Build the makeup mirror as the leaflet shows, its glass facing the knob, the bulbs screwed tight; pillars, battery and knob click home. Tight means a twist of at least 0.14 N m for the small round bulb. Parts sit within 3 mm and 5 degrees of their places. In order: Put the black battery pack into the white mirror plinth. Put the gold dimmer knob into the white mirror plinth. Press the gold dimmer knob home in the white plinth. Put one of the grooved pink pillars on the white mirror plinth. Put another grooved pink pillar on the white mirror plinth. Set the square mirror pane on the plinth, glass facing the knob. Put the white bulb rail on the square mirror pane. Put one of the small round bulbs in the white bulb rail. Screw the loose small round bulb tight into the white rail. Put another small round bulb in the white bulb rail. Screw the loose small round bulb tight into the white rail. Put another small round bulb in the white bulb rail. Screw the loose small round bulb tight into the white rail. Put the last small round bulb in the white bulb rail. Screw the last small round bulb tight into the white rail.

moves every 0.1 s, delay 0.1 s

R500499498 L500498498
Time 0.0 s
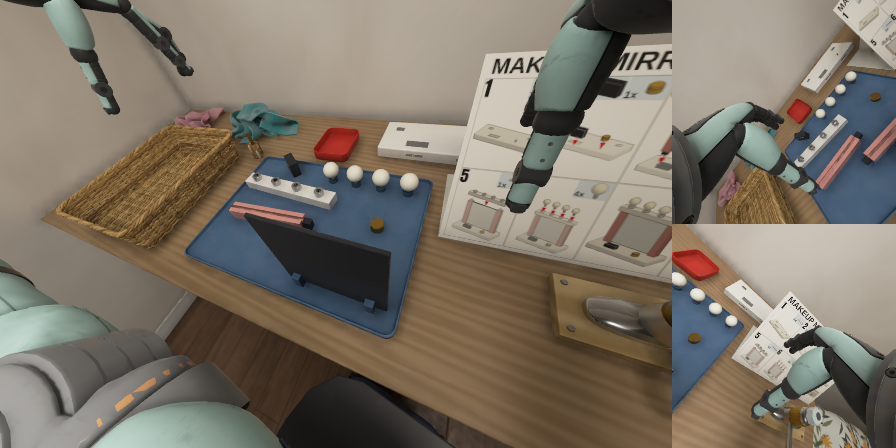C552 R530529285500600500553500585081t513490603i518589604m503590605e584487229 L440518324500600500447500415080t513510603i518411604m503410605e378523281

R500496498 L500496498
R500491498e497491496 L500491497e500494500
R500486497501500500500e496483492 L500485496501500500500e498487499
R499480496e495477491 L499480496e497481497
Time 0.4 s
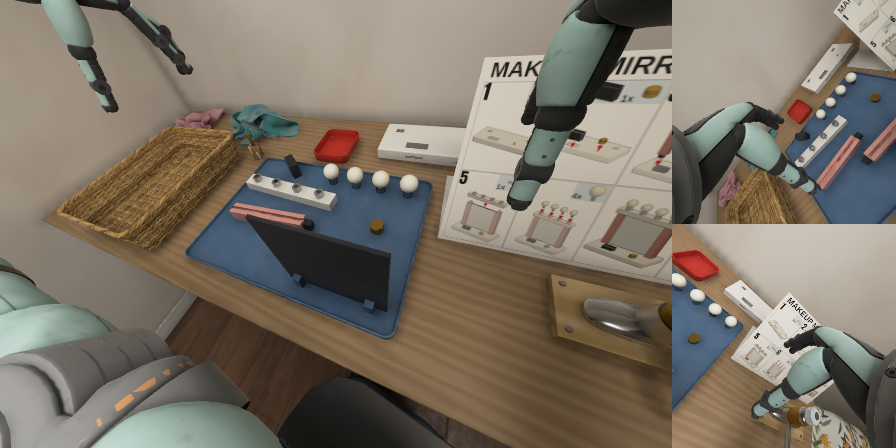C551 R531529287500600500553500585081t513490603i518589604m503590605e584487228 L441518326500600501447501415080t513510603i518411604m503410605e379525283

R499477496e494475491 L499477496e498477498
R500473497e493474491 L500473497e500475500
R501475499e494475492 L501474499e500476500
R501477500e494476493 L501476499e499476498
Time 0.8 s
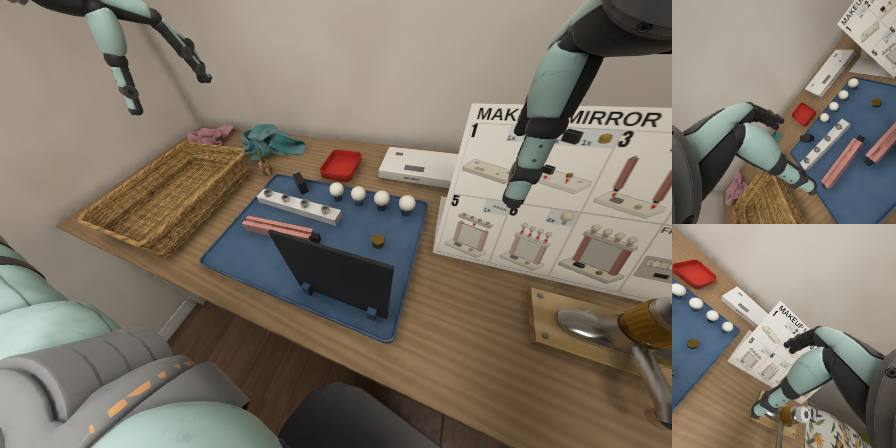C549 R535530291500600500553499585081t513490603i518589604m503590605e584487229 L445519331500600501446501416080t513510603i518411604m503410605e383525289

R501479499e495478494 L501478499e498477496
R500481498e496480496 L500480499e498479496
R500481498501500499500e496480496 L500481498501500499500e497479496
R501480499e496479496 L501479498e498478496
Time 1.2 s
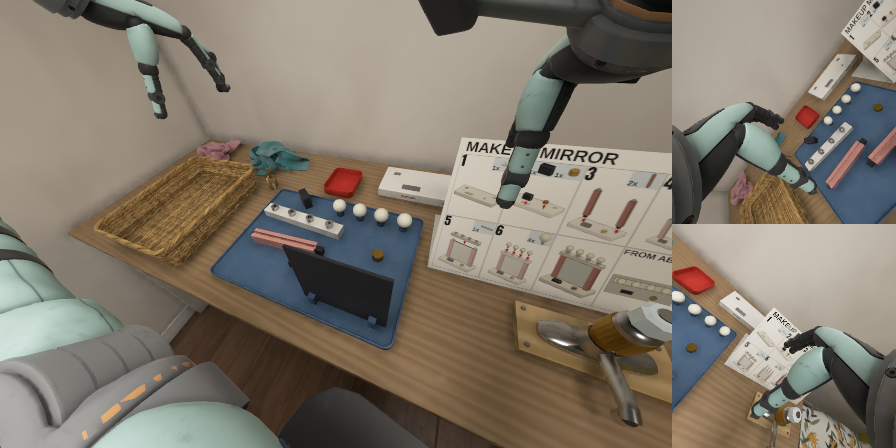C546 R538533296501600501554499584081t513490603i518589604m503590605e585488231 L448522337501600501446501416080t513510603i518411604m503410605e385527293

R501478499e496478495 L501478499500500500500e499476497
R501478499e495478495 L501478499e499475497
R501480499e496479496 L501479498e498477496
R501481499e496480496 L501480499e498478496
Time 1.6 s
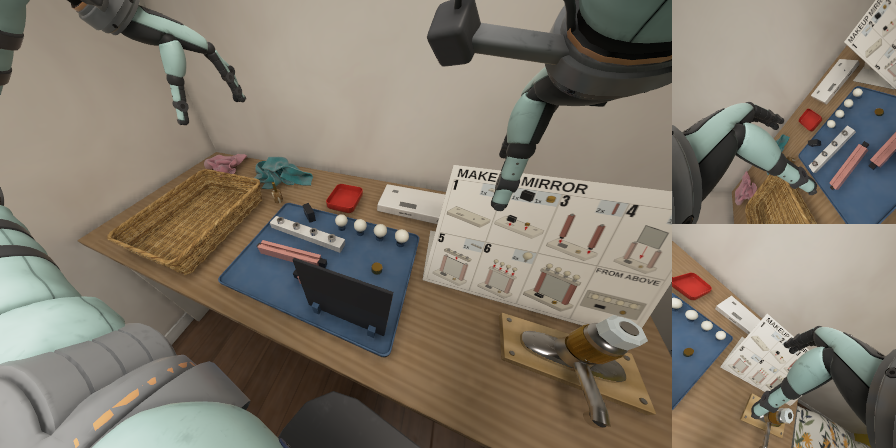C544 R542535302501600501554499584081t513490603i518589604m503590605e587489233 L452524342501600501446501416080t513510603i518411604m503410605e388527297

R501480499500500501500e496480496 L501479499e499478497
R500480499e496480497 L501480499e499478498
R500480499e496479497 L501479499e499477497
R501479499e496479497 L500478499e499476497
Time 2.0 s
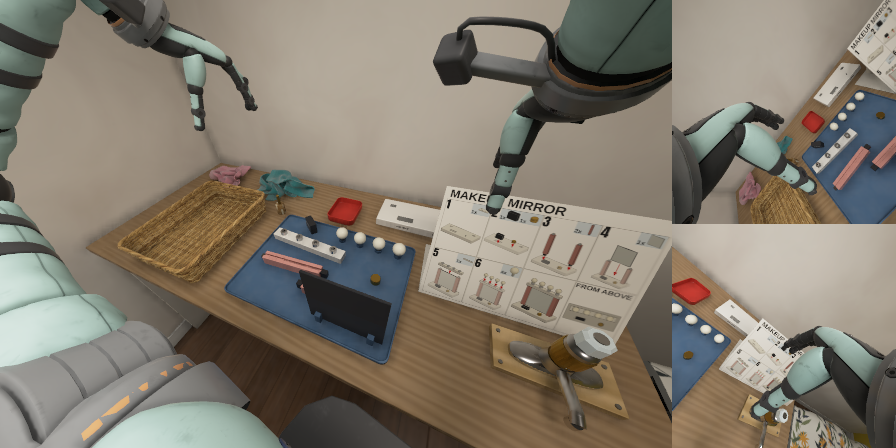C543 R545537306500600501554499584081t513490603i518589604m503590605e587490235 L455526346501600501446501416080t513510603i518411604m503410605e390527300

R502479499500500500500e496479497 L501479499e499476497
R501480499e496479497 L501479499e500476497
R501482499e496480498 L501481499500500500500e499478498
R501487499500500500500e498482500 L501486499e498481498
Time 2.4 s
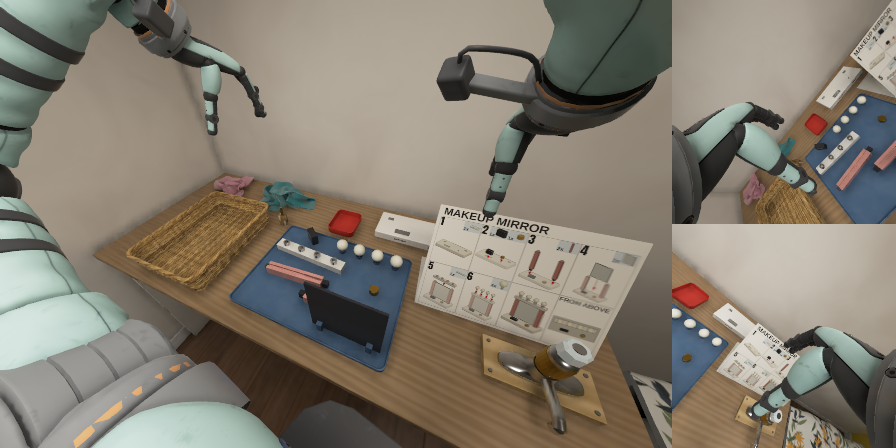C541 R547539310500600500555500584081t513490603i518589604m503590605e588491237 L458528351500600500445501416080t513510603i518411604m503410605e392527303

R501492499e498489500 L501492499500500501500
R501497499e499496500
L501499499500500500500
hold
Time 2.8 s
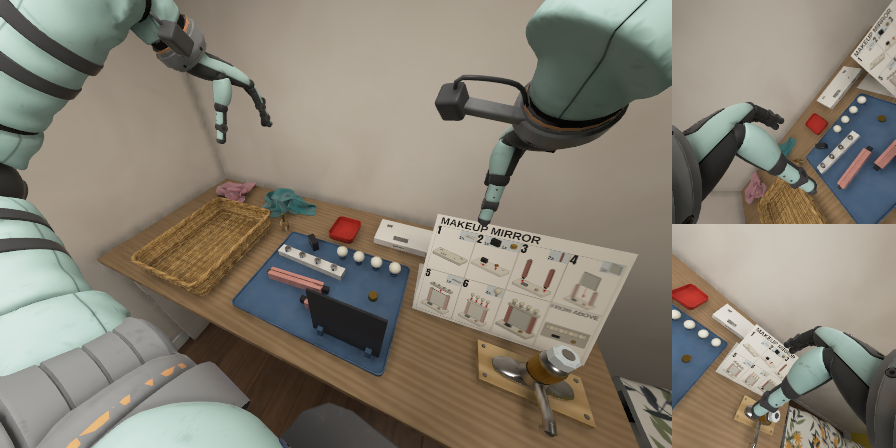C541 R548541311500600500555500584081t513490603i518589604m503590605e589492238 L459530352500600500445500416080t513510603i518411604m503410605e393528304

hold
hold
hold
hold
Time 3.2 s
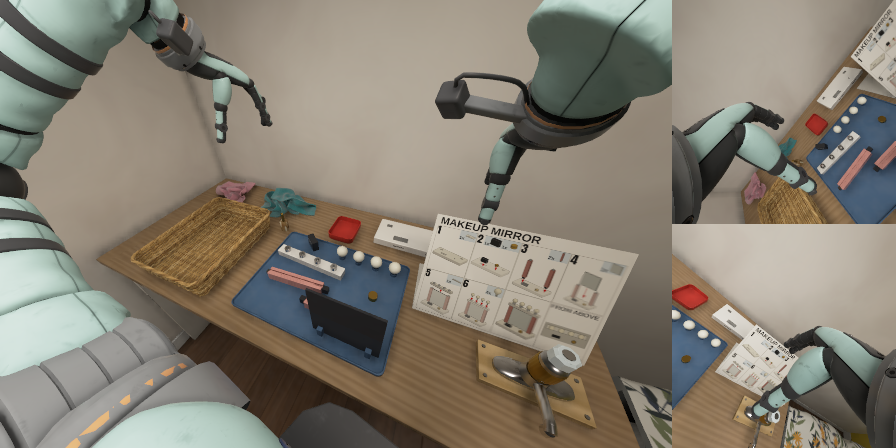C541 R548541311500600500555500584081t513490603i518589604m503590605e589492238 L459530352500600500445500416080t513510603i518411604m503410605e393528304

L500497498i501500500m501500500
Li502500500
Lm502500500
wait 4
L490500495500494500500t500497501i500507501m500504500
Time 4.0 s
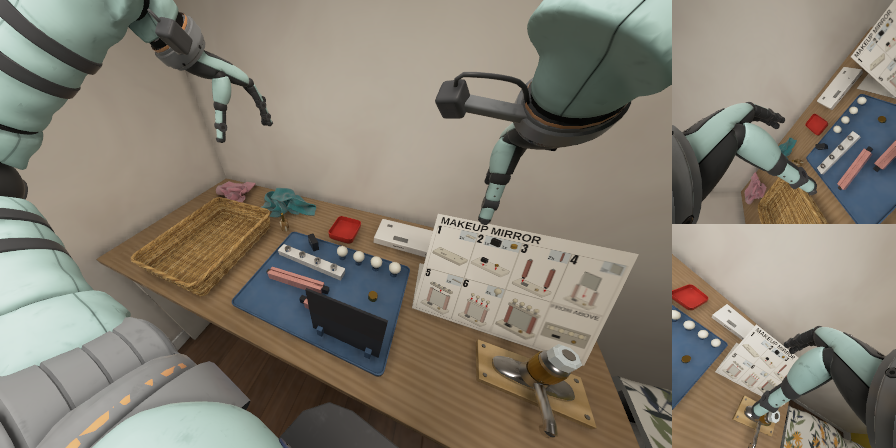C541 R548541311500600500555500584081t513490603i518589604m503590605e589492238 L459530352500600500445500416080t513510603i520411604m506410605e393528304

L479504492500486500500t500496501i500508501m500505500
L466512489500479500500t500496501m500505500
L457522486500473500500t500495501m500505500
L454532485500471500500t500494501i500502500m500503500
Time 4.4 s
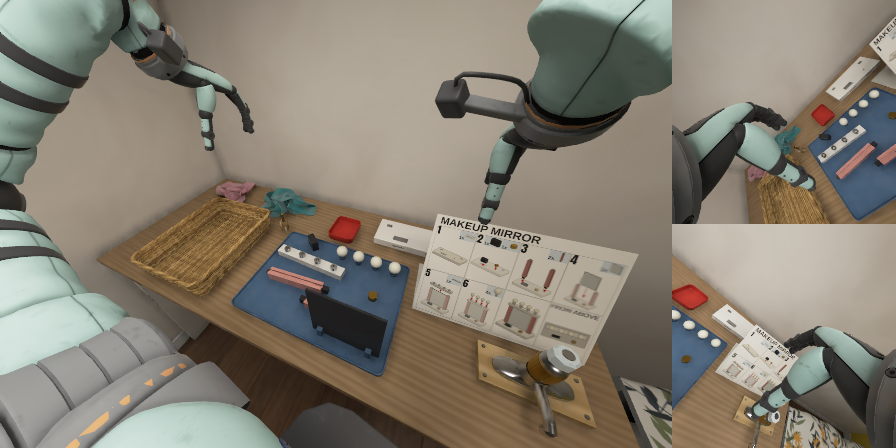C541 R548541311500600500555500584081t513490603i518589604m503590605e588492238 L447535349501600500467500405076t513506604i520419605m505415605e386538299

L456538486500472501500t500476502i500511501m500511500
L459543487499474501500t500498500i500501500m500501500
L462546488499476501500t501483500i500508501m500510500e484537468
L464548488499477501500t500510498i500494499m500497500e489538467
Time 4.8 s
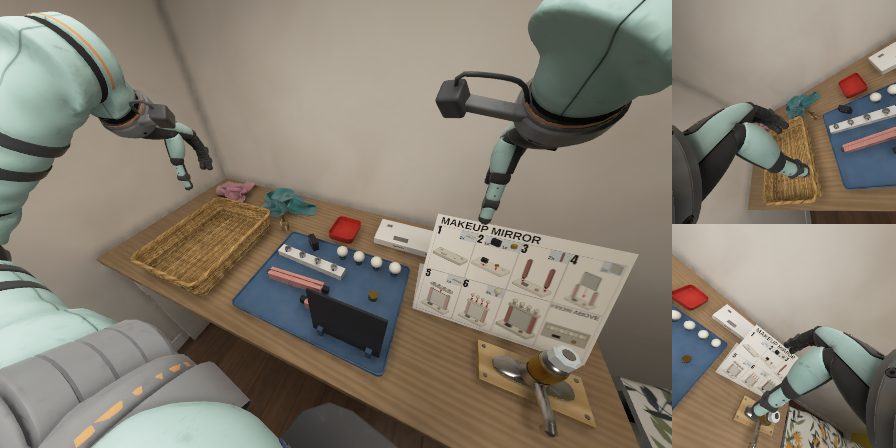C541 R548541311500600500555500584081t513490603i518589604m503590605e589492238 L428553344501600500508500400058t513494606i520424606m505422605e378555287

L465550489500478501500m500497500e493539466
L466551489500479501500e498540467
L468550489500479500500e502541467
L470549489500480500500e507543469
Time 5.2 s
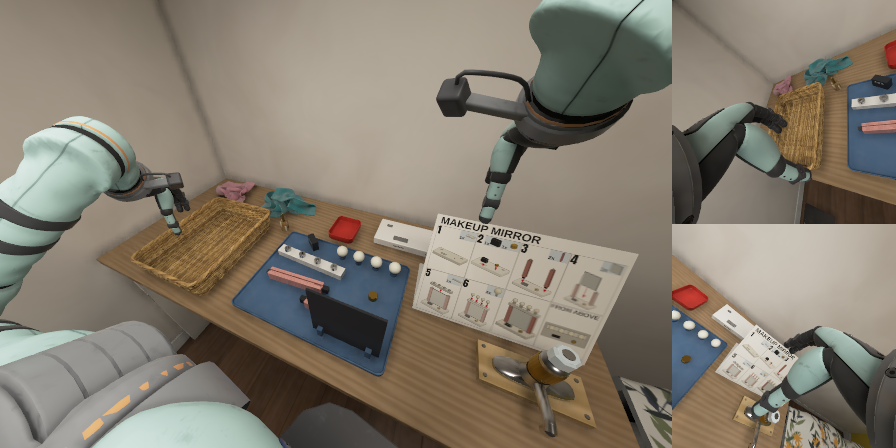C541 R548541311500600500555500584081t513490603i518589604m503590605e589492238 L413576339500600500541500409068t513501605i520420605m505420605e377573271

L473544491499483500500e511541474
L480534493499487501500e511533481
L487522495500491501500
L494509497
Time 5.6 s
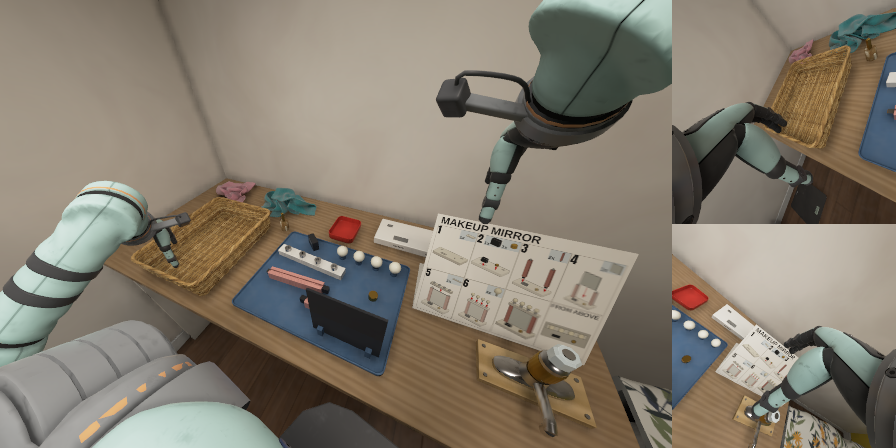C541 R548541311500600500555500584081t513490603i518589604m503590605e589492238 L402594336500600500561500421070t513502604i520419605m505420605e382587263

hold
hold
hold
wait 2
L500497498
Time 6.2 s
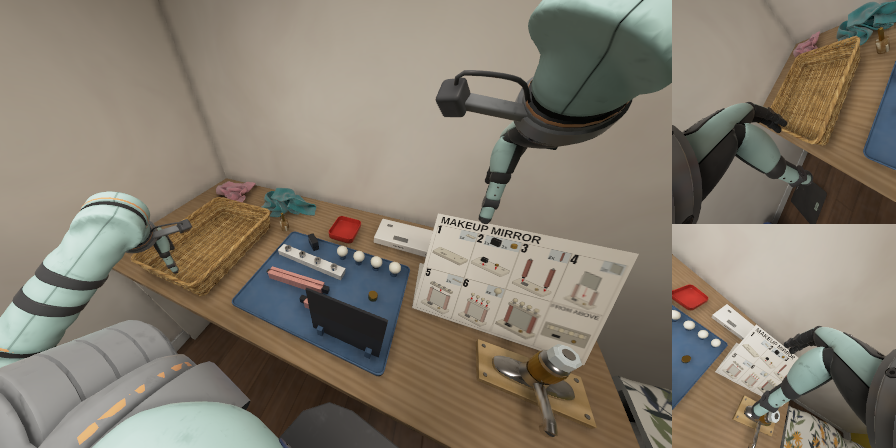C541 R548541311500600500555500584081t513490603i518589604m503590605e589492238 L401596336500600500563500422070t513502604i520419605m505420605e382588262

hold
L501497498
hold
hold
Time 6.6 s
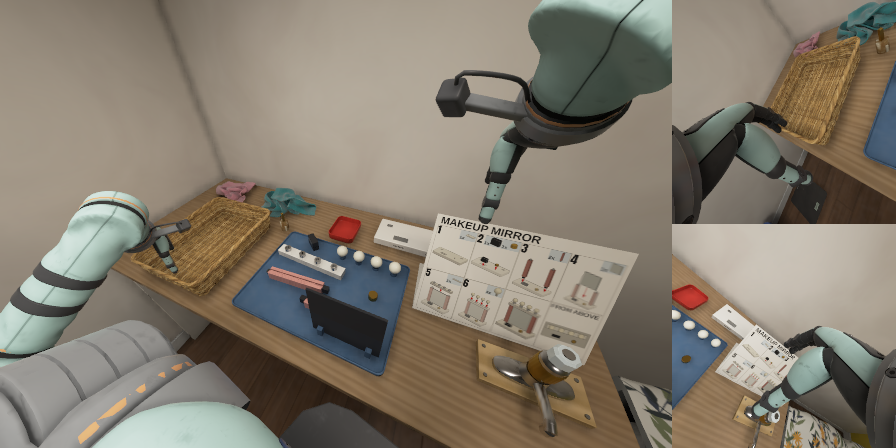C541 R548541311500600500555500584081t513490603i518589604m503590605e589492238 L401595336500600500563500422070t513502604i520419605m505420605e381588262

B500500498
B499502492
B498505483
B497507472
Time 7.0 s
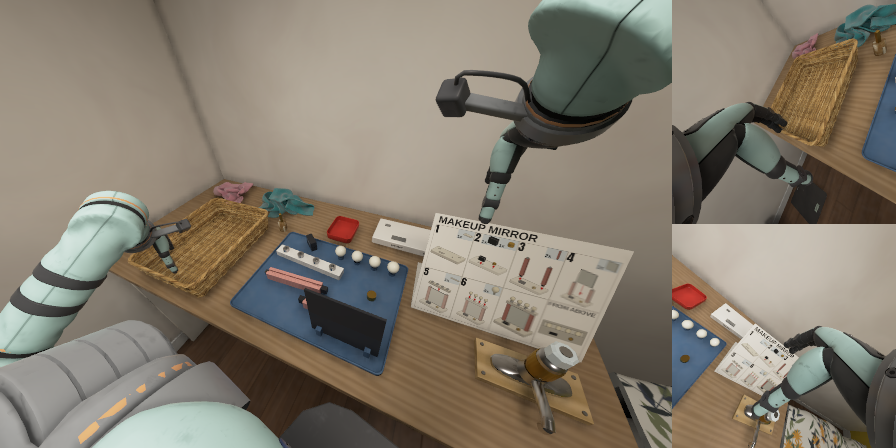C541 R548541311500600500555500584081t513490603i518589604m503590605e588492238 L401595336500600500563500422070t513502604i520419605m505420605e381588262

B497509462
B496512453
B495514445
B494515438
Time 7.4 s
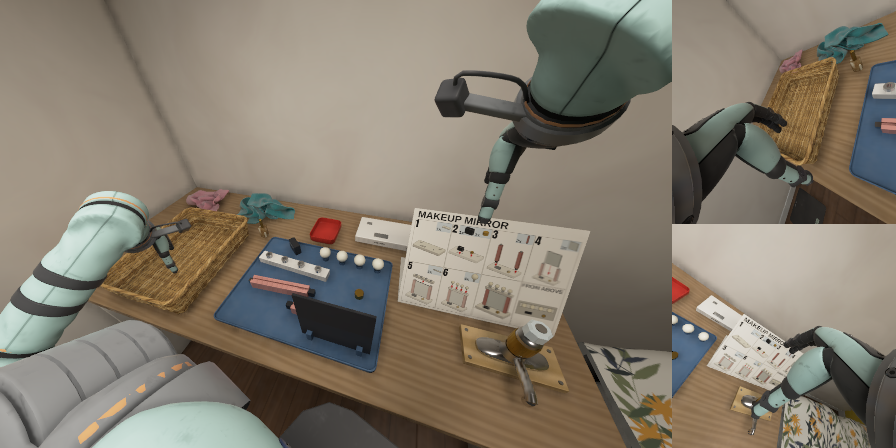C541 R548541311500600500555500584081t513490603i518589604m503590605e588492238 L401595336500600500563500422070t513502604i520419605m505420605e381588262

B494517432
B494519428
B494519425
B493519423
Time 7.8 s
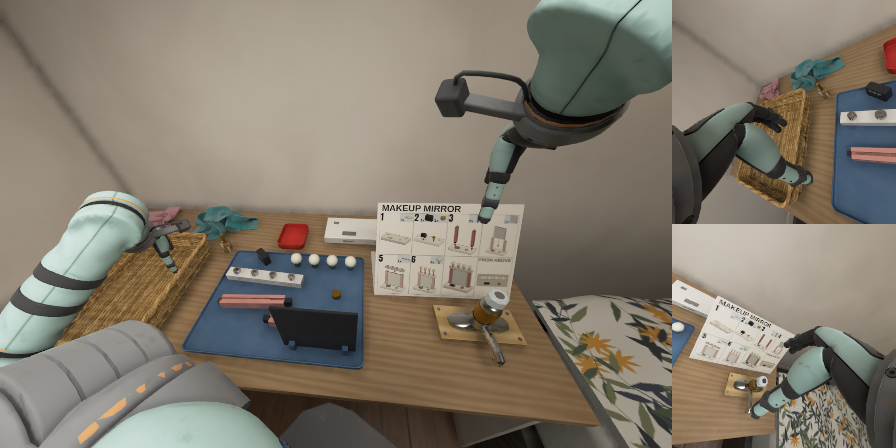C540 R548541311500600500555500584081t513490603i518589604m503590605e589492238 L401595336500600500563500422070t513502604i520419605m505420605e382588262

B493520422
B494520422
B494519425
B494518430
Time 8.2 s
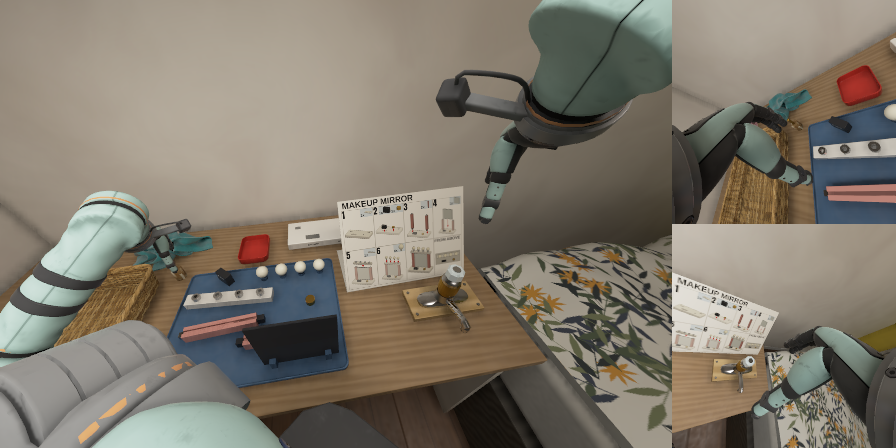C541 R548541311500600500555500584081t513490603i518589604m503590605e589492238 L401595336500600500563500422070t513502604i520419605m505420605e382587262

B494516435
L501498499 B495515441
B495513449
B496511457
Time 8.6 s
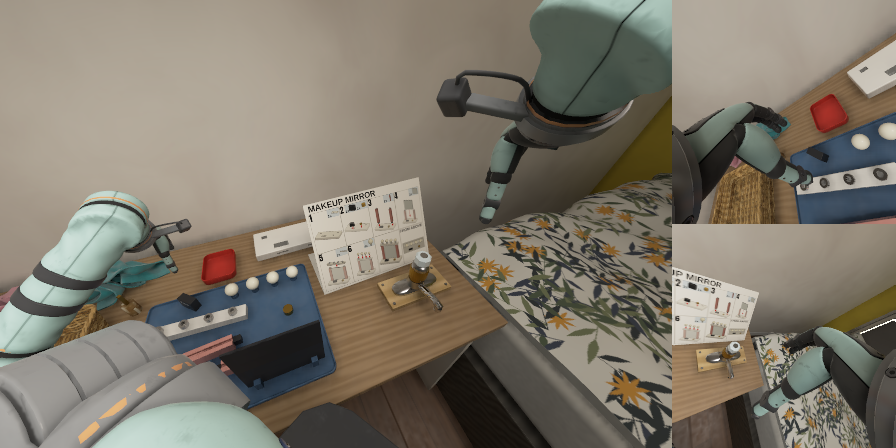C541 R549541311500600500555500584081t513490603i518589604m503590605e589492238 L401595336500600500563500422070t513502604i520419605m505420605e382587262

B497508466
B498506476
B499503487
hold
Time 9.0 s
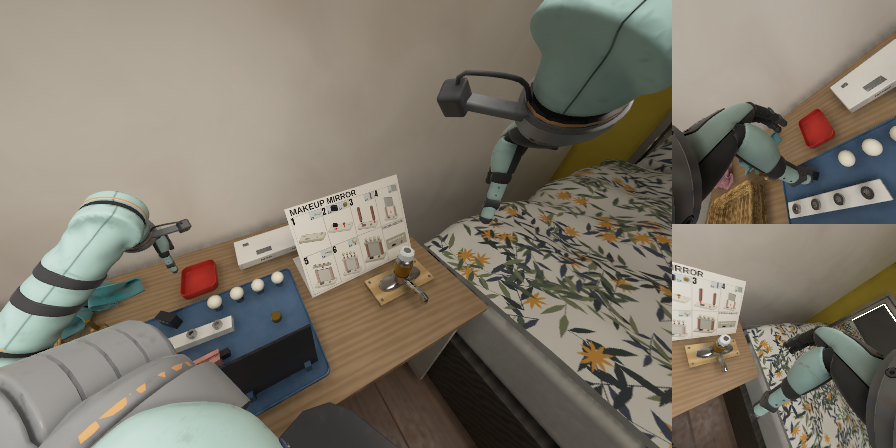C541 R549541311500600500555500584081t513490603i518589604m503590605e589492238 L401595336500600500563500422070t513502604i520419605m505420605e382587262

hold
hold
hold
hold
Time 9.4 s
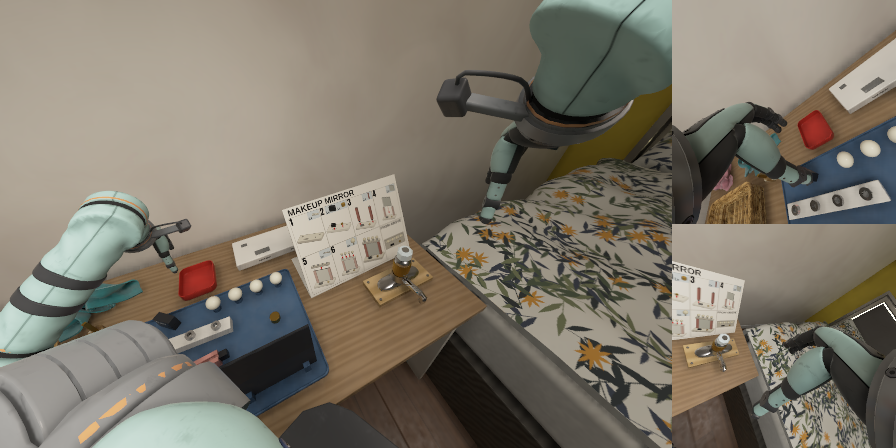C541 R548541311500600500555500584081t513490603i518589604m503590605e588492238 L401595336500600500563500422070t513502604i520419605m505420605e381588262

L495507499500497500500
L489517498500494500500
L482527497500490500500
L477536496500486500500e523534486
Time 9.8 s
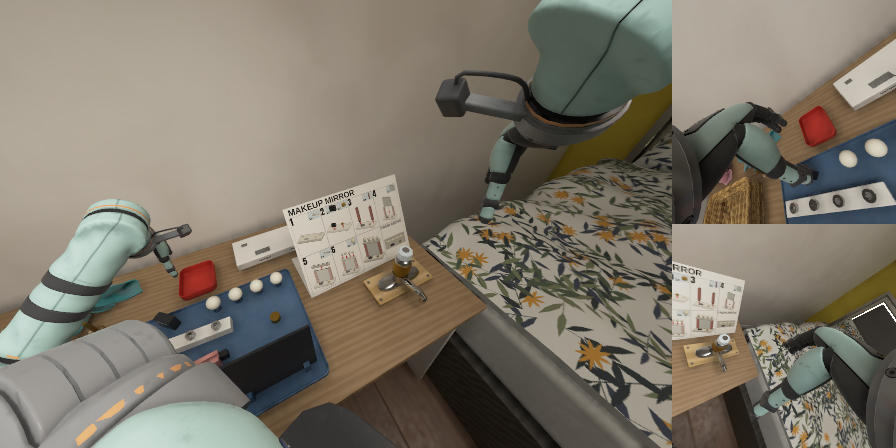C541 R548541311500600500555500584081t513490603i518589604m503590605e589492238 L396603336501600500569499428070t513502604i520419605m505420605e385594259

L474542494500483501500
L472545492500482501500
L471546491500482501500
L471545491501482501500
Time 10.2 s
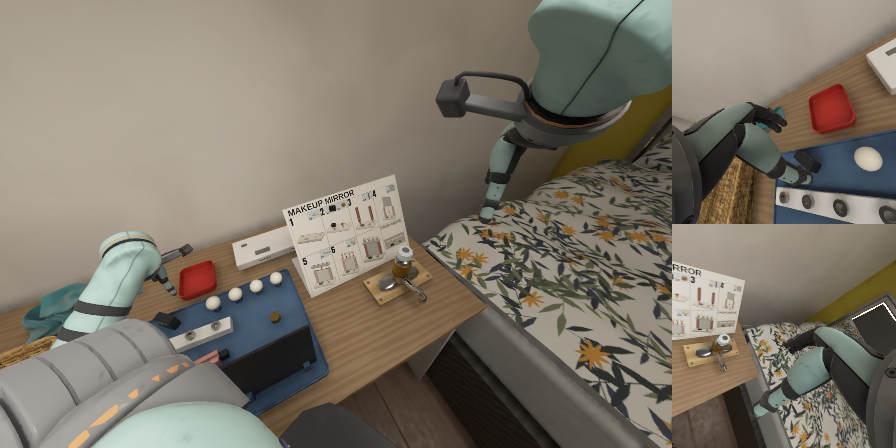C541 R548541311500600500555500584081t513490603i518589604m503590605e589492238 L383623333500600499586499449070t513502604i520419605m505420605e395606252

L472542491501482501500
L474537491500484500500
L481527493500488500500
L487517495501491501500
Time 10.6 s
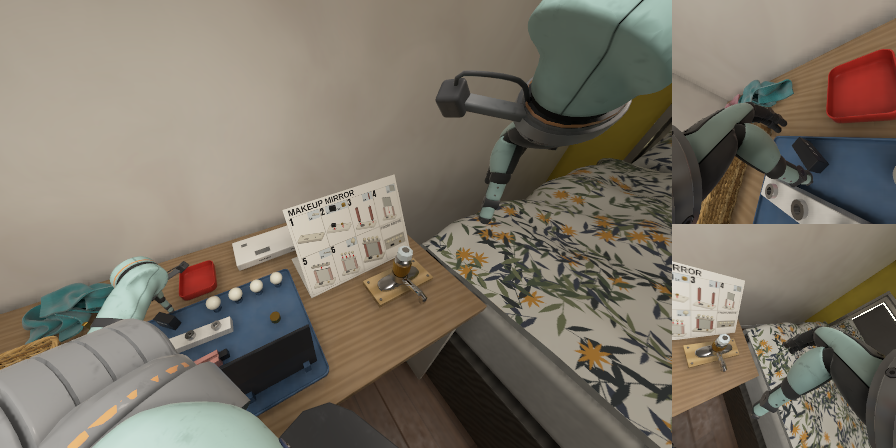C541 R548541311500600500555500584081t513490603i518589604m503590605e589492238 L373640330501600499595499470070t513502604i520419605m505420605e399610249

L494507497
hold
L500498499
hold
hold
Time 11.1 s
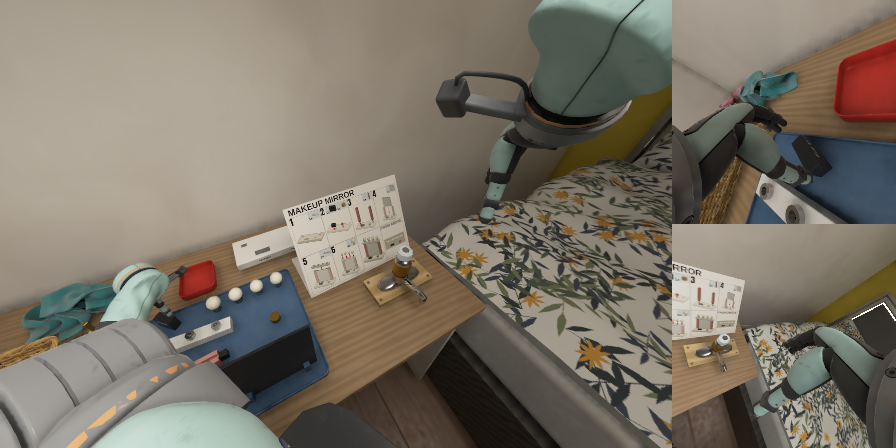C541 R548541311500600500555500584081t513490603i518589604m503590605e589492238 L371642329500600500596500474070t513502604i520419605m505420605e400610249

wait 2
L500506499500499500500
L500514498499498500500
L501518498499498500500e501501500
L501517499
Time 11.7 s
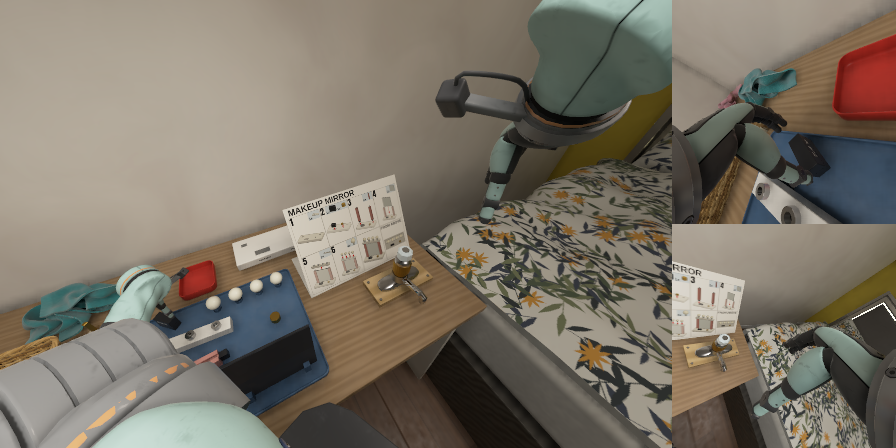C541 R548541311500600500555500584081t513490603i518589604m503590605e589492238 L371646329500600499597500476070t513502604i520419605m505420605e401611249

L500514499
L500510499
L501504499
hold
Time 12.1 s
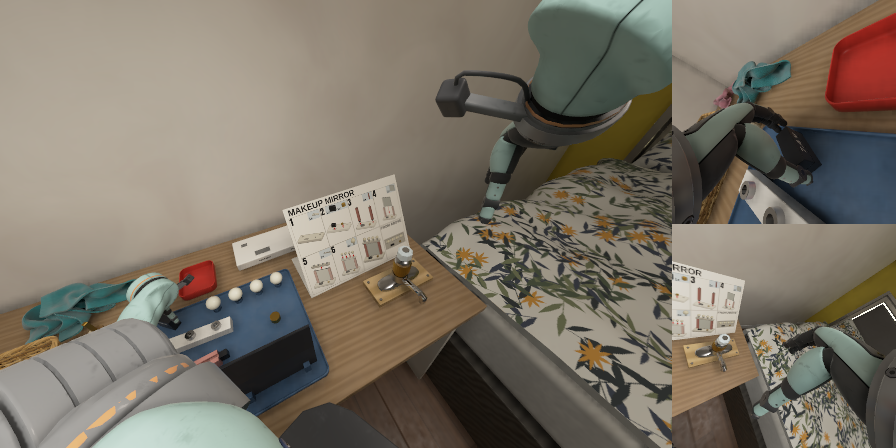C541 R548541311500600500555500584081t513490603i518589604m503590605e589492238 L371653329500600499597500476070t513502604i520419605m505420605e401611249

hold
hold
L500489499t500499500
L500480499
L500476499
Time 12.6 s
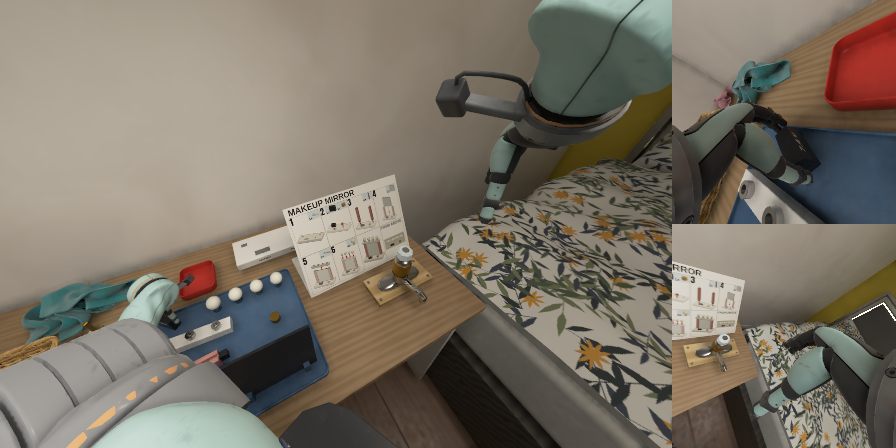C541 R548541311500600500555500584081t513490603i518589604m503590605e589492238 L371650329500600499597500476069t513502604i520419605m505420605e401611249

L500474498
L501470498500501500500e495496503
L500464499500502500500e492494504
L499453498500505500500e490492505
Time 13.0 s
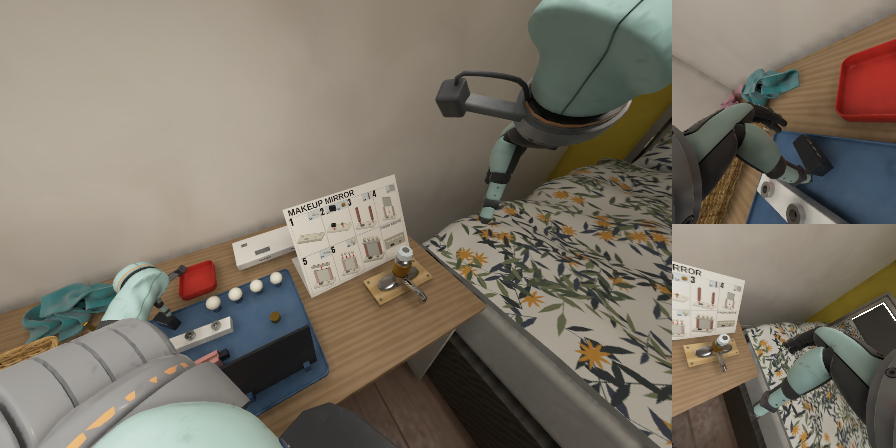C541 R548541311500600500555500584081t513490603i518589604m503590605e589492238 L371638329500600500597500475069t513501604i520419605m505420605e399609250

L498445496500509500500e486488504
L497443493500517500500
L496446492500524500500
L495456490500528500500
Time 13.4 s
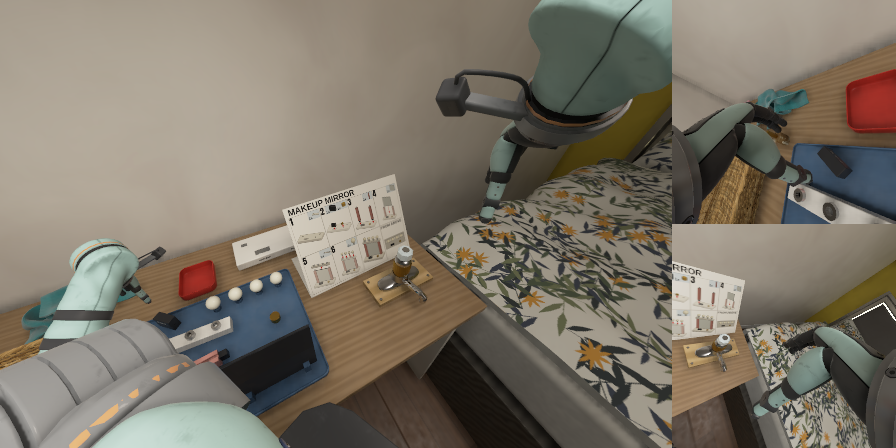C541 R548540311500600500555500584081t513490603i518589604m503590605e589492238 L369615327500600500590500456069t513501604i520419605m505420605e391601248

L495468490500529500500e493486483
L495480490500529500500e500495486
L495488491501527500500e503499488
L496493494501520500500e502500493
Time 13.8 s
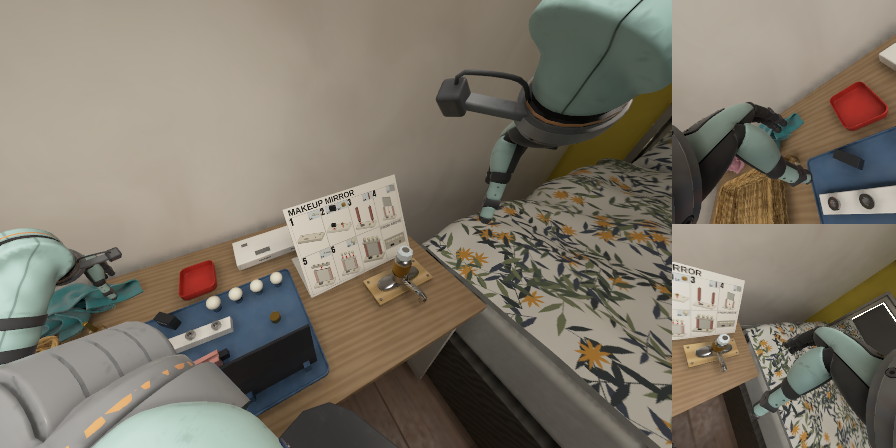C541 R548541311500600500555500584081t513490603i518589604m503590605e589492238 L367603323500600500562500422069t513501604i520419605m505420605e390597242

L498496496500513500500e501500497
hold
hold
L501499499500500500500
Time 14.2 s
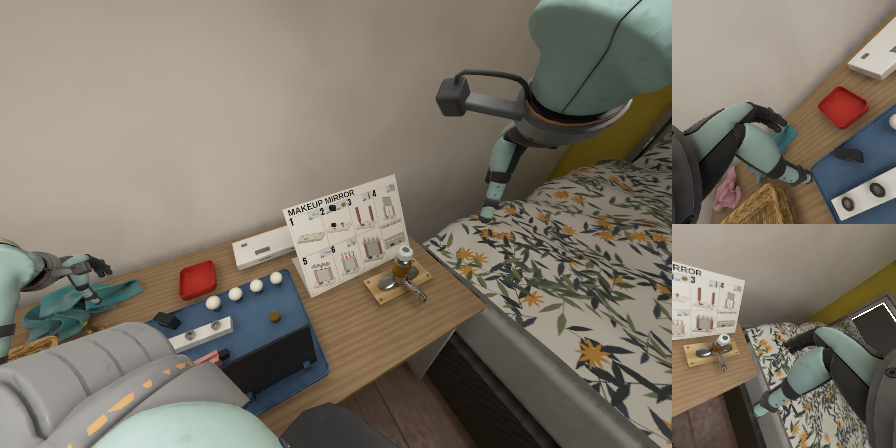C541 R548540311500600500555500584081t513490603i518589604m503590605e589492238 L366602322500600500549500413069t513501604i520419605m505420605e390597241

hold
hold
B503501500
B506503500
B505502500
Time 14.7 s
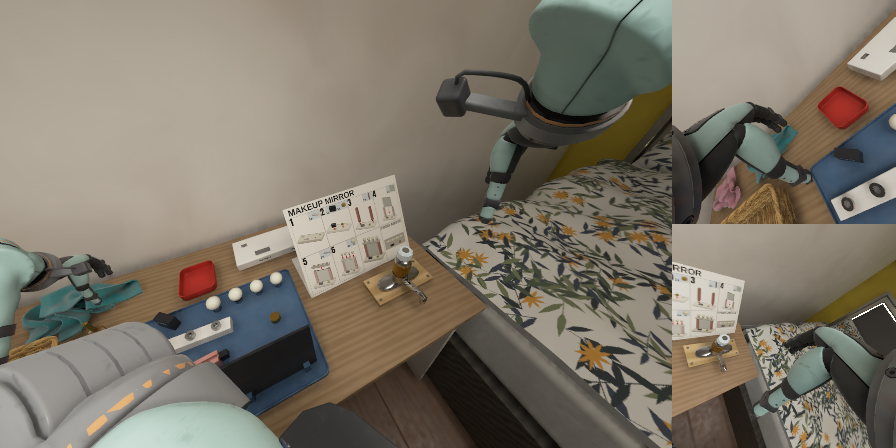C540 R548540311500600500555499584081t513490603i518589604m503590605e589492239 L366602322500600500549500413069t513501604i520419605m505420605e390597242

hold
hold
hold
hold
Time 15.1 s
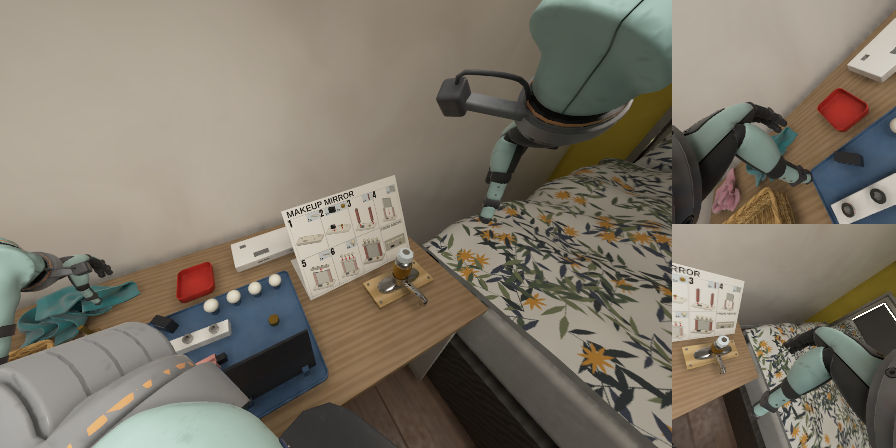C541 R549541311500600500555500584081t513490603i518589604m503590605e589492237 L366602322500600500549500413069t513501604i520419605m505420605e390597240

hold
hold
hold
hold
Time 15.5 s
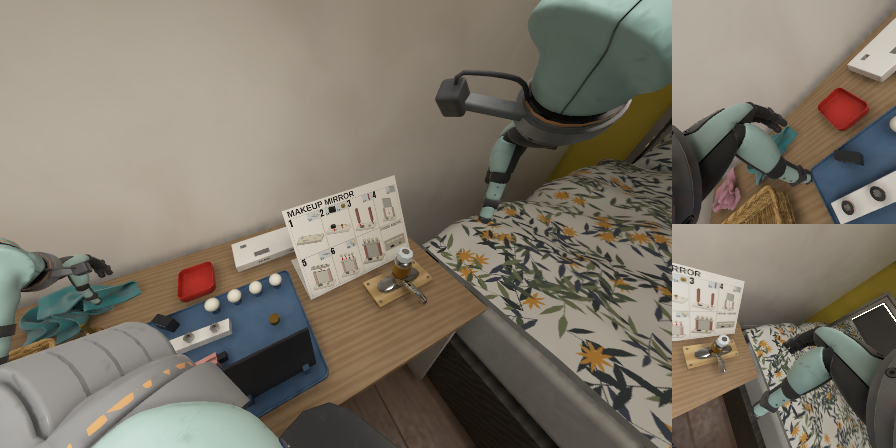C541 R548541311500600500555500584081t513490603i518589604m503590605e589492238 L366602322500600500549500413069t513501604i520419605m505420605e390597241

hold
L500499497500506500500t500499500i500502500m500501500
L498500495500512500500t500493500i500508500m500506500
L497503493500520500500t500488500i500513500m500512500
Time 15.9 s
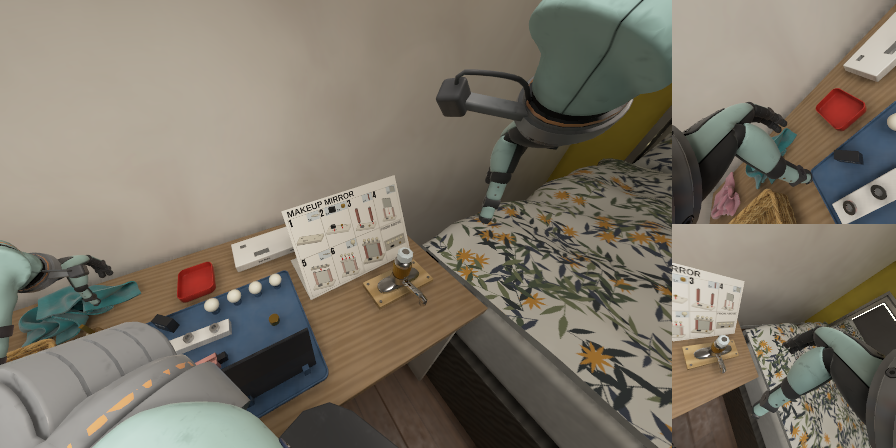C541 R548540311500600500555500584081t513490603i518589604m503590605e589492238 L366602321500600500540500409065t513499605i520422605m505421605e390597240

L496507492500526500500t500488500i500513500m500512500e504505499
L495512491500529500500t500491500i500506500m500510500e505507502
L495516490500531500500t500496500i500504500e504506503
L495522490500532500500t500501500i501500500m500501500e503505505
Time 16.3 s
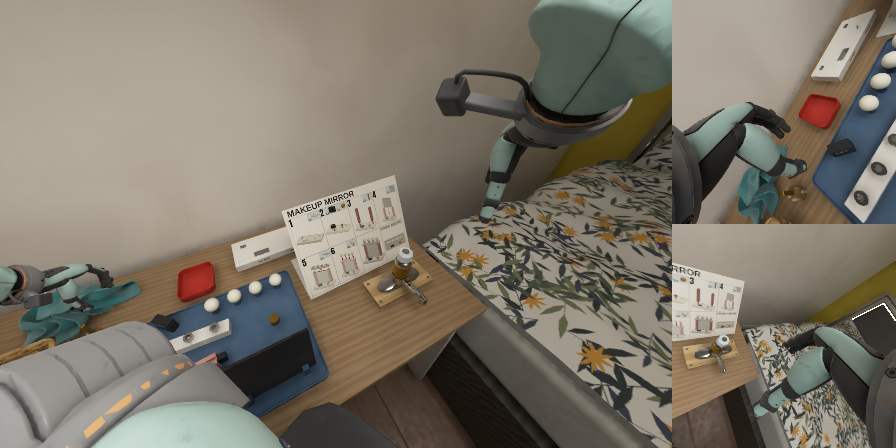C541 R548540311500600500555500584081t513490603i518589604m503590605e589492238 L364608318500600500498500400041t513488605i520433605m505434605e392600240

L494528490500531500500t501488498i500507499m500506498e502505507
L494535490500531501500t500499500i500501500m500501500e502506509
L495541491500531501500t500490499i499506500m500506499e502507513
L496546491500529500500t499504501i500498501m500498501e503508516
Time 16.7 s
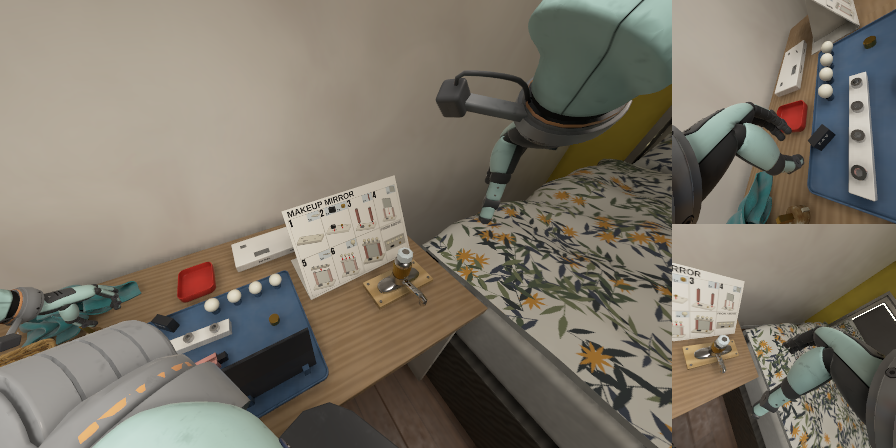C541 R548541311500600500555500584081t513490603i518589604m503590605e589492238 L361624314500600500452501412033t513483604i520437605m505437605e394603245

L496546492500525500500e503508518
L497536494499518501500e502507516
L499523496499511501500t500502500
L500510498500505501500
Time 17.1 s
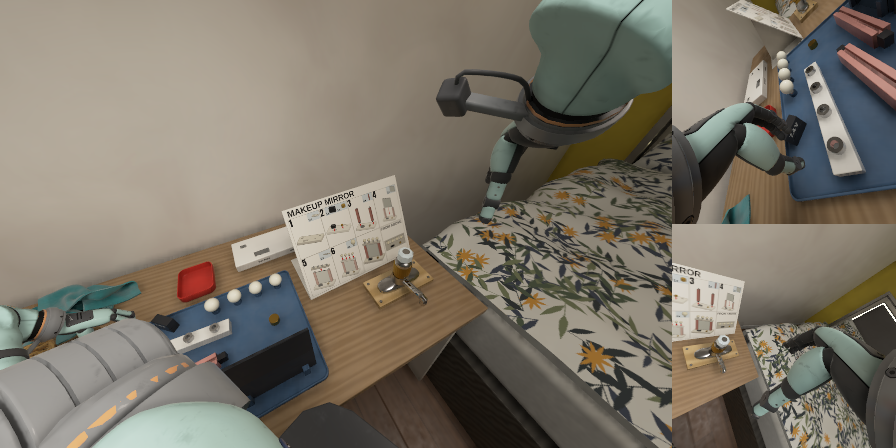C541 R548540311500600500555500584081t513490603i518589604m503590605e589492238 L359641311501600500429501430037t512486605i520436606m505436605e395605251

hold
hold
hold
hold
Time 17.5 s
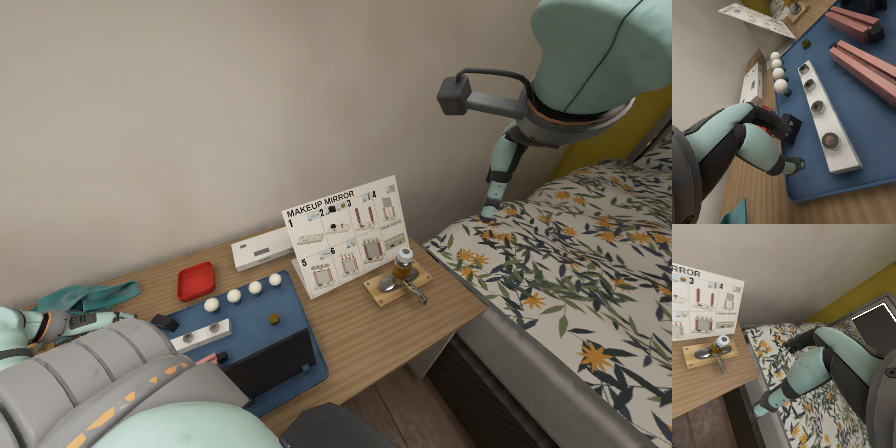C541 R548540311500600500555500584081t513490603i518589604m503590605e589492238 L359641311500600500428500431037t512486605i520436606m505436605e395605251

hold
hold
L503490502500498500500
L505480505500495500500
L508469510500489500500
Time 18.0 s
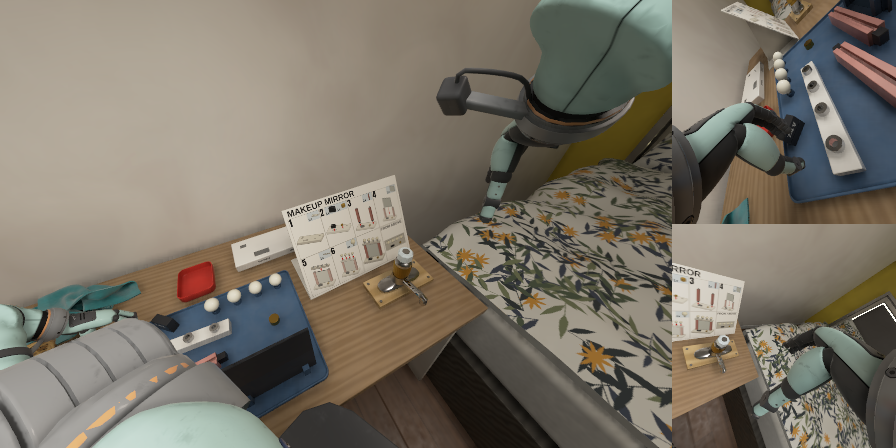C541 R548540311500600500555500584081t513490603i518589604m503590605e589492238 L360637312500600500431500428037t513486605i520436606m505436605e394604250

L512465515500484500500
L517478521500478500500e509509501
L519498525500475500500
L517518523501478500500
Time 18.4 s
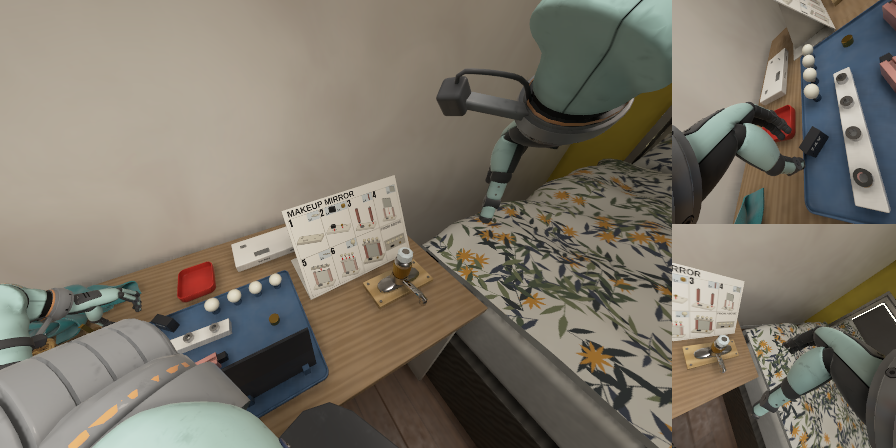C540 R548540311500600500555500584081t513490603i518589604m503590605e589492238 L367629322500600499457499410037t513486605i520436606m505436605e398608250

L513530518501483500500
L509527511500489500500
L505518505500494500500e516512508
L502508501
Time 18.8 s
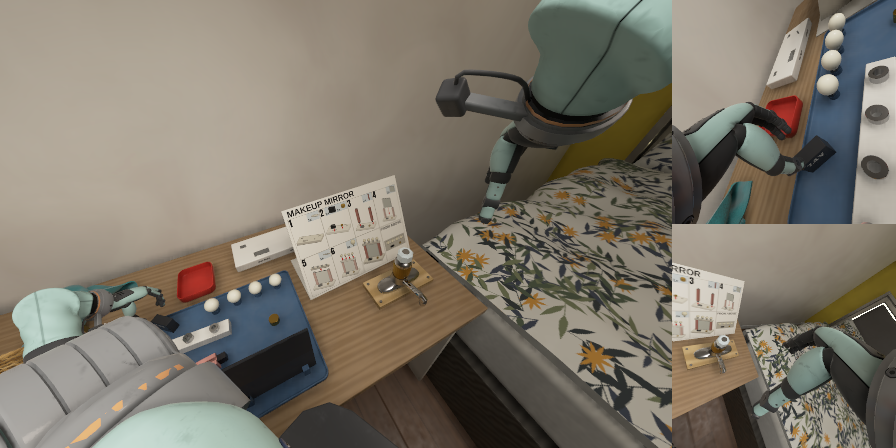C541 R548541311500600500555500584081t513490603i518589604m503590605e589492238 L370641327500600500474500403037t513486605i520436606m505436605e407616253

hold
hold
hold
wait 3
L501506498500499500500
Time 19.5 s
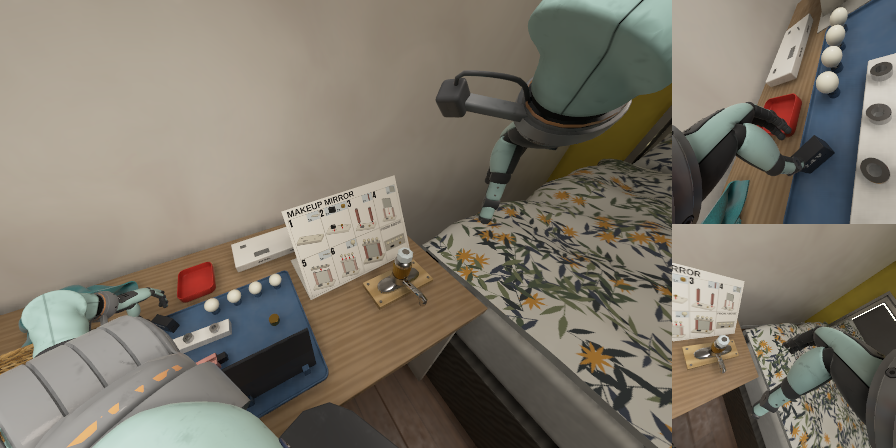C541 R548541311500600500555500584081t513490603i518589604m503590605e589492238 L371642328500600500474500403037t513486605i520436606m505436605e408617254

L500515498
L500518499500499500500
L501518499
L501514499
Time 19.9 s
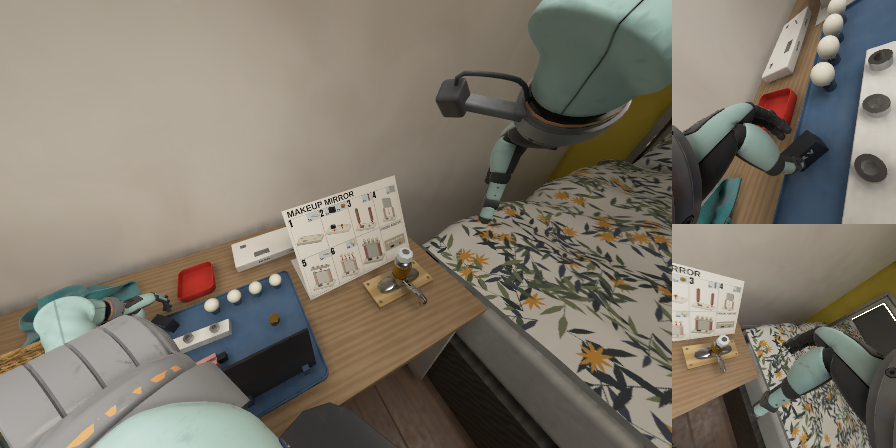C541 R548541311500600500555500584081t513490603i518589604m503590605e589492238 L371650327500600500476500403037t513486605i520436606m505436605e411619254

L500509499
L500504499e505504504
L501500499e504503503
hold
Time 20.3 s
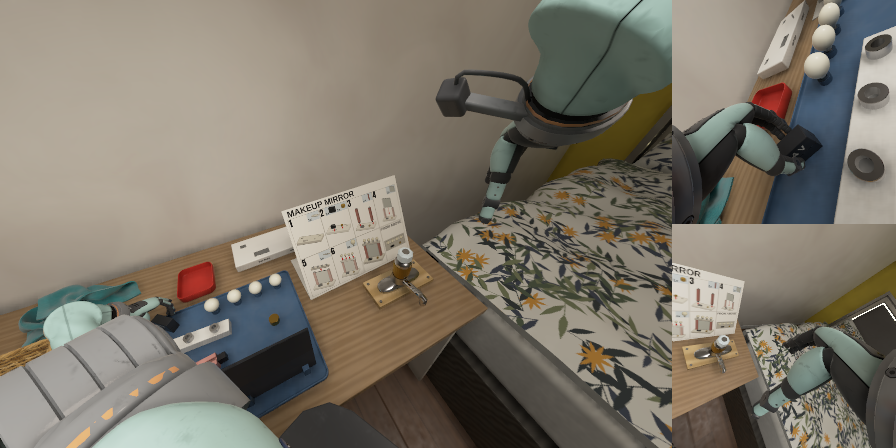C541 R548540311500600500555500584081t513490603i518589604m503590605e589492238 L371653327500600500476500403037t513486605i520436606m505436605e413620256

hold
Lt500496500i500503500m500503500
Lt500494500i500506500m500505500
Lm500505500
Lt500495500i500506500m500505500
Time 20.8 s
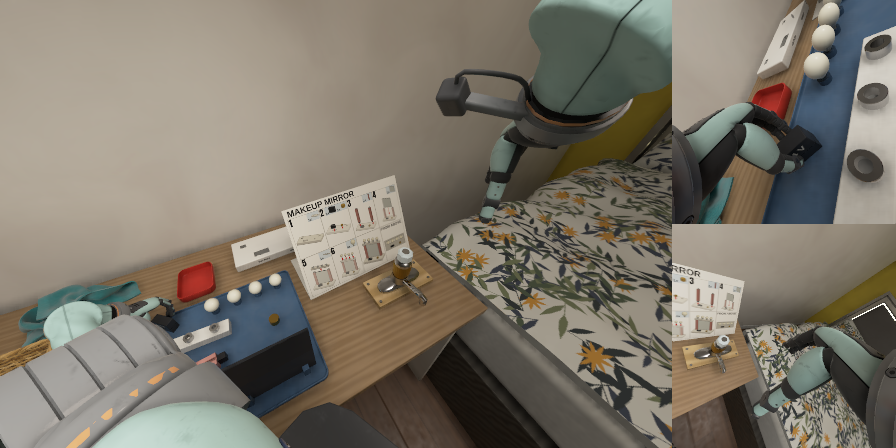C541 R548540311500600500555500584081t513490603i518589604m503590605e589492238 L371653327500600500476500403028t513481605i520440606m505440605e413620256

Lt500495500i500506500m500505500
Lt500495500i500506500m500505500
Lt500498500i500506500m500506500
Lt500497499i500503499m500501499
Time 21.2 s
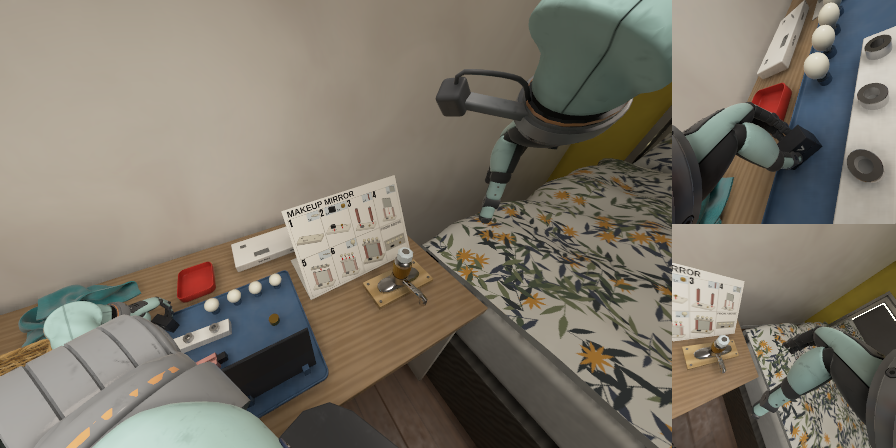C541 R548540311500600500555500584081t513490603i518589604m503590605e589492238 L371653327500600500476500403021t513479605i520445606m505445606e413620256

L500499499t501492497i499504498m500503498
Lt501485496i499505498m500504498
L500497499t502484496i499507498m500506498
L501489499t501486496
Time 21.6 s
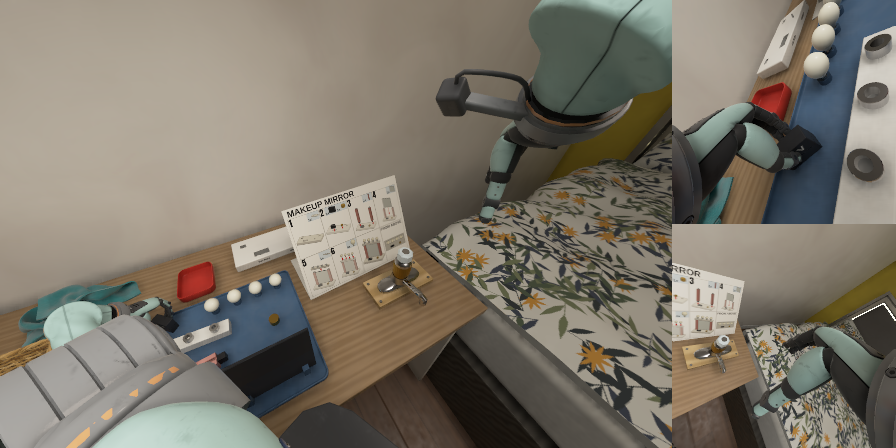C541 R548540311500600500555500584081t513490603i518589604m503590605e589492238 L371653327500600500476500403019t513477604i520445606m506445605e413620256

L501480499
L501470500
L501460501501499500500
L503448502e479485495
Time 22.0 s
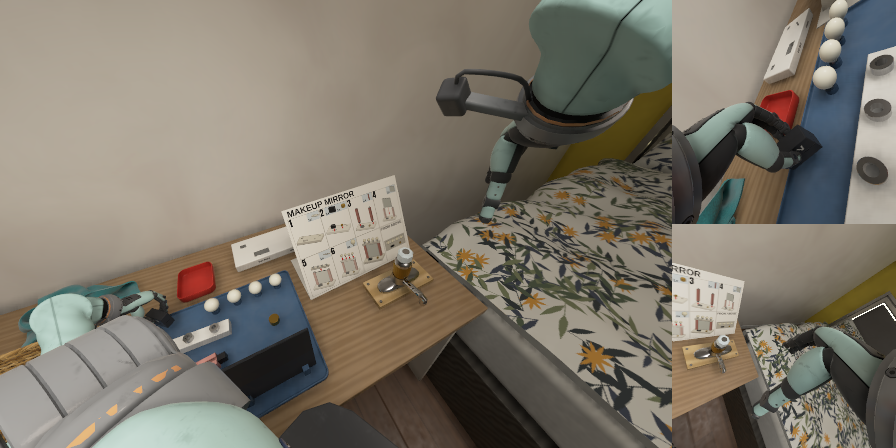C541 R548540311500600500555500584081t513490603i518589604m503590605e589492238 L371640328500600500476500403019t512477604i520445606m506445605e408617253

L504438503501499500500e473479497
L506434506501498499500e468473498
L509435509501497499500e466469500
L512437512501496499500e467466504
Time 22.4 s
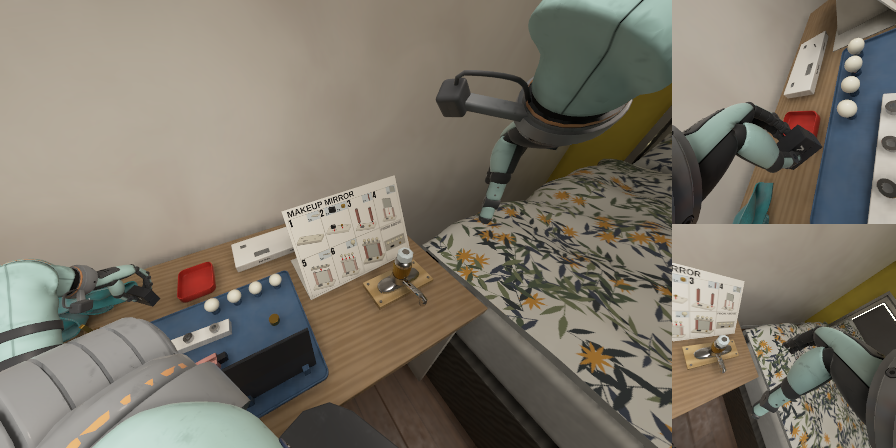C541 R548540311500600500555500584081t513490603i518589604m503590605e589492238 L374610331500600501480501402019t512477604i520445606m506445605e395605252

L515438516502494498500e470464510
L520442522502492498500e474465516
L525448528503491498500e478466523
L530458535504489498500e484471529
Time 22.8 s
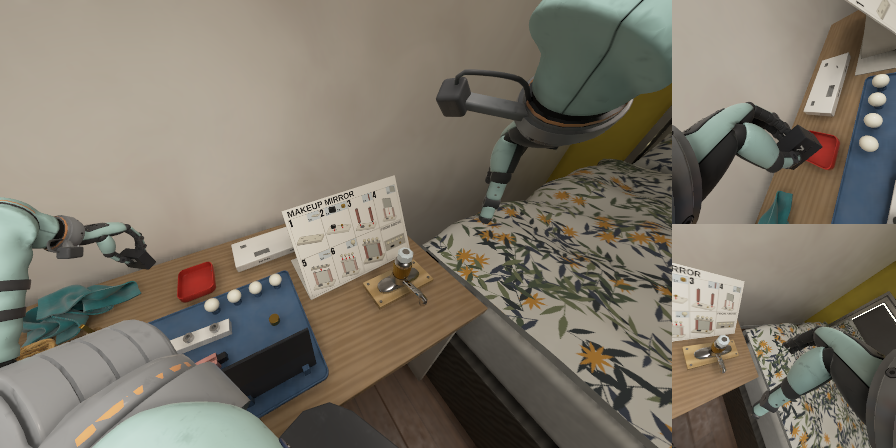C541 R548540311500600500555500584081t513490603i518589604m503590605e589492238 L382588341502600504491504401019t512477604i520445606m506445605e382589259

L535469541505487498500e491478535
L539486544505485498500t502487497e498488537
L540503546505485498500e505497539
L538518544506486499500
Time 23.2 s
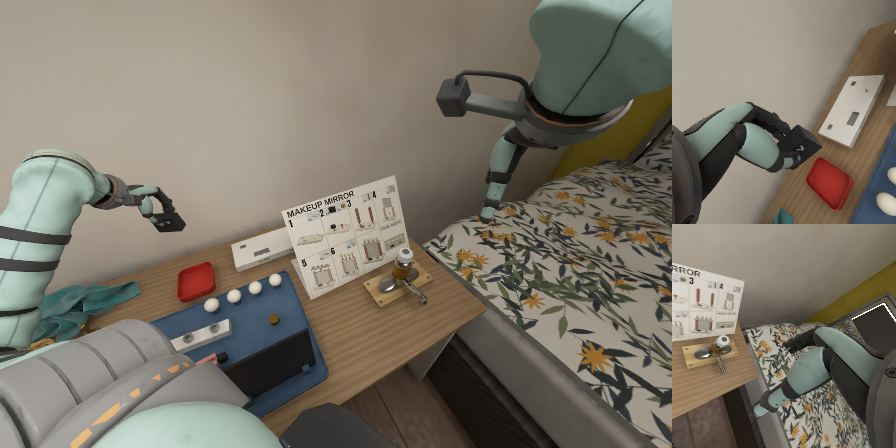C541 R548541311500600500555500584081t513490603i518589604m503590605e589492238 L398582360503599510512509401019t513477604i520445606m506445605e381582275

L535530540506487499500
L532539536505488499500
L529545532505489499500
L526550529504490499500
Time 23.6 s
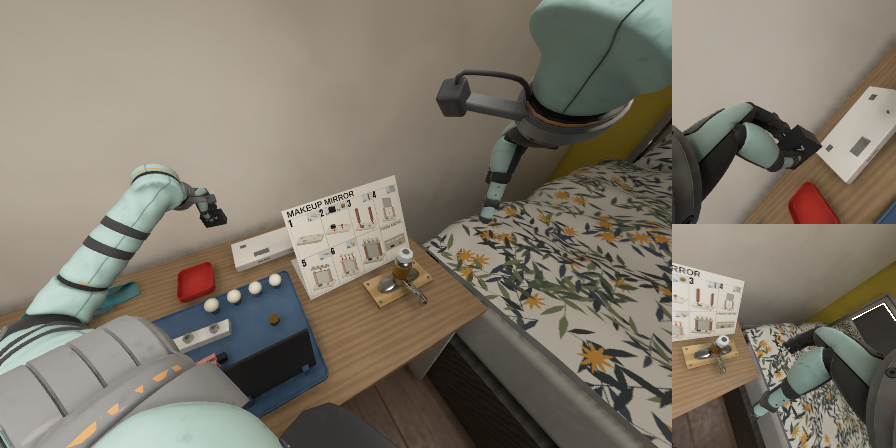C541 R548541311500600500555500584081t513490603i518589604m503590605e589492237 L412599377501599517531516406019t513477604i520445606m506445605e387588287

L523553526503492500500
L521555523503493500500
L519556520503493500500
L517554516503495500500
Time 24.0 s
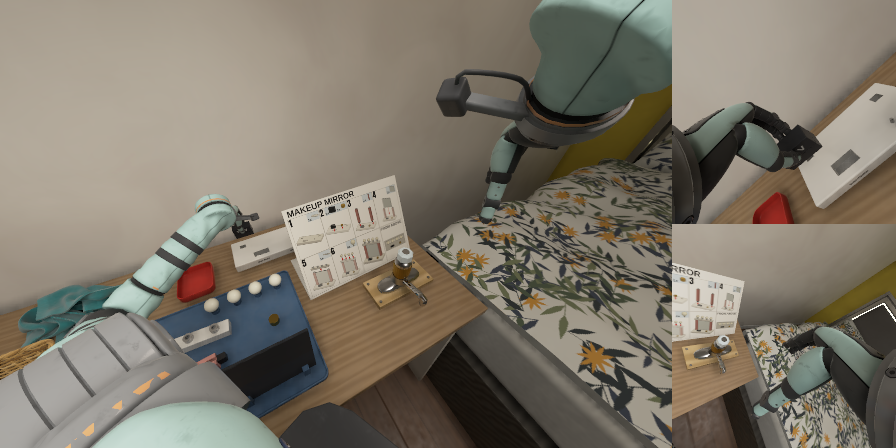C541 R548541311500600500555500584081t513490603i518589604m503590605e589492237 L421623389499598521542519411019t513477605i520445606m506445605e398600293

L514548512502496500500
L509535507
L505522502501499500500
L502511499
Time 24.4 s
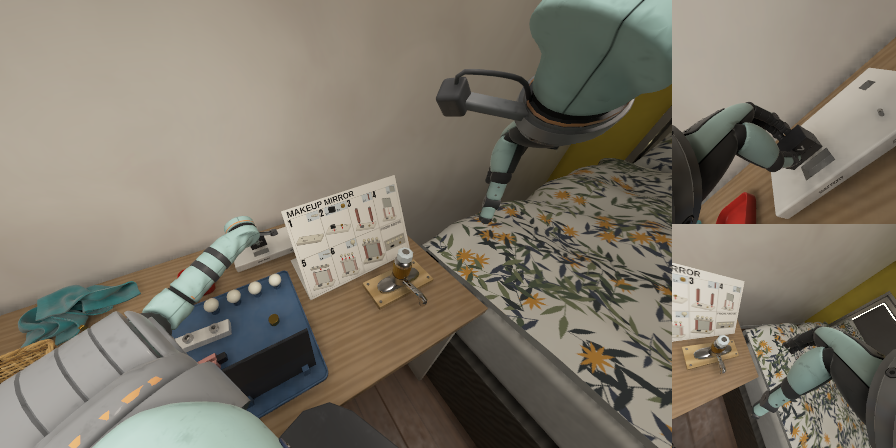C541 R548540311500600500555500584081t513490603i518589604m503590605e588492237 L425640393498597523546521414019t513477605i520445606m506445605e406606294

hold
hold
hold
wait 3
L501502498
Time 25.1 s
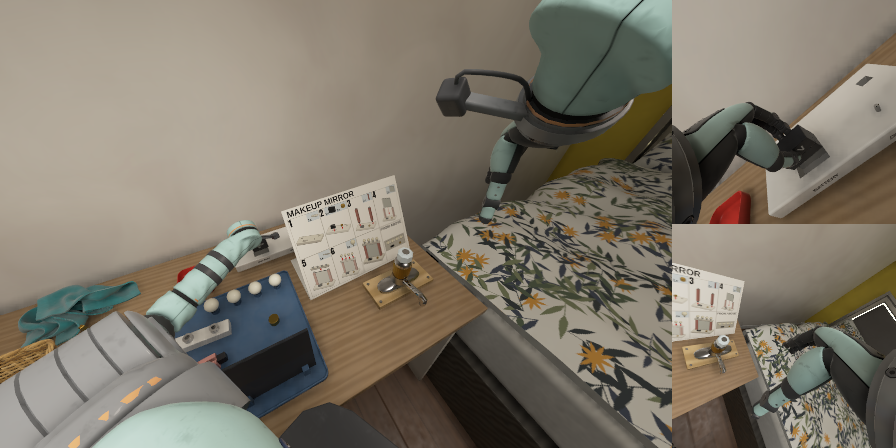C541 R548541311500600500555500584081t513490603i518589604m503590605e588492237 L425641393498597523546521414019t513477605i520445606m506445605e406607294

L501506497500500499500
L501507497
L500505498
L499502497
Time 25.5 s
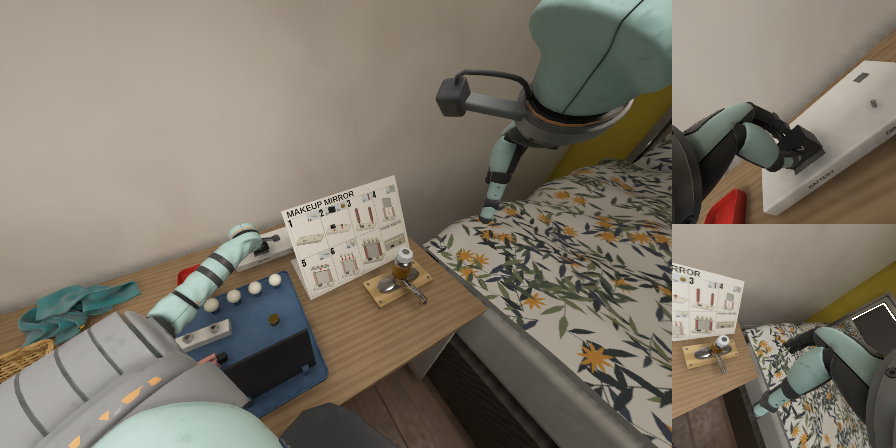C541 R548540311500600500555500584081t513490603i518589604m503590605e589492237 L425644392499597522546520414019t513477605i520445606m506445605e407608293

L499501496
L499500495
L499499495
L499499497497500499500
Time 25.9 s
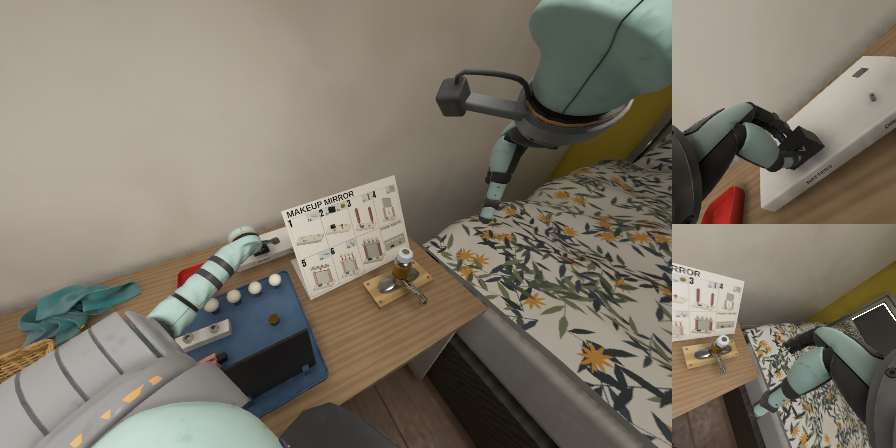C541 R548540311500600500555500584081t513490603i518589604m503590605e588492237 L424645391499597523546521414019t513477604i520445606m506445605e406608292

L499500498494500499500
L500500501491500500500
L501499503488501500500
L501499504488501499500
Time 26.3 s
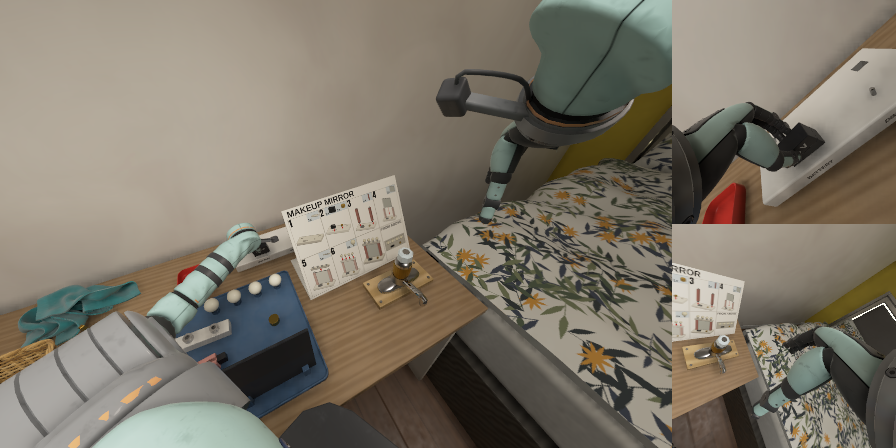C541 R548540311500600500555500584081t513490603i518589604m503590605e589492237 L424646392500599512546511412019t513476604i520445606m506444605e408606297

L500500503490500499500
L501500502494500499500
L502501502
L503501502
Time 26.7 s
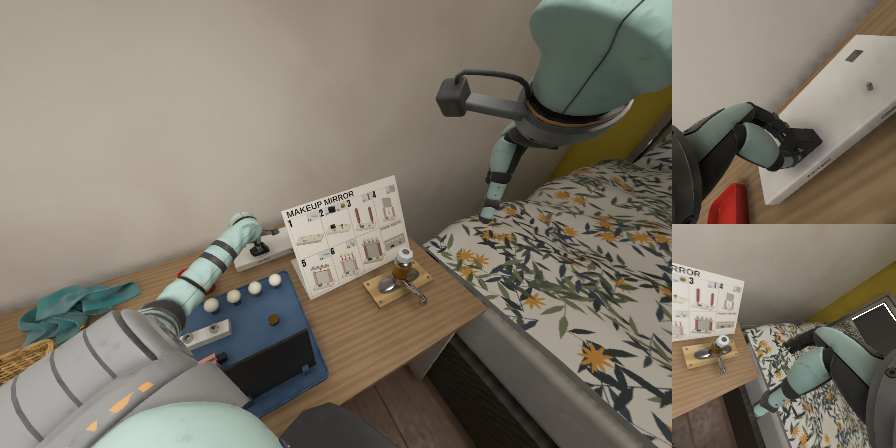C541 R548541311500600500555500584081t513490603i518589604m503590605e588492237 L424647393501600500546499411019t513476605i520445606m506444605e410605301

L502502501
L501503500
L500504499t503487496m499507497
hold
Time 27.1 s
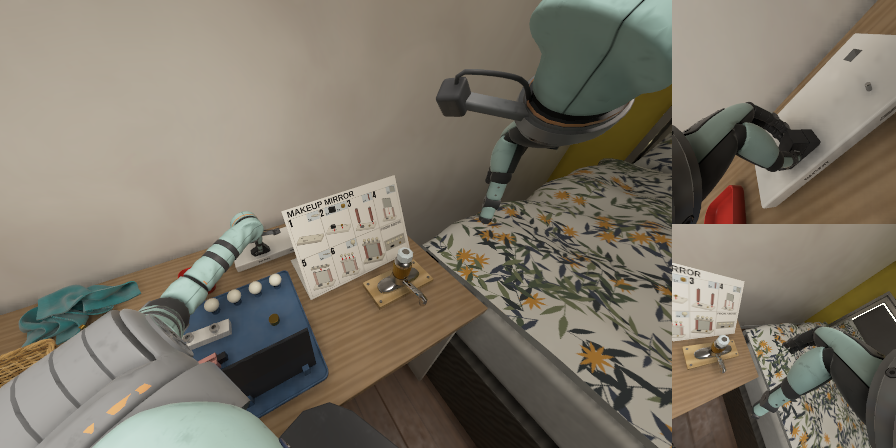C540 R548540311500600500555500584081t513490603i518589604m503590605e589492238 L425648394501600500546499411019t512477605i520445606m506445605e411605303

hold
hold
L501503499
L501502499
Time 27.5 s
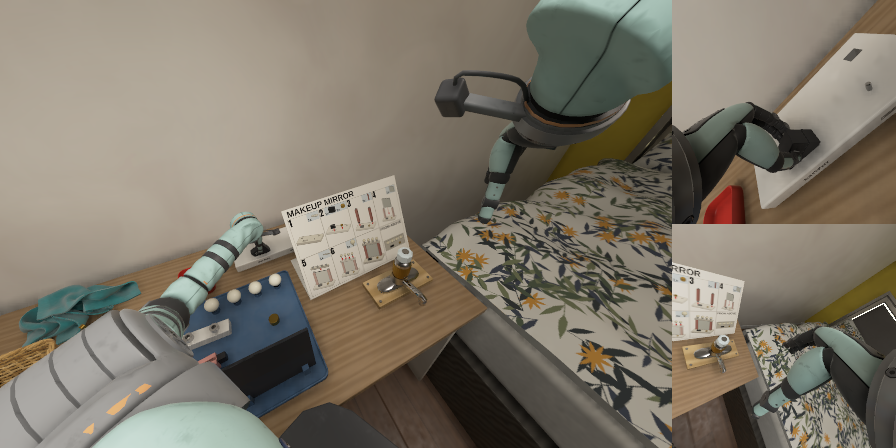C540 R548541311500600500555500584081t513490603i518589604m503590605e588492238 L424649394501600500546499411019t513477604i520446605m505445605e410605303

L501495498501500500500
L501488498503500500500
L501483497507499501500e491498492
L501480494512499502500
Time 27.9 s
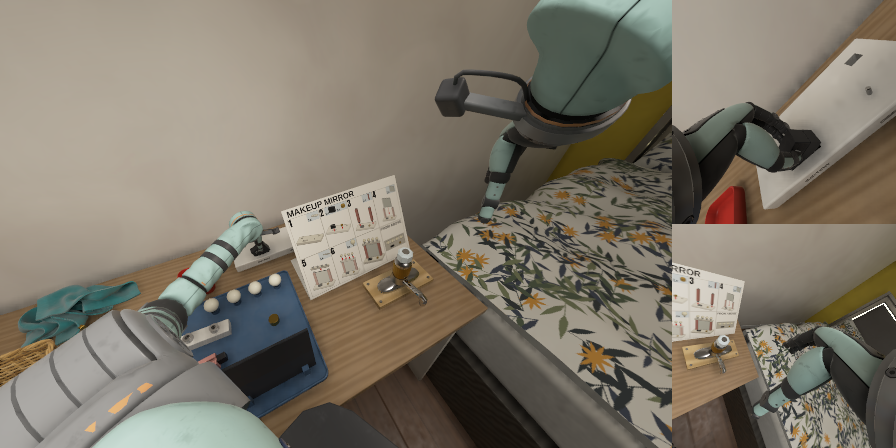C541 R548541311500600500555500584081t513490603i518589604m503590605e588492237 L425645393501600505546504411019t514477604i520445606m505446605e408605300

L501483493514500501500m500505498
L501488494513500501500
L501494496508500501500
hold
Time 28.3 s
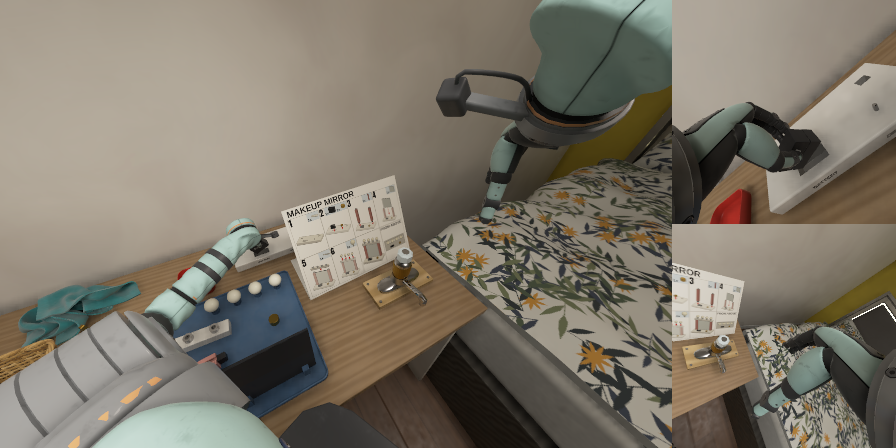C541 R548540311500600500555500584081t513490603i518589604m503590605e589492238 L425640393499597522546520414019t514477604i520445606m506446605e405606294

hold
hold
hold
hold
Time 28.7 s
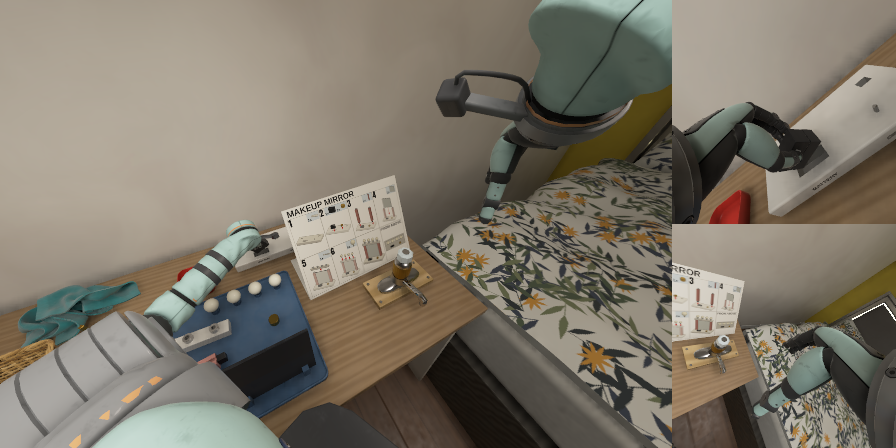C541 R548541311500600500555500584081t513490603i518589604m503590605e588492237 L425640392499597522546520413019t514477604i520445606m506446605e405606294

Lt500486496
hold
hold
hold
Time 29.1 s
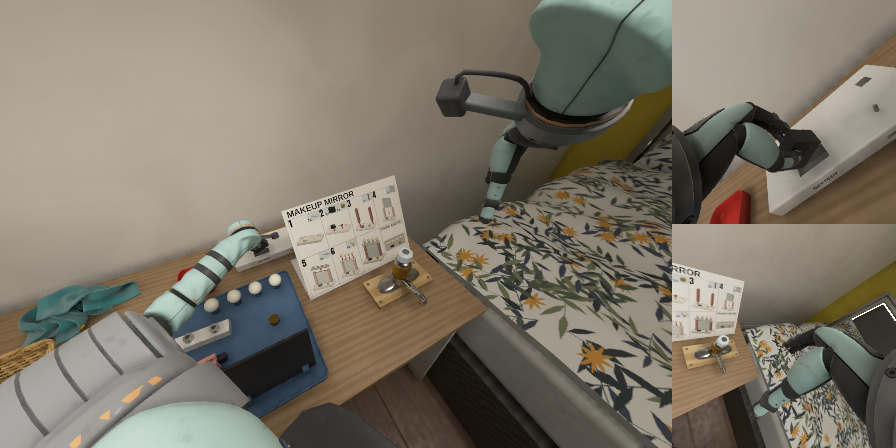C541 R548541311500600500555500584081t513490603i518589604m503590605e589492237 L425640392499597522546520413019t513477604i520445606m506445605e405606294

L500503499499500501500
L499508498497499502500
L499508498498499502500
L500506499
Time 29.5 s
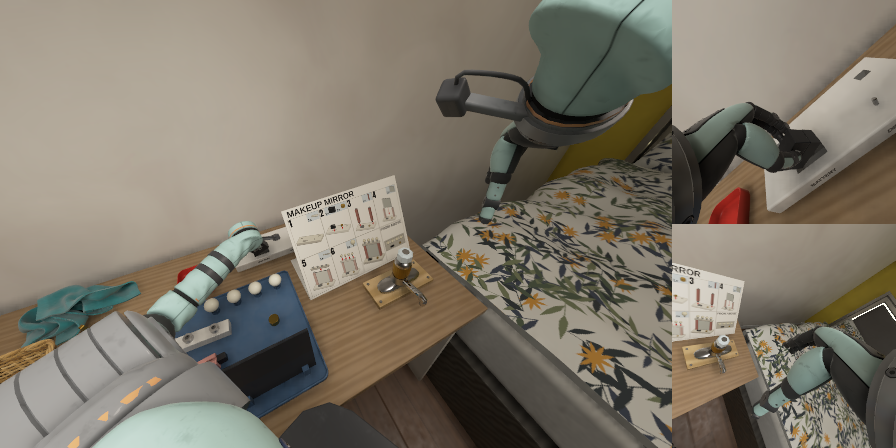C541 R548541311500600500555500584081t513490603i518589604m503590605e588492237 L425644392497598520546519413019t513477604i520445606m506445605e406607294

L500504498
L499503497
L498503496
L498502495
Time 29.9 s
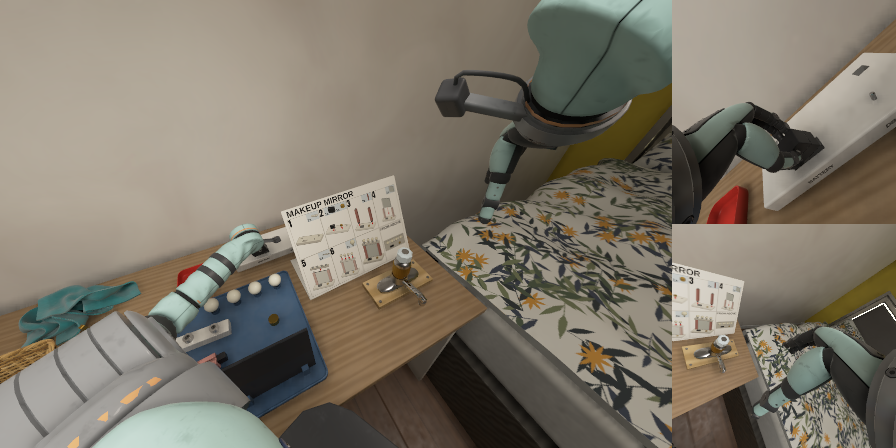C541 R548541311500600500555500584081t513490603i518589604m503590605e588492238 L424645392497598520546519413019t513477604i520446606m506446604e406607294

L497502496498500500500
L497503497495500500500
L497503500490500499500t499486497i499508498m499504500
L497504503487501499500
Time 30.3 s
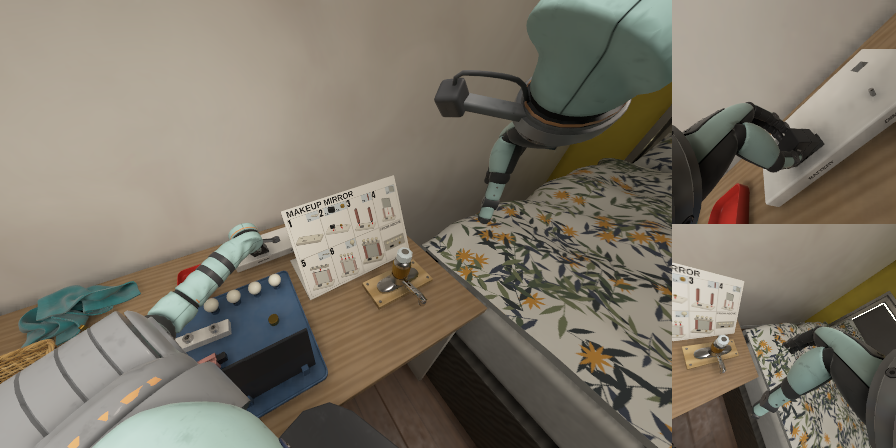C541 R548541311500600500555500584081t513490603i518589604m503590605e588492238 L424645392497599513546513412019t515478604i521446605m506446604e406606296

L497504504487501499500
L497504503488500499500
L498505503
L499506502497500500500
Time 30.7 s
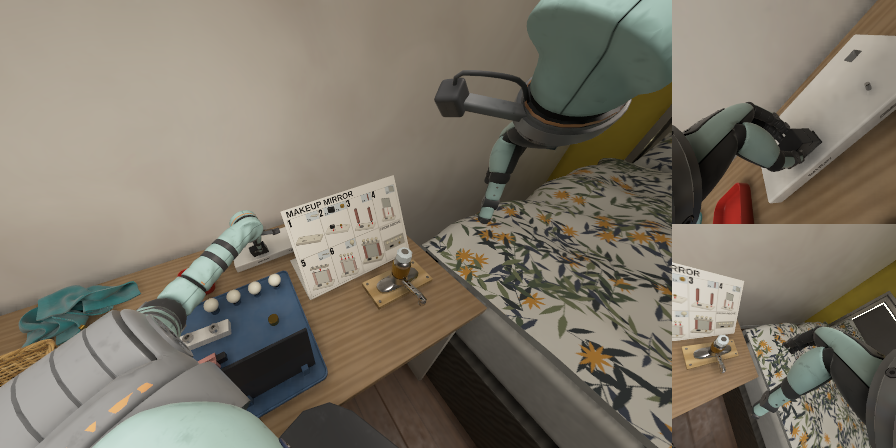C541 R548541311500600500555500584081t513490603i518589604m503590605e588492238 L424646393499600498546499411020t515479605i521446605m505446605e409604303

L499506501t496485495i498506498m500502499
L499506501
L497507499
L496508498
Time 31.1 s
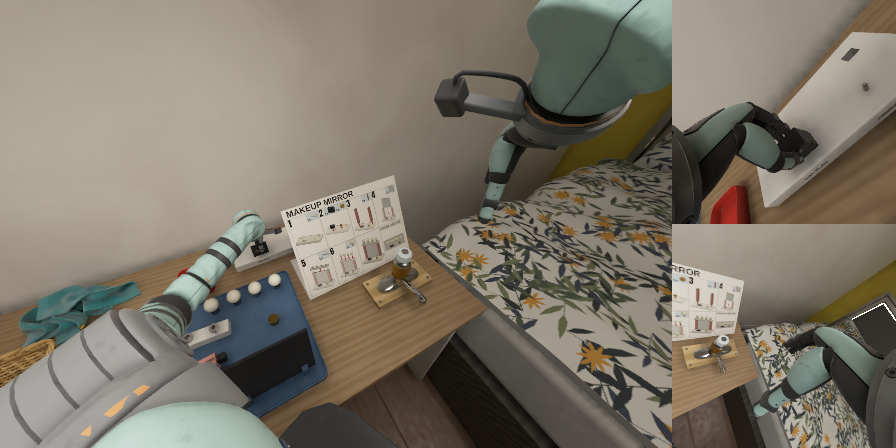C540 R548541311500600500555500584081t513490603i518589604m503590605e588492238 L425648394498600497545498411020t514480605i520447605m505447604e410604304

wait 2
L496505499
hold
L496505499t497478493i500507498m500503500
L496507499t500464484i498514495m500510496
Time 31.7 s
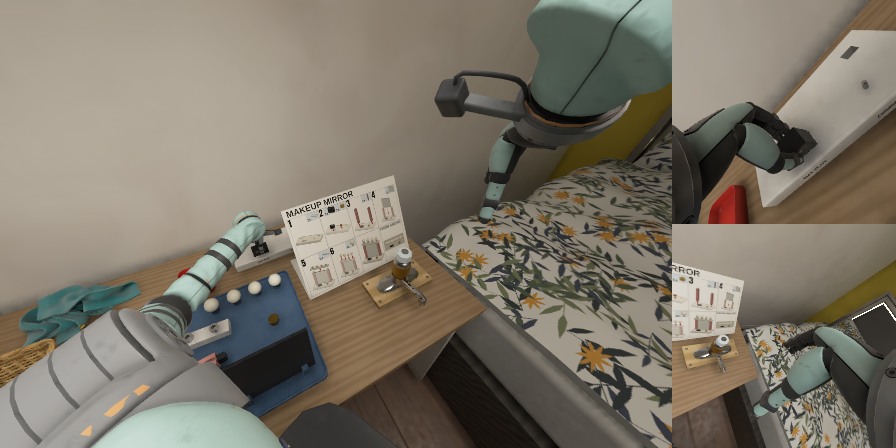C540 R548541311500600500555500584081t513490603i518589604m503590605e588492238 L424649394499600498545499411020t514480604i520447605m505447604e410605304

L497509499t504453472i497521491m499517492
L497510499t504453472
L496512499t506454473i497522490m500520490
L495514498i499523490
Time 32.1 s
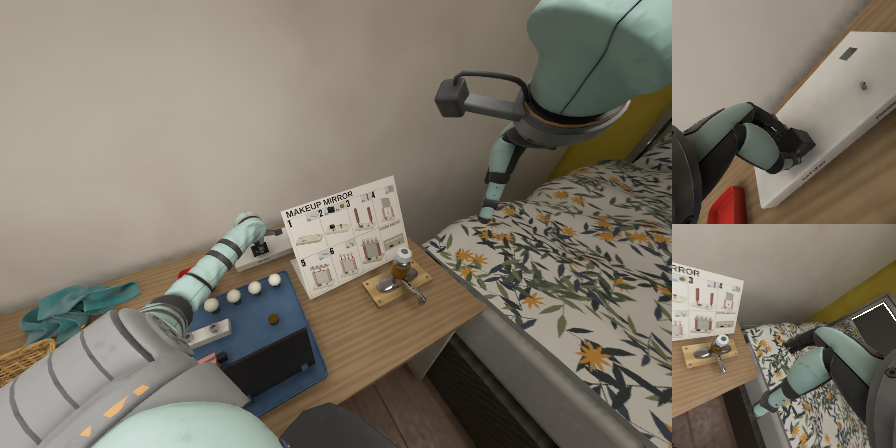C540 R548541311500600500555500584081t513490603i518589604m503590605e587492239 L424649395498600498545500411018t512479604i518448604m502447604e410605305

L495516498t508454472
L497518499
L497520500
L497522500
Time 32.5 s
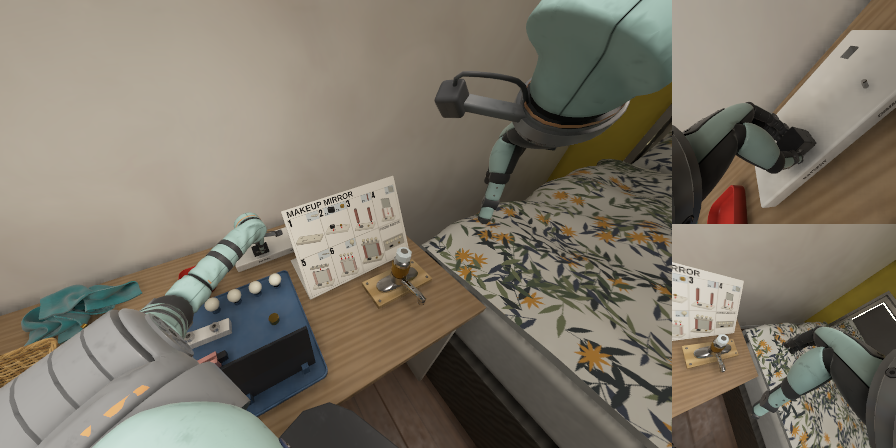C540 R548541312500600501555499584081t513490603i518589604m503590605e587492240 L424649396498600500545501411018t514479604i519448604m504447603e411605306

L497524500
L497526500
L497528500
L497529500
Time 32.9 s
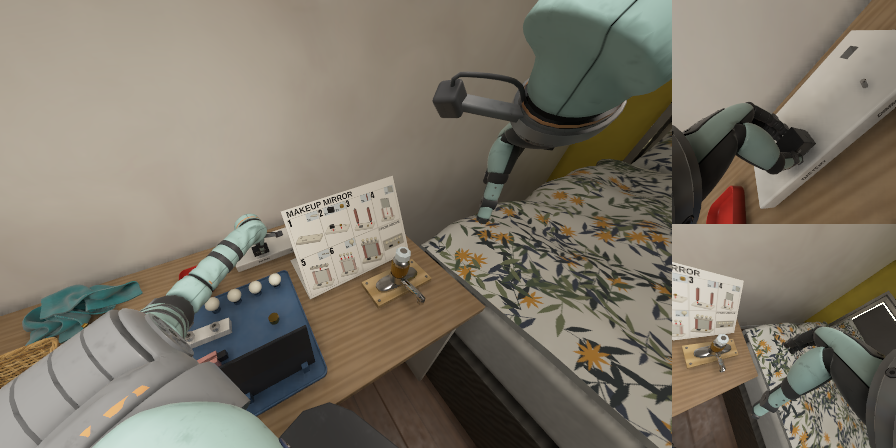C540 R548541312500600501555499584081t513490603i518589604m503590605e587492241 L424650397497600501545502411019t514480604i518449604m504448603e411605307

R497501508 L498504505499500500500
hold
hold
hold
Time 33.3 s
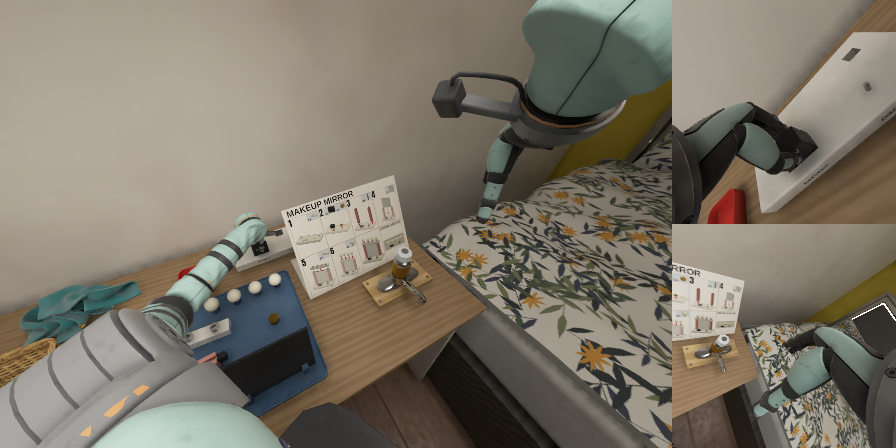C540 R548541311500600500555500584081t513490603i518589604m503590605e588492238 L425649396497600501545502411017t513479604i518449604m505449604e412605304

hold
L499506499
L499504499t506457476i498520491m500517491
L499500499501500499500t505459479i498518492m500515492
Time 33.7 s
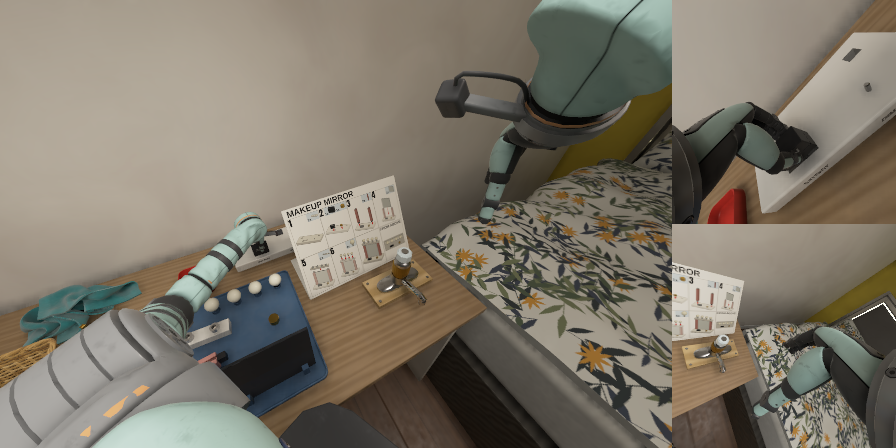C540 R548541311500600500555500584081t513490603i518589604m503590605e588492238 L425649396497600501545502411017t513479604i519449605m503448604e411605304

L500496497505500499500t505461481i498517492
L501493495510499499500t504462482i498516493m503514493
L501490494513499499500t504465484m499514493
L502490493512500499500
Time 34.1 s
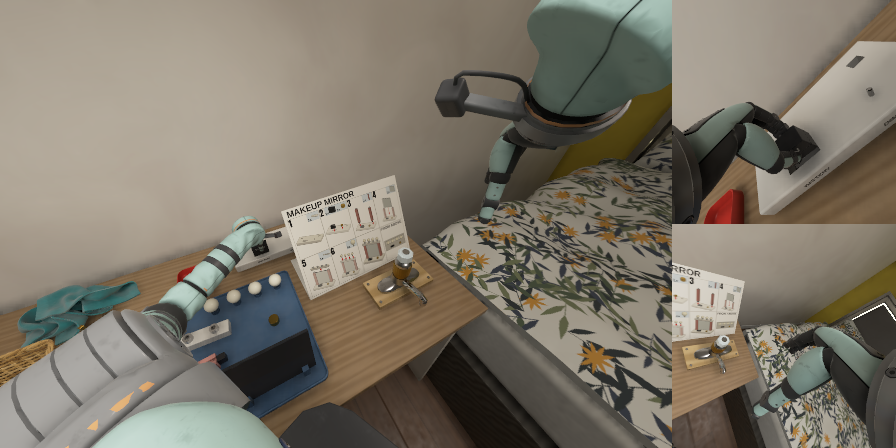C541 R548541311500600500555500584081t513490603i518589604m503590605e589492237 L425647394499599514546513412018t513478604i520448605m507447605e409607297

L503492494509500500500t504466485
Lt504467485i498517493
Lt504467486
hold
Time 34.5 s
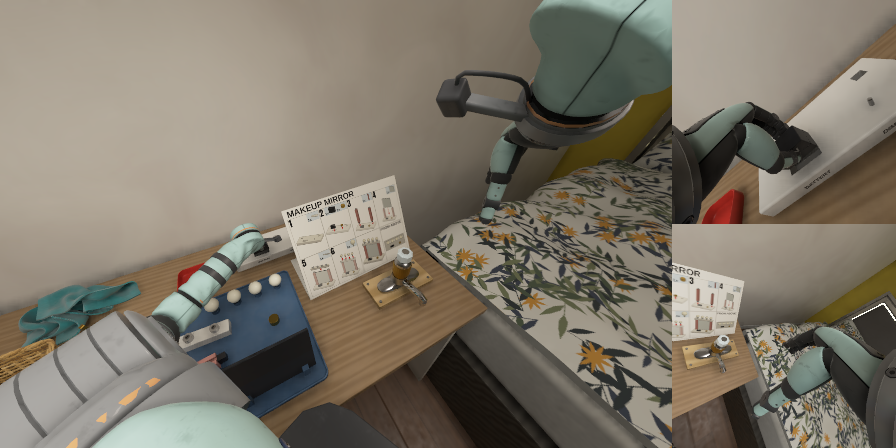C541 R548541311500600500555500584081t513490603i518589604m503590605e588492238 L426645394499598521546520413018t513478604i520448605m505447605e408608295

Li497516494
hold
hold
hold
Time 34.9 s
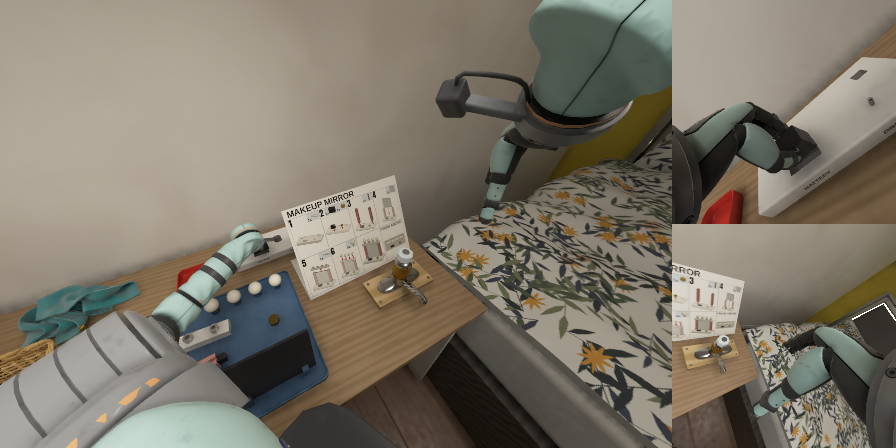C541 R548541311500600500555500584081t513490603i518589604m503590605e589492237 L426645393499598521546519413018t513477604i519447605m505447605e408608294

hold
L500498499
hold
L500498499499500499500
L500499499495502497500
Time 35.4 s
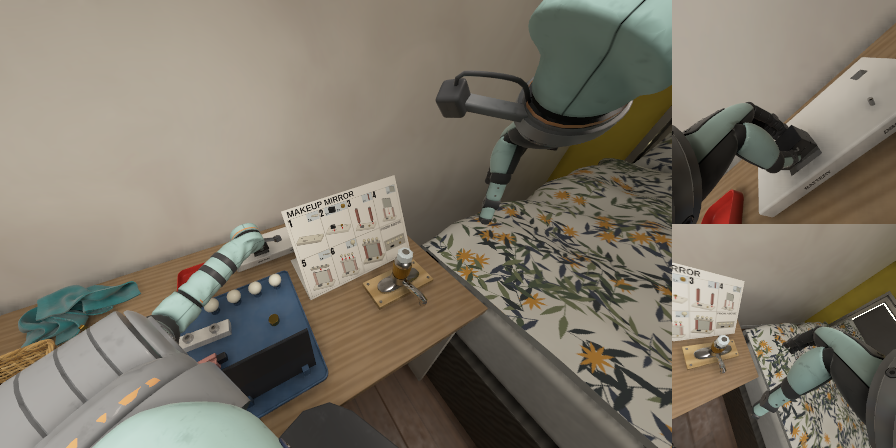C541 R548541311500600500555500584081t513490603i518589604m503590605e589492237 L426645393499598521546519413018t513477604i519447605m505447605e408608295

L499499500493503496500
L499500500495502497500
L500502499497501499500t504468487i499518493
L500501497
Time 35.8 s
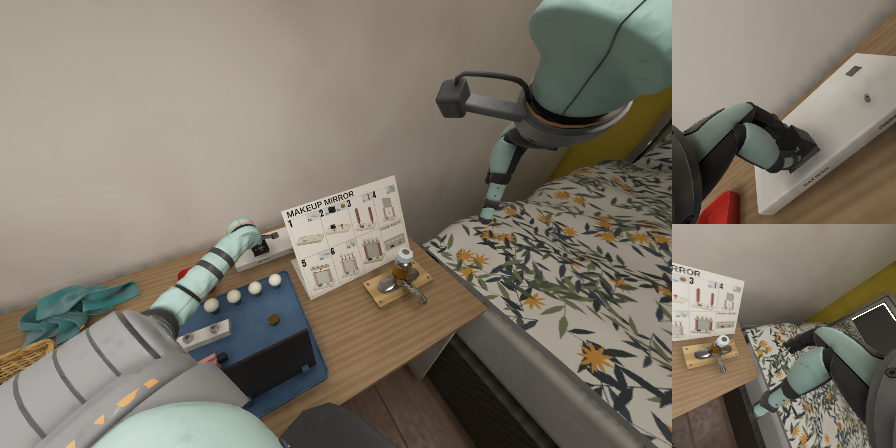C541 R548541311500600500555500584081t513490603i518589604m503590605e589492237 L426647394504599513544510411018t513478604i519447605m505447605e407606297

L499500496
L499500496
L499499496499500500500
L500499497498500499500
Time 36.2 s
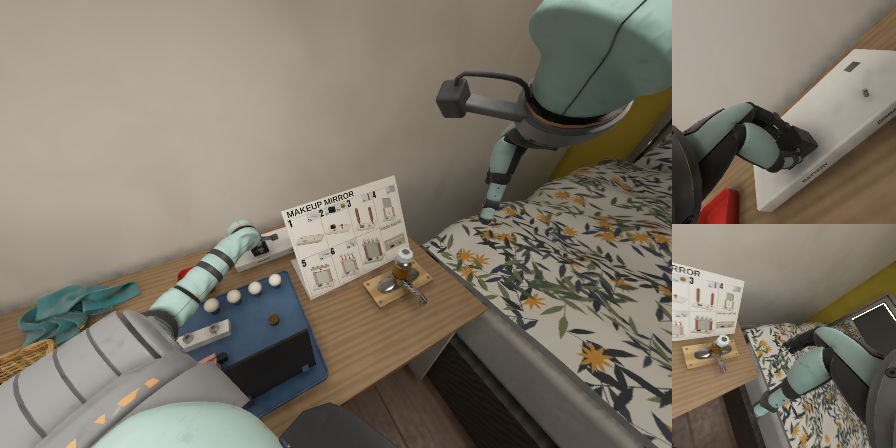C541 R548541311500600500555500584081t513490603i518589604m503590605e589492237 L425647393504599512544509410018t513478605i522448605m505447605e407606296

L500499499495500499500
L499501501490500500500
L499502502488501500500
L500502502488501499500
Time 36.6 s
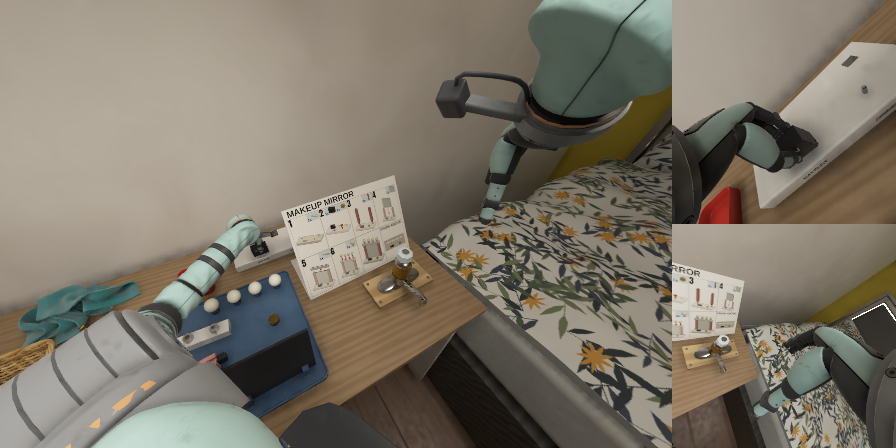C541 R548541311500600500555500584081t513490603i518589604m503590605e588492237 L425648393505600500543498410018t514478605i522448605m505447605e409604301

L500502502490500499500
L501503501494500500500
L501504501t504468486
L501506500
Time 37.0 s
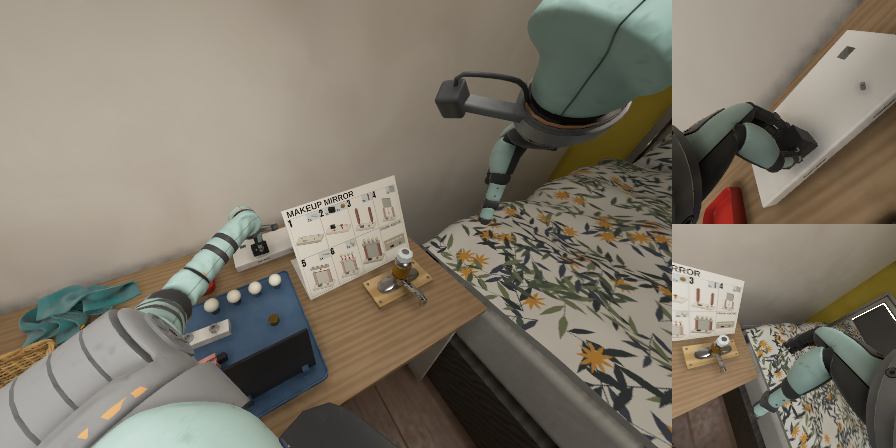C541 R548541311500600500555500584081t513490603i518589604m503590605e588492238 L425648395505599490543489410018t514478605i522448605m505447604e411602307

L501507500
L501509500t505468486i495518492
L500510499
L500499499t503467485i496515494m500513494
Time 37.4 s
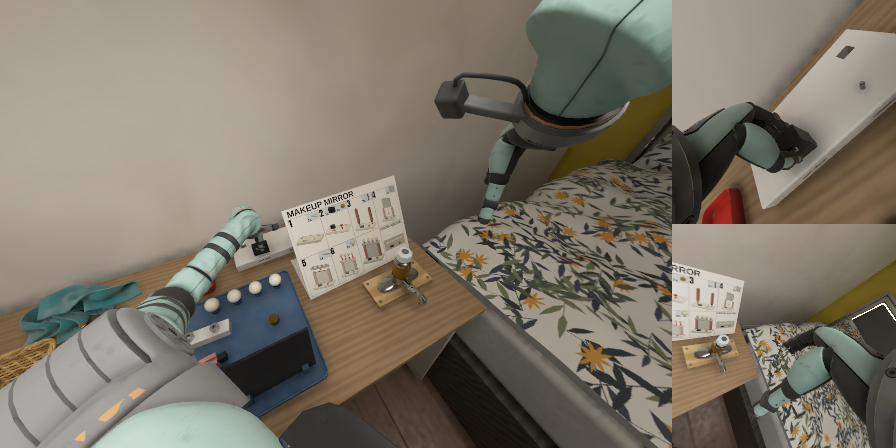C540 R548541311500600500555500584081t513490603i518589604m503590605e588492239 L425649396505599490543489410017t514478604i520448605m505447604e412602308

hold
hold
hold
hold
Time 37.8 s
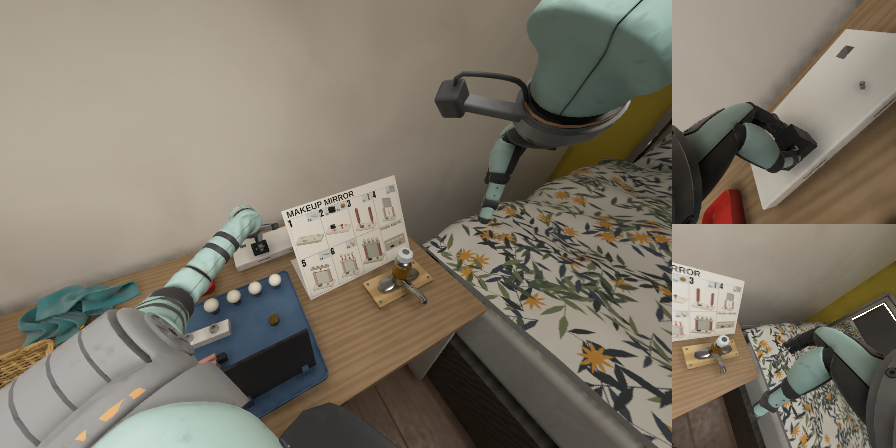C541 R548541311500600500555500584081t513490603i518589604m503590605e588492237 L425648395505599490543488410017t514477604i519447605m506447604e412602306

L501499498
hold
L501500499501499500500
L500500500502498501500
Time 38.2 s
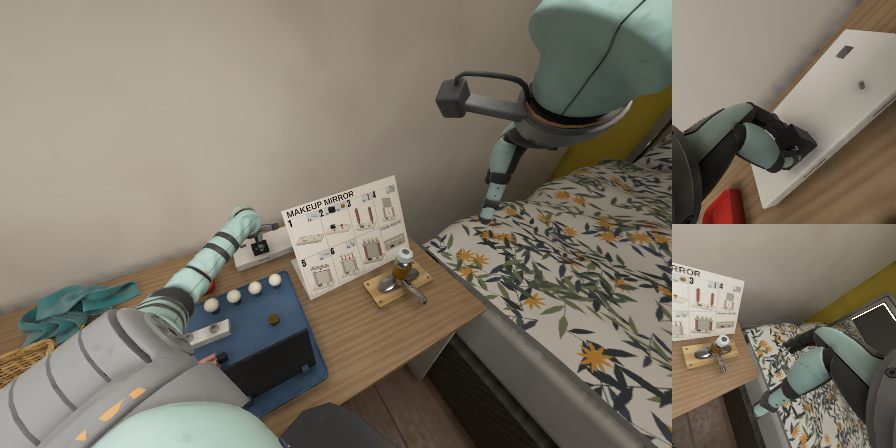C541 R548541311500600500555500584081t513490603i518589604m503590605e588492237 L425649395505599490544489411017t513477604i519447605m506446604e412602306

L500500499504499503500
L501501497506500503500
L501502497507500503500
L501503497506500503500
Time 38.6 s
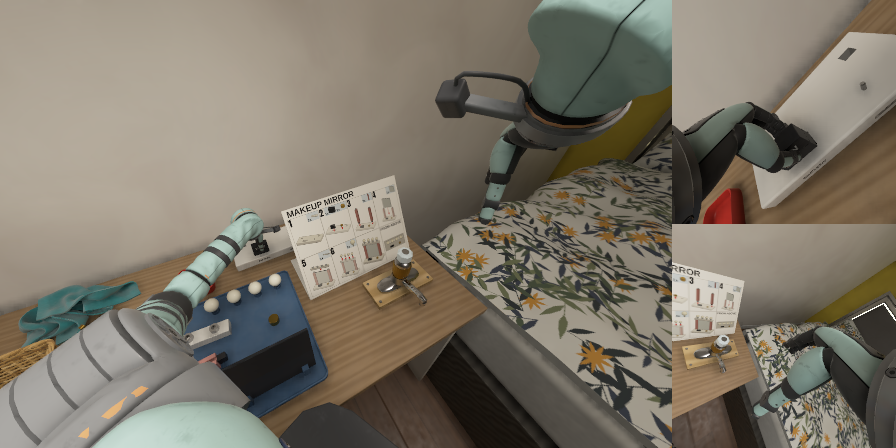C541 R548541311500600500555500584081t513490603i518589604m503590605e588492238 L425648395502600498545498411017t513477604i519446605m506446605e411604304

L501505497t504469487m498515493
L501506498
L501508498
L501510497
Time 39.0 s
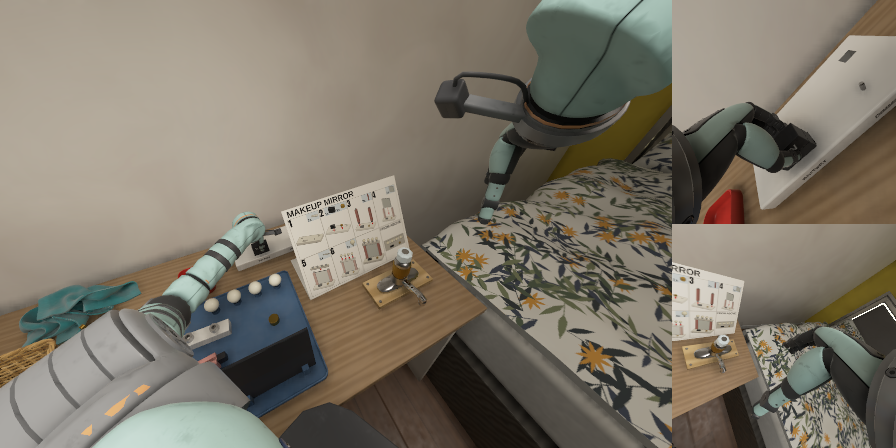C540 R548541311500600500555500584081t513490603i518589604m503590605e588492238 L425649396500600501545501410017t513476604i519446605m504446605e411604304

L500512497t503469486m500514493
L499499499
L500497498
L500499499
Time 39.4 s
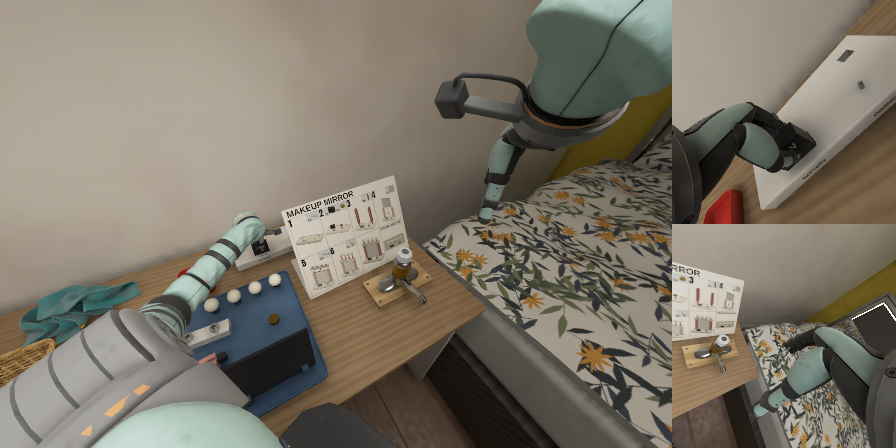C541 R548541311500600500555500584081t513490603i518589604m503590605e588492238 L425649395500600500545500410017t513475604i519445606m504445605e411604303

hold
hold
hold
L500498499496499500500
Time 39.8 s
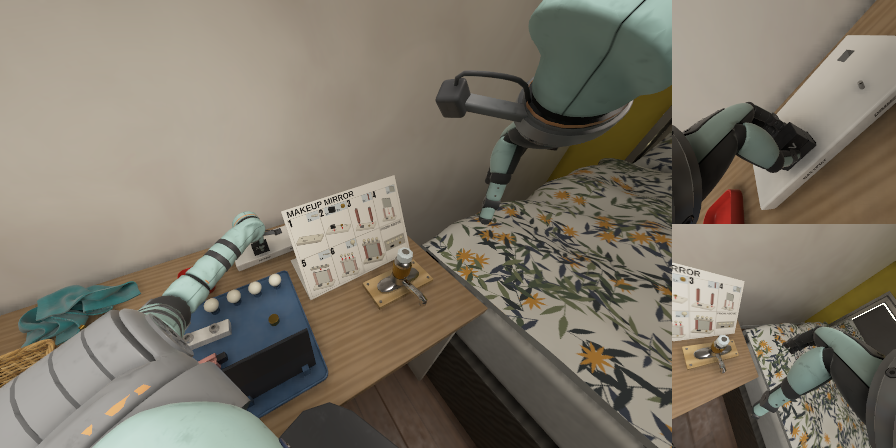C541 R548541311500600500555500584081t513490603i518589604m503590605e588492237 L425649395500600500545500410017t513475604i519445606m504445605e411604303

L500497501491499500500
L500496502490499500500
L500496502492499500500
L501496502
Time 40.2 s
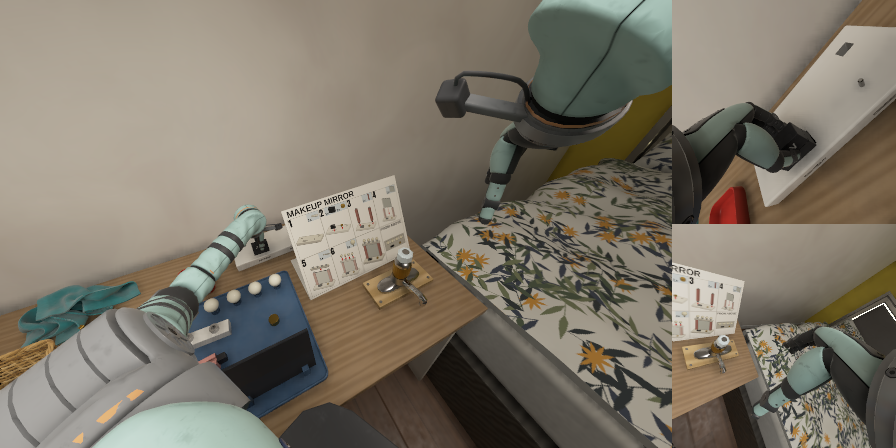C541 R548541311500600500555500584081t513490603i518589604m503590605e588492237 L425648395500599487546488412018t513475604i519445606m504445605e414602308

L501496502499500501500
hold
L501497499500500500500
L501498499
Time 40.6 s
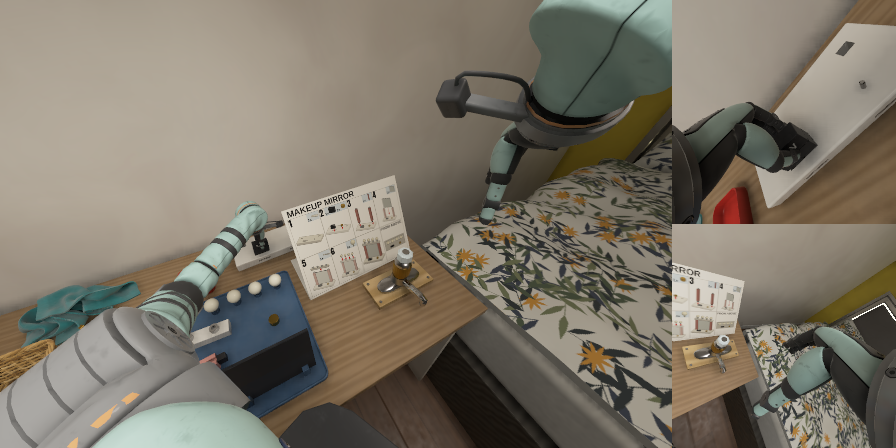C541 R548541311500600500555500584081t513490603i518589604m503590605e589492237 L425648396500599486546487412018t513475604i519445606m504445605e415602310

hold
hold
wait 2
L500498498502501500500
L500499497506501501500
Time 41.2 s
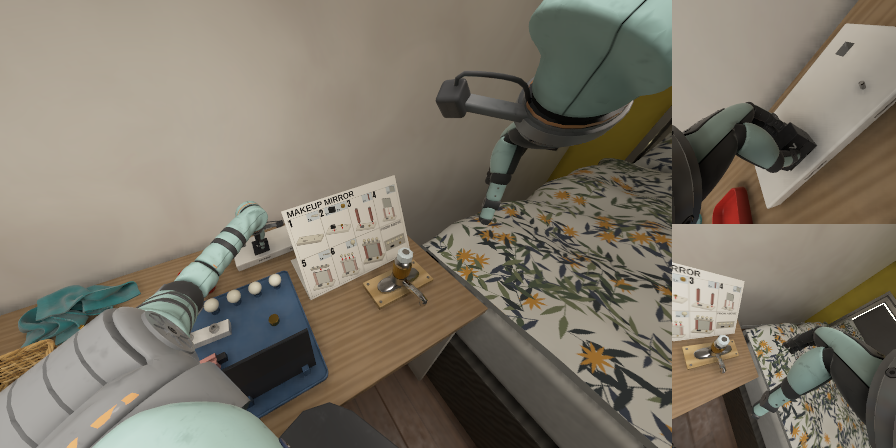C541 R548541311500600500555500584081t513490603i518589604m503590605e589492237 L426648396500599486546488412017t513475604i519445606m504445605e415602309

L501499496509501502500
L501499495510501502500
L501500495511501502500
L501501495511501502500
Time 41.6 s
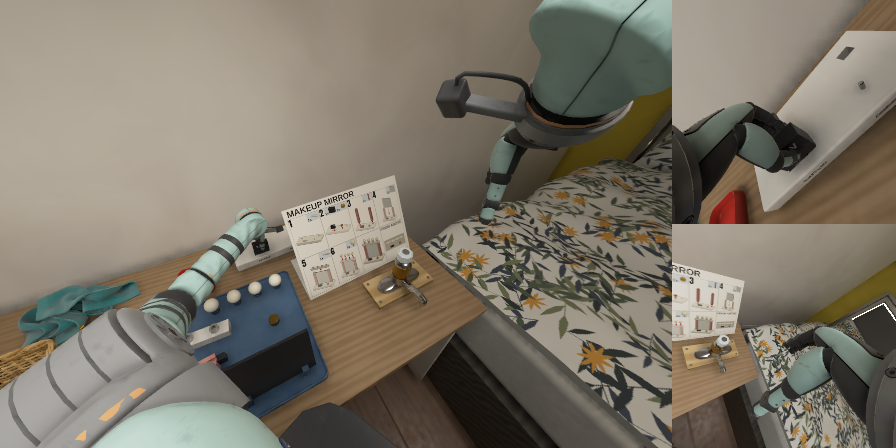C541 R548541311500600500555500584081t513490603i518589604m503590605e589492237 L426648396497600500545501411017t513475604i519445606m504445605e412605303

L501501496508500502500
L500501497505500501500
L500501498
L500502499
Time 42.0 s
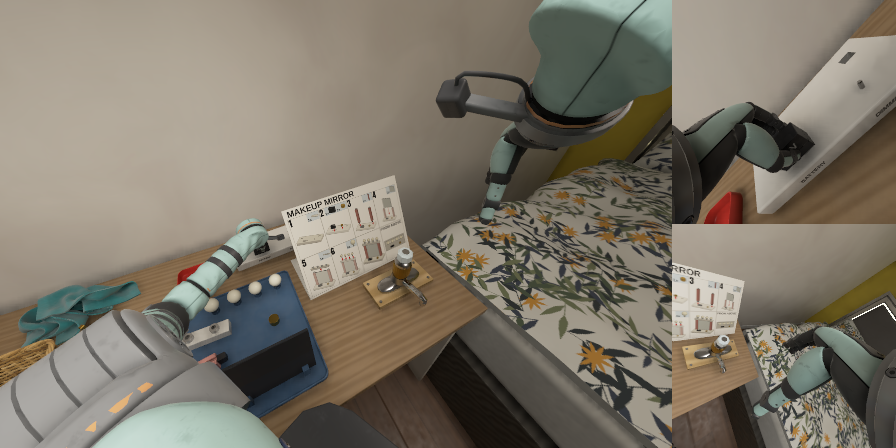C541 R548541311500600500555500584081t513490603i518589604m503590605e589492237 L426650395495599510544511411017t513475604i519445606m504445605e410606300

L500503499499500500500
L500504499
L500504499499500500500
hold
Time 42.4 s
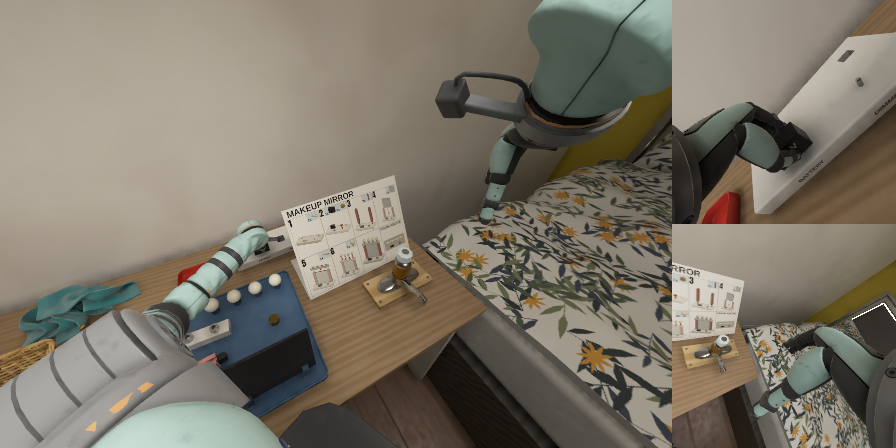C541 R548541311500600500555500584081t513490603i518589604m503590605e588492238 L425651396495599510544511411017t514475604i519445606m504445604e411606301

hold
L500498499500500500500m501514495
hold
hold
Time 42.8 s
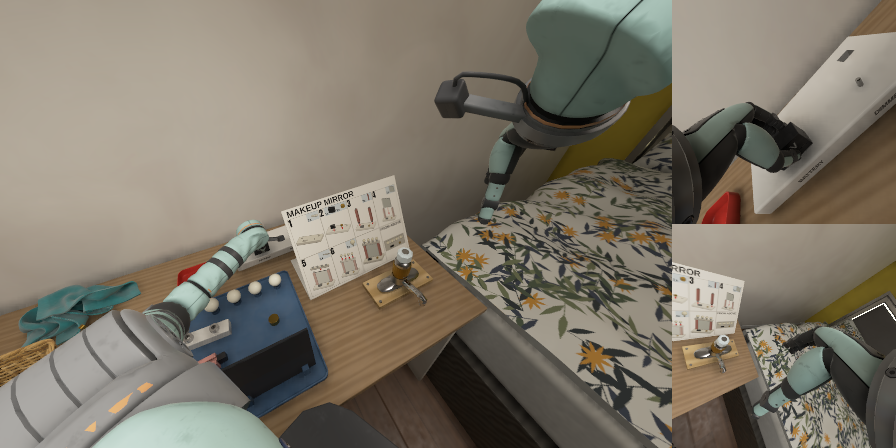C541 R548541311500600500555500584081t513490603i518589604m503590605e588492238 L426651395495599509544511411017t514475604i519445606m505445605e411606300

L500499499
L500498499
hold
hold
hold
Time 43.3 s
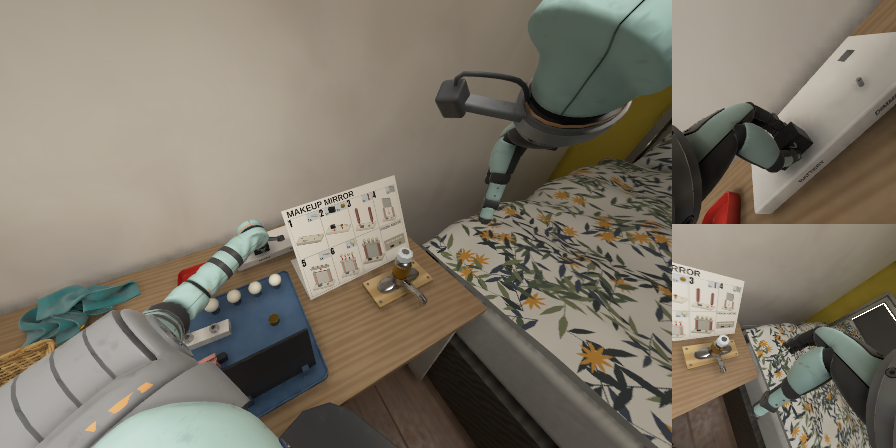C541 R548541311500600500555500584081t513490603i518589604m503590605e588492238 L425651395495599509544511411017t514475604i519445606m506445605e411606300

hold
L501500499t501484494i499509497m499508497
L501502498t500501500i500501500m500501500
L500503498i500499500m500499500
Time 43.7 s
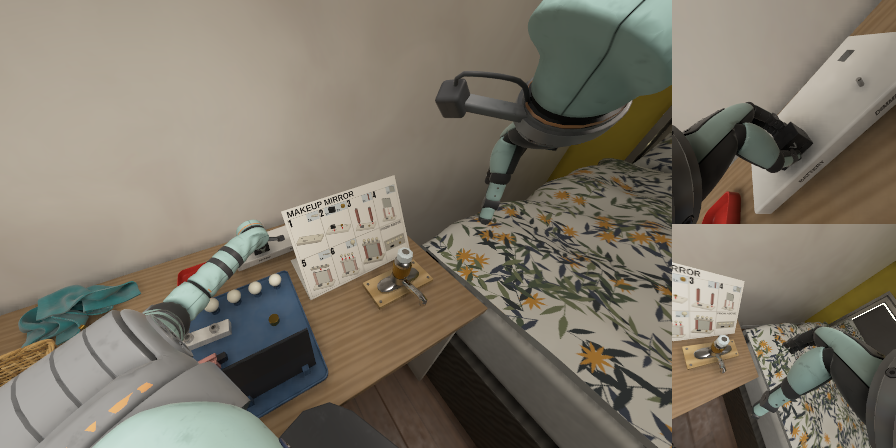C541 R548541311500600500555500584081t513490603i518589604m503590605e588492238 L426651395495599510544511411019t514476604i519444606m505445605e411607301

L500503498t500501500i500499500m501498500
Lt500501500i500498500m500498500
Lt500502500i500498500m500498500
Lt499507501i500494500m500494500
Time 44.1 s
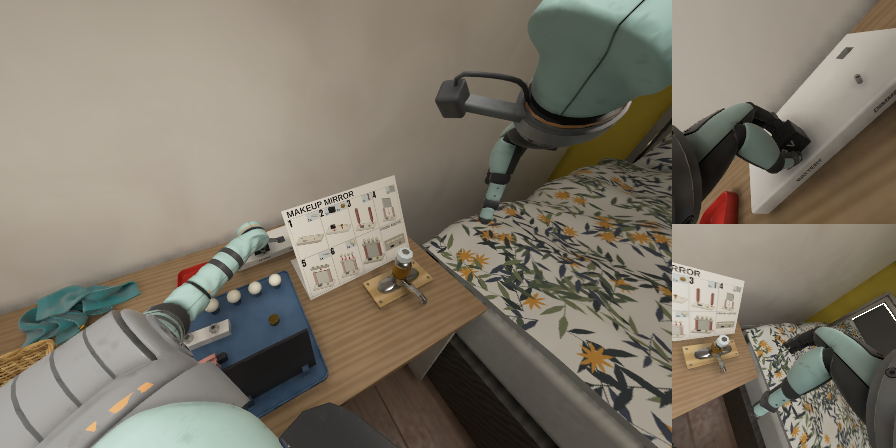C541 R548541311500600500555500584081t513490603i518589604m503590605e588492237 L425652395495599509544511411023t514478604i519441606m506442605e411607300

Lt499508501i500496500m500495500
Lt499509501m500497500
hold
Lt499506501
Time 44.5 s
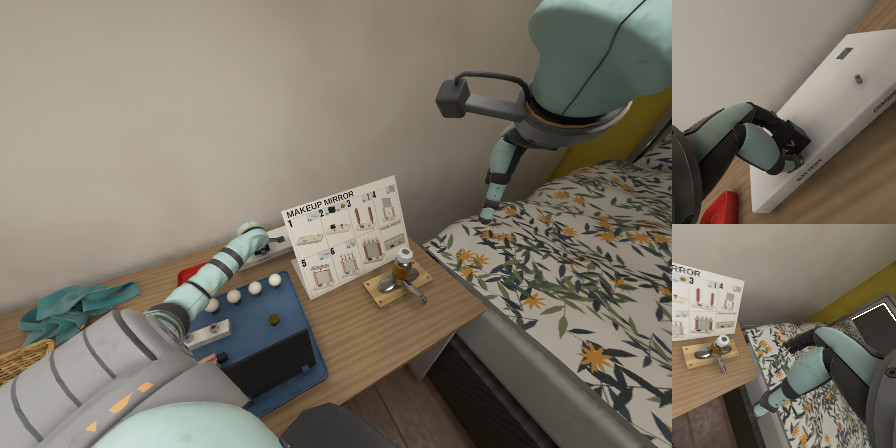C541 R548541311500600500555500584081t513490603i518589604m503590605e588492238 L425652395495599509544511411033t513484604i519438606m506437605e411607300

Lt499505500
L501499499
L501497499
L500495499
L500493499t500498500
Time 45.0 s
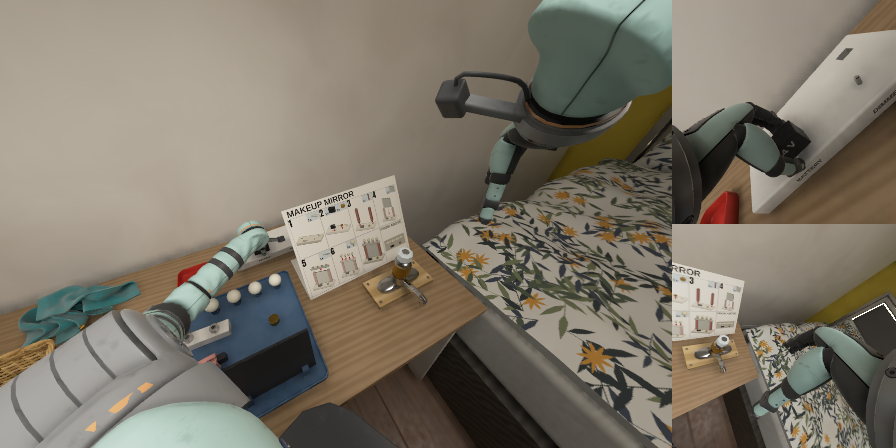C541 R548541311500600500555500584081t513490603i518589604m503590605e589492237 L426651395495599509544510411037t512487604i519438606m506437605e411607300

L500490499499500499500t500497500
L499485499496499498500t500496500
L498483500494498497500
L497483500494498497500
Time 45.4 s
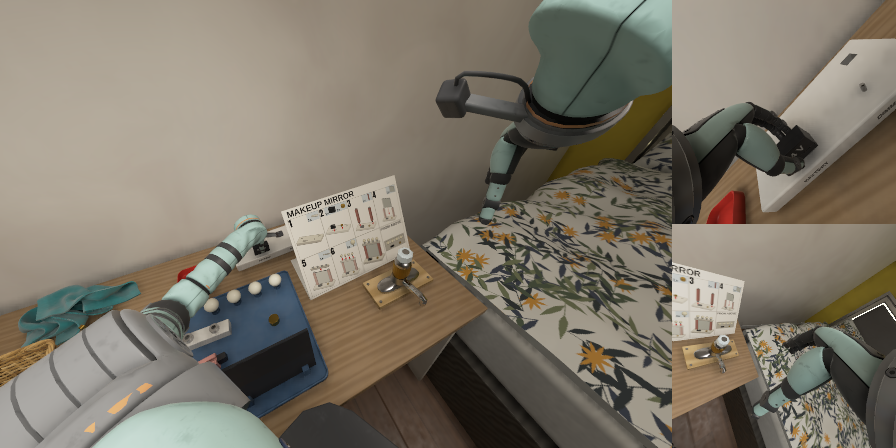C541 R548541311500600500555500584081t513490603i518589604m503590605e589492237 L425646395498600504546504411034t512484604i519438606m506437605e411605302

L497487500496498498500
L499493499
hold
hold
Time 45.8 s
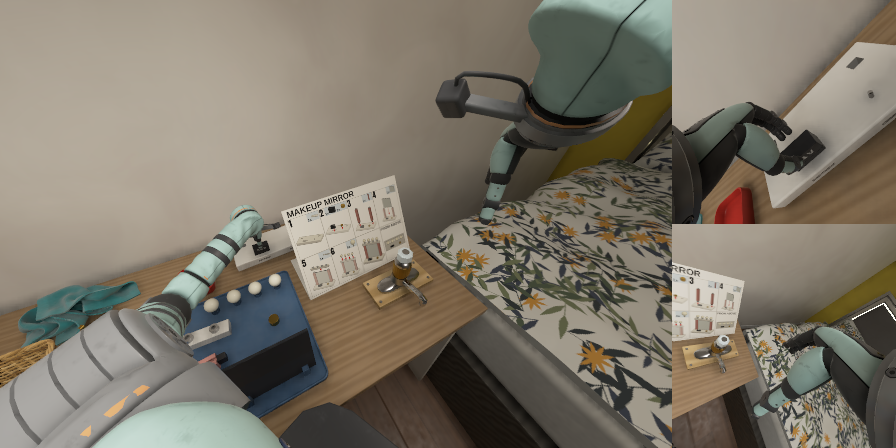C541 R548541311500600500555500584081t513490603i518589604m503590605e589492237 L424643395500600500547500412033t512484604i519438606m506437605e411604304

hold
Lt500495500i501507499m500505500
hold
Li500506500m500505500
Lt500496500i500505500m500506500
Lt500496500i500505500m500505500
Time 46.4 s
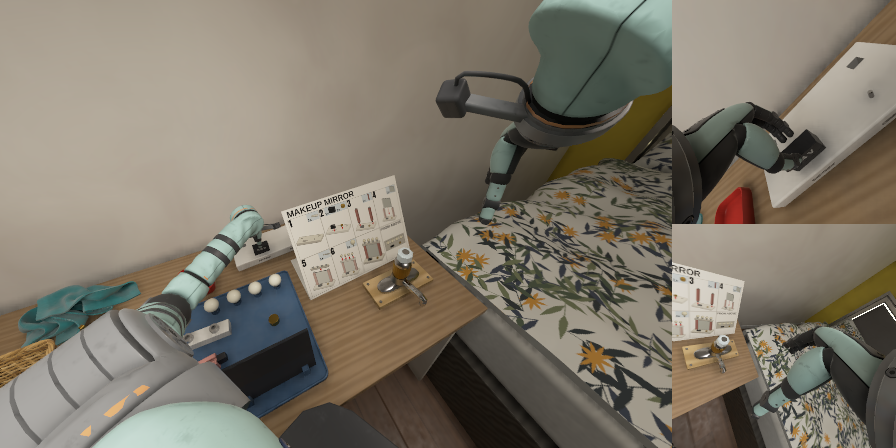C541 R548541311500600500555500584081t513490603i518589604m503590605e589492237 L424643395500600500547500412023t512479604i520444605m506442605e411604304

Lt500496500i500506500m500506500
Lt500496500i500505500m500506500
Lt500496500i500505500m500506500
Lt500495500
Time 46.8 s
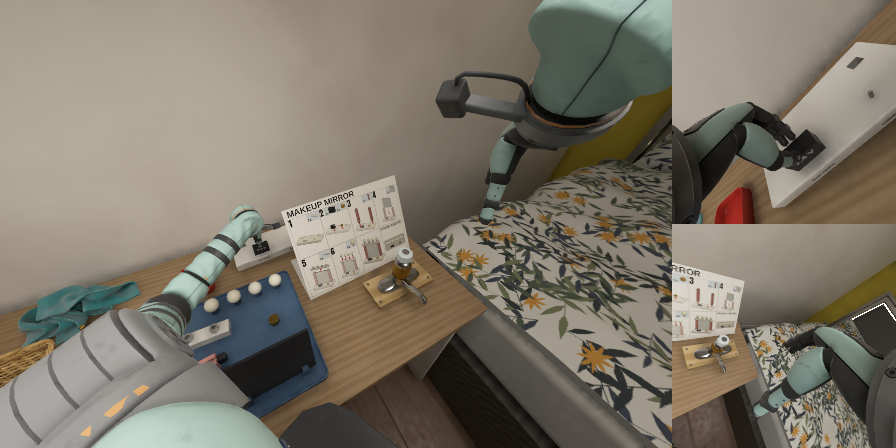C541 R548541311500600500555500584081t513490603i518589604m503590605e589492237 L424643395500600500547500412012t513475605i520451605m506449606e411604304

Lt500495500m500501499
Lt500495500
Lt501493498i499504499m499506498
L500499498t502484493i498509496m499511495
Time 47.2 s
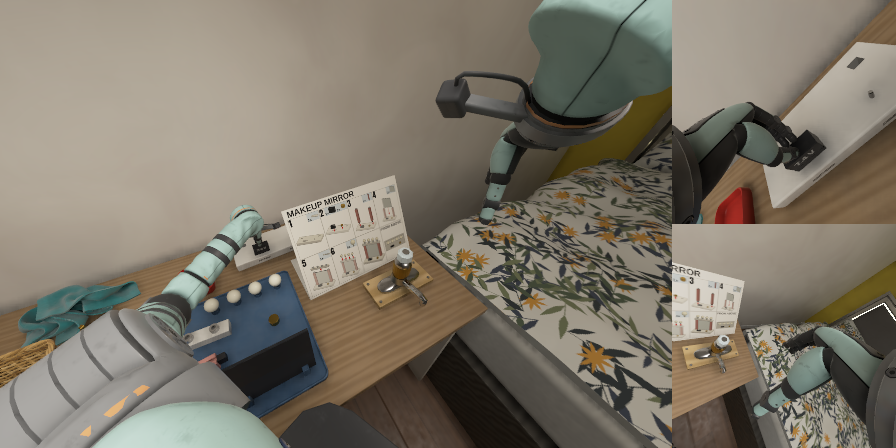C541 R548541311500600500555500584081t513490603i518589604m503590605e589492237 L424643395500600500547500412005t513469605i520453605m506450606e411604304

L499501498t503476487i497513494m499516492
L499503497t502482490
L499505497499500499500t502492496i498505498m499509496
L500507496t501501501i499501500m497505498
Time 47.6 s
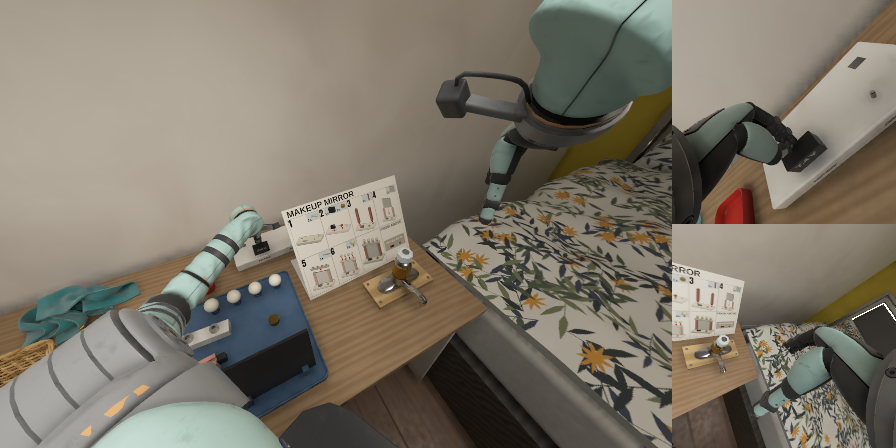C541 R548541311500600500555500584081t513490603i518589604m503590605e589492237 L424644396500600501547501412000t512459600i520458603m508454604e411604304

L500509496t500510503i501496502m498500500
L500512497
L500514497
L500515497t501498500i500499501m500503499
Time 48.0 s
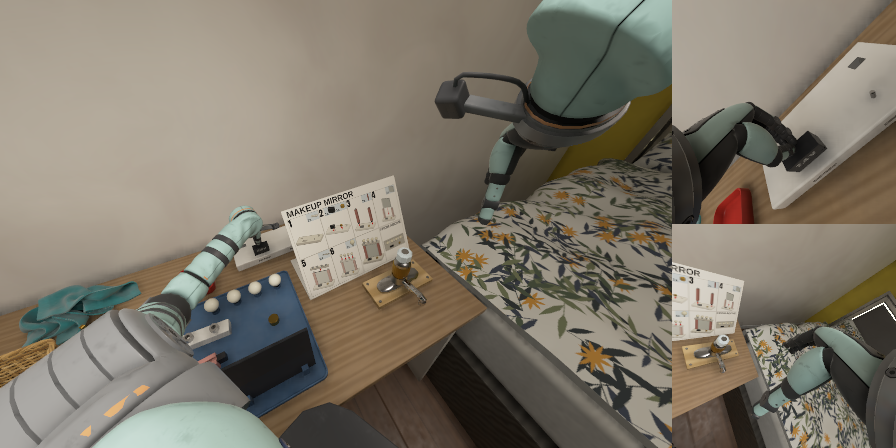C540 R548541311500600500555500584081t513490603i518589604m503590605e588492239 L423644396500600501547501412001t512467603i520457604m506452605e411604305

L500512497t502485494i499506497m499512495
L501512496t504474487i497512494m498516492
L501514495t504477487m498516491
L502516495t503489494i498507497m498512494
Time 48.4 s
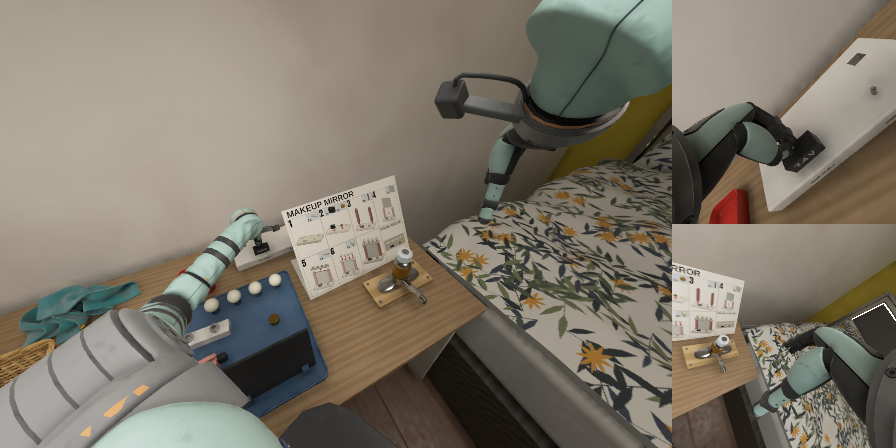C541 R548541311500600500555500584081t513490603i518589604m503590605e588492238 L423646397500600501547501412000t512458599i520459603m508453605e411604304

L502518494t502499499i499502500m496508497
L502517495t501506502i500498502m497504499
L502517494498500500500t501512503i501495502m498501500
L502520494t501510503i502495502m499502500
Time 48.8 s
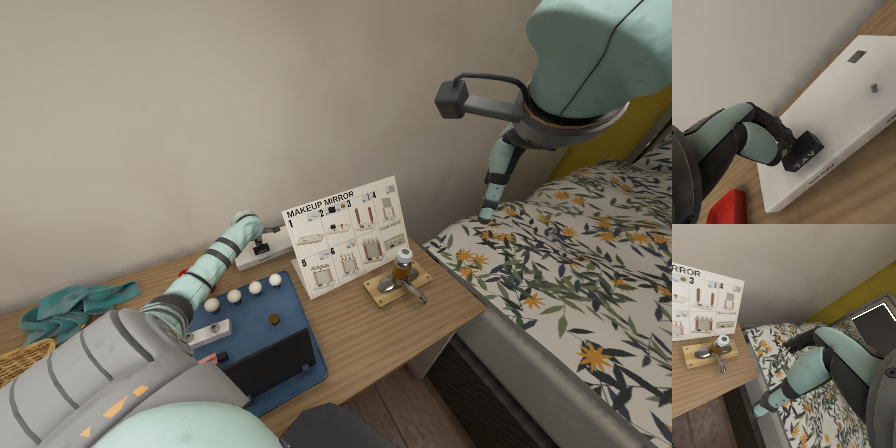C540 R548541311500600500555500584081t513490603i518589604m503590605e588492239 L423648397500600502547502412000t511461600i519459603m506452605e412605305

L500499501500500500500t501507502
hold
Lt500501501i500499501
L500500498
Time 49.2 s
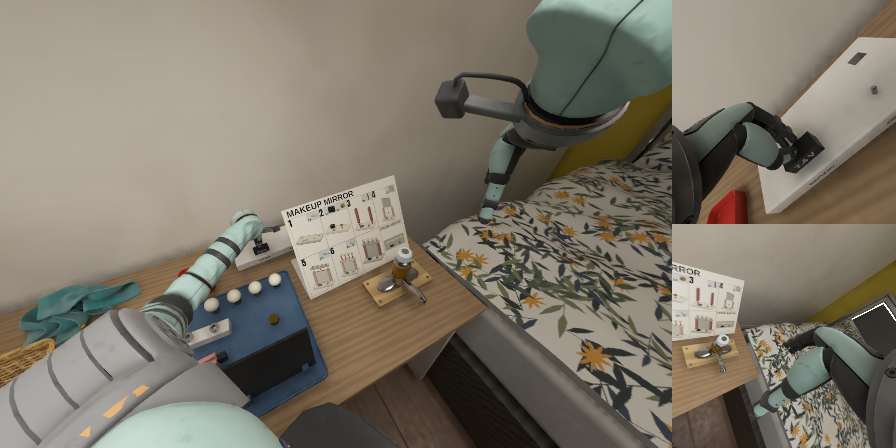C541 R548541311500600500555500584081t513490603i518589604m503590605e588492238 L423647397500600502547502412003t511470602i521454605m505454605e412604304

hold
Lt502499501
L499499499t502491498i498505498m500506497
L499495499t502488496i498507497m500508496
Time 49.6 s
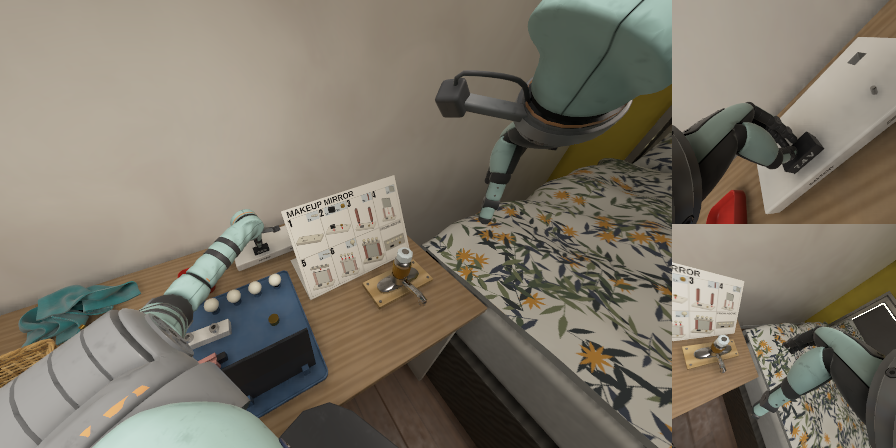C541 R548541311500600500555500584081t513490603i518589604m503590605e588492238 L423647397500600502547502412001t512467603i520455605m505453605e411605304

L500490499t502488495
L500484498500500500500t502490496m500505497
L500483498t502490496i499505498m499504498
Lt500506503i500497501m500497502
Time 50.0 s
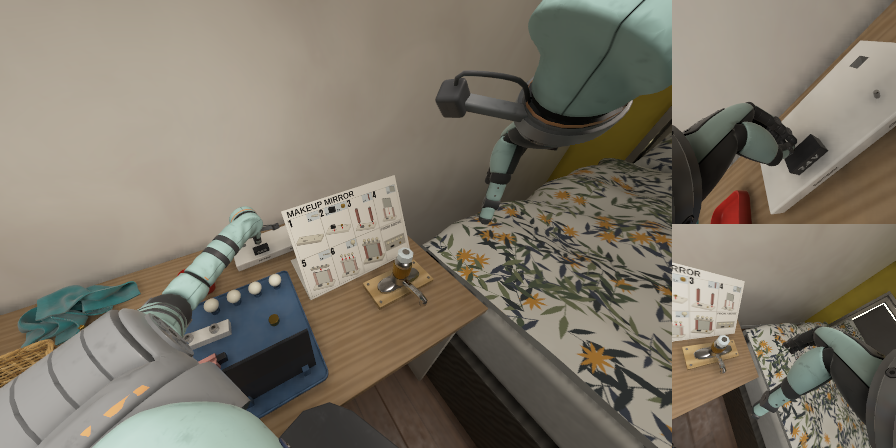C541 R548541311500600500555500584081t513490603i518589604m503590605e589492237 L423643396500600502547501412000t513462601i519457604m505458603e411604304

L501496499i500496501m500496502
hold
L500497499t500505501i500496500m500495501
L497488499t500509500i500491500m500491500
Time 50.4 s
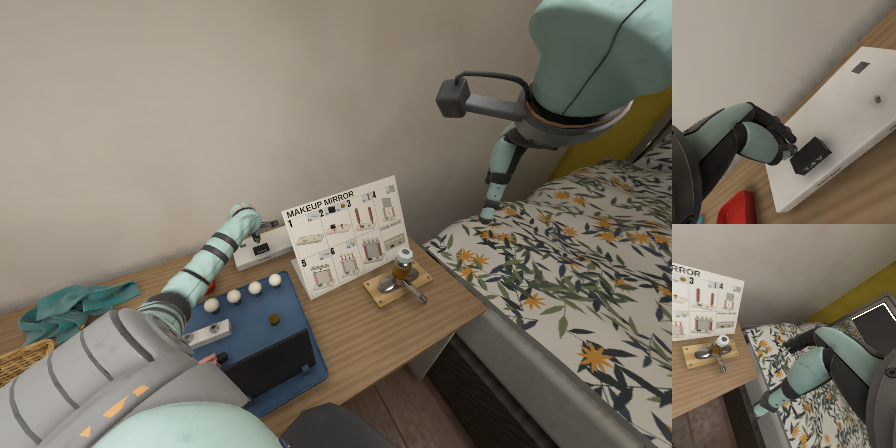C541 R548541311500600500555500584081t513490603i518589604m503590605e588492237 L423642397500600502547501412001t513468604i520454605m505454605e411603304

L493477500t500513500i500487500m500486500
L482465501t500517500i500483500m500483500
L473459500500503500500t500514500i500486500m500486500
L489468482500514500500
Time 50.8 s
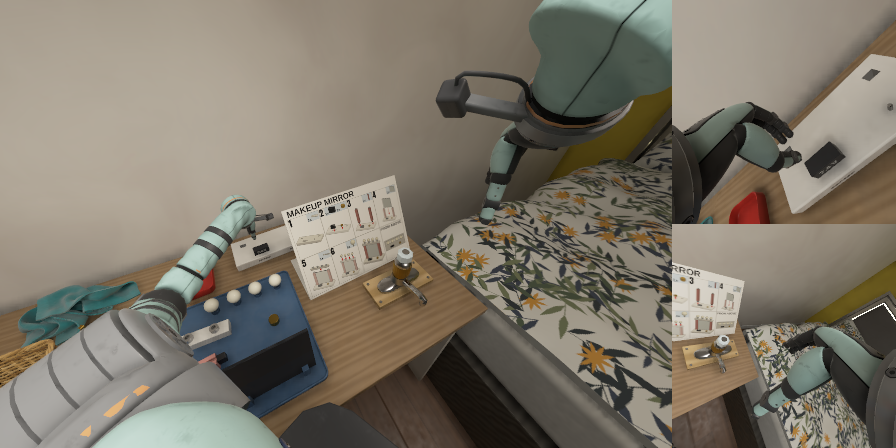C541 R548541311500600500555500584081t513490603i518589604m503590605e588492237 L417630397500600502547501412031t513482604i520438605m505438605e406598305

L513481461500526500500t500505500
L524492451500533500500
R501498497 L526500448499534500500
L527506448499534500500
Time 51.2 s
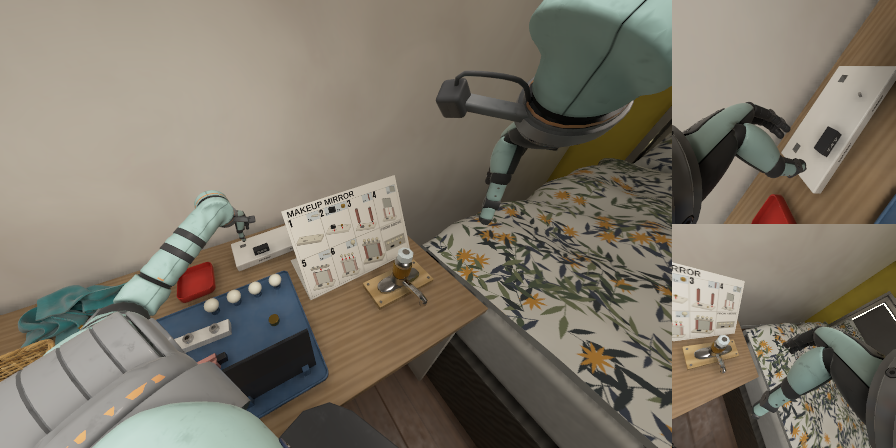C541 R548541311500600500555500584081t513490603i518589604m503590605e589492237 L422624381500600502509502400044t513489604i520433605m505432605e394598289

L527509449499534500500
L527513449499534500500
L527516449499534499500e492501466
L526520449499534499500e496503469
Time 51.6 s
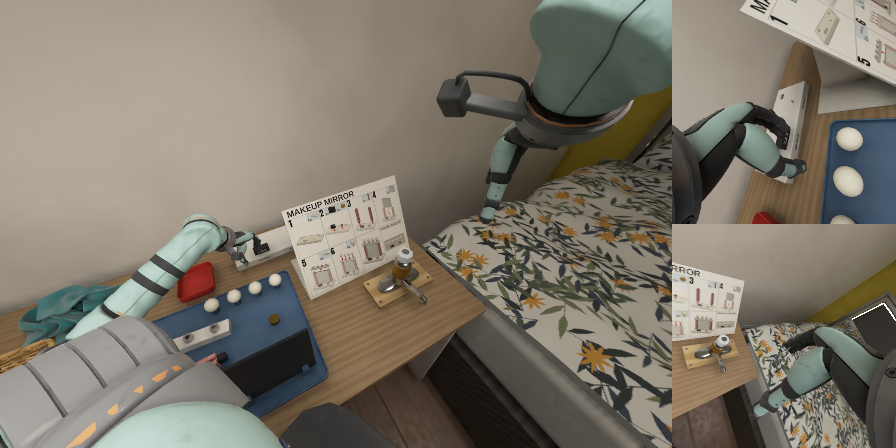C541 R548541311500600500555500584081t513490603i518589604m503590605e589492238 L434629359500600501458501409044t513489604i520433605m505432605e389597273

L526525448499534500500e498503472
L525530451499532500500e501505476
L523532456499528499500e504507480
L518528466499522499500e505506486
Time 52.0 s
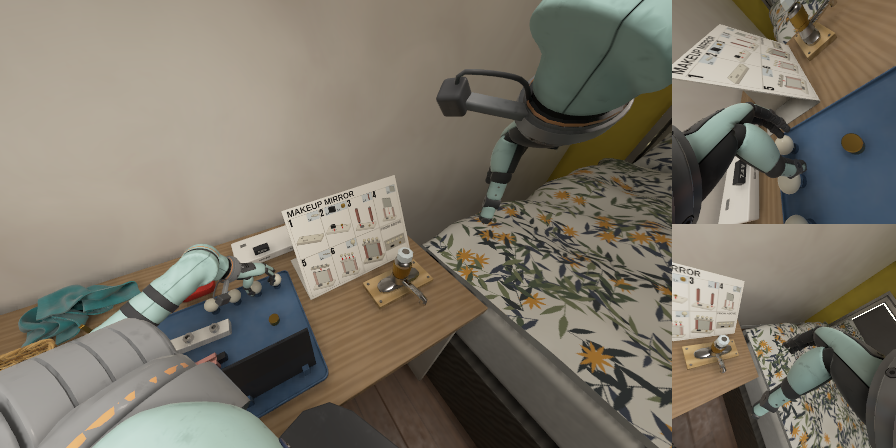C541 R548540311500600500555500584081t513490603i518589604m503590605e589492238 L446642336500600501418500443044t513489604i520433605m505432605e389600262

L512520478499514500500e504505493
L506510488499507500500e503503497
Le501501499
L501499499
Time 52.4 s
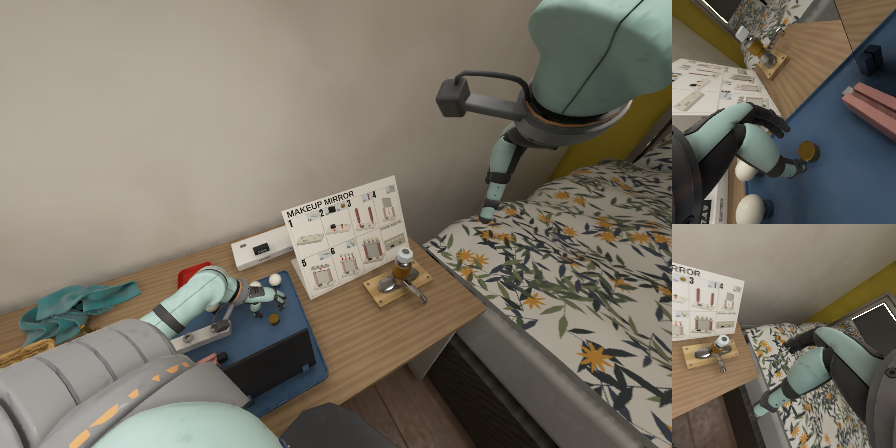C541 R548541311500600500555500584081t513490603i518589604m503590605e589492238 L449648330500600500411500455044t513489604i520433605m505432605e390601260

hold
hold
hold
hold
L500506498
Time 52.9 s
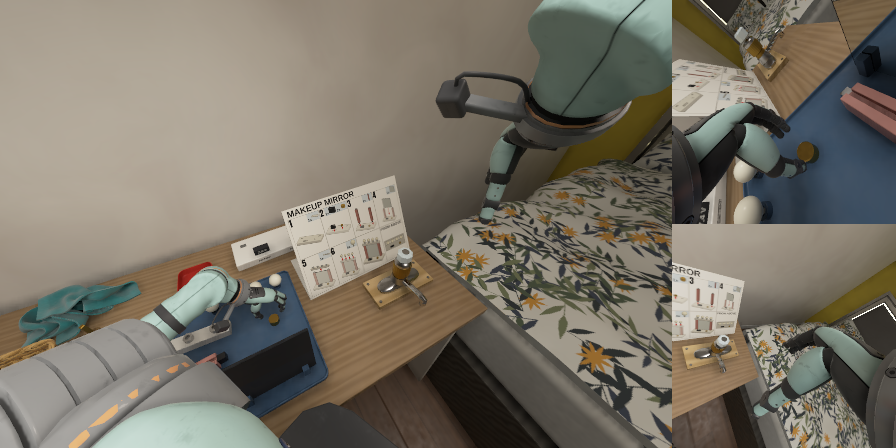C541 R548541311500600500555500584081t513490603i518589604m503590605e589492238 L449649331500600500411500455044t513489604i520433605m505432605e390601260

L501514498
L501516499
L501515499
L500512499
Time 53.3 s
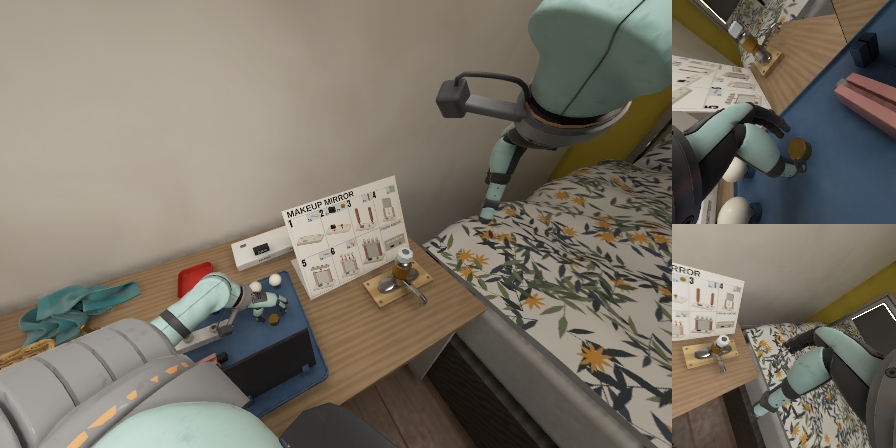C541 R548541311500600500555500584081t513490603i518589604m503590605e589492238 L449656331500600500411500455044t513489604i520433605m505432605e393604259

L500509498
L500504498
L500500499
hold
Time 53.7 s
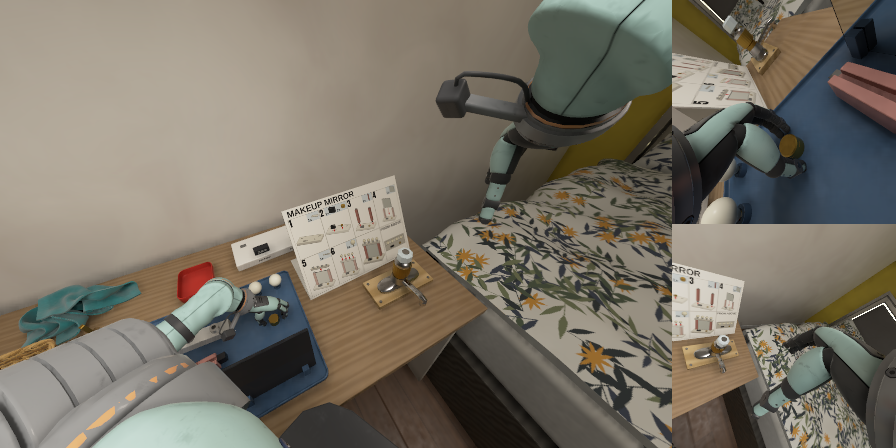C541 R548541311500600500555500584081t513490603i518589604m503590605e589492238 L449659330500600500411500455044t513489604i520433605m505432605e394605258

hold
Lt500494500i500505500m500505500
hold
Lt500494500
Lt500496500i500504500m500504500
Lt500496500i500504500m500504500
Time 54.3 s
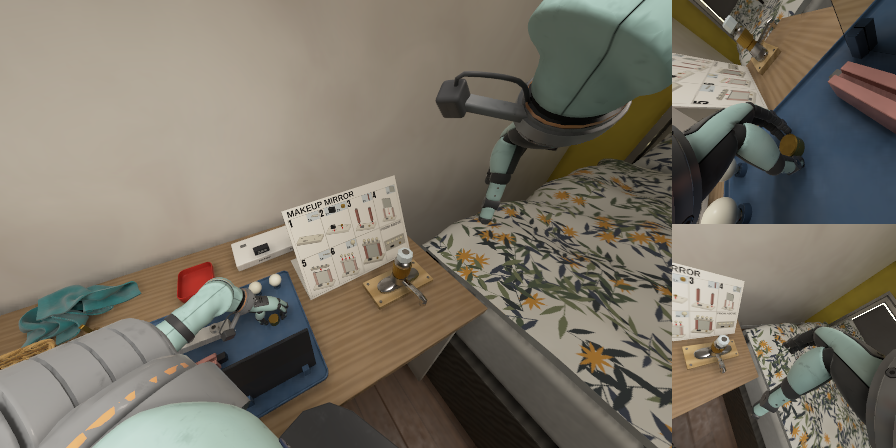C541 R548541311500600500555500584081t513490603i518589604m503590605e589492238 L449659330500600500411500455032t513483604i520438605m505438605e394605258

Lt500496500i500504500m500504500
Lt500496500i500504500m500504500
Lt500496500i500504500m500504500
Lt500501500i500502500m500504500
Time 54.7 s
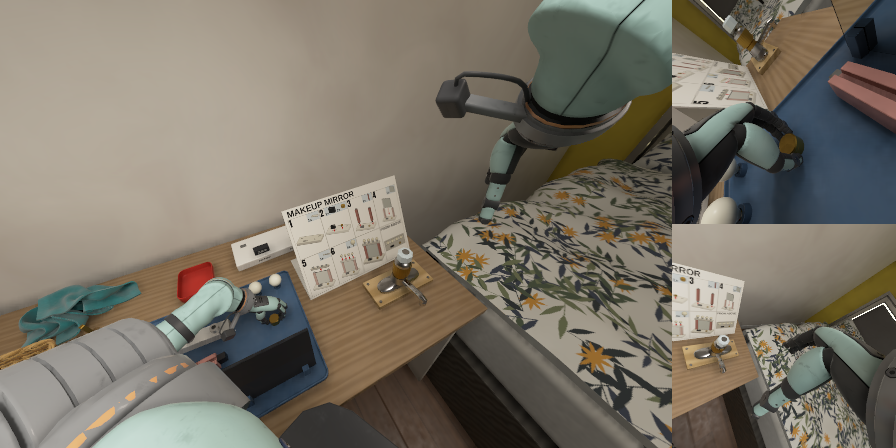C541 R548541311500600500555500584081t513490603i518589604m503590605e589492238 L449659330500600500411500455025t513480605i520442605m505442605e394605258

Lt500497499i500501500m500501500
Lt500490498i500503499m500502499
Lt501484496i499506499m500505498
L500494499t501483495i499507498m500507497
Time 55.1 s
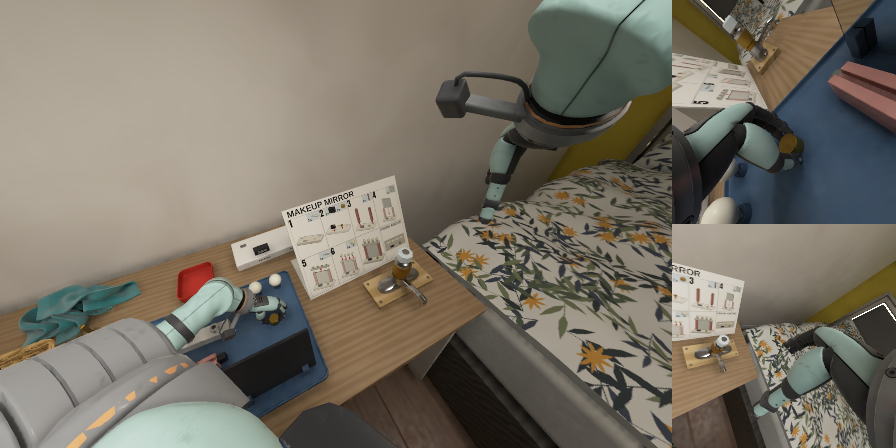C541 R548541311500600500555500584081t513490603i518589604m503590605e589492238 L449659330500600500411500455023t513478604i520442605m505443605e394605258

L500486499i499509498m500508497
L500477501t501485496e493493504
L501469505e491490508
L500459510501498500500e487484516
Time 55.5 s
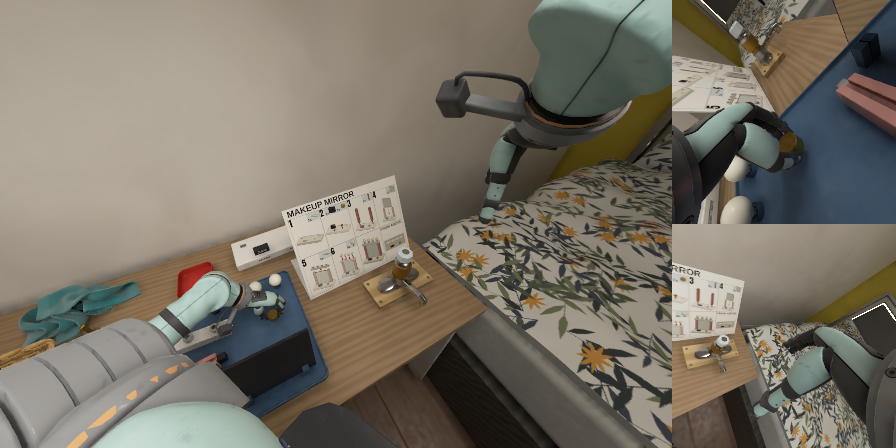C541 R548541311500600500555500584081t513490603i518589604m503590605e589492238 L449650332500600500411500455022t513477604i520443605m505443605e391602261

L499448515500497500500e483476523
L499442518500496500500e483472528
L499440520500496500500e485469530
L499440521500496500500
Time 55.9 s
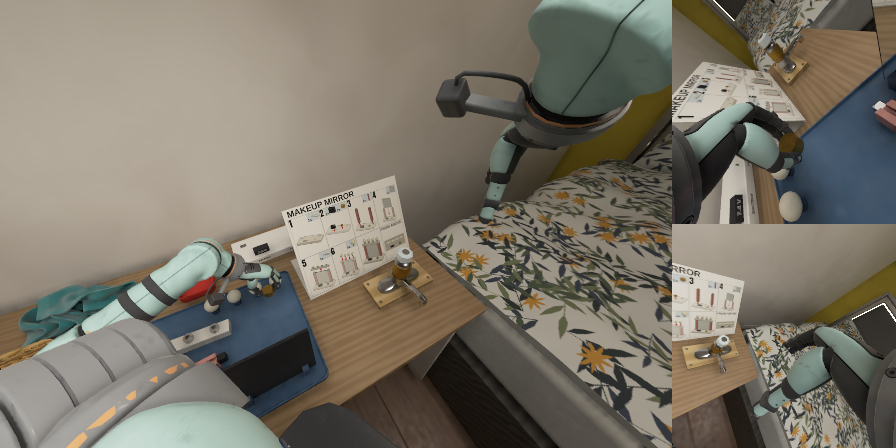C541 R548541311500600500555500584081t513490603i518589604m503590605e589492238 L448626340500600500414500450022t513478604i520443605m505443605e384590272

L499440523500496499500
L499442525500495499500
L498443527501494500500
L498445531501494500500
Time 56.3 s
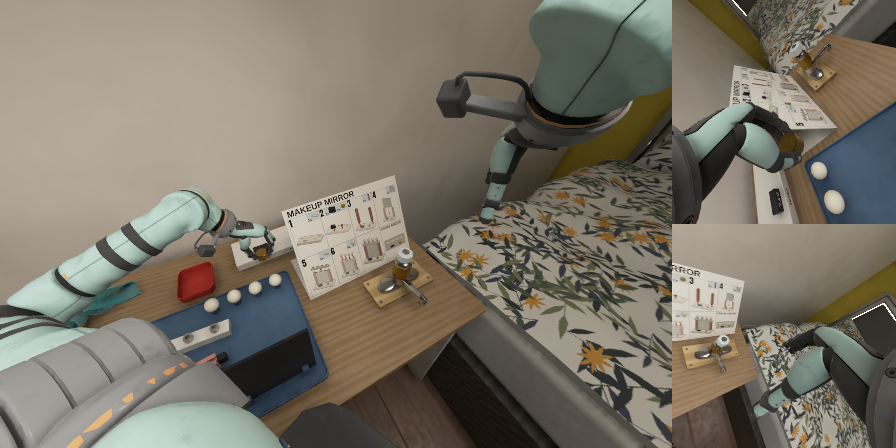C541 R548541311500600500555500584081t513490603i518589604m503590605e589492238 L447600351500600500418500443022t513478604i520443605m505443605e381572286

L498448535500493500500
L497455541500492500500
L497465548501491500500e514468532
L497484553501490500500
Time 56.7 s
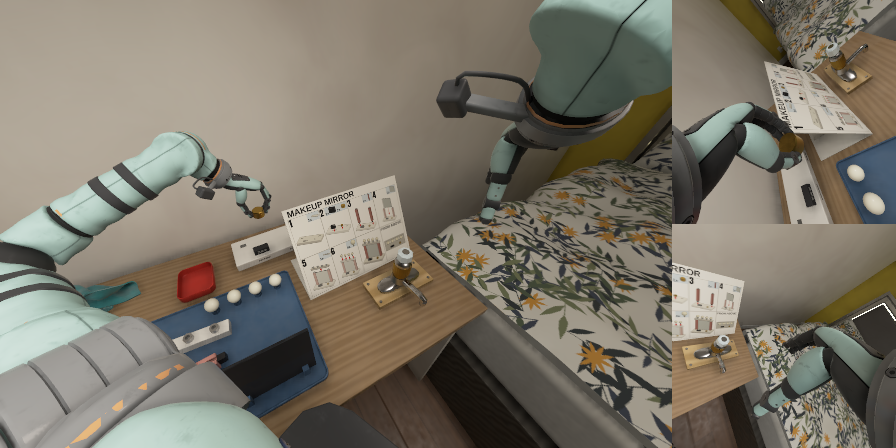C541 R548540311500600500555500584081t513490603i518589604m503590605e589492237 L446581370500600499425499434022t513478604i520443605m505443605e385555300

L497505555501489500500
L495523552502489500500e519492526
Re499498501 L494537546502490500500e519522525
L497547539502492500500
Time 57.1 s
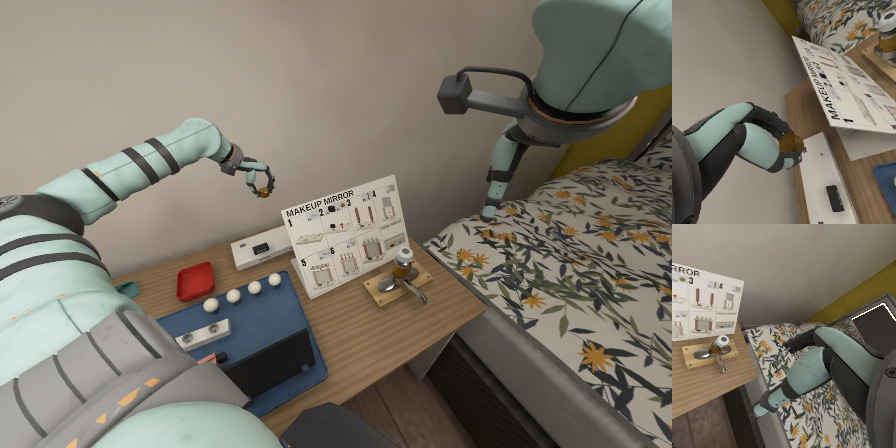C541 R548540311500600500555500584081t513490603i518589604m503590605e588492237 L444590393501600499436500423022t513478604i520443605m505443605e393552312

L499552534501494500500
L499555530501495501500
L501557527501495501500
L503558522501495501500
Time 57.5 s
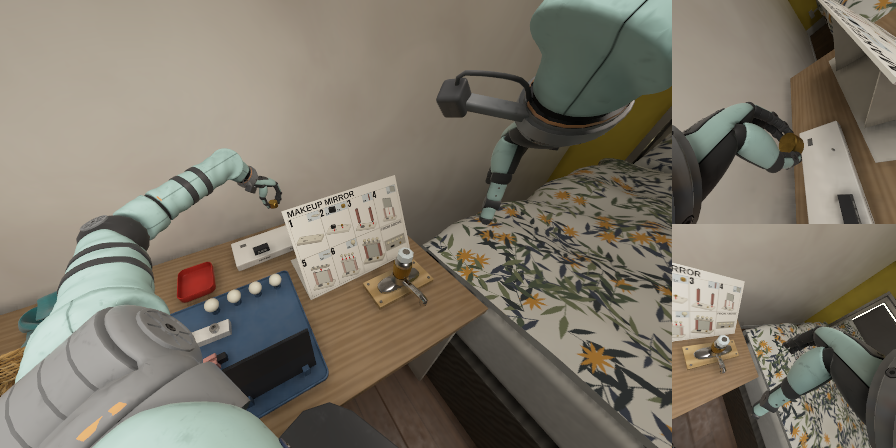C541 R548541311500600500555500584081t513490603i518589604m503590605e589492237 L443613408501600499444500417022t513478604i520443605m505443605e404570321

L507559516501496501500
L513555506
L521547493502499501500
L521536488
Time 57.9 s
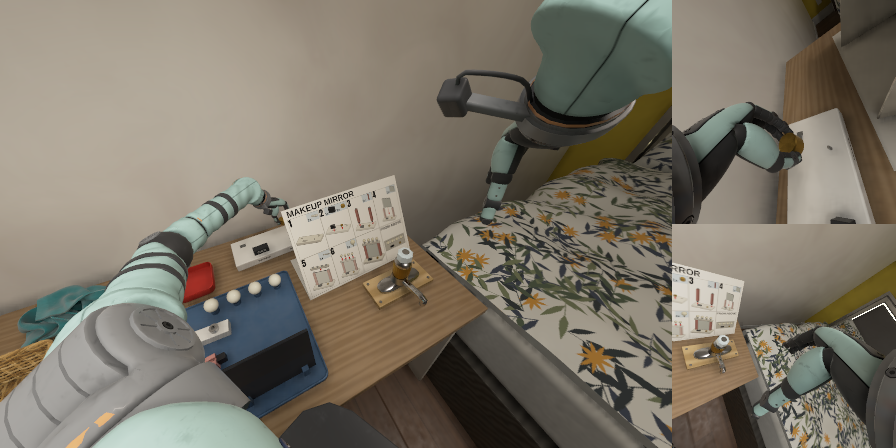C541 R548541311500600500555500584081t513490603i518589604m503590605e588491237 L448637411500600500447500415022t513478604i520443605m505443605e414582323

L513525490t502485496
L507513494
L503505497
hold
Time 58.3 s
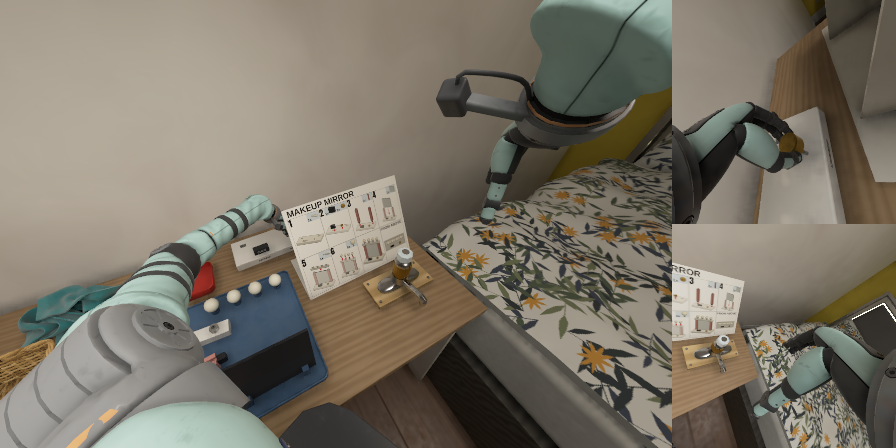C541 R548541311500600500555500584081t513490603i518589604m503590605e588492237 L451644409500600501447501415022t513478604i520443605m505444605e415586322

hold
hold
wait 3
L499502498
L498507498
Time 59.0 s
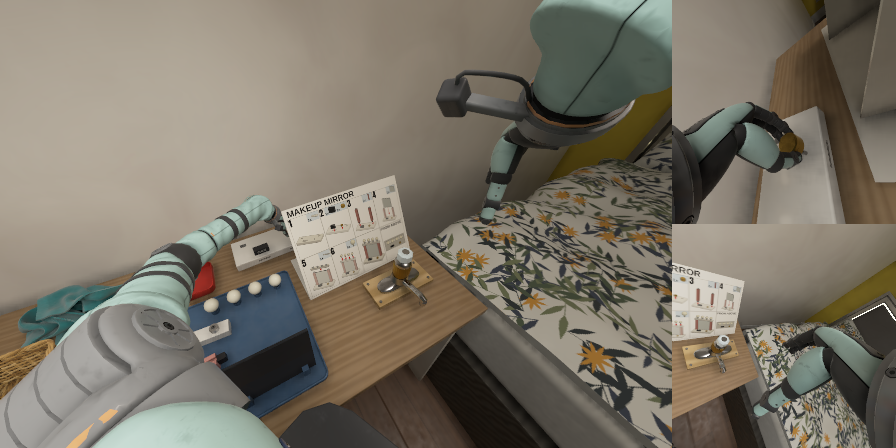C541 R548541311500600500555500584081t513490603i518589604m503590605e588492237 L451645409500600501447501415022t513478604i520443605m505444605e416587322

L499507498
L500505498
L500504498
L500503499
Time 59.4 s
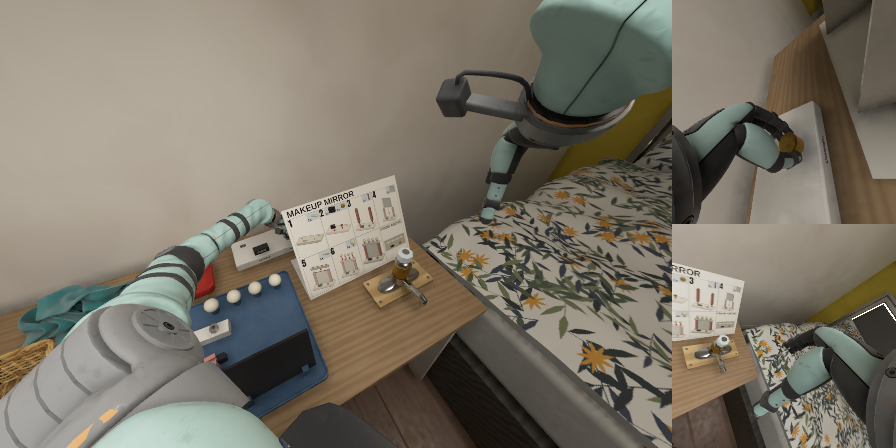C541 R548541311500600500555500584081t513490603i518589604m503590605e588492237 L451649409500600501447501415022t513478604i520443605m505444605e417588321

L500503499
L500503498
hold
hold
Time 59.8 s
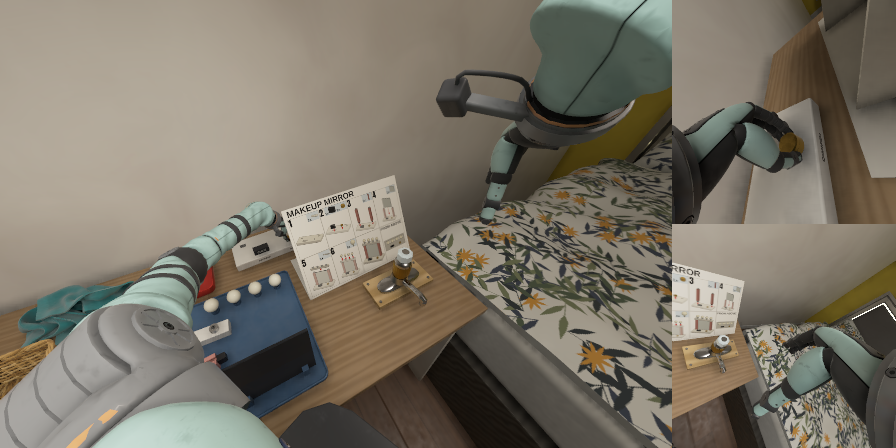C541 R548541311500600500555500584081t513490603i518589604m503590605e588491237 L450651409500600501447501415022t514478604i520443605m505444605e418589321

hold
Lt501492498i499504499m500503499
Lt500501500i500501500m500501500
Li500499500m500499500
Lt500501500i500498500m500498500
Lt500501500i500498500m500498500
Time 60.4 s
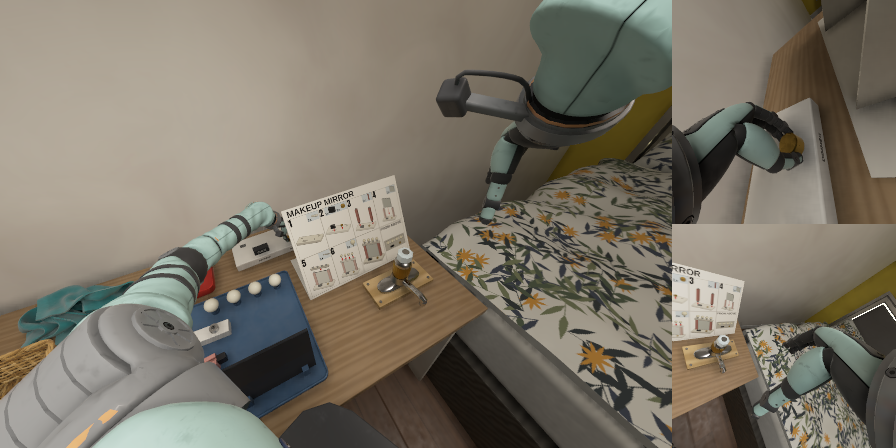C541 R548541311500600500555500584081t513490603i518589604m503590605e588491237 L450651409500600501447501415025t514480604i520442605m505442605e418589321

Lt500502500i500497500m500497500
Lt500506500i500495500m500495500
Lt499505500i500496500
L501498499m500497500
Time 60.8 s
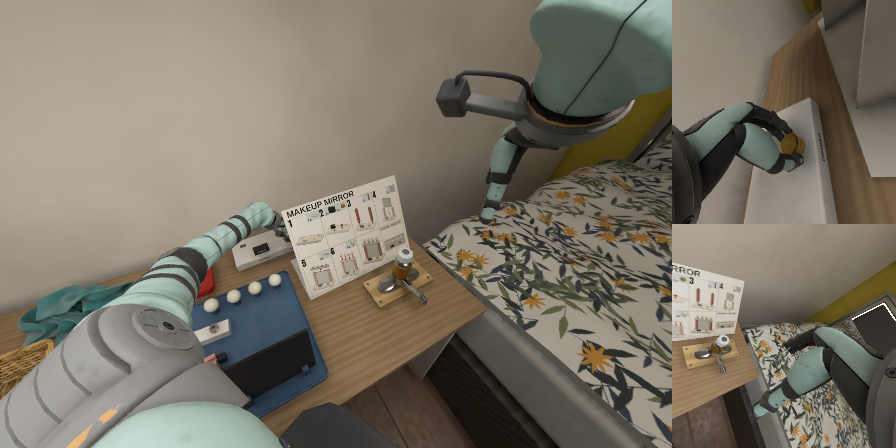C541 R548541311500600500555500584081t513490603i518589604m503590605e588491237 L450651409500600501447501415032t513483604i520437605m506438605e418589321

hold
hold
hold
L500496498
L500495498
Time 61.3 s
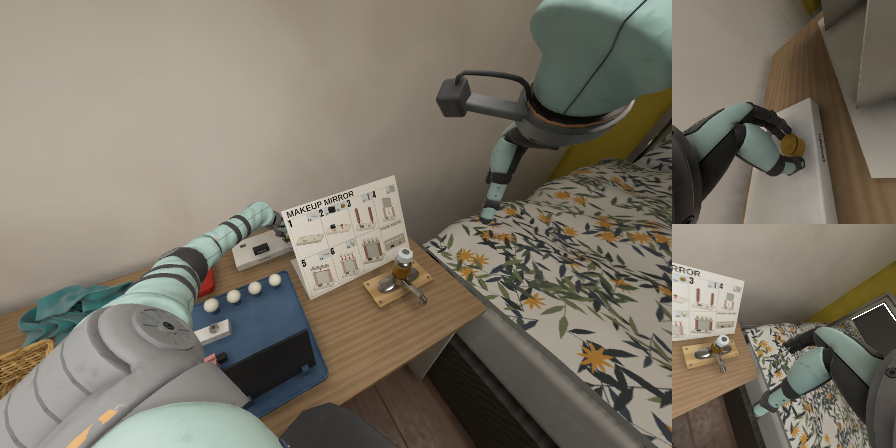C541 R548541311500600500555500584081t513490603i518589604m503590605e588492237 L450651409500600501447501415036t513485604i520436605m506436605e418589321

L501493499
L501490499499500500500
L501488499
L501488499
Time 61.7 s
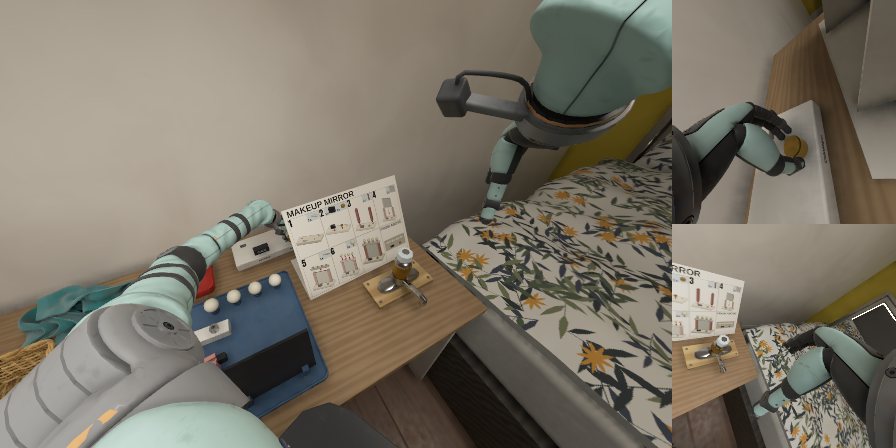C541 R548541311500600500555500584081t513490603i518589604m503590605e588491237 L451648409500600500447500415036t513485604i520436605m506436605e417588322

L501490499
hold
hold
hold
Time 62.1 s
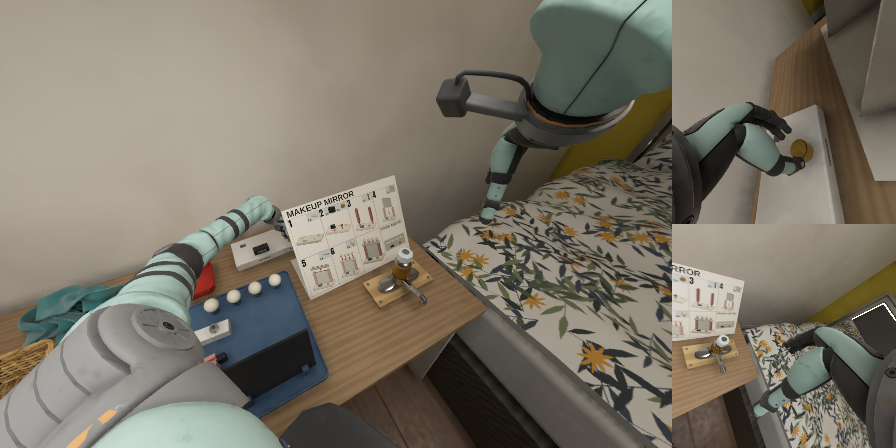C541 R548541311500600500555500584081t513490603i518589604m503590605e588491237 L451645409500600500447500415036t513485604i520436605m506436605e416587322

Lt500494500i500506500m500505500
Lt500488500i500512500m500511500
Lt500488500i500513500m500512500
Lt500489500m500511500
Lt500496499i499503499m500502499
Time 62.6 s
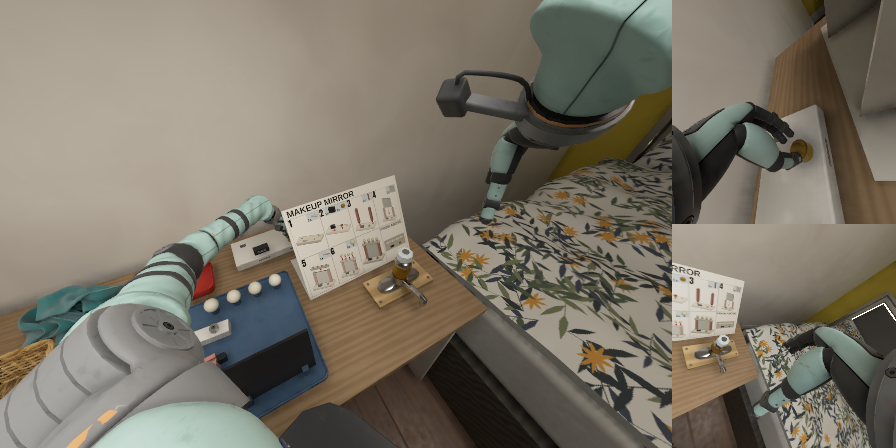C541 R548541311500600500555500584081t513490603i518589604m503590605e588491237 L451645409500600500447500415015t513475605i520447606m506447605e416587322

Lt499500500i500503500m500501500
Lt500501500i500501500m500501500
Lt501494498i500504499m500504499
Lt500499500i500502500m500502500
Lt500498500i500502500
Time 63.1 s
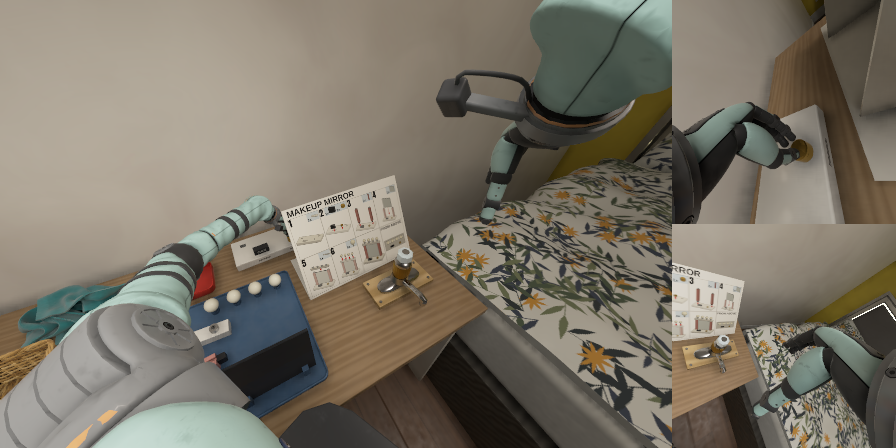C541 R548541311500600500555500584081t513490603i518589604m503590605e588491237 L451645409500600500447500415005t513470604i520452605m506451604e416587322

Lt500494498i499503499m500502499
Lt500501500i500501500m499500500
L500499498t500496499i500502499m500503499
L500501498t500503502i501498501m500500501
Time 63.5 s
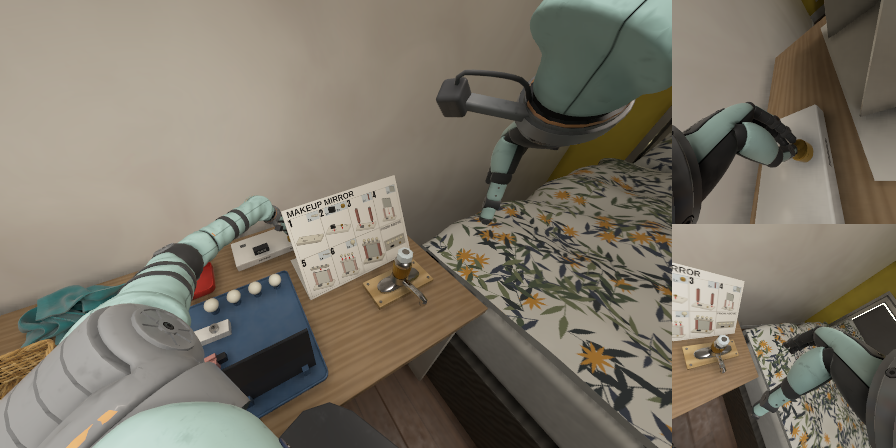C541 R548541311500600500555500584081t513490603i518589604m503590605e588491237 L451646409500600500447500415002t513468603i520454605m505452604e416587322

L500502499t500499500i500501500m500501500
L500503499t501493498i499503499m500503499
L500503498t500501500i500499500m500499500
L500503498m500498501
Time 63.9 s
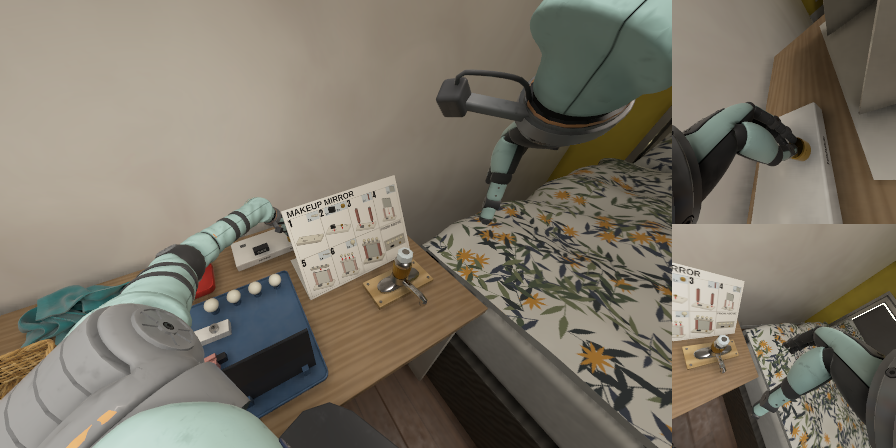C541 R548541311500600500555500584081t513490603i518589604m503590605e588491237 L451648409500600500447500415000t513465603i519455604m505454604e417588322

L500503498i501496501
L500505498t499505502i501495502
L500508498t499506502
L499510498i501495502m500497502
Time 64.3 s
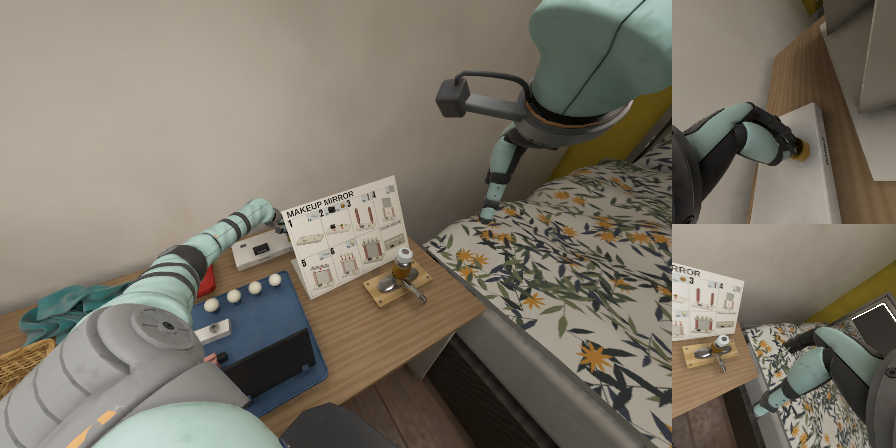C540 R548541311500600500555500584081t513490603i518589604m503590605e588492238 L451648410500600501447501415000t513466603i520455605m505453604e418588323

L499512498t499507502i501494501
L499515498t499508503i501494502
L499517498i501493502m501497502
L499518498t500510503m501496502
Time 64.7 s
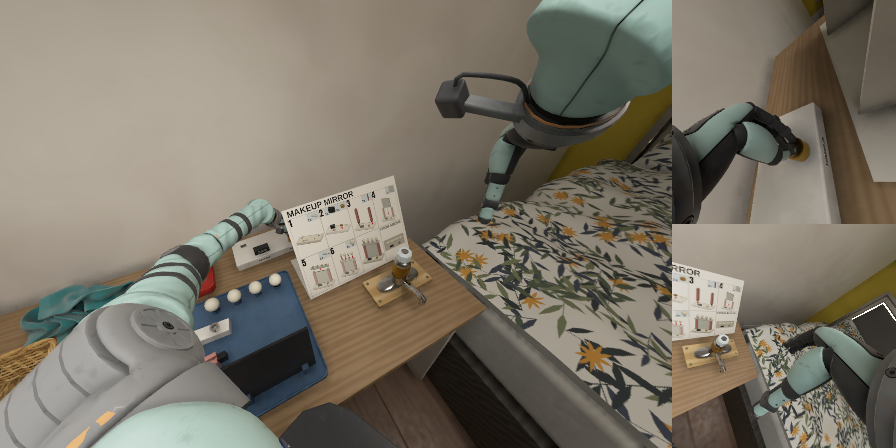C540 R548541311500600501555499584081t513490603i518589604m503590605e588492240 L451648411501600501447501415000t513465604i519453605m505453605e418589325

L499521498
L499523499t500512503i502493502
L499502503499500500500t500513503
Lt500514503
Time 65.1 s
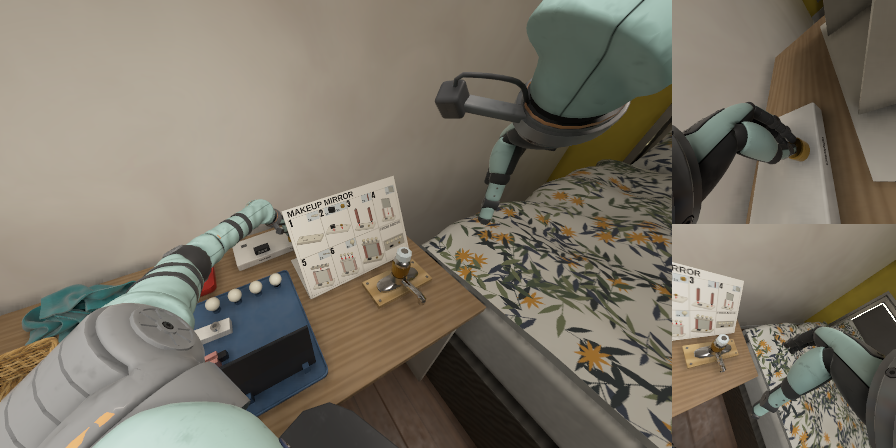C540 R548541311500600501555499584081t513490603i518589604m503590605e588492240 L451648411500600501447501415005t513468605i520450606m506451606e419588325

Li501497501
L499504498t499502500i499503499m500501499
Lt498499499i499505499m500502499
Lt498498499i499504499
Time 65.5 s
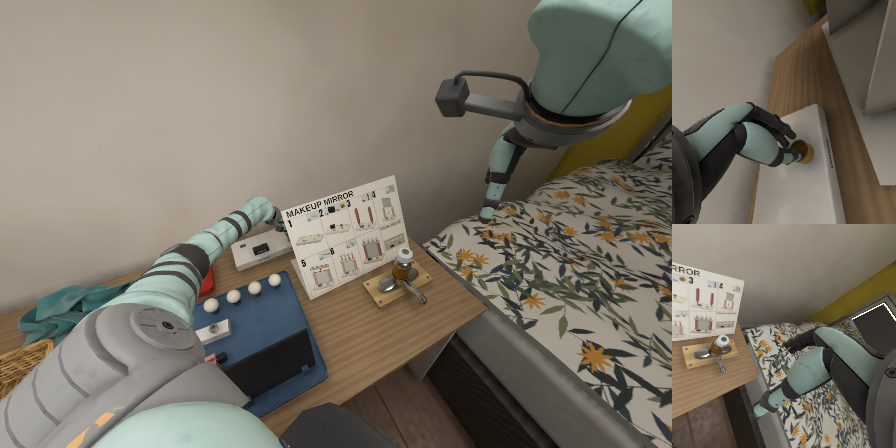C541 R548541311500600500555500584081t513490603i518589604m503590605e588492238 L451647411501600500447501415011t513474606i520450606m506450606e418588323

L500501498t498498499
L500494499
R500500500 L500490499t499498500
L500492499t500497500
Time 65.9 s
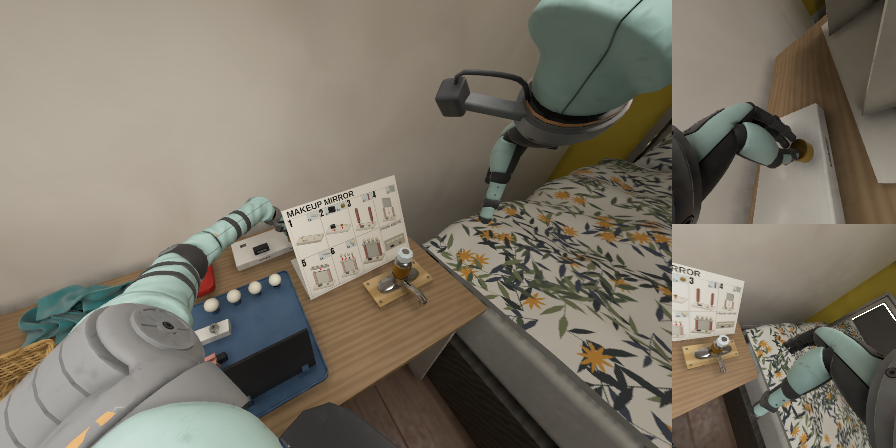C541 R548541311500600500555500584081t513490603i518589604m503590605e588492237 L451646410501600500447500415008t512472605i520451606m506451605e417587322

Lt501497500
hold
hold
L498489494501502500500t500504500i500496500m499496500
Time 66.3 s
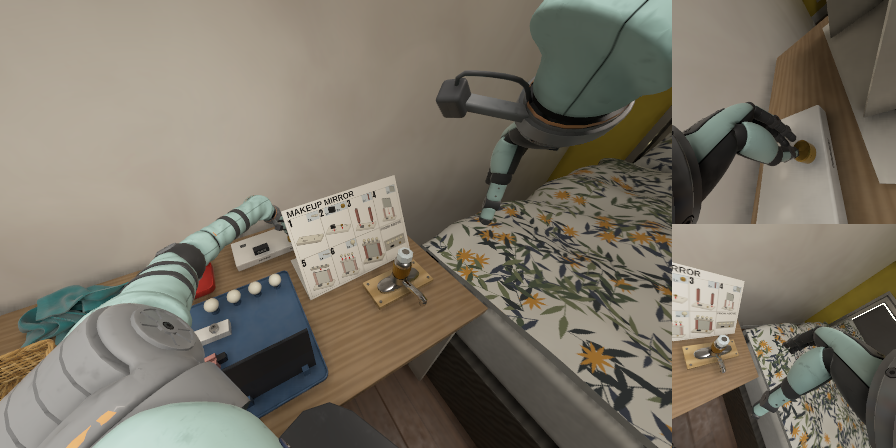C541 R548541311500600500555500584081t513490603i518589604m503590605e588492237 L451645410501600500447501415005t513470605i520451606m506451605e417587323

L495480487501506501500t500510500i500490500m499490500
L487477471502513502500t500515500i500485500m500485500
L480477455503520503500t500516500i500485500m500485500
L476478446503525504500
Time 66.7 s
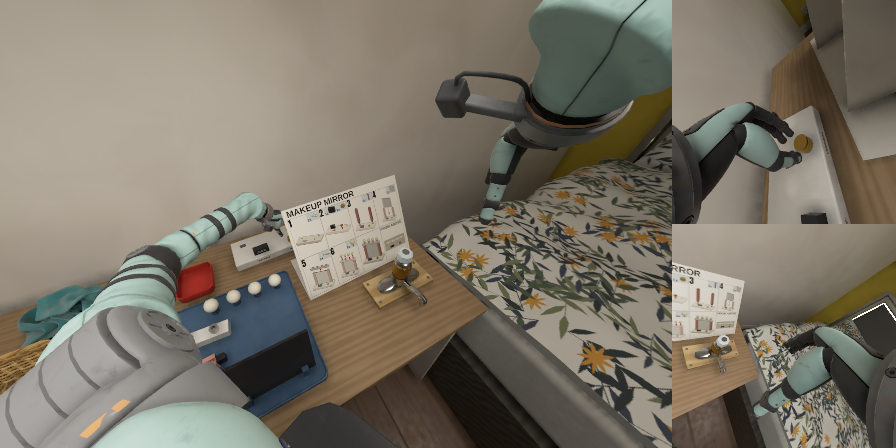C541 R548541311500600500555500584081t513490603i518589604m503590605e588491237 L445637399498600504433502426032t512483605i520438606m505438605e402581314

L475481443503527504500
L475484442504527503500
L474487442504527503500
L473489442504527502500
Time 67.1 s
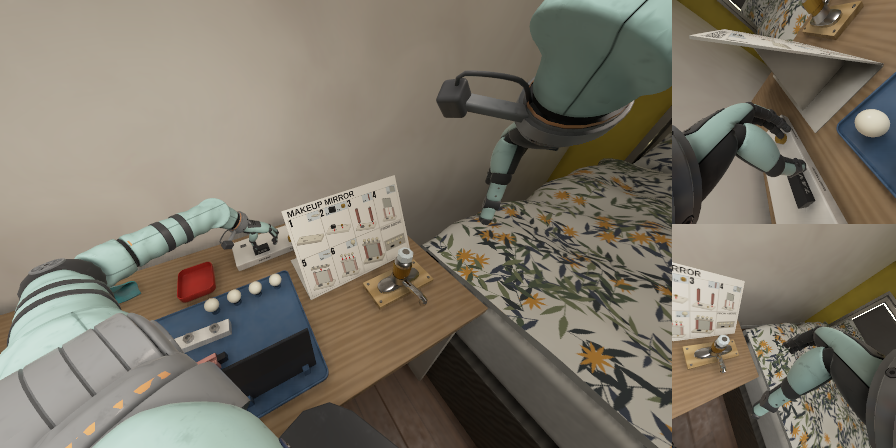C541 R548541311500600500555500584081t513490603i518589604m503590605e589492237 L434630375495599513409501459043t512489605i520433606m505433605e385572297

L473491441504528502500
L473492441505528501500
L472494441505528501500
L471497440505528500500
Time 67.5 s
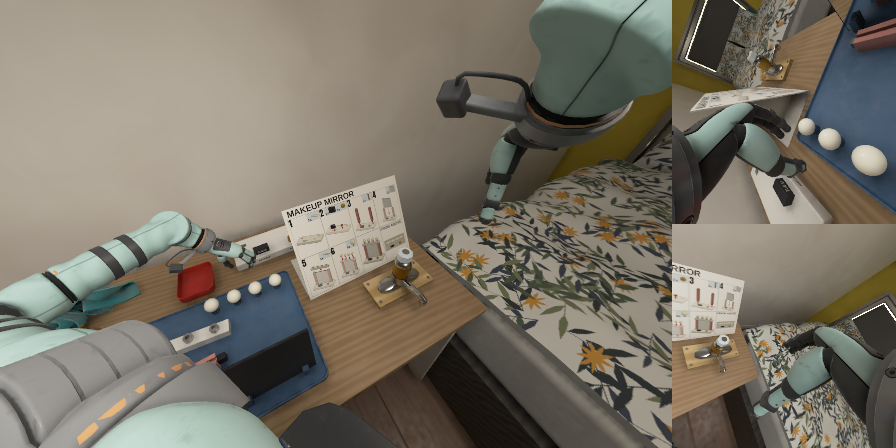C541 R548541311500600500555500584081t513490603i518589604m503590605e589492237 L421627347501597523400500505043t512489605i520433606m505433605e377572275

L472499441505528500500
L472500442505528499500
L472502441504528498500e503508456
L472506441504528498500e506510459
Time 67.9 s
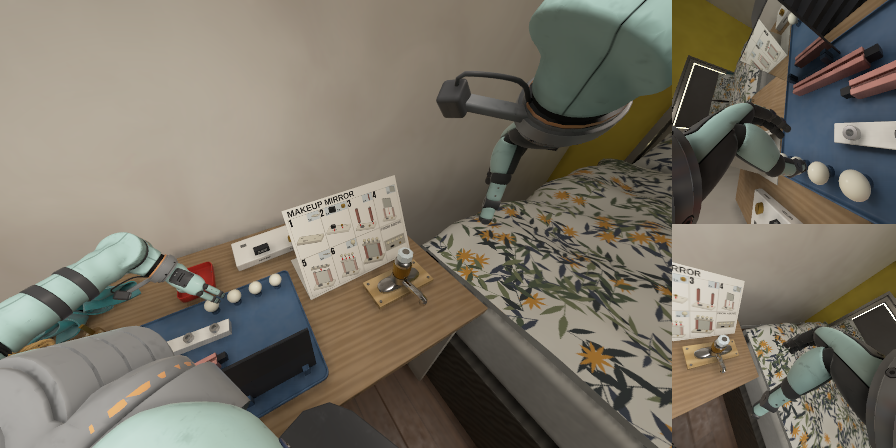C541 R549541311500600500555500584081t513490603i518589604m503590605e589492238 L410627325513595528409500540043t512489605i520433606m505433605e376574254

L472509442504528498500e508509463
L472513443504527497500e508504466
L473517446504526497500e508501470
L476525450503524497500e508504478
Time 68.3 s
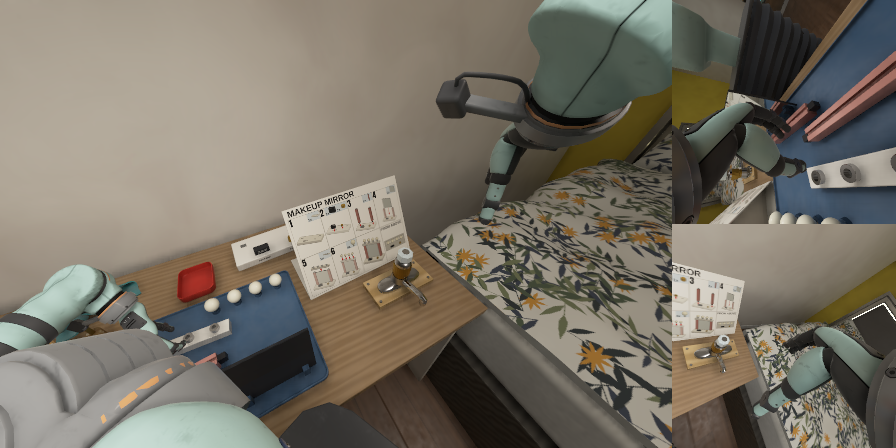C541 R548541311500600500555500584081t513490603i518589604m503590605e589492238 L398633301528592527432499573043t512489605i520433606m505433605e380576238

L480531458501520497500e509511486
L487528473500513498500
L494522487500507500500
L498512494500503500500
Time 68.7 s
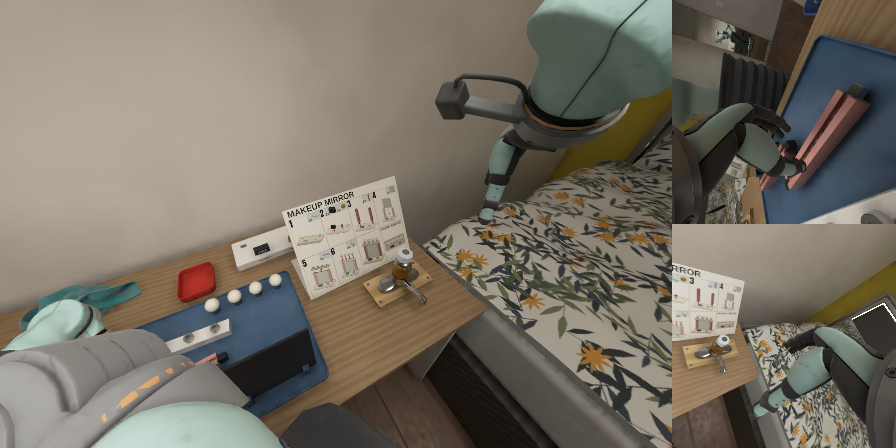C540 R548541311500600500555500584081t513490603i518589604m503590605e589492238 L393646288537590522449500586043t512489605i520433606m505433605e384582234

hold
L501499499
L501499499500500501500
hold
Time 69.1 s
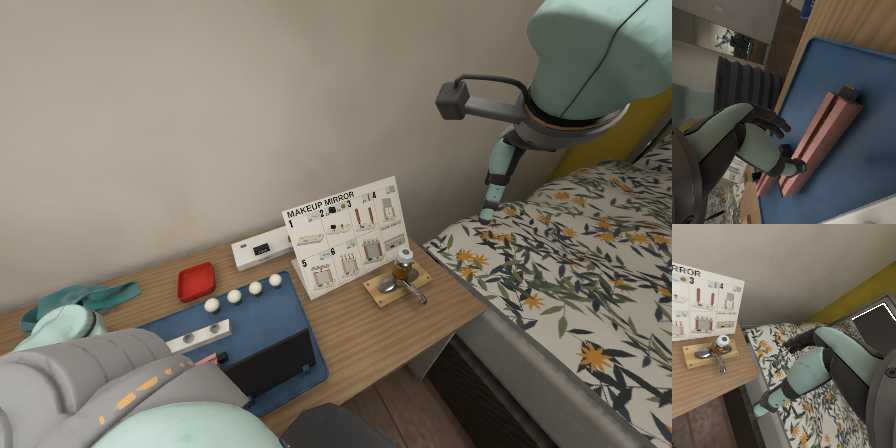C540 R548541311500600500555500584081t513490603i518589604m503590605e589492238 L392647288537591522449500586043t512489605i520433606m505433605e384583234

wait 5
L501499500
hold
hold
L504506502
L508514504
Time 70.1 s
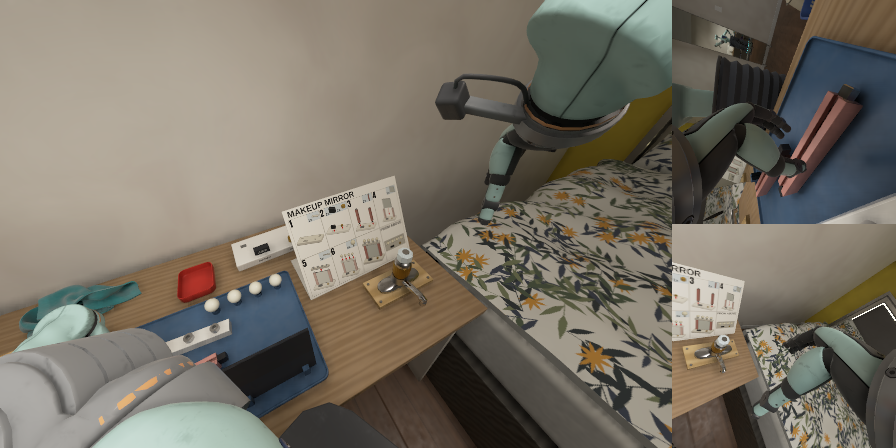C540 R548541311500600500555500584081t513490603i518589604m503590605e589492238 L393647288536591522449500586043t512489605i520433606m505433605e384584235

L509518505
L509518505500500500500
L508514503
L505510502
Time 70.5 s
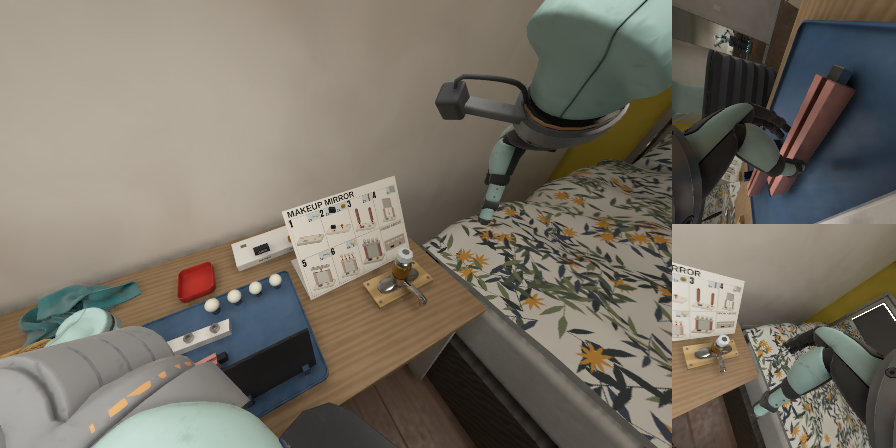C540 R548541311500600500555500584081t513490603i518589604m503590605e589492238 L396656290537590521450500586043t512489605i520433606m505433605e387591237

L503504501
hold
hold
Lt500495500i500503500m500503500
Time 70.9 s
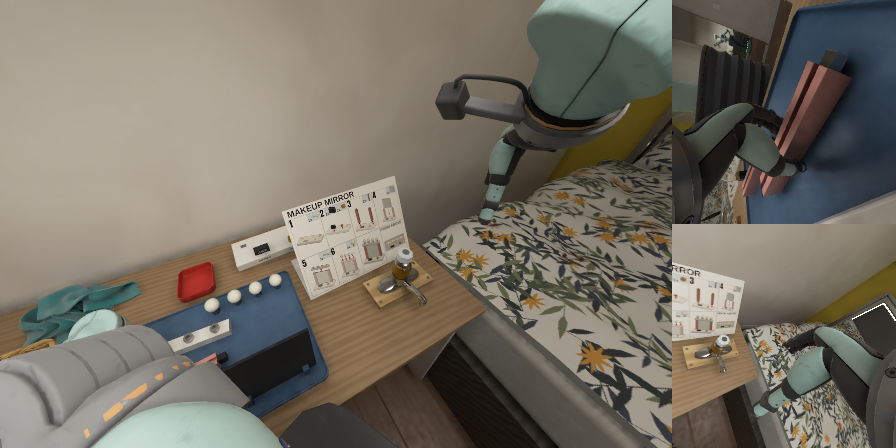C540 R548541311500600500555500584081t513490603i518589604m503590605e589492238 L397658291537591522449500586043t512489605i520433606m505433605e388592238

Lt500493500i500505500m500505500
Li500505500m500505500
Lt500494500i500506500m500505500
Lt500495500i500506500m500505500
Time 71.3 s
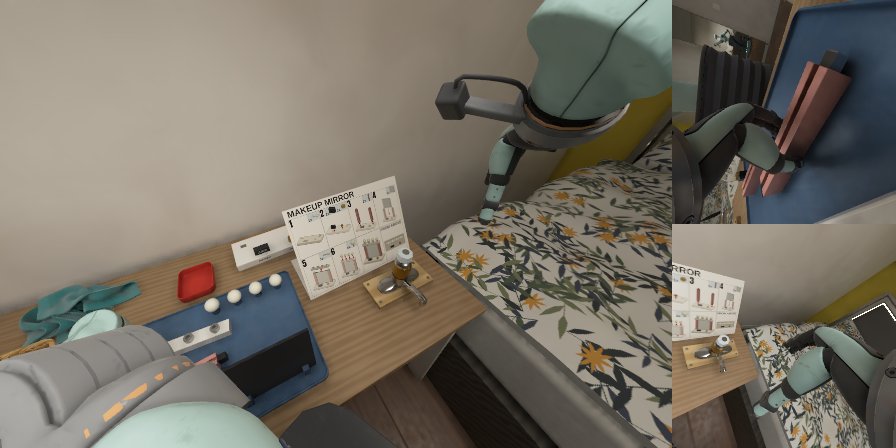C540 R548541311500600500555500584081t513490603i518589604m503590605e589492238 L397658291537591522449500586031t512482605i520438606m505438605e388592238

Lt500495500i500506500m500505500
Lt500499500i500501500m500505500
Lt501495499i499503499m500502499
Lt501488497i499506498m500504498
Lt502481495i499509498m500506497
L501497499
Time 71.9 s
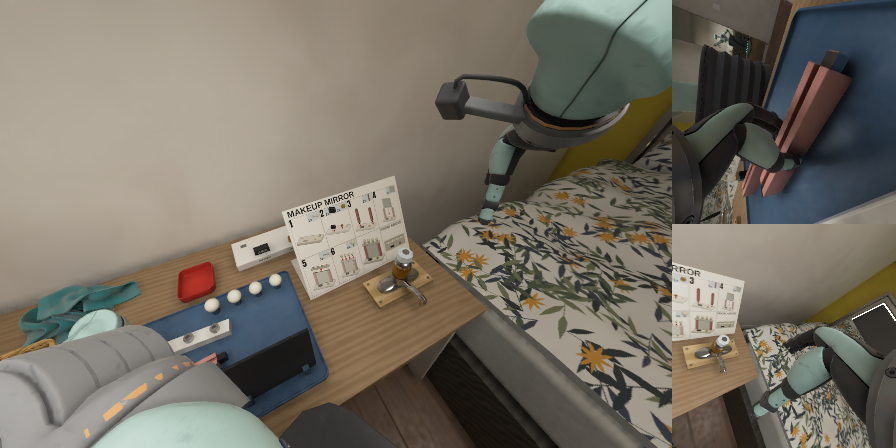C540 R548541311500600500555500584081t513490603i518589604m503590605e589492238 L397658291537591522449500586025t513480605i520442605m505441605e388592238

L501490500i499510498m500508498
L502482502501501501500t501483495
L509475509503505506500e493489501
L516470518505510512500m499508497e492490507
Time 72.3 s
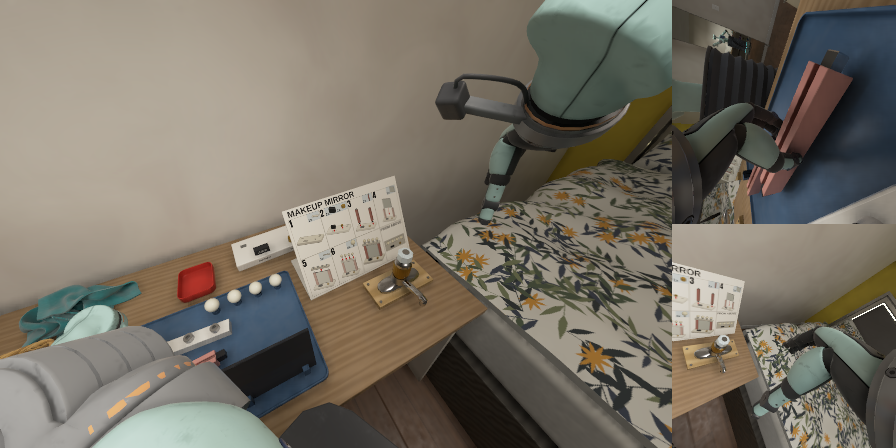C540 R549541311500600500555500584081t513490603i518589604m503590605e589492238 L399651293533592522453496588025t513479605i520442606m506441605e386588237

L523464528507514517500e487486519
L529459535509517521500e483482532
L531458539512518522500
L531460540514518522500
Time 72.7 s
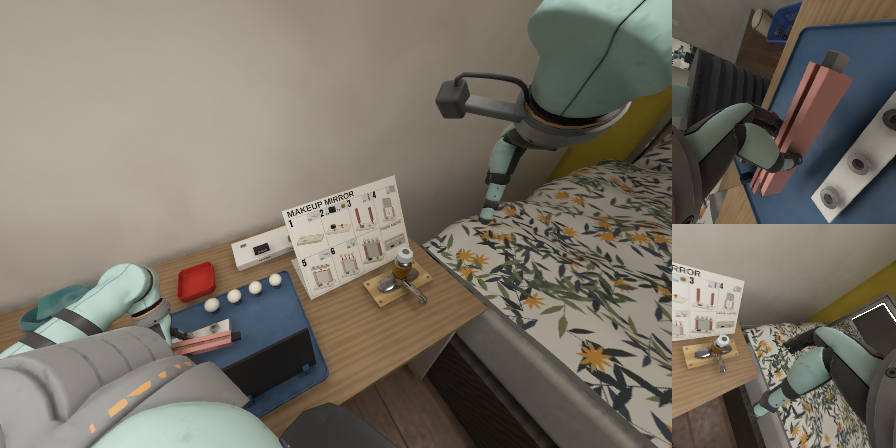C541 R548541311500600500555500584081t513490603i518589604m503590605e589492238 L409634308510595530480472594025t512479605i520442606m505442605e379580250

L530463540516518521500
L528466540518517521500e497479559
L526470540519517520500
L524473540521516519500
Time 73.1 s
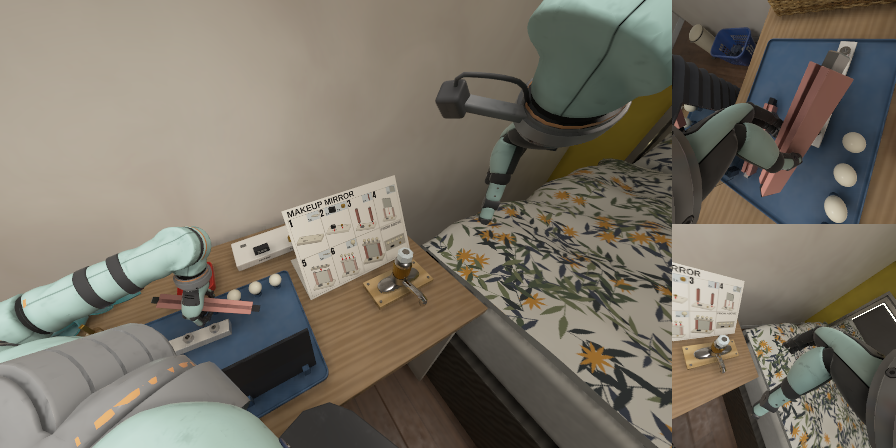C541 R548541311500600500555500584081t513490603i518589604m503590605e589492238 L421620327491584554518448584025t512479605i520442606m505442605e377569277

L521477541522515519500
L518482542522515519500e517484547
L515487543522514520500e520494542
L511491543522513520500e520507533
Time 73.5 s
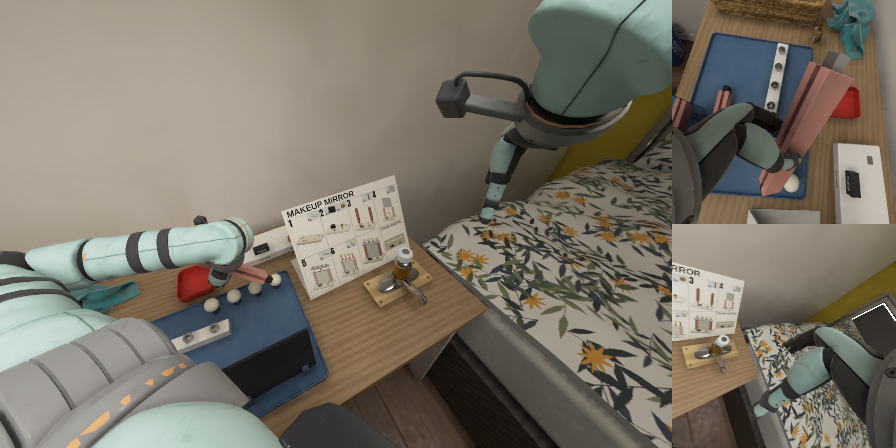C541 R548541311500600500555500584081t513490603i518589604m503590605e588492237 L429611347484557581553436556025t512479605i520442606m505442605e384561299

L506495543522513522500e518524522
L503500542520512524500
L499503539517511526500
L496503535514510528500
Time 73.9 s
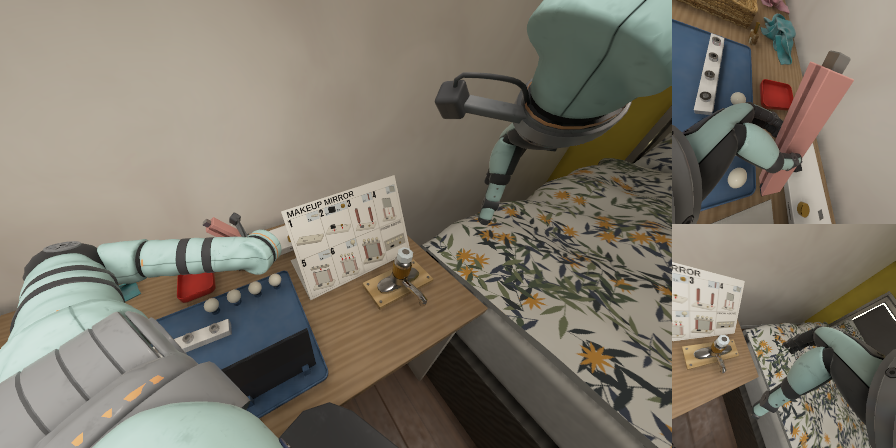C541 R548541311500600500555500584081t513490603i518589604m503590605e588492237 L430610367486524596582448525025t512479605i520442606m505441605e392572307

L495501531513511529500
L495499529511512529500
L496496526511514528500
L499493525511517526500
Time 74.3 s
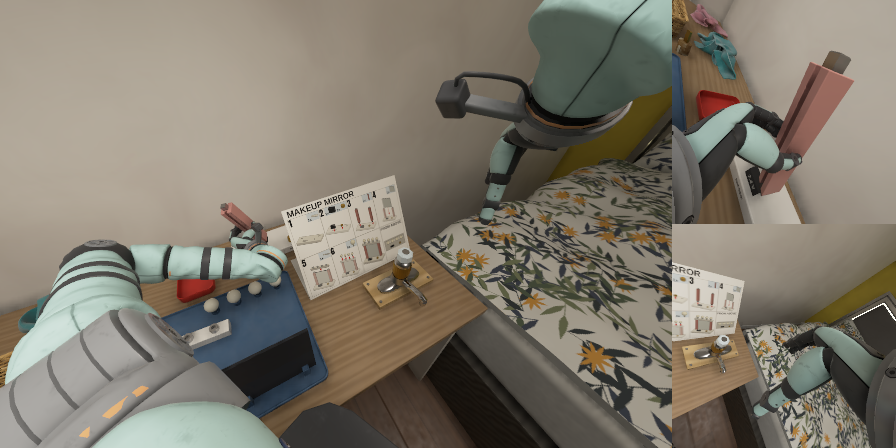C541 R548541311500600500555500584081t513490603i518589604m503590605e588492237 L428608381499501600599486501025t512479605i520442606m505442605e396572312

L504493526511521523500
L508494528510524521500
L514498532507527518500t503483495
L519504534503529516500
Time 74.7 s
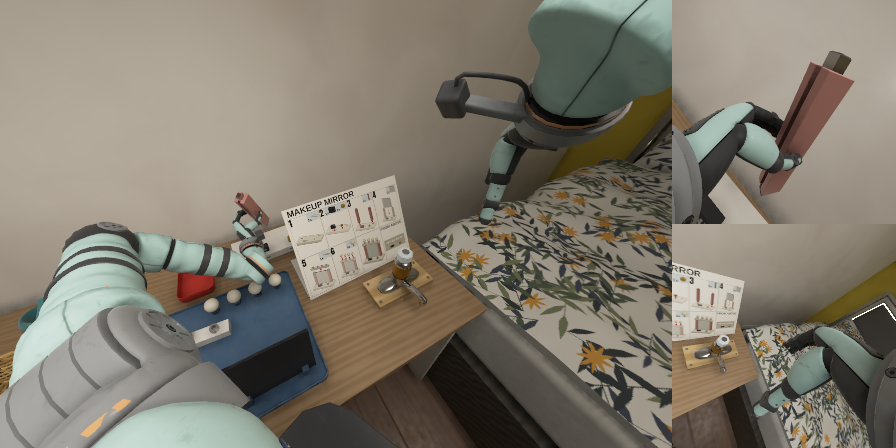C541 R548541311500600500555500584081t513490603i518589604m503590605e589492237 L434605395535490593592519467025t512479605i520442606m505442605e399566317

L522513537499529515500
L525520538495529514500
L525525535491526514500
L521527530489521514500
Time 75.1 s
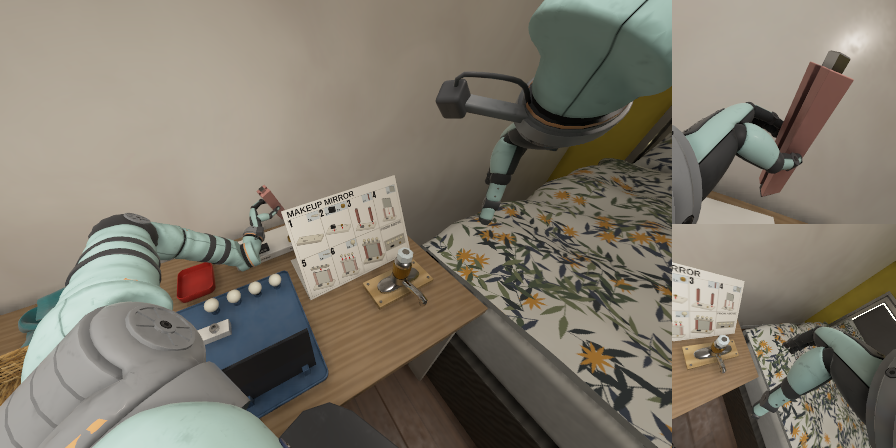C541 R548541311500600500555500584081t513490603i518589604m503590605e589492237 L445614411572505569565533431025t512479604i520442606m505442605e406567322

L514524519492513510500
L507518508496506505500
L503510501498502503500
hold
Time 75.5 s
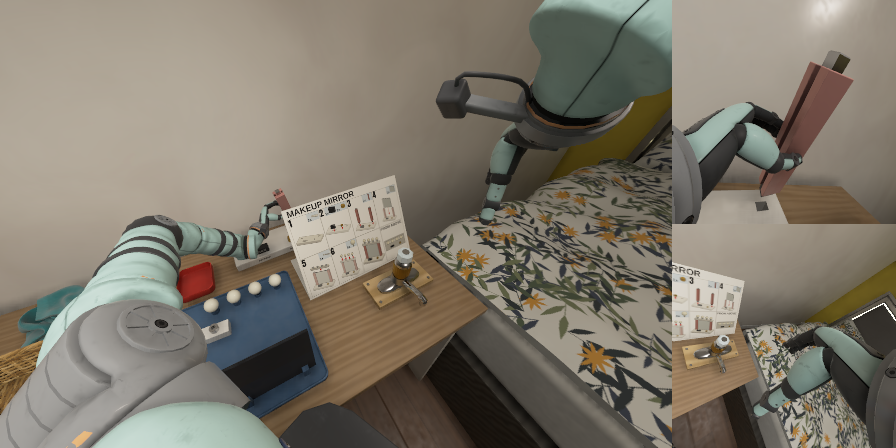C541 R548541311500600500555500584081t513490603i518589604m503590605e588492237 L449623416579517559551533421025t512479604i520442606m505442605e411571325

hold
hold
hold
hold
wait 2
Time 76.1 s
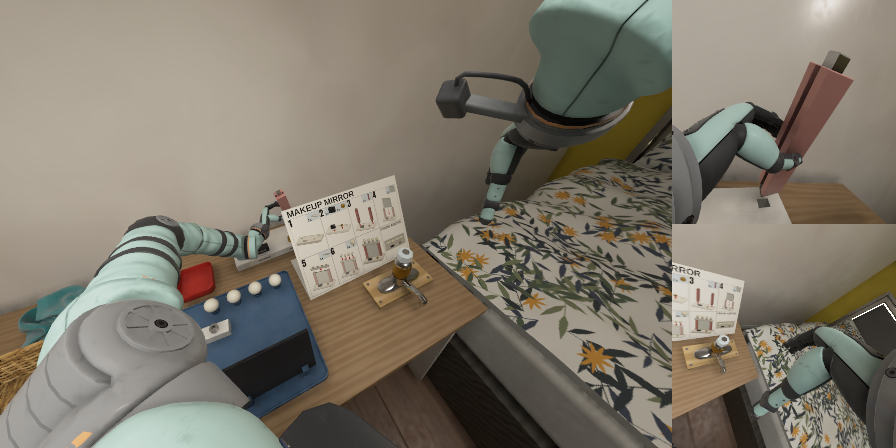C541 R548541311500600500555500584081t513490603i518589604m503590605e588492237 L449623416579518559551533421025t512479604i520442606m505442605e411572325

hold
hold
L500497498
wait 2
L501502498500499498500
L502506498500499497500
L502507498501499498500
L501505498
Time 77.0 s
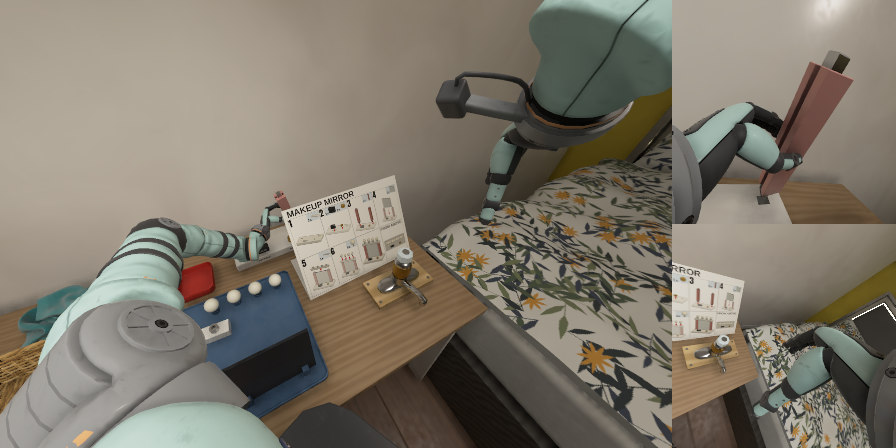C541 R548541311500600500555500584081t513490603i518589604m503590605e588492237 L450625416579516559553531421025t512479604i520442606m505442605e413575325

L500503497500500499500
L499502497
L499500496
L500499495
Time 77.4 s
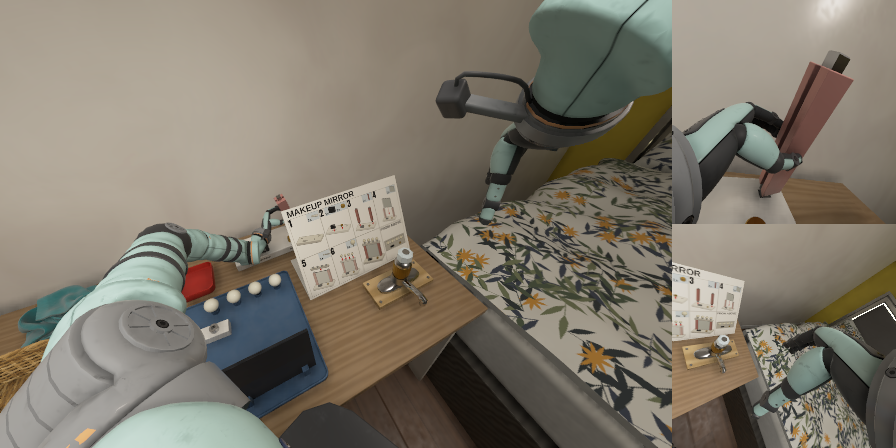C541 R548541311500600500555500584081t513490603i518589604m503590605e588492237 L449627415579515560554531422025t512479604i520442606m505442605e413576325

L500498496499500501500
L499496499496500501500
L500495505492501501500
L502494510489502501500
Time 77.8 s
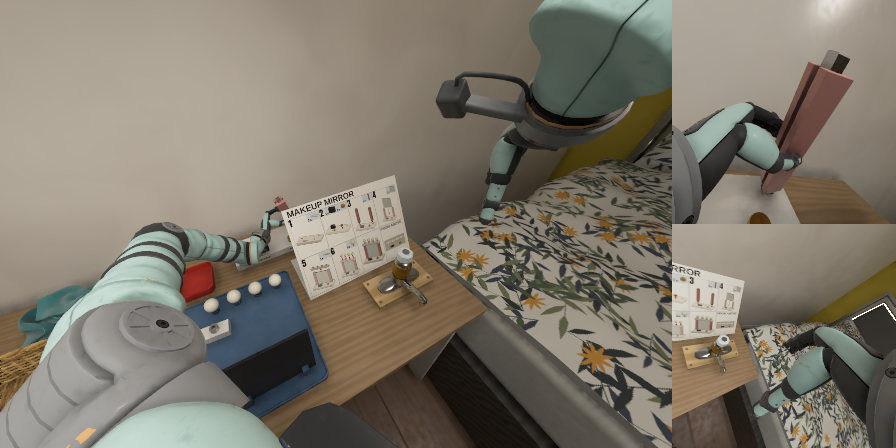C541 R548541311500600500555500584081t513490603i518589604m503590605e589492237 L449627415579518559553528420025t512479604i520442606m505442605e412573325

L501493512487501501500
L501494512486501502500
L501495512486502502500t504482495
L501496512487501502500
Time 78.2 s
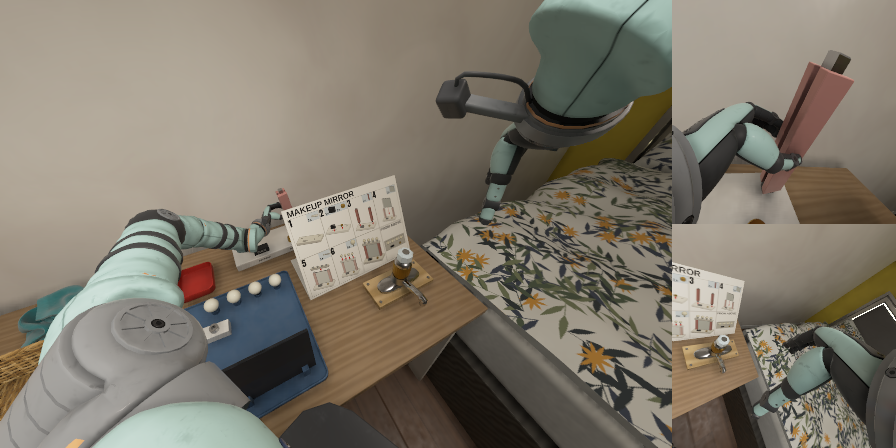C541 R548541311500600500555500584081t513490603i518589604m503590605e588492237 L450626421580531552551513415025t512479604i520442606m505442605e413567328

L501497510488501502500
L501498509490501501500
L502500505
L502502502
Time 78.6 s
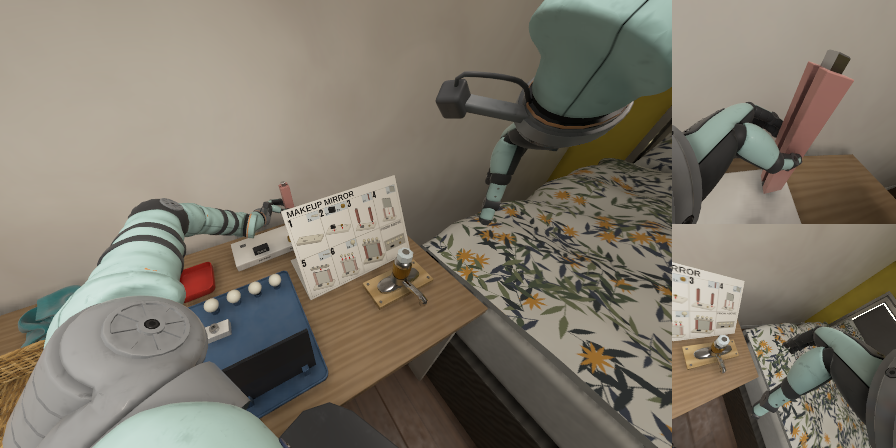C541 R548541311500600500555500584081t513490603i518589604m503590605e588492237 L450626426580540545549500413025t512479604i520442606m505442605e416565330

L501503500
L501503500
hold
hold
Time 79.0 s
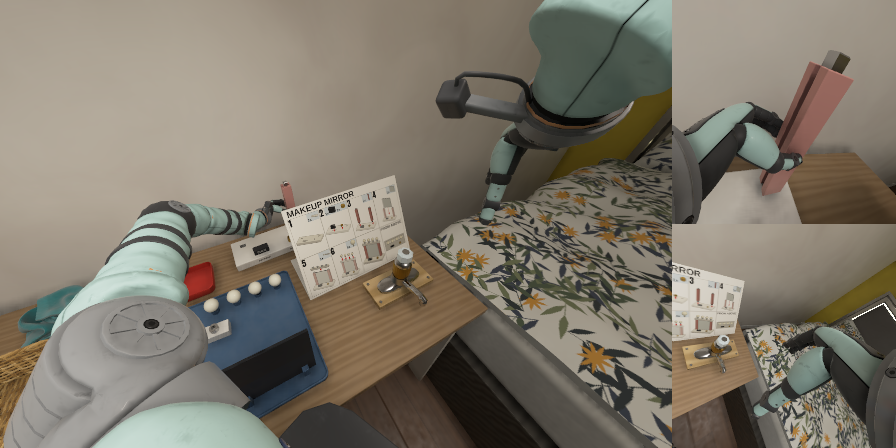C541 R548541311500600500555500584081t513490603i518589604m503590605e588492237 L451629427580540545549499413025t512479604i520442606m505442605e418567330

hold
Lt504478493i498512496m500510497
L500499498499500500500t506464484i497519493m499517493
L500502498t508455473i497525489m499522489
L501503498t508454473i497525489m499522489
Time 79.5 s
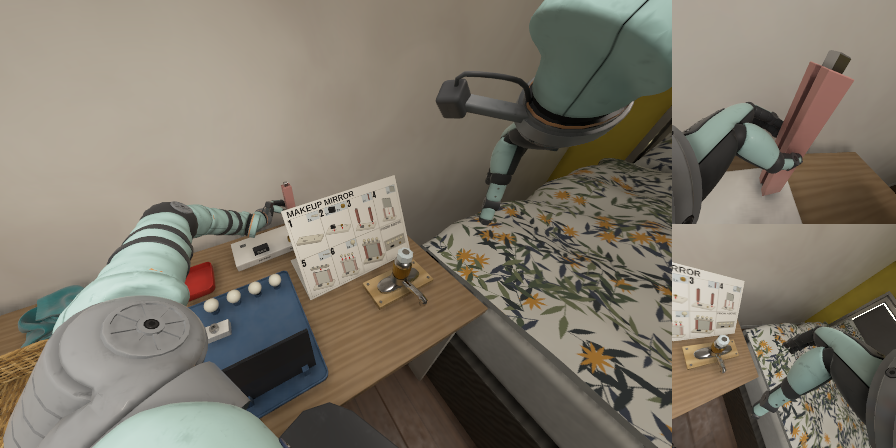C541 R548541311500600500555500584081t513490603i518589604m503590605e588492237 L451629427580540545549499413023t512479604i519443605m505442605e418568330

L501503498i499526489m500523489
L501503498500500501500
L501505498
L501509497
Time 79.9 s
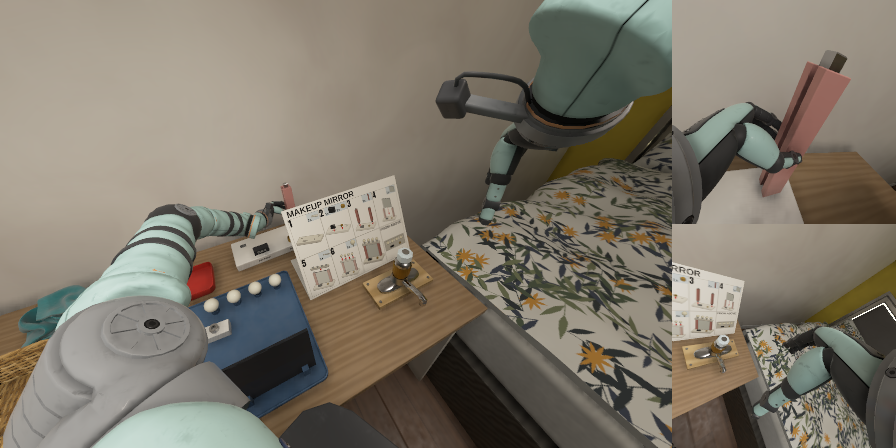C541 R548541311500600500555500584081t513490603i518589604m503590605e588492238 L450630428580540545549501413023t511478604i515443605m498443605e419569331

L500511498t508455472m506522489
L501513498
L501513498
L500511498
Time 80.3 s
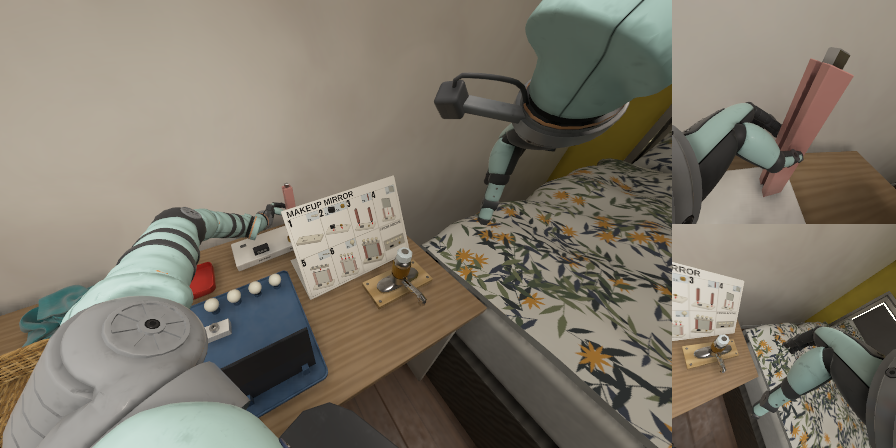C540 R548541311500600500555500584081t513490603i518589604m503590605e588492238 L450632428580540545549501413023t517478604i516443605m508442605e420571332

L501512498
L501514499
L501515499
L501513499
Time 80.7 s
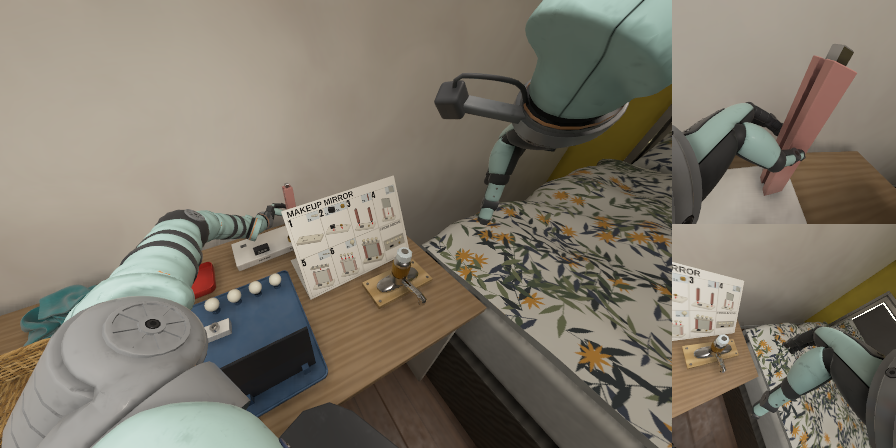C540 R548541311500600501555499584081t513490603i518589604m503590605e588492240 L450632429580540546549502413023t519478604i516442605m508442605e421573333

L501510499
L501508499
L501506499
L501505499
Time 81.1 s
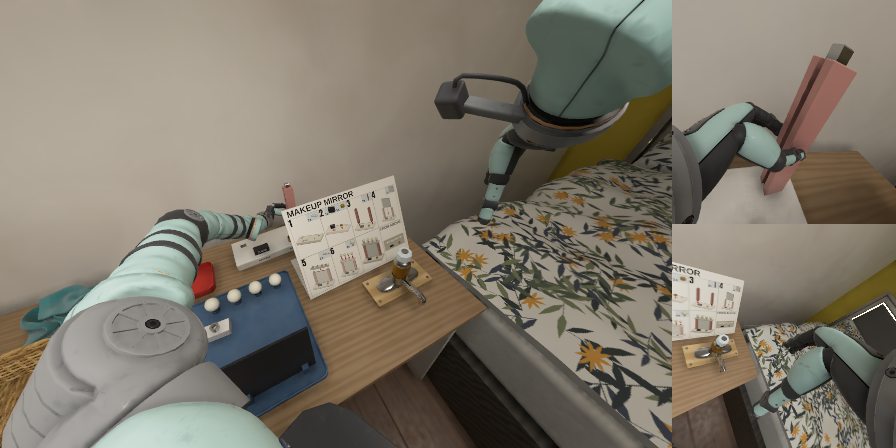C540 R548541311500600500555500584081t513490603i518589604m503590605e588492239 L450632429580540545549501413023t518478604i516443605m508442605e420571332

L501504499
L501503499
hold
hold
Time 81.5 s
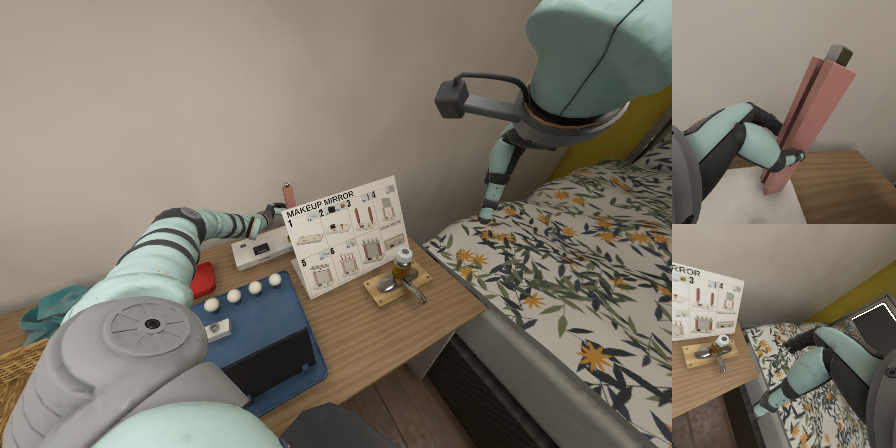C540 R548541311500600500555500584081t513490603i518589604m503590605e588492238 L450632428580541545549501413023t517478604i516443605m508442605e420571332

Lt502456474m496522490
L500501499t500476492i501512497m498511497e503497502
L500499498499500500500t501500500i501500500m501500500
L500499498t502501500i501499500m504499500
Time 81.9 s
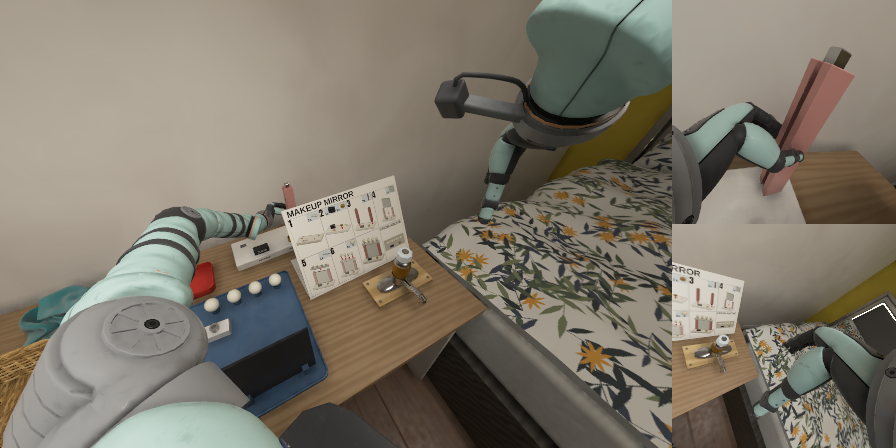C540 R548541311500600500555500584081t513490603i518589604m503590605e588492238 L450631428580541545549501413024t516479604i515442605m504442605e420569332

Lt501501500i500499500m502499500
L500498498t500501500i499498500m501498500
L499496497t500502500i499497500m501497500
L493493493t497509499i501491500m501492500
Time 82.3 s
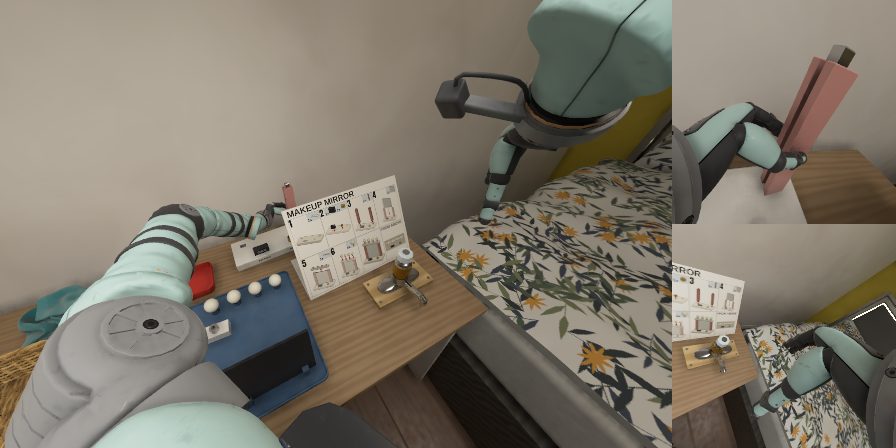C541 R548541311500600500555500584081t513490603i518589604m503590605e589492237 L450632427580541545549500413029t518482605i516440605m507440605e420569331

L485490488t496508499i501493500m500494500
L480489483500497497500t496504500i502496500m499497500
L480490478499494492500
L484493471498489484500m499501500
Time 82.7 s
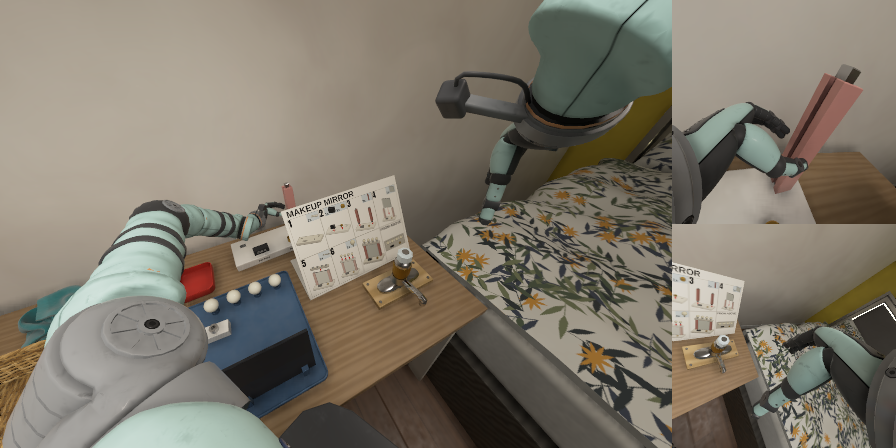C541 R548541311500600500555500584081t513490603i518589604m503590605e588492237 L443628422579538547552498415043t514489604i518434606m506433605e411563327

L488495465498484478500t499499500i502500500
L491497461498480478500
L494497460498477479500
L496497459496474481500
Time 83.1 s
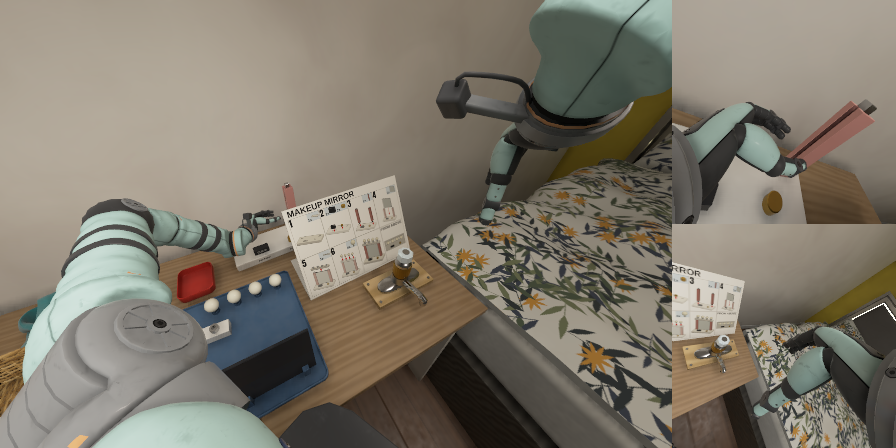C541 R548541311500600500555500584081t513490603i518589604m503590605e589492237 L438626408572517567569476431041t513488605i520434606m506434605e402558321

L497497459494472484500
L499497459492471487500
L501497460490471489500e502495502
L504497461488471490500
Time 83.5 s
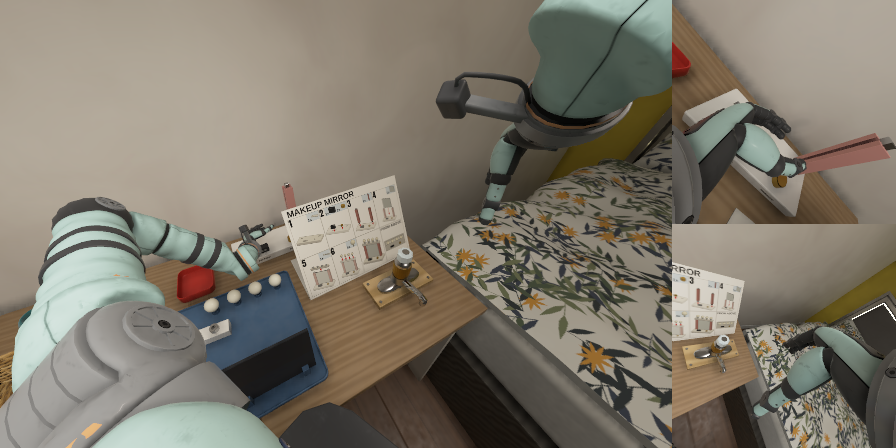C541 R548541311500600500555500584081t513490603i518589604m503590605e589492237 L435626390541512591583454469041t513488604i520434606m506434605e400555319

L505497462487472491500
L505498461486472491500
L506499461487471492500
L508500461487470493500
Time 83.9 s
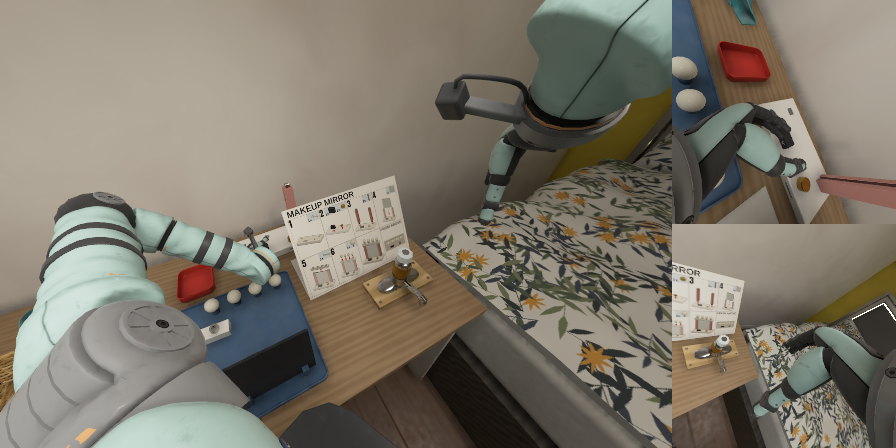C541 R548541311500600500555500584081t513490603i518589604m503590605e588492237 L435626373503529596579441516041t513488604i520434606m506434605e402555321

L508502461487470494500
L510504460487470495500
L511506460487470496500
L512507460486470497500
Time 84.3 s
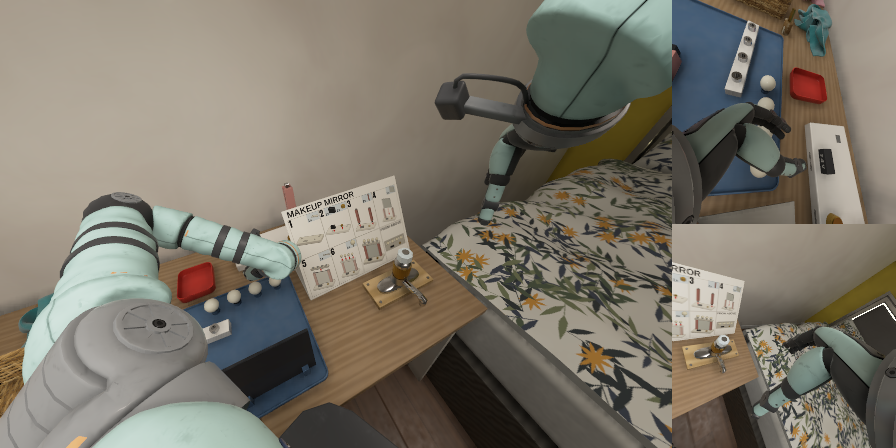C541 R548541311500600500555500584081t513490603i518589604m503590605e588492237 L437628355466549580557443559041t513488604i520434606m506434605e408559326

L512509460486469498500
L513511460485469499500
L514513459485470499500
L515514460484471499500
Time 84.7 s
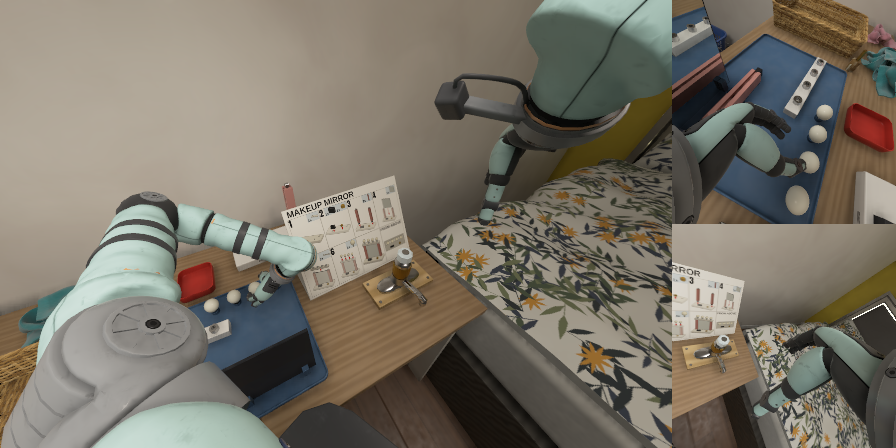C541 R548541311500600500555500584081t513490603i518589604m503590605e588492237 L441634336438564545522459588041t513488604i520434606m506434605e415562330

L516515461484471499500
L515515464485473499500
L514515468486476499500
L513515471487478499500
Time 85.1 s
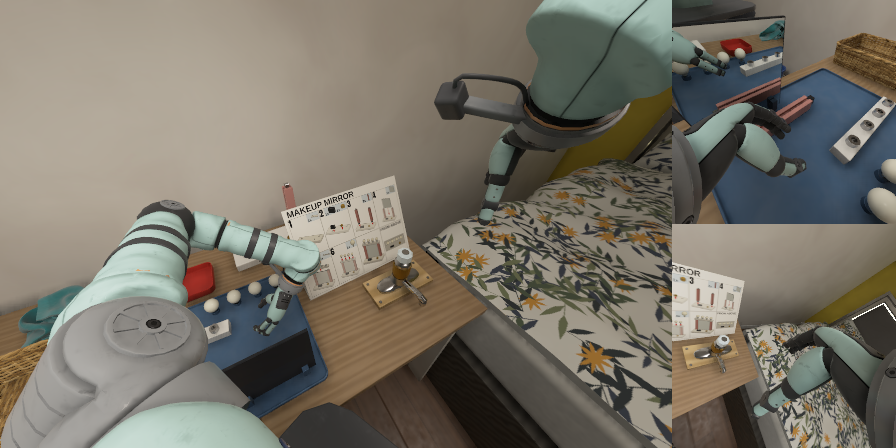C541 R548541311500600500555500584081t513490603i518589604m503590605e588492237 L447641318429571501484482597041t513488604i520434606m506434605e417569330

L511513474488481498500
L509510478490485498500
L507507483493489499500
L504504490497494500500
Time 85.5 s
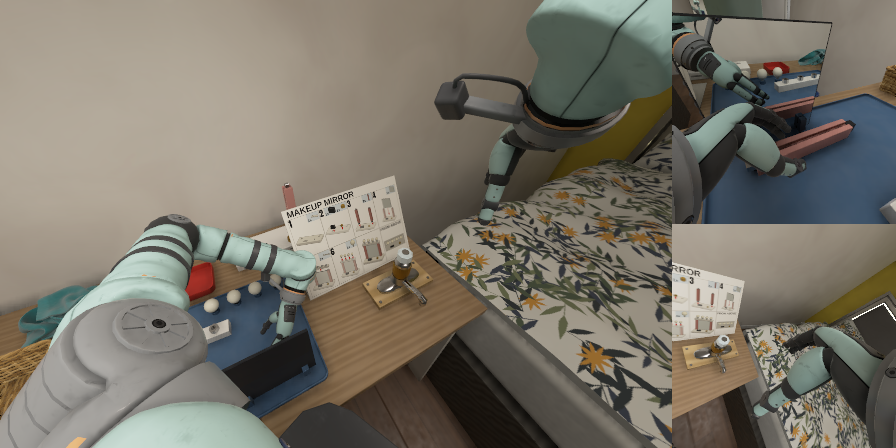C541 R548541311500600500555500584081t513490603i518589604m503590605e588492237 L452646307434569471459498591041t513488604i520434606m506434605e417575328

hold
hold
hold
hold
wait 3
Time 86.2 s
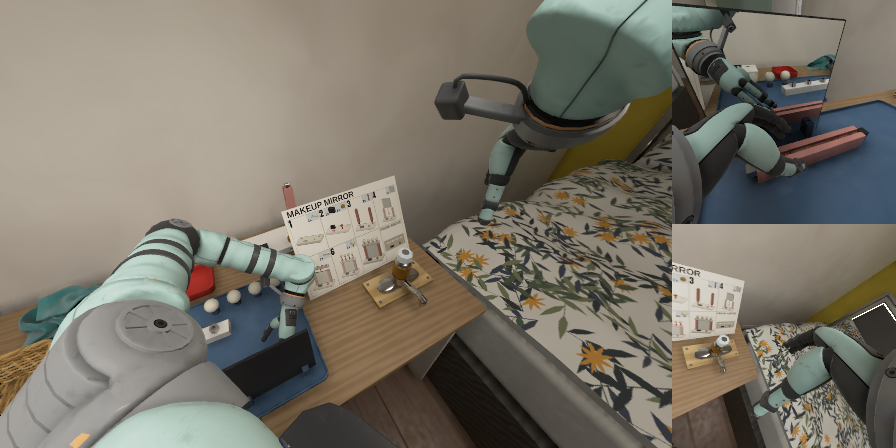C541 R548541311500600500555500584081t513490603i518589604m503590605e588492237 L452647306435569468456500590041t513488604i520434606m506434605e416575328

hold
L500499499
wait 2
L497504495
L494509490500500499500
L491511489
L490512490
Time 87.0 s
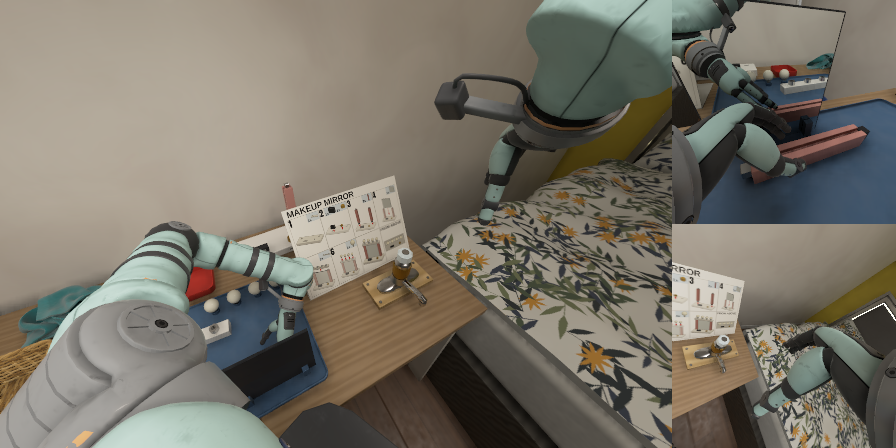C541 R548541311500600500555500584081t513490603i518589604m503590605e588492237 L450650303435569468456500590041t513488604i520434606m506434605e415578326

L490512491
L489511492
L491509493
L493506495
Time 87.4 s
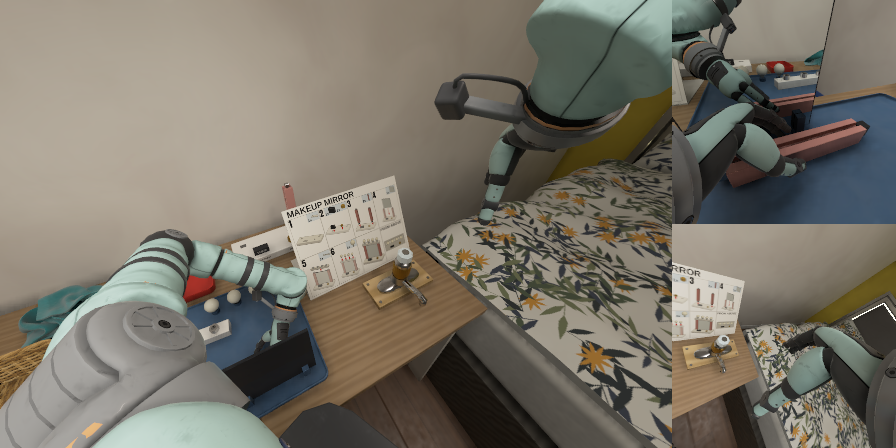C541 R548541311500600500555500584081t513490603i518589604m503590605e588492237 L446656300436569468456500590041t513488604i520434606m506434605e413580323

L496502497
L499499498
hold
hold
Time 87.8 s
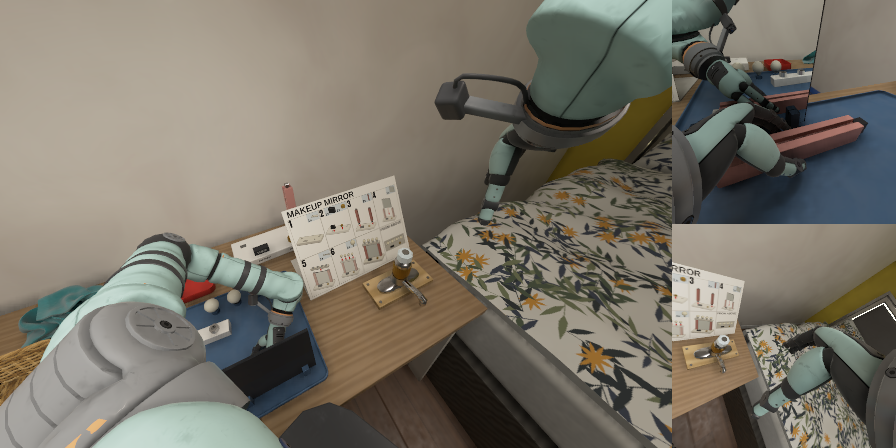C541 R548541311500600500555500584081t513490603i518589604m503590605e588492237 L444658299436570468456500590041t513488604i520434606m506434605e412580323

Lt500497500i500503500m500503500
Lt500495500i500505500m500505500
Li500506500m500505500
Lt500496500i500506500m500505500
Lt500496500i500506500m500505500
Lt500496500i500506500m500505500
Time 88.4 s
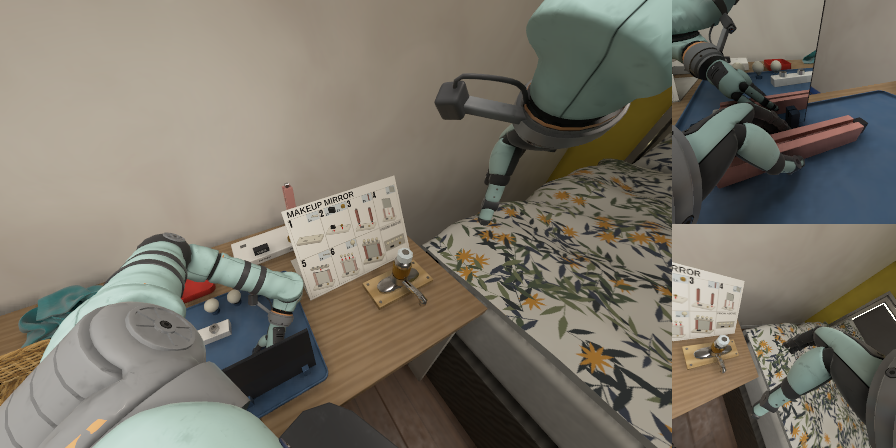C541 R548541311500600500555500584081t513490603i518589604m503590605e588492237 L444658299436570468456500590030t513483605i520440606m506440605e412580323

Lt500501500i500502500m500505500
Lt500496499i500503499m500502499
Lt500488497i499506498m499504498
Lt501480495i499508498m499506497
L500498499t501480495i499509498m499508497
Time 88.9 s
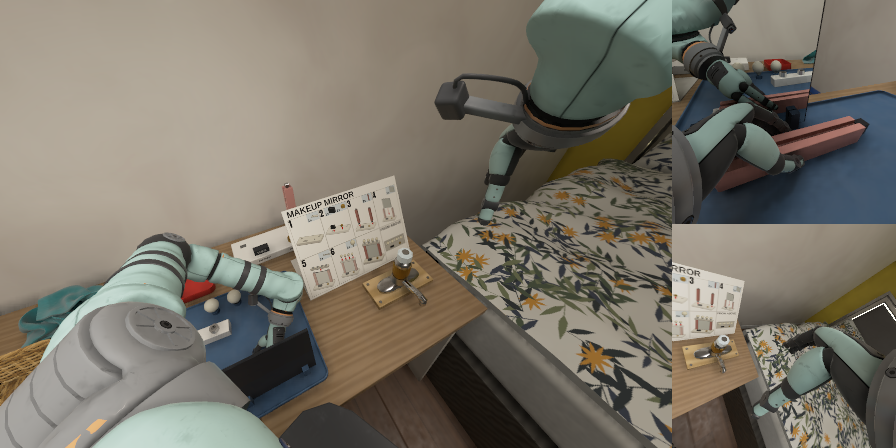C541 R548541311500600500555500584081t513490603i518589604m503590605e588492237 L444658299436570468456500590026t513482604i520443605m505443605e412580323

L500491499500499500500t502480495i499510497m500509497
L499482501501498501500
L494479510506493502500
L488479520511487503500
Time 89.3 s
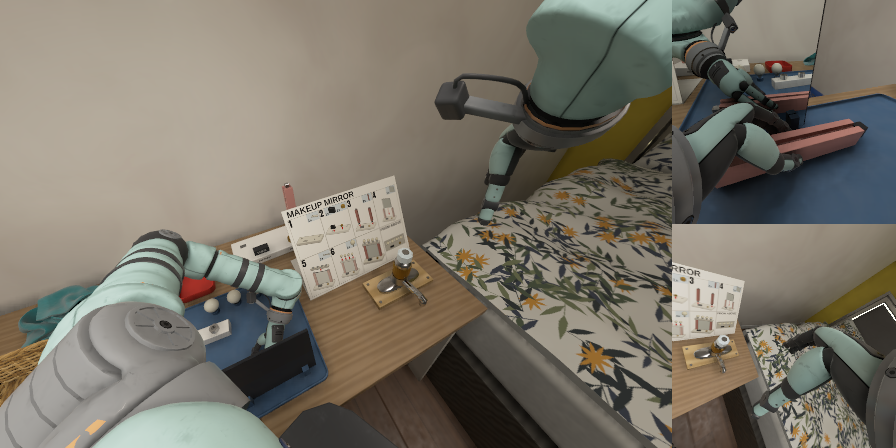C541 R548541311500600500555500584081t513490603i518589604m503590605e588492237 L443652301436570468451496587024t512481604i520444605m506443605e409574323

L482477531515481506500
L478474539518477508500
L477471542520476508500
L478470543520476509500
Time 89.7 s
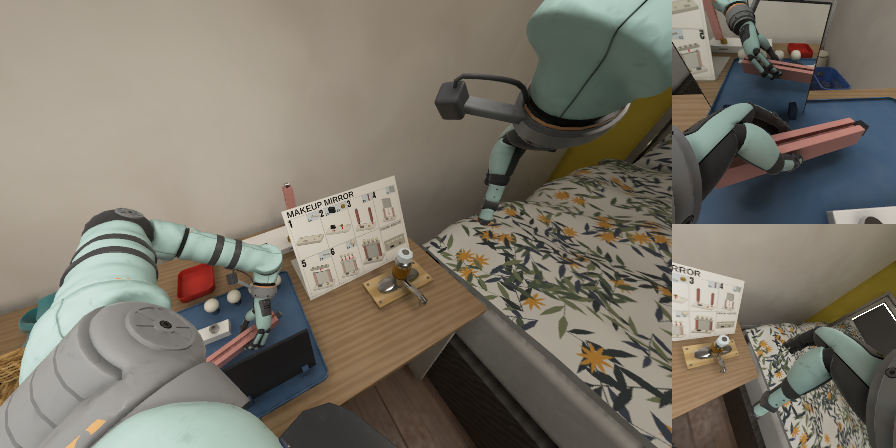C541 R548541311500600500555500584081t513490603i518589604m503590605e589492237 L436643315440572466431473567024t512481604i520444605m506443605e400556319

L479470544520476510500
L479470544520476510500
L480470544520476509500
L480470543520476509500
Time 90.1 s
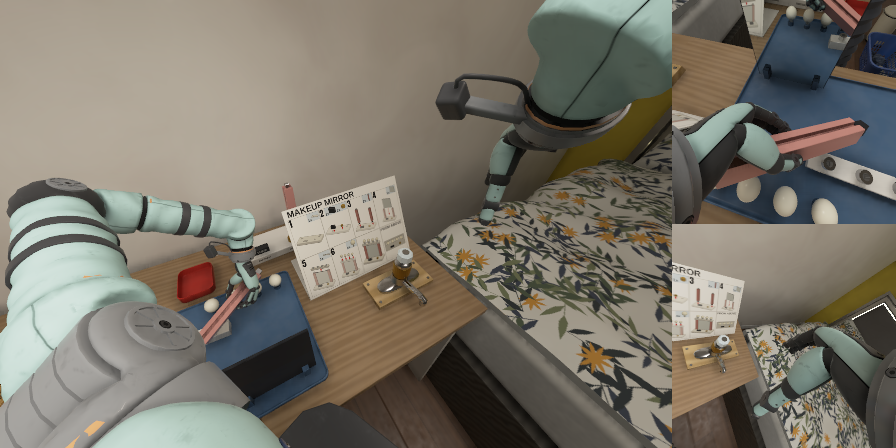C541 R548541311500600500555500584081t513490603i518589604m503590605e589492237 L426630336442574466419448525024t512481604i520444605m506443605e396541313

L481471541520476509500
L481473540520476509500
L482475537520476509500
L483477534521476508500
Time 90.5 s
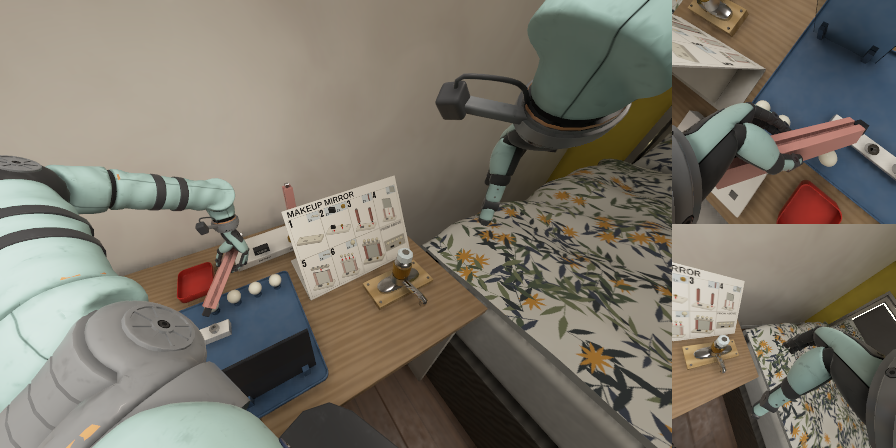C541 R548541311500600500555500584081t513490603i518589604m503590605e589492237 L417617357445577468428436472024t513481604i520444605m506443605e395533309

L484479531521476508500
L485482528521476507500
L485486524521476507500
L486489521521476507500
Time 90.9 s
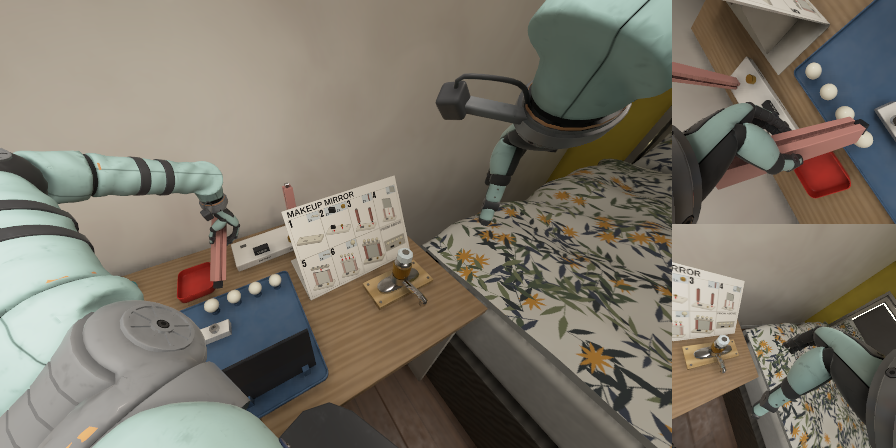C541 R548541311500600500555500584081t513490603i518589604m503590605e589492237 L410611369447580472450444434024t513481604i520444605m506443605e394529307

L488492519521476507500
L489494516521476507500
L490497514521476507500
L491500512521476507500t503480495i498510497
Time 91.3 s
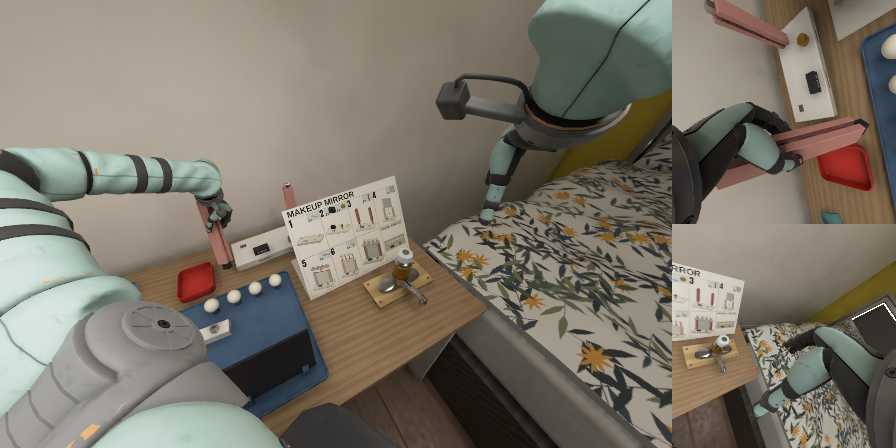C541 R548541311500600500555500584081t513490603i518589604m503590605e589492237 L405608378449583478485466407024t513481604i520444605m506443605e394530307

L493504511521476507500
L495506510522476508500
L499509510522476508500
L502511510522477507500
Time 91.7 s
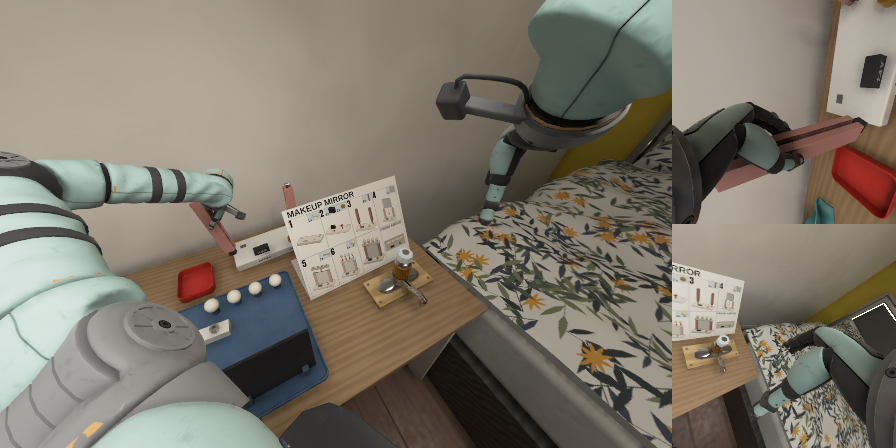C541 R548541311500600500555500584081t513490603i518589604m503590605e589492237 L401610384447583485524498403024t514481605i520443605m506444605e396538312

L505512510522480506500
L508513510520483505500e514531519
L508515506513489503500
L506515502507495502500
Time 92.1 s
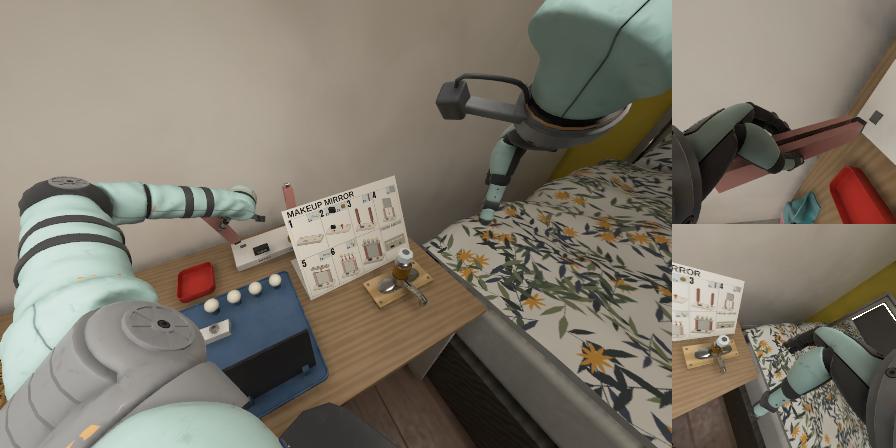C541 R548541311500600500555500584081t513490603i518589604m503590605e589492237 L403615389444583495550528418024t514481605i520443605m506444605e400550319

L502508499503498501500
hold
hold
L501498498
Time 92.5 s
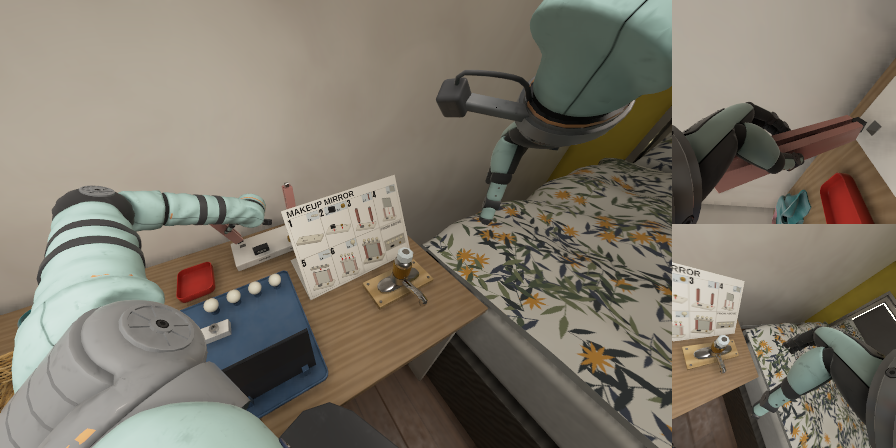C541 R548541311500600500555500584081t513490603i518589604m503590605e589491237 L404619390443582496552532421024t514481605i520443605m506444605e401552320

Lt501480494
hold
hold
hold
hold
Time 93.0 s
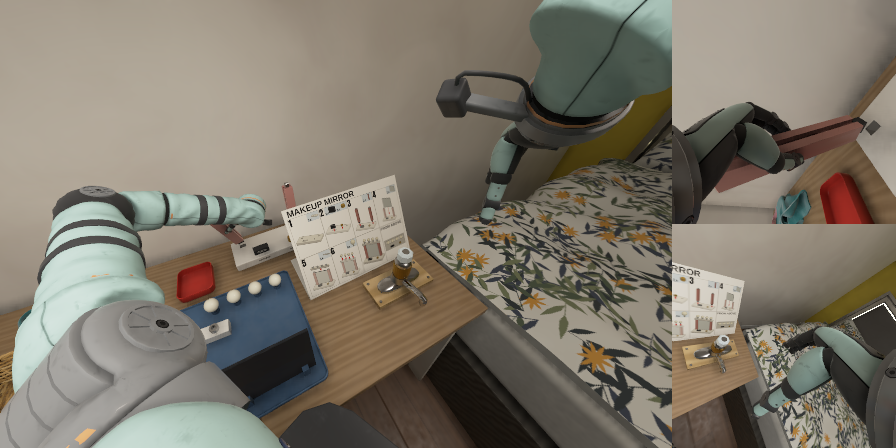C541 R548541311500600500555500584081t513490603i518589604m503590605e588492237 L404619390443582496552532421024t514481605i520443605m506444605e401552320

hold
Lt500481494
L500497498
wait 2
L501502500500501500500
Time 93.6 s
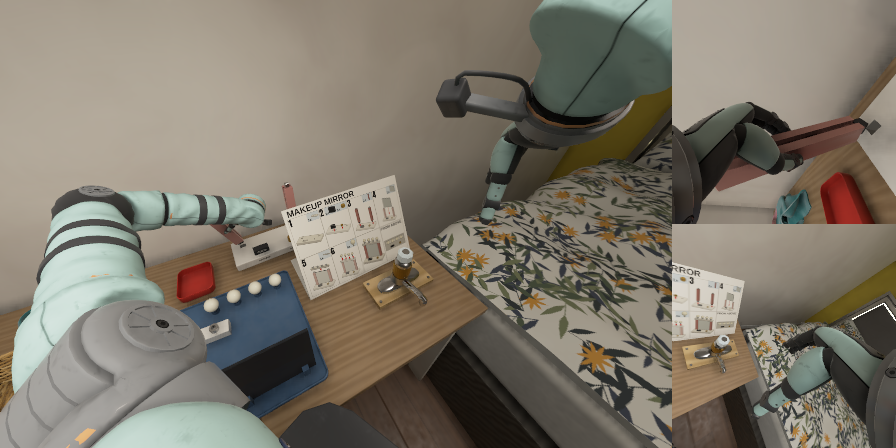C541 R548541311500600500555500584081t513490603i518589604m503590605e588492237 L404619389443582496552532421024t513481604i520443605m506444605e401552320

L501506501499503499500
L501506500
L501505499
L500503498
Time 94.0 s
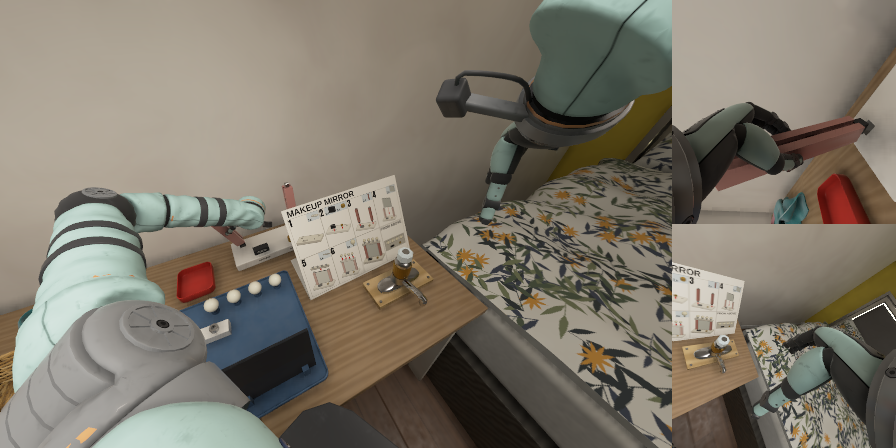C541 R548541311500600500555500584081t513490603i518589604m503590605e589492237 L404622390444583497550531419024t513481604i520443605m506444605e401554321

L500502497
L499500495
L499499495
L500498497499501500500
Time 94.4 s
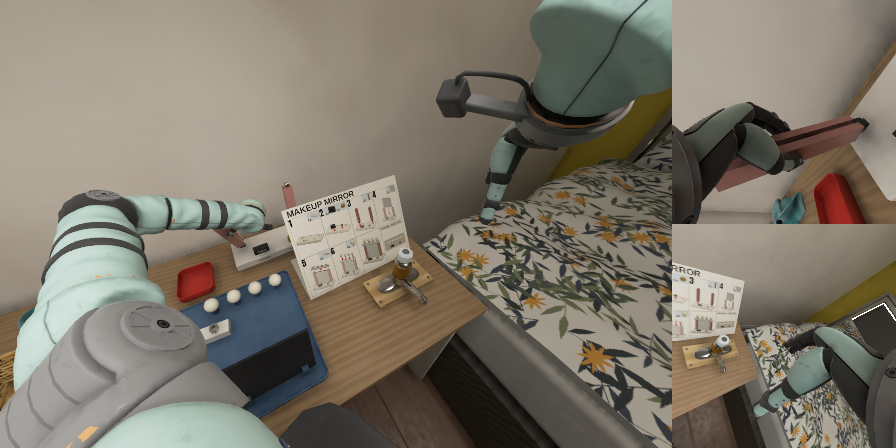C541 R548541311500600500555500584081t513490603i518589604m503590605e588492237 L403623389444583497550531419024t513481604i520443605m506444605e401554320

L500497499496501500500
L501496505492501501500
L502495512489501502500
L502495514487501501500
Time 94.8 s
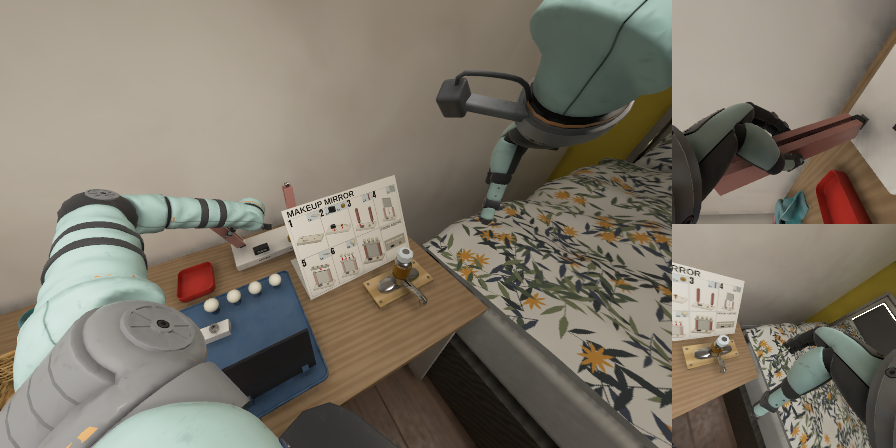C541 R548541311500600500555500584081t513490603i518589604m503590605e589492237 L403623391443581491548524416024t514481604i520443605m505444605e403555322

L503496514486501501500
L503497515487501502500
L502498515487502502500
L502499512488502501500
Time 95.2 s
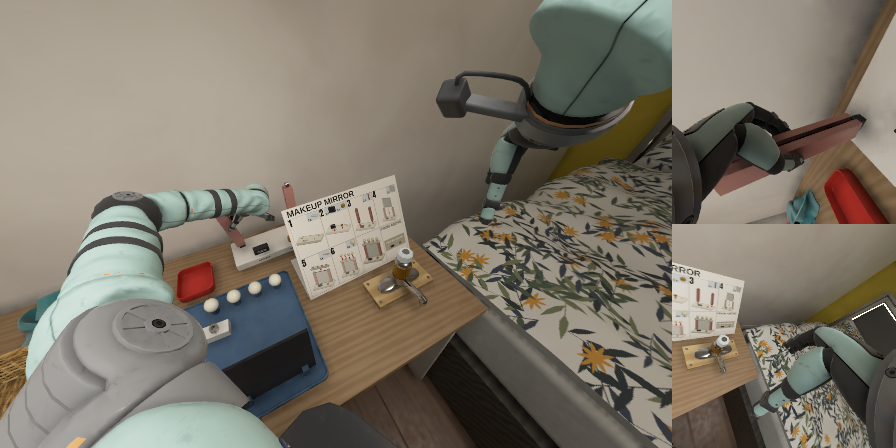C541 R548541311500600500555500584081t513490603i518589604m503590605e588492237 L404622398441576475547507412024t514481604i520443605m505444605e411560327

L502499510491501501500
L502501506495501501500
L502503502t499481494m500508497
L501503500
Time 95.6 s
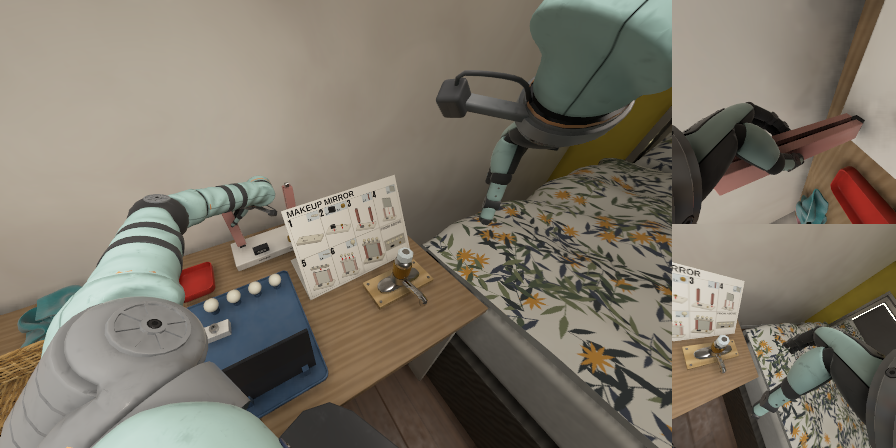C541 R548541311500600500555500584081t513490603i518589604m503590605e588491237 L404624402439572467545497411024t514481604i520443605m505444605e416564330

L501503500
hold
hold
hold
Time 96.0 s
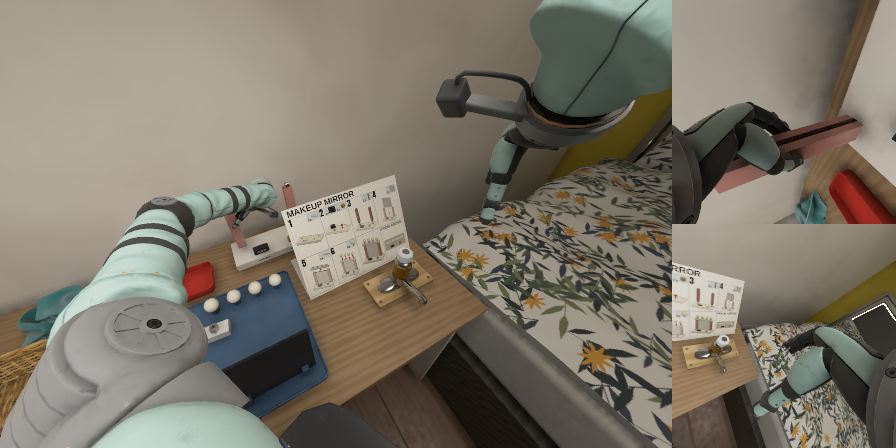C541 R548541311500600500555500584081t513490603i518589604m503590605e588491237 L405625402439572467545498411024t513481604i520443605m506444605e417565330

L500499498t501469488i498516495m499514494
L500501498t504456477i497524491m498521490
L501502499t505455475i497525490m498522489
L501502499t505455474i497526489m500523488
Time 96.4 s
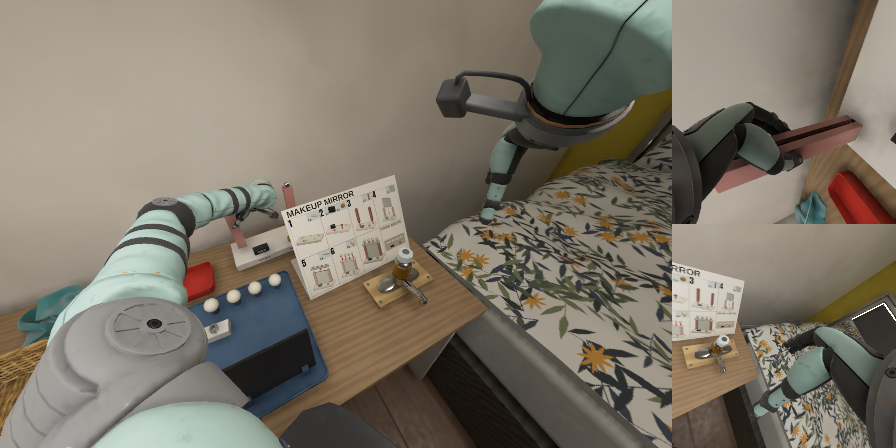C541 R548541311500600500555500584081t513490603i518589604m503590605e588491237 L405627403439572467545498411023t512480604i518444605m503444605e418566331

L500502498
L501504498t506455474
L501506498
L500508498
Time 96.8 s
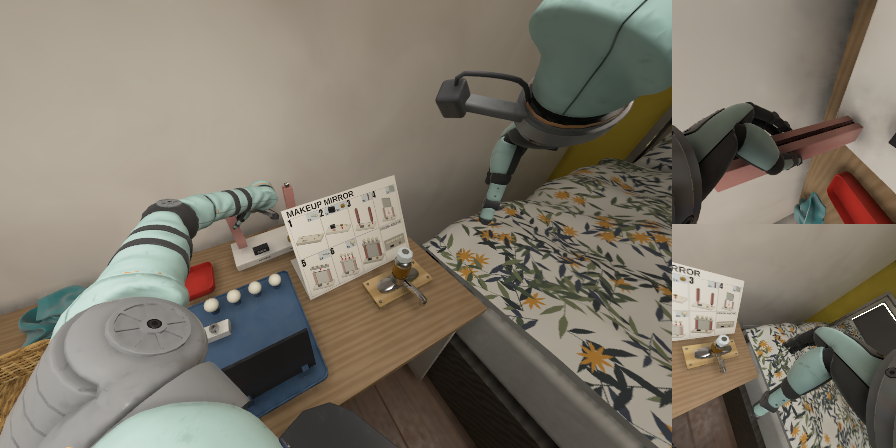C541 R548541311500600500555500584081t513490603i518589604m503590605e588492238 L405627404439572468545499411023t512480604i522444605m505444605e418567332

L500510498
L500511498
L500513499
L500515499
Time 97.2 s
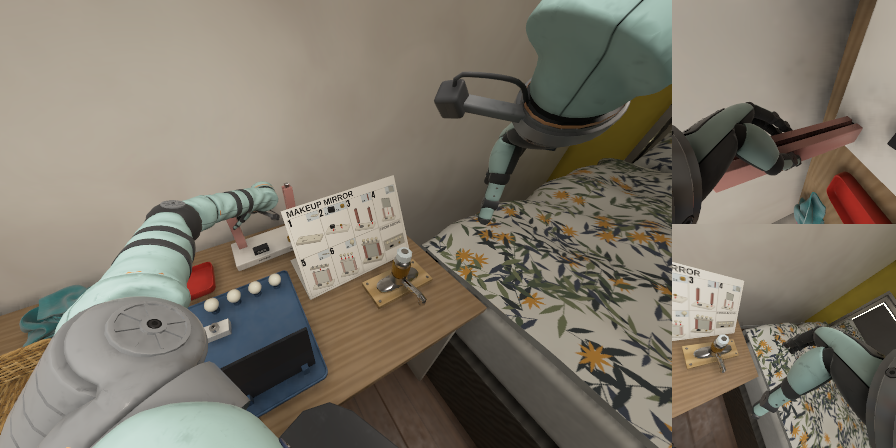C540 R548541311500600500555500584081t513490603i518589604m503590605e587492239 L404628404438572468546500411023t510480604i521444605m504444605e419568333

L500516498
L500517498498501498500
L499516498
L499513498
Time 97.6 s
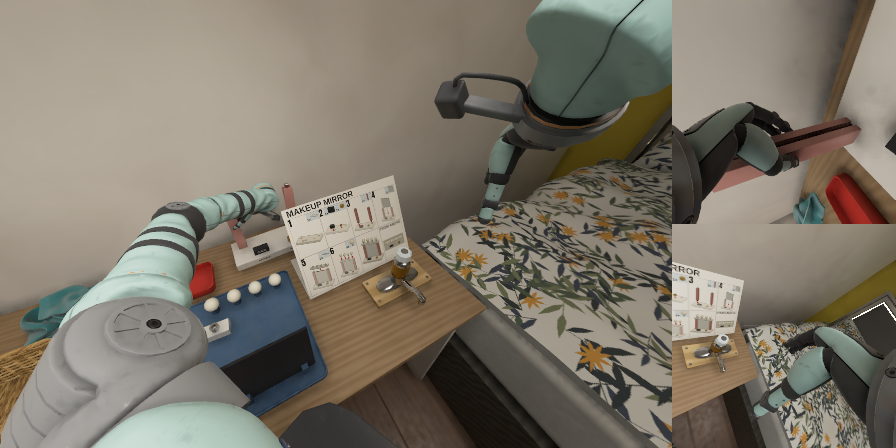C540 R548541311500600501555500584081t513490603i518589604m503590605e587492239 L404629405438572468546500411023t507479604i522444605m504444605e420569334

L499510498498501498500
L499508498
L499507498
L499506497
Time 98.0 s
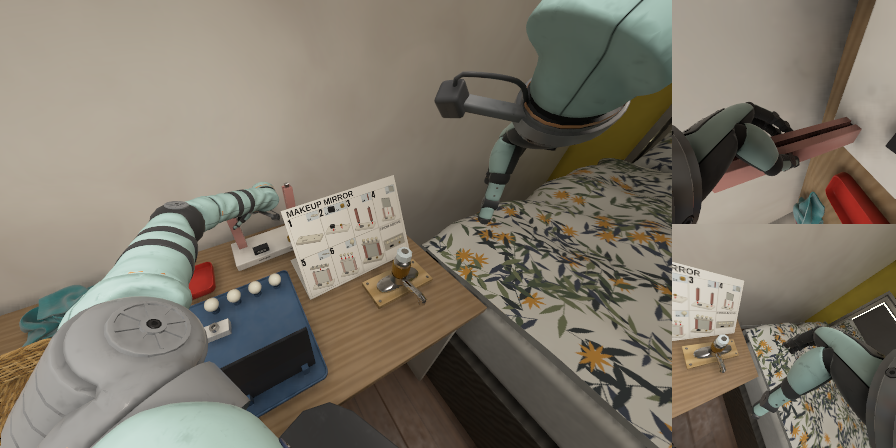C540 R548541311500600500555500584081t513490603i518589604m503590605e588492238 L405628404439572467546499411023t508480604i522444605m504444605e420568333

L499505497
hold
hold
L500504498t510455476i495524490m500522489
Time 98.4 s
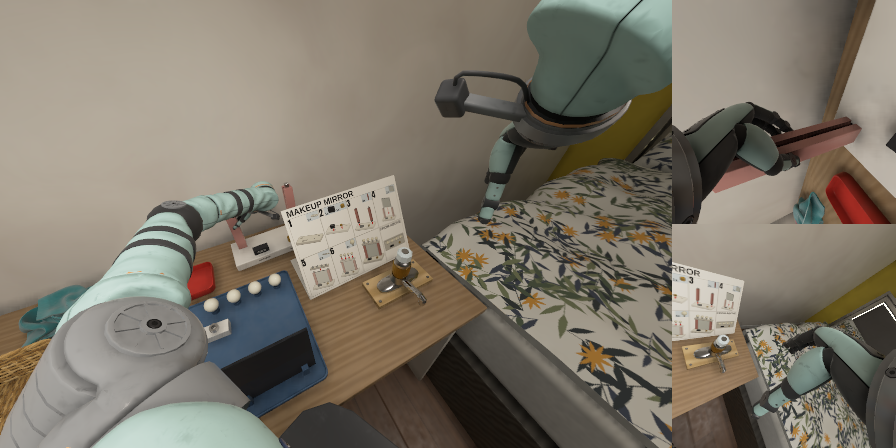C541 R548541311500600500555500584081t513490603i518589604m503590605e588492238 L405628404439572467546499411023t509480604i522444605m504444605e419568332

L500501498499500499500t504476493i497512497m500512496
L500498499500500500500t500501500i501500500m500501500
Li505500500m501500500
L500498498t500501500i502498500m500498500
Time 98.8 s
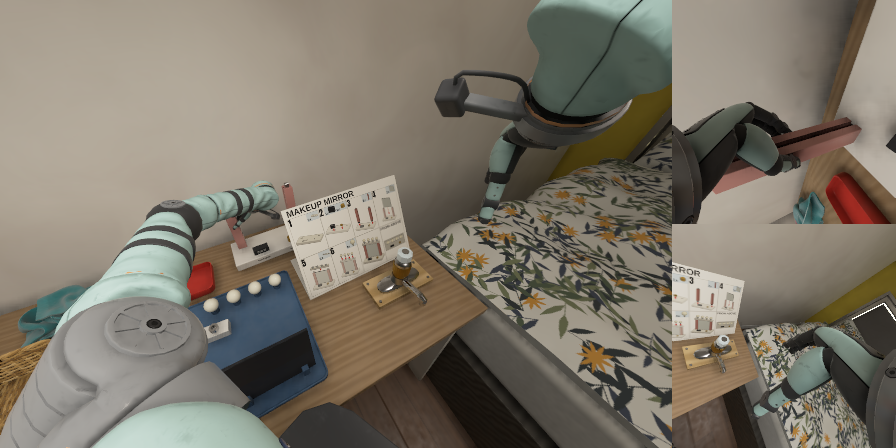C541 R548541311500600500555500584081t513490603i518589604m503590605e588491237 L405628403439572467546498411027t508483604i520443606m504443605e419567331

Lt500500499i502498500m500498500
L501497498t501502500i502497500m500497500
L506491501t502507500i500492500m500491500
L512484504t503508500i499492499m501490500
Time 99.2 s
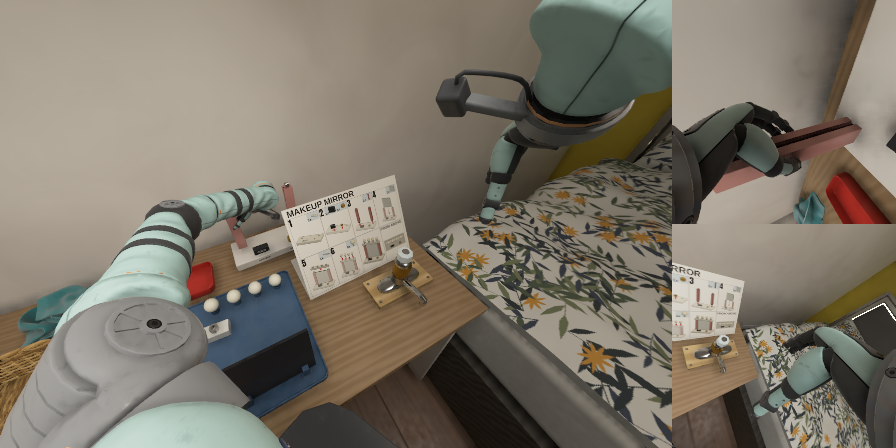C541 R548541311500600500555500584081t513490603i518589604m503590605e588491237 L406627404439572467546498411033t509485604i522439606m504439605e420567331

L515480505499501499500t503505501m501494500
L517476505498504498500t502501500i499497500
L520470503494510494500i499499500e497481501
L521465499489515490500
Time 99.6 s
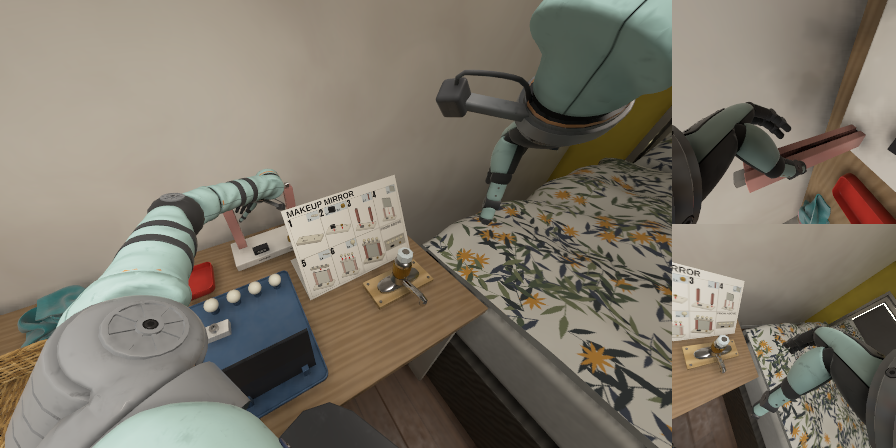C541 R548541311500600500555500584081t513490603i518589604m503590605e588491237 L414617406440573468539492408044t512489604i521433605m505432605e420561332

L520464495485519489500t501499500
L521467492483522490500
L524473484484524491500
L526478476486525491500
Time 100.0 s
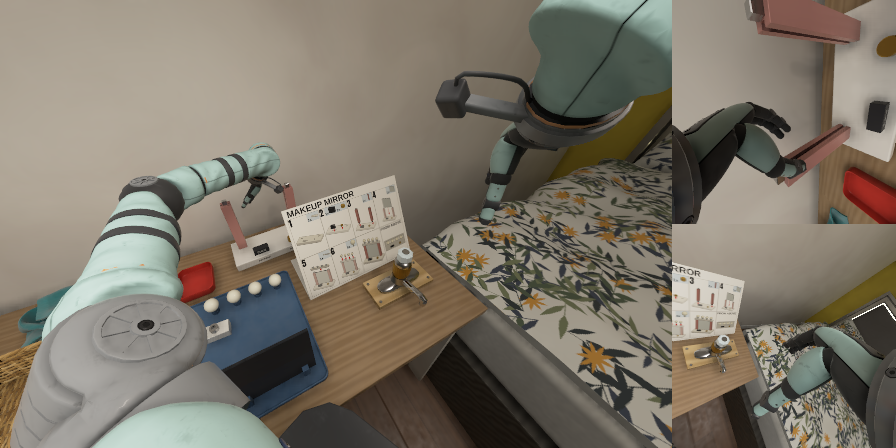C541 R548541311500600500555500584081t513490603i518589604m503590605e588492237 L424604403441575470505466406043t513489604i520433605m505432605e414552330

L528482469488524492500
L528484467491523492500
L522487472493517493500
L515491480495511496500
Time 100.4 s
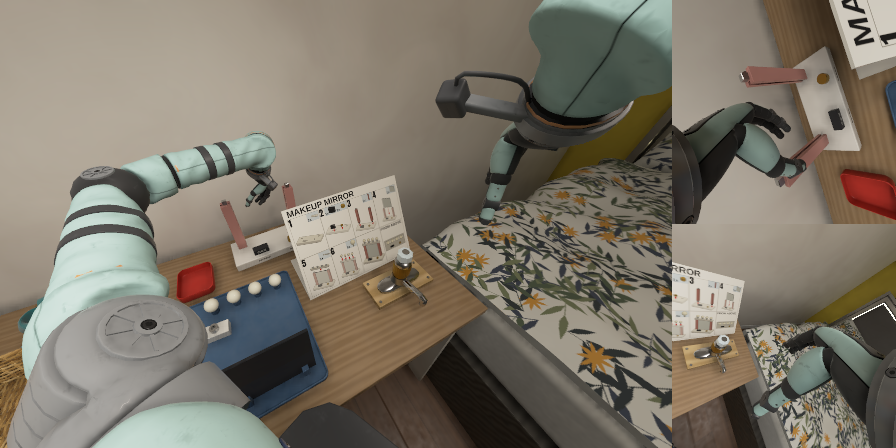C541 R548541311500600500555500584081t513490603i518589604m503590605e588492237 L435597391440578480470455416043t513488604i520433605m505432605e407545325

L508496490497505498500
L502499497499501499500
hold
hold
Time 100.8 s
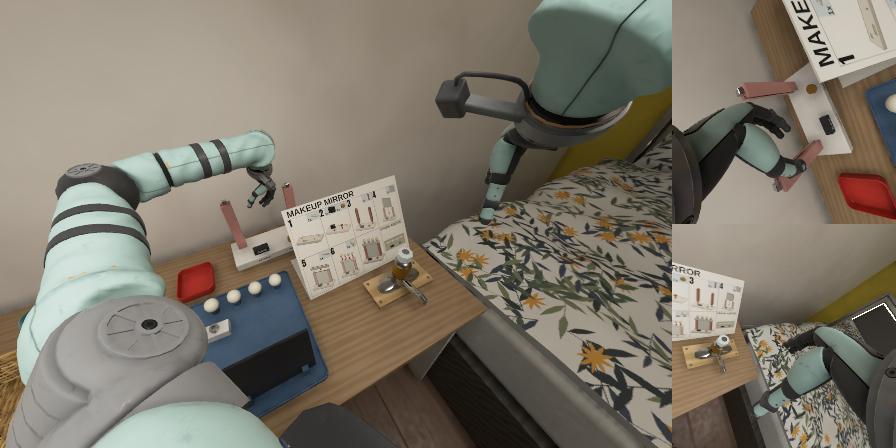C541 R548541311500600500555500584081t513490603i518589604m503590605e588492237 L437597389441578481466454418043t513488604i520433605m505432605e406545324

B499500500
B493504499
B482510496
B469517493
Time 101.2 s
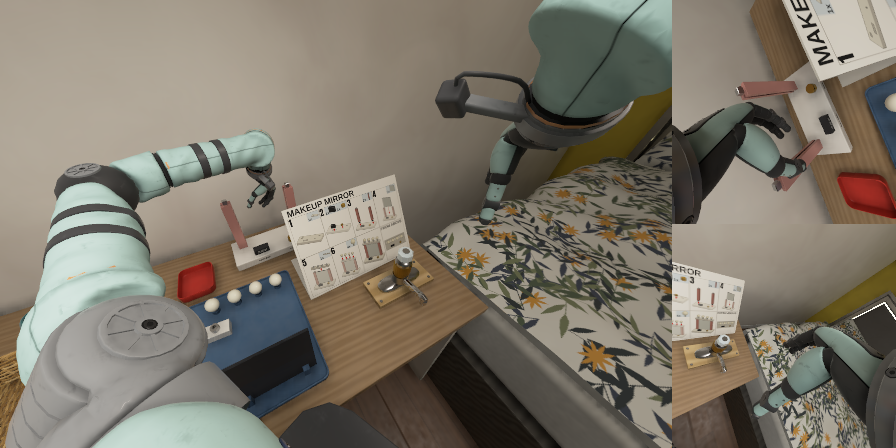C541 R548541310500600500555500584081t513490603i518589604m503590605e585491236 L435597388440578481466454418043t513488604i520433605m505432605e403544322

L494497495 B459523491
B453526490
B450527490
B451527490
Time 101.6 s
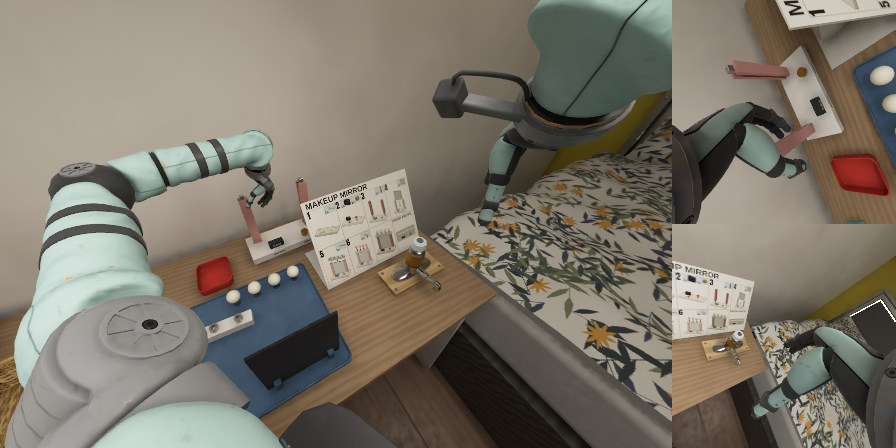C541 R548540310501600501554499584081t513490603i518589604m503590605e589491237 L436596389441579481466455418043t513488604i520433605m505432605e406544324

B457524491
B466519493
B476513495
B489506498
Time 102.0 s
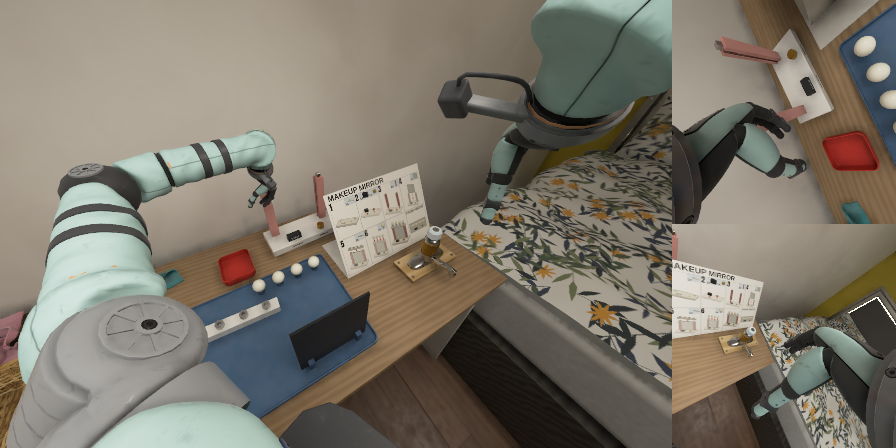C540 R549540311501600500555499584081t513490603i518589604m503590605e591492238 L438596389441579481465455418043t513488604i520433605m505432605e408545325

hold
hold
hold
hold
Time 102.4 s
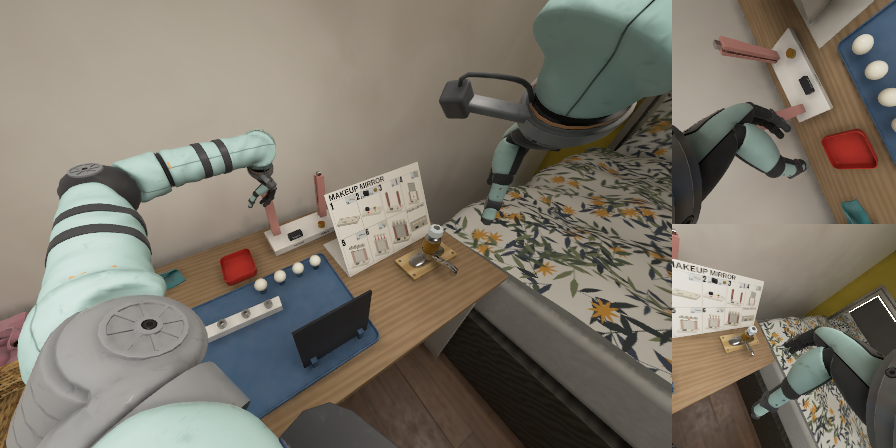C541 R549541311500600500555500584081t513490603i518589604m503590605e588492237 L437596389441578481466454418043t513488604i520433605m505432605e405545324

hold
hold
hold
hold
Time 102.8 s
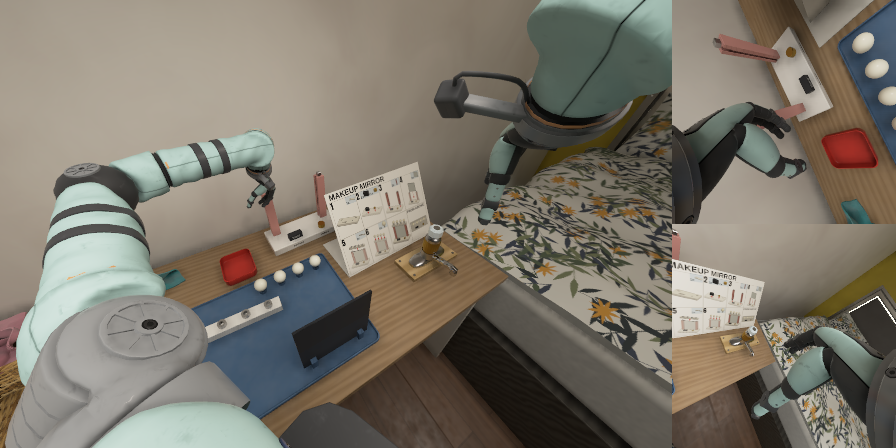C541 R548541311501600500554499584081t513490603i518589604m503590605e589492237 L437596389441579481466454418043t513488604i520433605m505432605e406545324

hold
L509495491498506499500t500498500i500501500m500502500
L516492480496512496500t500495500i500505500m500505500
L525488469494519494500
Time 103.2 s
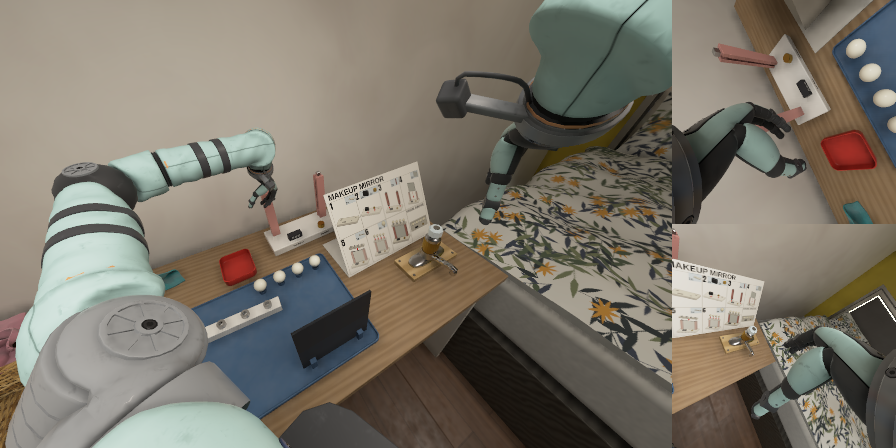C541 R548541311500600500555500584081t513490603i518589604m503590605e588492237 L440595385441579484457453423040t513487604i520434605m505434605e404543322

L534484460493526493500t500496500i500505500m500505500
L539484454492529492500t500496500i500505500m500505500
L540485453490530492500i500504500m500505500
R501499499 L539488454490531493500t500496500i500503500
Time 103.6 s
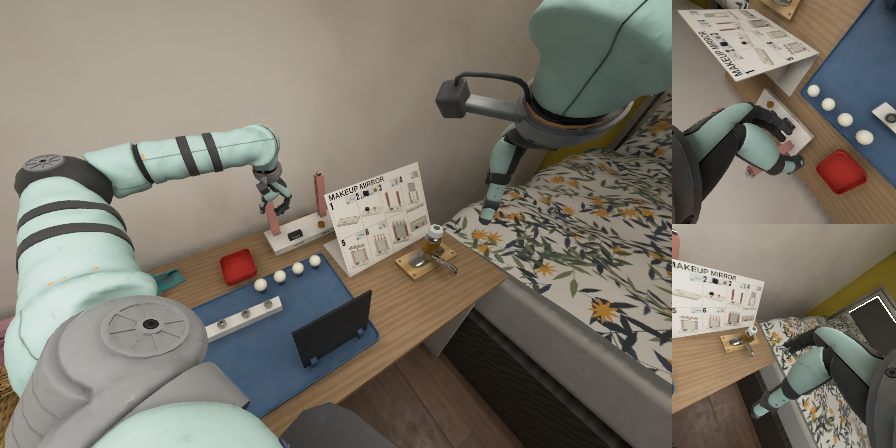C541 R548541311500600500555500584081t513490603i518589604m503590605e589492237 L456590368446584499426452454029t513482604i520441605m505441605e402538319

L538490455491532493500t500496499m500502499
L536493456491531493500t501481495i499509498m500509497
L534496455491531493500t500498500i500501500m500501500
L532499455491532493500t501486496i499507498m500507498
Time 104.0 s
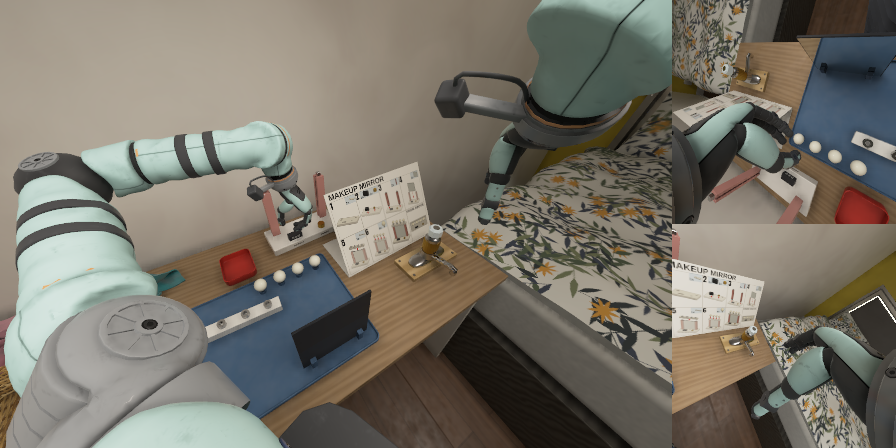C541 R548541311500600500555500584081t513490603i518589604m503590605e588492237 L472587349457590511410457500011t513471602i520446604m505447604e403539320

L530502457491532493500t499508502i500496501m500495501
L529507458491531492500m500496501
L527511459490530491500
L524515460489530490500t500505501
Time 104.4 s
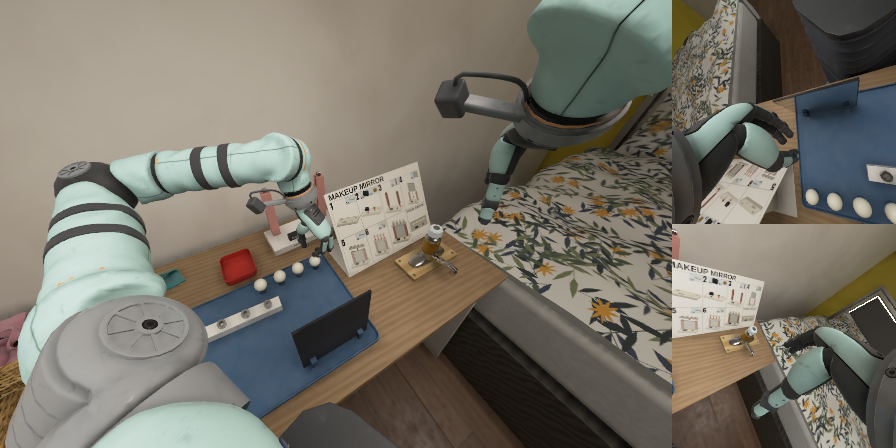C541 R548541311500600500555500584081t513490603i518589604m503590605e588492237 L485591331474595516417470547021t512477604i520443605m505443605e407546325

L521519461489530490500
L517522464489528489500
L514524468488525490500
L510519475490519492500
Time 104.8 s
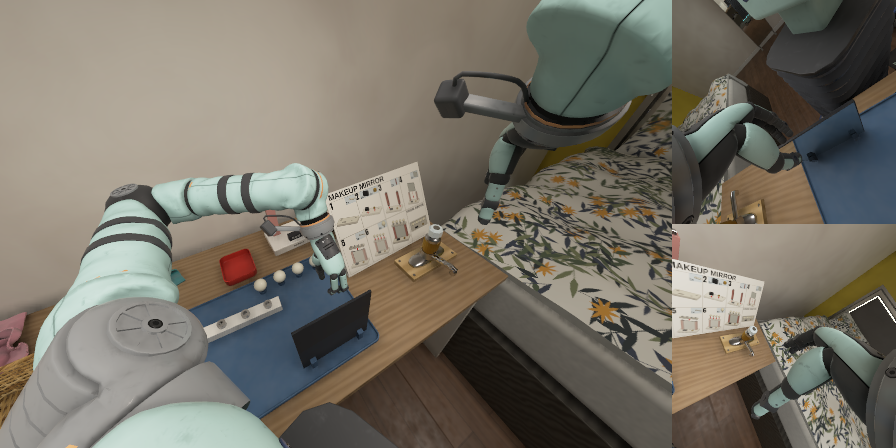C541 R548541311500600500555500584081t513490603i518589604m503590605e588491237 L494602314496600504445495583023t513479604i520443605m505443605e413560329

L507512484494512495500
L503506491497506497500
hold
hold
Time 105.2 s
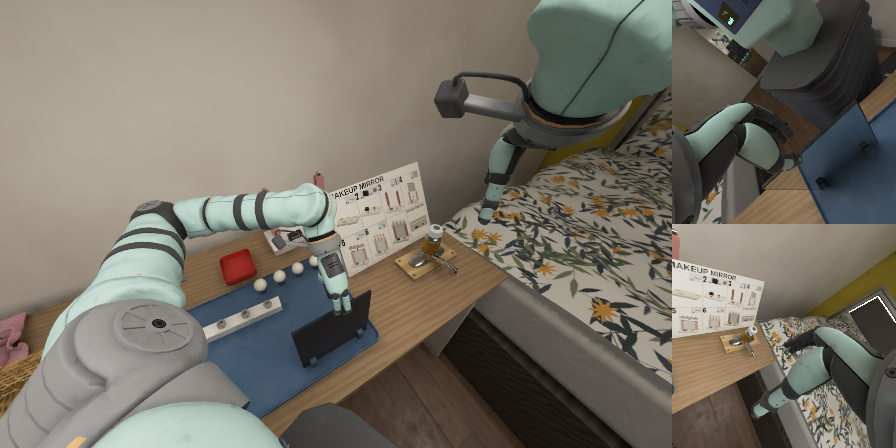C541 R548541311500600500555500584081t513490603i518589604m503590605e588491237 L495605311500600500452500588024t513479604i520443605m505443605e415566329

hold
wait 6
L501499499
hold
hold
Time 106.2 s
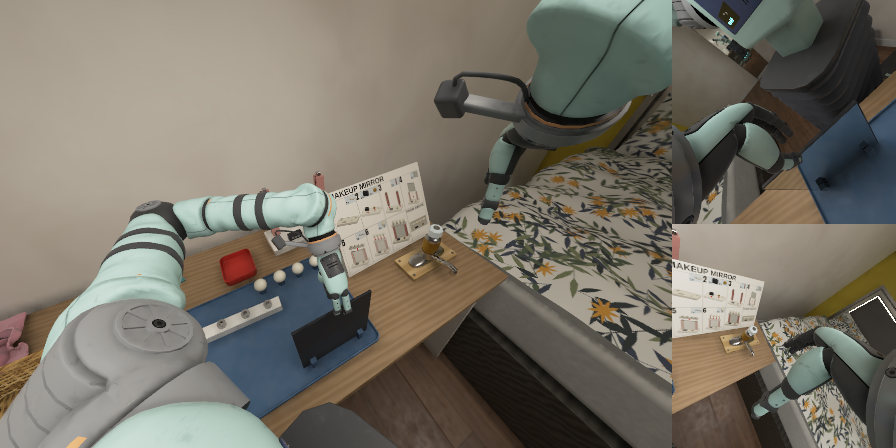C541 R548541311500600500555500584081t513490603i518589604m503590605e588492237 L495605312500600500451500587024t513479604i520443605m505443605e415566329

L500499498
L500500498
L499507498
L499516498500499500500
L499520499
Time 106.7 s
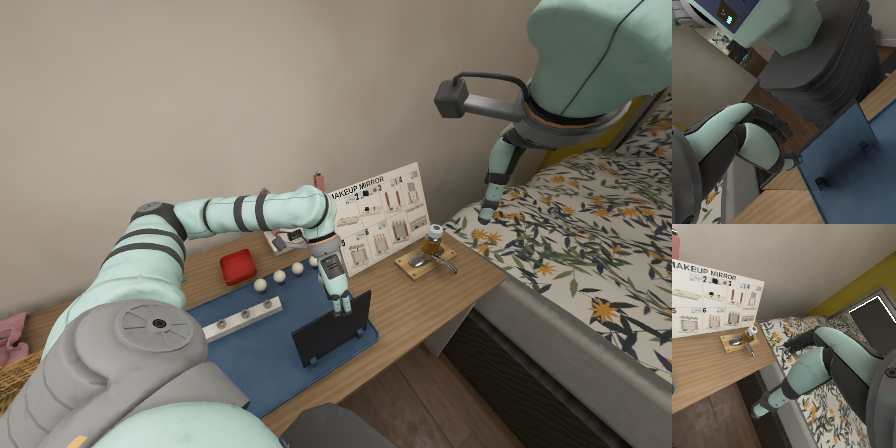C541 R548541311500600500555500584081t513490603i518589604m503590605e588492237 L495609311500600500451500587024t513479604i520443605m505443605e414568328

L499522499501499500500
L500522498
L500520498
L500516498
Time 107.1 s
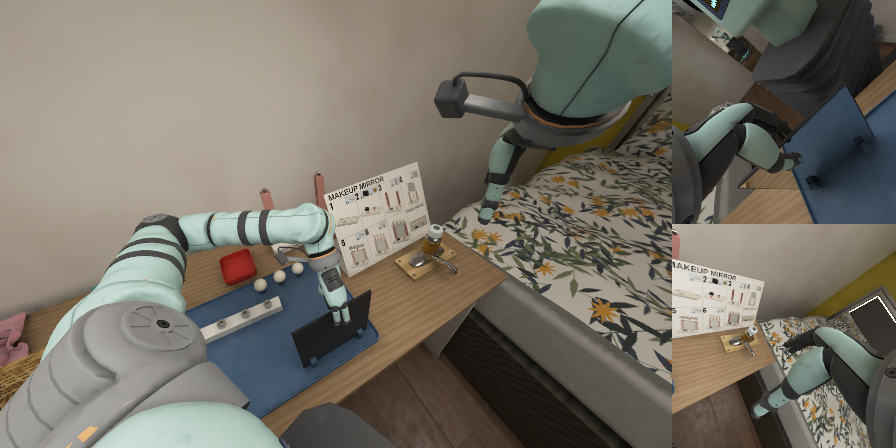C541 R548541311500600500555500584081t513490603i518589604m503590605e588492237 L495618311500600500450500587024t513479604i520443605m505443605e414574326

L500511499
hold
hold
L500499498
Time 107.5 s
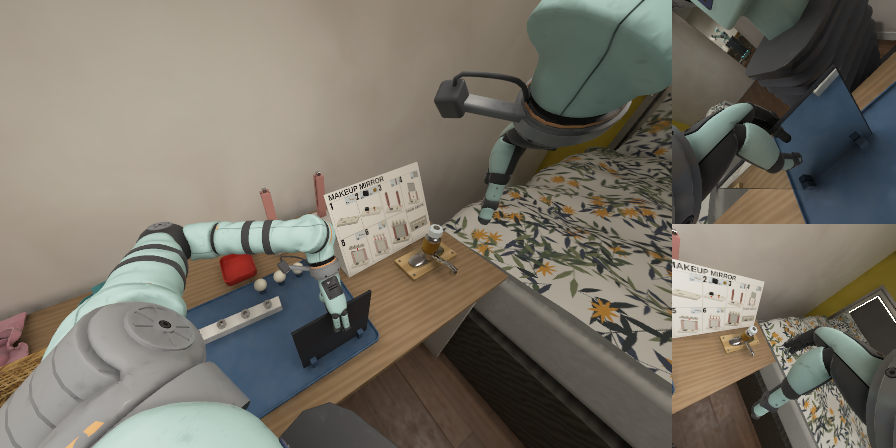C541 R548541311500600500555500584081t513490603i518589604m503590605e588492237 L495623311500600500450500587024t513479604i520443605m505443605e414576326

hold
Lt500497500i500502500m500502500
Lt500495500i500504500m500504500
Li500504500m500505500
Lt500496500i500505500m500505500
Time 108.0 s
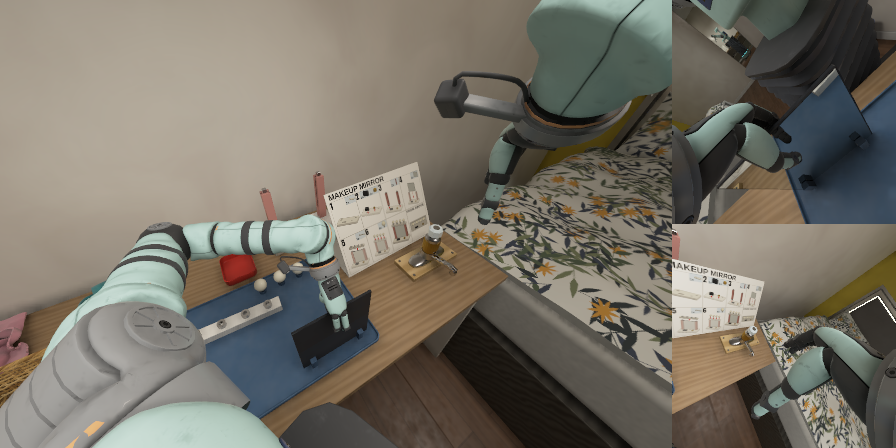C541 R548541311500600500555500584081t513490603i518589604m503590605e588492237 L495623311500600500450500587018t513476604i520445605m505445605e414576326

Lt500496500i500505500m500505500
Li500505500m500505500
Lt500496500i500505500m500505500
Lt500496500i500505500m500505500
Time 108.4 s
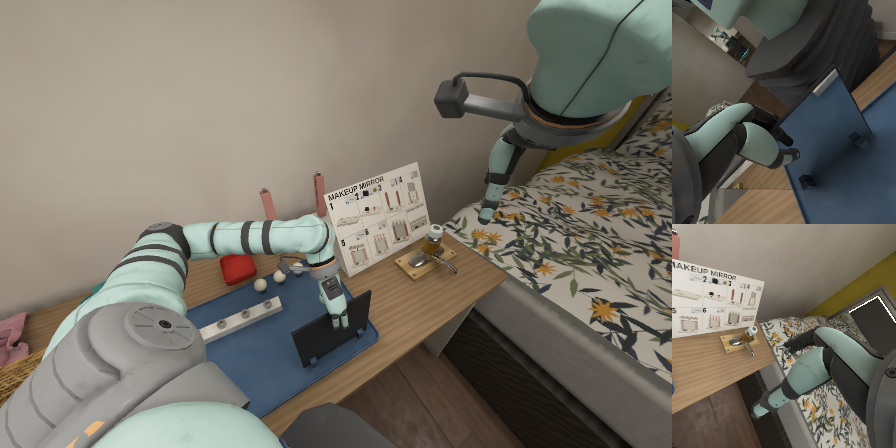C541 R548541311500600500555500584081t513490603i518589604m503590605e588492237 L495623311500600500450500587008t513472604i520451605m505451605e414576326

Lt500496500i500505500m500505500
Lt500499500i500505500m500501500
Lt500495499i500502499m500502499
Lt501488496i499504498m500504497
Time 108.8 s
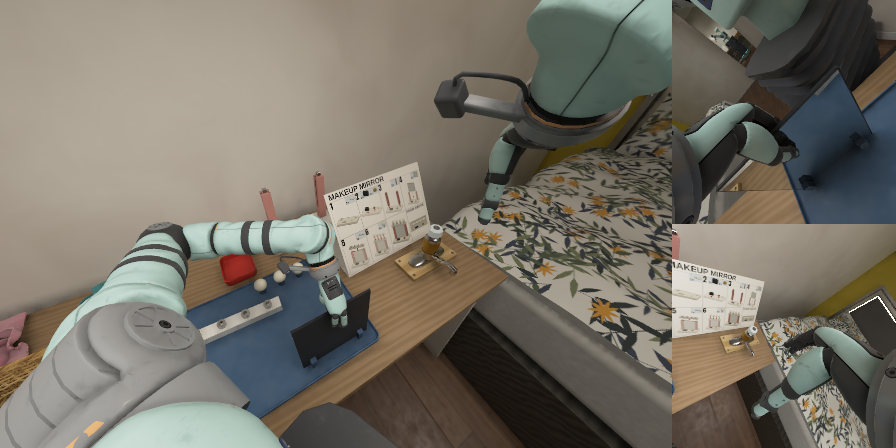C541 R548541311500600500555500584081t513490603i518589604m503590605e588492237 L495623311500600500450500587003t513471605i520455606m505454606e414576326

Lt502481492i498507496m500508495
Lt502481492i498508496
L501497499i498510496m499509496
L501489499
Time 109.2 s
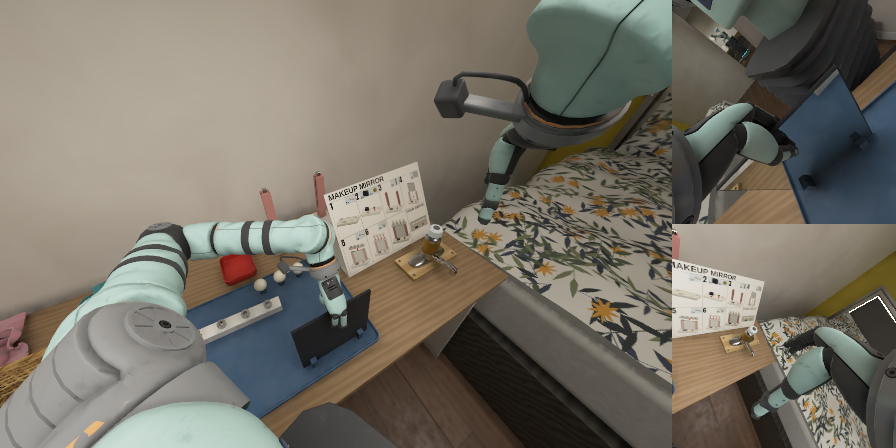C541 R548541311500600500555500584081t513490603i518589604m503590605e588492237 L495623311500600500450500587001t513468604i521455605m506455605e414576326

L500481498
L500477498
L500475499
L500474501500499501500
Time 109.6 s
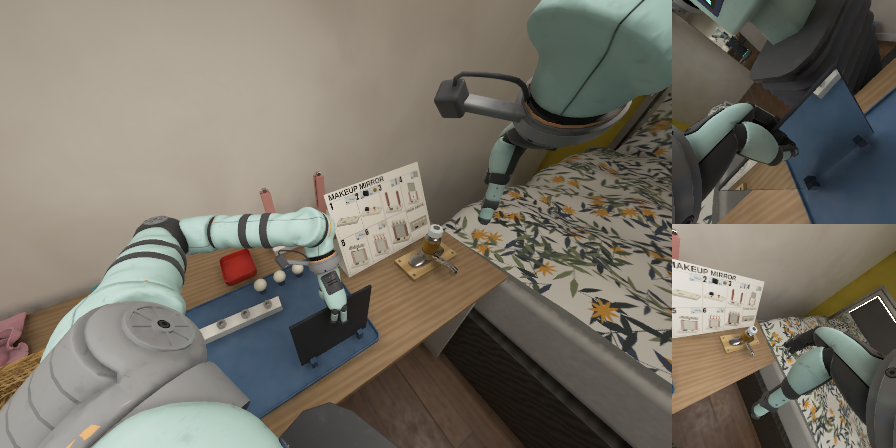C541 R548541311500600500555500584081t513490603i518589604m503590605e588491237 L495615311500600500450500587001t513468604i521455605m506455605e414570327

L499475504500495501500
L495476515501486501500
L491474526502478502500
L487471533503472503500
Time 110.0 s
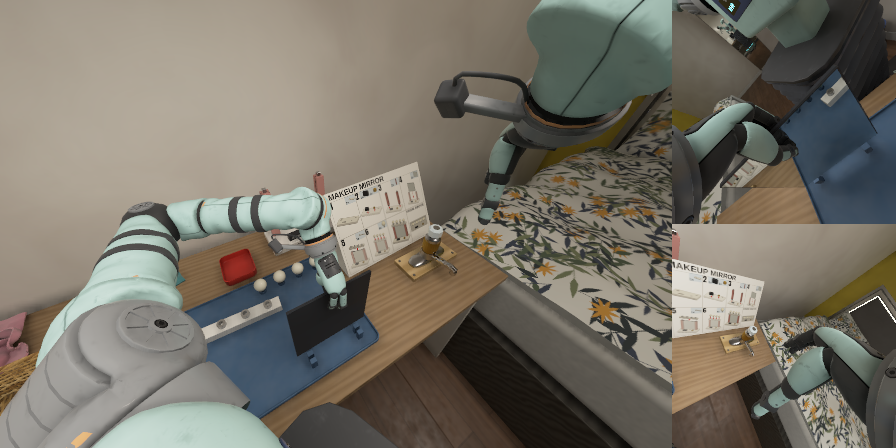C541 R548541311500600500555500584081t513490603i518589604m503590605e588491237 L493605317498600501438498578001t513468604i521455605m506455605e409560326

L485469538503468503500
L483467539502466503500
L481466539502466504500
L480464539502467504500
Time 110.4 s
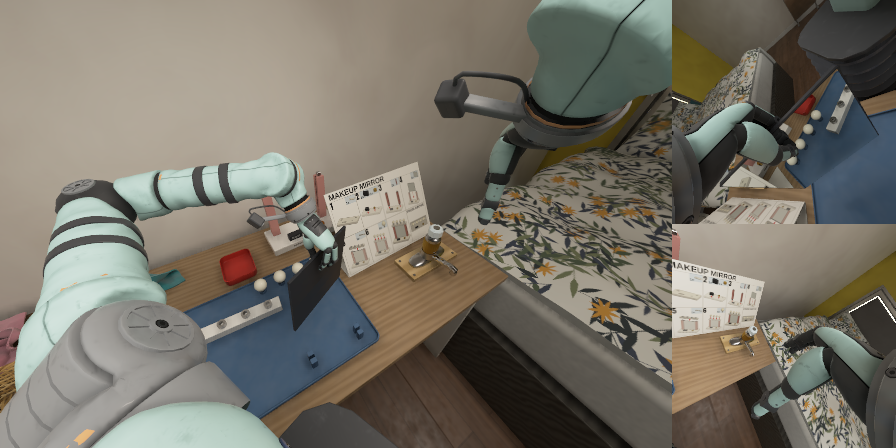C541 R548541311500600500555500584081t513490603i518589604m503590605e588492237 L486592334492600502408492539001t513468604i521455605m506455605e400544319

L478463539502467503500
L475463539502466503500t503481492
L473462539501466503500
L470461538501467502500
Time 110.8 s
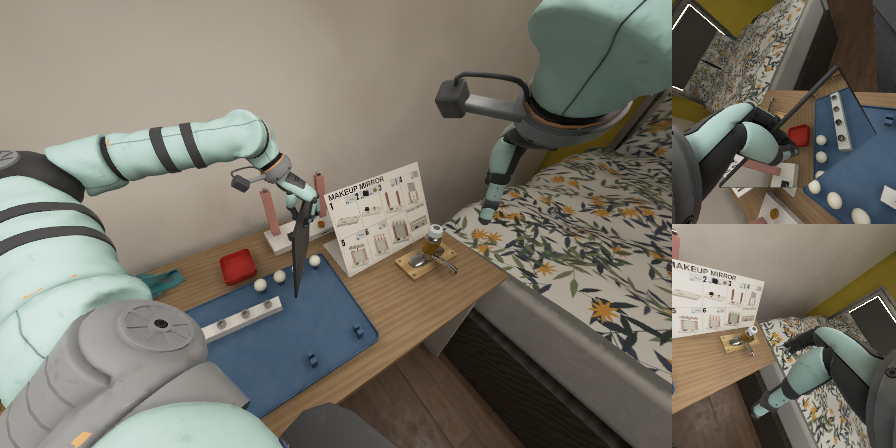C541 R548541311500600500555500584081t513490603i518589604m503590605e588492237 L475576352487599498402487488001t513468604i521455605m506455605e397531312

L468460538502467502500
L466460538502466502500
L466461536502467502500
L466464534503468502500
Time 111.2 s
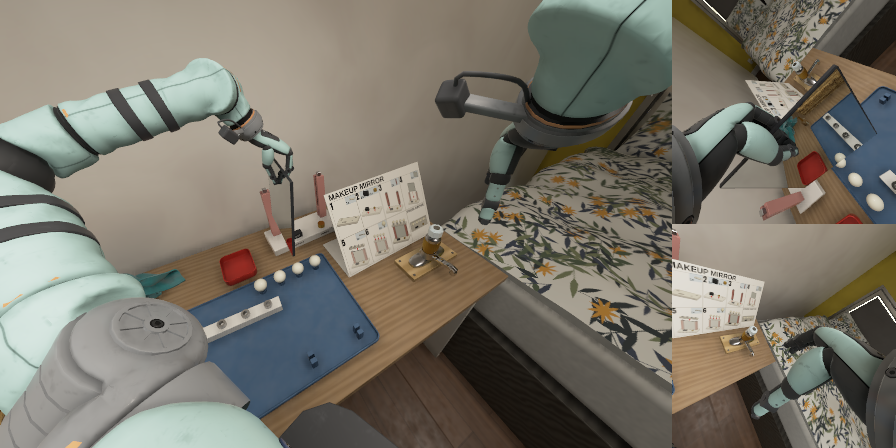C541 R548541311500600500555500584081t513490603i518589604m503590605e588492237 L461559370488599493420486441001t513468604i521455605m506455605e397528310

L467468531503470502500
L475476523502477502500
L484485514502484502500
L493492505502492502500
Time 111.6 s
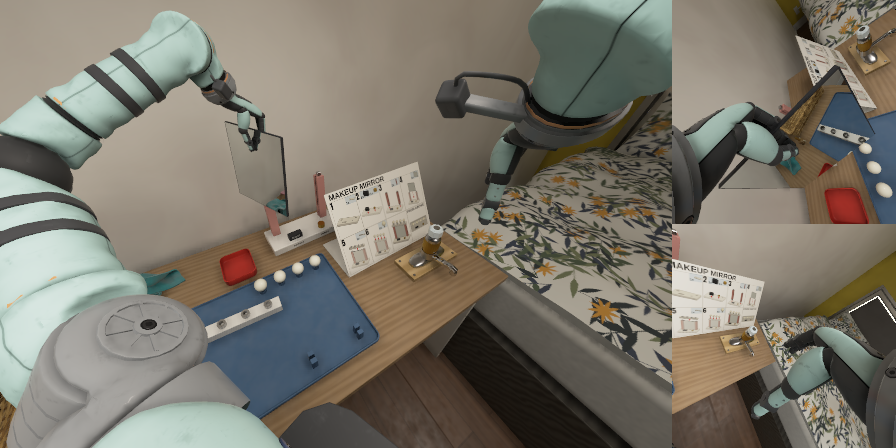C541 R548541311500600500555500584081t513490603i518589604m503590605e589492237 L448547382490599491450487414001t513468604i521455605m506455605e399530314

hold
L501498498
hold
B501500500
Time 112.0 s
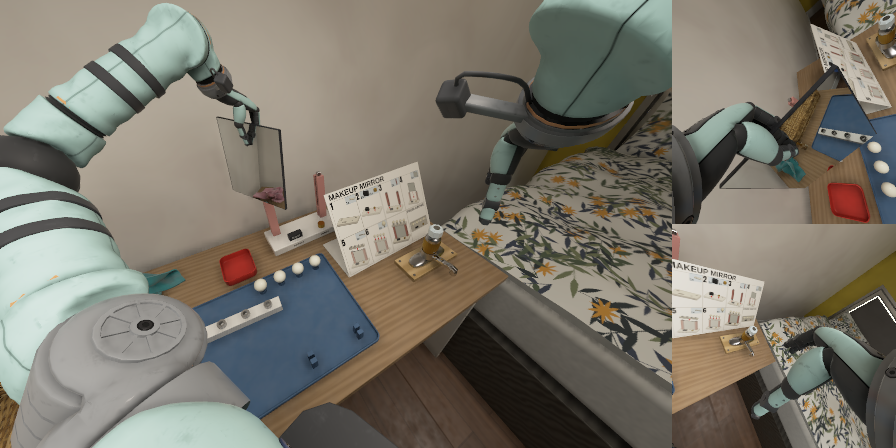C541 R548541311500600500555500584081t513490603i518589604m503590605e588492237 L447547383489599492454488412001t513468604i521455605m506455605e400530314

B508497498
B522491495
B535485492
L511499504499500501500 B544481490
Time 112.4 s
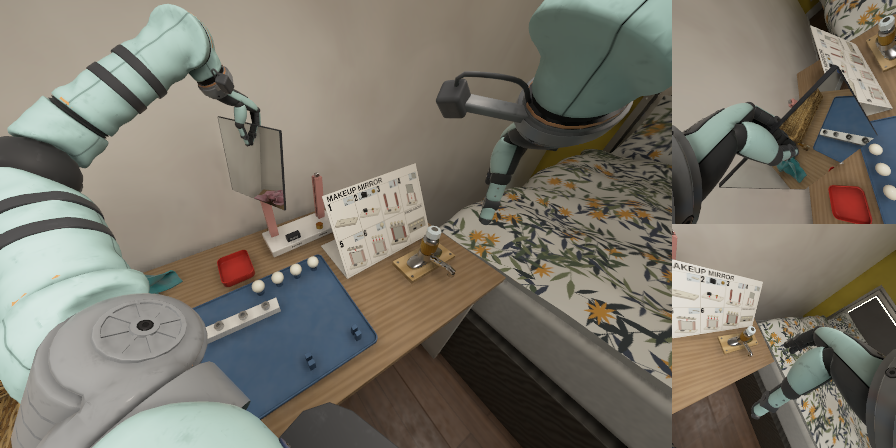C540 R549540311501600501555499584081t513490603i518589604m503590605e595492240 L448546384490599492454488412001t513468604i521455605m506455605e406531319

L512500505 B547479489
B545481489
B536485491
B522490495
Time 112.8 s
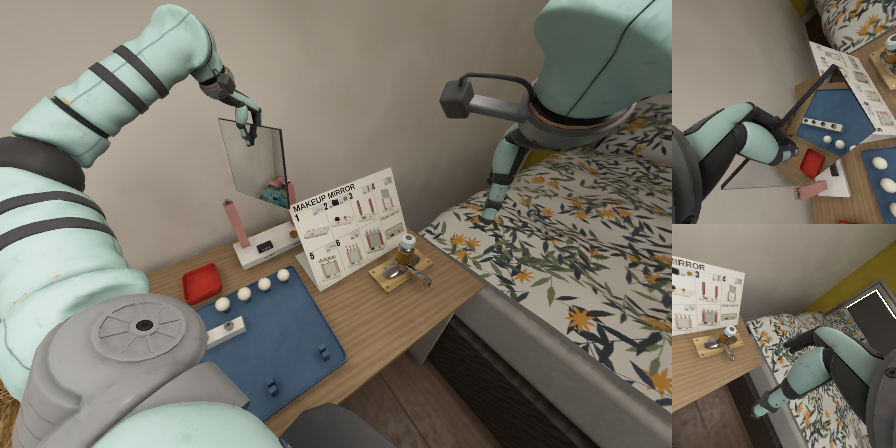C541 R548542311499600500555501584081t513490603i518589604m503590605e587491236 L447547383488599491454486412001t513468604i521455605m506455605e398530313

Lt504481493i496510496m499510495
hold
hold
hold
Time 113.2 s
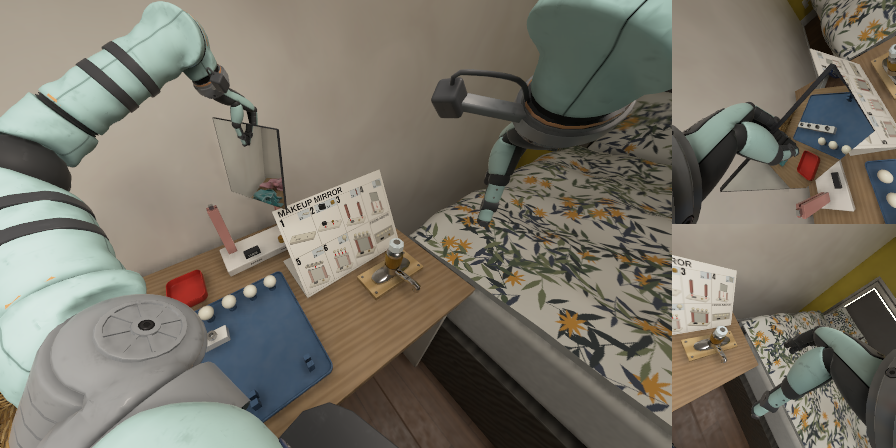C540 R547540310501600501554499584081t513490603i518589604m503590605e589491238 L446546383489599492454488412001t515468605i520454606m506456605e400530314

hold
Lt502481492i498511495m498507496
hold
hold
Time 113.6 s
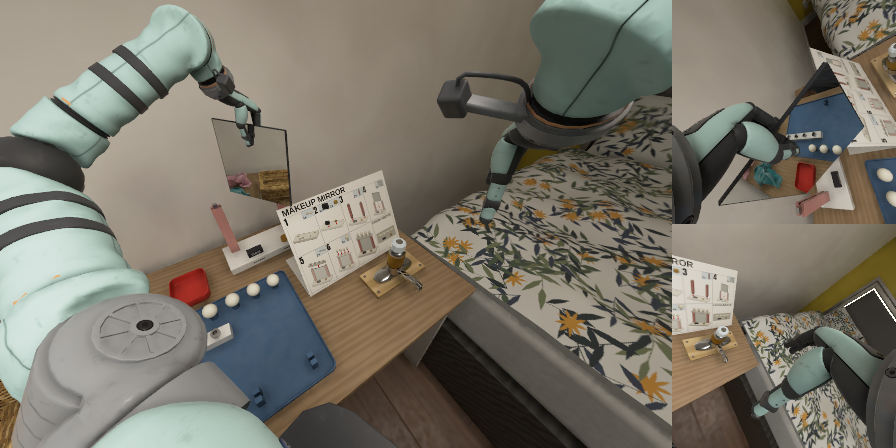C541 R549541311500600500555500584081t513490603i518589604m503590605e588492236 L447547383488599491454487412001t515468605i520454606m506456605e399531314

hold
hold
L492493504501494500500
L486490512502487501500
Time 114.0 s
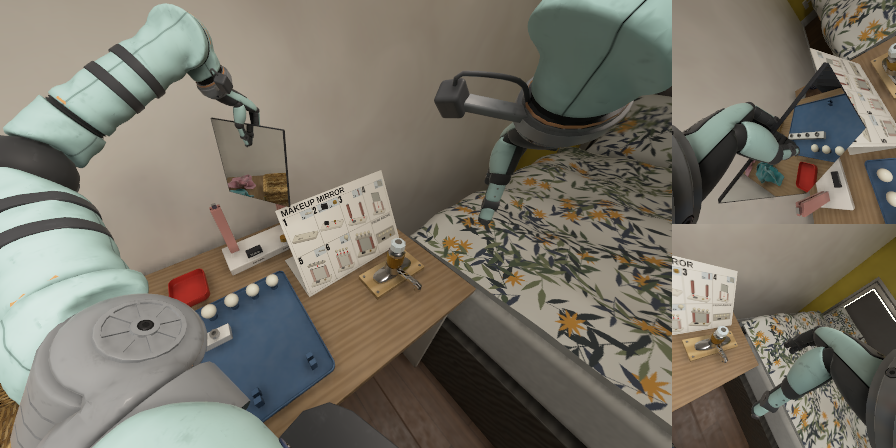C541 R548541311500600500554499584081t513490603i518589604m503590605e589492237 L446546384489599492455487412001t515468605i520454605m505456605e400531315

L483491517502483501500
R502499499 L481492519502480502500t501481492
L481496519503478502500
L482501519503478502500
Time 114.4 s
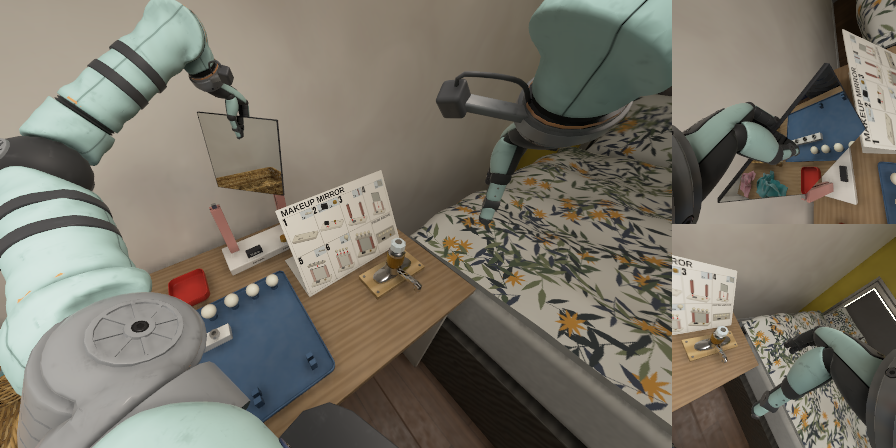C541 R548541311500600500555500584081t513490603i518589604m503590605e588492237 L438544391490599491481489402001t514468605i520454605m505456605e403532318

L483506520503478503500
L484511521503478503500
L484513522503478503500
L482514522503478503500
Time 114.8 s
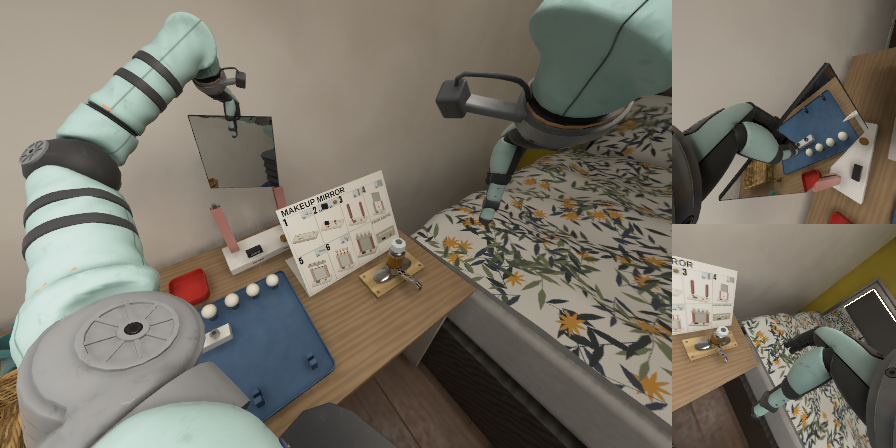C541 R548541311500600500555500584081t513490603i518589604m503590605e589492237 L430548402490599491514492401001t514468605i520455605m505456605e408535324

L480512522504479503500
L480509520504481503500
L486510512502487503500
L493511505501493502500
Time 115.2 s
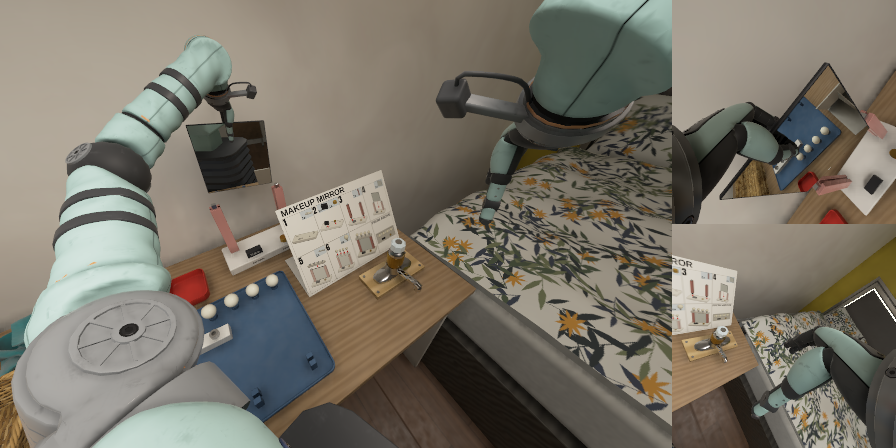C541 R548541311500600500555500584081t513490603i518589604m503590605e588491237 L422555411489599491543497410001t514468605i520455605m505456605e414538328

L498507500
L499500498
Lt500481492i498510496
L501497498501500500500
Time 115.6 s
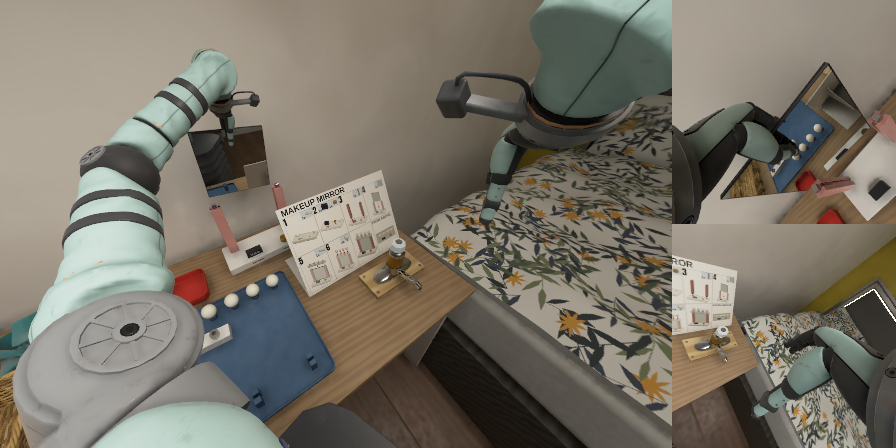C541 R548541311500600500555500584081t513490603i518589604m503590605e589491237 L421558413488599491546498411001t514468605i520455605m505455605e414539329

hold
hold
hold
hold
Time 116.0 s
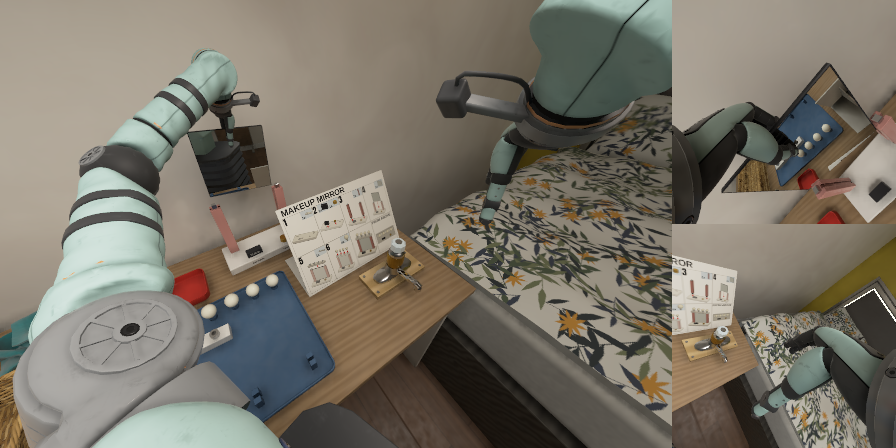C541 R548541311500600500555500584081t513490603i518589604m503590605e588492237 L421558413488599492546498411001t513468605i521455605m505455605e414539329

L501496497
hold
L501496497
hold
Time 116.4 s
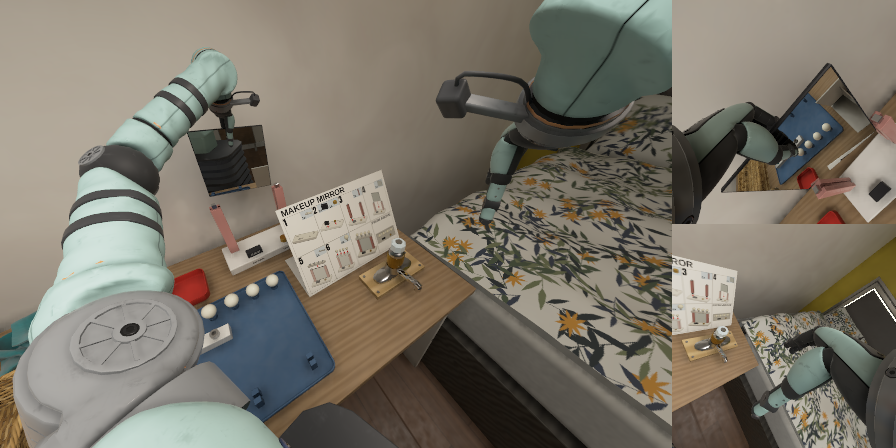C541 R548541311500600500555500584081t513490603i518589604m503590605e589492237 L421558413488599492546498411001t513468605i521455605m505455605e414539329

hold
hold
L501502497500495501500
L501507497500491501500
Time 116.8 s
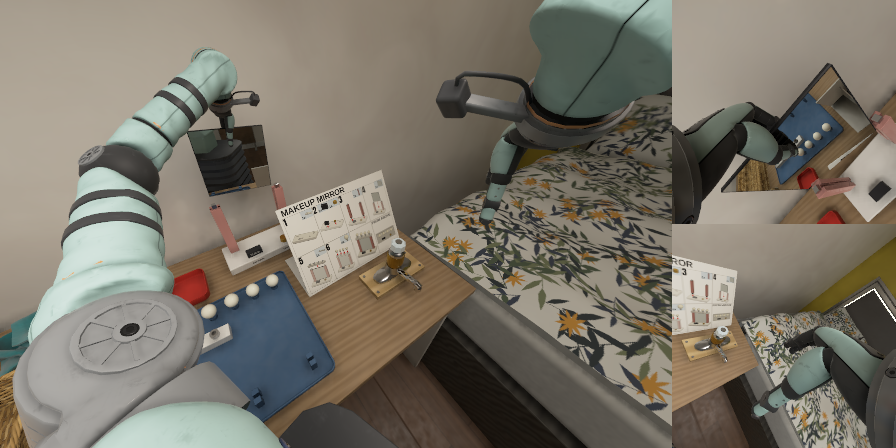C541 R548541311500600500555500584081t513490603i518589604m503590605e589492237 L421558412488599492547498412001t513468605i521455605m505455605e414540329

L501509498500492501500
L502509499500495500500
L504507500
L506503501
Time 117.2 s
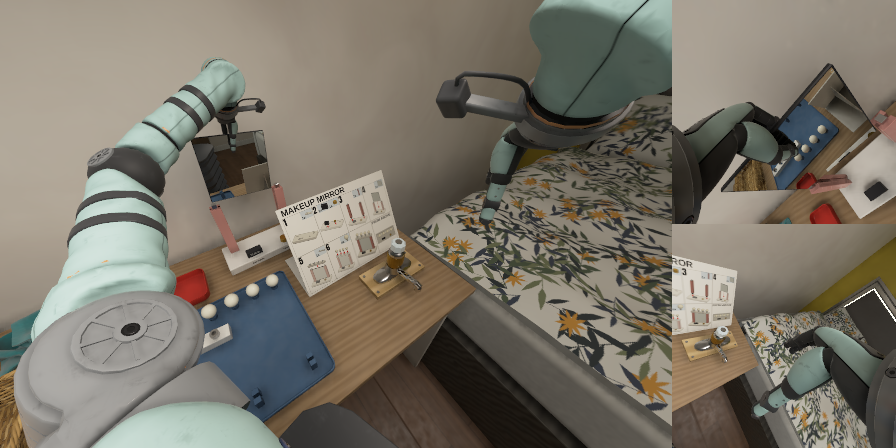C541 R548541311500600500555500584081t513490603i518589604m503590605e588491237 L421563413488599490556499417001t513468605i521455605m505455605e415541330

L507500503
L506498504
L503498504
L499497504
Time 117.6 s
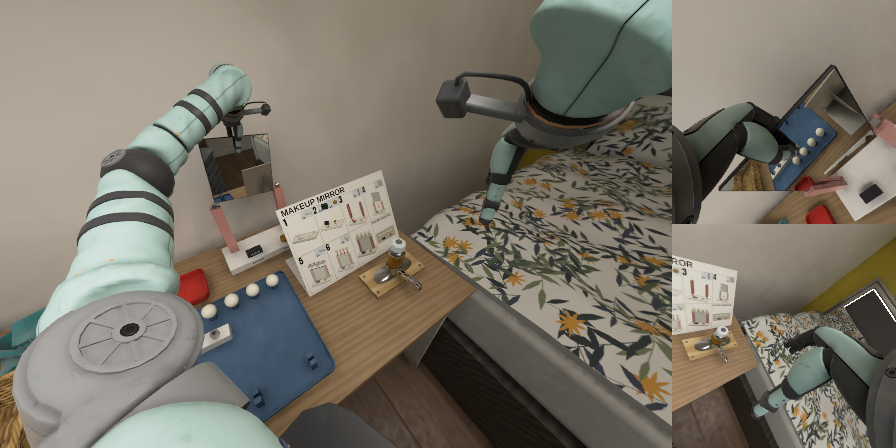C541 R548541311500600500555500584081t513490603i518589604m503590605e589492237 L424564415488599490556498417001t513468605i521455605m505455605e419542332

L497497504
L498497503
L502497499
L505497495
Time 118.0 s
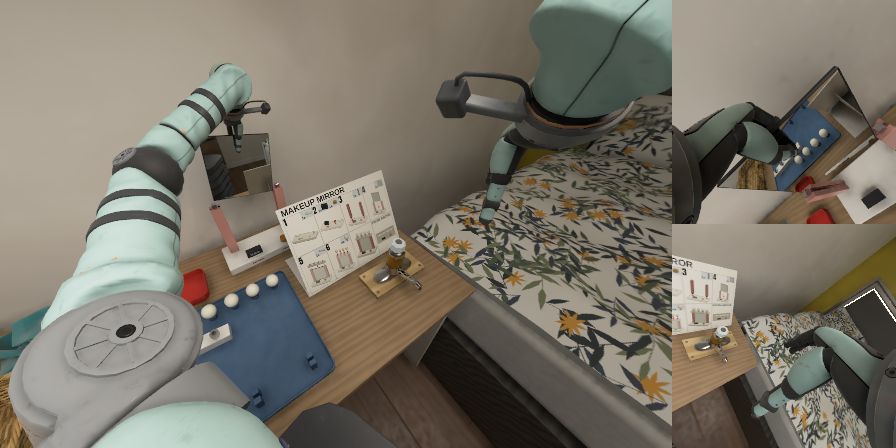C541 R548541311500600500555500584081t513490603i518589604m503590605e588491237 L423564417488599490556498417001t513468605i520455605m505455605e421542333

L504497493502500498500t503481492
L502498493503500496500
L498498493504500494500
L494499493505500493500
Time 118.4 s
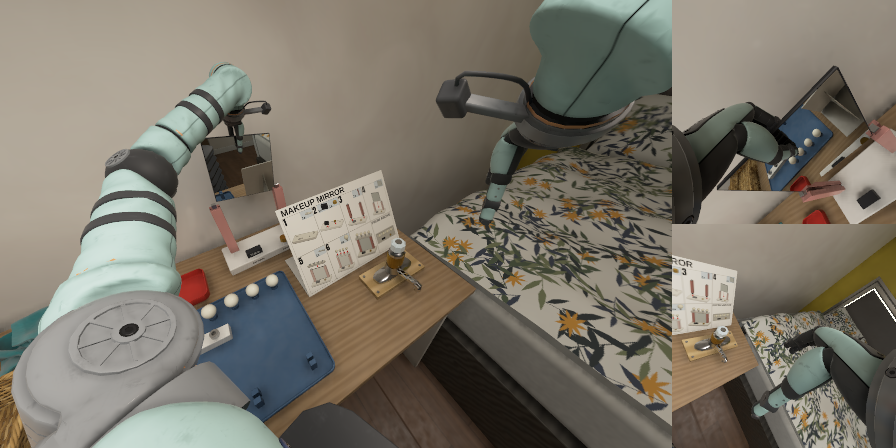C541 R548541311500600500555500584081t513490603i518589604m503590605e588491237 L424565416492599493556499417001t513468605i521455606m505455605e416542330

L492499494505500493500
L494498494504500493500
L497497495
hold
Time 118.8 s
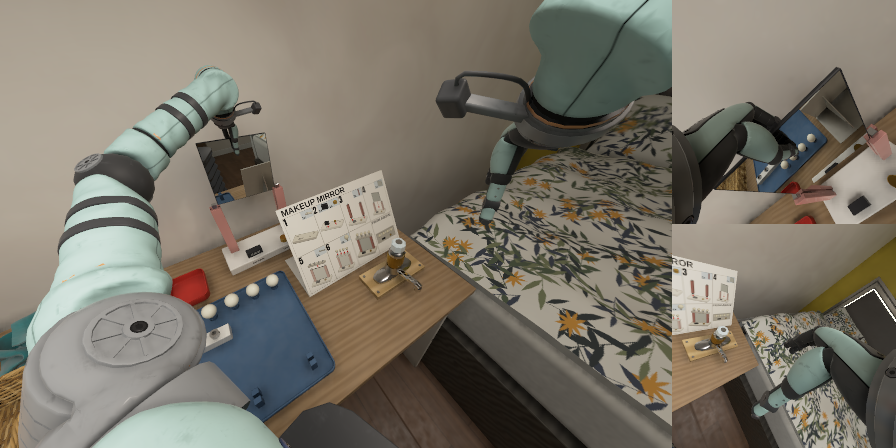C541 R548541311500600500555500584081t513490603i518589604m503590605e589492237 L422565414502600500556499417001t513468605i521455606m505455605e410542326

hold
hold
hold
hold
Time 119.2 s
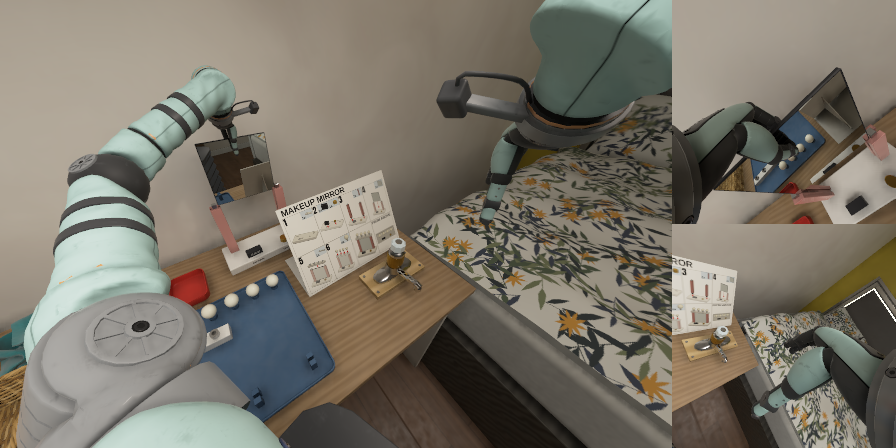C541 R548541311500600500555500584081t513490603i518589604m503590605e588492237 L421565414502600500556498417001t513468605i521455606m505455605e410542326

L500497498501500499500
hold
L501497497500500500500
hold
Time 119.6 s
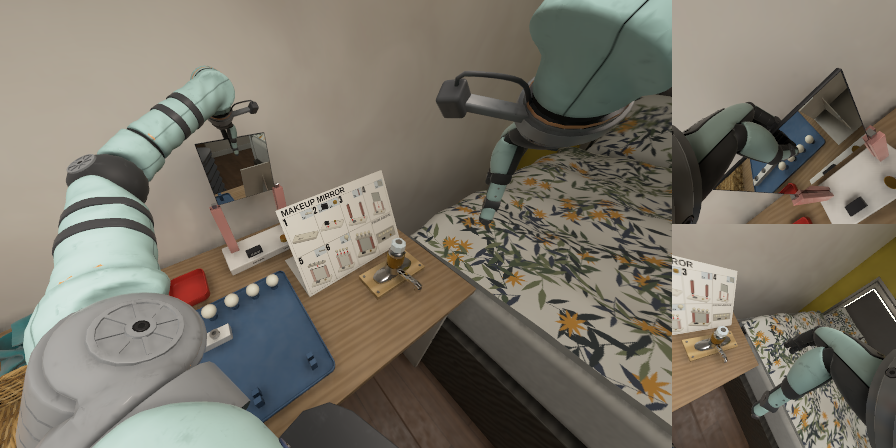C541 R548541311500600500555500584081t513490603i518589604m503590605e589492237 L421565414503600500556499417001t513468605i521455606m505455605e410542326

L501497498i497511495
hold
L500499499
L500500499501501500500
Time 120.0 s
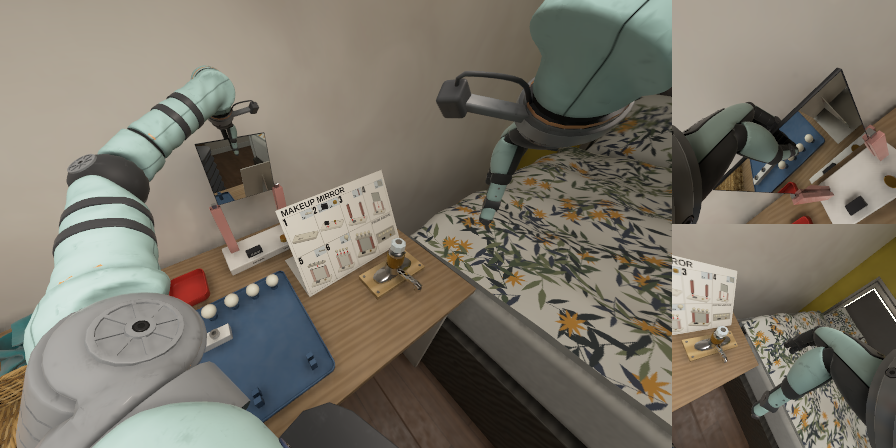C541 R548541311500600500555500584081t513490603i518589604m503590605e589492237 L421566414503600500556498417001t513468605i521455605m505455605e410542326

L500501499
L500501498
L501501498
L500501497
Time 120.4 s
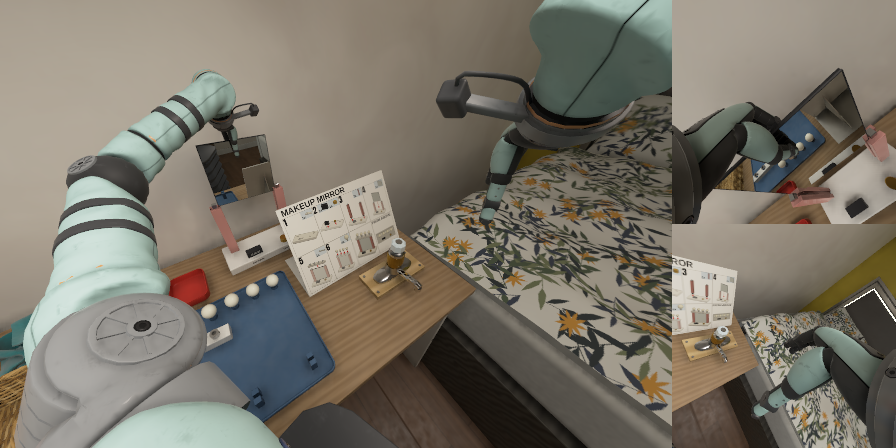C541 R548541311500600500555500584081t513490603i518589604m503590605e589492237 L421567415503600501555499416001t513468605i521455605m505455605e409542326

L500500497
hold
hold
hold
hold
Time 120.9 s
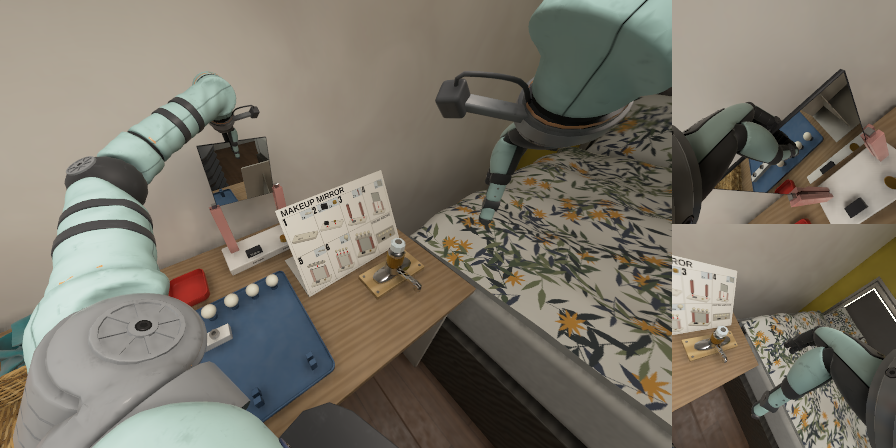C541 R548541311500600500555500584081t513490603i518589604m503590605e588492237 L421568415503600501555499416001t513468605i521455605m505455605e409542326

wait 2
L500496498500500499500
L499494498
L500493498
L501492498500499500500m500507496
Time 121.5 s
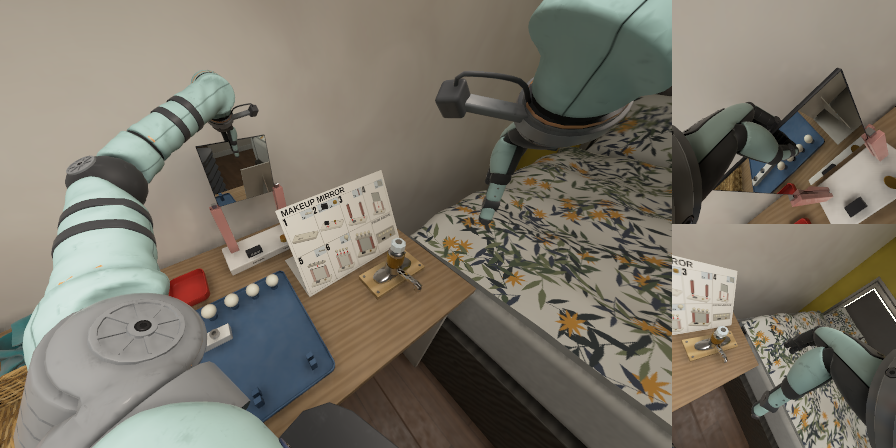C541 R548541311500600500555500584081t513490603i518589604m503590605e589491237 L421567415503600500555498416001t513468605i521455605m505455605e410542326

hold
hold
hold
hold
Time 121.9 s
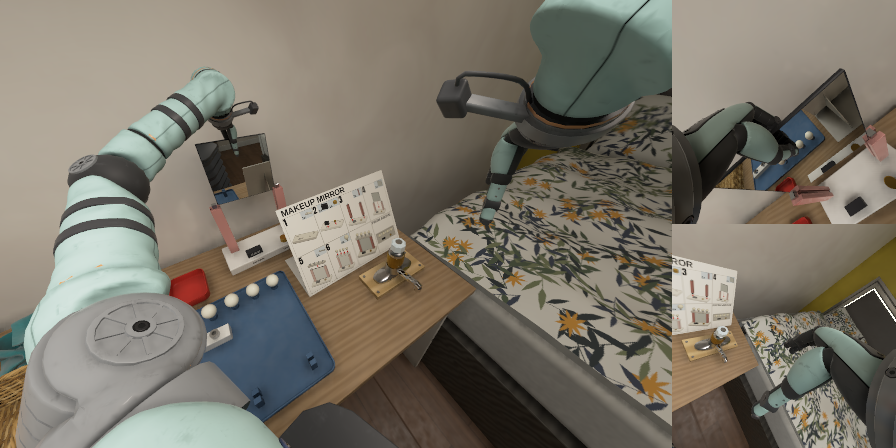C541 R548541311500600500555500584081t513490603i518589604m503590605e589492237 L421566415503600500556498417001t513468605i521455605m506455605e410542326

hold
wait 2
L501496496
L502496496m499507497
hold
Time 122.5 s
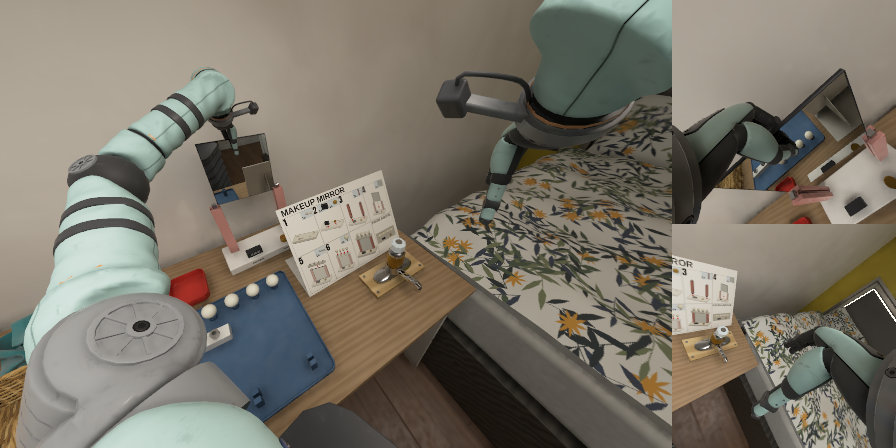C541 R548541311500600500555500584081t513490603i518589604m503590605e589492237 L421566414503600500556498417001t513468605i521455605m506455605e410542326

L501496497
hold
hold
hold
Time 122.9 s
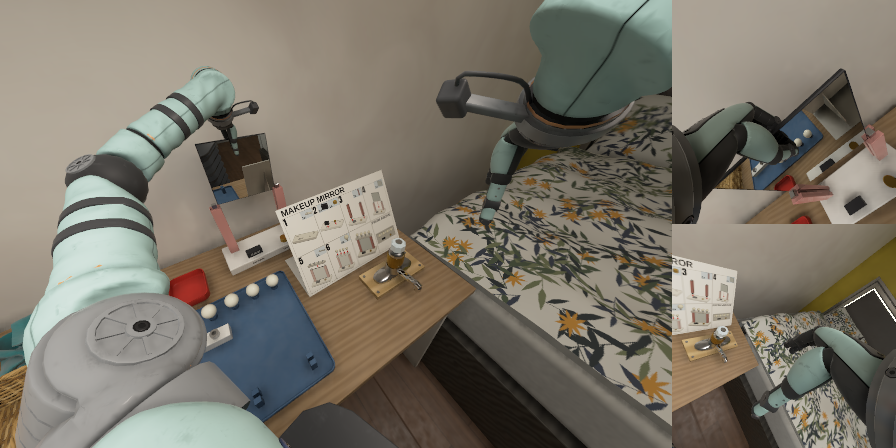C541 R548541311500600500555500584081t513490603i518589604m503590605e589492237 L422566414503600500556498417001t513468605i521455605m506455605e410542326

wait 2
L501498497500499500500
L501499497501498500500
L501499497
L501498498500499500500
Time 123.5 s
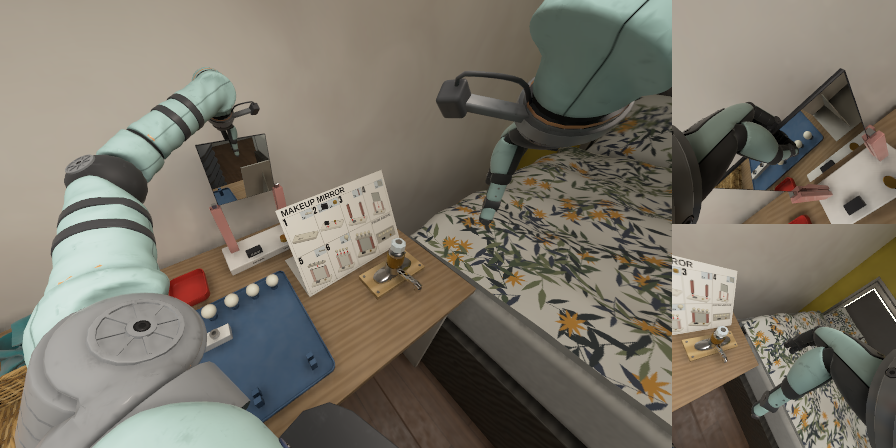C541 R548541311500600500555500584081t513490603i518589604m503590605e589492237 L422566414503600501557499418001t513468605i521455605m506454605e409542326

hold
L501497498
hold
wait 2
L501499498
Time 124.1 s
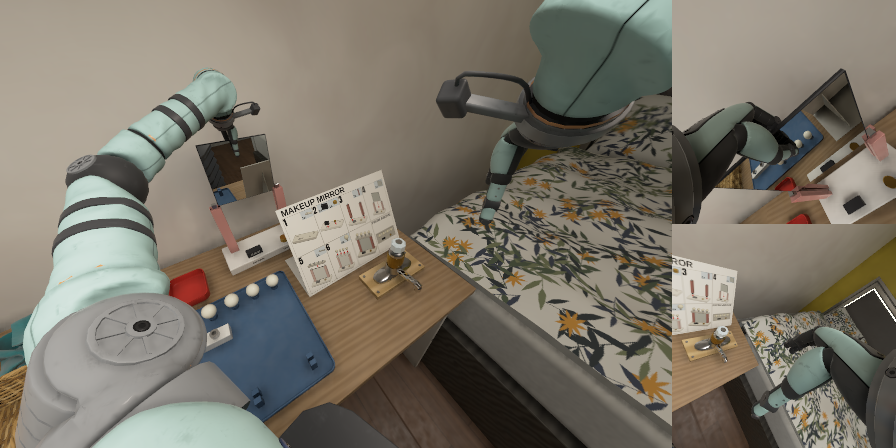C541 R548541311500600500555500584081t513490603i518589604m503590605e589492237 L422566414503600500558499418001t513468605i521455605m506454605e410542326

L500501498
L500502497
L500502497
hold
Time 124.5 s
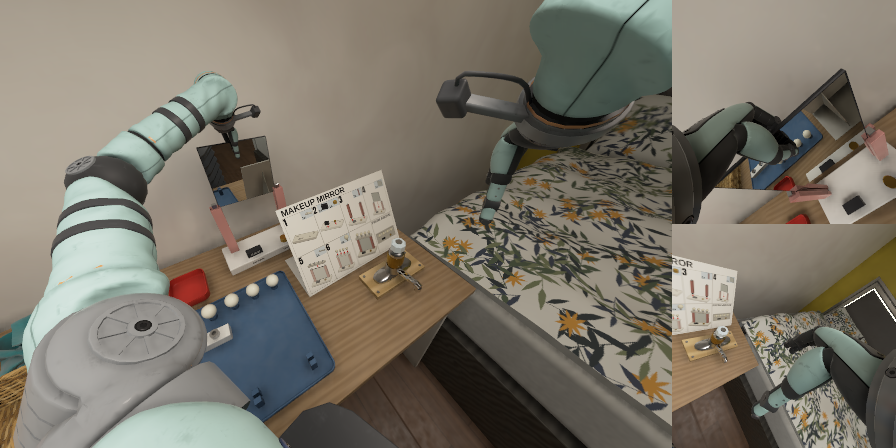C541 R548541311500600500555500584081t513490603i518589604m503590605e589492237 L422568414503600500558499418001t513468605i521455605m506454605e409542326

hold
hold
L501497498
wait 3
L500502497
L499508497500501501500t503480491
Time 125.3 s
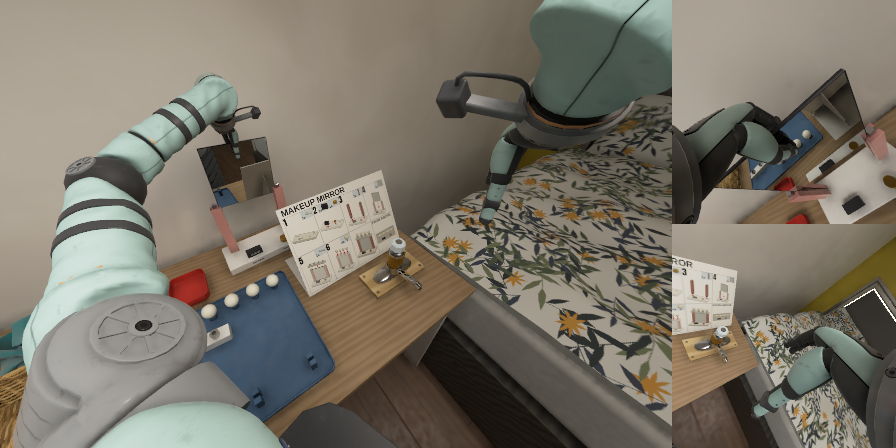C541 R548541311500600500555500584081t513490603i518589604m503590605e589492237 L422569414503600500558499418001t513468605i521455605m506454605e409543325

L498510497
L497511496500501502500
L498513496
L499516496500501501500
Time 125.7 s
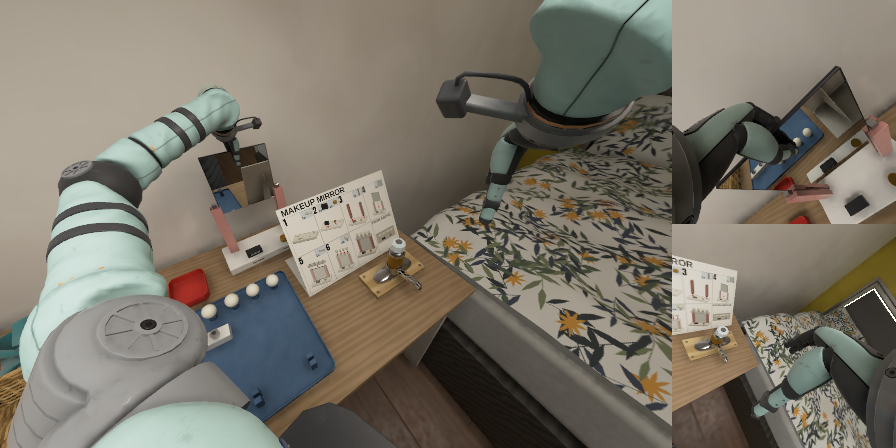C541 R548541311500600500555500584081t513490603i518589604m503590605e589492237 L420576413500600500557500418001t514468604i521455605m506454605e407544324

L499523497
L500529498
L500532498
L500532498
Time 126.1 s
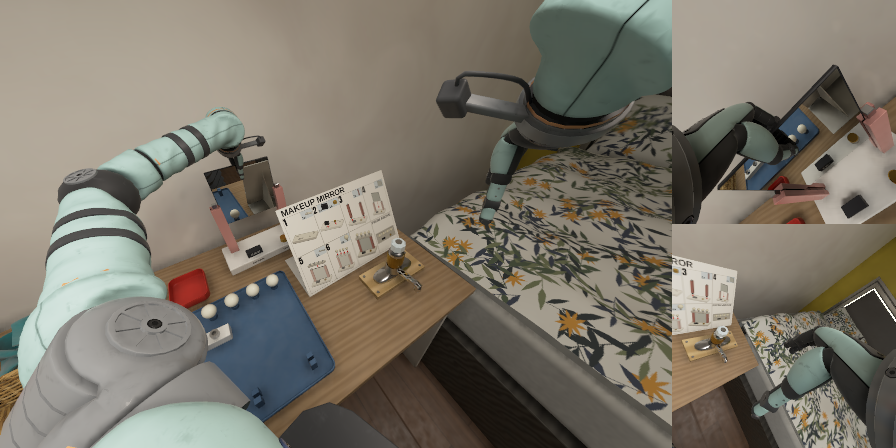C541 R548541311500600500555500584081t513490603i518589604m503590605e589492237 L420589413500600500556500417001t514468604i521455605m506454605e405548323

L501532498
L500532498
L500531498
L500529498
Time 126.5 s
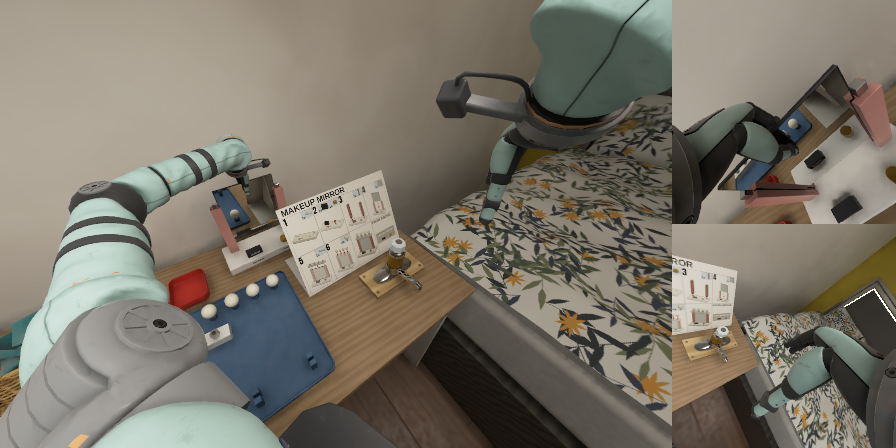C541 R548541311500600500555500584081t513490603i518589604m503590605e589492237 L420605413500600500556500417001t514468604i521455605m506454605e405554323

L500521498
L500512498
L501508498
L501506498
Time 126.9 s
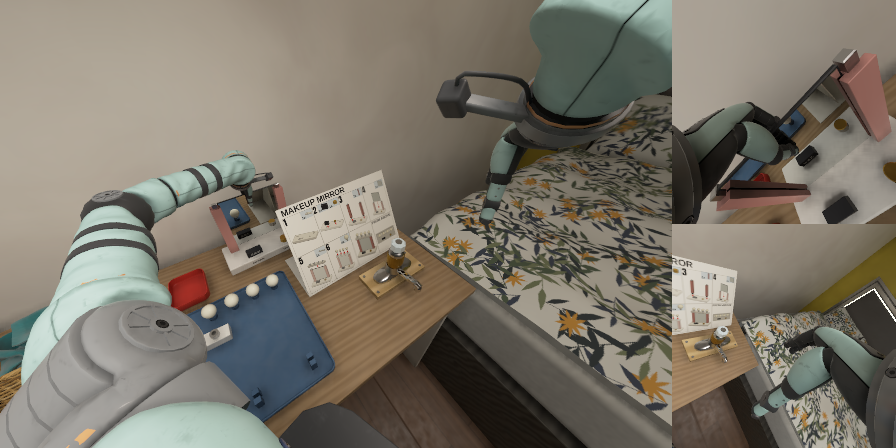C541 R548541311500600500555500584081t513490603i518589604m503590605e589492237 L420613413500600500556500417001t514468604i521455605m506454605e406557324

L500505498
L500504498
L500501498
hold
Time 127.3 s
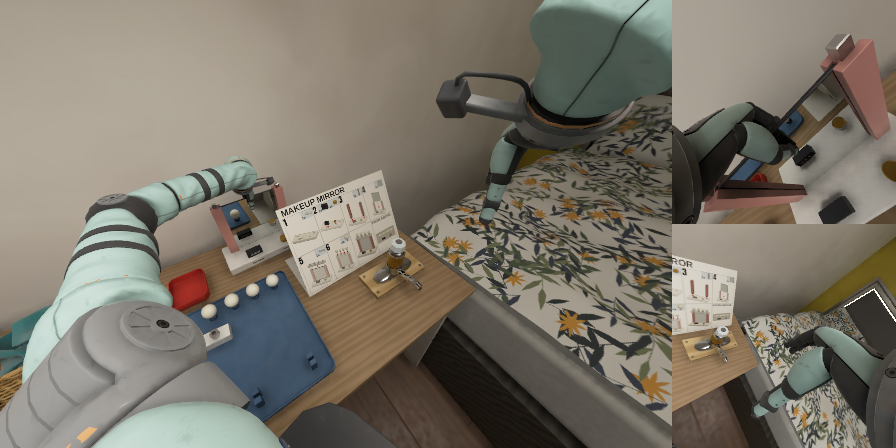C541 R548541311500600500555500584081t513490603i518589604m503590605e589492237 L420616413500600500556500417001t514468604i521455605m506454605e406559324

hold
hold
L501498499
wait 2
Lt502485494i497508497m499506498
Lt501495498i499503499m499502499
Lt500501500i500499500m500499500
Lt500501500i501499500m500499500
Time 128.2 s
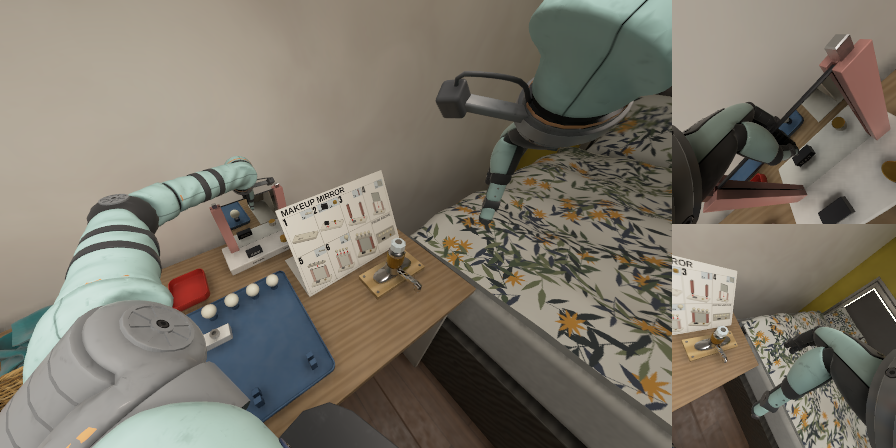C541 R548541311500600500555500584081t513490603i518589604m503590605e588492237 L420616413500600500556500417003t514470605i521453606m506453606e406559324

Lt500501500i500498500m501498500
Lt500502500i500498500m500497500
Lt500505500i500494500m500494500
L500498498t500511500i500489500m500489500
Lt499515500i500485500m499485500
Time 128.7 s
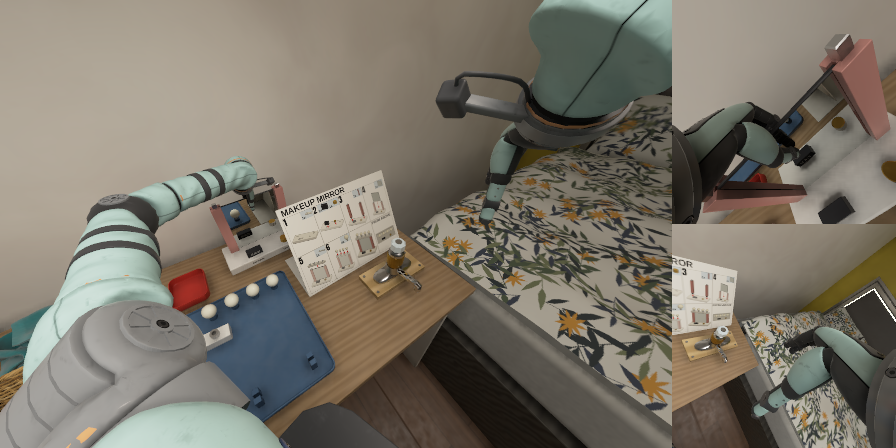C541 R548541311500600500555500584081t513490603i518589604m503590605e588492237 L420616413500600500556500417019t514477605i521445606m506445606e406559324

Lt499517500i499483500m499483500
Lt499513500i499486500m499486500
hold
Lt500504500
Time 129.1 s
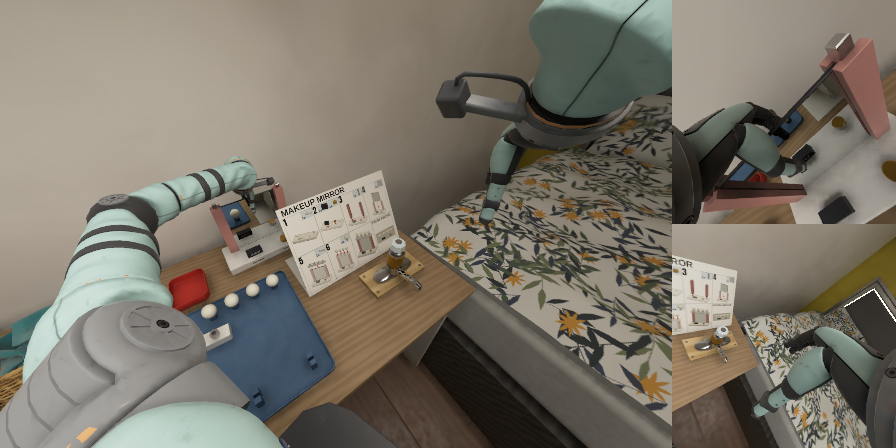C541 R548541311500600500555500584081t513490603i518589604m503590605e588492237 L420616413500600500556500417049t512491605i520430606m505429606e406559324

hold
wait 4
L500496498
L500487498
L500476498
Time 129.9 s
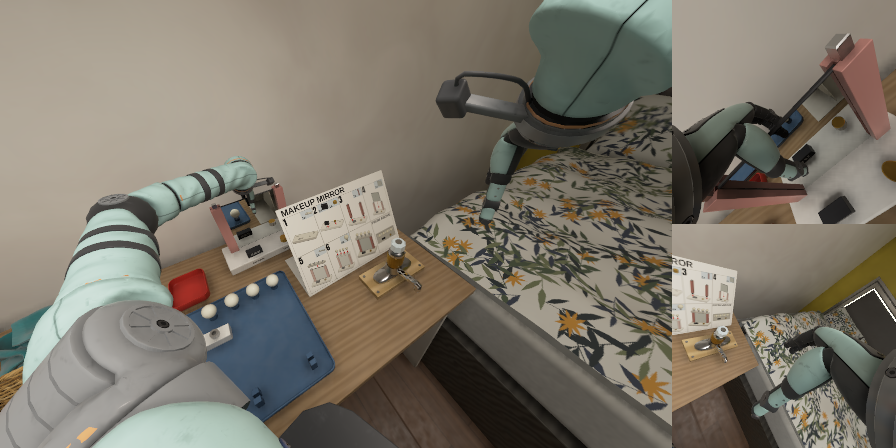C541 R548541311500600500555500584081t513490603i518589604m503590605e588492237 L420615413500600500556500417052t512493605i520429606m505428606e406558324

L501468499
L502466499499502499500
L506469501496507495500
L511474504492514491500
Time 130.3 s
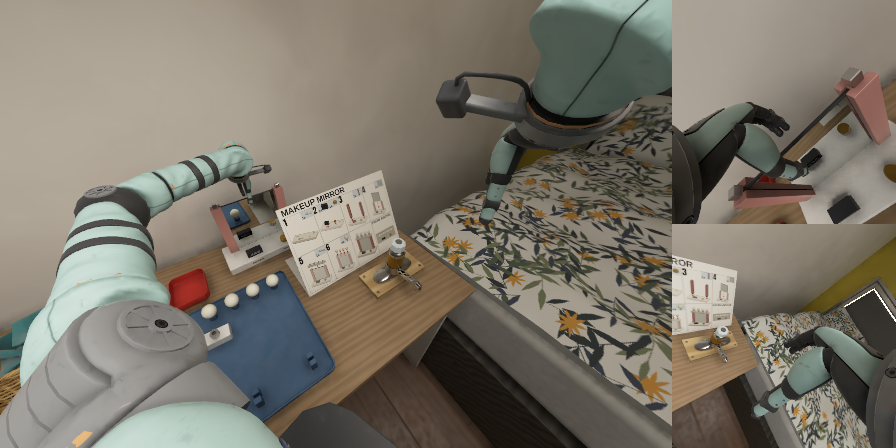C541 R548541311500600500555500584081t513490603i518589604m503590605e588492237 L420602413501600498554498416052t512493605i520429606m505428606e405553324

L511479504492523490500
L510483502496529491500
L505485496503532492500
L500486489508532493500e481493484
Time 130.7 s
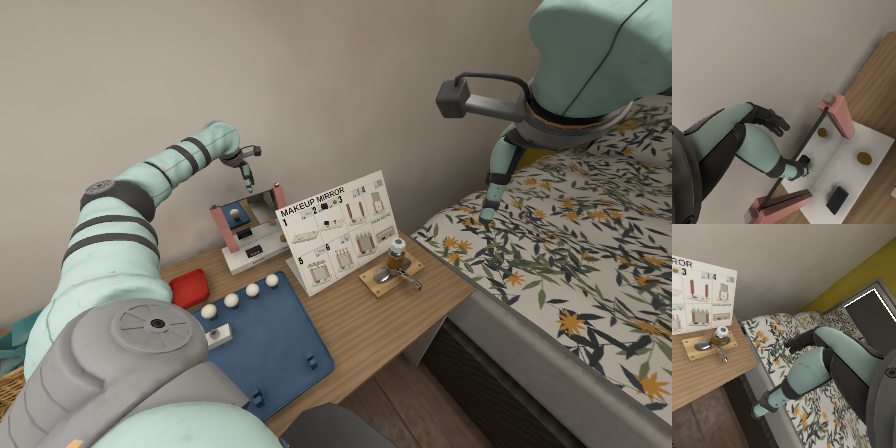C541 R548541311500600500555500584081t513490603i518589604m503590605e588492237 L425594414512598487518485403052t512493605i520429606m505428606e405552324

L496485481511531493500
L495484474511531494500
L495482466508530497500
L497481460504528500500
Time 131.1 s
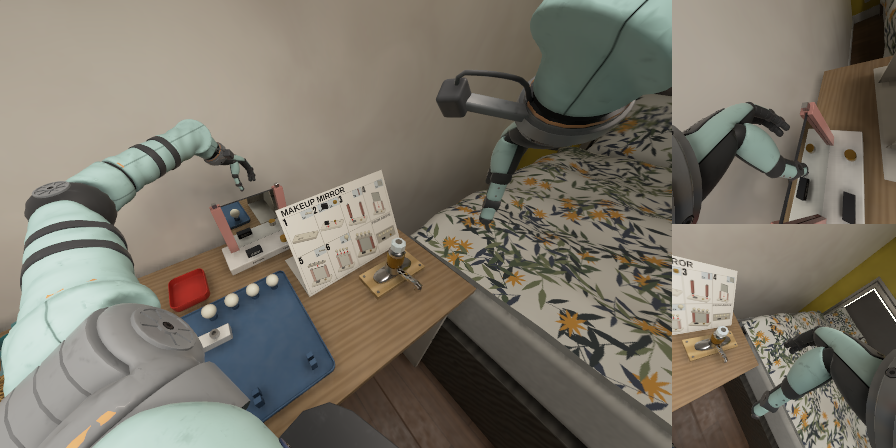C541 R548541311500600500555500584081t513490603i518589604m503590605e589492237 L424588406517598495471500404052t512493605i520429606m505428606e395544313

L500487458500526503500e488478479
L502495458497524506500e488499483
L500500457496522508500e485516484
L496507453496524509500
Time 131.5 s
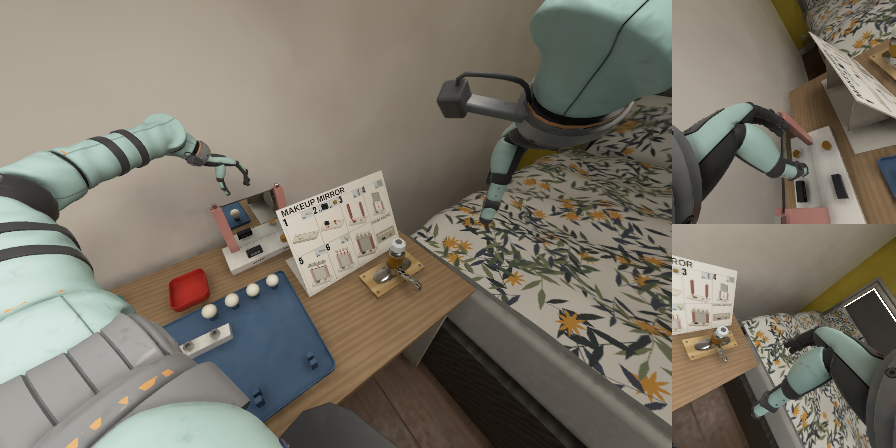C541 R548541311500600500555500584081t513490603i518589604m503590605e588492237 L424584389508599491437498422052t512493605i520429606m505428606e388542304

L491515446497529511500
L488523441498532510500
L486529441499533508500
L484532443500534506500
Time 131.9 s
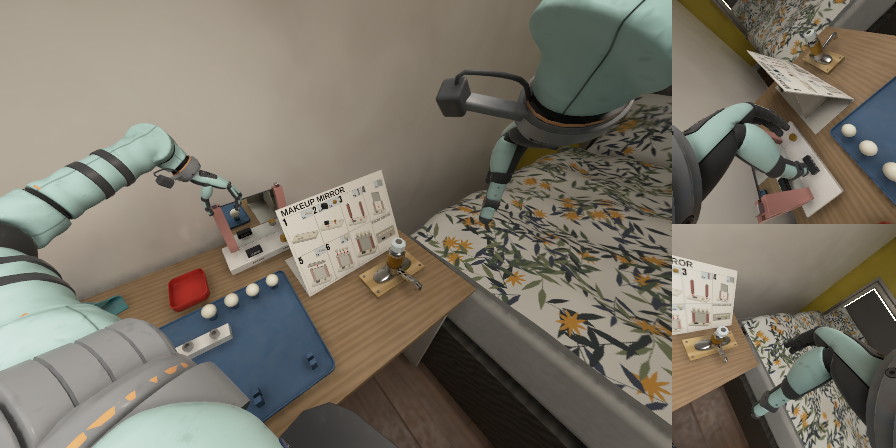C541 R548541311500600500555500584081t513490603i518589604m503590605e589492237 L419592366489599490411486456052t512493605i520429606m505428606e381556292

L482535445501534504500
L480538448501534501500
L479539449500534499500
L478540450499534498500
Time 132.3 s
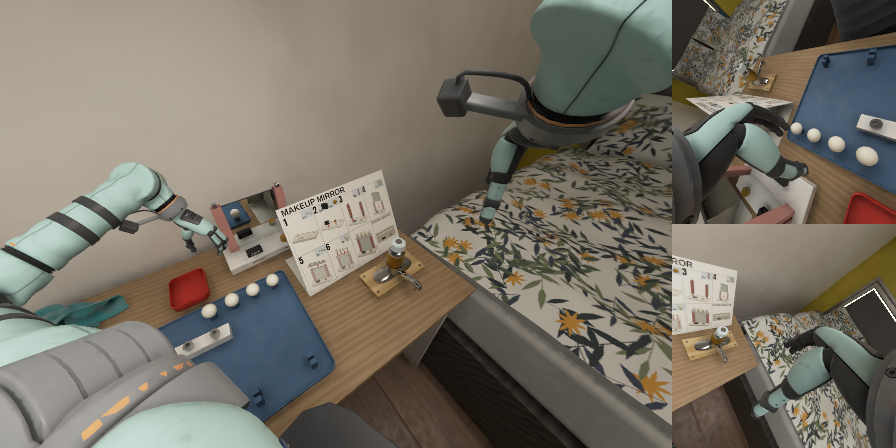C541 R548541311500600500555500584081t513490603i518589604m503590605e589492237 L410608344483599501402483505052t512493605i520429606m505428606e377569277

L477541451499534497500
L476542452498534497500e500512475
L476542453496534497500e501510479
L476542455494533496500e504515483
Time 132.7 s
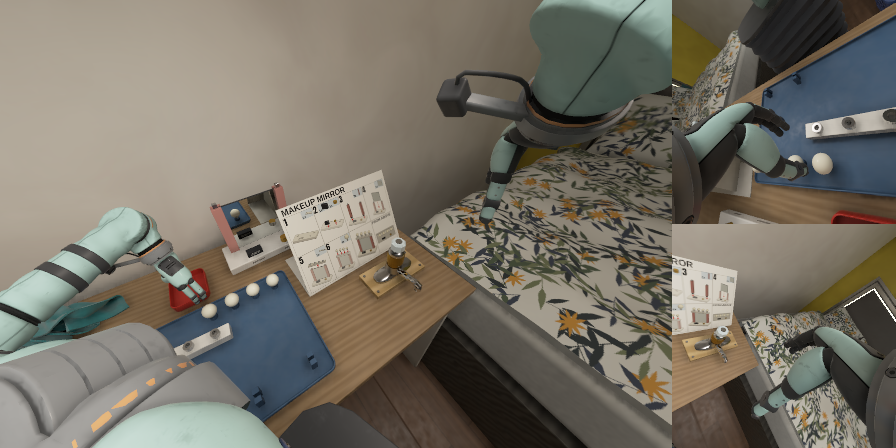C541 R548541311500600500555500584081t513490603i518589604m503590605e589492238 L400627324491599507416489553052t512493605i520429606m505428606e377576264

L477541458494532496500
L481533466495526497500
L487523475496519498500
L492513485498511500500
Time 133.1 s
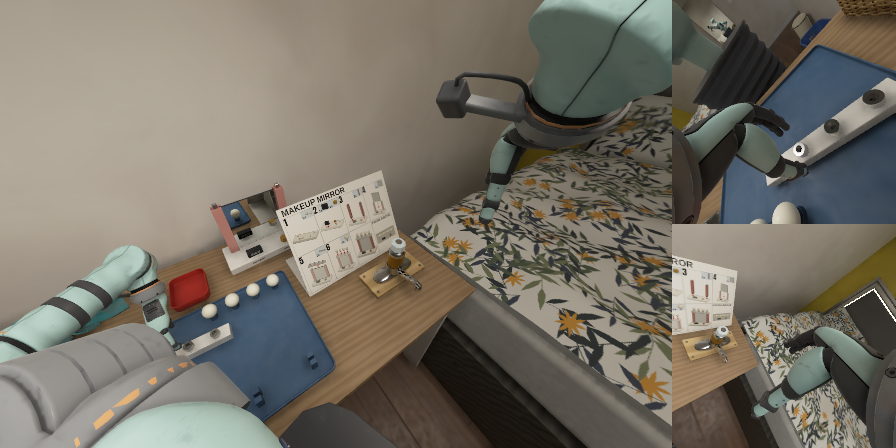C541 R548541311500600500555500584081t513490603i518589604m503590605e589492238 L392643309500600502445499584052t512493605i520429606m505428606e379582259

L497504493499504501500
hold
hold
hold
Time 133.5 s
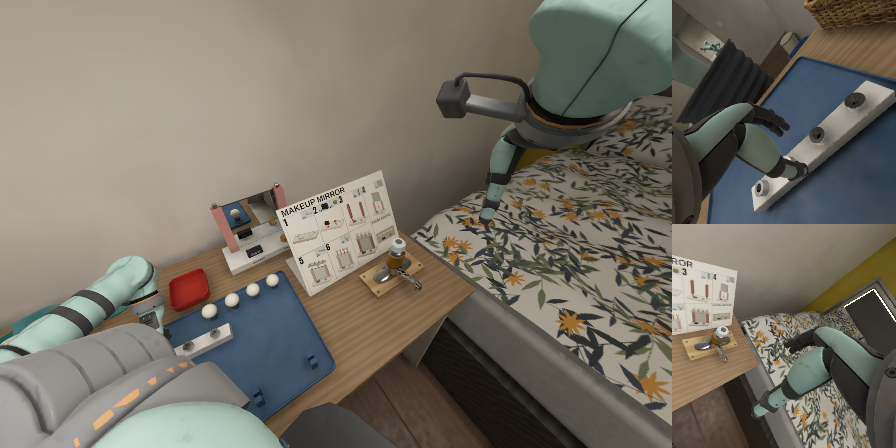C541 R548541311500600500555500584081t513490603i518589604m503590605e589492238 L390645306500600500451500587052t512493605i520429606m505428606e379583259

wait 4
L501499500
hold
L500499500
hold
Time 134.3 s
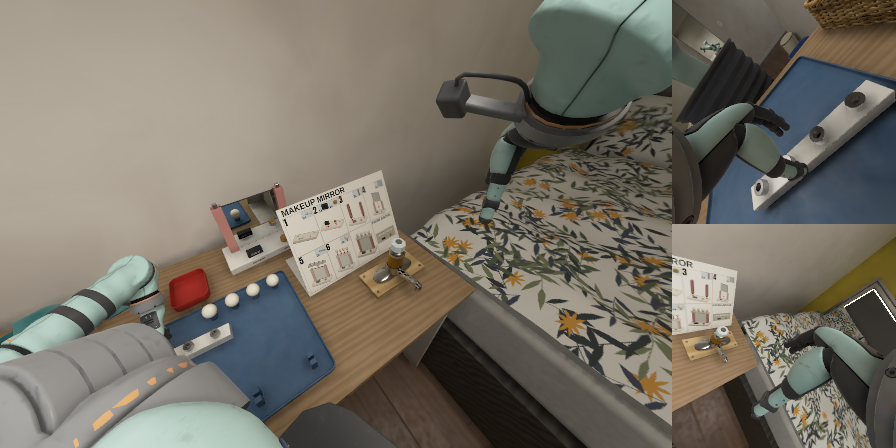C541 R548541311500600500555500584081t513490603i518589604m503590605e589492238 L390646306500600500451500587052t512493605i520429606m505428606e379583259

hold
L501500499
L501507498
L501515498
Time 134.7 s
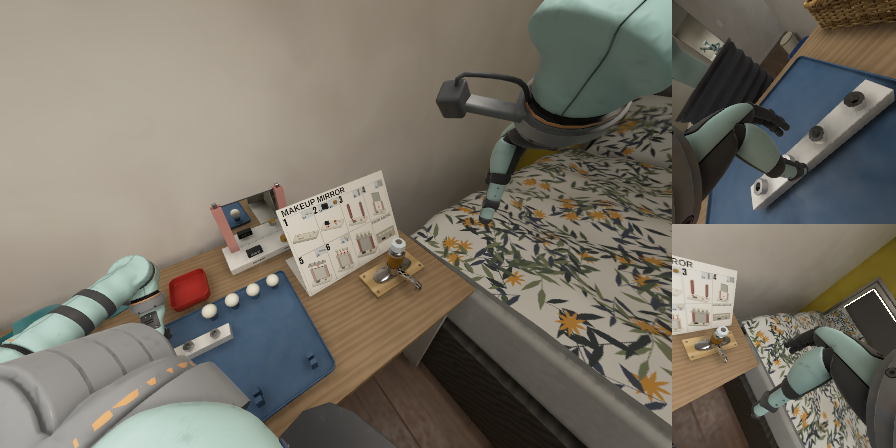C541 R548541311500600500555500584081t513490603i518589604m503590605e589492238 L390647306500600500451500587052t512493605i520429606m505428606e380585259

L501519499500501500500
L500519499
L501515499
L501510499
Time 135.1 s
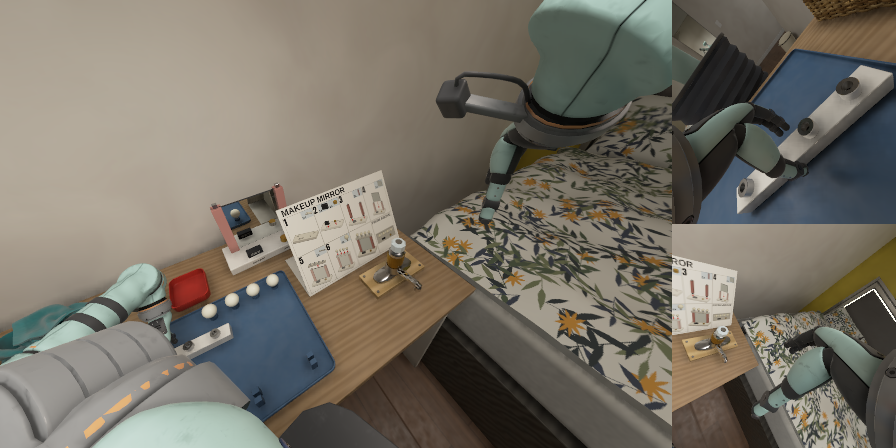C541 R548541311500600500555500584081t513490603i518589604m503590605e589492238 L390655306500600500452500588052t512493605i520429606m505428606e383591260

L500505499
hold
hold
L501498499
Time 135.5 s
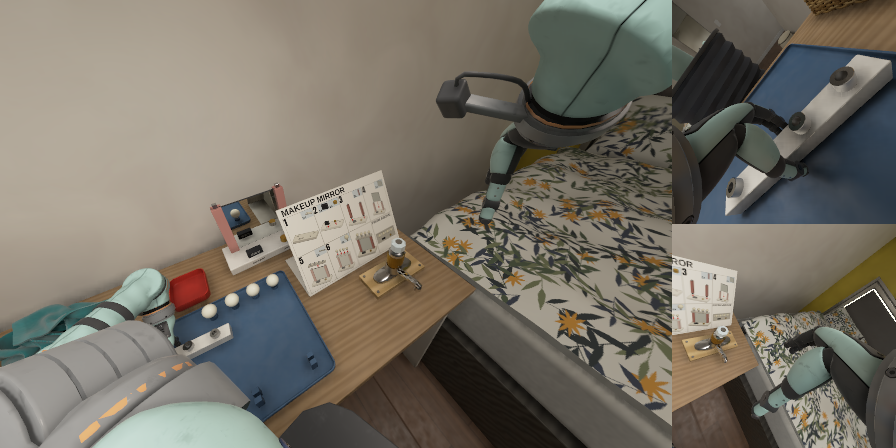C541 R548541311500600500555500584081t513490603i518589604m503590605e589492238 L390658306500600500452500588052t512493605i520429606m505428606e384592260

Lt500498500i500501500m500503500
Lt500496500i500504500m500505500
Lt500496500m500505500
Lt500496500i500504500m500505500
Lt500496500i500505500m500506500
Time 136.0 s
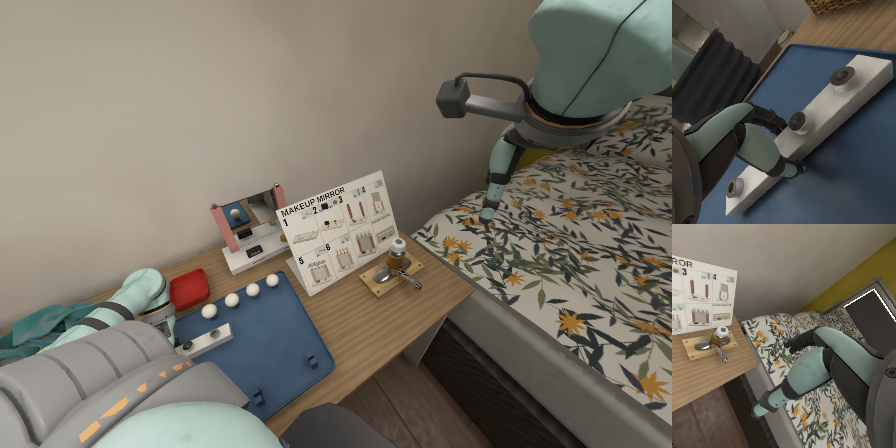C541 R548541311500600500555500584081t513490603i518589604m503590605e589492238 L390658306500600500452500588043t513489605i520432606m505433606e384592260

Lt500496500i500505500m500506500
Lt500496500i500505500m500506500
Lt500496500i500506500m500500499
Lt500501500i500506500
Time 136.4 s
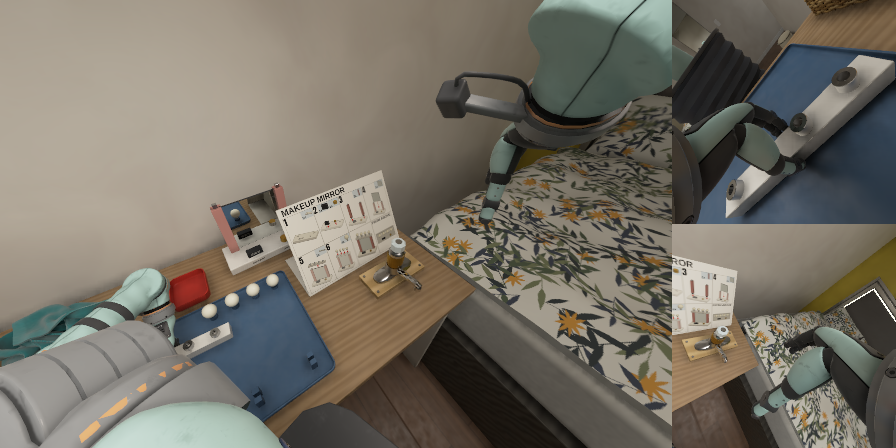C541 R548541311500600500555500584081t513490603i518589604m503590605e589492238 L390658306500600500452500588035t513486605i520438606m505438606e384592260

Lt500497499i500502499m500503499
Lt501490498i500504499m500507499
Lt501483497i499506498m500509498
L500497499t501482496i499508498m500508498
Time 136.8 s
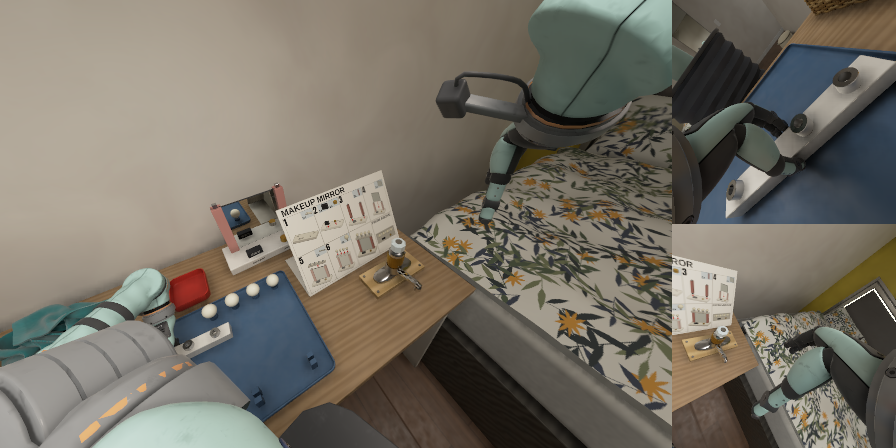C541 R548541311500600500555500584081t513490603i518589604m503590605e589492238 L390658306500600500452500588033t513486604i520439605m506440605e384592260

L501490499t501482496i499509498m500509497e498497499
L505482499500499500500
L518481499501495500500
L533482500501490500500
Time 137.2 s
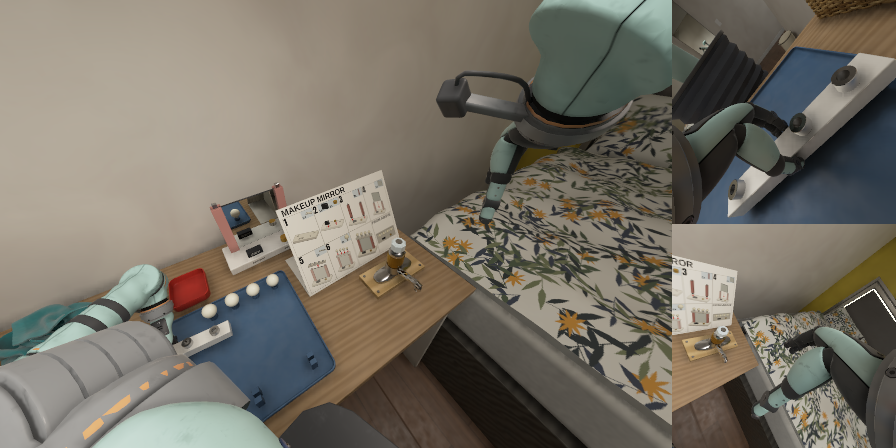C541 R549541311500600500555500584081t513490603i518589604m503590605e589492237 L394652306500600501449499586033t513485604i520440605m506440605e383589258

L547481502501485500500
L557480504502481500500e503505496
L559478508502476500500e506510498
L557476513502472500500
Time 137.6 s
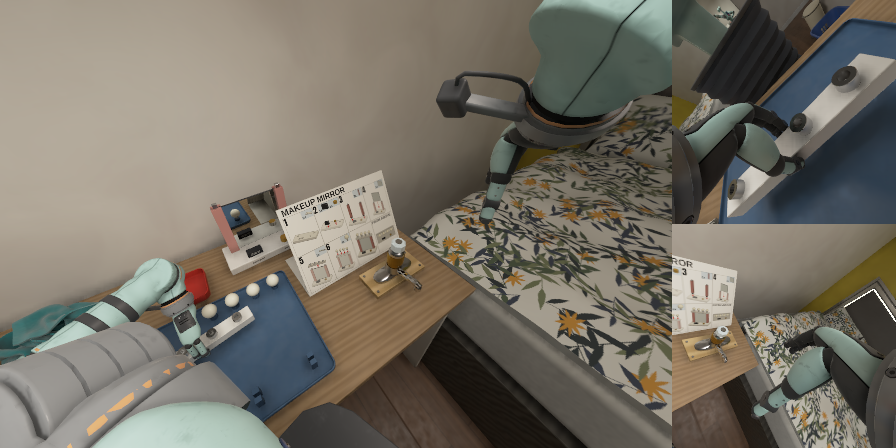C541 R548541311500600500555500584081t513490603i518589604m503590605e589492238 L416644309498600503427496568033t513485604i520440605m506440605e383590257

L548475517502469499500
L537475520502467498500
L526475524502466498500e507511502
L516476527502466499500
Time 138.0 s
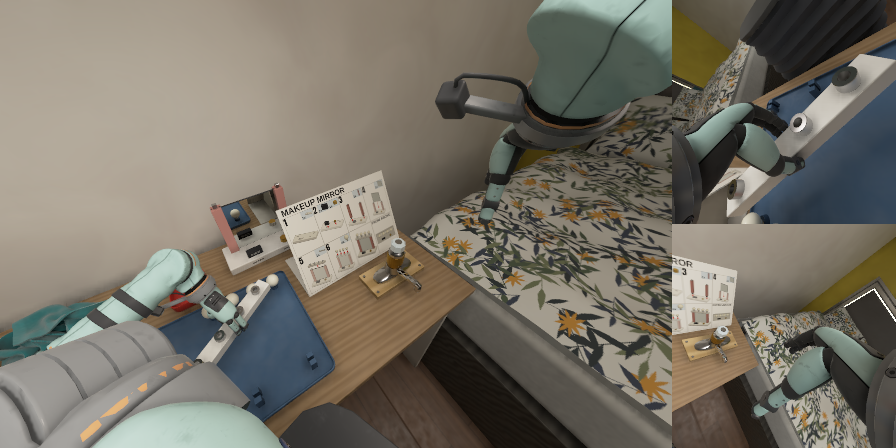C541 R548541311500600500555500584081t513490603i518589604m503590605e589492238 L434633319496600504402495520033t513485604i520440605m506440605e385594259

L507476529502466499500
L500475531502466498500
L493473534502466498500e501502507
L487472536502466499500
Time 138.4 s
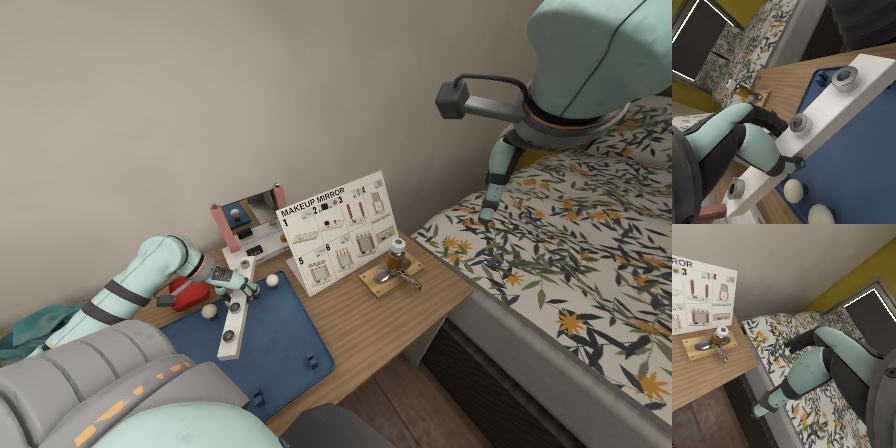C541 R548541311500600500555500584081t513490603i518589604m503590605e589492238 L434624332496600504403497475033t513485604i520440605m506440605e385595262

L482471538502466499500
L479469540503467498500
L475467542503466498500e495488520
L473465543502466498500e495485524
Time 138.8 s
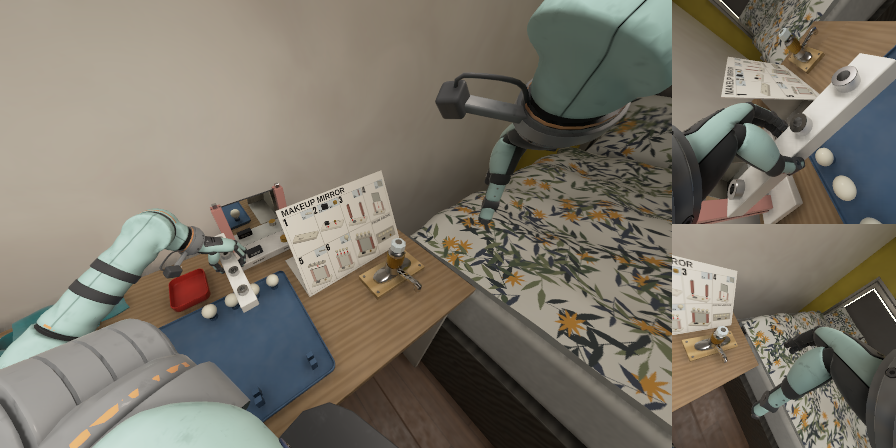C541 R548541311500600500555500584081t513490603i518589604m503590605e589492238 L424611350496600504427500431033t513485604i520440605m506440605e383590269

L473463545502467498500e496481529
L474462546502467498500
L477462547502468498500
L482463550502468498500
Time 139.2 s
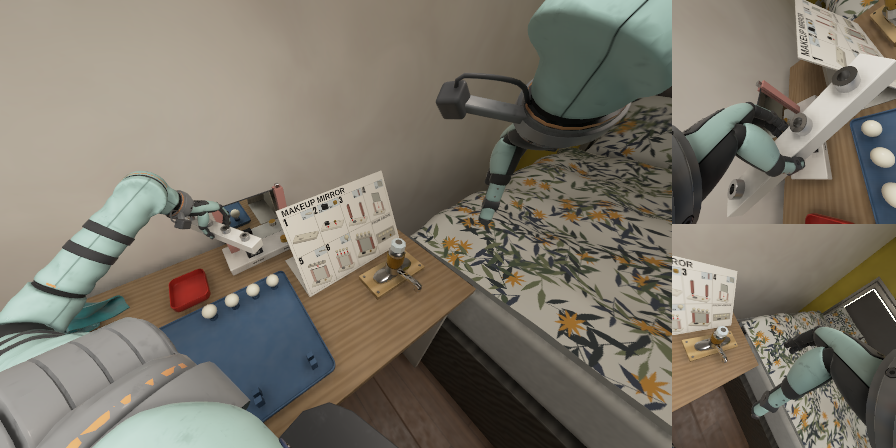C541 R549541311500600500555500584081t513490603i518589604m503590605e589492237 L414596370498600503468503405033t513485604i520440605m506440605e382579283

L489466553502467498500
L497471554502467498500e514462547
L506482550501469499500t502483497e519459545
Re500501501 L513492545500471500500e525461543
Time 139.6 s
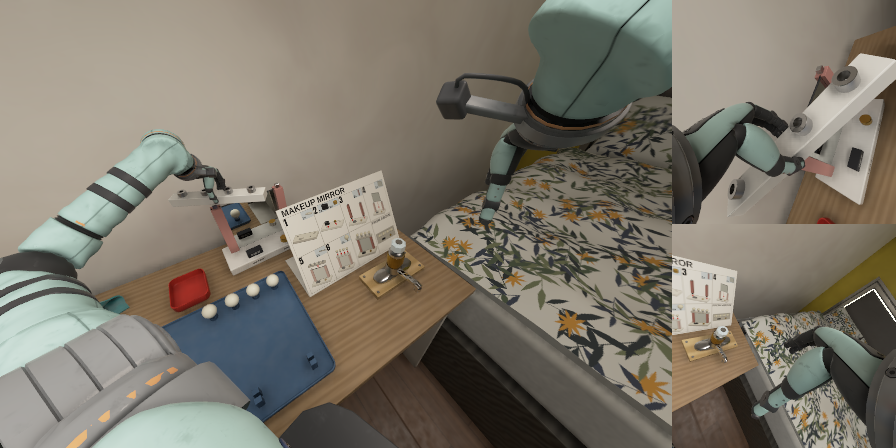C541 R549541311500600500555500584081t513490603i518589604m503590605e589492237 L412586393500600502516502401033t513485604i520440605m506440605e387561303

Re499501502 L513499541500473500500e532479543
L514506538500474500500e539504544
L516511531500478500500
L514512519500487500500
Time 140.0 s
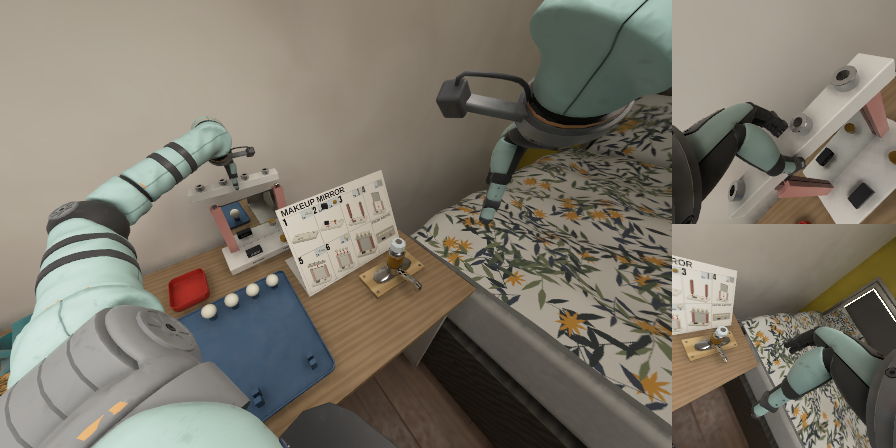C541 R548541311500600500555500584081t513490603i518589604m503590605e588492237 L419590411500600500553500415033t514485605i520440605m506440605e402559321

L507511508501494500500
hold
L500499498
hold
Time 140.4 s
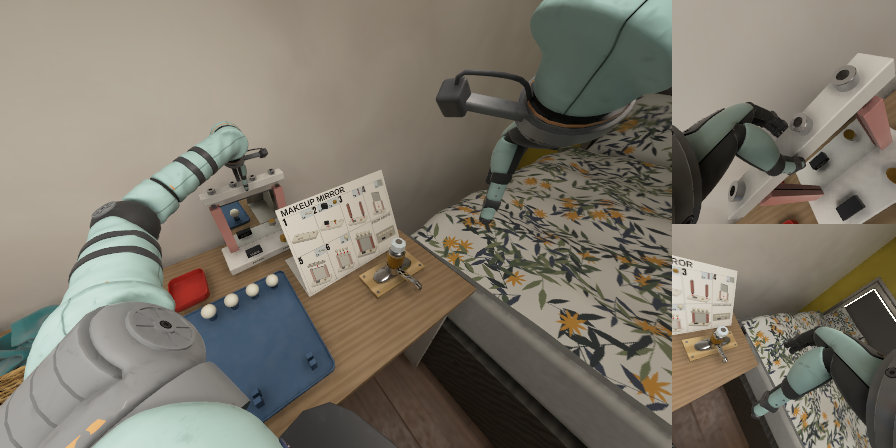C541 R548540310500600500555500584081t513490603i518589604m503590605e589492237 L420593412500600500556501417033t514485605i520440605m506440605e406561323

hold
hold
hold
hold
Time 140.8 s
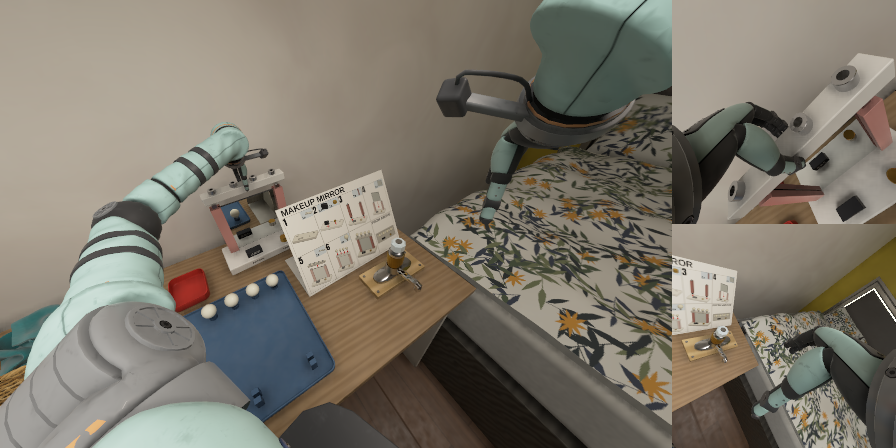C541 R548541311500600500555500584081t513490603i518589604m503590605e589492237 L420593413499600500556501417033t514485605i520440605m506440605e406562324

hold
hold
hold
L501497497
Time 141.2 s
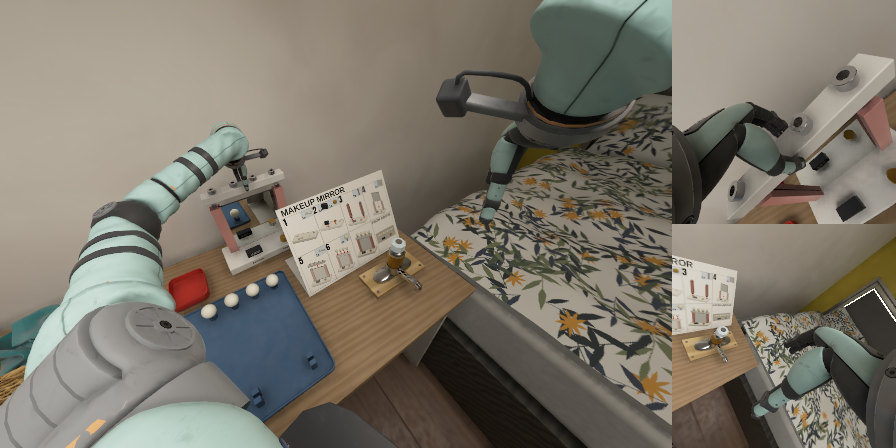C541 R548541311500600500555500584081t513490603i518589604m503590605e589492237 L420593413500600501556501417033t514485605i520440605m506440605e406561324

L500496497
hold
hold
hold
L500499498499500500500
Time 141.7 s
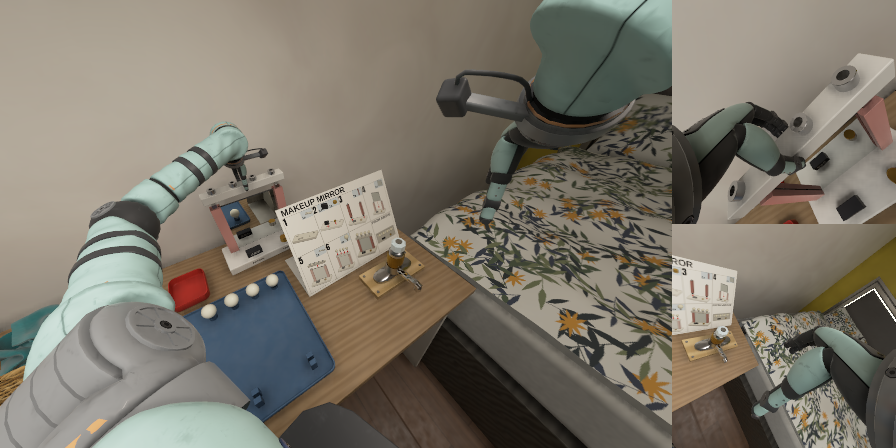C541 R548541311500600500555500584081t513490603i518589604m503590605e589492237 L420593412500600501556501417033t514485605i520440605m506440605e406561323

L499501499
L499503499499500501500
L499503499499501501500
L500502499499501500500
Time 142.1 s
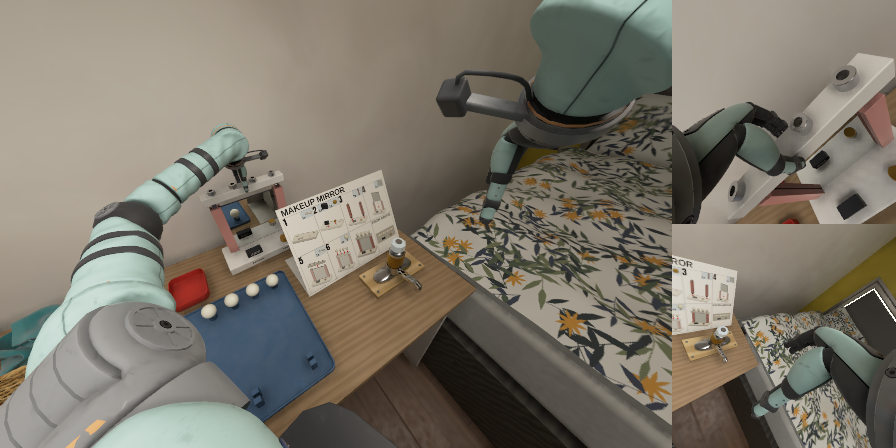C541 R548541311500600500555500584081t513490603i518589604m503590605e589492237 L420595413499600498555499417033t514485605i520440605m506440605e406562324

L500502498
L500502497
L500502498t500483497i500508499m499510497
L500502498
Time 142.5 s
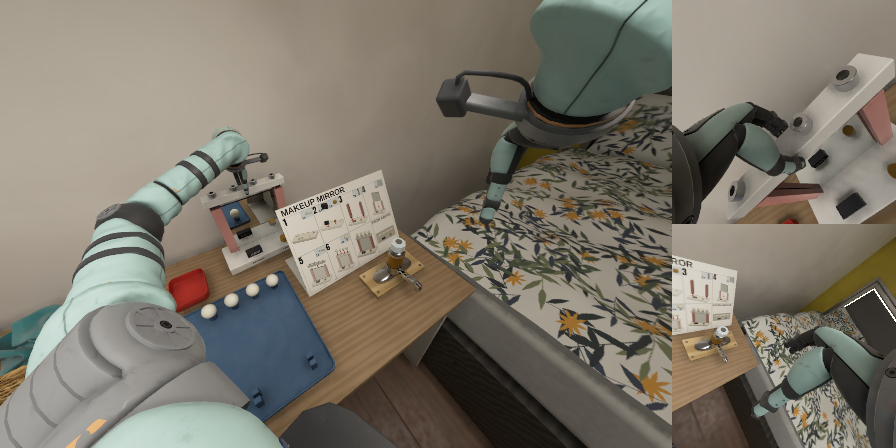C541 R548541311500600500555500584081t513490603i518589604m503590605e589492237 L419597413499600498555499416033t514485605i520440605m506440605e407563324

L500503498
L500503498
L500503498
L500504498
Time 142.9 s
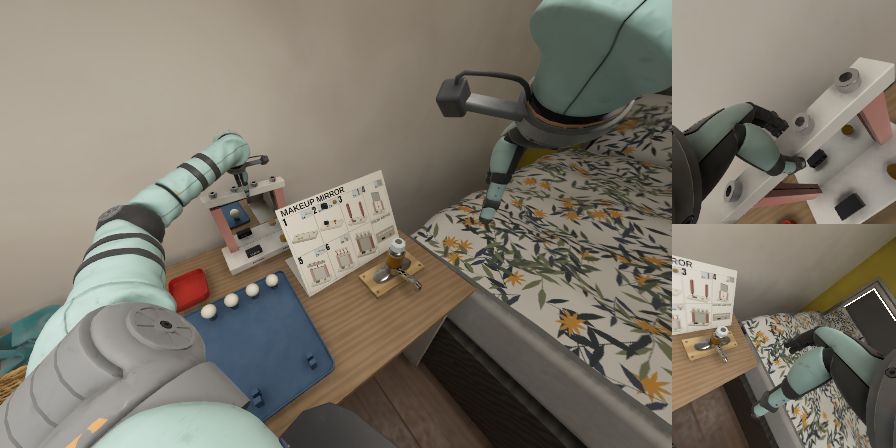C541 R548541311500600500555500584081t513490603i518589604m503590605e588492237 L419599413499600498555499416033t514486605i521440606m506440605e406564324

hold
L500498499
hold
hold
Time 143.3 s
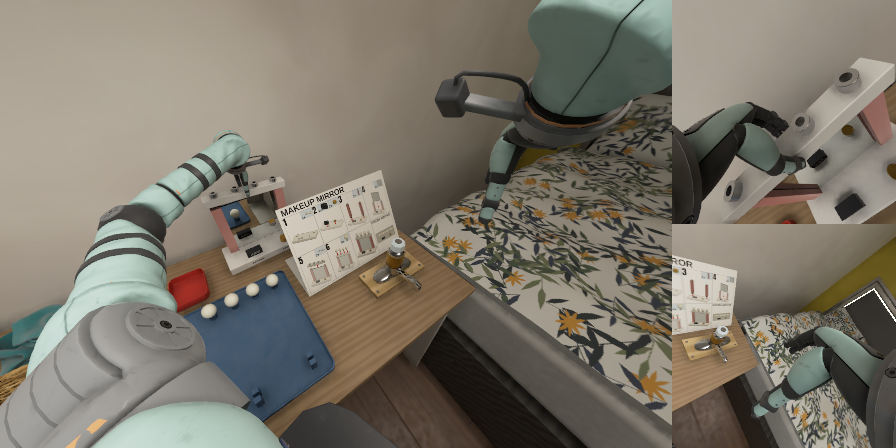C541 R548541311500600500555500584081t513490603i518589604m503590605e588492237 L419599413499600498555499416033t514486605i521440606m506441605e407564324

hold
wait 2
L500498498
hold
L500497498500501500500
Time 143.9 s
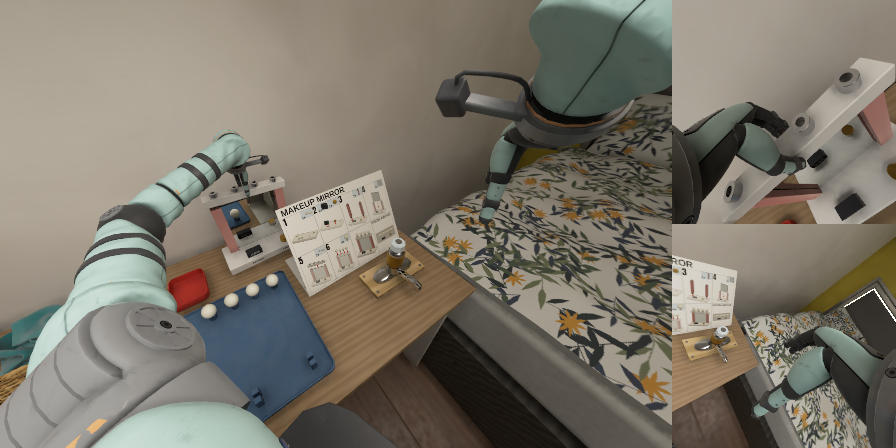C541 R548541311500600500555500584081t513490603i518589604m503590605e588492237 L419598413499600498555499416033t514486605i521440606m506441605e407564324

L500498499
L500499499
L500500499t499482496m499508497
L500501498
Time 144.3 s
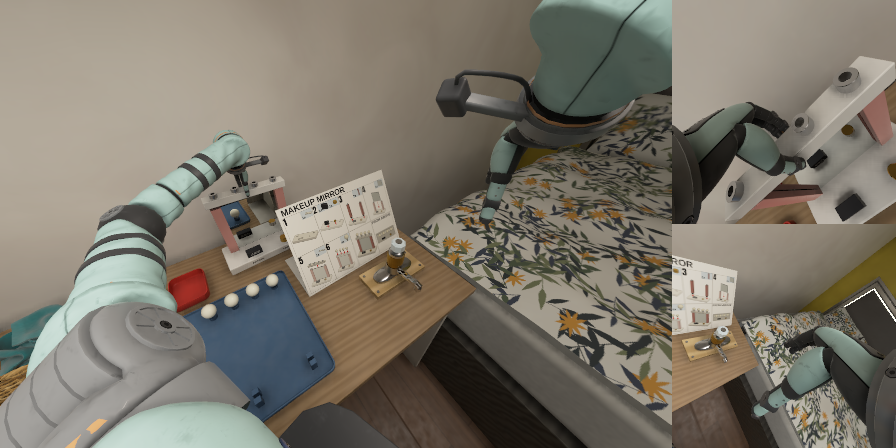C541 R548541311500600500555500584081t513490603i518589604m503590605e589492237 L419599413499600498554499416033t513486605i521440606m505441605e407564324

L501502498
L501502498
hold
hold
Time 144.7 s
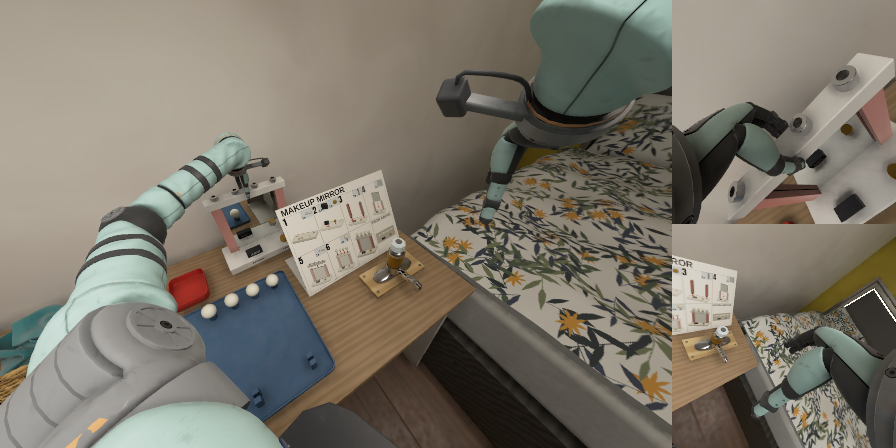C541 R548541311500600500555500584081t513490603i518589604m503590605e588492237 L419601413499600498554499416033t513486605i521440606m505440605e407565324

L500500498t500488498i499505499m500506498
Lt500496500i500502500m500502500
Lt500501500i500499500m500499500
Lt500501500i500499500m500499500
Lt500502500i500498500m500498500
Lt500502500i500498500m500498500
Lt500506500i500492500m500494500
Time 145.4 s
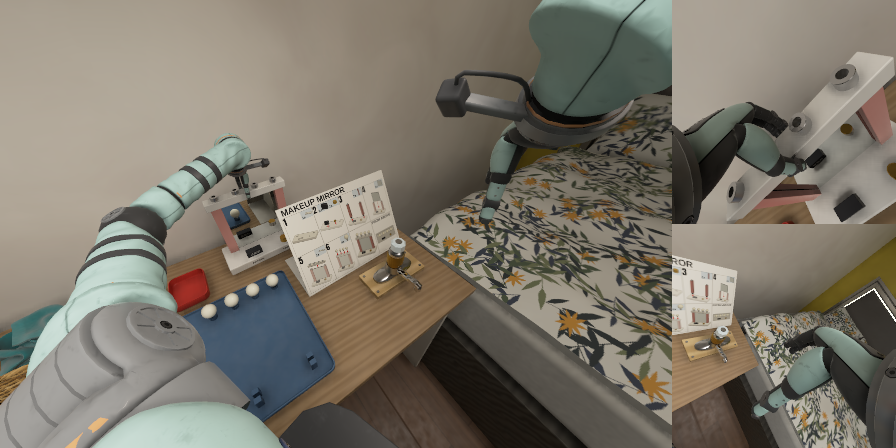C541 R548541311500600500555500584081t513490603i518589604m503590605e589492237 L419601413499600498554499416037t513488605i521438606m505438605e407565324

Lt500507499i500490499m500490500
Lt500504499
Lt500501500
Li499499500
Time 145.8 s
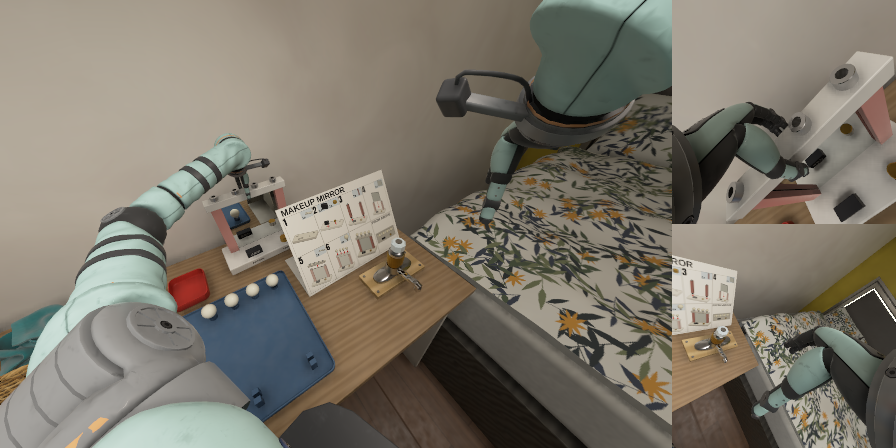C541 R548541311500600500555500584081t513490603i518589604m503590605e589492237 L419601413499600498554499416052t513494604i521428605m505429605e407565324

hold
L500495499
L500485498
L500475495
L498470486499500499500
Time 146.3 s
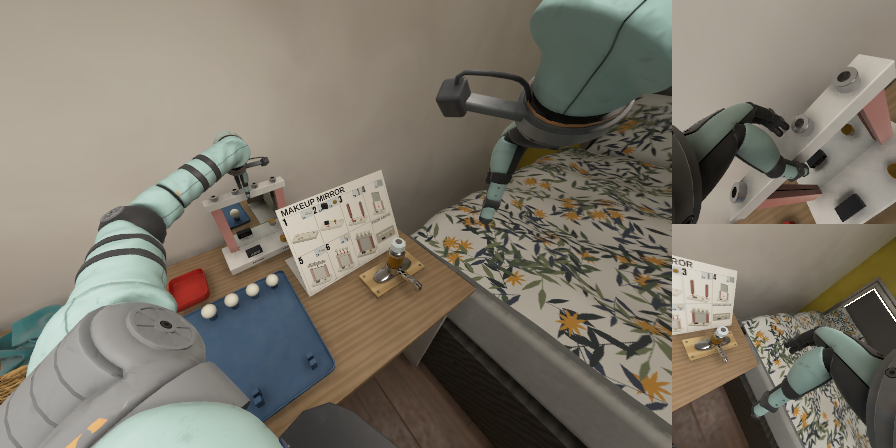C541 R548541311500600500555500584081t513490603i518589604m503590605e589492237 L419597413499600498554499416052t513493605i520428605m505428605e406562324

L494469473497500497500
L488471457495500496500
L485474446493500495500e466462464
L488484445492500495500e472479466
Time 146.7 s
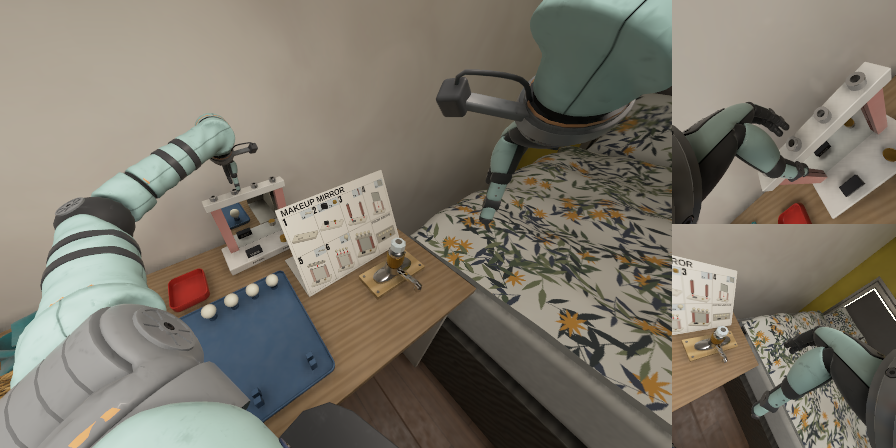C541 R548541311500600500555500584081t513490603i518589604m503590605e588491237 L416585399503600493554492416052t513493605i520428605m505428605e394549312

Re499501502 L490492447491500495500e477504470
L488504446491500494500
L486515444491500495500
L485527445492500495500
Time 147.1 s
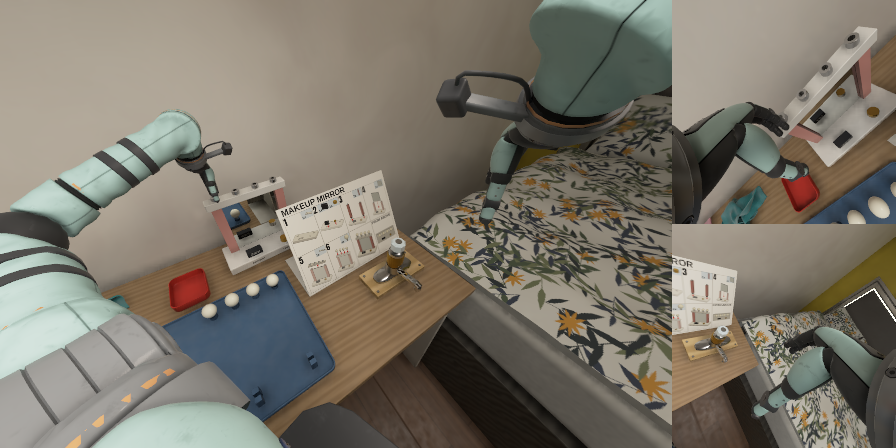C541 R548541311500600500555500584081t513490603i518589604m503590605e589492237 L410586373512597481552477418052t513493605i520428605m505428605e383557298

L486536448492500495500
L488543453493499496500
L490548457493499496500
L491552462494500497500
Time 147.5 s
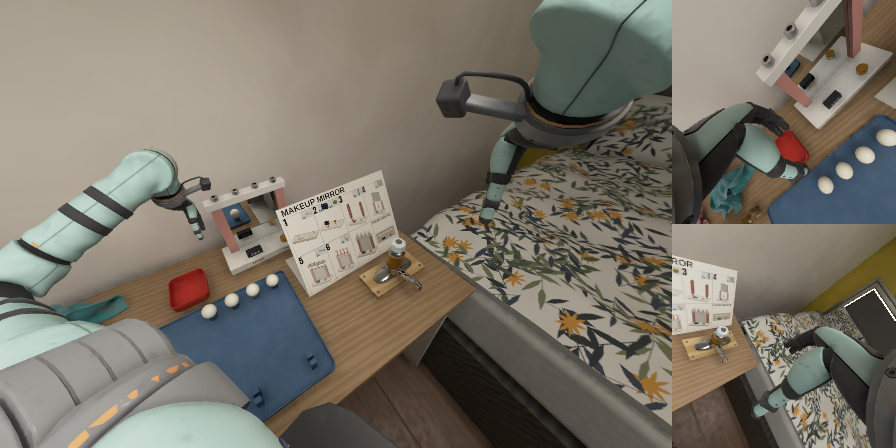C541 R548541311500600500555500584081t513490603i518589604m503590605e589492238 L405605352519594471551466421052t513493605i520428605m505428605e378572280

L492554466495500497500e505539464
L493554469495500497500e510540467
L494554472496500498500e514537470
L496544478497500498500e513529476
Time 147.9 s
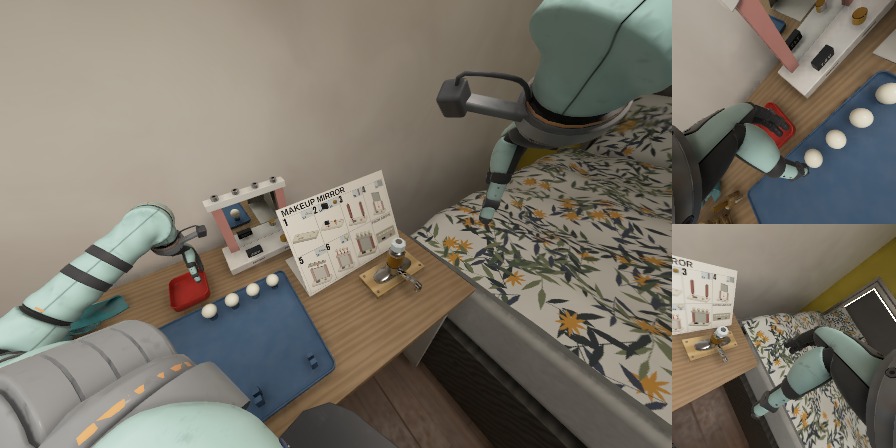C541 R548541311500600500555500584081t513490603i518589604m503590605e589492238 L402626340522591465549459423052t513493605i520428605m505428605e382589265

L497530484e510518484
L498516491499500500500e506510491
L500505496
hold
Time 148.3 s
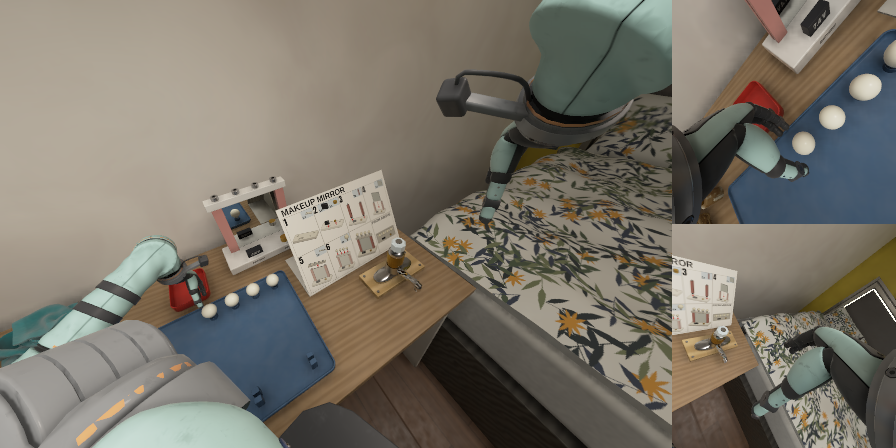C541 R548541311500600500555500584081t513490603i518589604m503590605e589492238 L401639334524590463548456424052t513493605i520428605m505428605e385594260

hold
hold
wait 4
L500498500
hold
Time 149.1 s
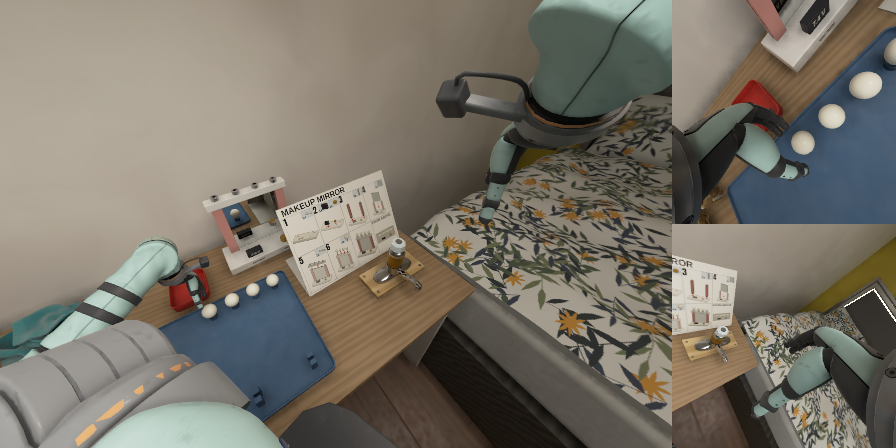C541 R548541311500600500555500584081t513490603i518589604m503590605e589492238 L401639334524590463549456424052t513493605i520428605m505428605e385594260

hold
L500500499
L501508499
L501517499
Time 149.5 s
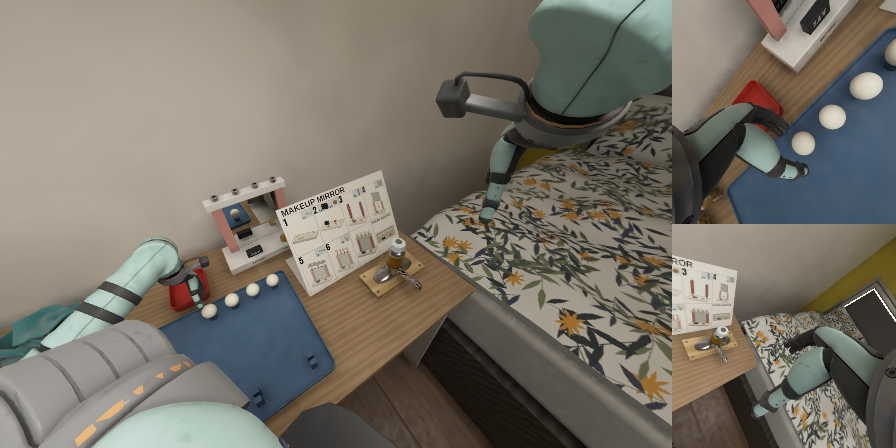C541 R548541311500600500555500584081t513490603i518589604m503590605e589492238 L401640335524590463549456424052t513493605i520428605m505428605e386595260

L501522499
L501522499
L501517498
L500512498
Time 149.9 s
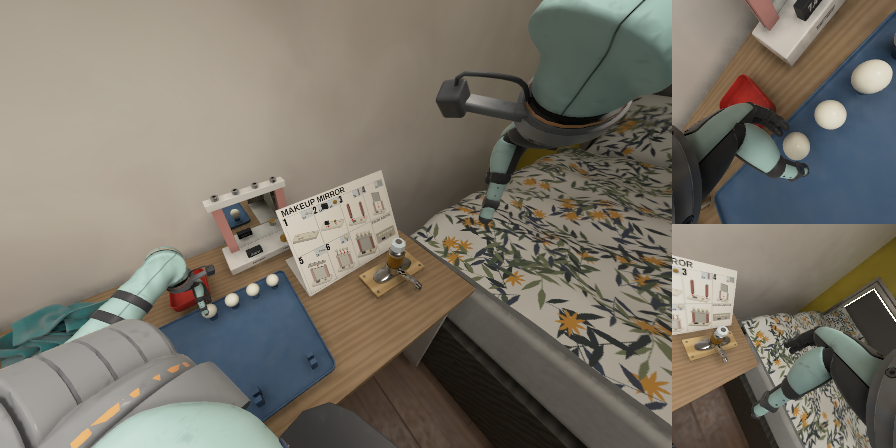C541 R548541311500600500555500584081t513490603i518589604m503590605e589492238 L401649335524590463548456424052t513493605i520428605m505428605e389600259

L500505499
Le503504500
hold
hold
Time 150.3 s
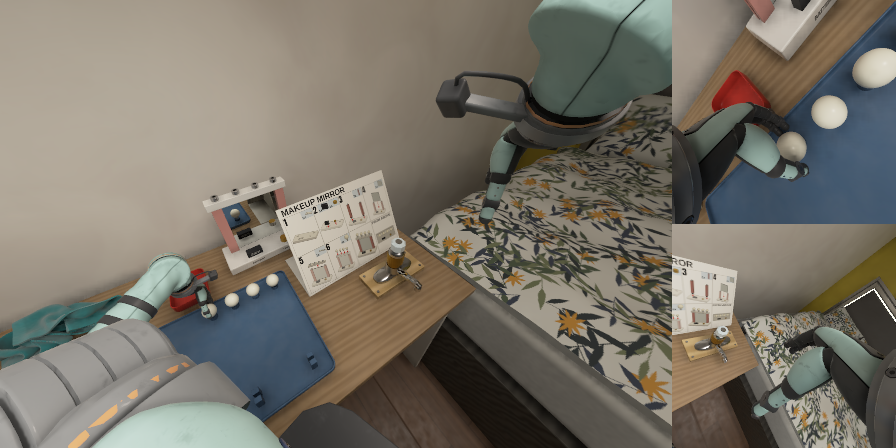C541 R548541311500600500555500584081t513490603i518589604m503590605e589492238 L401652335524590463548456424052t513493605i520428605m505428605e391602259

L501499499
hold
hold
hold
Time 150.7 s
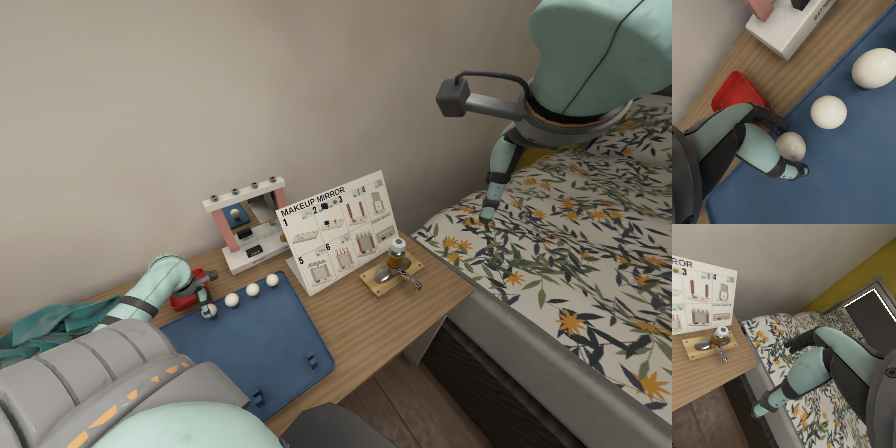C541 R548541311500600500555500584081t513490603i518589604m503590605e589492238 L401652335524590463549456424052t513493605i520428605m505428605e391602259

L500497498t500495500i500505500m500505500
hold
Li500505500m500505500
Lt500496500i500505500m500505500
Lt500496500i500505500m500505500
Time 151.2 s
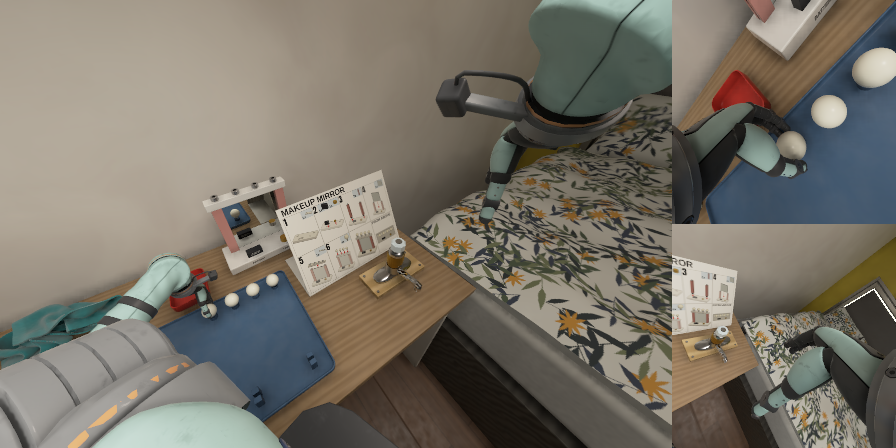C541 R548541311500600500555500584081t513490603i518589604m503590605e589492238 L401652334524590463549456424043t513489605i520433605m505433605e390601259

Lt500496500i500505500m500505500
Lt499496500i500505500m500505500
Lt500501500i501500500m500505500
Lt500496500i500501500m500501500
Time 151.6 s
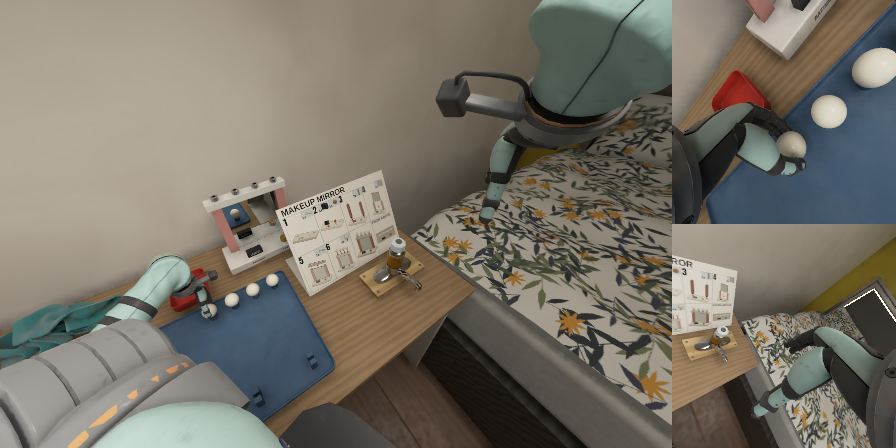C541 R548541311500600500555500584081t513490603i518589604m503590605e589492238 L401652334524590463549456424036t513487605i520438605m505438605e390601259

Lt501490498i500503499m500502499
Lt501487498i499505499m500503499
L500497499t500491499i499504500m500503499
L500490499t500491499i499506500m500505499
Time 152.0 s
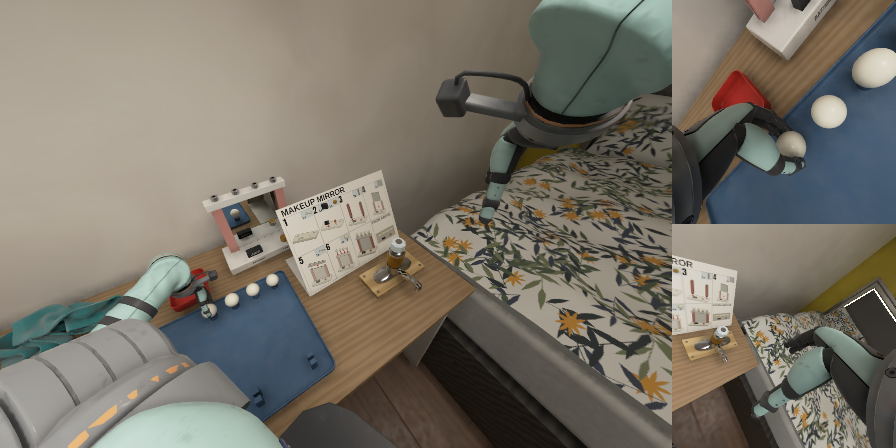C541 R548541311500600500555500584081t513490603i518589604m503590605e589492238 L401651335524590463549456424034t513485604i520437605m505438605e390601259

L500482499i500506499
L499477500500498500500
L496472503500496500500t501490498m500505498
L490463509500492500500i499505499
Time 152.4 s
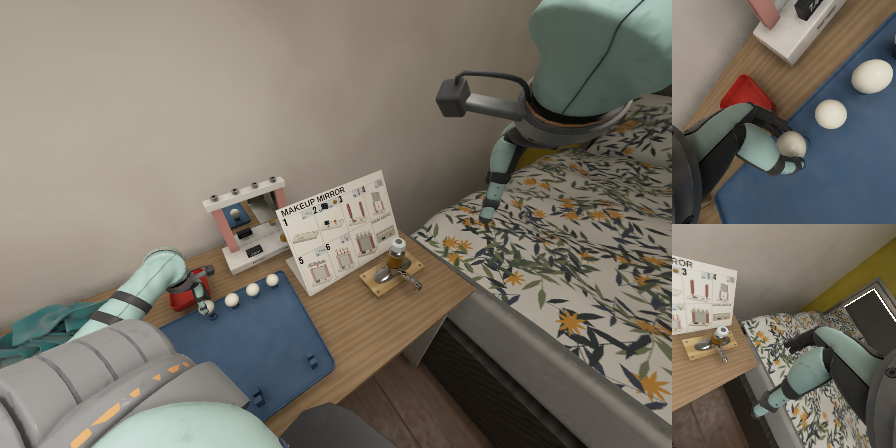C541 R548541311500600500555500584081t513490603i518589604m503590605e589492238 L400644335524590464550456425034t513485605i521438605m505438605e387596260

L483453515500487500500t501489498e483471518
L479446518500484500500m500505499e483465522
L479443519500482500500e483457523
L478442520500482500500t501487498i499506499m500506499e486455523
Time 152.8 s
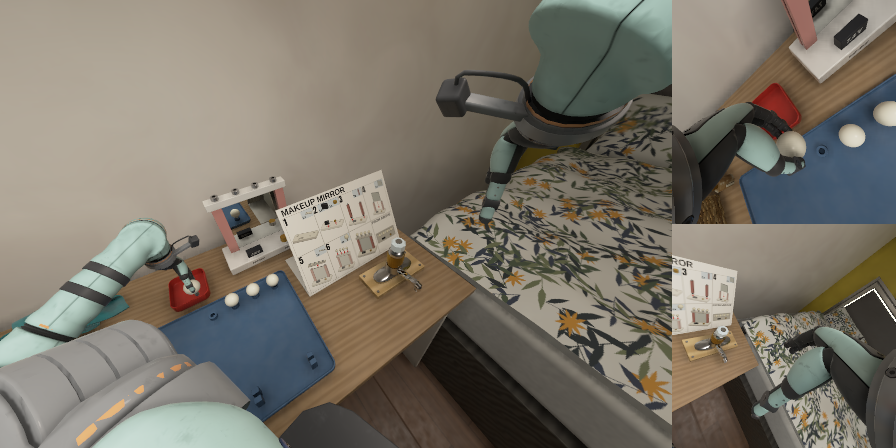C541 R548541311500600500555500584081t513490603i518589604m503590605e589492238 L393623342531590470564456437034t513485604i520438605m505438605e379580269

L478442520500482500500e490454523
L478442520500482500500e494454522
L478442520500482501500e498454524
L478443520500481501500e503456524
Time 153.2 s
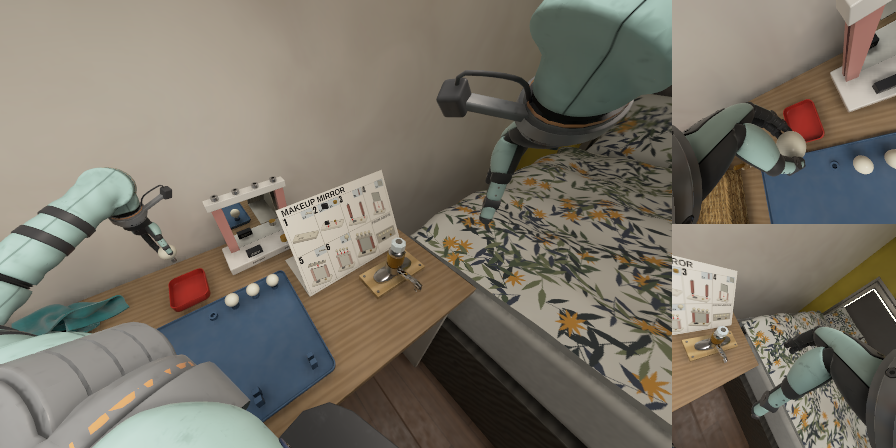C541 R548540311500600500555500584081t513490603i518589604m503590605e589492237 L382595353539590480581456460034t513485604i520438605m505439605e376559279

L477444521500481501500e508460527
L476447521500481501500
L477453521500481501500
L481465517500484501500
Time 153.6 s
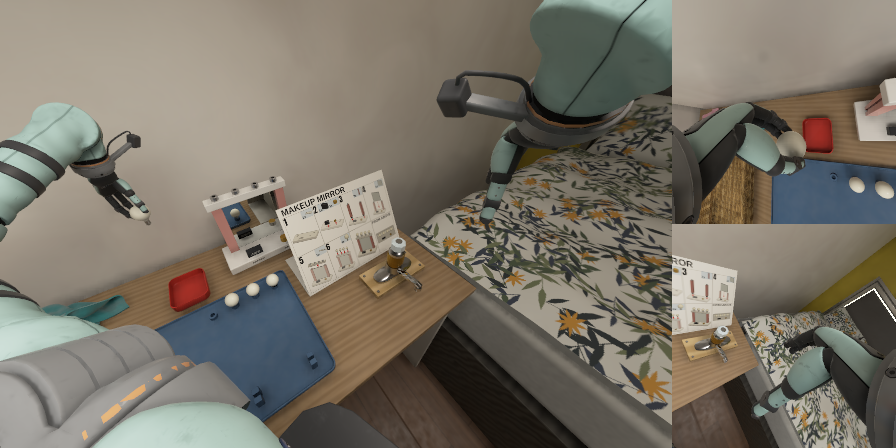C541 R548540311500600500555500584081t513490603i518589604m503590605e589492237 L373574363543590491588456483034t513485604i520438605m505439605e382542292

L486479511500488501500
L492490505500493501500
hold
hold
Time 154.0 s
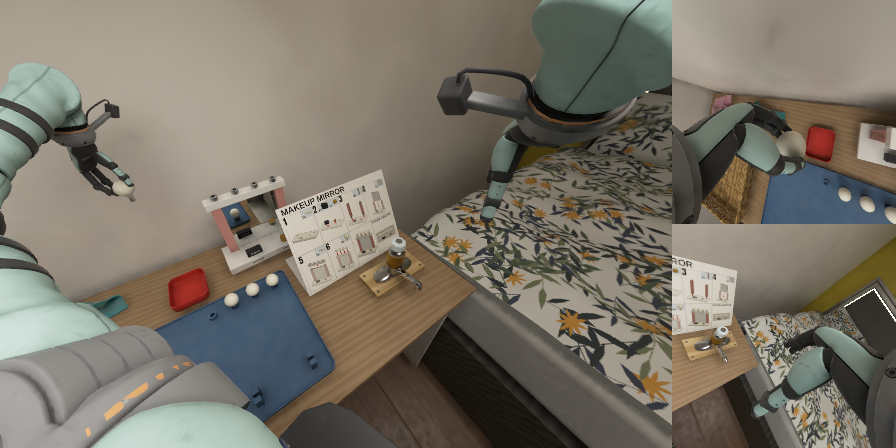C541 R548540311500600500555500584081t513490603i518589604m503590605e589492237 L368566368544590497590456497034t513485604i520438605m505439605e385537297

hold
L500498498
hold
B501501495
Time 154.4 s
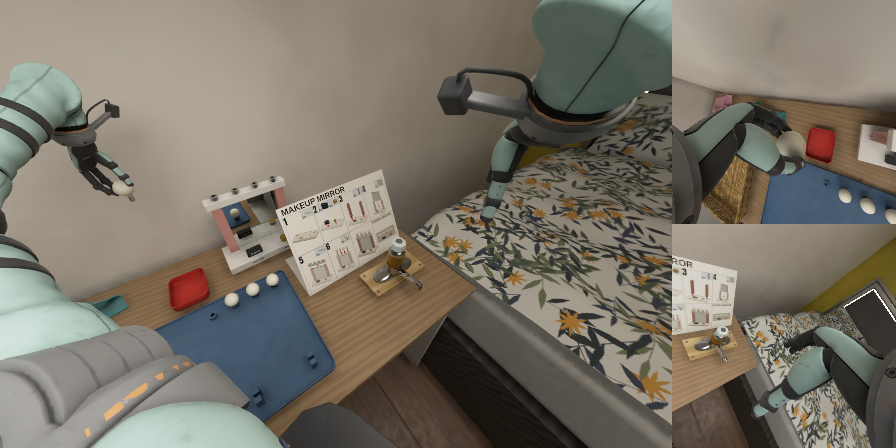C541 R548540311500600500555500584081t513490603i518589604m503590605e589492237 L368567368544590497590456497034t513485604i520438605m505439605e386537297

B503502481
B506503464
B509504451
B510505447
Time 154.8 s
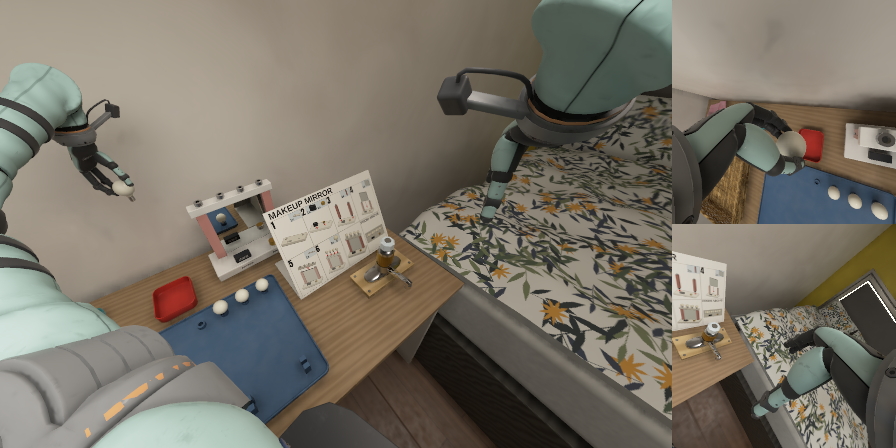C541 R549540311500600500555499584081t513490603i518589604m503590605e589492238 L368567368544590497590456496034t513485604i520438605m505439605e386537298

B508505453
B506504466
B503502484
hold
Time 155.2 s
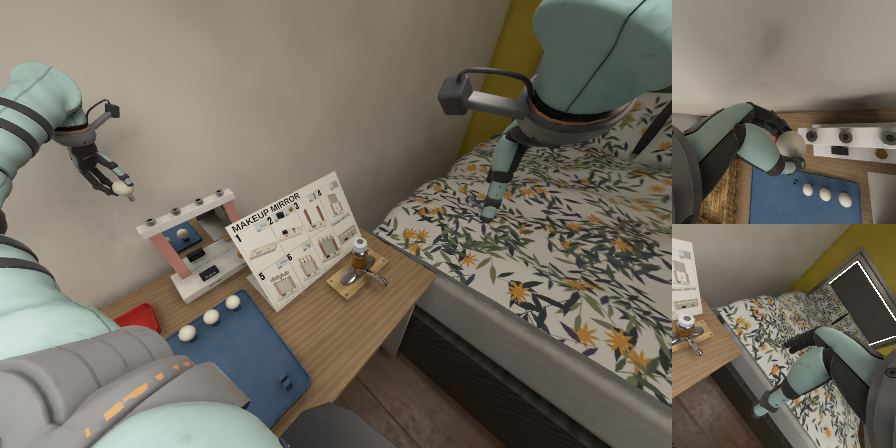C541 R548540310500600500554500584081t513490603i518589604m503590605e588491235 L367567367543590497590457497034t513485604i520438605m505439605e385537295

hold
hold
hold
hold
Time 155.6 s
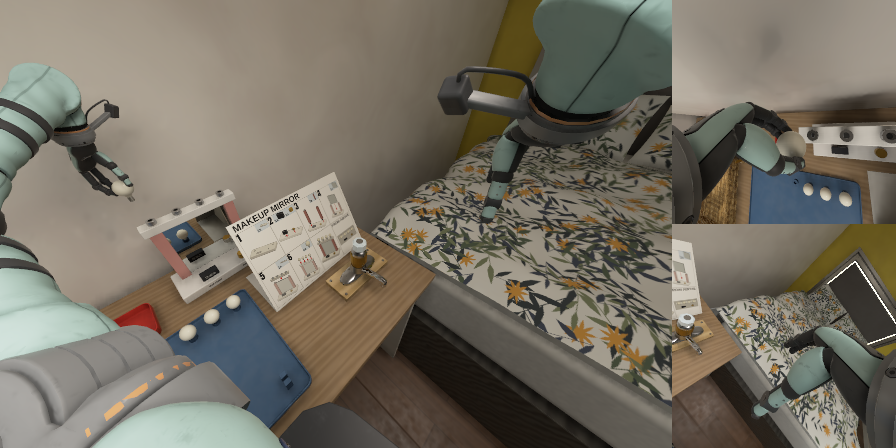C541 R549540311500600500555500584081t513490603i518589604m503590605e589492238 L368567368544590497590456496034t513485604i520438605m505439605e386537298

hold
hold
hold
hold
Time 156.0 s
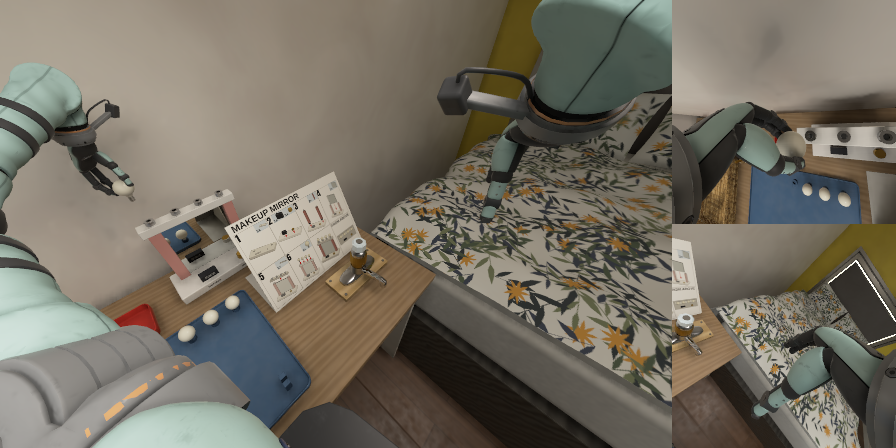C541 R548540311500600500555500584081t513490603i518589604m503590605e589492237 L367567368544590497590456497034t513485604i520438605m505439605e385537297

L499504500500497500500
L497512503501495501500
L498519503501496501500
L499523501
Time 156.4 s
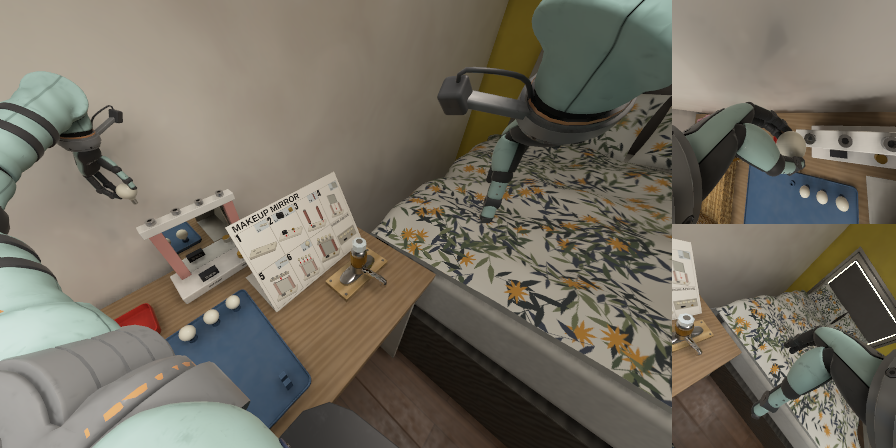C541 R548540311500600500555500584081t513490603i518589604m503590605e589492237 L367572369543590500590457501034t513485604i520438605m505439605e385537297

L499519499
L500513497
L500506497
hold
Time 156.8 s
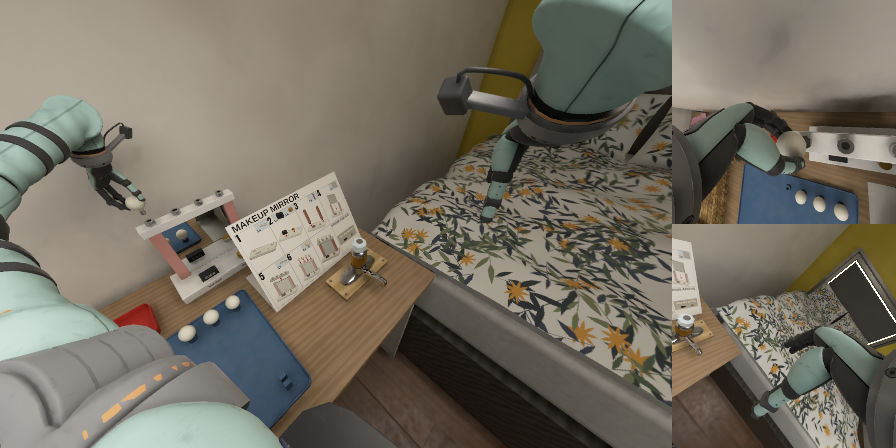C541 R548540311500600500555500584081t513490603i518589604m503590605e589492237 L366579369543590500590457501034t513485604i520438605m505439605e384540296

hold
hold
hold
hold
hold
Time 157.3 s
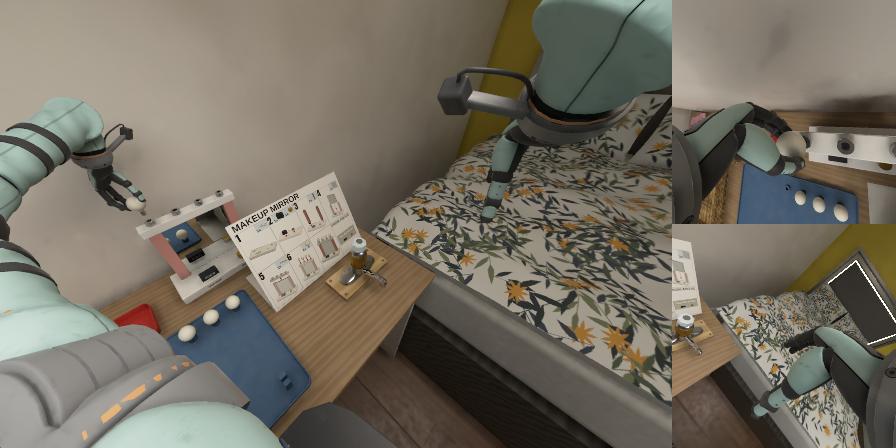C541 R548540311500600500555500584081t513490603i518589604m503590605e589492237 L366579370543590500590457501034t513485604i520438605m505439605e384540296

hold
hold
L501497497
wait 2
L501498498
hold
L501499498t501485497i499508498m500508497
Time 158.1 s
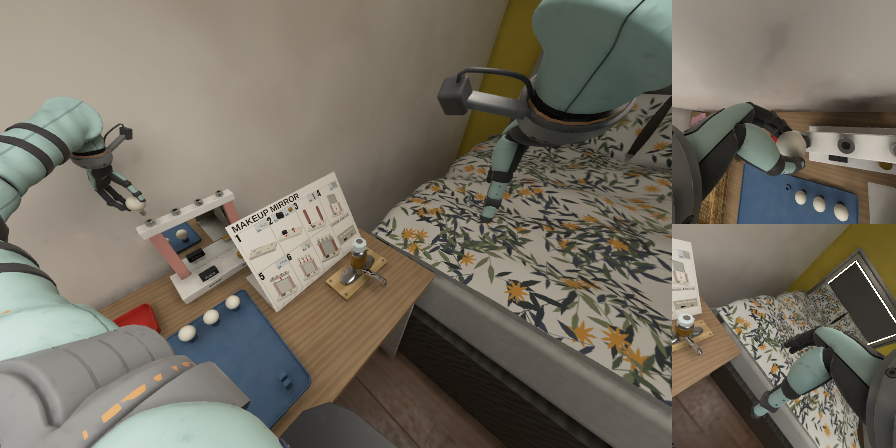C541 R548540311500600500555500584081t513490603i518589604m503590605e589492237 L366579369543590500590457501034t513485604i520438605m505439605e384540296

L501503498t501479495i499511498m500511496
L501506498t501478495
L500507499t502477495i499511498
L500506499m500511496
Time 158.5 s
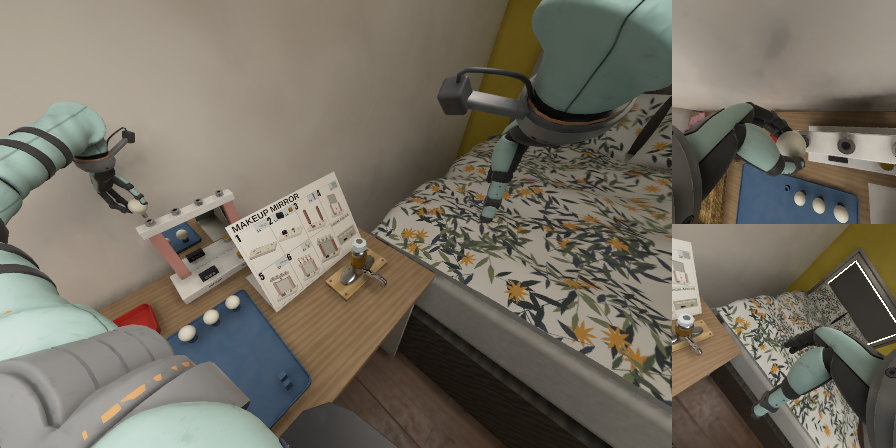C541 R548540311500600500555500584081t513490603i518589604m503590605e589492237 L366582369543590500590457501033t513485605i520439605m505439605e384540296

L501505498
L501504498
L500503498
L500502498
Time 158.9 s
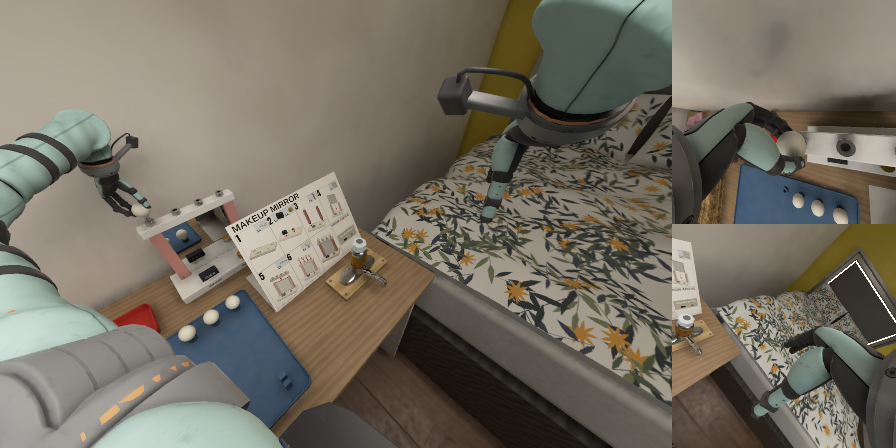C541 R548540311500600500555500584081t513490603i518589604m503590605e589492237 L366585370543590500590457501033t513485605i520439605m505439605e384541296

hold
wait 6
Lt502479495i499510498m499510497
L501499498500501500500t502481495
L501500498500506499500t501482496i499509498m500509497
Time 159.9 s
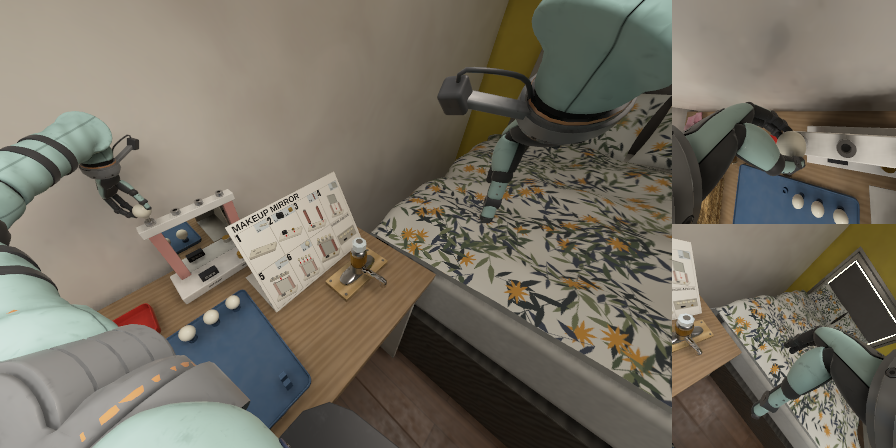C541 R548540311500600500555500584081t513490603i518589604m503590605e589492237 L366586370543590500590457501033t513485605i521439605m505439605e384541296

L500500499500514499500
L501499500500527499500t501483496
L502499501500541500500i499508499m500508498
L502499502501549500500t501483497
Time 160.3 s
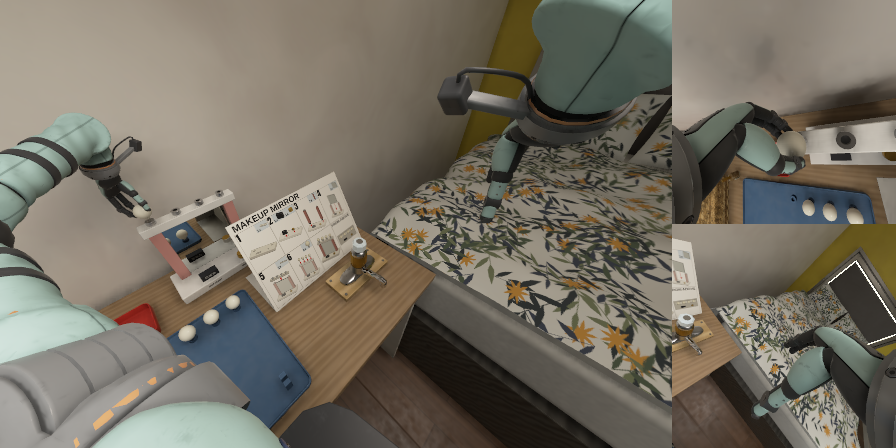C541 R548540311500600500555500584081t513490603i518589604m503590605e589492237 L366586370542590486586456473033t514485605i521439605m505439605e383545296

L503499501501552500500
L504498500500553500500
L504498500500553500500
L505499499500553500500
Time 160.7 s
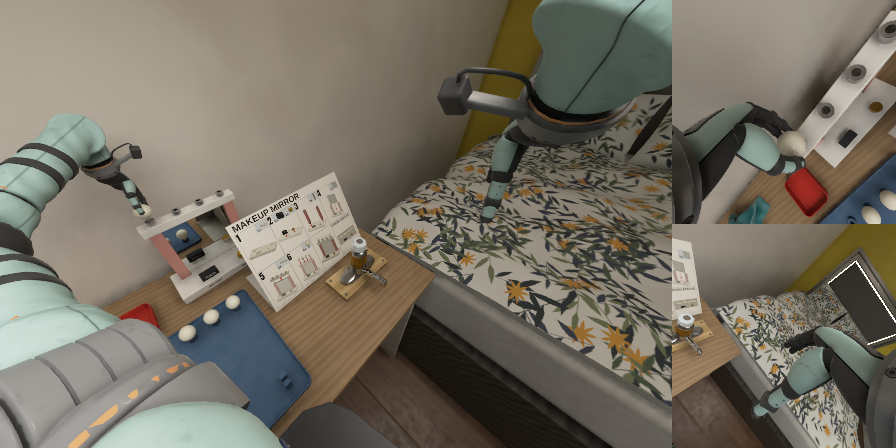C541 R549540311500600500555500584081t513490603i518589604m503590605e589492237 L367586370520590461541456420033t514485605i521439606m505439605e384550298

L505498498500553500500
L505498497500553499500
L504498497499553500500
L504498496500553500500
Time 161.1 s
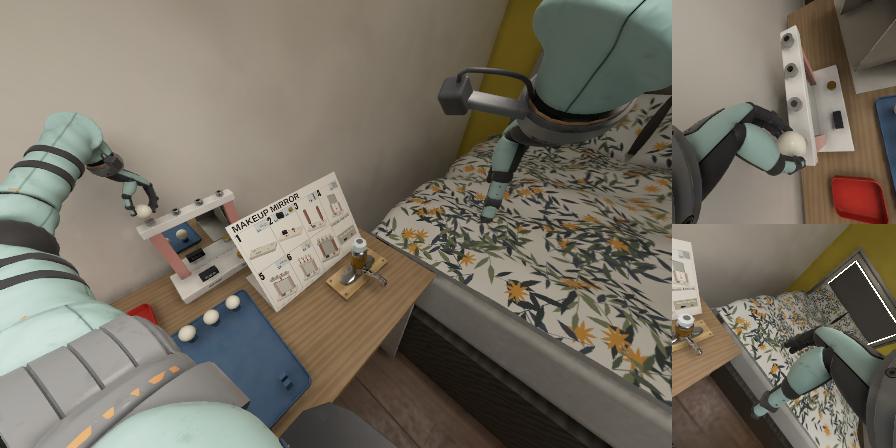C541 R549540311500600500555500584081t513490603i518589604m503590605e589492237 L367586370485590459470456415033t514485605i521439606m505439605e387553303

L504498495500552500500
L503498494500553500500
L502498494500553500500
L502498494500552500500
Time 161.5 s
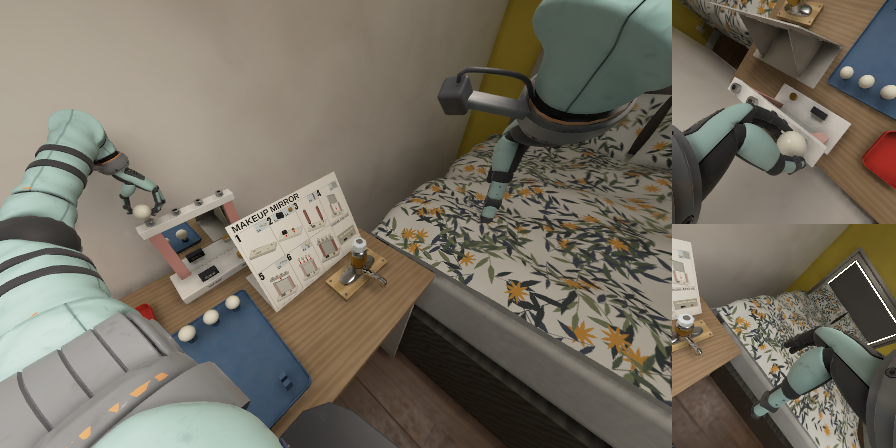C541 R548540311500600500555500584081t513490603i518589604m503590605e589492237 L368586370460590482418456464033t514485605i521439606m505439605e389555306

L501498494500552500500e502497503
L500498494500552500500e499491500
Re499499502 L499498494500552500500e498487497
L498498494500553500500e497487495
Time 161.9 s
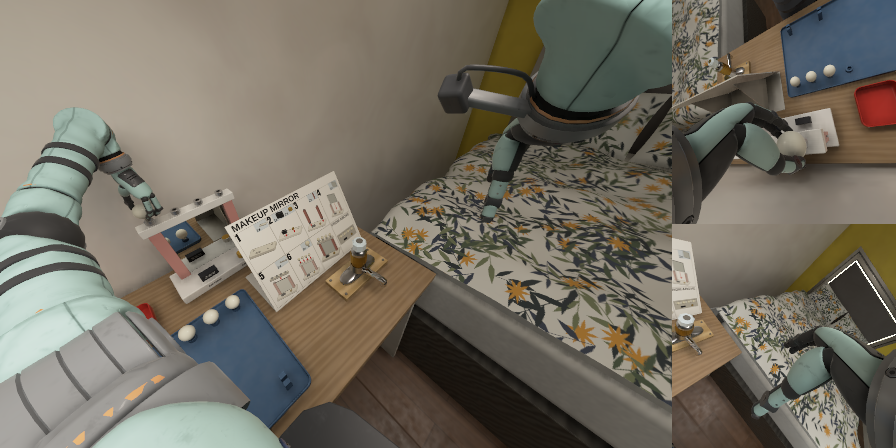C541 R548540311500600500555500584081t513490603i518589604m503590605e589492237 L367586369460590517417456534033t514485605i521439606m505439605e389552306

L498498494500552500500e497489494
L498498495500552500500t500484497i498508498e496490495
L497498496500553500500e496493495
L497498497500553500500e496498493
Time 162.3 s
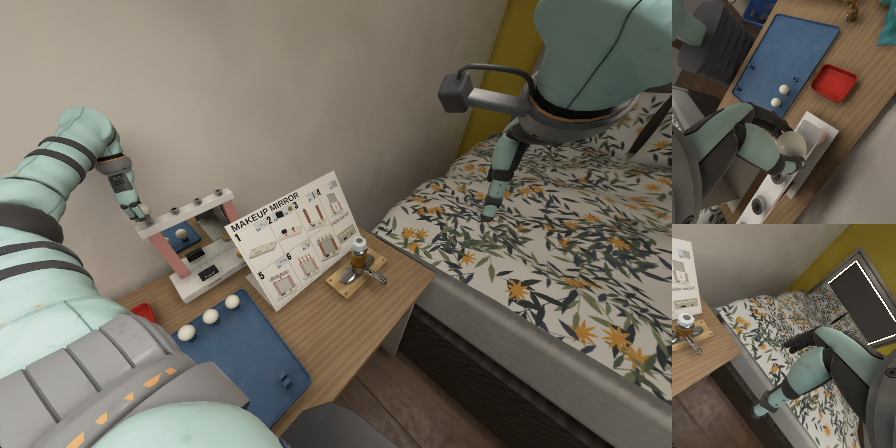C541 R548540311500600500555500584081t513490603i518589604m503590605e589491237 L367586369484590540467457584033t514485605i520439606m505439605e387548303

L497499498500553500500
L497498499500547500500
L498498499501537500500
L500498498501523500500
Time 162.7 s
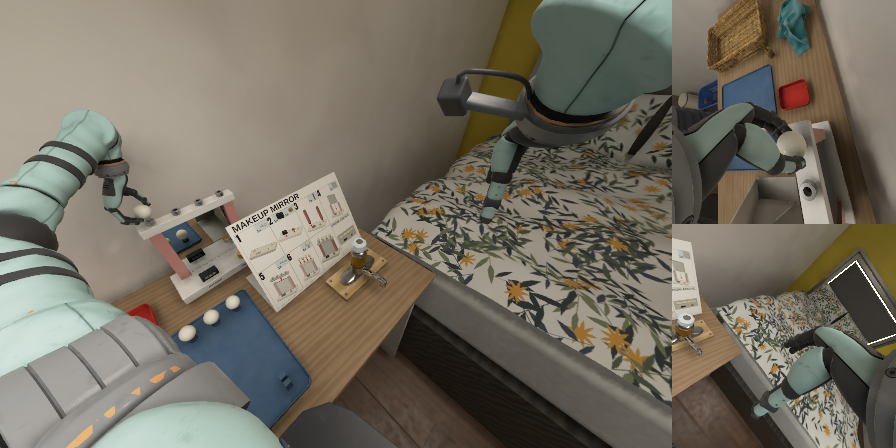C541 R548540311500600500555500584081t513490603i518589604m503590605e589492237 L367587369516590540532457584033t514485605i520439605m505439605e386553301

L501498498500509500500
L501498498500502500500
hold
hold
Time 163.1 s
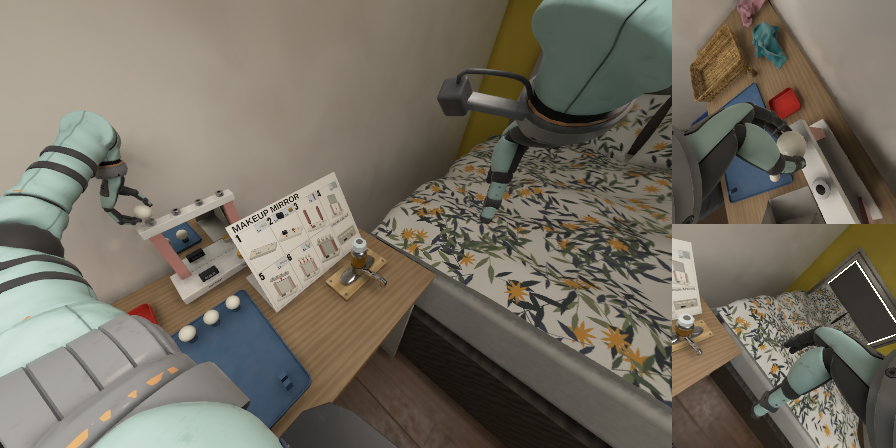C541 R549540311500600500555500584081t513490603i518589604m503590605e589492237 L367587369522590538544456578033t514485605i520439605m505439605e386555301

Lt500492499i500504499m500504499
L500497498t501500500i500501500m500501500
L500497499500499500500t500501500i500499500m500499500
L501497499500496501500t500501500i500498500m500498500
L502497498501489501500t500502500i500498500m500498500
L502497497501479500500t500503500i500498500m500498500
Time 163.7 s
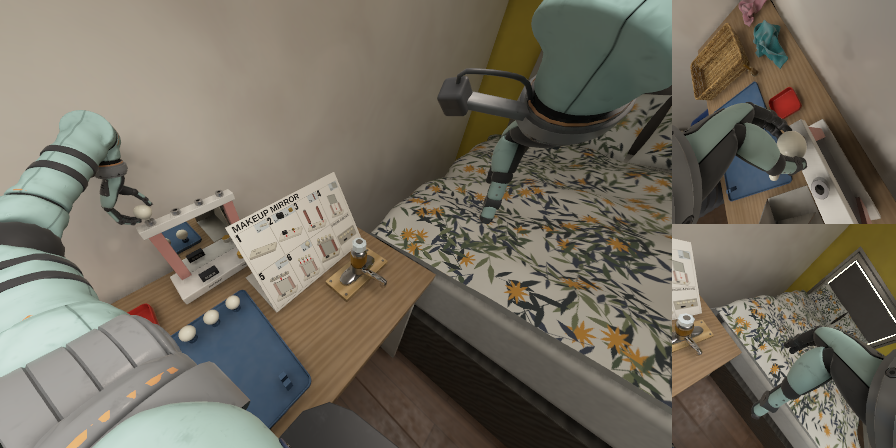C541 R549540311500600500555500584081t513490603i518589604m503590605e589492237 L367587369519590539540457581038t514487605i520436606m505437606e386553301

L503497497500464500500t499504500i499495500m500495500
L504498497500452500500t499502500
L504498498500447500500i500498500
L504498499500446499500m500499500
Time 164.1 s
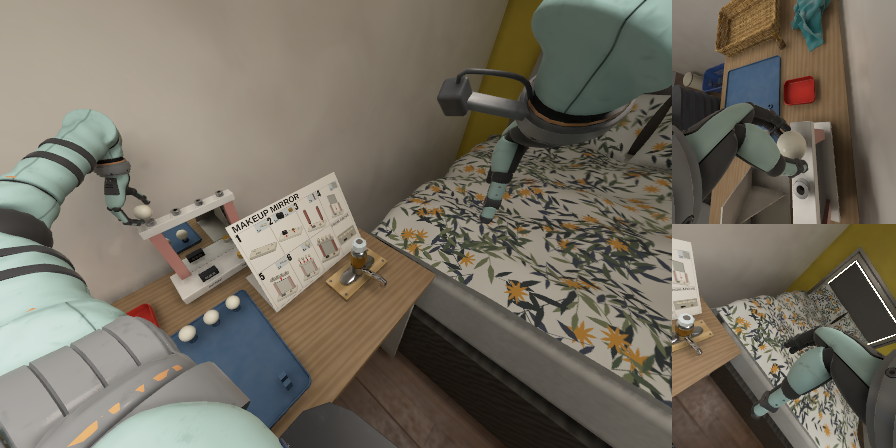C541 R548540311500600500555500584081t513490603i518589604m503590605e589492237 L367586369493590543488456589045t514490605i520432606m505432606e387545303

L504498500501446500500
L503497500501446500500e503500505
L502497500500446500500e503508504
L502499501500446500500t499499500e501511505
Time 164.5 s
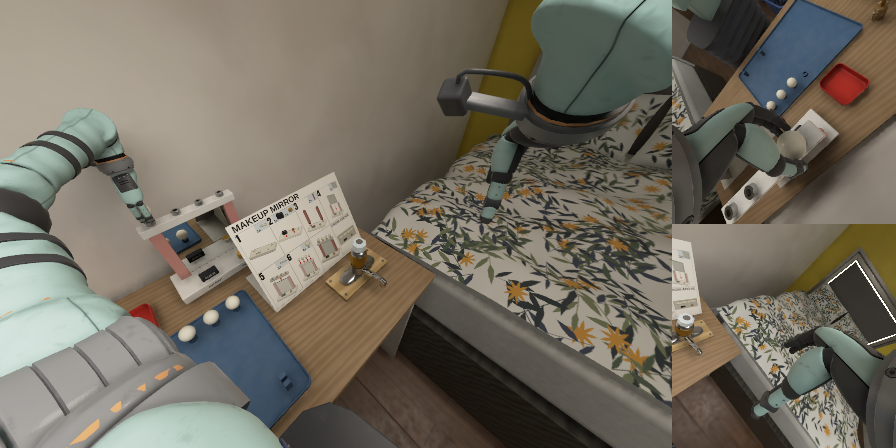C541 R548540311500600500555500584081t513490603i518589604m503590605e589492237 L367586370463590525426456550046t513490605i520432606m505431606e389543305

L502499501500446500500
L501498501501445500500e498503497
L500498500501445500500
L500498501500446500500
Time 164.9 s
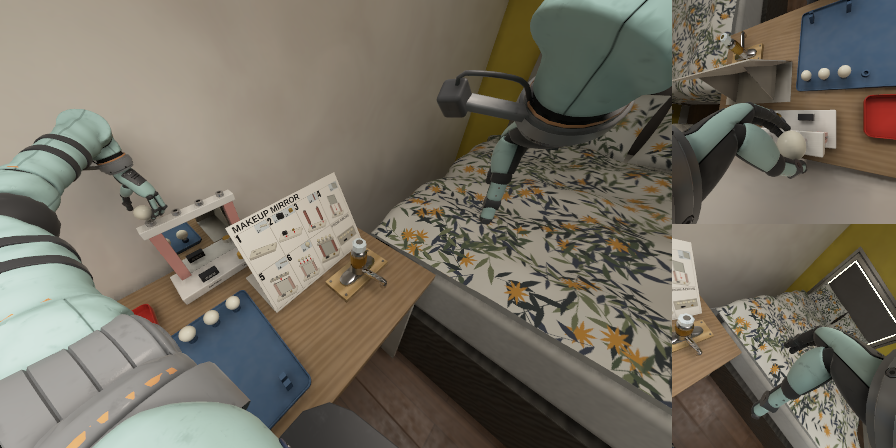C541 R548540311500600500555500584081t513490603i518589604m503590605e589492237 L367586370457590489413456478045t513489605i520432606m505431606e388545304

L499497501500446500500
L498498500501446500500
L497499499501446500500
L497499499501446500500
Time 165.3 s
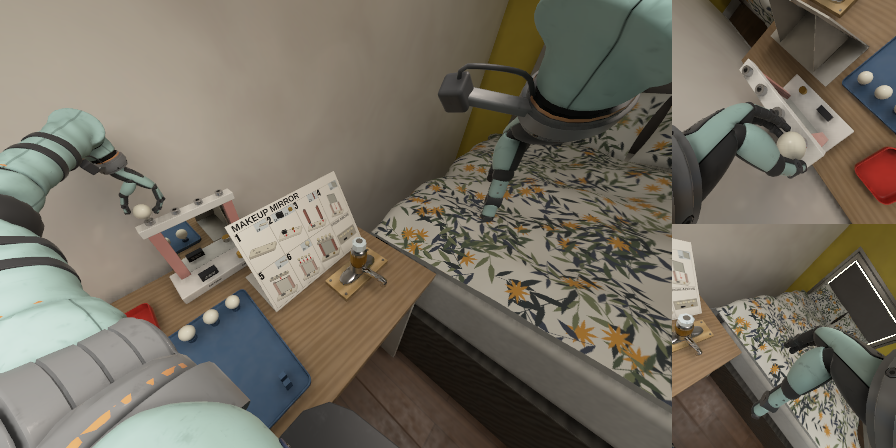C541 R548540311500600500555500584081t513490603i518589604m503590605e589492237 L367586370479590461458456421045t512489605i520432606m505431606e386542300

L497498499501446500500
L497498498500445500500
L497498497500446500500
L498498496501446500500e495503494
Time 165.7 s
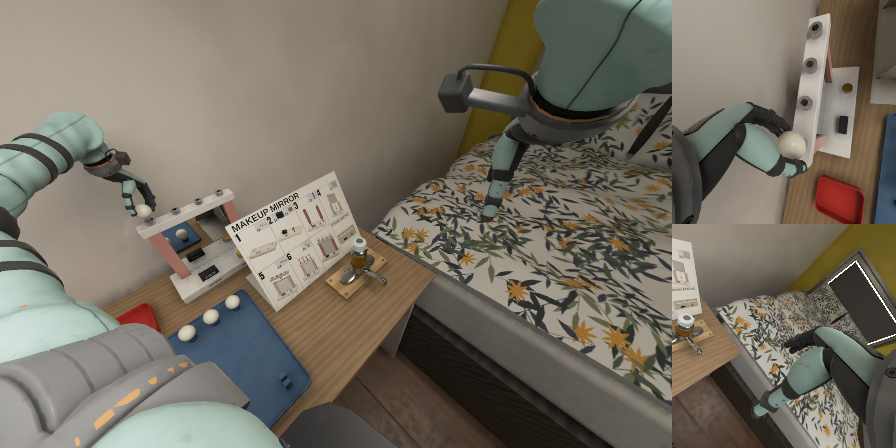C541 R548540311500600500555500584081t513490603i518589604m503590605e589492237 L367586370515590458530456416045t512489605i520432606m505431606e385539297

L498498495501445500500e495507495
L498498495500445500500e498504499
L499498495500445500500
L500499494501445500500e500498501
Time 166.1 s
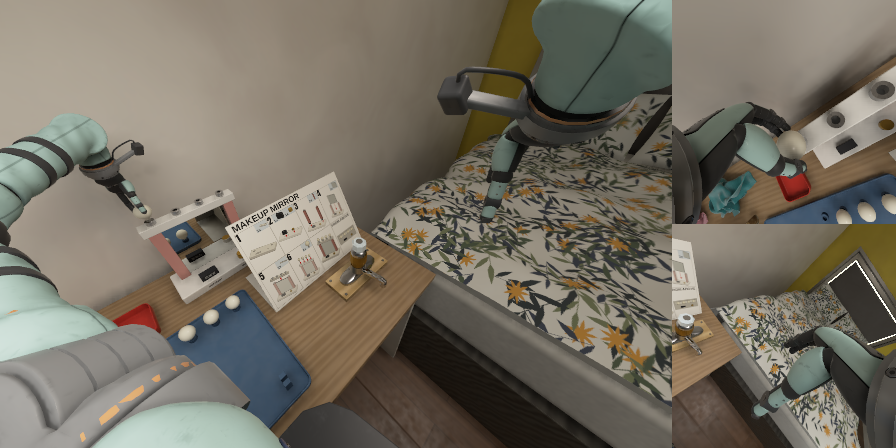C541 R549541311500600500555500584081t513490603i518589604m503590605e589492237 L366587370542590487586456475045t512489605i520432606m505431606e384541296

L501498494500445500500e502500504
L501497495500447500500e504497506
L501498496500457500500
L501499496500470500500
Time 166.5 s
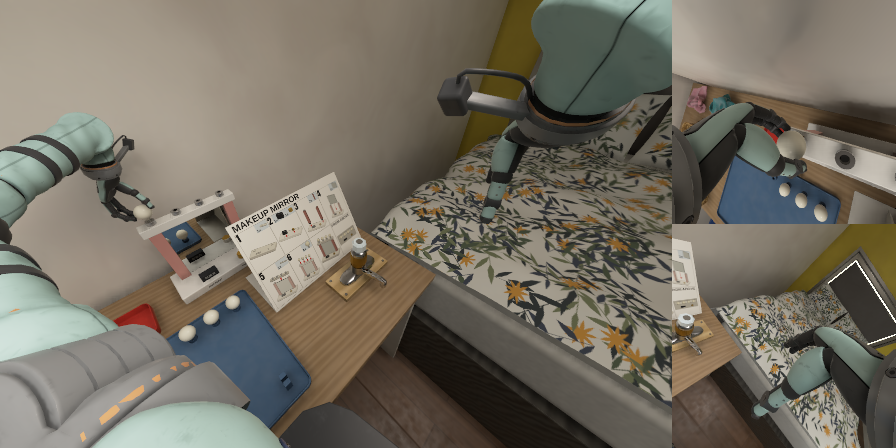C541 R548540311500600500555500584081t513490603i518589604m503590605e589492237 L366586369540590518582456536045t512489605i520432606m505431606e385540297

L501498497500484500500
L501497498500495500500
hold
hold
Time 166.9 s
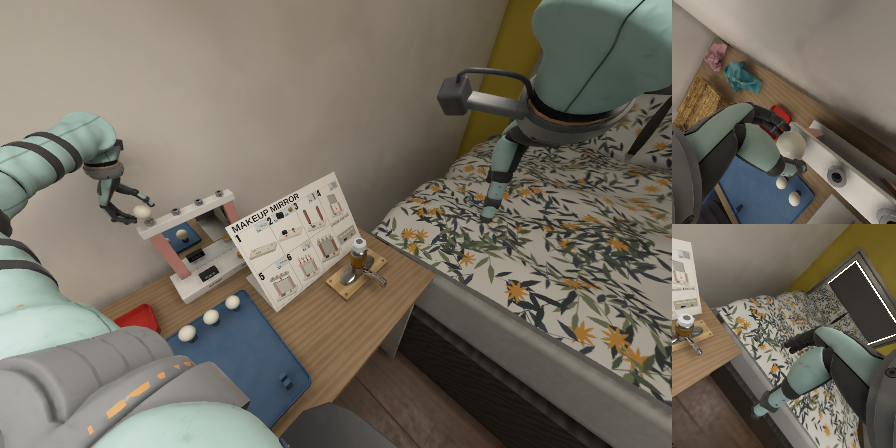C541 R548540311500600500555500584081t513490603i518589604m503590605e589492237 L366586369536590525573456552045t512489605i520432606m505432606e385539297

Lt500498500i500503500m500503500
Lt500495500i500505500m500505500
Li500505500m500506500
Lt500495500i500506500m500506500
L501498498501501500500t500498500i500503500m500506500
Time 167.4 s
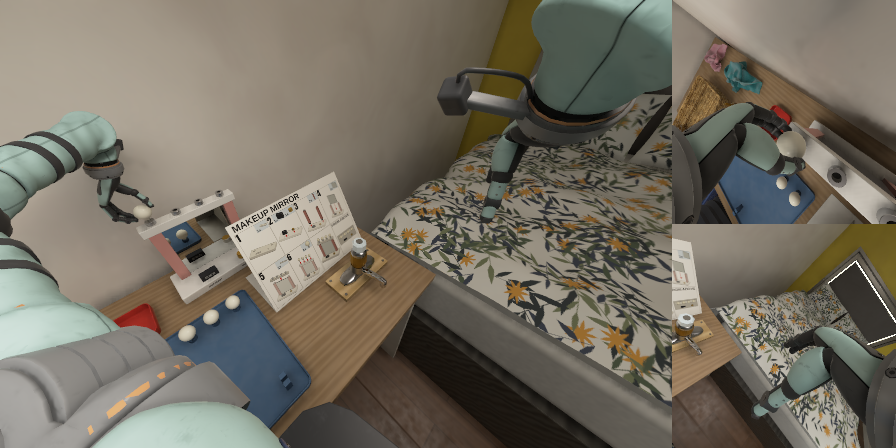C541 R548540311500600500555500584081t513490603i518589604m503590605e589492237 L366586369536590525573456552036t513486605i520437606m505437606e385539297

L501498498501502500500t500496499m500502499
L501498498500502500500t501490498i499505499m500504498
L501498498500503501500t501484496i499507498m500506497
L501498498500506501500i499508498m500507498
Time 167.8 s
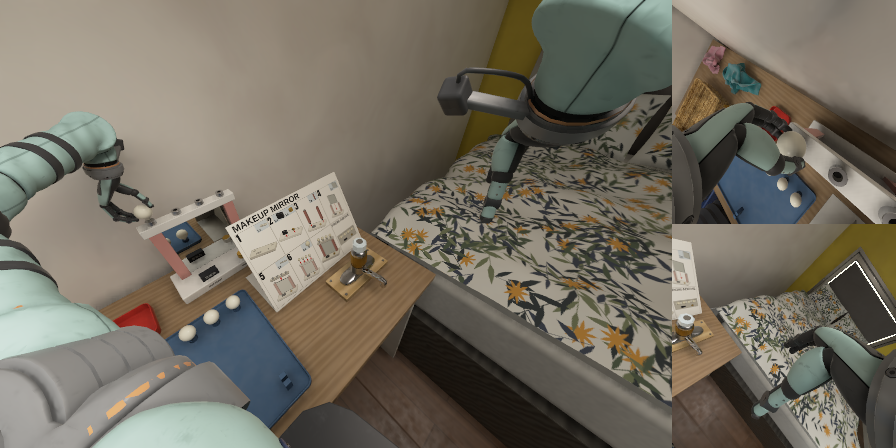C541 R549540311500600500555500584081t513490603i518589604m503590605e589492237 L366586369536590524575456549034t513485604i520438606m505438605e385539297

L500498499500514500500t500484497i499509498m500508498
L499498500500525500500
L500498500500538500500
L500498501500549500500
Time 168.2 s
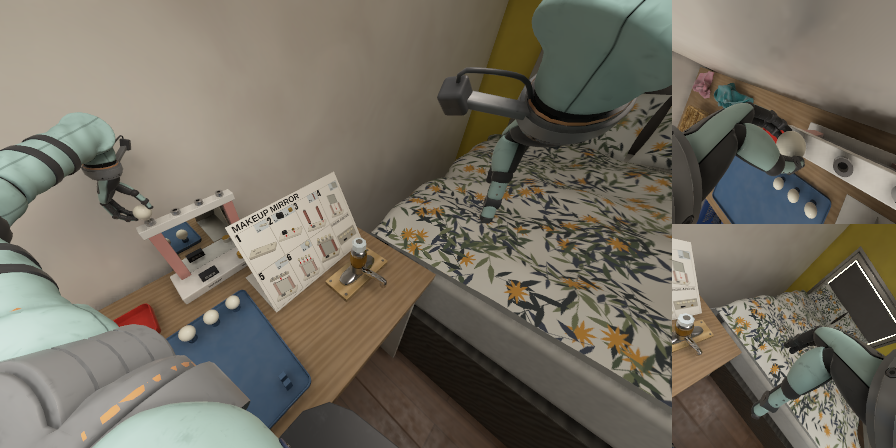C541 R548540311500600500555500584081t513490603i518589604m503590605e589492237 L366586369543590509588457518033t513484604i520438605m505438605e384542296

L500498502500553500500
L502498502500554500500
L503498501500555500500
L503498501500554500500
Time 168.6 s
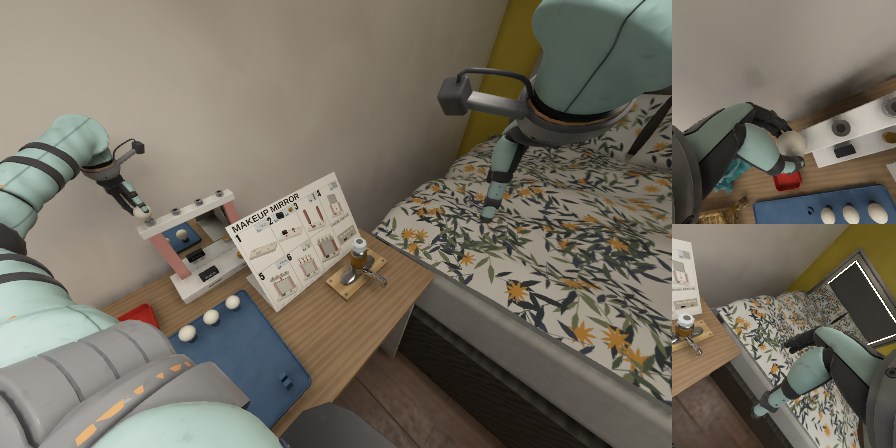C541 R549540311500600500555500584081t513490603i518589604m503590605e589492237 L367587370535590474573456448033t513484604i520438605m505438605e383549296

L503498501500554500500
L504498500500554500500
L505498499500555500500
L505498498500555500500
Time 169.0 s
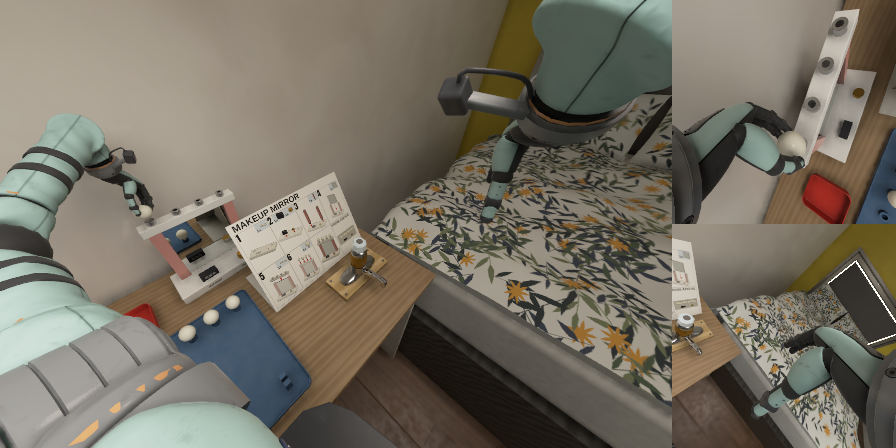C541 R549540311500600500555500584081t513490603i518589604m503590605e589492237 L367587370505590456511456411033t513484605i520438605m505438605e385554300

L504498497500554500500
L504498497500554500500
L504498496500554500500
L504498495500554500500
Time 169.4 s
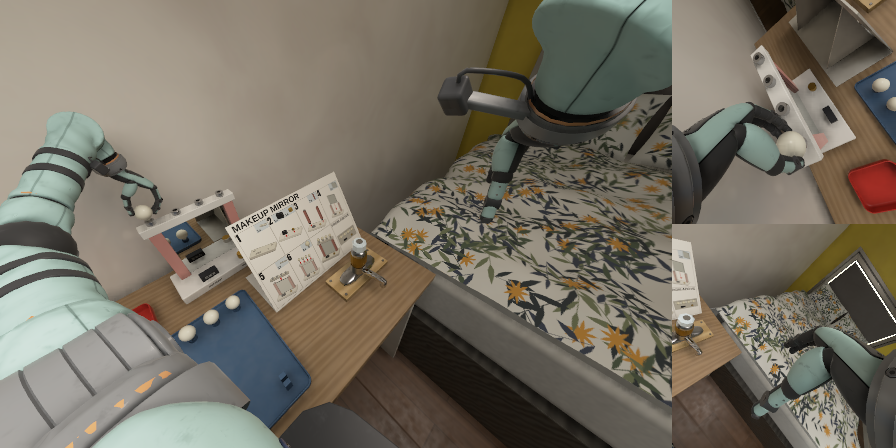C541 R549540311500600500555500584081t513490603i518589604m503590605e589492237 L367587370471590467442456432033t513484605i520438605m505438605e388556305

L503498495500555500500
L502498494500554500500
L501498494500554500500e503497504
L500498494500554501500e499491500
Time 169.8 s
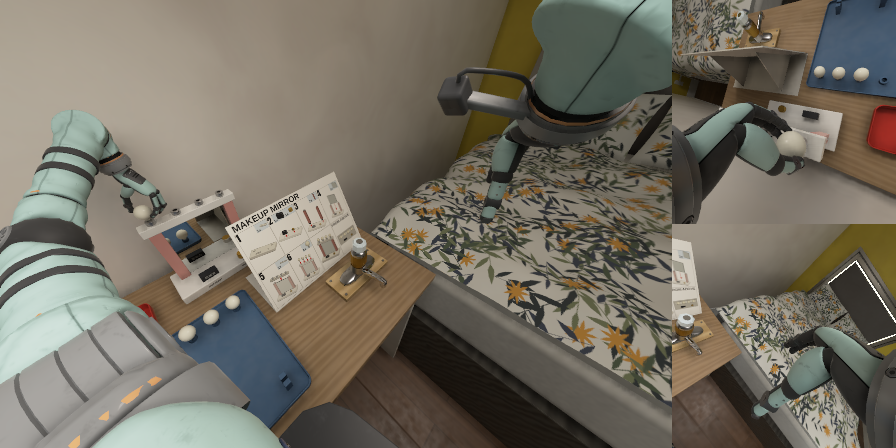C541 R548540311500600500555500584081t513490603i518589604m503590605e589492237 L367587370456590500410456498033t513484605i520438605m505438605e390556307

L500498494499553501500e497486497
Re499500502 L499498494499554500500e497484495
L498498494500554500500e496489493
L498498495500554500500e496489494
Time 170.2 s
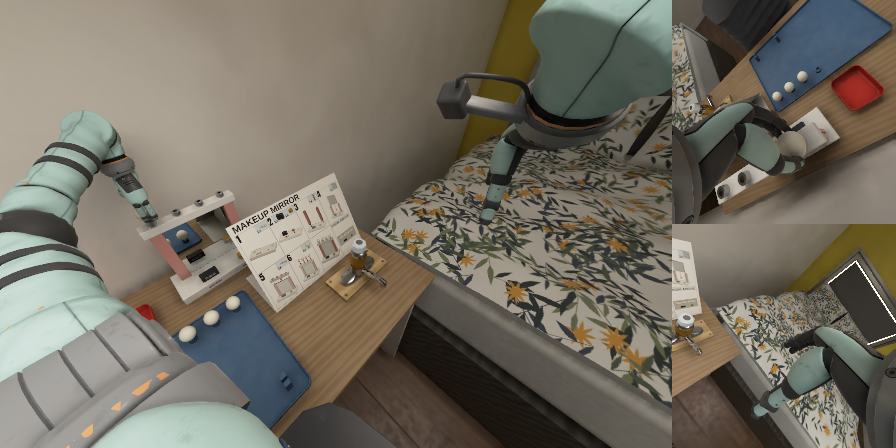C541 R548540311500600500555500584081t513490603i518589604m503590605e589492237 L367587369473590535445456571033t513485605i520438605m505438605e388551305

L498498496500554500500e496492493
L497498497500554500500e496496493
L497498498500554500500
L497498498500552500500e496513496
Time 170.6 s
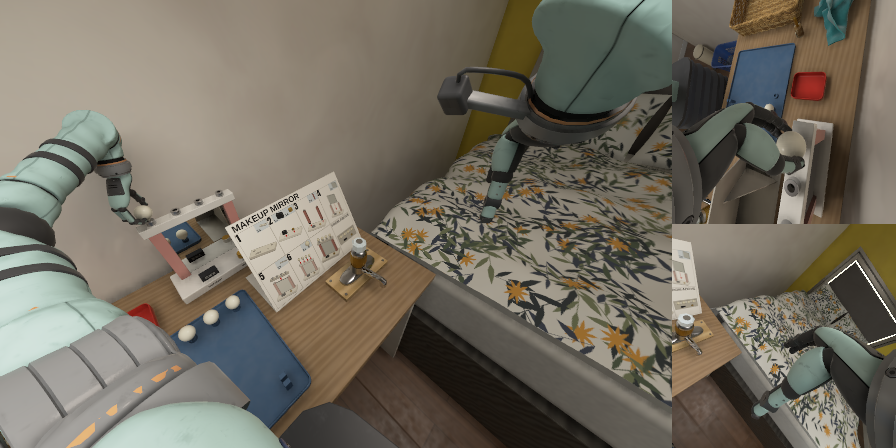C541 R548540311500600500555500584081t513490603i518589604m503590605e589492237 L367587369503590544506456590033t513484605i520438605m505438605e386550302

L498498499500543500500
L499498499500531501500
L500499498500516501500
L501498498500505500500
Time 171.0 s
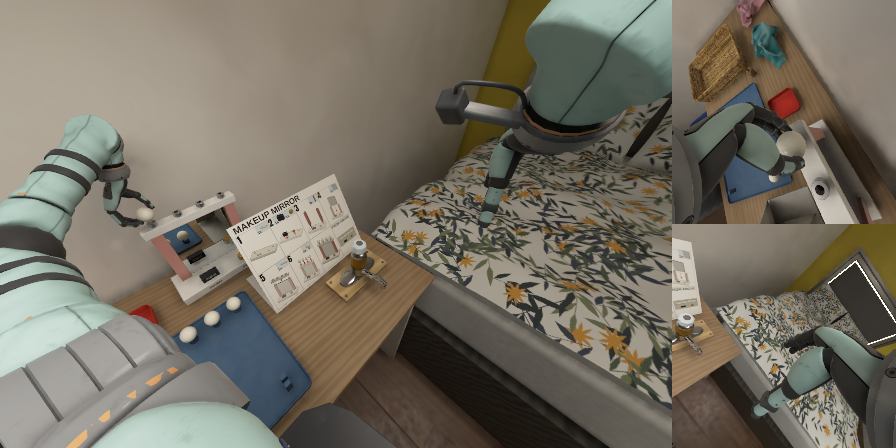C540 R549542311500600500555500584081t513490603i518589604m503590605e590492238 L367588370523590537547456577033t513484605i520438605m505438605e386556301

hold
hold
L500498498t500488498i499506499m500505499
L500497498501499500500t500496500i500502500m500502500
L500497498501498500500t500501500i500499500m500499500
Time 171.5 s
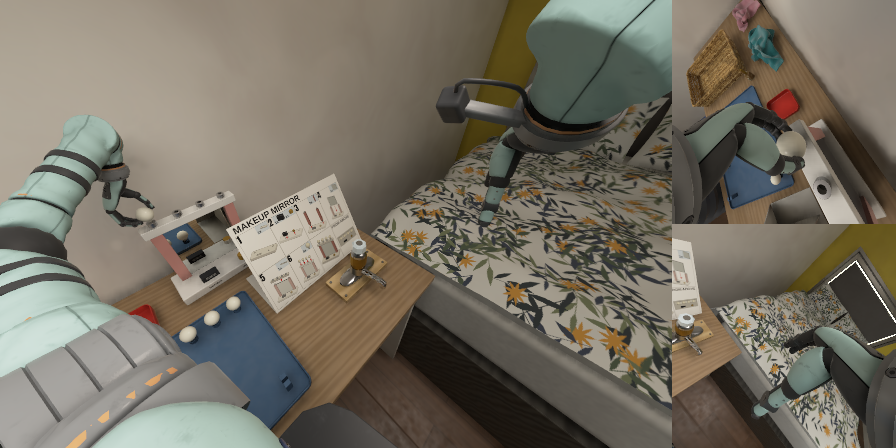C540 R549542311500600500555500584081t513490603i518589604m503590605e589492238 L367588369523590538547456576034t513485605i520438605m505438605e386556301

L500497498500497500500t500501500i500499500m500499500
L501497498500489500500t500502500i500498500m500498500
L502498498500479500500t500502500i500498500m500498500
L503498497500465500500t500504500i500496500m500496500
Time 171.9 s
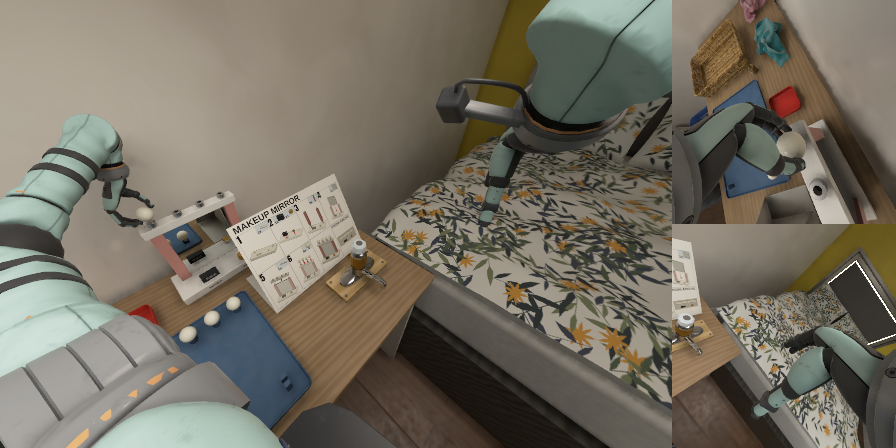C540 R549542311500600500555500584081t513490603i518589604m503590605e589492238 L367588370513590542527456586040t513488605i520435605m505435606e386553301

L504498497500453500500t500503500
L505498498500448500500
L505497499500446500500
L503497499501446500500
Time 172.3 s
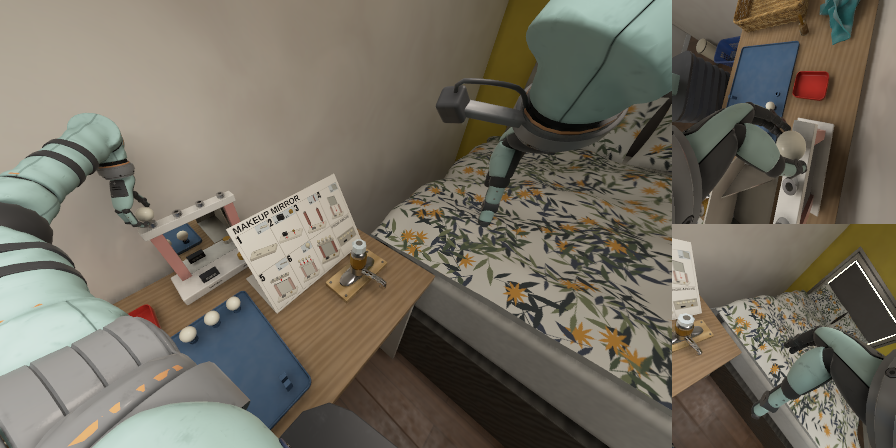C540 R549542311500600500555500584081t513490603i518589604m503590605e589492238 L367588370478590538457456579045t512490605i520432605m505432606e388545303

L503498500501447500500e504496505
L503498500500447499500e503505506
L502498501500447499500e502509505
L502498501501447500500e499508500
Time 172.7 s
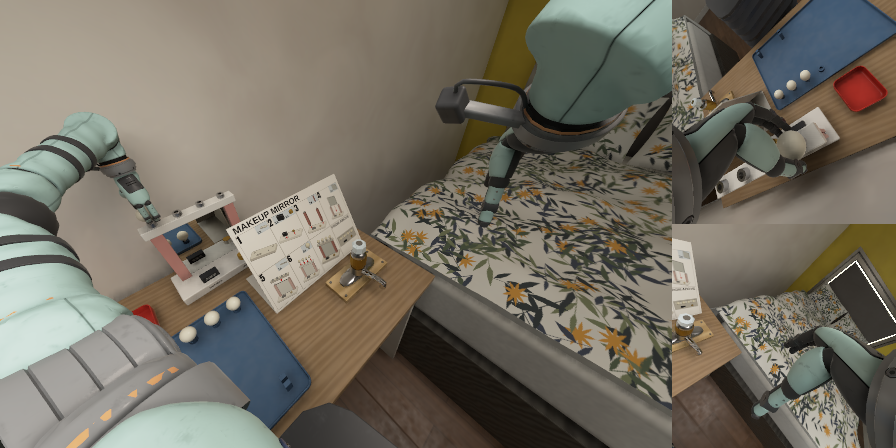C540 R549542311500600500555500584081t513490603i518589604m503590605e589492238 L367589370459590515416456531045t512490605i520432605m505432606e389546306

L502498501501447500500e498506498
L500499501500446500500
L499498501500446500500
L499498501501447500500
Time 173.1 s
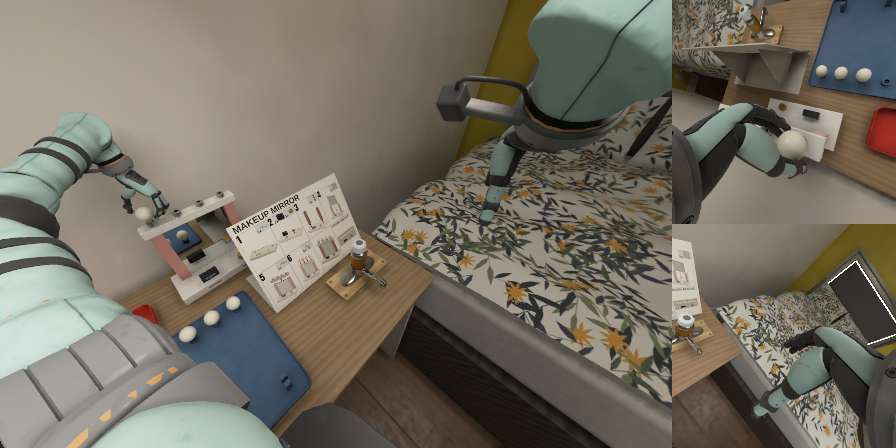C541 R549541311500600500555500584081t513490603i518589604m503590605e589492238 L367588370460590480420456459045t512490605i520432605m505432606e388545304

L498498500501447499500
L498498500501447499500
L497498499500447500500
L497498499500447500500
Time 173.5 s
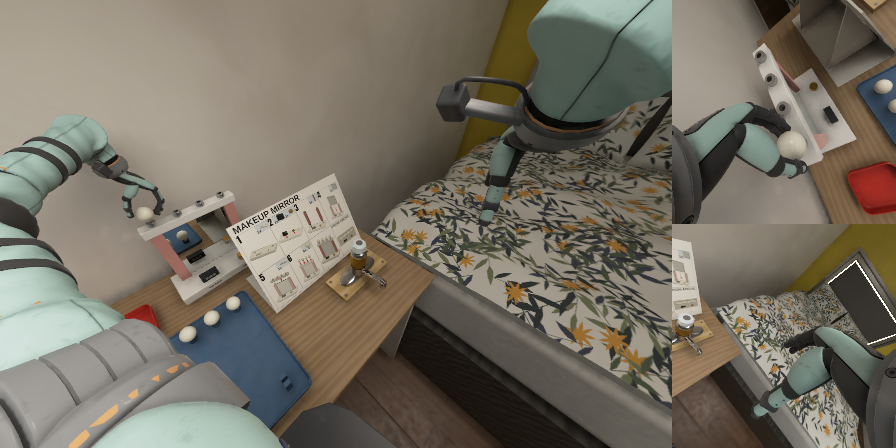C541 R549541311500600500555500584081t513490603i518589604m503590605e589492238 L367588371488590458476456414045t512490605i520432605m505432606e386542300

L497498498501447500500
L497498497501446500500
L498498496500446500500e496501493
L498498496500447500500e497504495
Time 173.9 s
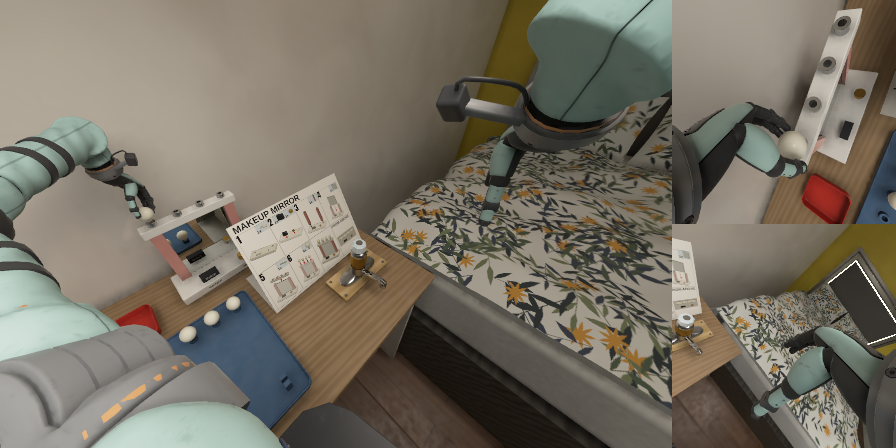C540 R549542311500600500555500584081t513490603i518589604m503590605e589492238 L367588371526590465554456428045t512490605i520432605m505432606e384541297

L498498496501447500500e497504498
L499498495501446500500e498502498
L500498495500448500500e500502501
L500498495500457500500
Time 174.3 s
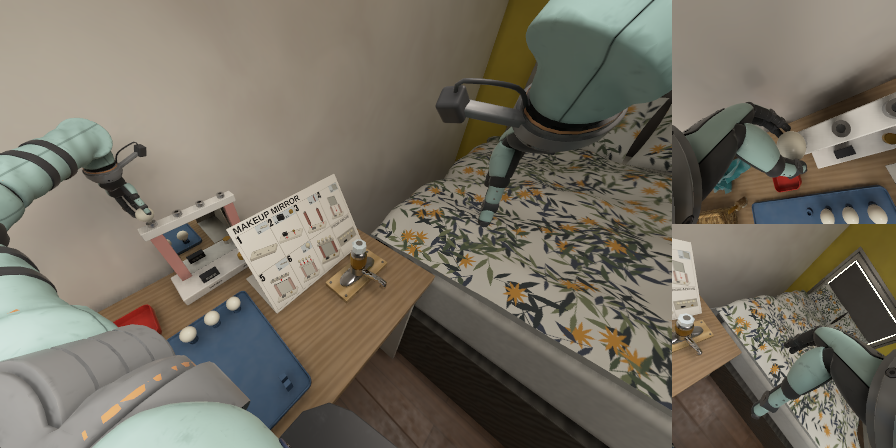C540 R549542311500600500555500584081t513490603i518589604m503590605e589492238 L367588370543590491588456481045t512490605i520432605m505432606e384542296

L500498496500469500500
L500498497500484500500
L501498498500495500500
hold
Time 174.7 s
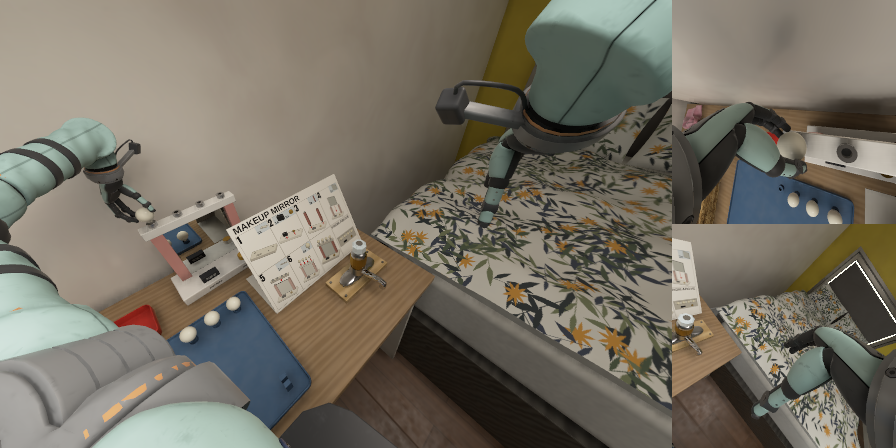C540 R549542311500600500555500584081t513490603i518589604m503590605e589492238 L366589370543590504590456507045t512490605i520432605m505432606e384541296

hold
Lt500496500i500503500m500503500
Lt500494500i500505500m500506500
Li500505500
L501498498501501500500t500495500i500505500m500506500
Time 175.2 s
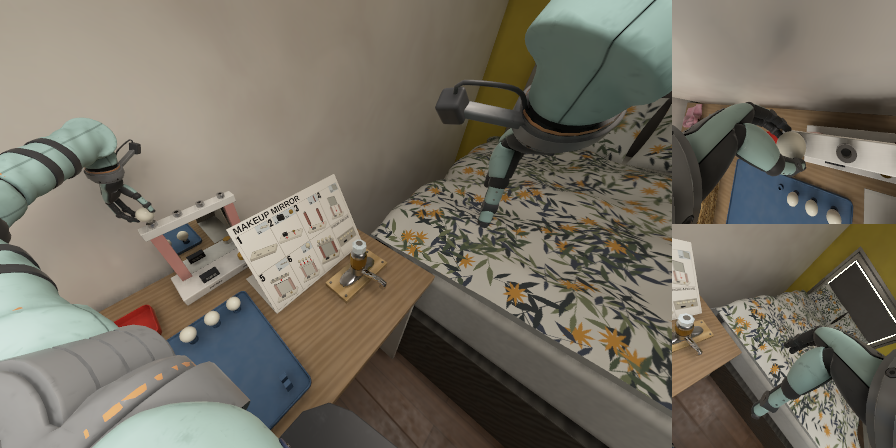C540 R549542311500600500555500584081t513490603i518589604m503590605e589492238 L367589370543590503590456507037t513486605i520436605m505436606e384541296

L501498498501502500500t500500499i500506500m500501500
L501497498500502499500t500496499i499502500m500503499
L501497498500502500500t501489498i499504499m500505498
L501498499500503500500t501483497i499506498m500507497
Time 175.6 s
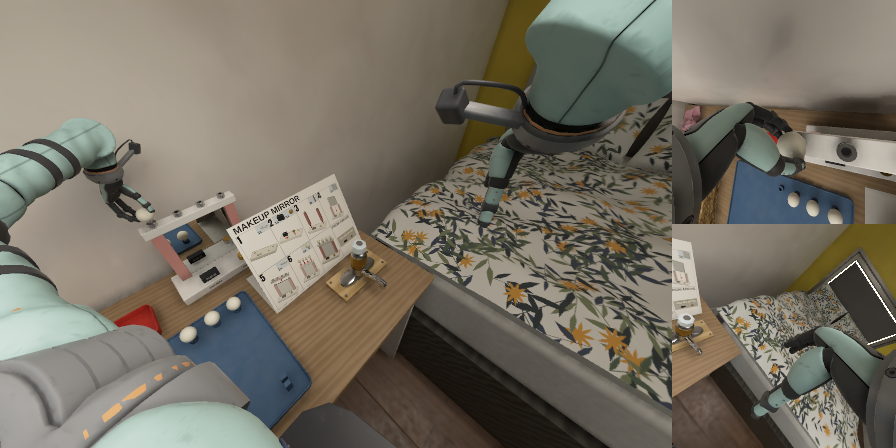C540 R549542311500600500555500584081t513490603i518589604m503590605e590492238 L367589370544590503590456504035t513486604i520438606m505438606e384541296

L501498499500506500500
L501497499500514500500t501484497i499508499m500508498
L501498500500524500500i499508499
L501498501501538500500t500485497
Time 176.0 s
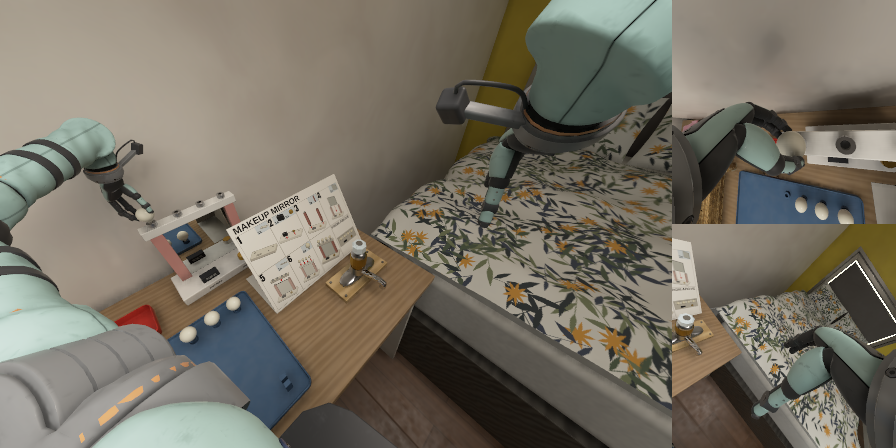C540 R549542311500600500555500584081t513490603i518589604m503590605e589492238 L367589370543590492589456485034t513484604i520438605m505438605e384543296

L502498501501549500500
L503498501500553500500
L503498501500554500500
L504498500501555500500
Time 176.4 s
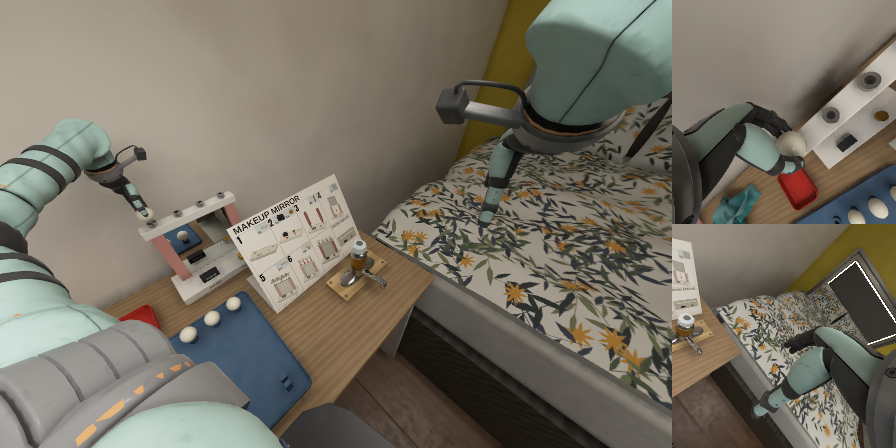C540 R549542311500600500555500584081t513490603i518589604m503590605e590492238 L367589371526590464552456427033t513484604i520438605m505438605e384549297

L504498499501555500500
L504498498500554501500
L504498498500554501500
L504498497500555500500
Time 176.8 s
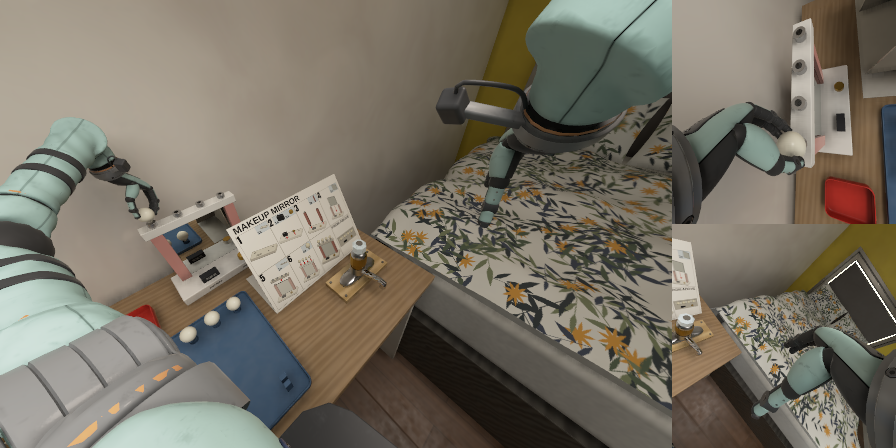C540 R549542311500600500555500584081t513490603i518589604m503590605e589492238 L367589371486590459472456415033t513484604i520438605m505438605e386553301

L504498496500555500500
L504498496500554500500
L503498495500554500500
L503498494500554500500
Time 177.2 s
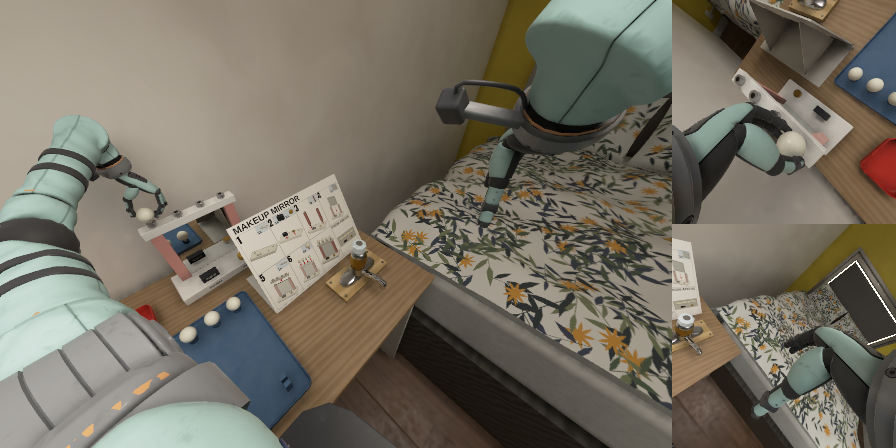C540 R549542311500600500555500584081t513490603i518589604m503590605e589492238 L368589371462590479422457455033t513484604i520438605m505438605e389556306

L502498494500554500500
L501498494500554500500
L500498494500554501500e499494500
L499498494500554501500e496488496
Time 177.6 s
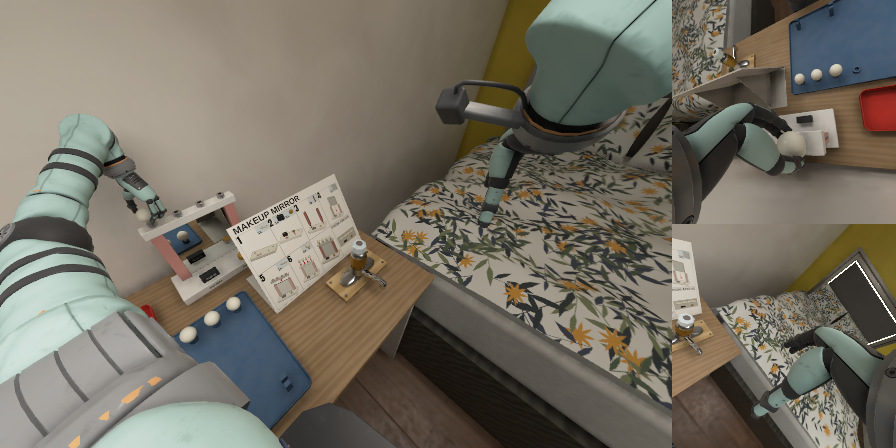C540 R549542311500600500555500584081t513490603i518589604m503590605e589492238 L368588370458590514414456527033t513484604i520438605m505438605e390555307

Re499499502 L499498494500552500500e496489495
L499498496500543500500e498493495
L499499497500531500500e499496497
L500498498500516500500
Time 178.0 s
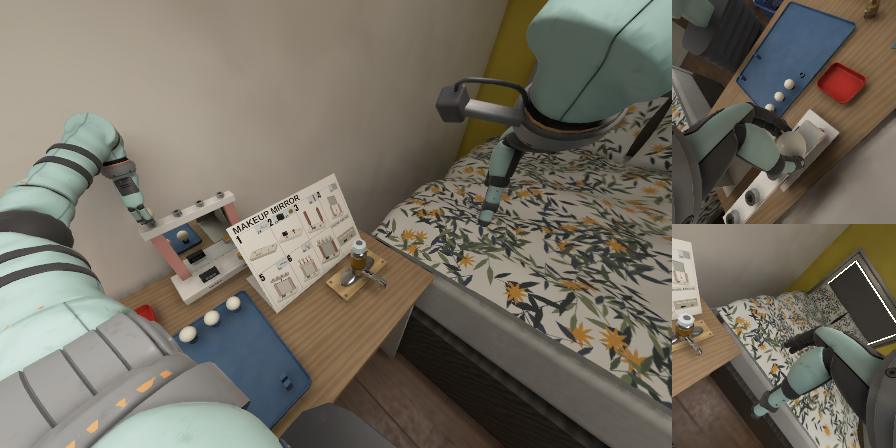C541 R548541311500600500555500584081t513490603i518589604m503590605e589492238 L367588369475590536448456574033t513484604i520438605m505438605e388550305

L500498498500505500500
Lt498485497
hold
L501498498500501500500t499482496i499510498m500509497
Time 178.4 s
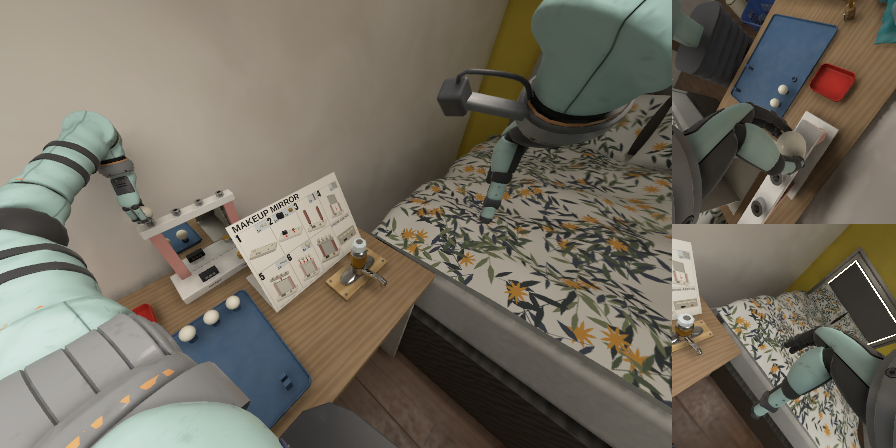C541 R548540311500600500555500584081t513490603i518589604m503590605e589492237 L367588369477590537452456576033t513484604i520438605m505438605e388550305

L501498498500508500500t500474493i499513497m500513496e500498499
L500498498500516501500t501473492i498514496
L500498498500519501500i498515496m500515495e499497497
L500498498500519500500
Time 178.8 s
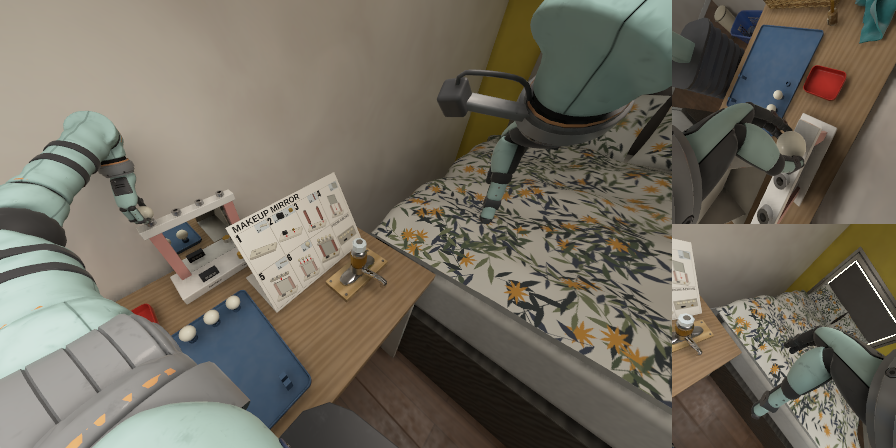C541 R549541311500600500555500584081t513490603i518589604m503590605e589492237 L367588369484590541468456584032t513484604i520438605m505438605e387549304

L500498498500519500500e499499498
L500498498500519500500
L499498498500519500500t497473491m500514495e499499496
L499498498500519501500
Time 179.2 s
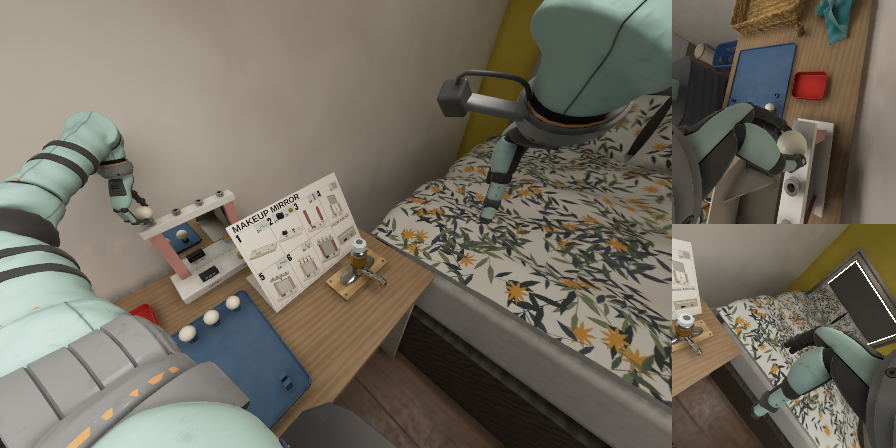C541 R549541311500600500555500584081t513490603i518589604m503590605e589492238 L367588369497590544493456590032t516484605i520438605m505439605e387549303

L499498498500519501500e498500498
L499498498500518500500
L500498498500511500500
Lt494473491
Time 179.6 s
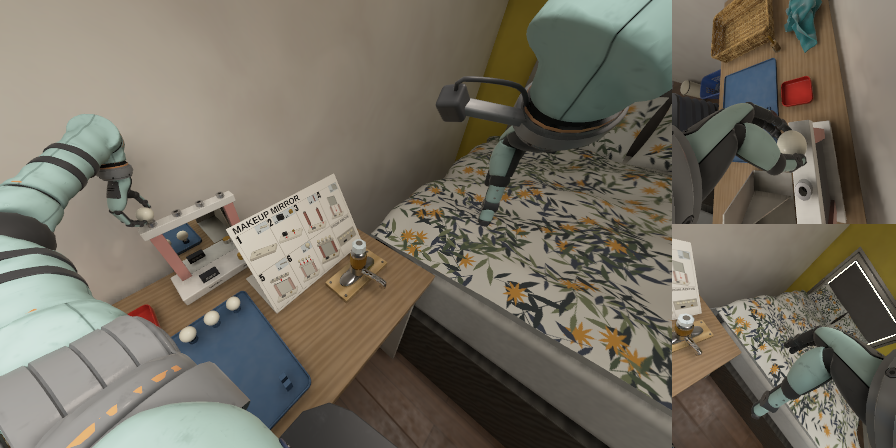C540 R549542311500600500555500584081t513490603i518589604m503590605e589492238 L367589370507590543514456589032t517483604i520438605m504439605e386550302

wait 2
Lt495486497i500508499m501507498
Lt501500500i500501500m500501500
Lt500501500i500499500m500499500
Lt500501500i500498500m500498500
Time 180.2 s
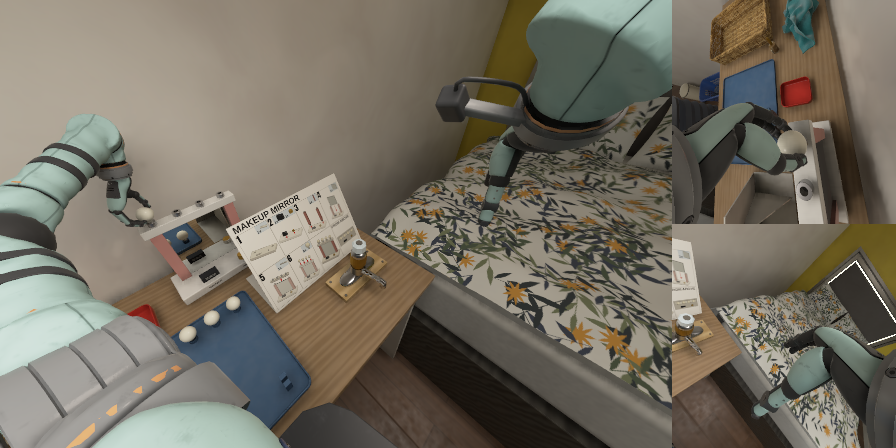C540 R549541311500600500555500584081t513490603i518589604m503590605e589492238 L367588370507590543514456589034t518485605i520437606m504439606e386550302

Lt499501500i500498500m500498500
L500498498501501500500t499502500i500498500m500498500
Lt497508500i500492500m500491500
Lt496508500i500492500m501489499
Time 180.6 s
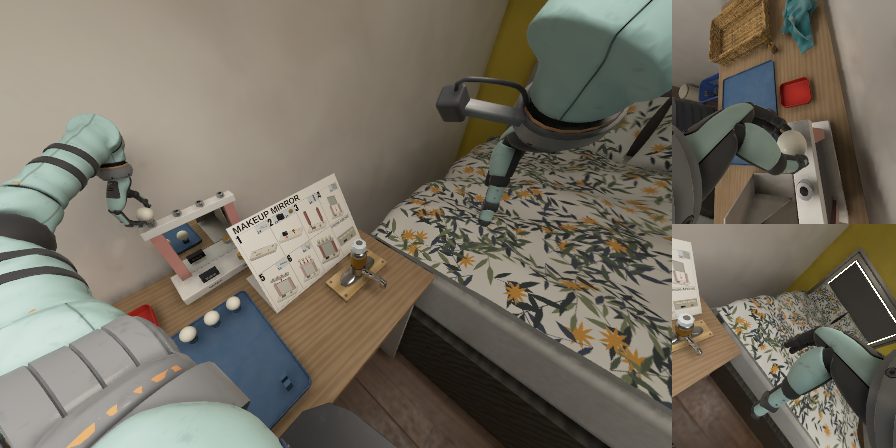C541 R549542311500600500555500584081t513490603i518589604m503590605e589492238 L367588370507590544515456588042t517488605i520433606m504434606e386551301

L501498498i500495500m501492499
Lt497502500m501498500
Lm501501500
hold
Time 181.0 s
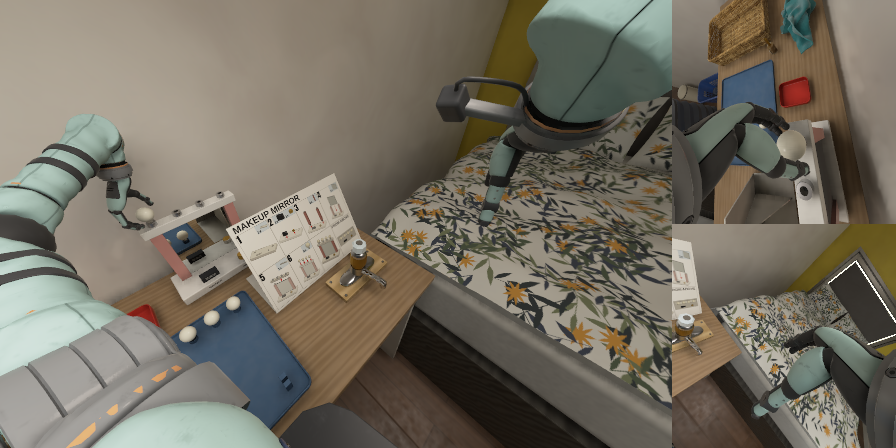C541 R549541311500600500555500584081t513490603i518589604m503590605e589492238 L367588370507590544515456588053t513493605i520428606m505428605e386551301

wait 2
L500492498
L501481498
L501472498
L501467497500499500500
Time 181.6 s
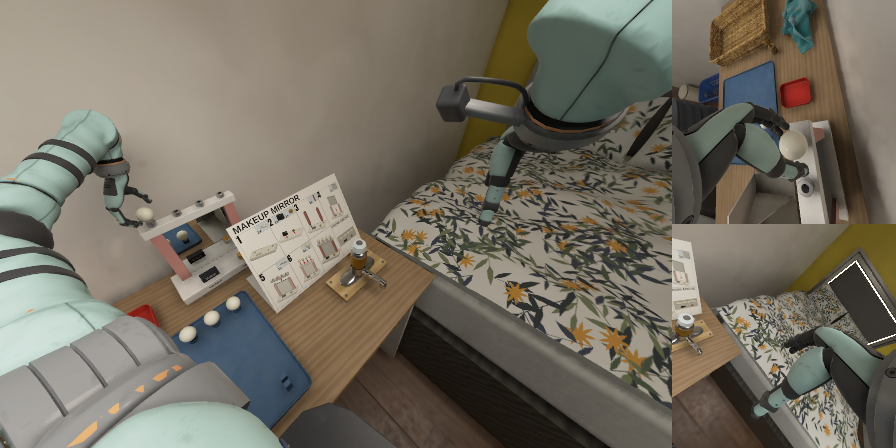C541 R549541311500600500555500584081t513490603i518589604m503590605e590492238 L367584370507590544515456588053t513493605i520428606m506428605e387546302

L502471497503493500500
L503483498507483499500
L505492497510475498500
L506495496511470497500
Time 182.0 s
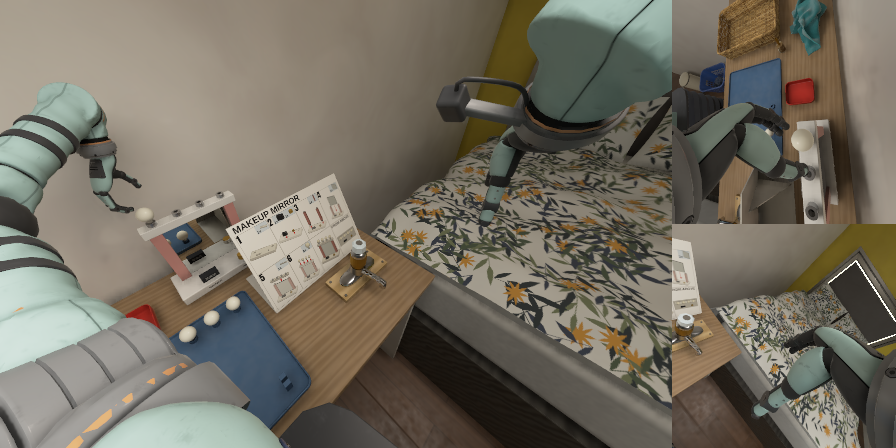C541 R549542311500600500555500584081t513490603i518589604m503590605e589492238 L368574370500586551499449586053t513493605i520428606m506428605e385543299

L509496496511469496500
L512498495510468494500
L515500492510469491500
L518501489509470488500
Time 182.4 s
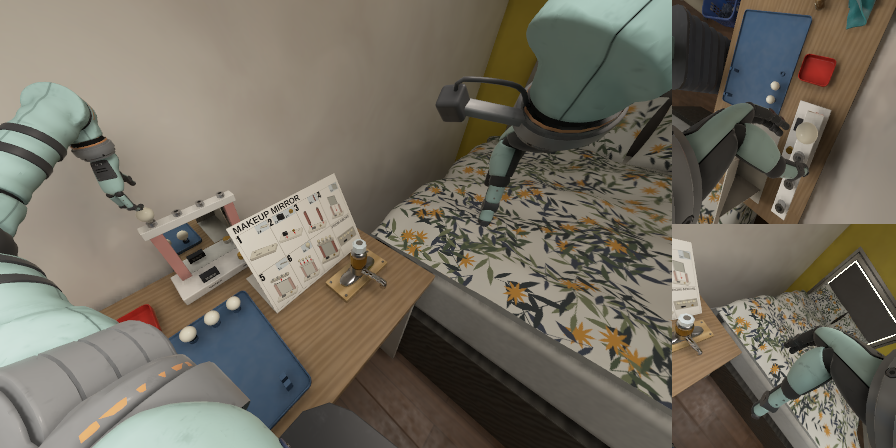C541 R549541311500600500555500584081t513490603i518589604m503590605e589492238 L372573369479578559457438566053t513493605i520428606m506428605e381549292

L519505486509471486500
L520509484509472484500
L520514482509473482500
L519518480509473482500
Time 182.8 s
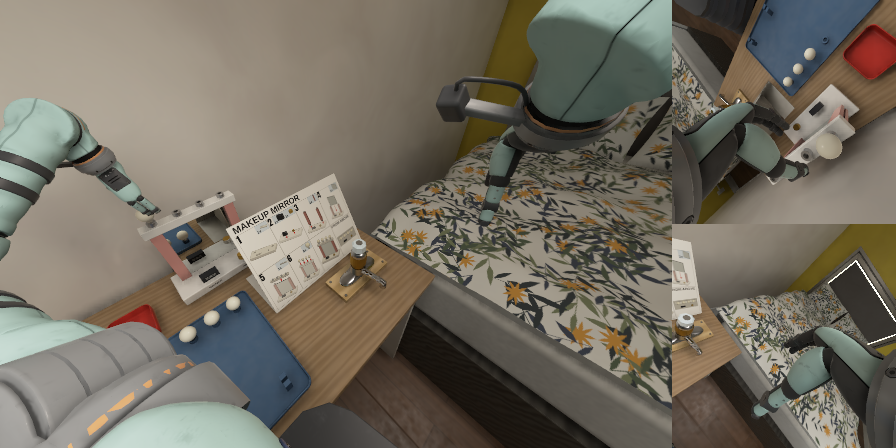C540 R549542311500600500555500584081t513490603i518589604m503590605e589492238 L380576363469575558422445530053t513493605i520428606m506428605e376561280

L518523478509472483500
L517527477508471485500
L514529477506470486500
L511530478504469487500
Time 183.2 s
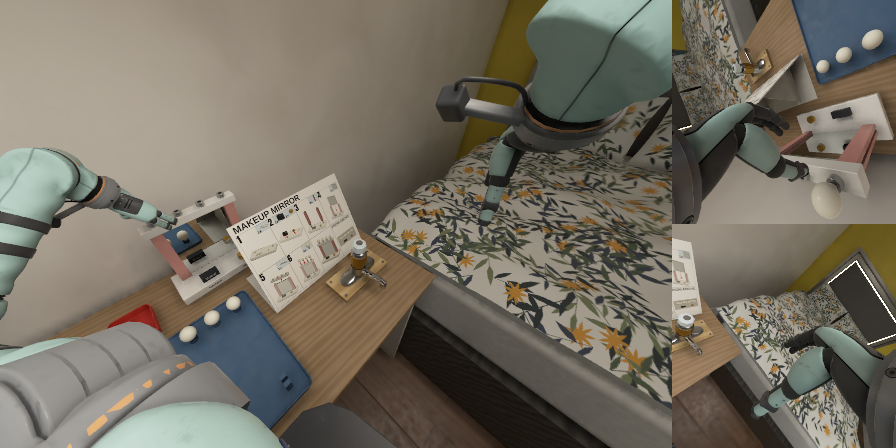C540 R549541311500600500555500584081t513490603i518589604m503590605e589492238 L387589352461577551408467479053t513493605i520428606m506428605e378579264

L509531480502469489500
L507532481500468491500
L504531482499468491500
L502529482498468491500
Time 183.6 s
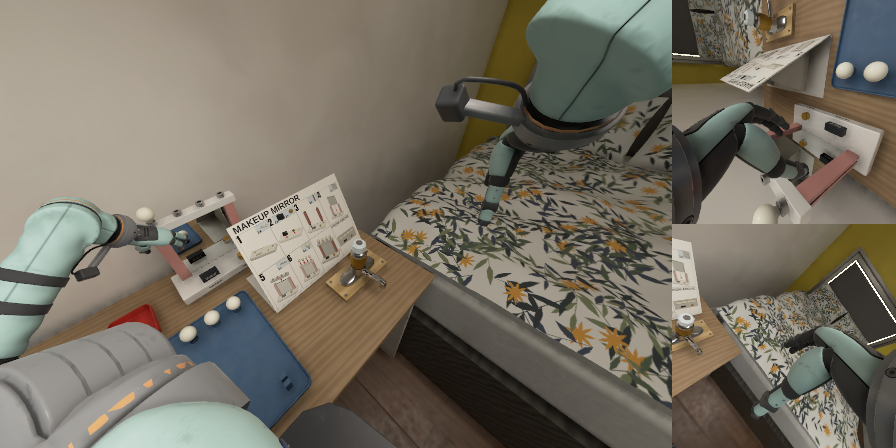C540 R549541311500600500555500584081t513490603i518589604m503590605e589492238 L389602345453582533422479441053t513493605i520428606m506428605e383589252

L501528483497468491500e510516488
L500527484496468491500e509515493
L500525485495468490500e507512495
L499523486495468490500e507509497
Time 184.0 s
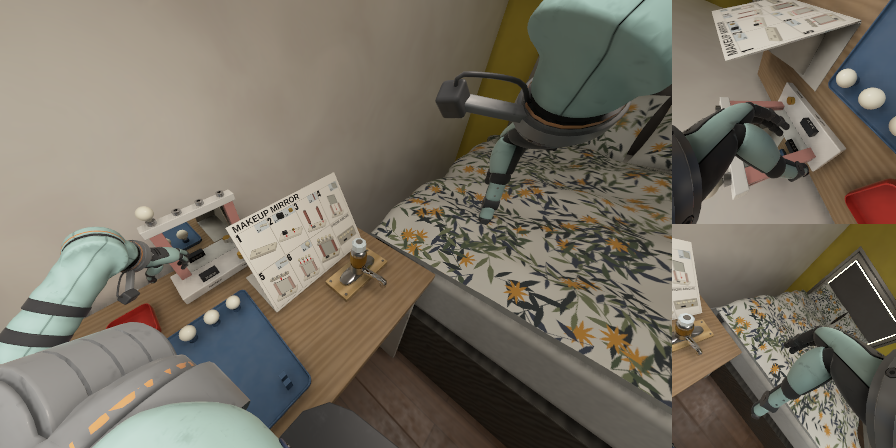C541 R548540311500600500555500584081t513490603i518589604m503590605e589492238 L389614337455589506457484411053t513493605i520428606m506428605e387594247

L498523486495468490500
L498522486495468490500
L499521486496468489500
L499519486496468488500e507509499
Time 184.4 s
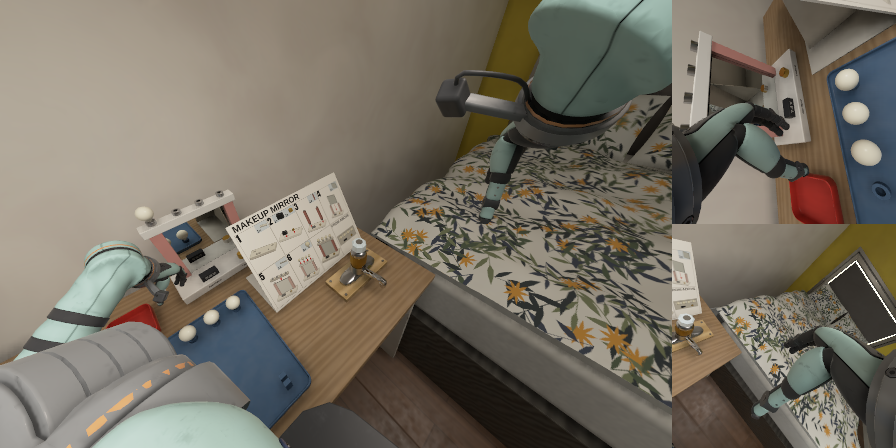C541 R548541311500600500555500584081t513490603i518589604m503590605e589492238 L389626330473594480502480402053t513493605i520428606m506428605e389598246

L500517486495469488500e506508500
L501516485495469488500
L502514485496470487500
L503512485496471487500
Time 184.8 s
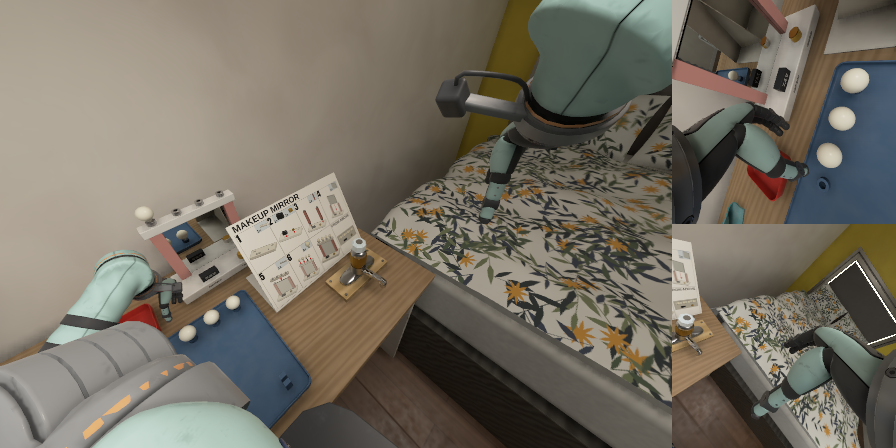C541 R548541311500600500555500584081t513490603i518589604m503590605e589492238 L390634323504595468542469415053t513493605i520428606m506428605e392600245

L503509486496475489500
L503506490497482493500
L502502494498490496500
L501500497
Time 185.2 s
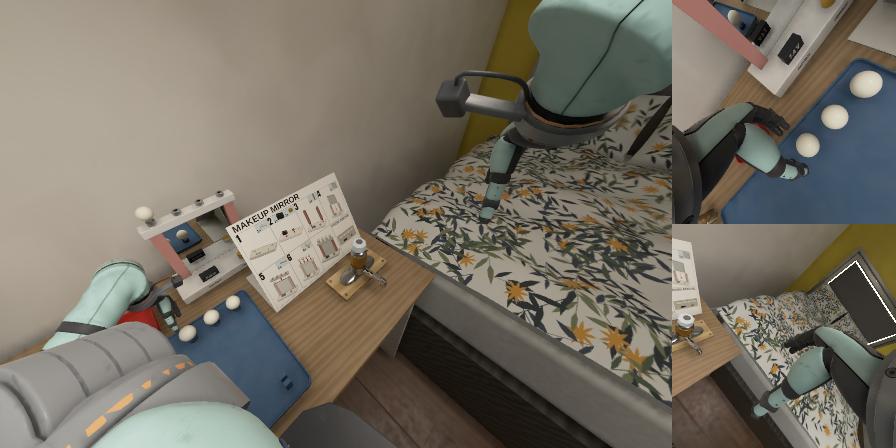C541 R548541311500600500555500584081t513490603i518589604m503590605e589492238 L392638319528591469562458434053t513493605i520428606m506428605e391600243

L501499499e502503500
L501498499500500500500e502504501
Le501502501
hold
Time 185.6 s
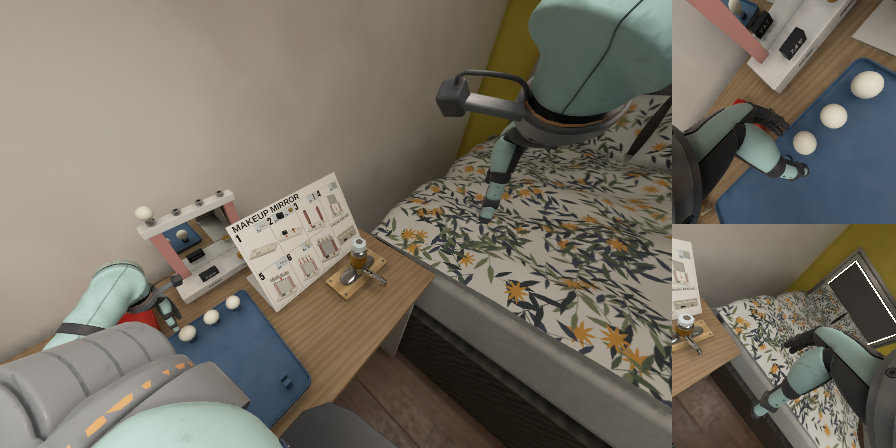C541 R548540311500600500555500584081t513490603i518589604m503590605e589492238 L392638318530590469563457435053t513493605i520428606m506428605e392600243

hold
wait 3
L501499500
L501499501
hold
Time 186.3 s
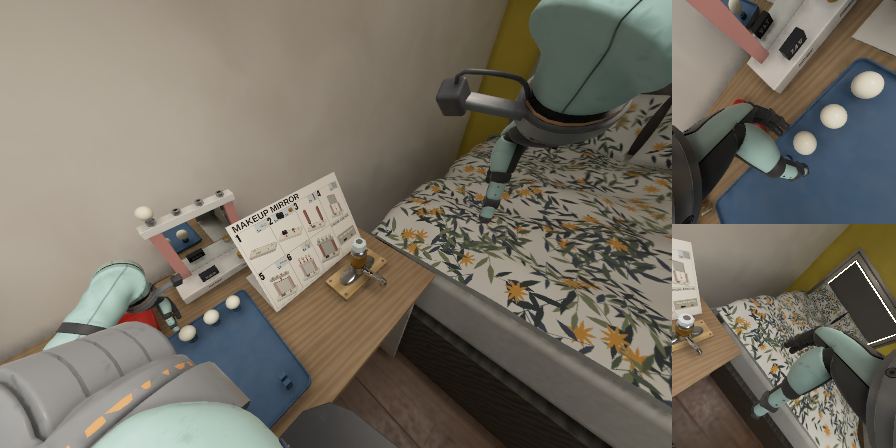C541 R548540311500600500555500584081t513490603i518589604m503590605e589492238 L392638319530590469562457435053t513493605i520428606m506428605e392600243

hold
hold
L502508498
L503518498500499499500
L503522499
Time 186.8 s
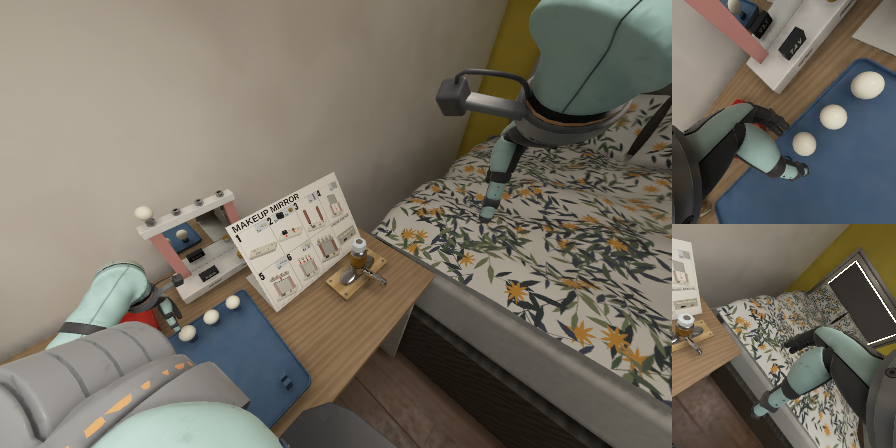C541 R548540311500600500555500584081t513490603i518589604m503590605e589492238 L393642318531590469563456435053t513493605i520428606m506428605e394603243

L502522499
L501518499
L500512499
L501506499
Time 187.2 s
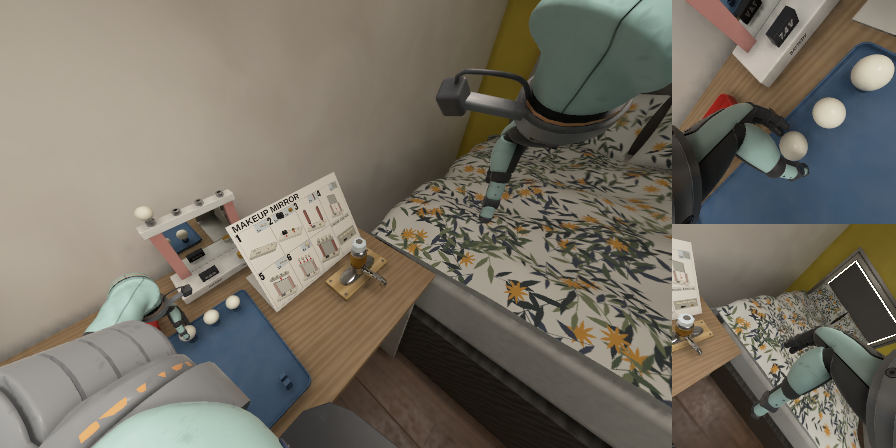C541 R548540311500600500555500584081t513490603i518589604m503590605e589492238 L393650318531590469563456436053t513493605i520428606m506428605e398607243

L501501499
hold
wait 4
L500498499t500495500i500504500m500505500
hold
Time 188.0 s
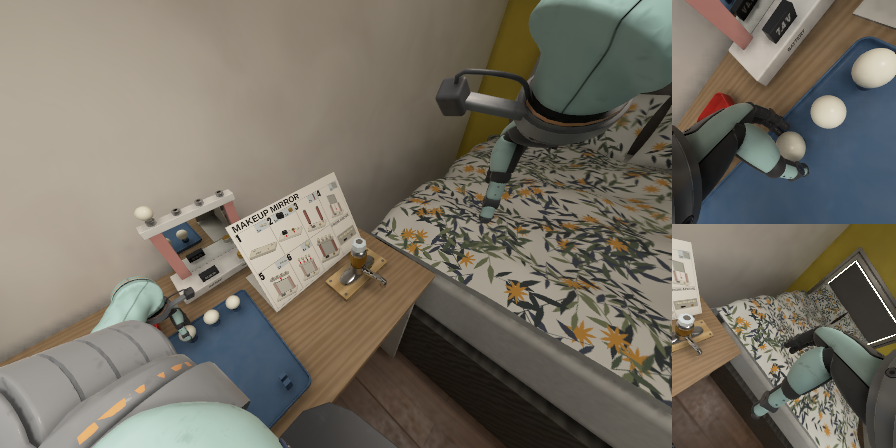C541 R548540311500600500555500584081t513490603i518589604m503590605e589492238 L393652318531590469563456436051t513493605i520428606m506429605e398607243

Li500504500m500505500
Lt500496500i500505500m500505500
Lt500496500i500505500m500505500
Lt500496500i500505500m500505500
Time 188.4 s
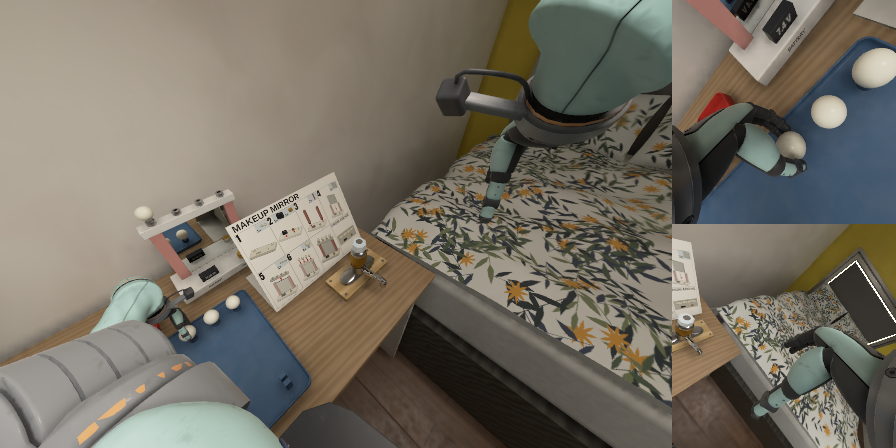C541 R548540311500600500555500584081t513490603i518589604m503590605e589492238 L393652318531590469563456436039t513487605i520434606m505435605e398607243

Lt500496500i500506500m500505500
Lt500501500i500506500m500501500
Lt500499500i500501500
Lt500493499i499502499m500502499
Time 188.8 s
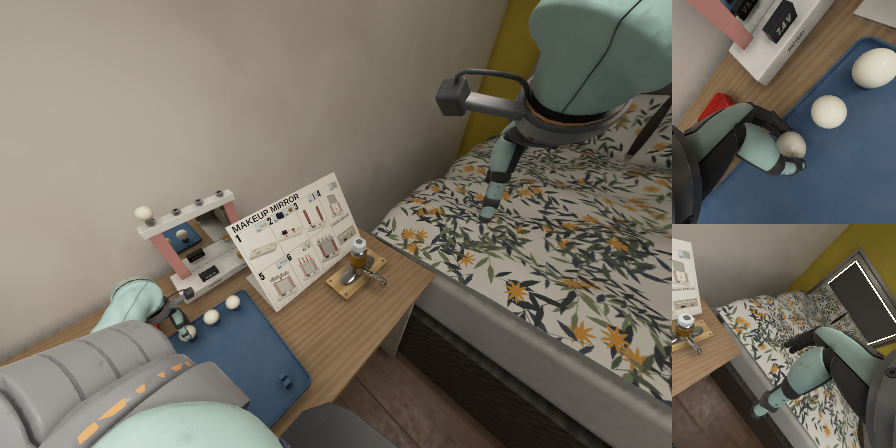C541 R548540311500600500555500584081t513490603i518589604m503590605e589492238 L393652318531590469563456436037t513488605i520438606m505437605e398607243

Lt501487498i499503499m500505499
Li499505499
Lt501488498i499506499m500506499
hold
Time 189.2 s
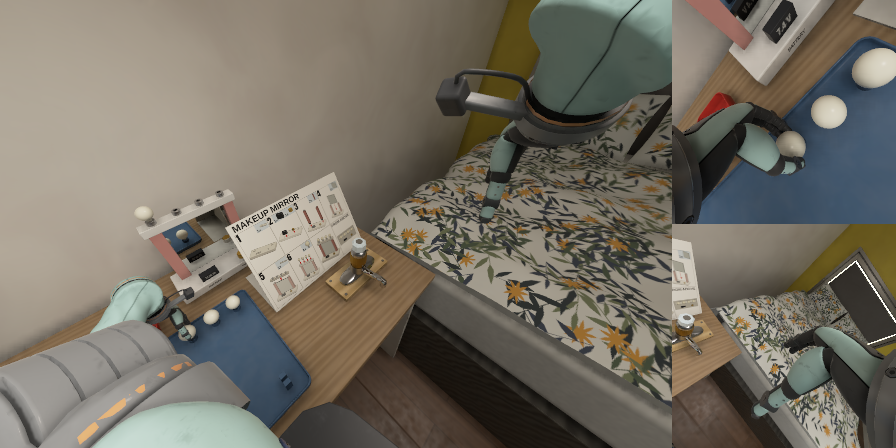C541 R548540311500600500555500584081t513490603i518589604m503590605e589492238 L393652318531590469563456436034t513485604i520438605m505438605e398607243

Li499507499m500507498
Lt500488498
hold
hold
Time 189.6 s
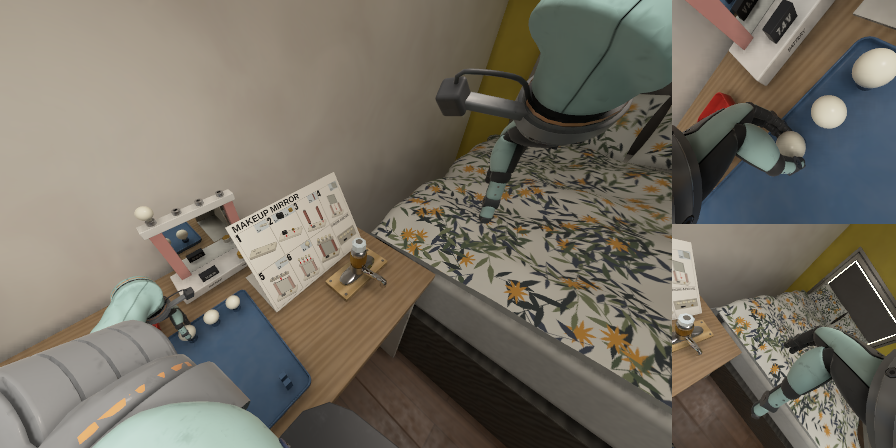C541 R548540311500600500555500584081t513490603i518589604m503590605e589492238 L393652318531590469563456436034t513485604i520438605m506438605e398607243

Lt501487498
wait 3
L500494499
L500487499
L500482499e495495501
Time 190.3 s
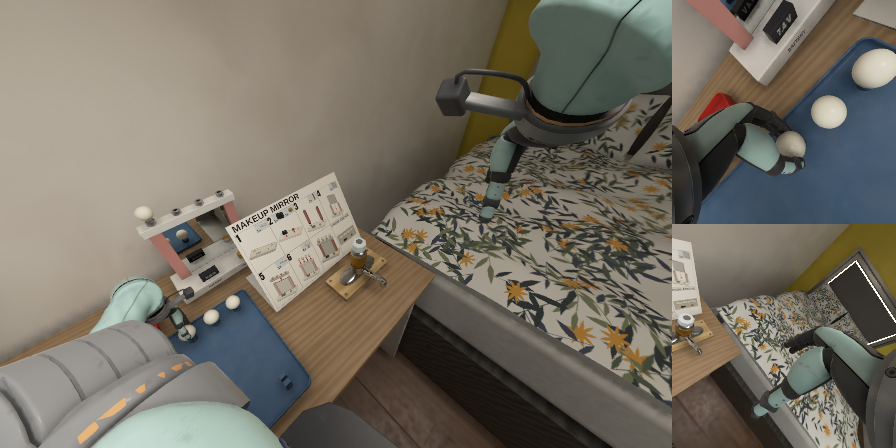C541 R548540311500600500555500584081t513490603i518589604m503590605e589492238 L393650318531590469563456436034t513485605i520438605m506438605e397606243

L500479499
L500473499
L500464500500499500500
L498454501
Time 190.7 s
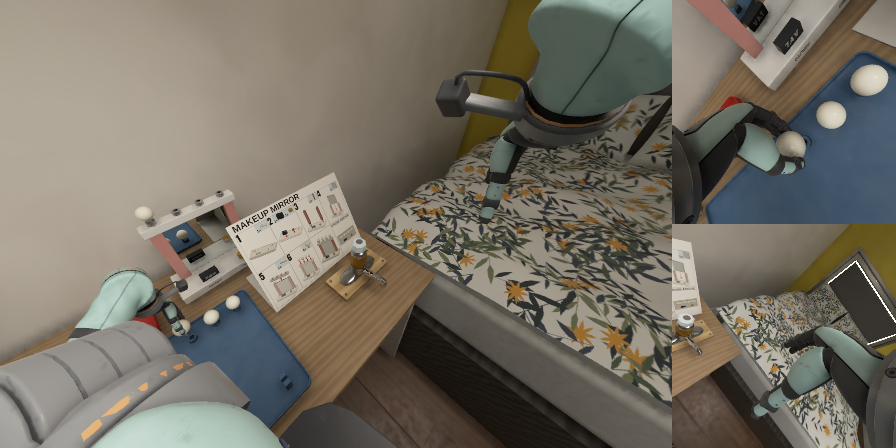C541 R548541311500600500555500584081t513490603i518589604m503590605e589492238 L392640318531590469563456436034t513485605i520438605m506438605e392600243

L496446502500498500500e472462507
L494443503500497500500e472456510
L493443505500497499500e474451511
L491445507500496499500e479452512
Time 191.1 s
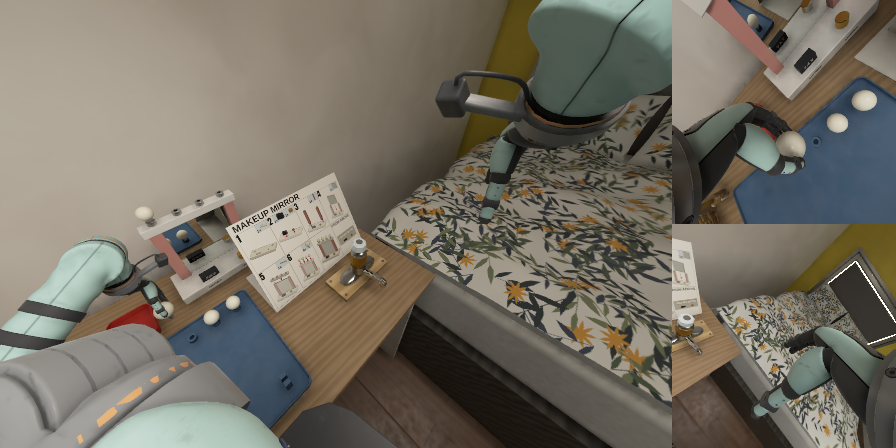C541 R548541311500600500555500584081t513490603i518589604m503590605e589492238 L390617320531590470565457438034t513485605i520438605m506438605e379580247

L488448510500495500500e485461514
L488458509500495500500e491474514
L491471506500496500500e495483510
L495483504e497489506
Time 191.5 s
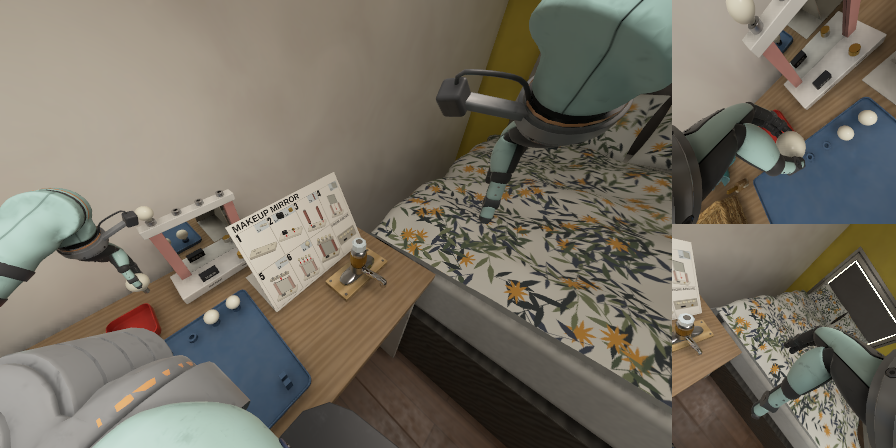C541 R548540311500600500555500584081t513490603i518589604m503590605e589492238 L386597324534590473569456442034t513485605i520438605m506438605e375567252

L498492501e499496503
Le500501501
hold
hold
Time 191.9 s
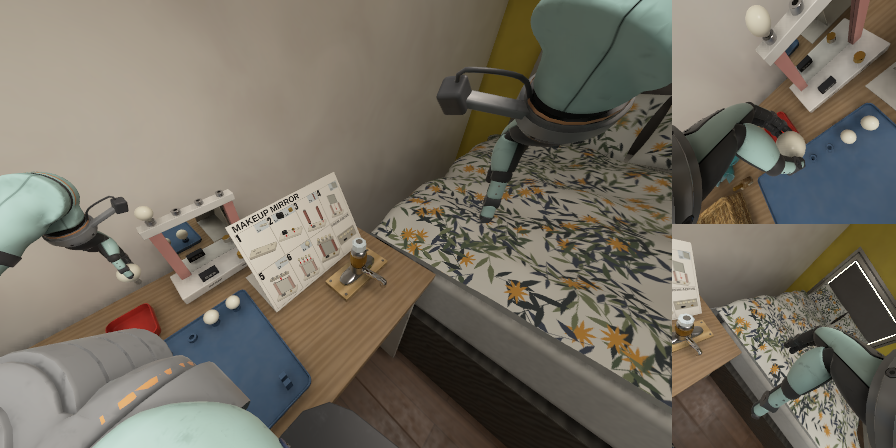C541 R548540311500600500555500584081t513490603i518589604m503590605e589492238 L385594325534590473570456443034t513485605i520438605m506438605e374566253

hold
B501500500
B509499498
L501499499 B524496494
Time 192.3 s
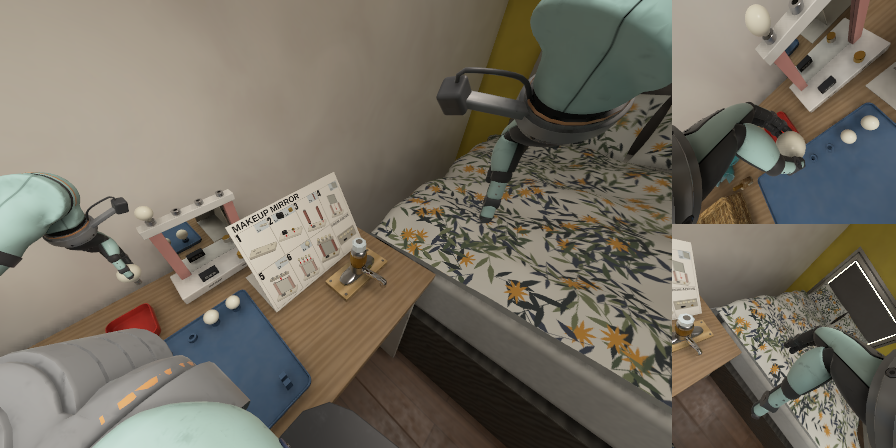C540 R549540311501600501555499584081t513490603i518589604m503590605e590492239 L385594325534590473570456443034t513485605i520438605m506438605e375566254

B538493491
B547492490
B550492489
B546492489
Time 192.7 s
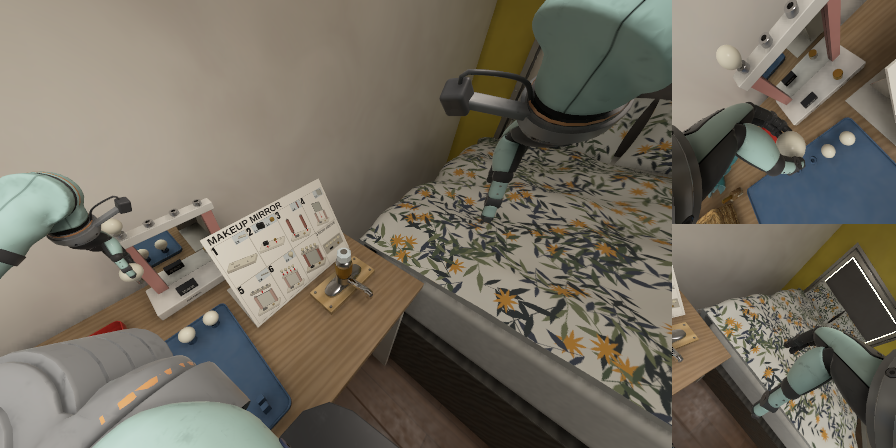C541 R549541312500600500555500584081t513490603i518589604m503590605e589492238 L385594325534590473570457443034t513485605i520438605m506438605e374566253

B535494492
B519497496
hold
hold
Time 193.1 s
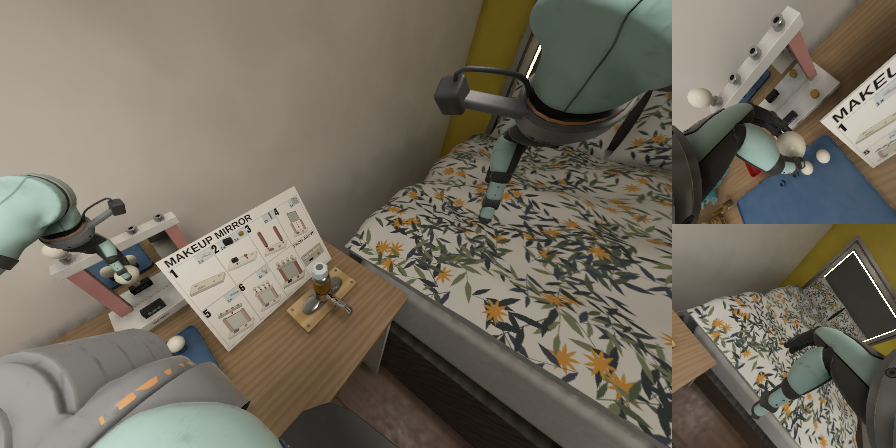C541 R547540310500600500554500584081t513490603i518589604m503590605e587491236 L383594323534590473570456443034t513485605i520438605m506438605e374567250

hold
hold
hold
hold
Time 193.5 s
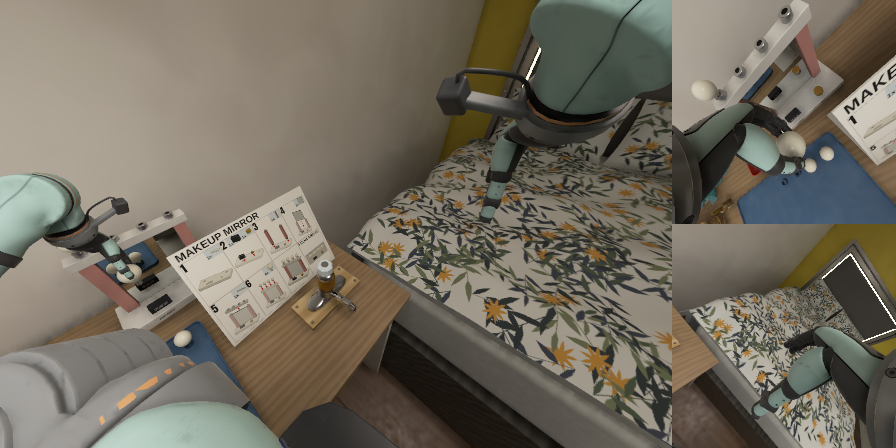C541 R549540311500600500555500584081t513490603i518589604m503590605e590492238 L385594325534590473570456443034t513485605i520438605m506438605e375566253

hold
hold
hold
hold
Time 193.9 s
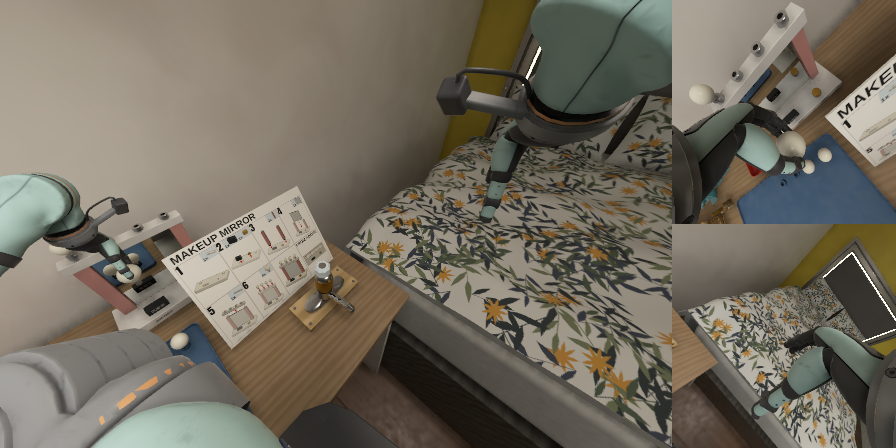C541 R548540311500600500555500584081t513490603i518589604m503590605e589492238 L384594325534590473570456443034t513485605i520438605m506438605e374566253

L496491502500498500500
L491481507500496500500
L482473513500493500500e497487517
L474468518500490500500e498484524
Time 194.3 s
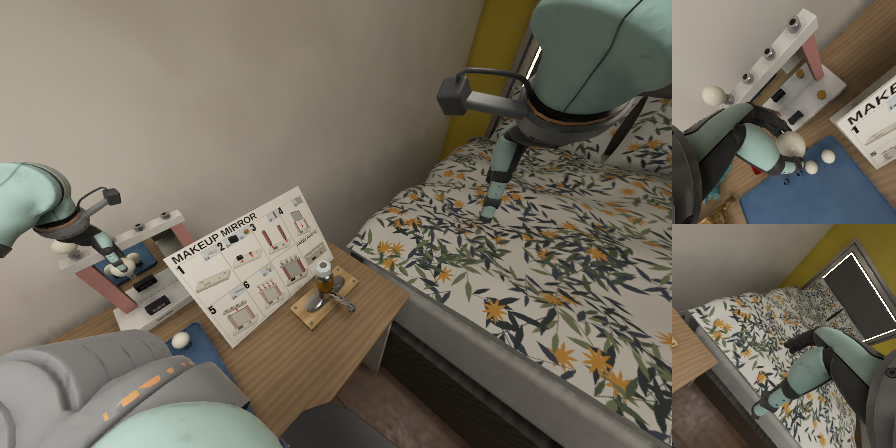C541 R548540311500600500555500584081t513490603i518589604m503590605e589492238 L378586329537590475574456449034t513485605i520438605m506438605e373561256

L468469524500487500500e499478528
Re499500501 L463473528500485501500e501478533
L460481531500483501500e504485537
L459489532500483501500
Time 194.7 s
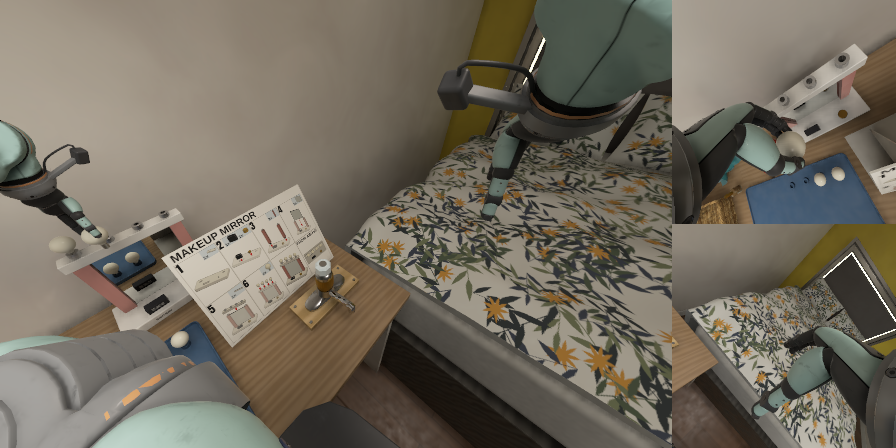C541 R548539311500600500554499584081t513490603i518589604m503590605e589492237 L364576341541589483582455466034t513485605i520438605m506438605e374552271

L464498528500485502500
L470501523501487502500
L481507514501492502500
L492509505501496502500
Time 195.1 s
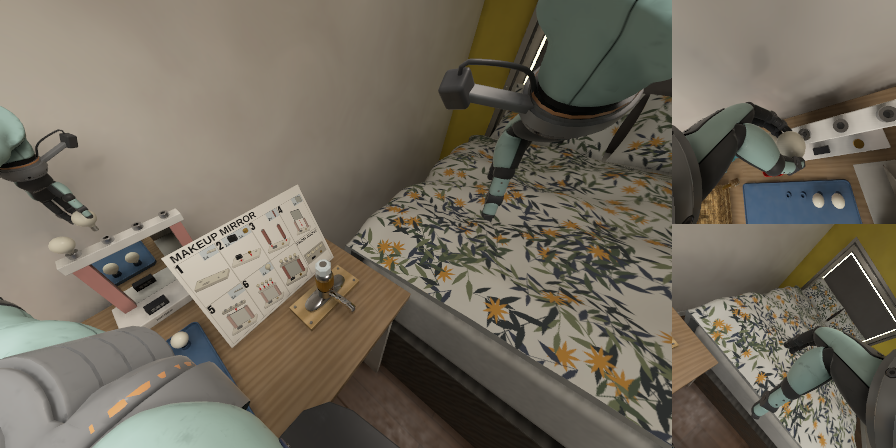C541 R548539311500600500554500584081t513490603i518589604m503590605e589492237 L351577351543590490588455481034t513485605i520438605m506438605e377548284

L498505500
hold
L500499498
R501499499
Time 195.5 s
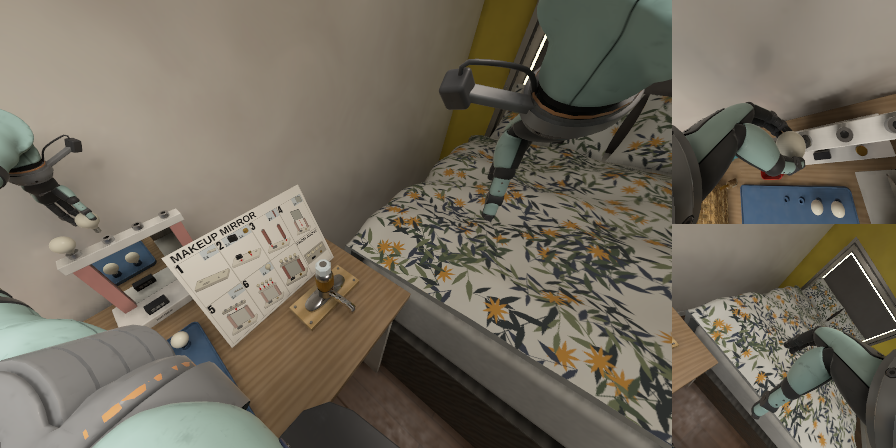C541 R548539311500600500555500584081t513490603i518589604m503590605e589492237 L350579352542590491588457482034t513485605i520438605m506438605e377549284

hold
hold
hold
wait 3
L501497497
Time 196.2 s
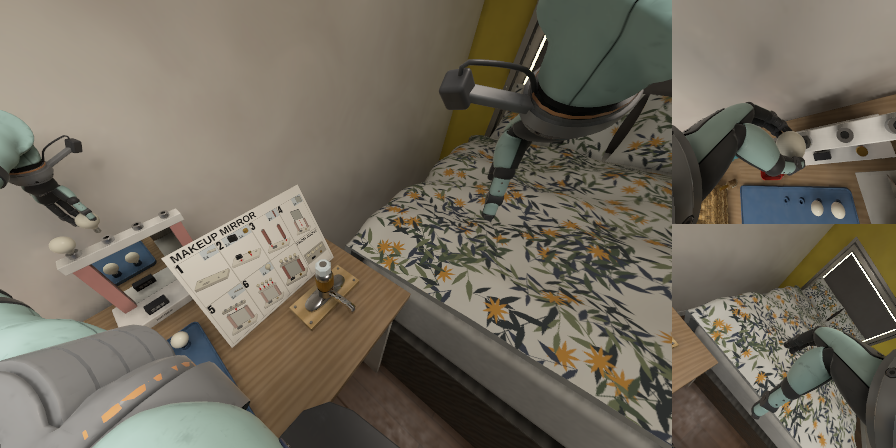C541 R548539311500600500555500584081t513490603i518589604m503590605e589492237 L350579352542590491588457482034t513485605i520438605m506438605e377550284

hold
L501498498
hold
hold
L501503499t500481496i500509498m499510497
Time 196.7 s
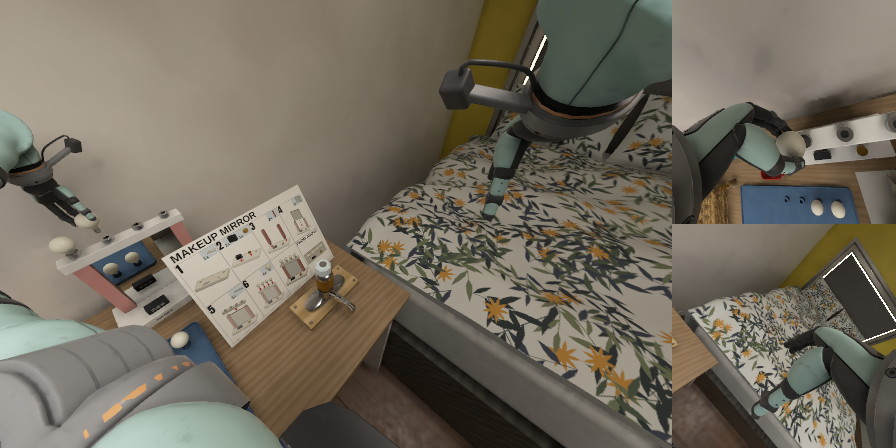C541 R548539311500600500555500584081t513490603i518589604m503590605e589492237 L350579352542590491588457482034t513485605i520438605m506438605e377550284

L502507500t501478495i500511498m499511497
L501507500t501477494m499512496
L501506500
L501505499
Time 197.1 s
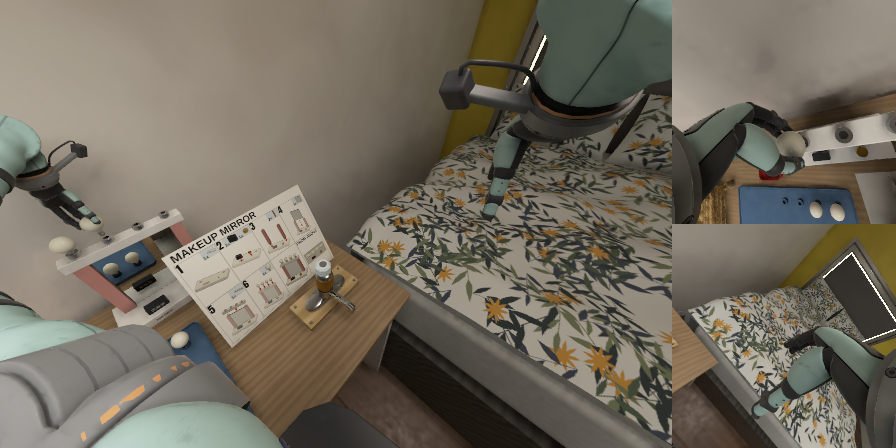C541 R548539311500600500555500584081t513490603i518589604m503590605e589492237 L350582352542590491588457482033t512484604i521439606m505439605e377551283

L501504498
L501503498
L501502498
hold
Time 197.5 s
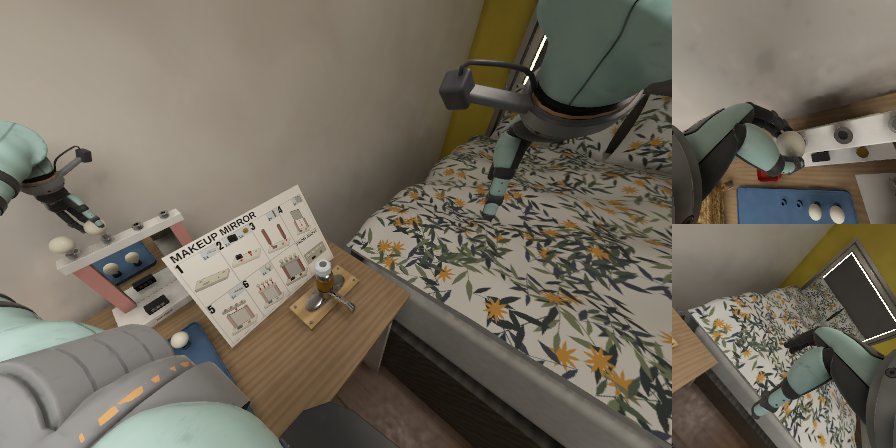C541 R548539311500600500555500584081t513490603i518589604m503590605e589492237 L350585352542590491588457482033t512484604i521439606m505439605e377552283

hold
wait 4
Lt502477494i498511497
hold
hold
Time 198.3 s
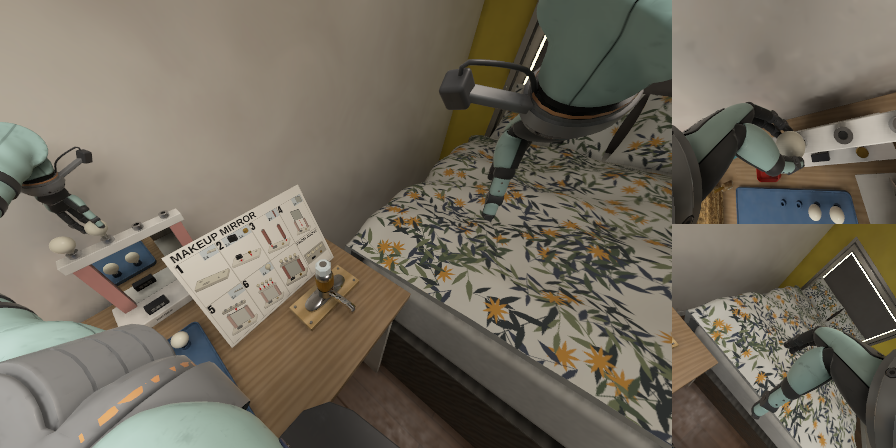C541 R548539311500600500555500584081t513490603i518589604m503590605e589492237 L350585352542590491588457482033t513484604i521439605m504439605e377553283

L500499499t502479495m500511497
L500499499500501499500t502481496i499510498m500510497
L500500499500507499500i499509498
L500500499500514500500t502482496m500509497
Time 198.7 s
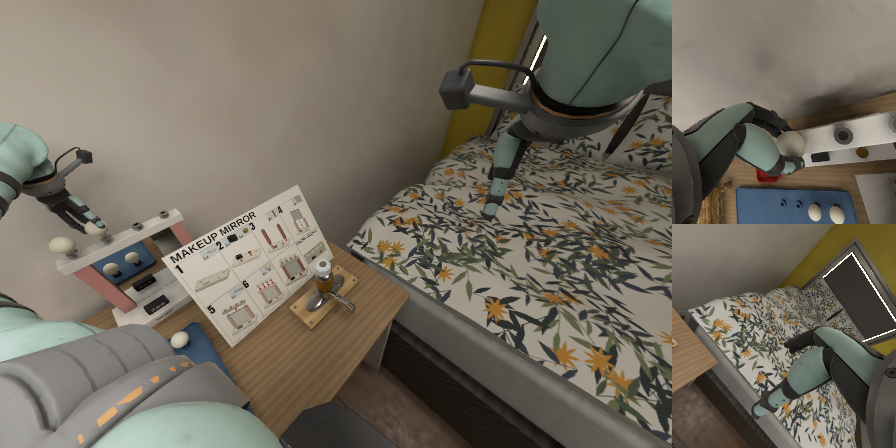C541 R548539311500600500555500584081t513490603i518589604m503590605e589492237 L350585352543590490588456480033t513485605i521439605m504439605e377553284

L501499500500526500500
Re499499501 L502499501500540500500t501483496e504515509
L503499502500548500500
L504498501501551500500
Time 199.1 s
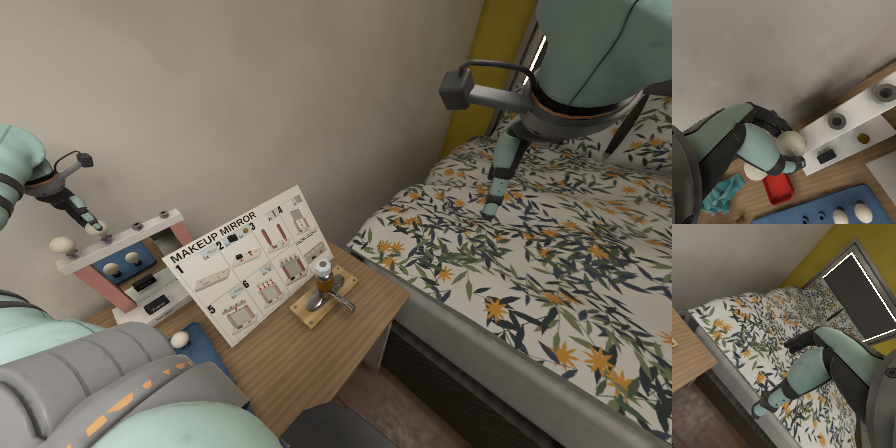C541 R548539311500600500555500584081t513490603i518589604m503590605e589492237 L350586353534590471569456442033t514485605i521439605m504439605e379558287

L504498500501552499500
L504498500500552500500
L505498499500551500500
L505498498500551500500t500483497i499508499m501508498
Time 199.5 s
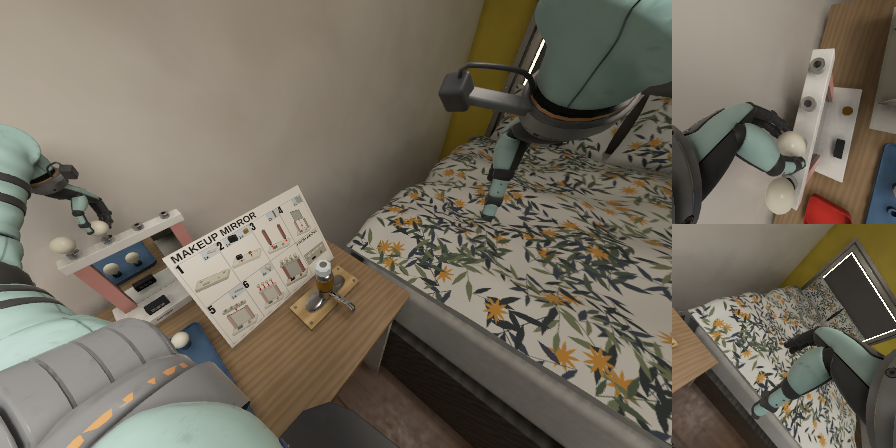C541 R549540311500600500555500584081t513490603i518589604m503590605e589492237 L351586353504590456507456411033t514485604i521439605m504439605e381561291

L504497498500551500500e508502514
L504497497500551500500e506499512
L504498496500552500500e502493506
L503497495500551500500e498485501
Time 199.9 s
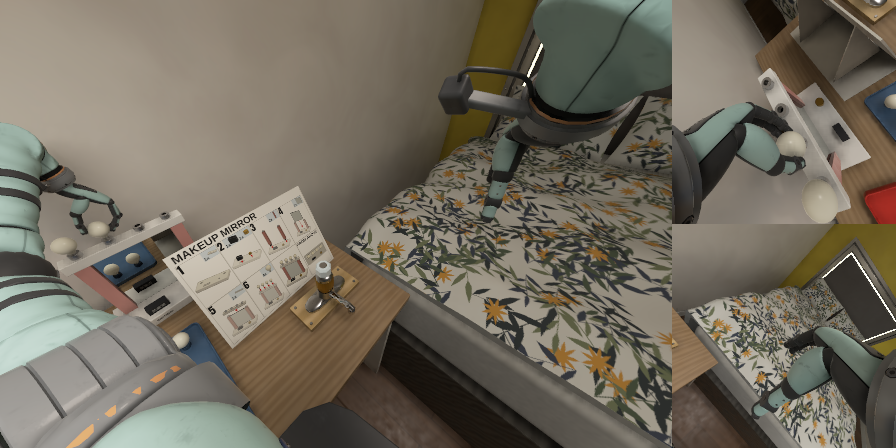C541 R549541311500600500555500584081t513490603i518589604m503590605e589492237 L351587353472590466442456432033t514485605i521439606m505439605e383561295

L503497495500551500500e497483498
L502497495501551499500e498486498
Re499499502 L501498494500551499500e498487498
L500498494500551500500e498484495
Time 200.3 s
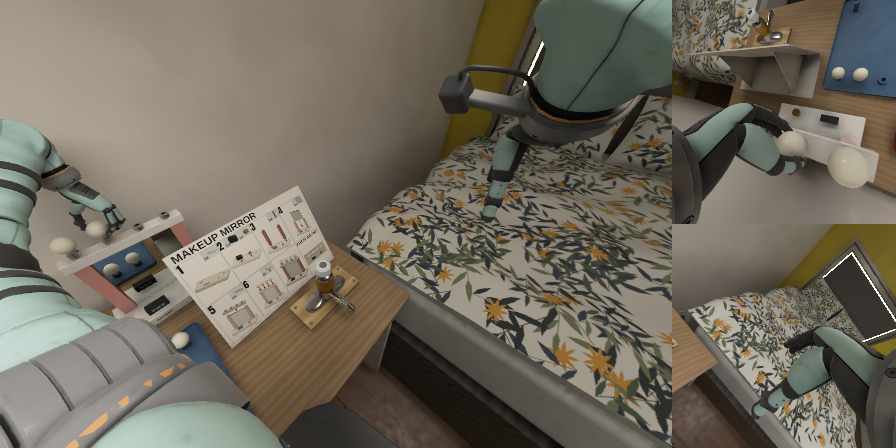C541 R549540311500600500555500584081t513490603i518589604m503590605e589492237 L351586353457590497410457493033t514485605i521439606m506439605e382554294

L500498494500551500500e498486494
L500497495500551500500e498487496
L499498495500551500500e498492495
L498498495501552500500e497495493
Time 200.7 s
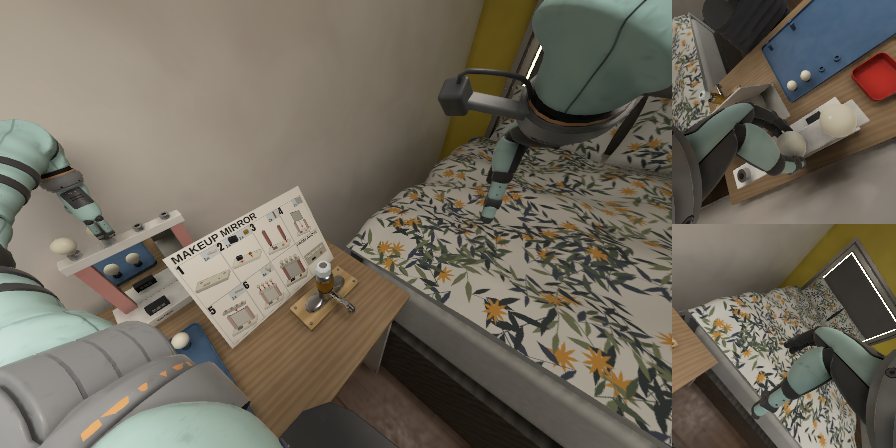C541 R549540311500600500555500584081t513490603i518589604m503590605e589492237 L351587352467590528431457558033t514485605i521439606m506439605e380549291

L497498496501552499500e497498495
L497497497500551500500e498501494
L497498498500545500500
L498499498500536500500
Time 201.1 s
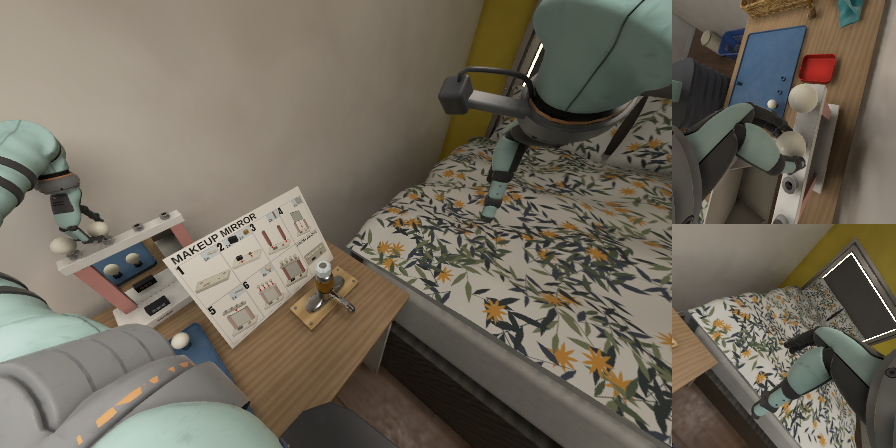C541 R549540311500600500555500584081t513490603i518589604m503590605e589492237 L351586352496590543492457590033t514485605i521439606m506439605e379550288

L499497499500524500500
hold
L501498498
L501498498501500501500
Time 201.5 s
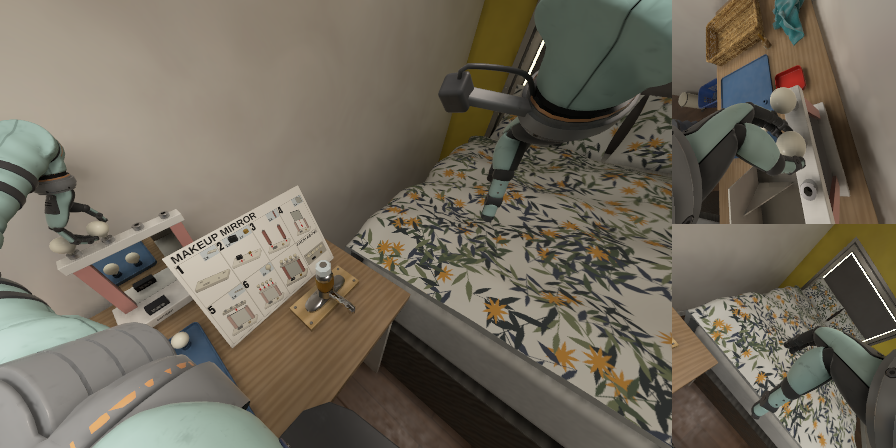C541 R549540311500600500555500584081t513490603i518589604m503590605e589492237 L351586352509590542517457588033t514485605i521439606m506439605e379552288

hold
L501497498500500500500
hold
hold
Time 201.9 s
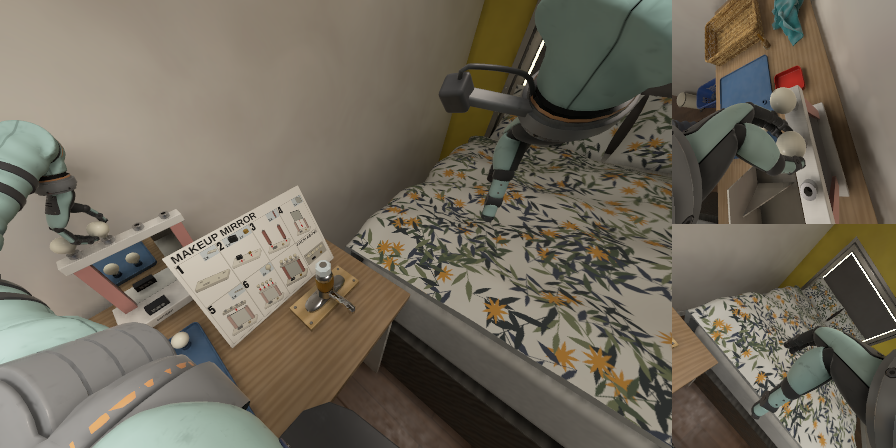C541 R549540311500600500555500584081t513490603i518589604m503590605e589492237 L351586352509590543518457588033t513485605i521439606m506439605e379552288

hold
Lt500492499i499504499m500504499
L501497498501499500500t500501500i500501500m500501500
Li500499500m500499500
L501497498500497500500t500501500i500498500m500499500
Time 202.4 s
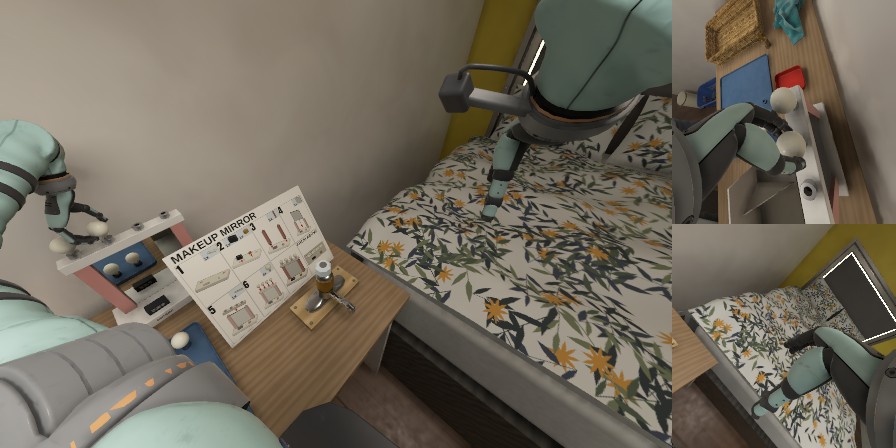C541 R549540311500600500555500584081t513490603i518589604m503590605e589492237 L351586352508590543517456588036t514487605i521438606m506438606e379552287

L502497498500489500500t500502500i500498500m500498500
L503497498500479500500t500503500i500498500m500497500
L503498498500464500500t500504500i499494500m500494500
L504498499500451500500t500502500i499495500m500496500
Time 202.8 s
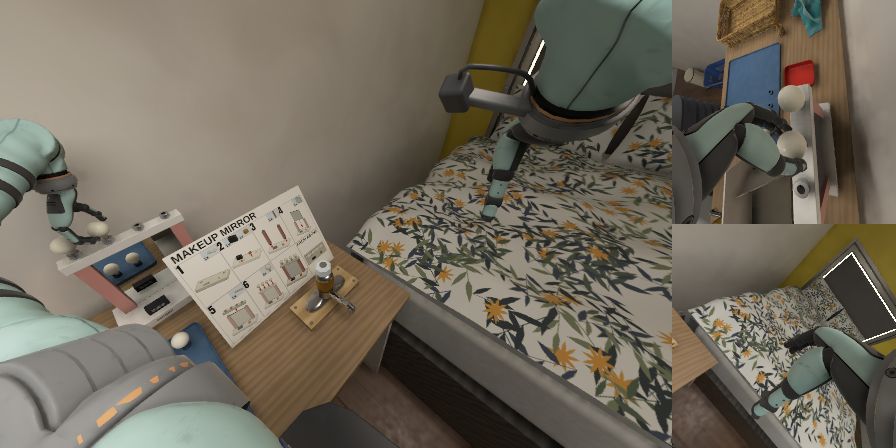C541 R549540311500600500555500584081t513490603i518589604m503590605e589492237 L351586352494590543487456589042t513489605i521434606m506434606e379548288

L504498500500445500500i499497500
L503498500500445500500t499500500e503496508
L503498501500445500500e503503505
L503499501500445500500e502504503
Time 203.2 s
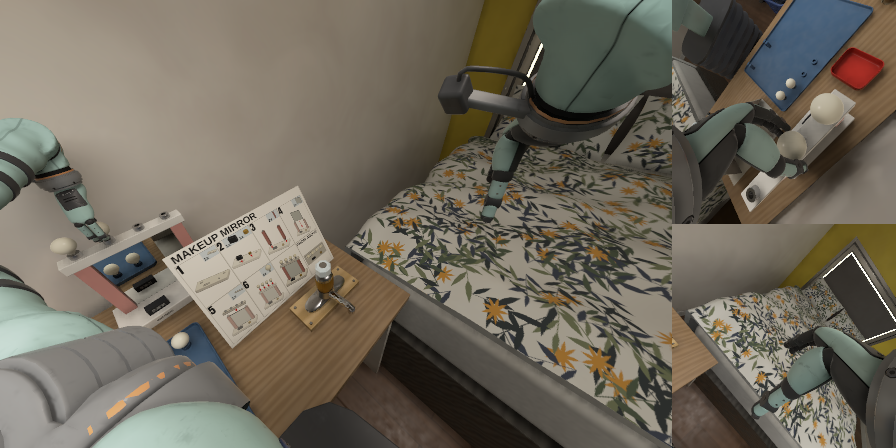C541 R549540311500600500555500584081t513490603i518589604m503590605e589492237 L351586352463590524425456549046t513490605i520431606m506432606e380545290

L502498501500444500500t500499500e501505503
L501498502500445500500e501505501
L500498502500445500500e500505500
L499498502501445500500
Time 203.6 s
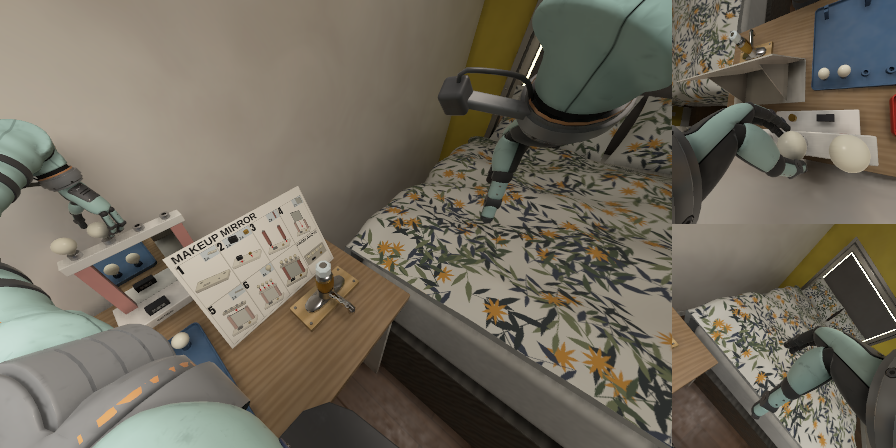C541 R549540311500600500555500584081t513490603i518589604m503590605e589492237 L352586353458590488414456476045t513490605i520431606m506432606e381547291

L499498501501444500500e496503496
L498498500500445500500
L497498500500445500500e497504494
L497498500501445500500e496506492
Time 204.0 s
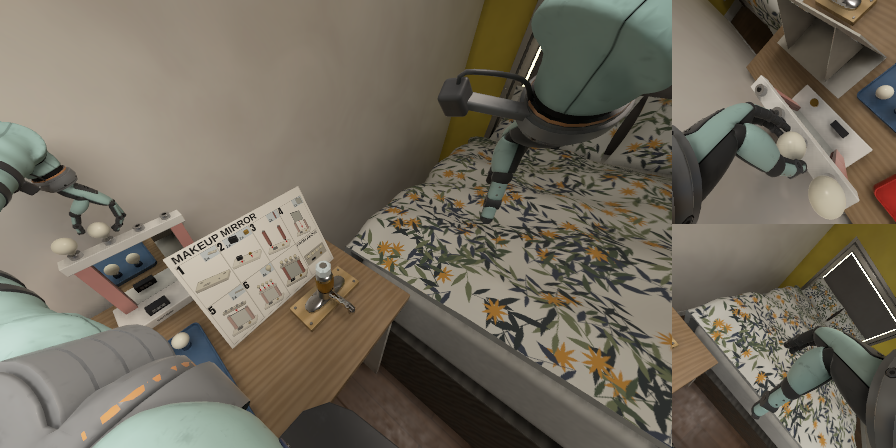C541 R549540311500600500555500584081t513490603i518589604m503590605e589492238 L351586353481590460462456419045t513490605i520431606m506432606e379548288

L497498499501445500500e496503490
L497498498500444500500e497503491
L497498497500444500500e497507495
L498499497500447500500e498509496
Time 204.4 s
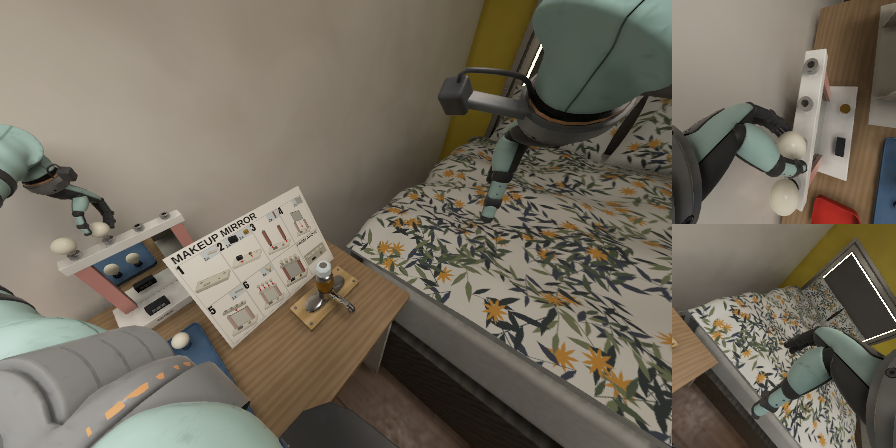C541 R549540311500600500555500584081t513490603i518589604m503590605e589492238 L351586353518590460536456418045t513490605i520431606m506432606e378550284

L499499497501457500500
L499498497501469500500e499502496
L500498497500483500500
hold
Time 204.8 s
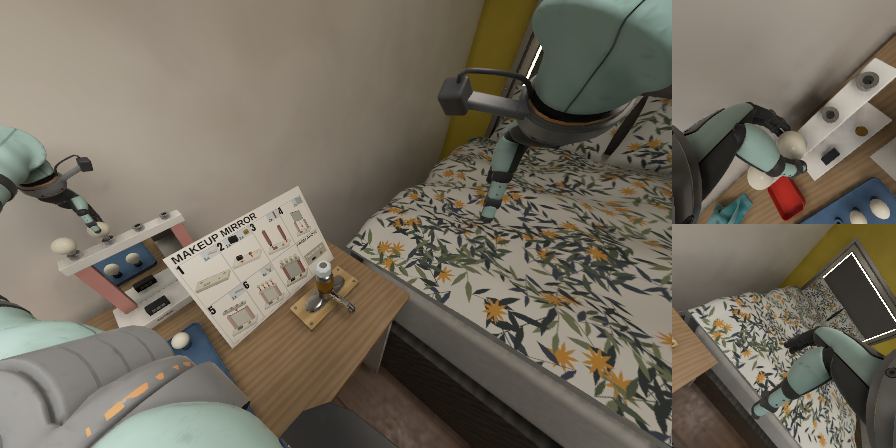C541 R549540311500600500555500584081t513490603i518589604m503590605e589492237 L351586353535590473571456444045t513490605i520431606m506432606e377550283

hold
L500498499
hold
hold
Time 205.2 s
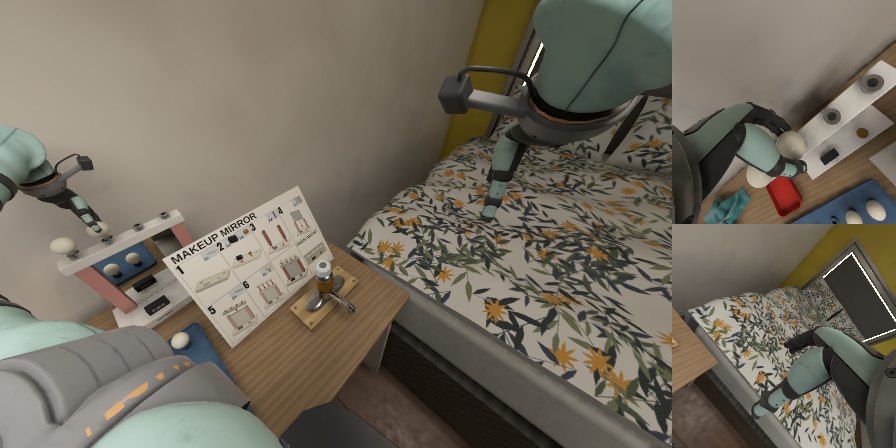C541 R549540311500600500555500584081t513490603i518589604m503590605e589492237 L350586353535590473571456444045t513490605i520431606m506432606e377550283

L501498498t500498500i500503500m500504500
Lt500495500i500505500m500506500
hold
L500498498500501500500t500495500i500506500m500506500
Lt500495499i500507499m500501499
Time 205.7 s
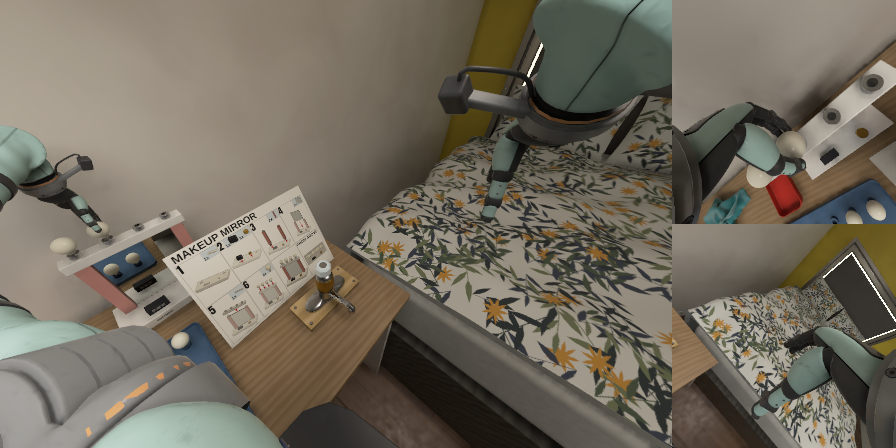C541 R549540311500600500555500584081t513490603i518589604m503590605e589492237 L350586353534590473571456444037t513486605i520436606m506436606e377550283

L501498499500502500500t500500499i500502499m500502499
L501498499500502500500t500494499i500503499m500504498
L501497498500503500500t501487498i499506499m500507498
L501497498500506500500t501483497i499508499m499508498
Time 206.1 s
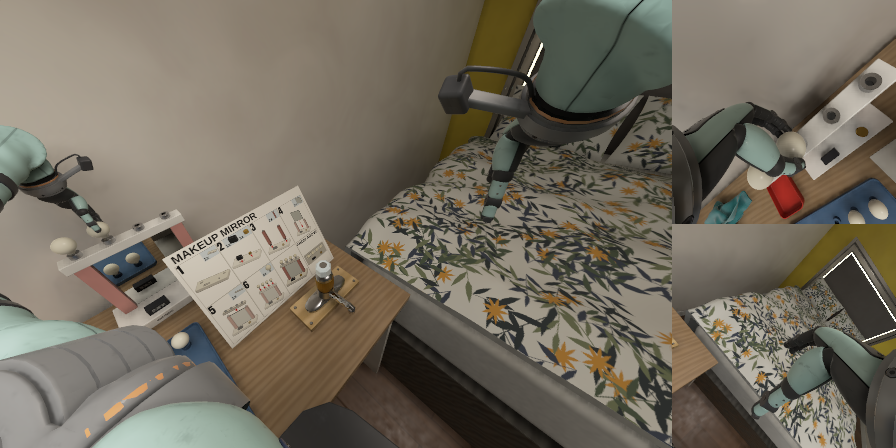C541 R549540311500600500555500584081t513490603i518589604m503590605e589492237 L350586353534590472569456442035t513486604i520438605m506437605e377551283

L502498499500514500500
L502498500501524500500m500508498
L503498500501538500500
L504498500500549500500t500485497i499508498m500508498
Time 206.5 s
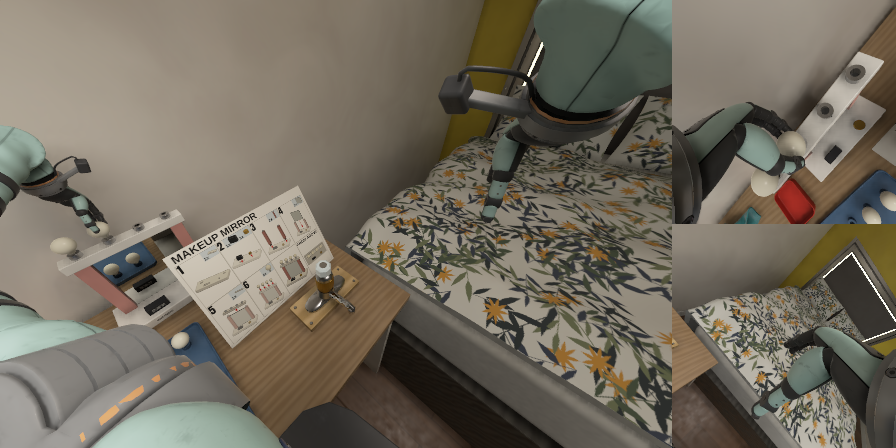C541 R549540311500600500555500584081t513490603i518589604m503590605e589492237 L351586353524590464549456425034t514484604i520438606m505438605e378553285

L504498499500553500500
L505498499500553500500
L505498498500553500500
L504498497500554500500
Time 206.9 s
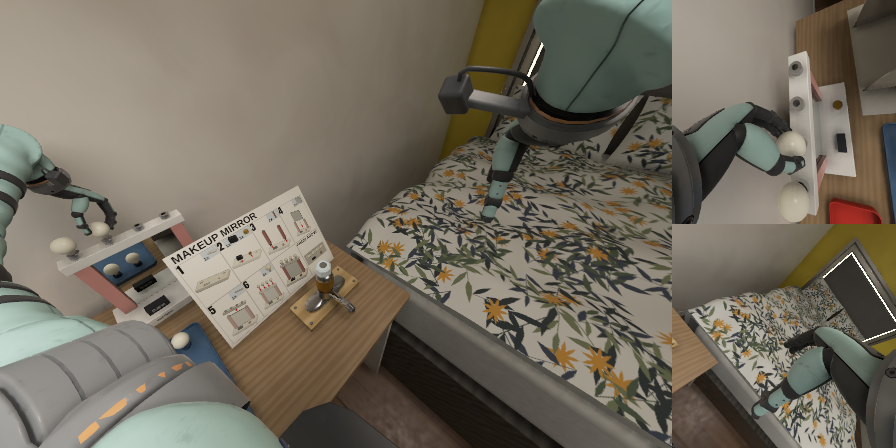C541 R549540311500600500555500584081t513490603i518589604m503590605e589492237 L351586353491590457480456412033t513485604i520438605m505438605e380556290

L504498496500554500500
L504498496500554500500
L503498495500553500500
L502498495500553500500e501494503
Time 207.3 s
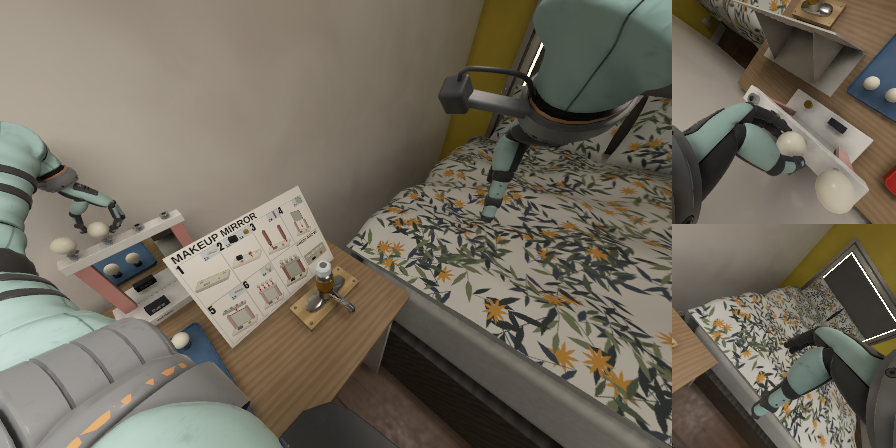C541 R549540311500600500555500584081t513490603i518589604m503590605e589492237 L351586353462590478422456455034t514485604i520438605m505438605e382557294

Re498499501 L501498495500554500500e499489499
L500497494500554500500t498485497e499486495
L500498494500553500500e498487494
L499498495500553500500e498486495
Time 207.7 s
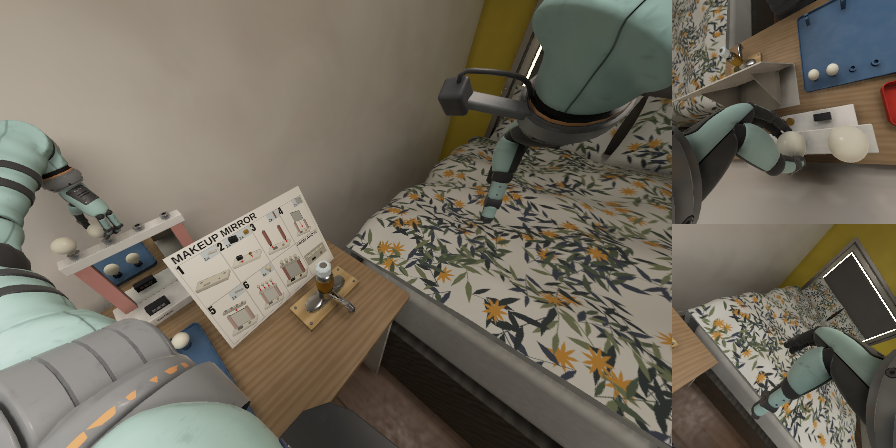C541 R549540311500600500555500584081t513490603i518589604m503590605e589492237 L351586352458590513414456527033t513485604i520438605m505438605e381552292

L499498495500554500500e498491493
L498498496500554500500e498494493
L497498497500553500500e498498494
L498498498500552500500e498502493
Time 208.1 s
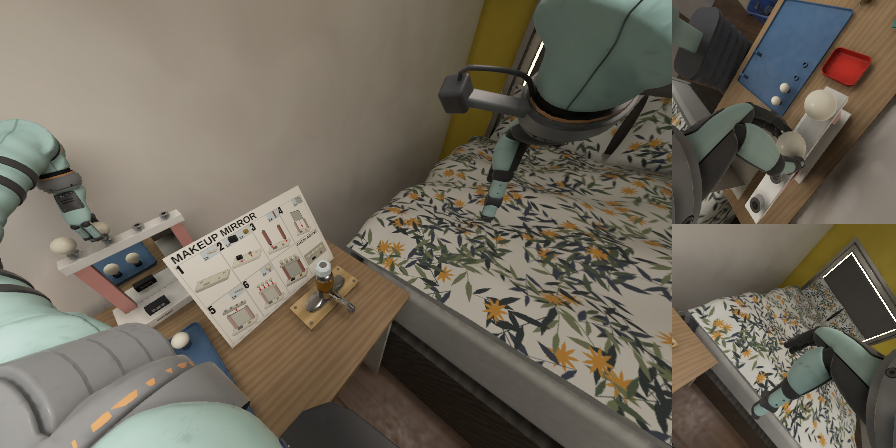C541 R549540311500600500555500584081t513490603i518589604m503590605e589492237 L351587352481590540461456581033t513485604i520438605m505438605e379549289

L499498498500543500500
L499498498500530500500e499507496
L500498499500516501500
hold
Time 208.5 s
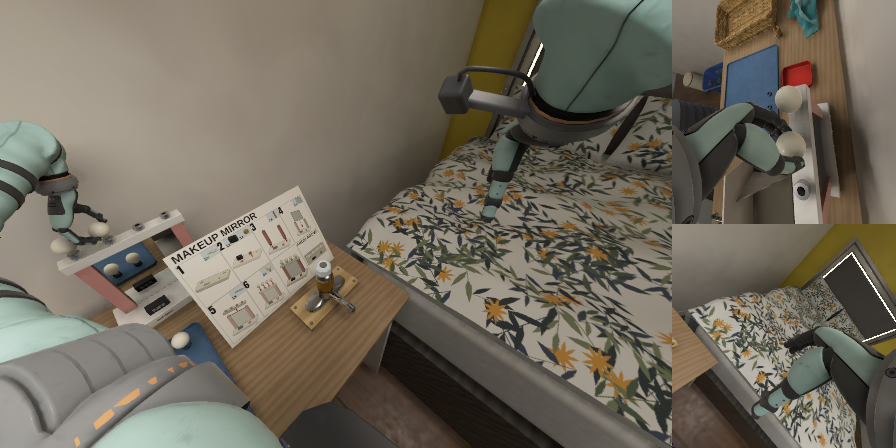C541 R549540311500600500555500584081t513490603i518589604m503590605e589492237 L351587352505590543511456589034t513485604i520438605m505438605e379551287

L501498499501501500500
hold
hold
L501497499499499500500t499489498i499506499m500506498
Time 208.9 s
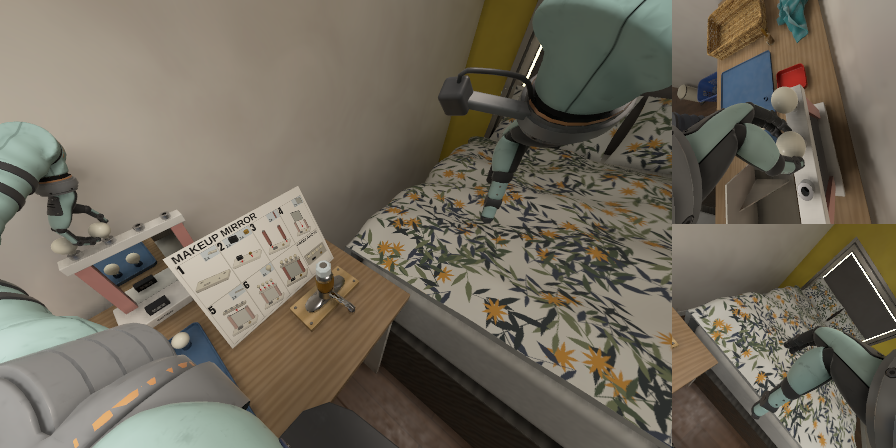C541 R549540311500600500555500584081t513490603i518589604m503590605e589492238 L351587352506590544513456589034t513485604i520438605m505438605e379551287

Lt500496500i500502500m500502500
L501498499500499500500t500501500i500499500m500499500
L502498498500497500500t500501500i500499500m500499500
L502498498500489500500t500502500i500498500m500499500
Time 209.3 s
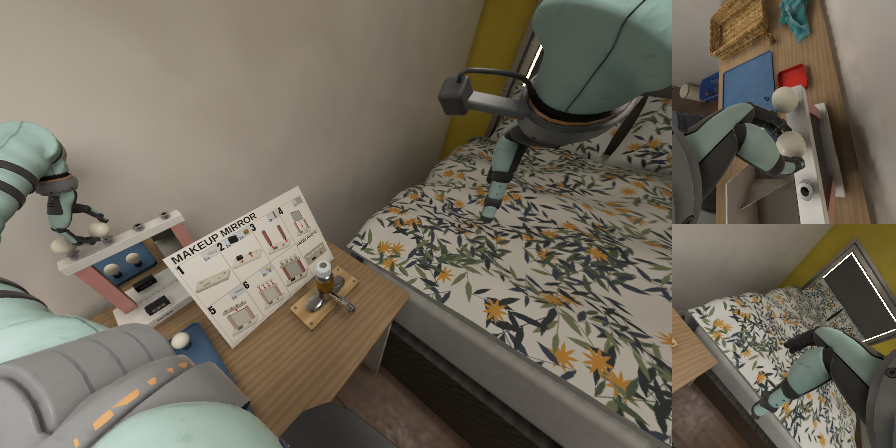C541 R549540311500600500555500584081t513490603i518589604m503590605e589492237 L351587352506590543511457589036t513486605i520437605m505436606e379550288

L502497499500479500500t500503500i500498500m500498500
L503497499500465501500t500504500i500496500m500496500
L504498499500453501500m500496500
L504498500500449500500e505490506
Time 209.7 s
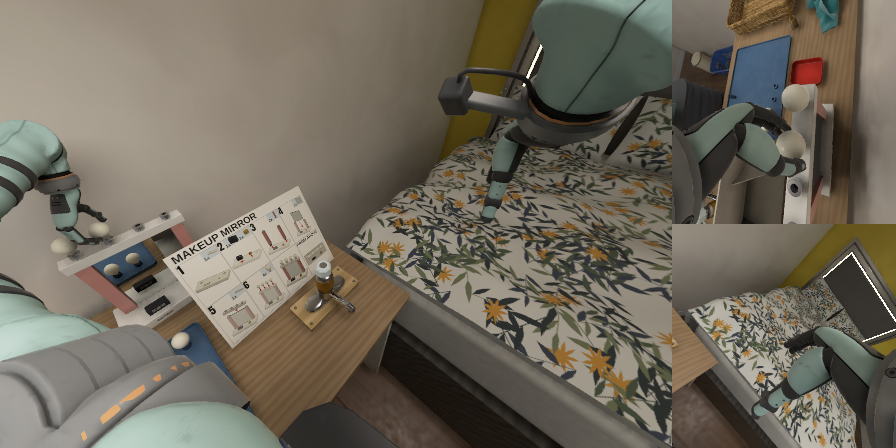C541 R549540311500600500555500584081t513490603i518589604m503590605e589492237 L351587352487590541474457586043t512489605i520433605m505433606e380545289

L504498500501448500500e502500508
L503498501501447500500e502504506
L502499501500447500500m500500499e502503506
L502498501500448500500t500499500e501504504
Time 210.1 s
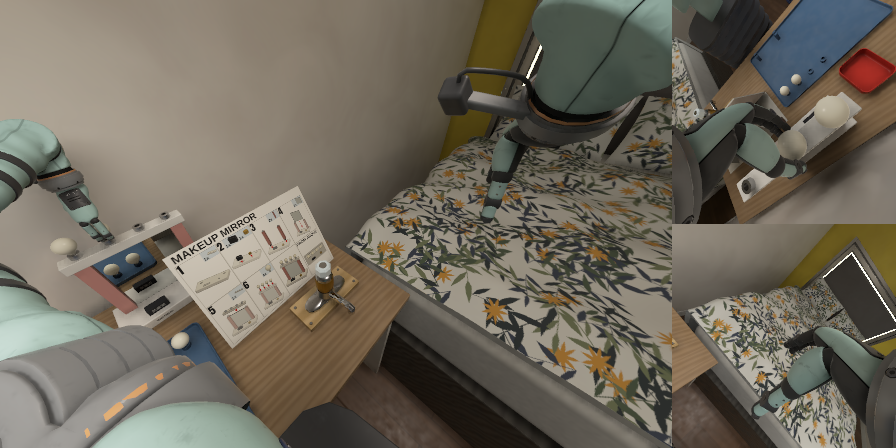C541 R549540311500600500555500584081t513490603i518589604m503590605e589492237 L351587352461590519420456541045t512490605i520432605m505431606e381545291

L501498501500448500500
L500498501500447500500e500505500
L500498501500448501500
L499498501500448500500e498503497
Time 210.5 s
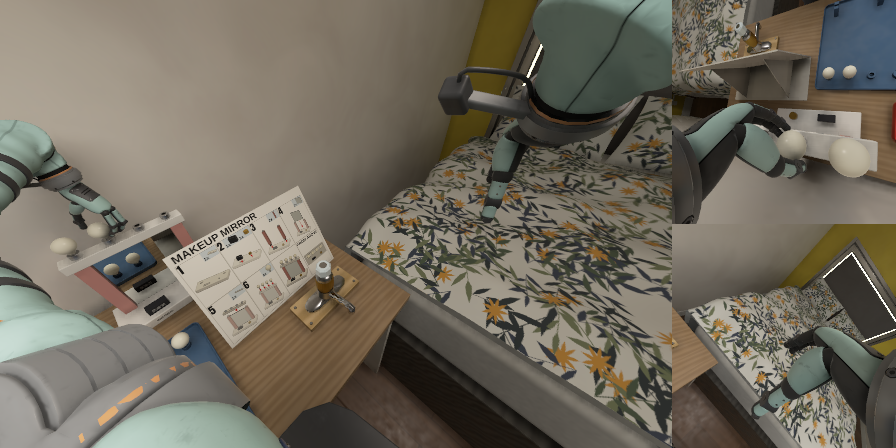C541 R549540311500600500555500584081t513490603i518589604m503590605e589492237 L351586353459590485415456470045t512489605i520432605m505431605e381546291

L498498501501448500500
L498498501501448501500e496502493
L497498499500448500500e497505492
L497499499500447500500e497505493
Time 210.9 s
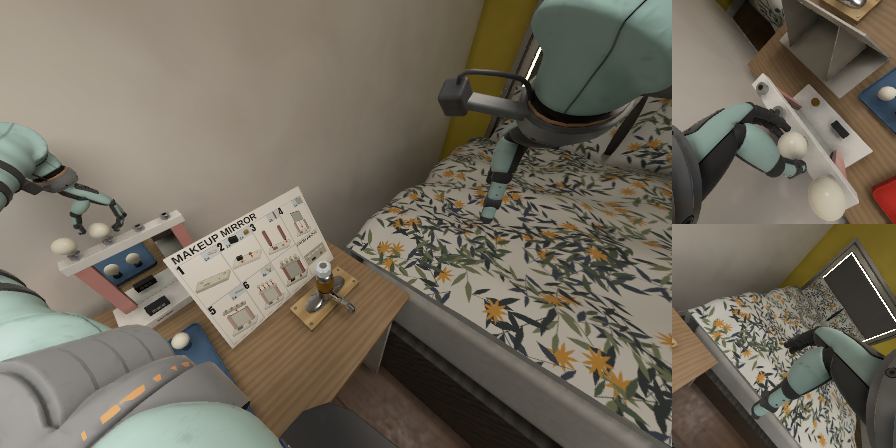C541 R549540311500600500555500584081t513490603i518589604m503590605e589492237 L351587353482590459463455418045t512489605i520432605m505431605e379548288

L497499499500447501500e497505492
L497498498501448501500e496507493
L498498497501449500500e497506492
L499498496500458500500e498505497
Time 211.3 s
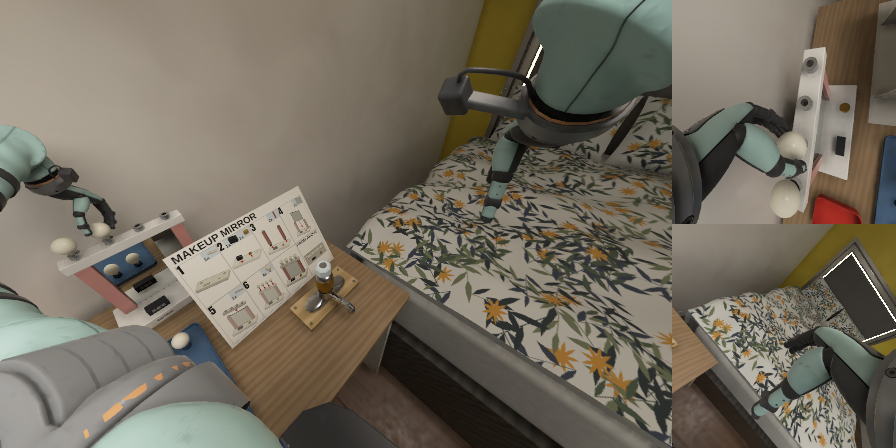C541 R549540311500600500555500584081t513490603i518589604m503590605e589492237 L351587353516590459534456417045t512489605i520432605m505431605e378550284

L499498497500470500500e499502499
L499498498500484500500
L500498498500495500500
hold
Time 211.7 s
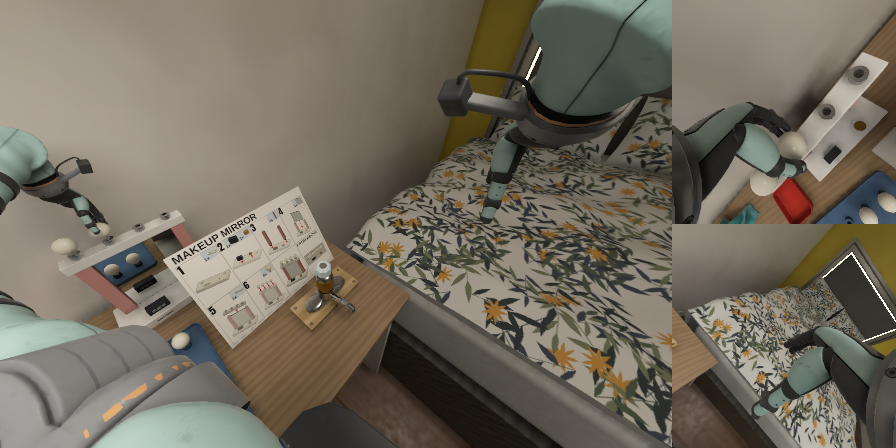C541 R549541311500600500555500584081t513490603i518589604m503590605e589492238 L350587353531590468562455435045t512489605i520432605m505431605e377550284

hold
Lt500497500i500503500m500502500
Lt500495500i500505500m500504500
Li500505500m500504500
L502498498501501501500t500496500i500505500m500504500
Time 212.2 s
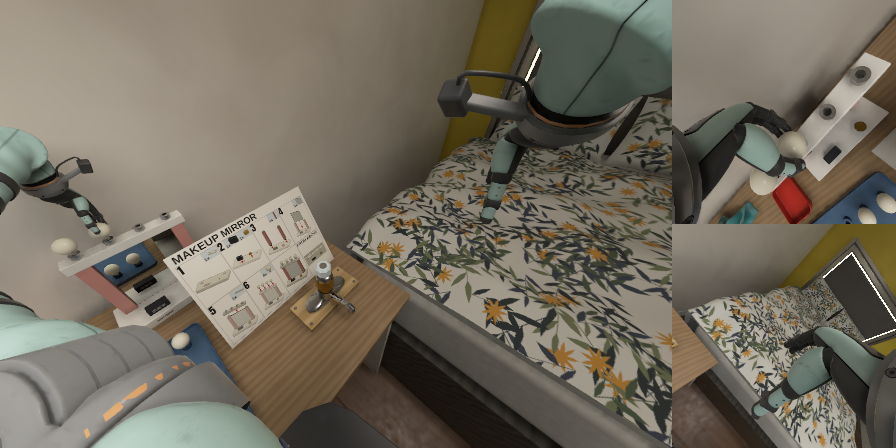C541 R549541311500600500555500584081t513490603i518589604m503590605e589492238 L350587353531590468562456435038t512486605i520436605m505435605e377550284

Lt500501500i500505500m500504500
L500499498501502500500i499500500m500504501
Lt501496499i499502499m501500500
L501498499500503500500t501488498i499504499m500501499
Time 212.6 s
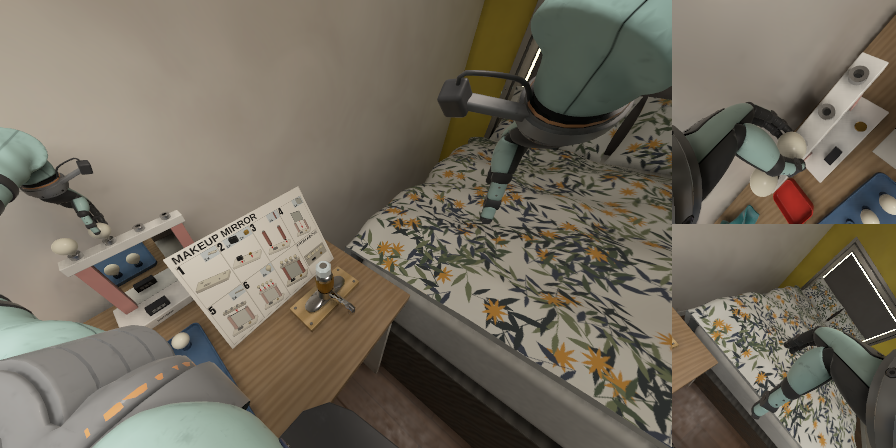C541 R549541311500600500555500584081t513490603i518589604m503590605e589492237 L351587353529590468561457433037t513487605i520437605m505437606e377551283

L502498499500506500500t501485497i500506499m500503498
L502498499500514500500m500505499
L502498499500525500500i500508499
L503498500500537500500i499508499m500506499
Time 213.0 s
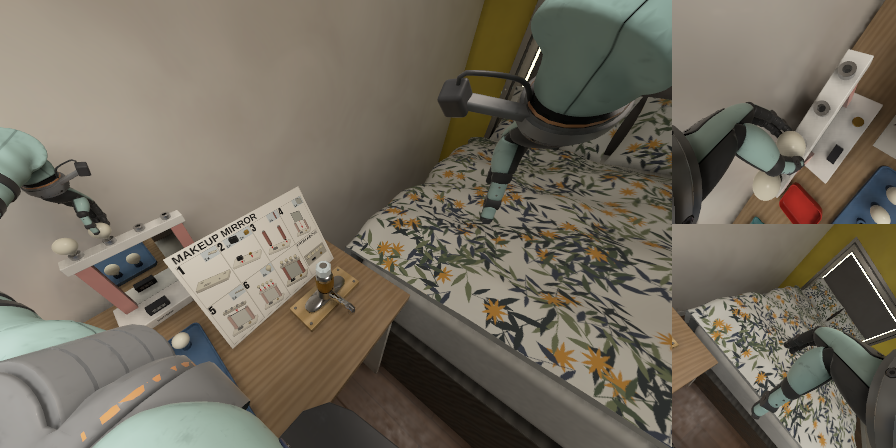C541 R549541311500600500555500584081t513490603i518589604m503590605e589492238 L351587353521590462544457422034t513484604i521437605m505437605e377553284

L504498500500547500500
L505499499500551500500
L505498498500551500500
L504498498500552500500t500486498
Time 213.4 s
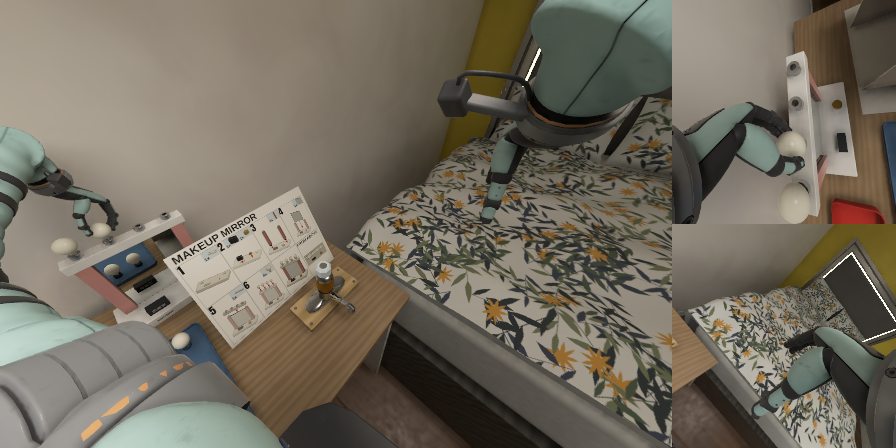C541 R549541311500600500555500584081t513490603i518589604m503590605e589492238 L351587353490590458479457412034t513484604i520438605m505437605e379556289

L504499497500552501500t500485497
L504498496500552501500
L503498496499552500500
L502499496499551500500
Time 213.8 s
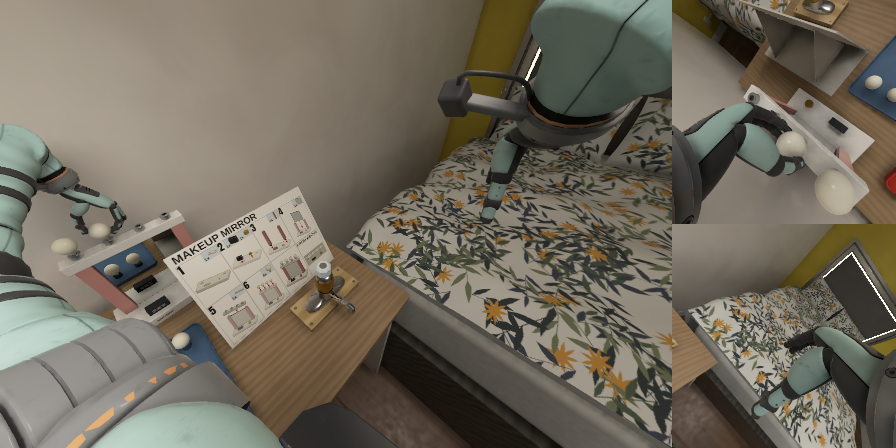C541 R549541311500600500555500584081t513490603i518589604m503590605e589492238 L351587353462590478423456454034t513485604i520438605m505438605e381557293

L502499495500551500500
Re499501501 L502498495500552501500e499490498
L501498495499552501500e498485495
L500498494499551500500e498484494
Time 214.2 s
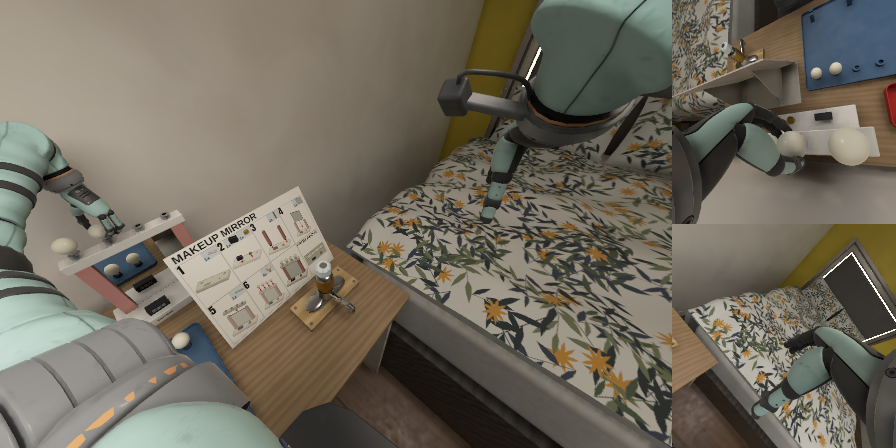C541 R549540311500600500555500584081t513490603i518589604m503590605e589492238 L352587352457590512413456522034t513485604i520438605m505438605e381554293

L499498495500552500500e497487495
L498499496500552501500e498492493
L498498496500551501500e497495495
L498498497500551500500e498499493
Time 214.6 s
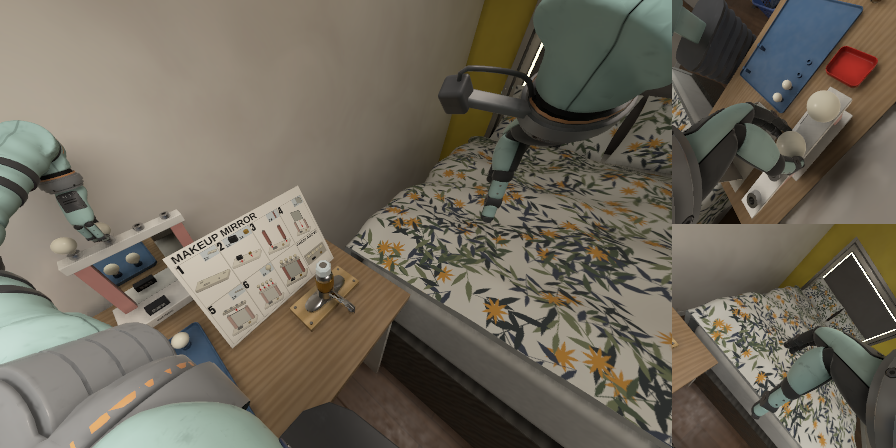C541 R549540311500600500555500584081t513490603i518589604m503590605e589492237 L351587352478590538455456578034t513484604i520438605m505438605e380549289

L497499498500550500500e498502493
L498499498500541500500
L499498498500530501500e498505496
L500498499500517501500
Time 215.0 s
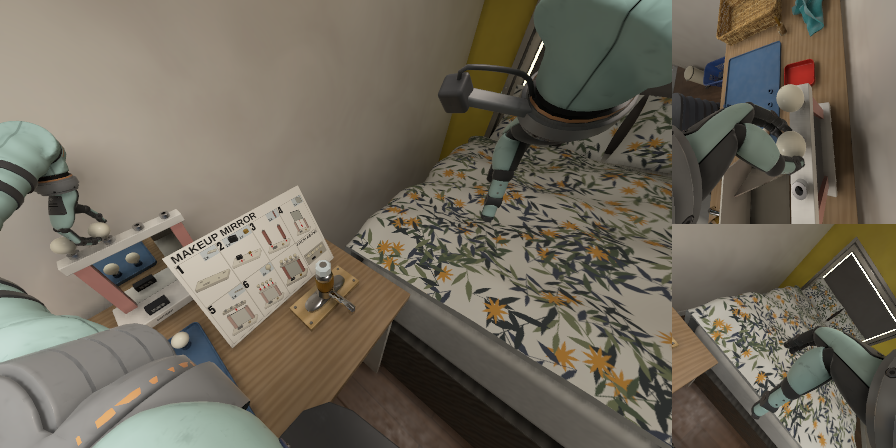C541 R549540311500600500555500584081t513490603i518589604m503590605e589492237 L351587352504590544509456589034t513484604i520438606m505437605e378550287

Lt499486497i499508498m500506498
hold
hold
hold
hold
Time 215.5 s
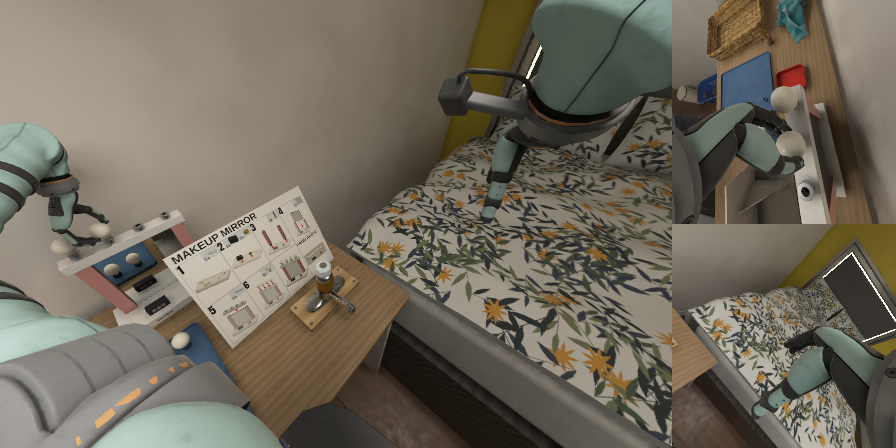C541 R549540311500600500555500584081t513490603i518589604m503590605e589492237 L351587352506590543514456589034t512484604i520438605m505437605e379551287

L501498499
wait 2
Lt499493499i500504499m500503499
L501498499500499499500t501500500i500501500m500501500
Lt500501500i500499500m500499500
L501499498500497500500t500502500i500498500m500498500
L502498498500489500500t500502500i500498500m500498500
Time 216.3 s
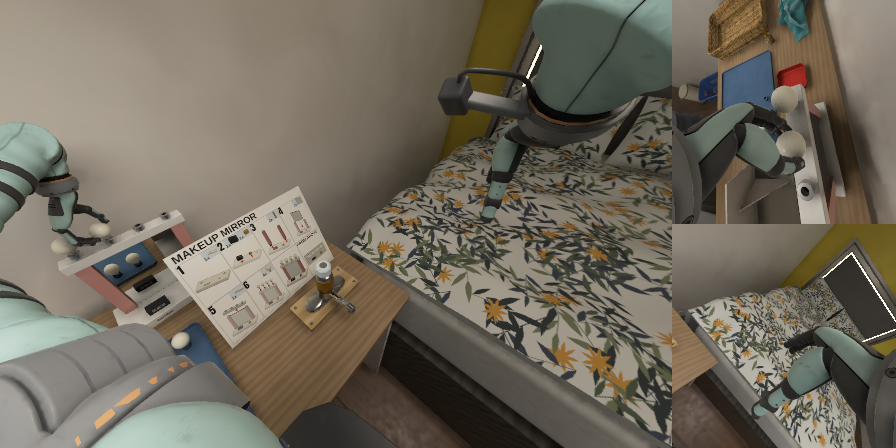C541 R549540311500600500555500584081t513490603i518589604m503590605e589492237 L351587352506590543512456589037t513486604i521436605m505436605e379550287

L502498498500479500500t500503500i500497500m500497500
L503498499500466500500
L504498499500454500500t500502500i500498500m500498500
L504498500500449500500e504492507
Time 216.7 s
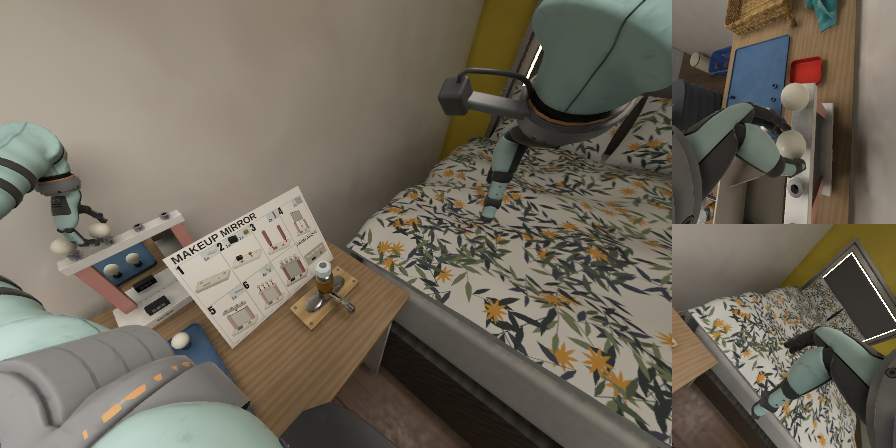C541 R549540311500600500555500584081t513490603i518589604m503590605e589492237 L351587352488590542475456586042t513488604i521433605m505433605e380545289

L503498500500449500500e503501508
L503498501500449500500i499499500e503503506
L502499501500448500500e503504503
L502498501500449500500e501504504
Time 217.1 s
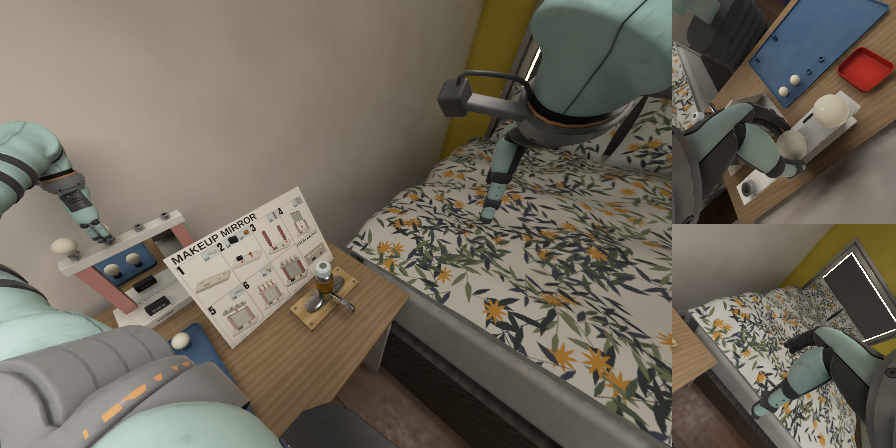C541 R549541311500600500555500584081t513490603i518589604m503590605e589492237 L352587353462590521421456543044t513489604i520432605m505432605e381546291

L501498501500449500500e501505500
L501498501501448500500
L500498501501448500500e498502497
L499497501500449500500e499505497
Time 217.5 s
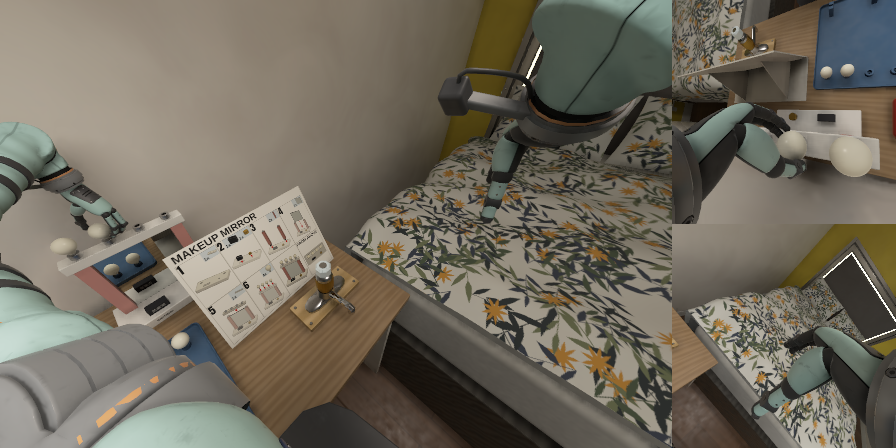C541 R549540311500600500555500584081t513490603i518589604m503590605e589492237 L352587353458590487414456473044t513489604i520432605m505432605e380547290

L499498501500449499500
L498498501500449500500e498502493
L497499500500449500500
L498499500501448500500e496504491
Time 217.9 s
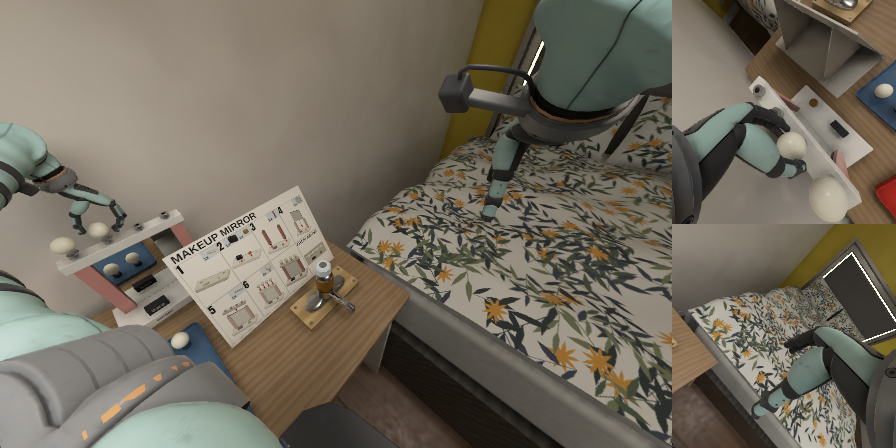C541 R549540311500600500555500584081t513490603i518589604m503590605e589492237 L351587353480590461458456421044t513489604i520432605m505432605e379547288

L497498498500450500500e497509492
L498498498500459500500
L499498498500470500500e499503495
L499498498501484500500
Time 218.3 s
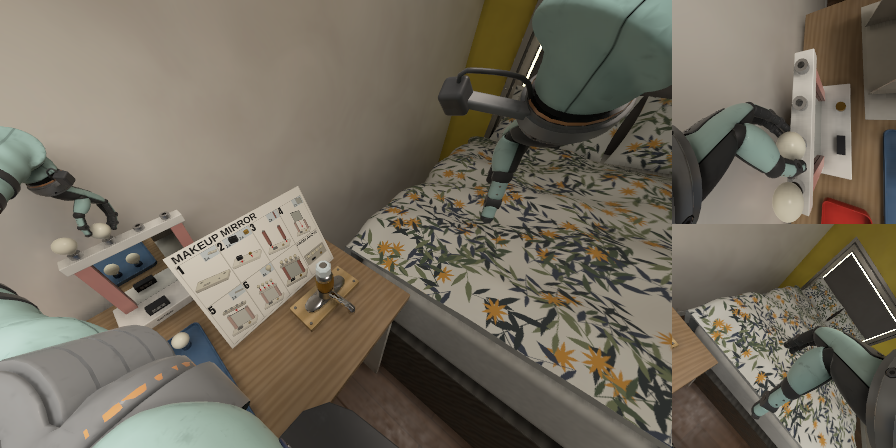C541 R549540311500600500555500584081t513490603i518589604m503590605e589492238 L351587353509590457518456412044t513489604i520432605m505432605e378549285

L500498499501495500500
hold
L501498498
Lt500497500i500503500m500502500
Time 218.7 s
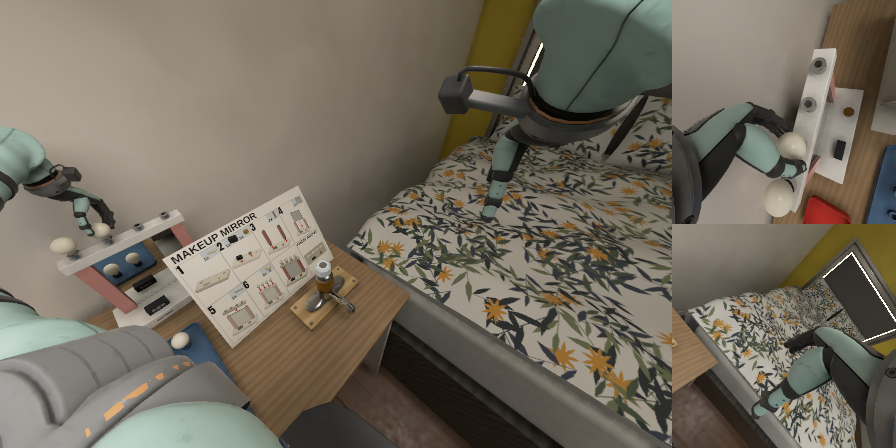C541 R549540311500600500555500584081t513490603i518589604m503590605e589492237 L351587353513590459526457414043t513489604i520433605m505433605e378549284

Lt500495500i500505500m500505500
L501498498499501500500
Lt500499500i500505500m500505500
L500498498500501500500t500501500i500505500m500500501
L500498498500501500500t500498500i500501500m500501500
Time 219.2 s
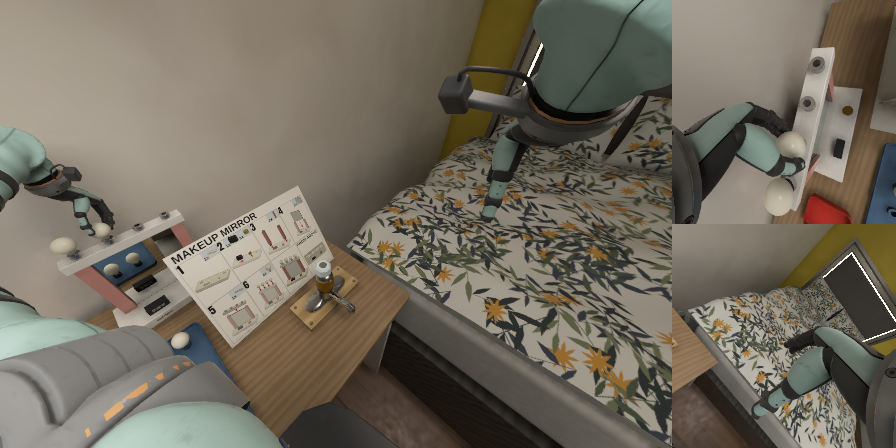C541 R549540311500600500555500584081t513490603i518589604m503590605e589492237 L351587353512590458525456414037t513487604i520437605m505437605e378549285

L501498498500502500500t500491499i500502500m500503499
L501498498500503500500t501485498i500504499m500506498
L501498498500506500500t500489498i500504499m500504498
L502498499500515500500t500489498i499506499m500506499
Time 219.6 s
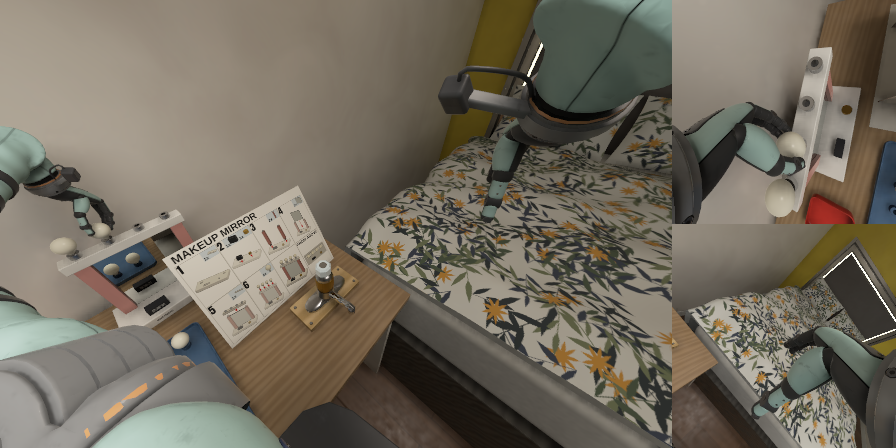C541 R549540311500600500555500584081t513490603i518589604m503590605e589492237 L351587353511590457521456413034t513485604i520438605m505437605e378549285

L502498499500525500500i499506499
L503498499500536500500t500489498
L504498498500546500500
L505498497500551500500t500488498
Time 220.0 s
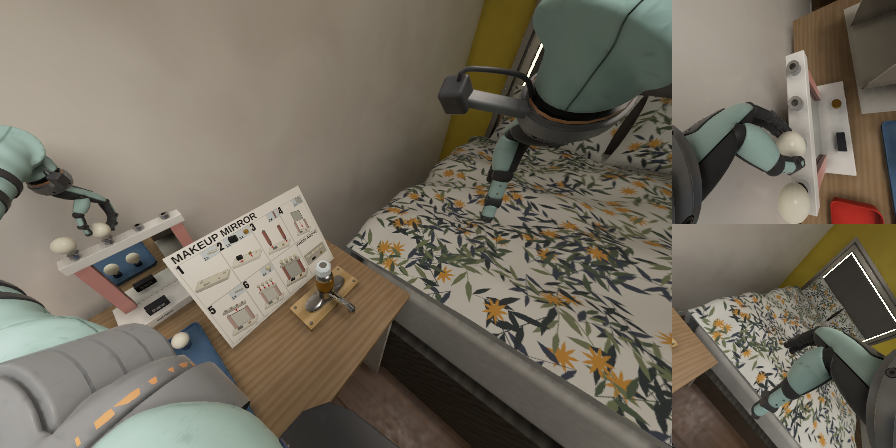C541 R549540311500600500555500584081t513490603i518589604m503590605e589492237 L351587353491590457481455413034t513485604i520438605m505438605e379552288

L504498496500552500500t500486498i500507499m500507498
L503498496500552499500t500485497i499508499m500508498
L503498495500551499500
L503499495500551500500
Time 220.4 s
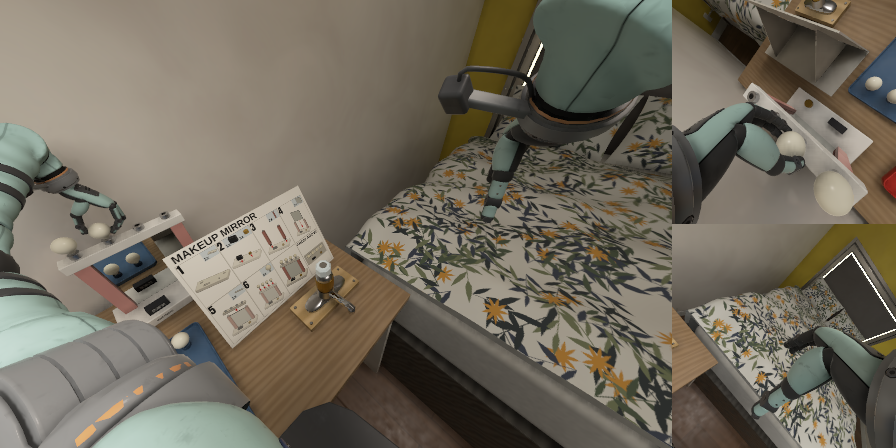C541 R549540311500600500555500584081t513490603i518589604m503590605e589492237 L351587353463590476424456452034t513484604i520438605m505438605e381554292

L502499495500551500500
L501498495500551500500e501496502
L500498495500550500500e499490497
L500498495500541500500e498489495
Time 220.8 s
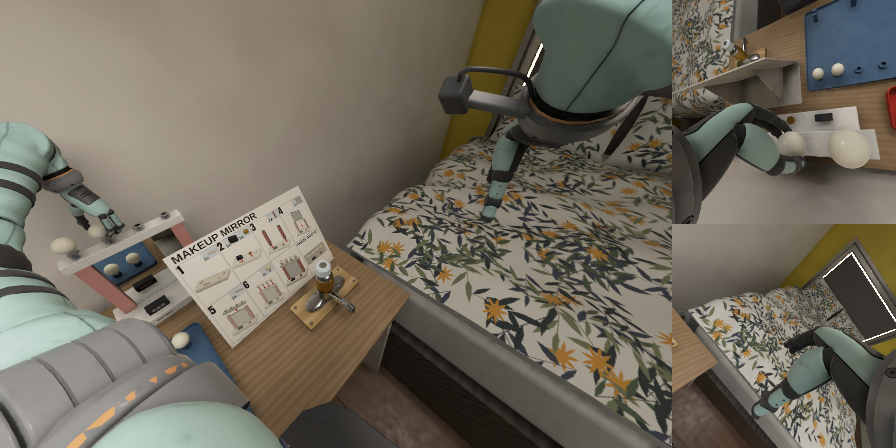C541 R549540311500600500555500584081t513490603i518589604m503590605e589492238 L351588352457590510412456520034t514485604i520438605m505438605e381553292

L500498496500530500500e498491499
L500498498500517500500e500495500
hold
hold
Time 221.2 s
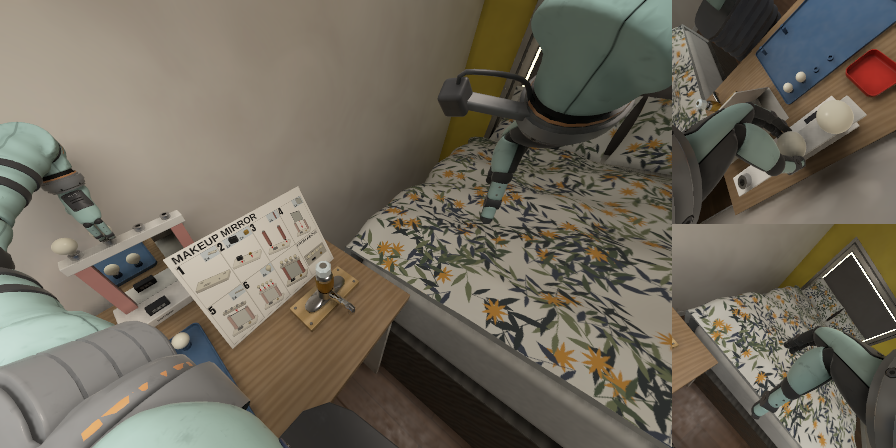C541 R549541311500600500555500584081t513490603i518589604m503590605e589492238 L351588352464590525426456551034t514485604i520438605m505438605e380551291

Lt498485497m500507498
L501498499500501500500t499481496i499509498m500508497
L501498498500508501500t500474493i499513497m500512496
L500498498500515501500t500473492e500498498
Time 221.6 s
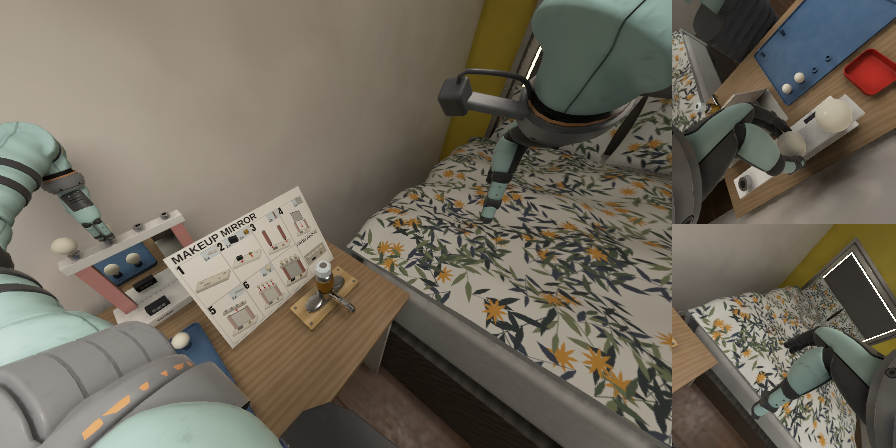C541 R549540311500600500555500584081t513490603i518589604m503590605e589492238 L351588352465590527429456555033t514484604i520438605m505438605e380551291

L500498498500518500500t500472491i499514496m500514495
L500498498500519500500e500498499
L500498498500519500500
L500498498500519500500e499498500
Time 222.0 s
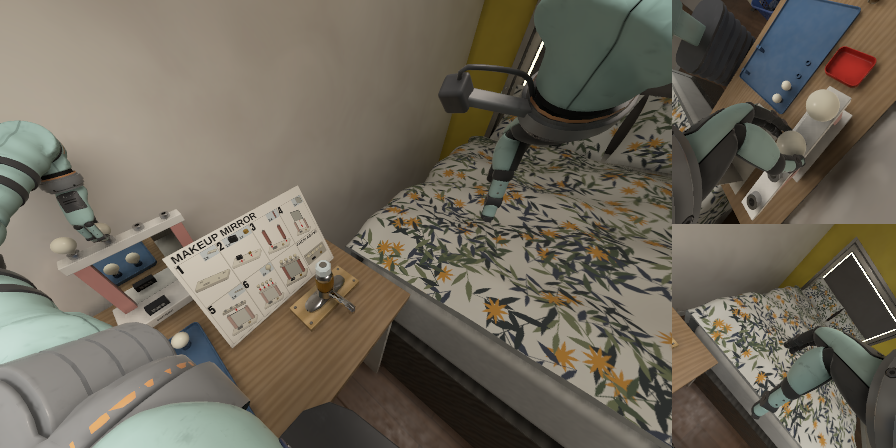C541 R549540311500600500554500584081t513490603i518589604m503590605e589492237 L351587352474590535447456573032t515483604i520438605m506438605e380549290

L499498498500519500500
L499498497500518501500t496473492i498516497e499498497
L500499497500514501500
L500498498499510500500
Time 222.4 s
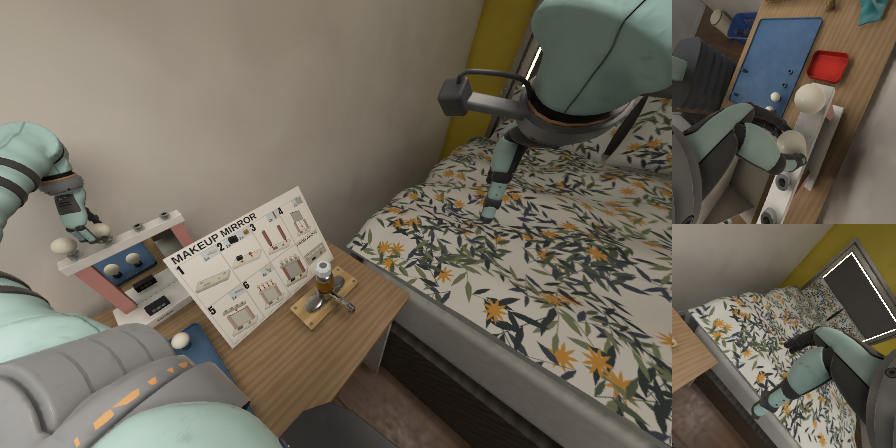C541 R549540311500600500555500584081t513490603i518589604m503590605e589492237 L351587352483590541467456584032t516483604i520438606m505439605e379549289

L500498498500507500500
L500498498500507500500
L500498498500507500500t494473491m500513496e500499499
L500498498500506500500
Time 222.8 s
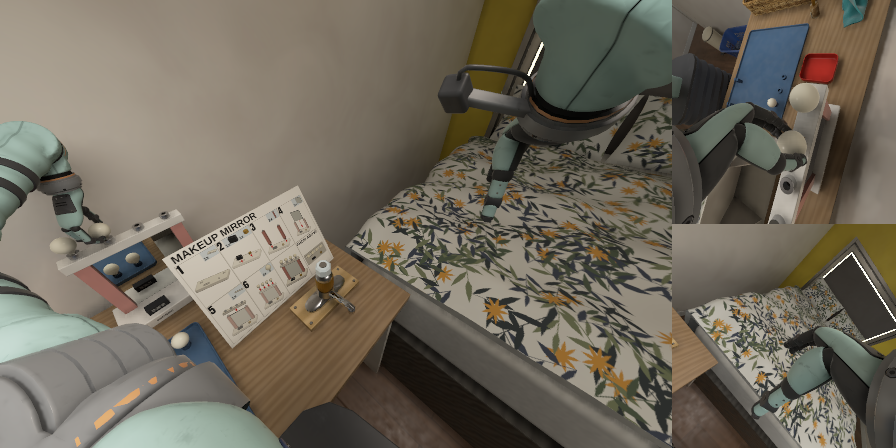C541 R549540311500600500555500584081t513490603i518589604m503590605e589492237 L351587352488590542475456586032t517483605i520438606m505439605e379549289

L500498498500504501500
hold
L501498498500500500500t492473491
hold
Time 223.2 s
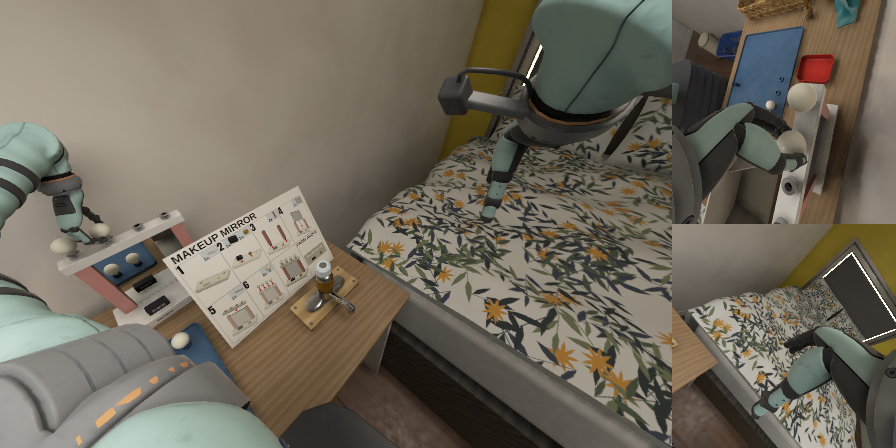C541 R549540311500600500555500584081t513490603i518589604m503590605e589492237 L351587352489590542477456587032t517483604i520438606m505439606e379549288

hold
Lt491473491
hold
Lt492477493i499513497m500511496
Lt496490498i500506499m500505499
Lt500501500i500499500m500499500
Lt500501500i500499500
Lt500501500i500498500m500498500
Lt499501500i500498500m500498500
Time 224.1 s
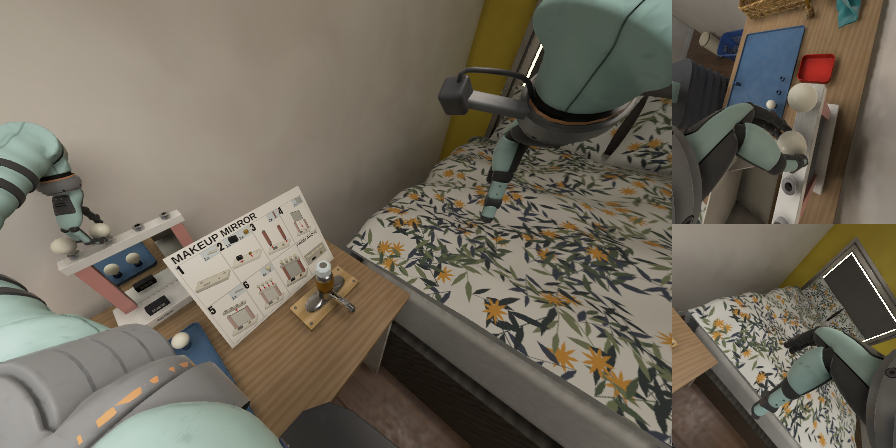C541 R549540311500600500555500584081t513490603i518589604m503590605e589492237 L351587352489590542477456587037t518486605i520435606m504436606e379549288

Lt499504500i500496500m500496500
Lt497510500i500491500m501491500
Lt496508500i500493500
Lt497505500
Lt498501500
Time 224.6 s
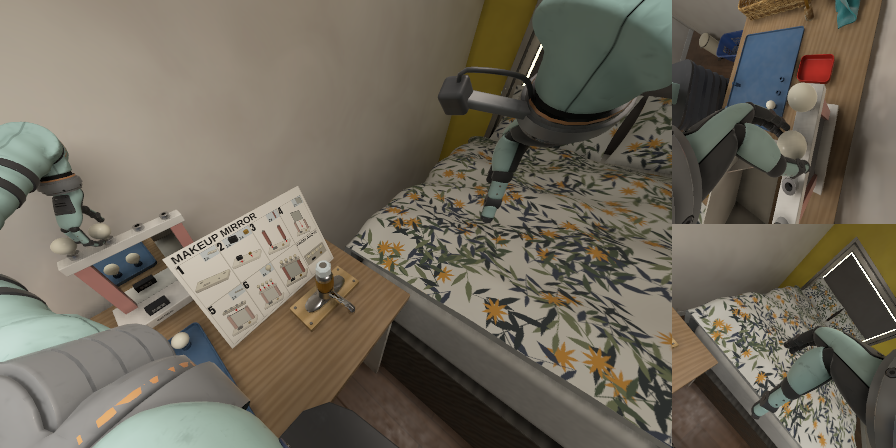C541 R549540311500600500555500584081t513490603i518589604m503590605e589492237 L351587352489590542478456587053t515494605i520428606m505428606e379549288

hold
L500497498t499499500
L500489498i500501500
L500479498m500501500
L502471498501499500500
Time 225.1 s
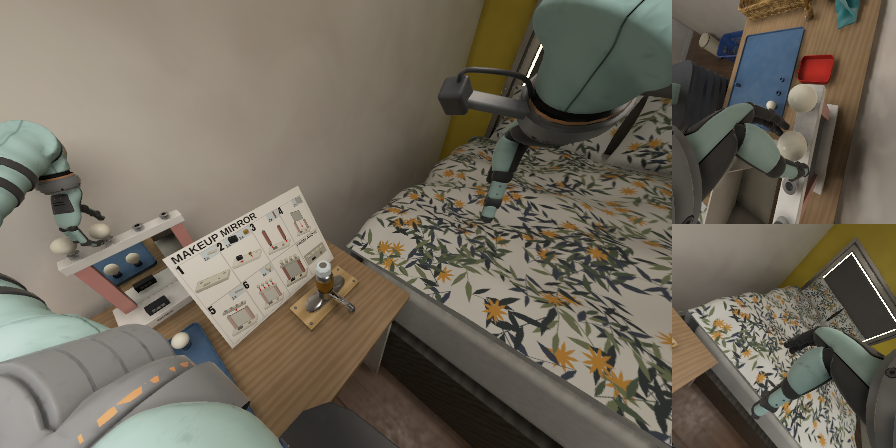C541 R549540311500600500555500584081t513490603i518589604m503590605e589492237 L351584352489590542477456587053t513494605i520428606m505427606e380546289

L503468498501498499500
L507478493505492497500
L513493487511483495500
L516502483514476493500
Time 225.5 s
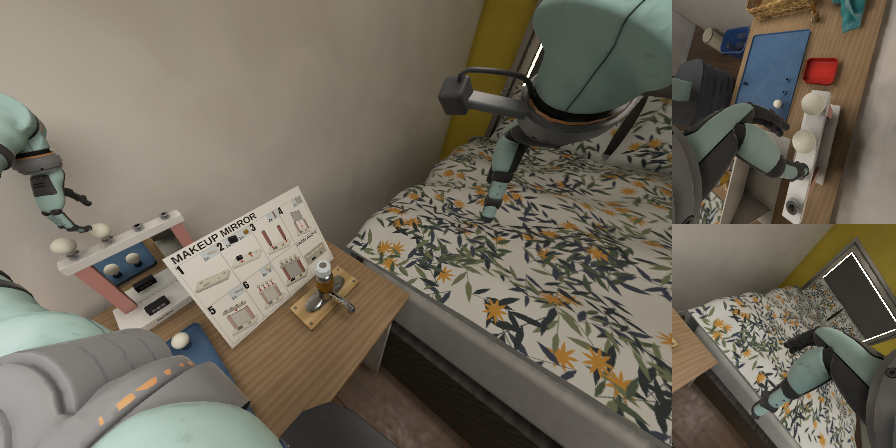C541 R549540311500600500555500584081t513490603i518589604m503590605e589492237 L353575350487588547468452582052t513494605i520428606m505428606e377543282

L517507482516473492500
L518509482517472492500
L519511482517472493500
L520512483516471495500
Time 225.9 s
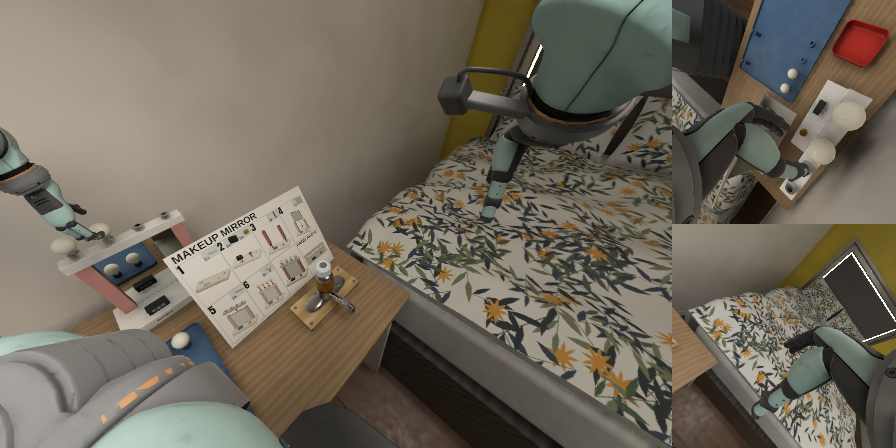C541 R549540311500600500555500584081t513490603i518589604m503590605e589492238 L360578344474576559435441548052t513493605i520428606m505428606e374558264

L519514484515470496500e506543468
L517516484513470495500e510542471
L515519485511470494500e512536473
L512521486509469493500e513531477
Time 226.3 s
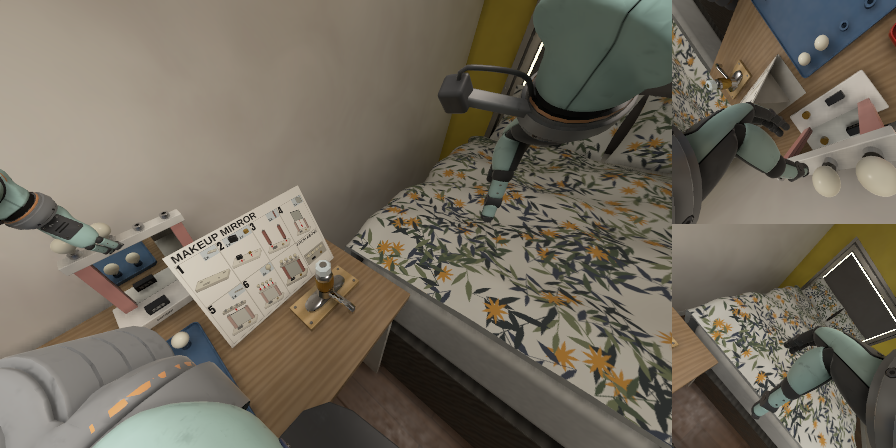C541 R548540311500600500555500584081t513490603i518589604m503590605e589492238 L367584337451566557420440501052t513493605i520428606m505428606e377575250

L509524486507469490500e514529481
L505526487505470487500e514525484
L502526488503472484500e513521487
L499527488502472482500e513519489
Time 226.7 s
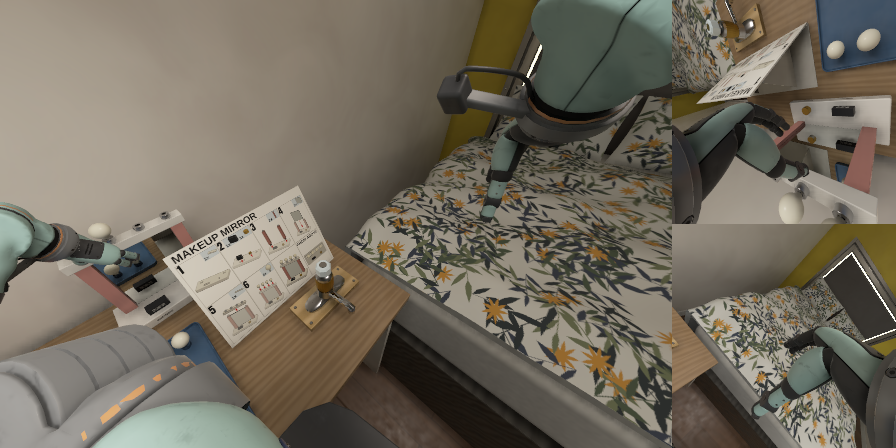C541 R548540311500600500555500584081t513490603i518589604m503590605e589492238 L369596331439570537422455457052t513493605i520428606m505428606e383587243

L497527488501473482500e512516490
L497526488501473482500e512514491
L498525488500472483500e512514491
L499523488500471484500e512513492
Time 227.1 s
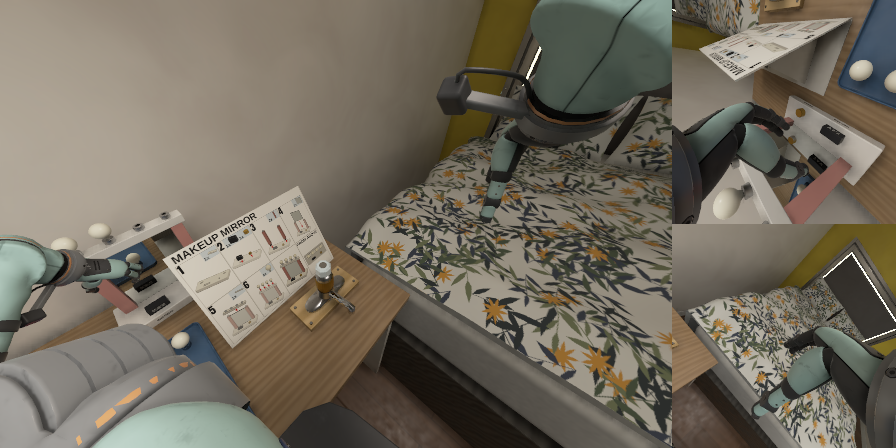C541 R548540311500600500555500584081t513490603i518589604m503590605e589492238 L368609325450586514438476426052t513493605i520428606m505428606e389594238

L501522487499470486500e511511491
L503521486498469488500e510509491
L503519486497469489500e509508492
L505517486496469490500e507505495
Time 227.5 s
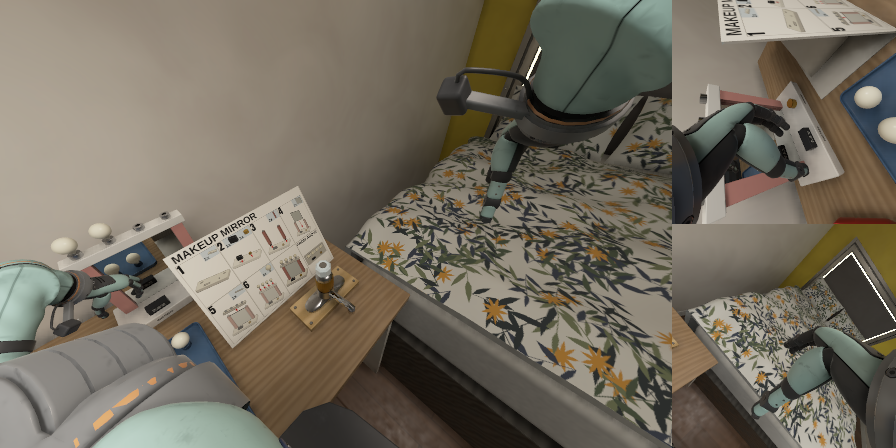C541 R548540311500600500555500584081t513490603i518589604m503590605e589492238 L369620319468594492474484405052t513493605i520428606m505428606e393598234

L506516485496469491500e506503494
L507515485495469491500e504502495
L508514485494468491500e502500496
L508513485494468491500e500497497
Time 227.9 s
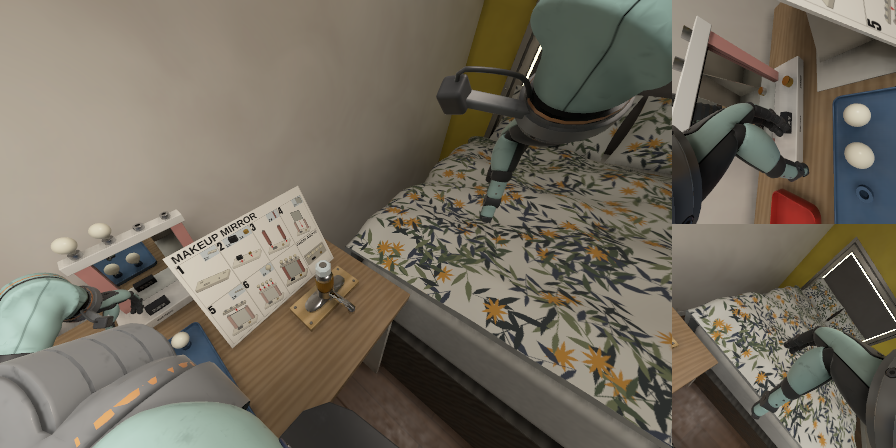C541 R548540311500600500555500584081t513490603i518589604m503590605e589492238 L372627312490596475518477404052t513493605i520428606m505428606e395599232

L509513484494469490500e500497497
L509512484493470489500e499497496
L508512484494472490500
L507511487496478492500
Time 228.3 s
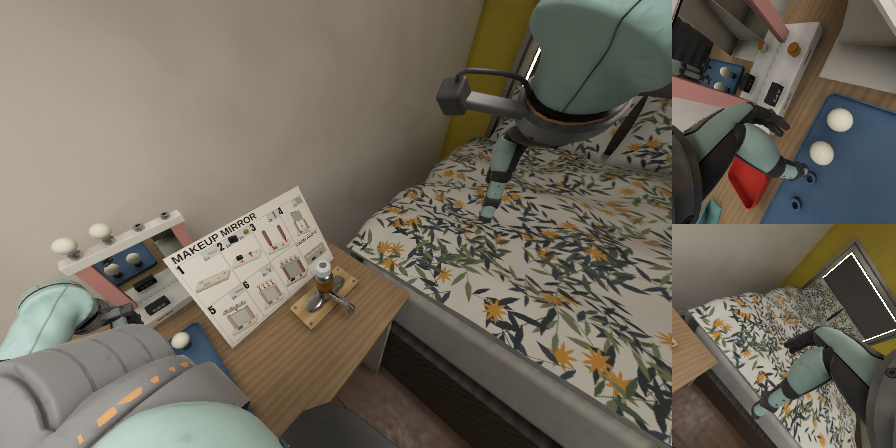C541 R548540311500600500555500584081t513490603i518589604m503590605e589492238 L377634305519593467555463425052t513493605i520428606m505428606e396598230

L505509490498484494500
L503505494499491497500
hold
hold
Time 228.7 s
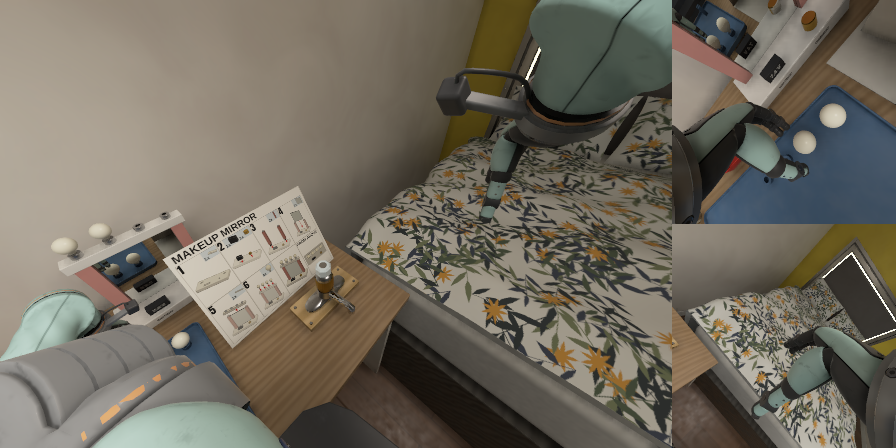C541 R548540311500600500555500584081t513490603i518589604m503590605e589492238 L379638302532590470566456439052t513493605i520428606m505428606e396598229

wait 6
L500499499
hold
hold
L501508500
L502518500501499500500
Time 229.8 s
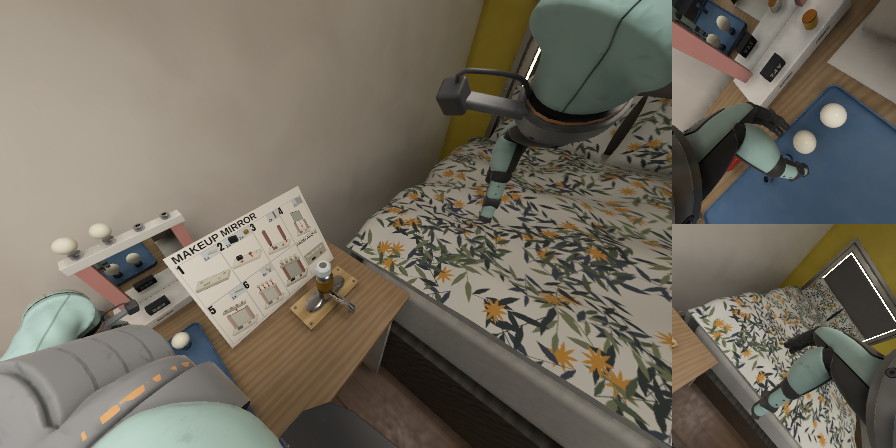C541 R548540311500600500555500584081t513490603i518589604m503590605e589492238 L379638302531590470566456438052t513493605i520428606m505428606e397599229

L502523500e515518503
L502523500e515517504
L502518500500500500500
L501512500
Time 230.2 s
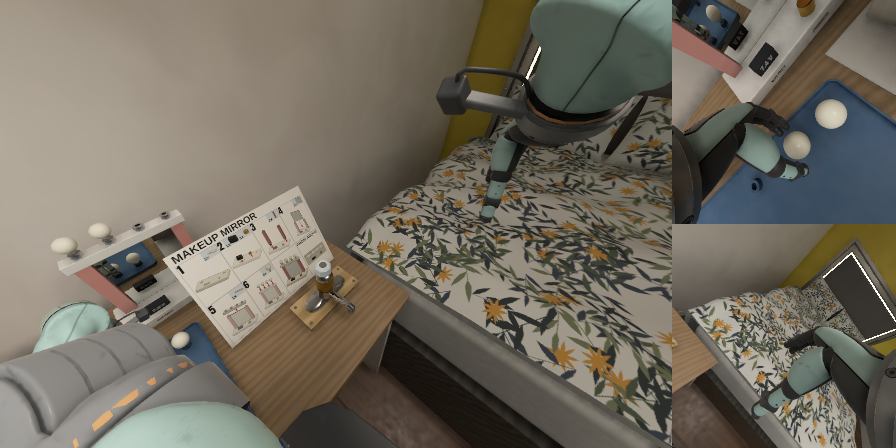C541 R548540311500600500555500584081t513490603i518589604m503590605e589492238 L379649302532590470566456439052t513493605i520428606m505428606e403605230

L501506499
hold
hold
hold
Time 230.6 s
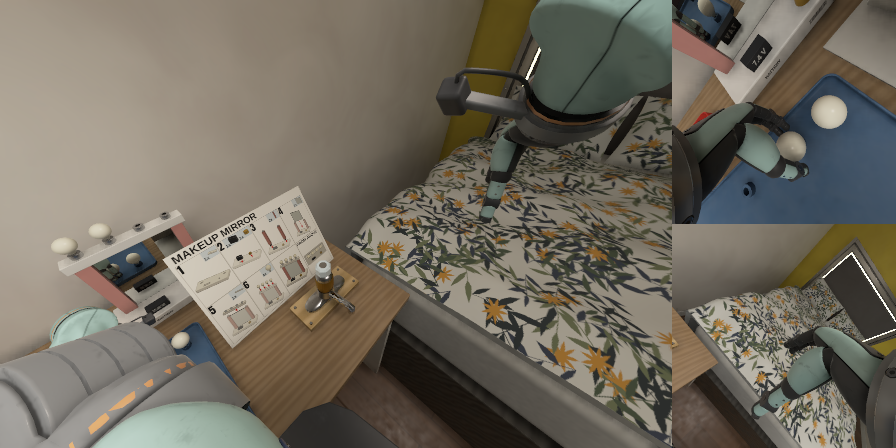C541 R548540311500600500555500584081t513490603i518589604m503590605e589492238 L379651302532590470566456439052t513493605i520428606m505428606e403606230

hold
L500499499
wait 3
Lt500496500i500503500m500506500
L501498499
Lt500496500i500503500
Lt500496500i500504500m500506500
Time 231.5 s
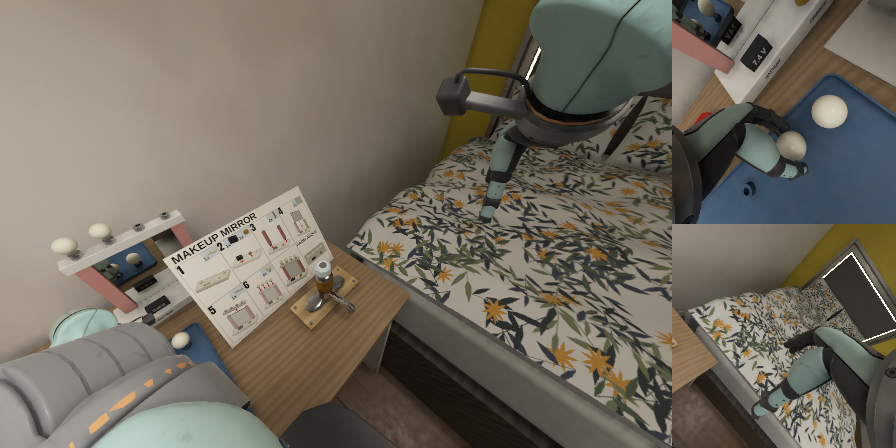C541 R548540311500600500555500584081t513490603i518589604m503590605e589492238 L379651302532590470566456439046t513491605i520431606m505433606e404606230

Lt500496500i500504500m500506500
Lt500496500i500505500m500506500
Lt500496500i500506500m500506500
Lt500501499i500506499m500501499
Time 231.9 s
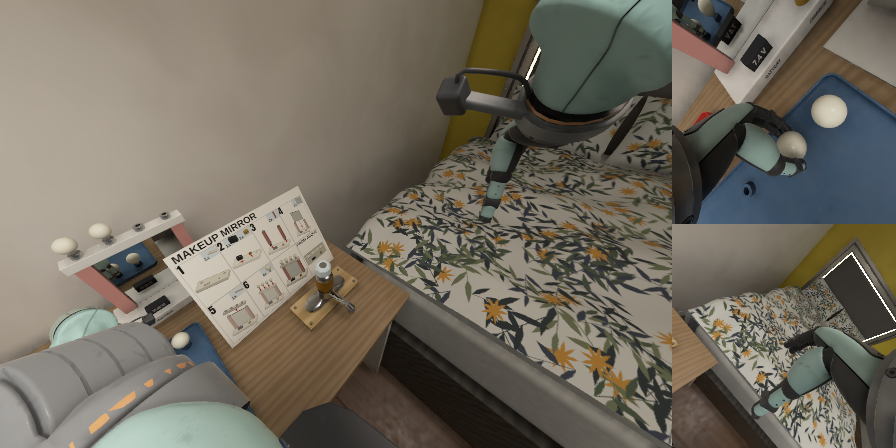C541 R548540311500600500555500584081t513490603i518589604m503590605e589492238 L379651302532590470566456439037t513487605i520436606m505439606e404606230

Lt500501500i500507500
Lt500498500i500502500m500503499
Lt500492499i500502499m500505499
Lt500487499i499504499m500507499
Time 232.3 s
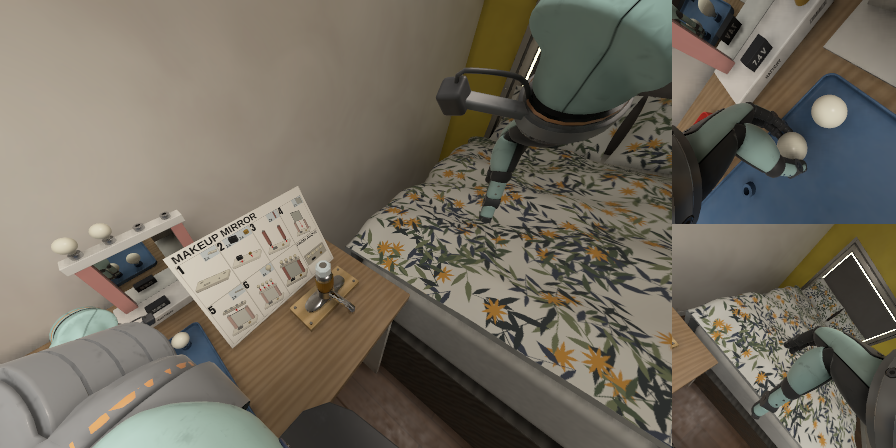C541 R548540311500600500555500584081t513490603i518589604m503590605e589492238 L379651302532590470566456439036t513489605i520440606m505440605e404606230

Lt500487498m500506498
Li499505499m500507498
Lt501488498
hold
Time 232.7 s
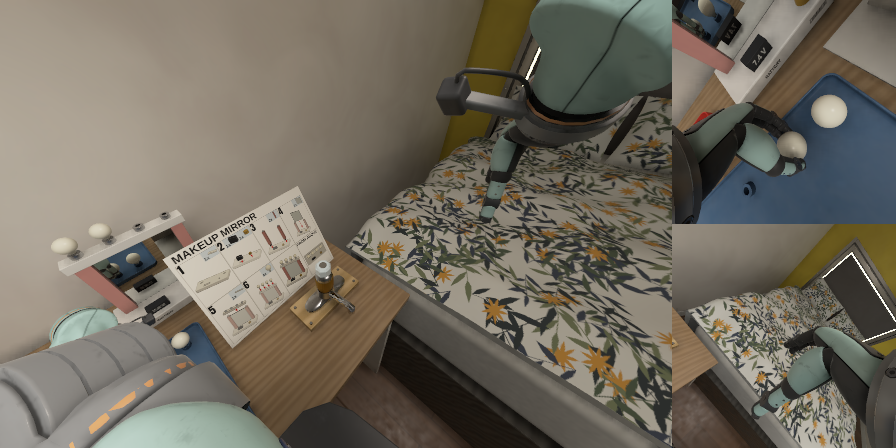C541 R548540311500600500555500584081t513490603i518589604m503590605e589492238 L379651302532590470566456439034t513487604i520440605m505440606e404606230

hold
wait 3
Lt501487498i499506499
Lm500508498
L501494499
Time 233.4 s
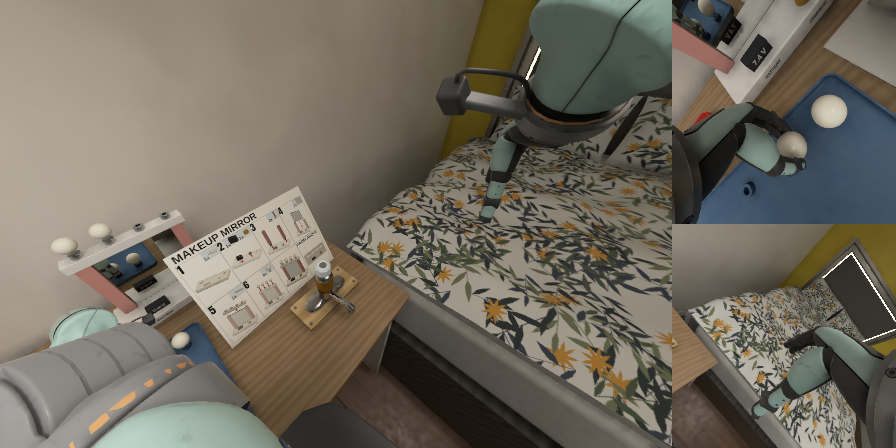C541 R548540311500600500555500584081t513490603i518589604m503590605e589492238 L379651302532590470566456439034t513487604i520440605m505441606e404606230

L501486499
L500480500
L500478501
L499471504500499500500e485487503
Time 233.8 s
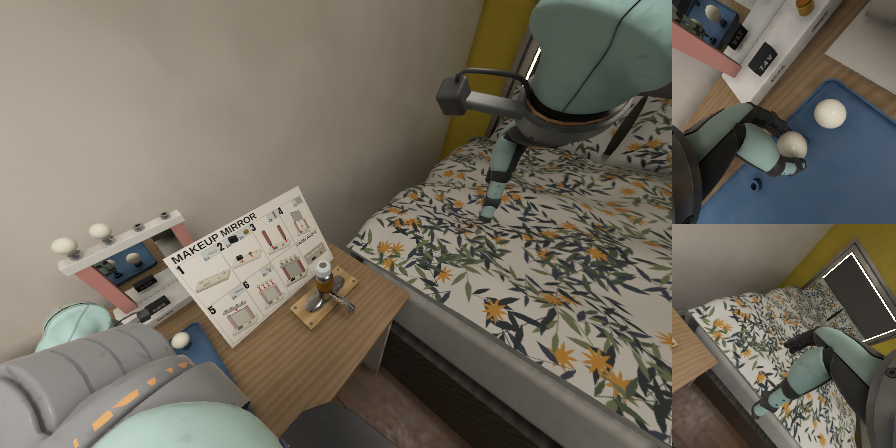C541 R548540311500600500555500584081t513490603i518589604m503590605e589492238 L379643302532590470566456439034t514487604i520440605m506441606e400602229

L498460508500497500500e478480506
L497451512500496500500
L495445515500496499500
L495442517500496499500e467456517
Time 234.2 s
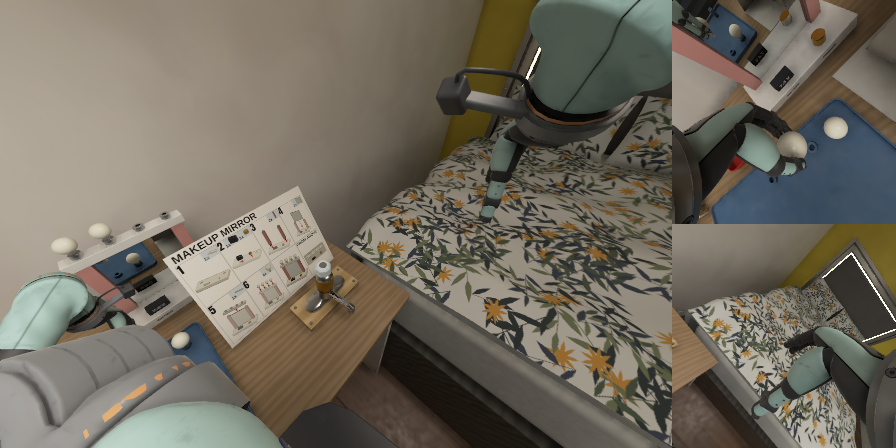C541 R548540311500600500555500584081t513490603i518589604m503590605e589492238 L378624307533590472569456442034t514487604i520440605m506441606e387588233

L495442519500495500500e474463523
L494444522500494500500e478466528
L493445524500494500500e481464529
L493446527500493500500e484464533
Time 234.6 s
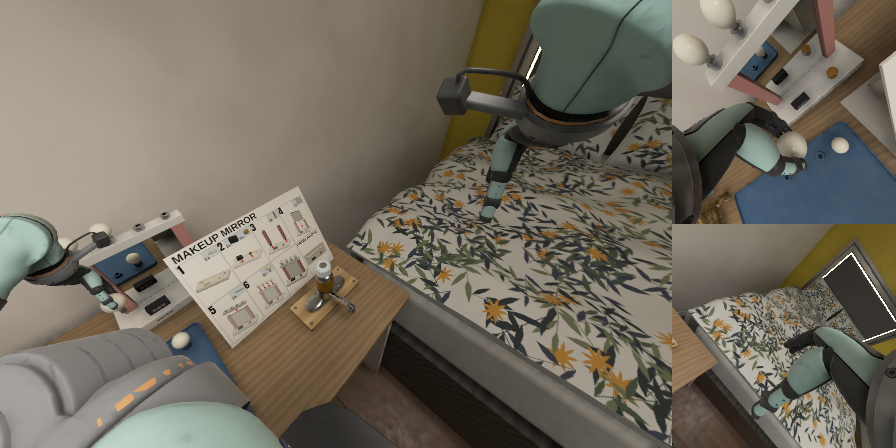C541 R549541311500600500555500584081t513490603i518589604m503590605e589492238 L375600317536590475574456448034t514487604i520440605m506441606e377572245

L492448530500492500500e487462535
L491451533500492500500e492463538
L489454536500491501500e497466542
L488460540501489501500e501469544
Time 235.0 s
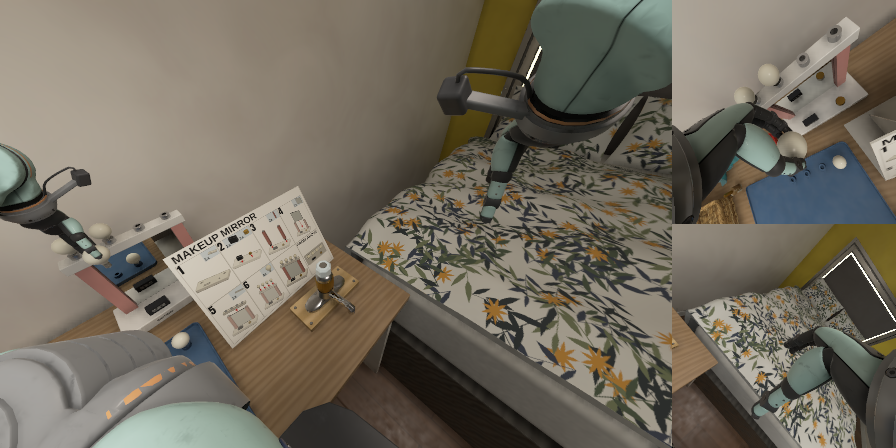C541 R548540311500600500554500584081t513490603i518589604m503590605e589492238 L370577332539590479580456459034t514487604i520440605m506441606e373554262

L487465546501488501500e506470549
L486475549500487501500e512481556
L485491552500487501500t499487498i500506499m499508497
L486506546501488501500
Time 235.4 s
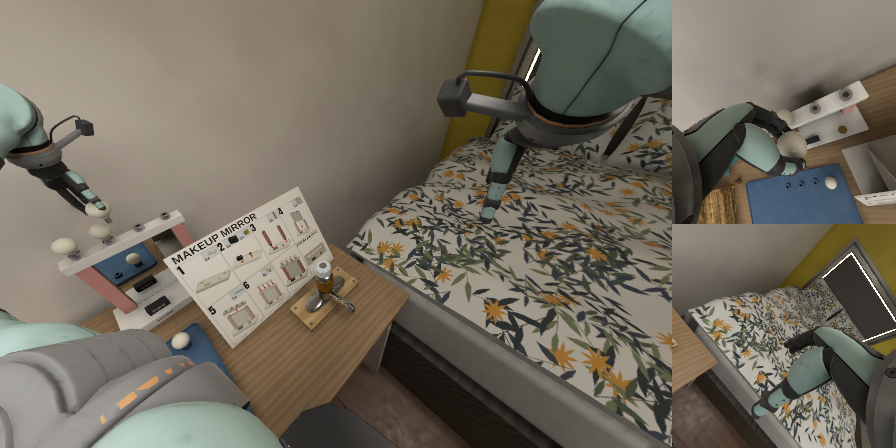C541 R549540311500600500555500584081t513490603i518589604m503590605e589492238 L364568355543589486586455475034t514487604i520440605m505441606e378544286

L490521533501491502500
L493526517501495502500
L496522505
L498514499
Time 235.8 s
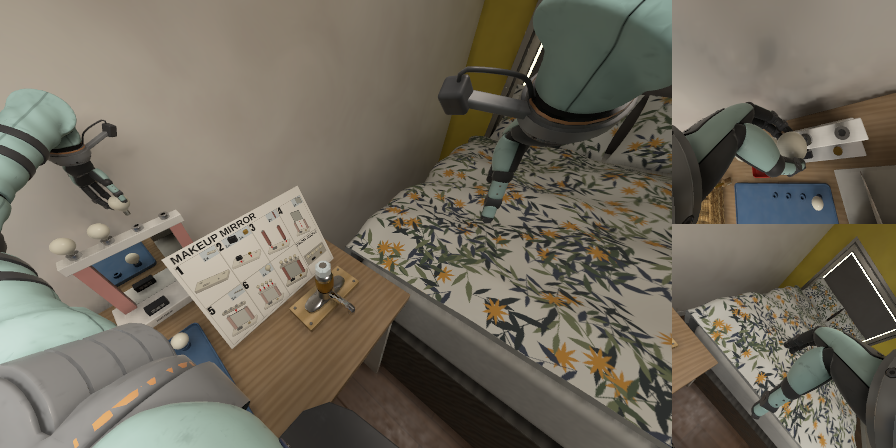C541 R549540311500600500555500584081t513490603i518589604m503590605e589492237 L361578365543590490588456482034t513487604i521440605m505441605e382544294

hold
L500501498
hold
hold
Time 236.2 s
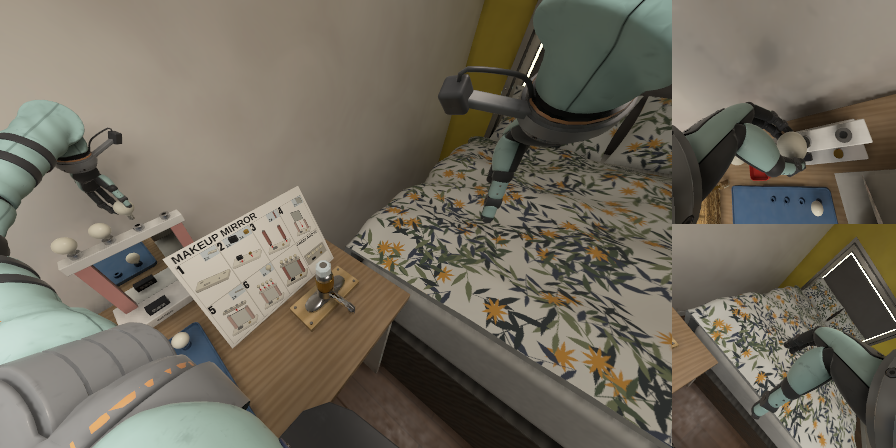C541 R549540311500600500555500584081t513490603i518589604m503590605e589492237 L361580365542590490588457482034t513487604i521440605m505441605e382545294

hold
hold
hold
hold
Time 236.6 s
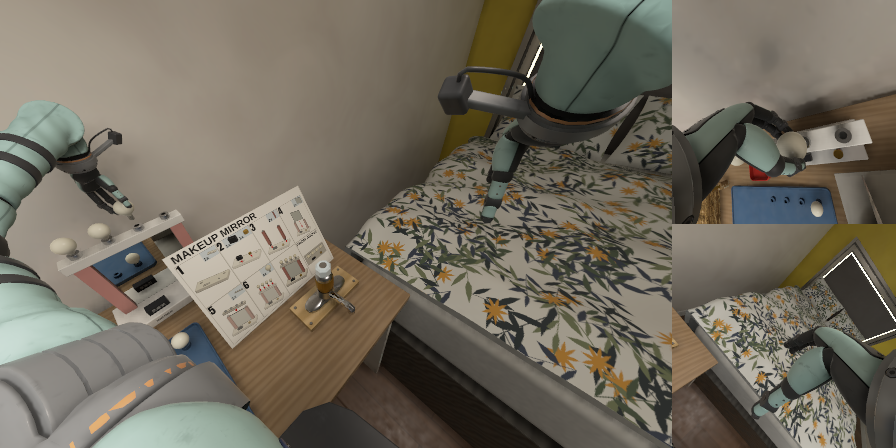C541 R549540311500600500555500584081t513490603i518589604m503590605e589492237 L361580365542590491588457482034t513487604i521440605m505441605e382545293

hold
L501497497
hold
hold
hold
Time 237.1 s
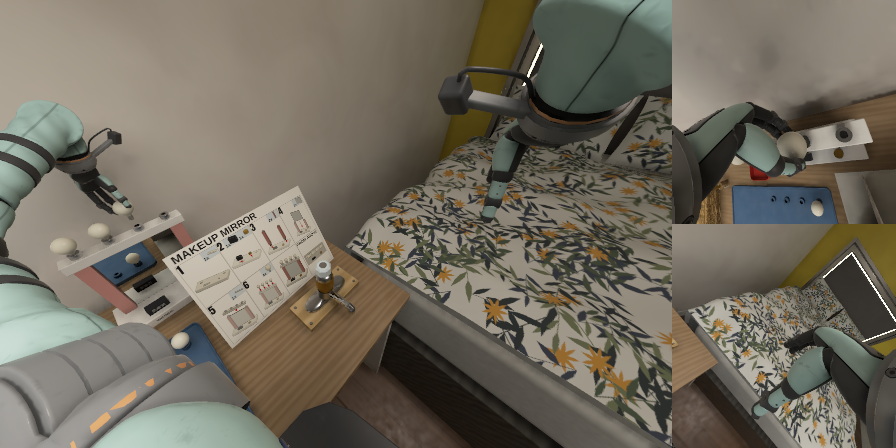C541 R549540311500600500555500584081t513490603i518589604m503590605e589492237 L361579365542590491588457482034t513487604i521440605m505441605e382545293

L501503498t502480496i498508498m500511496
L501507497t502477495i498510498m500512495
L500507497t502476495i498511498m500513495
L500506498
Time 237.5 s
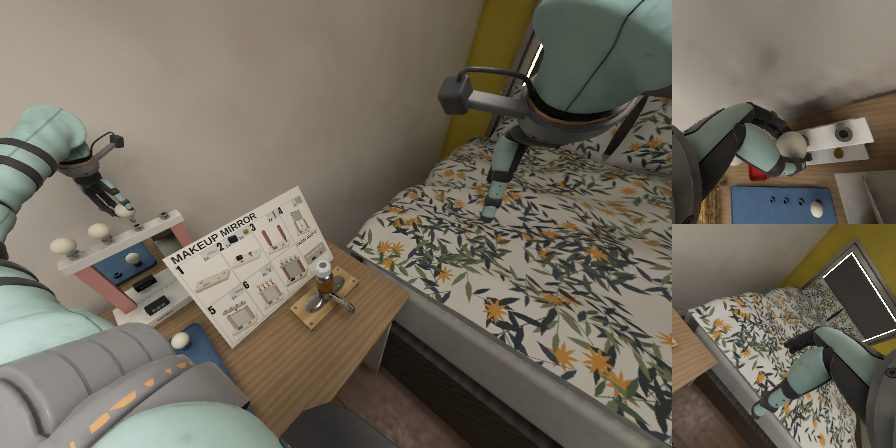C541 R549540311500600500555500584081t513490603i518589604m503590605e589492237 L361582364542590490588457482033t513487605i520440605m505441605e381547292

L500505498t502476494
L500504498
L500503498
L501502498
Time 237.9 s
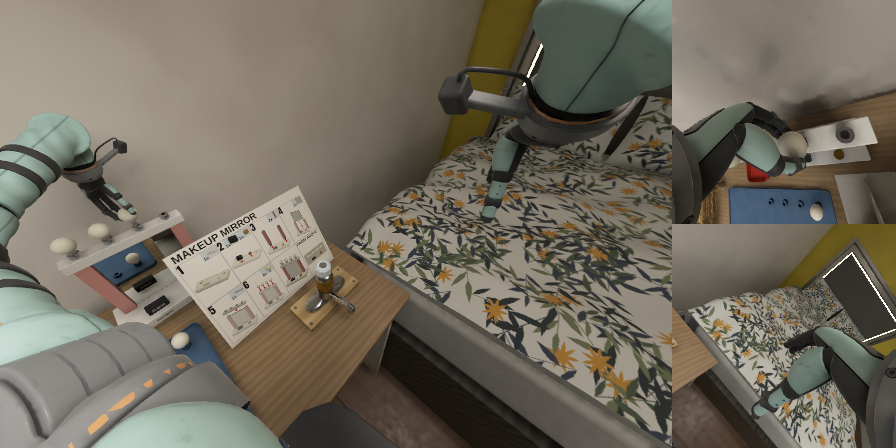C541 R549540311500600500555500584081t513490603i518589604m503590605e589492237 L361585364542590490588457482033t514487605i520440606m505442605e381548292

hold
hold
hold
Lt500476494
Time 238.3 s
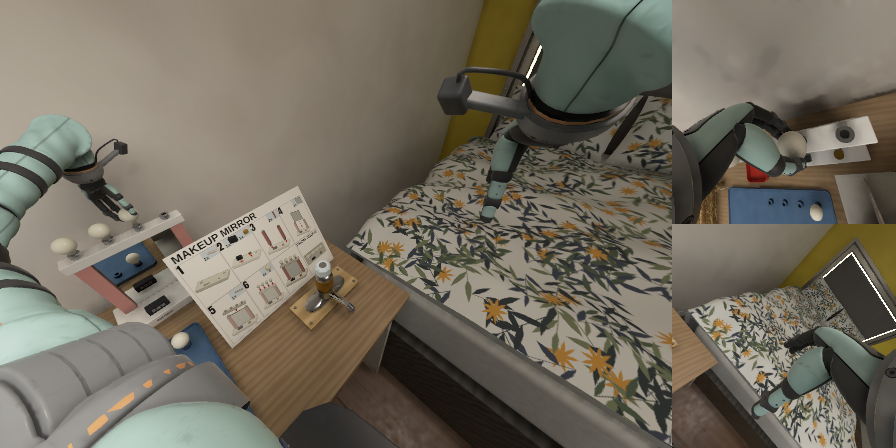C541 R548540311500600500555500584081t513490603i518589604m503590605e589492238 L361585365542590491588457482033t514487604i520441606m505442605e381548292

hold
hold
hold
L500496498
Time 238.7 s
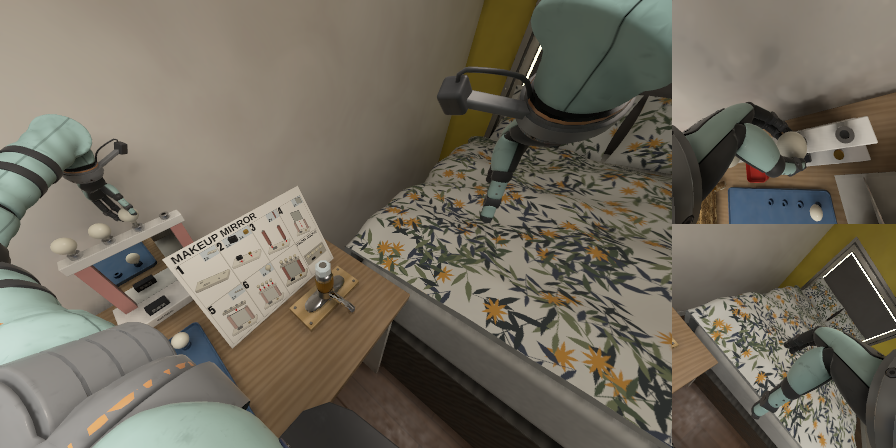C541 R548540311500600500555500584081t513490603i518589604m503590605e589492238 L361585365542590491588457482033t513487604i520441606m505442605e381548292

L500493498
L501494497
L501497496
L501499496
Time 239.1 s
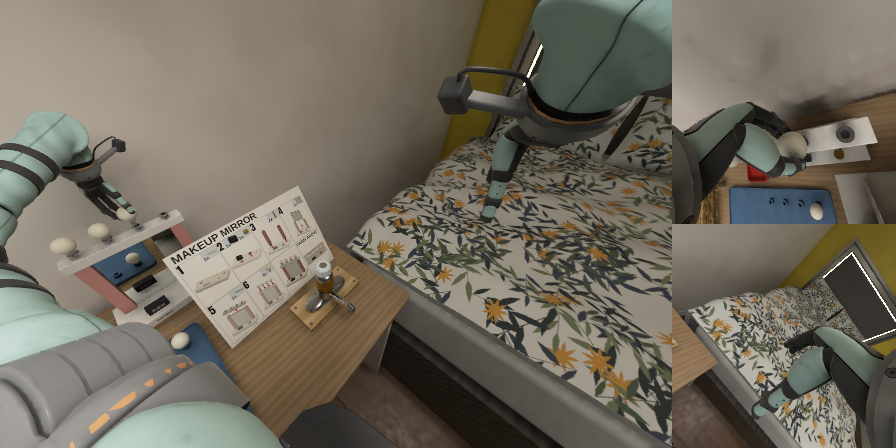C541 R549540311500600500555500584081t513490603i518589604m503590605e589492237 L361584364542590491588457482033t513487604i520441606m505442605e381548291

L501501497
L500503498
L500502499
L500501499500499500500
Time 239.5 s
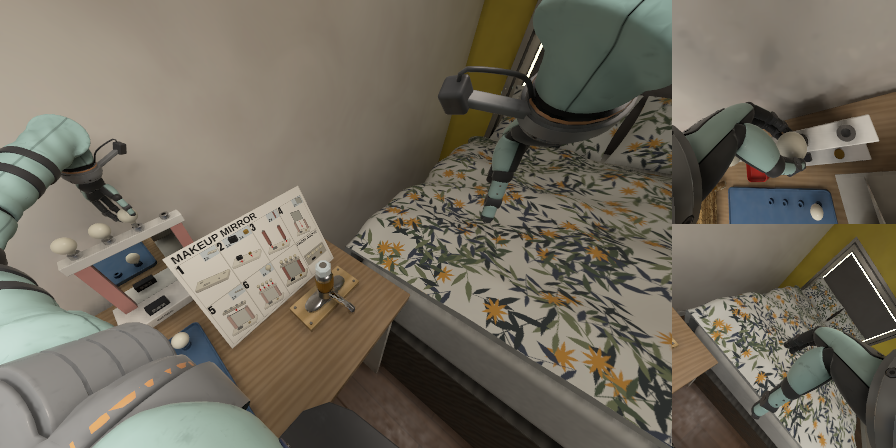C541 R549540311500600500555500584081t513490603i518589604m503590605e589492238 L361585364542590491588457482033t513487604i520441606m505442605e380548292

hold
hold
hold
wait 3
L500496498
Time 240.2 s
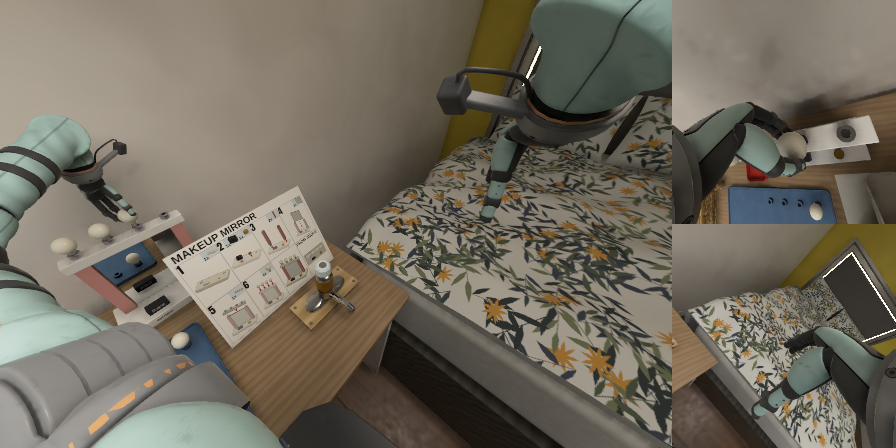C541 R548540311500600500555500584081t513490603i518589604m503590605e589492238 L361585364542590491588457482033t513487604i520441606m505442605e380548292

L500492498
L501493501
L502497502
L502500501
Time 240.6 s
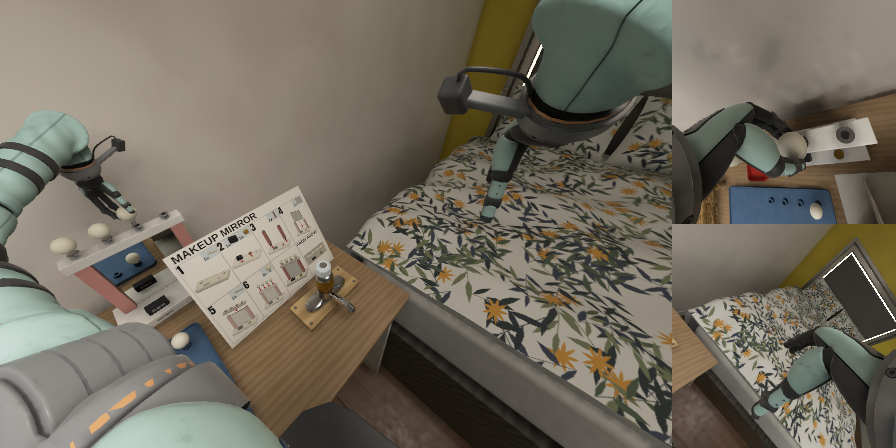C541 R549540311500600500555500584081t513490603i518589604m503590605e589492237 L361584365542590491588457483033t513487604i520441606m505442605e381547292

L501502499
L500503497
L500503497
hold
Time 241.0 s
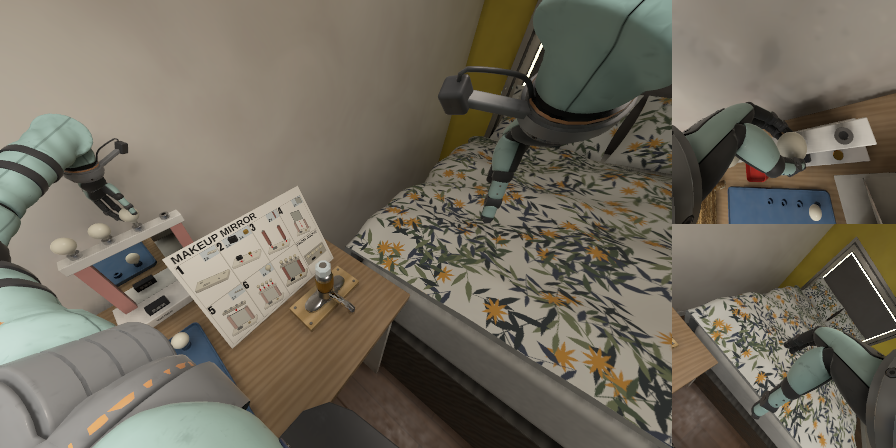C541 R549540311500600500555500584081t513490603i518589604m503590605e589492237 L361586365542590491588457483033t513487604i520441606m505442605e381548292

hold
L501498498
hold
hold
hold
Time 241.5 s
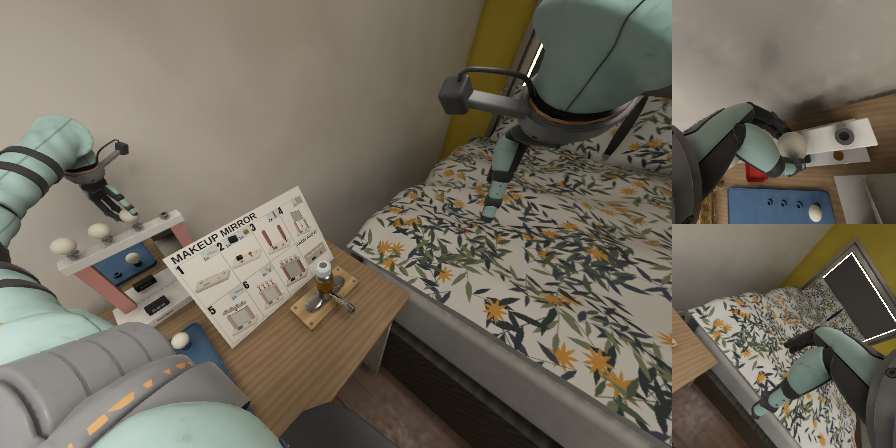C541 R549540311500600500555500584081t513490603i518589604m503590605e589492237 L361586365542590491588457483033t513487604i520441606m505442605e381548292

hold
L501498498500501500500t500478496i499509498m500511496
L501499498501502499500t500479496i500508498
L501500498501506499500t500480497m500510497
L501500498500514500500t501481497i499507498
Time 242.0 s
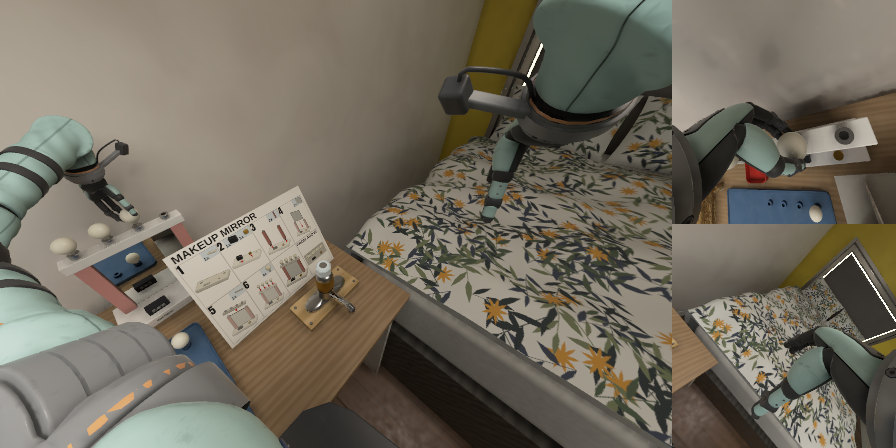C541 R549540311500600500555500584081t513490603i518589604m503590605e589492237 L361586365543590490588456480033t512487604i520441606m505442605e381549292

L502499499500526500500
L503498501500540499500
L503498501500548500500t501482496m500510496
L504499501501551500500
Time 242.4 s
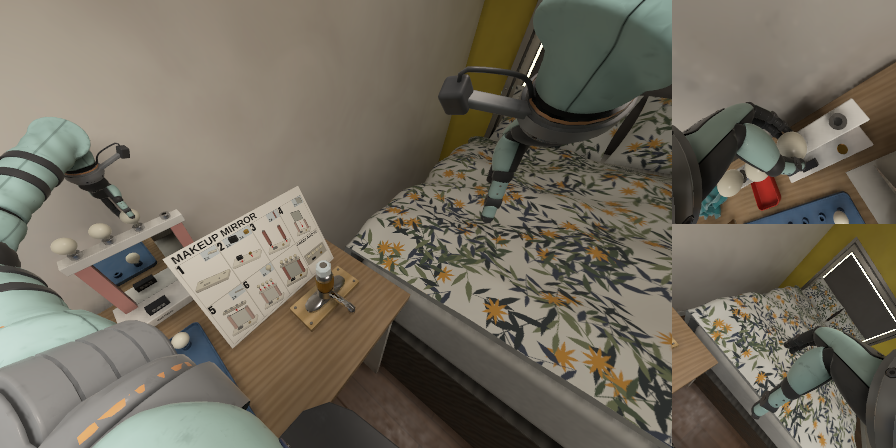C541 R549540311500600500555500584081t513490603i518589604m503590605e589492237 L361586365531590468563456436033t513487605i520440605m505441605e382553294

L504498500501551500500
L504498499500551500500
L504498498500552500500
L504498497500552500500t500483497e508507513
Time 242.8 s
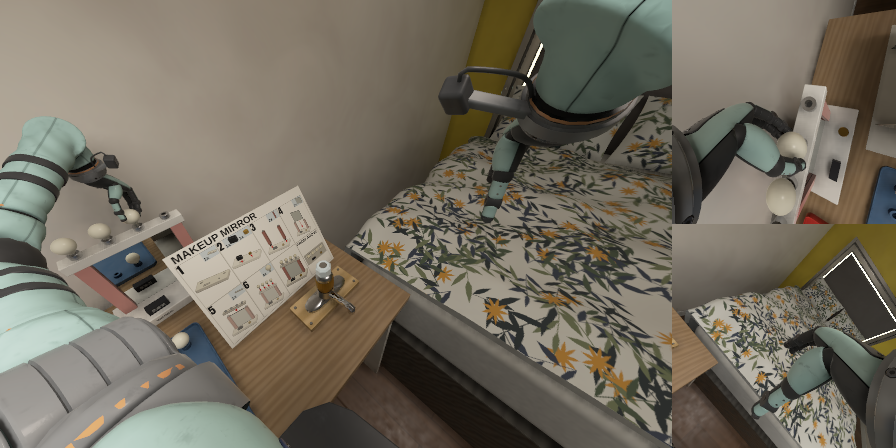C541 R549540311500600500555500584081t513490603i518589604m503590605e589492237 L362586365504590457508456410033t513487604i520440605m505441605e384557298

L504498497500551500500e509506513
L504498496500551500500e508503513
L503497495500551500500e508502511
L503497494500551500500e506500509
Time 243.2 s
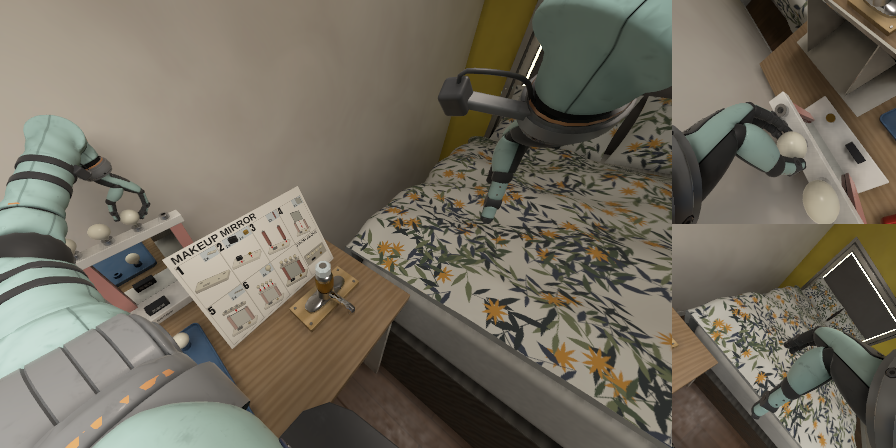C541 R549540311500600500555500584081t513490603i518589604m503590605e589492237 L362586365469590470435457437033t513487604i520440605m505441605e387559303

L502497494500551500500e504495504
L501497494501551500500e500490500
L501498493500551500500e498487497
Re498502502 L500498493500551500500e498487497
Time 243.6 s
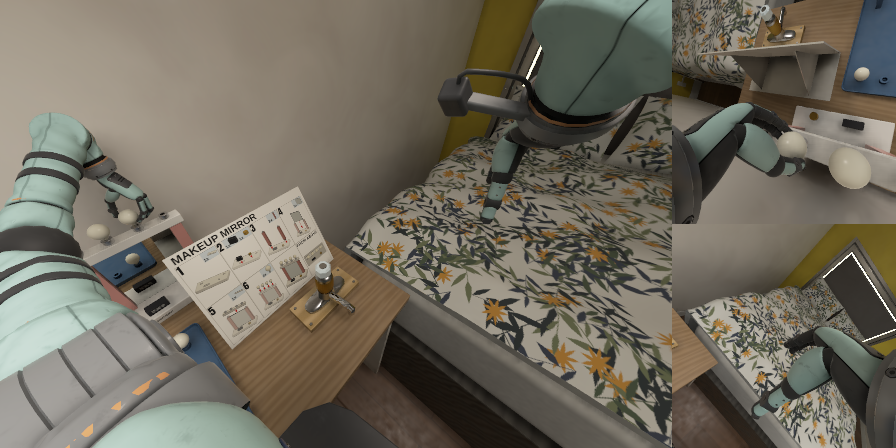C541 R549541311500600500555500584081t513490603i518589604m503590605e589492237 L363587364456590501410456502033t513487604i520440605m505441605e387556303

Re498501502 L499498494500551500500e497487496
L499498495500551500500e498488496
L498498495500551500500e498488493
L498498495500551500500e497490493
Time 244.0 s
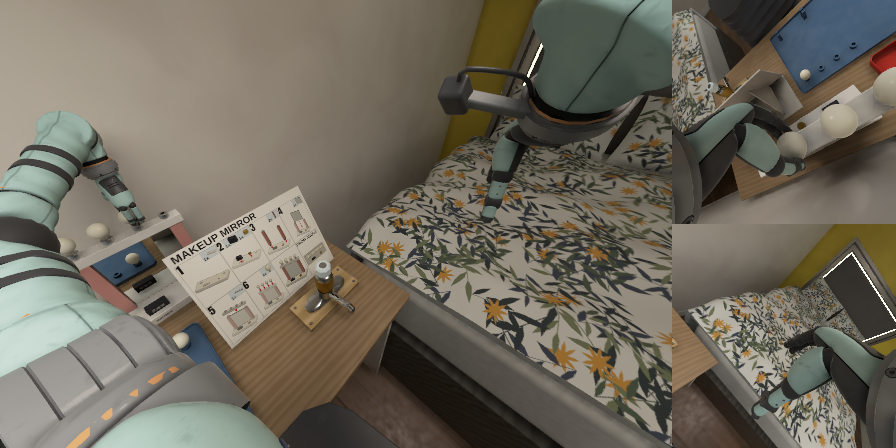C541 R548540311500600500555500584081t513490603i518589604m503590605e589492237 L362586364470590532437456565033t513487604i520440605m505441605e385550300

L498498495500551500500e496492494
L497497496500551500500e496495494
L497498497501546500500e496501495
L499498498501536500500
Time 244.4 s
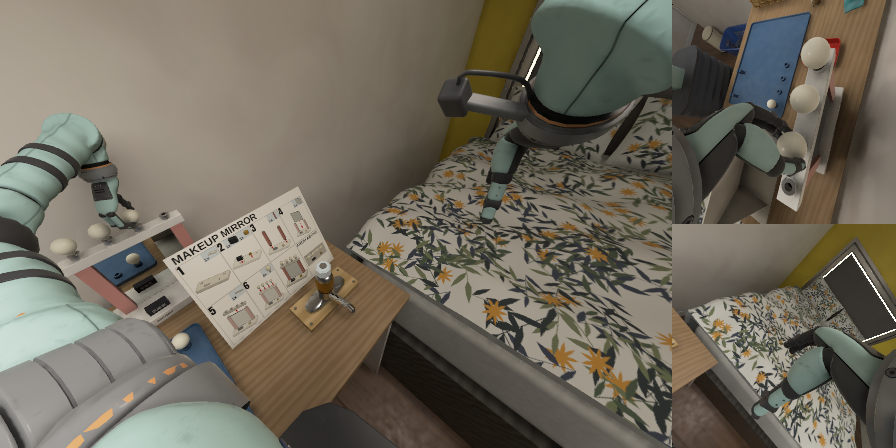C541 R549541311500600500555500584081t513490603i518589604m503590605e589492237 L362587364496590544492456590033t513487604i520440605m505441605e384549297

L500498498500523500500e499505497
L500497499500510500500
hold
hold
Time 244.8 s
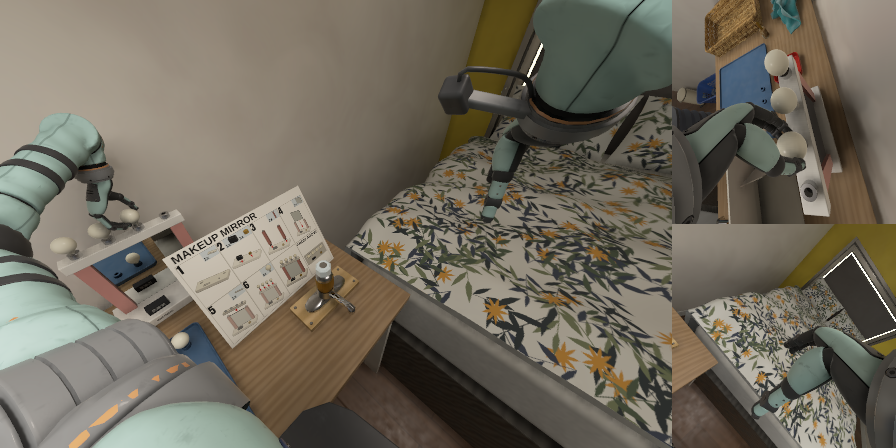C541 R549540311500600500555500584081t513490603i518589604m503590605e589492237 L362587364509590543517456588033t513487604i520440605m505441605e383549297

hold
Lt500492499i500504499m500505498
L502496498t501500500i500500501m500501500
L502496498500499501500t500501500i500499500m500499500
L502496498500497501500t500502500i500499500m500499500
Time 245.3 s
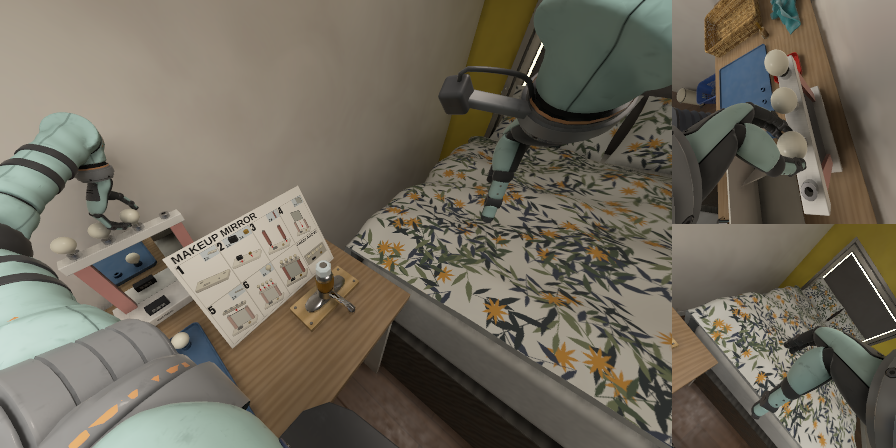C541 R549540311500600500555500584081t513490603i518589604m503590605e589492237 L362586364508590543517456588036t514488605i520438606m505439606e383549297

L502497498500489500500t499502500i499499500m500499500
L502498497500479500500t499503500i499498500m500498500
L503498498501464500500t499503500i499494499m500493499
L504498499501451500500t500501500i500494499m500492499
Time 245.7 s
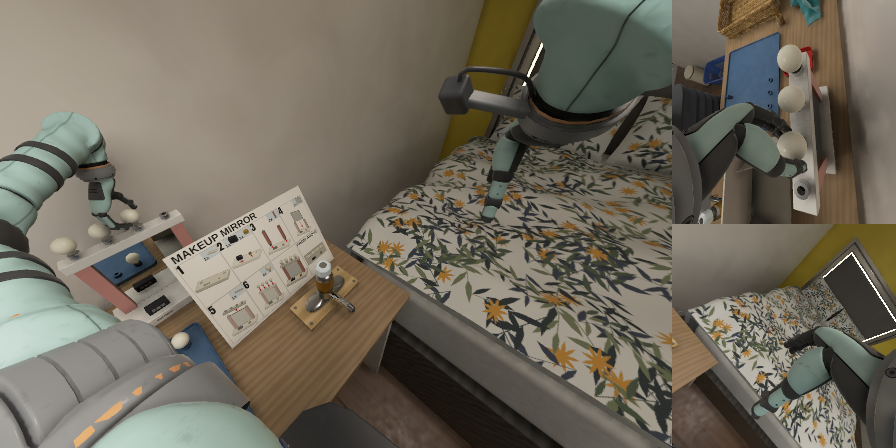C541 R549540311500600500555500584081t513490603i518589604m503590605e589492237 L362586364493590544487456589042t513490605i520435606m505436606e384545297

L504498499500445500500t500499500i500496500m500495500
L504498500500444499500i500499500m500499500
L503498501501445500500
L502497501500445500500e503502503
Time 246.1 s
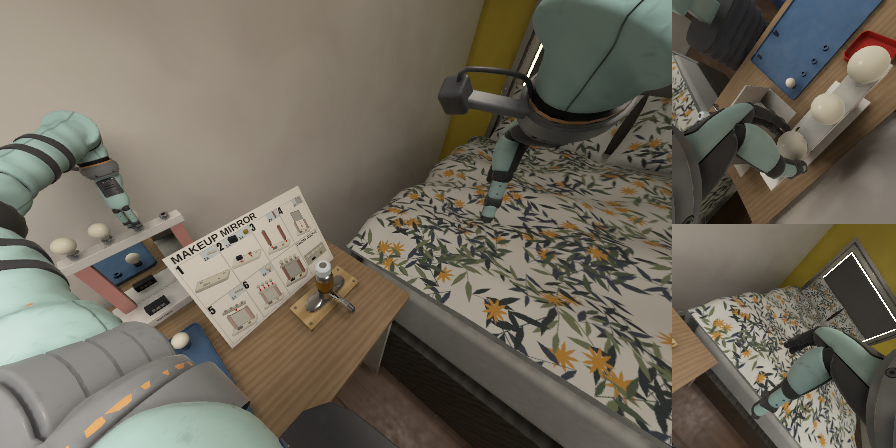C541 R549540311500600500555500584081t513490603i518589604m503590605e589492237 L362586364462590524425455549045t513490605i520432605m505431605e386540300

L502498501500445499500e500510502
L502499501501445500500
L500498501500445500500
L499498501500445500500
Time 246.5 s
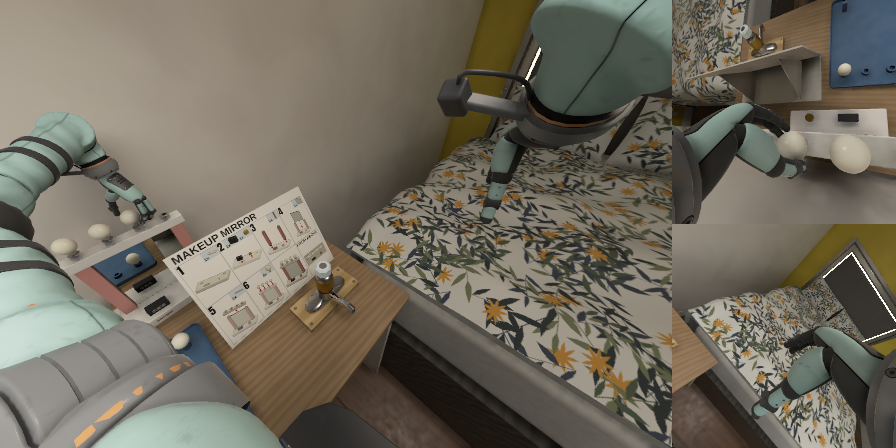C541 R549541311500600500555500584081t513490603i518589604m503590605e589492237 L363587365458590488414456476045t513490605i520432605m505431605e386542300

L499498501501445500500
L499498500501444500500
L498498500501445500500e494504492
L497498500501445500500
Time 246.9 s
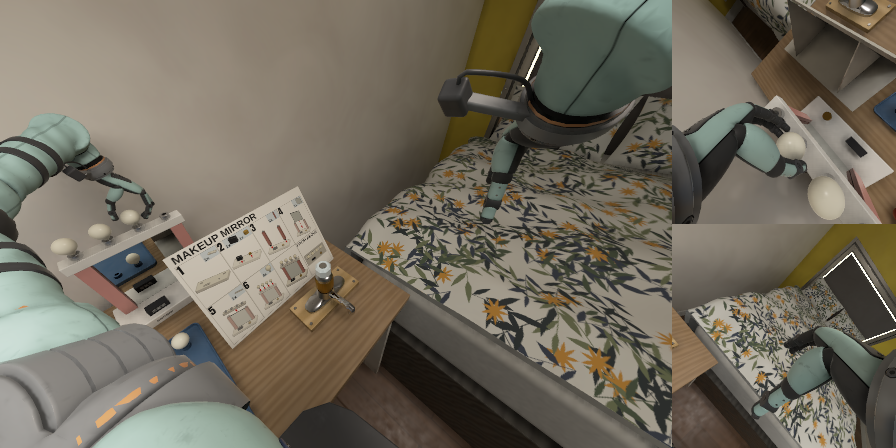C541 R549540311500600500555500584081t513490603i518589604m503590605e589492237 L362586365481590460462456419045t513490605i520432605m505431605e384541297

L496498499501444500500e494505493
L496498497500444500500e495506491
L497498497501445500500e495507493
L498498497501447500500e496507494
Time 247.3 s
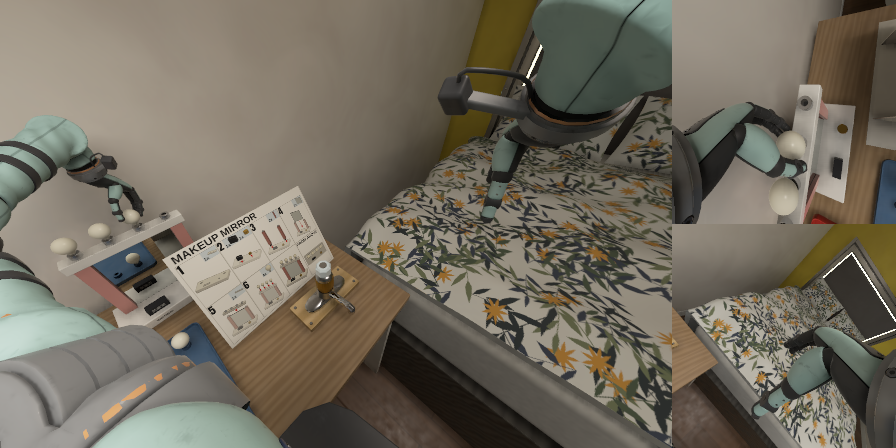C541 R549540311500600500555500584081t513490603i518589604m503590605e589492237 L362586365517590460536456418045t513490605i520432605m505431605e382543293

L499498497501456500500
L499498497500468500500e500500498
L500498497500483500500
hold
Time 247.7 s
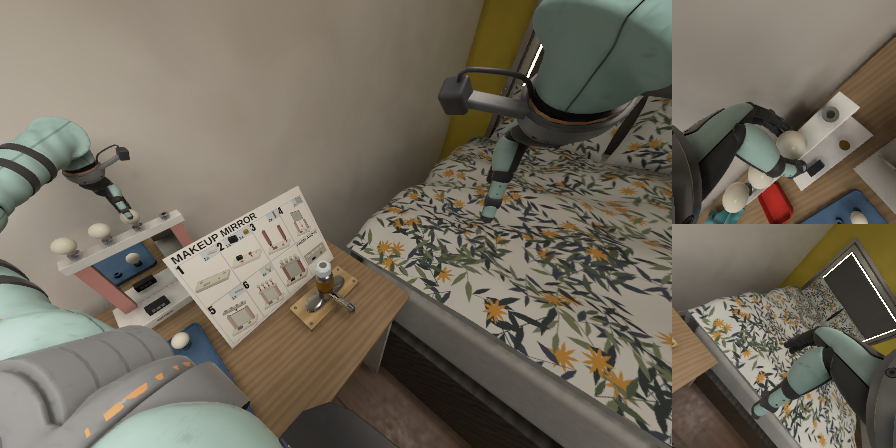C541 R549540311500600500555500584081t513490603i518589604m503590605e589492237 L361586365534590473571457444045t513490605i520432605m505431605e381544291

hold
hold
L500498498t500495500i500505500m500505500
hold
L500498499500501499500t500495500i500505500m500505500
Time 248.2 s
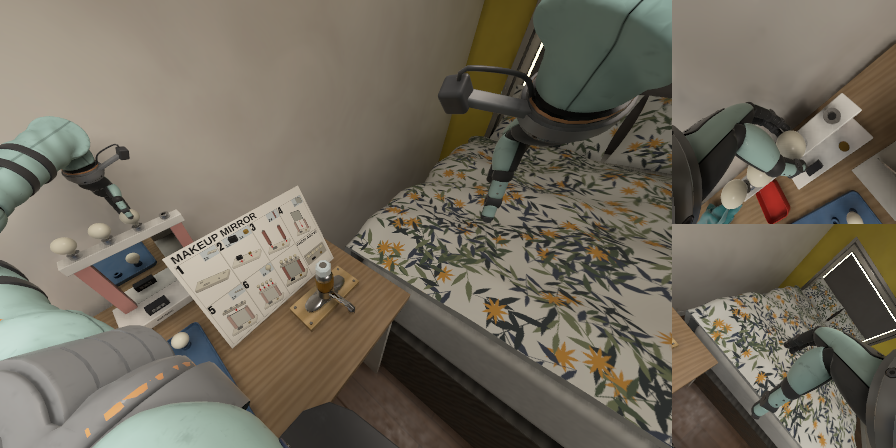C541 R549540311500600500555500584081t513490603i518589604m503590605e589492237 L361586365534590473571457444039t513487605i520435605m505435605e381544291

L500499499t500496500i500505500m500505500
L500499498500501500500t500501500i501500500m501500500
L501498498500502500500t500494499i500502499m500502499
L501498498500503500500t501488498i500504499m500504499
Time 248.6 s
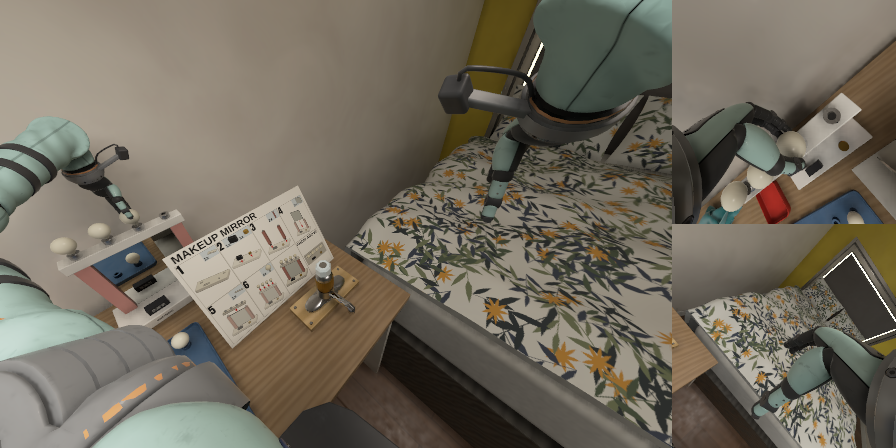C541 R549540311500600500555500584081t513490603i518589604m503590605e589492237 L361586365534590472569456443037t513486605i520437605m506437605e381544292

L501498498500504500500t501484497i499507499m500506498
L501498499500509500500
L501498500500519500500t500485497i499508499m500508498
L502498500500532500500
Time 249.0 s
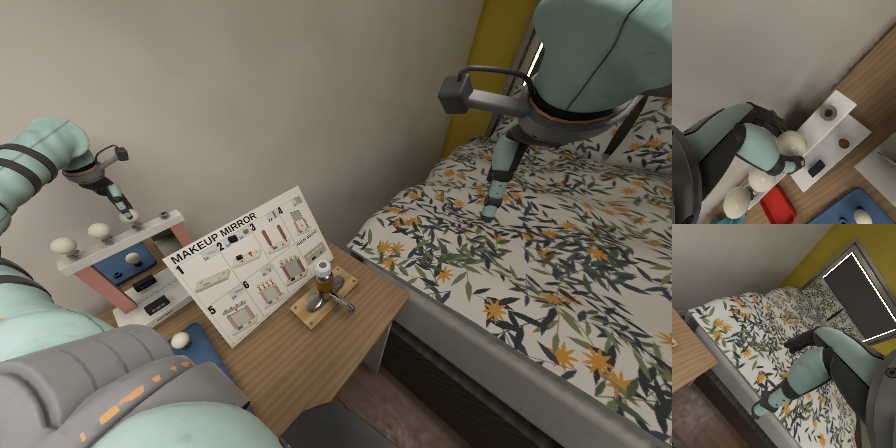C541 R549540311500600500555500584081t513490603i518589604m503590605e589492237 L361586365529590467559456432034t513484604i520437605m505437605e381545293

L504498500501545500500
L505498499501553500500
L505498499500555500500
L505498498500555500500
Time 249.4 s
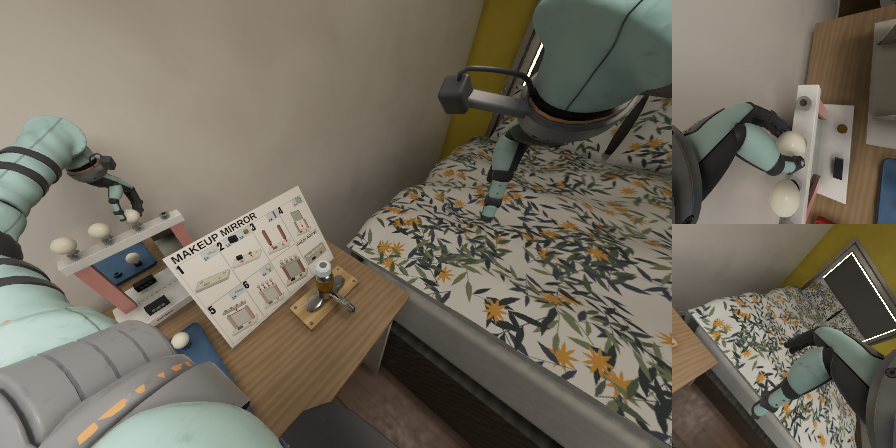C541 R549540311500600500555500584081t513490603i518589604m503590605e589492237 L362586365498590456496456410034t513484604i520438605m505438605e383550296

L504498497500556500500
L504498496500556500500
L504498495500555500500
L503498495500555500500
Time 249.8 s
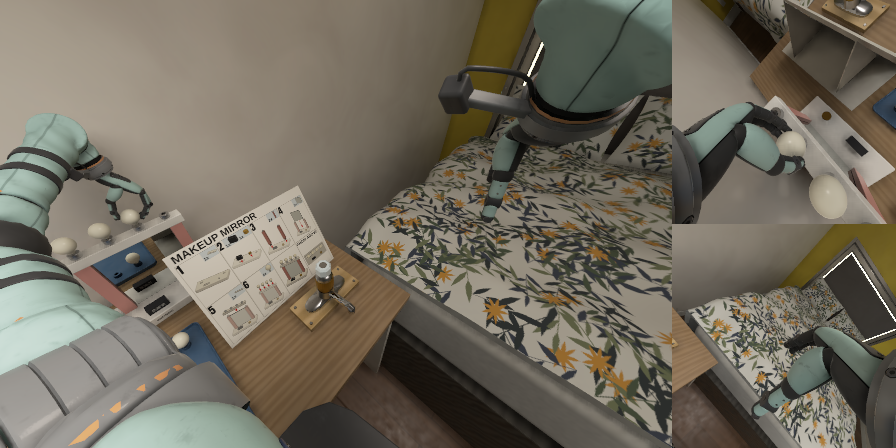C541 R549540311500600500555500584081t513490603i518589604m503590605e589492237 L362586365466590472430456444034t513484604i520438605m505438605e385552300

L502498494500556500500
L502498494500556500500
Re499500502 L501498494500555500500e502499503
L500498494500555500500e500494500
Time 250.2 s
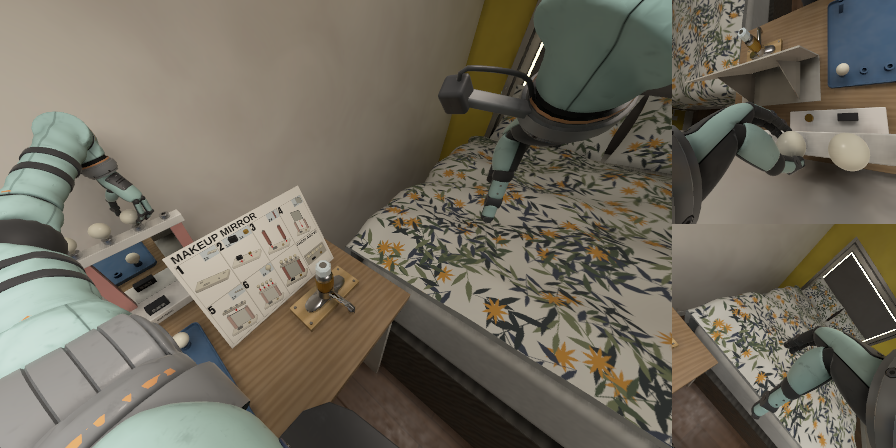C541 R549540311500600500555500584081t513490603i518589604m503590605e589492237 L362587365457590508411456516034t513484604i520438605m505438605e387553303

L499498494500555500500e498489495
L498498494500556500500e497489493
L498498495500556500500e497491492
L498498496500555500500e497493492
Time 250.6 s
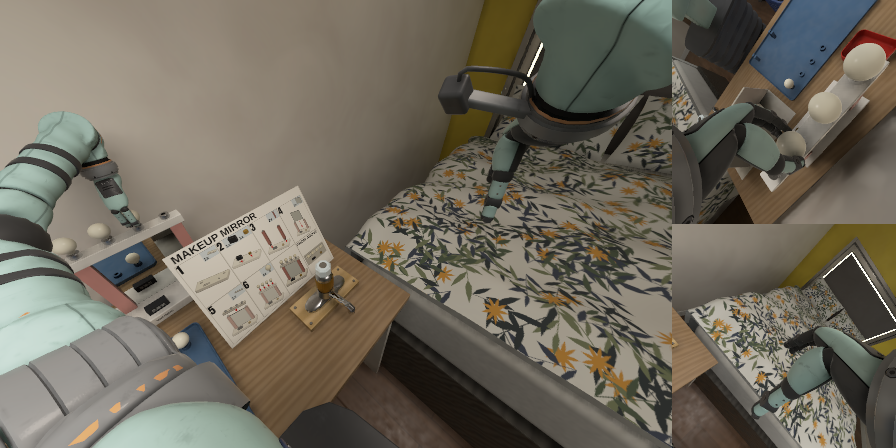C541 R549540311500600500555500584081t513490603i518589604m503590605e589492237 L362586364478590538454456577034t513484604i520438605m505438605e385549300

L497498497500555500500e497496492
L497498498500549500500e497501494
L498498498500538500500
L499498498500524500500
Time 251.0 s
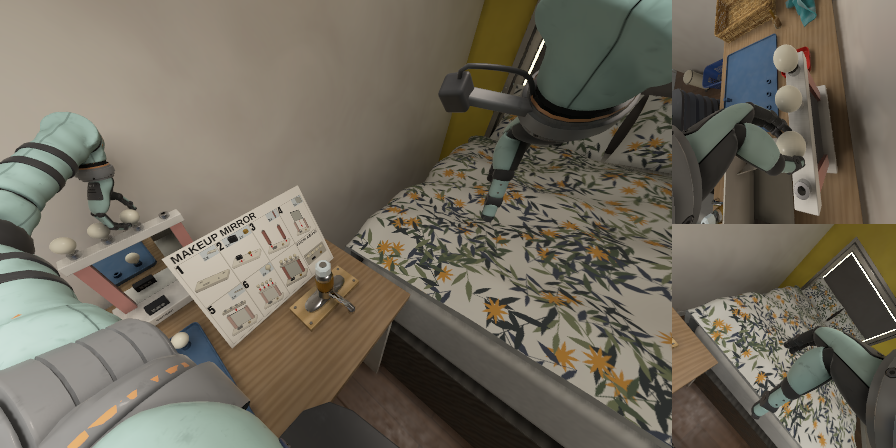C541 R549540311500600500555500584081t513490603i518589604m503590605e589492237 L362587364509590543516456589034t513484604i520438605m505438605e383550297

hold
L501498498501502500500
hold
hold
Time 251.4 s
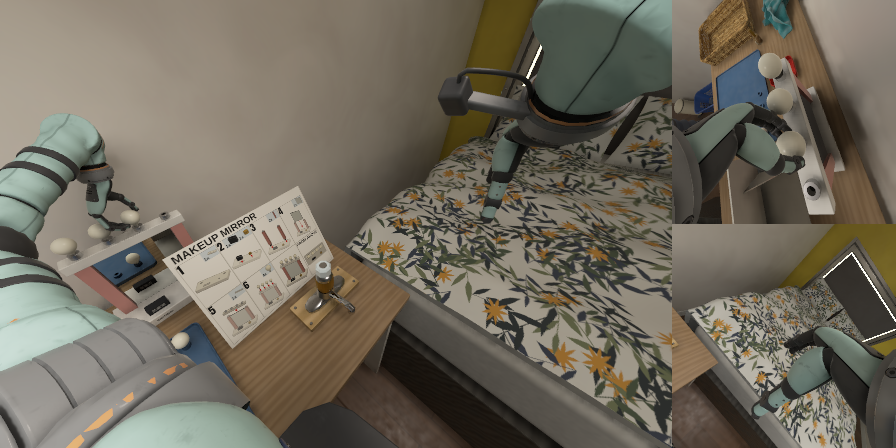C541 R549540311500600500555500584081t513490603i518589604m503590605e589492237 L362587364513590542524456586034t513484604i520438605m505438605e383551297

L501498498500499501500t500492499i500504500m500503500
Lt500499500i500500501m500501500
L501498498500499500500t500501500i500499500m500499500
L501498498500497500500t500502500i500498500m500498500
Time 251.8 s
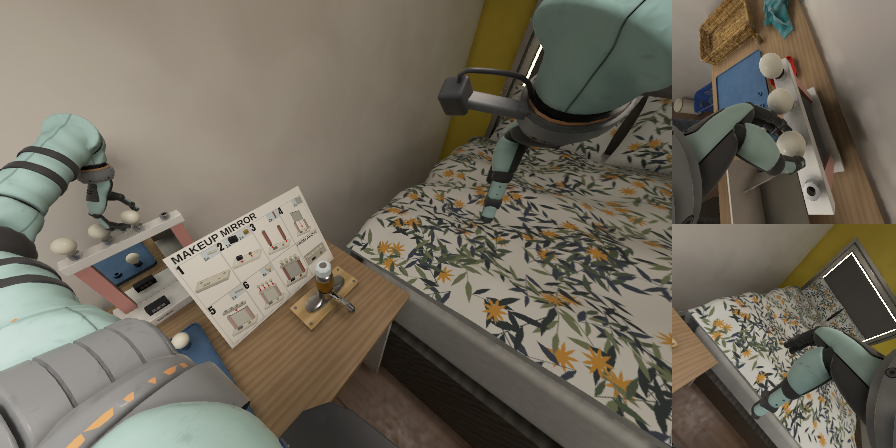C541 R549540311500600500555500584081t513490603i518589604m503590605e589492237 L362587364511590542523456587037t514486605i520436606m505436605e383551297

L501498498500489500500t500502500m500498500
L502498498500479500500t500503500i500497500m500497500
L503498498500466500500t500503500i500497500m500497500
L504498498500454500500
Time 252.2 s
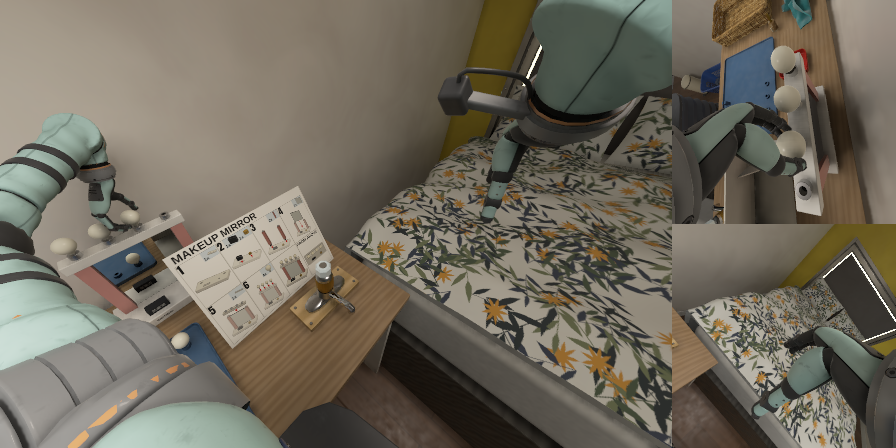C541 R549540311500600500555500584081t513490603i518589604m503590605e589492237 L362587364497590543495457590042t514488605i520434606m505434605e384547298

L504498499501449500500t499501500
L504498499501449500500m500499500
L503498500500449500500
L502498501500448500500e505496505
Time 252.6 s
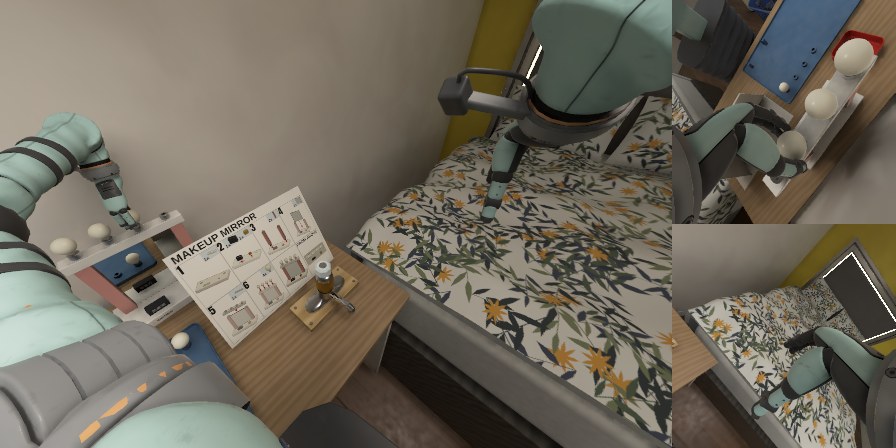C541 R549540311500600500555500584081t513490603i518589604m503590605e589492237 L362587364467590529433456559044t513490605i520433606m506432605e386541300

L502497501500448500500e502505503
L502498501500449500500e500509501
L501498501500449500500
L500498501501448500500
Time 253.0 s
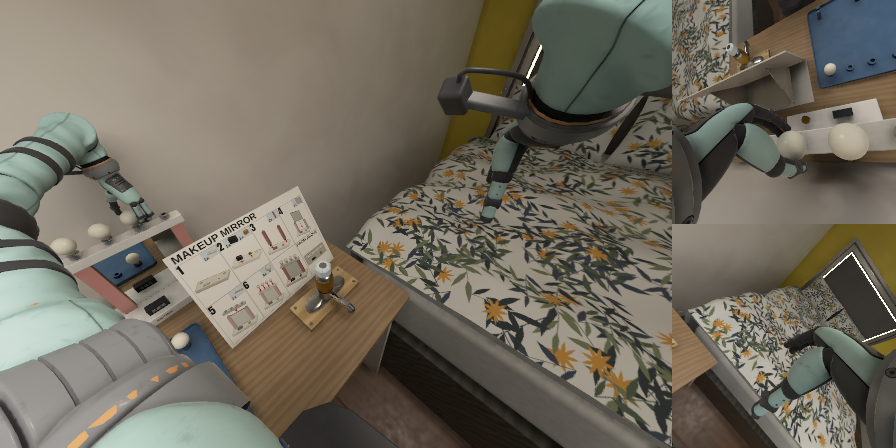C541 R549540311500600500555500584081t513490603i518589604m503590605e589492237 L362587365456590496411456494044t513490605i520433606m506432605e386543301

L500498501501448500500
L499498500500449500500
L499498500500449500500
L498498500501449500500
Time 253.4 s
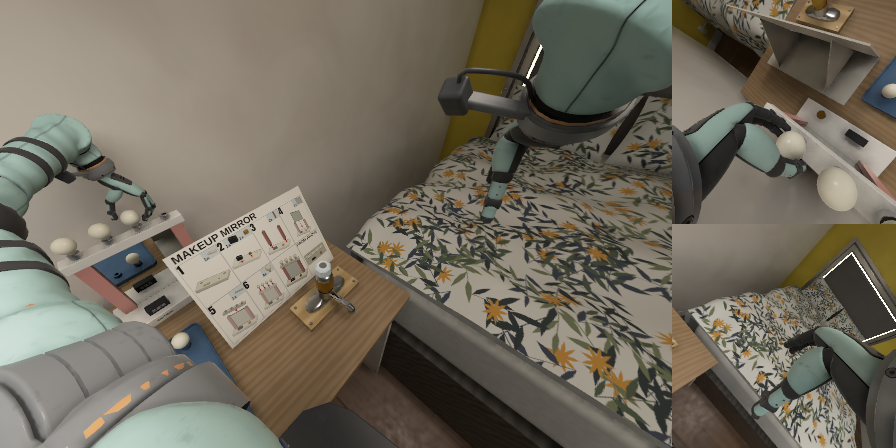C541 R549540311500600500555500584081t513490603i518589604m503590605e589492237 L362587365472590466442455432044t513490605i520433606m506432605e385541298

L497498500501449500500e494506492
L497498499500449500500
L497498498500448500500e495504492
L497498497500450501500e495506492
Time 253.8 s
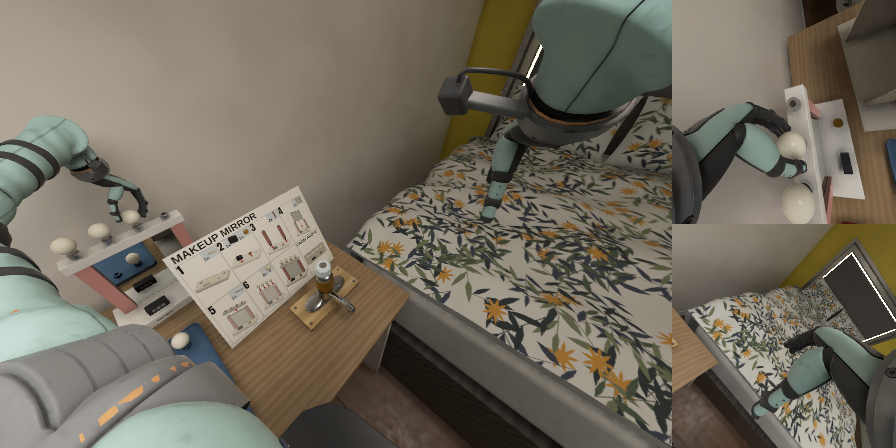C541 R549540311500600500555500584081t513490603i518589604m503590605e589492237 L362587365504590456508456411044t513490605i520433606m506432605e383543295

L499498497501459501500
L499499497501470500500
L500498498500484500500e500502500
L501498499500495500500
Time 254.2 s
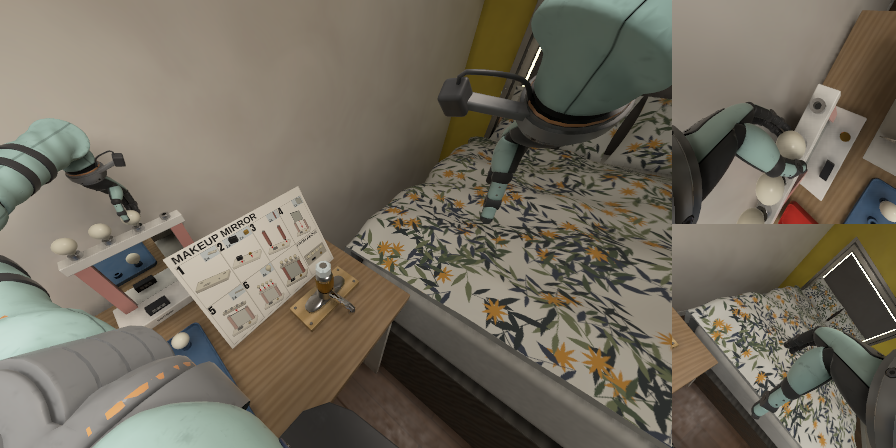C541 R549540311500600500555500584081t513490603i518589604m503590605e589492238 L361587365523590463548456424044t513490605i520433606m506432605e382544293

hold
L500498498
Lt500497500i500503500m500503500
Lt500495500i500506500m500505500
Lt500495500m500505500
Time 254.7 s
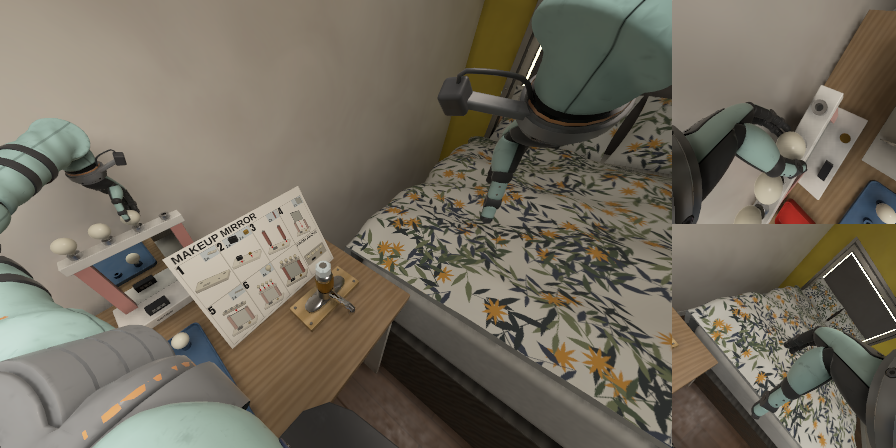C541 R549540311500600500555500584081t513490603i518589604m503590605e589492237 L361587365523590463548456424042t513488605i520434606m505433605e382544292

L501498498500501500500t500495500i500507500m500505500
Lt500501500i500502500m500505500
L501498499500502500500t500497499i499503499m500502499
Lt501490498i499505498m500503498
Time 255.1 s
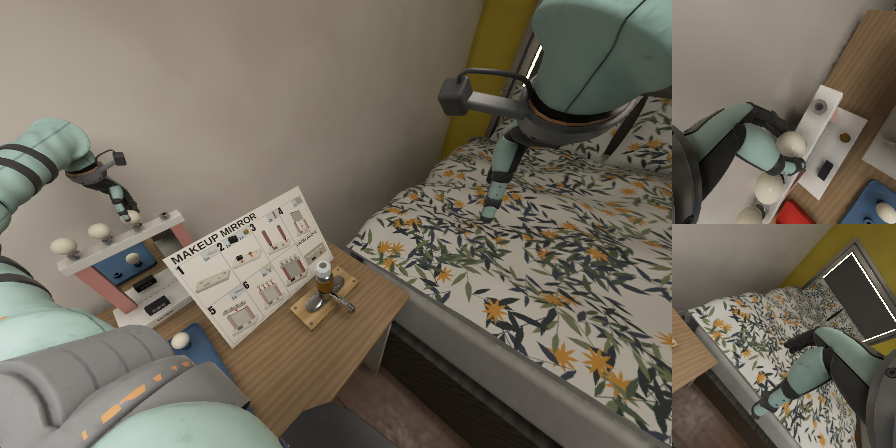C541 R549540311500600500555500584081t513490603i518589604m503590605e589492237 L361587365523590462547456424036t513487605i521438606m505438606e382544293

L501497498501503500500t501483497i499507498m500505498
L501497498501506500500i499508498m500506498
L502497498500514500500m500507498
L502498499500525500500
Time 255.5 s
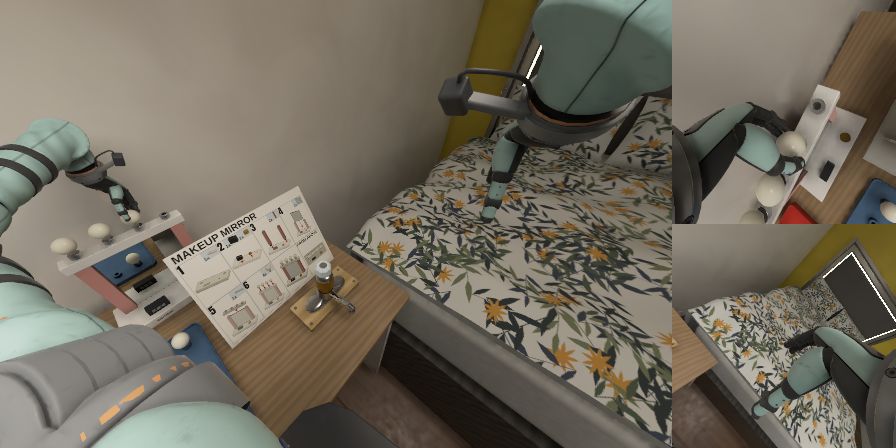C541 R549540311500600500555500584081t513490603i518589604m503590605e589492237 L362587365520590461541456420034t513485604i520438605m505438605e382545293

L503498499500538500500t500485497
L504498498500548500500
L505498498500553500500
L505497497500554500500
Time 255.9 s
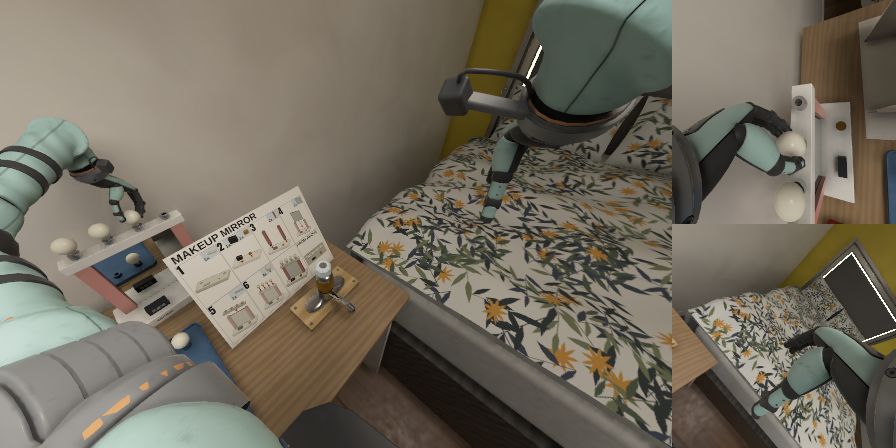C541 R549540311500600500555500584081t513490603i518589604m503590605e589492237 L362587365489590458477456413034t513485604i520439605m505438605e383548296

L504497496500554500500
L504498496500555500500
L503498495500554500500
L503498494500554500500
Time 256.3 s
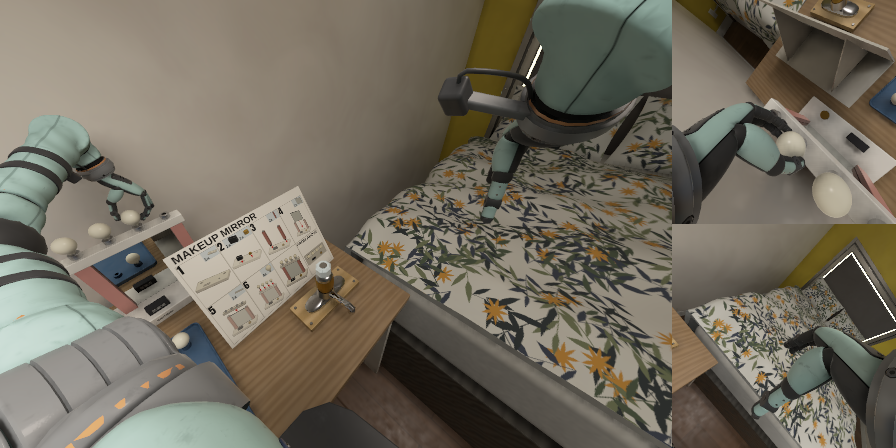C541 R549540311500600500555500584081t513490603i518589604m503590605e589492237 L362587365463590476425456450034t513485604i520439605m505438605e385551301

L502498494500554500500
L501498494500553500500
L500498494499553500500
Re499500501 L500498495499554501500e500494499
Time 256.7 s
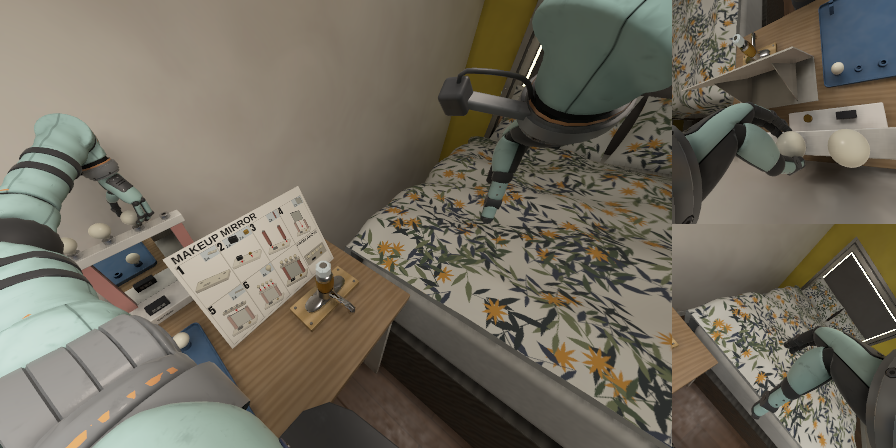C541 R549540311500600500555500584081t513490603i518589604m503590605e589492237 L362587365459590515415456530034t513485604i520439605m505438605e387553303

L499498495500554501500e497489493
L498498495500554500500e497490492
L498497496500554500500e497491492
L497498497500552500500e496494494
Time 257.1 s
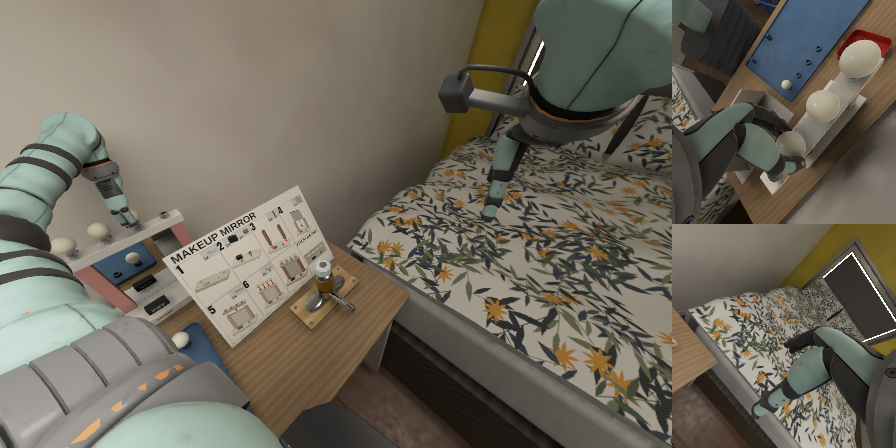C541 R548540311500600500554500584081t513490603i518589604m503590605e589492237 L362587364479590539457456579034t514485604i520438605m506438605e385548299

L498498497500543500500
L499498498500531500500t498485497i499509499
L500498498500516501500
L501497498500505501500
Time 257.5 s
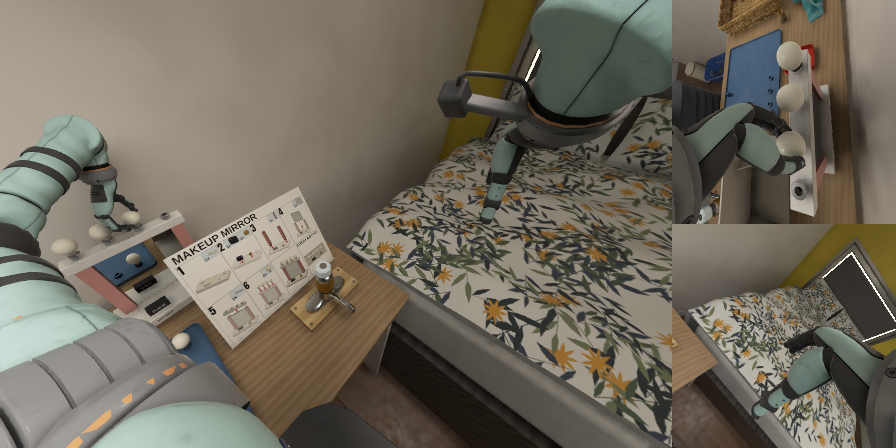C541 R549541311500600500555500584081t513490603i518589604m503590605e590492238 L362588364503590544506456590034t513485604i520438605m506438605e384551298

hold
hold
Lt500493499i500505499m500504499
L501498499500499499500t501500500i500501500m500501500
L502498499500498499500t500501500i500499500m500499500
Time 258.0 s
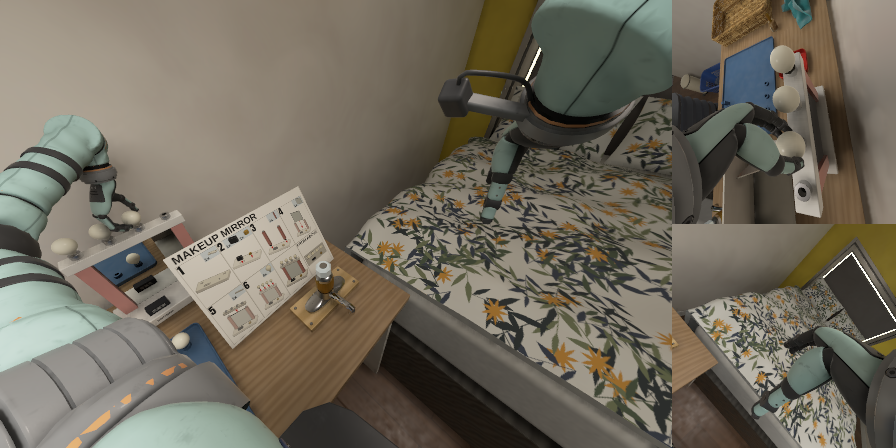C541 R549541311500600500555500584081t513490603i518589604m503590605e589492238 L362588364504590543508456590034t512485604i521438606m506437605e384551298

L502497498501497500500t500501500i499498500m500498500
L502498498501490500500t500502500i499498500m500498500
L503498499500479500500t500503500i500498500m500497500
L503498499500464500500t500504500i500496500m500497500
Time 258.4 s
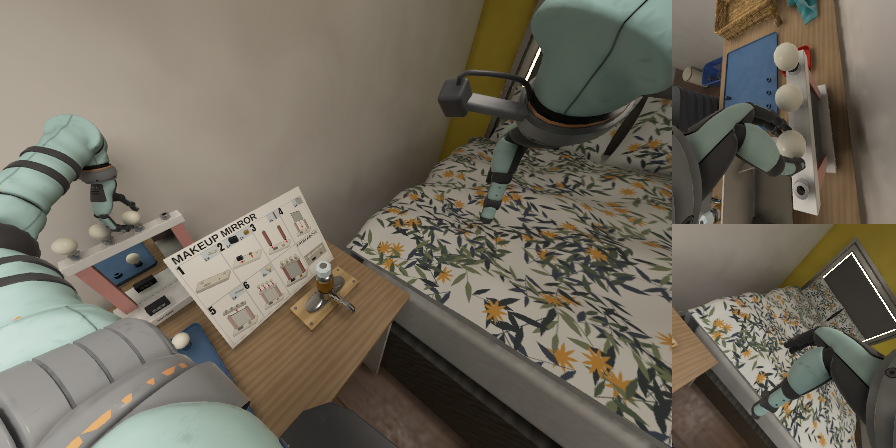C541 R549541311500600500555500584081t513490603i518589604m503590605e589492238 L362588364499590544496456590039t513487604i520435606m506435605e384549298

L504498499500452500500t500502500
L504497499500448500500t500501500i500497500
L503497500500447500500
L502498500500446500500
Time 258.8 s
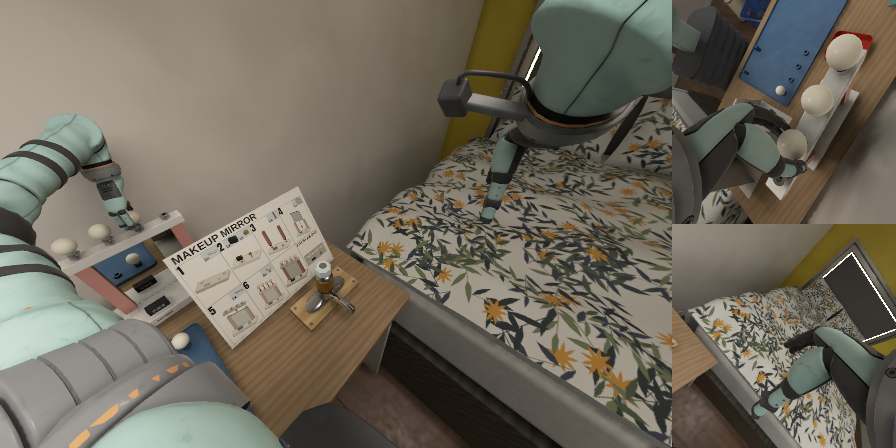C541 R549541311500600500555500584081t513490603i518589604m503590605e589492237 L363588365470590532438456565045t513489604i520432606m506432605e386543300

L502498501500447499500i500500499e503501503
L502498501500447499500e500509502
L501499501500447500500i500501500
L500498501500447500500
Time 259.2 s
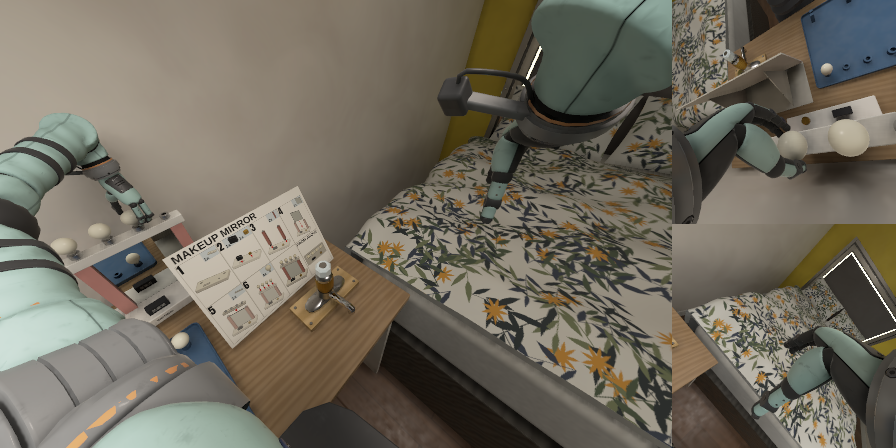C541 R549540311500600500555500584081t513490603i518589604m503590605e589492237 L363587365457590499410457499045t512490604i520432605m506432605e386544301

L499498501500446500500
L499498501500446500500
L498498500500447500500
L497498499501447500500
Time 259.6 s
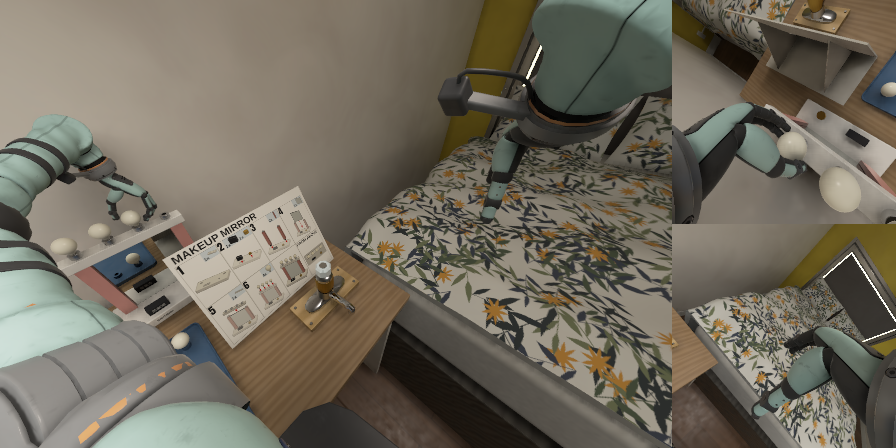C541 R549540311500600500555500584081t513490603i518589604m503590605e589492237 L362587365471590467440456433044t512490604i520432606m506432605e385542298

L497498499501447500500e493503490
L497498499500447500500
L498498498500448500500e495505493
L498498497500457500500
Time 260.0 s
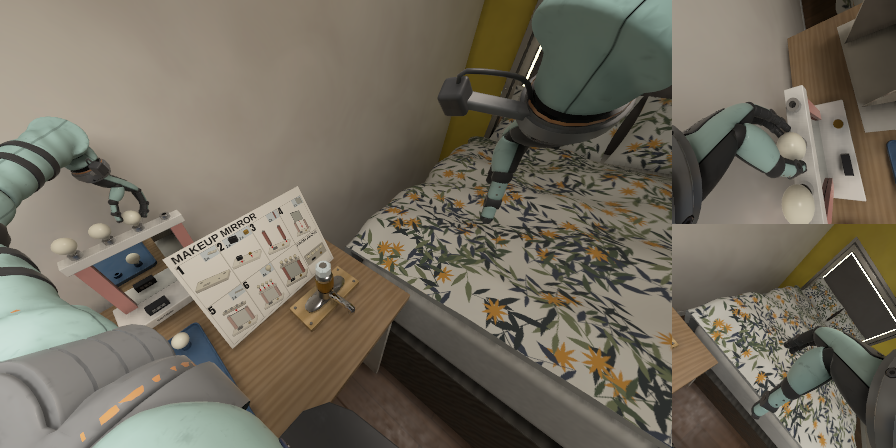C541 R549540311500600500555500584081t513490603i518589604m503590605e589492238 L362587366504590456508456411044t512490604i520432606m506432605e383543294

L499498498500469500500e498507496
L500498498500484500500
L500499498500495500500
hold
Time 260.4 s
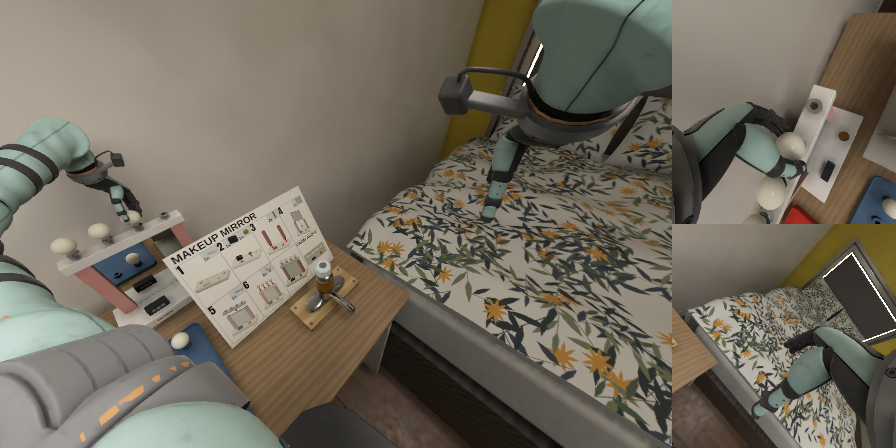C541 R549540311500600500555500584081t513490603i518589604m503590605e589492237 L362587365521590461541456420044t512490604i520432606m506432605e382544293

hold
Lt500497500i500503500m500503500
L501497498t500495500i500505500m500505500
Lt500495500i500505500
L500498498501501501500t500495500i500506500m500505500
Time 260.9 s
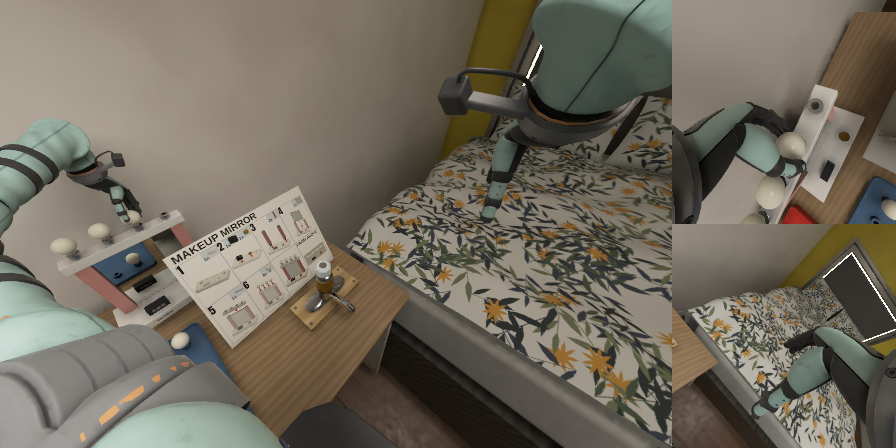C541 R549540311500600500555500584081t513490603i518589604m503590605e589492237 L362587365521590461541456420038t513487604i520436606m506436605e382544293

L500498498501502501500t500501500i500506500m499500500
L500498498500502500500t500499500i500501500m500501500
L500498498500502500500t500493499i499503499m500503499
L501498498500503500500t501487498i499505498m500506498
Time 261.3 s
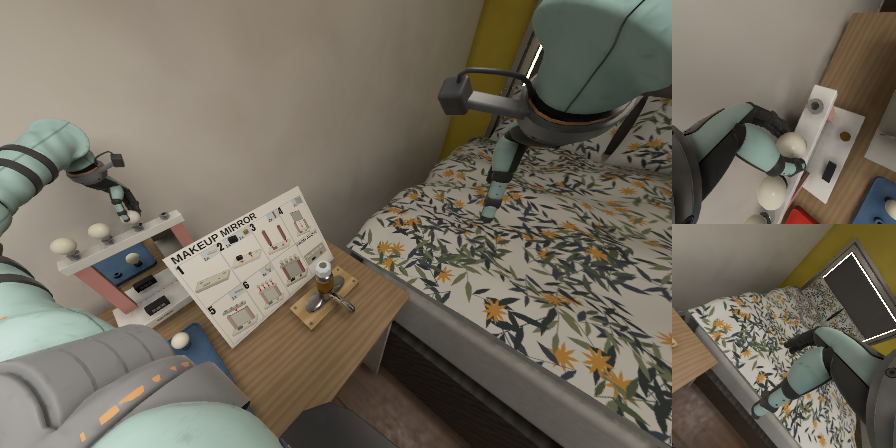C541 R549540311500600500555500584081t513490603i518589604m503590605e589492237 L361587366519590461539457419037t513487605i521438606m505437605e382544293

L501498498500505500500t500490499i499504499m500504499
L502498498500514500500t500489498i499505499m500504499
L503498498500525500500
L503498498500538500500
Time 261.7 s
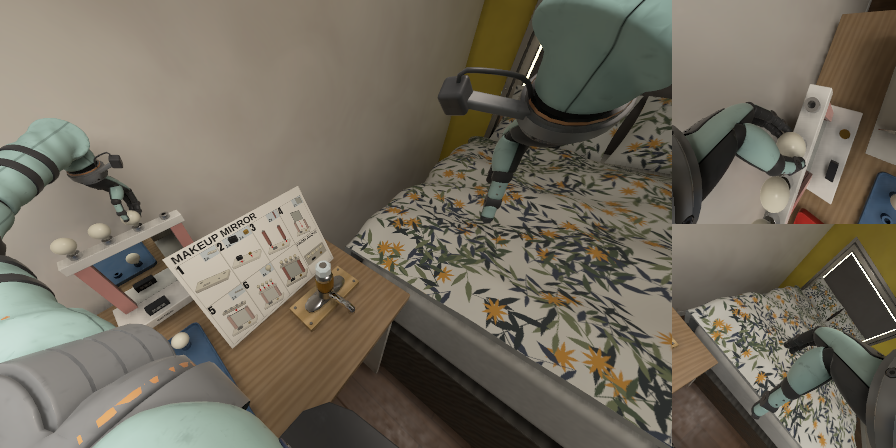C541 R549540311500600500555500584081t513490603i518589604m503590605e589492237 L362587365512590458526456414034t513485604i520438605m505438605e382546294

L504498498500549500500m500505499
L504498498500554500500
L504498497500555500500
L504498496500555500500t499487498i500506499m500506499
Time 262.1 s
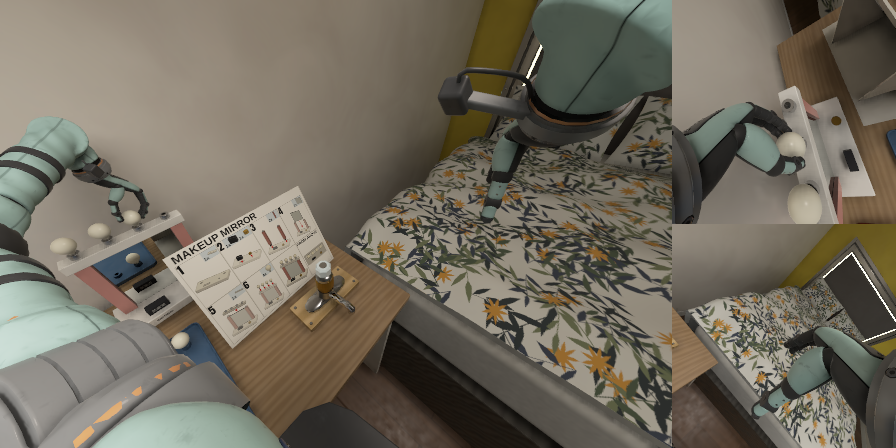C541 R549540311500600500555500584081t513490603i518589604m503590605e589492237 L362587365481590461460456419034t513485604i520438605m505438605e384549298

L503498495500555500500t499486498i500507499
L502498494500555501500t499485497m500506498
L502498494500555501500
L501499494499555500500m500507498
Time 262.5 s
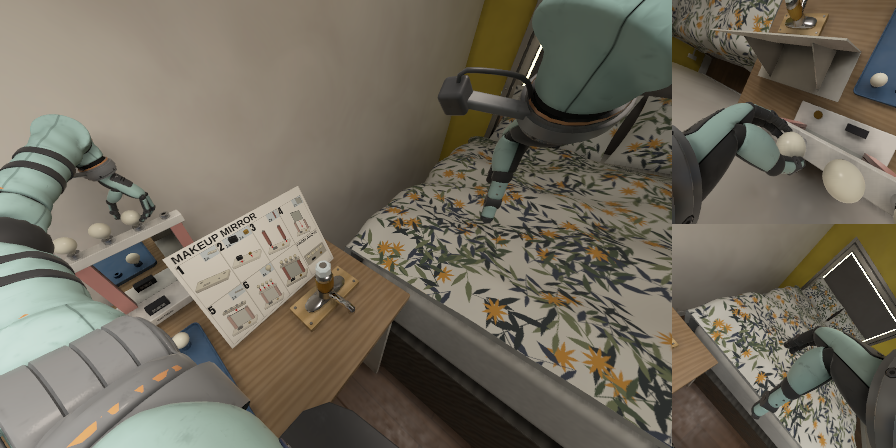C541 R549540311500600500555500584081t513490603i518589604m503590605e589492237 L362587365457590489413456476034t513485604i521439605m505438605e386552301

L501499494499553500500
L500498495500543501500
L500498497500531501500e500498499
L500498498500516500500
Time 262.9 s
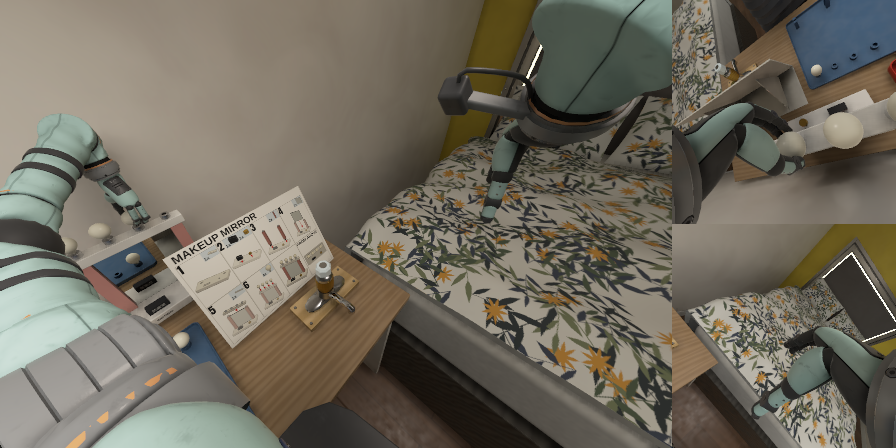C541 R549540311500600500555500584081t513490603i518589604m503590605e589492238 L362587365461590520419456539034t513485604i521439605m506438605e386553302

L501498498500505500500
hold
hold
L501498499500501501500t499483496i498509498m499508498
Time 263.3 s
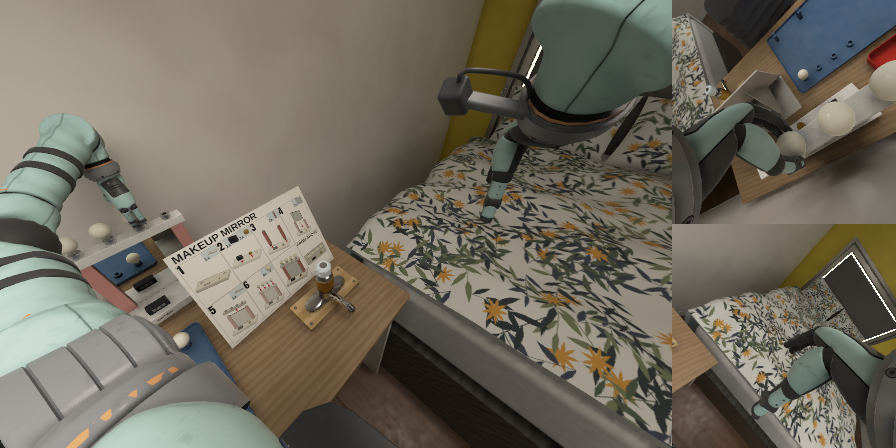C541 R549540311500600500555500584081t513490603i518589604m503590605e589492238 L362587365463590523423456546034t514485604i521438605m506438605e386553302

L500498498499508501500t500475493i498513497m499512496
L500498498499514500500t500474493e501494499
L500499498500517500500t500473492i498515497m500514496
L500499498500518500500i498515496e499494499
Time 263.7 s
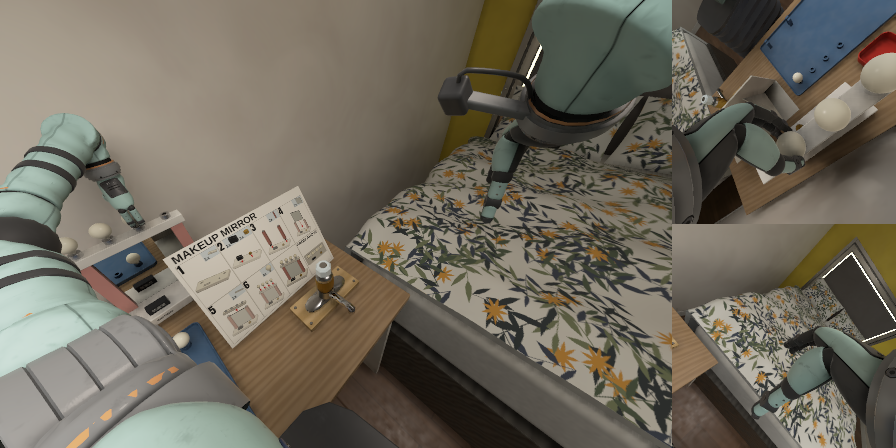C541 R549540311500600500555500584081t513490603i518589604m503590605e589492238 L362587365466590528431456558033t514484604i520439605m505438605e386551302

L499499498500519501500
L499499498500519501500
L500499498500519500500e499498498
L499498498500519500500t496472491
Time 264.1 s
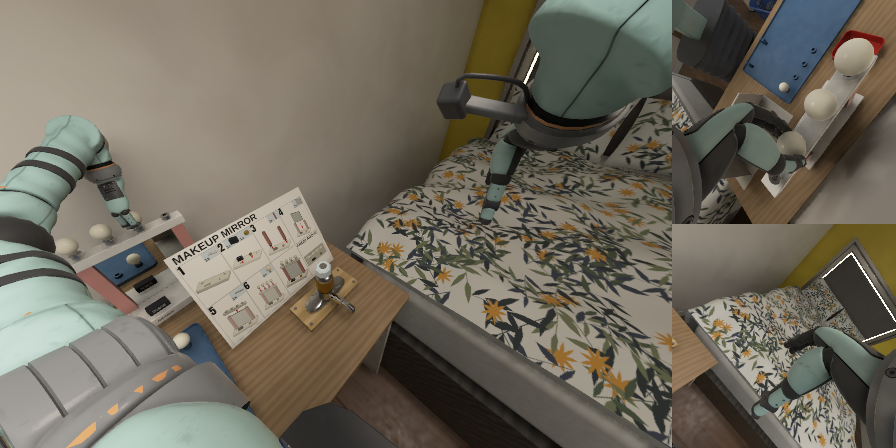C541 R549541311500600500555500584081t513490603i518589604m503590605e589492238 L362588365477590538453456577032t517484605i520439605m505439605e385550301

L499498498500519501500e499496497
L499499498500517501500
L499498498499511500500t494473491
hold
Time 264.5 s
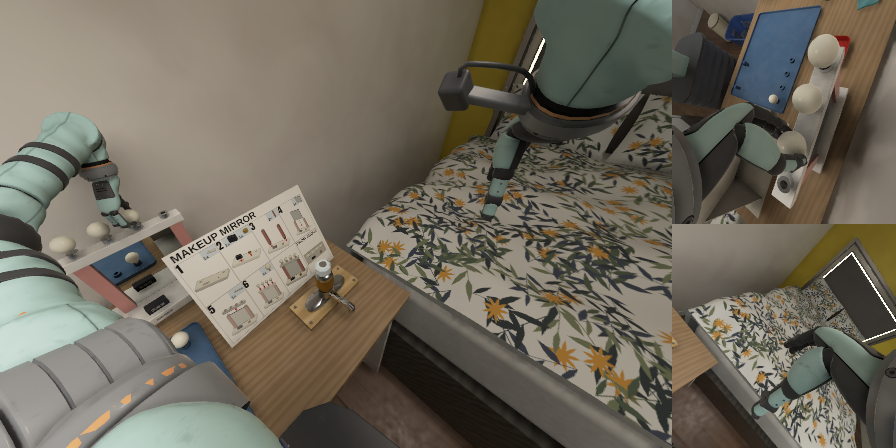C541 R548539311500600500554500584081t513490603i518589604m503590605e589492237 L362586364486590541471456585032t517484604i520438605m505439605e385548300

L500499499500501501500t493473491
hold
Lt492473491
Lt495480495i500512498m501510497
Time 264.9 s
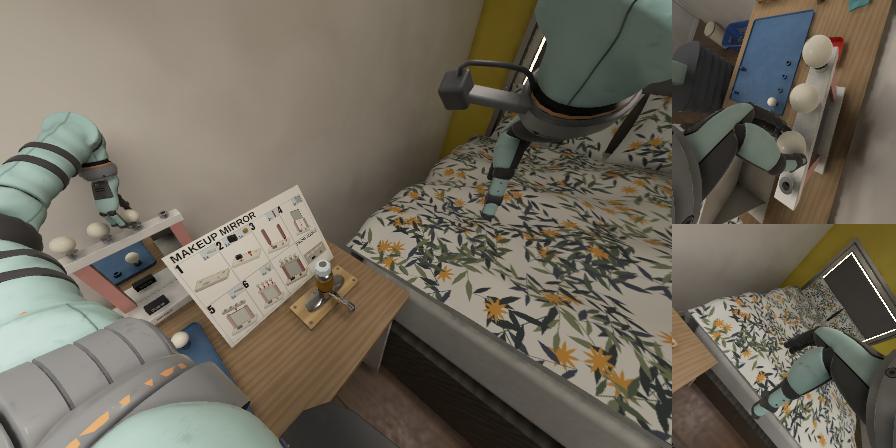C541 R548539311500600500555500584081t513490603i518589604m503590605e589492237 L362587364486590541472456586032t517484604i520438605m505439606e385548300

Lt497493499i500504499m500503499
Lt500501500i500499500m500499500
Lt500501500i499499500m500499500
Lt500502500i499498500m500498500
Lt499502500i500498500m500498500
Lt499506500i500495500m500495500
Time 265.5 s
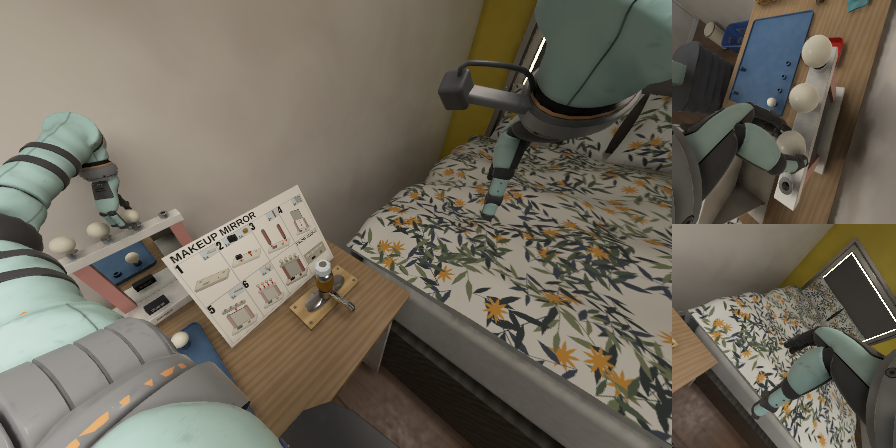C541 R548539311500600500555500584081t513490603i518589604m503590605e589492237 L362587364486590541473457586038t517486604i519435605m504436606e385548299

Lt497508500i500491500m501490499
Li500494500m501492500
Lt497503500m501496500
hold
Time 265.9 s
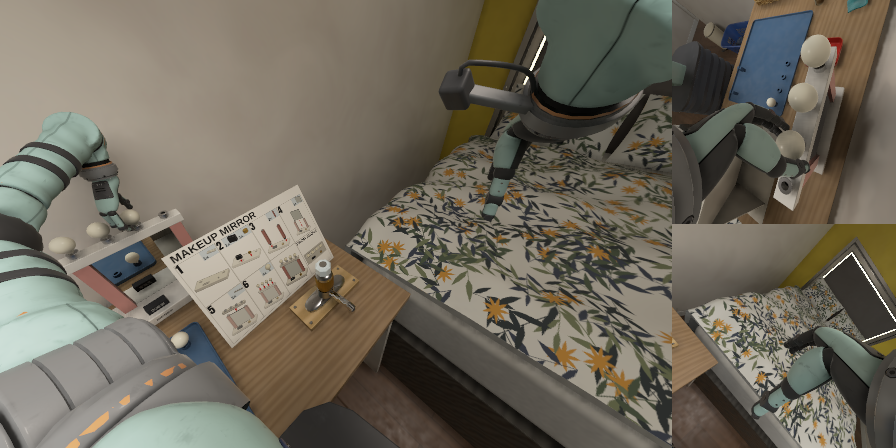C541 R548539311500600500555500584081t513490603i518589604m503590605e589492237 L362587364486590541473457586053t515493605i520428605m505427606e385548299

Lt498500500
L501496498
L501487498
L501477498
L501470497e504478503
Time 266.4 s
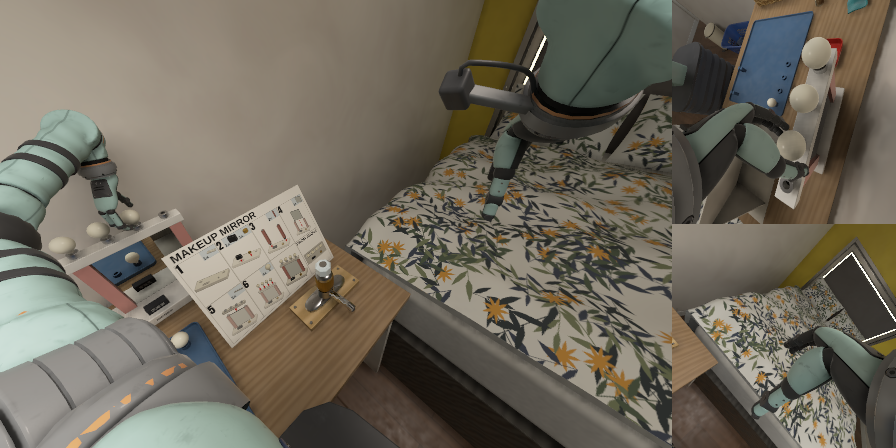C541 R548539311500600500555500584081t513490603i518589604m503590605e589492237 L362583364486590541473457586053t513494605i520428605m505428606e385545300

L501468497502498500500e504476500
L503477497507489500500
L504489497512481499500
L506493496514475498500
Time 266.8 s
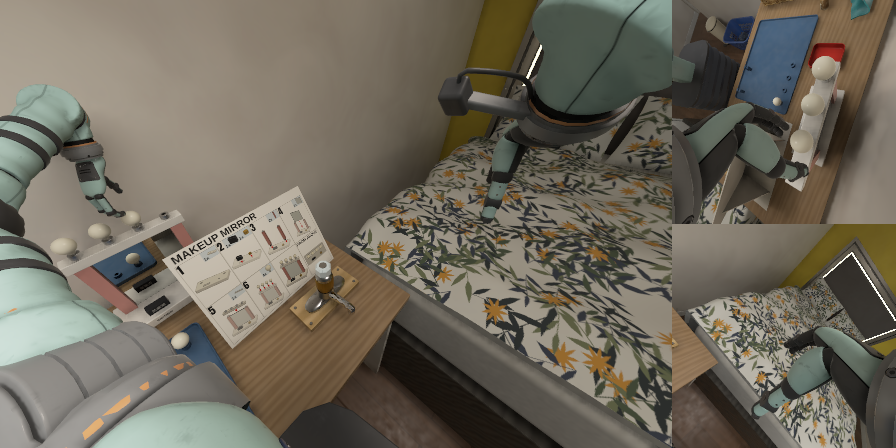C541 R548540311500600500555500584081t513490603i518589604m503590605e589492237 L362573364480586548460449576053t513494605i520428605m505428606e383542296

L508497495514472496500
L512498494514471493500
L514499493513470491500
L515501492511471489500
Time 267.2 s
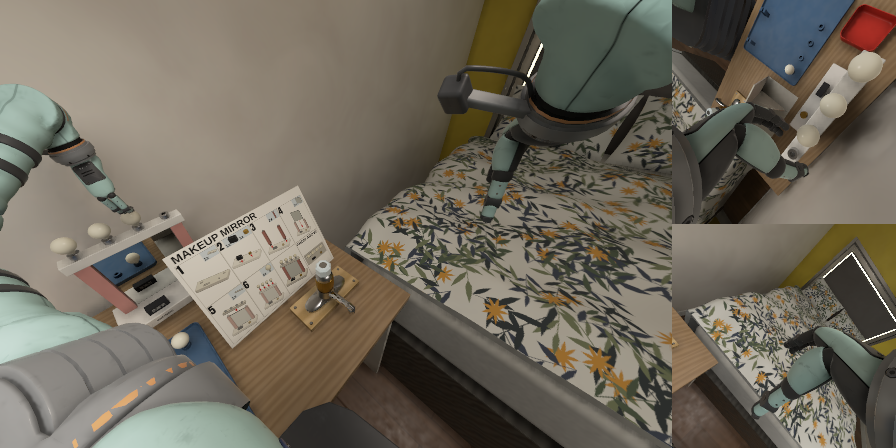C541 R549540311500600500555500584081t513490603i518589604m503590605e589492237 L366572363466578552432441544053t513494605i520428605m505428606e378551286

L516503491511472488500
L515505489511472486500
L514506488511472485500
L512509486511473486500
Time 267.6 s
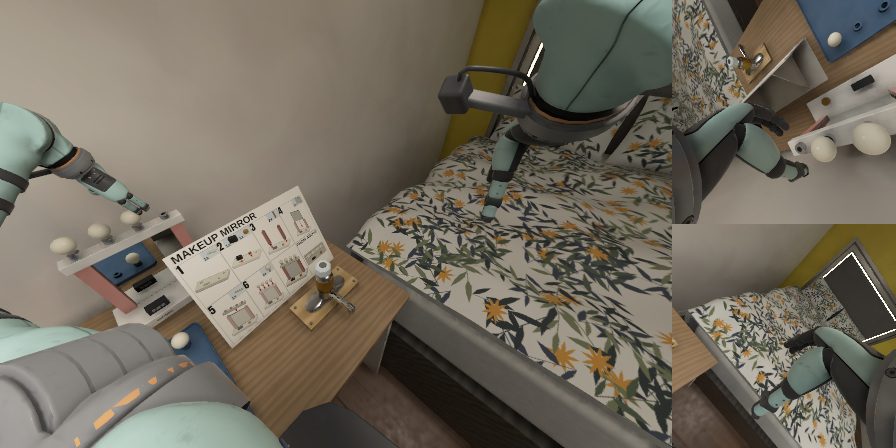C541 R549540311500600500555500584081t513490603i518589604m503590605e589492237 L372575359458577548412452499053t513494605i520428605m505428606e375562275

L510511484511473486500
L508513483511472486500e505536472
L506516482510471487500e508535472
L503518481508470488500e510532472
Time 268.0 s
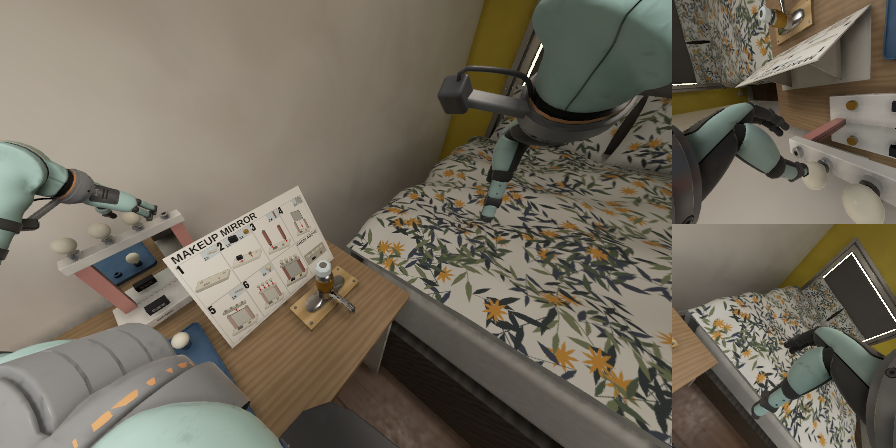C541 R549540311500600500555500584081t513490603i518589604m503590605e589492238 L376581352454578542415475454053t513494605i520428605m505428606e377577262

L501520479506470489500e512530473
L499522479505470489500
L497524479503470488500
L495525479501470488500
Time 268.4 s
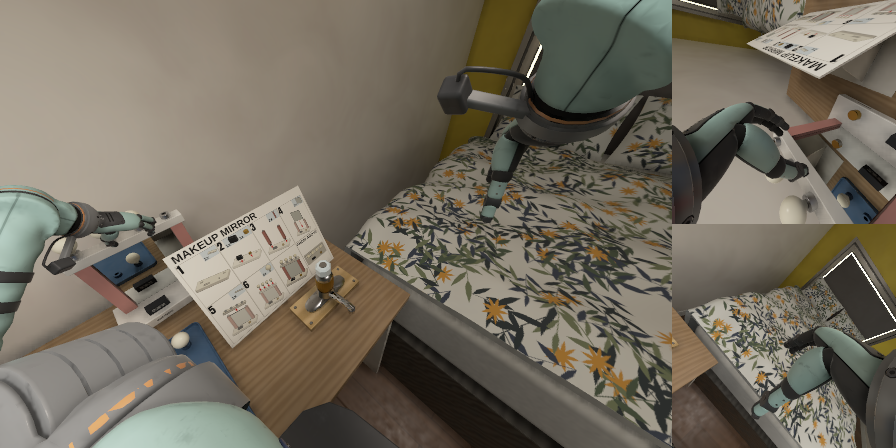C541 R548540311500600500555500584081t513490603i518589604m503590605e589492238 L376591343452583527443493418053t513494605i520428605m505428606e383588250

L495526478499469488500e513516483
L496527478498469488500e512514486
L497528479497470487500e510511488
L498529480495470486500e507508491
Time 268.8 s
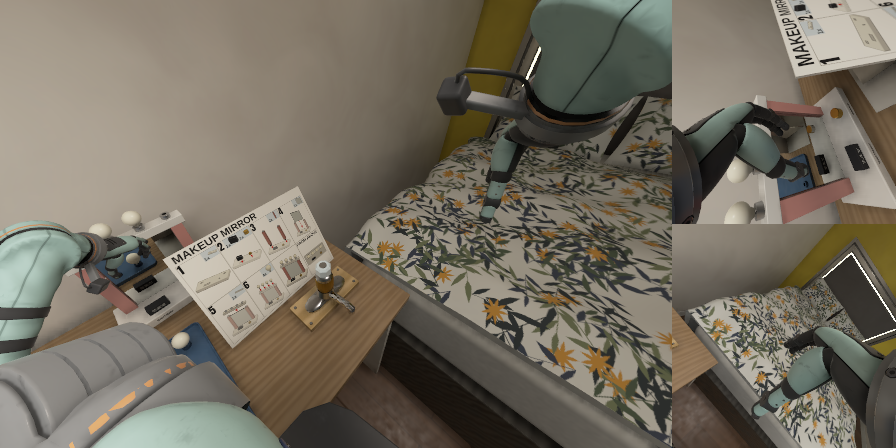C541 R548540311500600500555500584081t513490603i518589604m503590605e589492238 L374604334460592505485499401053t513494605i520428605m505428606e388595243

L500529480494471486500e506506493
L504530480494471485500e506506494
L507530481494471485500e506505495
L512530481493472485500e505504496
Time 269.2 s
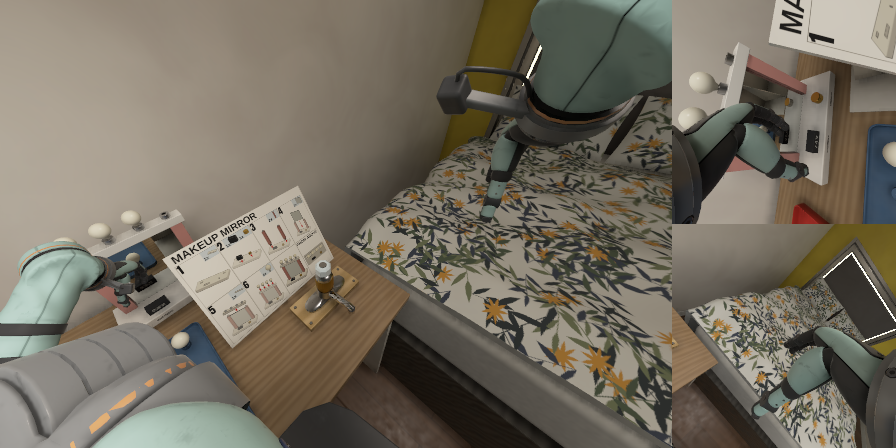C541 R548540311500600500555500584081t513490603i518589604m503590605e589492238 L375618324485597484529489405053t513494605i520428605m505428606e391597240

L517531481492472484500e504504497
L521531482491474484500e504504498
L524528484491476484500e504504498
L521521488493482488500
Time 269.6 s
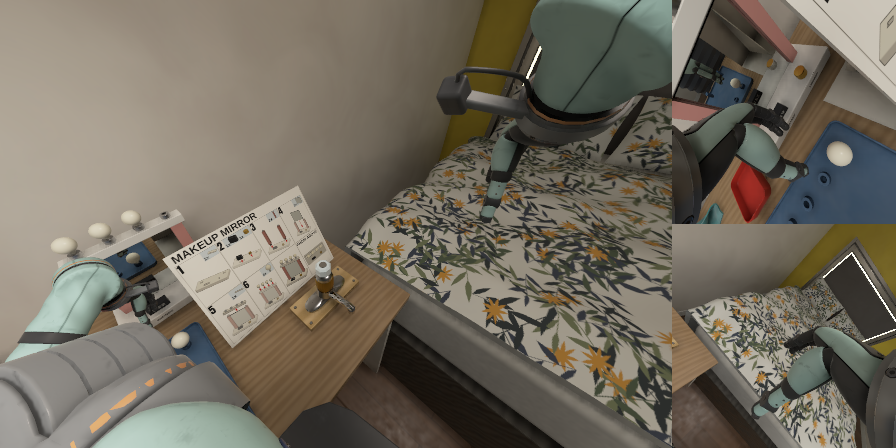C541 R548540311500600500555500584081t513490603i518589604m503590605e589492238 L384632316517594472559467426053t513494605i520428605m505428606e393600239

L515514492495488492500
L508506495498494496500
L503500498
L501498499500500500500
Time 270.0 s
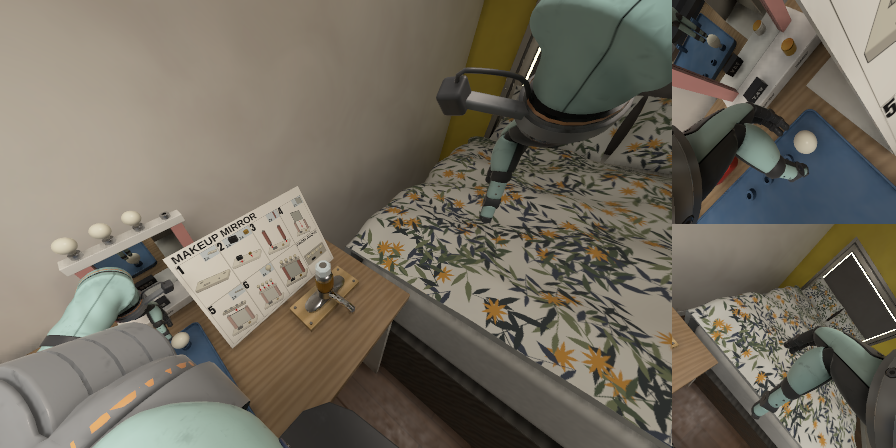C541 R548540311500600500555500584081t513490603i518589604m503590605e589492238 L390638313531590470566457438053t513494605i520428605m505428606e394600238

hold
hold
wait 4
L501499501
hold
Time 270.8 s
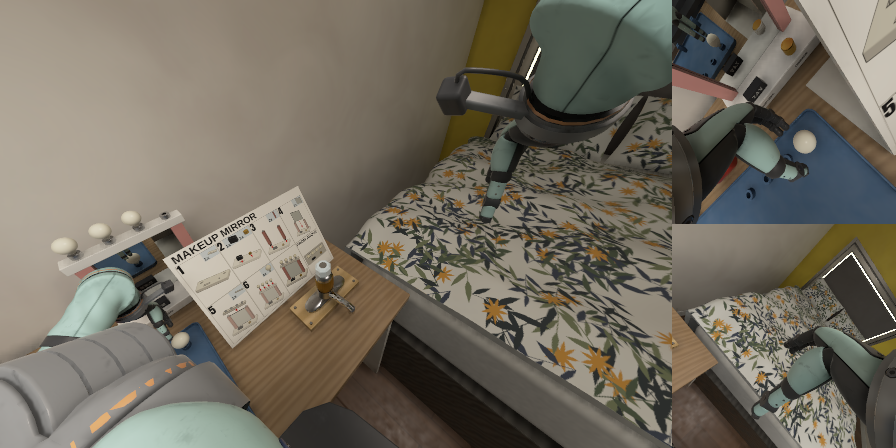C541 R548540311500600500555500584081t513490603i518589604m503590605e589492238 L390638313531590470566456438053t513494605i520428605m505428606e393600239

hold
L500498499
hold
L501500499
L502508499
L502517499500499499500
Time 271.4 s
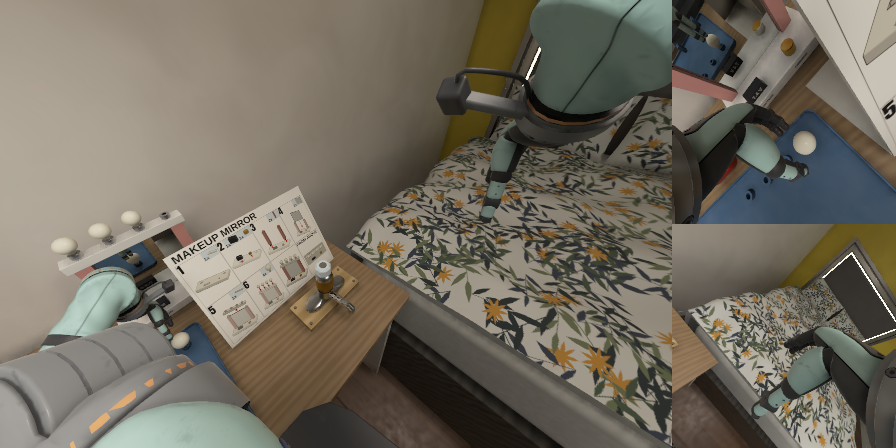C541 R548540311500600500555500584081t513490603i518589604m503590605e589492238 L390639314531590470566456438053t513494605i520428605m505428606e394601239

L502521499
L502522499e515515500
L501518499
L501512499
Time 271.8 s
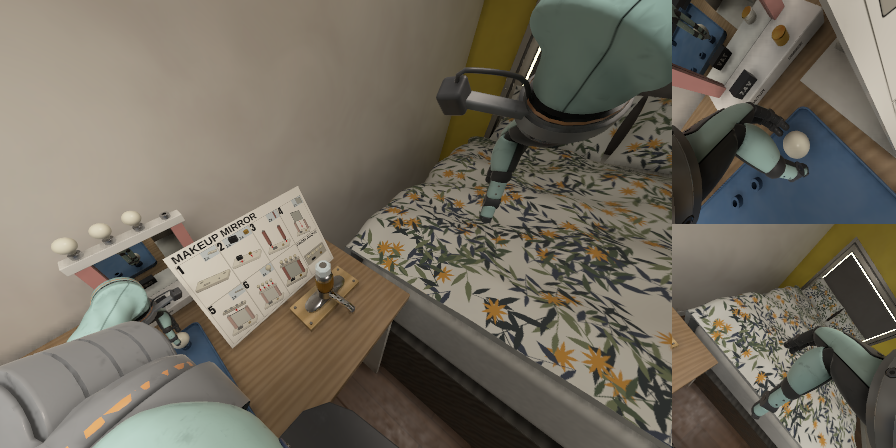C541 R548540311500600500555500584081t513490603i518589604m503590605e589492238 L391649313533590470566455439053t513494605i520428605m505428606e400607239

L501506499
hold
L500498499
hold
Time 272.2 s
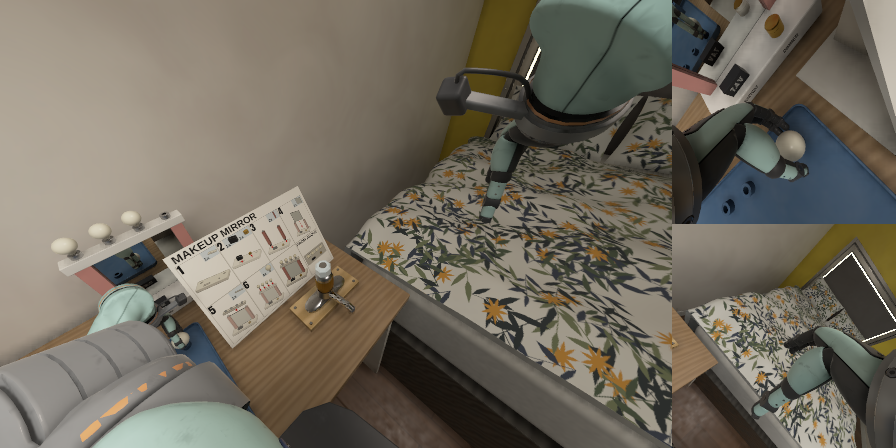C541 R548540311500600500555500584081t513490603i518589604m503590605e589492238 L391651313532590470566456439053t513494605i520428605m505428606e401607238

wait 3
Lt500495500i500504500m500505500
L500499500
Li500504500m500505500
Lt500496500i501505500m500505500
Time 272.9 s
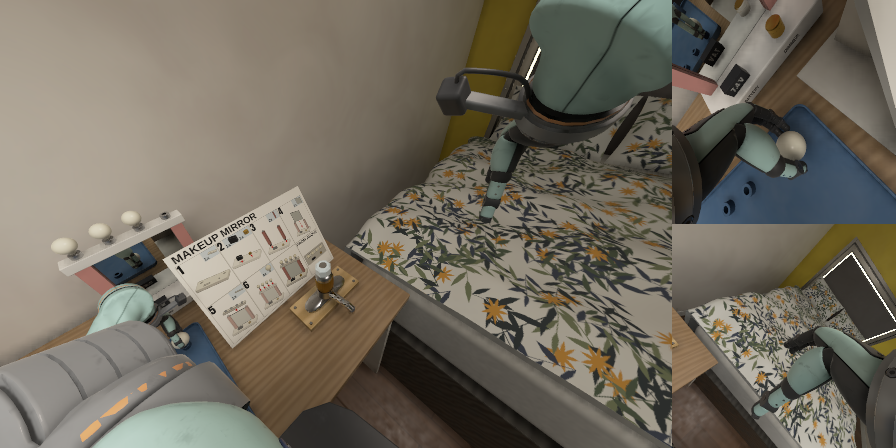C541 R548540311500600500555500584081t513490603i518589604m503590605e589492238 L390651314532590470566456439045t513489605i519432605m505432606e401608239

Lt500496500i501505500m500506500
Lt500496500i500505500m500506500
Lt500496500i500505500m500506500
Lt500501500i500506500m500501500
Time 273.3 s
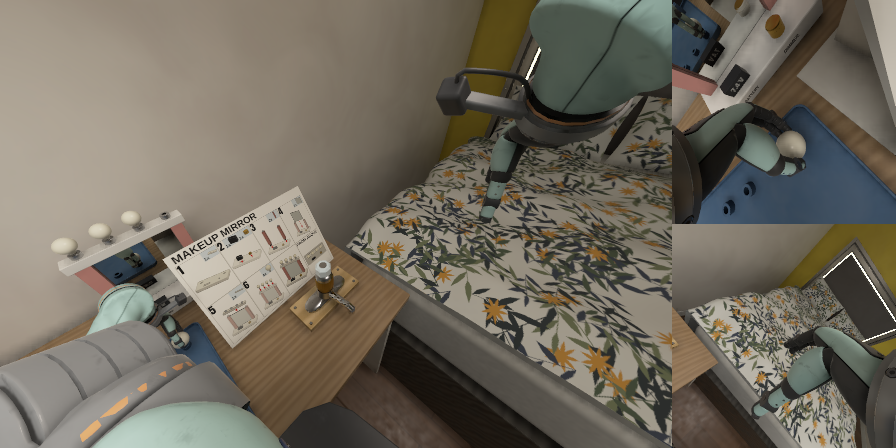C541 R548540311500600500555500584081t513490603i518589604m503590605e589492238 L390651314532590470566456439036t513487605i520437606m505438606e401608239

Lt500499500i500501500m500502499
Lt500493499i499502499m500503498
Lt501488498i499503499m500505498
Lt501490498m500504499
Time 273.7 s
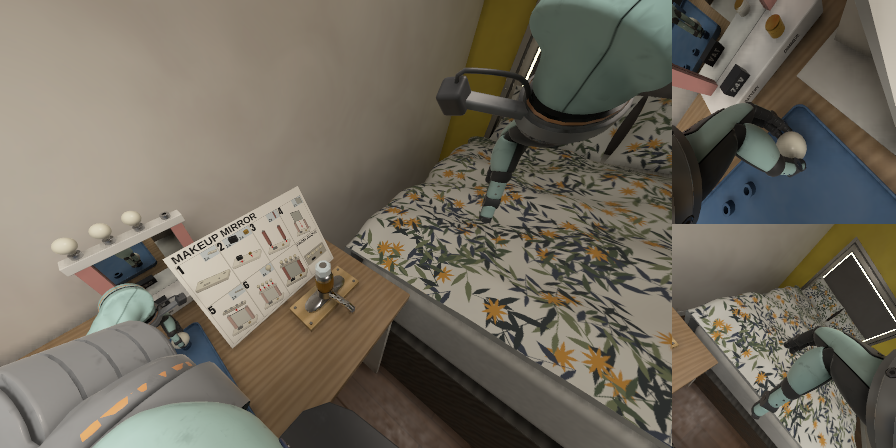C541 R548540311500600500555500584081t513490603i518589604m503590605e589492238 L390651314532590470566456439035t513486604i520438605m505439605e401608239

Lt501490498m500505499
Lt500491499i500504499
Li500505499
Lt500490499m500506499
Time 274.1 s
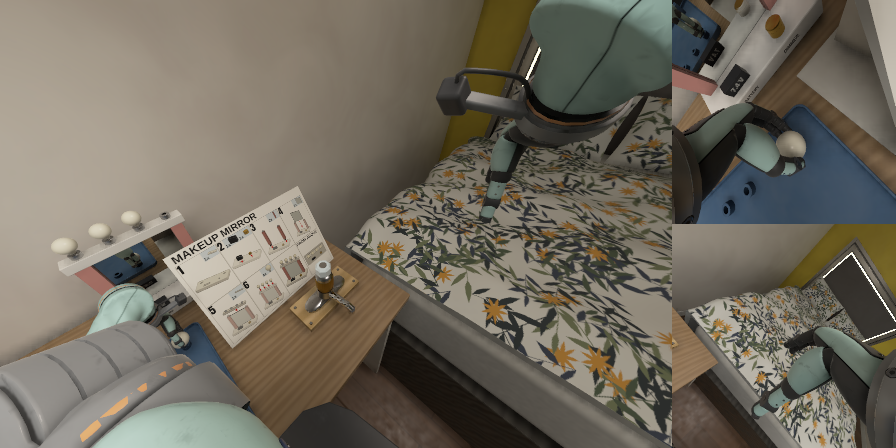C541 R548540311500600500555500584081t513490603i518589604m503590605e589492238 L390651314532590470566456439034t513486604i520439605m505439605e401608239

hold
hold
Lt500489498
hold
hold
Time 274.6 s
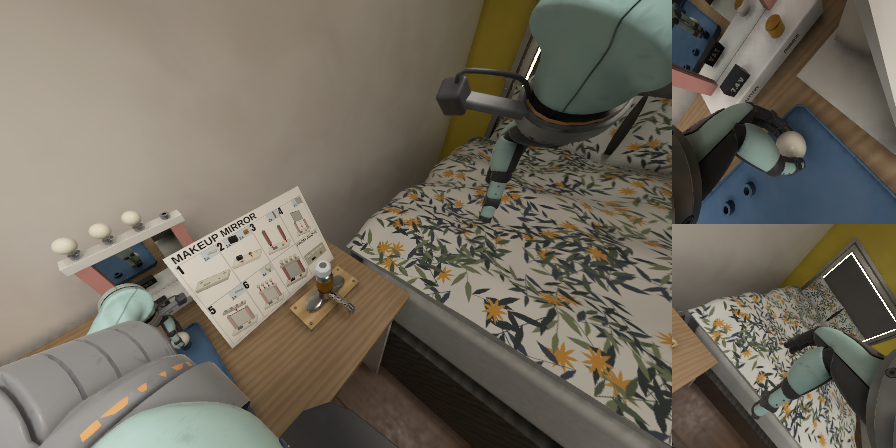C541 R548540311500600500555500584081t513490603i518589604m503590605e589492238 L390651314532590470566456439034t513486604i520439605m505439606e401608239

Lt501489498m500506498
L500494499t501488498i499505499
L501486499
L501479499
L500476499i499506499m500507498
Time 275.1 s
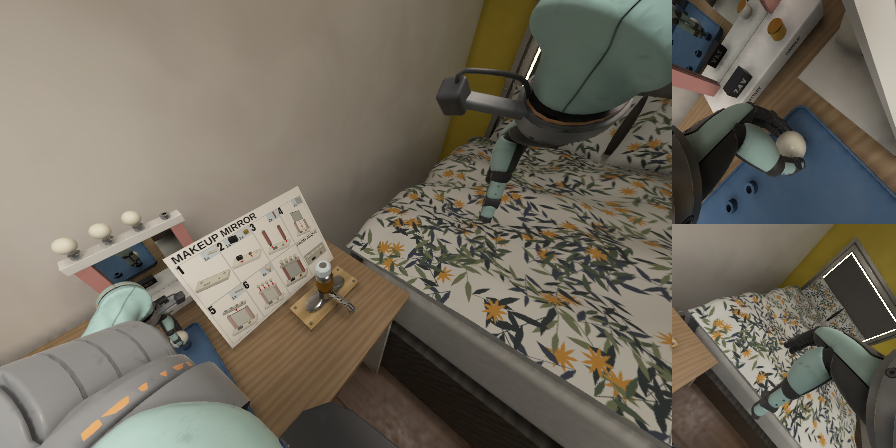C541 R548540311500600500555500584081t513490603i518589604m503590605e589492238 L391648313532590470566456439034t513486604i520439605m505439605e398605238

L500468501t501487498e485486502
L500456502500499500500
L499447503500498500500
L498440505
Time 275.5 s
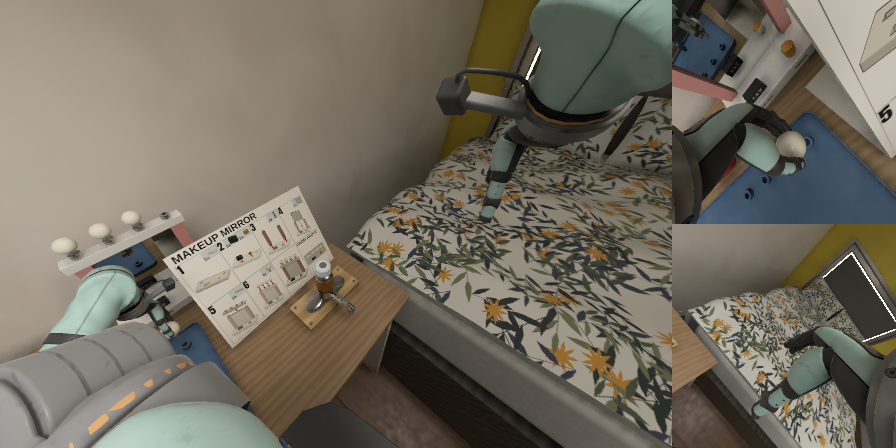C541 R548540311500600500555500584081t513490603i518589604m503590605e589492238 L390632314532590471567456440034t513486604i520439605m506439605e388594240

L497438509500498499500e468447515
L497438513500496499500e474449519
L496439518500495500500e480455525
L494441522500494500500e486461531
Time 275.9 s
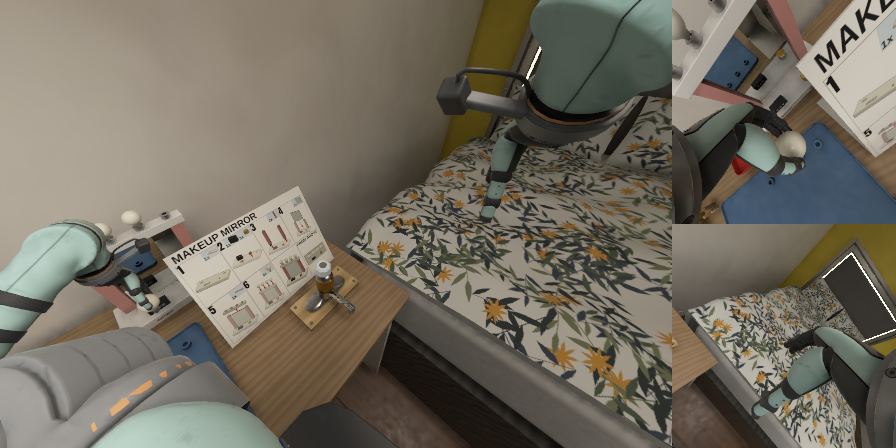C541 R548540311500600500555500584081t513490603i518589604m503590605e589492238 L389605319534590472569456443034t513486604i520439605m506439605e376571248

L492444527500493500500e489462533
L490447532500492500500e493457535
L489452538500490500500e498464540
L488457543500489500500e504470547
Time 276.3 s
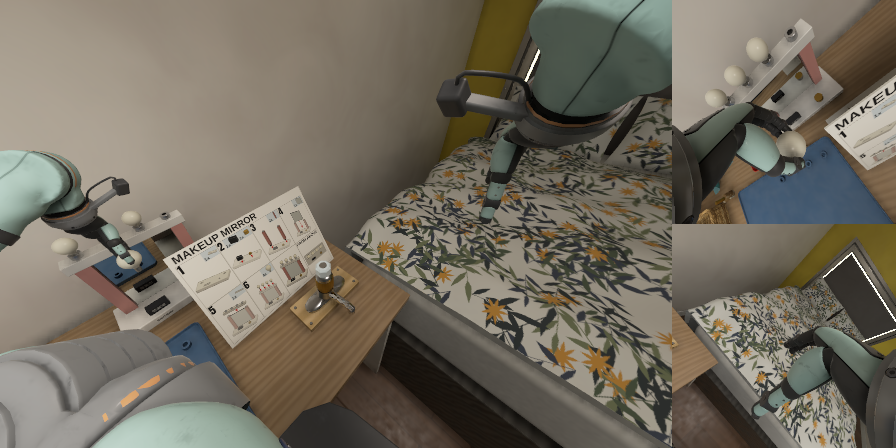C541 R549540311500600500555500584081t513490603i518589604m503590605e589492238 L384579335537590476576456453034t513486604i520439605m506439605e373554265

L486465547501488500500e508473547
L484472552501487501500e514475551
L483483555500486501500e520484556
L484497556500485501500
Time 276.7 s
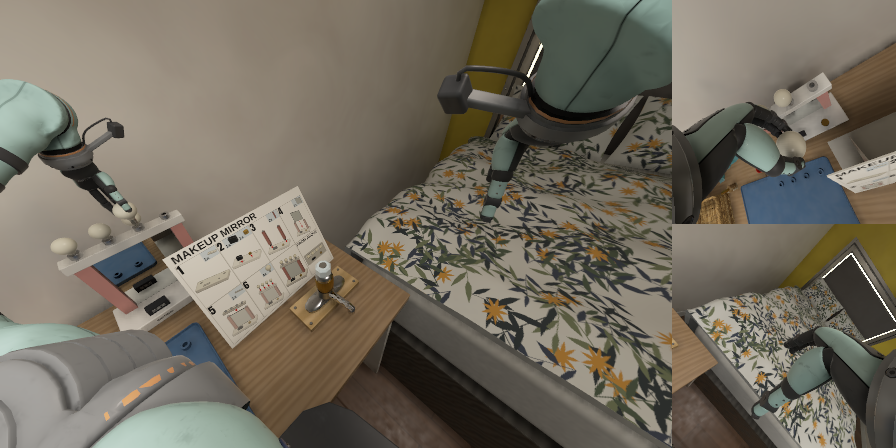C541 R548540311500600500555500584081t513490603i518589604m503590605e589492238 L378567358542589483583455468034t513486604i520439605m506439605e379543288

L485508549501486501500
L488521537502489502500
L490524523502493502500
L492520508502497502500
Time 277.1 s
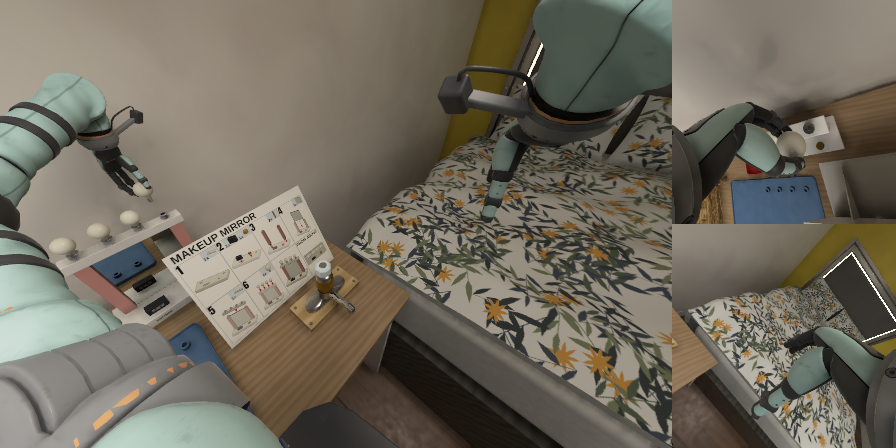C541 R548540311500600500555500584081t513490603i518589604m503590605e589492237 L374574375544589489587455482034t513486604i520439605m506439605e390534302

L496513500
L498505498
L499500498
hold
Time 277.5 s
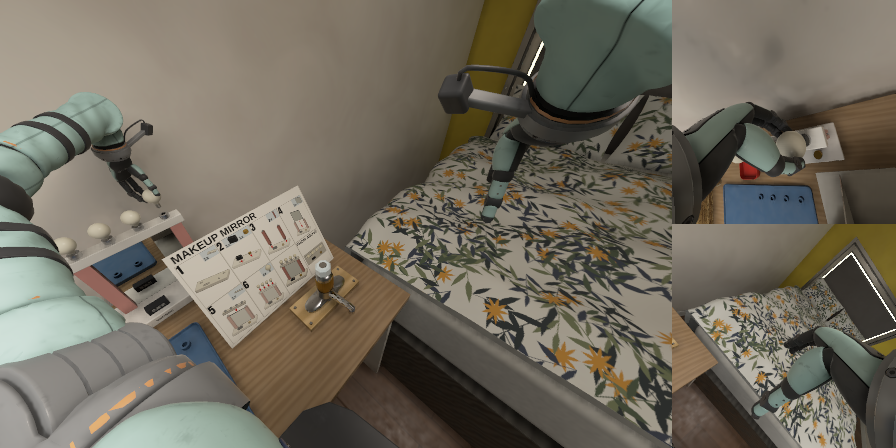C541 R548540311500600500555500584081t513490603i518589604m503590605e589492237 L372579377543590491588456483034t513486604i520439605m506439605e390535303

hold
hold
hold
hold
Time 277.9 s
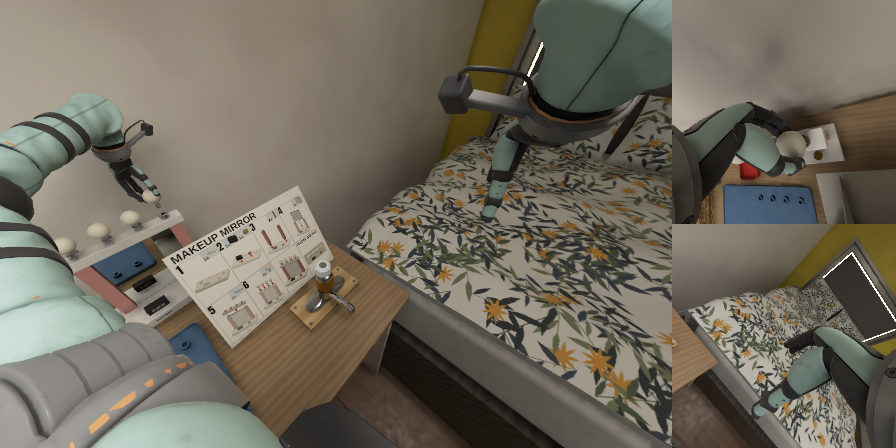C541 R548540311500600500555500584081t513490603i518589604m503590605e589492237 L372579377543590491588456483034t513486604i520439605m506439605e390535303

hold
hold
L501498496
hold
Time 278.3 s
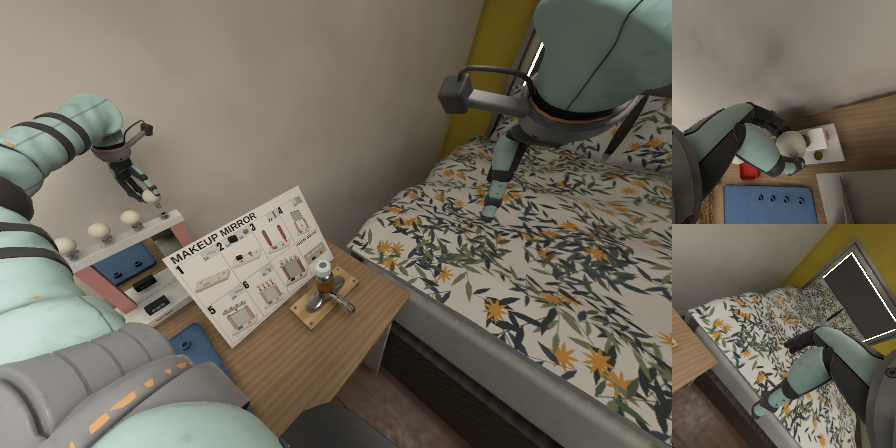C541 R548540311500600500555500584081t513490603i518589604m503590605e589492237 L372579377543590491588456483034t513486604i520439605m506439605e389535303

hold
hold
L500502498t501481496i499508498m499509497
L500507498t502478495i499510498m499511496
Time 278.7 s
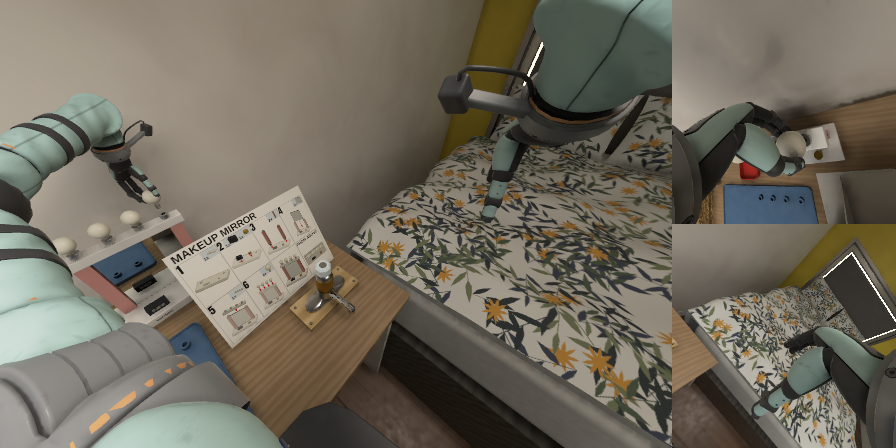C541 R548540311500600500555500584081t513490603i518589604m503590605e589492237 L372580377543590491588456483034t513485604i520439605m505439605e389536302

L501508498t502477495i499511498m499512496
L500506498
L500504498
L501504498
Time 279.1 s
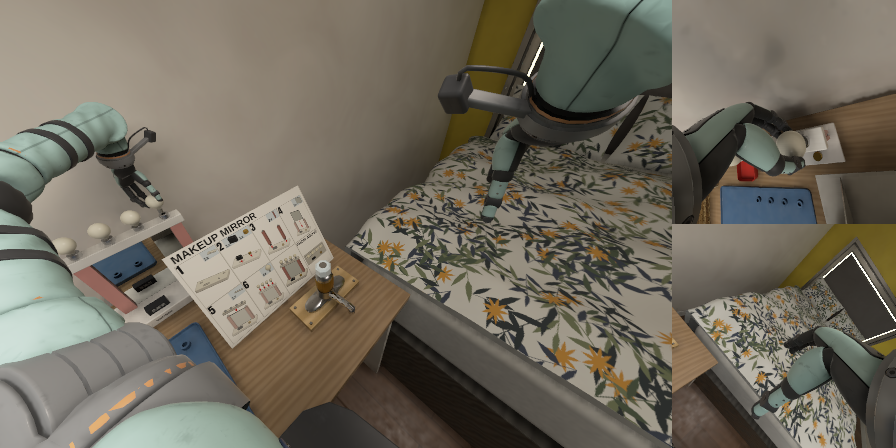C541 R548540311500600500555500584081t513490603i518589604m503590605e589492237 L372584377543590491588456483033t513485604i520439605m504440605e389536302

L501503498
L501502497
hold
hold
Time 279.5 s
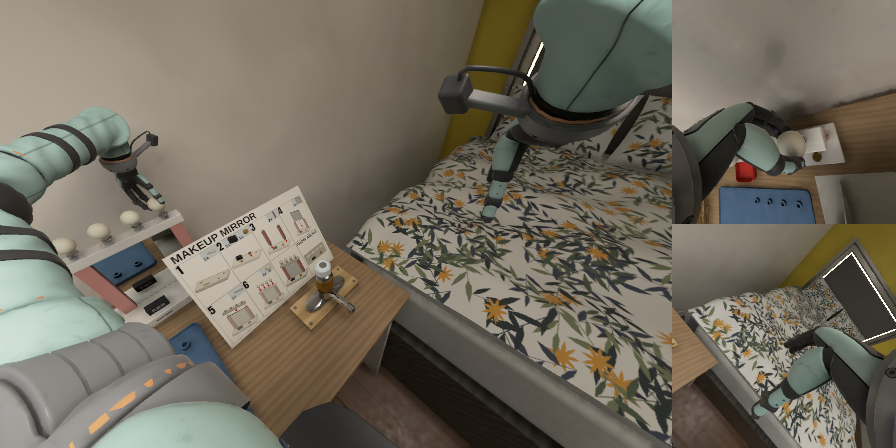C541 R548540311500600500555500584081t513490603i518589604m503590605e589492237 L372586377543590491588456483033t513485605i520439605m504440605e389537302

hold
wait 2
Lt500478495m501511497
hold
hold
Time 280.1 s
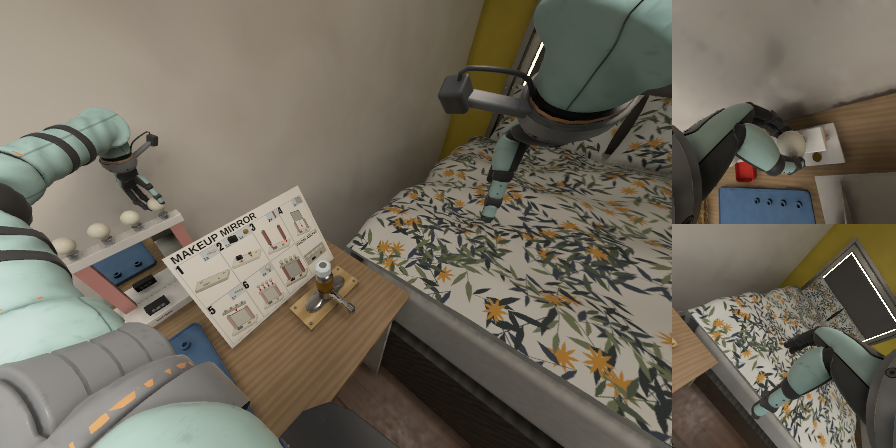C541 R548540311500600500555500584081t513490603i518589604m503590605e589492237 L372586377543590491588456483033t513485604i521439605m505439605e389537302

L500499498t501480495i498510498
L500500498500501500500t501481496i498509498m499510497
L501499499501506500500t501482496
L501500499501514499500t501483496i499508498
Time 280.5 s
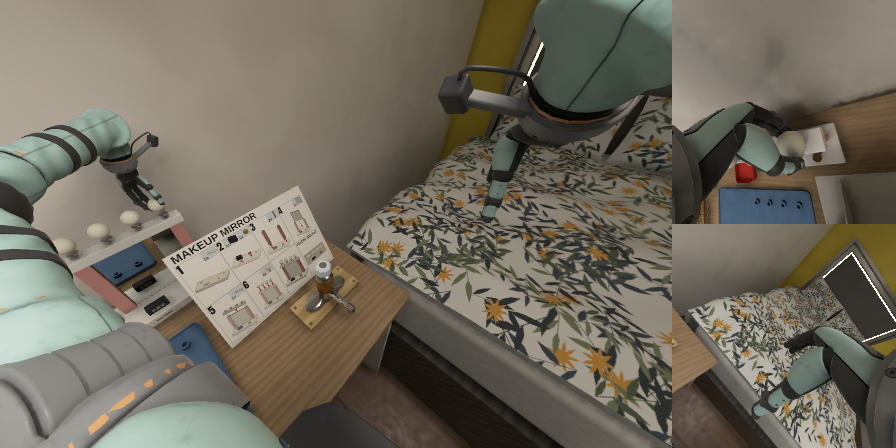C541 R548540311500600500555500584081t513490603i518589604m503590605e589492237 L372586377542590490588456479033t512485604i520439605m505439606e389537302

L501500499500526499500m500509497
L502499500500540500500
L503499501501549500500t501483497m500508498
L504499501501551500500
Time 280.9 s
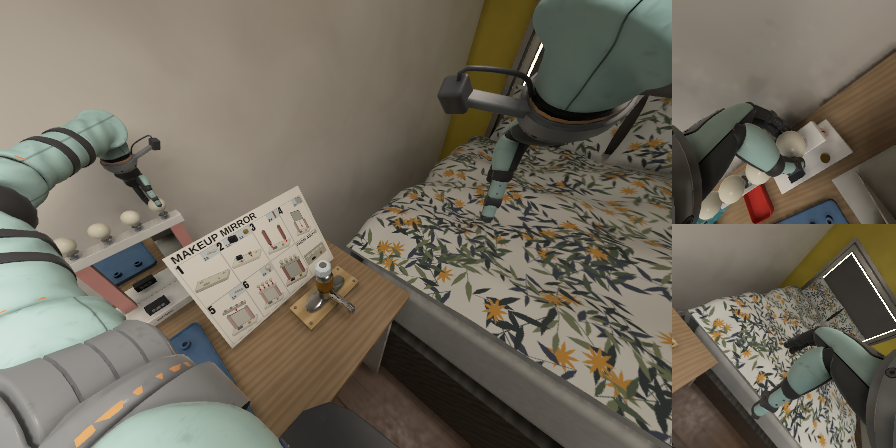C541 R548540311500600500555500584081t513490603i518589604m503590605e589492237 L372586377531590469563456436033t513485604i520439605m505440605e388540303

L504499500500551500500e503507506
L504499499500551500500
L505499498501551500500
L505499497500552500500
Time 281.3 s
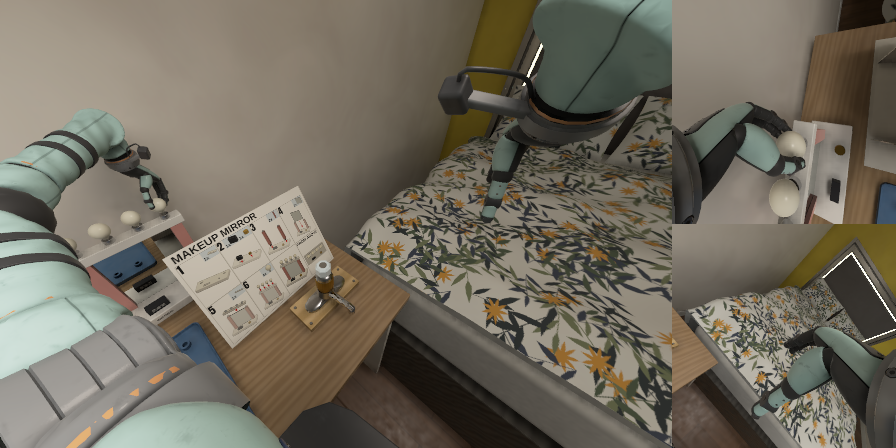C541 R549540311500600500555500584081t513490603i518589604m503590605e589492237 L373587377500590456499456410033t513486604i520439605m505440606e389544306

L504498497500552500500
L504498496500551500500t500484497i499507499
L504498495500551500500
L504498494500552500500
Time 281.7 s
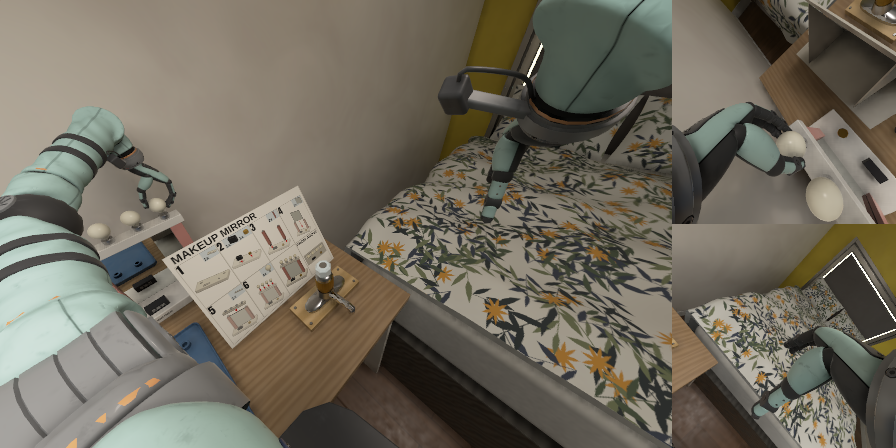C541 R549540311500600500555500584081t513490603i518589604m503590605e589492237 L373586377469590469436456437033t513485604i520439605m505439606e392549310

L503498494500551500500
L502498494500551500500
L501498493500551500500
L501498493500551500500
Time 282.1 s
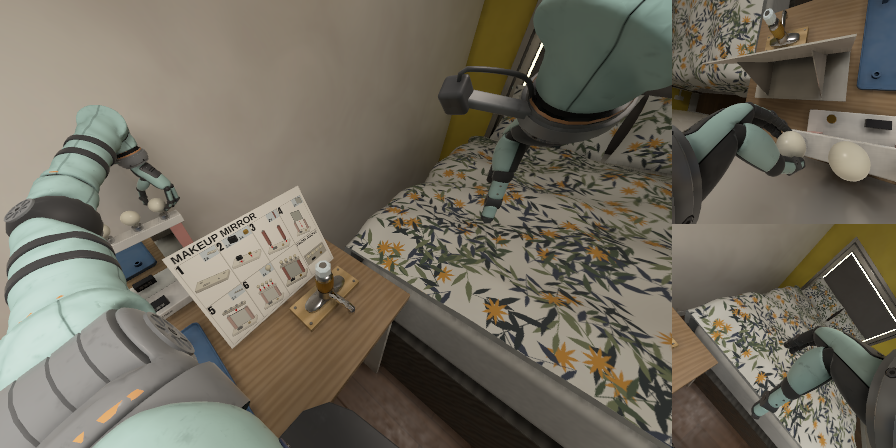C541 R549540311500600500555500584081t513490603i518589604m503590605e589492237 L373587377456590501410456501033t513485604i520439605m505439606e394552313

L500498494500551500500
L499498494500551500500e498498499
Re499500502 L499498494500551500500e496492494
L498498495500550500500e496490494
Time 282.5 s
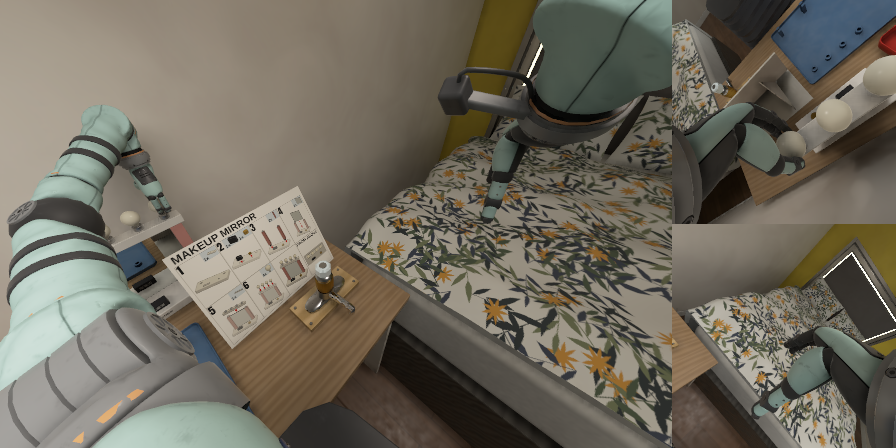C541 R549540311500600500555500584081t513490603i518589604m503590605e589492237 L373587376470590532438456565033t513485604i520439605m505439606e394551312

L497499495500551500500e495493493
L497498496500551500500e495496493
L498498497500545500500e496498494
L498498498500536500500
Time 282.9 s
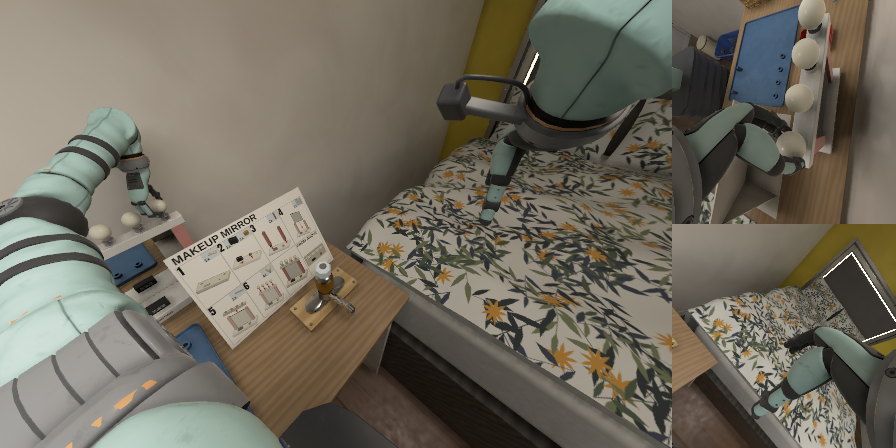C541 R549541311500600500555500584081t513490603i518589604m503590605e589492238 L373588376499590544498456590033t513486604i520439605m505440606e391549309

L499498498500524500500
Le498501498
L500498497501502500500
hold
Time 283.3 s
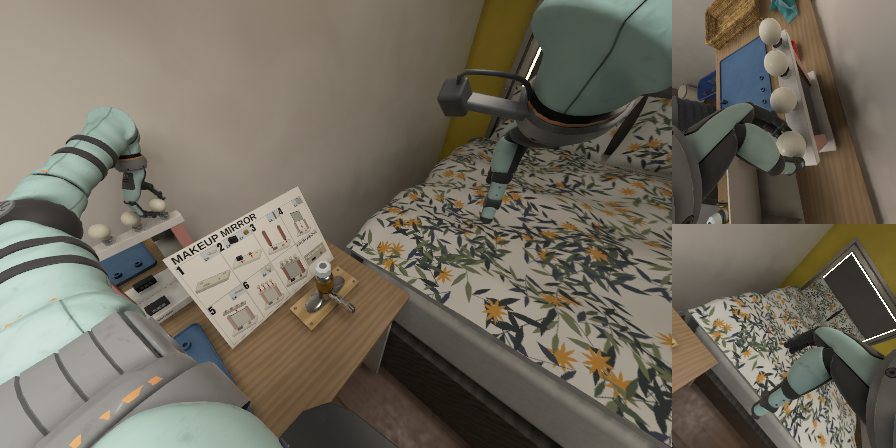C541 R549541311500600500555500584081t513490603i518589604m503590605e589492237 L373587376509590543517456588033t513486604i520439605m505440606e390550308

L501498498
Lt500492499i500504500m500504499
Lt500501500i500501500m500501500
L501498498500499501500i500499500m500499500
L501498498500498501500t500501500i500498500m500498500
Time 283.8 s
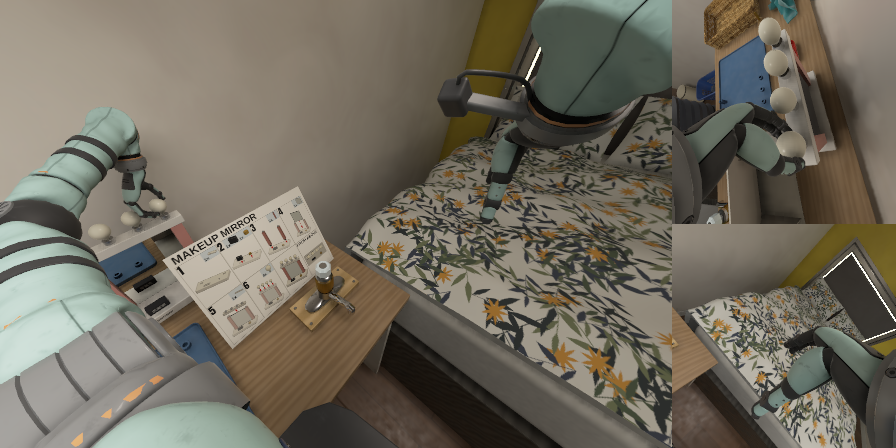C541 R549541311500600500555500584081t513490603i518589604m503590605e589492237 L373587376509590543517456588036t513487605i520438606m505439606e391550308

L501497498500493500500t500501500i500497500m500498500
L502498498500485500500t500502500i500497500m500497500
L503498498500472500500t500504500i500495500m500494500
L504498498501457500500t500502500m500495499
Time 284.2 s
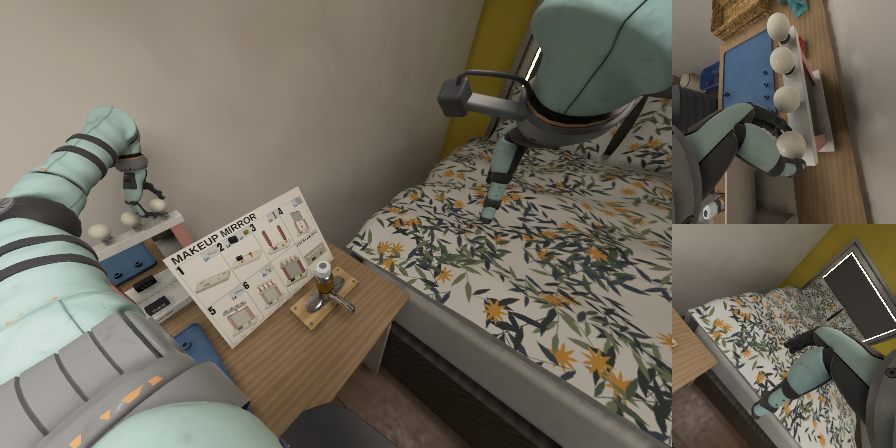C541 R549541311500600500555500584081t513490603i518589604m503590605e589492237 L373587376500590544501456590040t513489605i520435606m505436606e391547309

L504497499501447500500
L504498499500445500500t500499500
L503498500500445500500
L503498501500445500500
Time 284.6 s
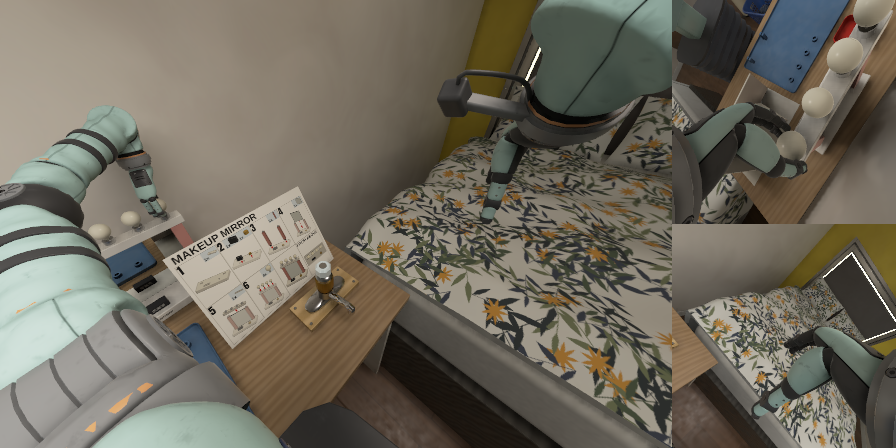C541 R549541311500600500555500584081t513490603i518589604m503590605e589492237 L373587377469590531437456564045t513490605i520432606m505432605e394544311

L502498501501444500500
L501498501501444500500m501500500
L500498501501445499500
L500498501501445499500
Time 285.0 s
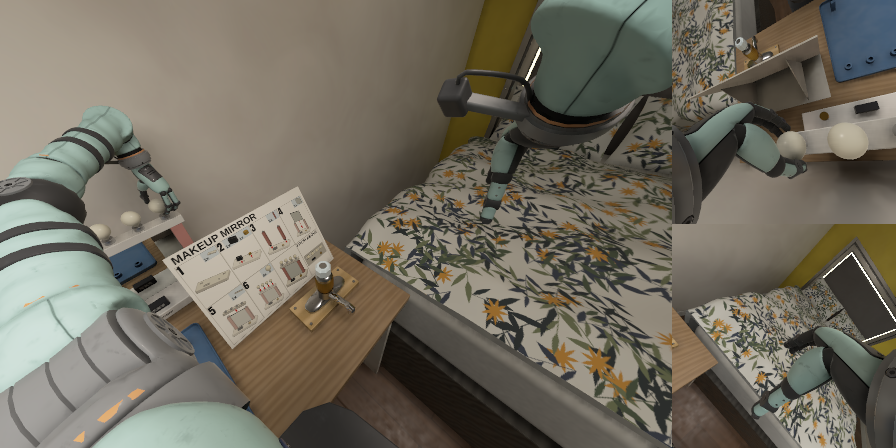C541 R549541311500600500555500584081t513490603i518589604m503590605e589492237 L373587377456590493412456485045t513489605i520432606m505432605e394543311

L499498501500444500500
L498498501500445500500
L498498501501445500500
L498498500501445500500
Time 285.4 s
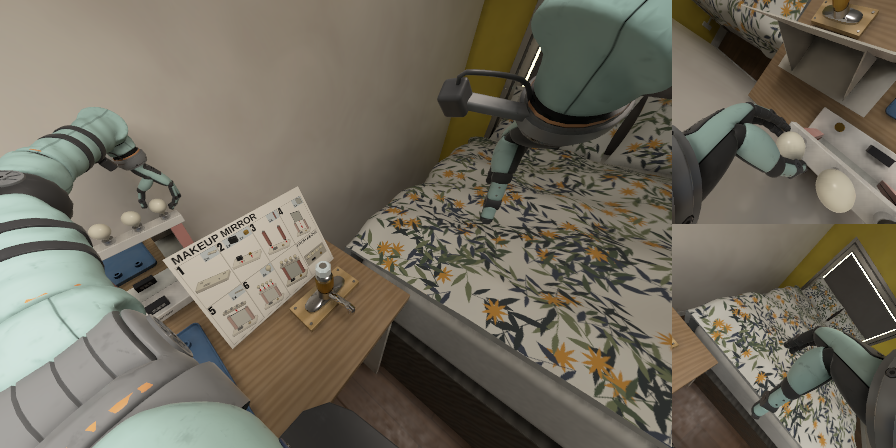C541 R549541311500600500555500584081t513490603i518589604m503590605e589492237 L373587377473590465446456429045t513489605i520432606m506432605e393537308

L497498499501445500500
L497498498501444500500
L497498497501445500500e507481498
L497498497501445500500
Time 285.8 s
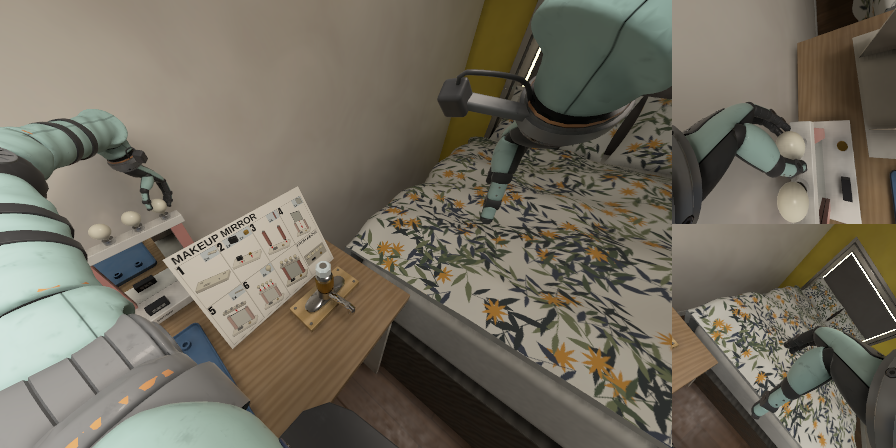C541 R549541311500600500555500584081t513490603i518589604m503590605e589492237 L373587378508590457519456412045t513489605i520432606m506432605e396527307

L498497497501451499500
L498498496500462500500e500497498
L499498496500477500500
L500498497500490500500
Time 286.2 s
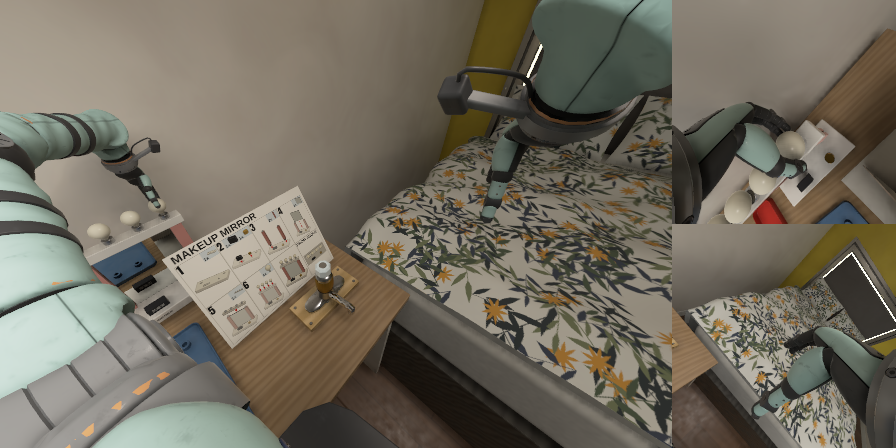C541 R548540311500600500555500584081t513490603i518589604m503590605e589492237 L372587377533590471568456442045t513489605i520432606m506432605e397524306

hold
hold
Lt500497500i500503500m500503500
L501498498501501500500t500495500i500505500m500505500
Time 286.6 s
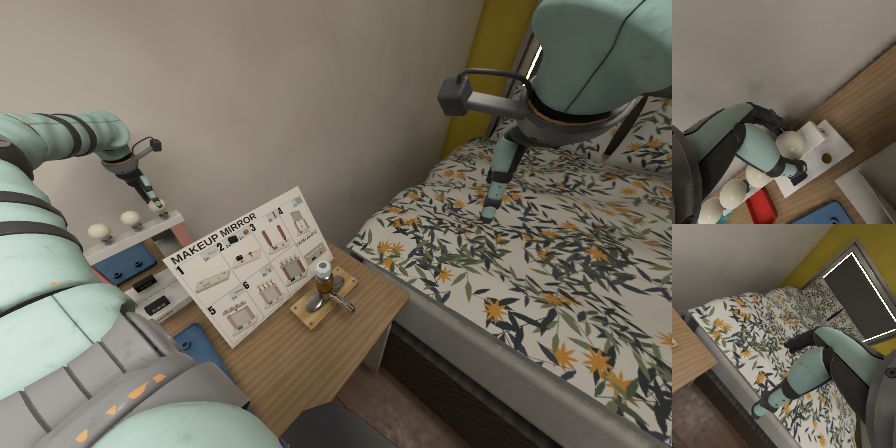C541 R549540311500600500555500584081t513490603i518589604m503590605e589492237 L372587377534590473571456445044t513489605i520432606m506432605e397524306

hold
L500497498500501500500t500495500i500506500m500505500
L500497497500501500500t500501500i500506500m500505500
L500498498500502500500t500499500i500501500m500501500
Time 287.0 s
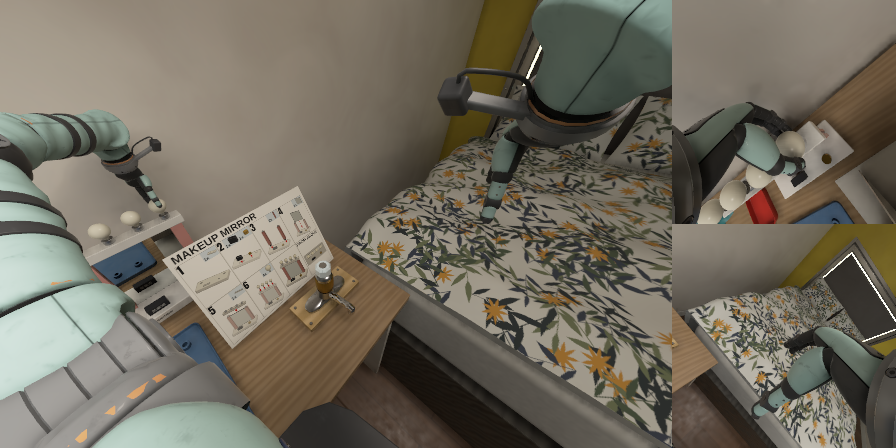C541 R548540311500600500555500584081t513490603i518589604m503590605e589492237 L372587377534590473570456444036t513486605i520438606m506437605e397523306

L500498498500502500500t500493499i499503499m499502499
L501498497500503500500t500486498i499504499m499504499
L501497497501506500500t501483496i499507498m500506498
L501497498501514500500t500485497m500506498
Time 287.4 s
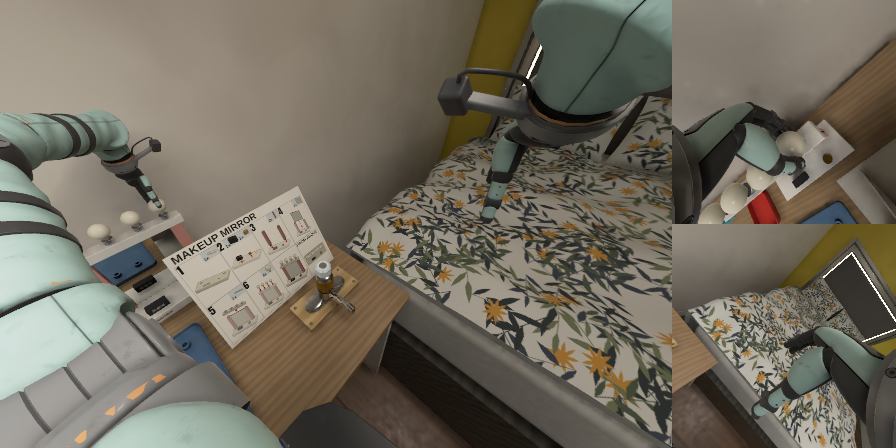C541 R549540311500600500555500584081t513490603i518589604m503590605e589492237 L372587377532590470565457438034t514484604i520438605m505437605e397523306

L502498499500525500500t500484497i499509498m500508498
L503498500500538500500
L503498500500548500500
L504498499500553500500
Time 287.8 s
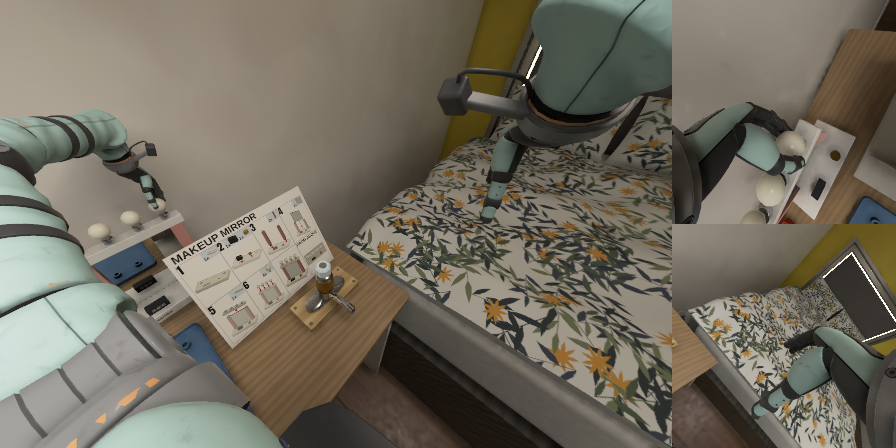C541 R548540311500600500555500584081t513490603i518589604m503590605e589492237 L372587378513590458526456414033t514484605i520438605m505438605e395527306

L505498498500554500500
L505498497500554500500
L504498496500553500500
L504498495500553501500
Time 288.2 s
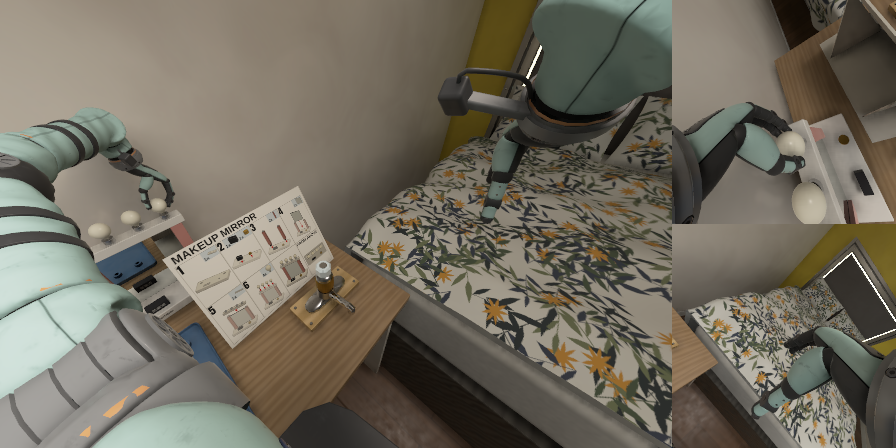C541 R549540311500600500555500584081t513490603i518589604m503590605e589492237 L373587378478590462455456422033t514484605i520438605m505438605e394535309

L504498495500554501500
L503498494500554500500
L503498494500553500500t499484497
L502498493500554500500
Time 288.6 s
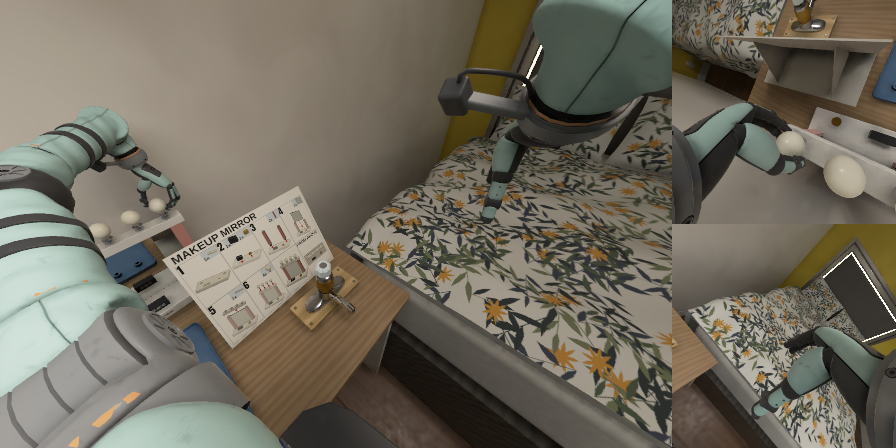C541 R549540311500600500555500584081t513490603i518589604m503590605e589492237 L373587377457590491412456480033t514485605i520438605m505438605e395539311

L501498493500554500500
L500498494500553501500
L500498494499554501500
L499498494499554501500
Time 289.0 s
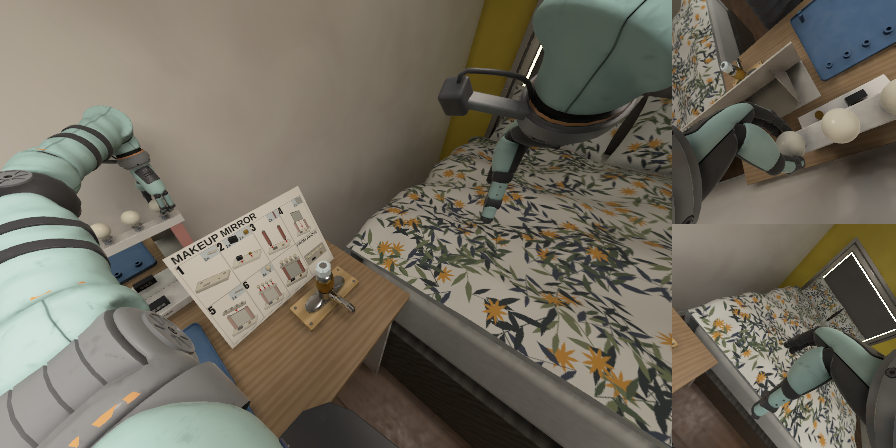C541 R549540311500600500555500584081t513490603i518589604m503590605e589492237 L373587377464590526426456551033t513484605i520438605m505438605e394541311

L498498495500553501500
L498498495500553501500
L498498496500552500500
L498498497500543500500t498484497
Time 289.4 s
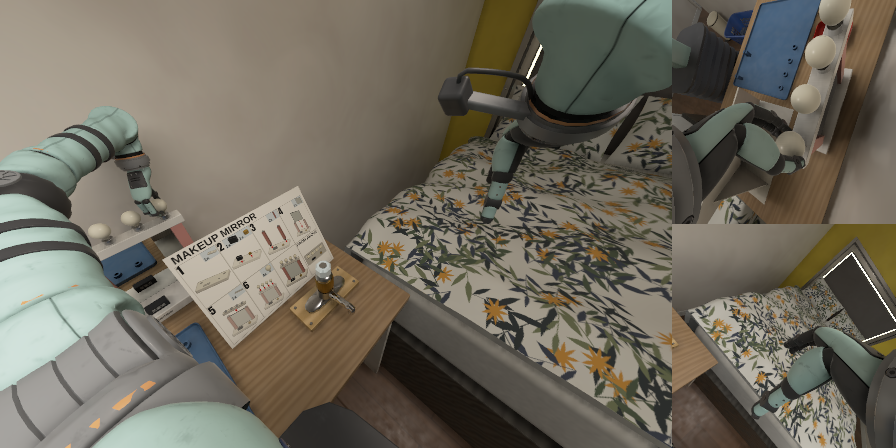C541 R549540311500600500555500584081t513490603i518589604m503590605e589492237 L373587376493590544486456589033t513484605i520438605m505438605e393539309

L499498497500531500500
L500498497500516500500e497505498
hold
hold
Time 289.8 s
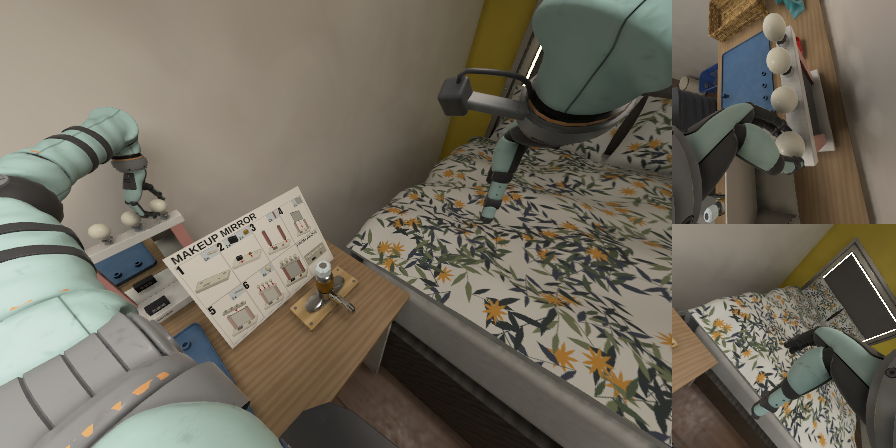C541 R549540311500600500555500584081t513490603i518589604m503590605e589492237 L373587376506590544512456589033t512485605i520439605m505438605e392540307

hold
Lt500492499i500504500m500504499
Lt501500500i500501500m500501500
L501498497500499501500t500501500i500499500m500499500e499505500
L501498497500497501500t500501500i500498500m500498500e499506500
L501498497500489500500t499502500i500498500m500498500e501503501
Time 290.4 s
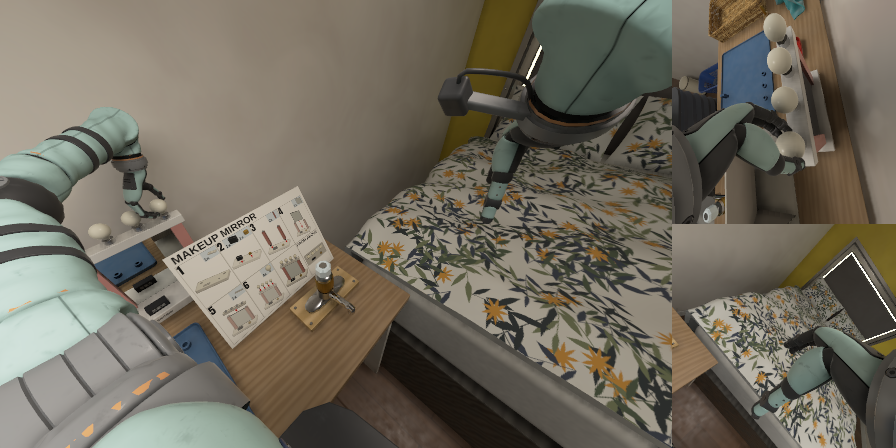C541 R549540311500600500555500584081t513490603i518589604m503590605e589492237 L373587376505590544511456589037t512487605i520437605m505437605e391541307

L502498497500479500500t499502500i500497500m500497500
L503498497500465500500t500504500i500496500m500496500
L503498498501453500500t501502500
L504498499501449500500
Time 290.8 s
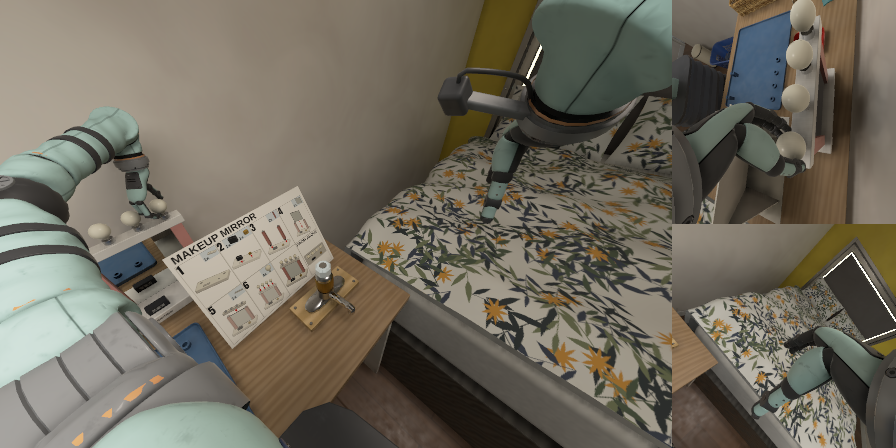C541 R549540311500600500555500584081t513490603i518589604m503590605e589492237 L373587376487590542474456586043t512490605i520434605m505433605e393541309

L504498499500448500500
L503498500500447500500i500499500
L502498501500447500500
L502498501500447499500
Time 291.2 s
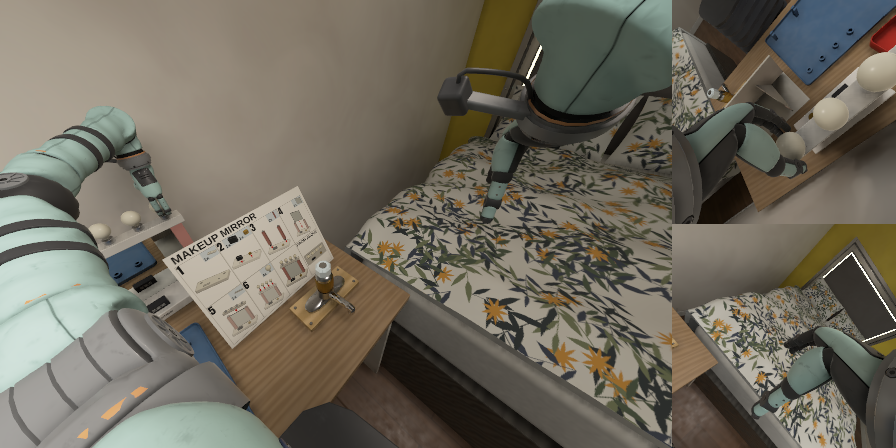C541 R548540311500600500555500584081t513490603i518589604m503590605e589492237 L373587376460590520420455540045t513490605i520432605m505432605e394542311

L501498501501448500500
L500498501501448500500
L500498501501448500500
L499498501500447500500
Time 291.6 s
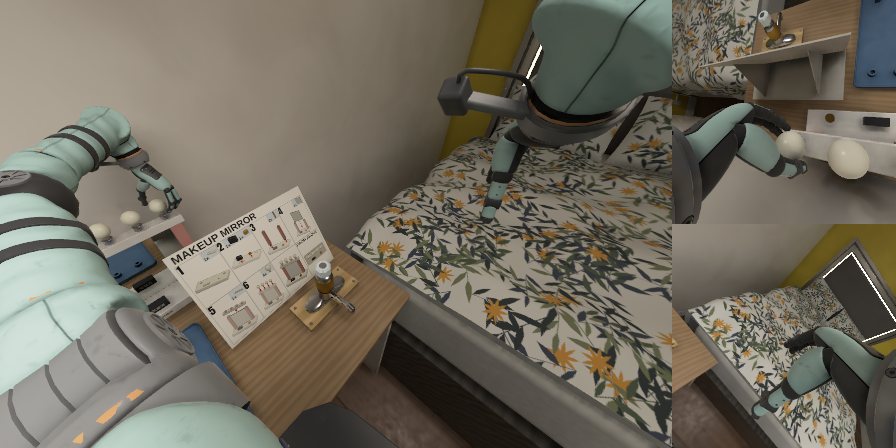C541 R549540311500600500555500584081t513490603i518589604m503590605e589492237 L373587377458590485416456470045t513490605i520432605m505432605e394539310

L498498500500447500500
L497498500501448500500
L497498500501448500500
L497498499501448500500
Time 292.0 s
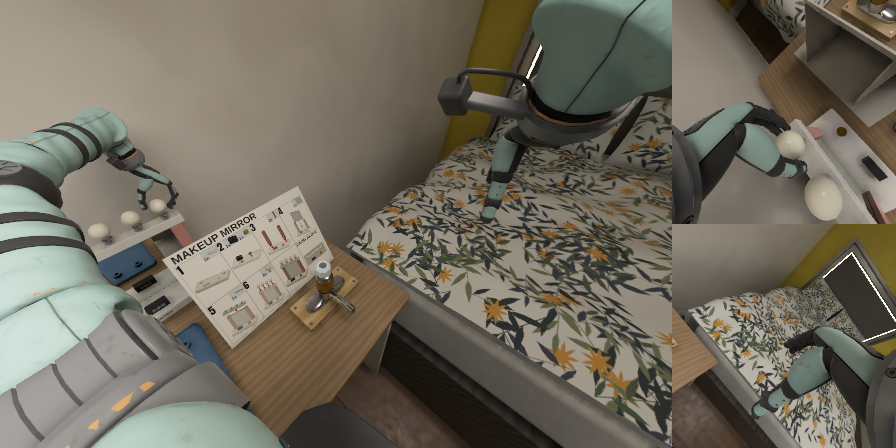C541 R549540311500600500555500584081t513490603i518589604m503590605e589492237 L373587377482590460464456418045t513490605i520432605m505432605e394533308

L497498498501448500500
L497498497501447500500
L498498497501449500500
L498498497501458500500
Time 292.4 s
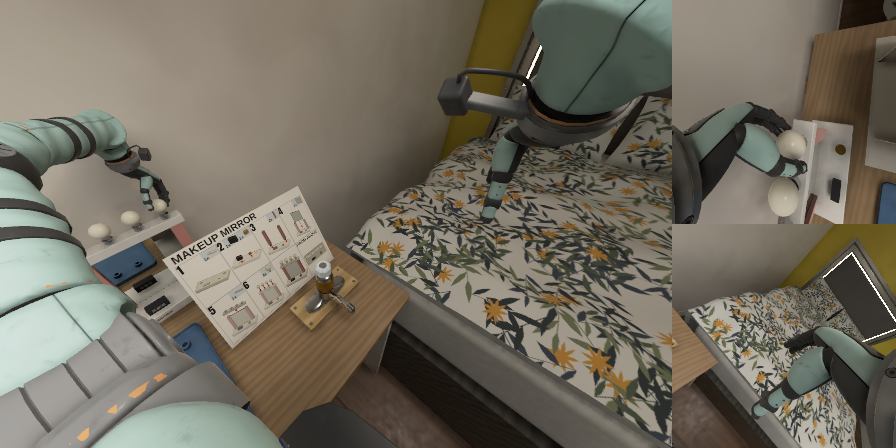C541 R549540311500600500555500584081t513490603i518589604m503590605e589492237 L372587377516590459534456417045t513490605i520432605m505432605e397525307

L499498497501470500500e500497498
L500498497500484500500
L500498498500495500500
L500498498
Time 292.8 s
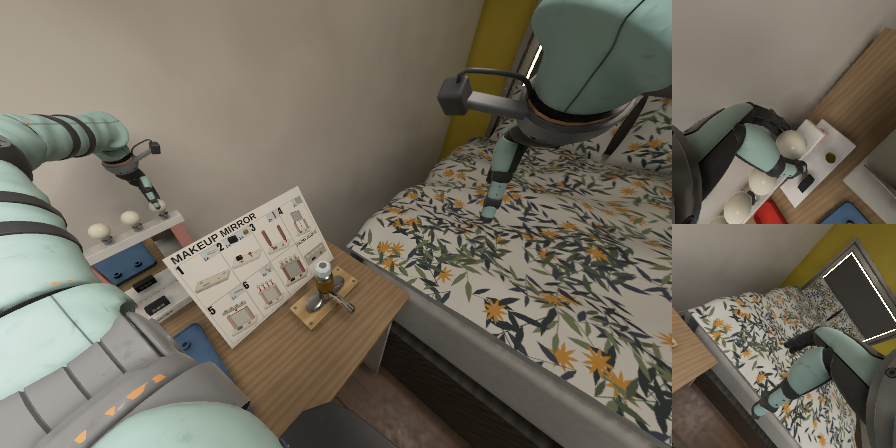C541 R548540311500600500555500584081t513490603i518589604m503590605e589492237 L372587377530590468563456436045t513490605i520432605m505432605e397524306

hold
Lt500497500i500503500m500503500
Lt500495500i500505500m500505500
Li500505500m500505500
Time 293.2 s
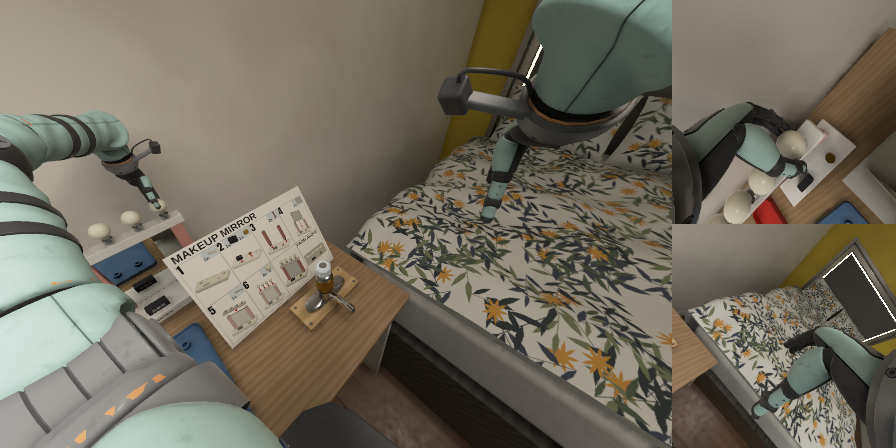C541 R549540311500600500555500584081t513490603i518589604m503590605e589492237 L372587377530590469563457435041t513488605i520434605m505434605e397524306

L501497498500501499500t500495500i500505500m500505500
L501497498500502499500t500500499i500506500m500505500
L500498498500502500500t500499500i499501500m500501500
L501498498500502500500t500493499i499503499m500503499
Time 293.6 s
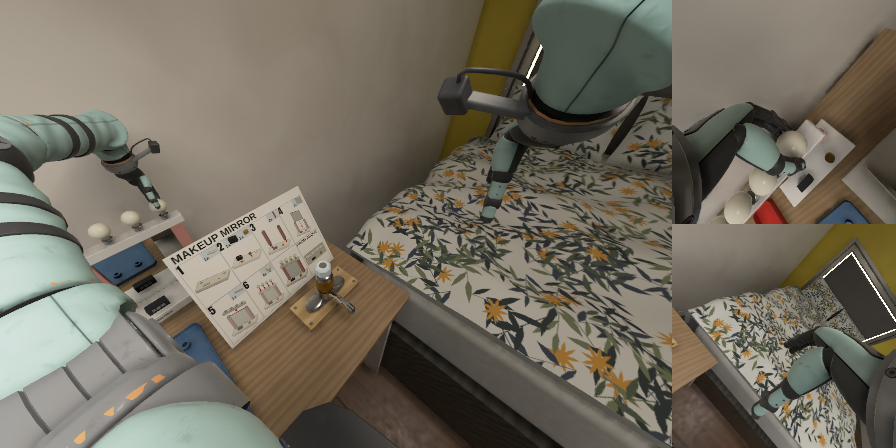C541 R549540311500600500555500584081t513490603i518589604m503590605e589492237 L372587377530590468561456434036t513487605i520438606m505438606e397525306

L502497497501503500500t501485498i499505499m500504498
L501497497501506500500t501483497i499507499m500506498
L501498498500514500500m500507498
L502498499500524500500t500485497i499510498m500509498
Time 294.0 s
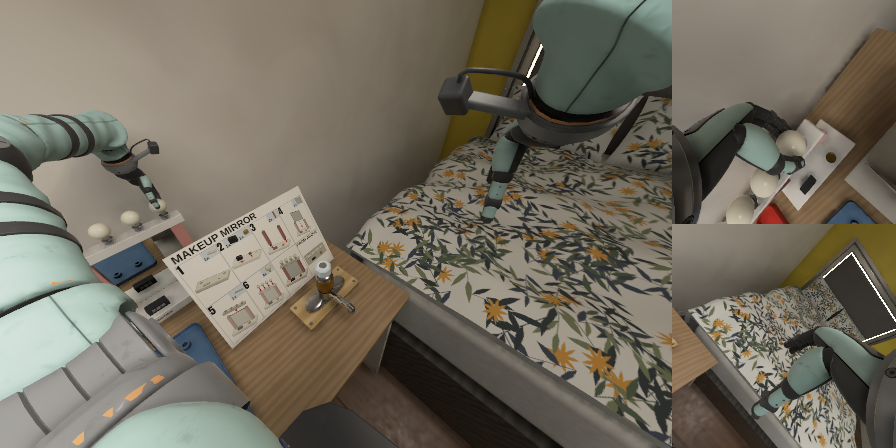C541 R549540311500600500555500584081t513490603i518589604m503590605e589492237 L372587377526590465553456427034t513484605i520437606m505438605e396525306

L503498499500537500500
L504498499500547500500
L504498498500551500500
L505498497500552500500
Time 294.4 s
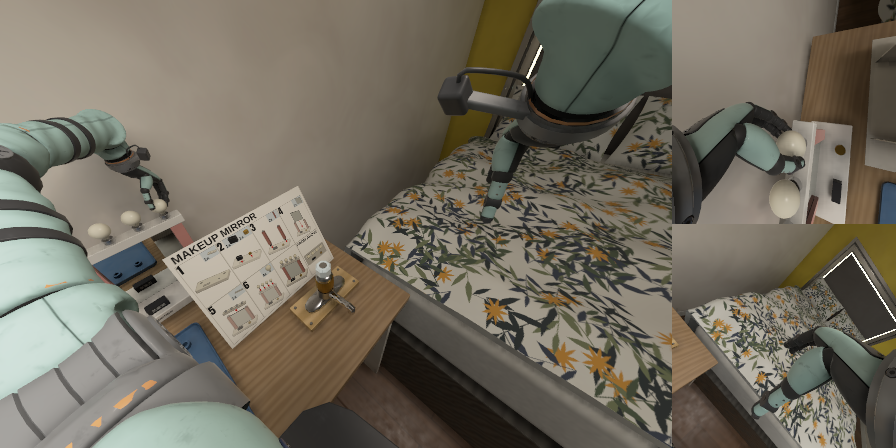C541 R549540311500600500555500584081t513490603i518589604m503590605e589492237 L373587377499590456497456410033t513484605i520438605m505438606e395530307

L505498496500552500500
L504498496500551500500
L503498495500551500500
L503498494500552500500
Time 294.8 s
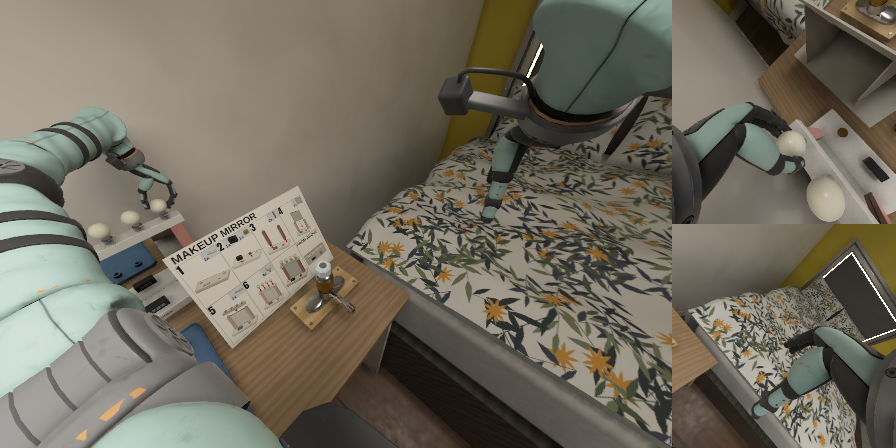C541 R549540311500600500555500584081t513490603i518589604m503590605e589492237 L373587377465590474428456446033t513485605i520438605m505439606e394537310

L503498493500552500500
L502498493500551500500
L502499493500551501500
L501498493500552501500
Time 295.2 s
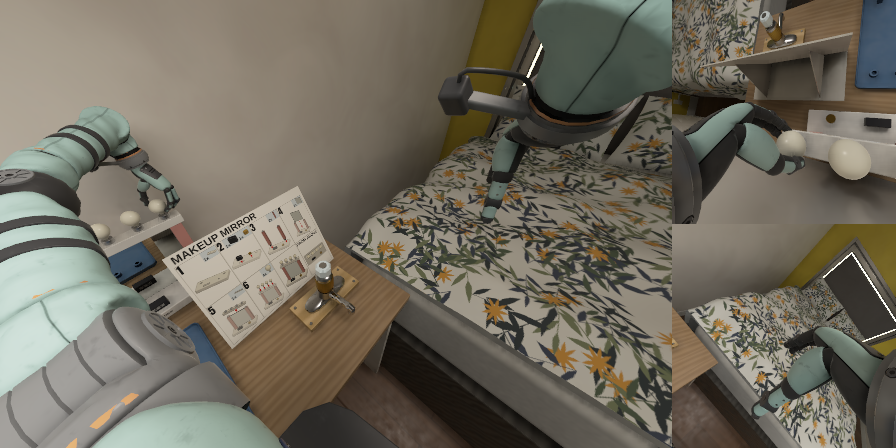C541 R549540311500600500555500584081t513490603i518589604m503590605e589492237 L373587377456590502410456504033t513485605i520438605m505439606e394540311

L500498493500552500500
L499498494500551500500
L498498494500551500500
L498498495500551500500
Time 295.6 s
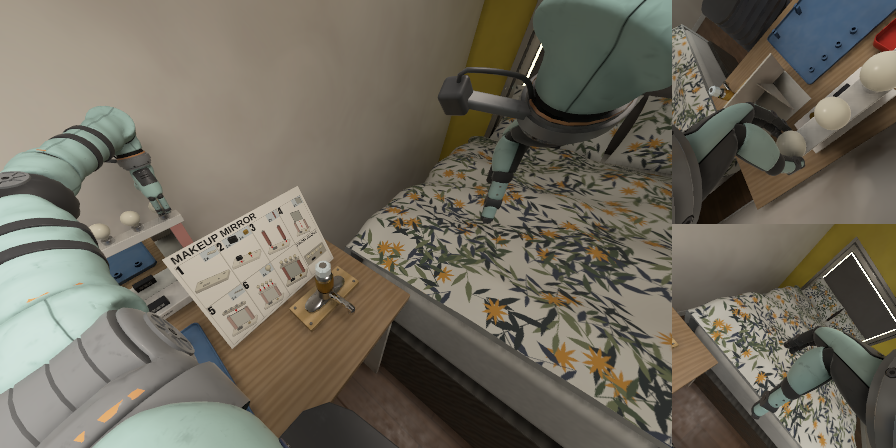C541 R548540311500600500555500584081t513490603i518589604m503590605e589492237 L373587376471590533440456567033t513485605i520438605m505439606e394541310

L497498495500552500500
L497499496500550500500
L498498497500541500500e496504495
L499498497500530500500e495511496
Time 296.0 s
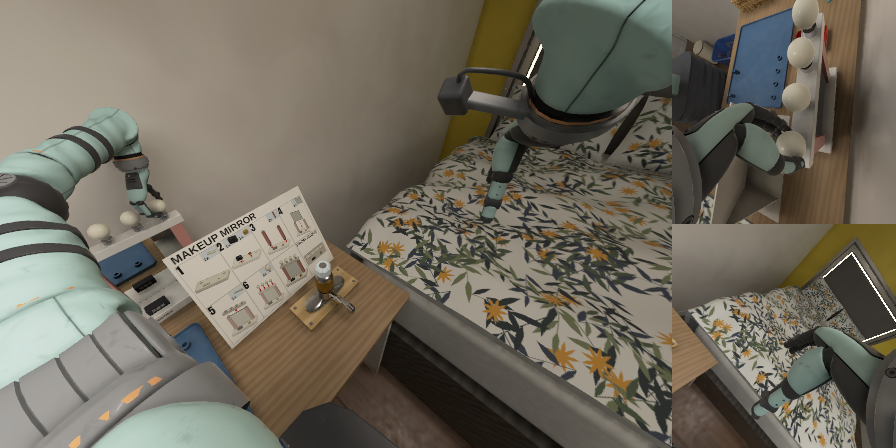C541 R548540311500600500555500584081t513490603i518589604m503590605e589492237 L372587376500590544500456590033t513485605i520438605m505439606e392541308

L499498497500516500500
L500498498501505501500
Li500508499
hold
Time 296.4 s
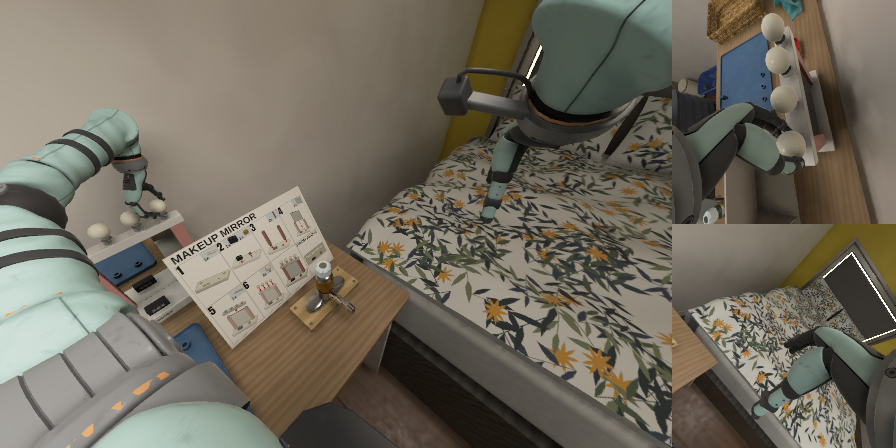C541 R549540311500600500555500584081t513490603i518589604m503590605e589492237 L373588376506590544514456589033t513485605i520438605m505439606e391543307

Lt500488498i499506499m500506498
L500498497t500496499i499502499m500502499
L500498497500499500500t500501500i499499500m500499500
Lt500501500i500498500
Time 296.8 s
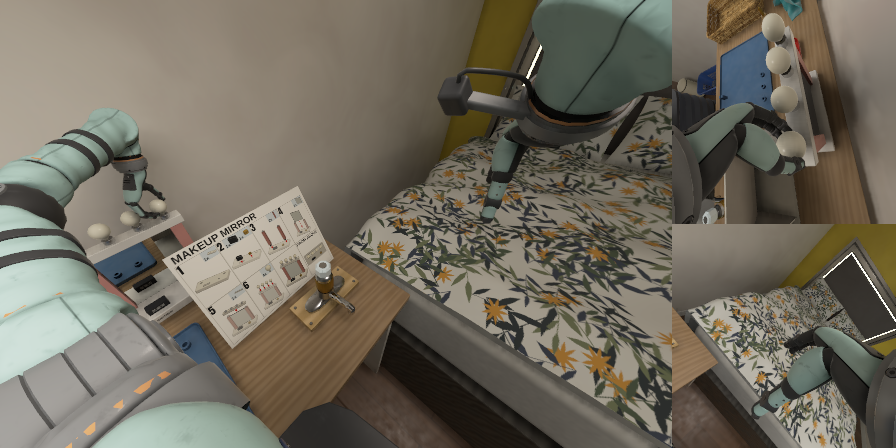C541 R548540311500600500555500584081t513490603i518589604m503590605e589492237 L372588376506590544513456589036t512486605i520438605m505438605e391543307

L500498497500497499500t500501500i500498500m500498500
L501498497500489499500t500502500i500498500m500497500
L502498498500479500500t500504500i500495500m500494500
L503498498500466500500i500496500
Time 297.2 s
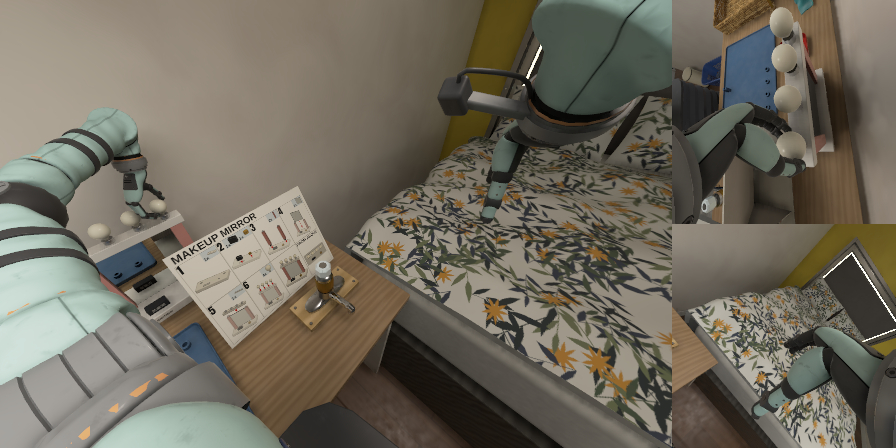C541 R549540311500600500555500584081t513490603i518589604m503590605e589492237 L372588376499590544497456590041t512489605i520435605m505435606e392542308

L504498498500454500500t500501500m500497500
L504498499500449500500
L504498500500449500500
L503498500500449500500
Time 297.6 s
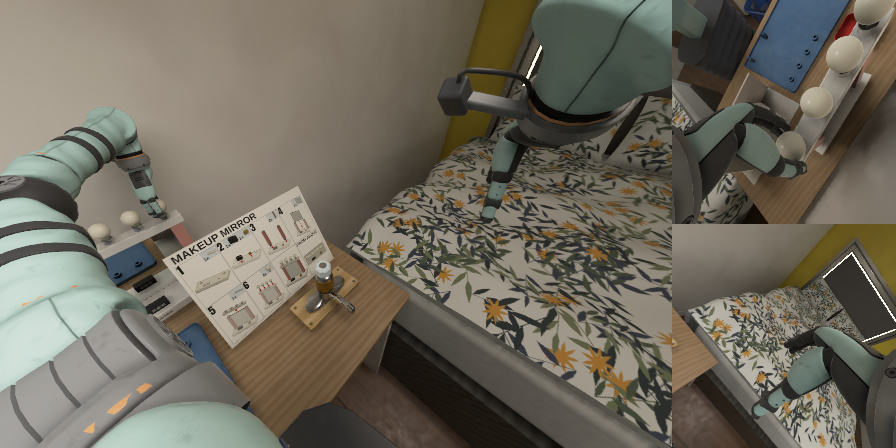C541 R549540311500600500555500584081t513490603i518589604m503590605e589492237 L373588376470590532437456564045t512490605i520432605m505432606e394542311

L502498500500448500500
L502498501500448500500
L501498501500449500500
L501498501500449500500
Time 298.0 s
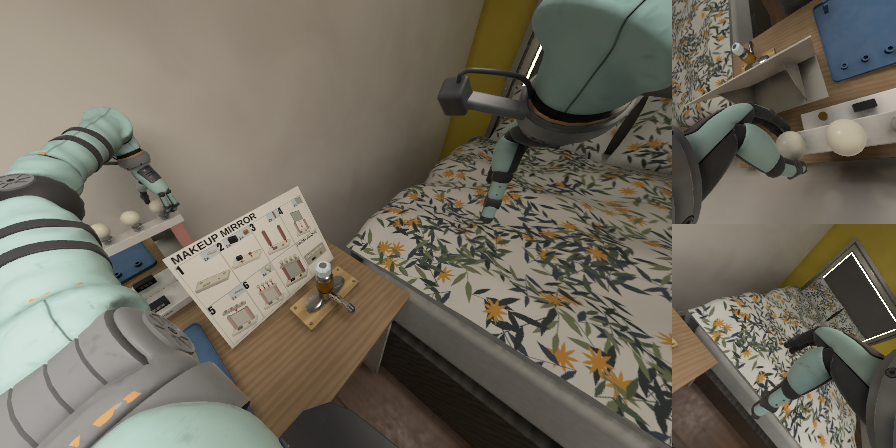C541 R548540311500600500555500584081t513490603i518589604m503590605e589492237 L373588377456590500410456500045t512490605i520432605m505432606e394542312

L500498501500449500500
L499498501500449500500
L498498500500449500500
L498498500501449500500
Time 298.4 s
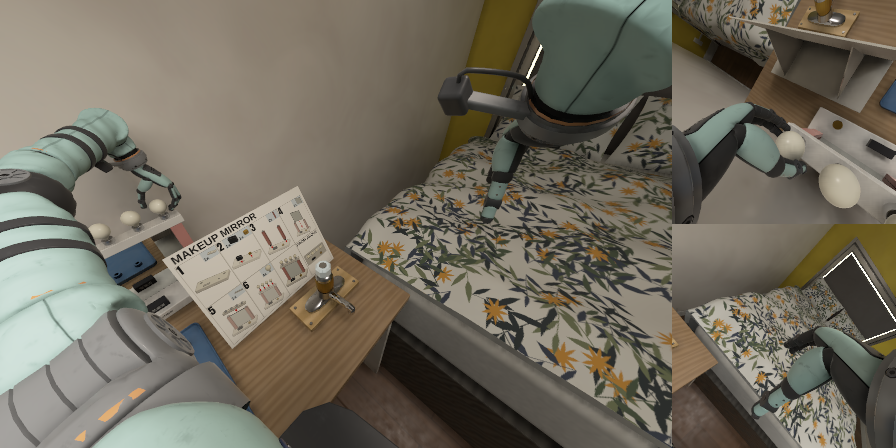C541 R549540311500600500555500584081t513490603i518589604m503590605e589492237 L373588377469590468437456437045t512490605i520432605m505432606e394538310

L498498500501448500500
L497498499501448500500
L497498498501451500500
L498498498500460500500
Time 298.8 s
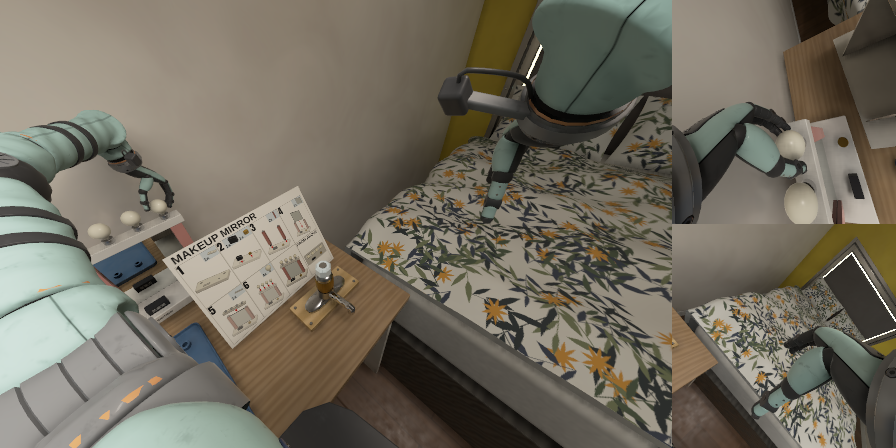C541 R549540311500600500555500584081t513490603i518589604m503590605e589492237 L372588377500590456500456410045t512490605i520432605m505432606e395530307

L499498498500470500500
L499498498501483500500
hold
L501497498500500500500
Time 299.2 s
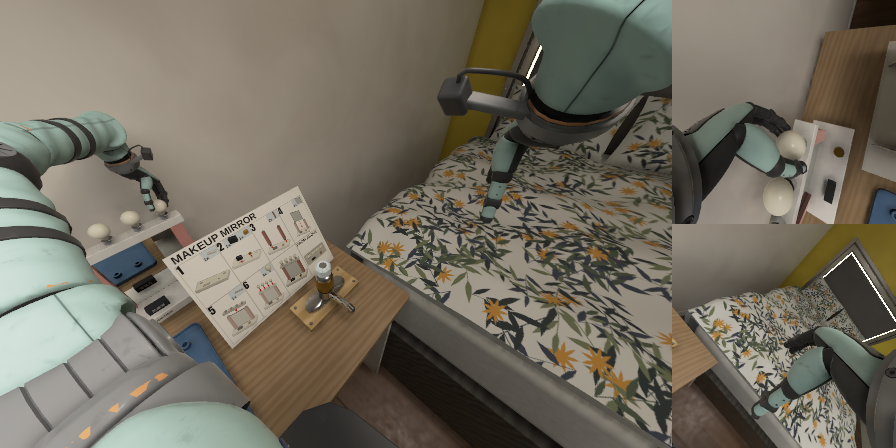C541 R548540311500600500555500584081t513490603i518589604m503590605e589492237 L372588377513590458526456414045t512490605i520432605m505432606e396527307

hold
L501498497
hold
hold
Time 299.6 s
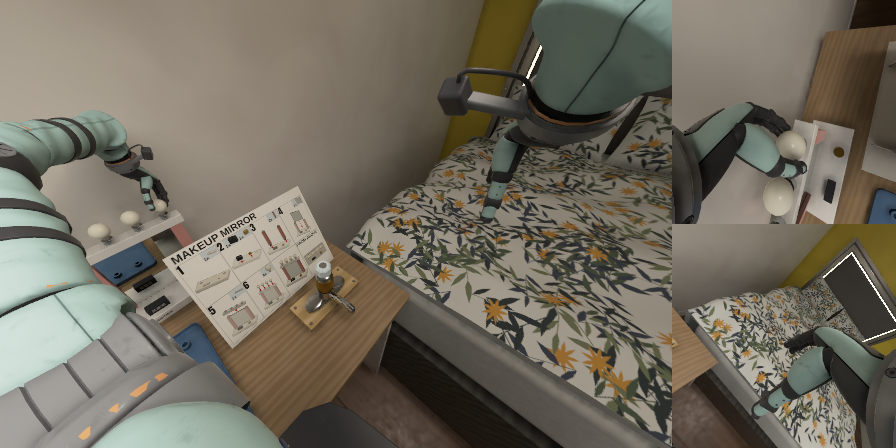C541 R549540311500600500555500584081t513490603i518589604m503590605e589492237 L372588377512590458525456414045t512490605i520432605m505432606e395527307

Lt500497500i500503500m500503500
Lt500494500i500505500m500505500
L501498498500501500500i500505500m500506500
Lt500495500i500505500m500506500
L500498498500501500500t501500500i500505500m500506500
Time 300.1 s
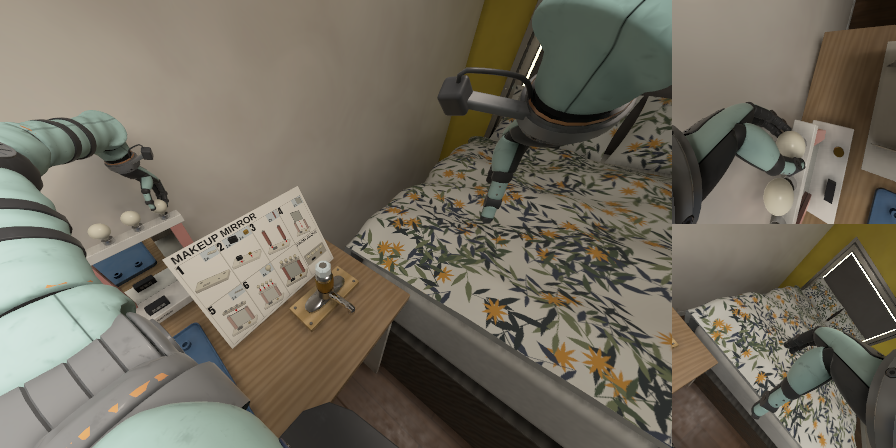C541 R549540311500600500555500584081t513490603i518589604m503590605e589492237 L372588377512590458525456414036t512486605i520437605m505437606e395528307

L501498498501502500500t501497499i500501499m500502499
L501498497501502500500t501491498i499503499m500503498
L501498497500503500500t501484497i499505499m500505498
L501498497500506500500t500484497i499507499m500506498
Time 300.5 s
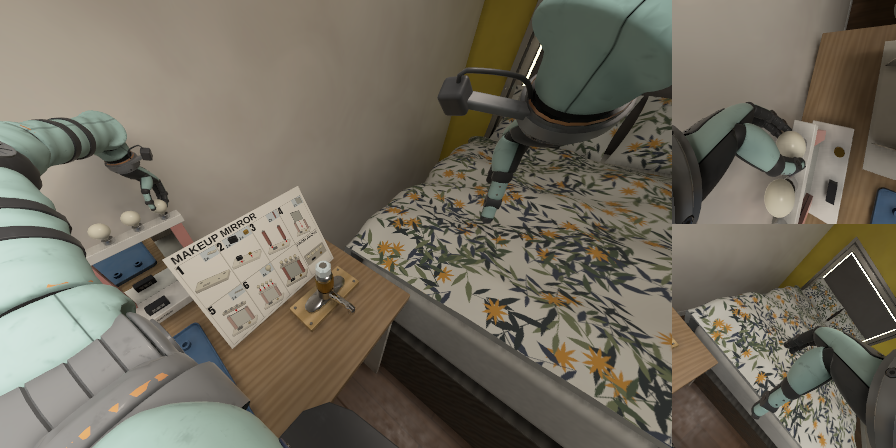C541 R549540311500600500555500584081t513490603i518589604m503590605e589492237 L372588378511590458521456413034t513485604i520438605m505438605e395528307

L502498498500514500500i499508499m500508498
L503498498500524500500
L503498497500537500500t500485497
L504498497500547500500
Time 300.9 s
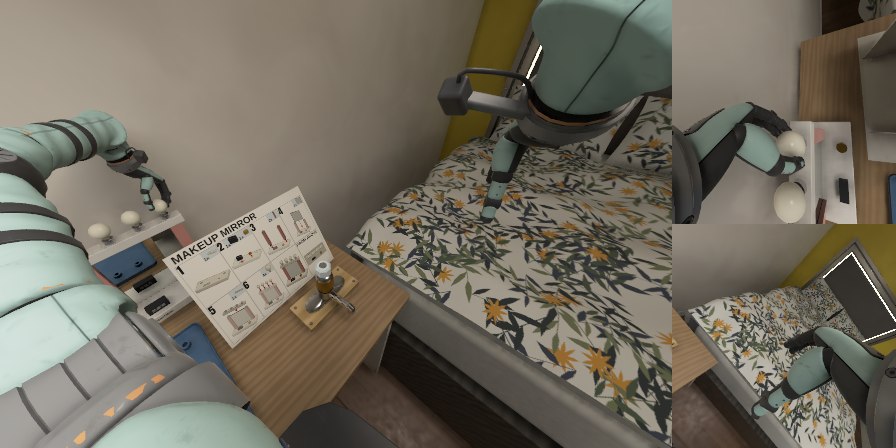C541 R549540311500600500555500584081t513490603i518589604m503590605e589492237 L373588377494590456488456411034t513484604i520438605m505438605e394532307

L504498496500550500500
L504498495500551500500
L504498495500551500500
L503498494500551500500
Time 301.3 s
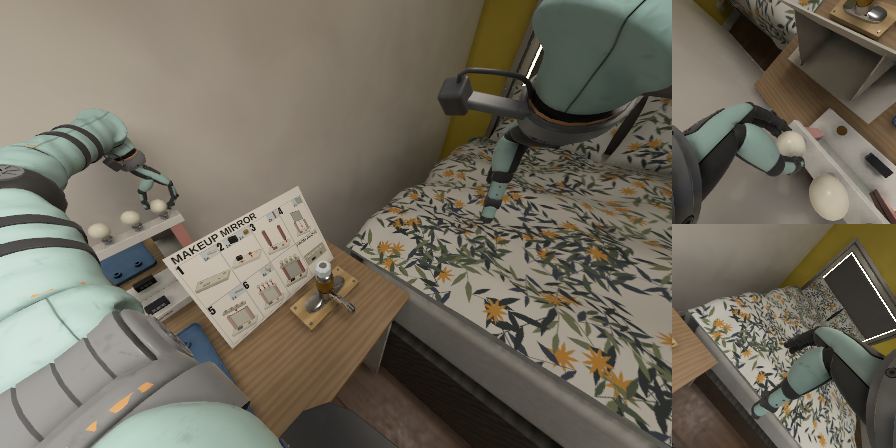C541 R549540311500600500555500584081t513490603i518589604m503590605e589492237 L373588377463590477424456452034t513485604i520438605m505438605e394539310

L502498494500552500500
L502498493500552500500e503506505
L501498493500551500500
L500498494500549500500
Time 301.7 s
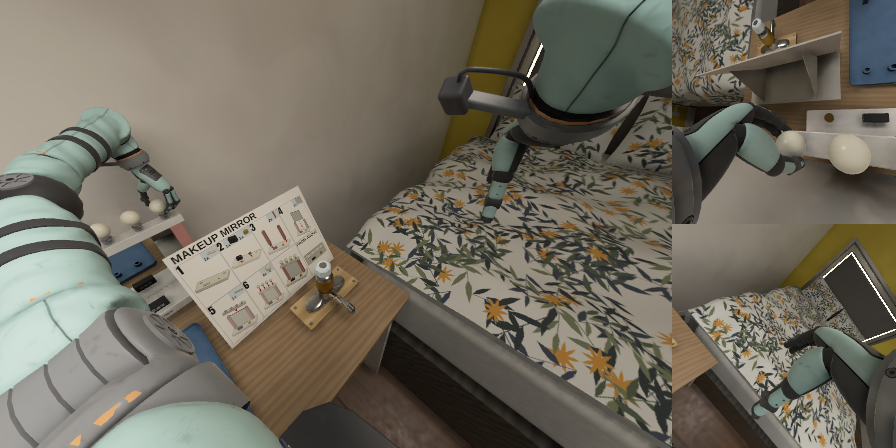C541 R548540311500600500555500584081t513490603i518589604m503590605e589492237 L373587377457590506411457512034t513485604i520438605m505438605e394542311

L500498494500540500500
L500498495500530500500
L500498496500516501500
L501498497500505501500
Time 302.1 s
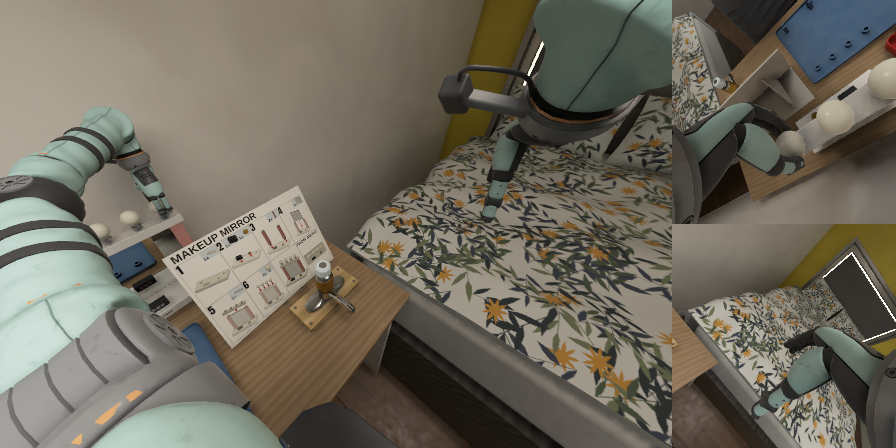C541 R548540311500600500555500584081t513490603i518589604m503590605e589492237 L373588376464590525426456551034t513485604i520438605m505438605e394542311

hold
hold
L501498497500504500500t500478495i499511498m500511497
L500498496501512500500t500474493i499513497m500513496
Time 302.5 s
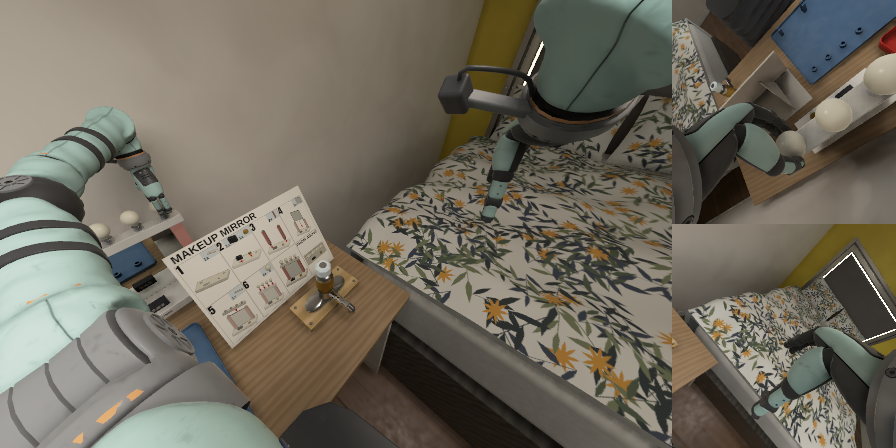C541 R548540311500600500555500584081t513490603i518589604m503590605e589492237 L373588376465590526427456553033t513484604i520438605m505438605e394542311

L500498496501517500500t500472492i499514497m500514496
L500498496500519500500
L499498496500519500500
L499498496500519500500
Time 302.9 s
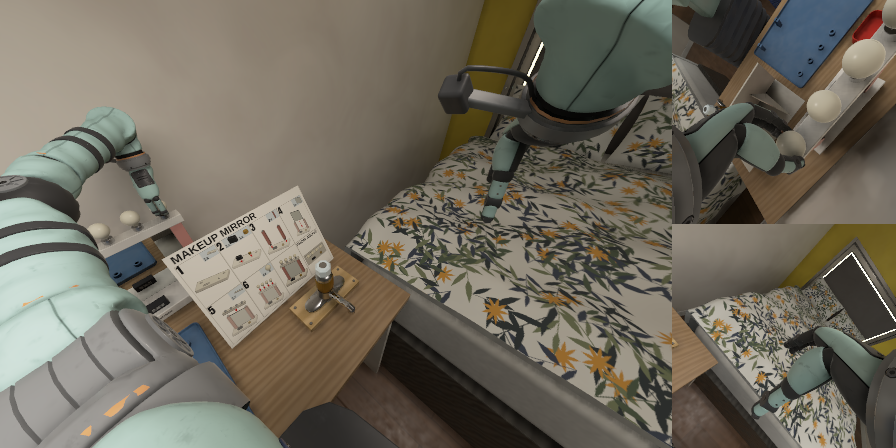C541 R548540311500600500555500584081t513490603i518589604m503590605e589492237 L373588376473590535444456570033t514484605i520439605m505439606e393542310

L499498496500519500500
L499498496500519500500
L499498496500519501500
L499498496500519501500t497472491
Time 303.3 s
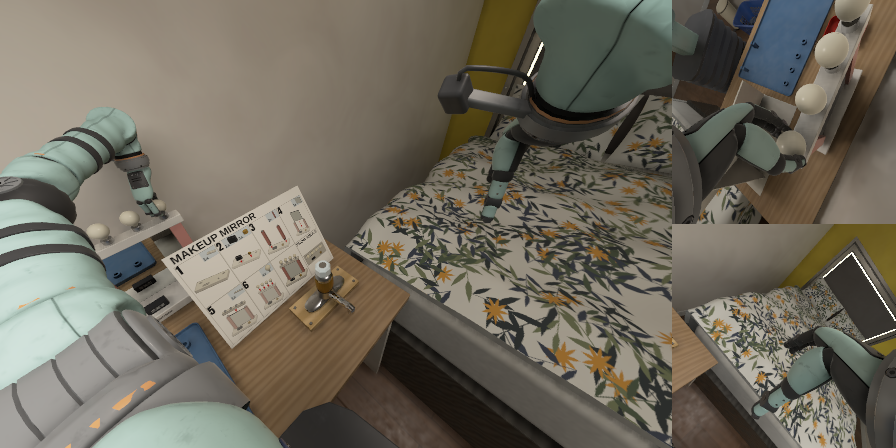C541 R548540311500600500555500584081t513490603i518589604m503590605e589492237 L373588376484590541466456583032t515484605i520439605m505440606e392542309

L499498496500515500500
L499498496500508500500t494472491
hold
hold
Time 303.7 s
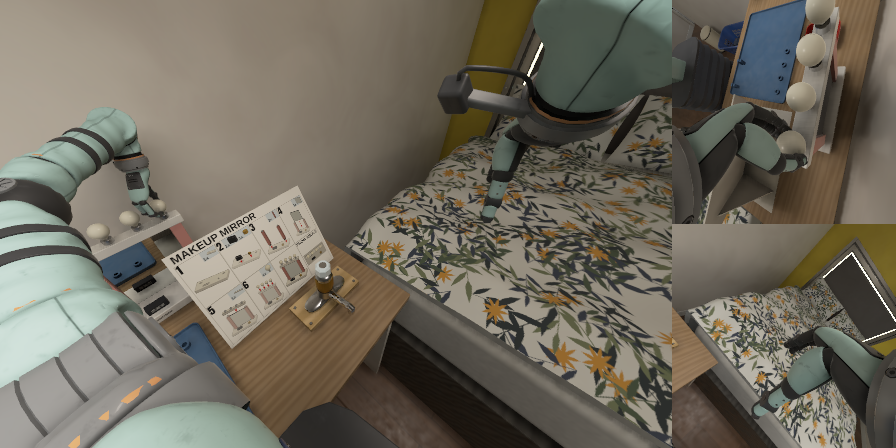C541 R548540311500600500555500584081t513490603i518589604m503590605e589492237 L373588376490590543478456587032t517484605i520439605m504440606e392542308

Lt495479495i499510498m501509497
Lt497493499i500504499m500503499
Lt500501500i500499500m500499500
Lt500501500i500498500m500499500
Lt500501500i500498500m500498500
Lt500501500i500497500m500498500
Lt499504500i500494500m500494500
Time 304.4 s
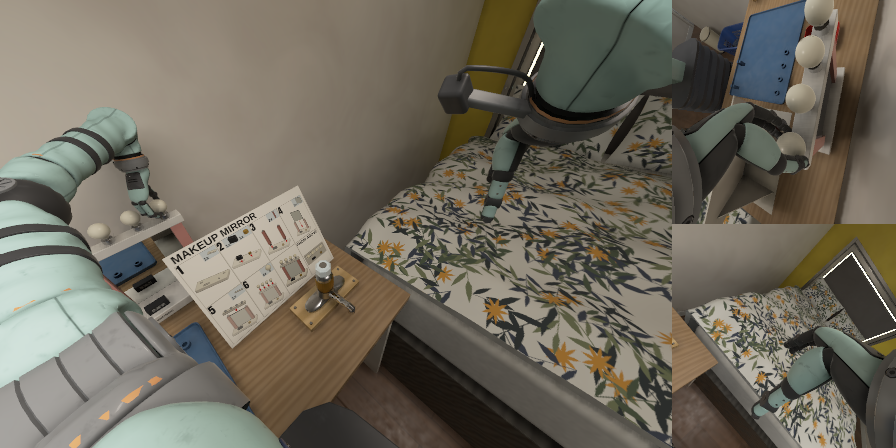C541 R548540311500600500555500584081t513490603i518589604m503590605e589492237 L373588376490590543478456587038t518487605i520436605m504437606e392542309

Lt497510499i500490500m501489499
Lt496510499i500491500m501489499
Lt497506500
Lt498502500m501497500
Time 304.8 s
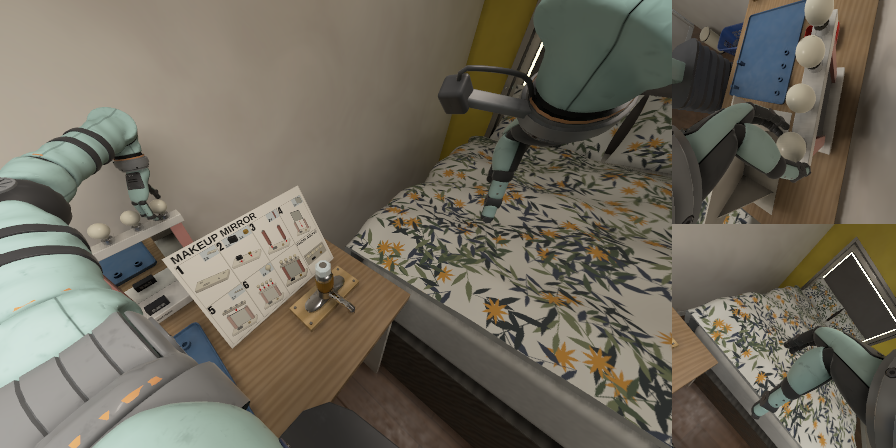C541 R548540311500600500555500584081t513490603i518589604m503590605e589492237 L373588376490590543479456587058t514496604i520426605m505426605e392542309

hold
Lt499499500
hold
L501496498
L501487498
L501477497
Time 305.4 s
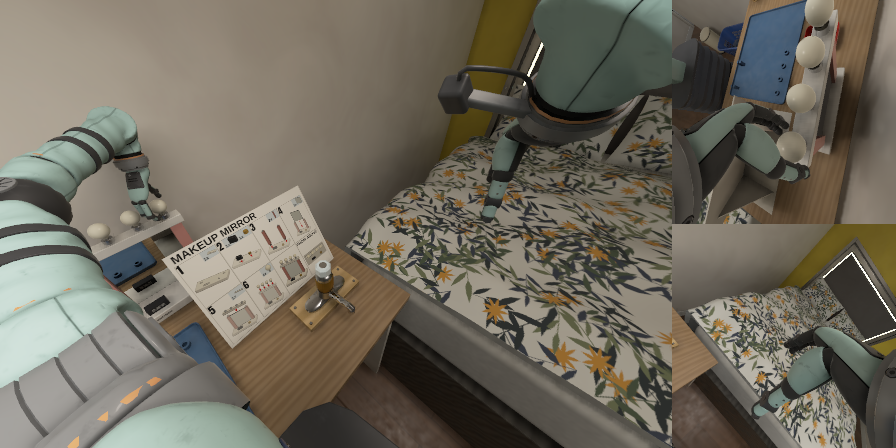C541 R548540311500600500555500584081t513490603i518589604m503590605e589492237 L373586376490590543478456587058t513496604i520426605m506425605e393541309

L501470497
L501466497
L501461497500499500500
L504461498
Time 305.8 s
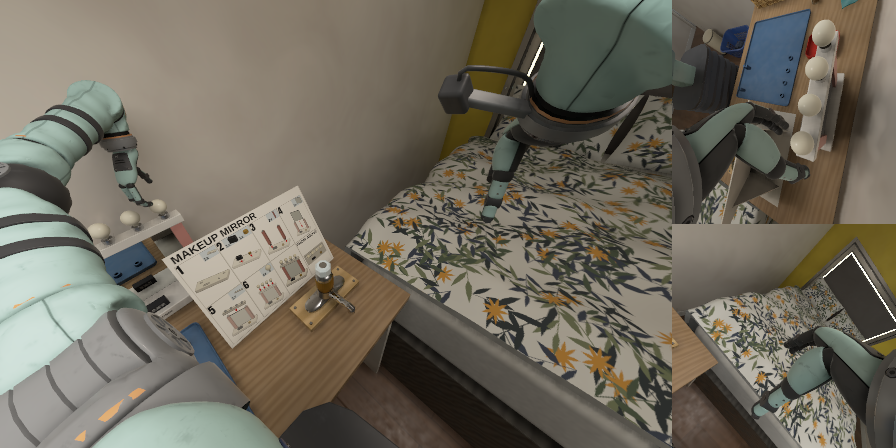C541 R548540311500600500555500584081t513490603i518589604m503590605e589492237 L373571376490590543478456587058t513496604i520426605m506425605e395536311

L508472500500497501500e509486505
L508487498501494501500e503480497
L506493495501493501500e500483493
L505495493500493500500e500490495
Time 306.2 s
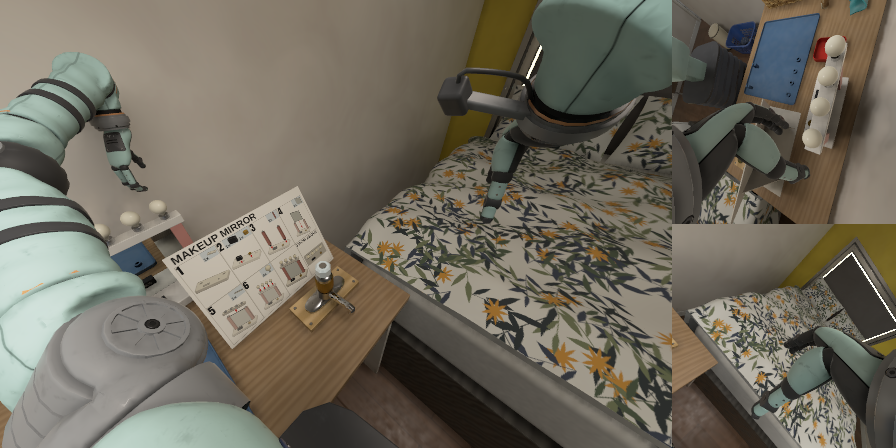C541 R548540311500600500555500584081t513490603i518589604m503590605e589492237 L375564376486589542472455585058t513496604i520426605m506425605e397529310

L507495495500493499500e500494497
L508495496500493499500e501496498
L508495496500494500500e500497499
L509494497500494500500e500498499
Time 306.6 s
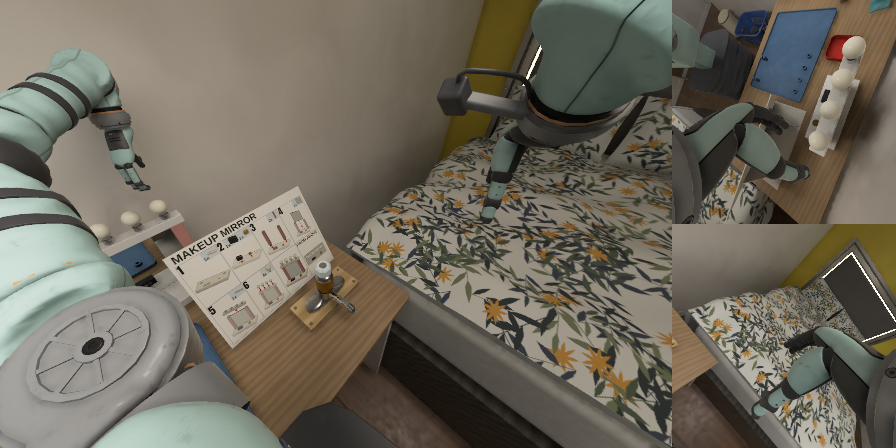C541 R548540311500600500555500584081t513490603i518589604m503590605e589492237 L378563374482590541463456582058t513496604i520426605m506425605e396527309

L514492495500488500500
L522491493500481500500
L525492492500478500500
L521493494500482499500e497505499
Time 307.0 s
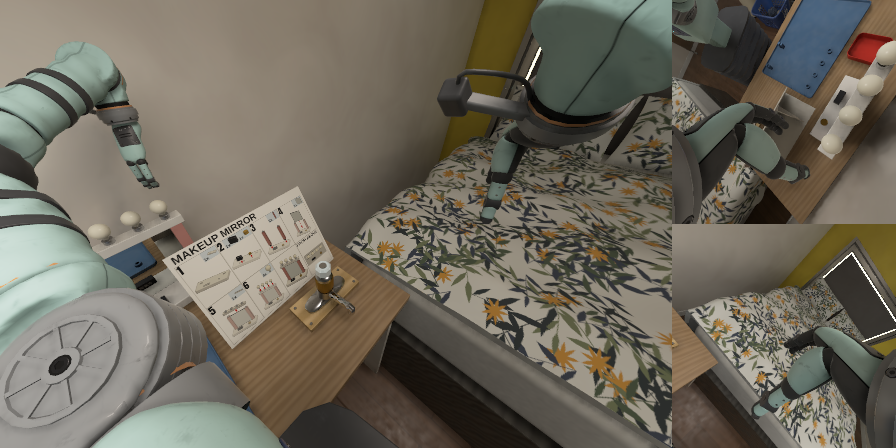C541 R549541311500600500555500584081t513490603i518589604m503590605e589492237 L386560372472589535444455570058t513496604i520426605m506425605e394527306

L514494495500488499500e499506501
L509495497500493500500e499503502
Le500500502
L501497498500500499500
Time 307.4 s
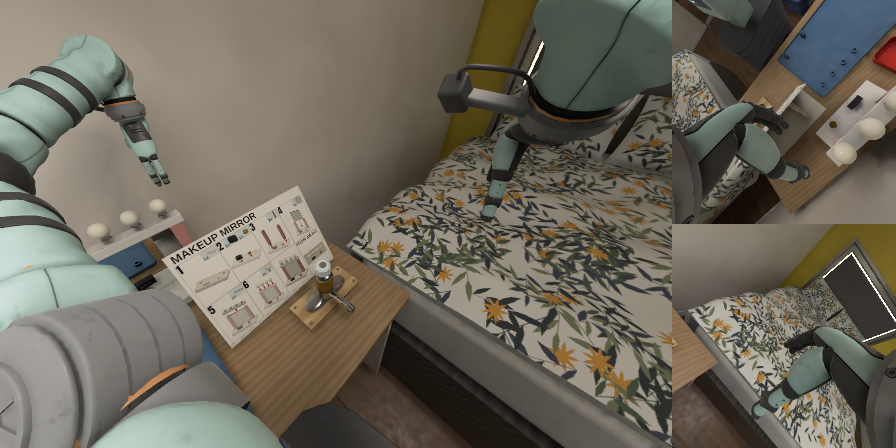C541 R548540311500600500555500584081t513490603i518589604m503590605e589492237 L390559372468589531436455563058t513496604i520426605m506425605e394529306

hold
hold
L500498498
hold
hold
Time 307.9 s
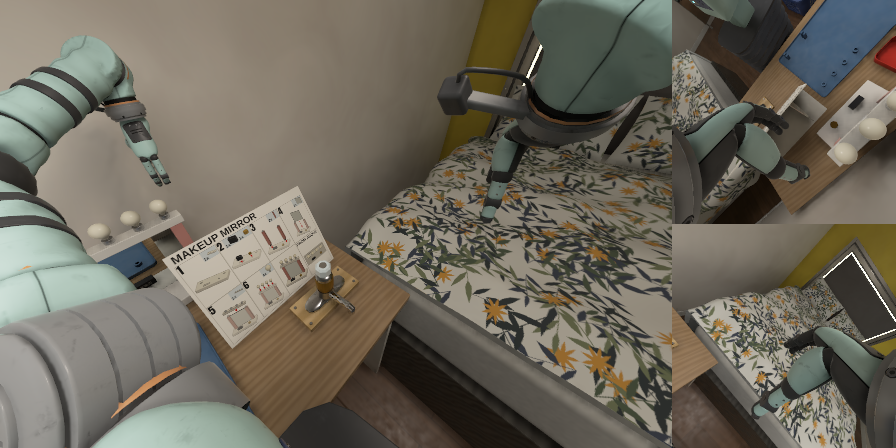C541 R548540311500600500555500584081t513490603i518589604m503590605e589492237 L390559372469590531436456563058t513496604i520426605m506425605e394529306

hold
hold
hold
hold
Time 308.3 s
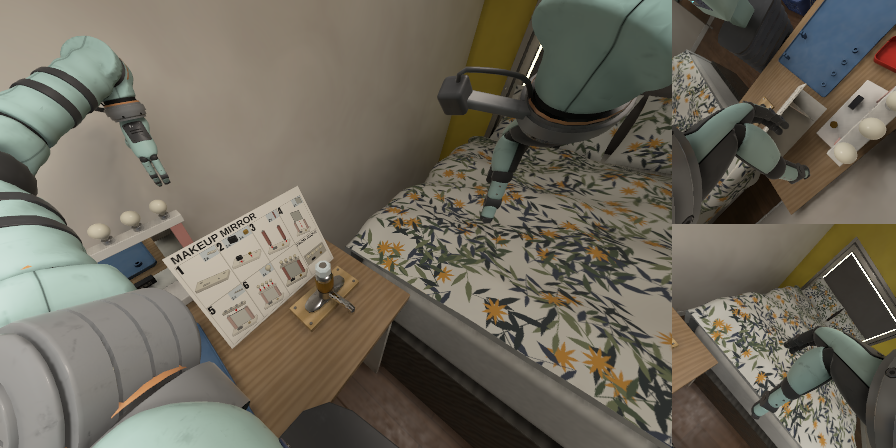C541 R548540311500600500555500584081t513490603i518589604m503590605e589492237 L390559372469590531436456563058t513496604i520426605m506425605e394529306

hold
hold
hold
hold
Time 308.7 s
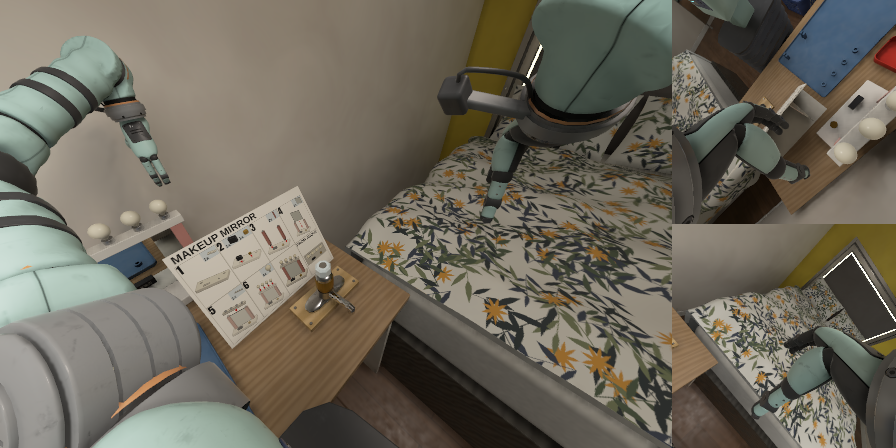C541 R548540311500600500555500584081t513490603i518589604m503590605e589492237 L390559372469590531436456563058t513496604i520426605m506425605e394529306

done
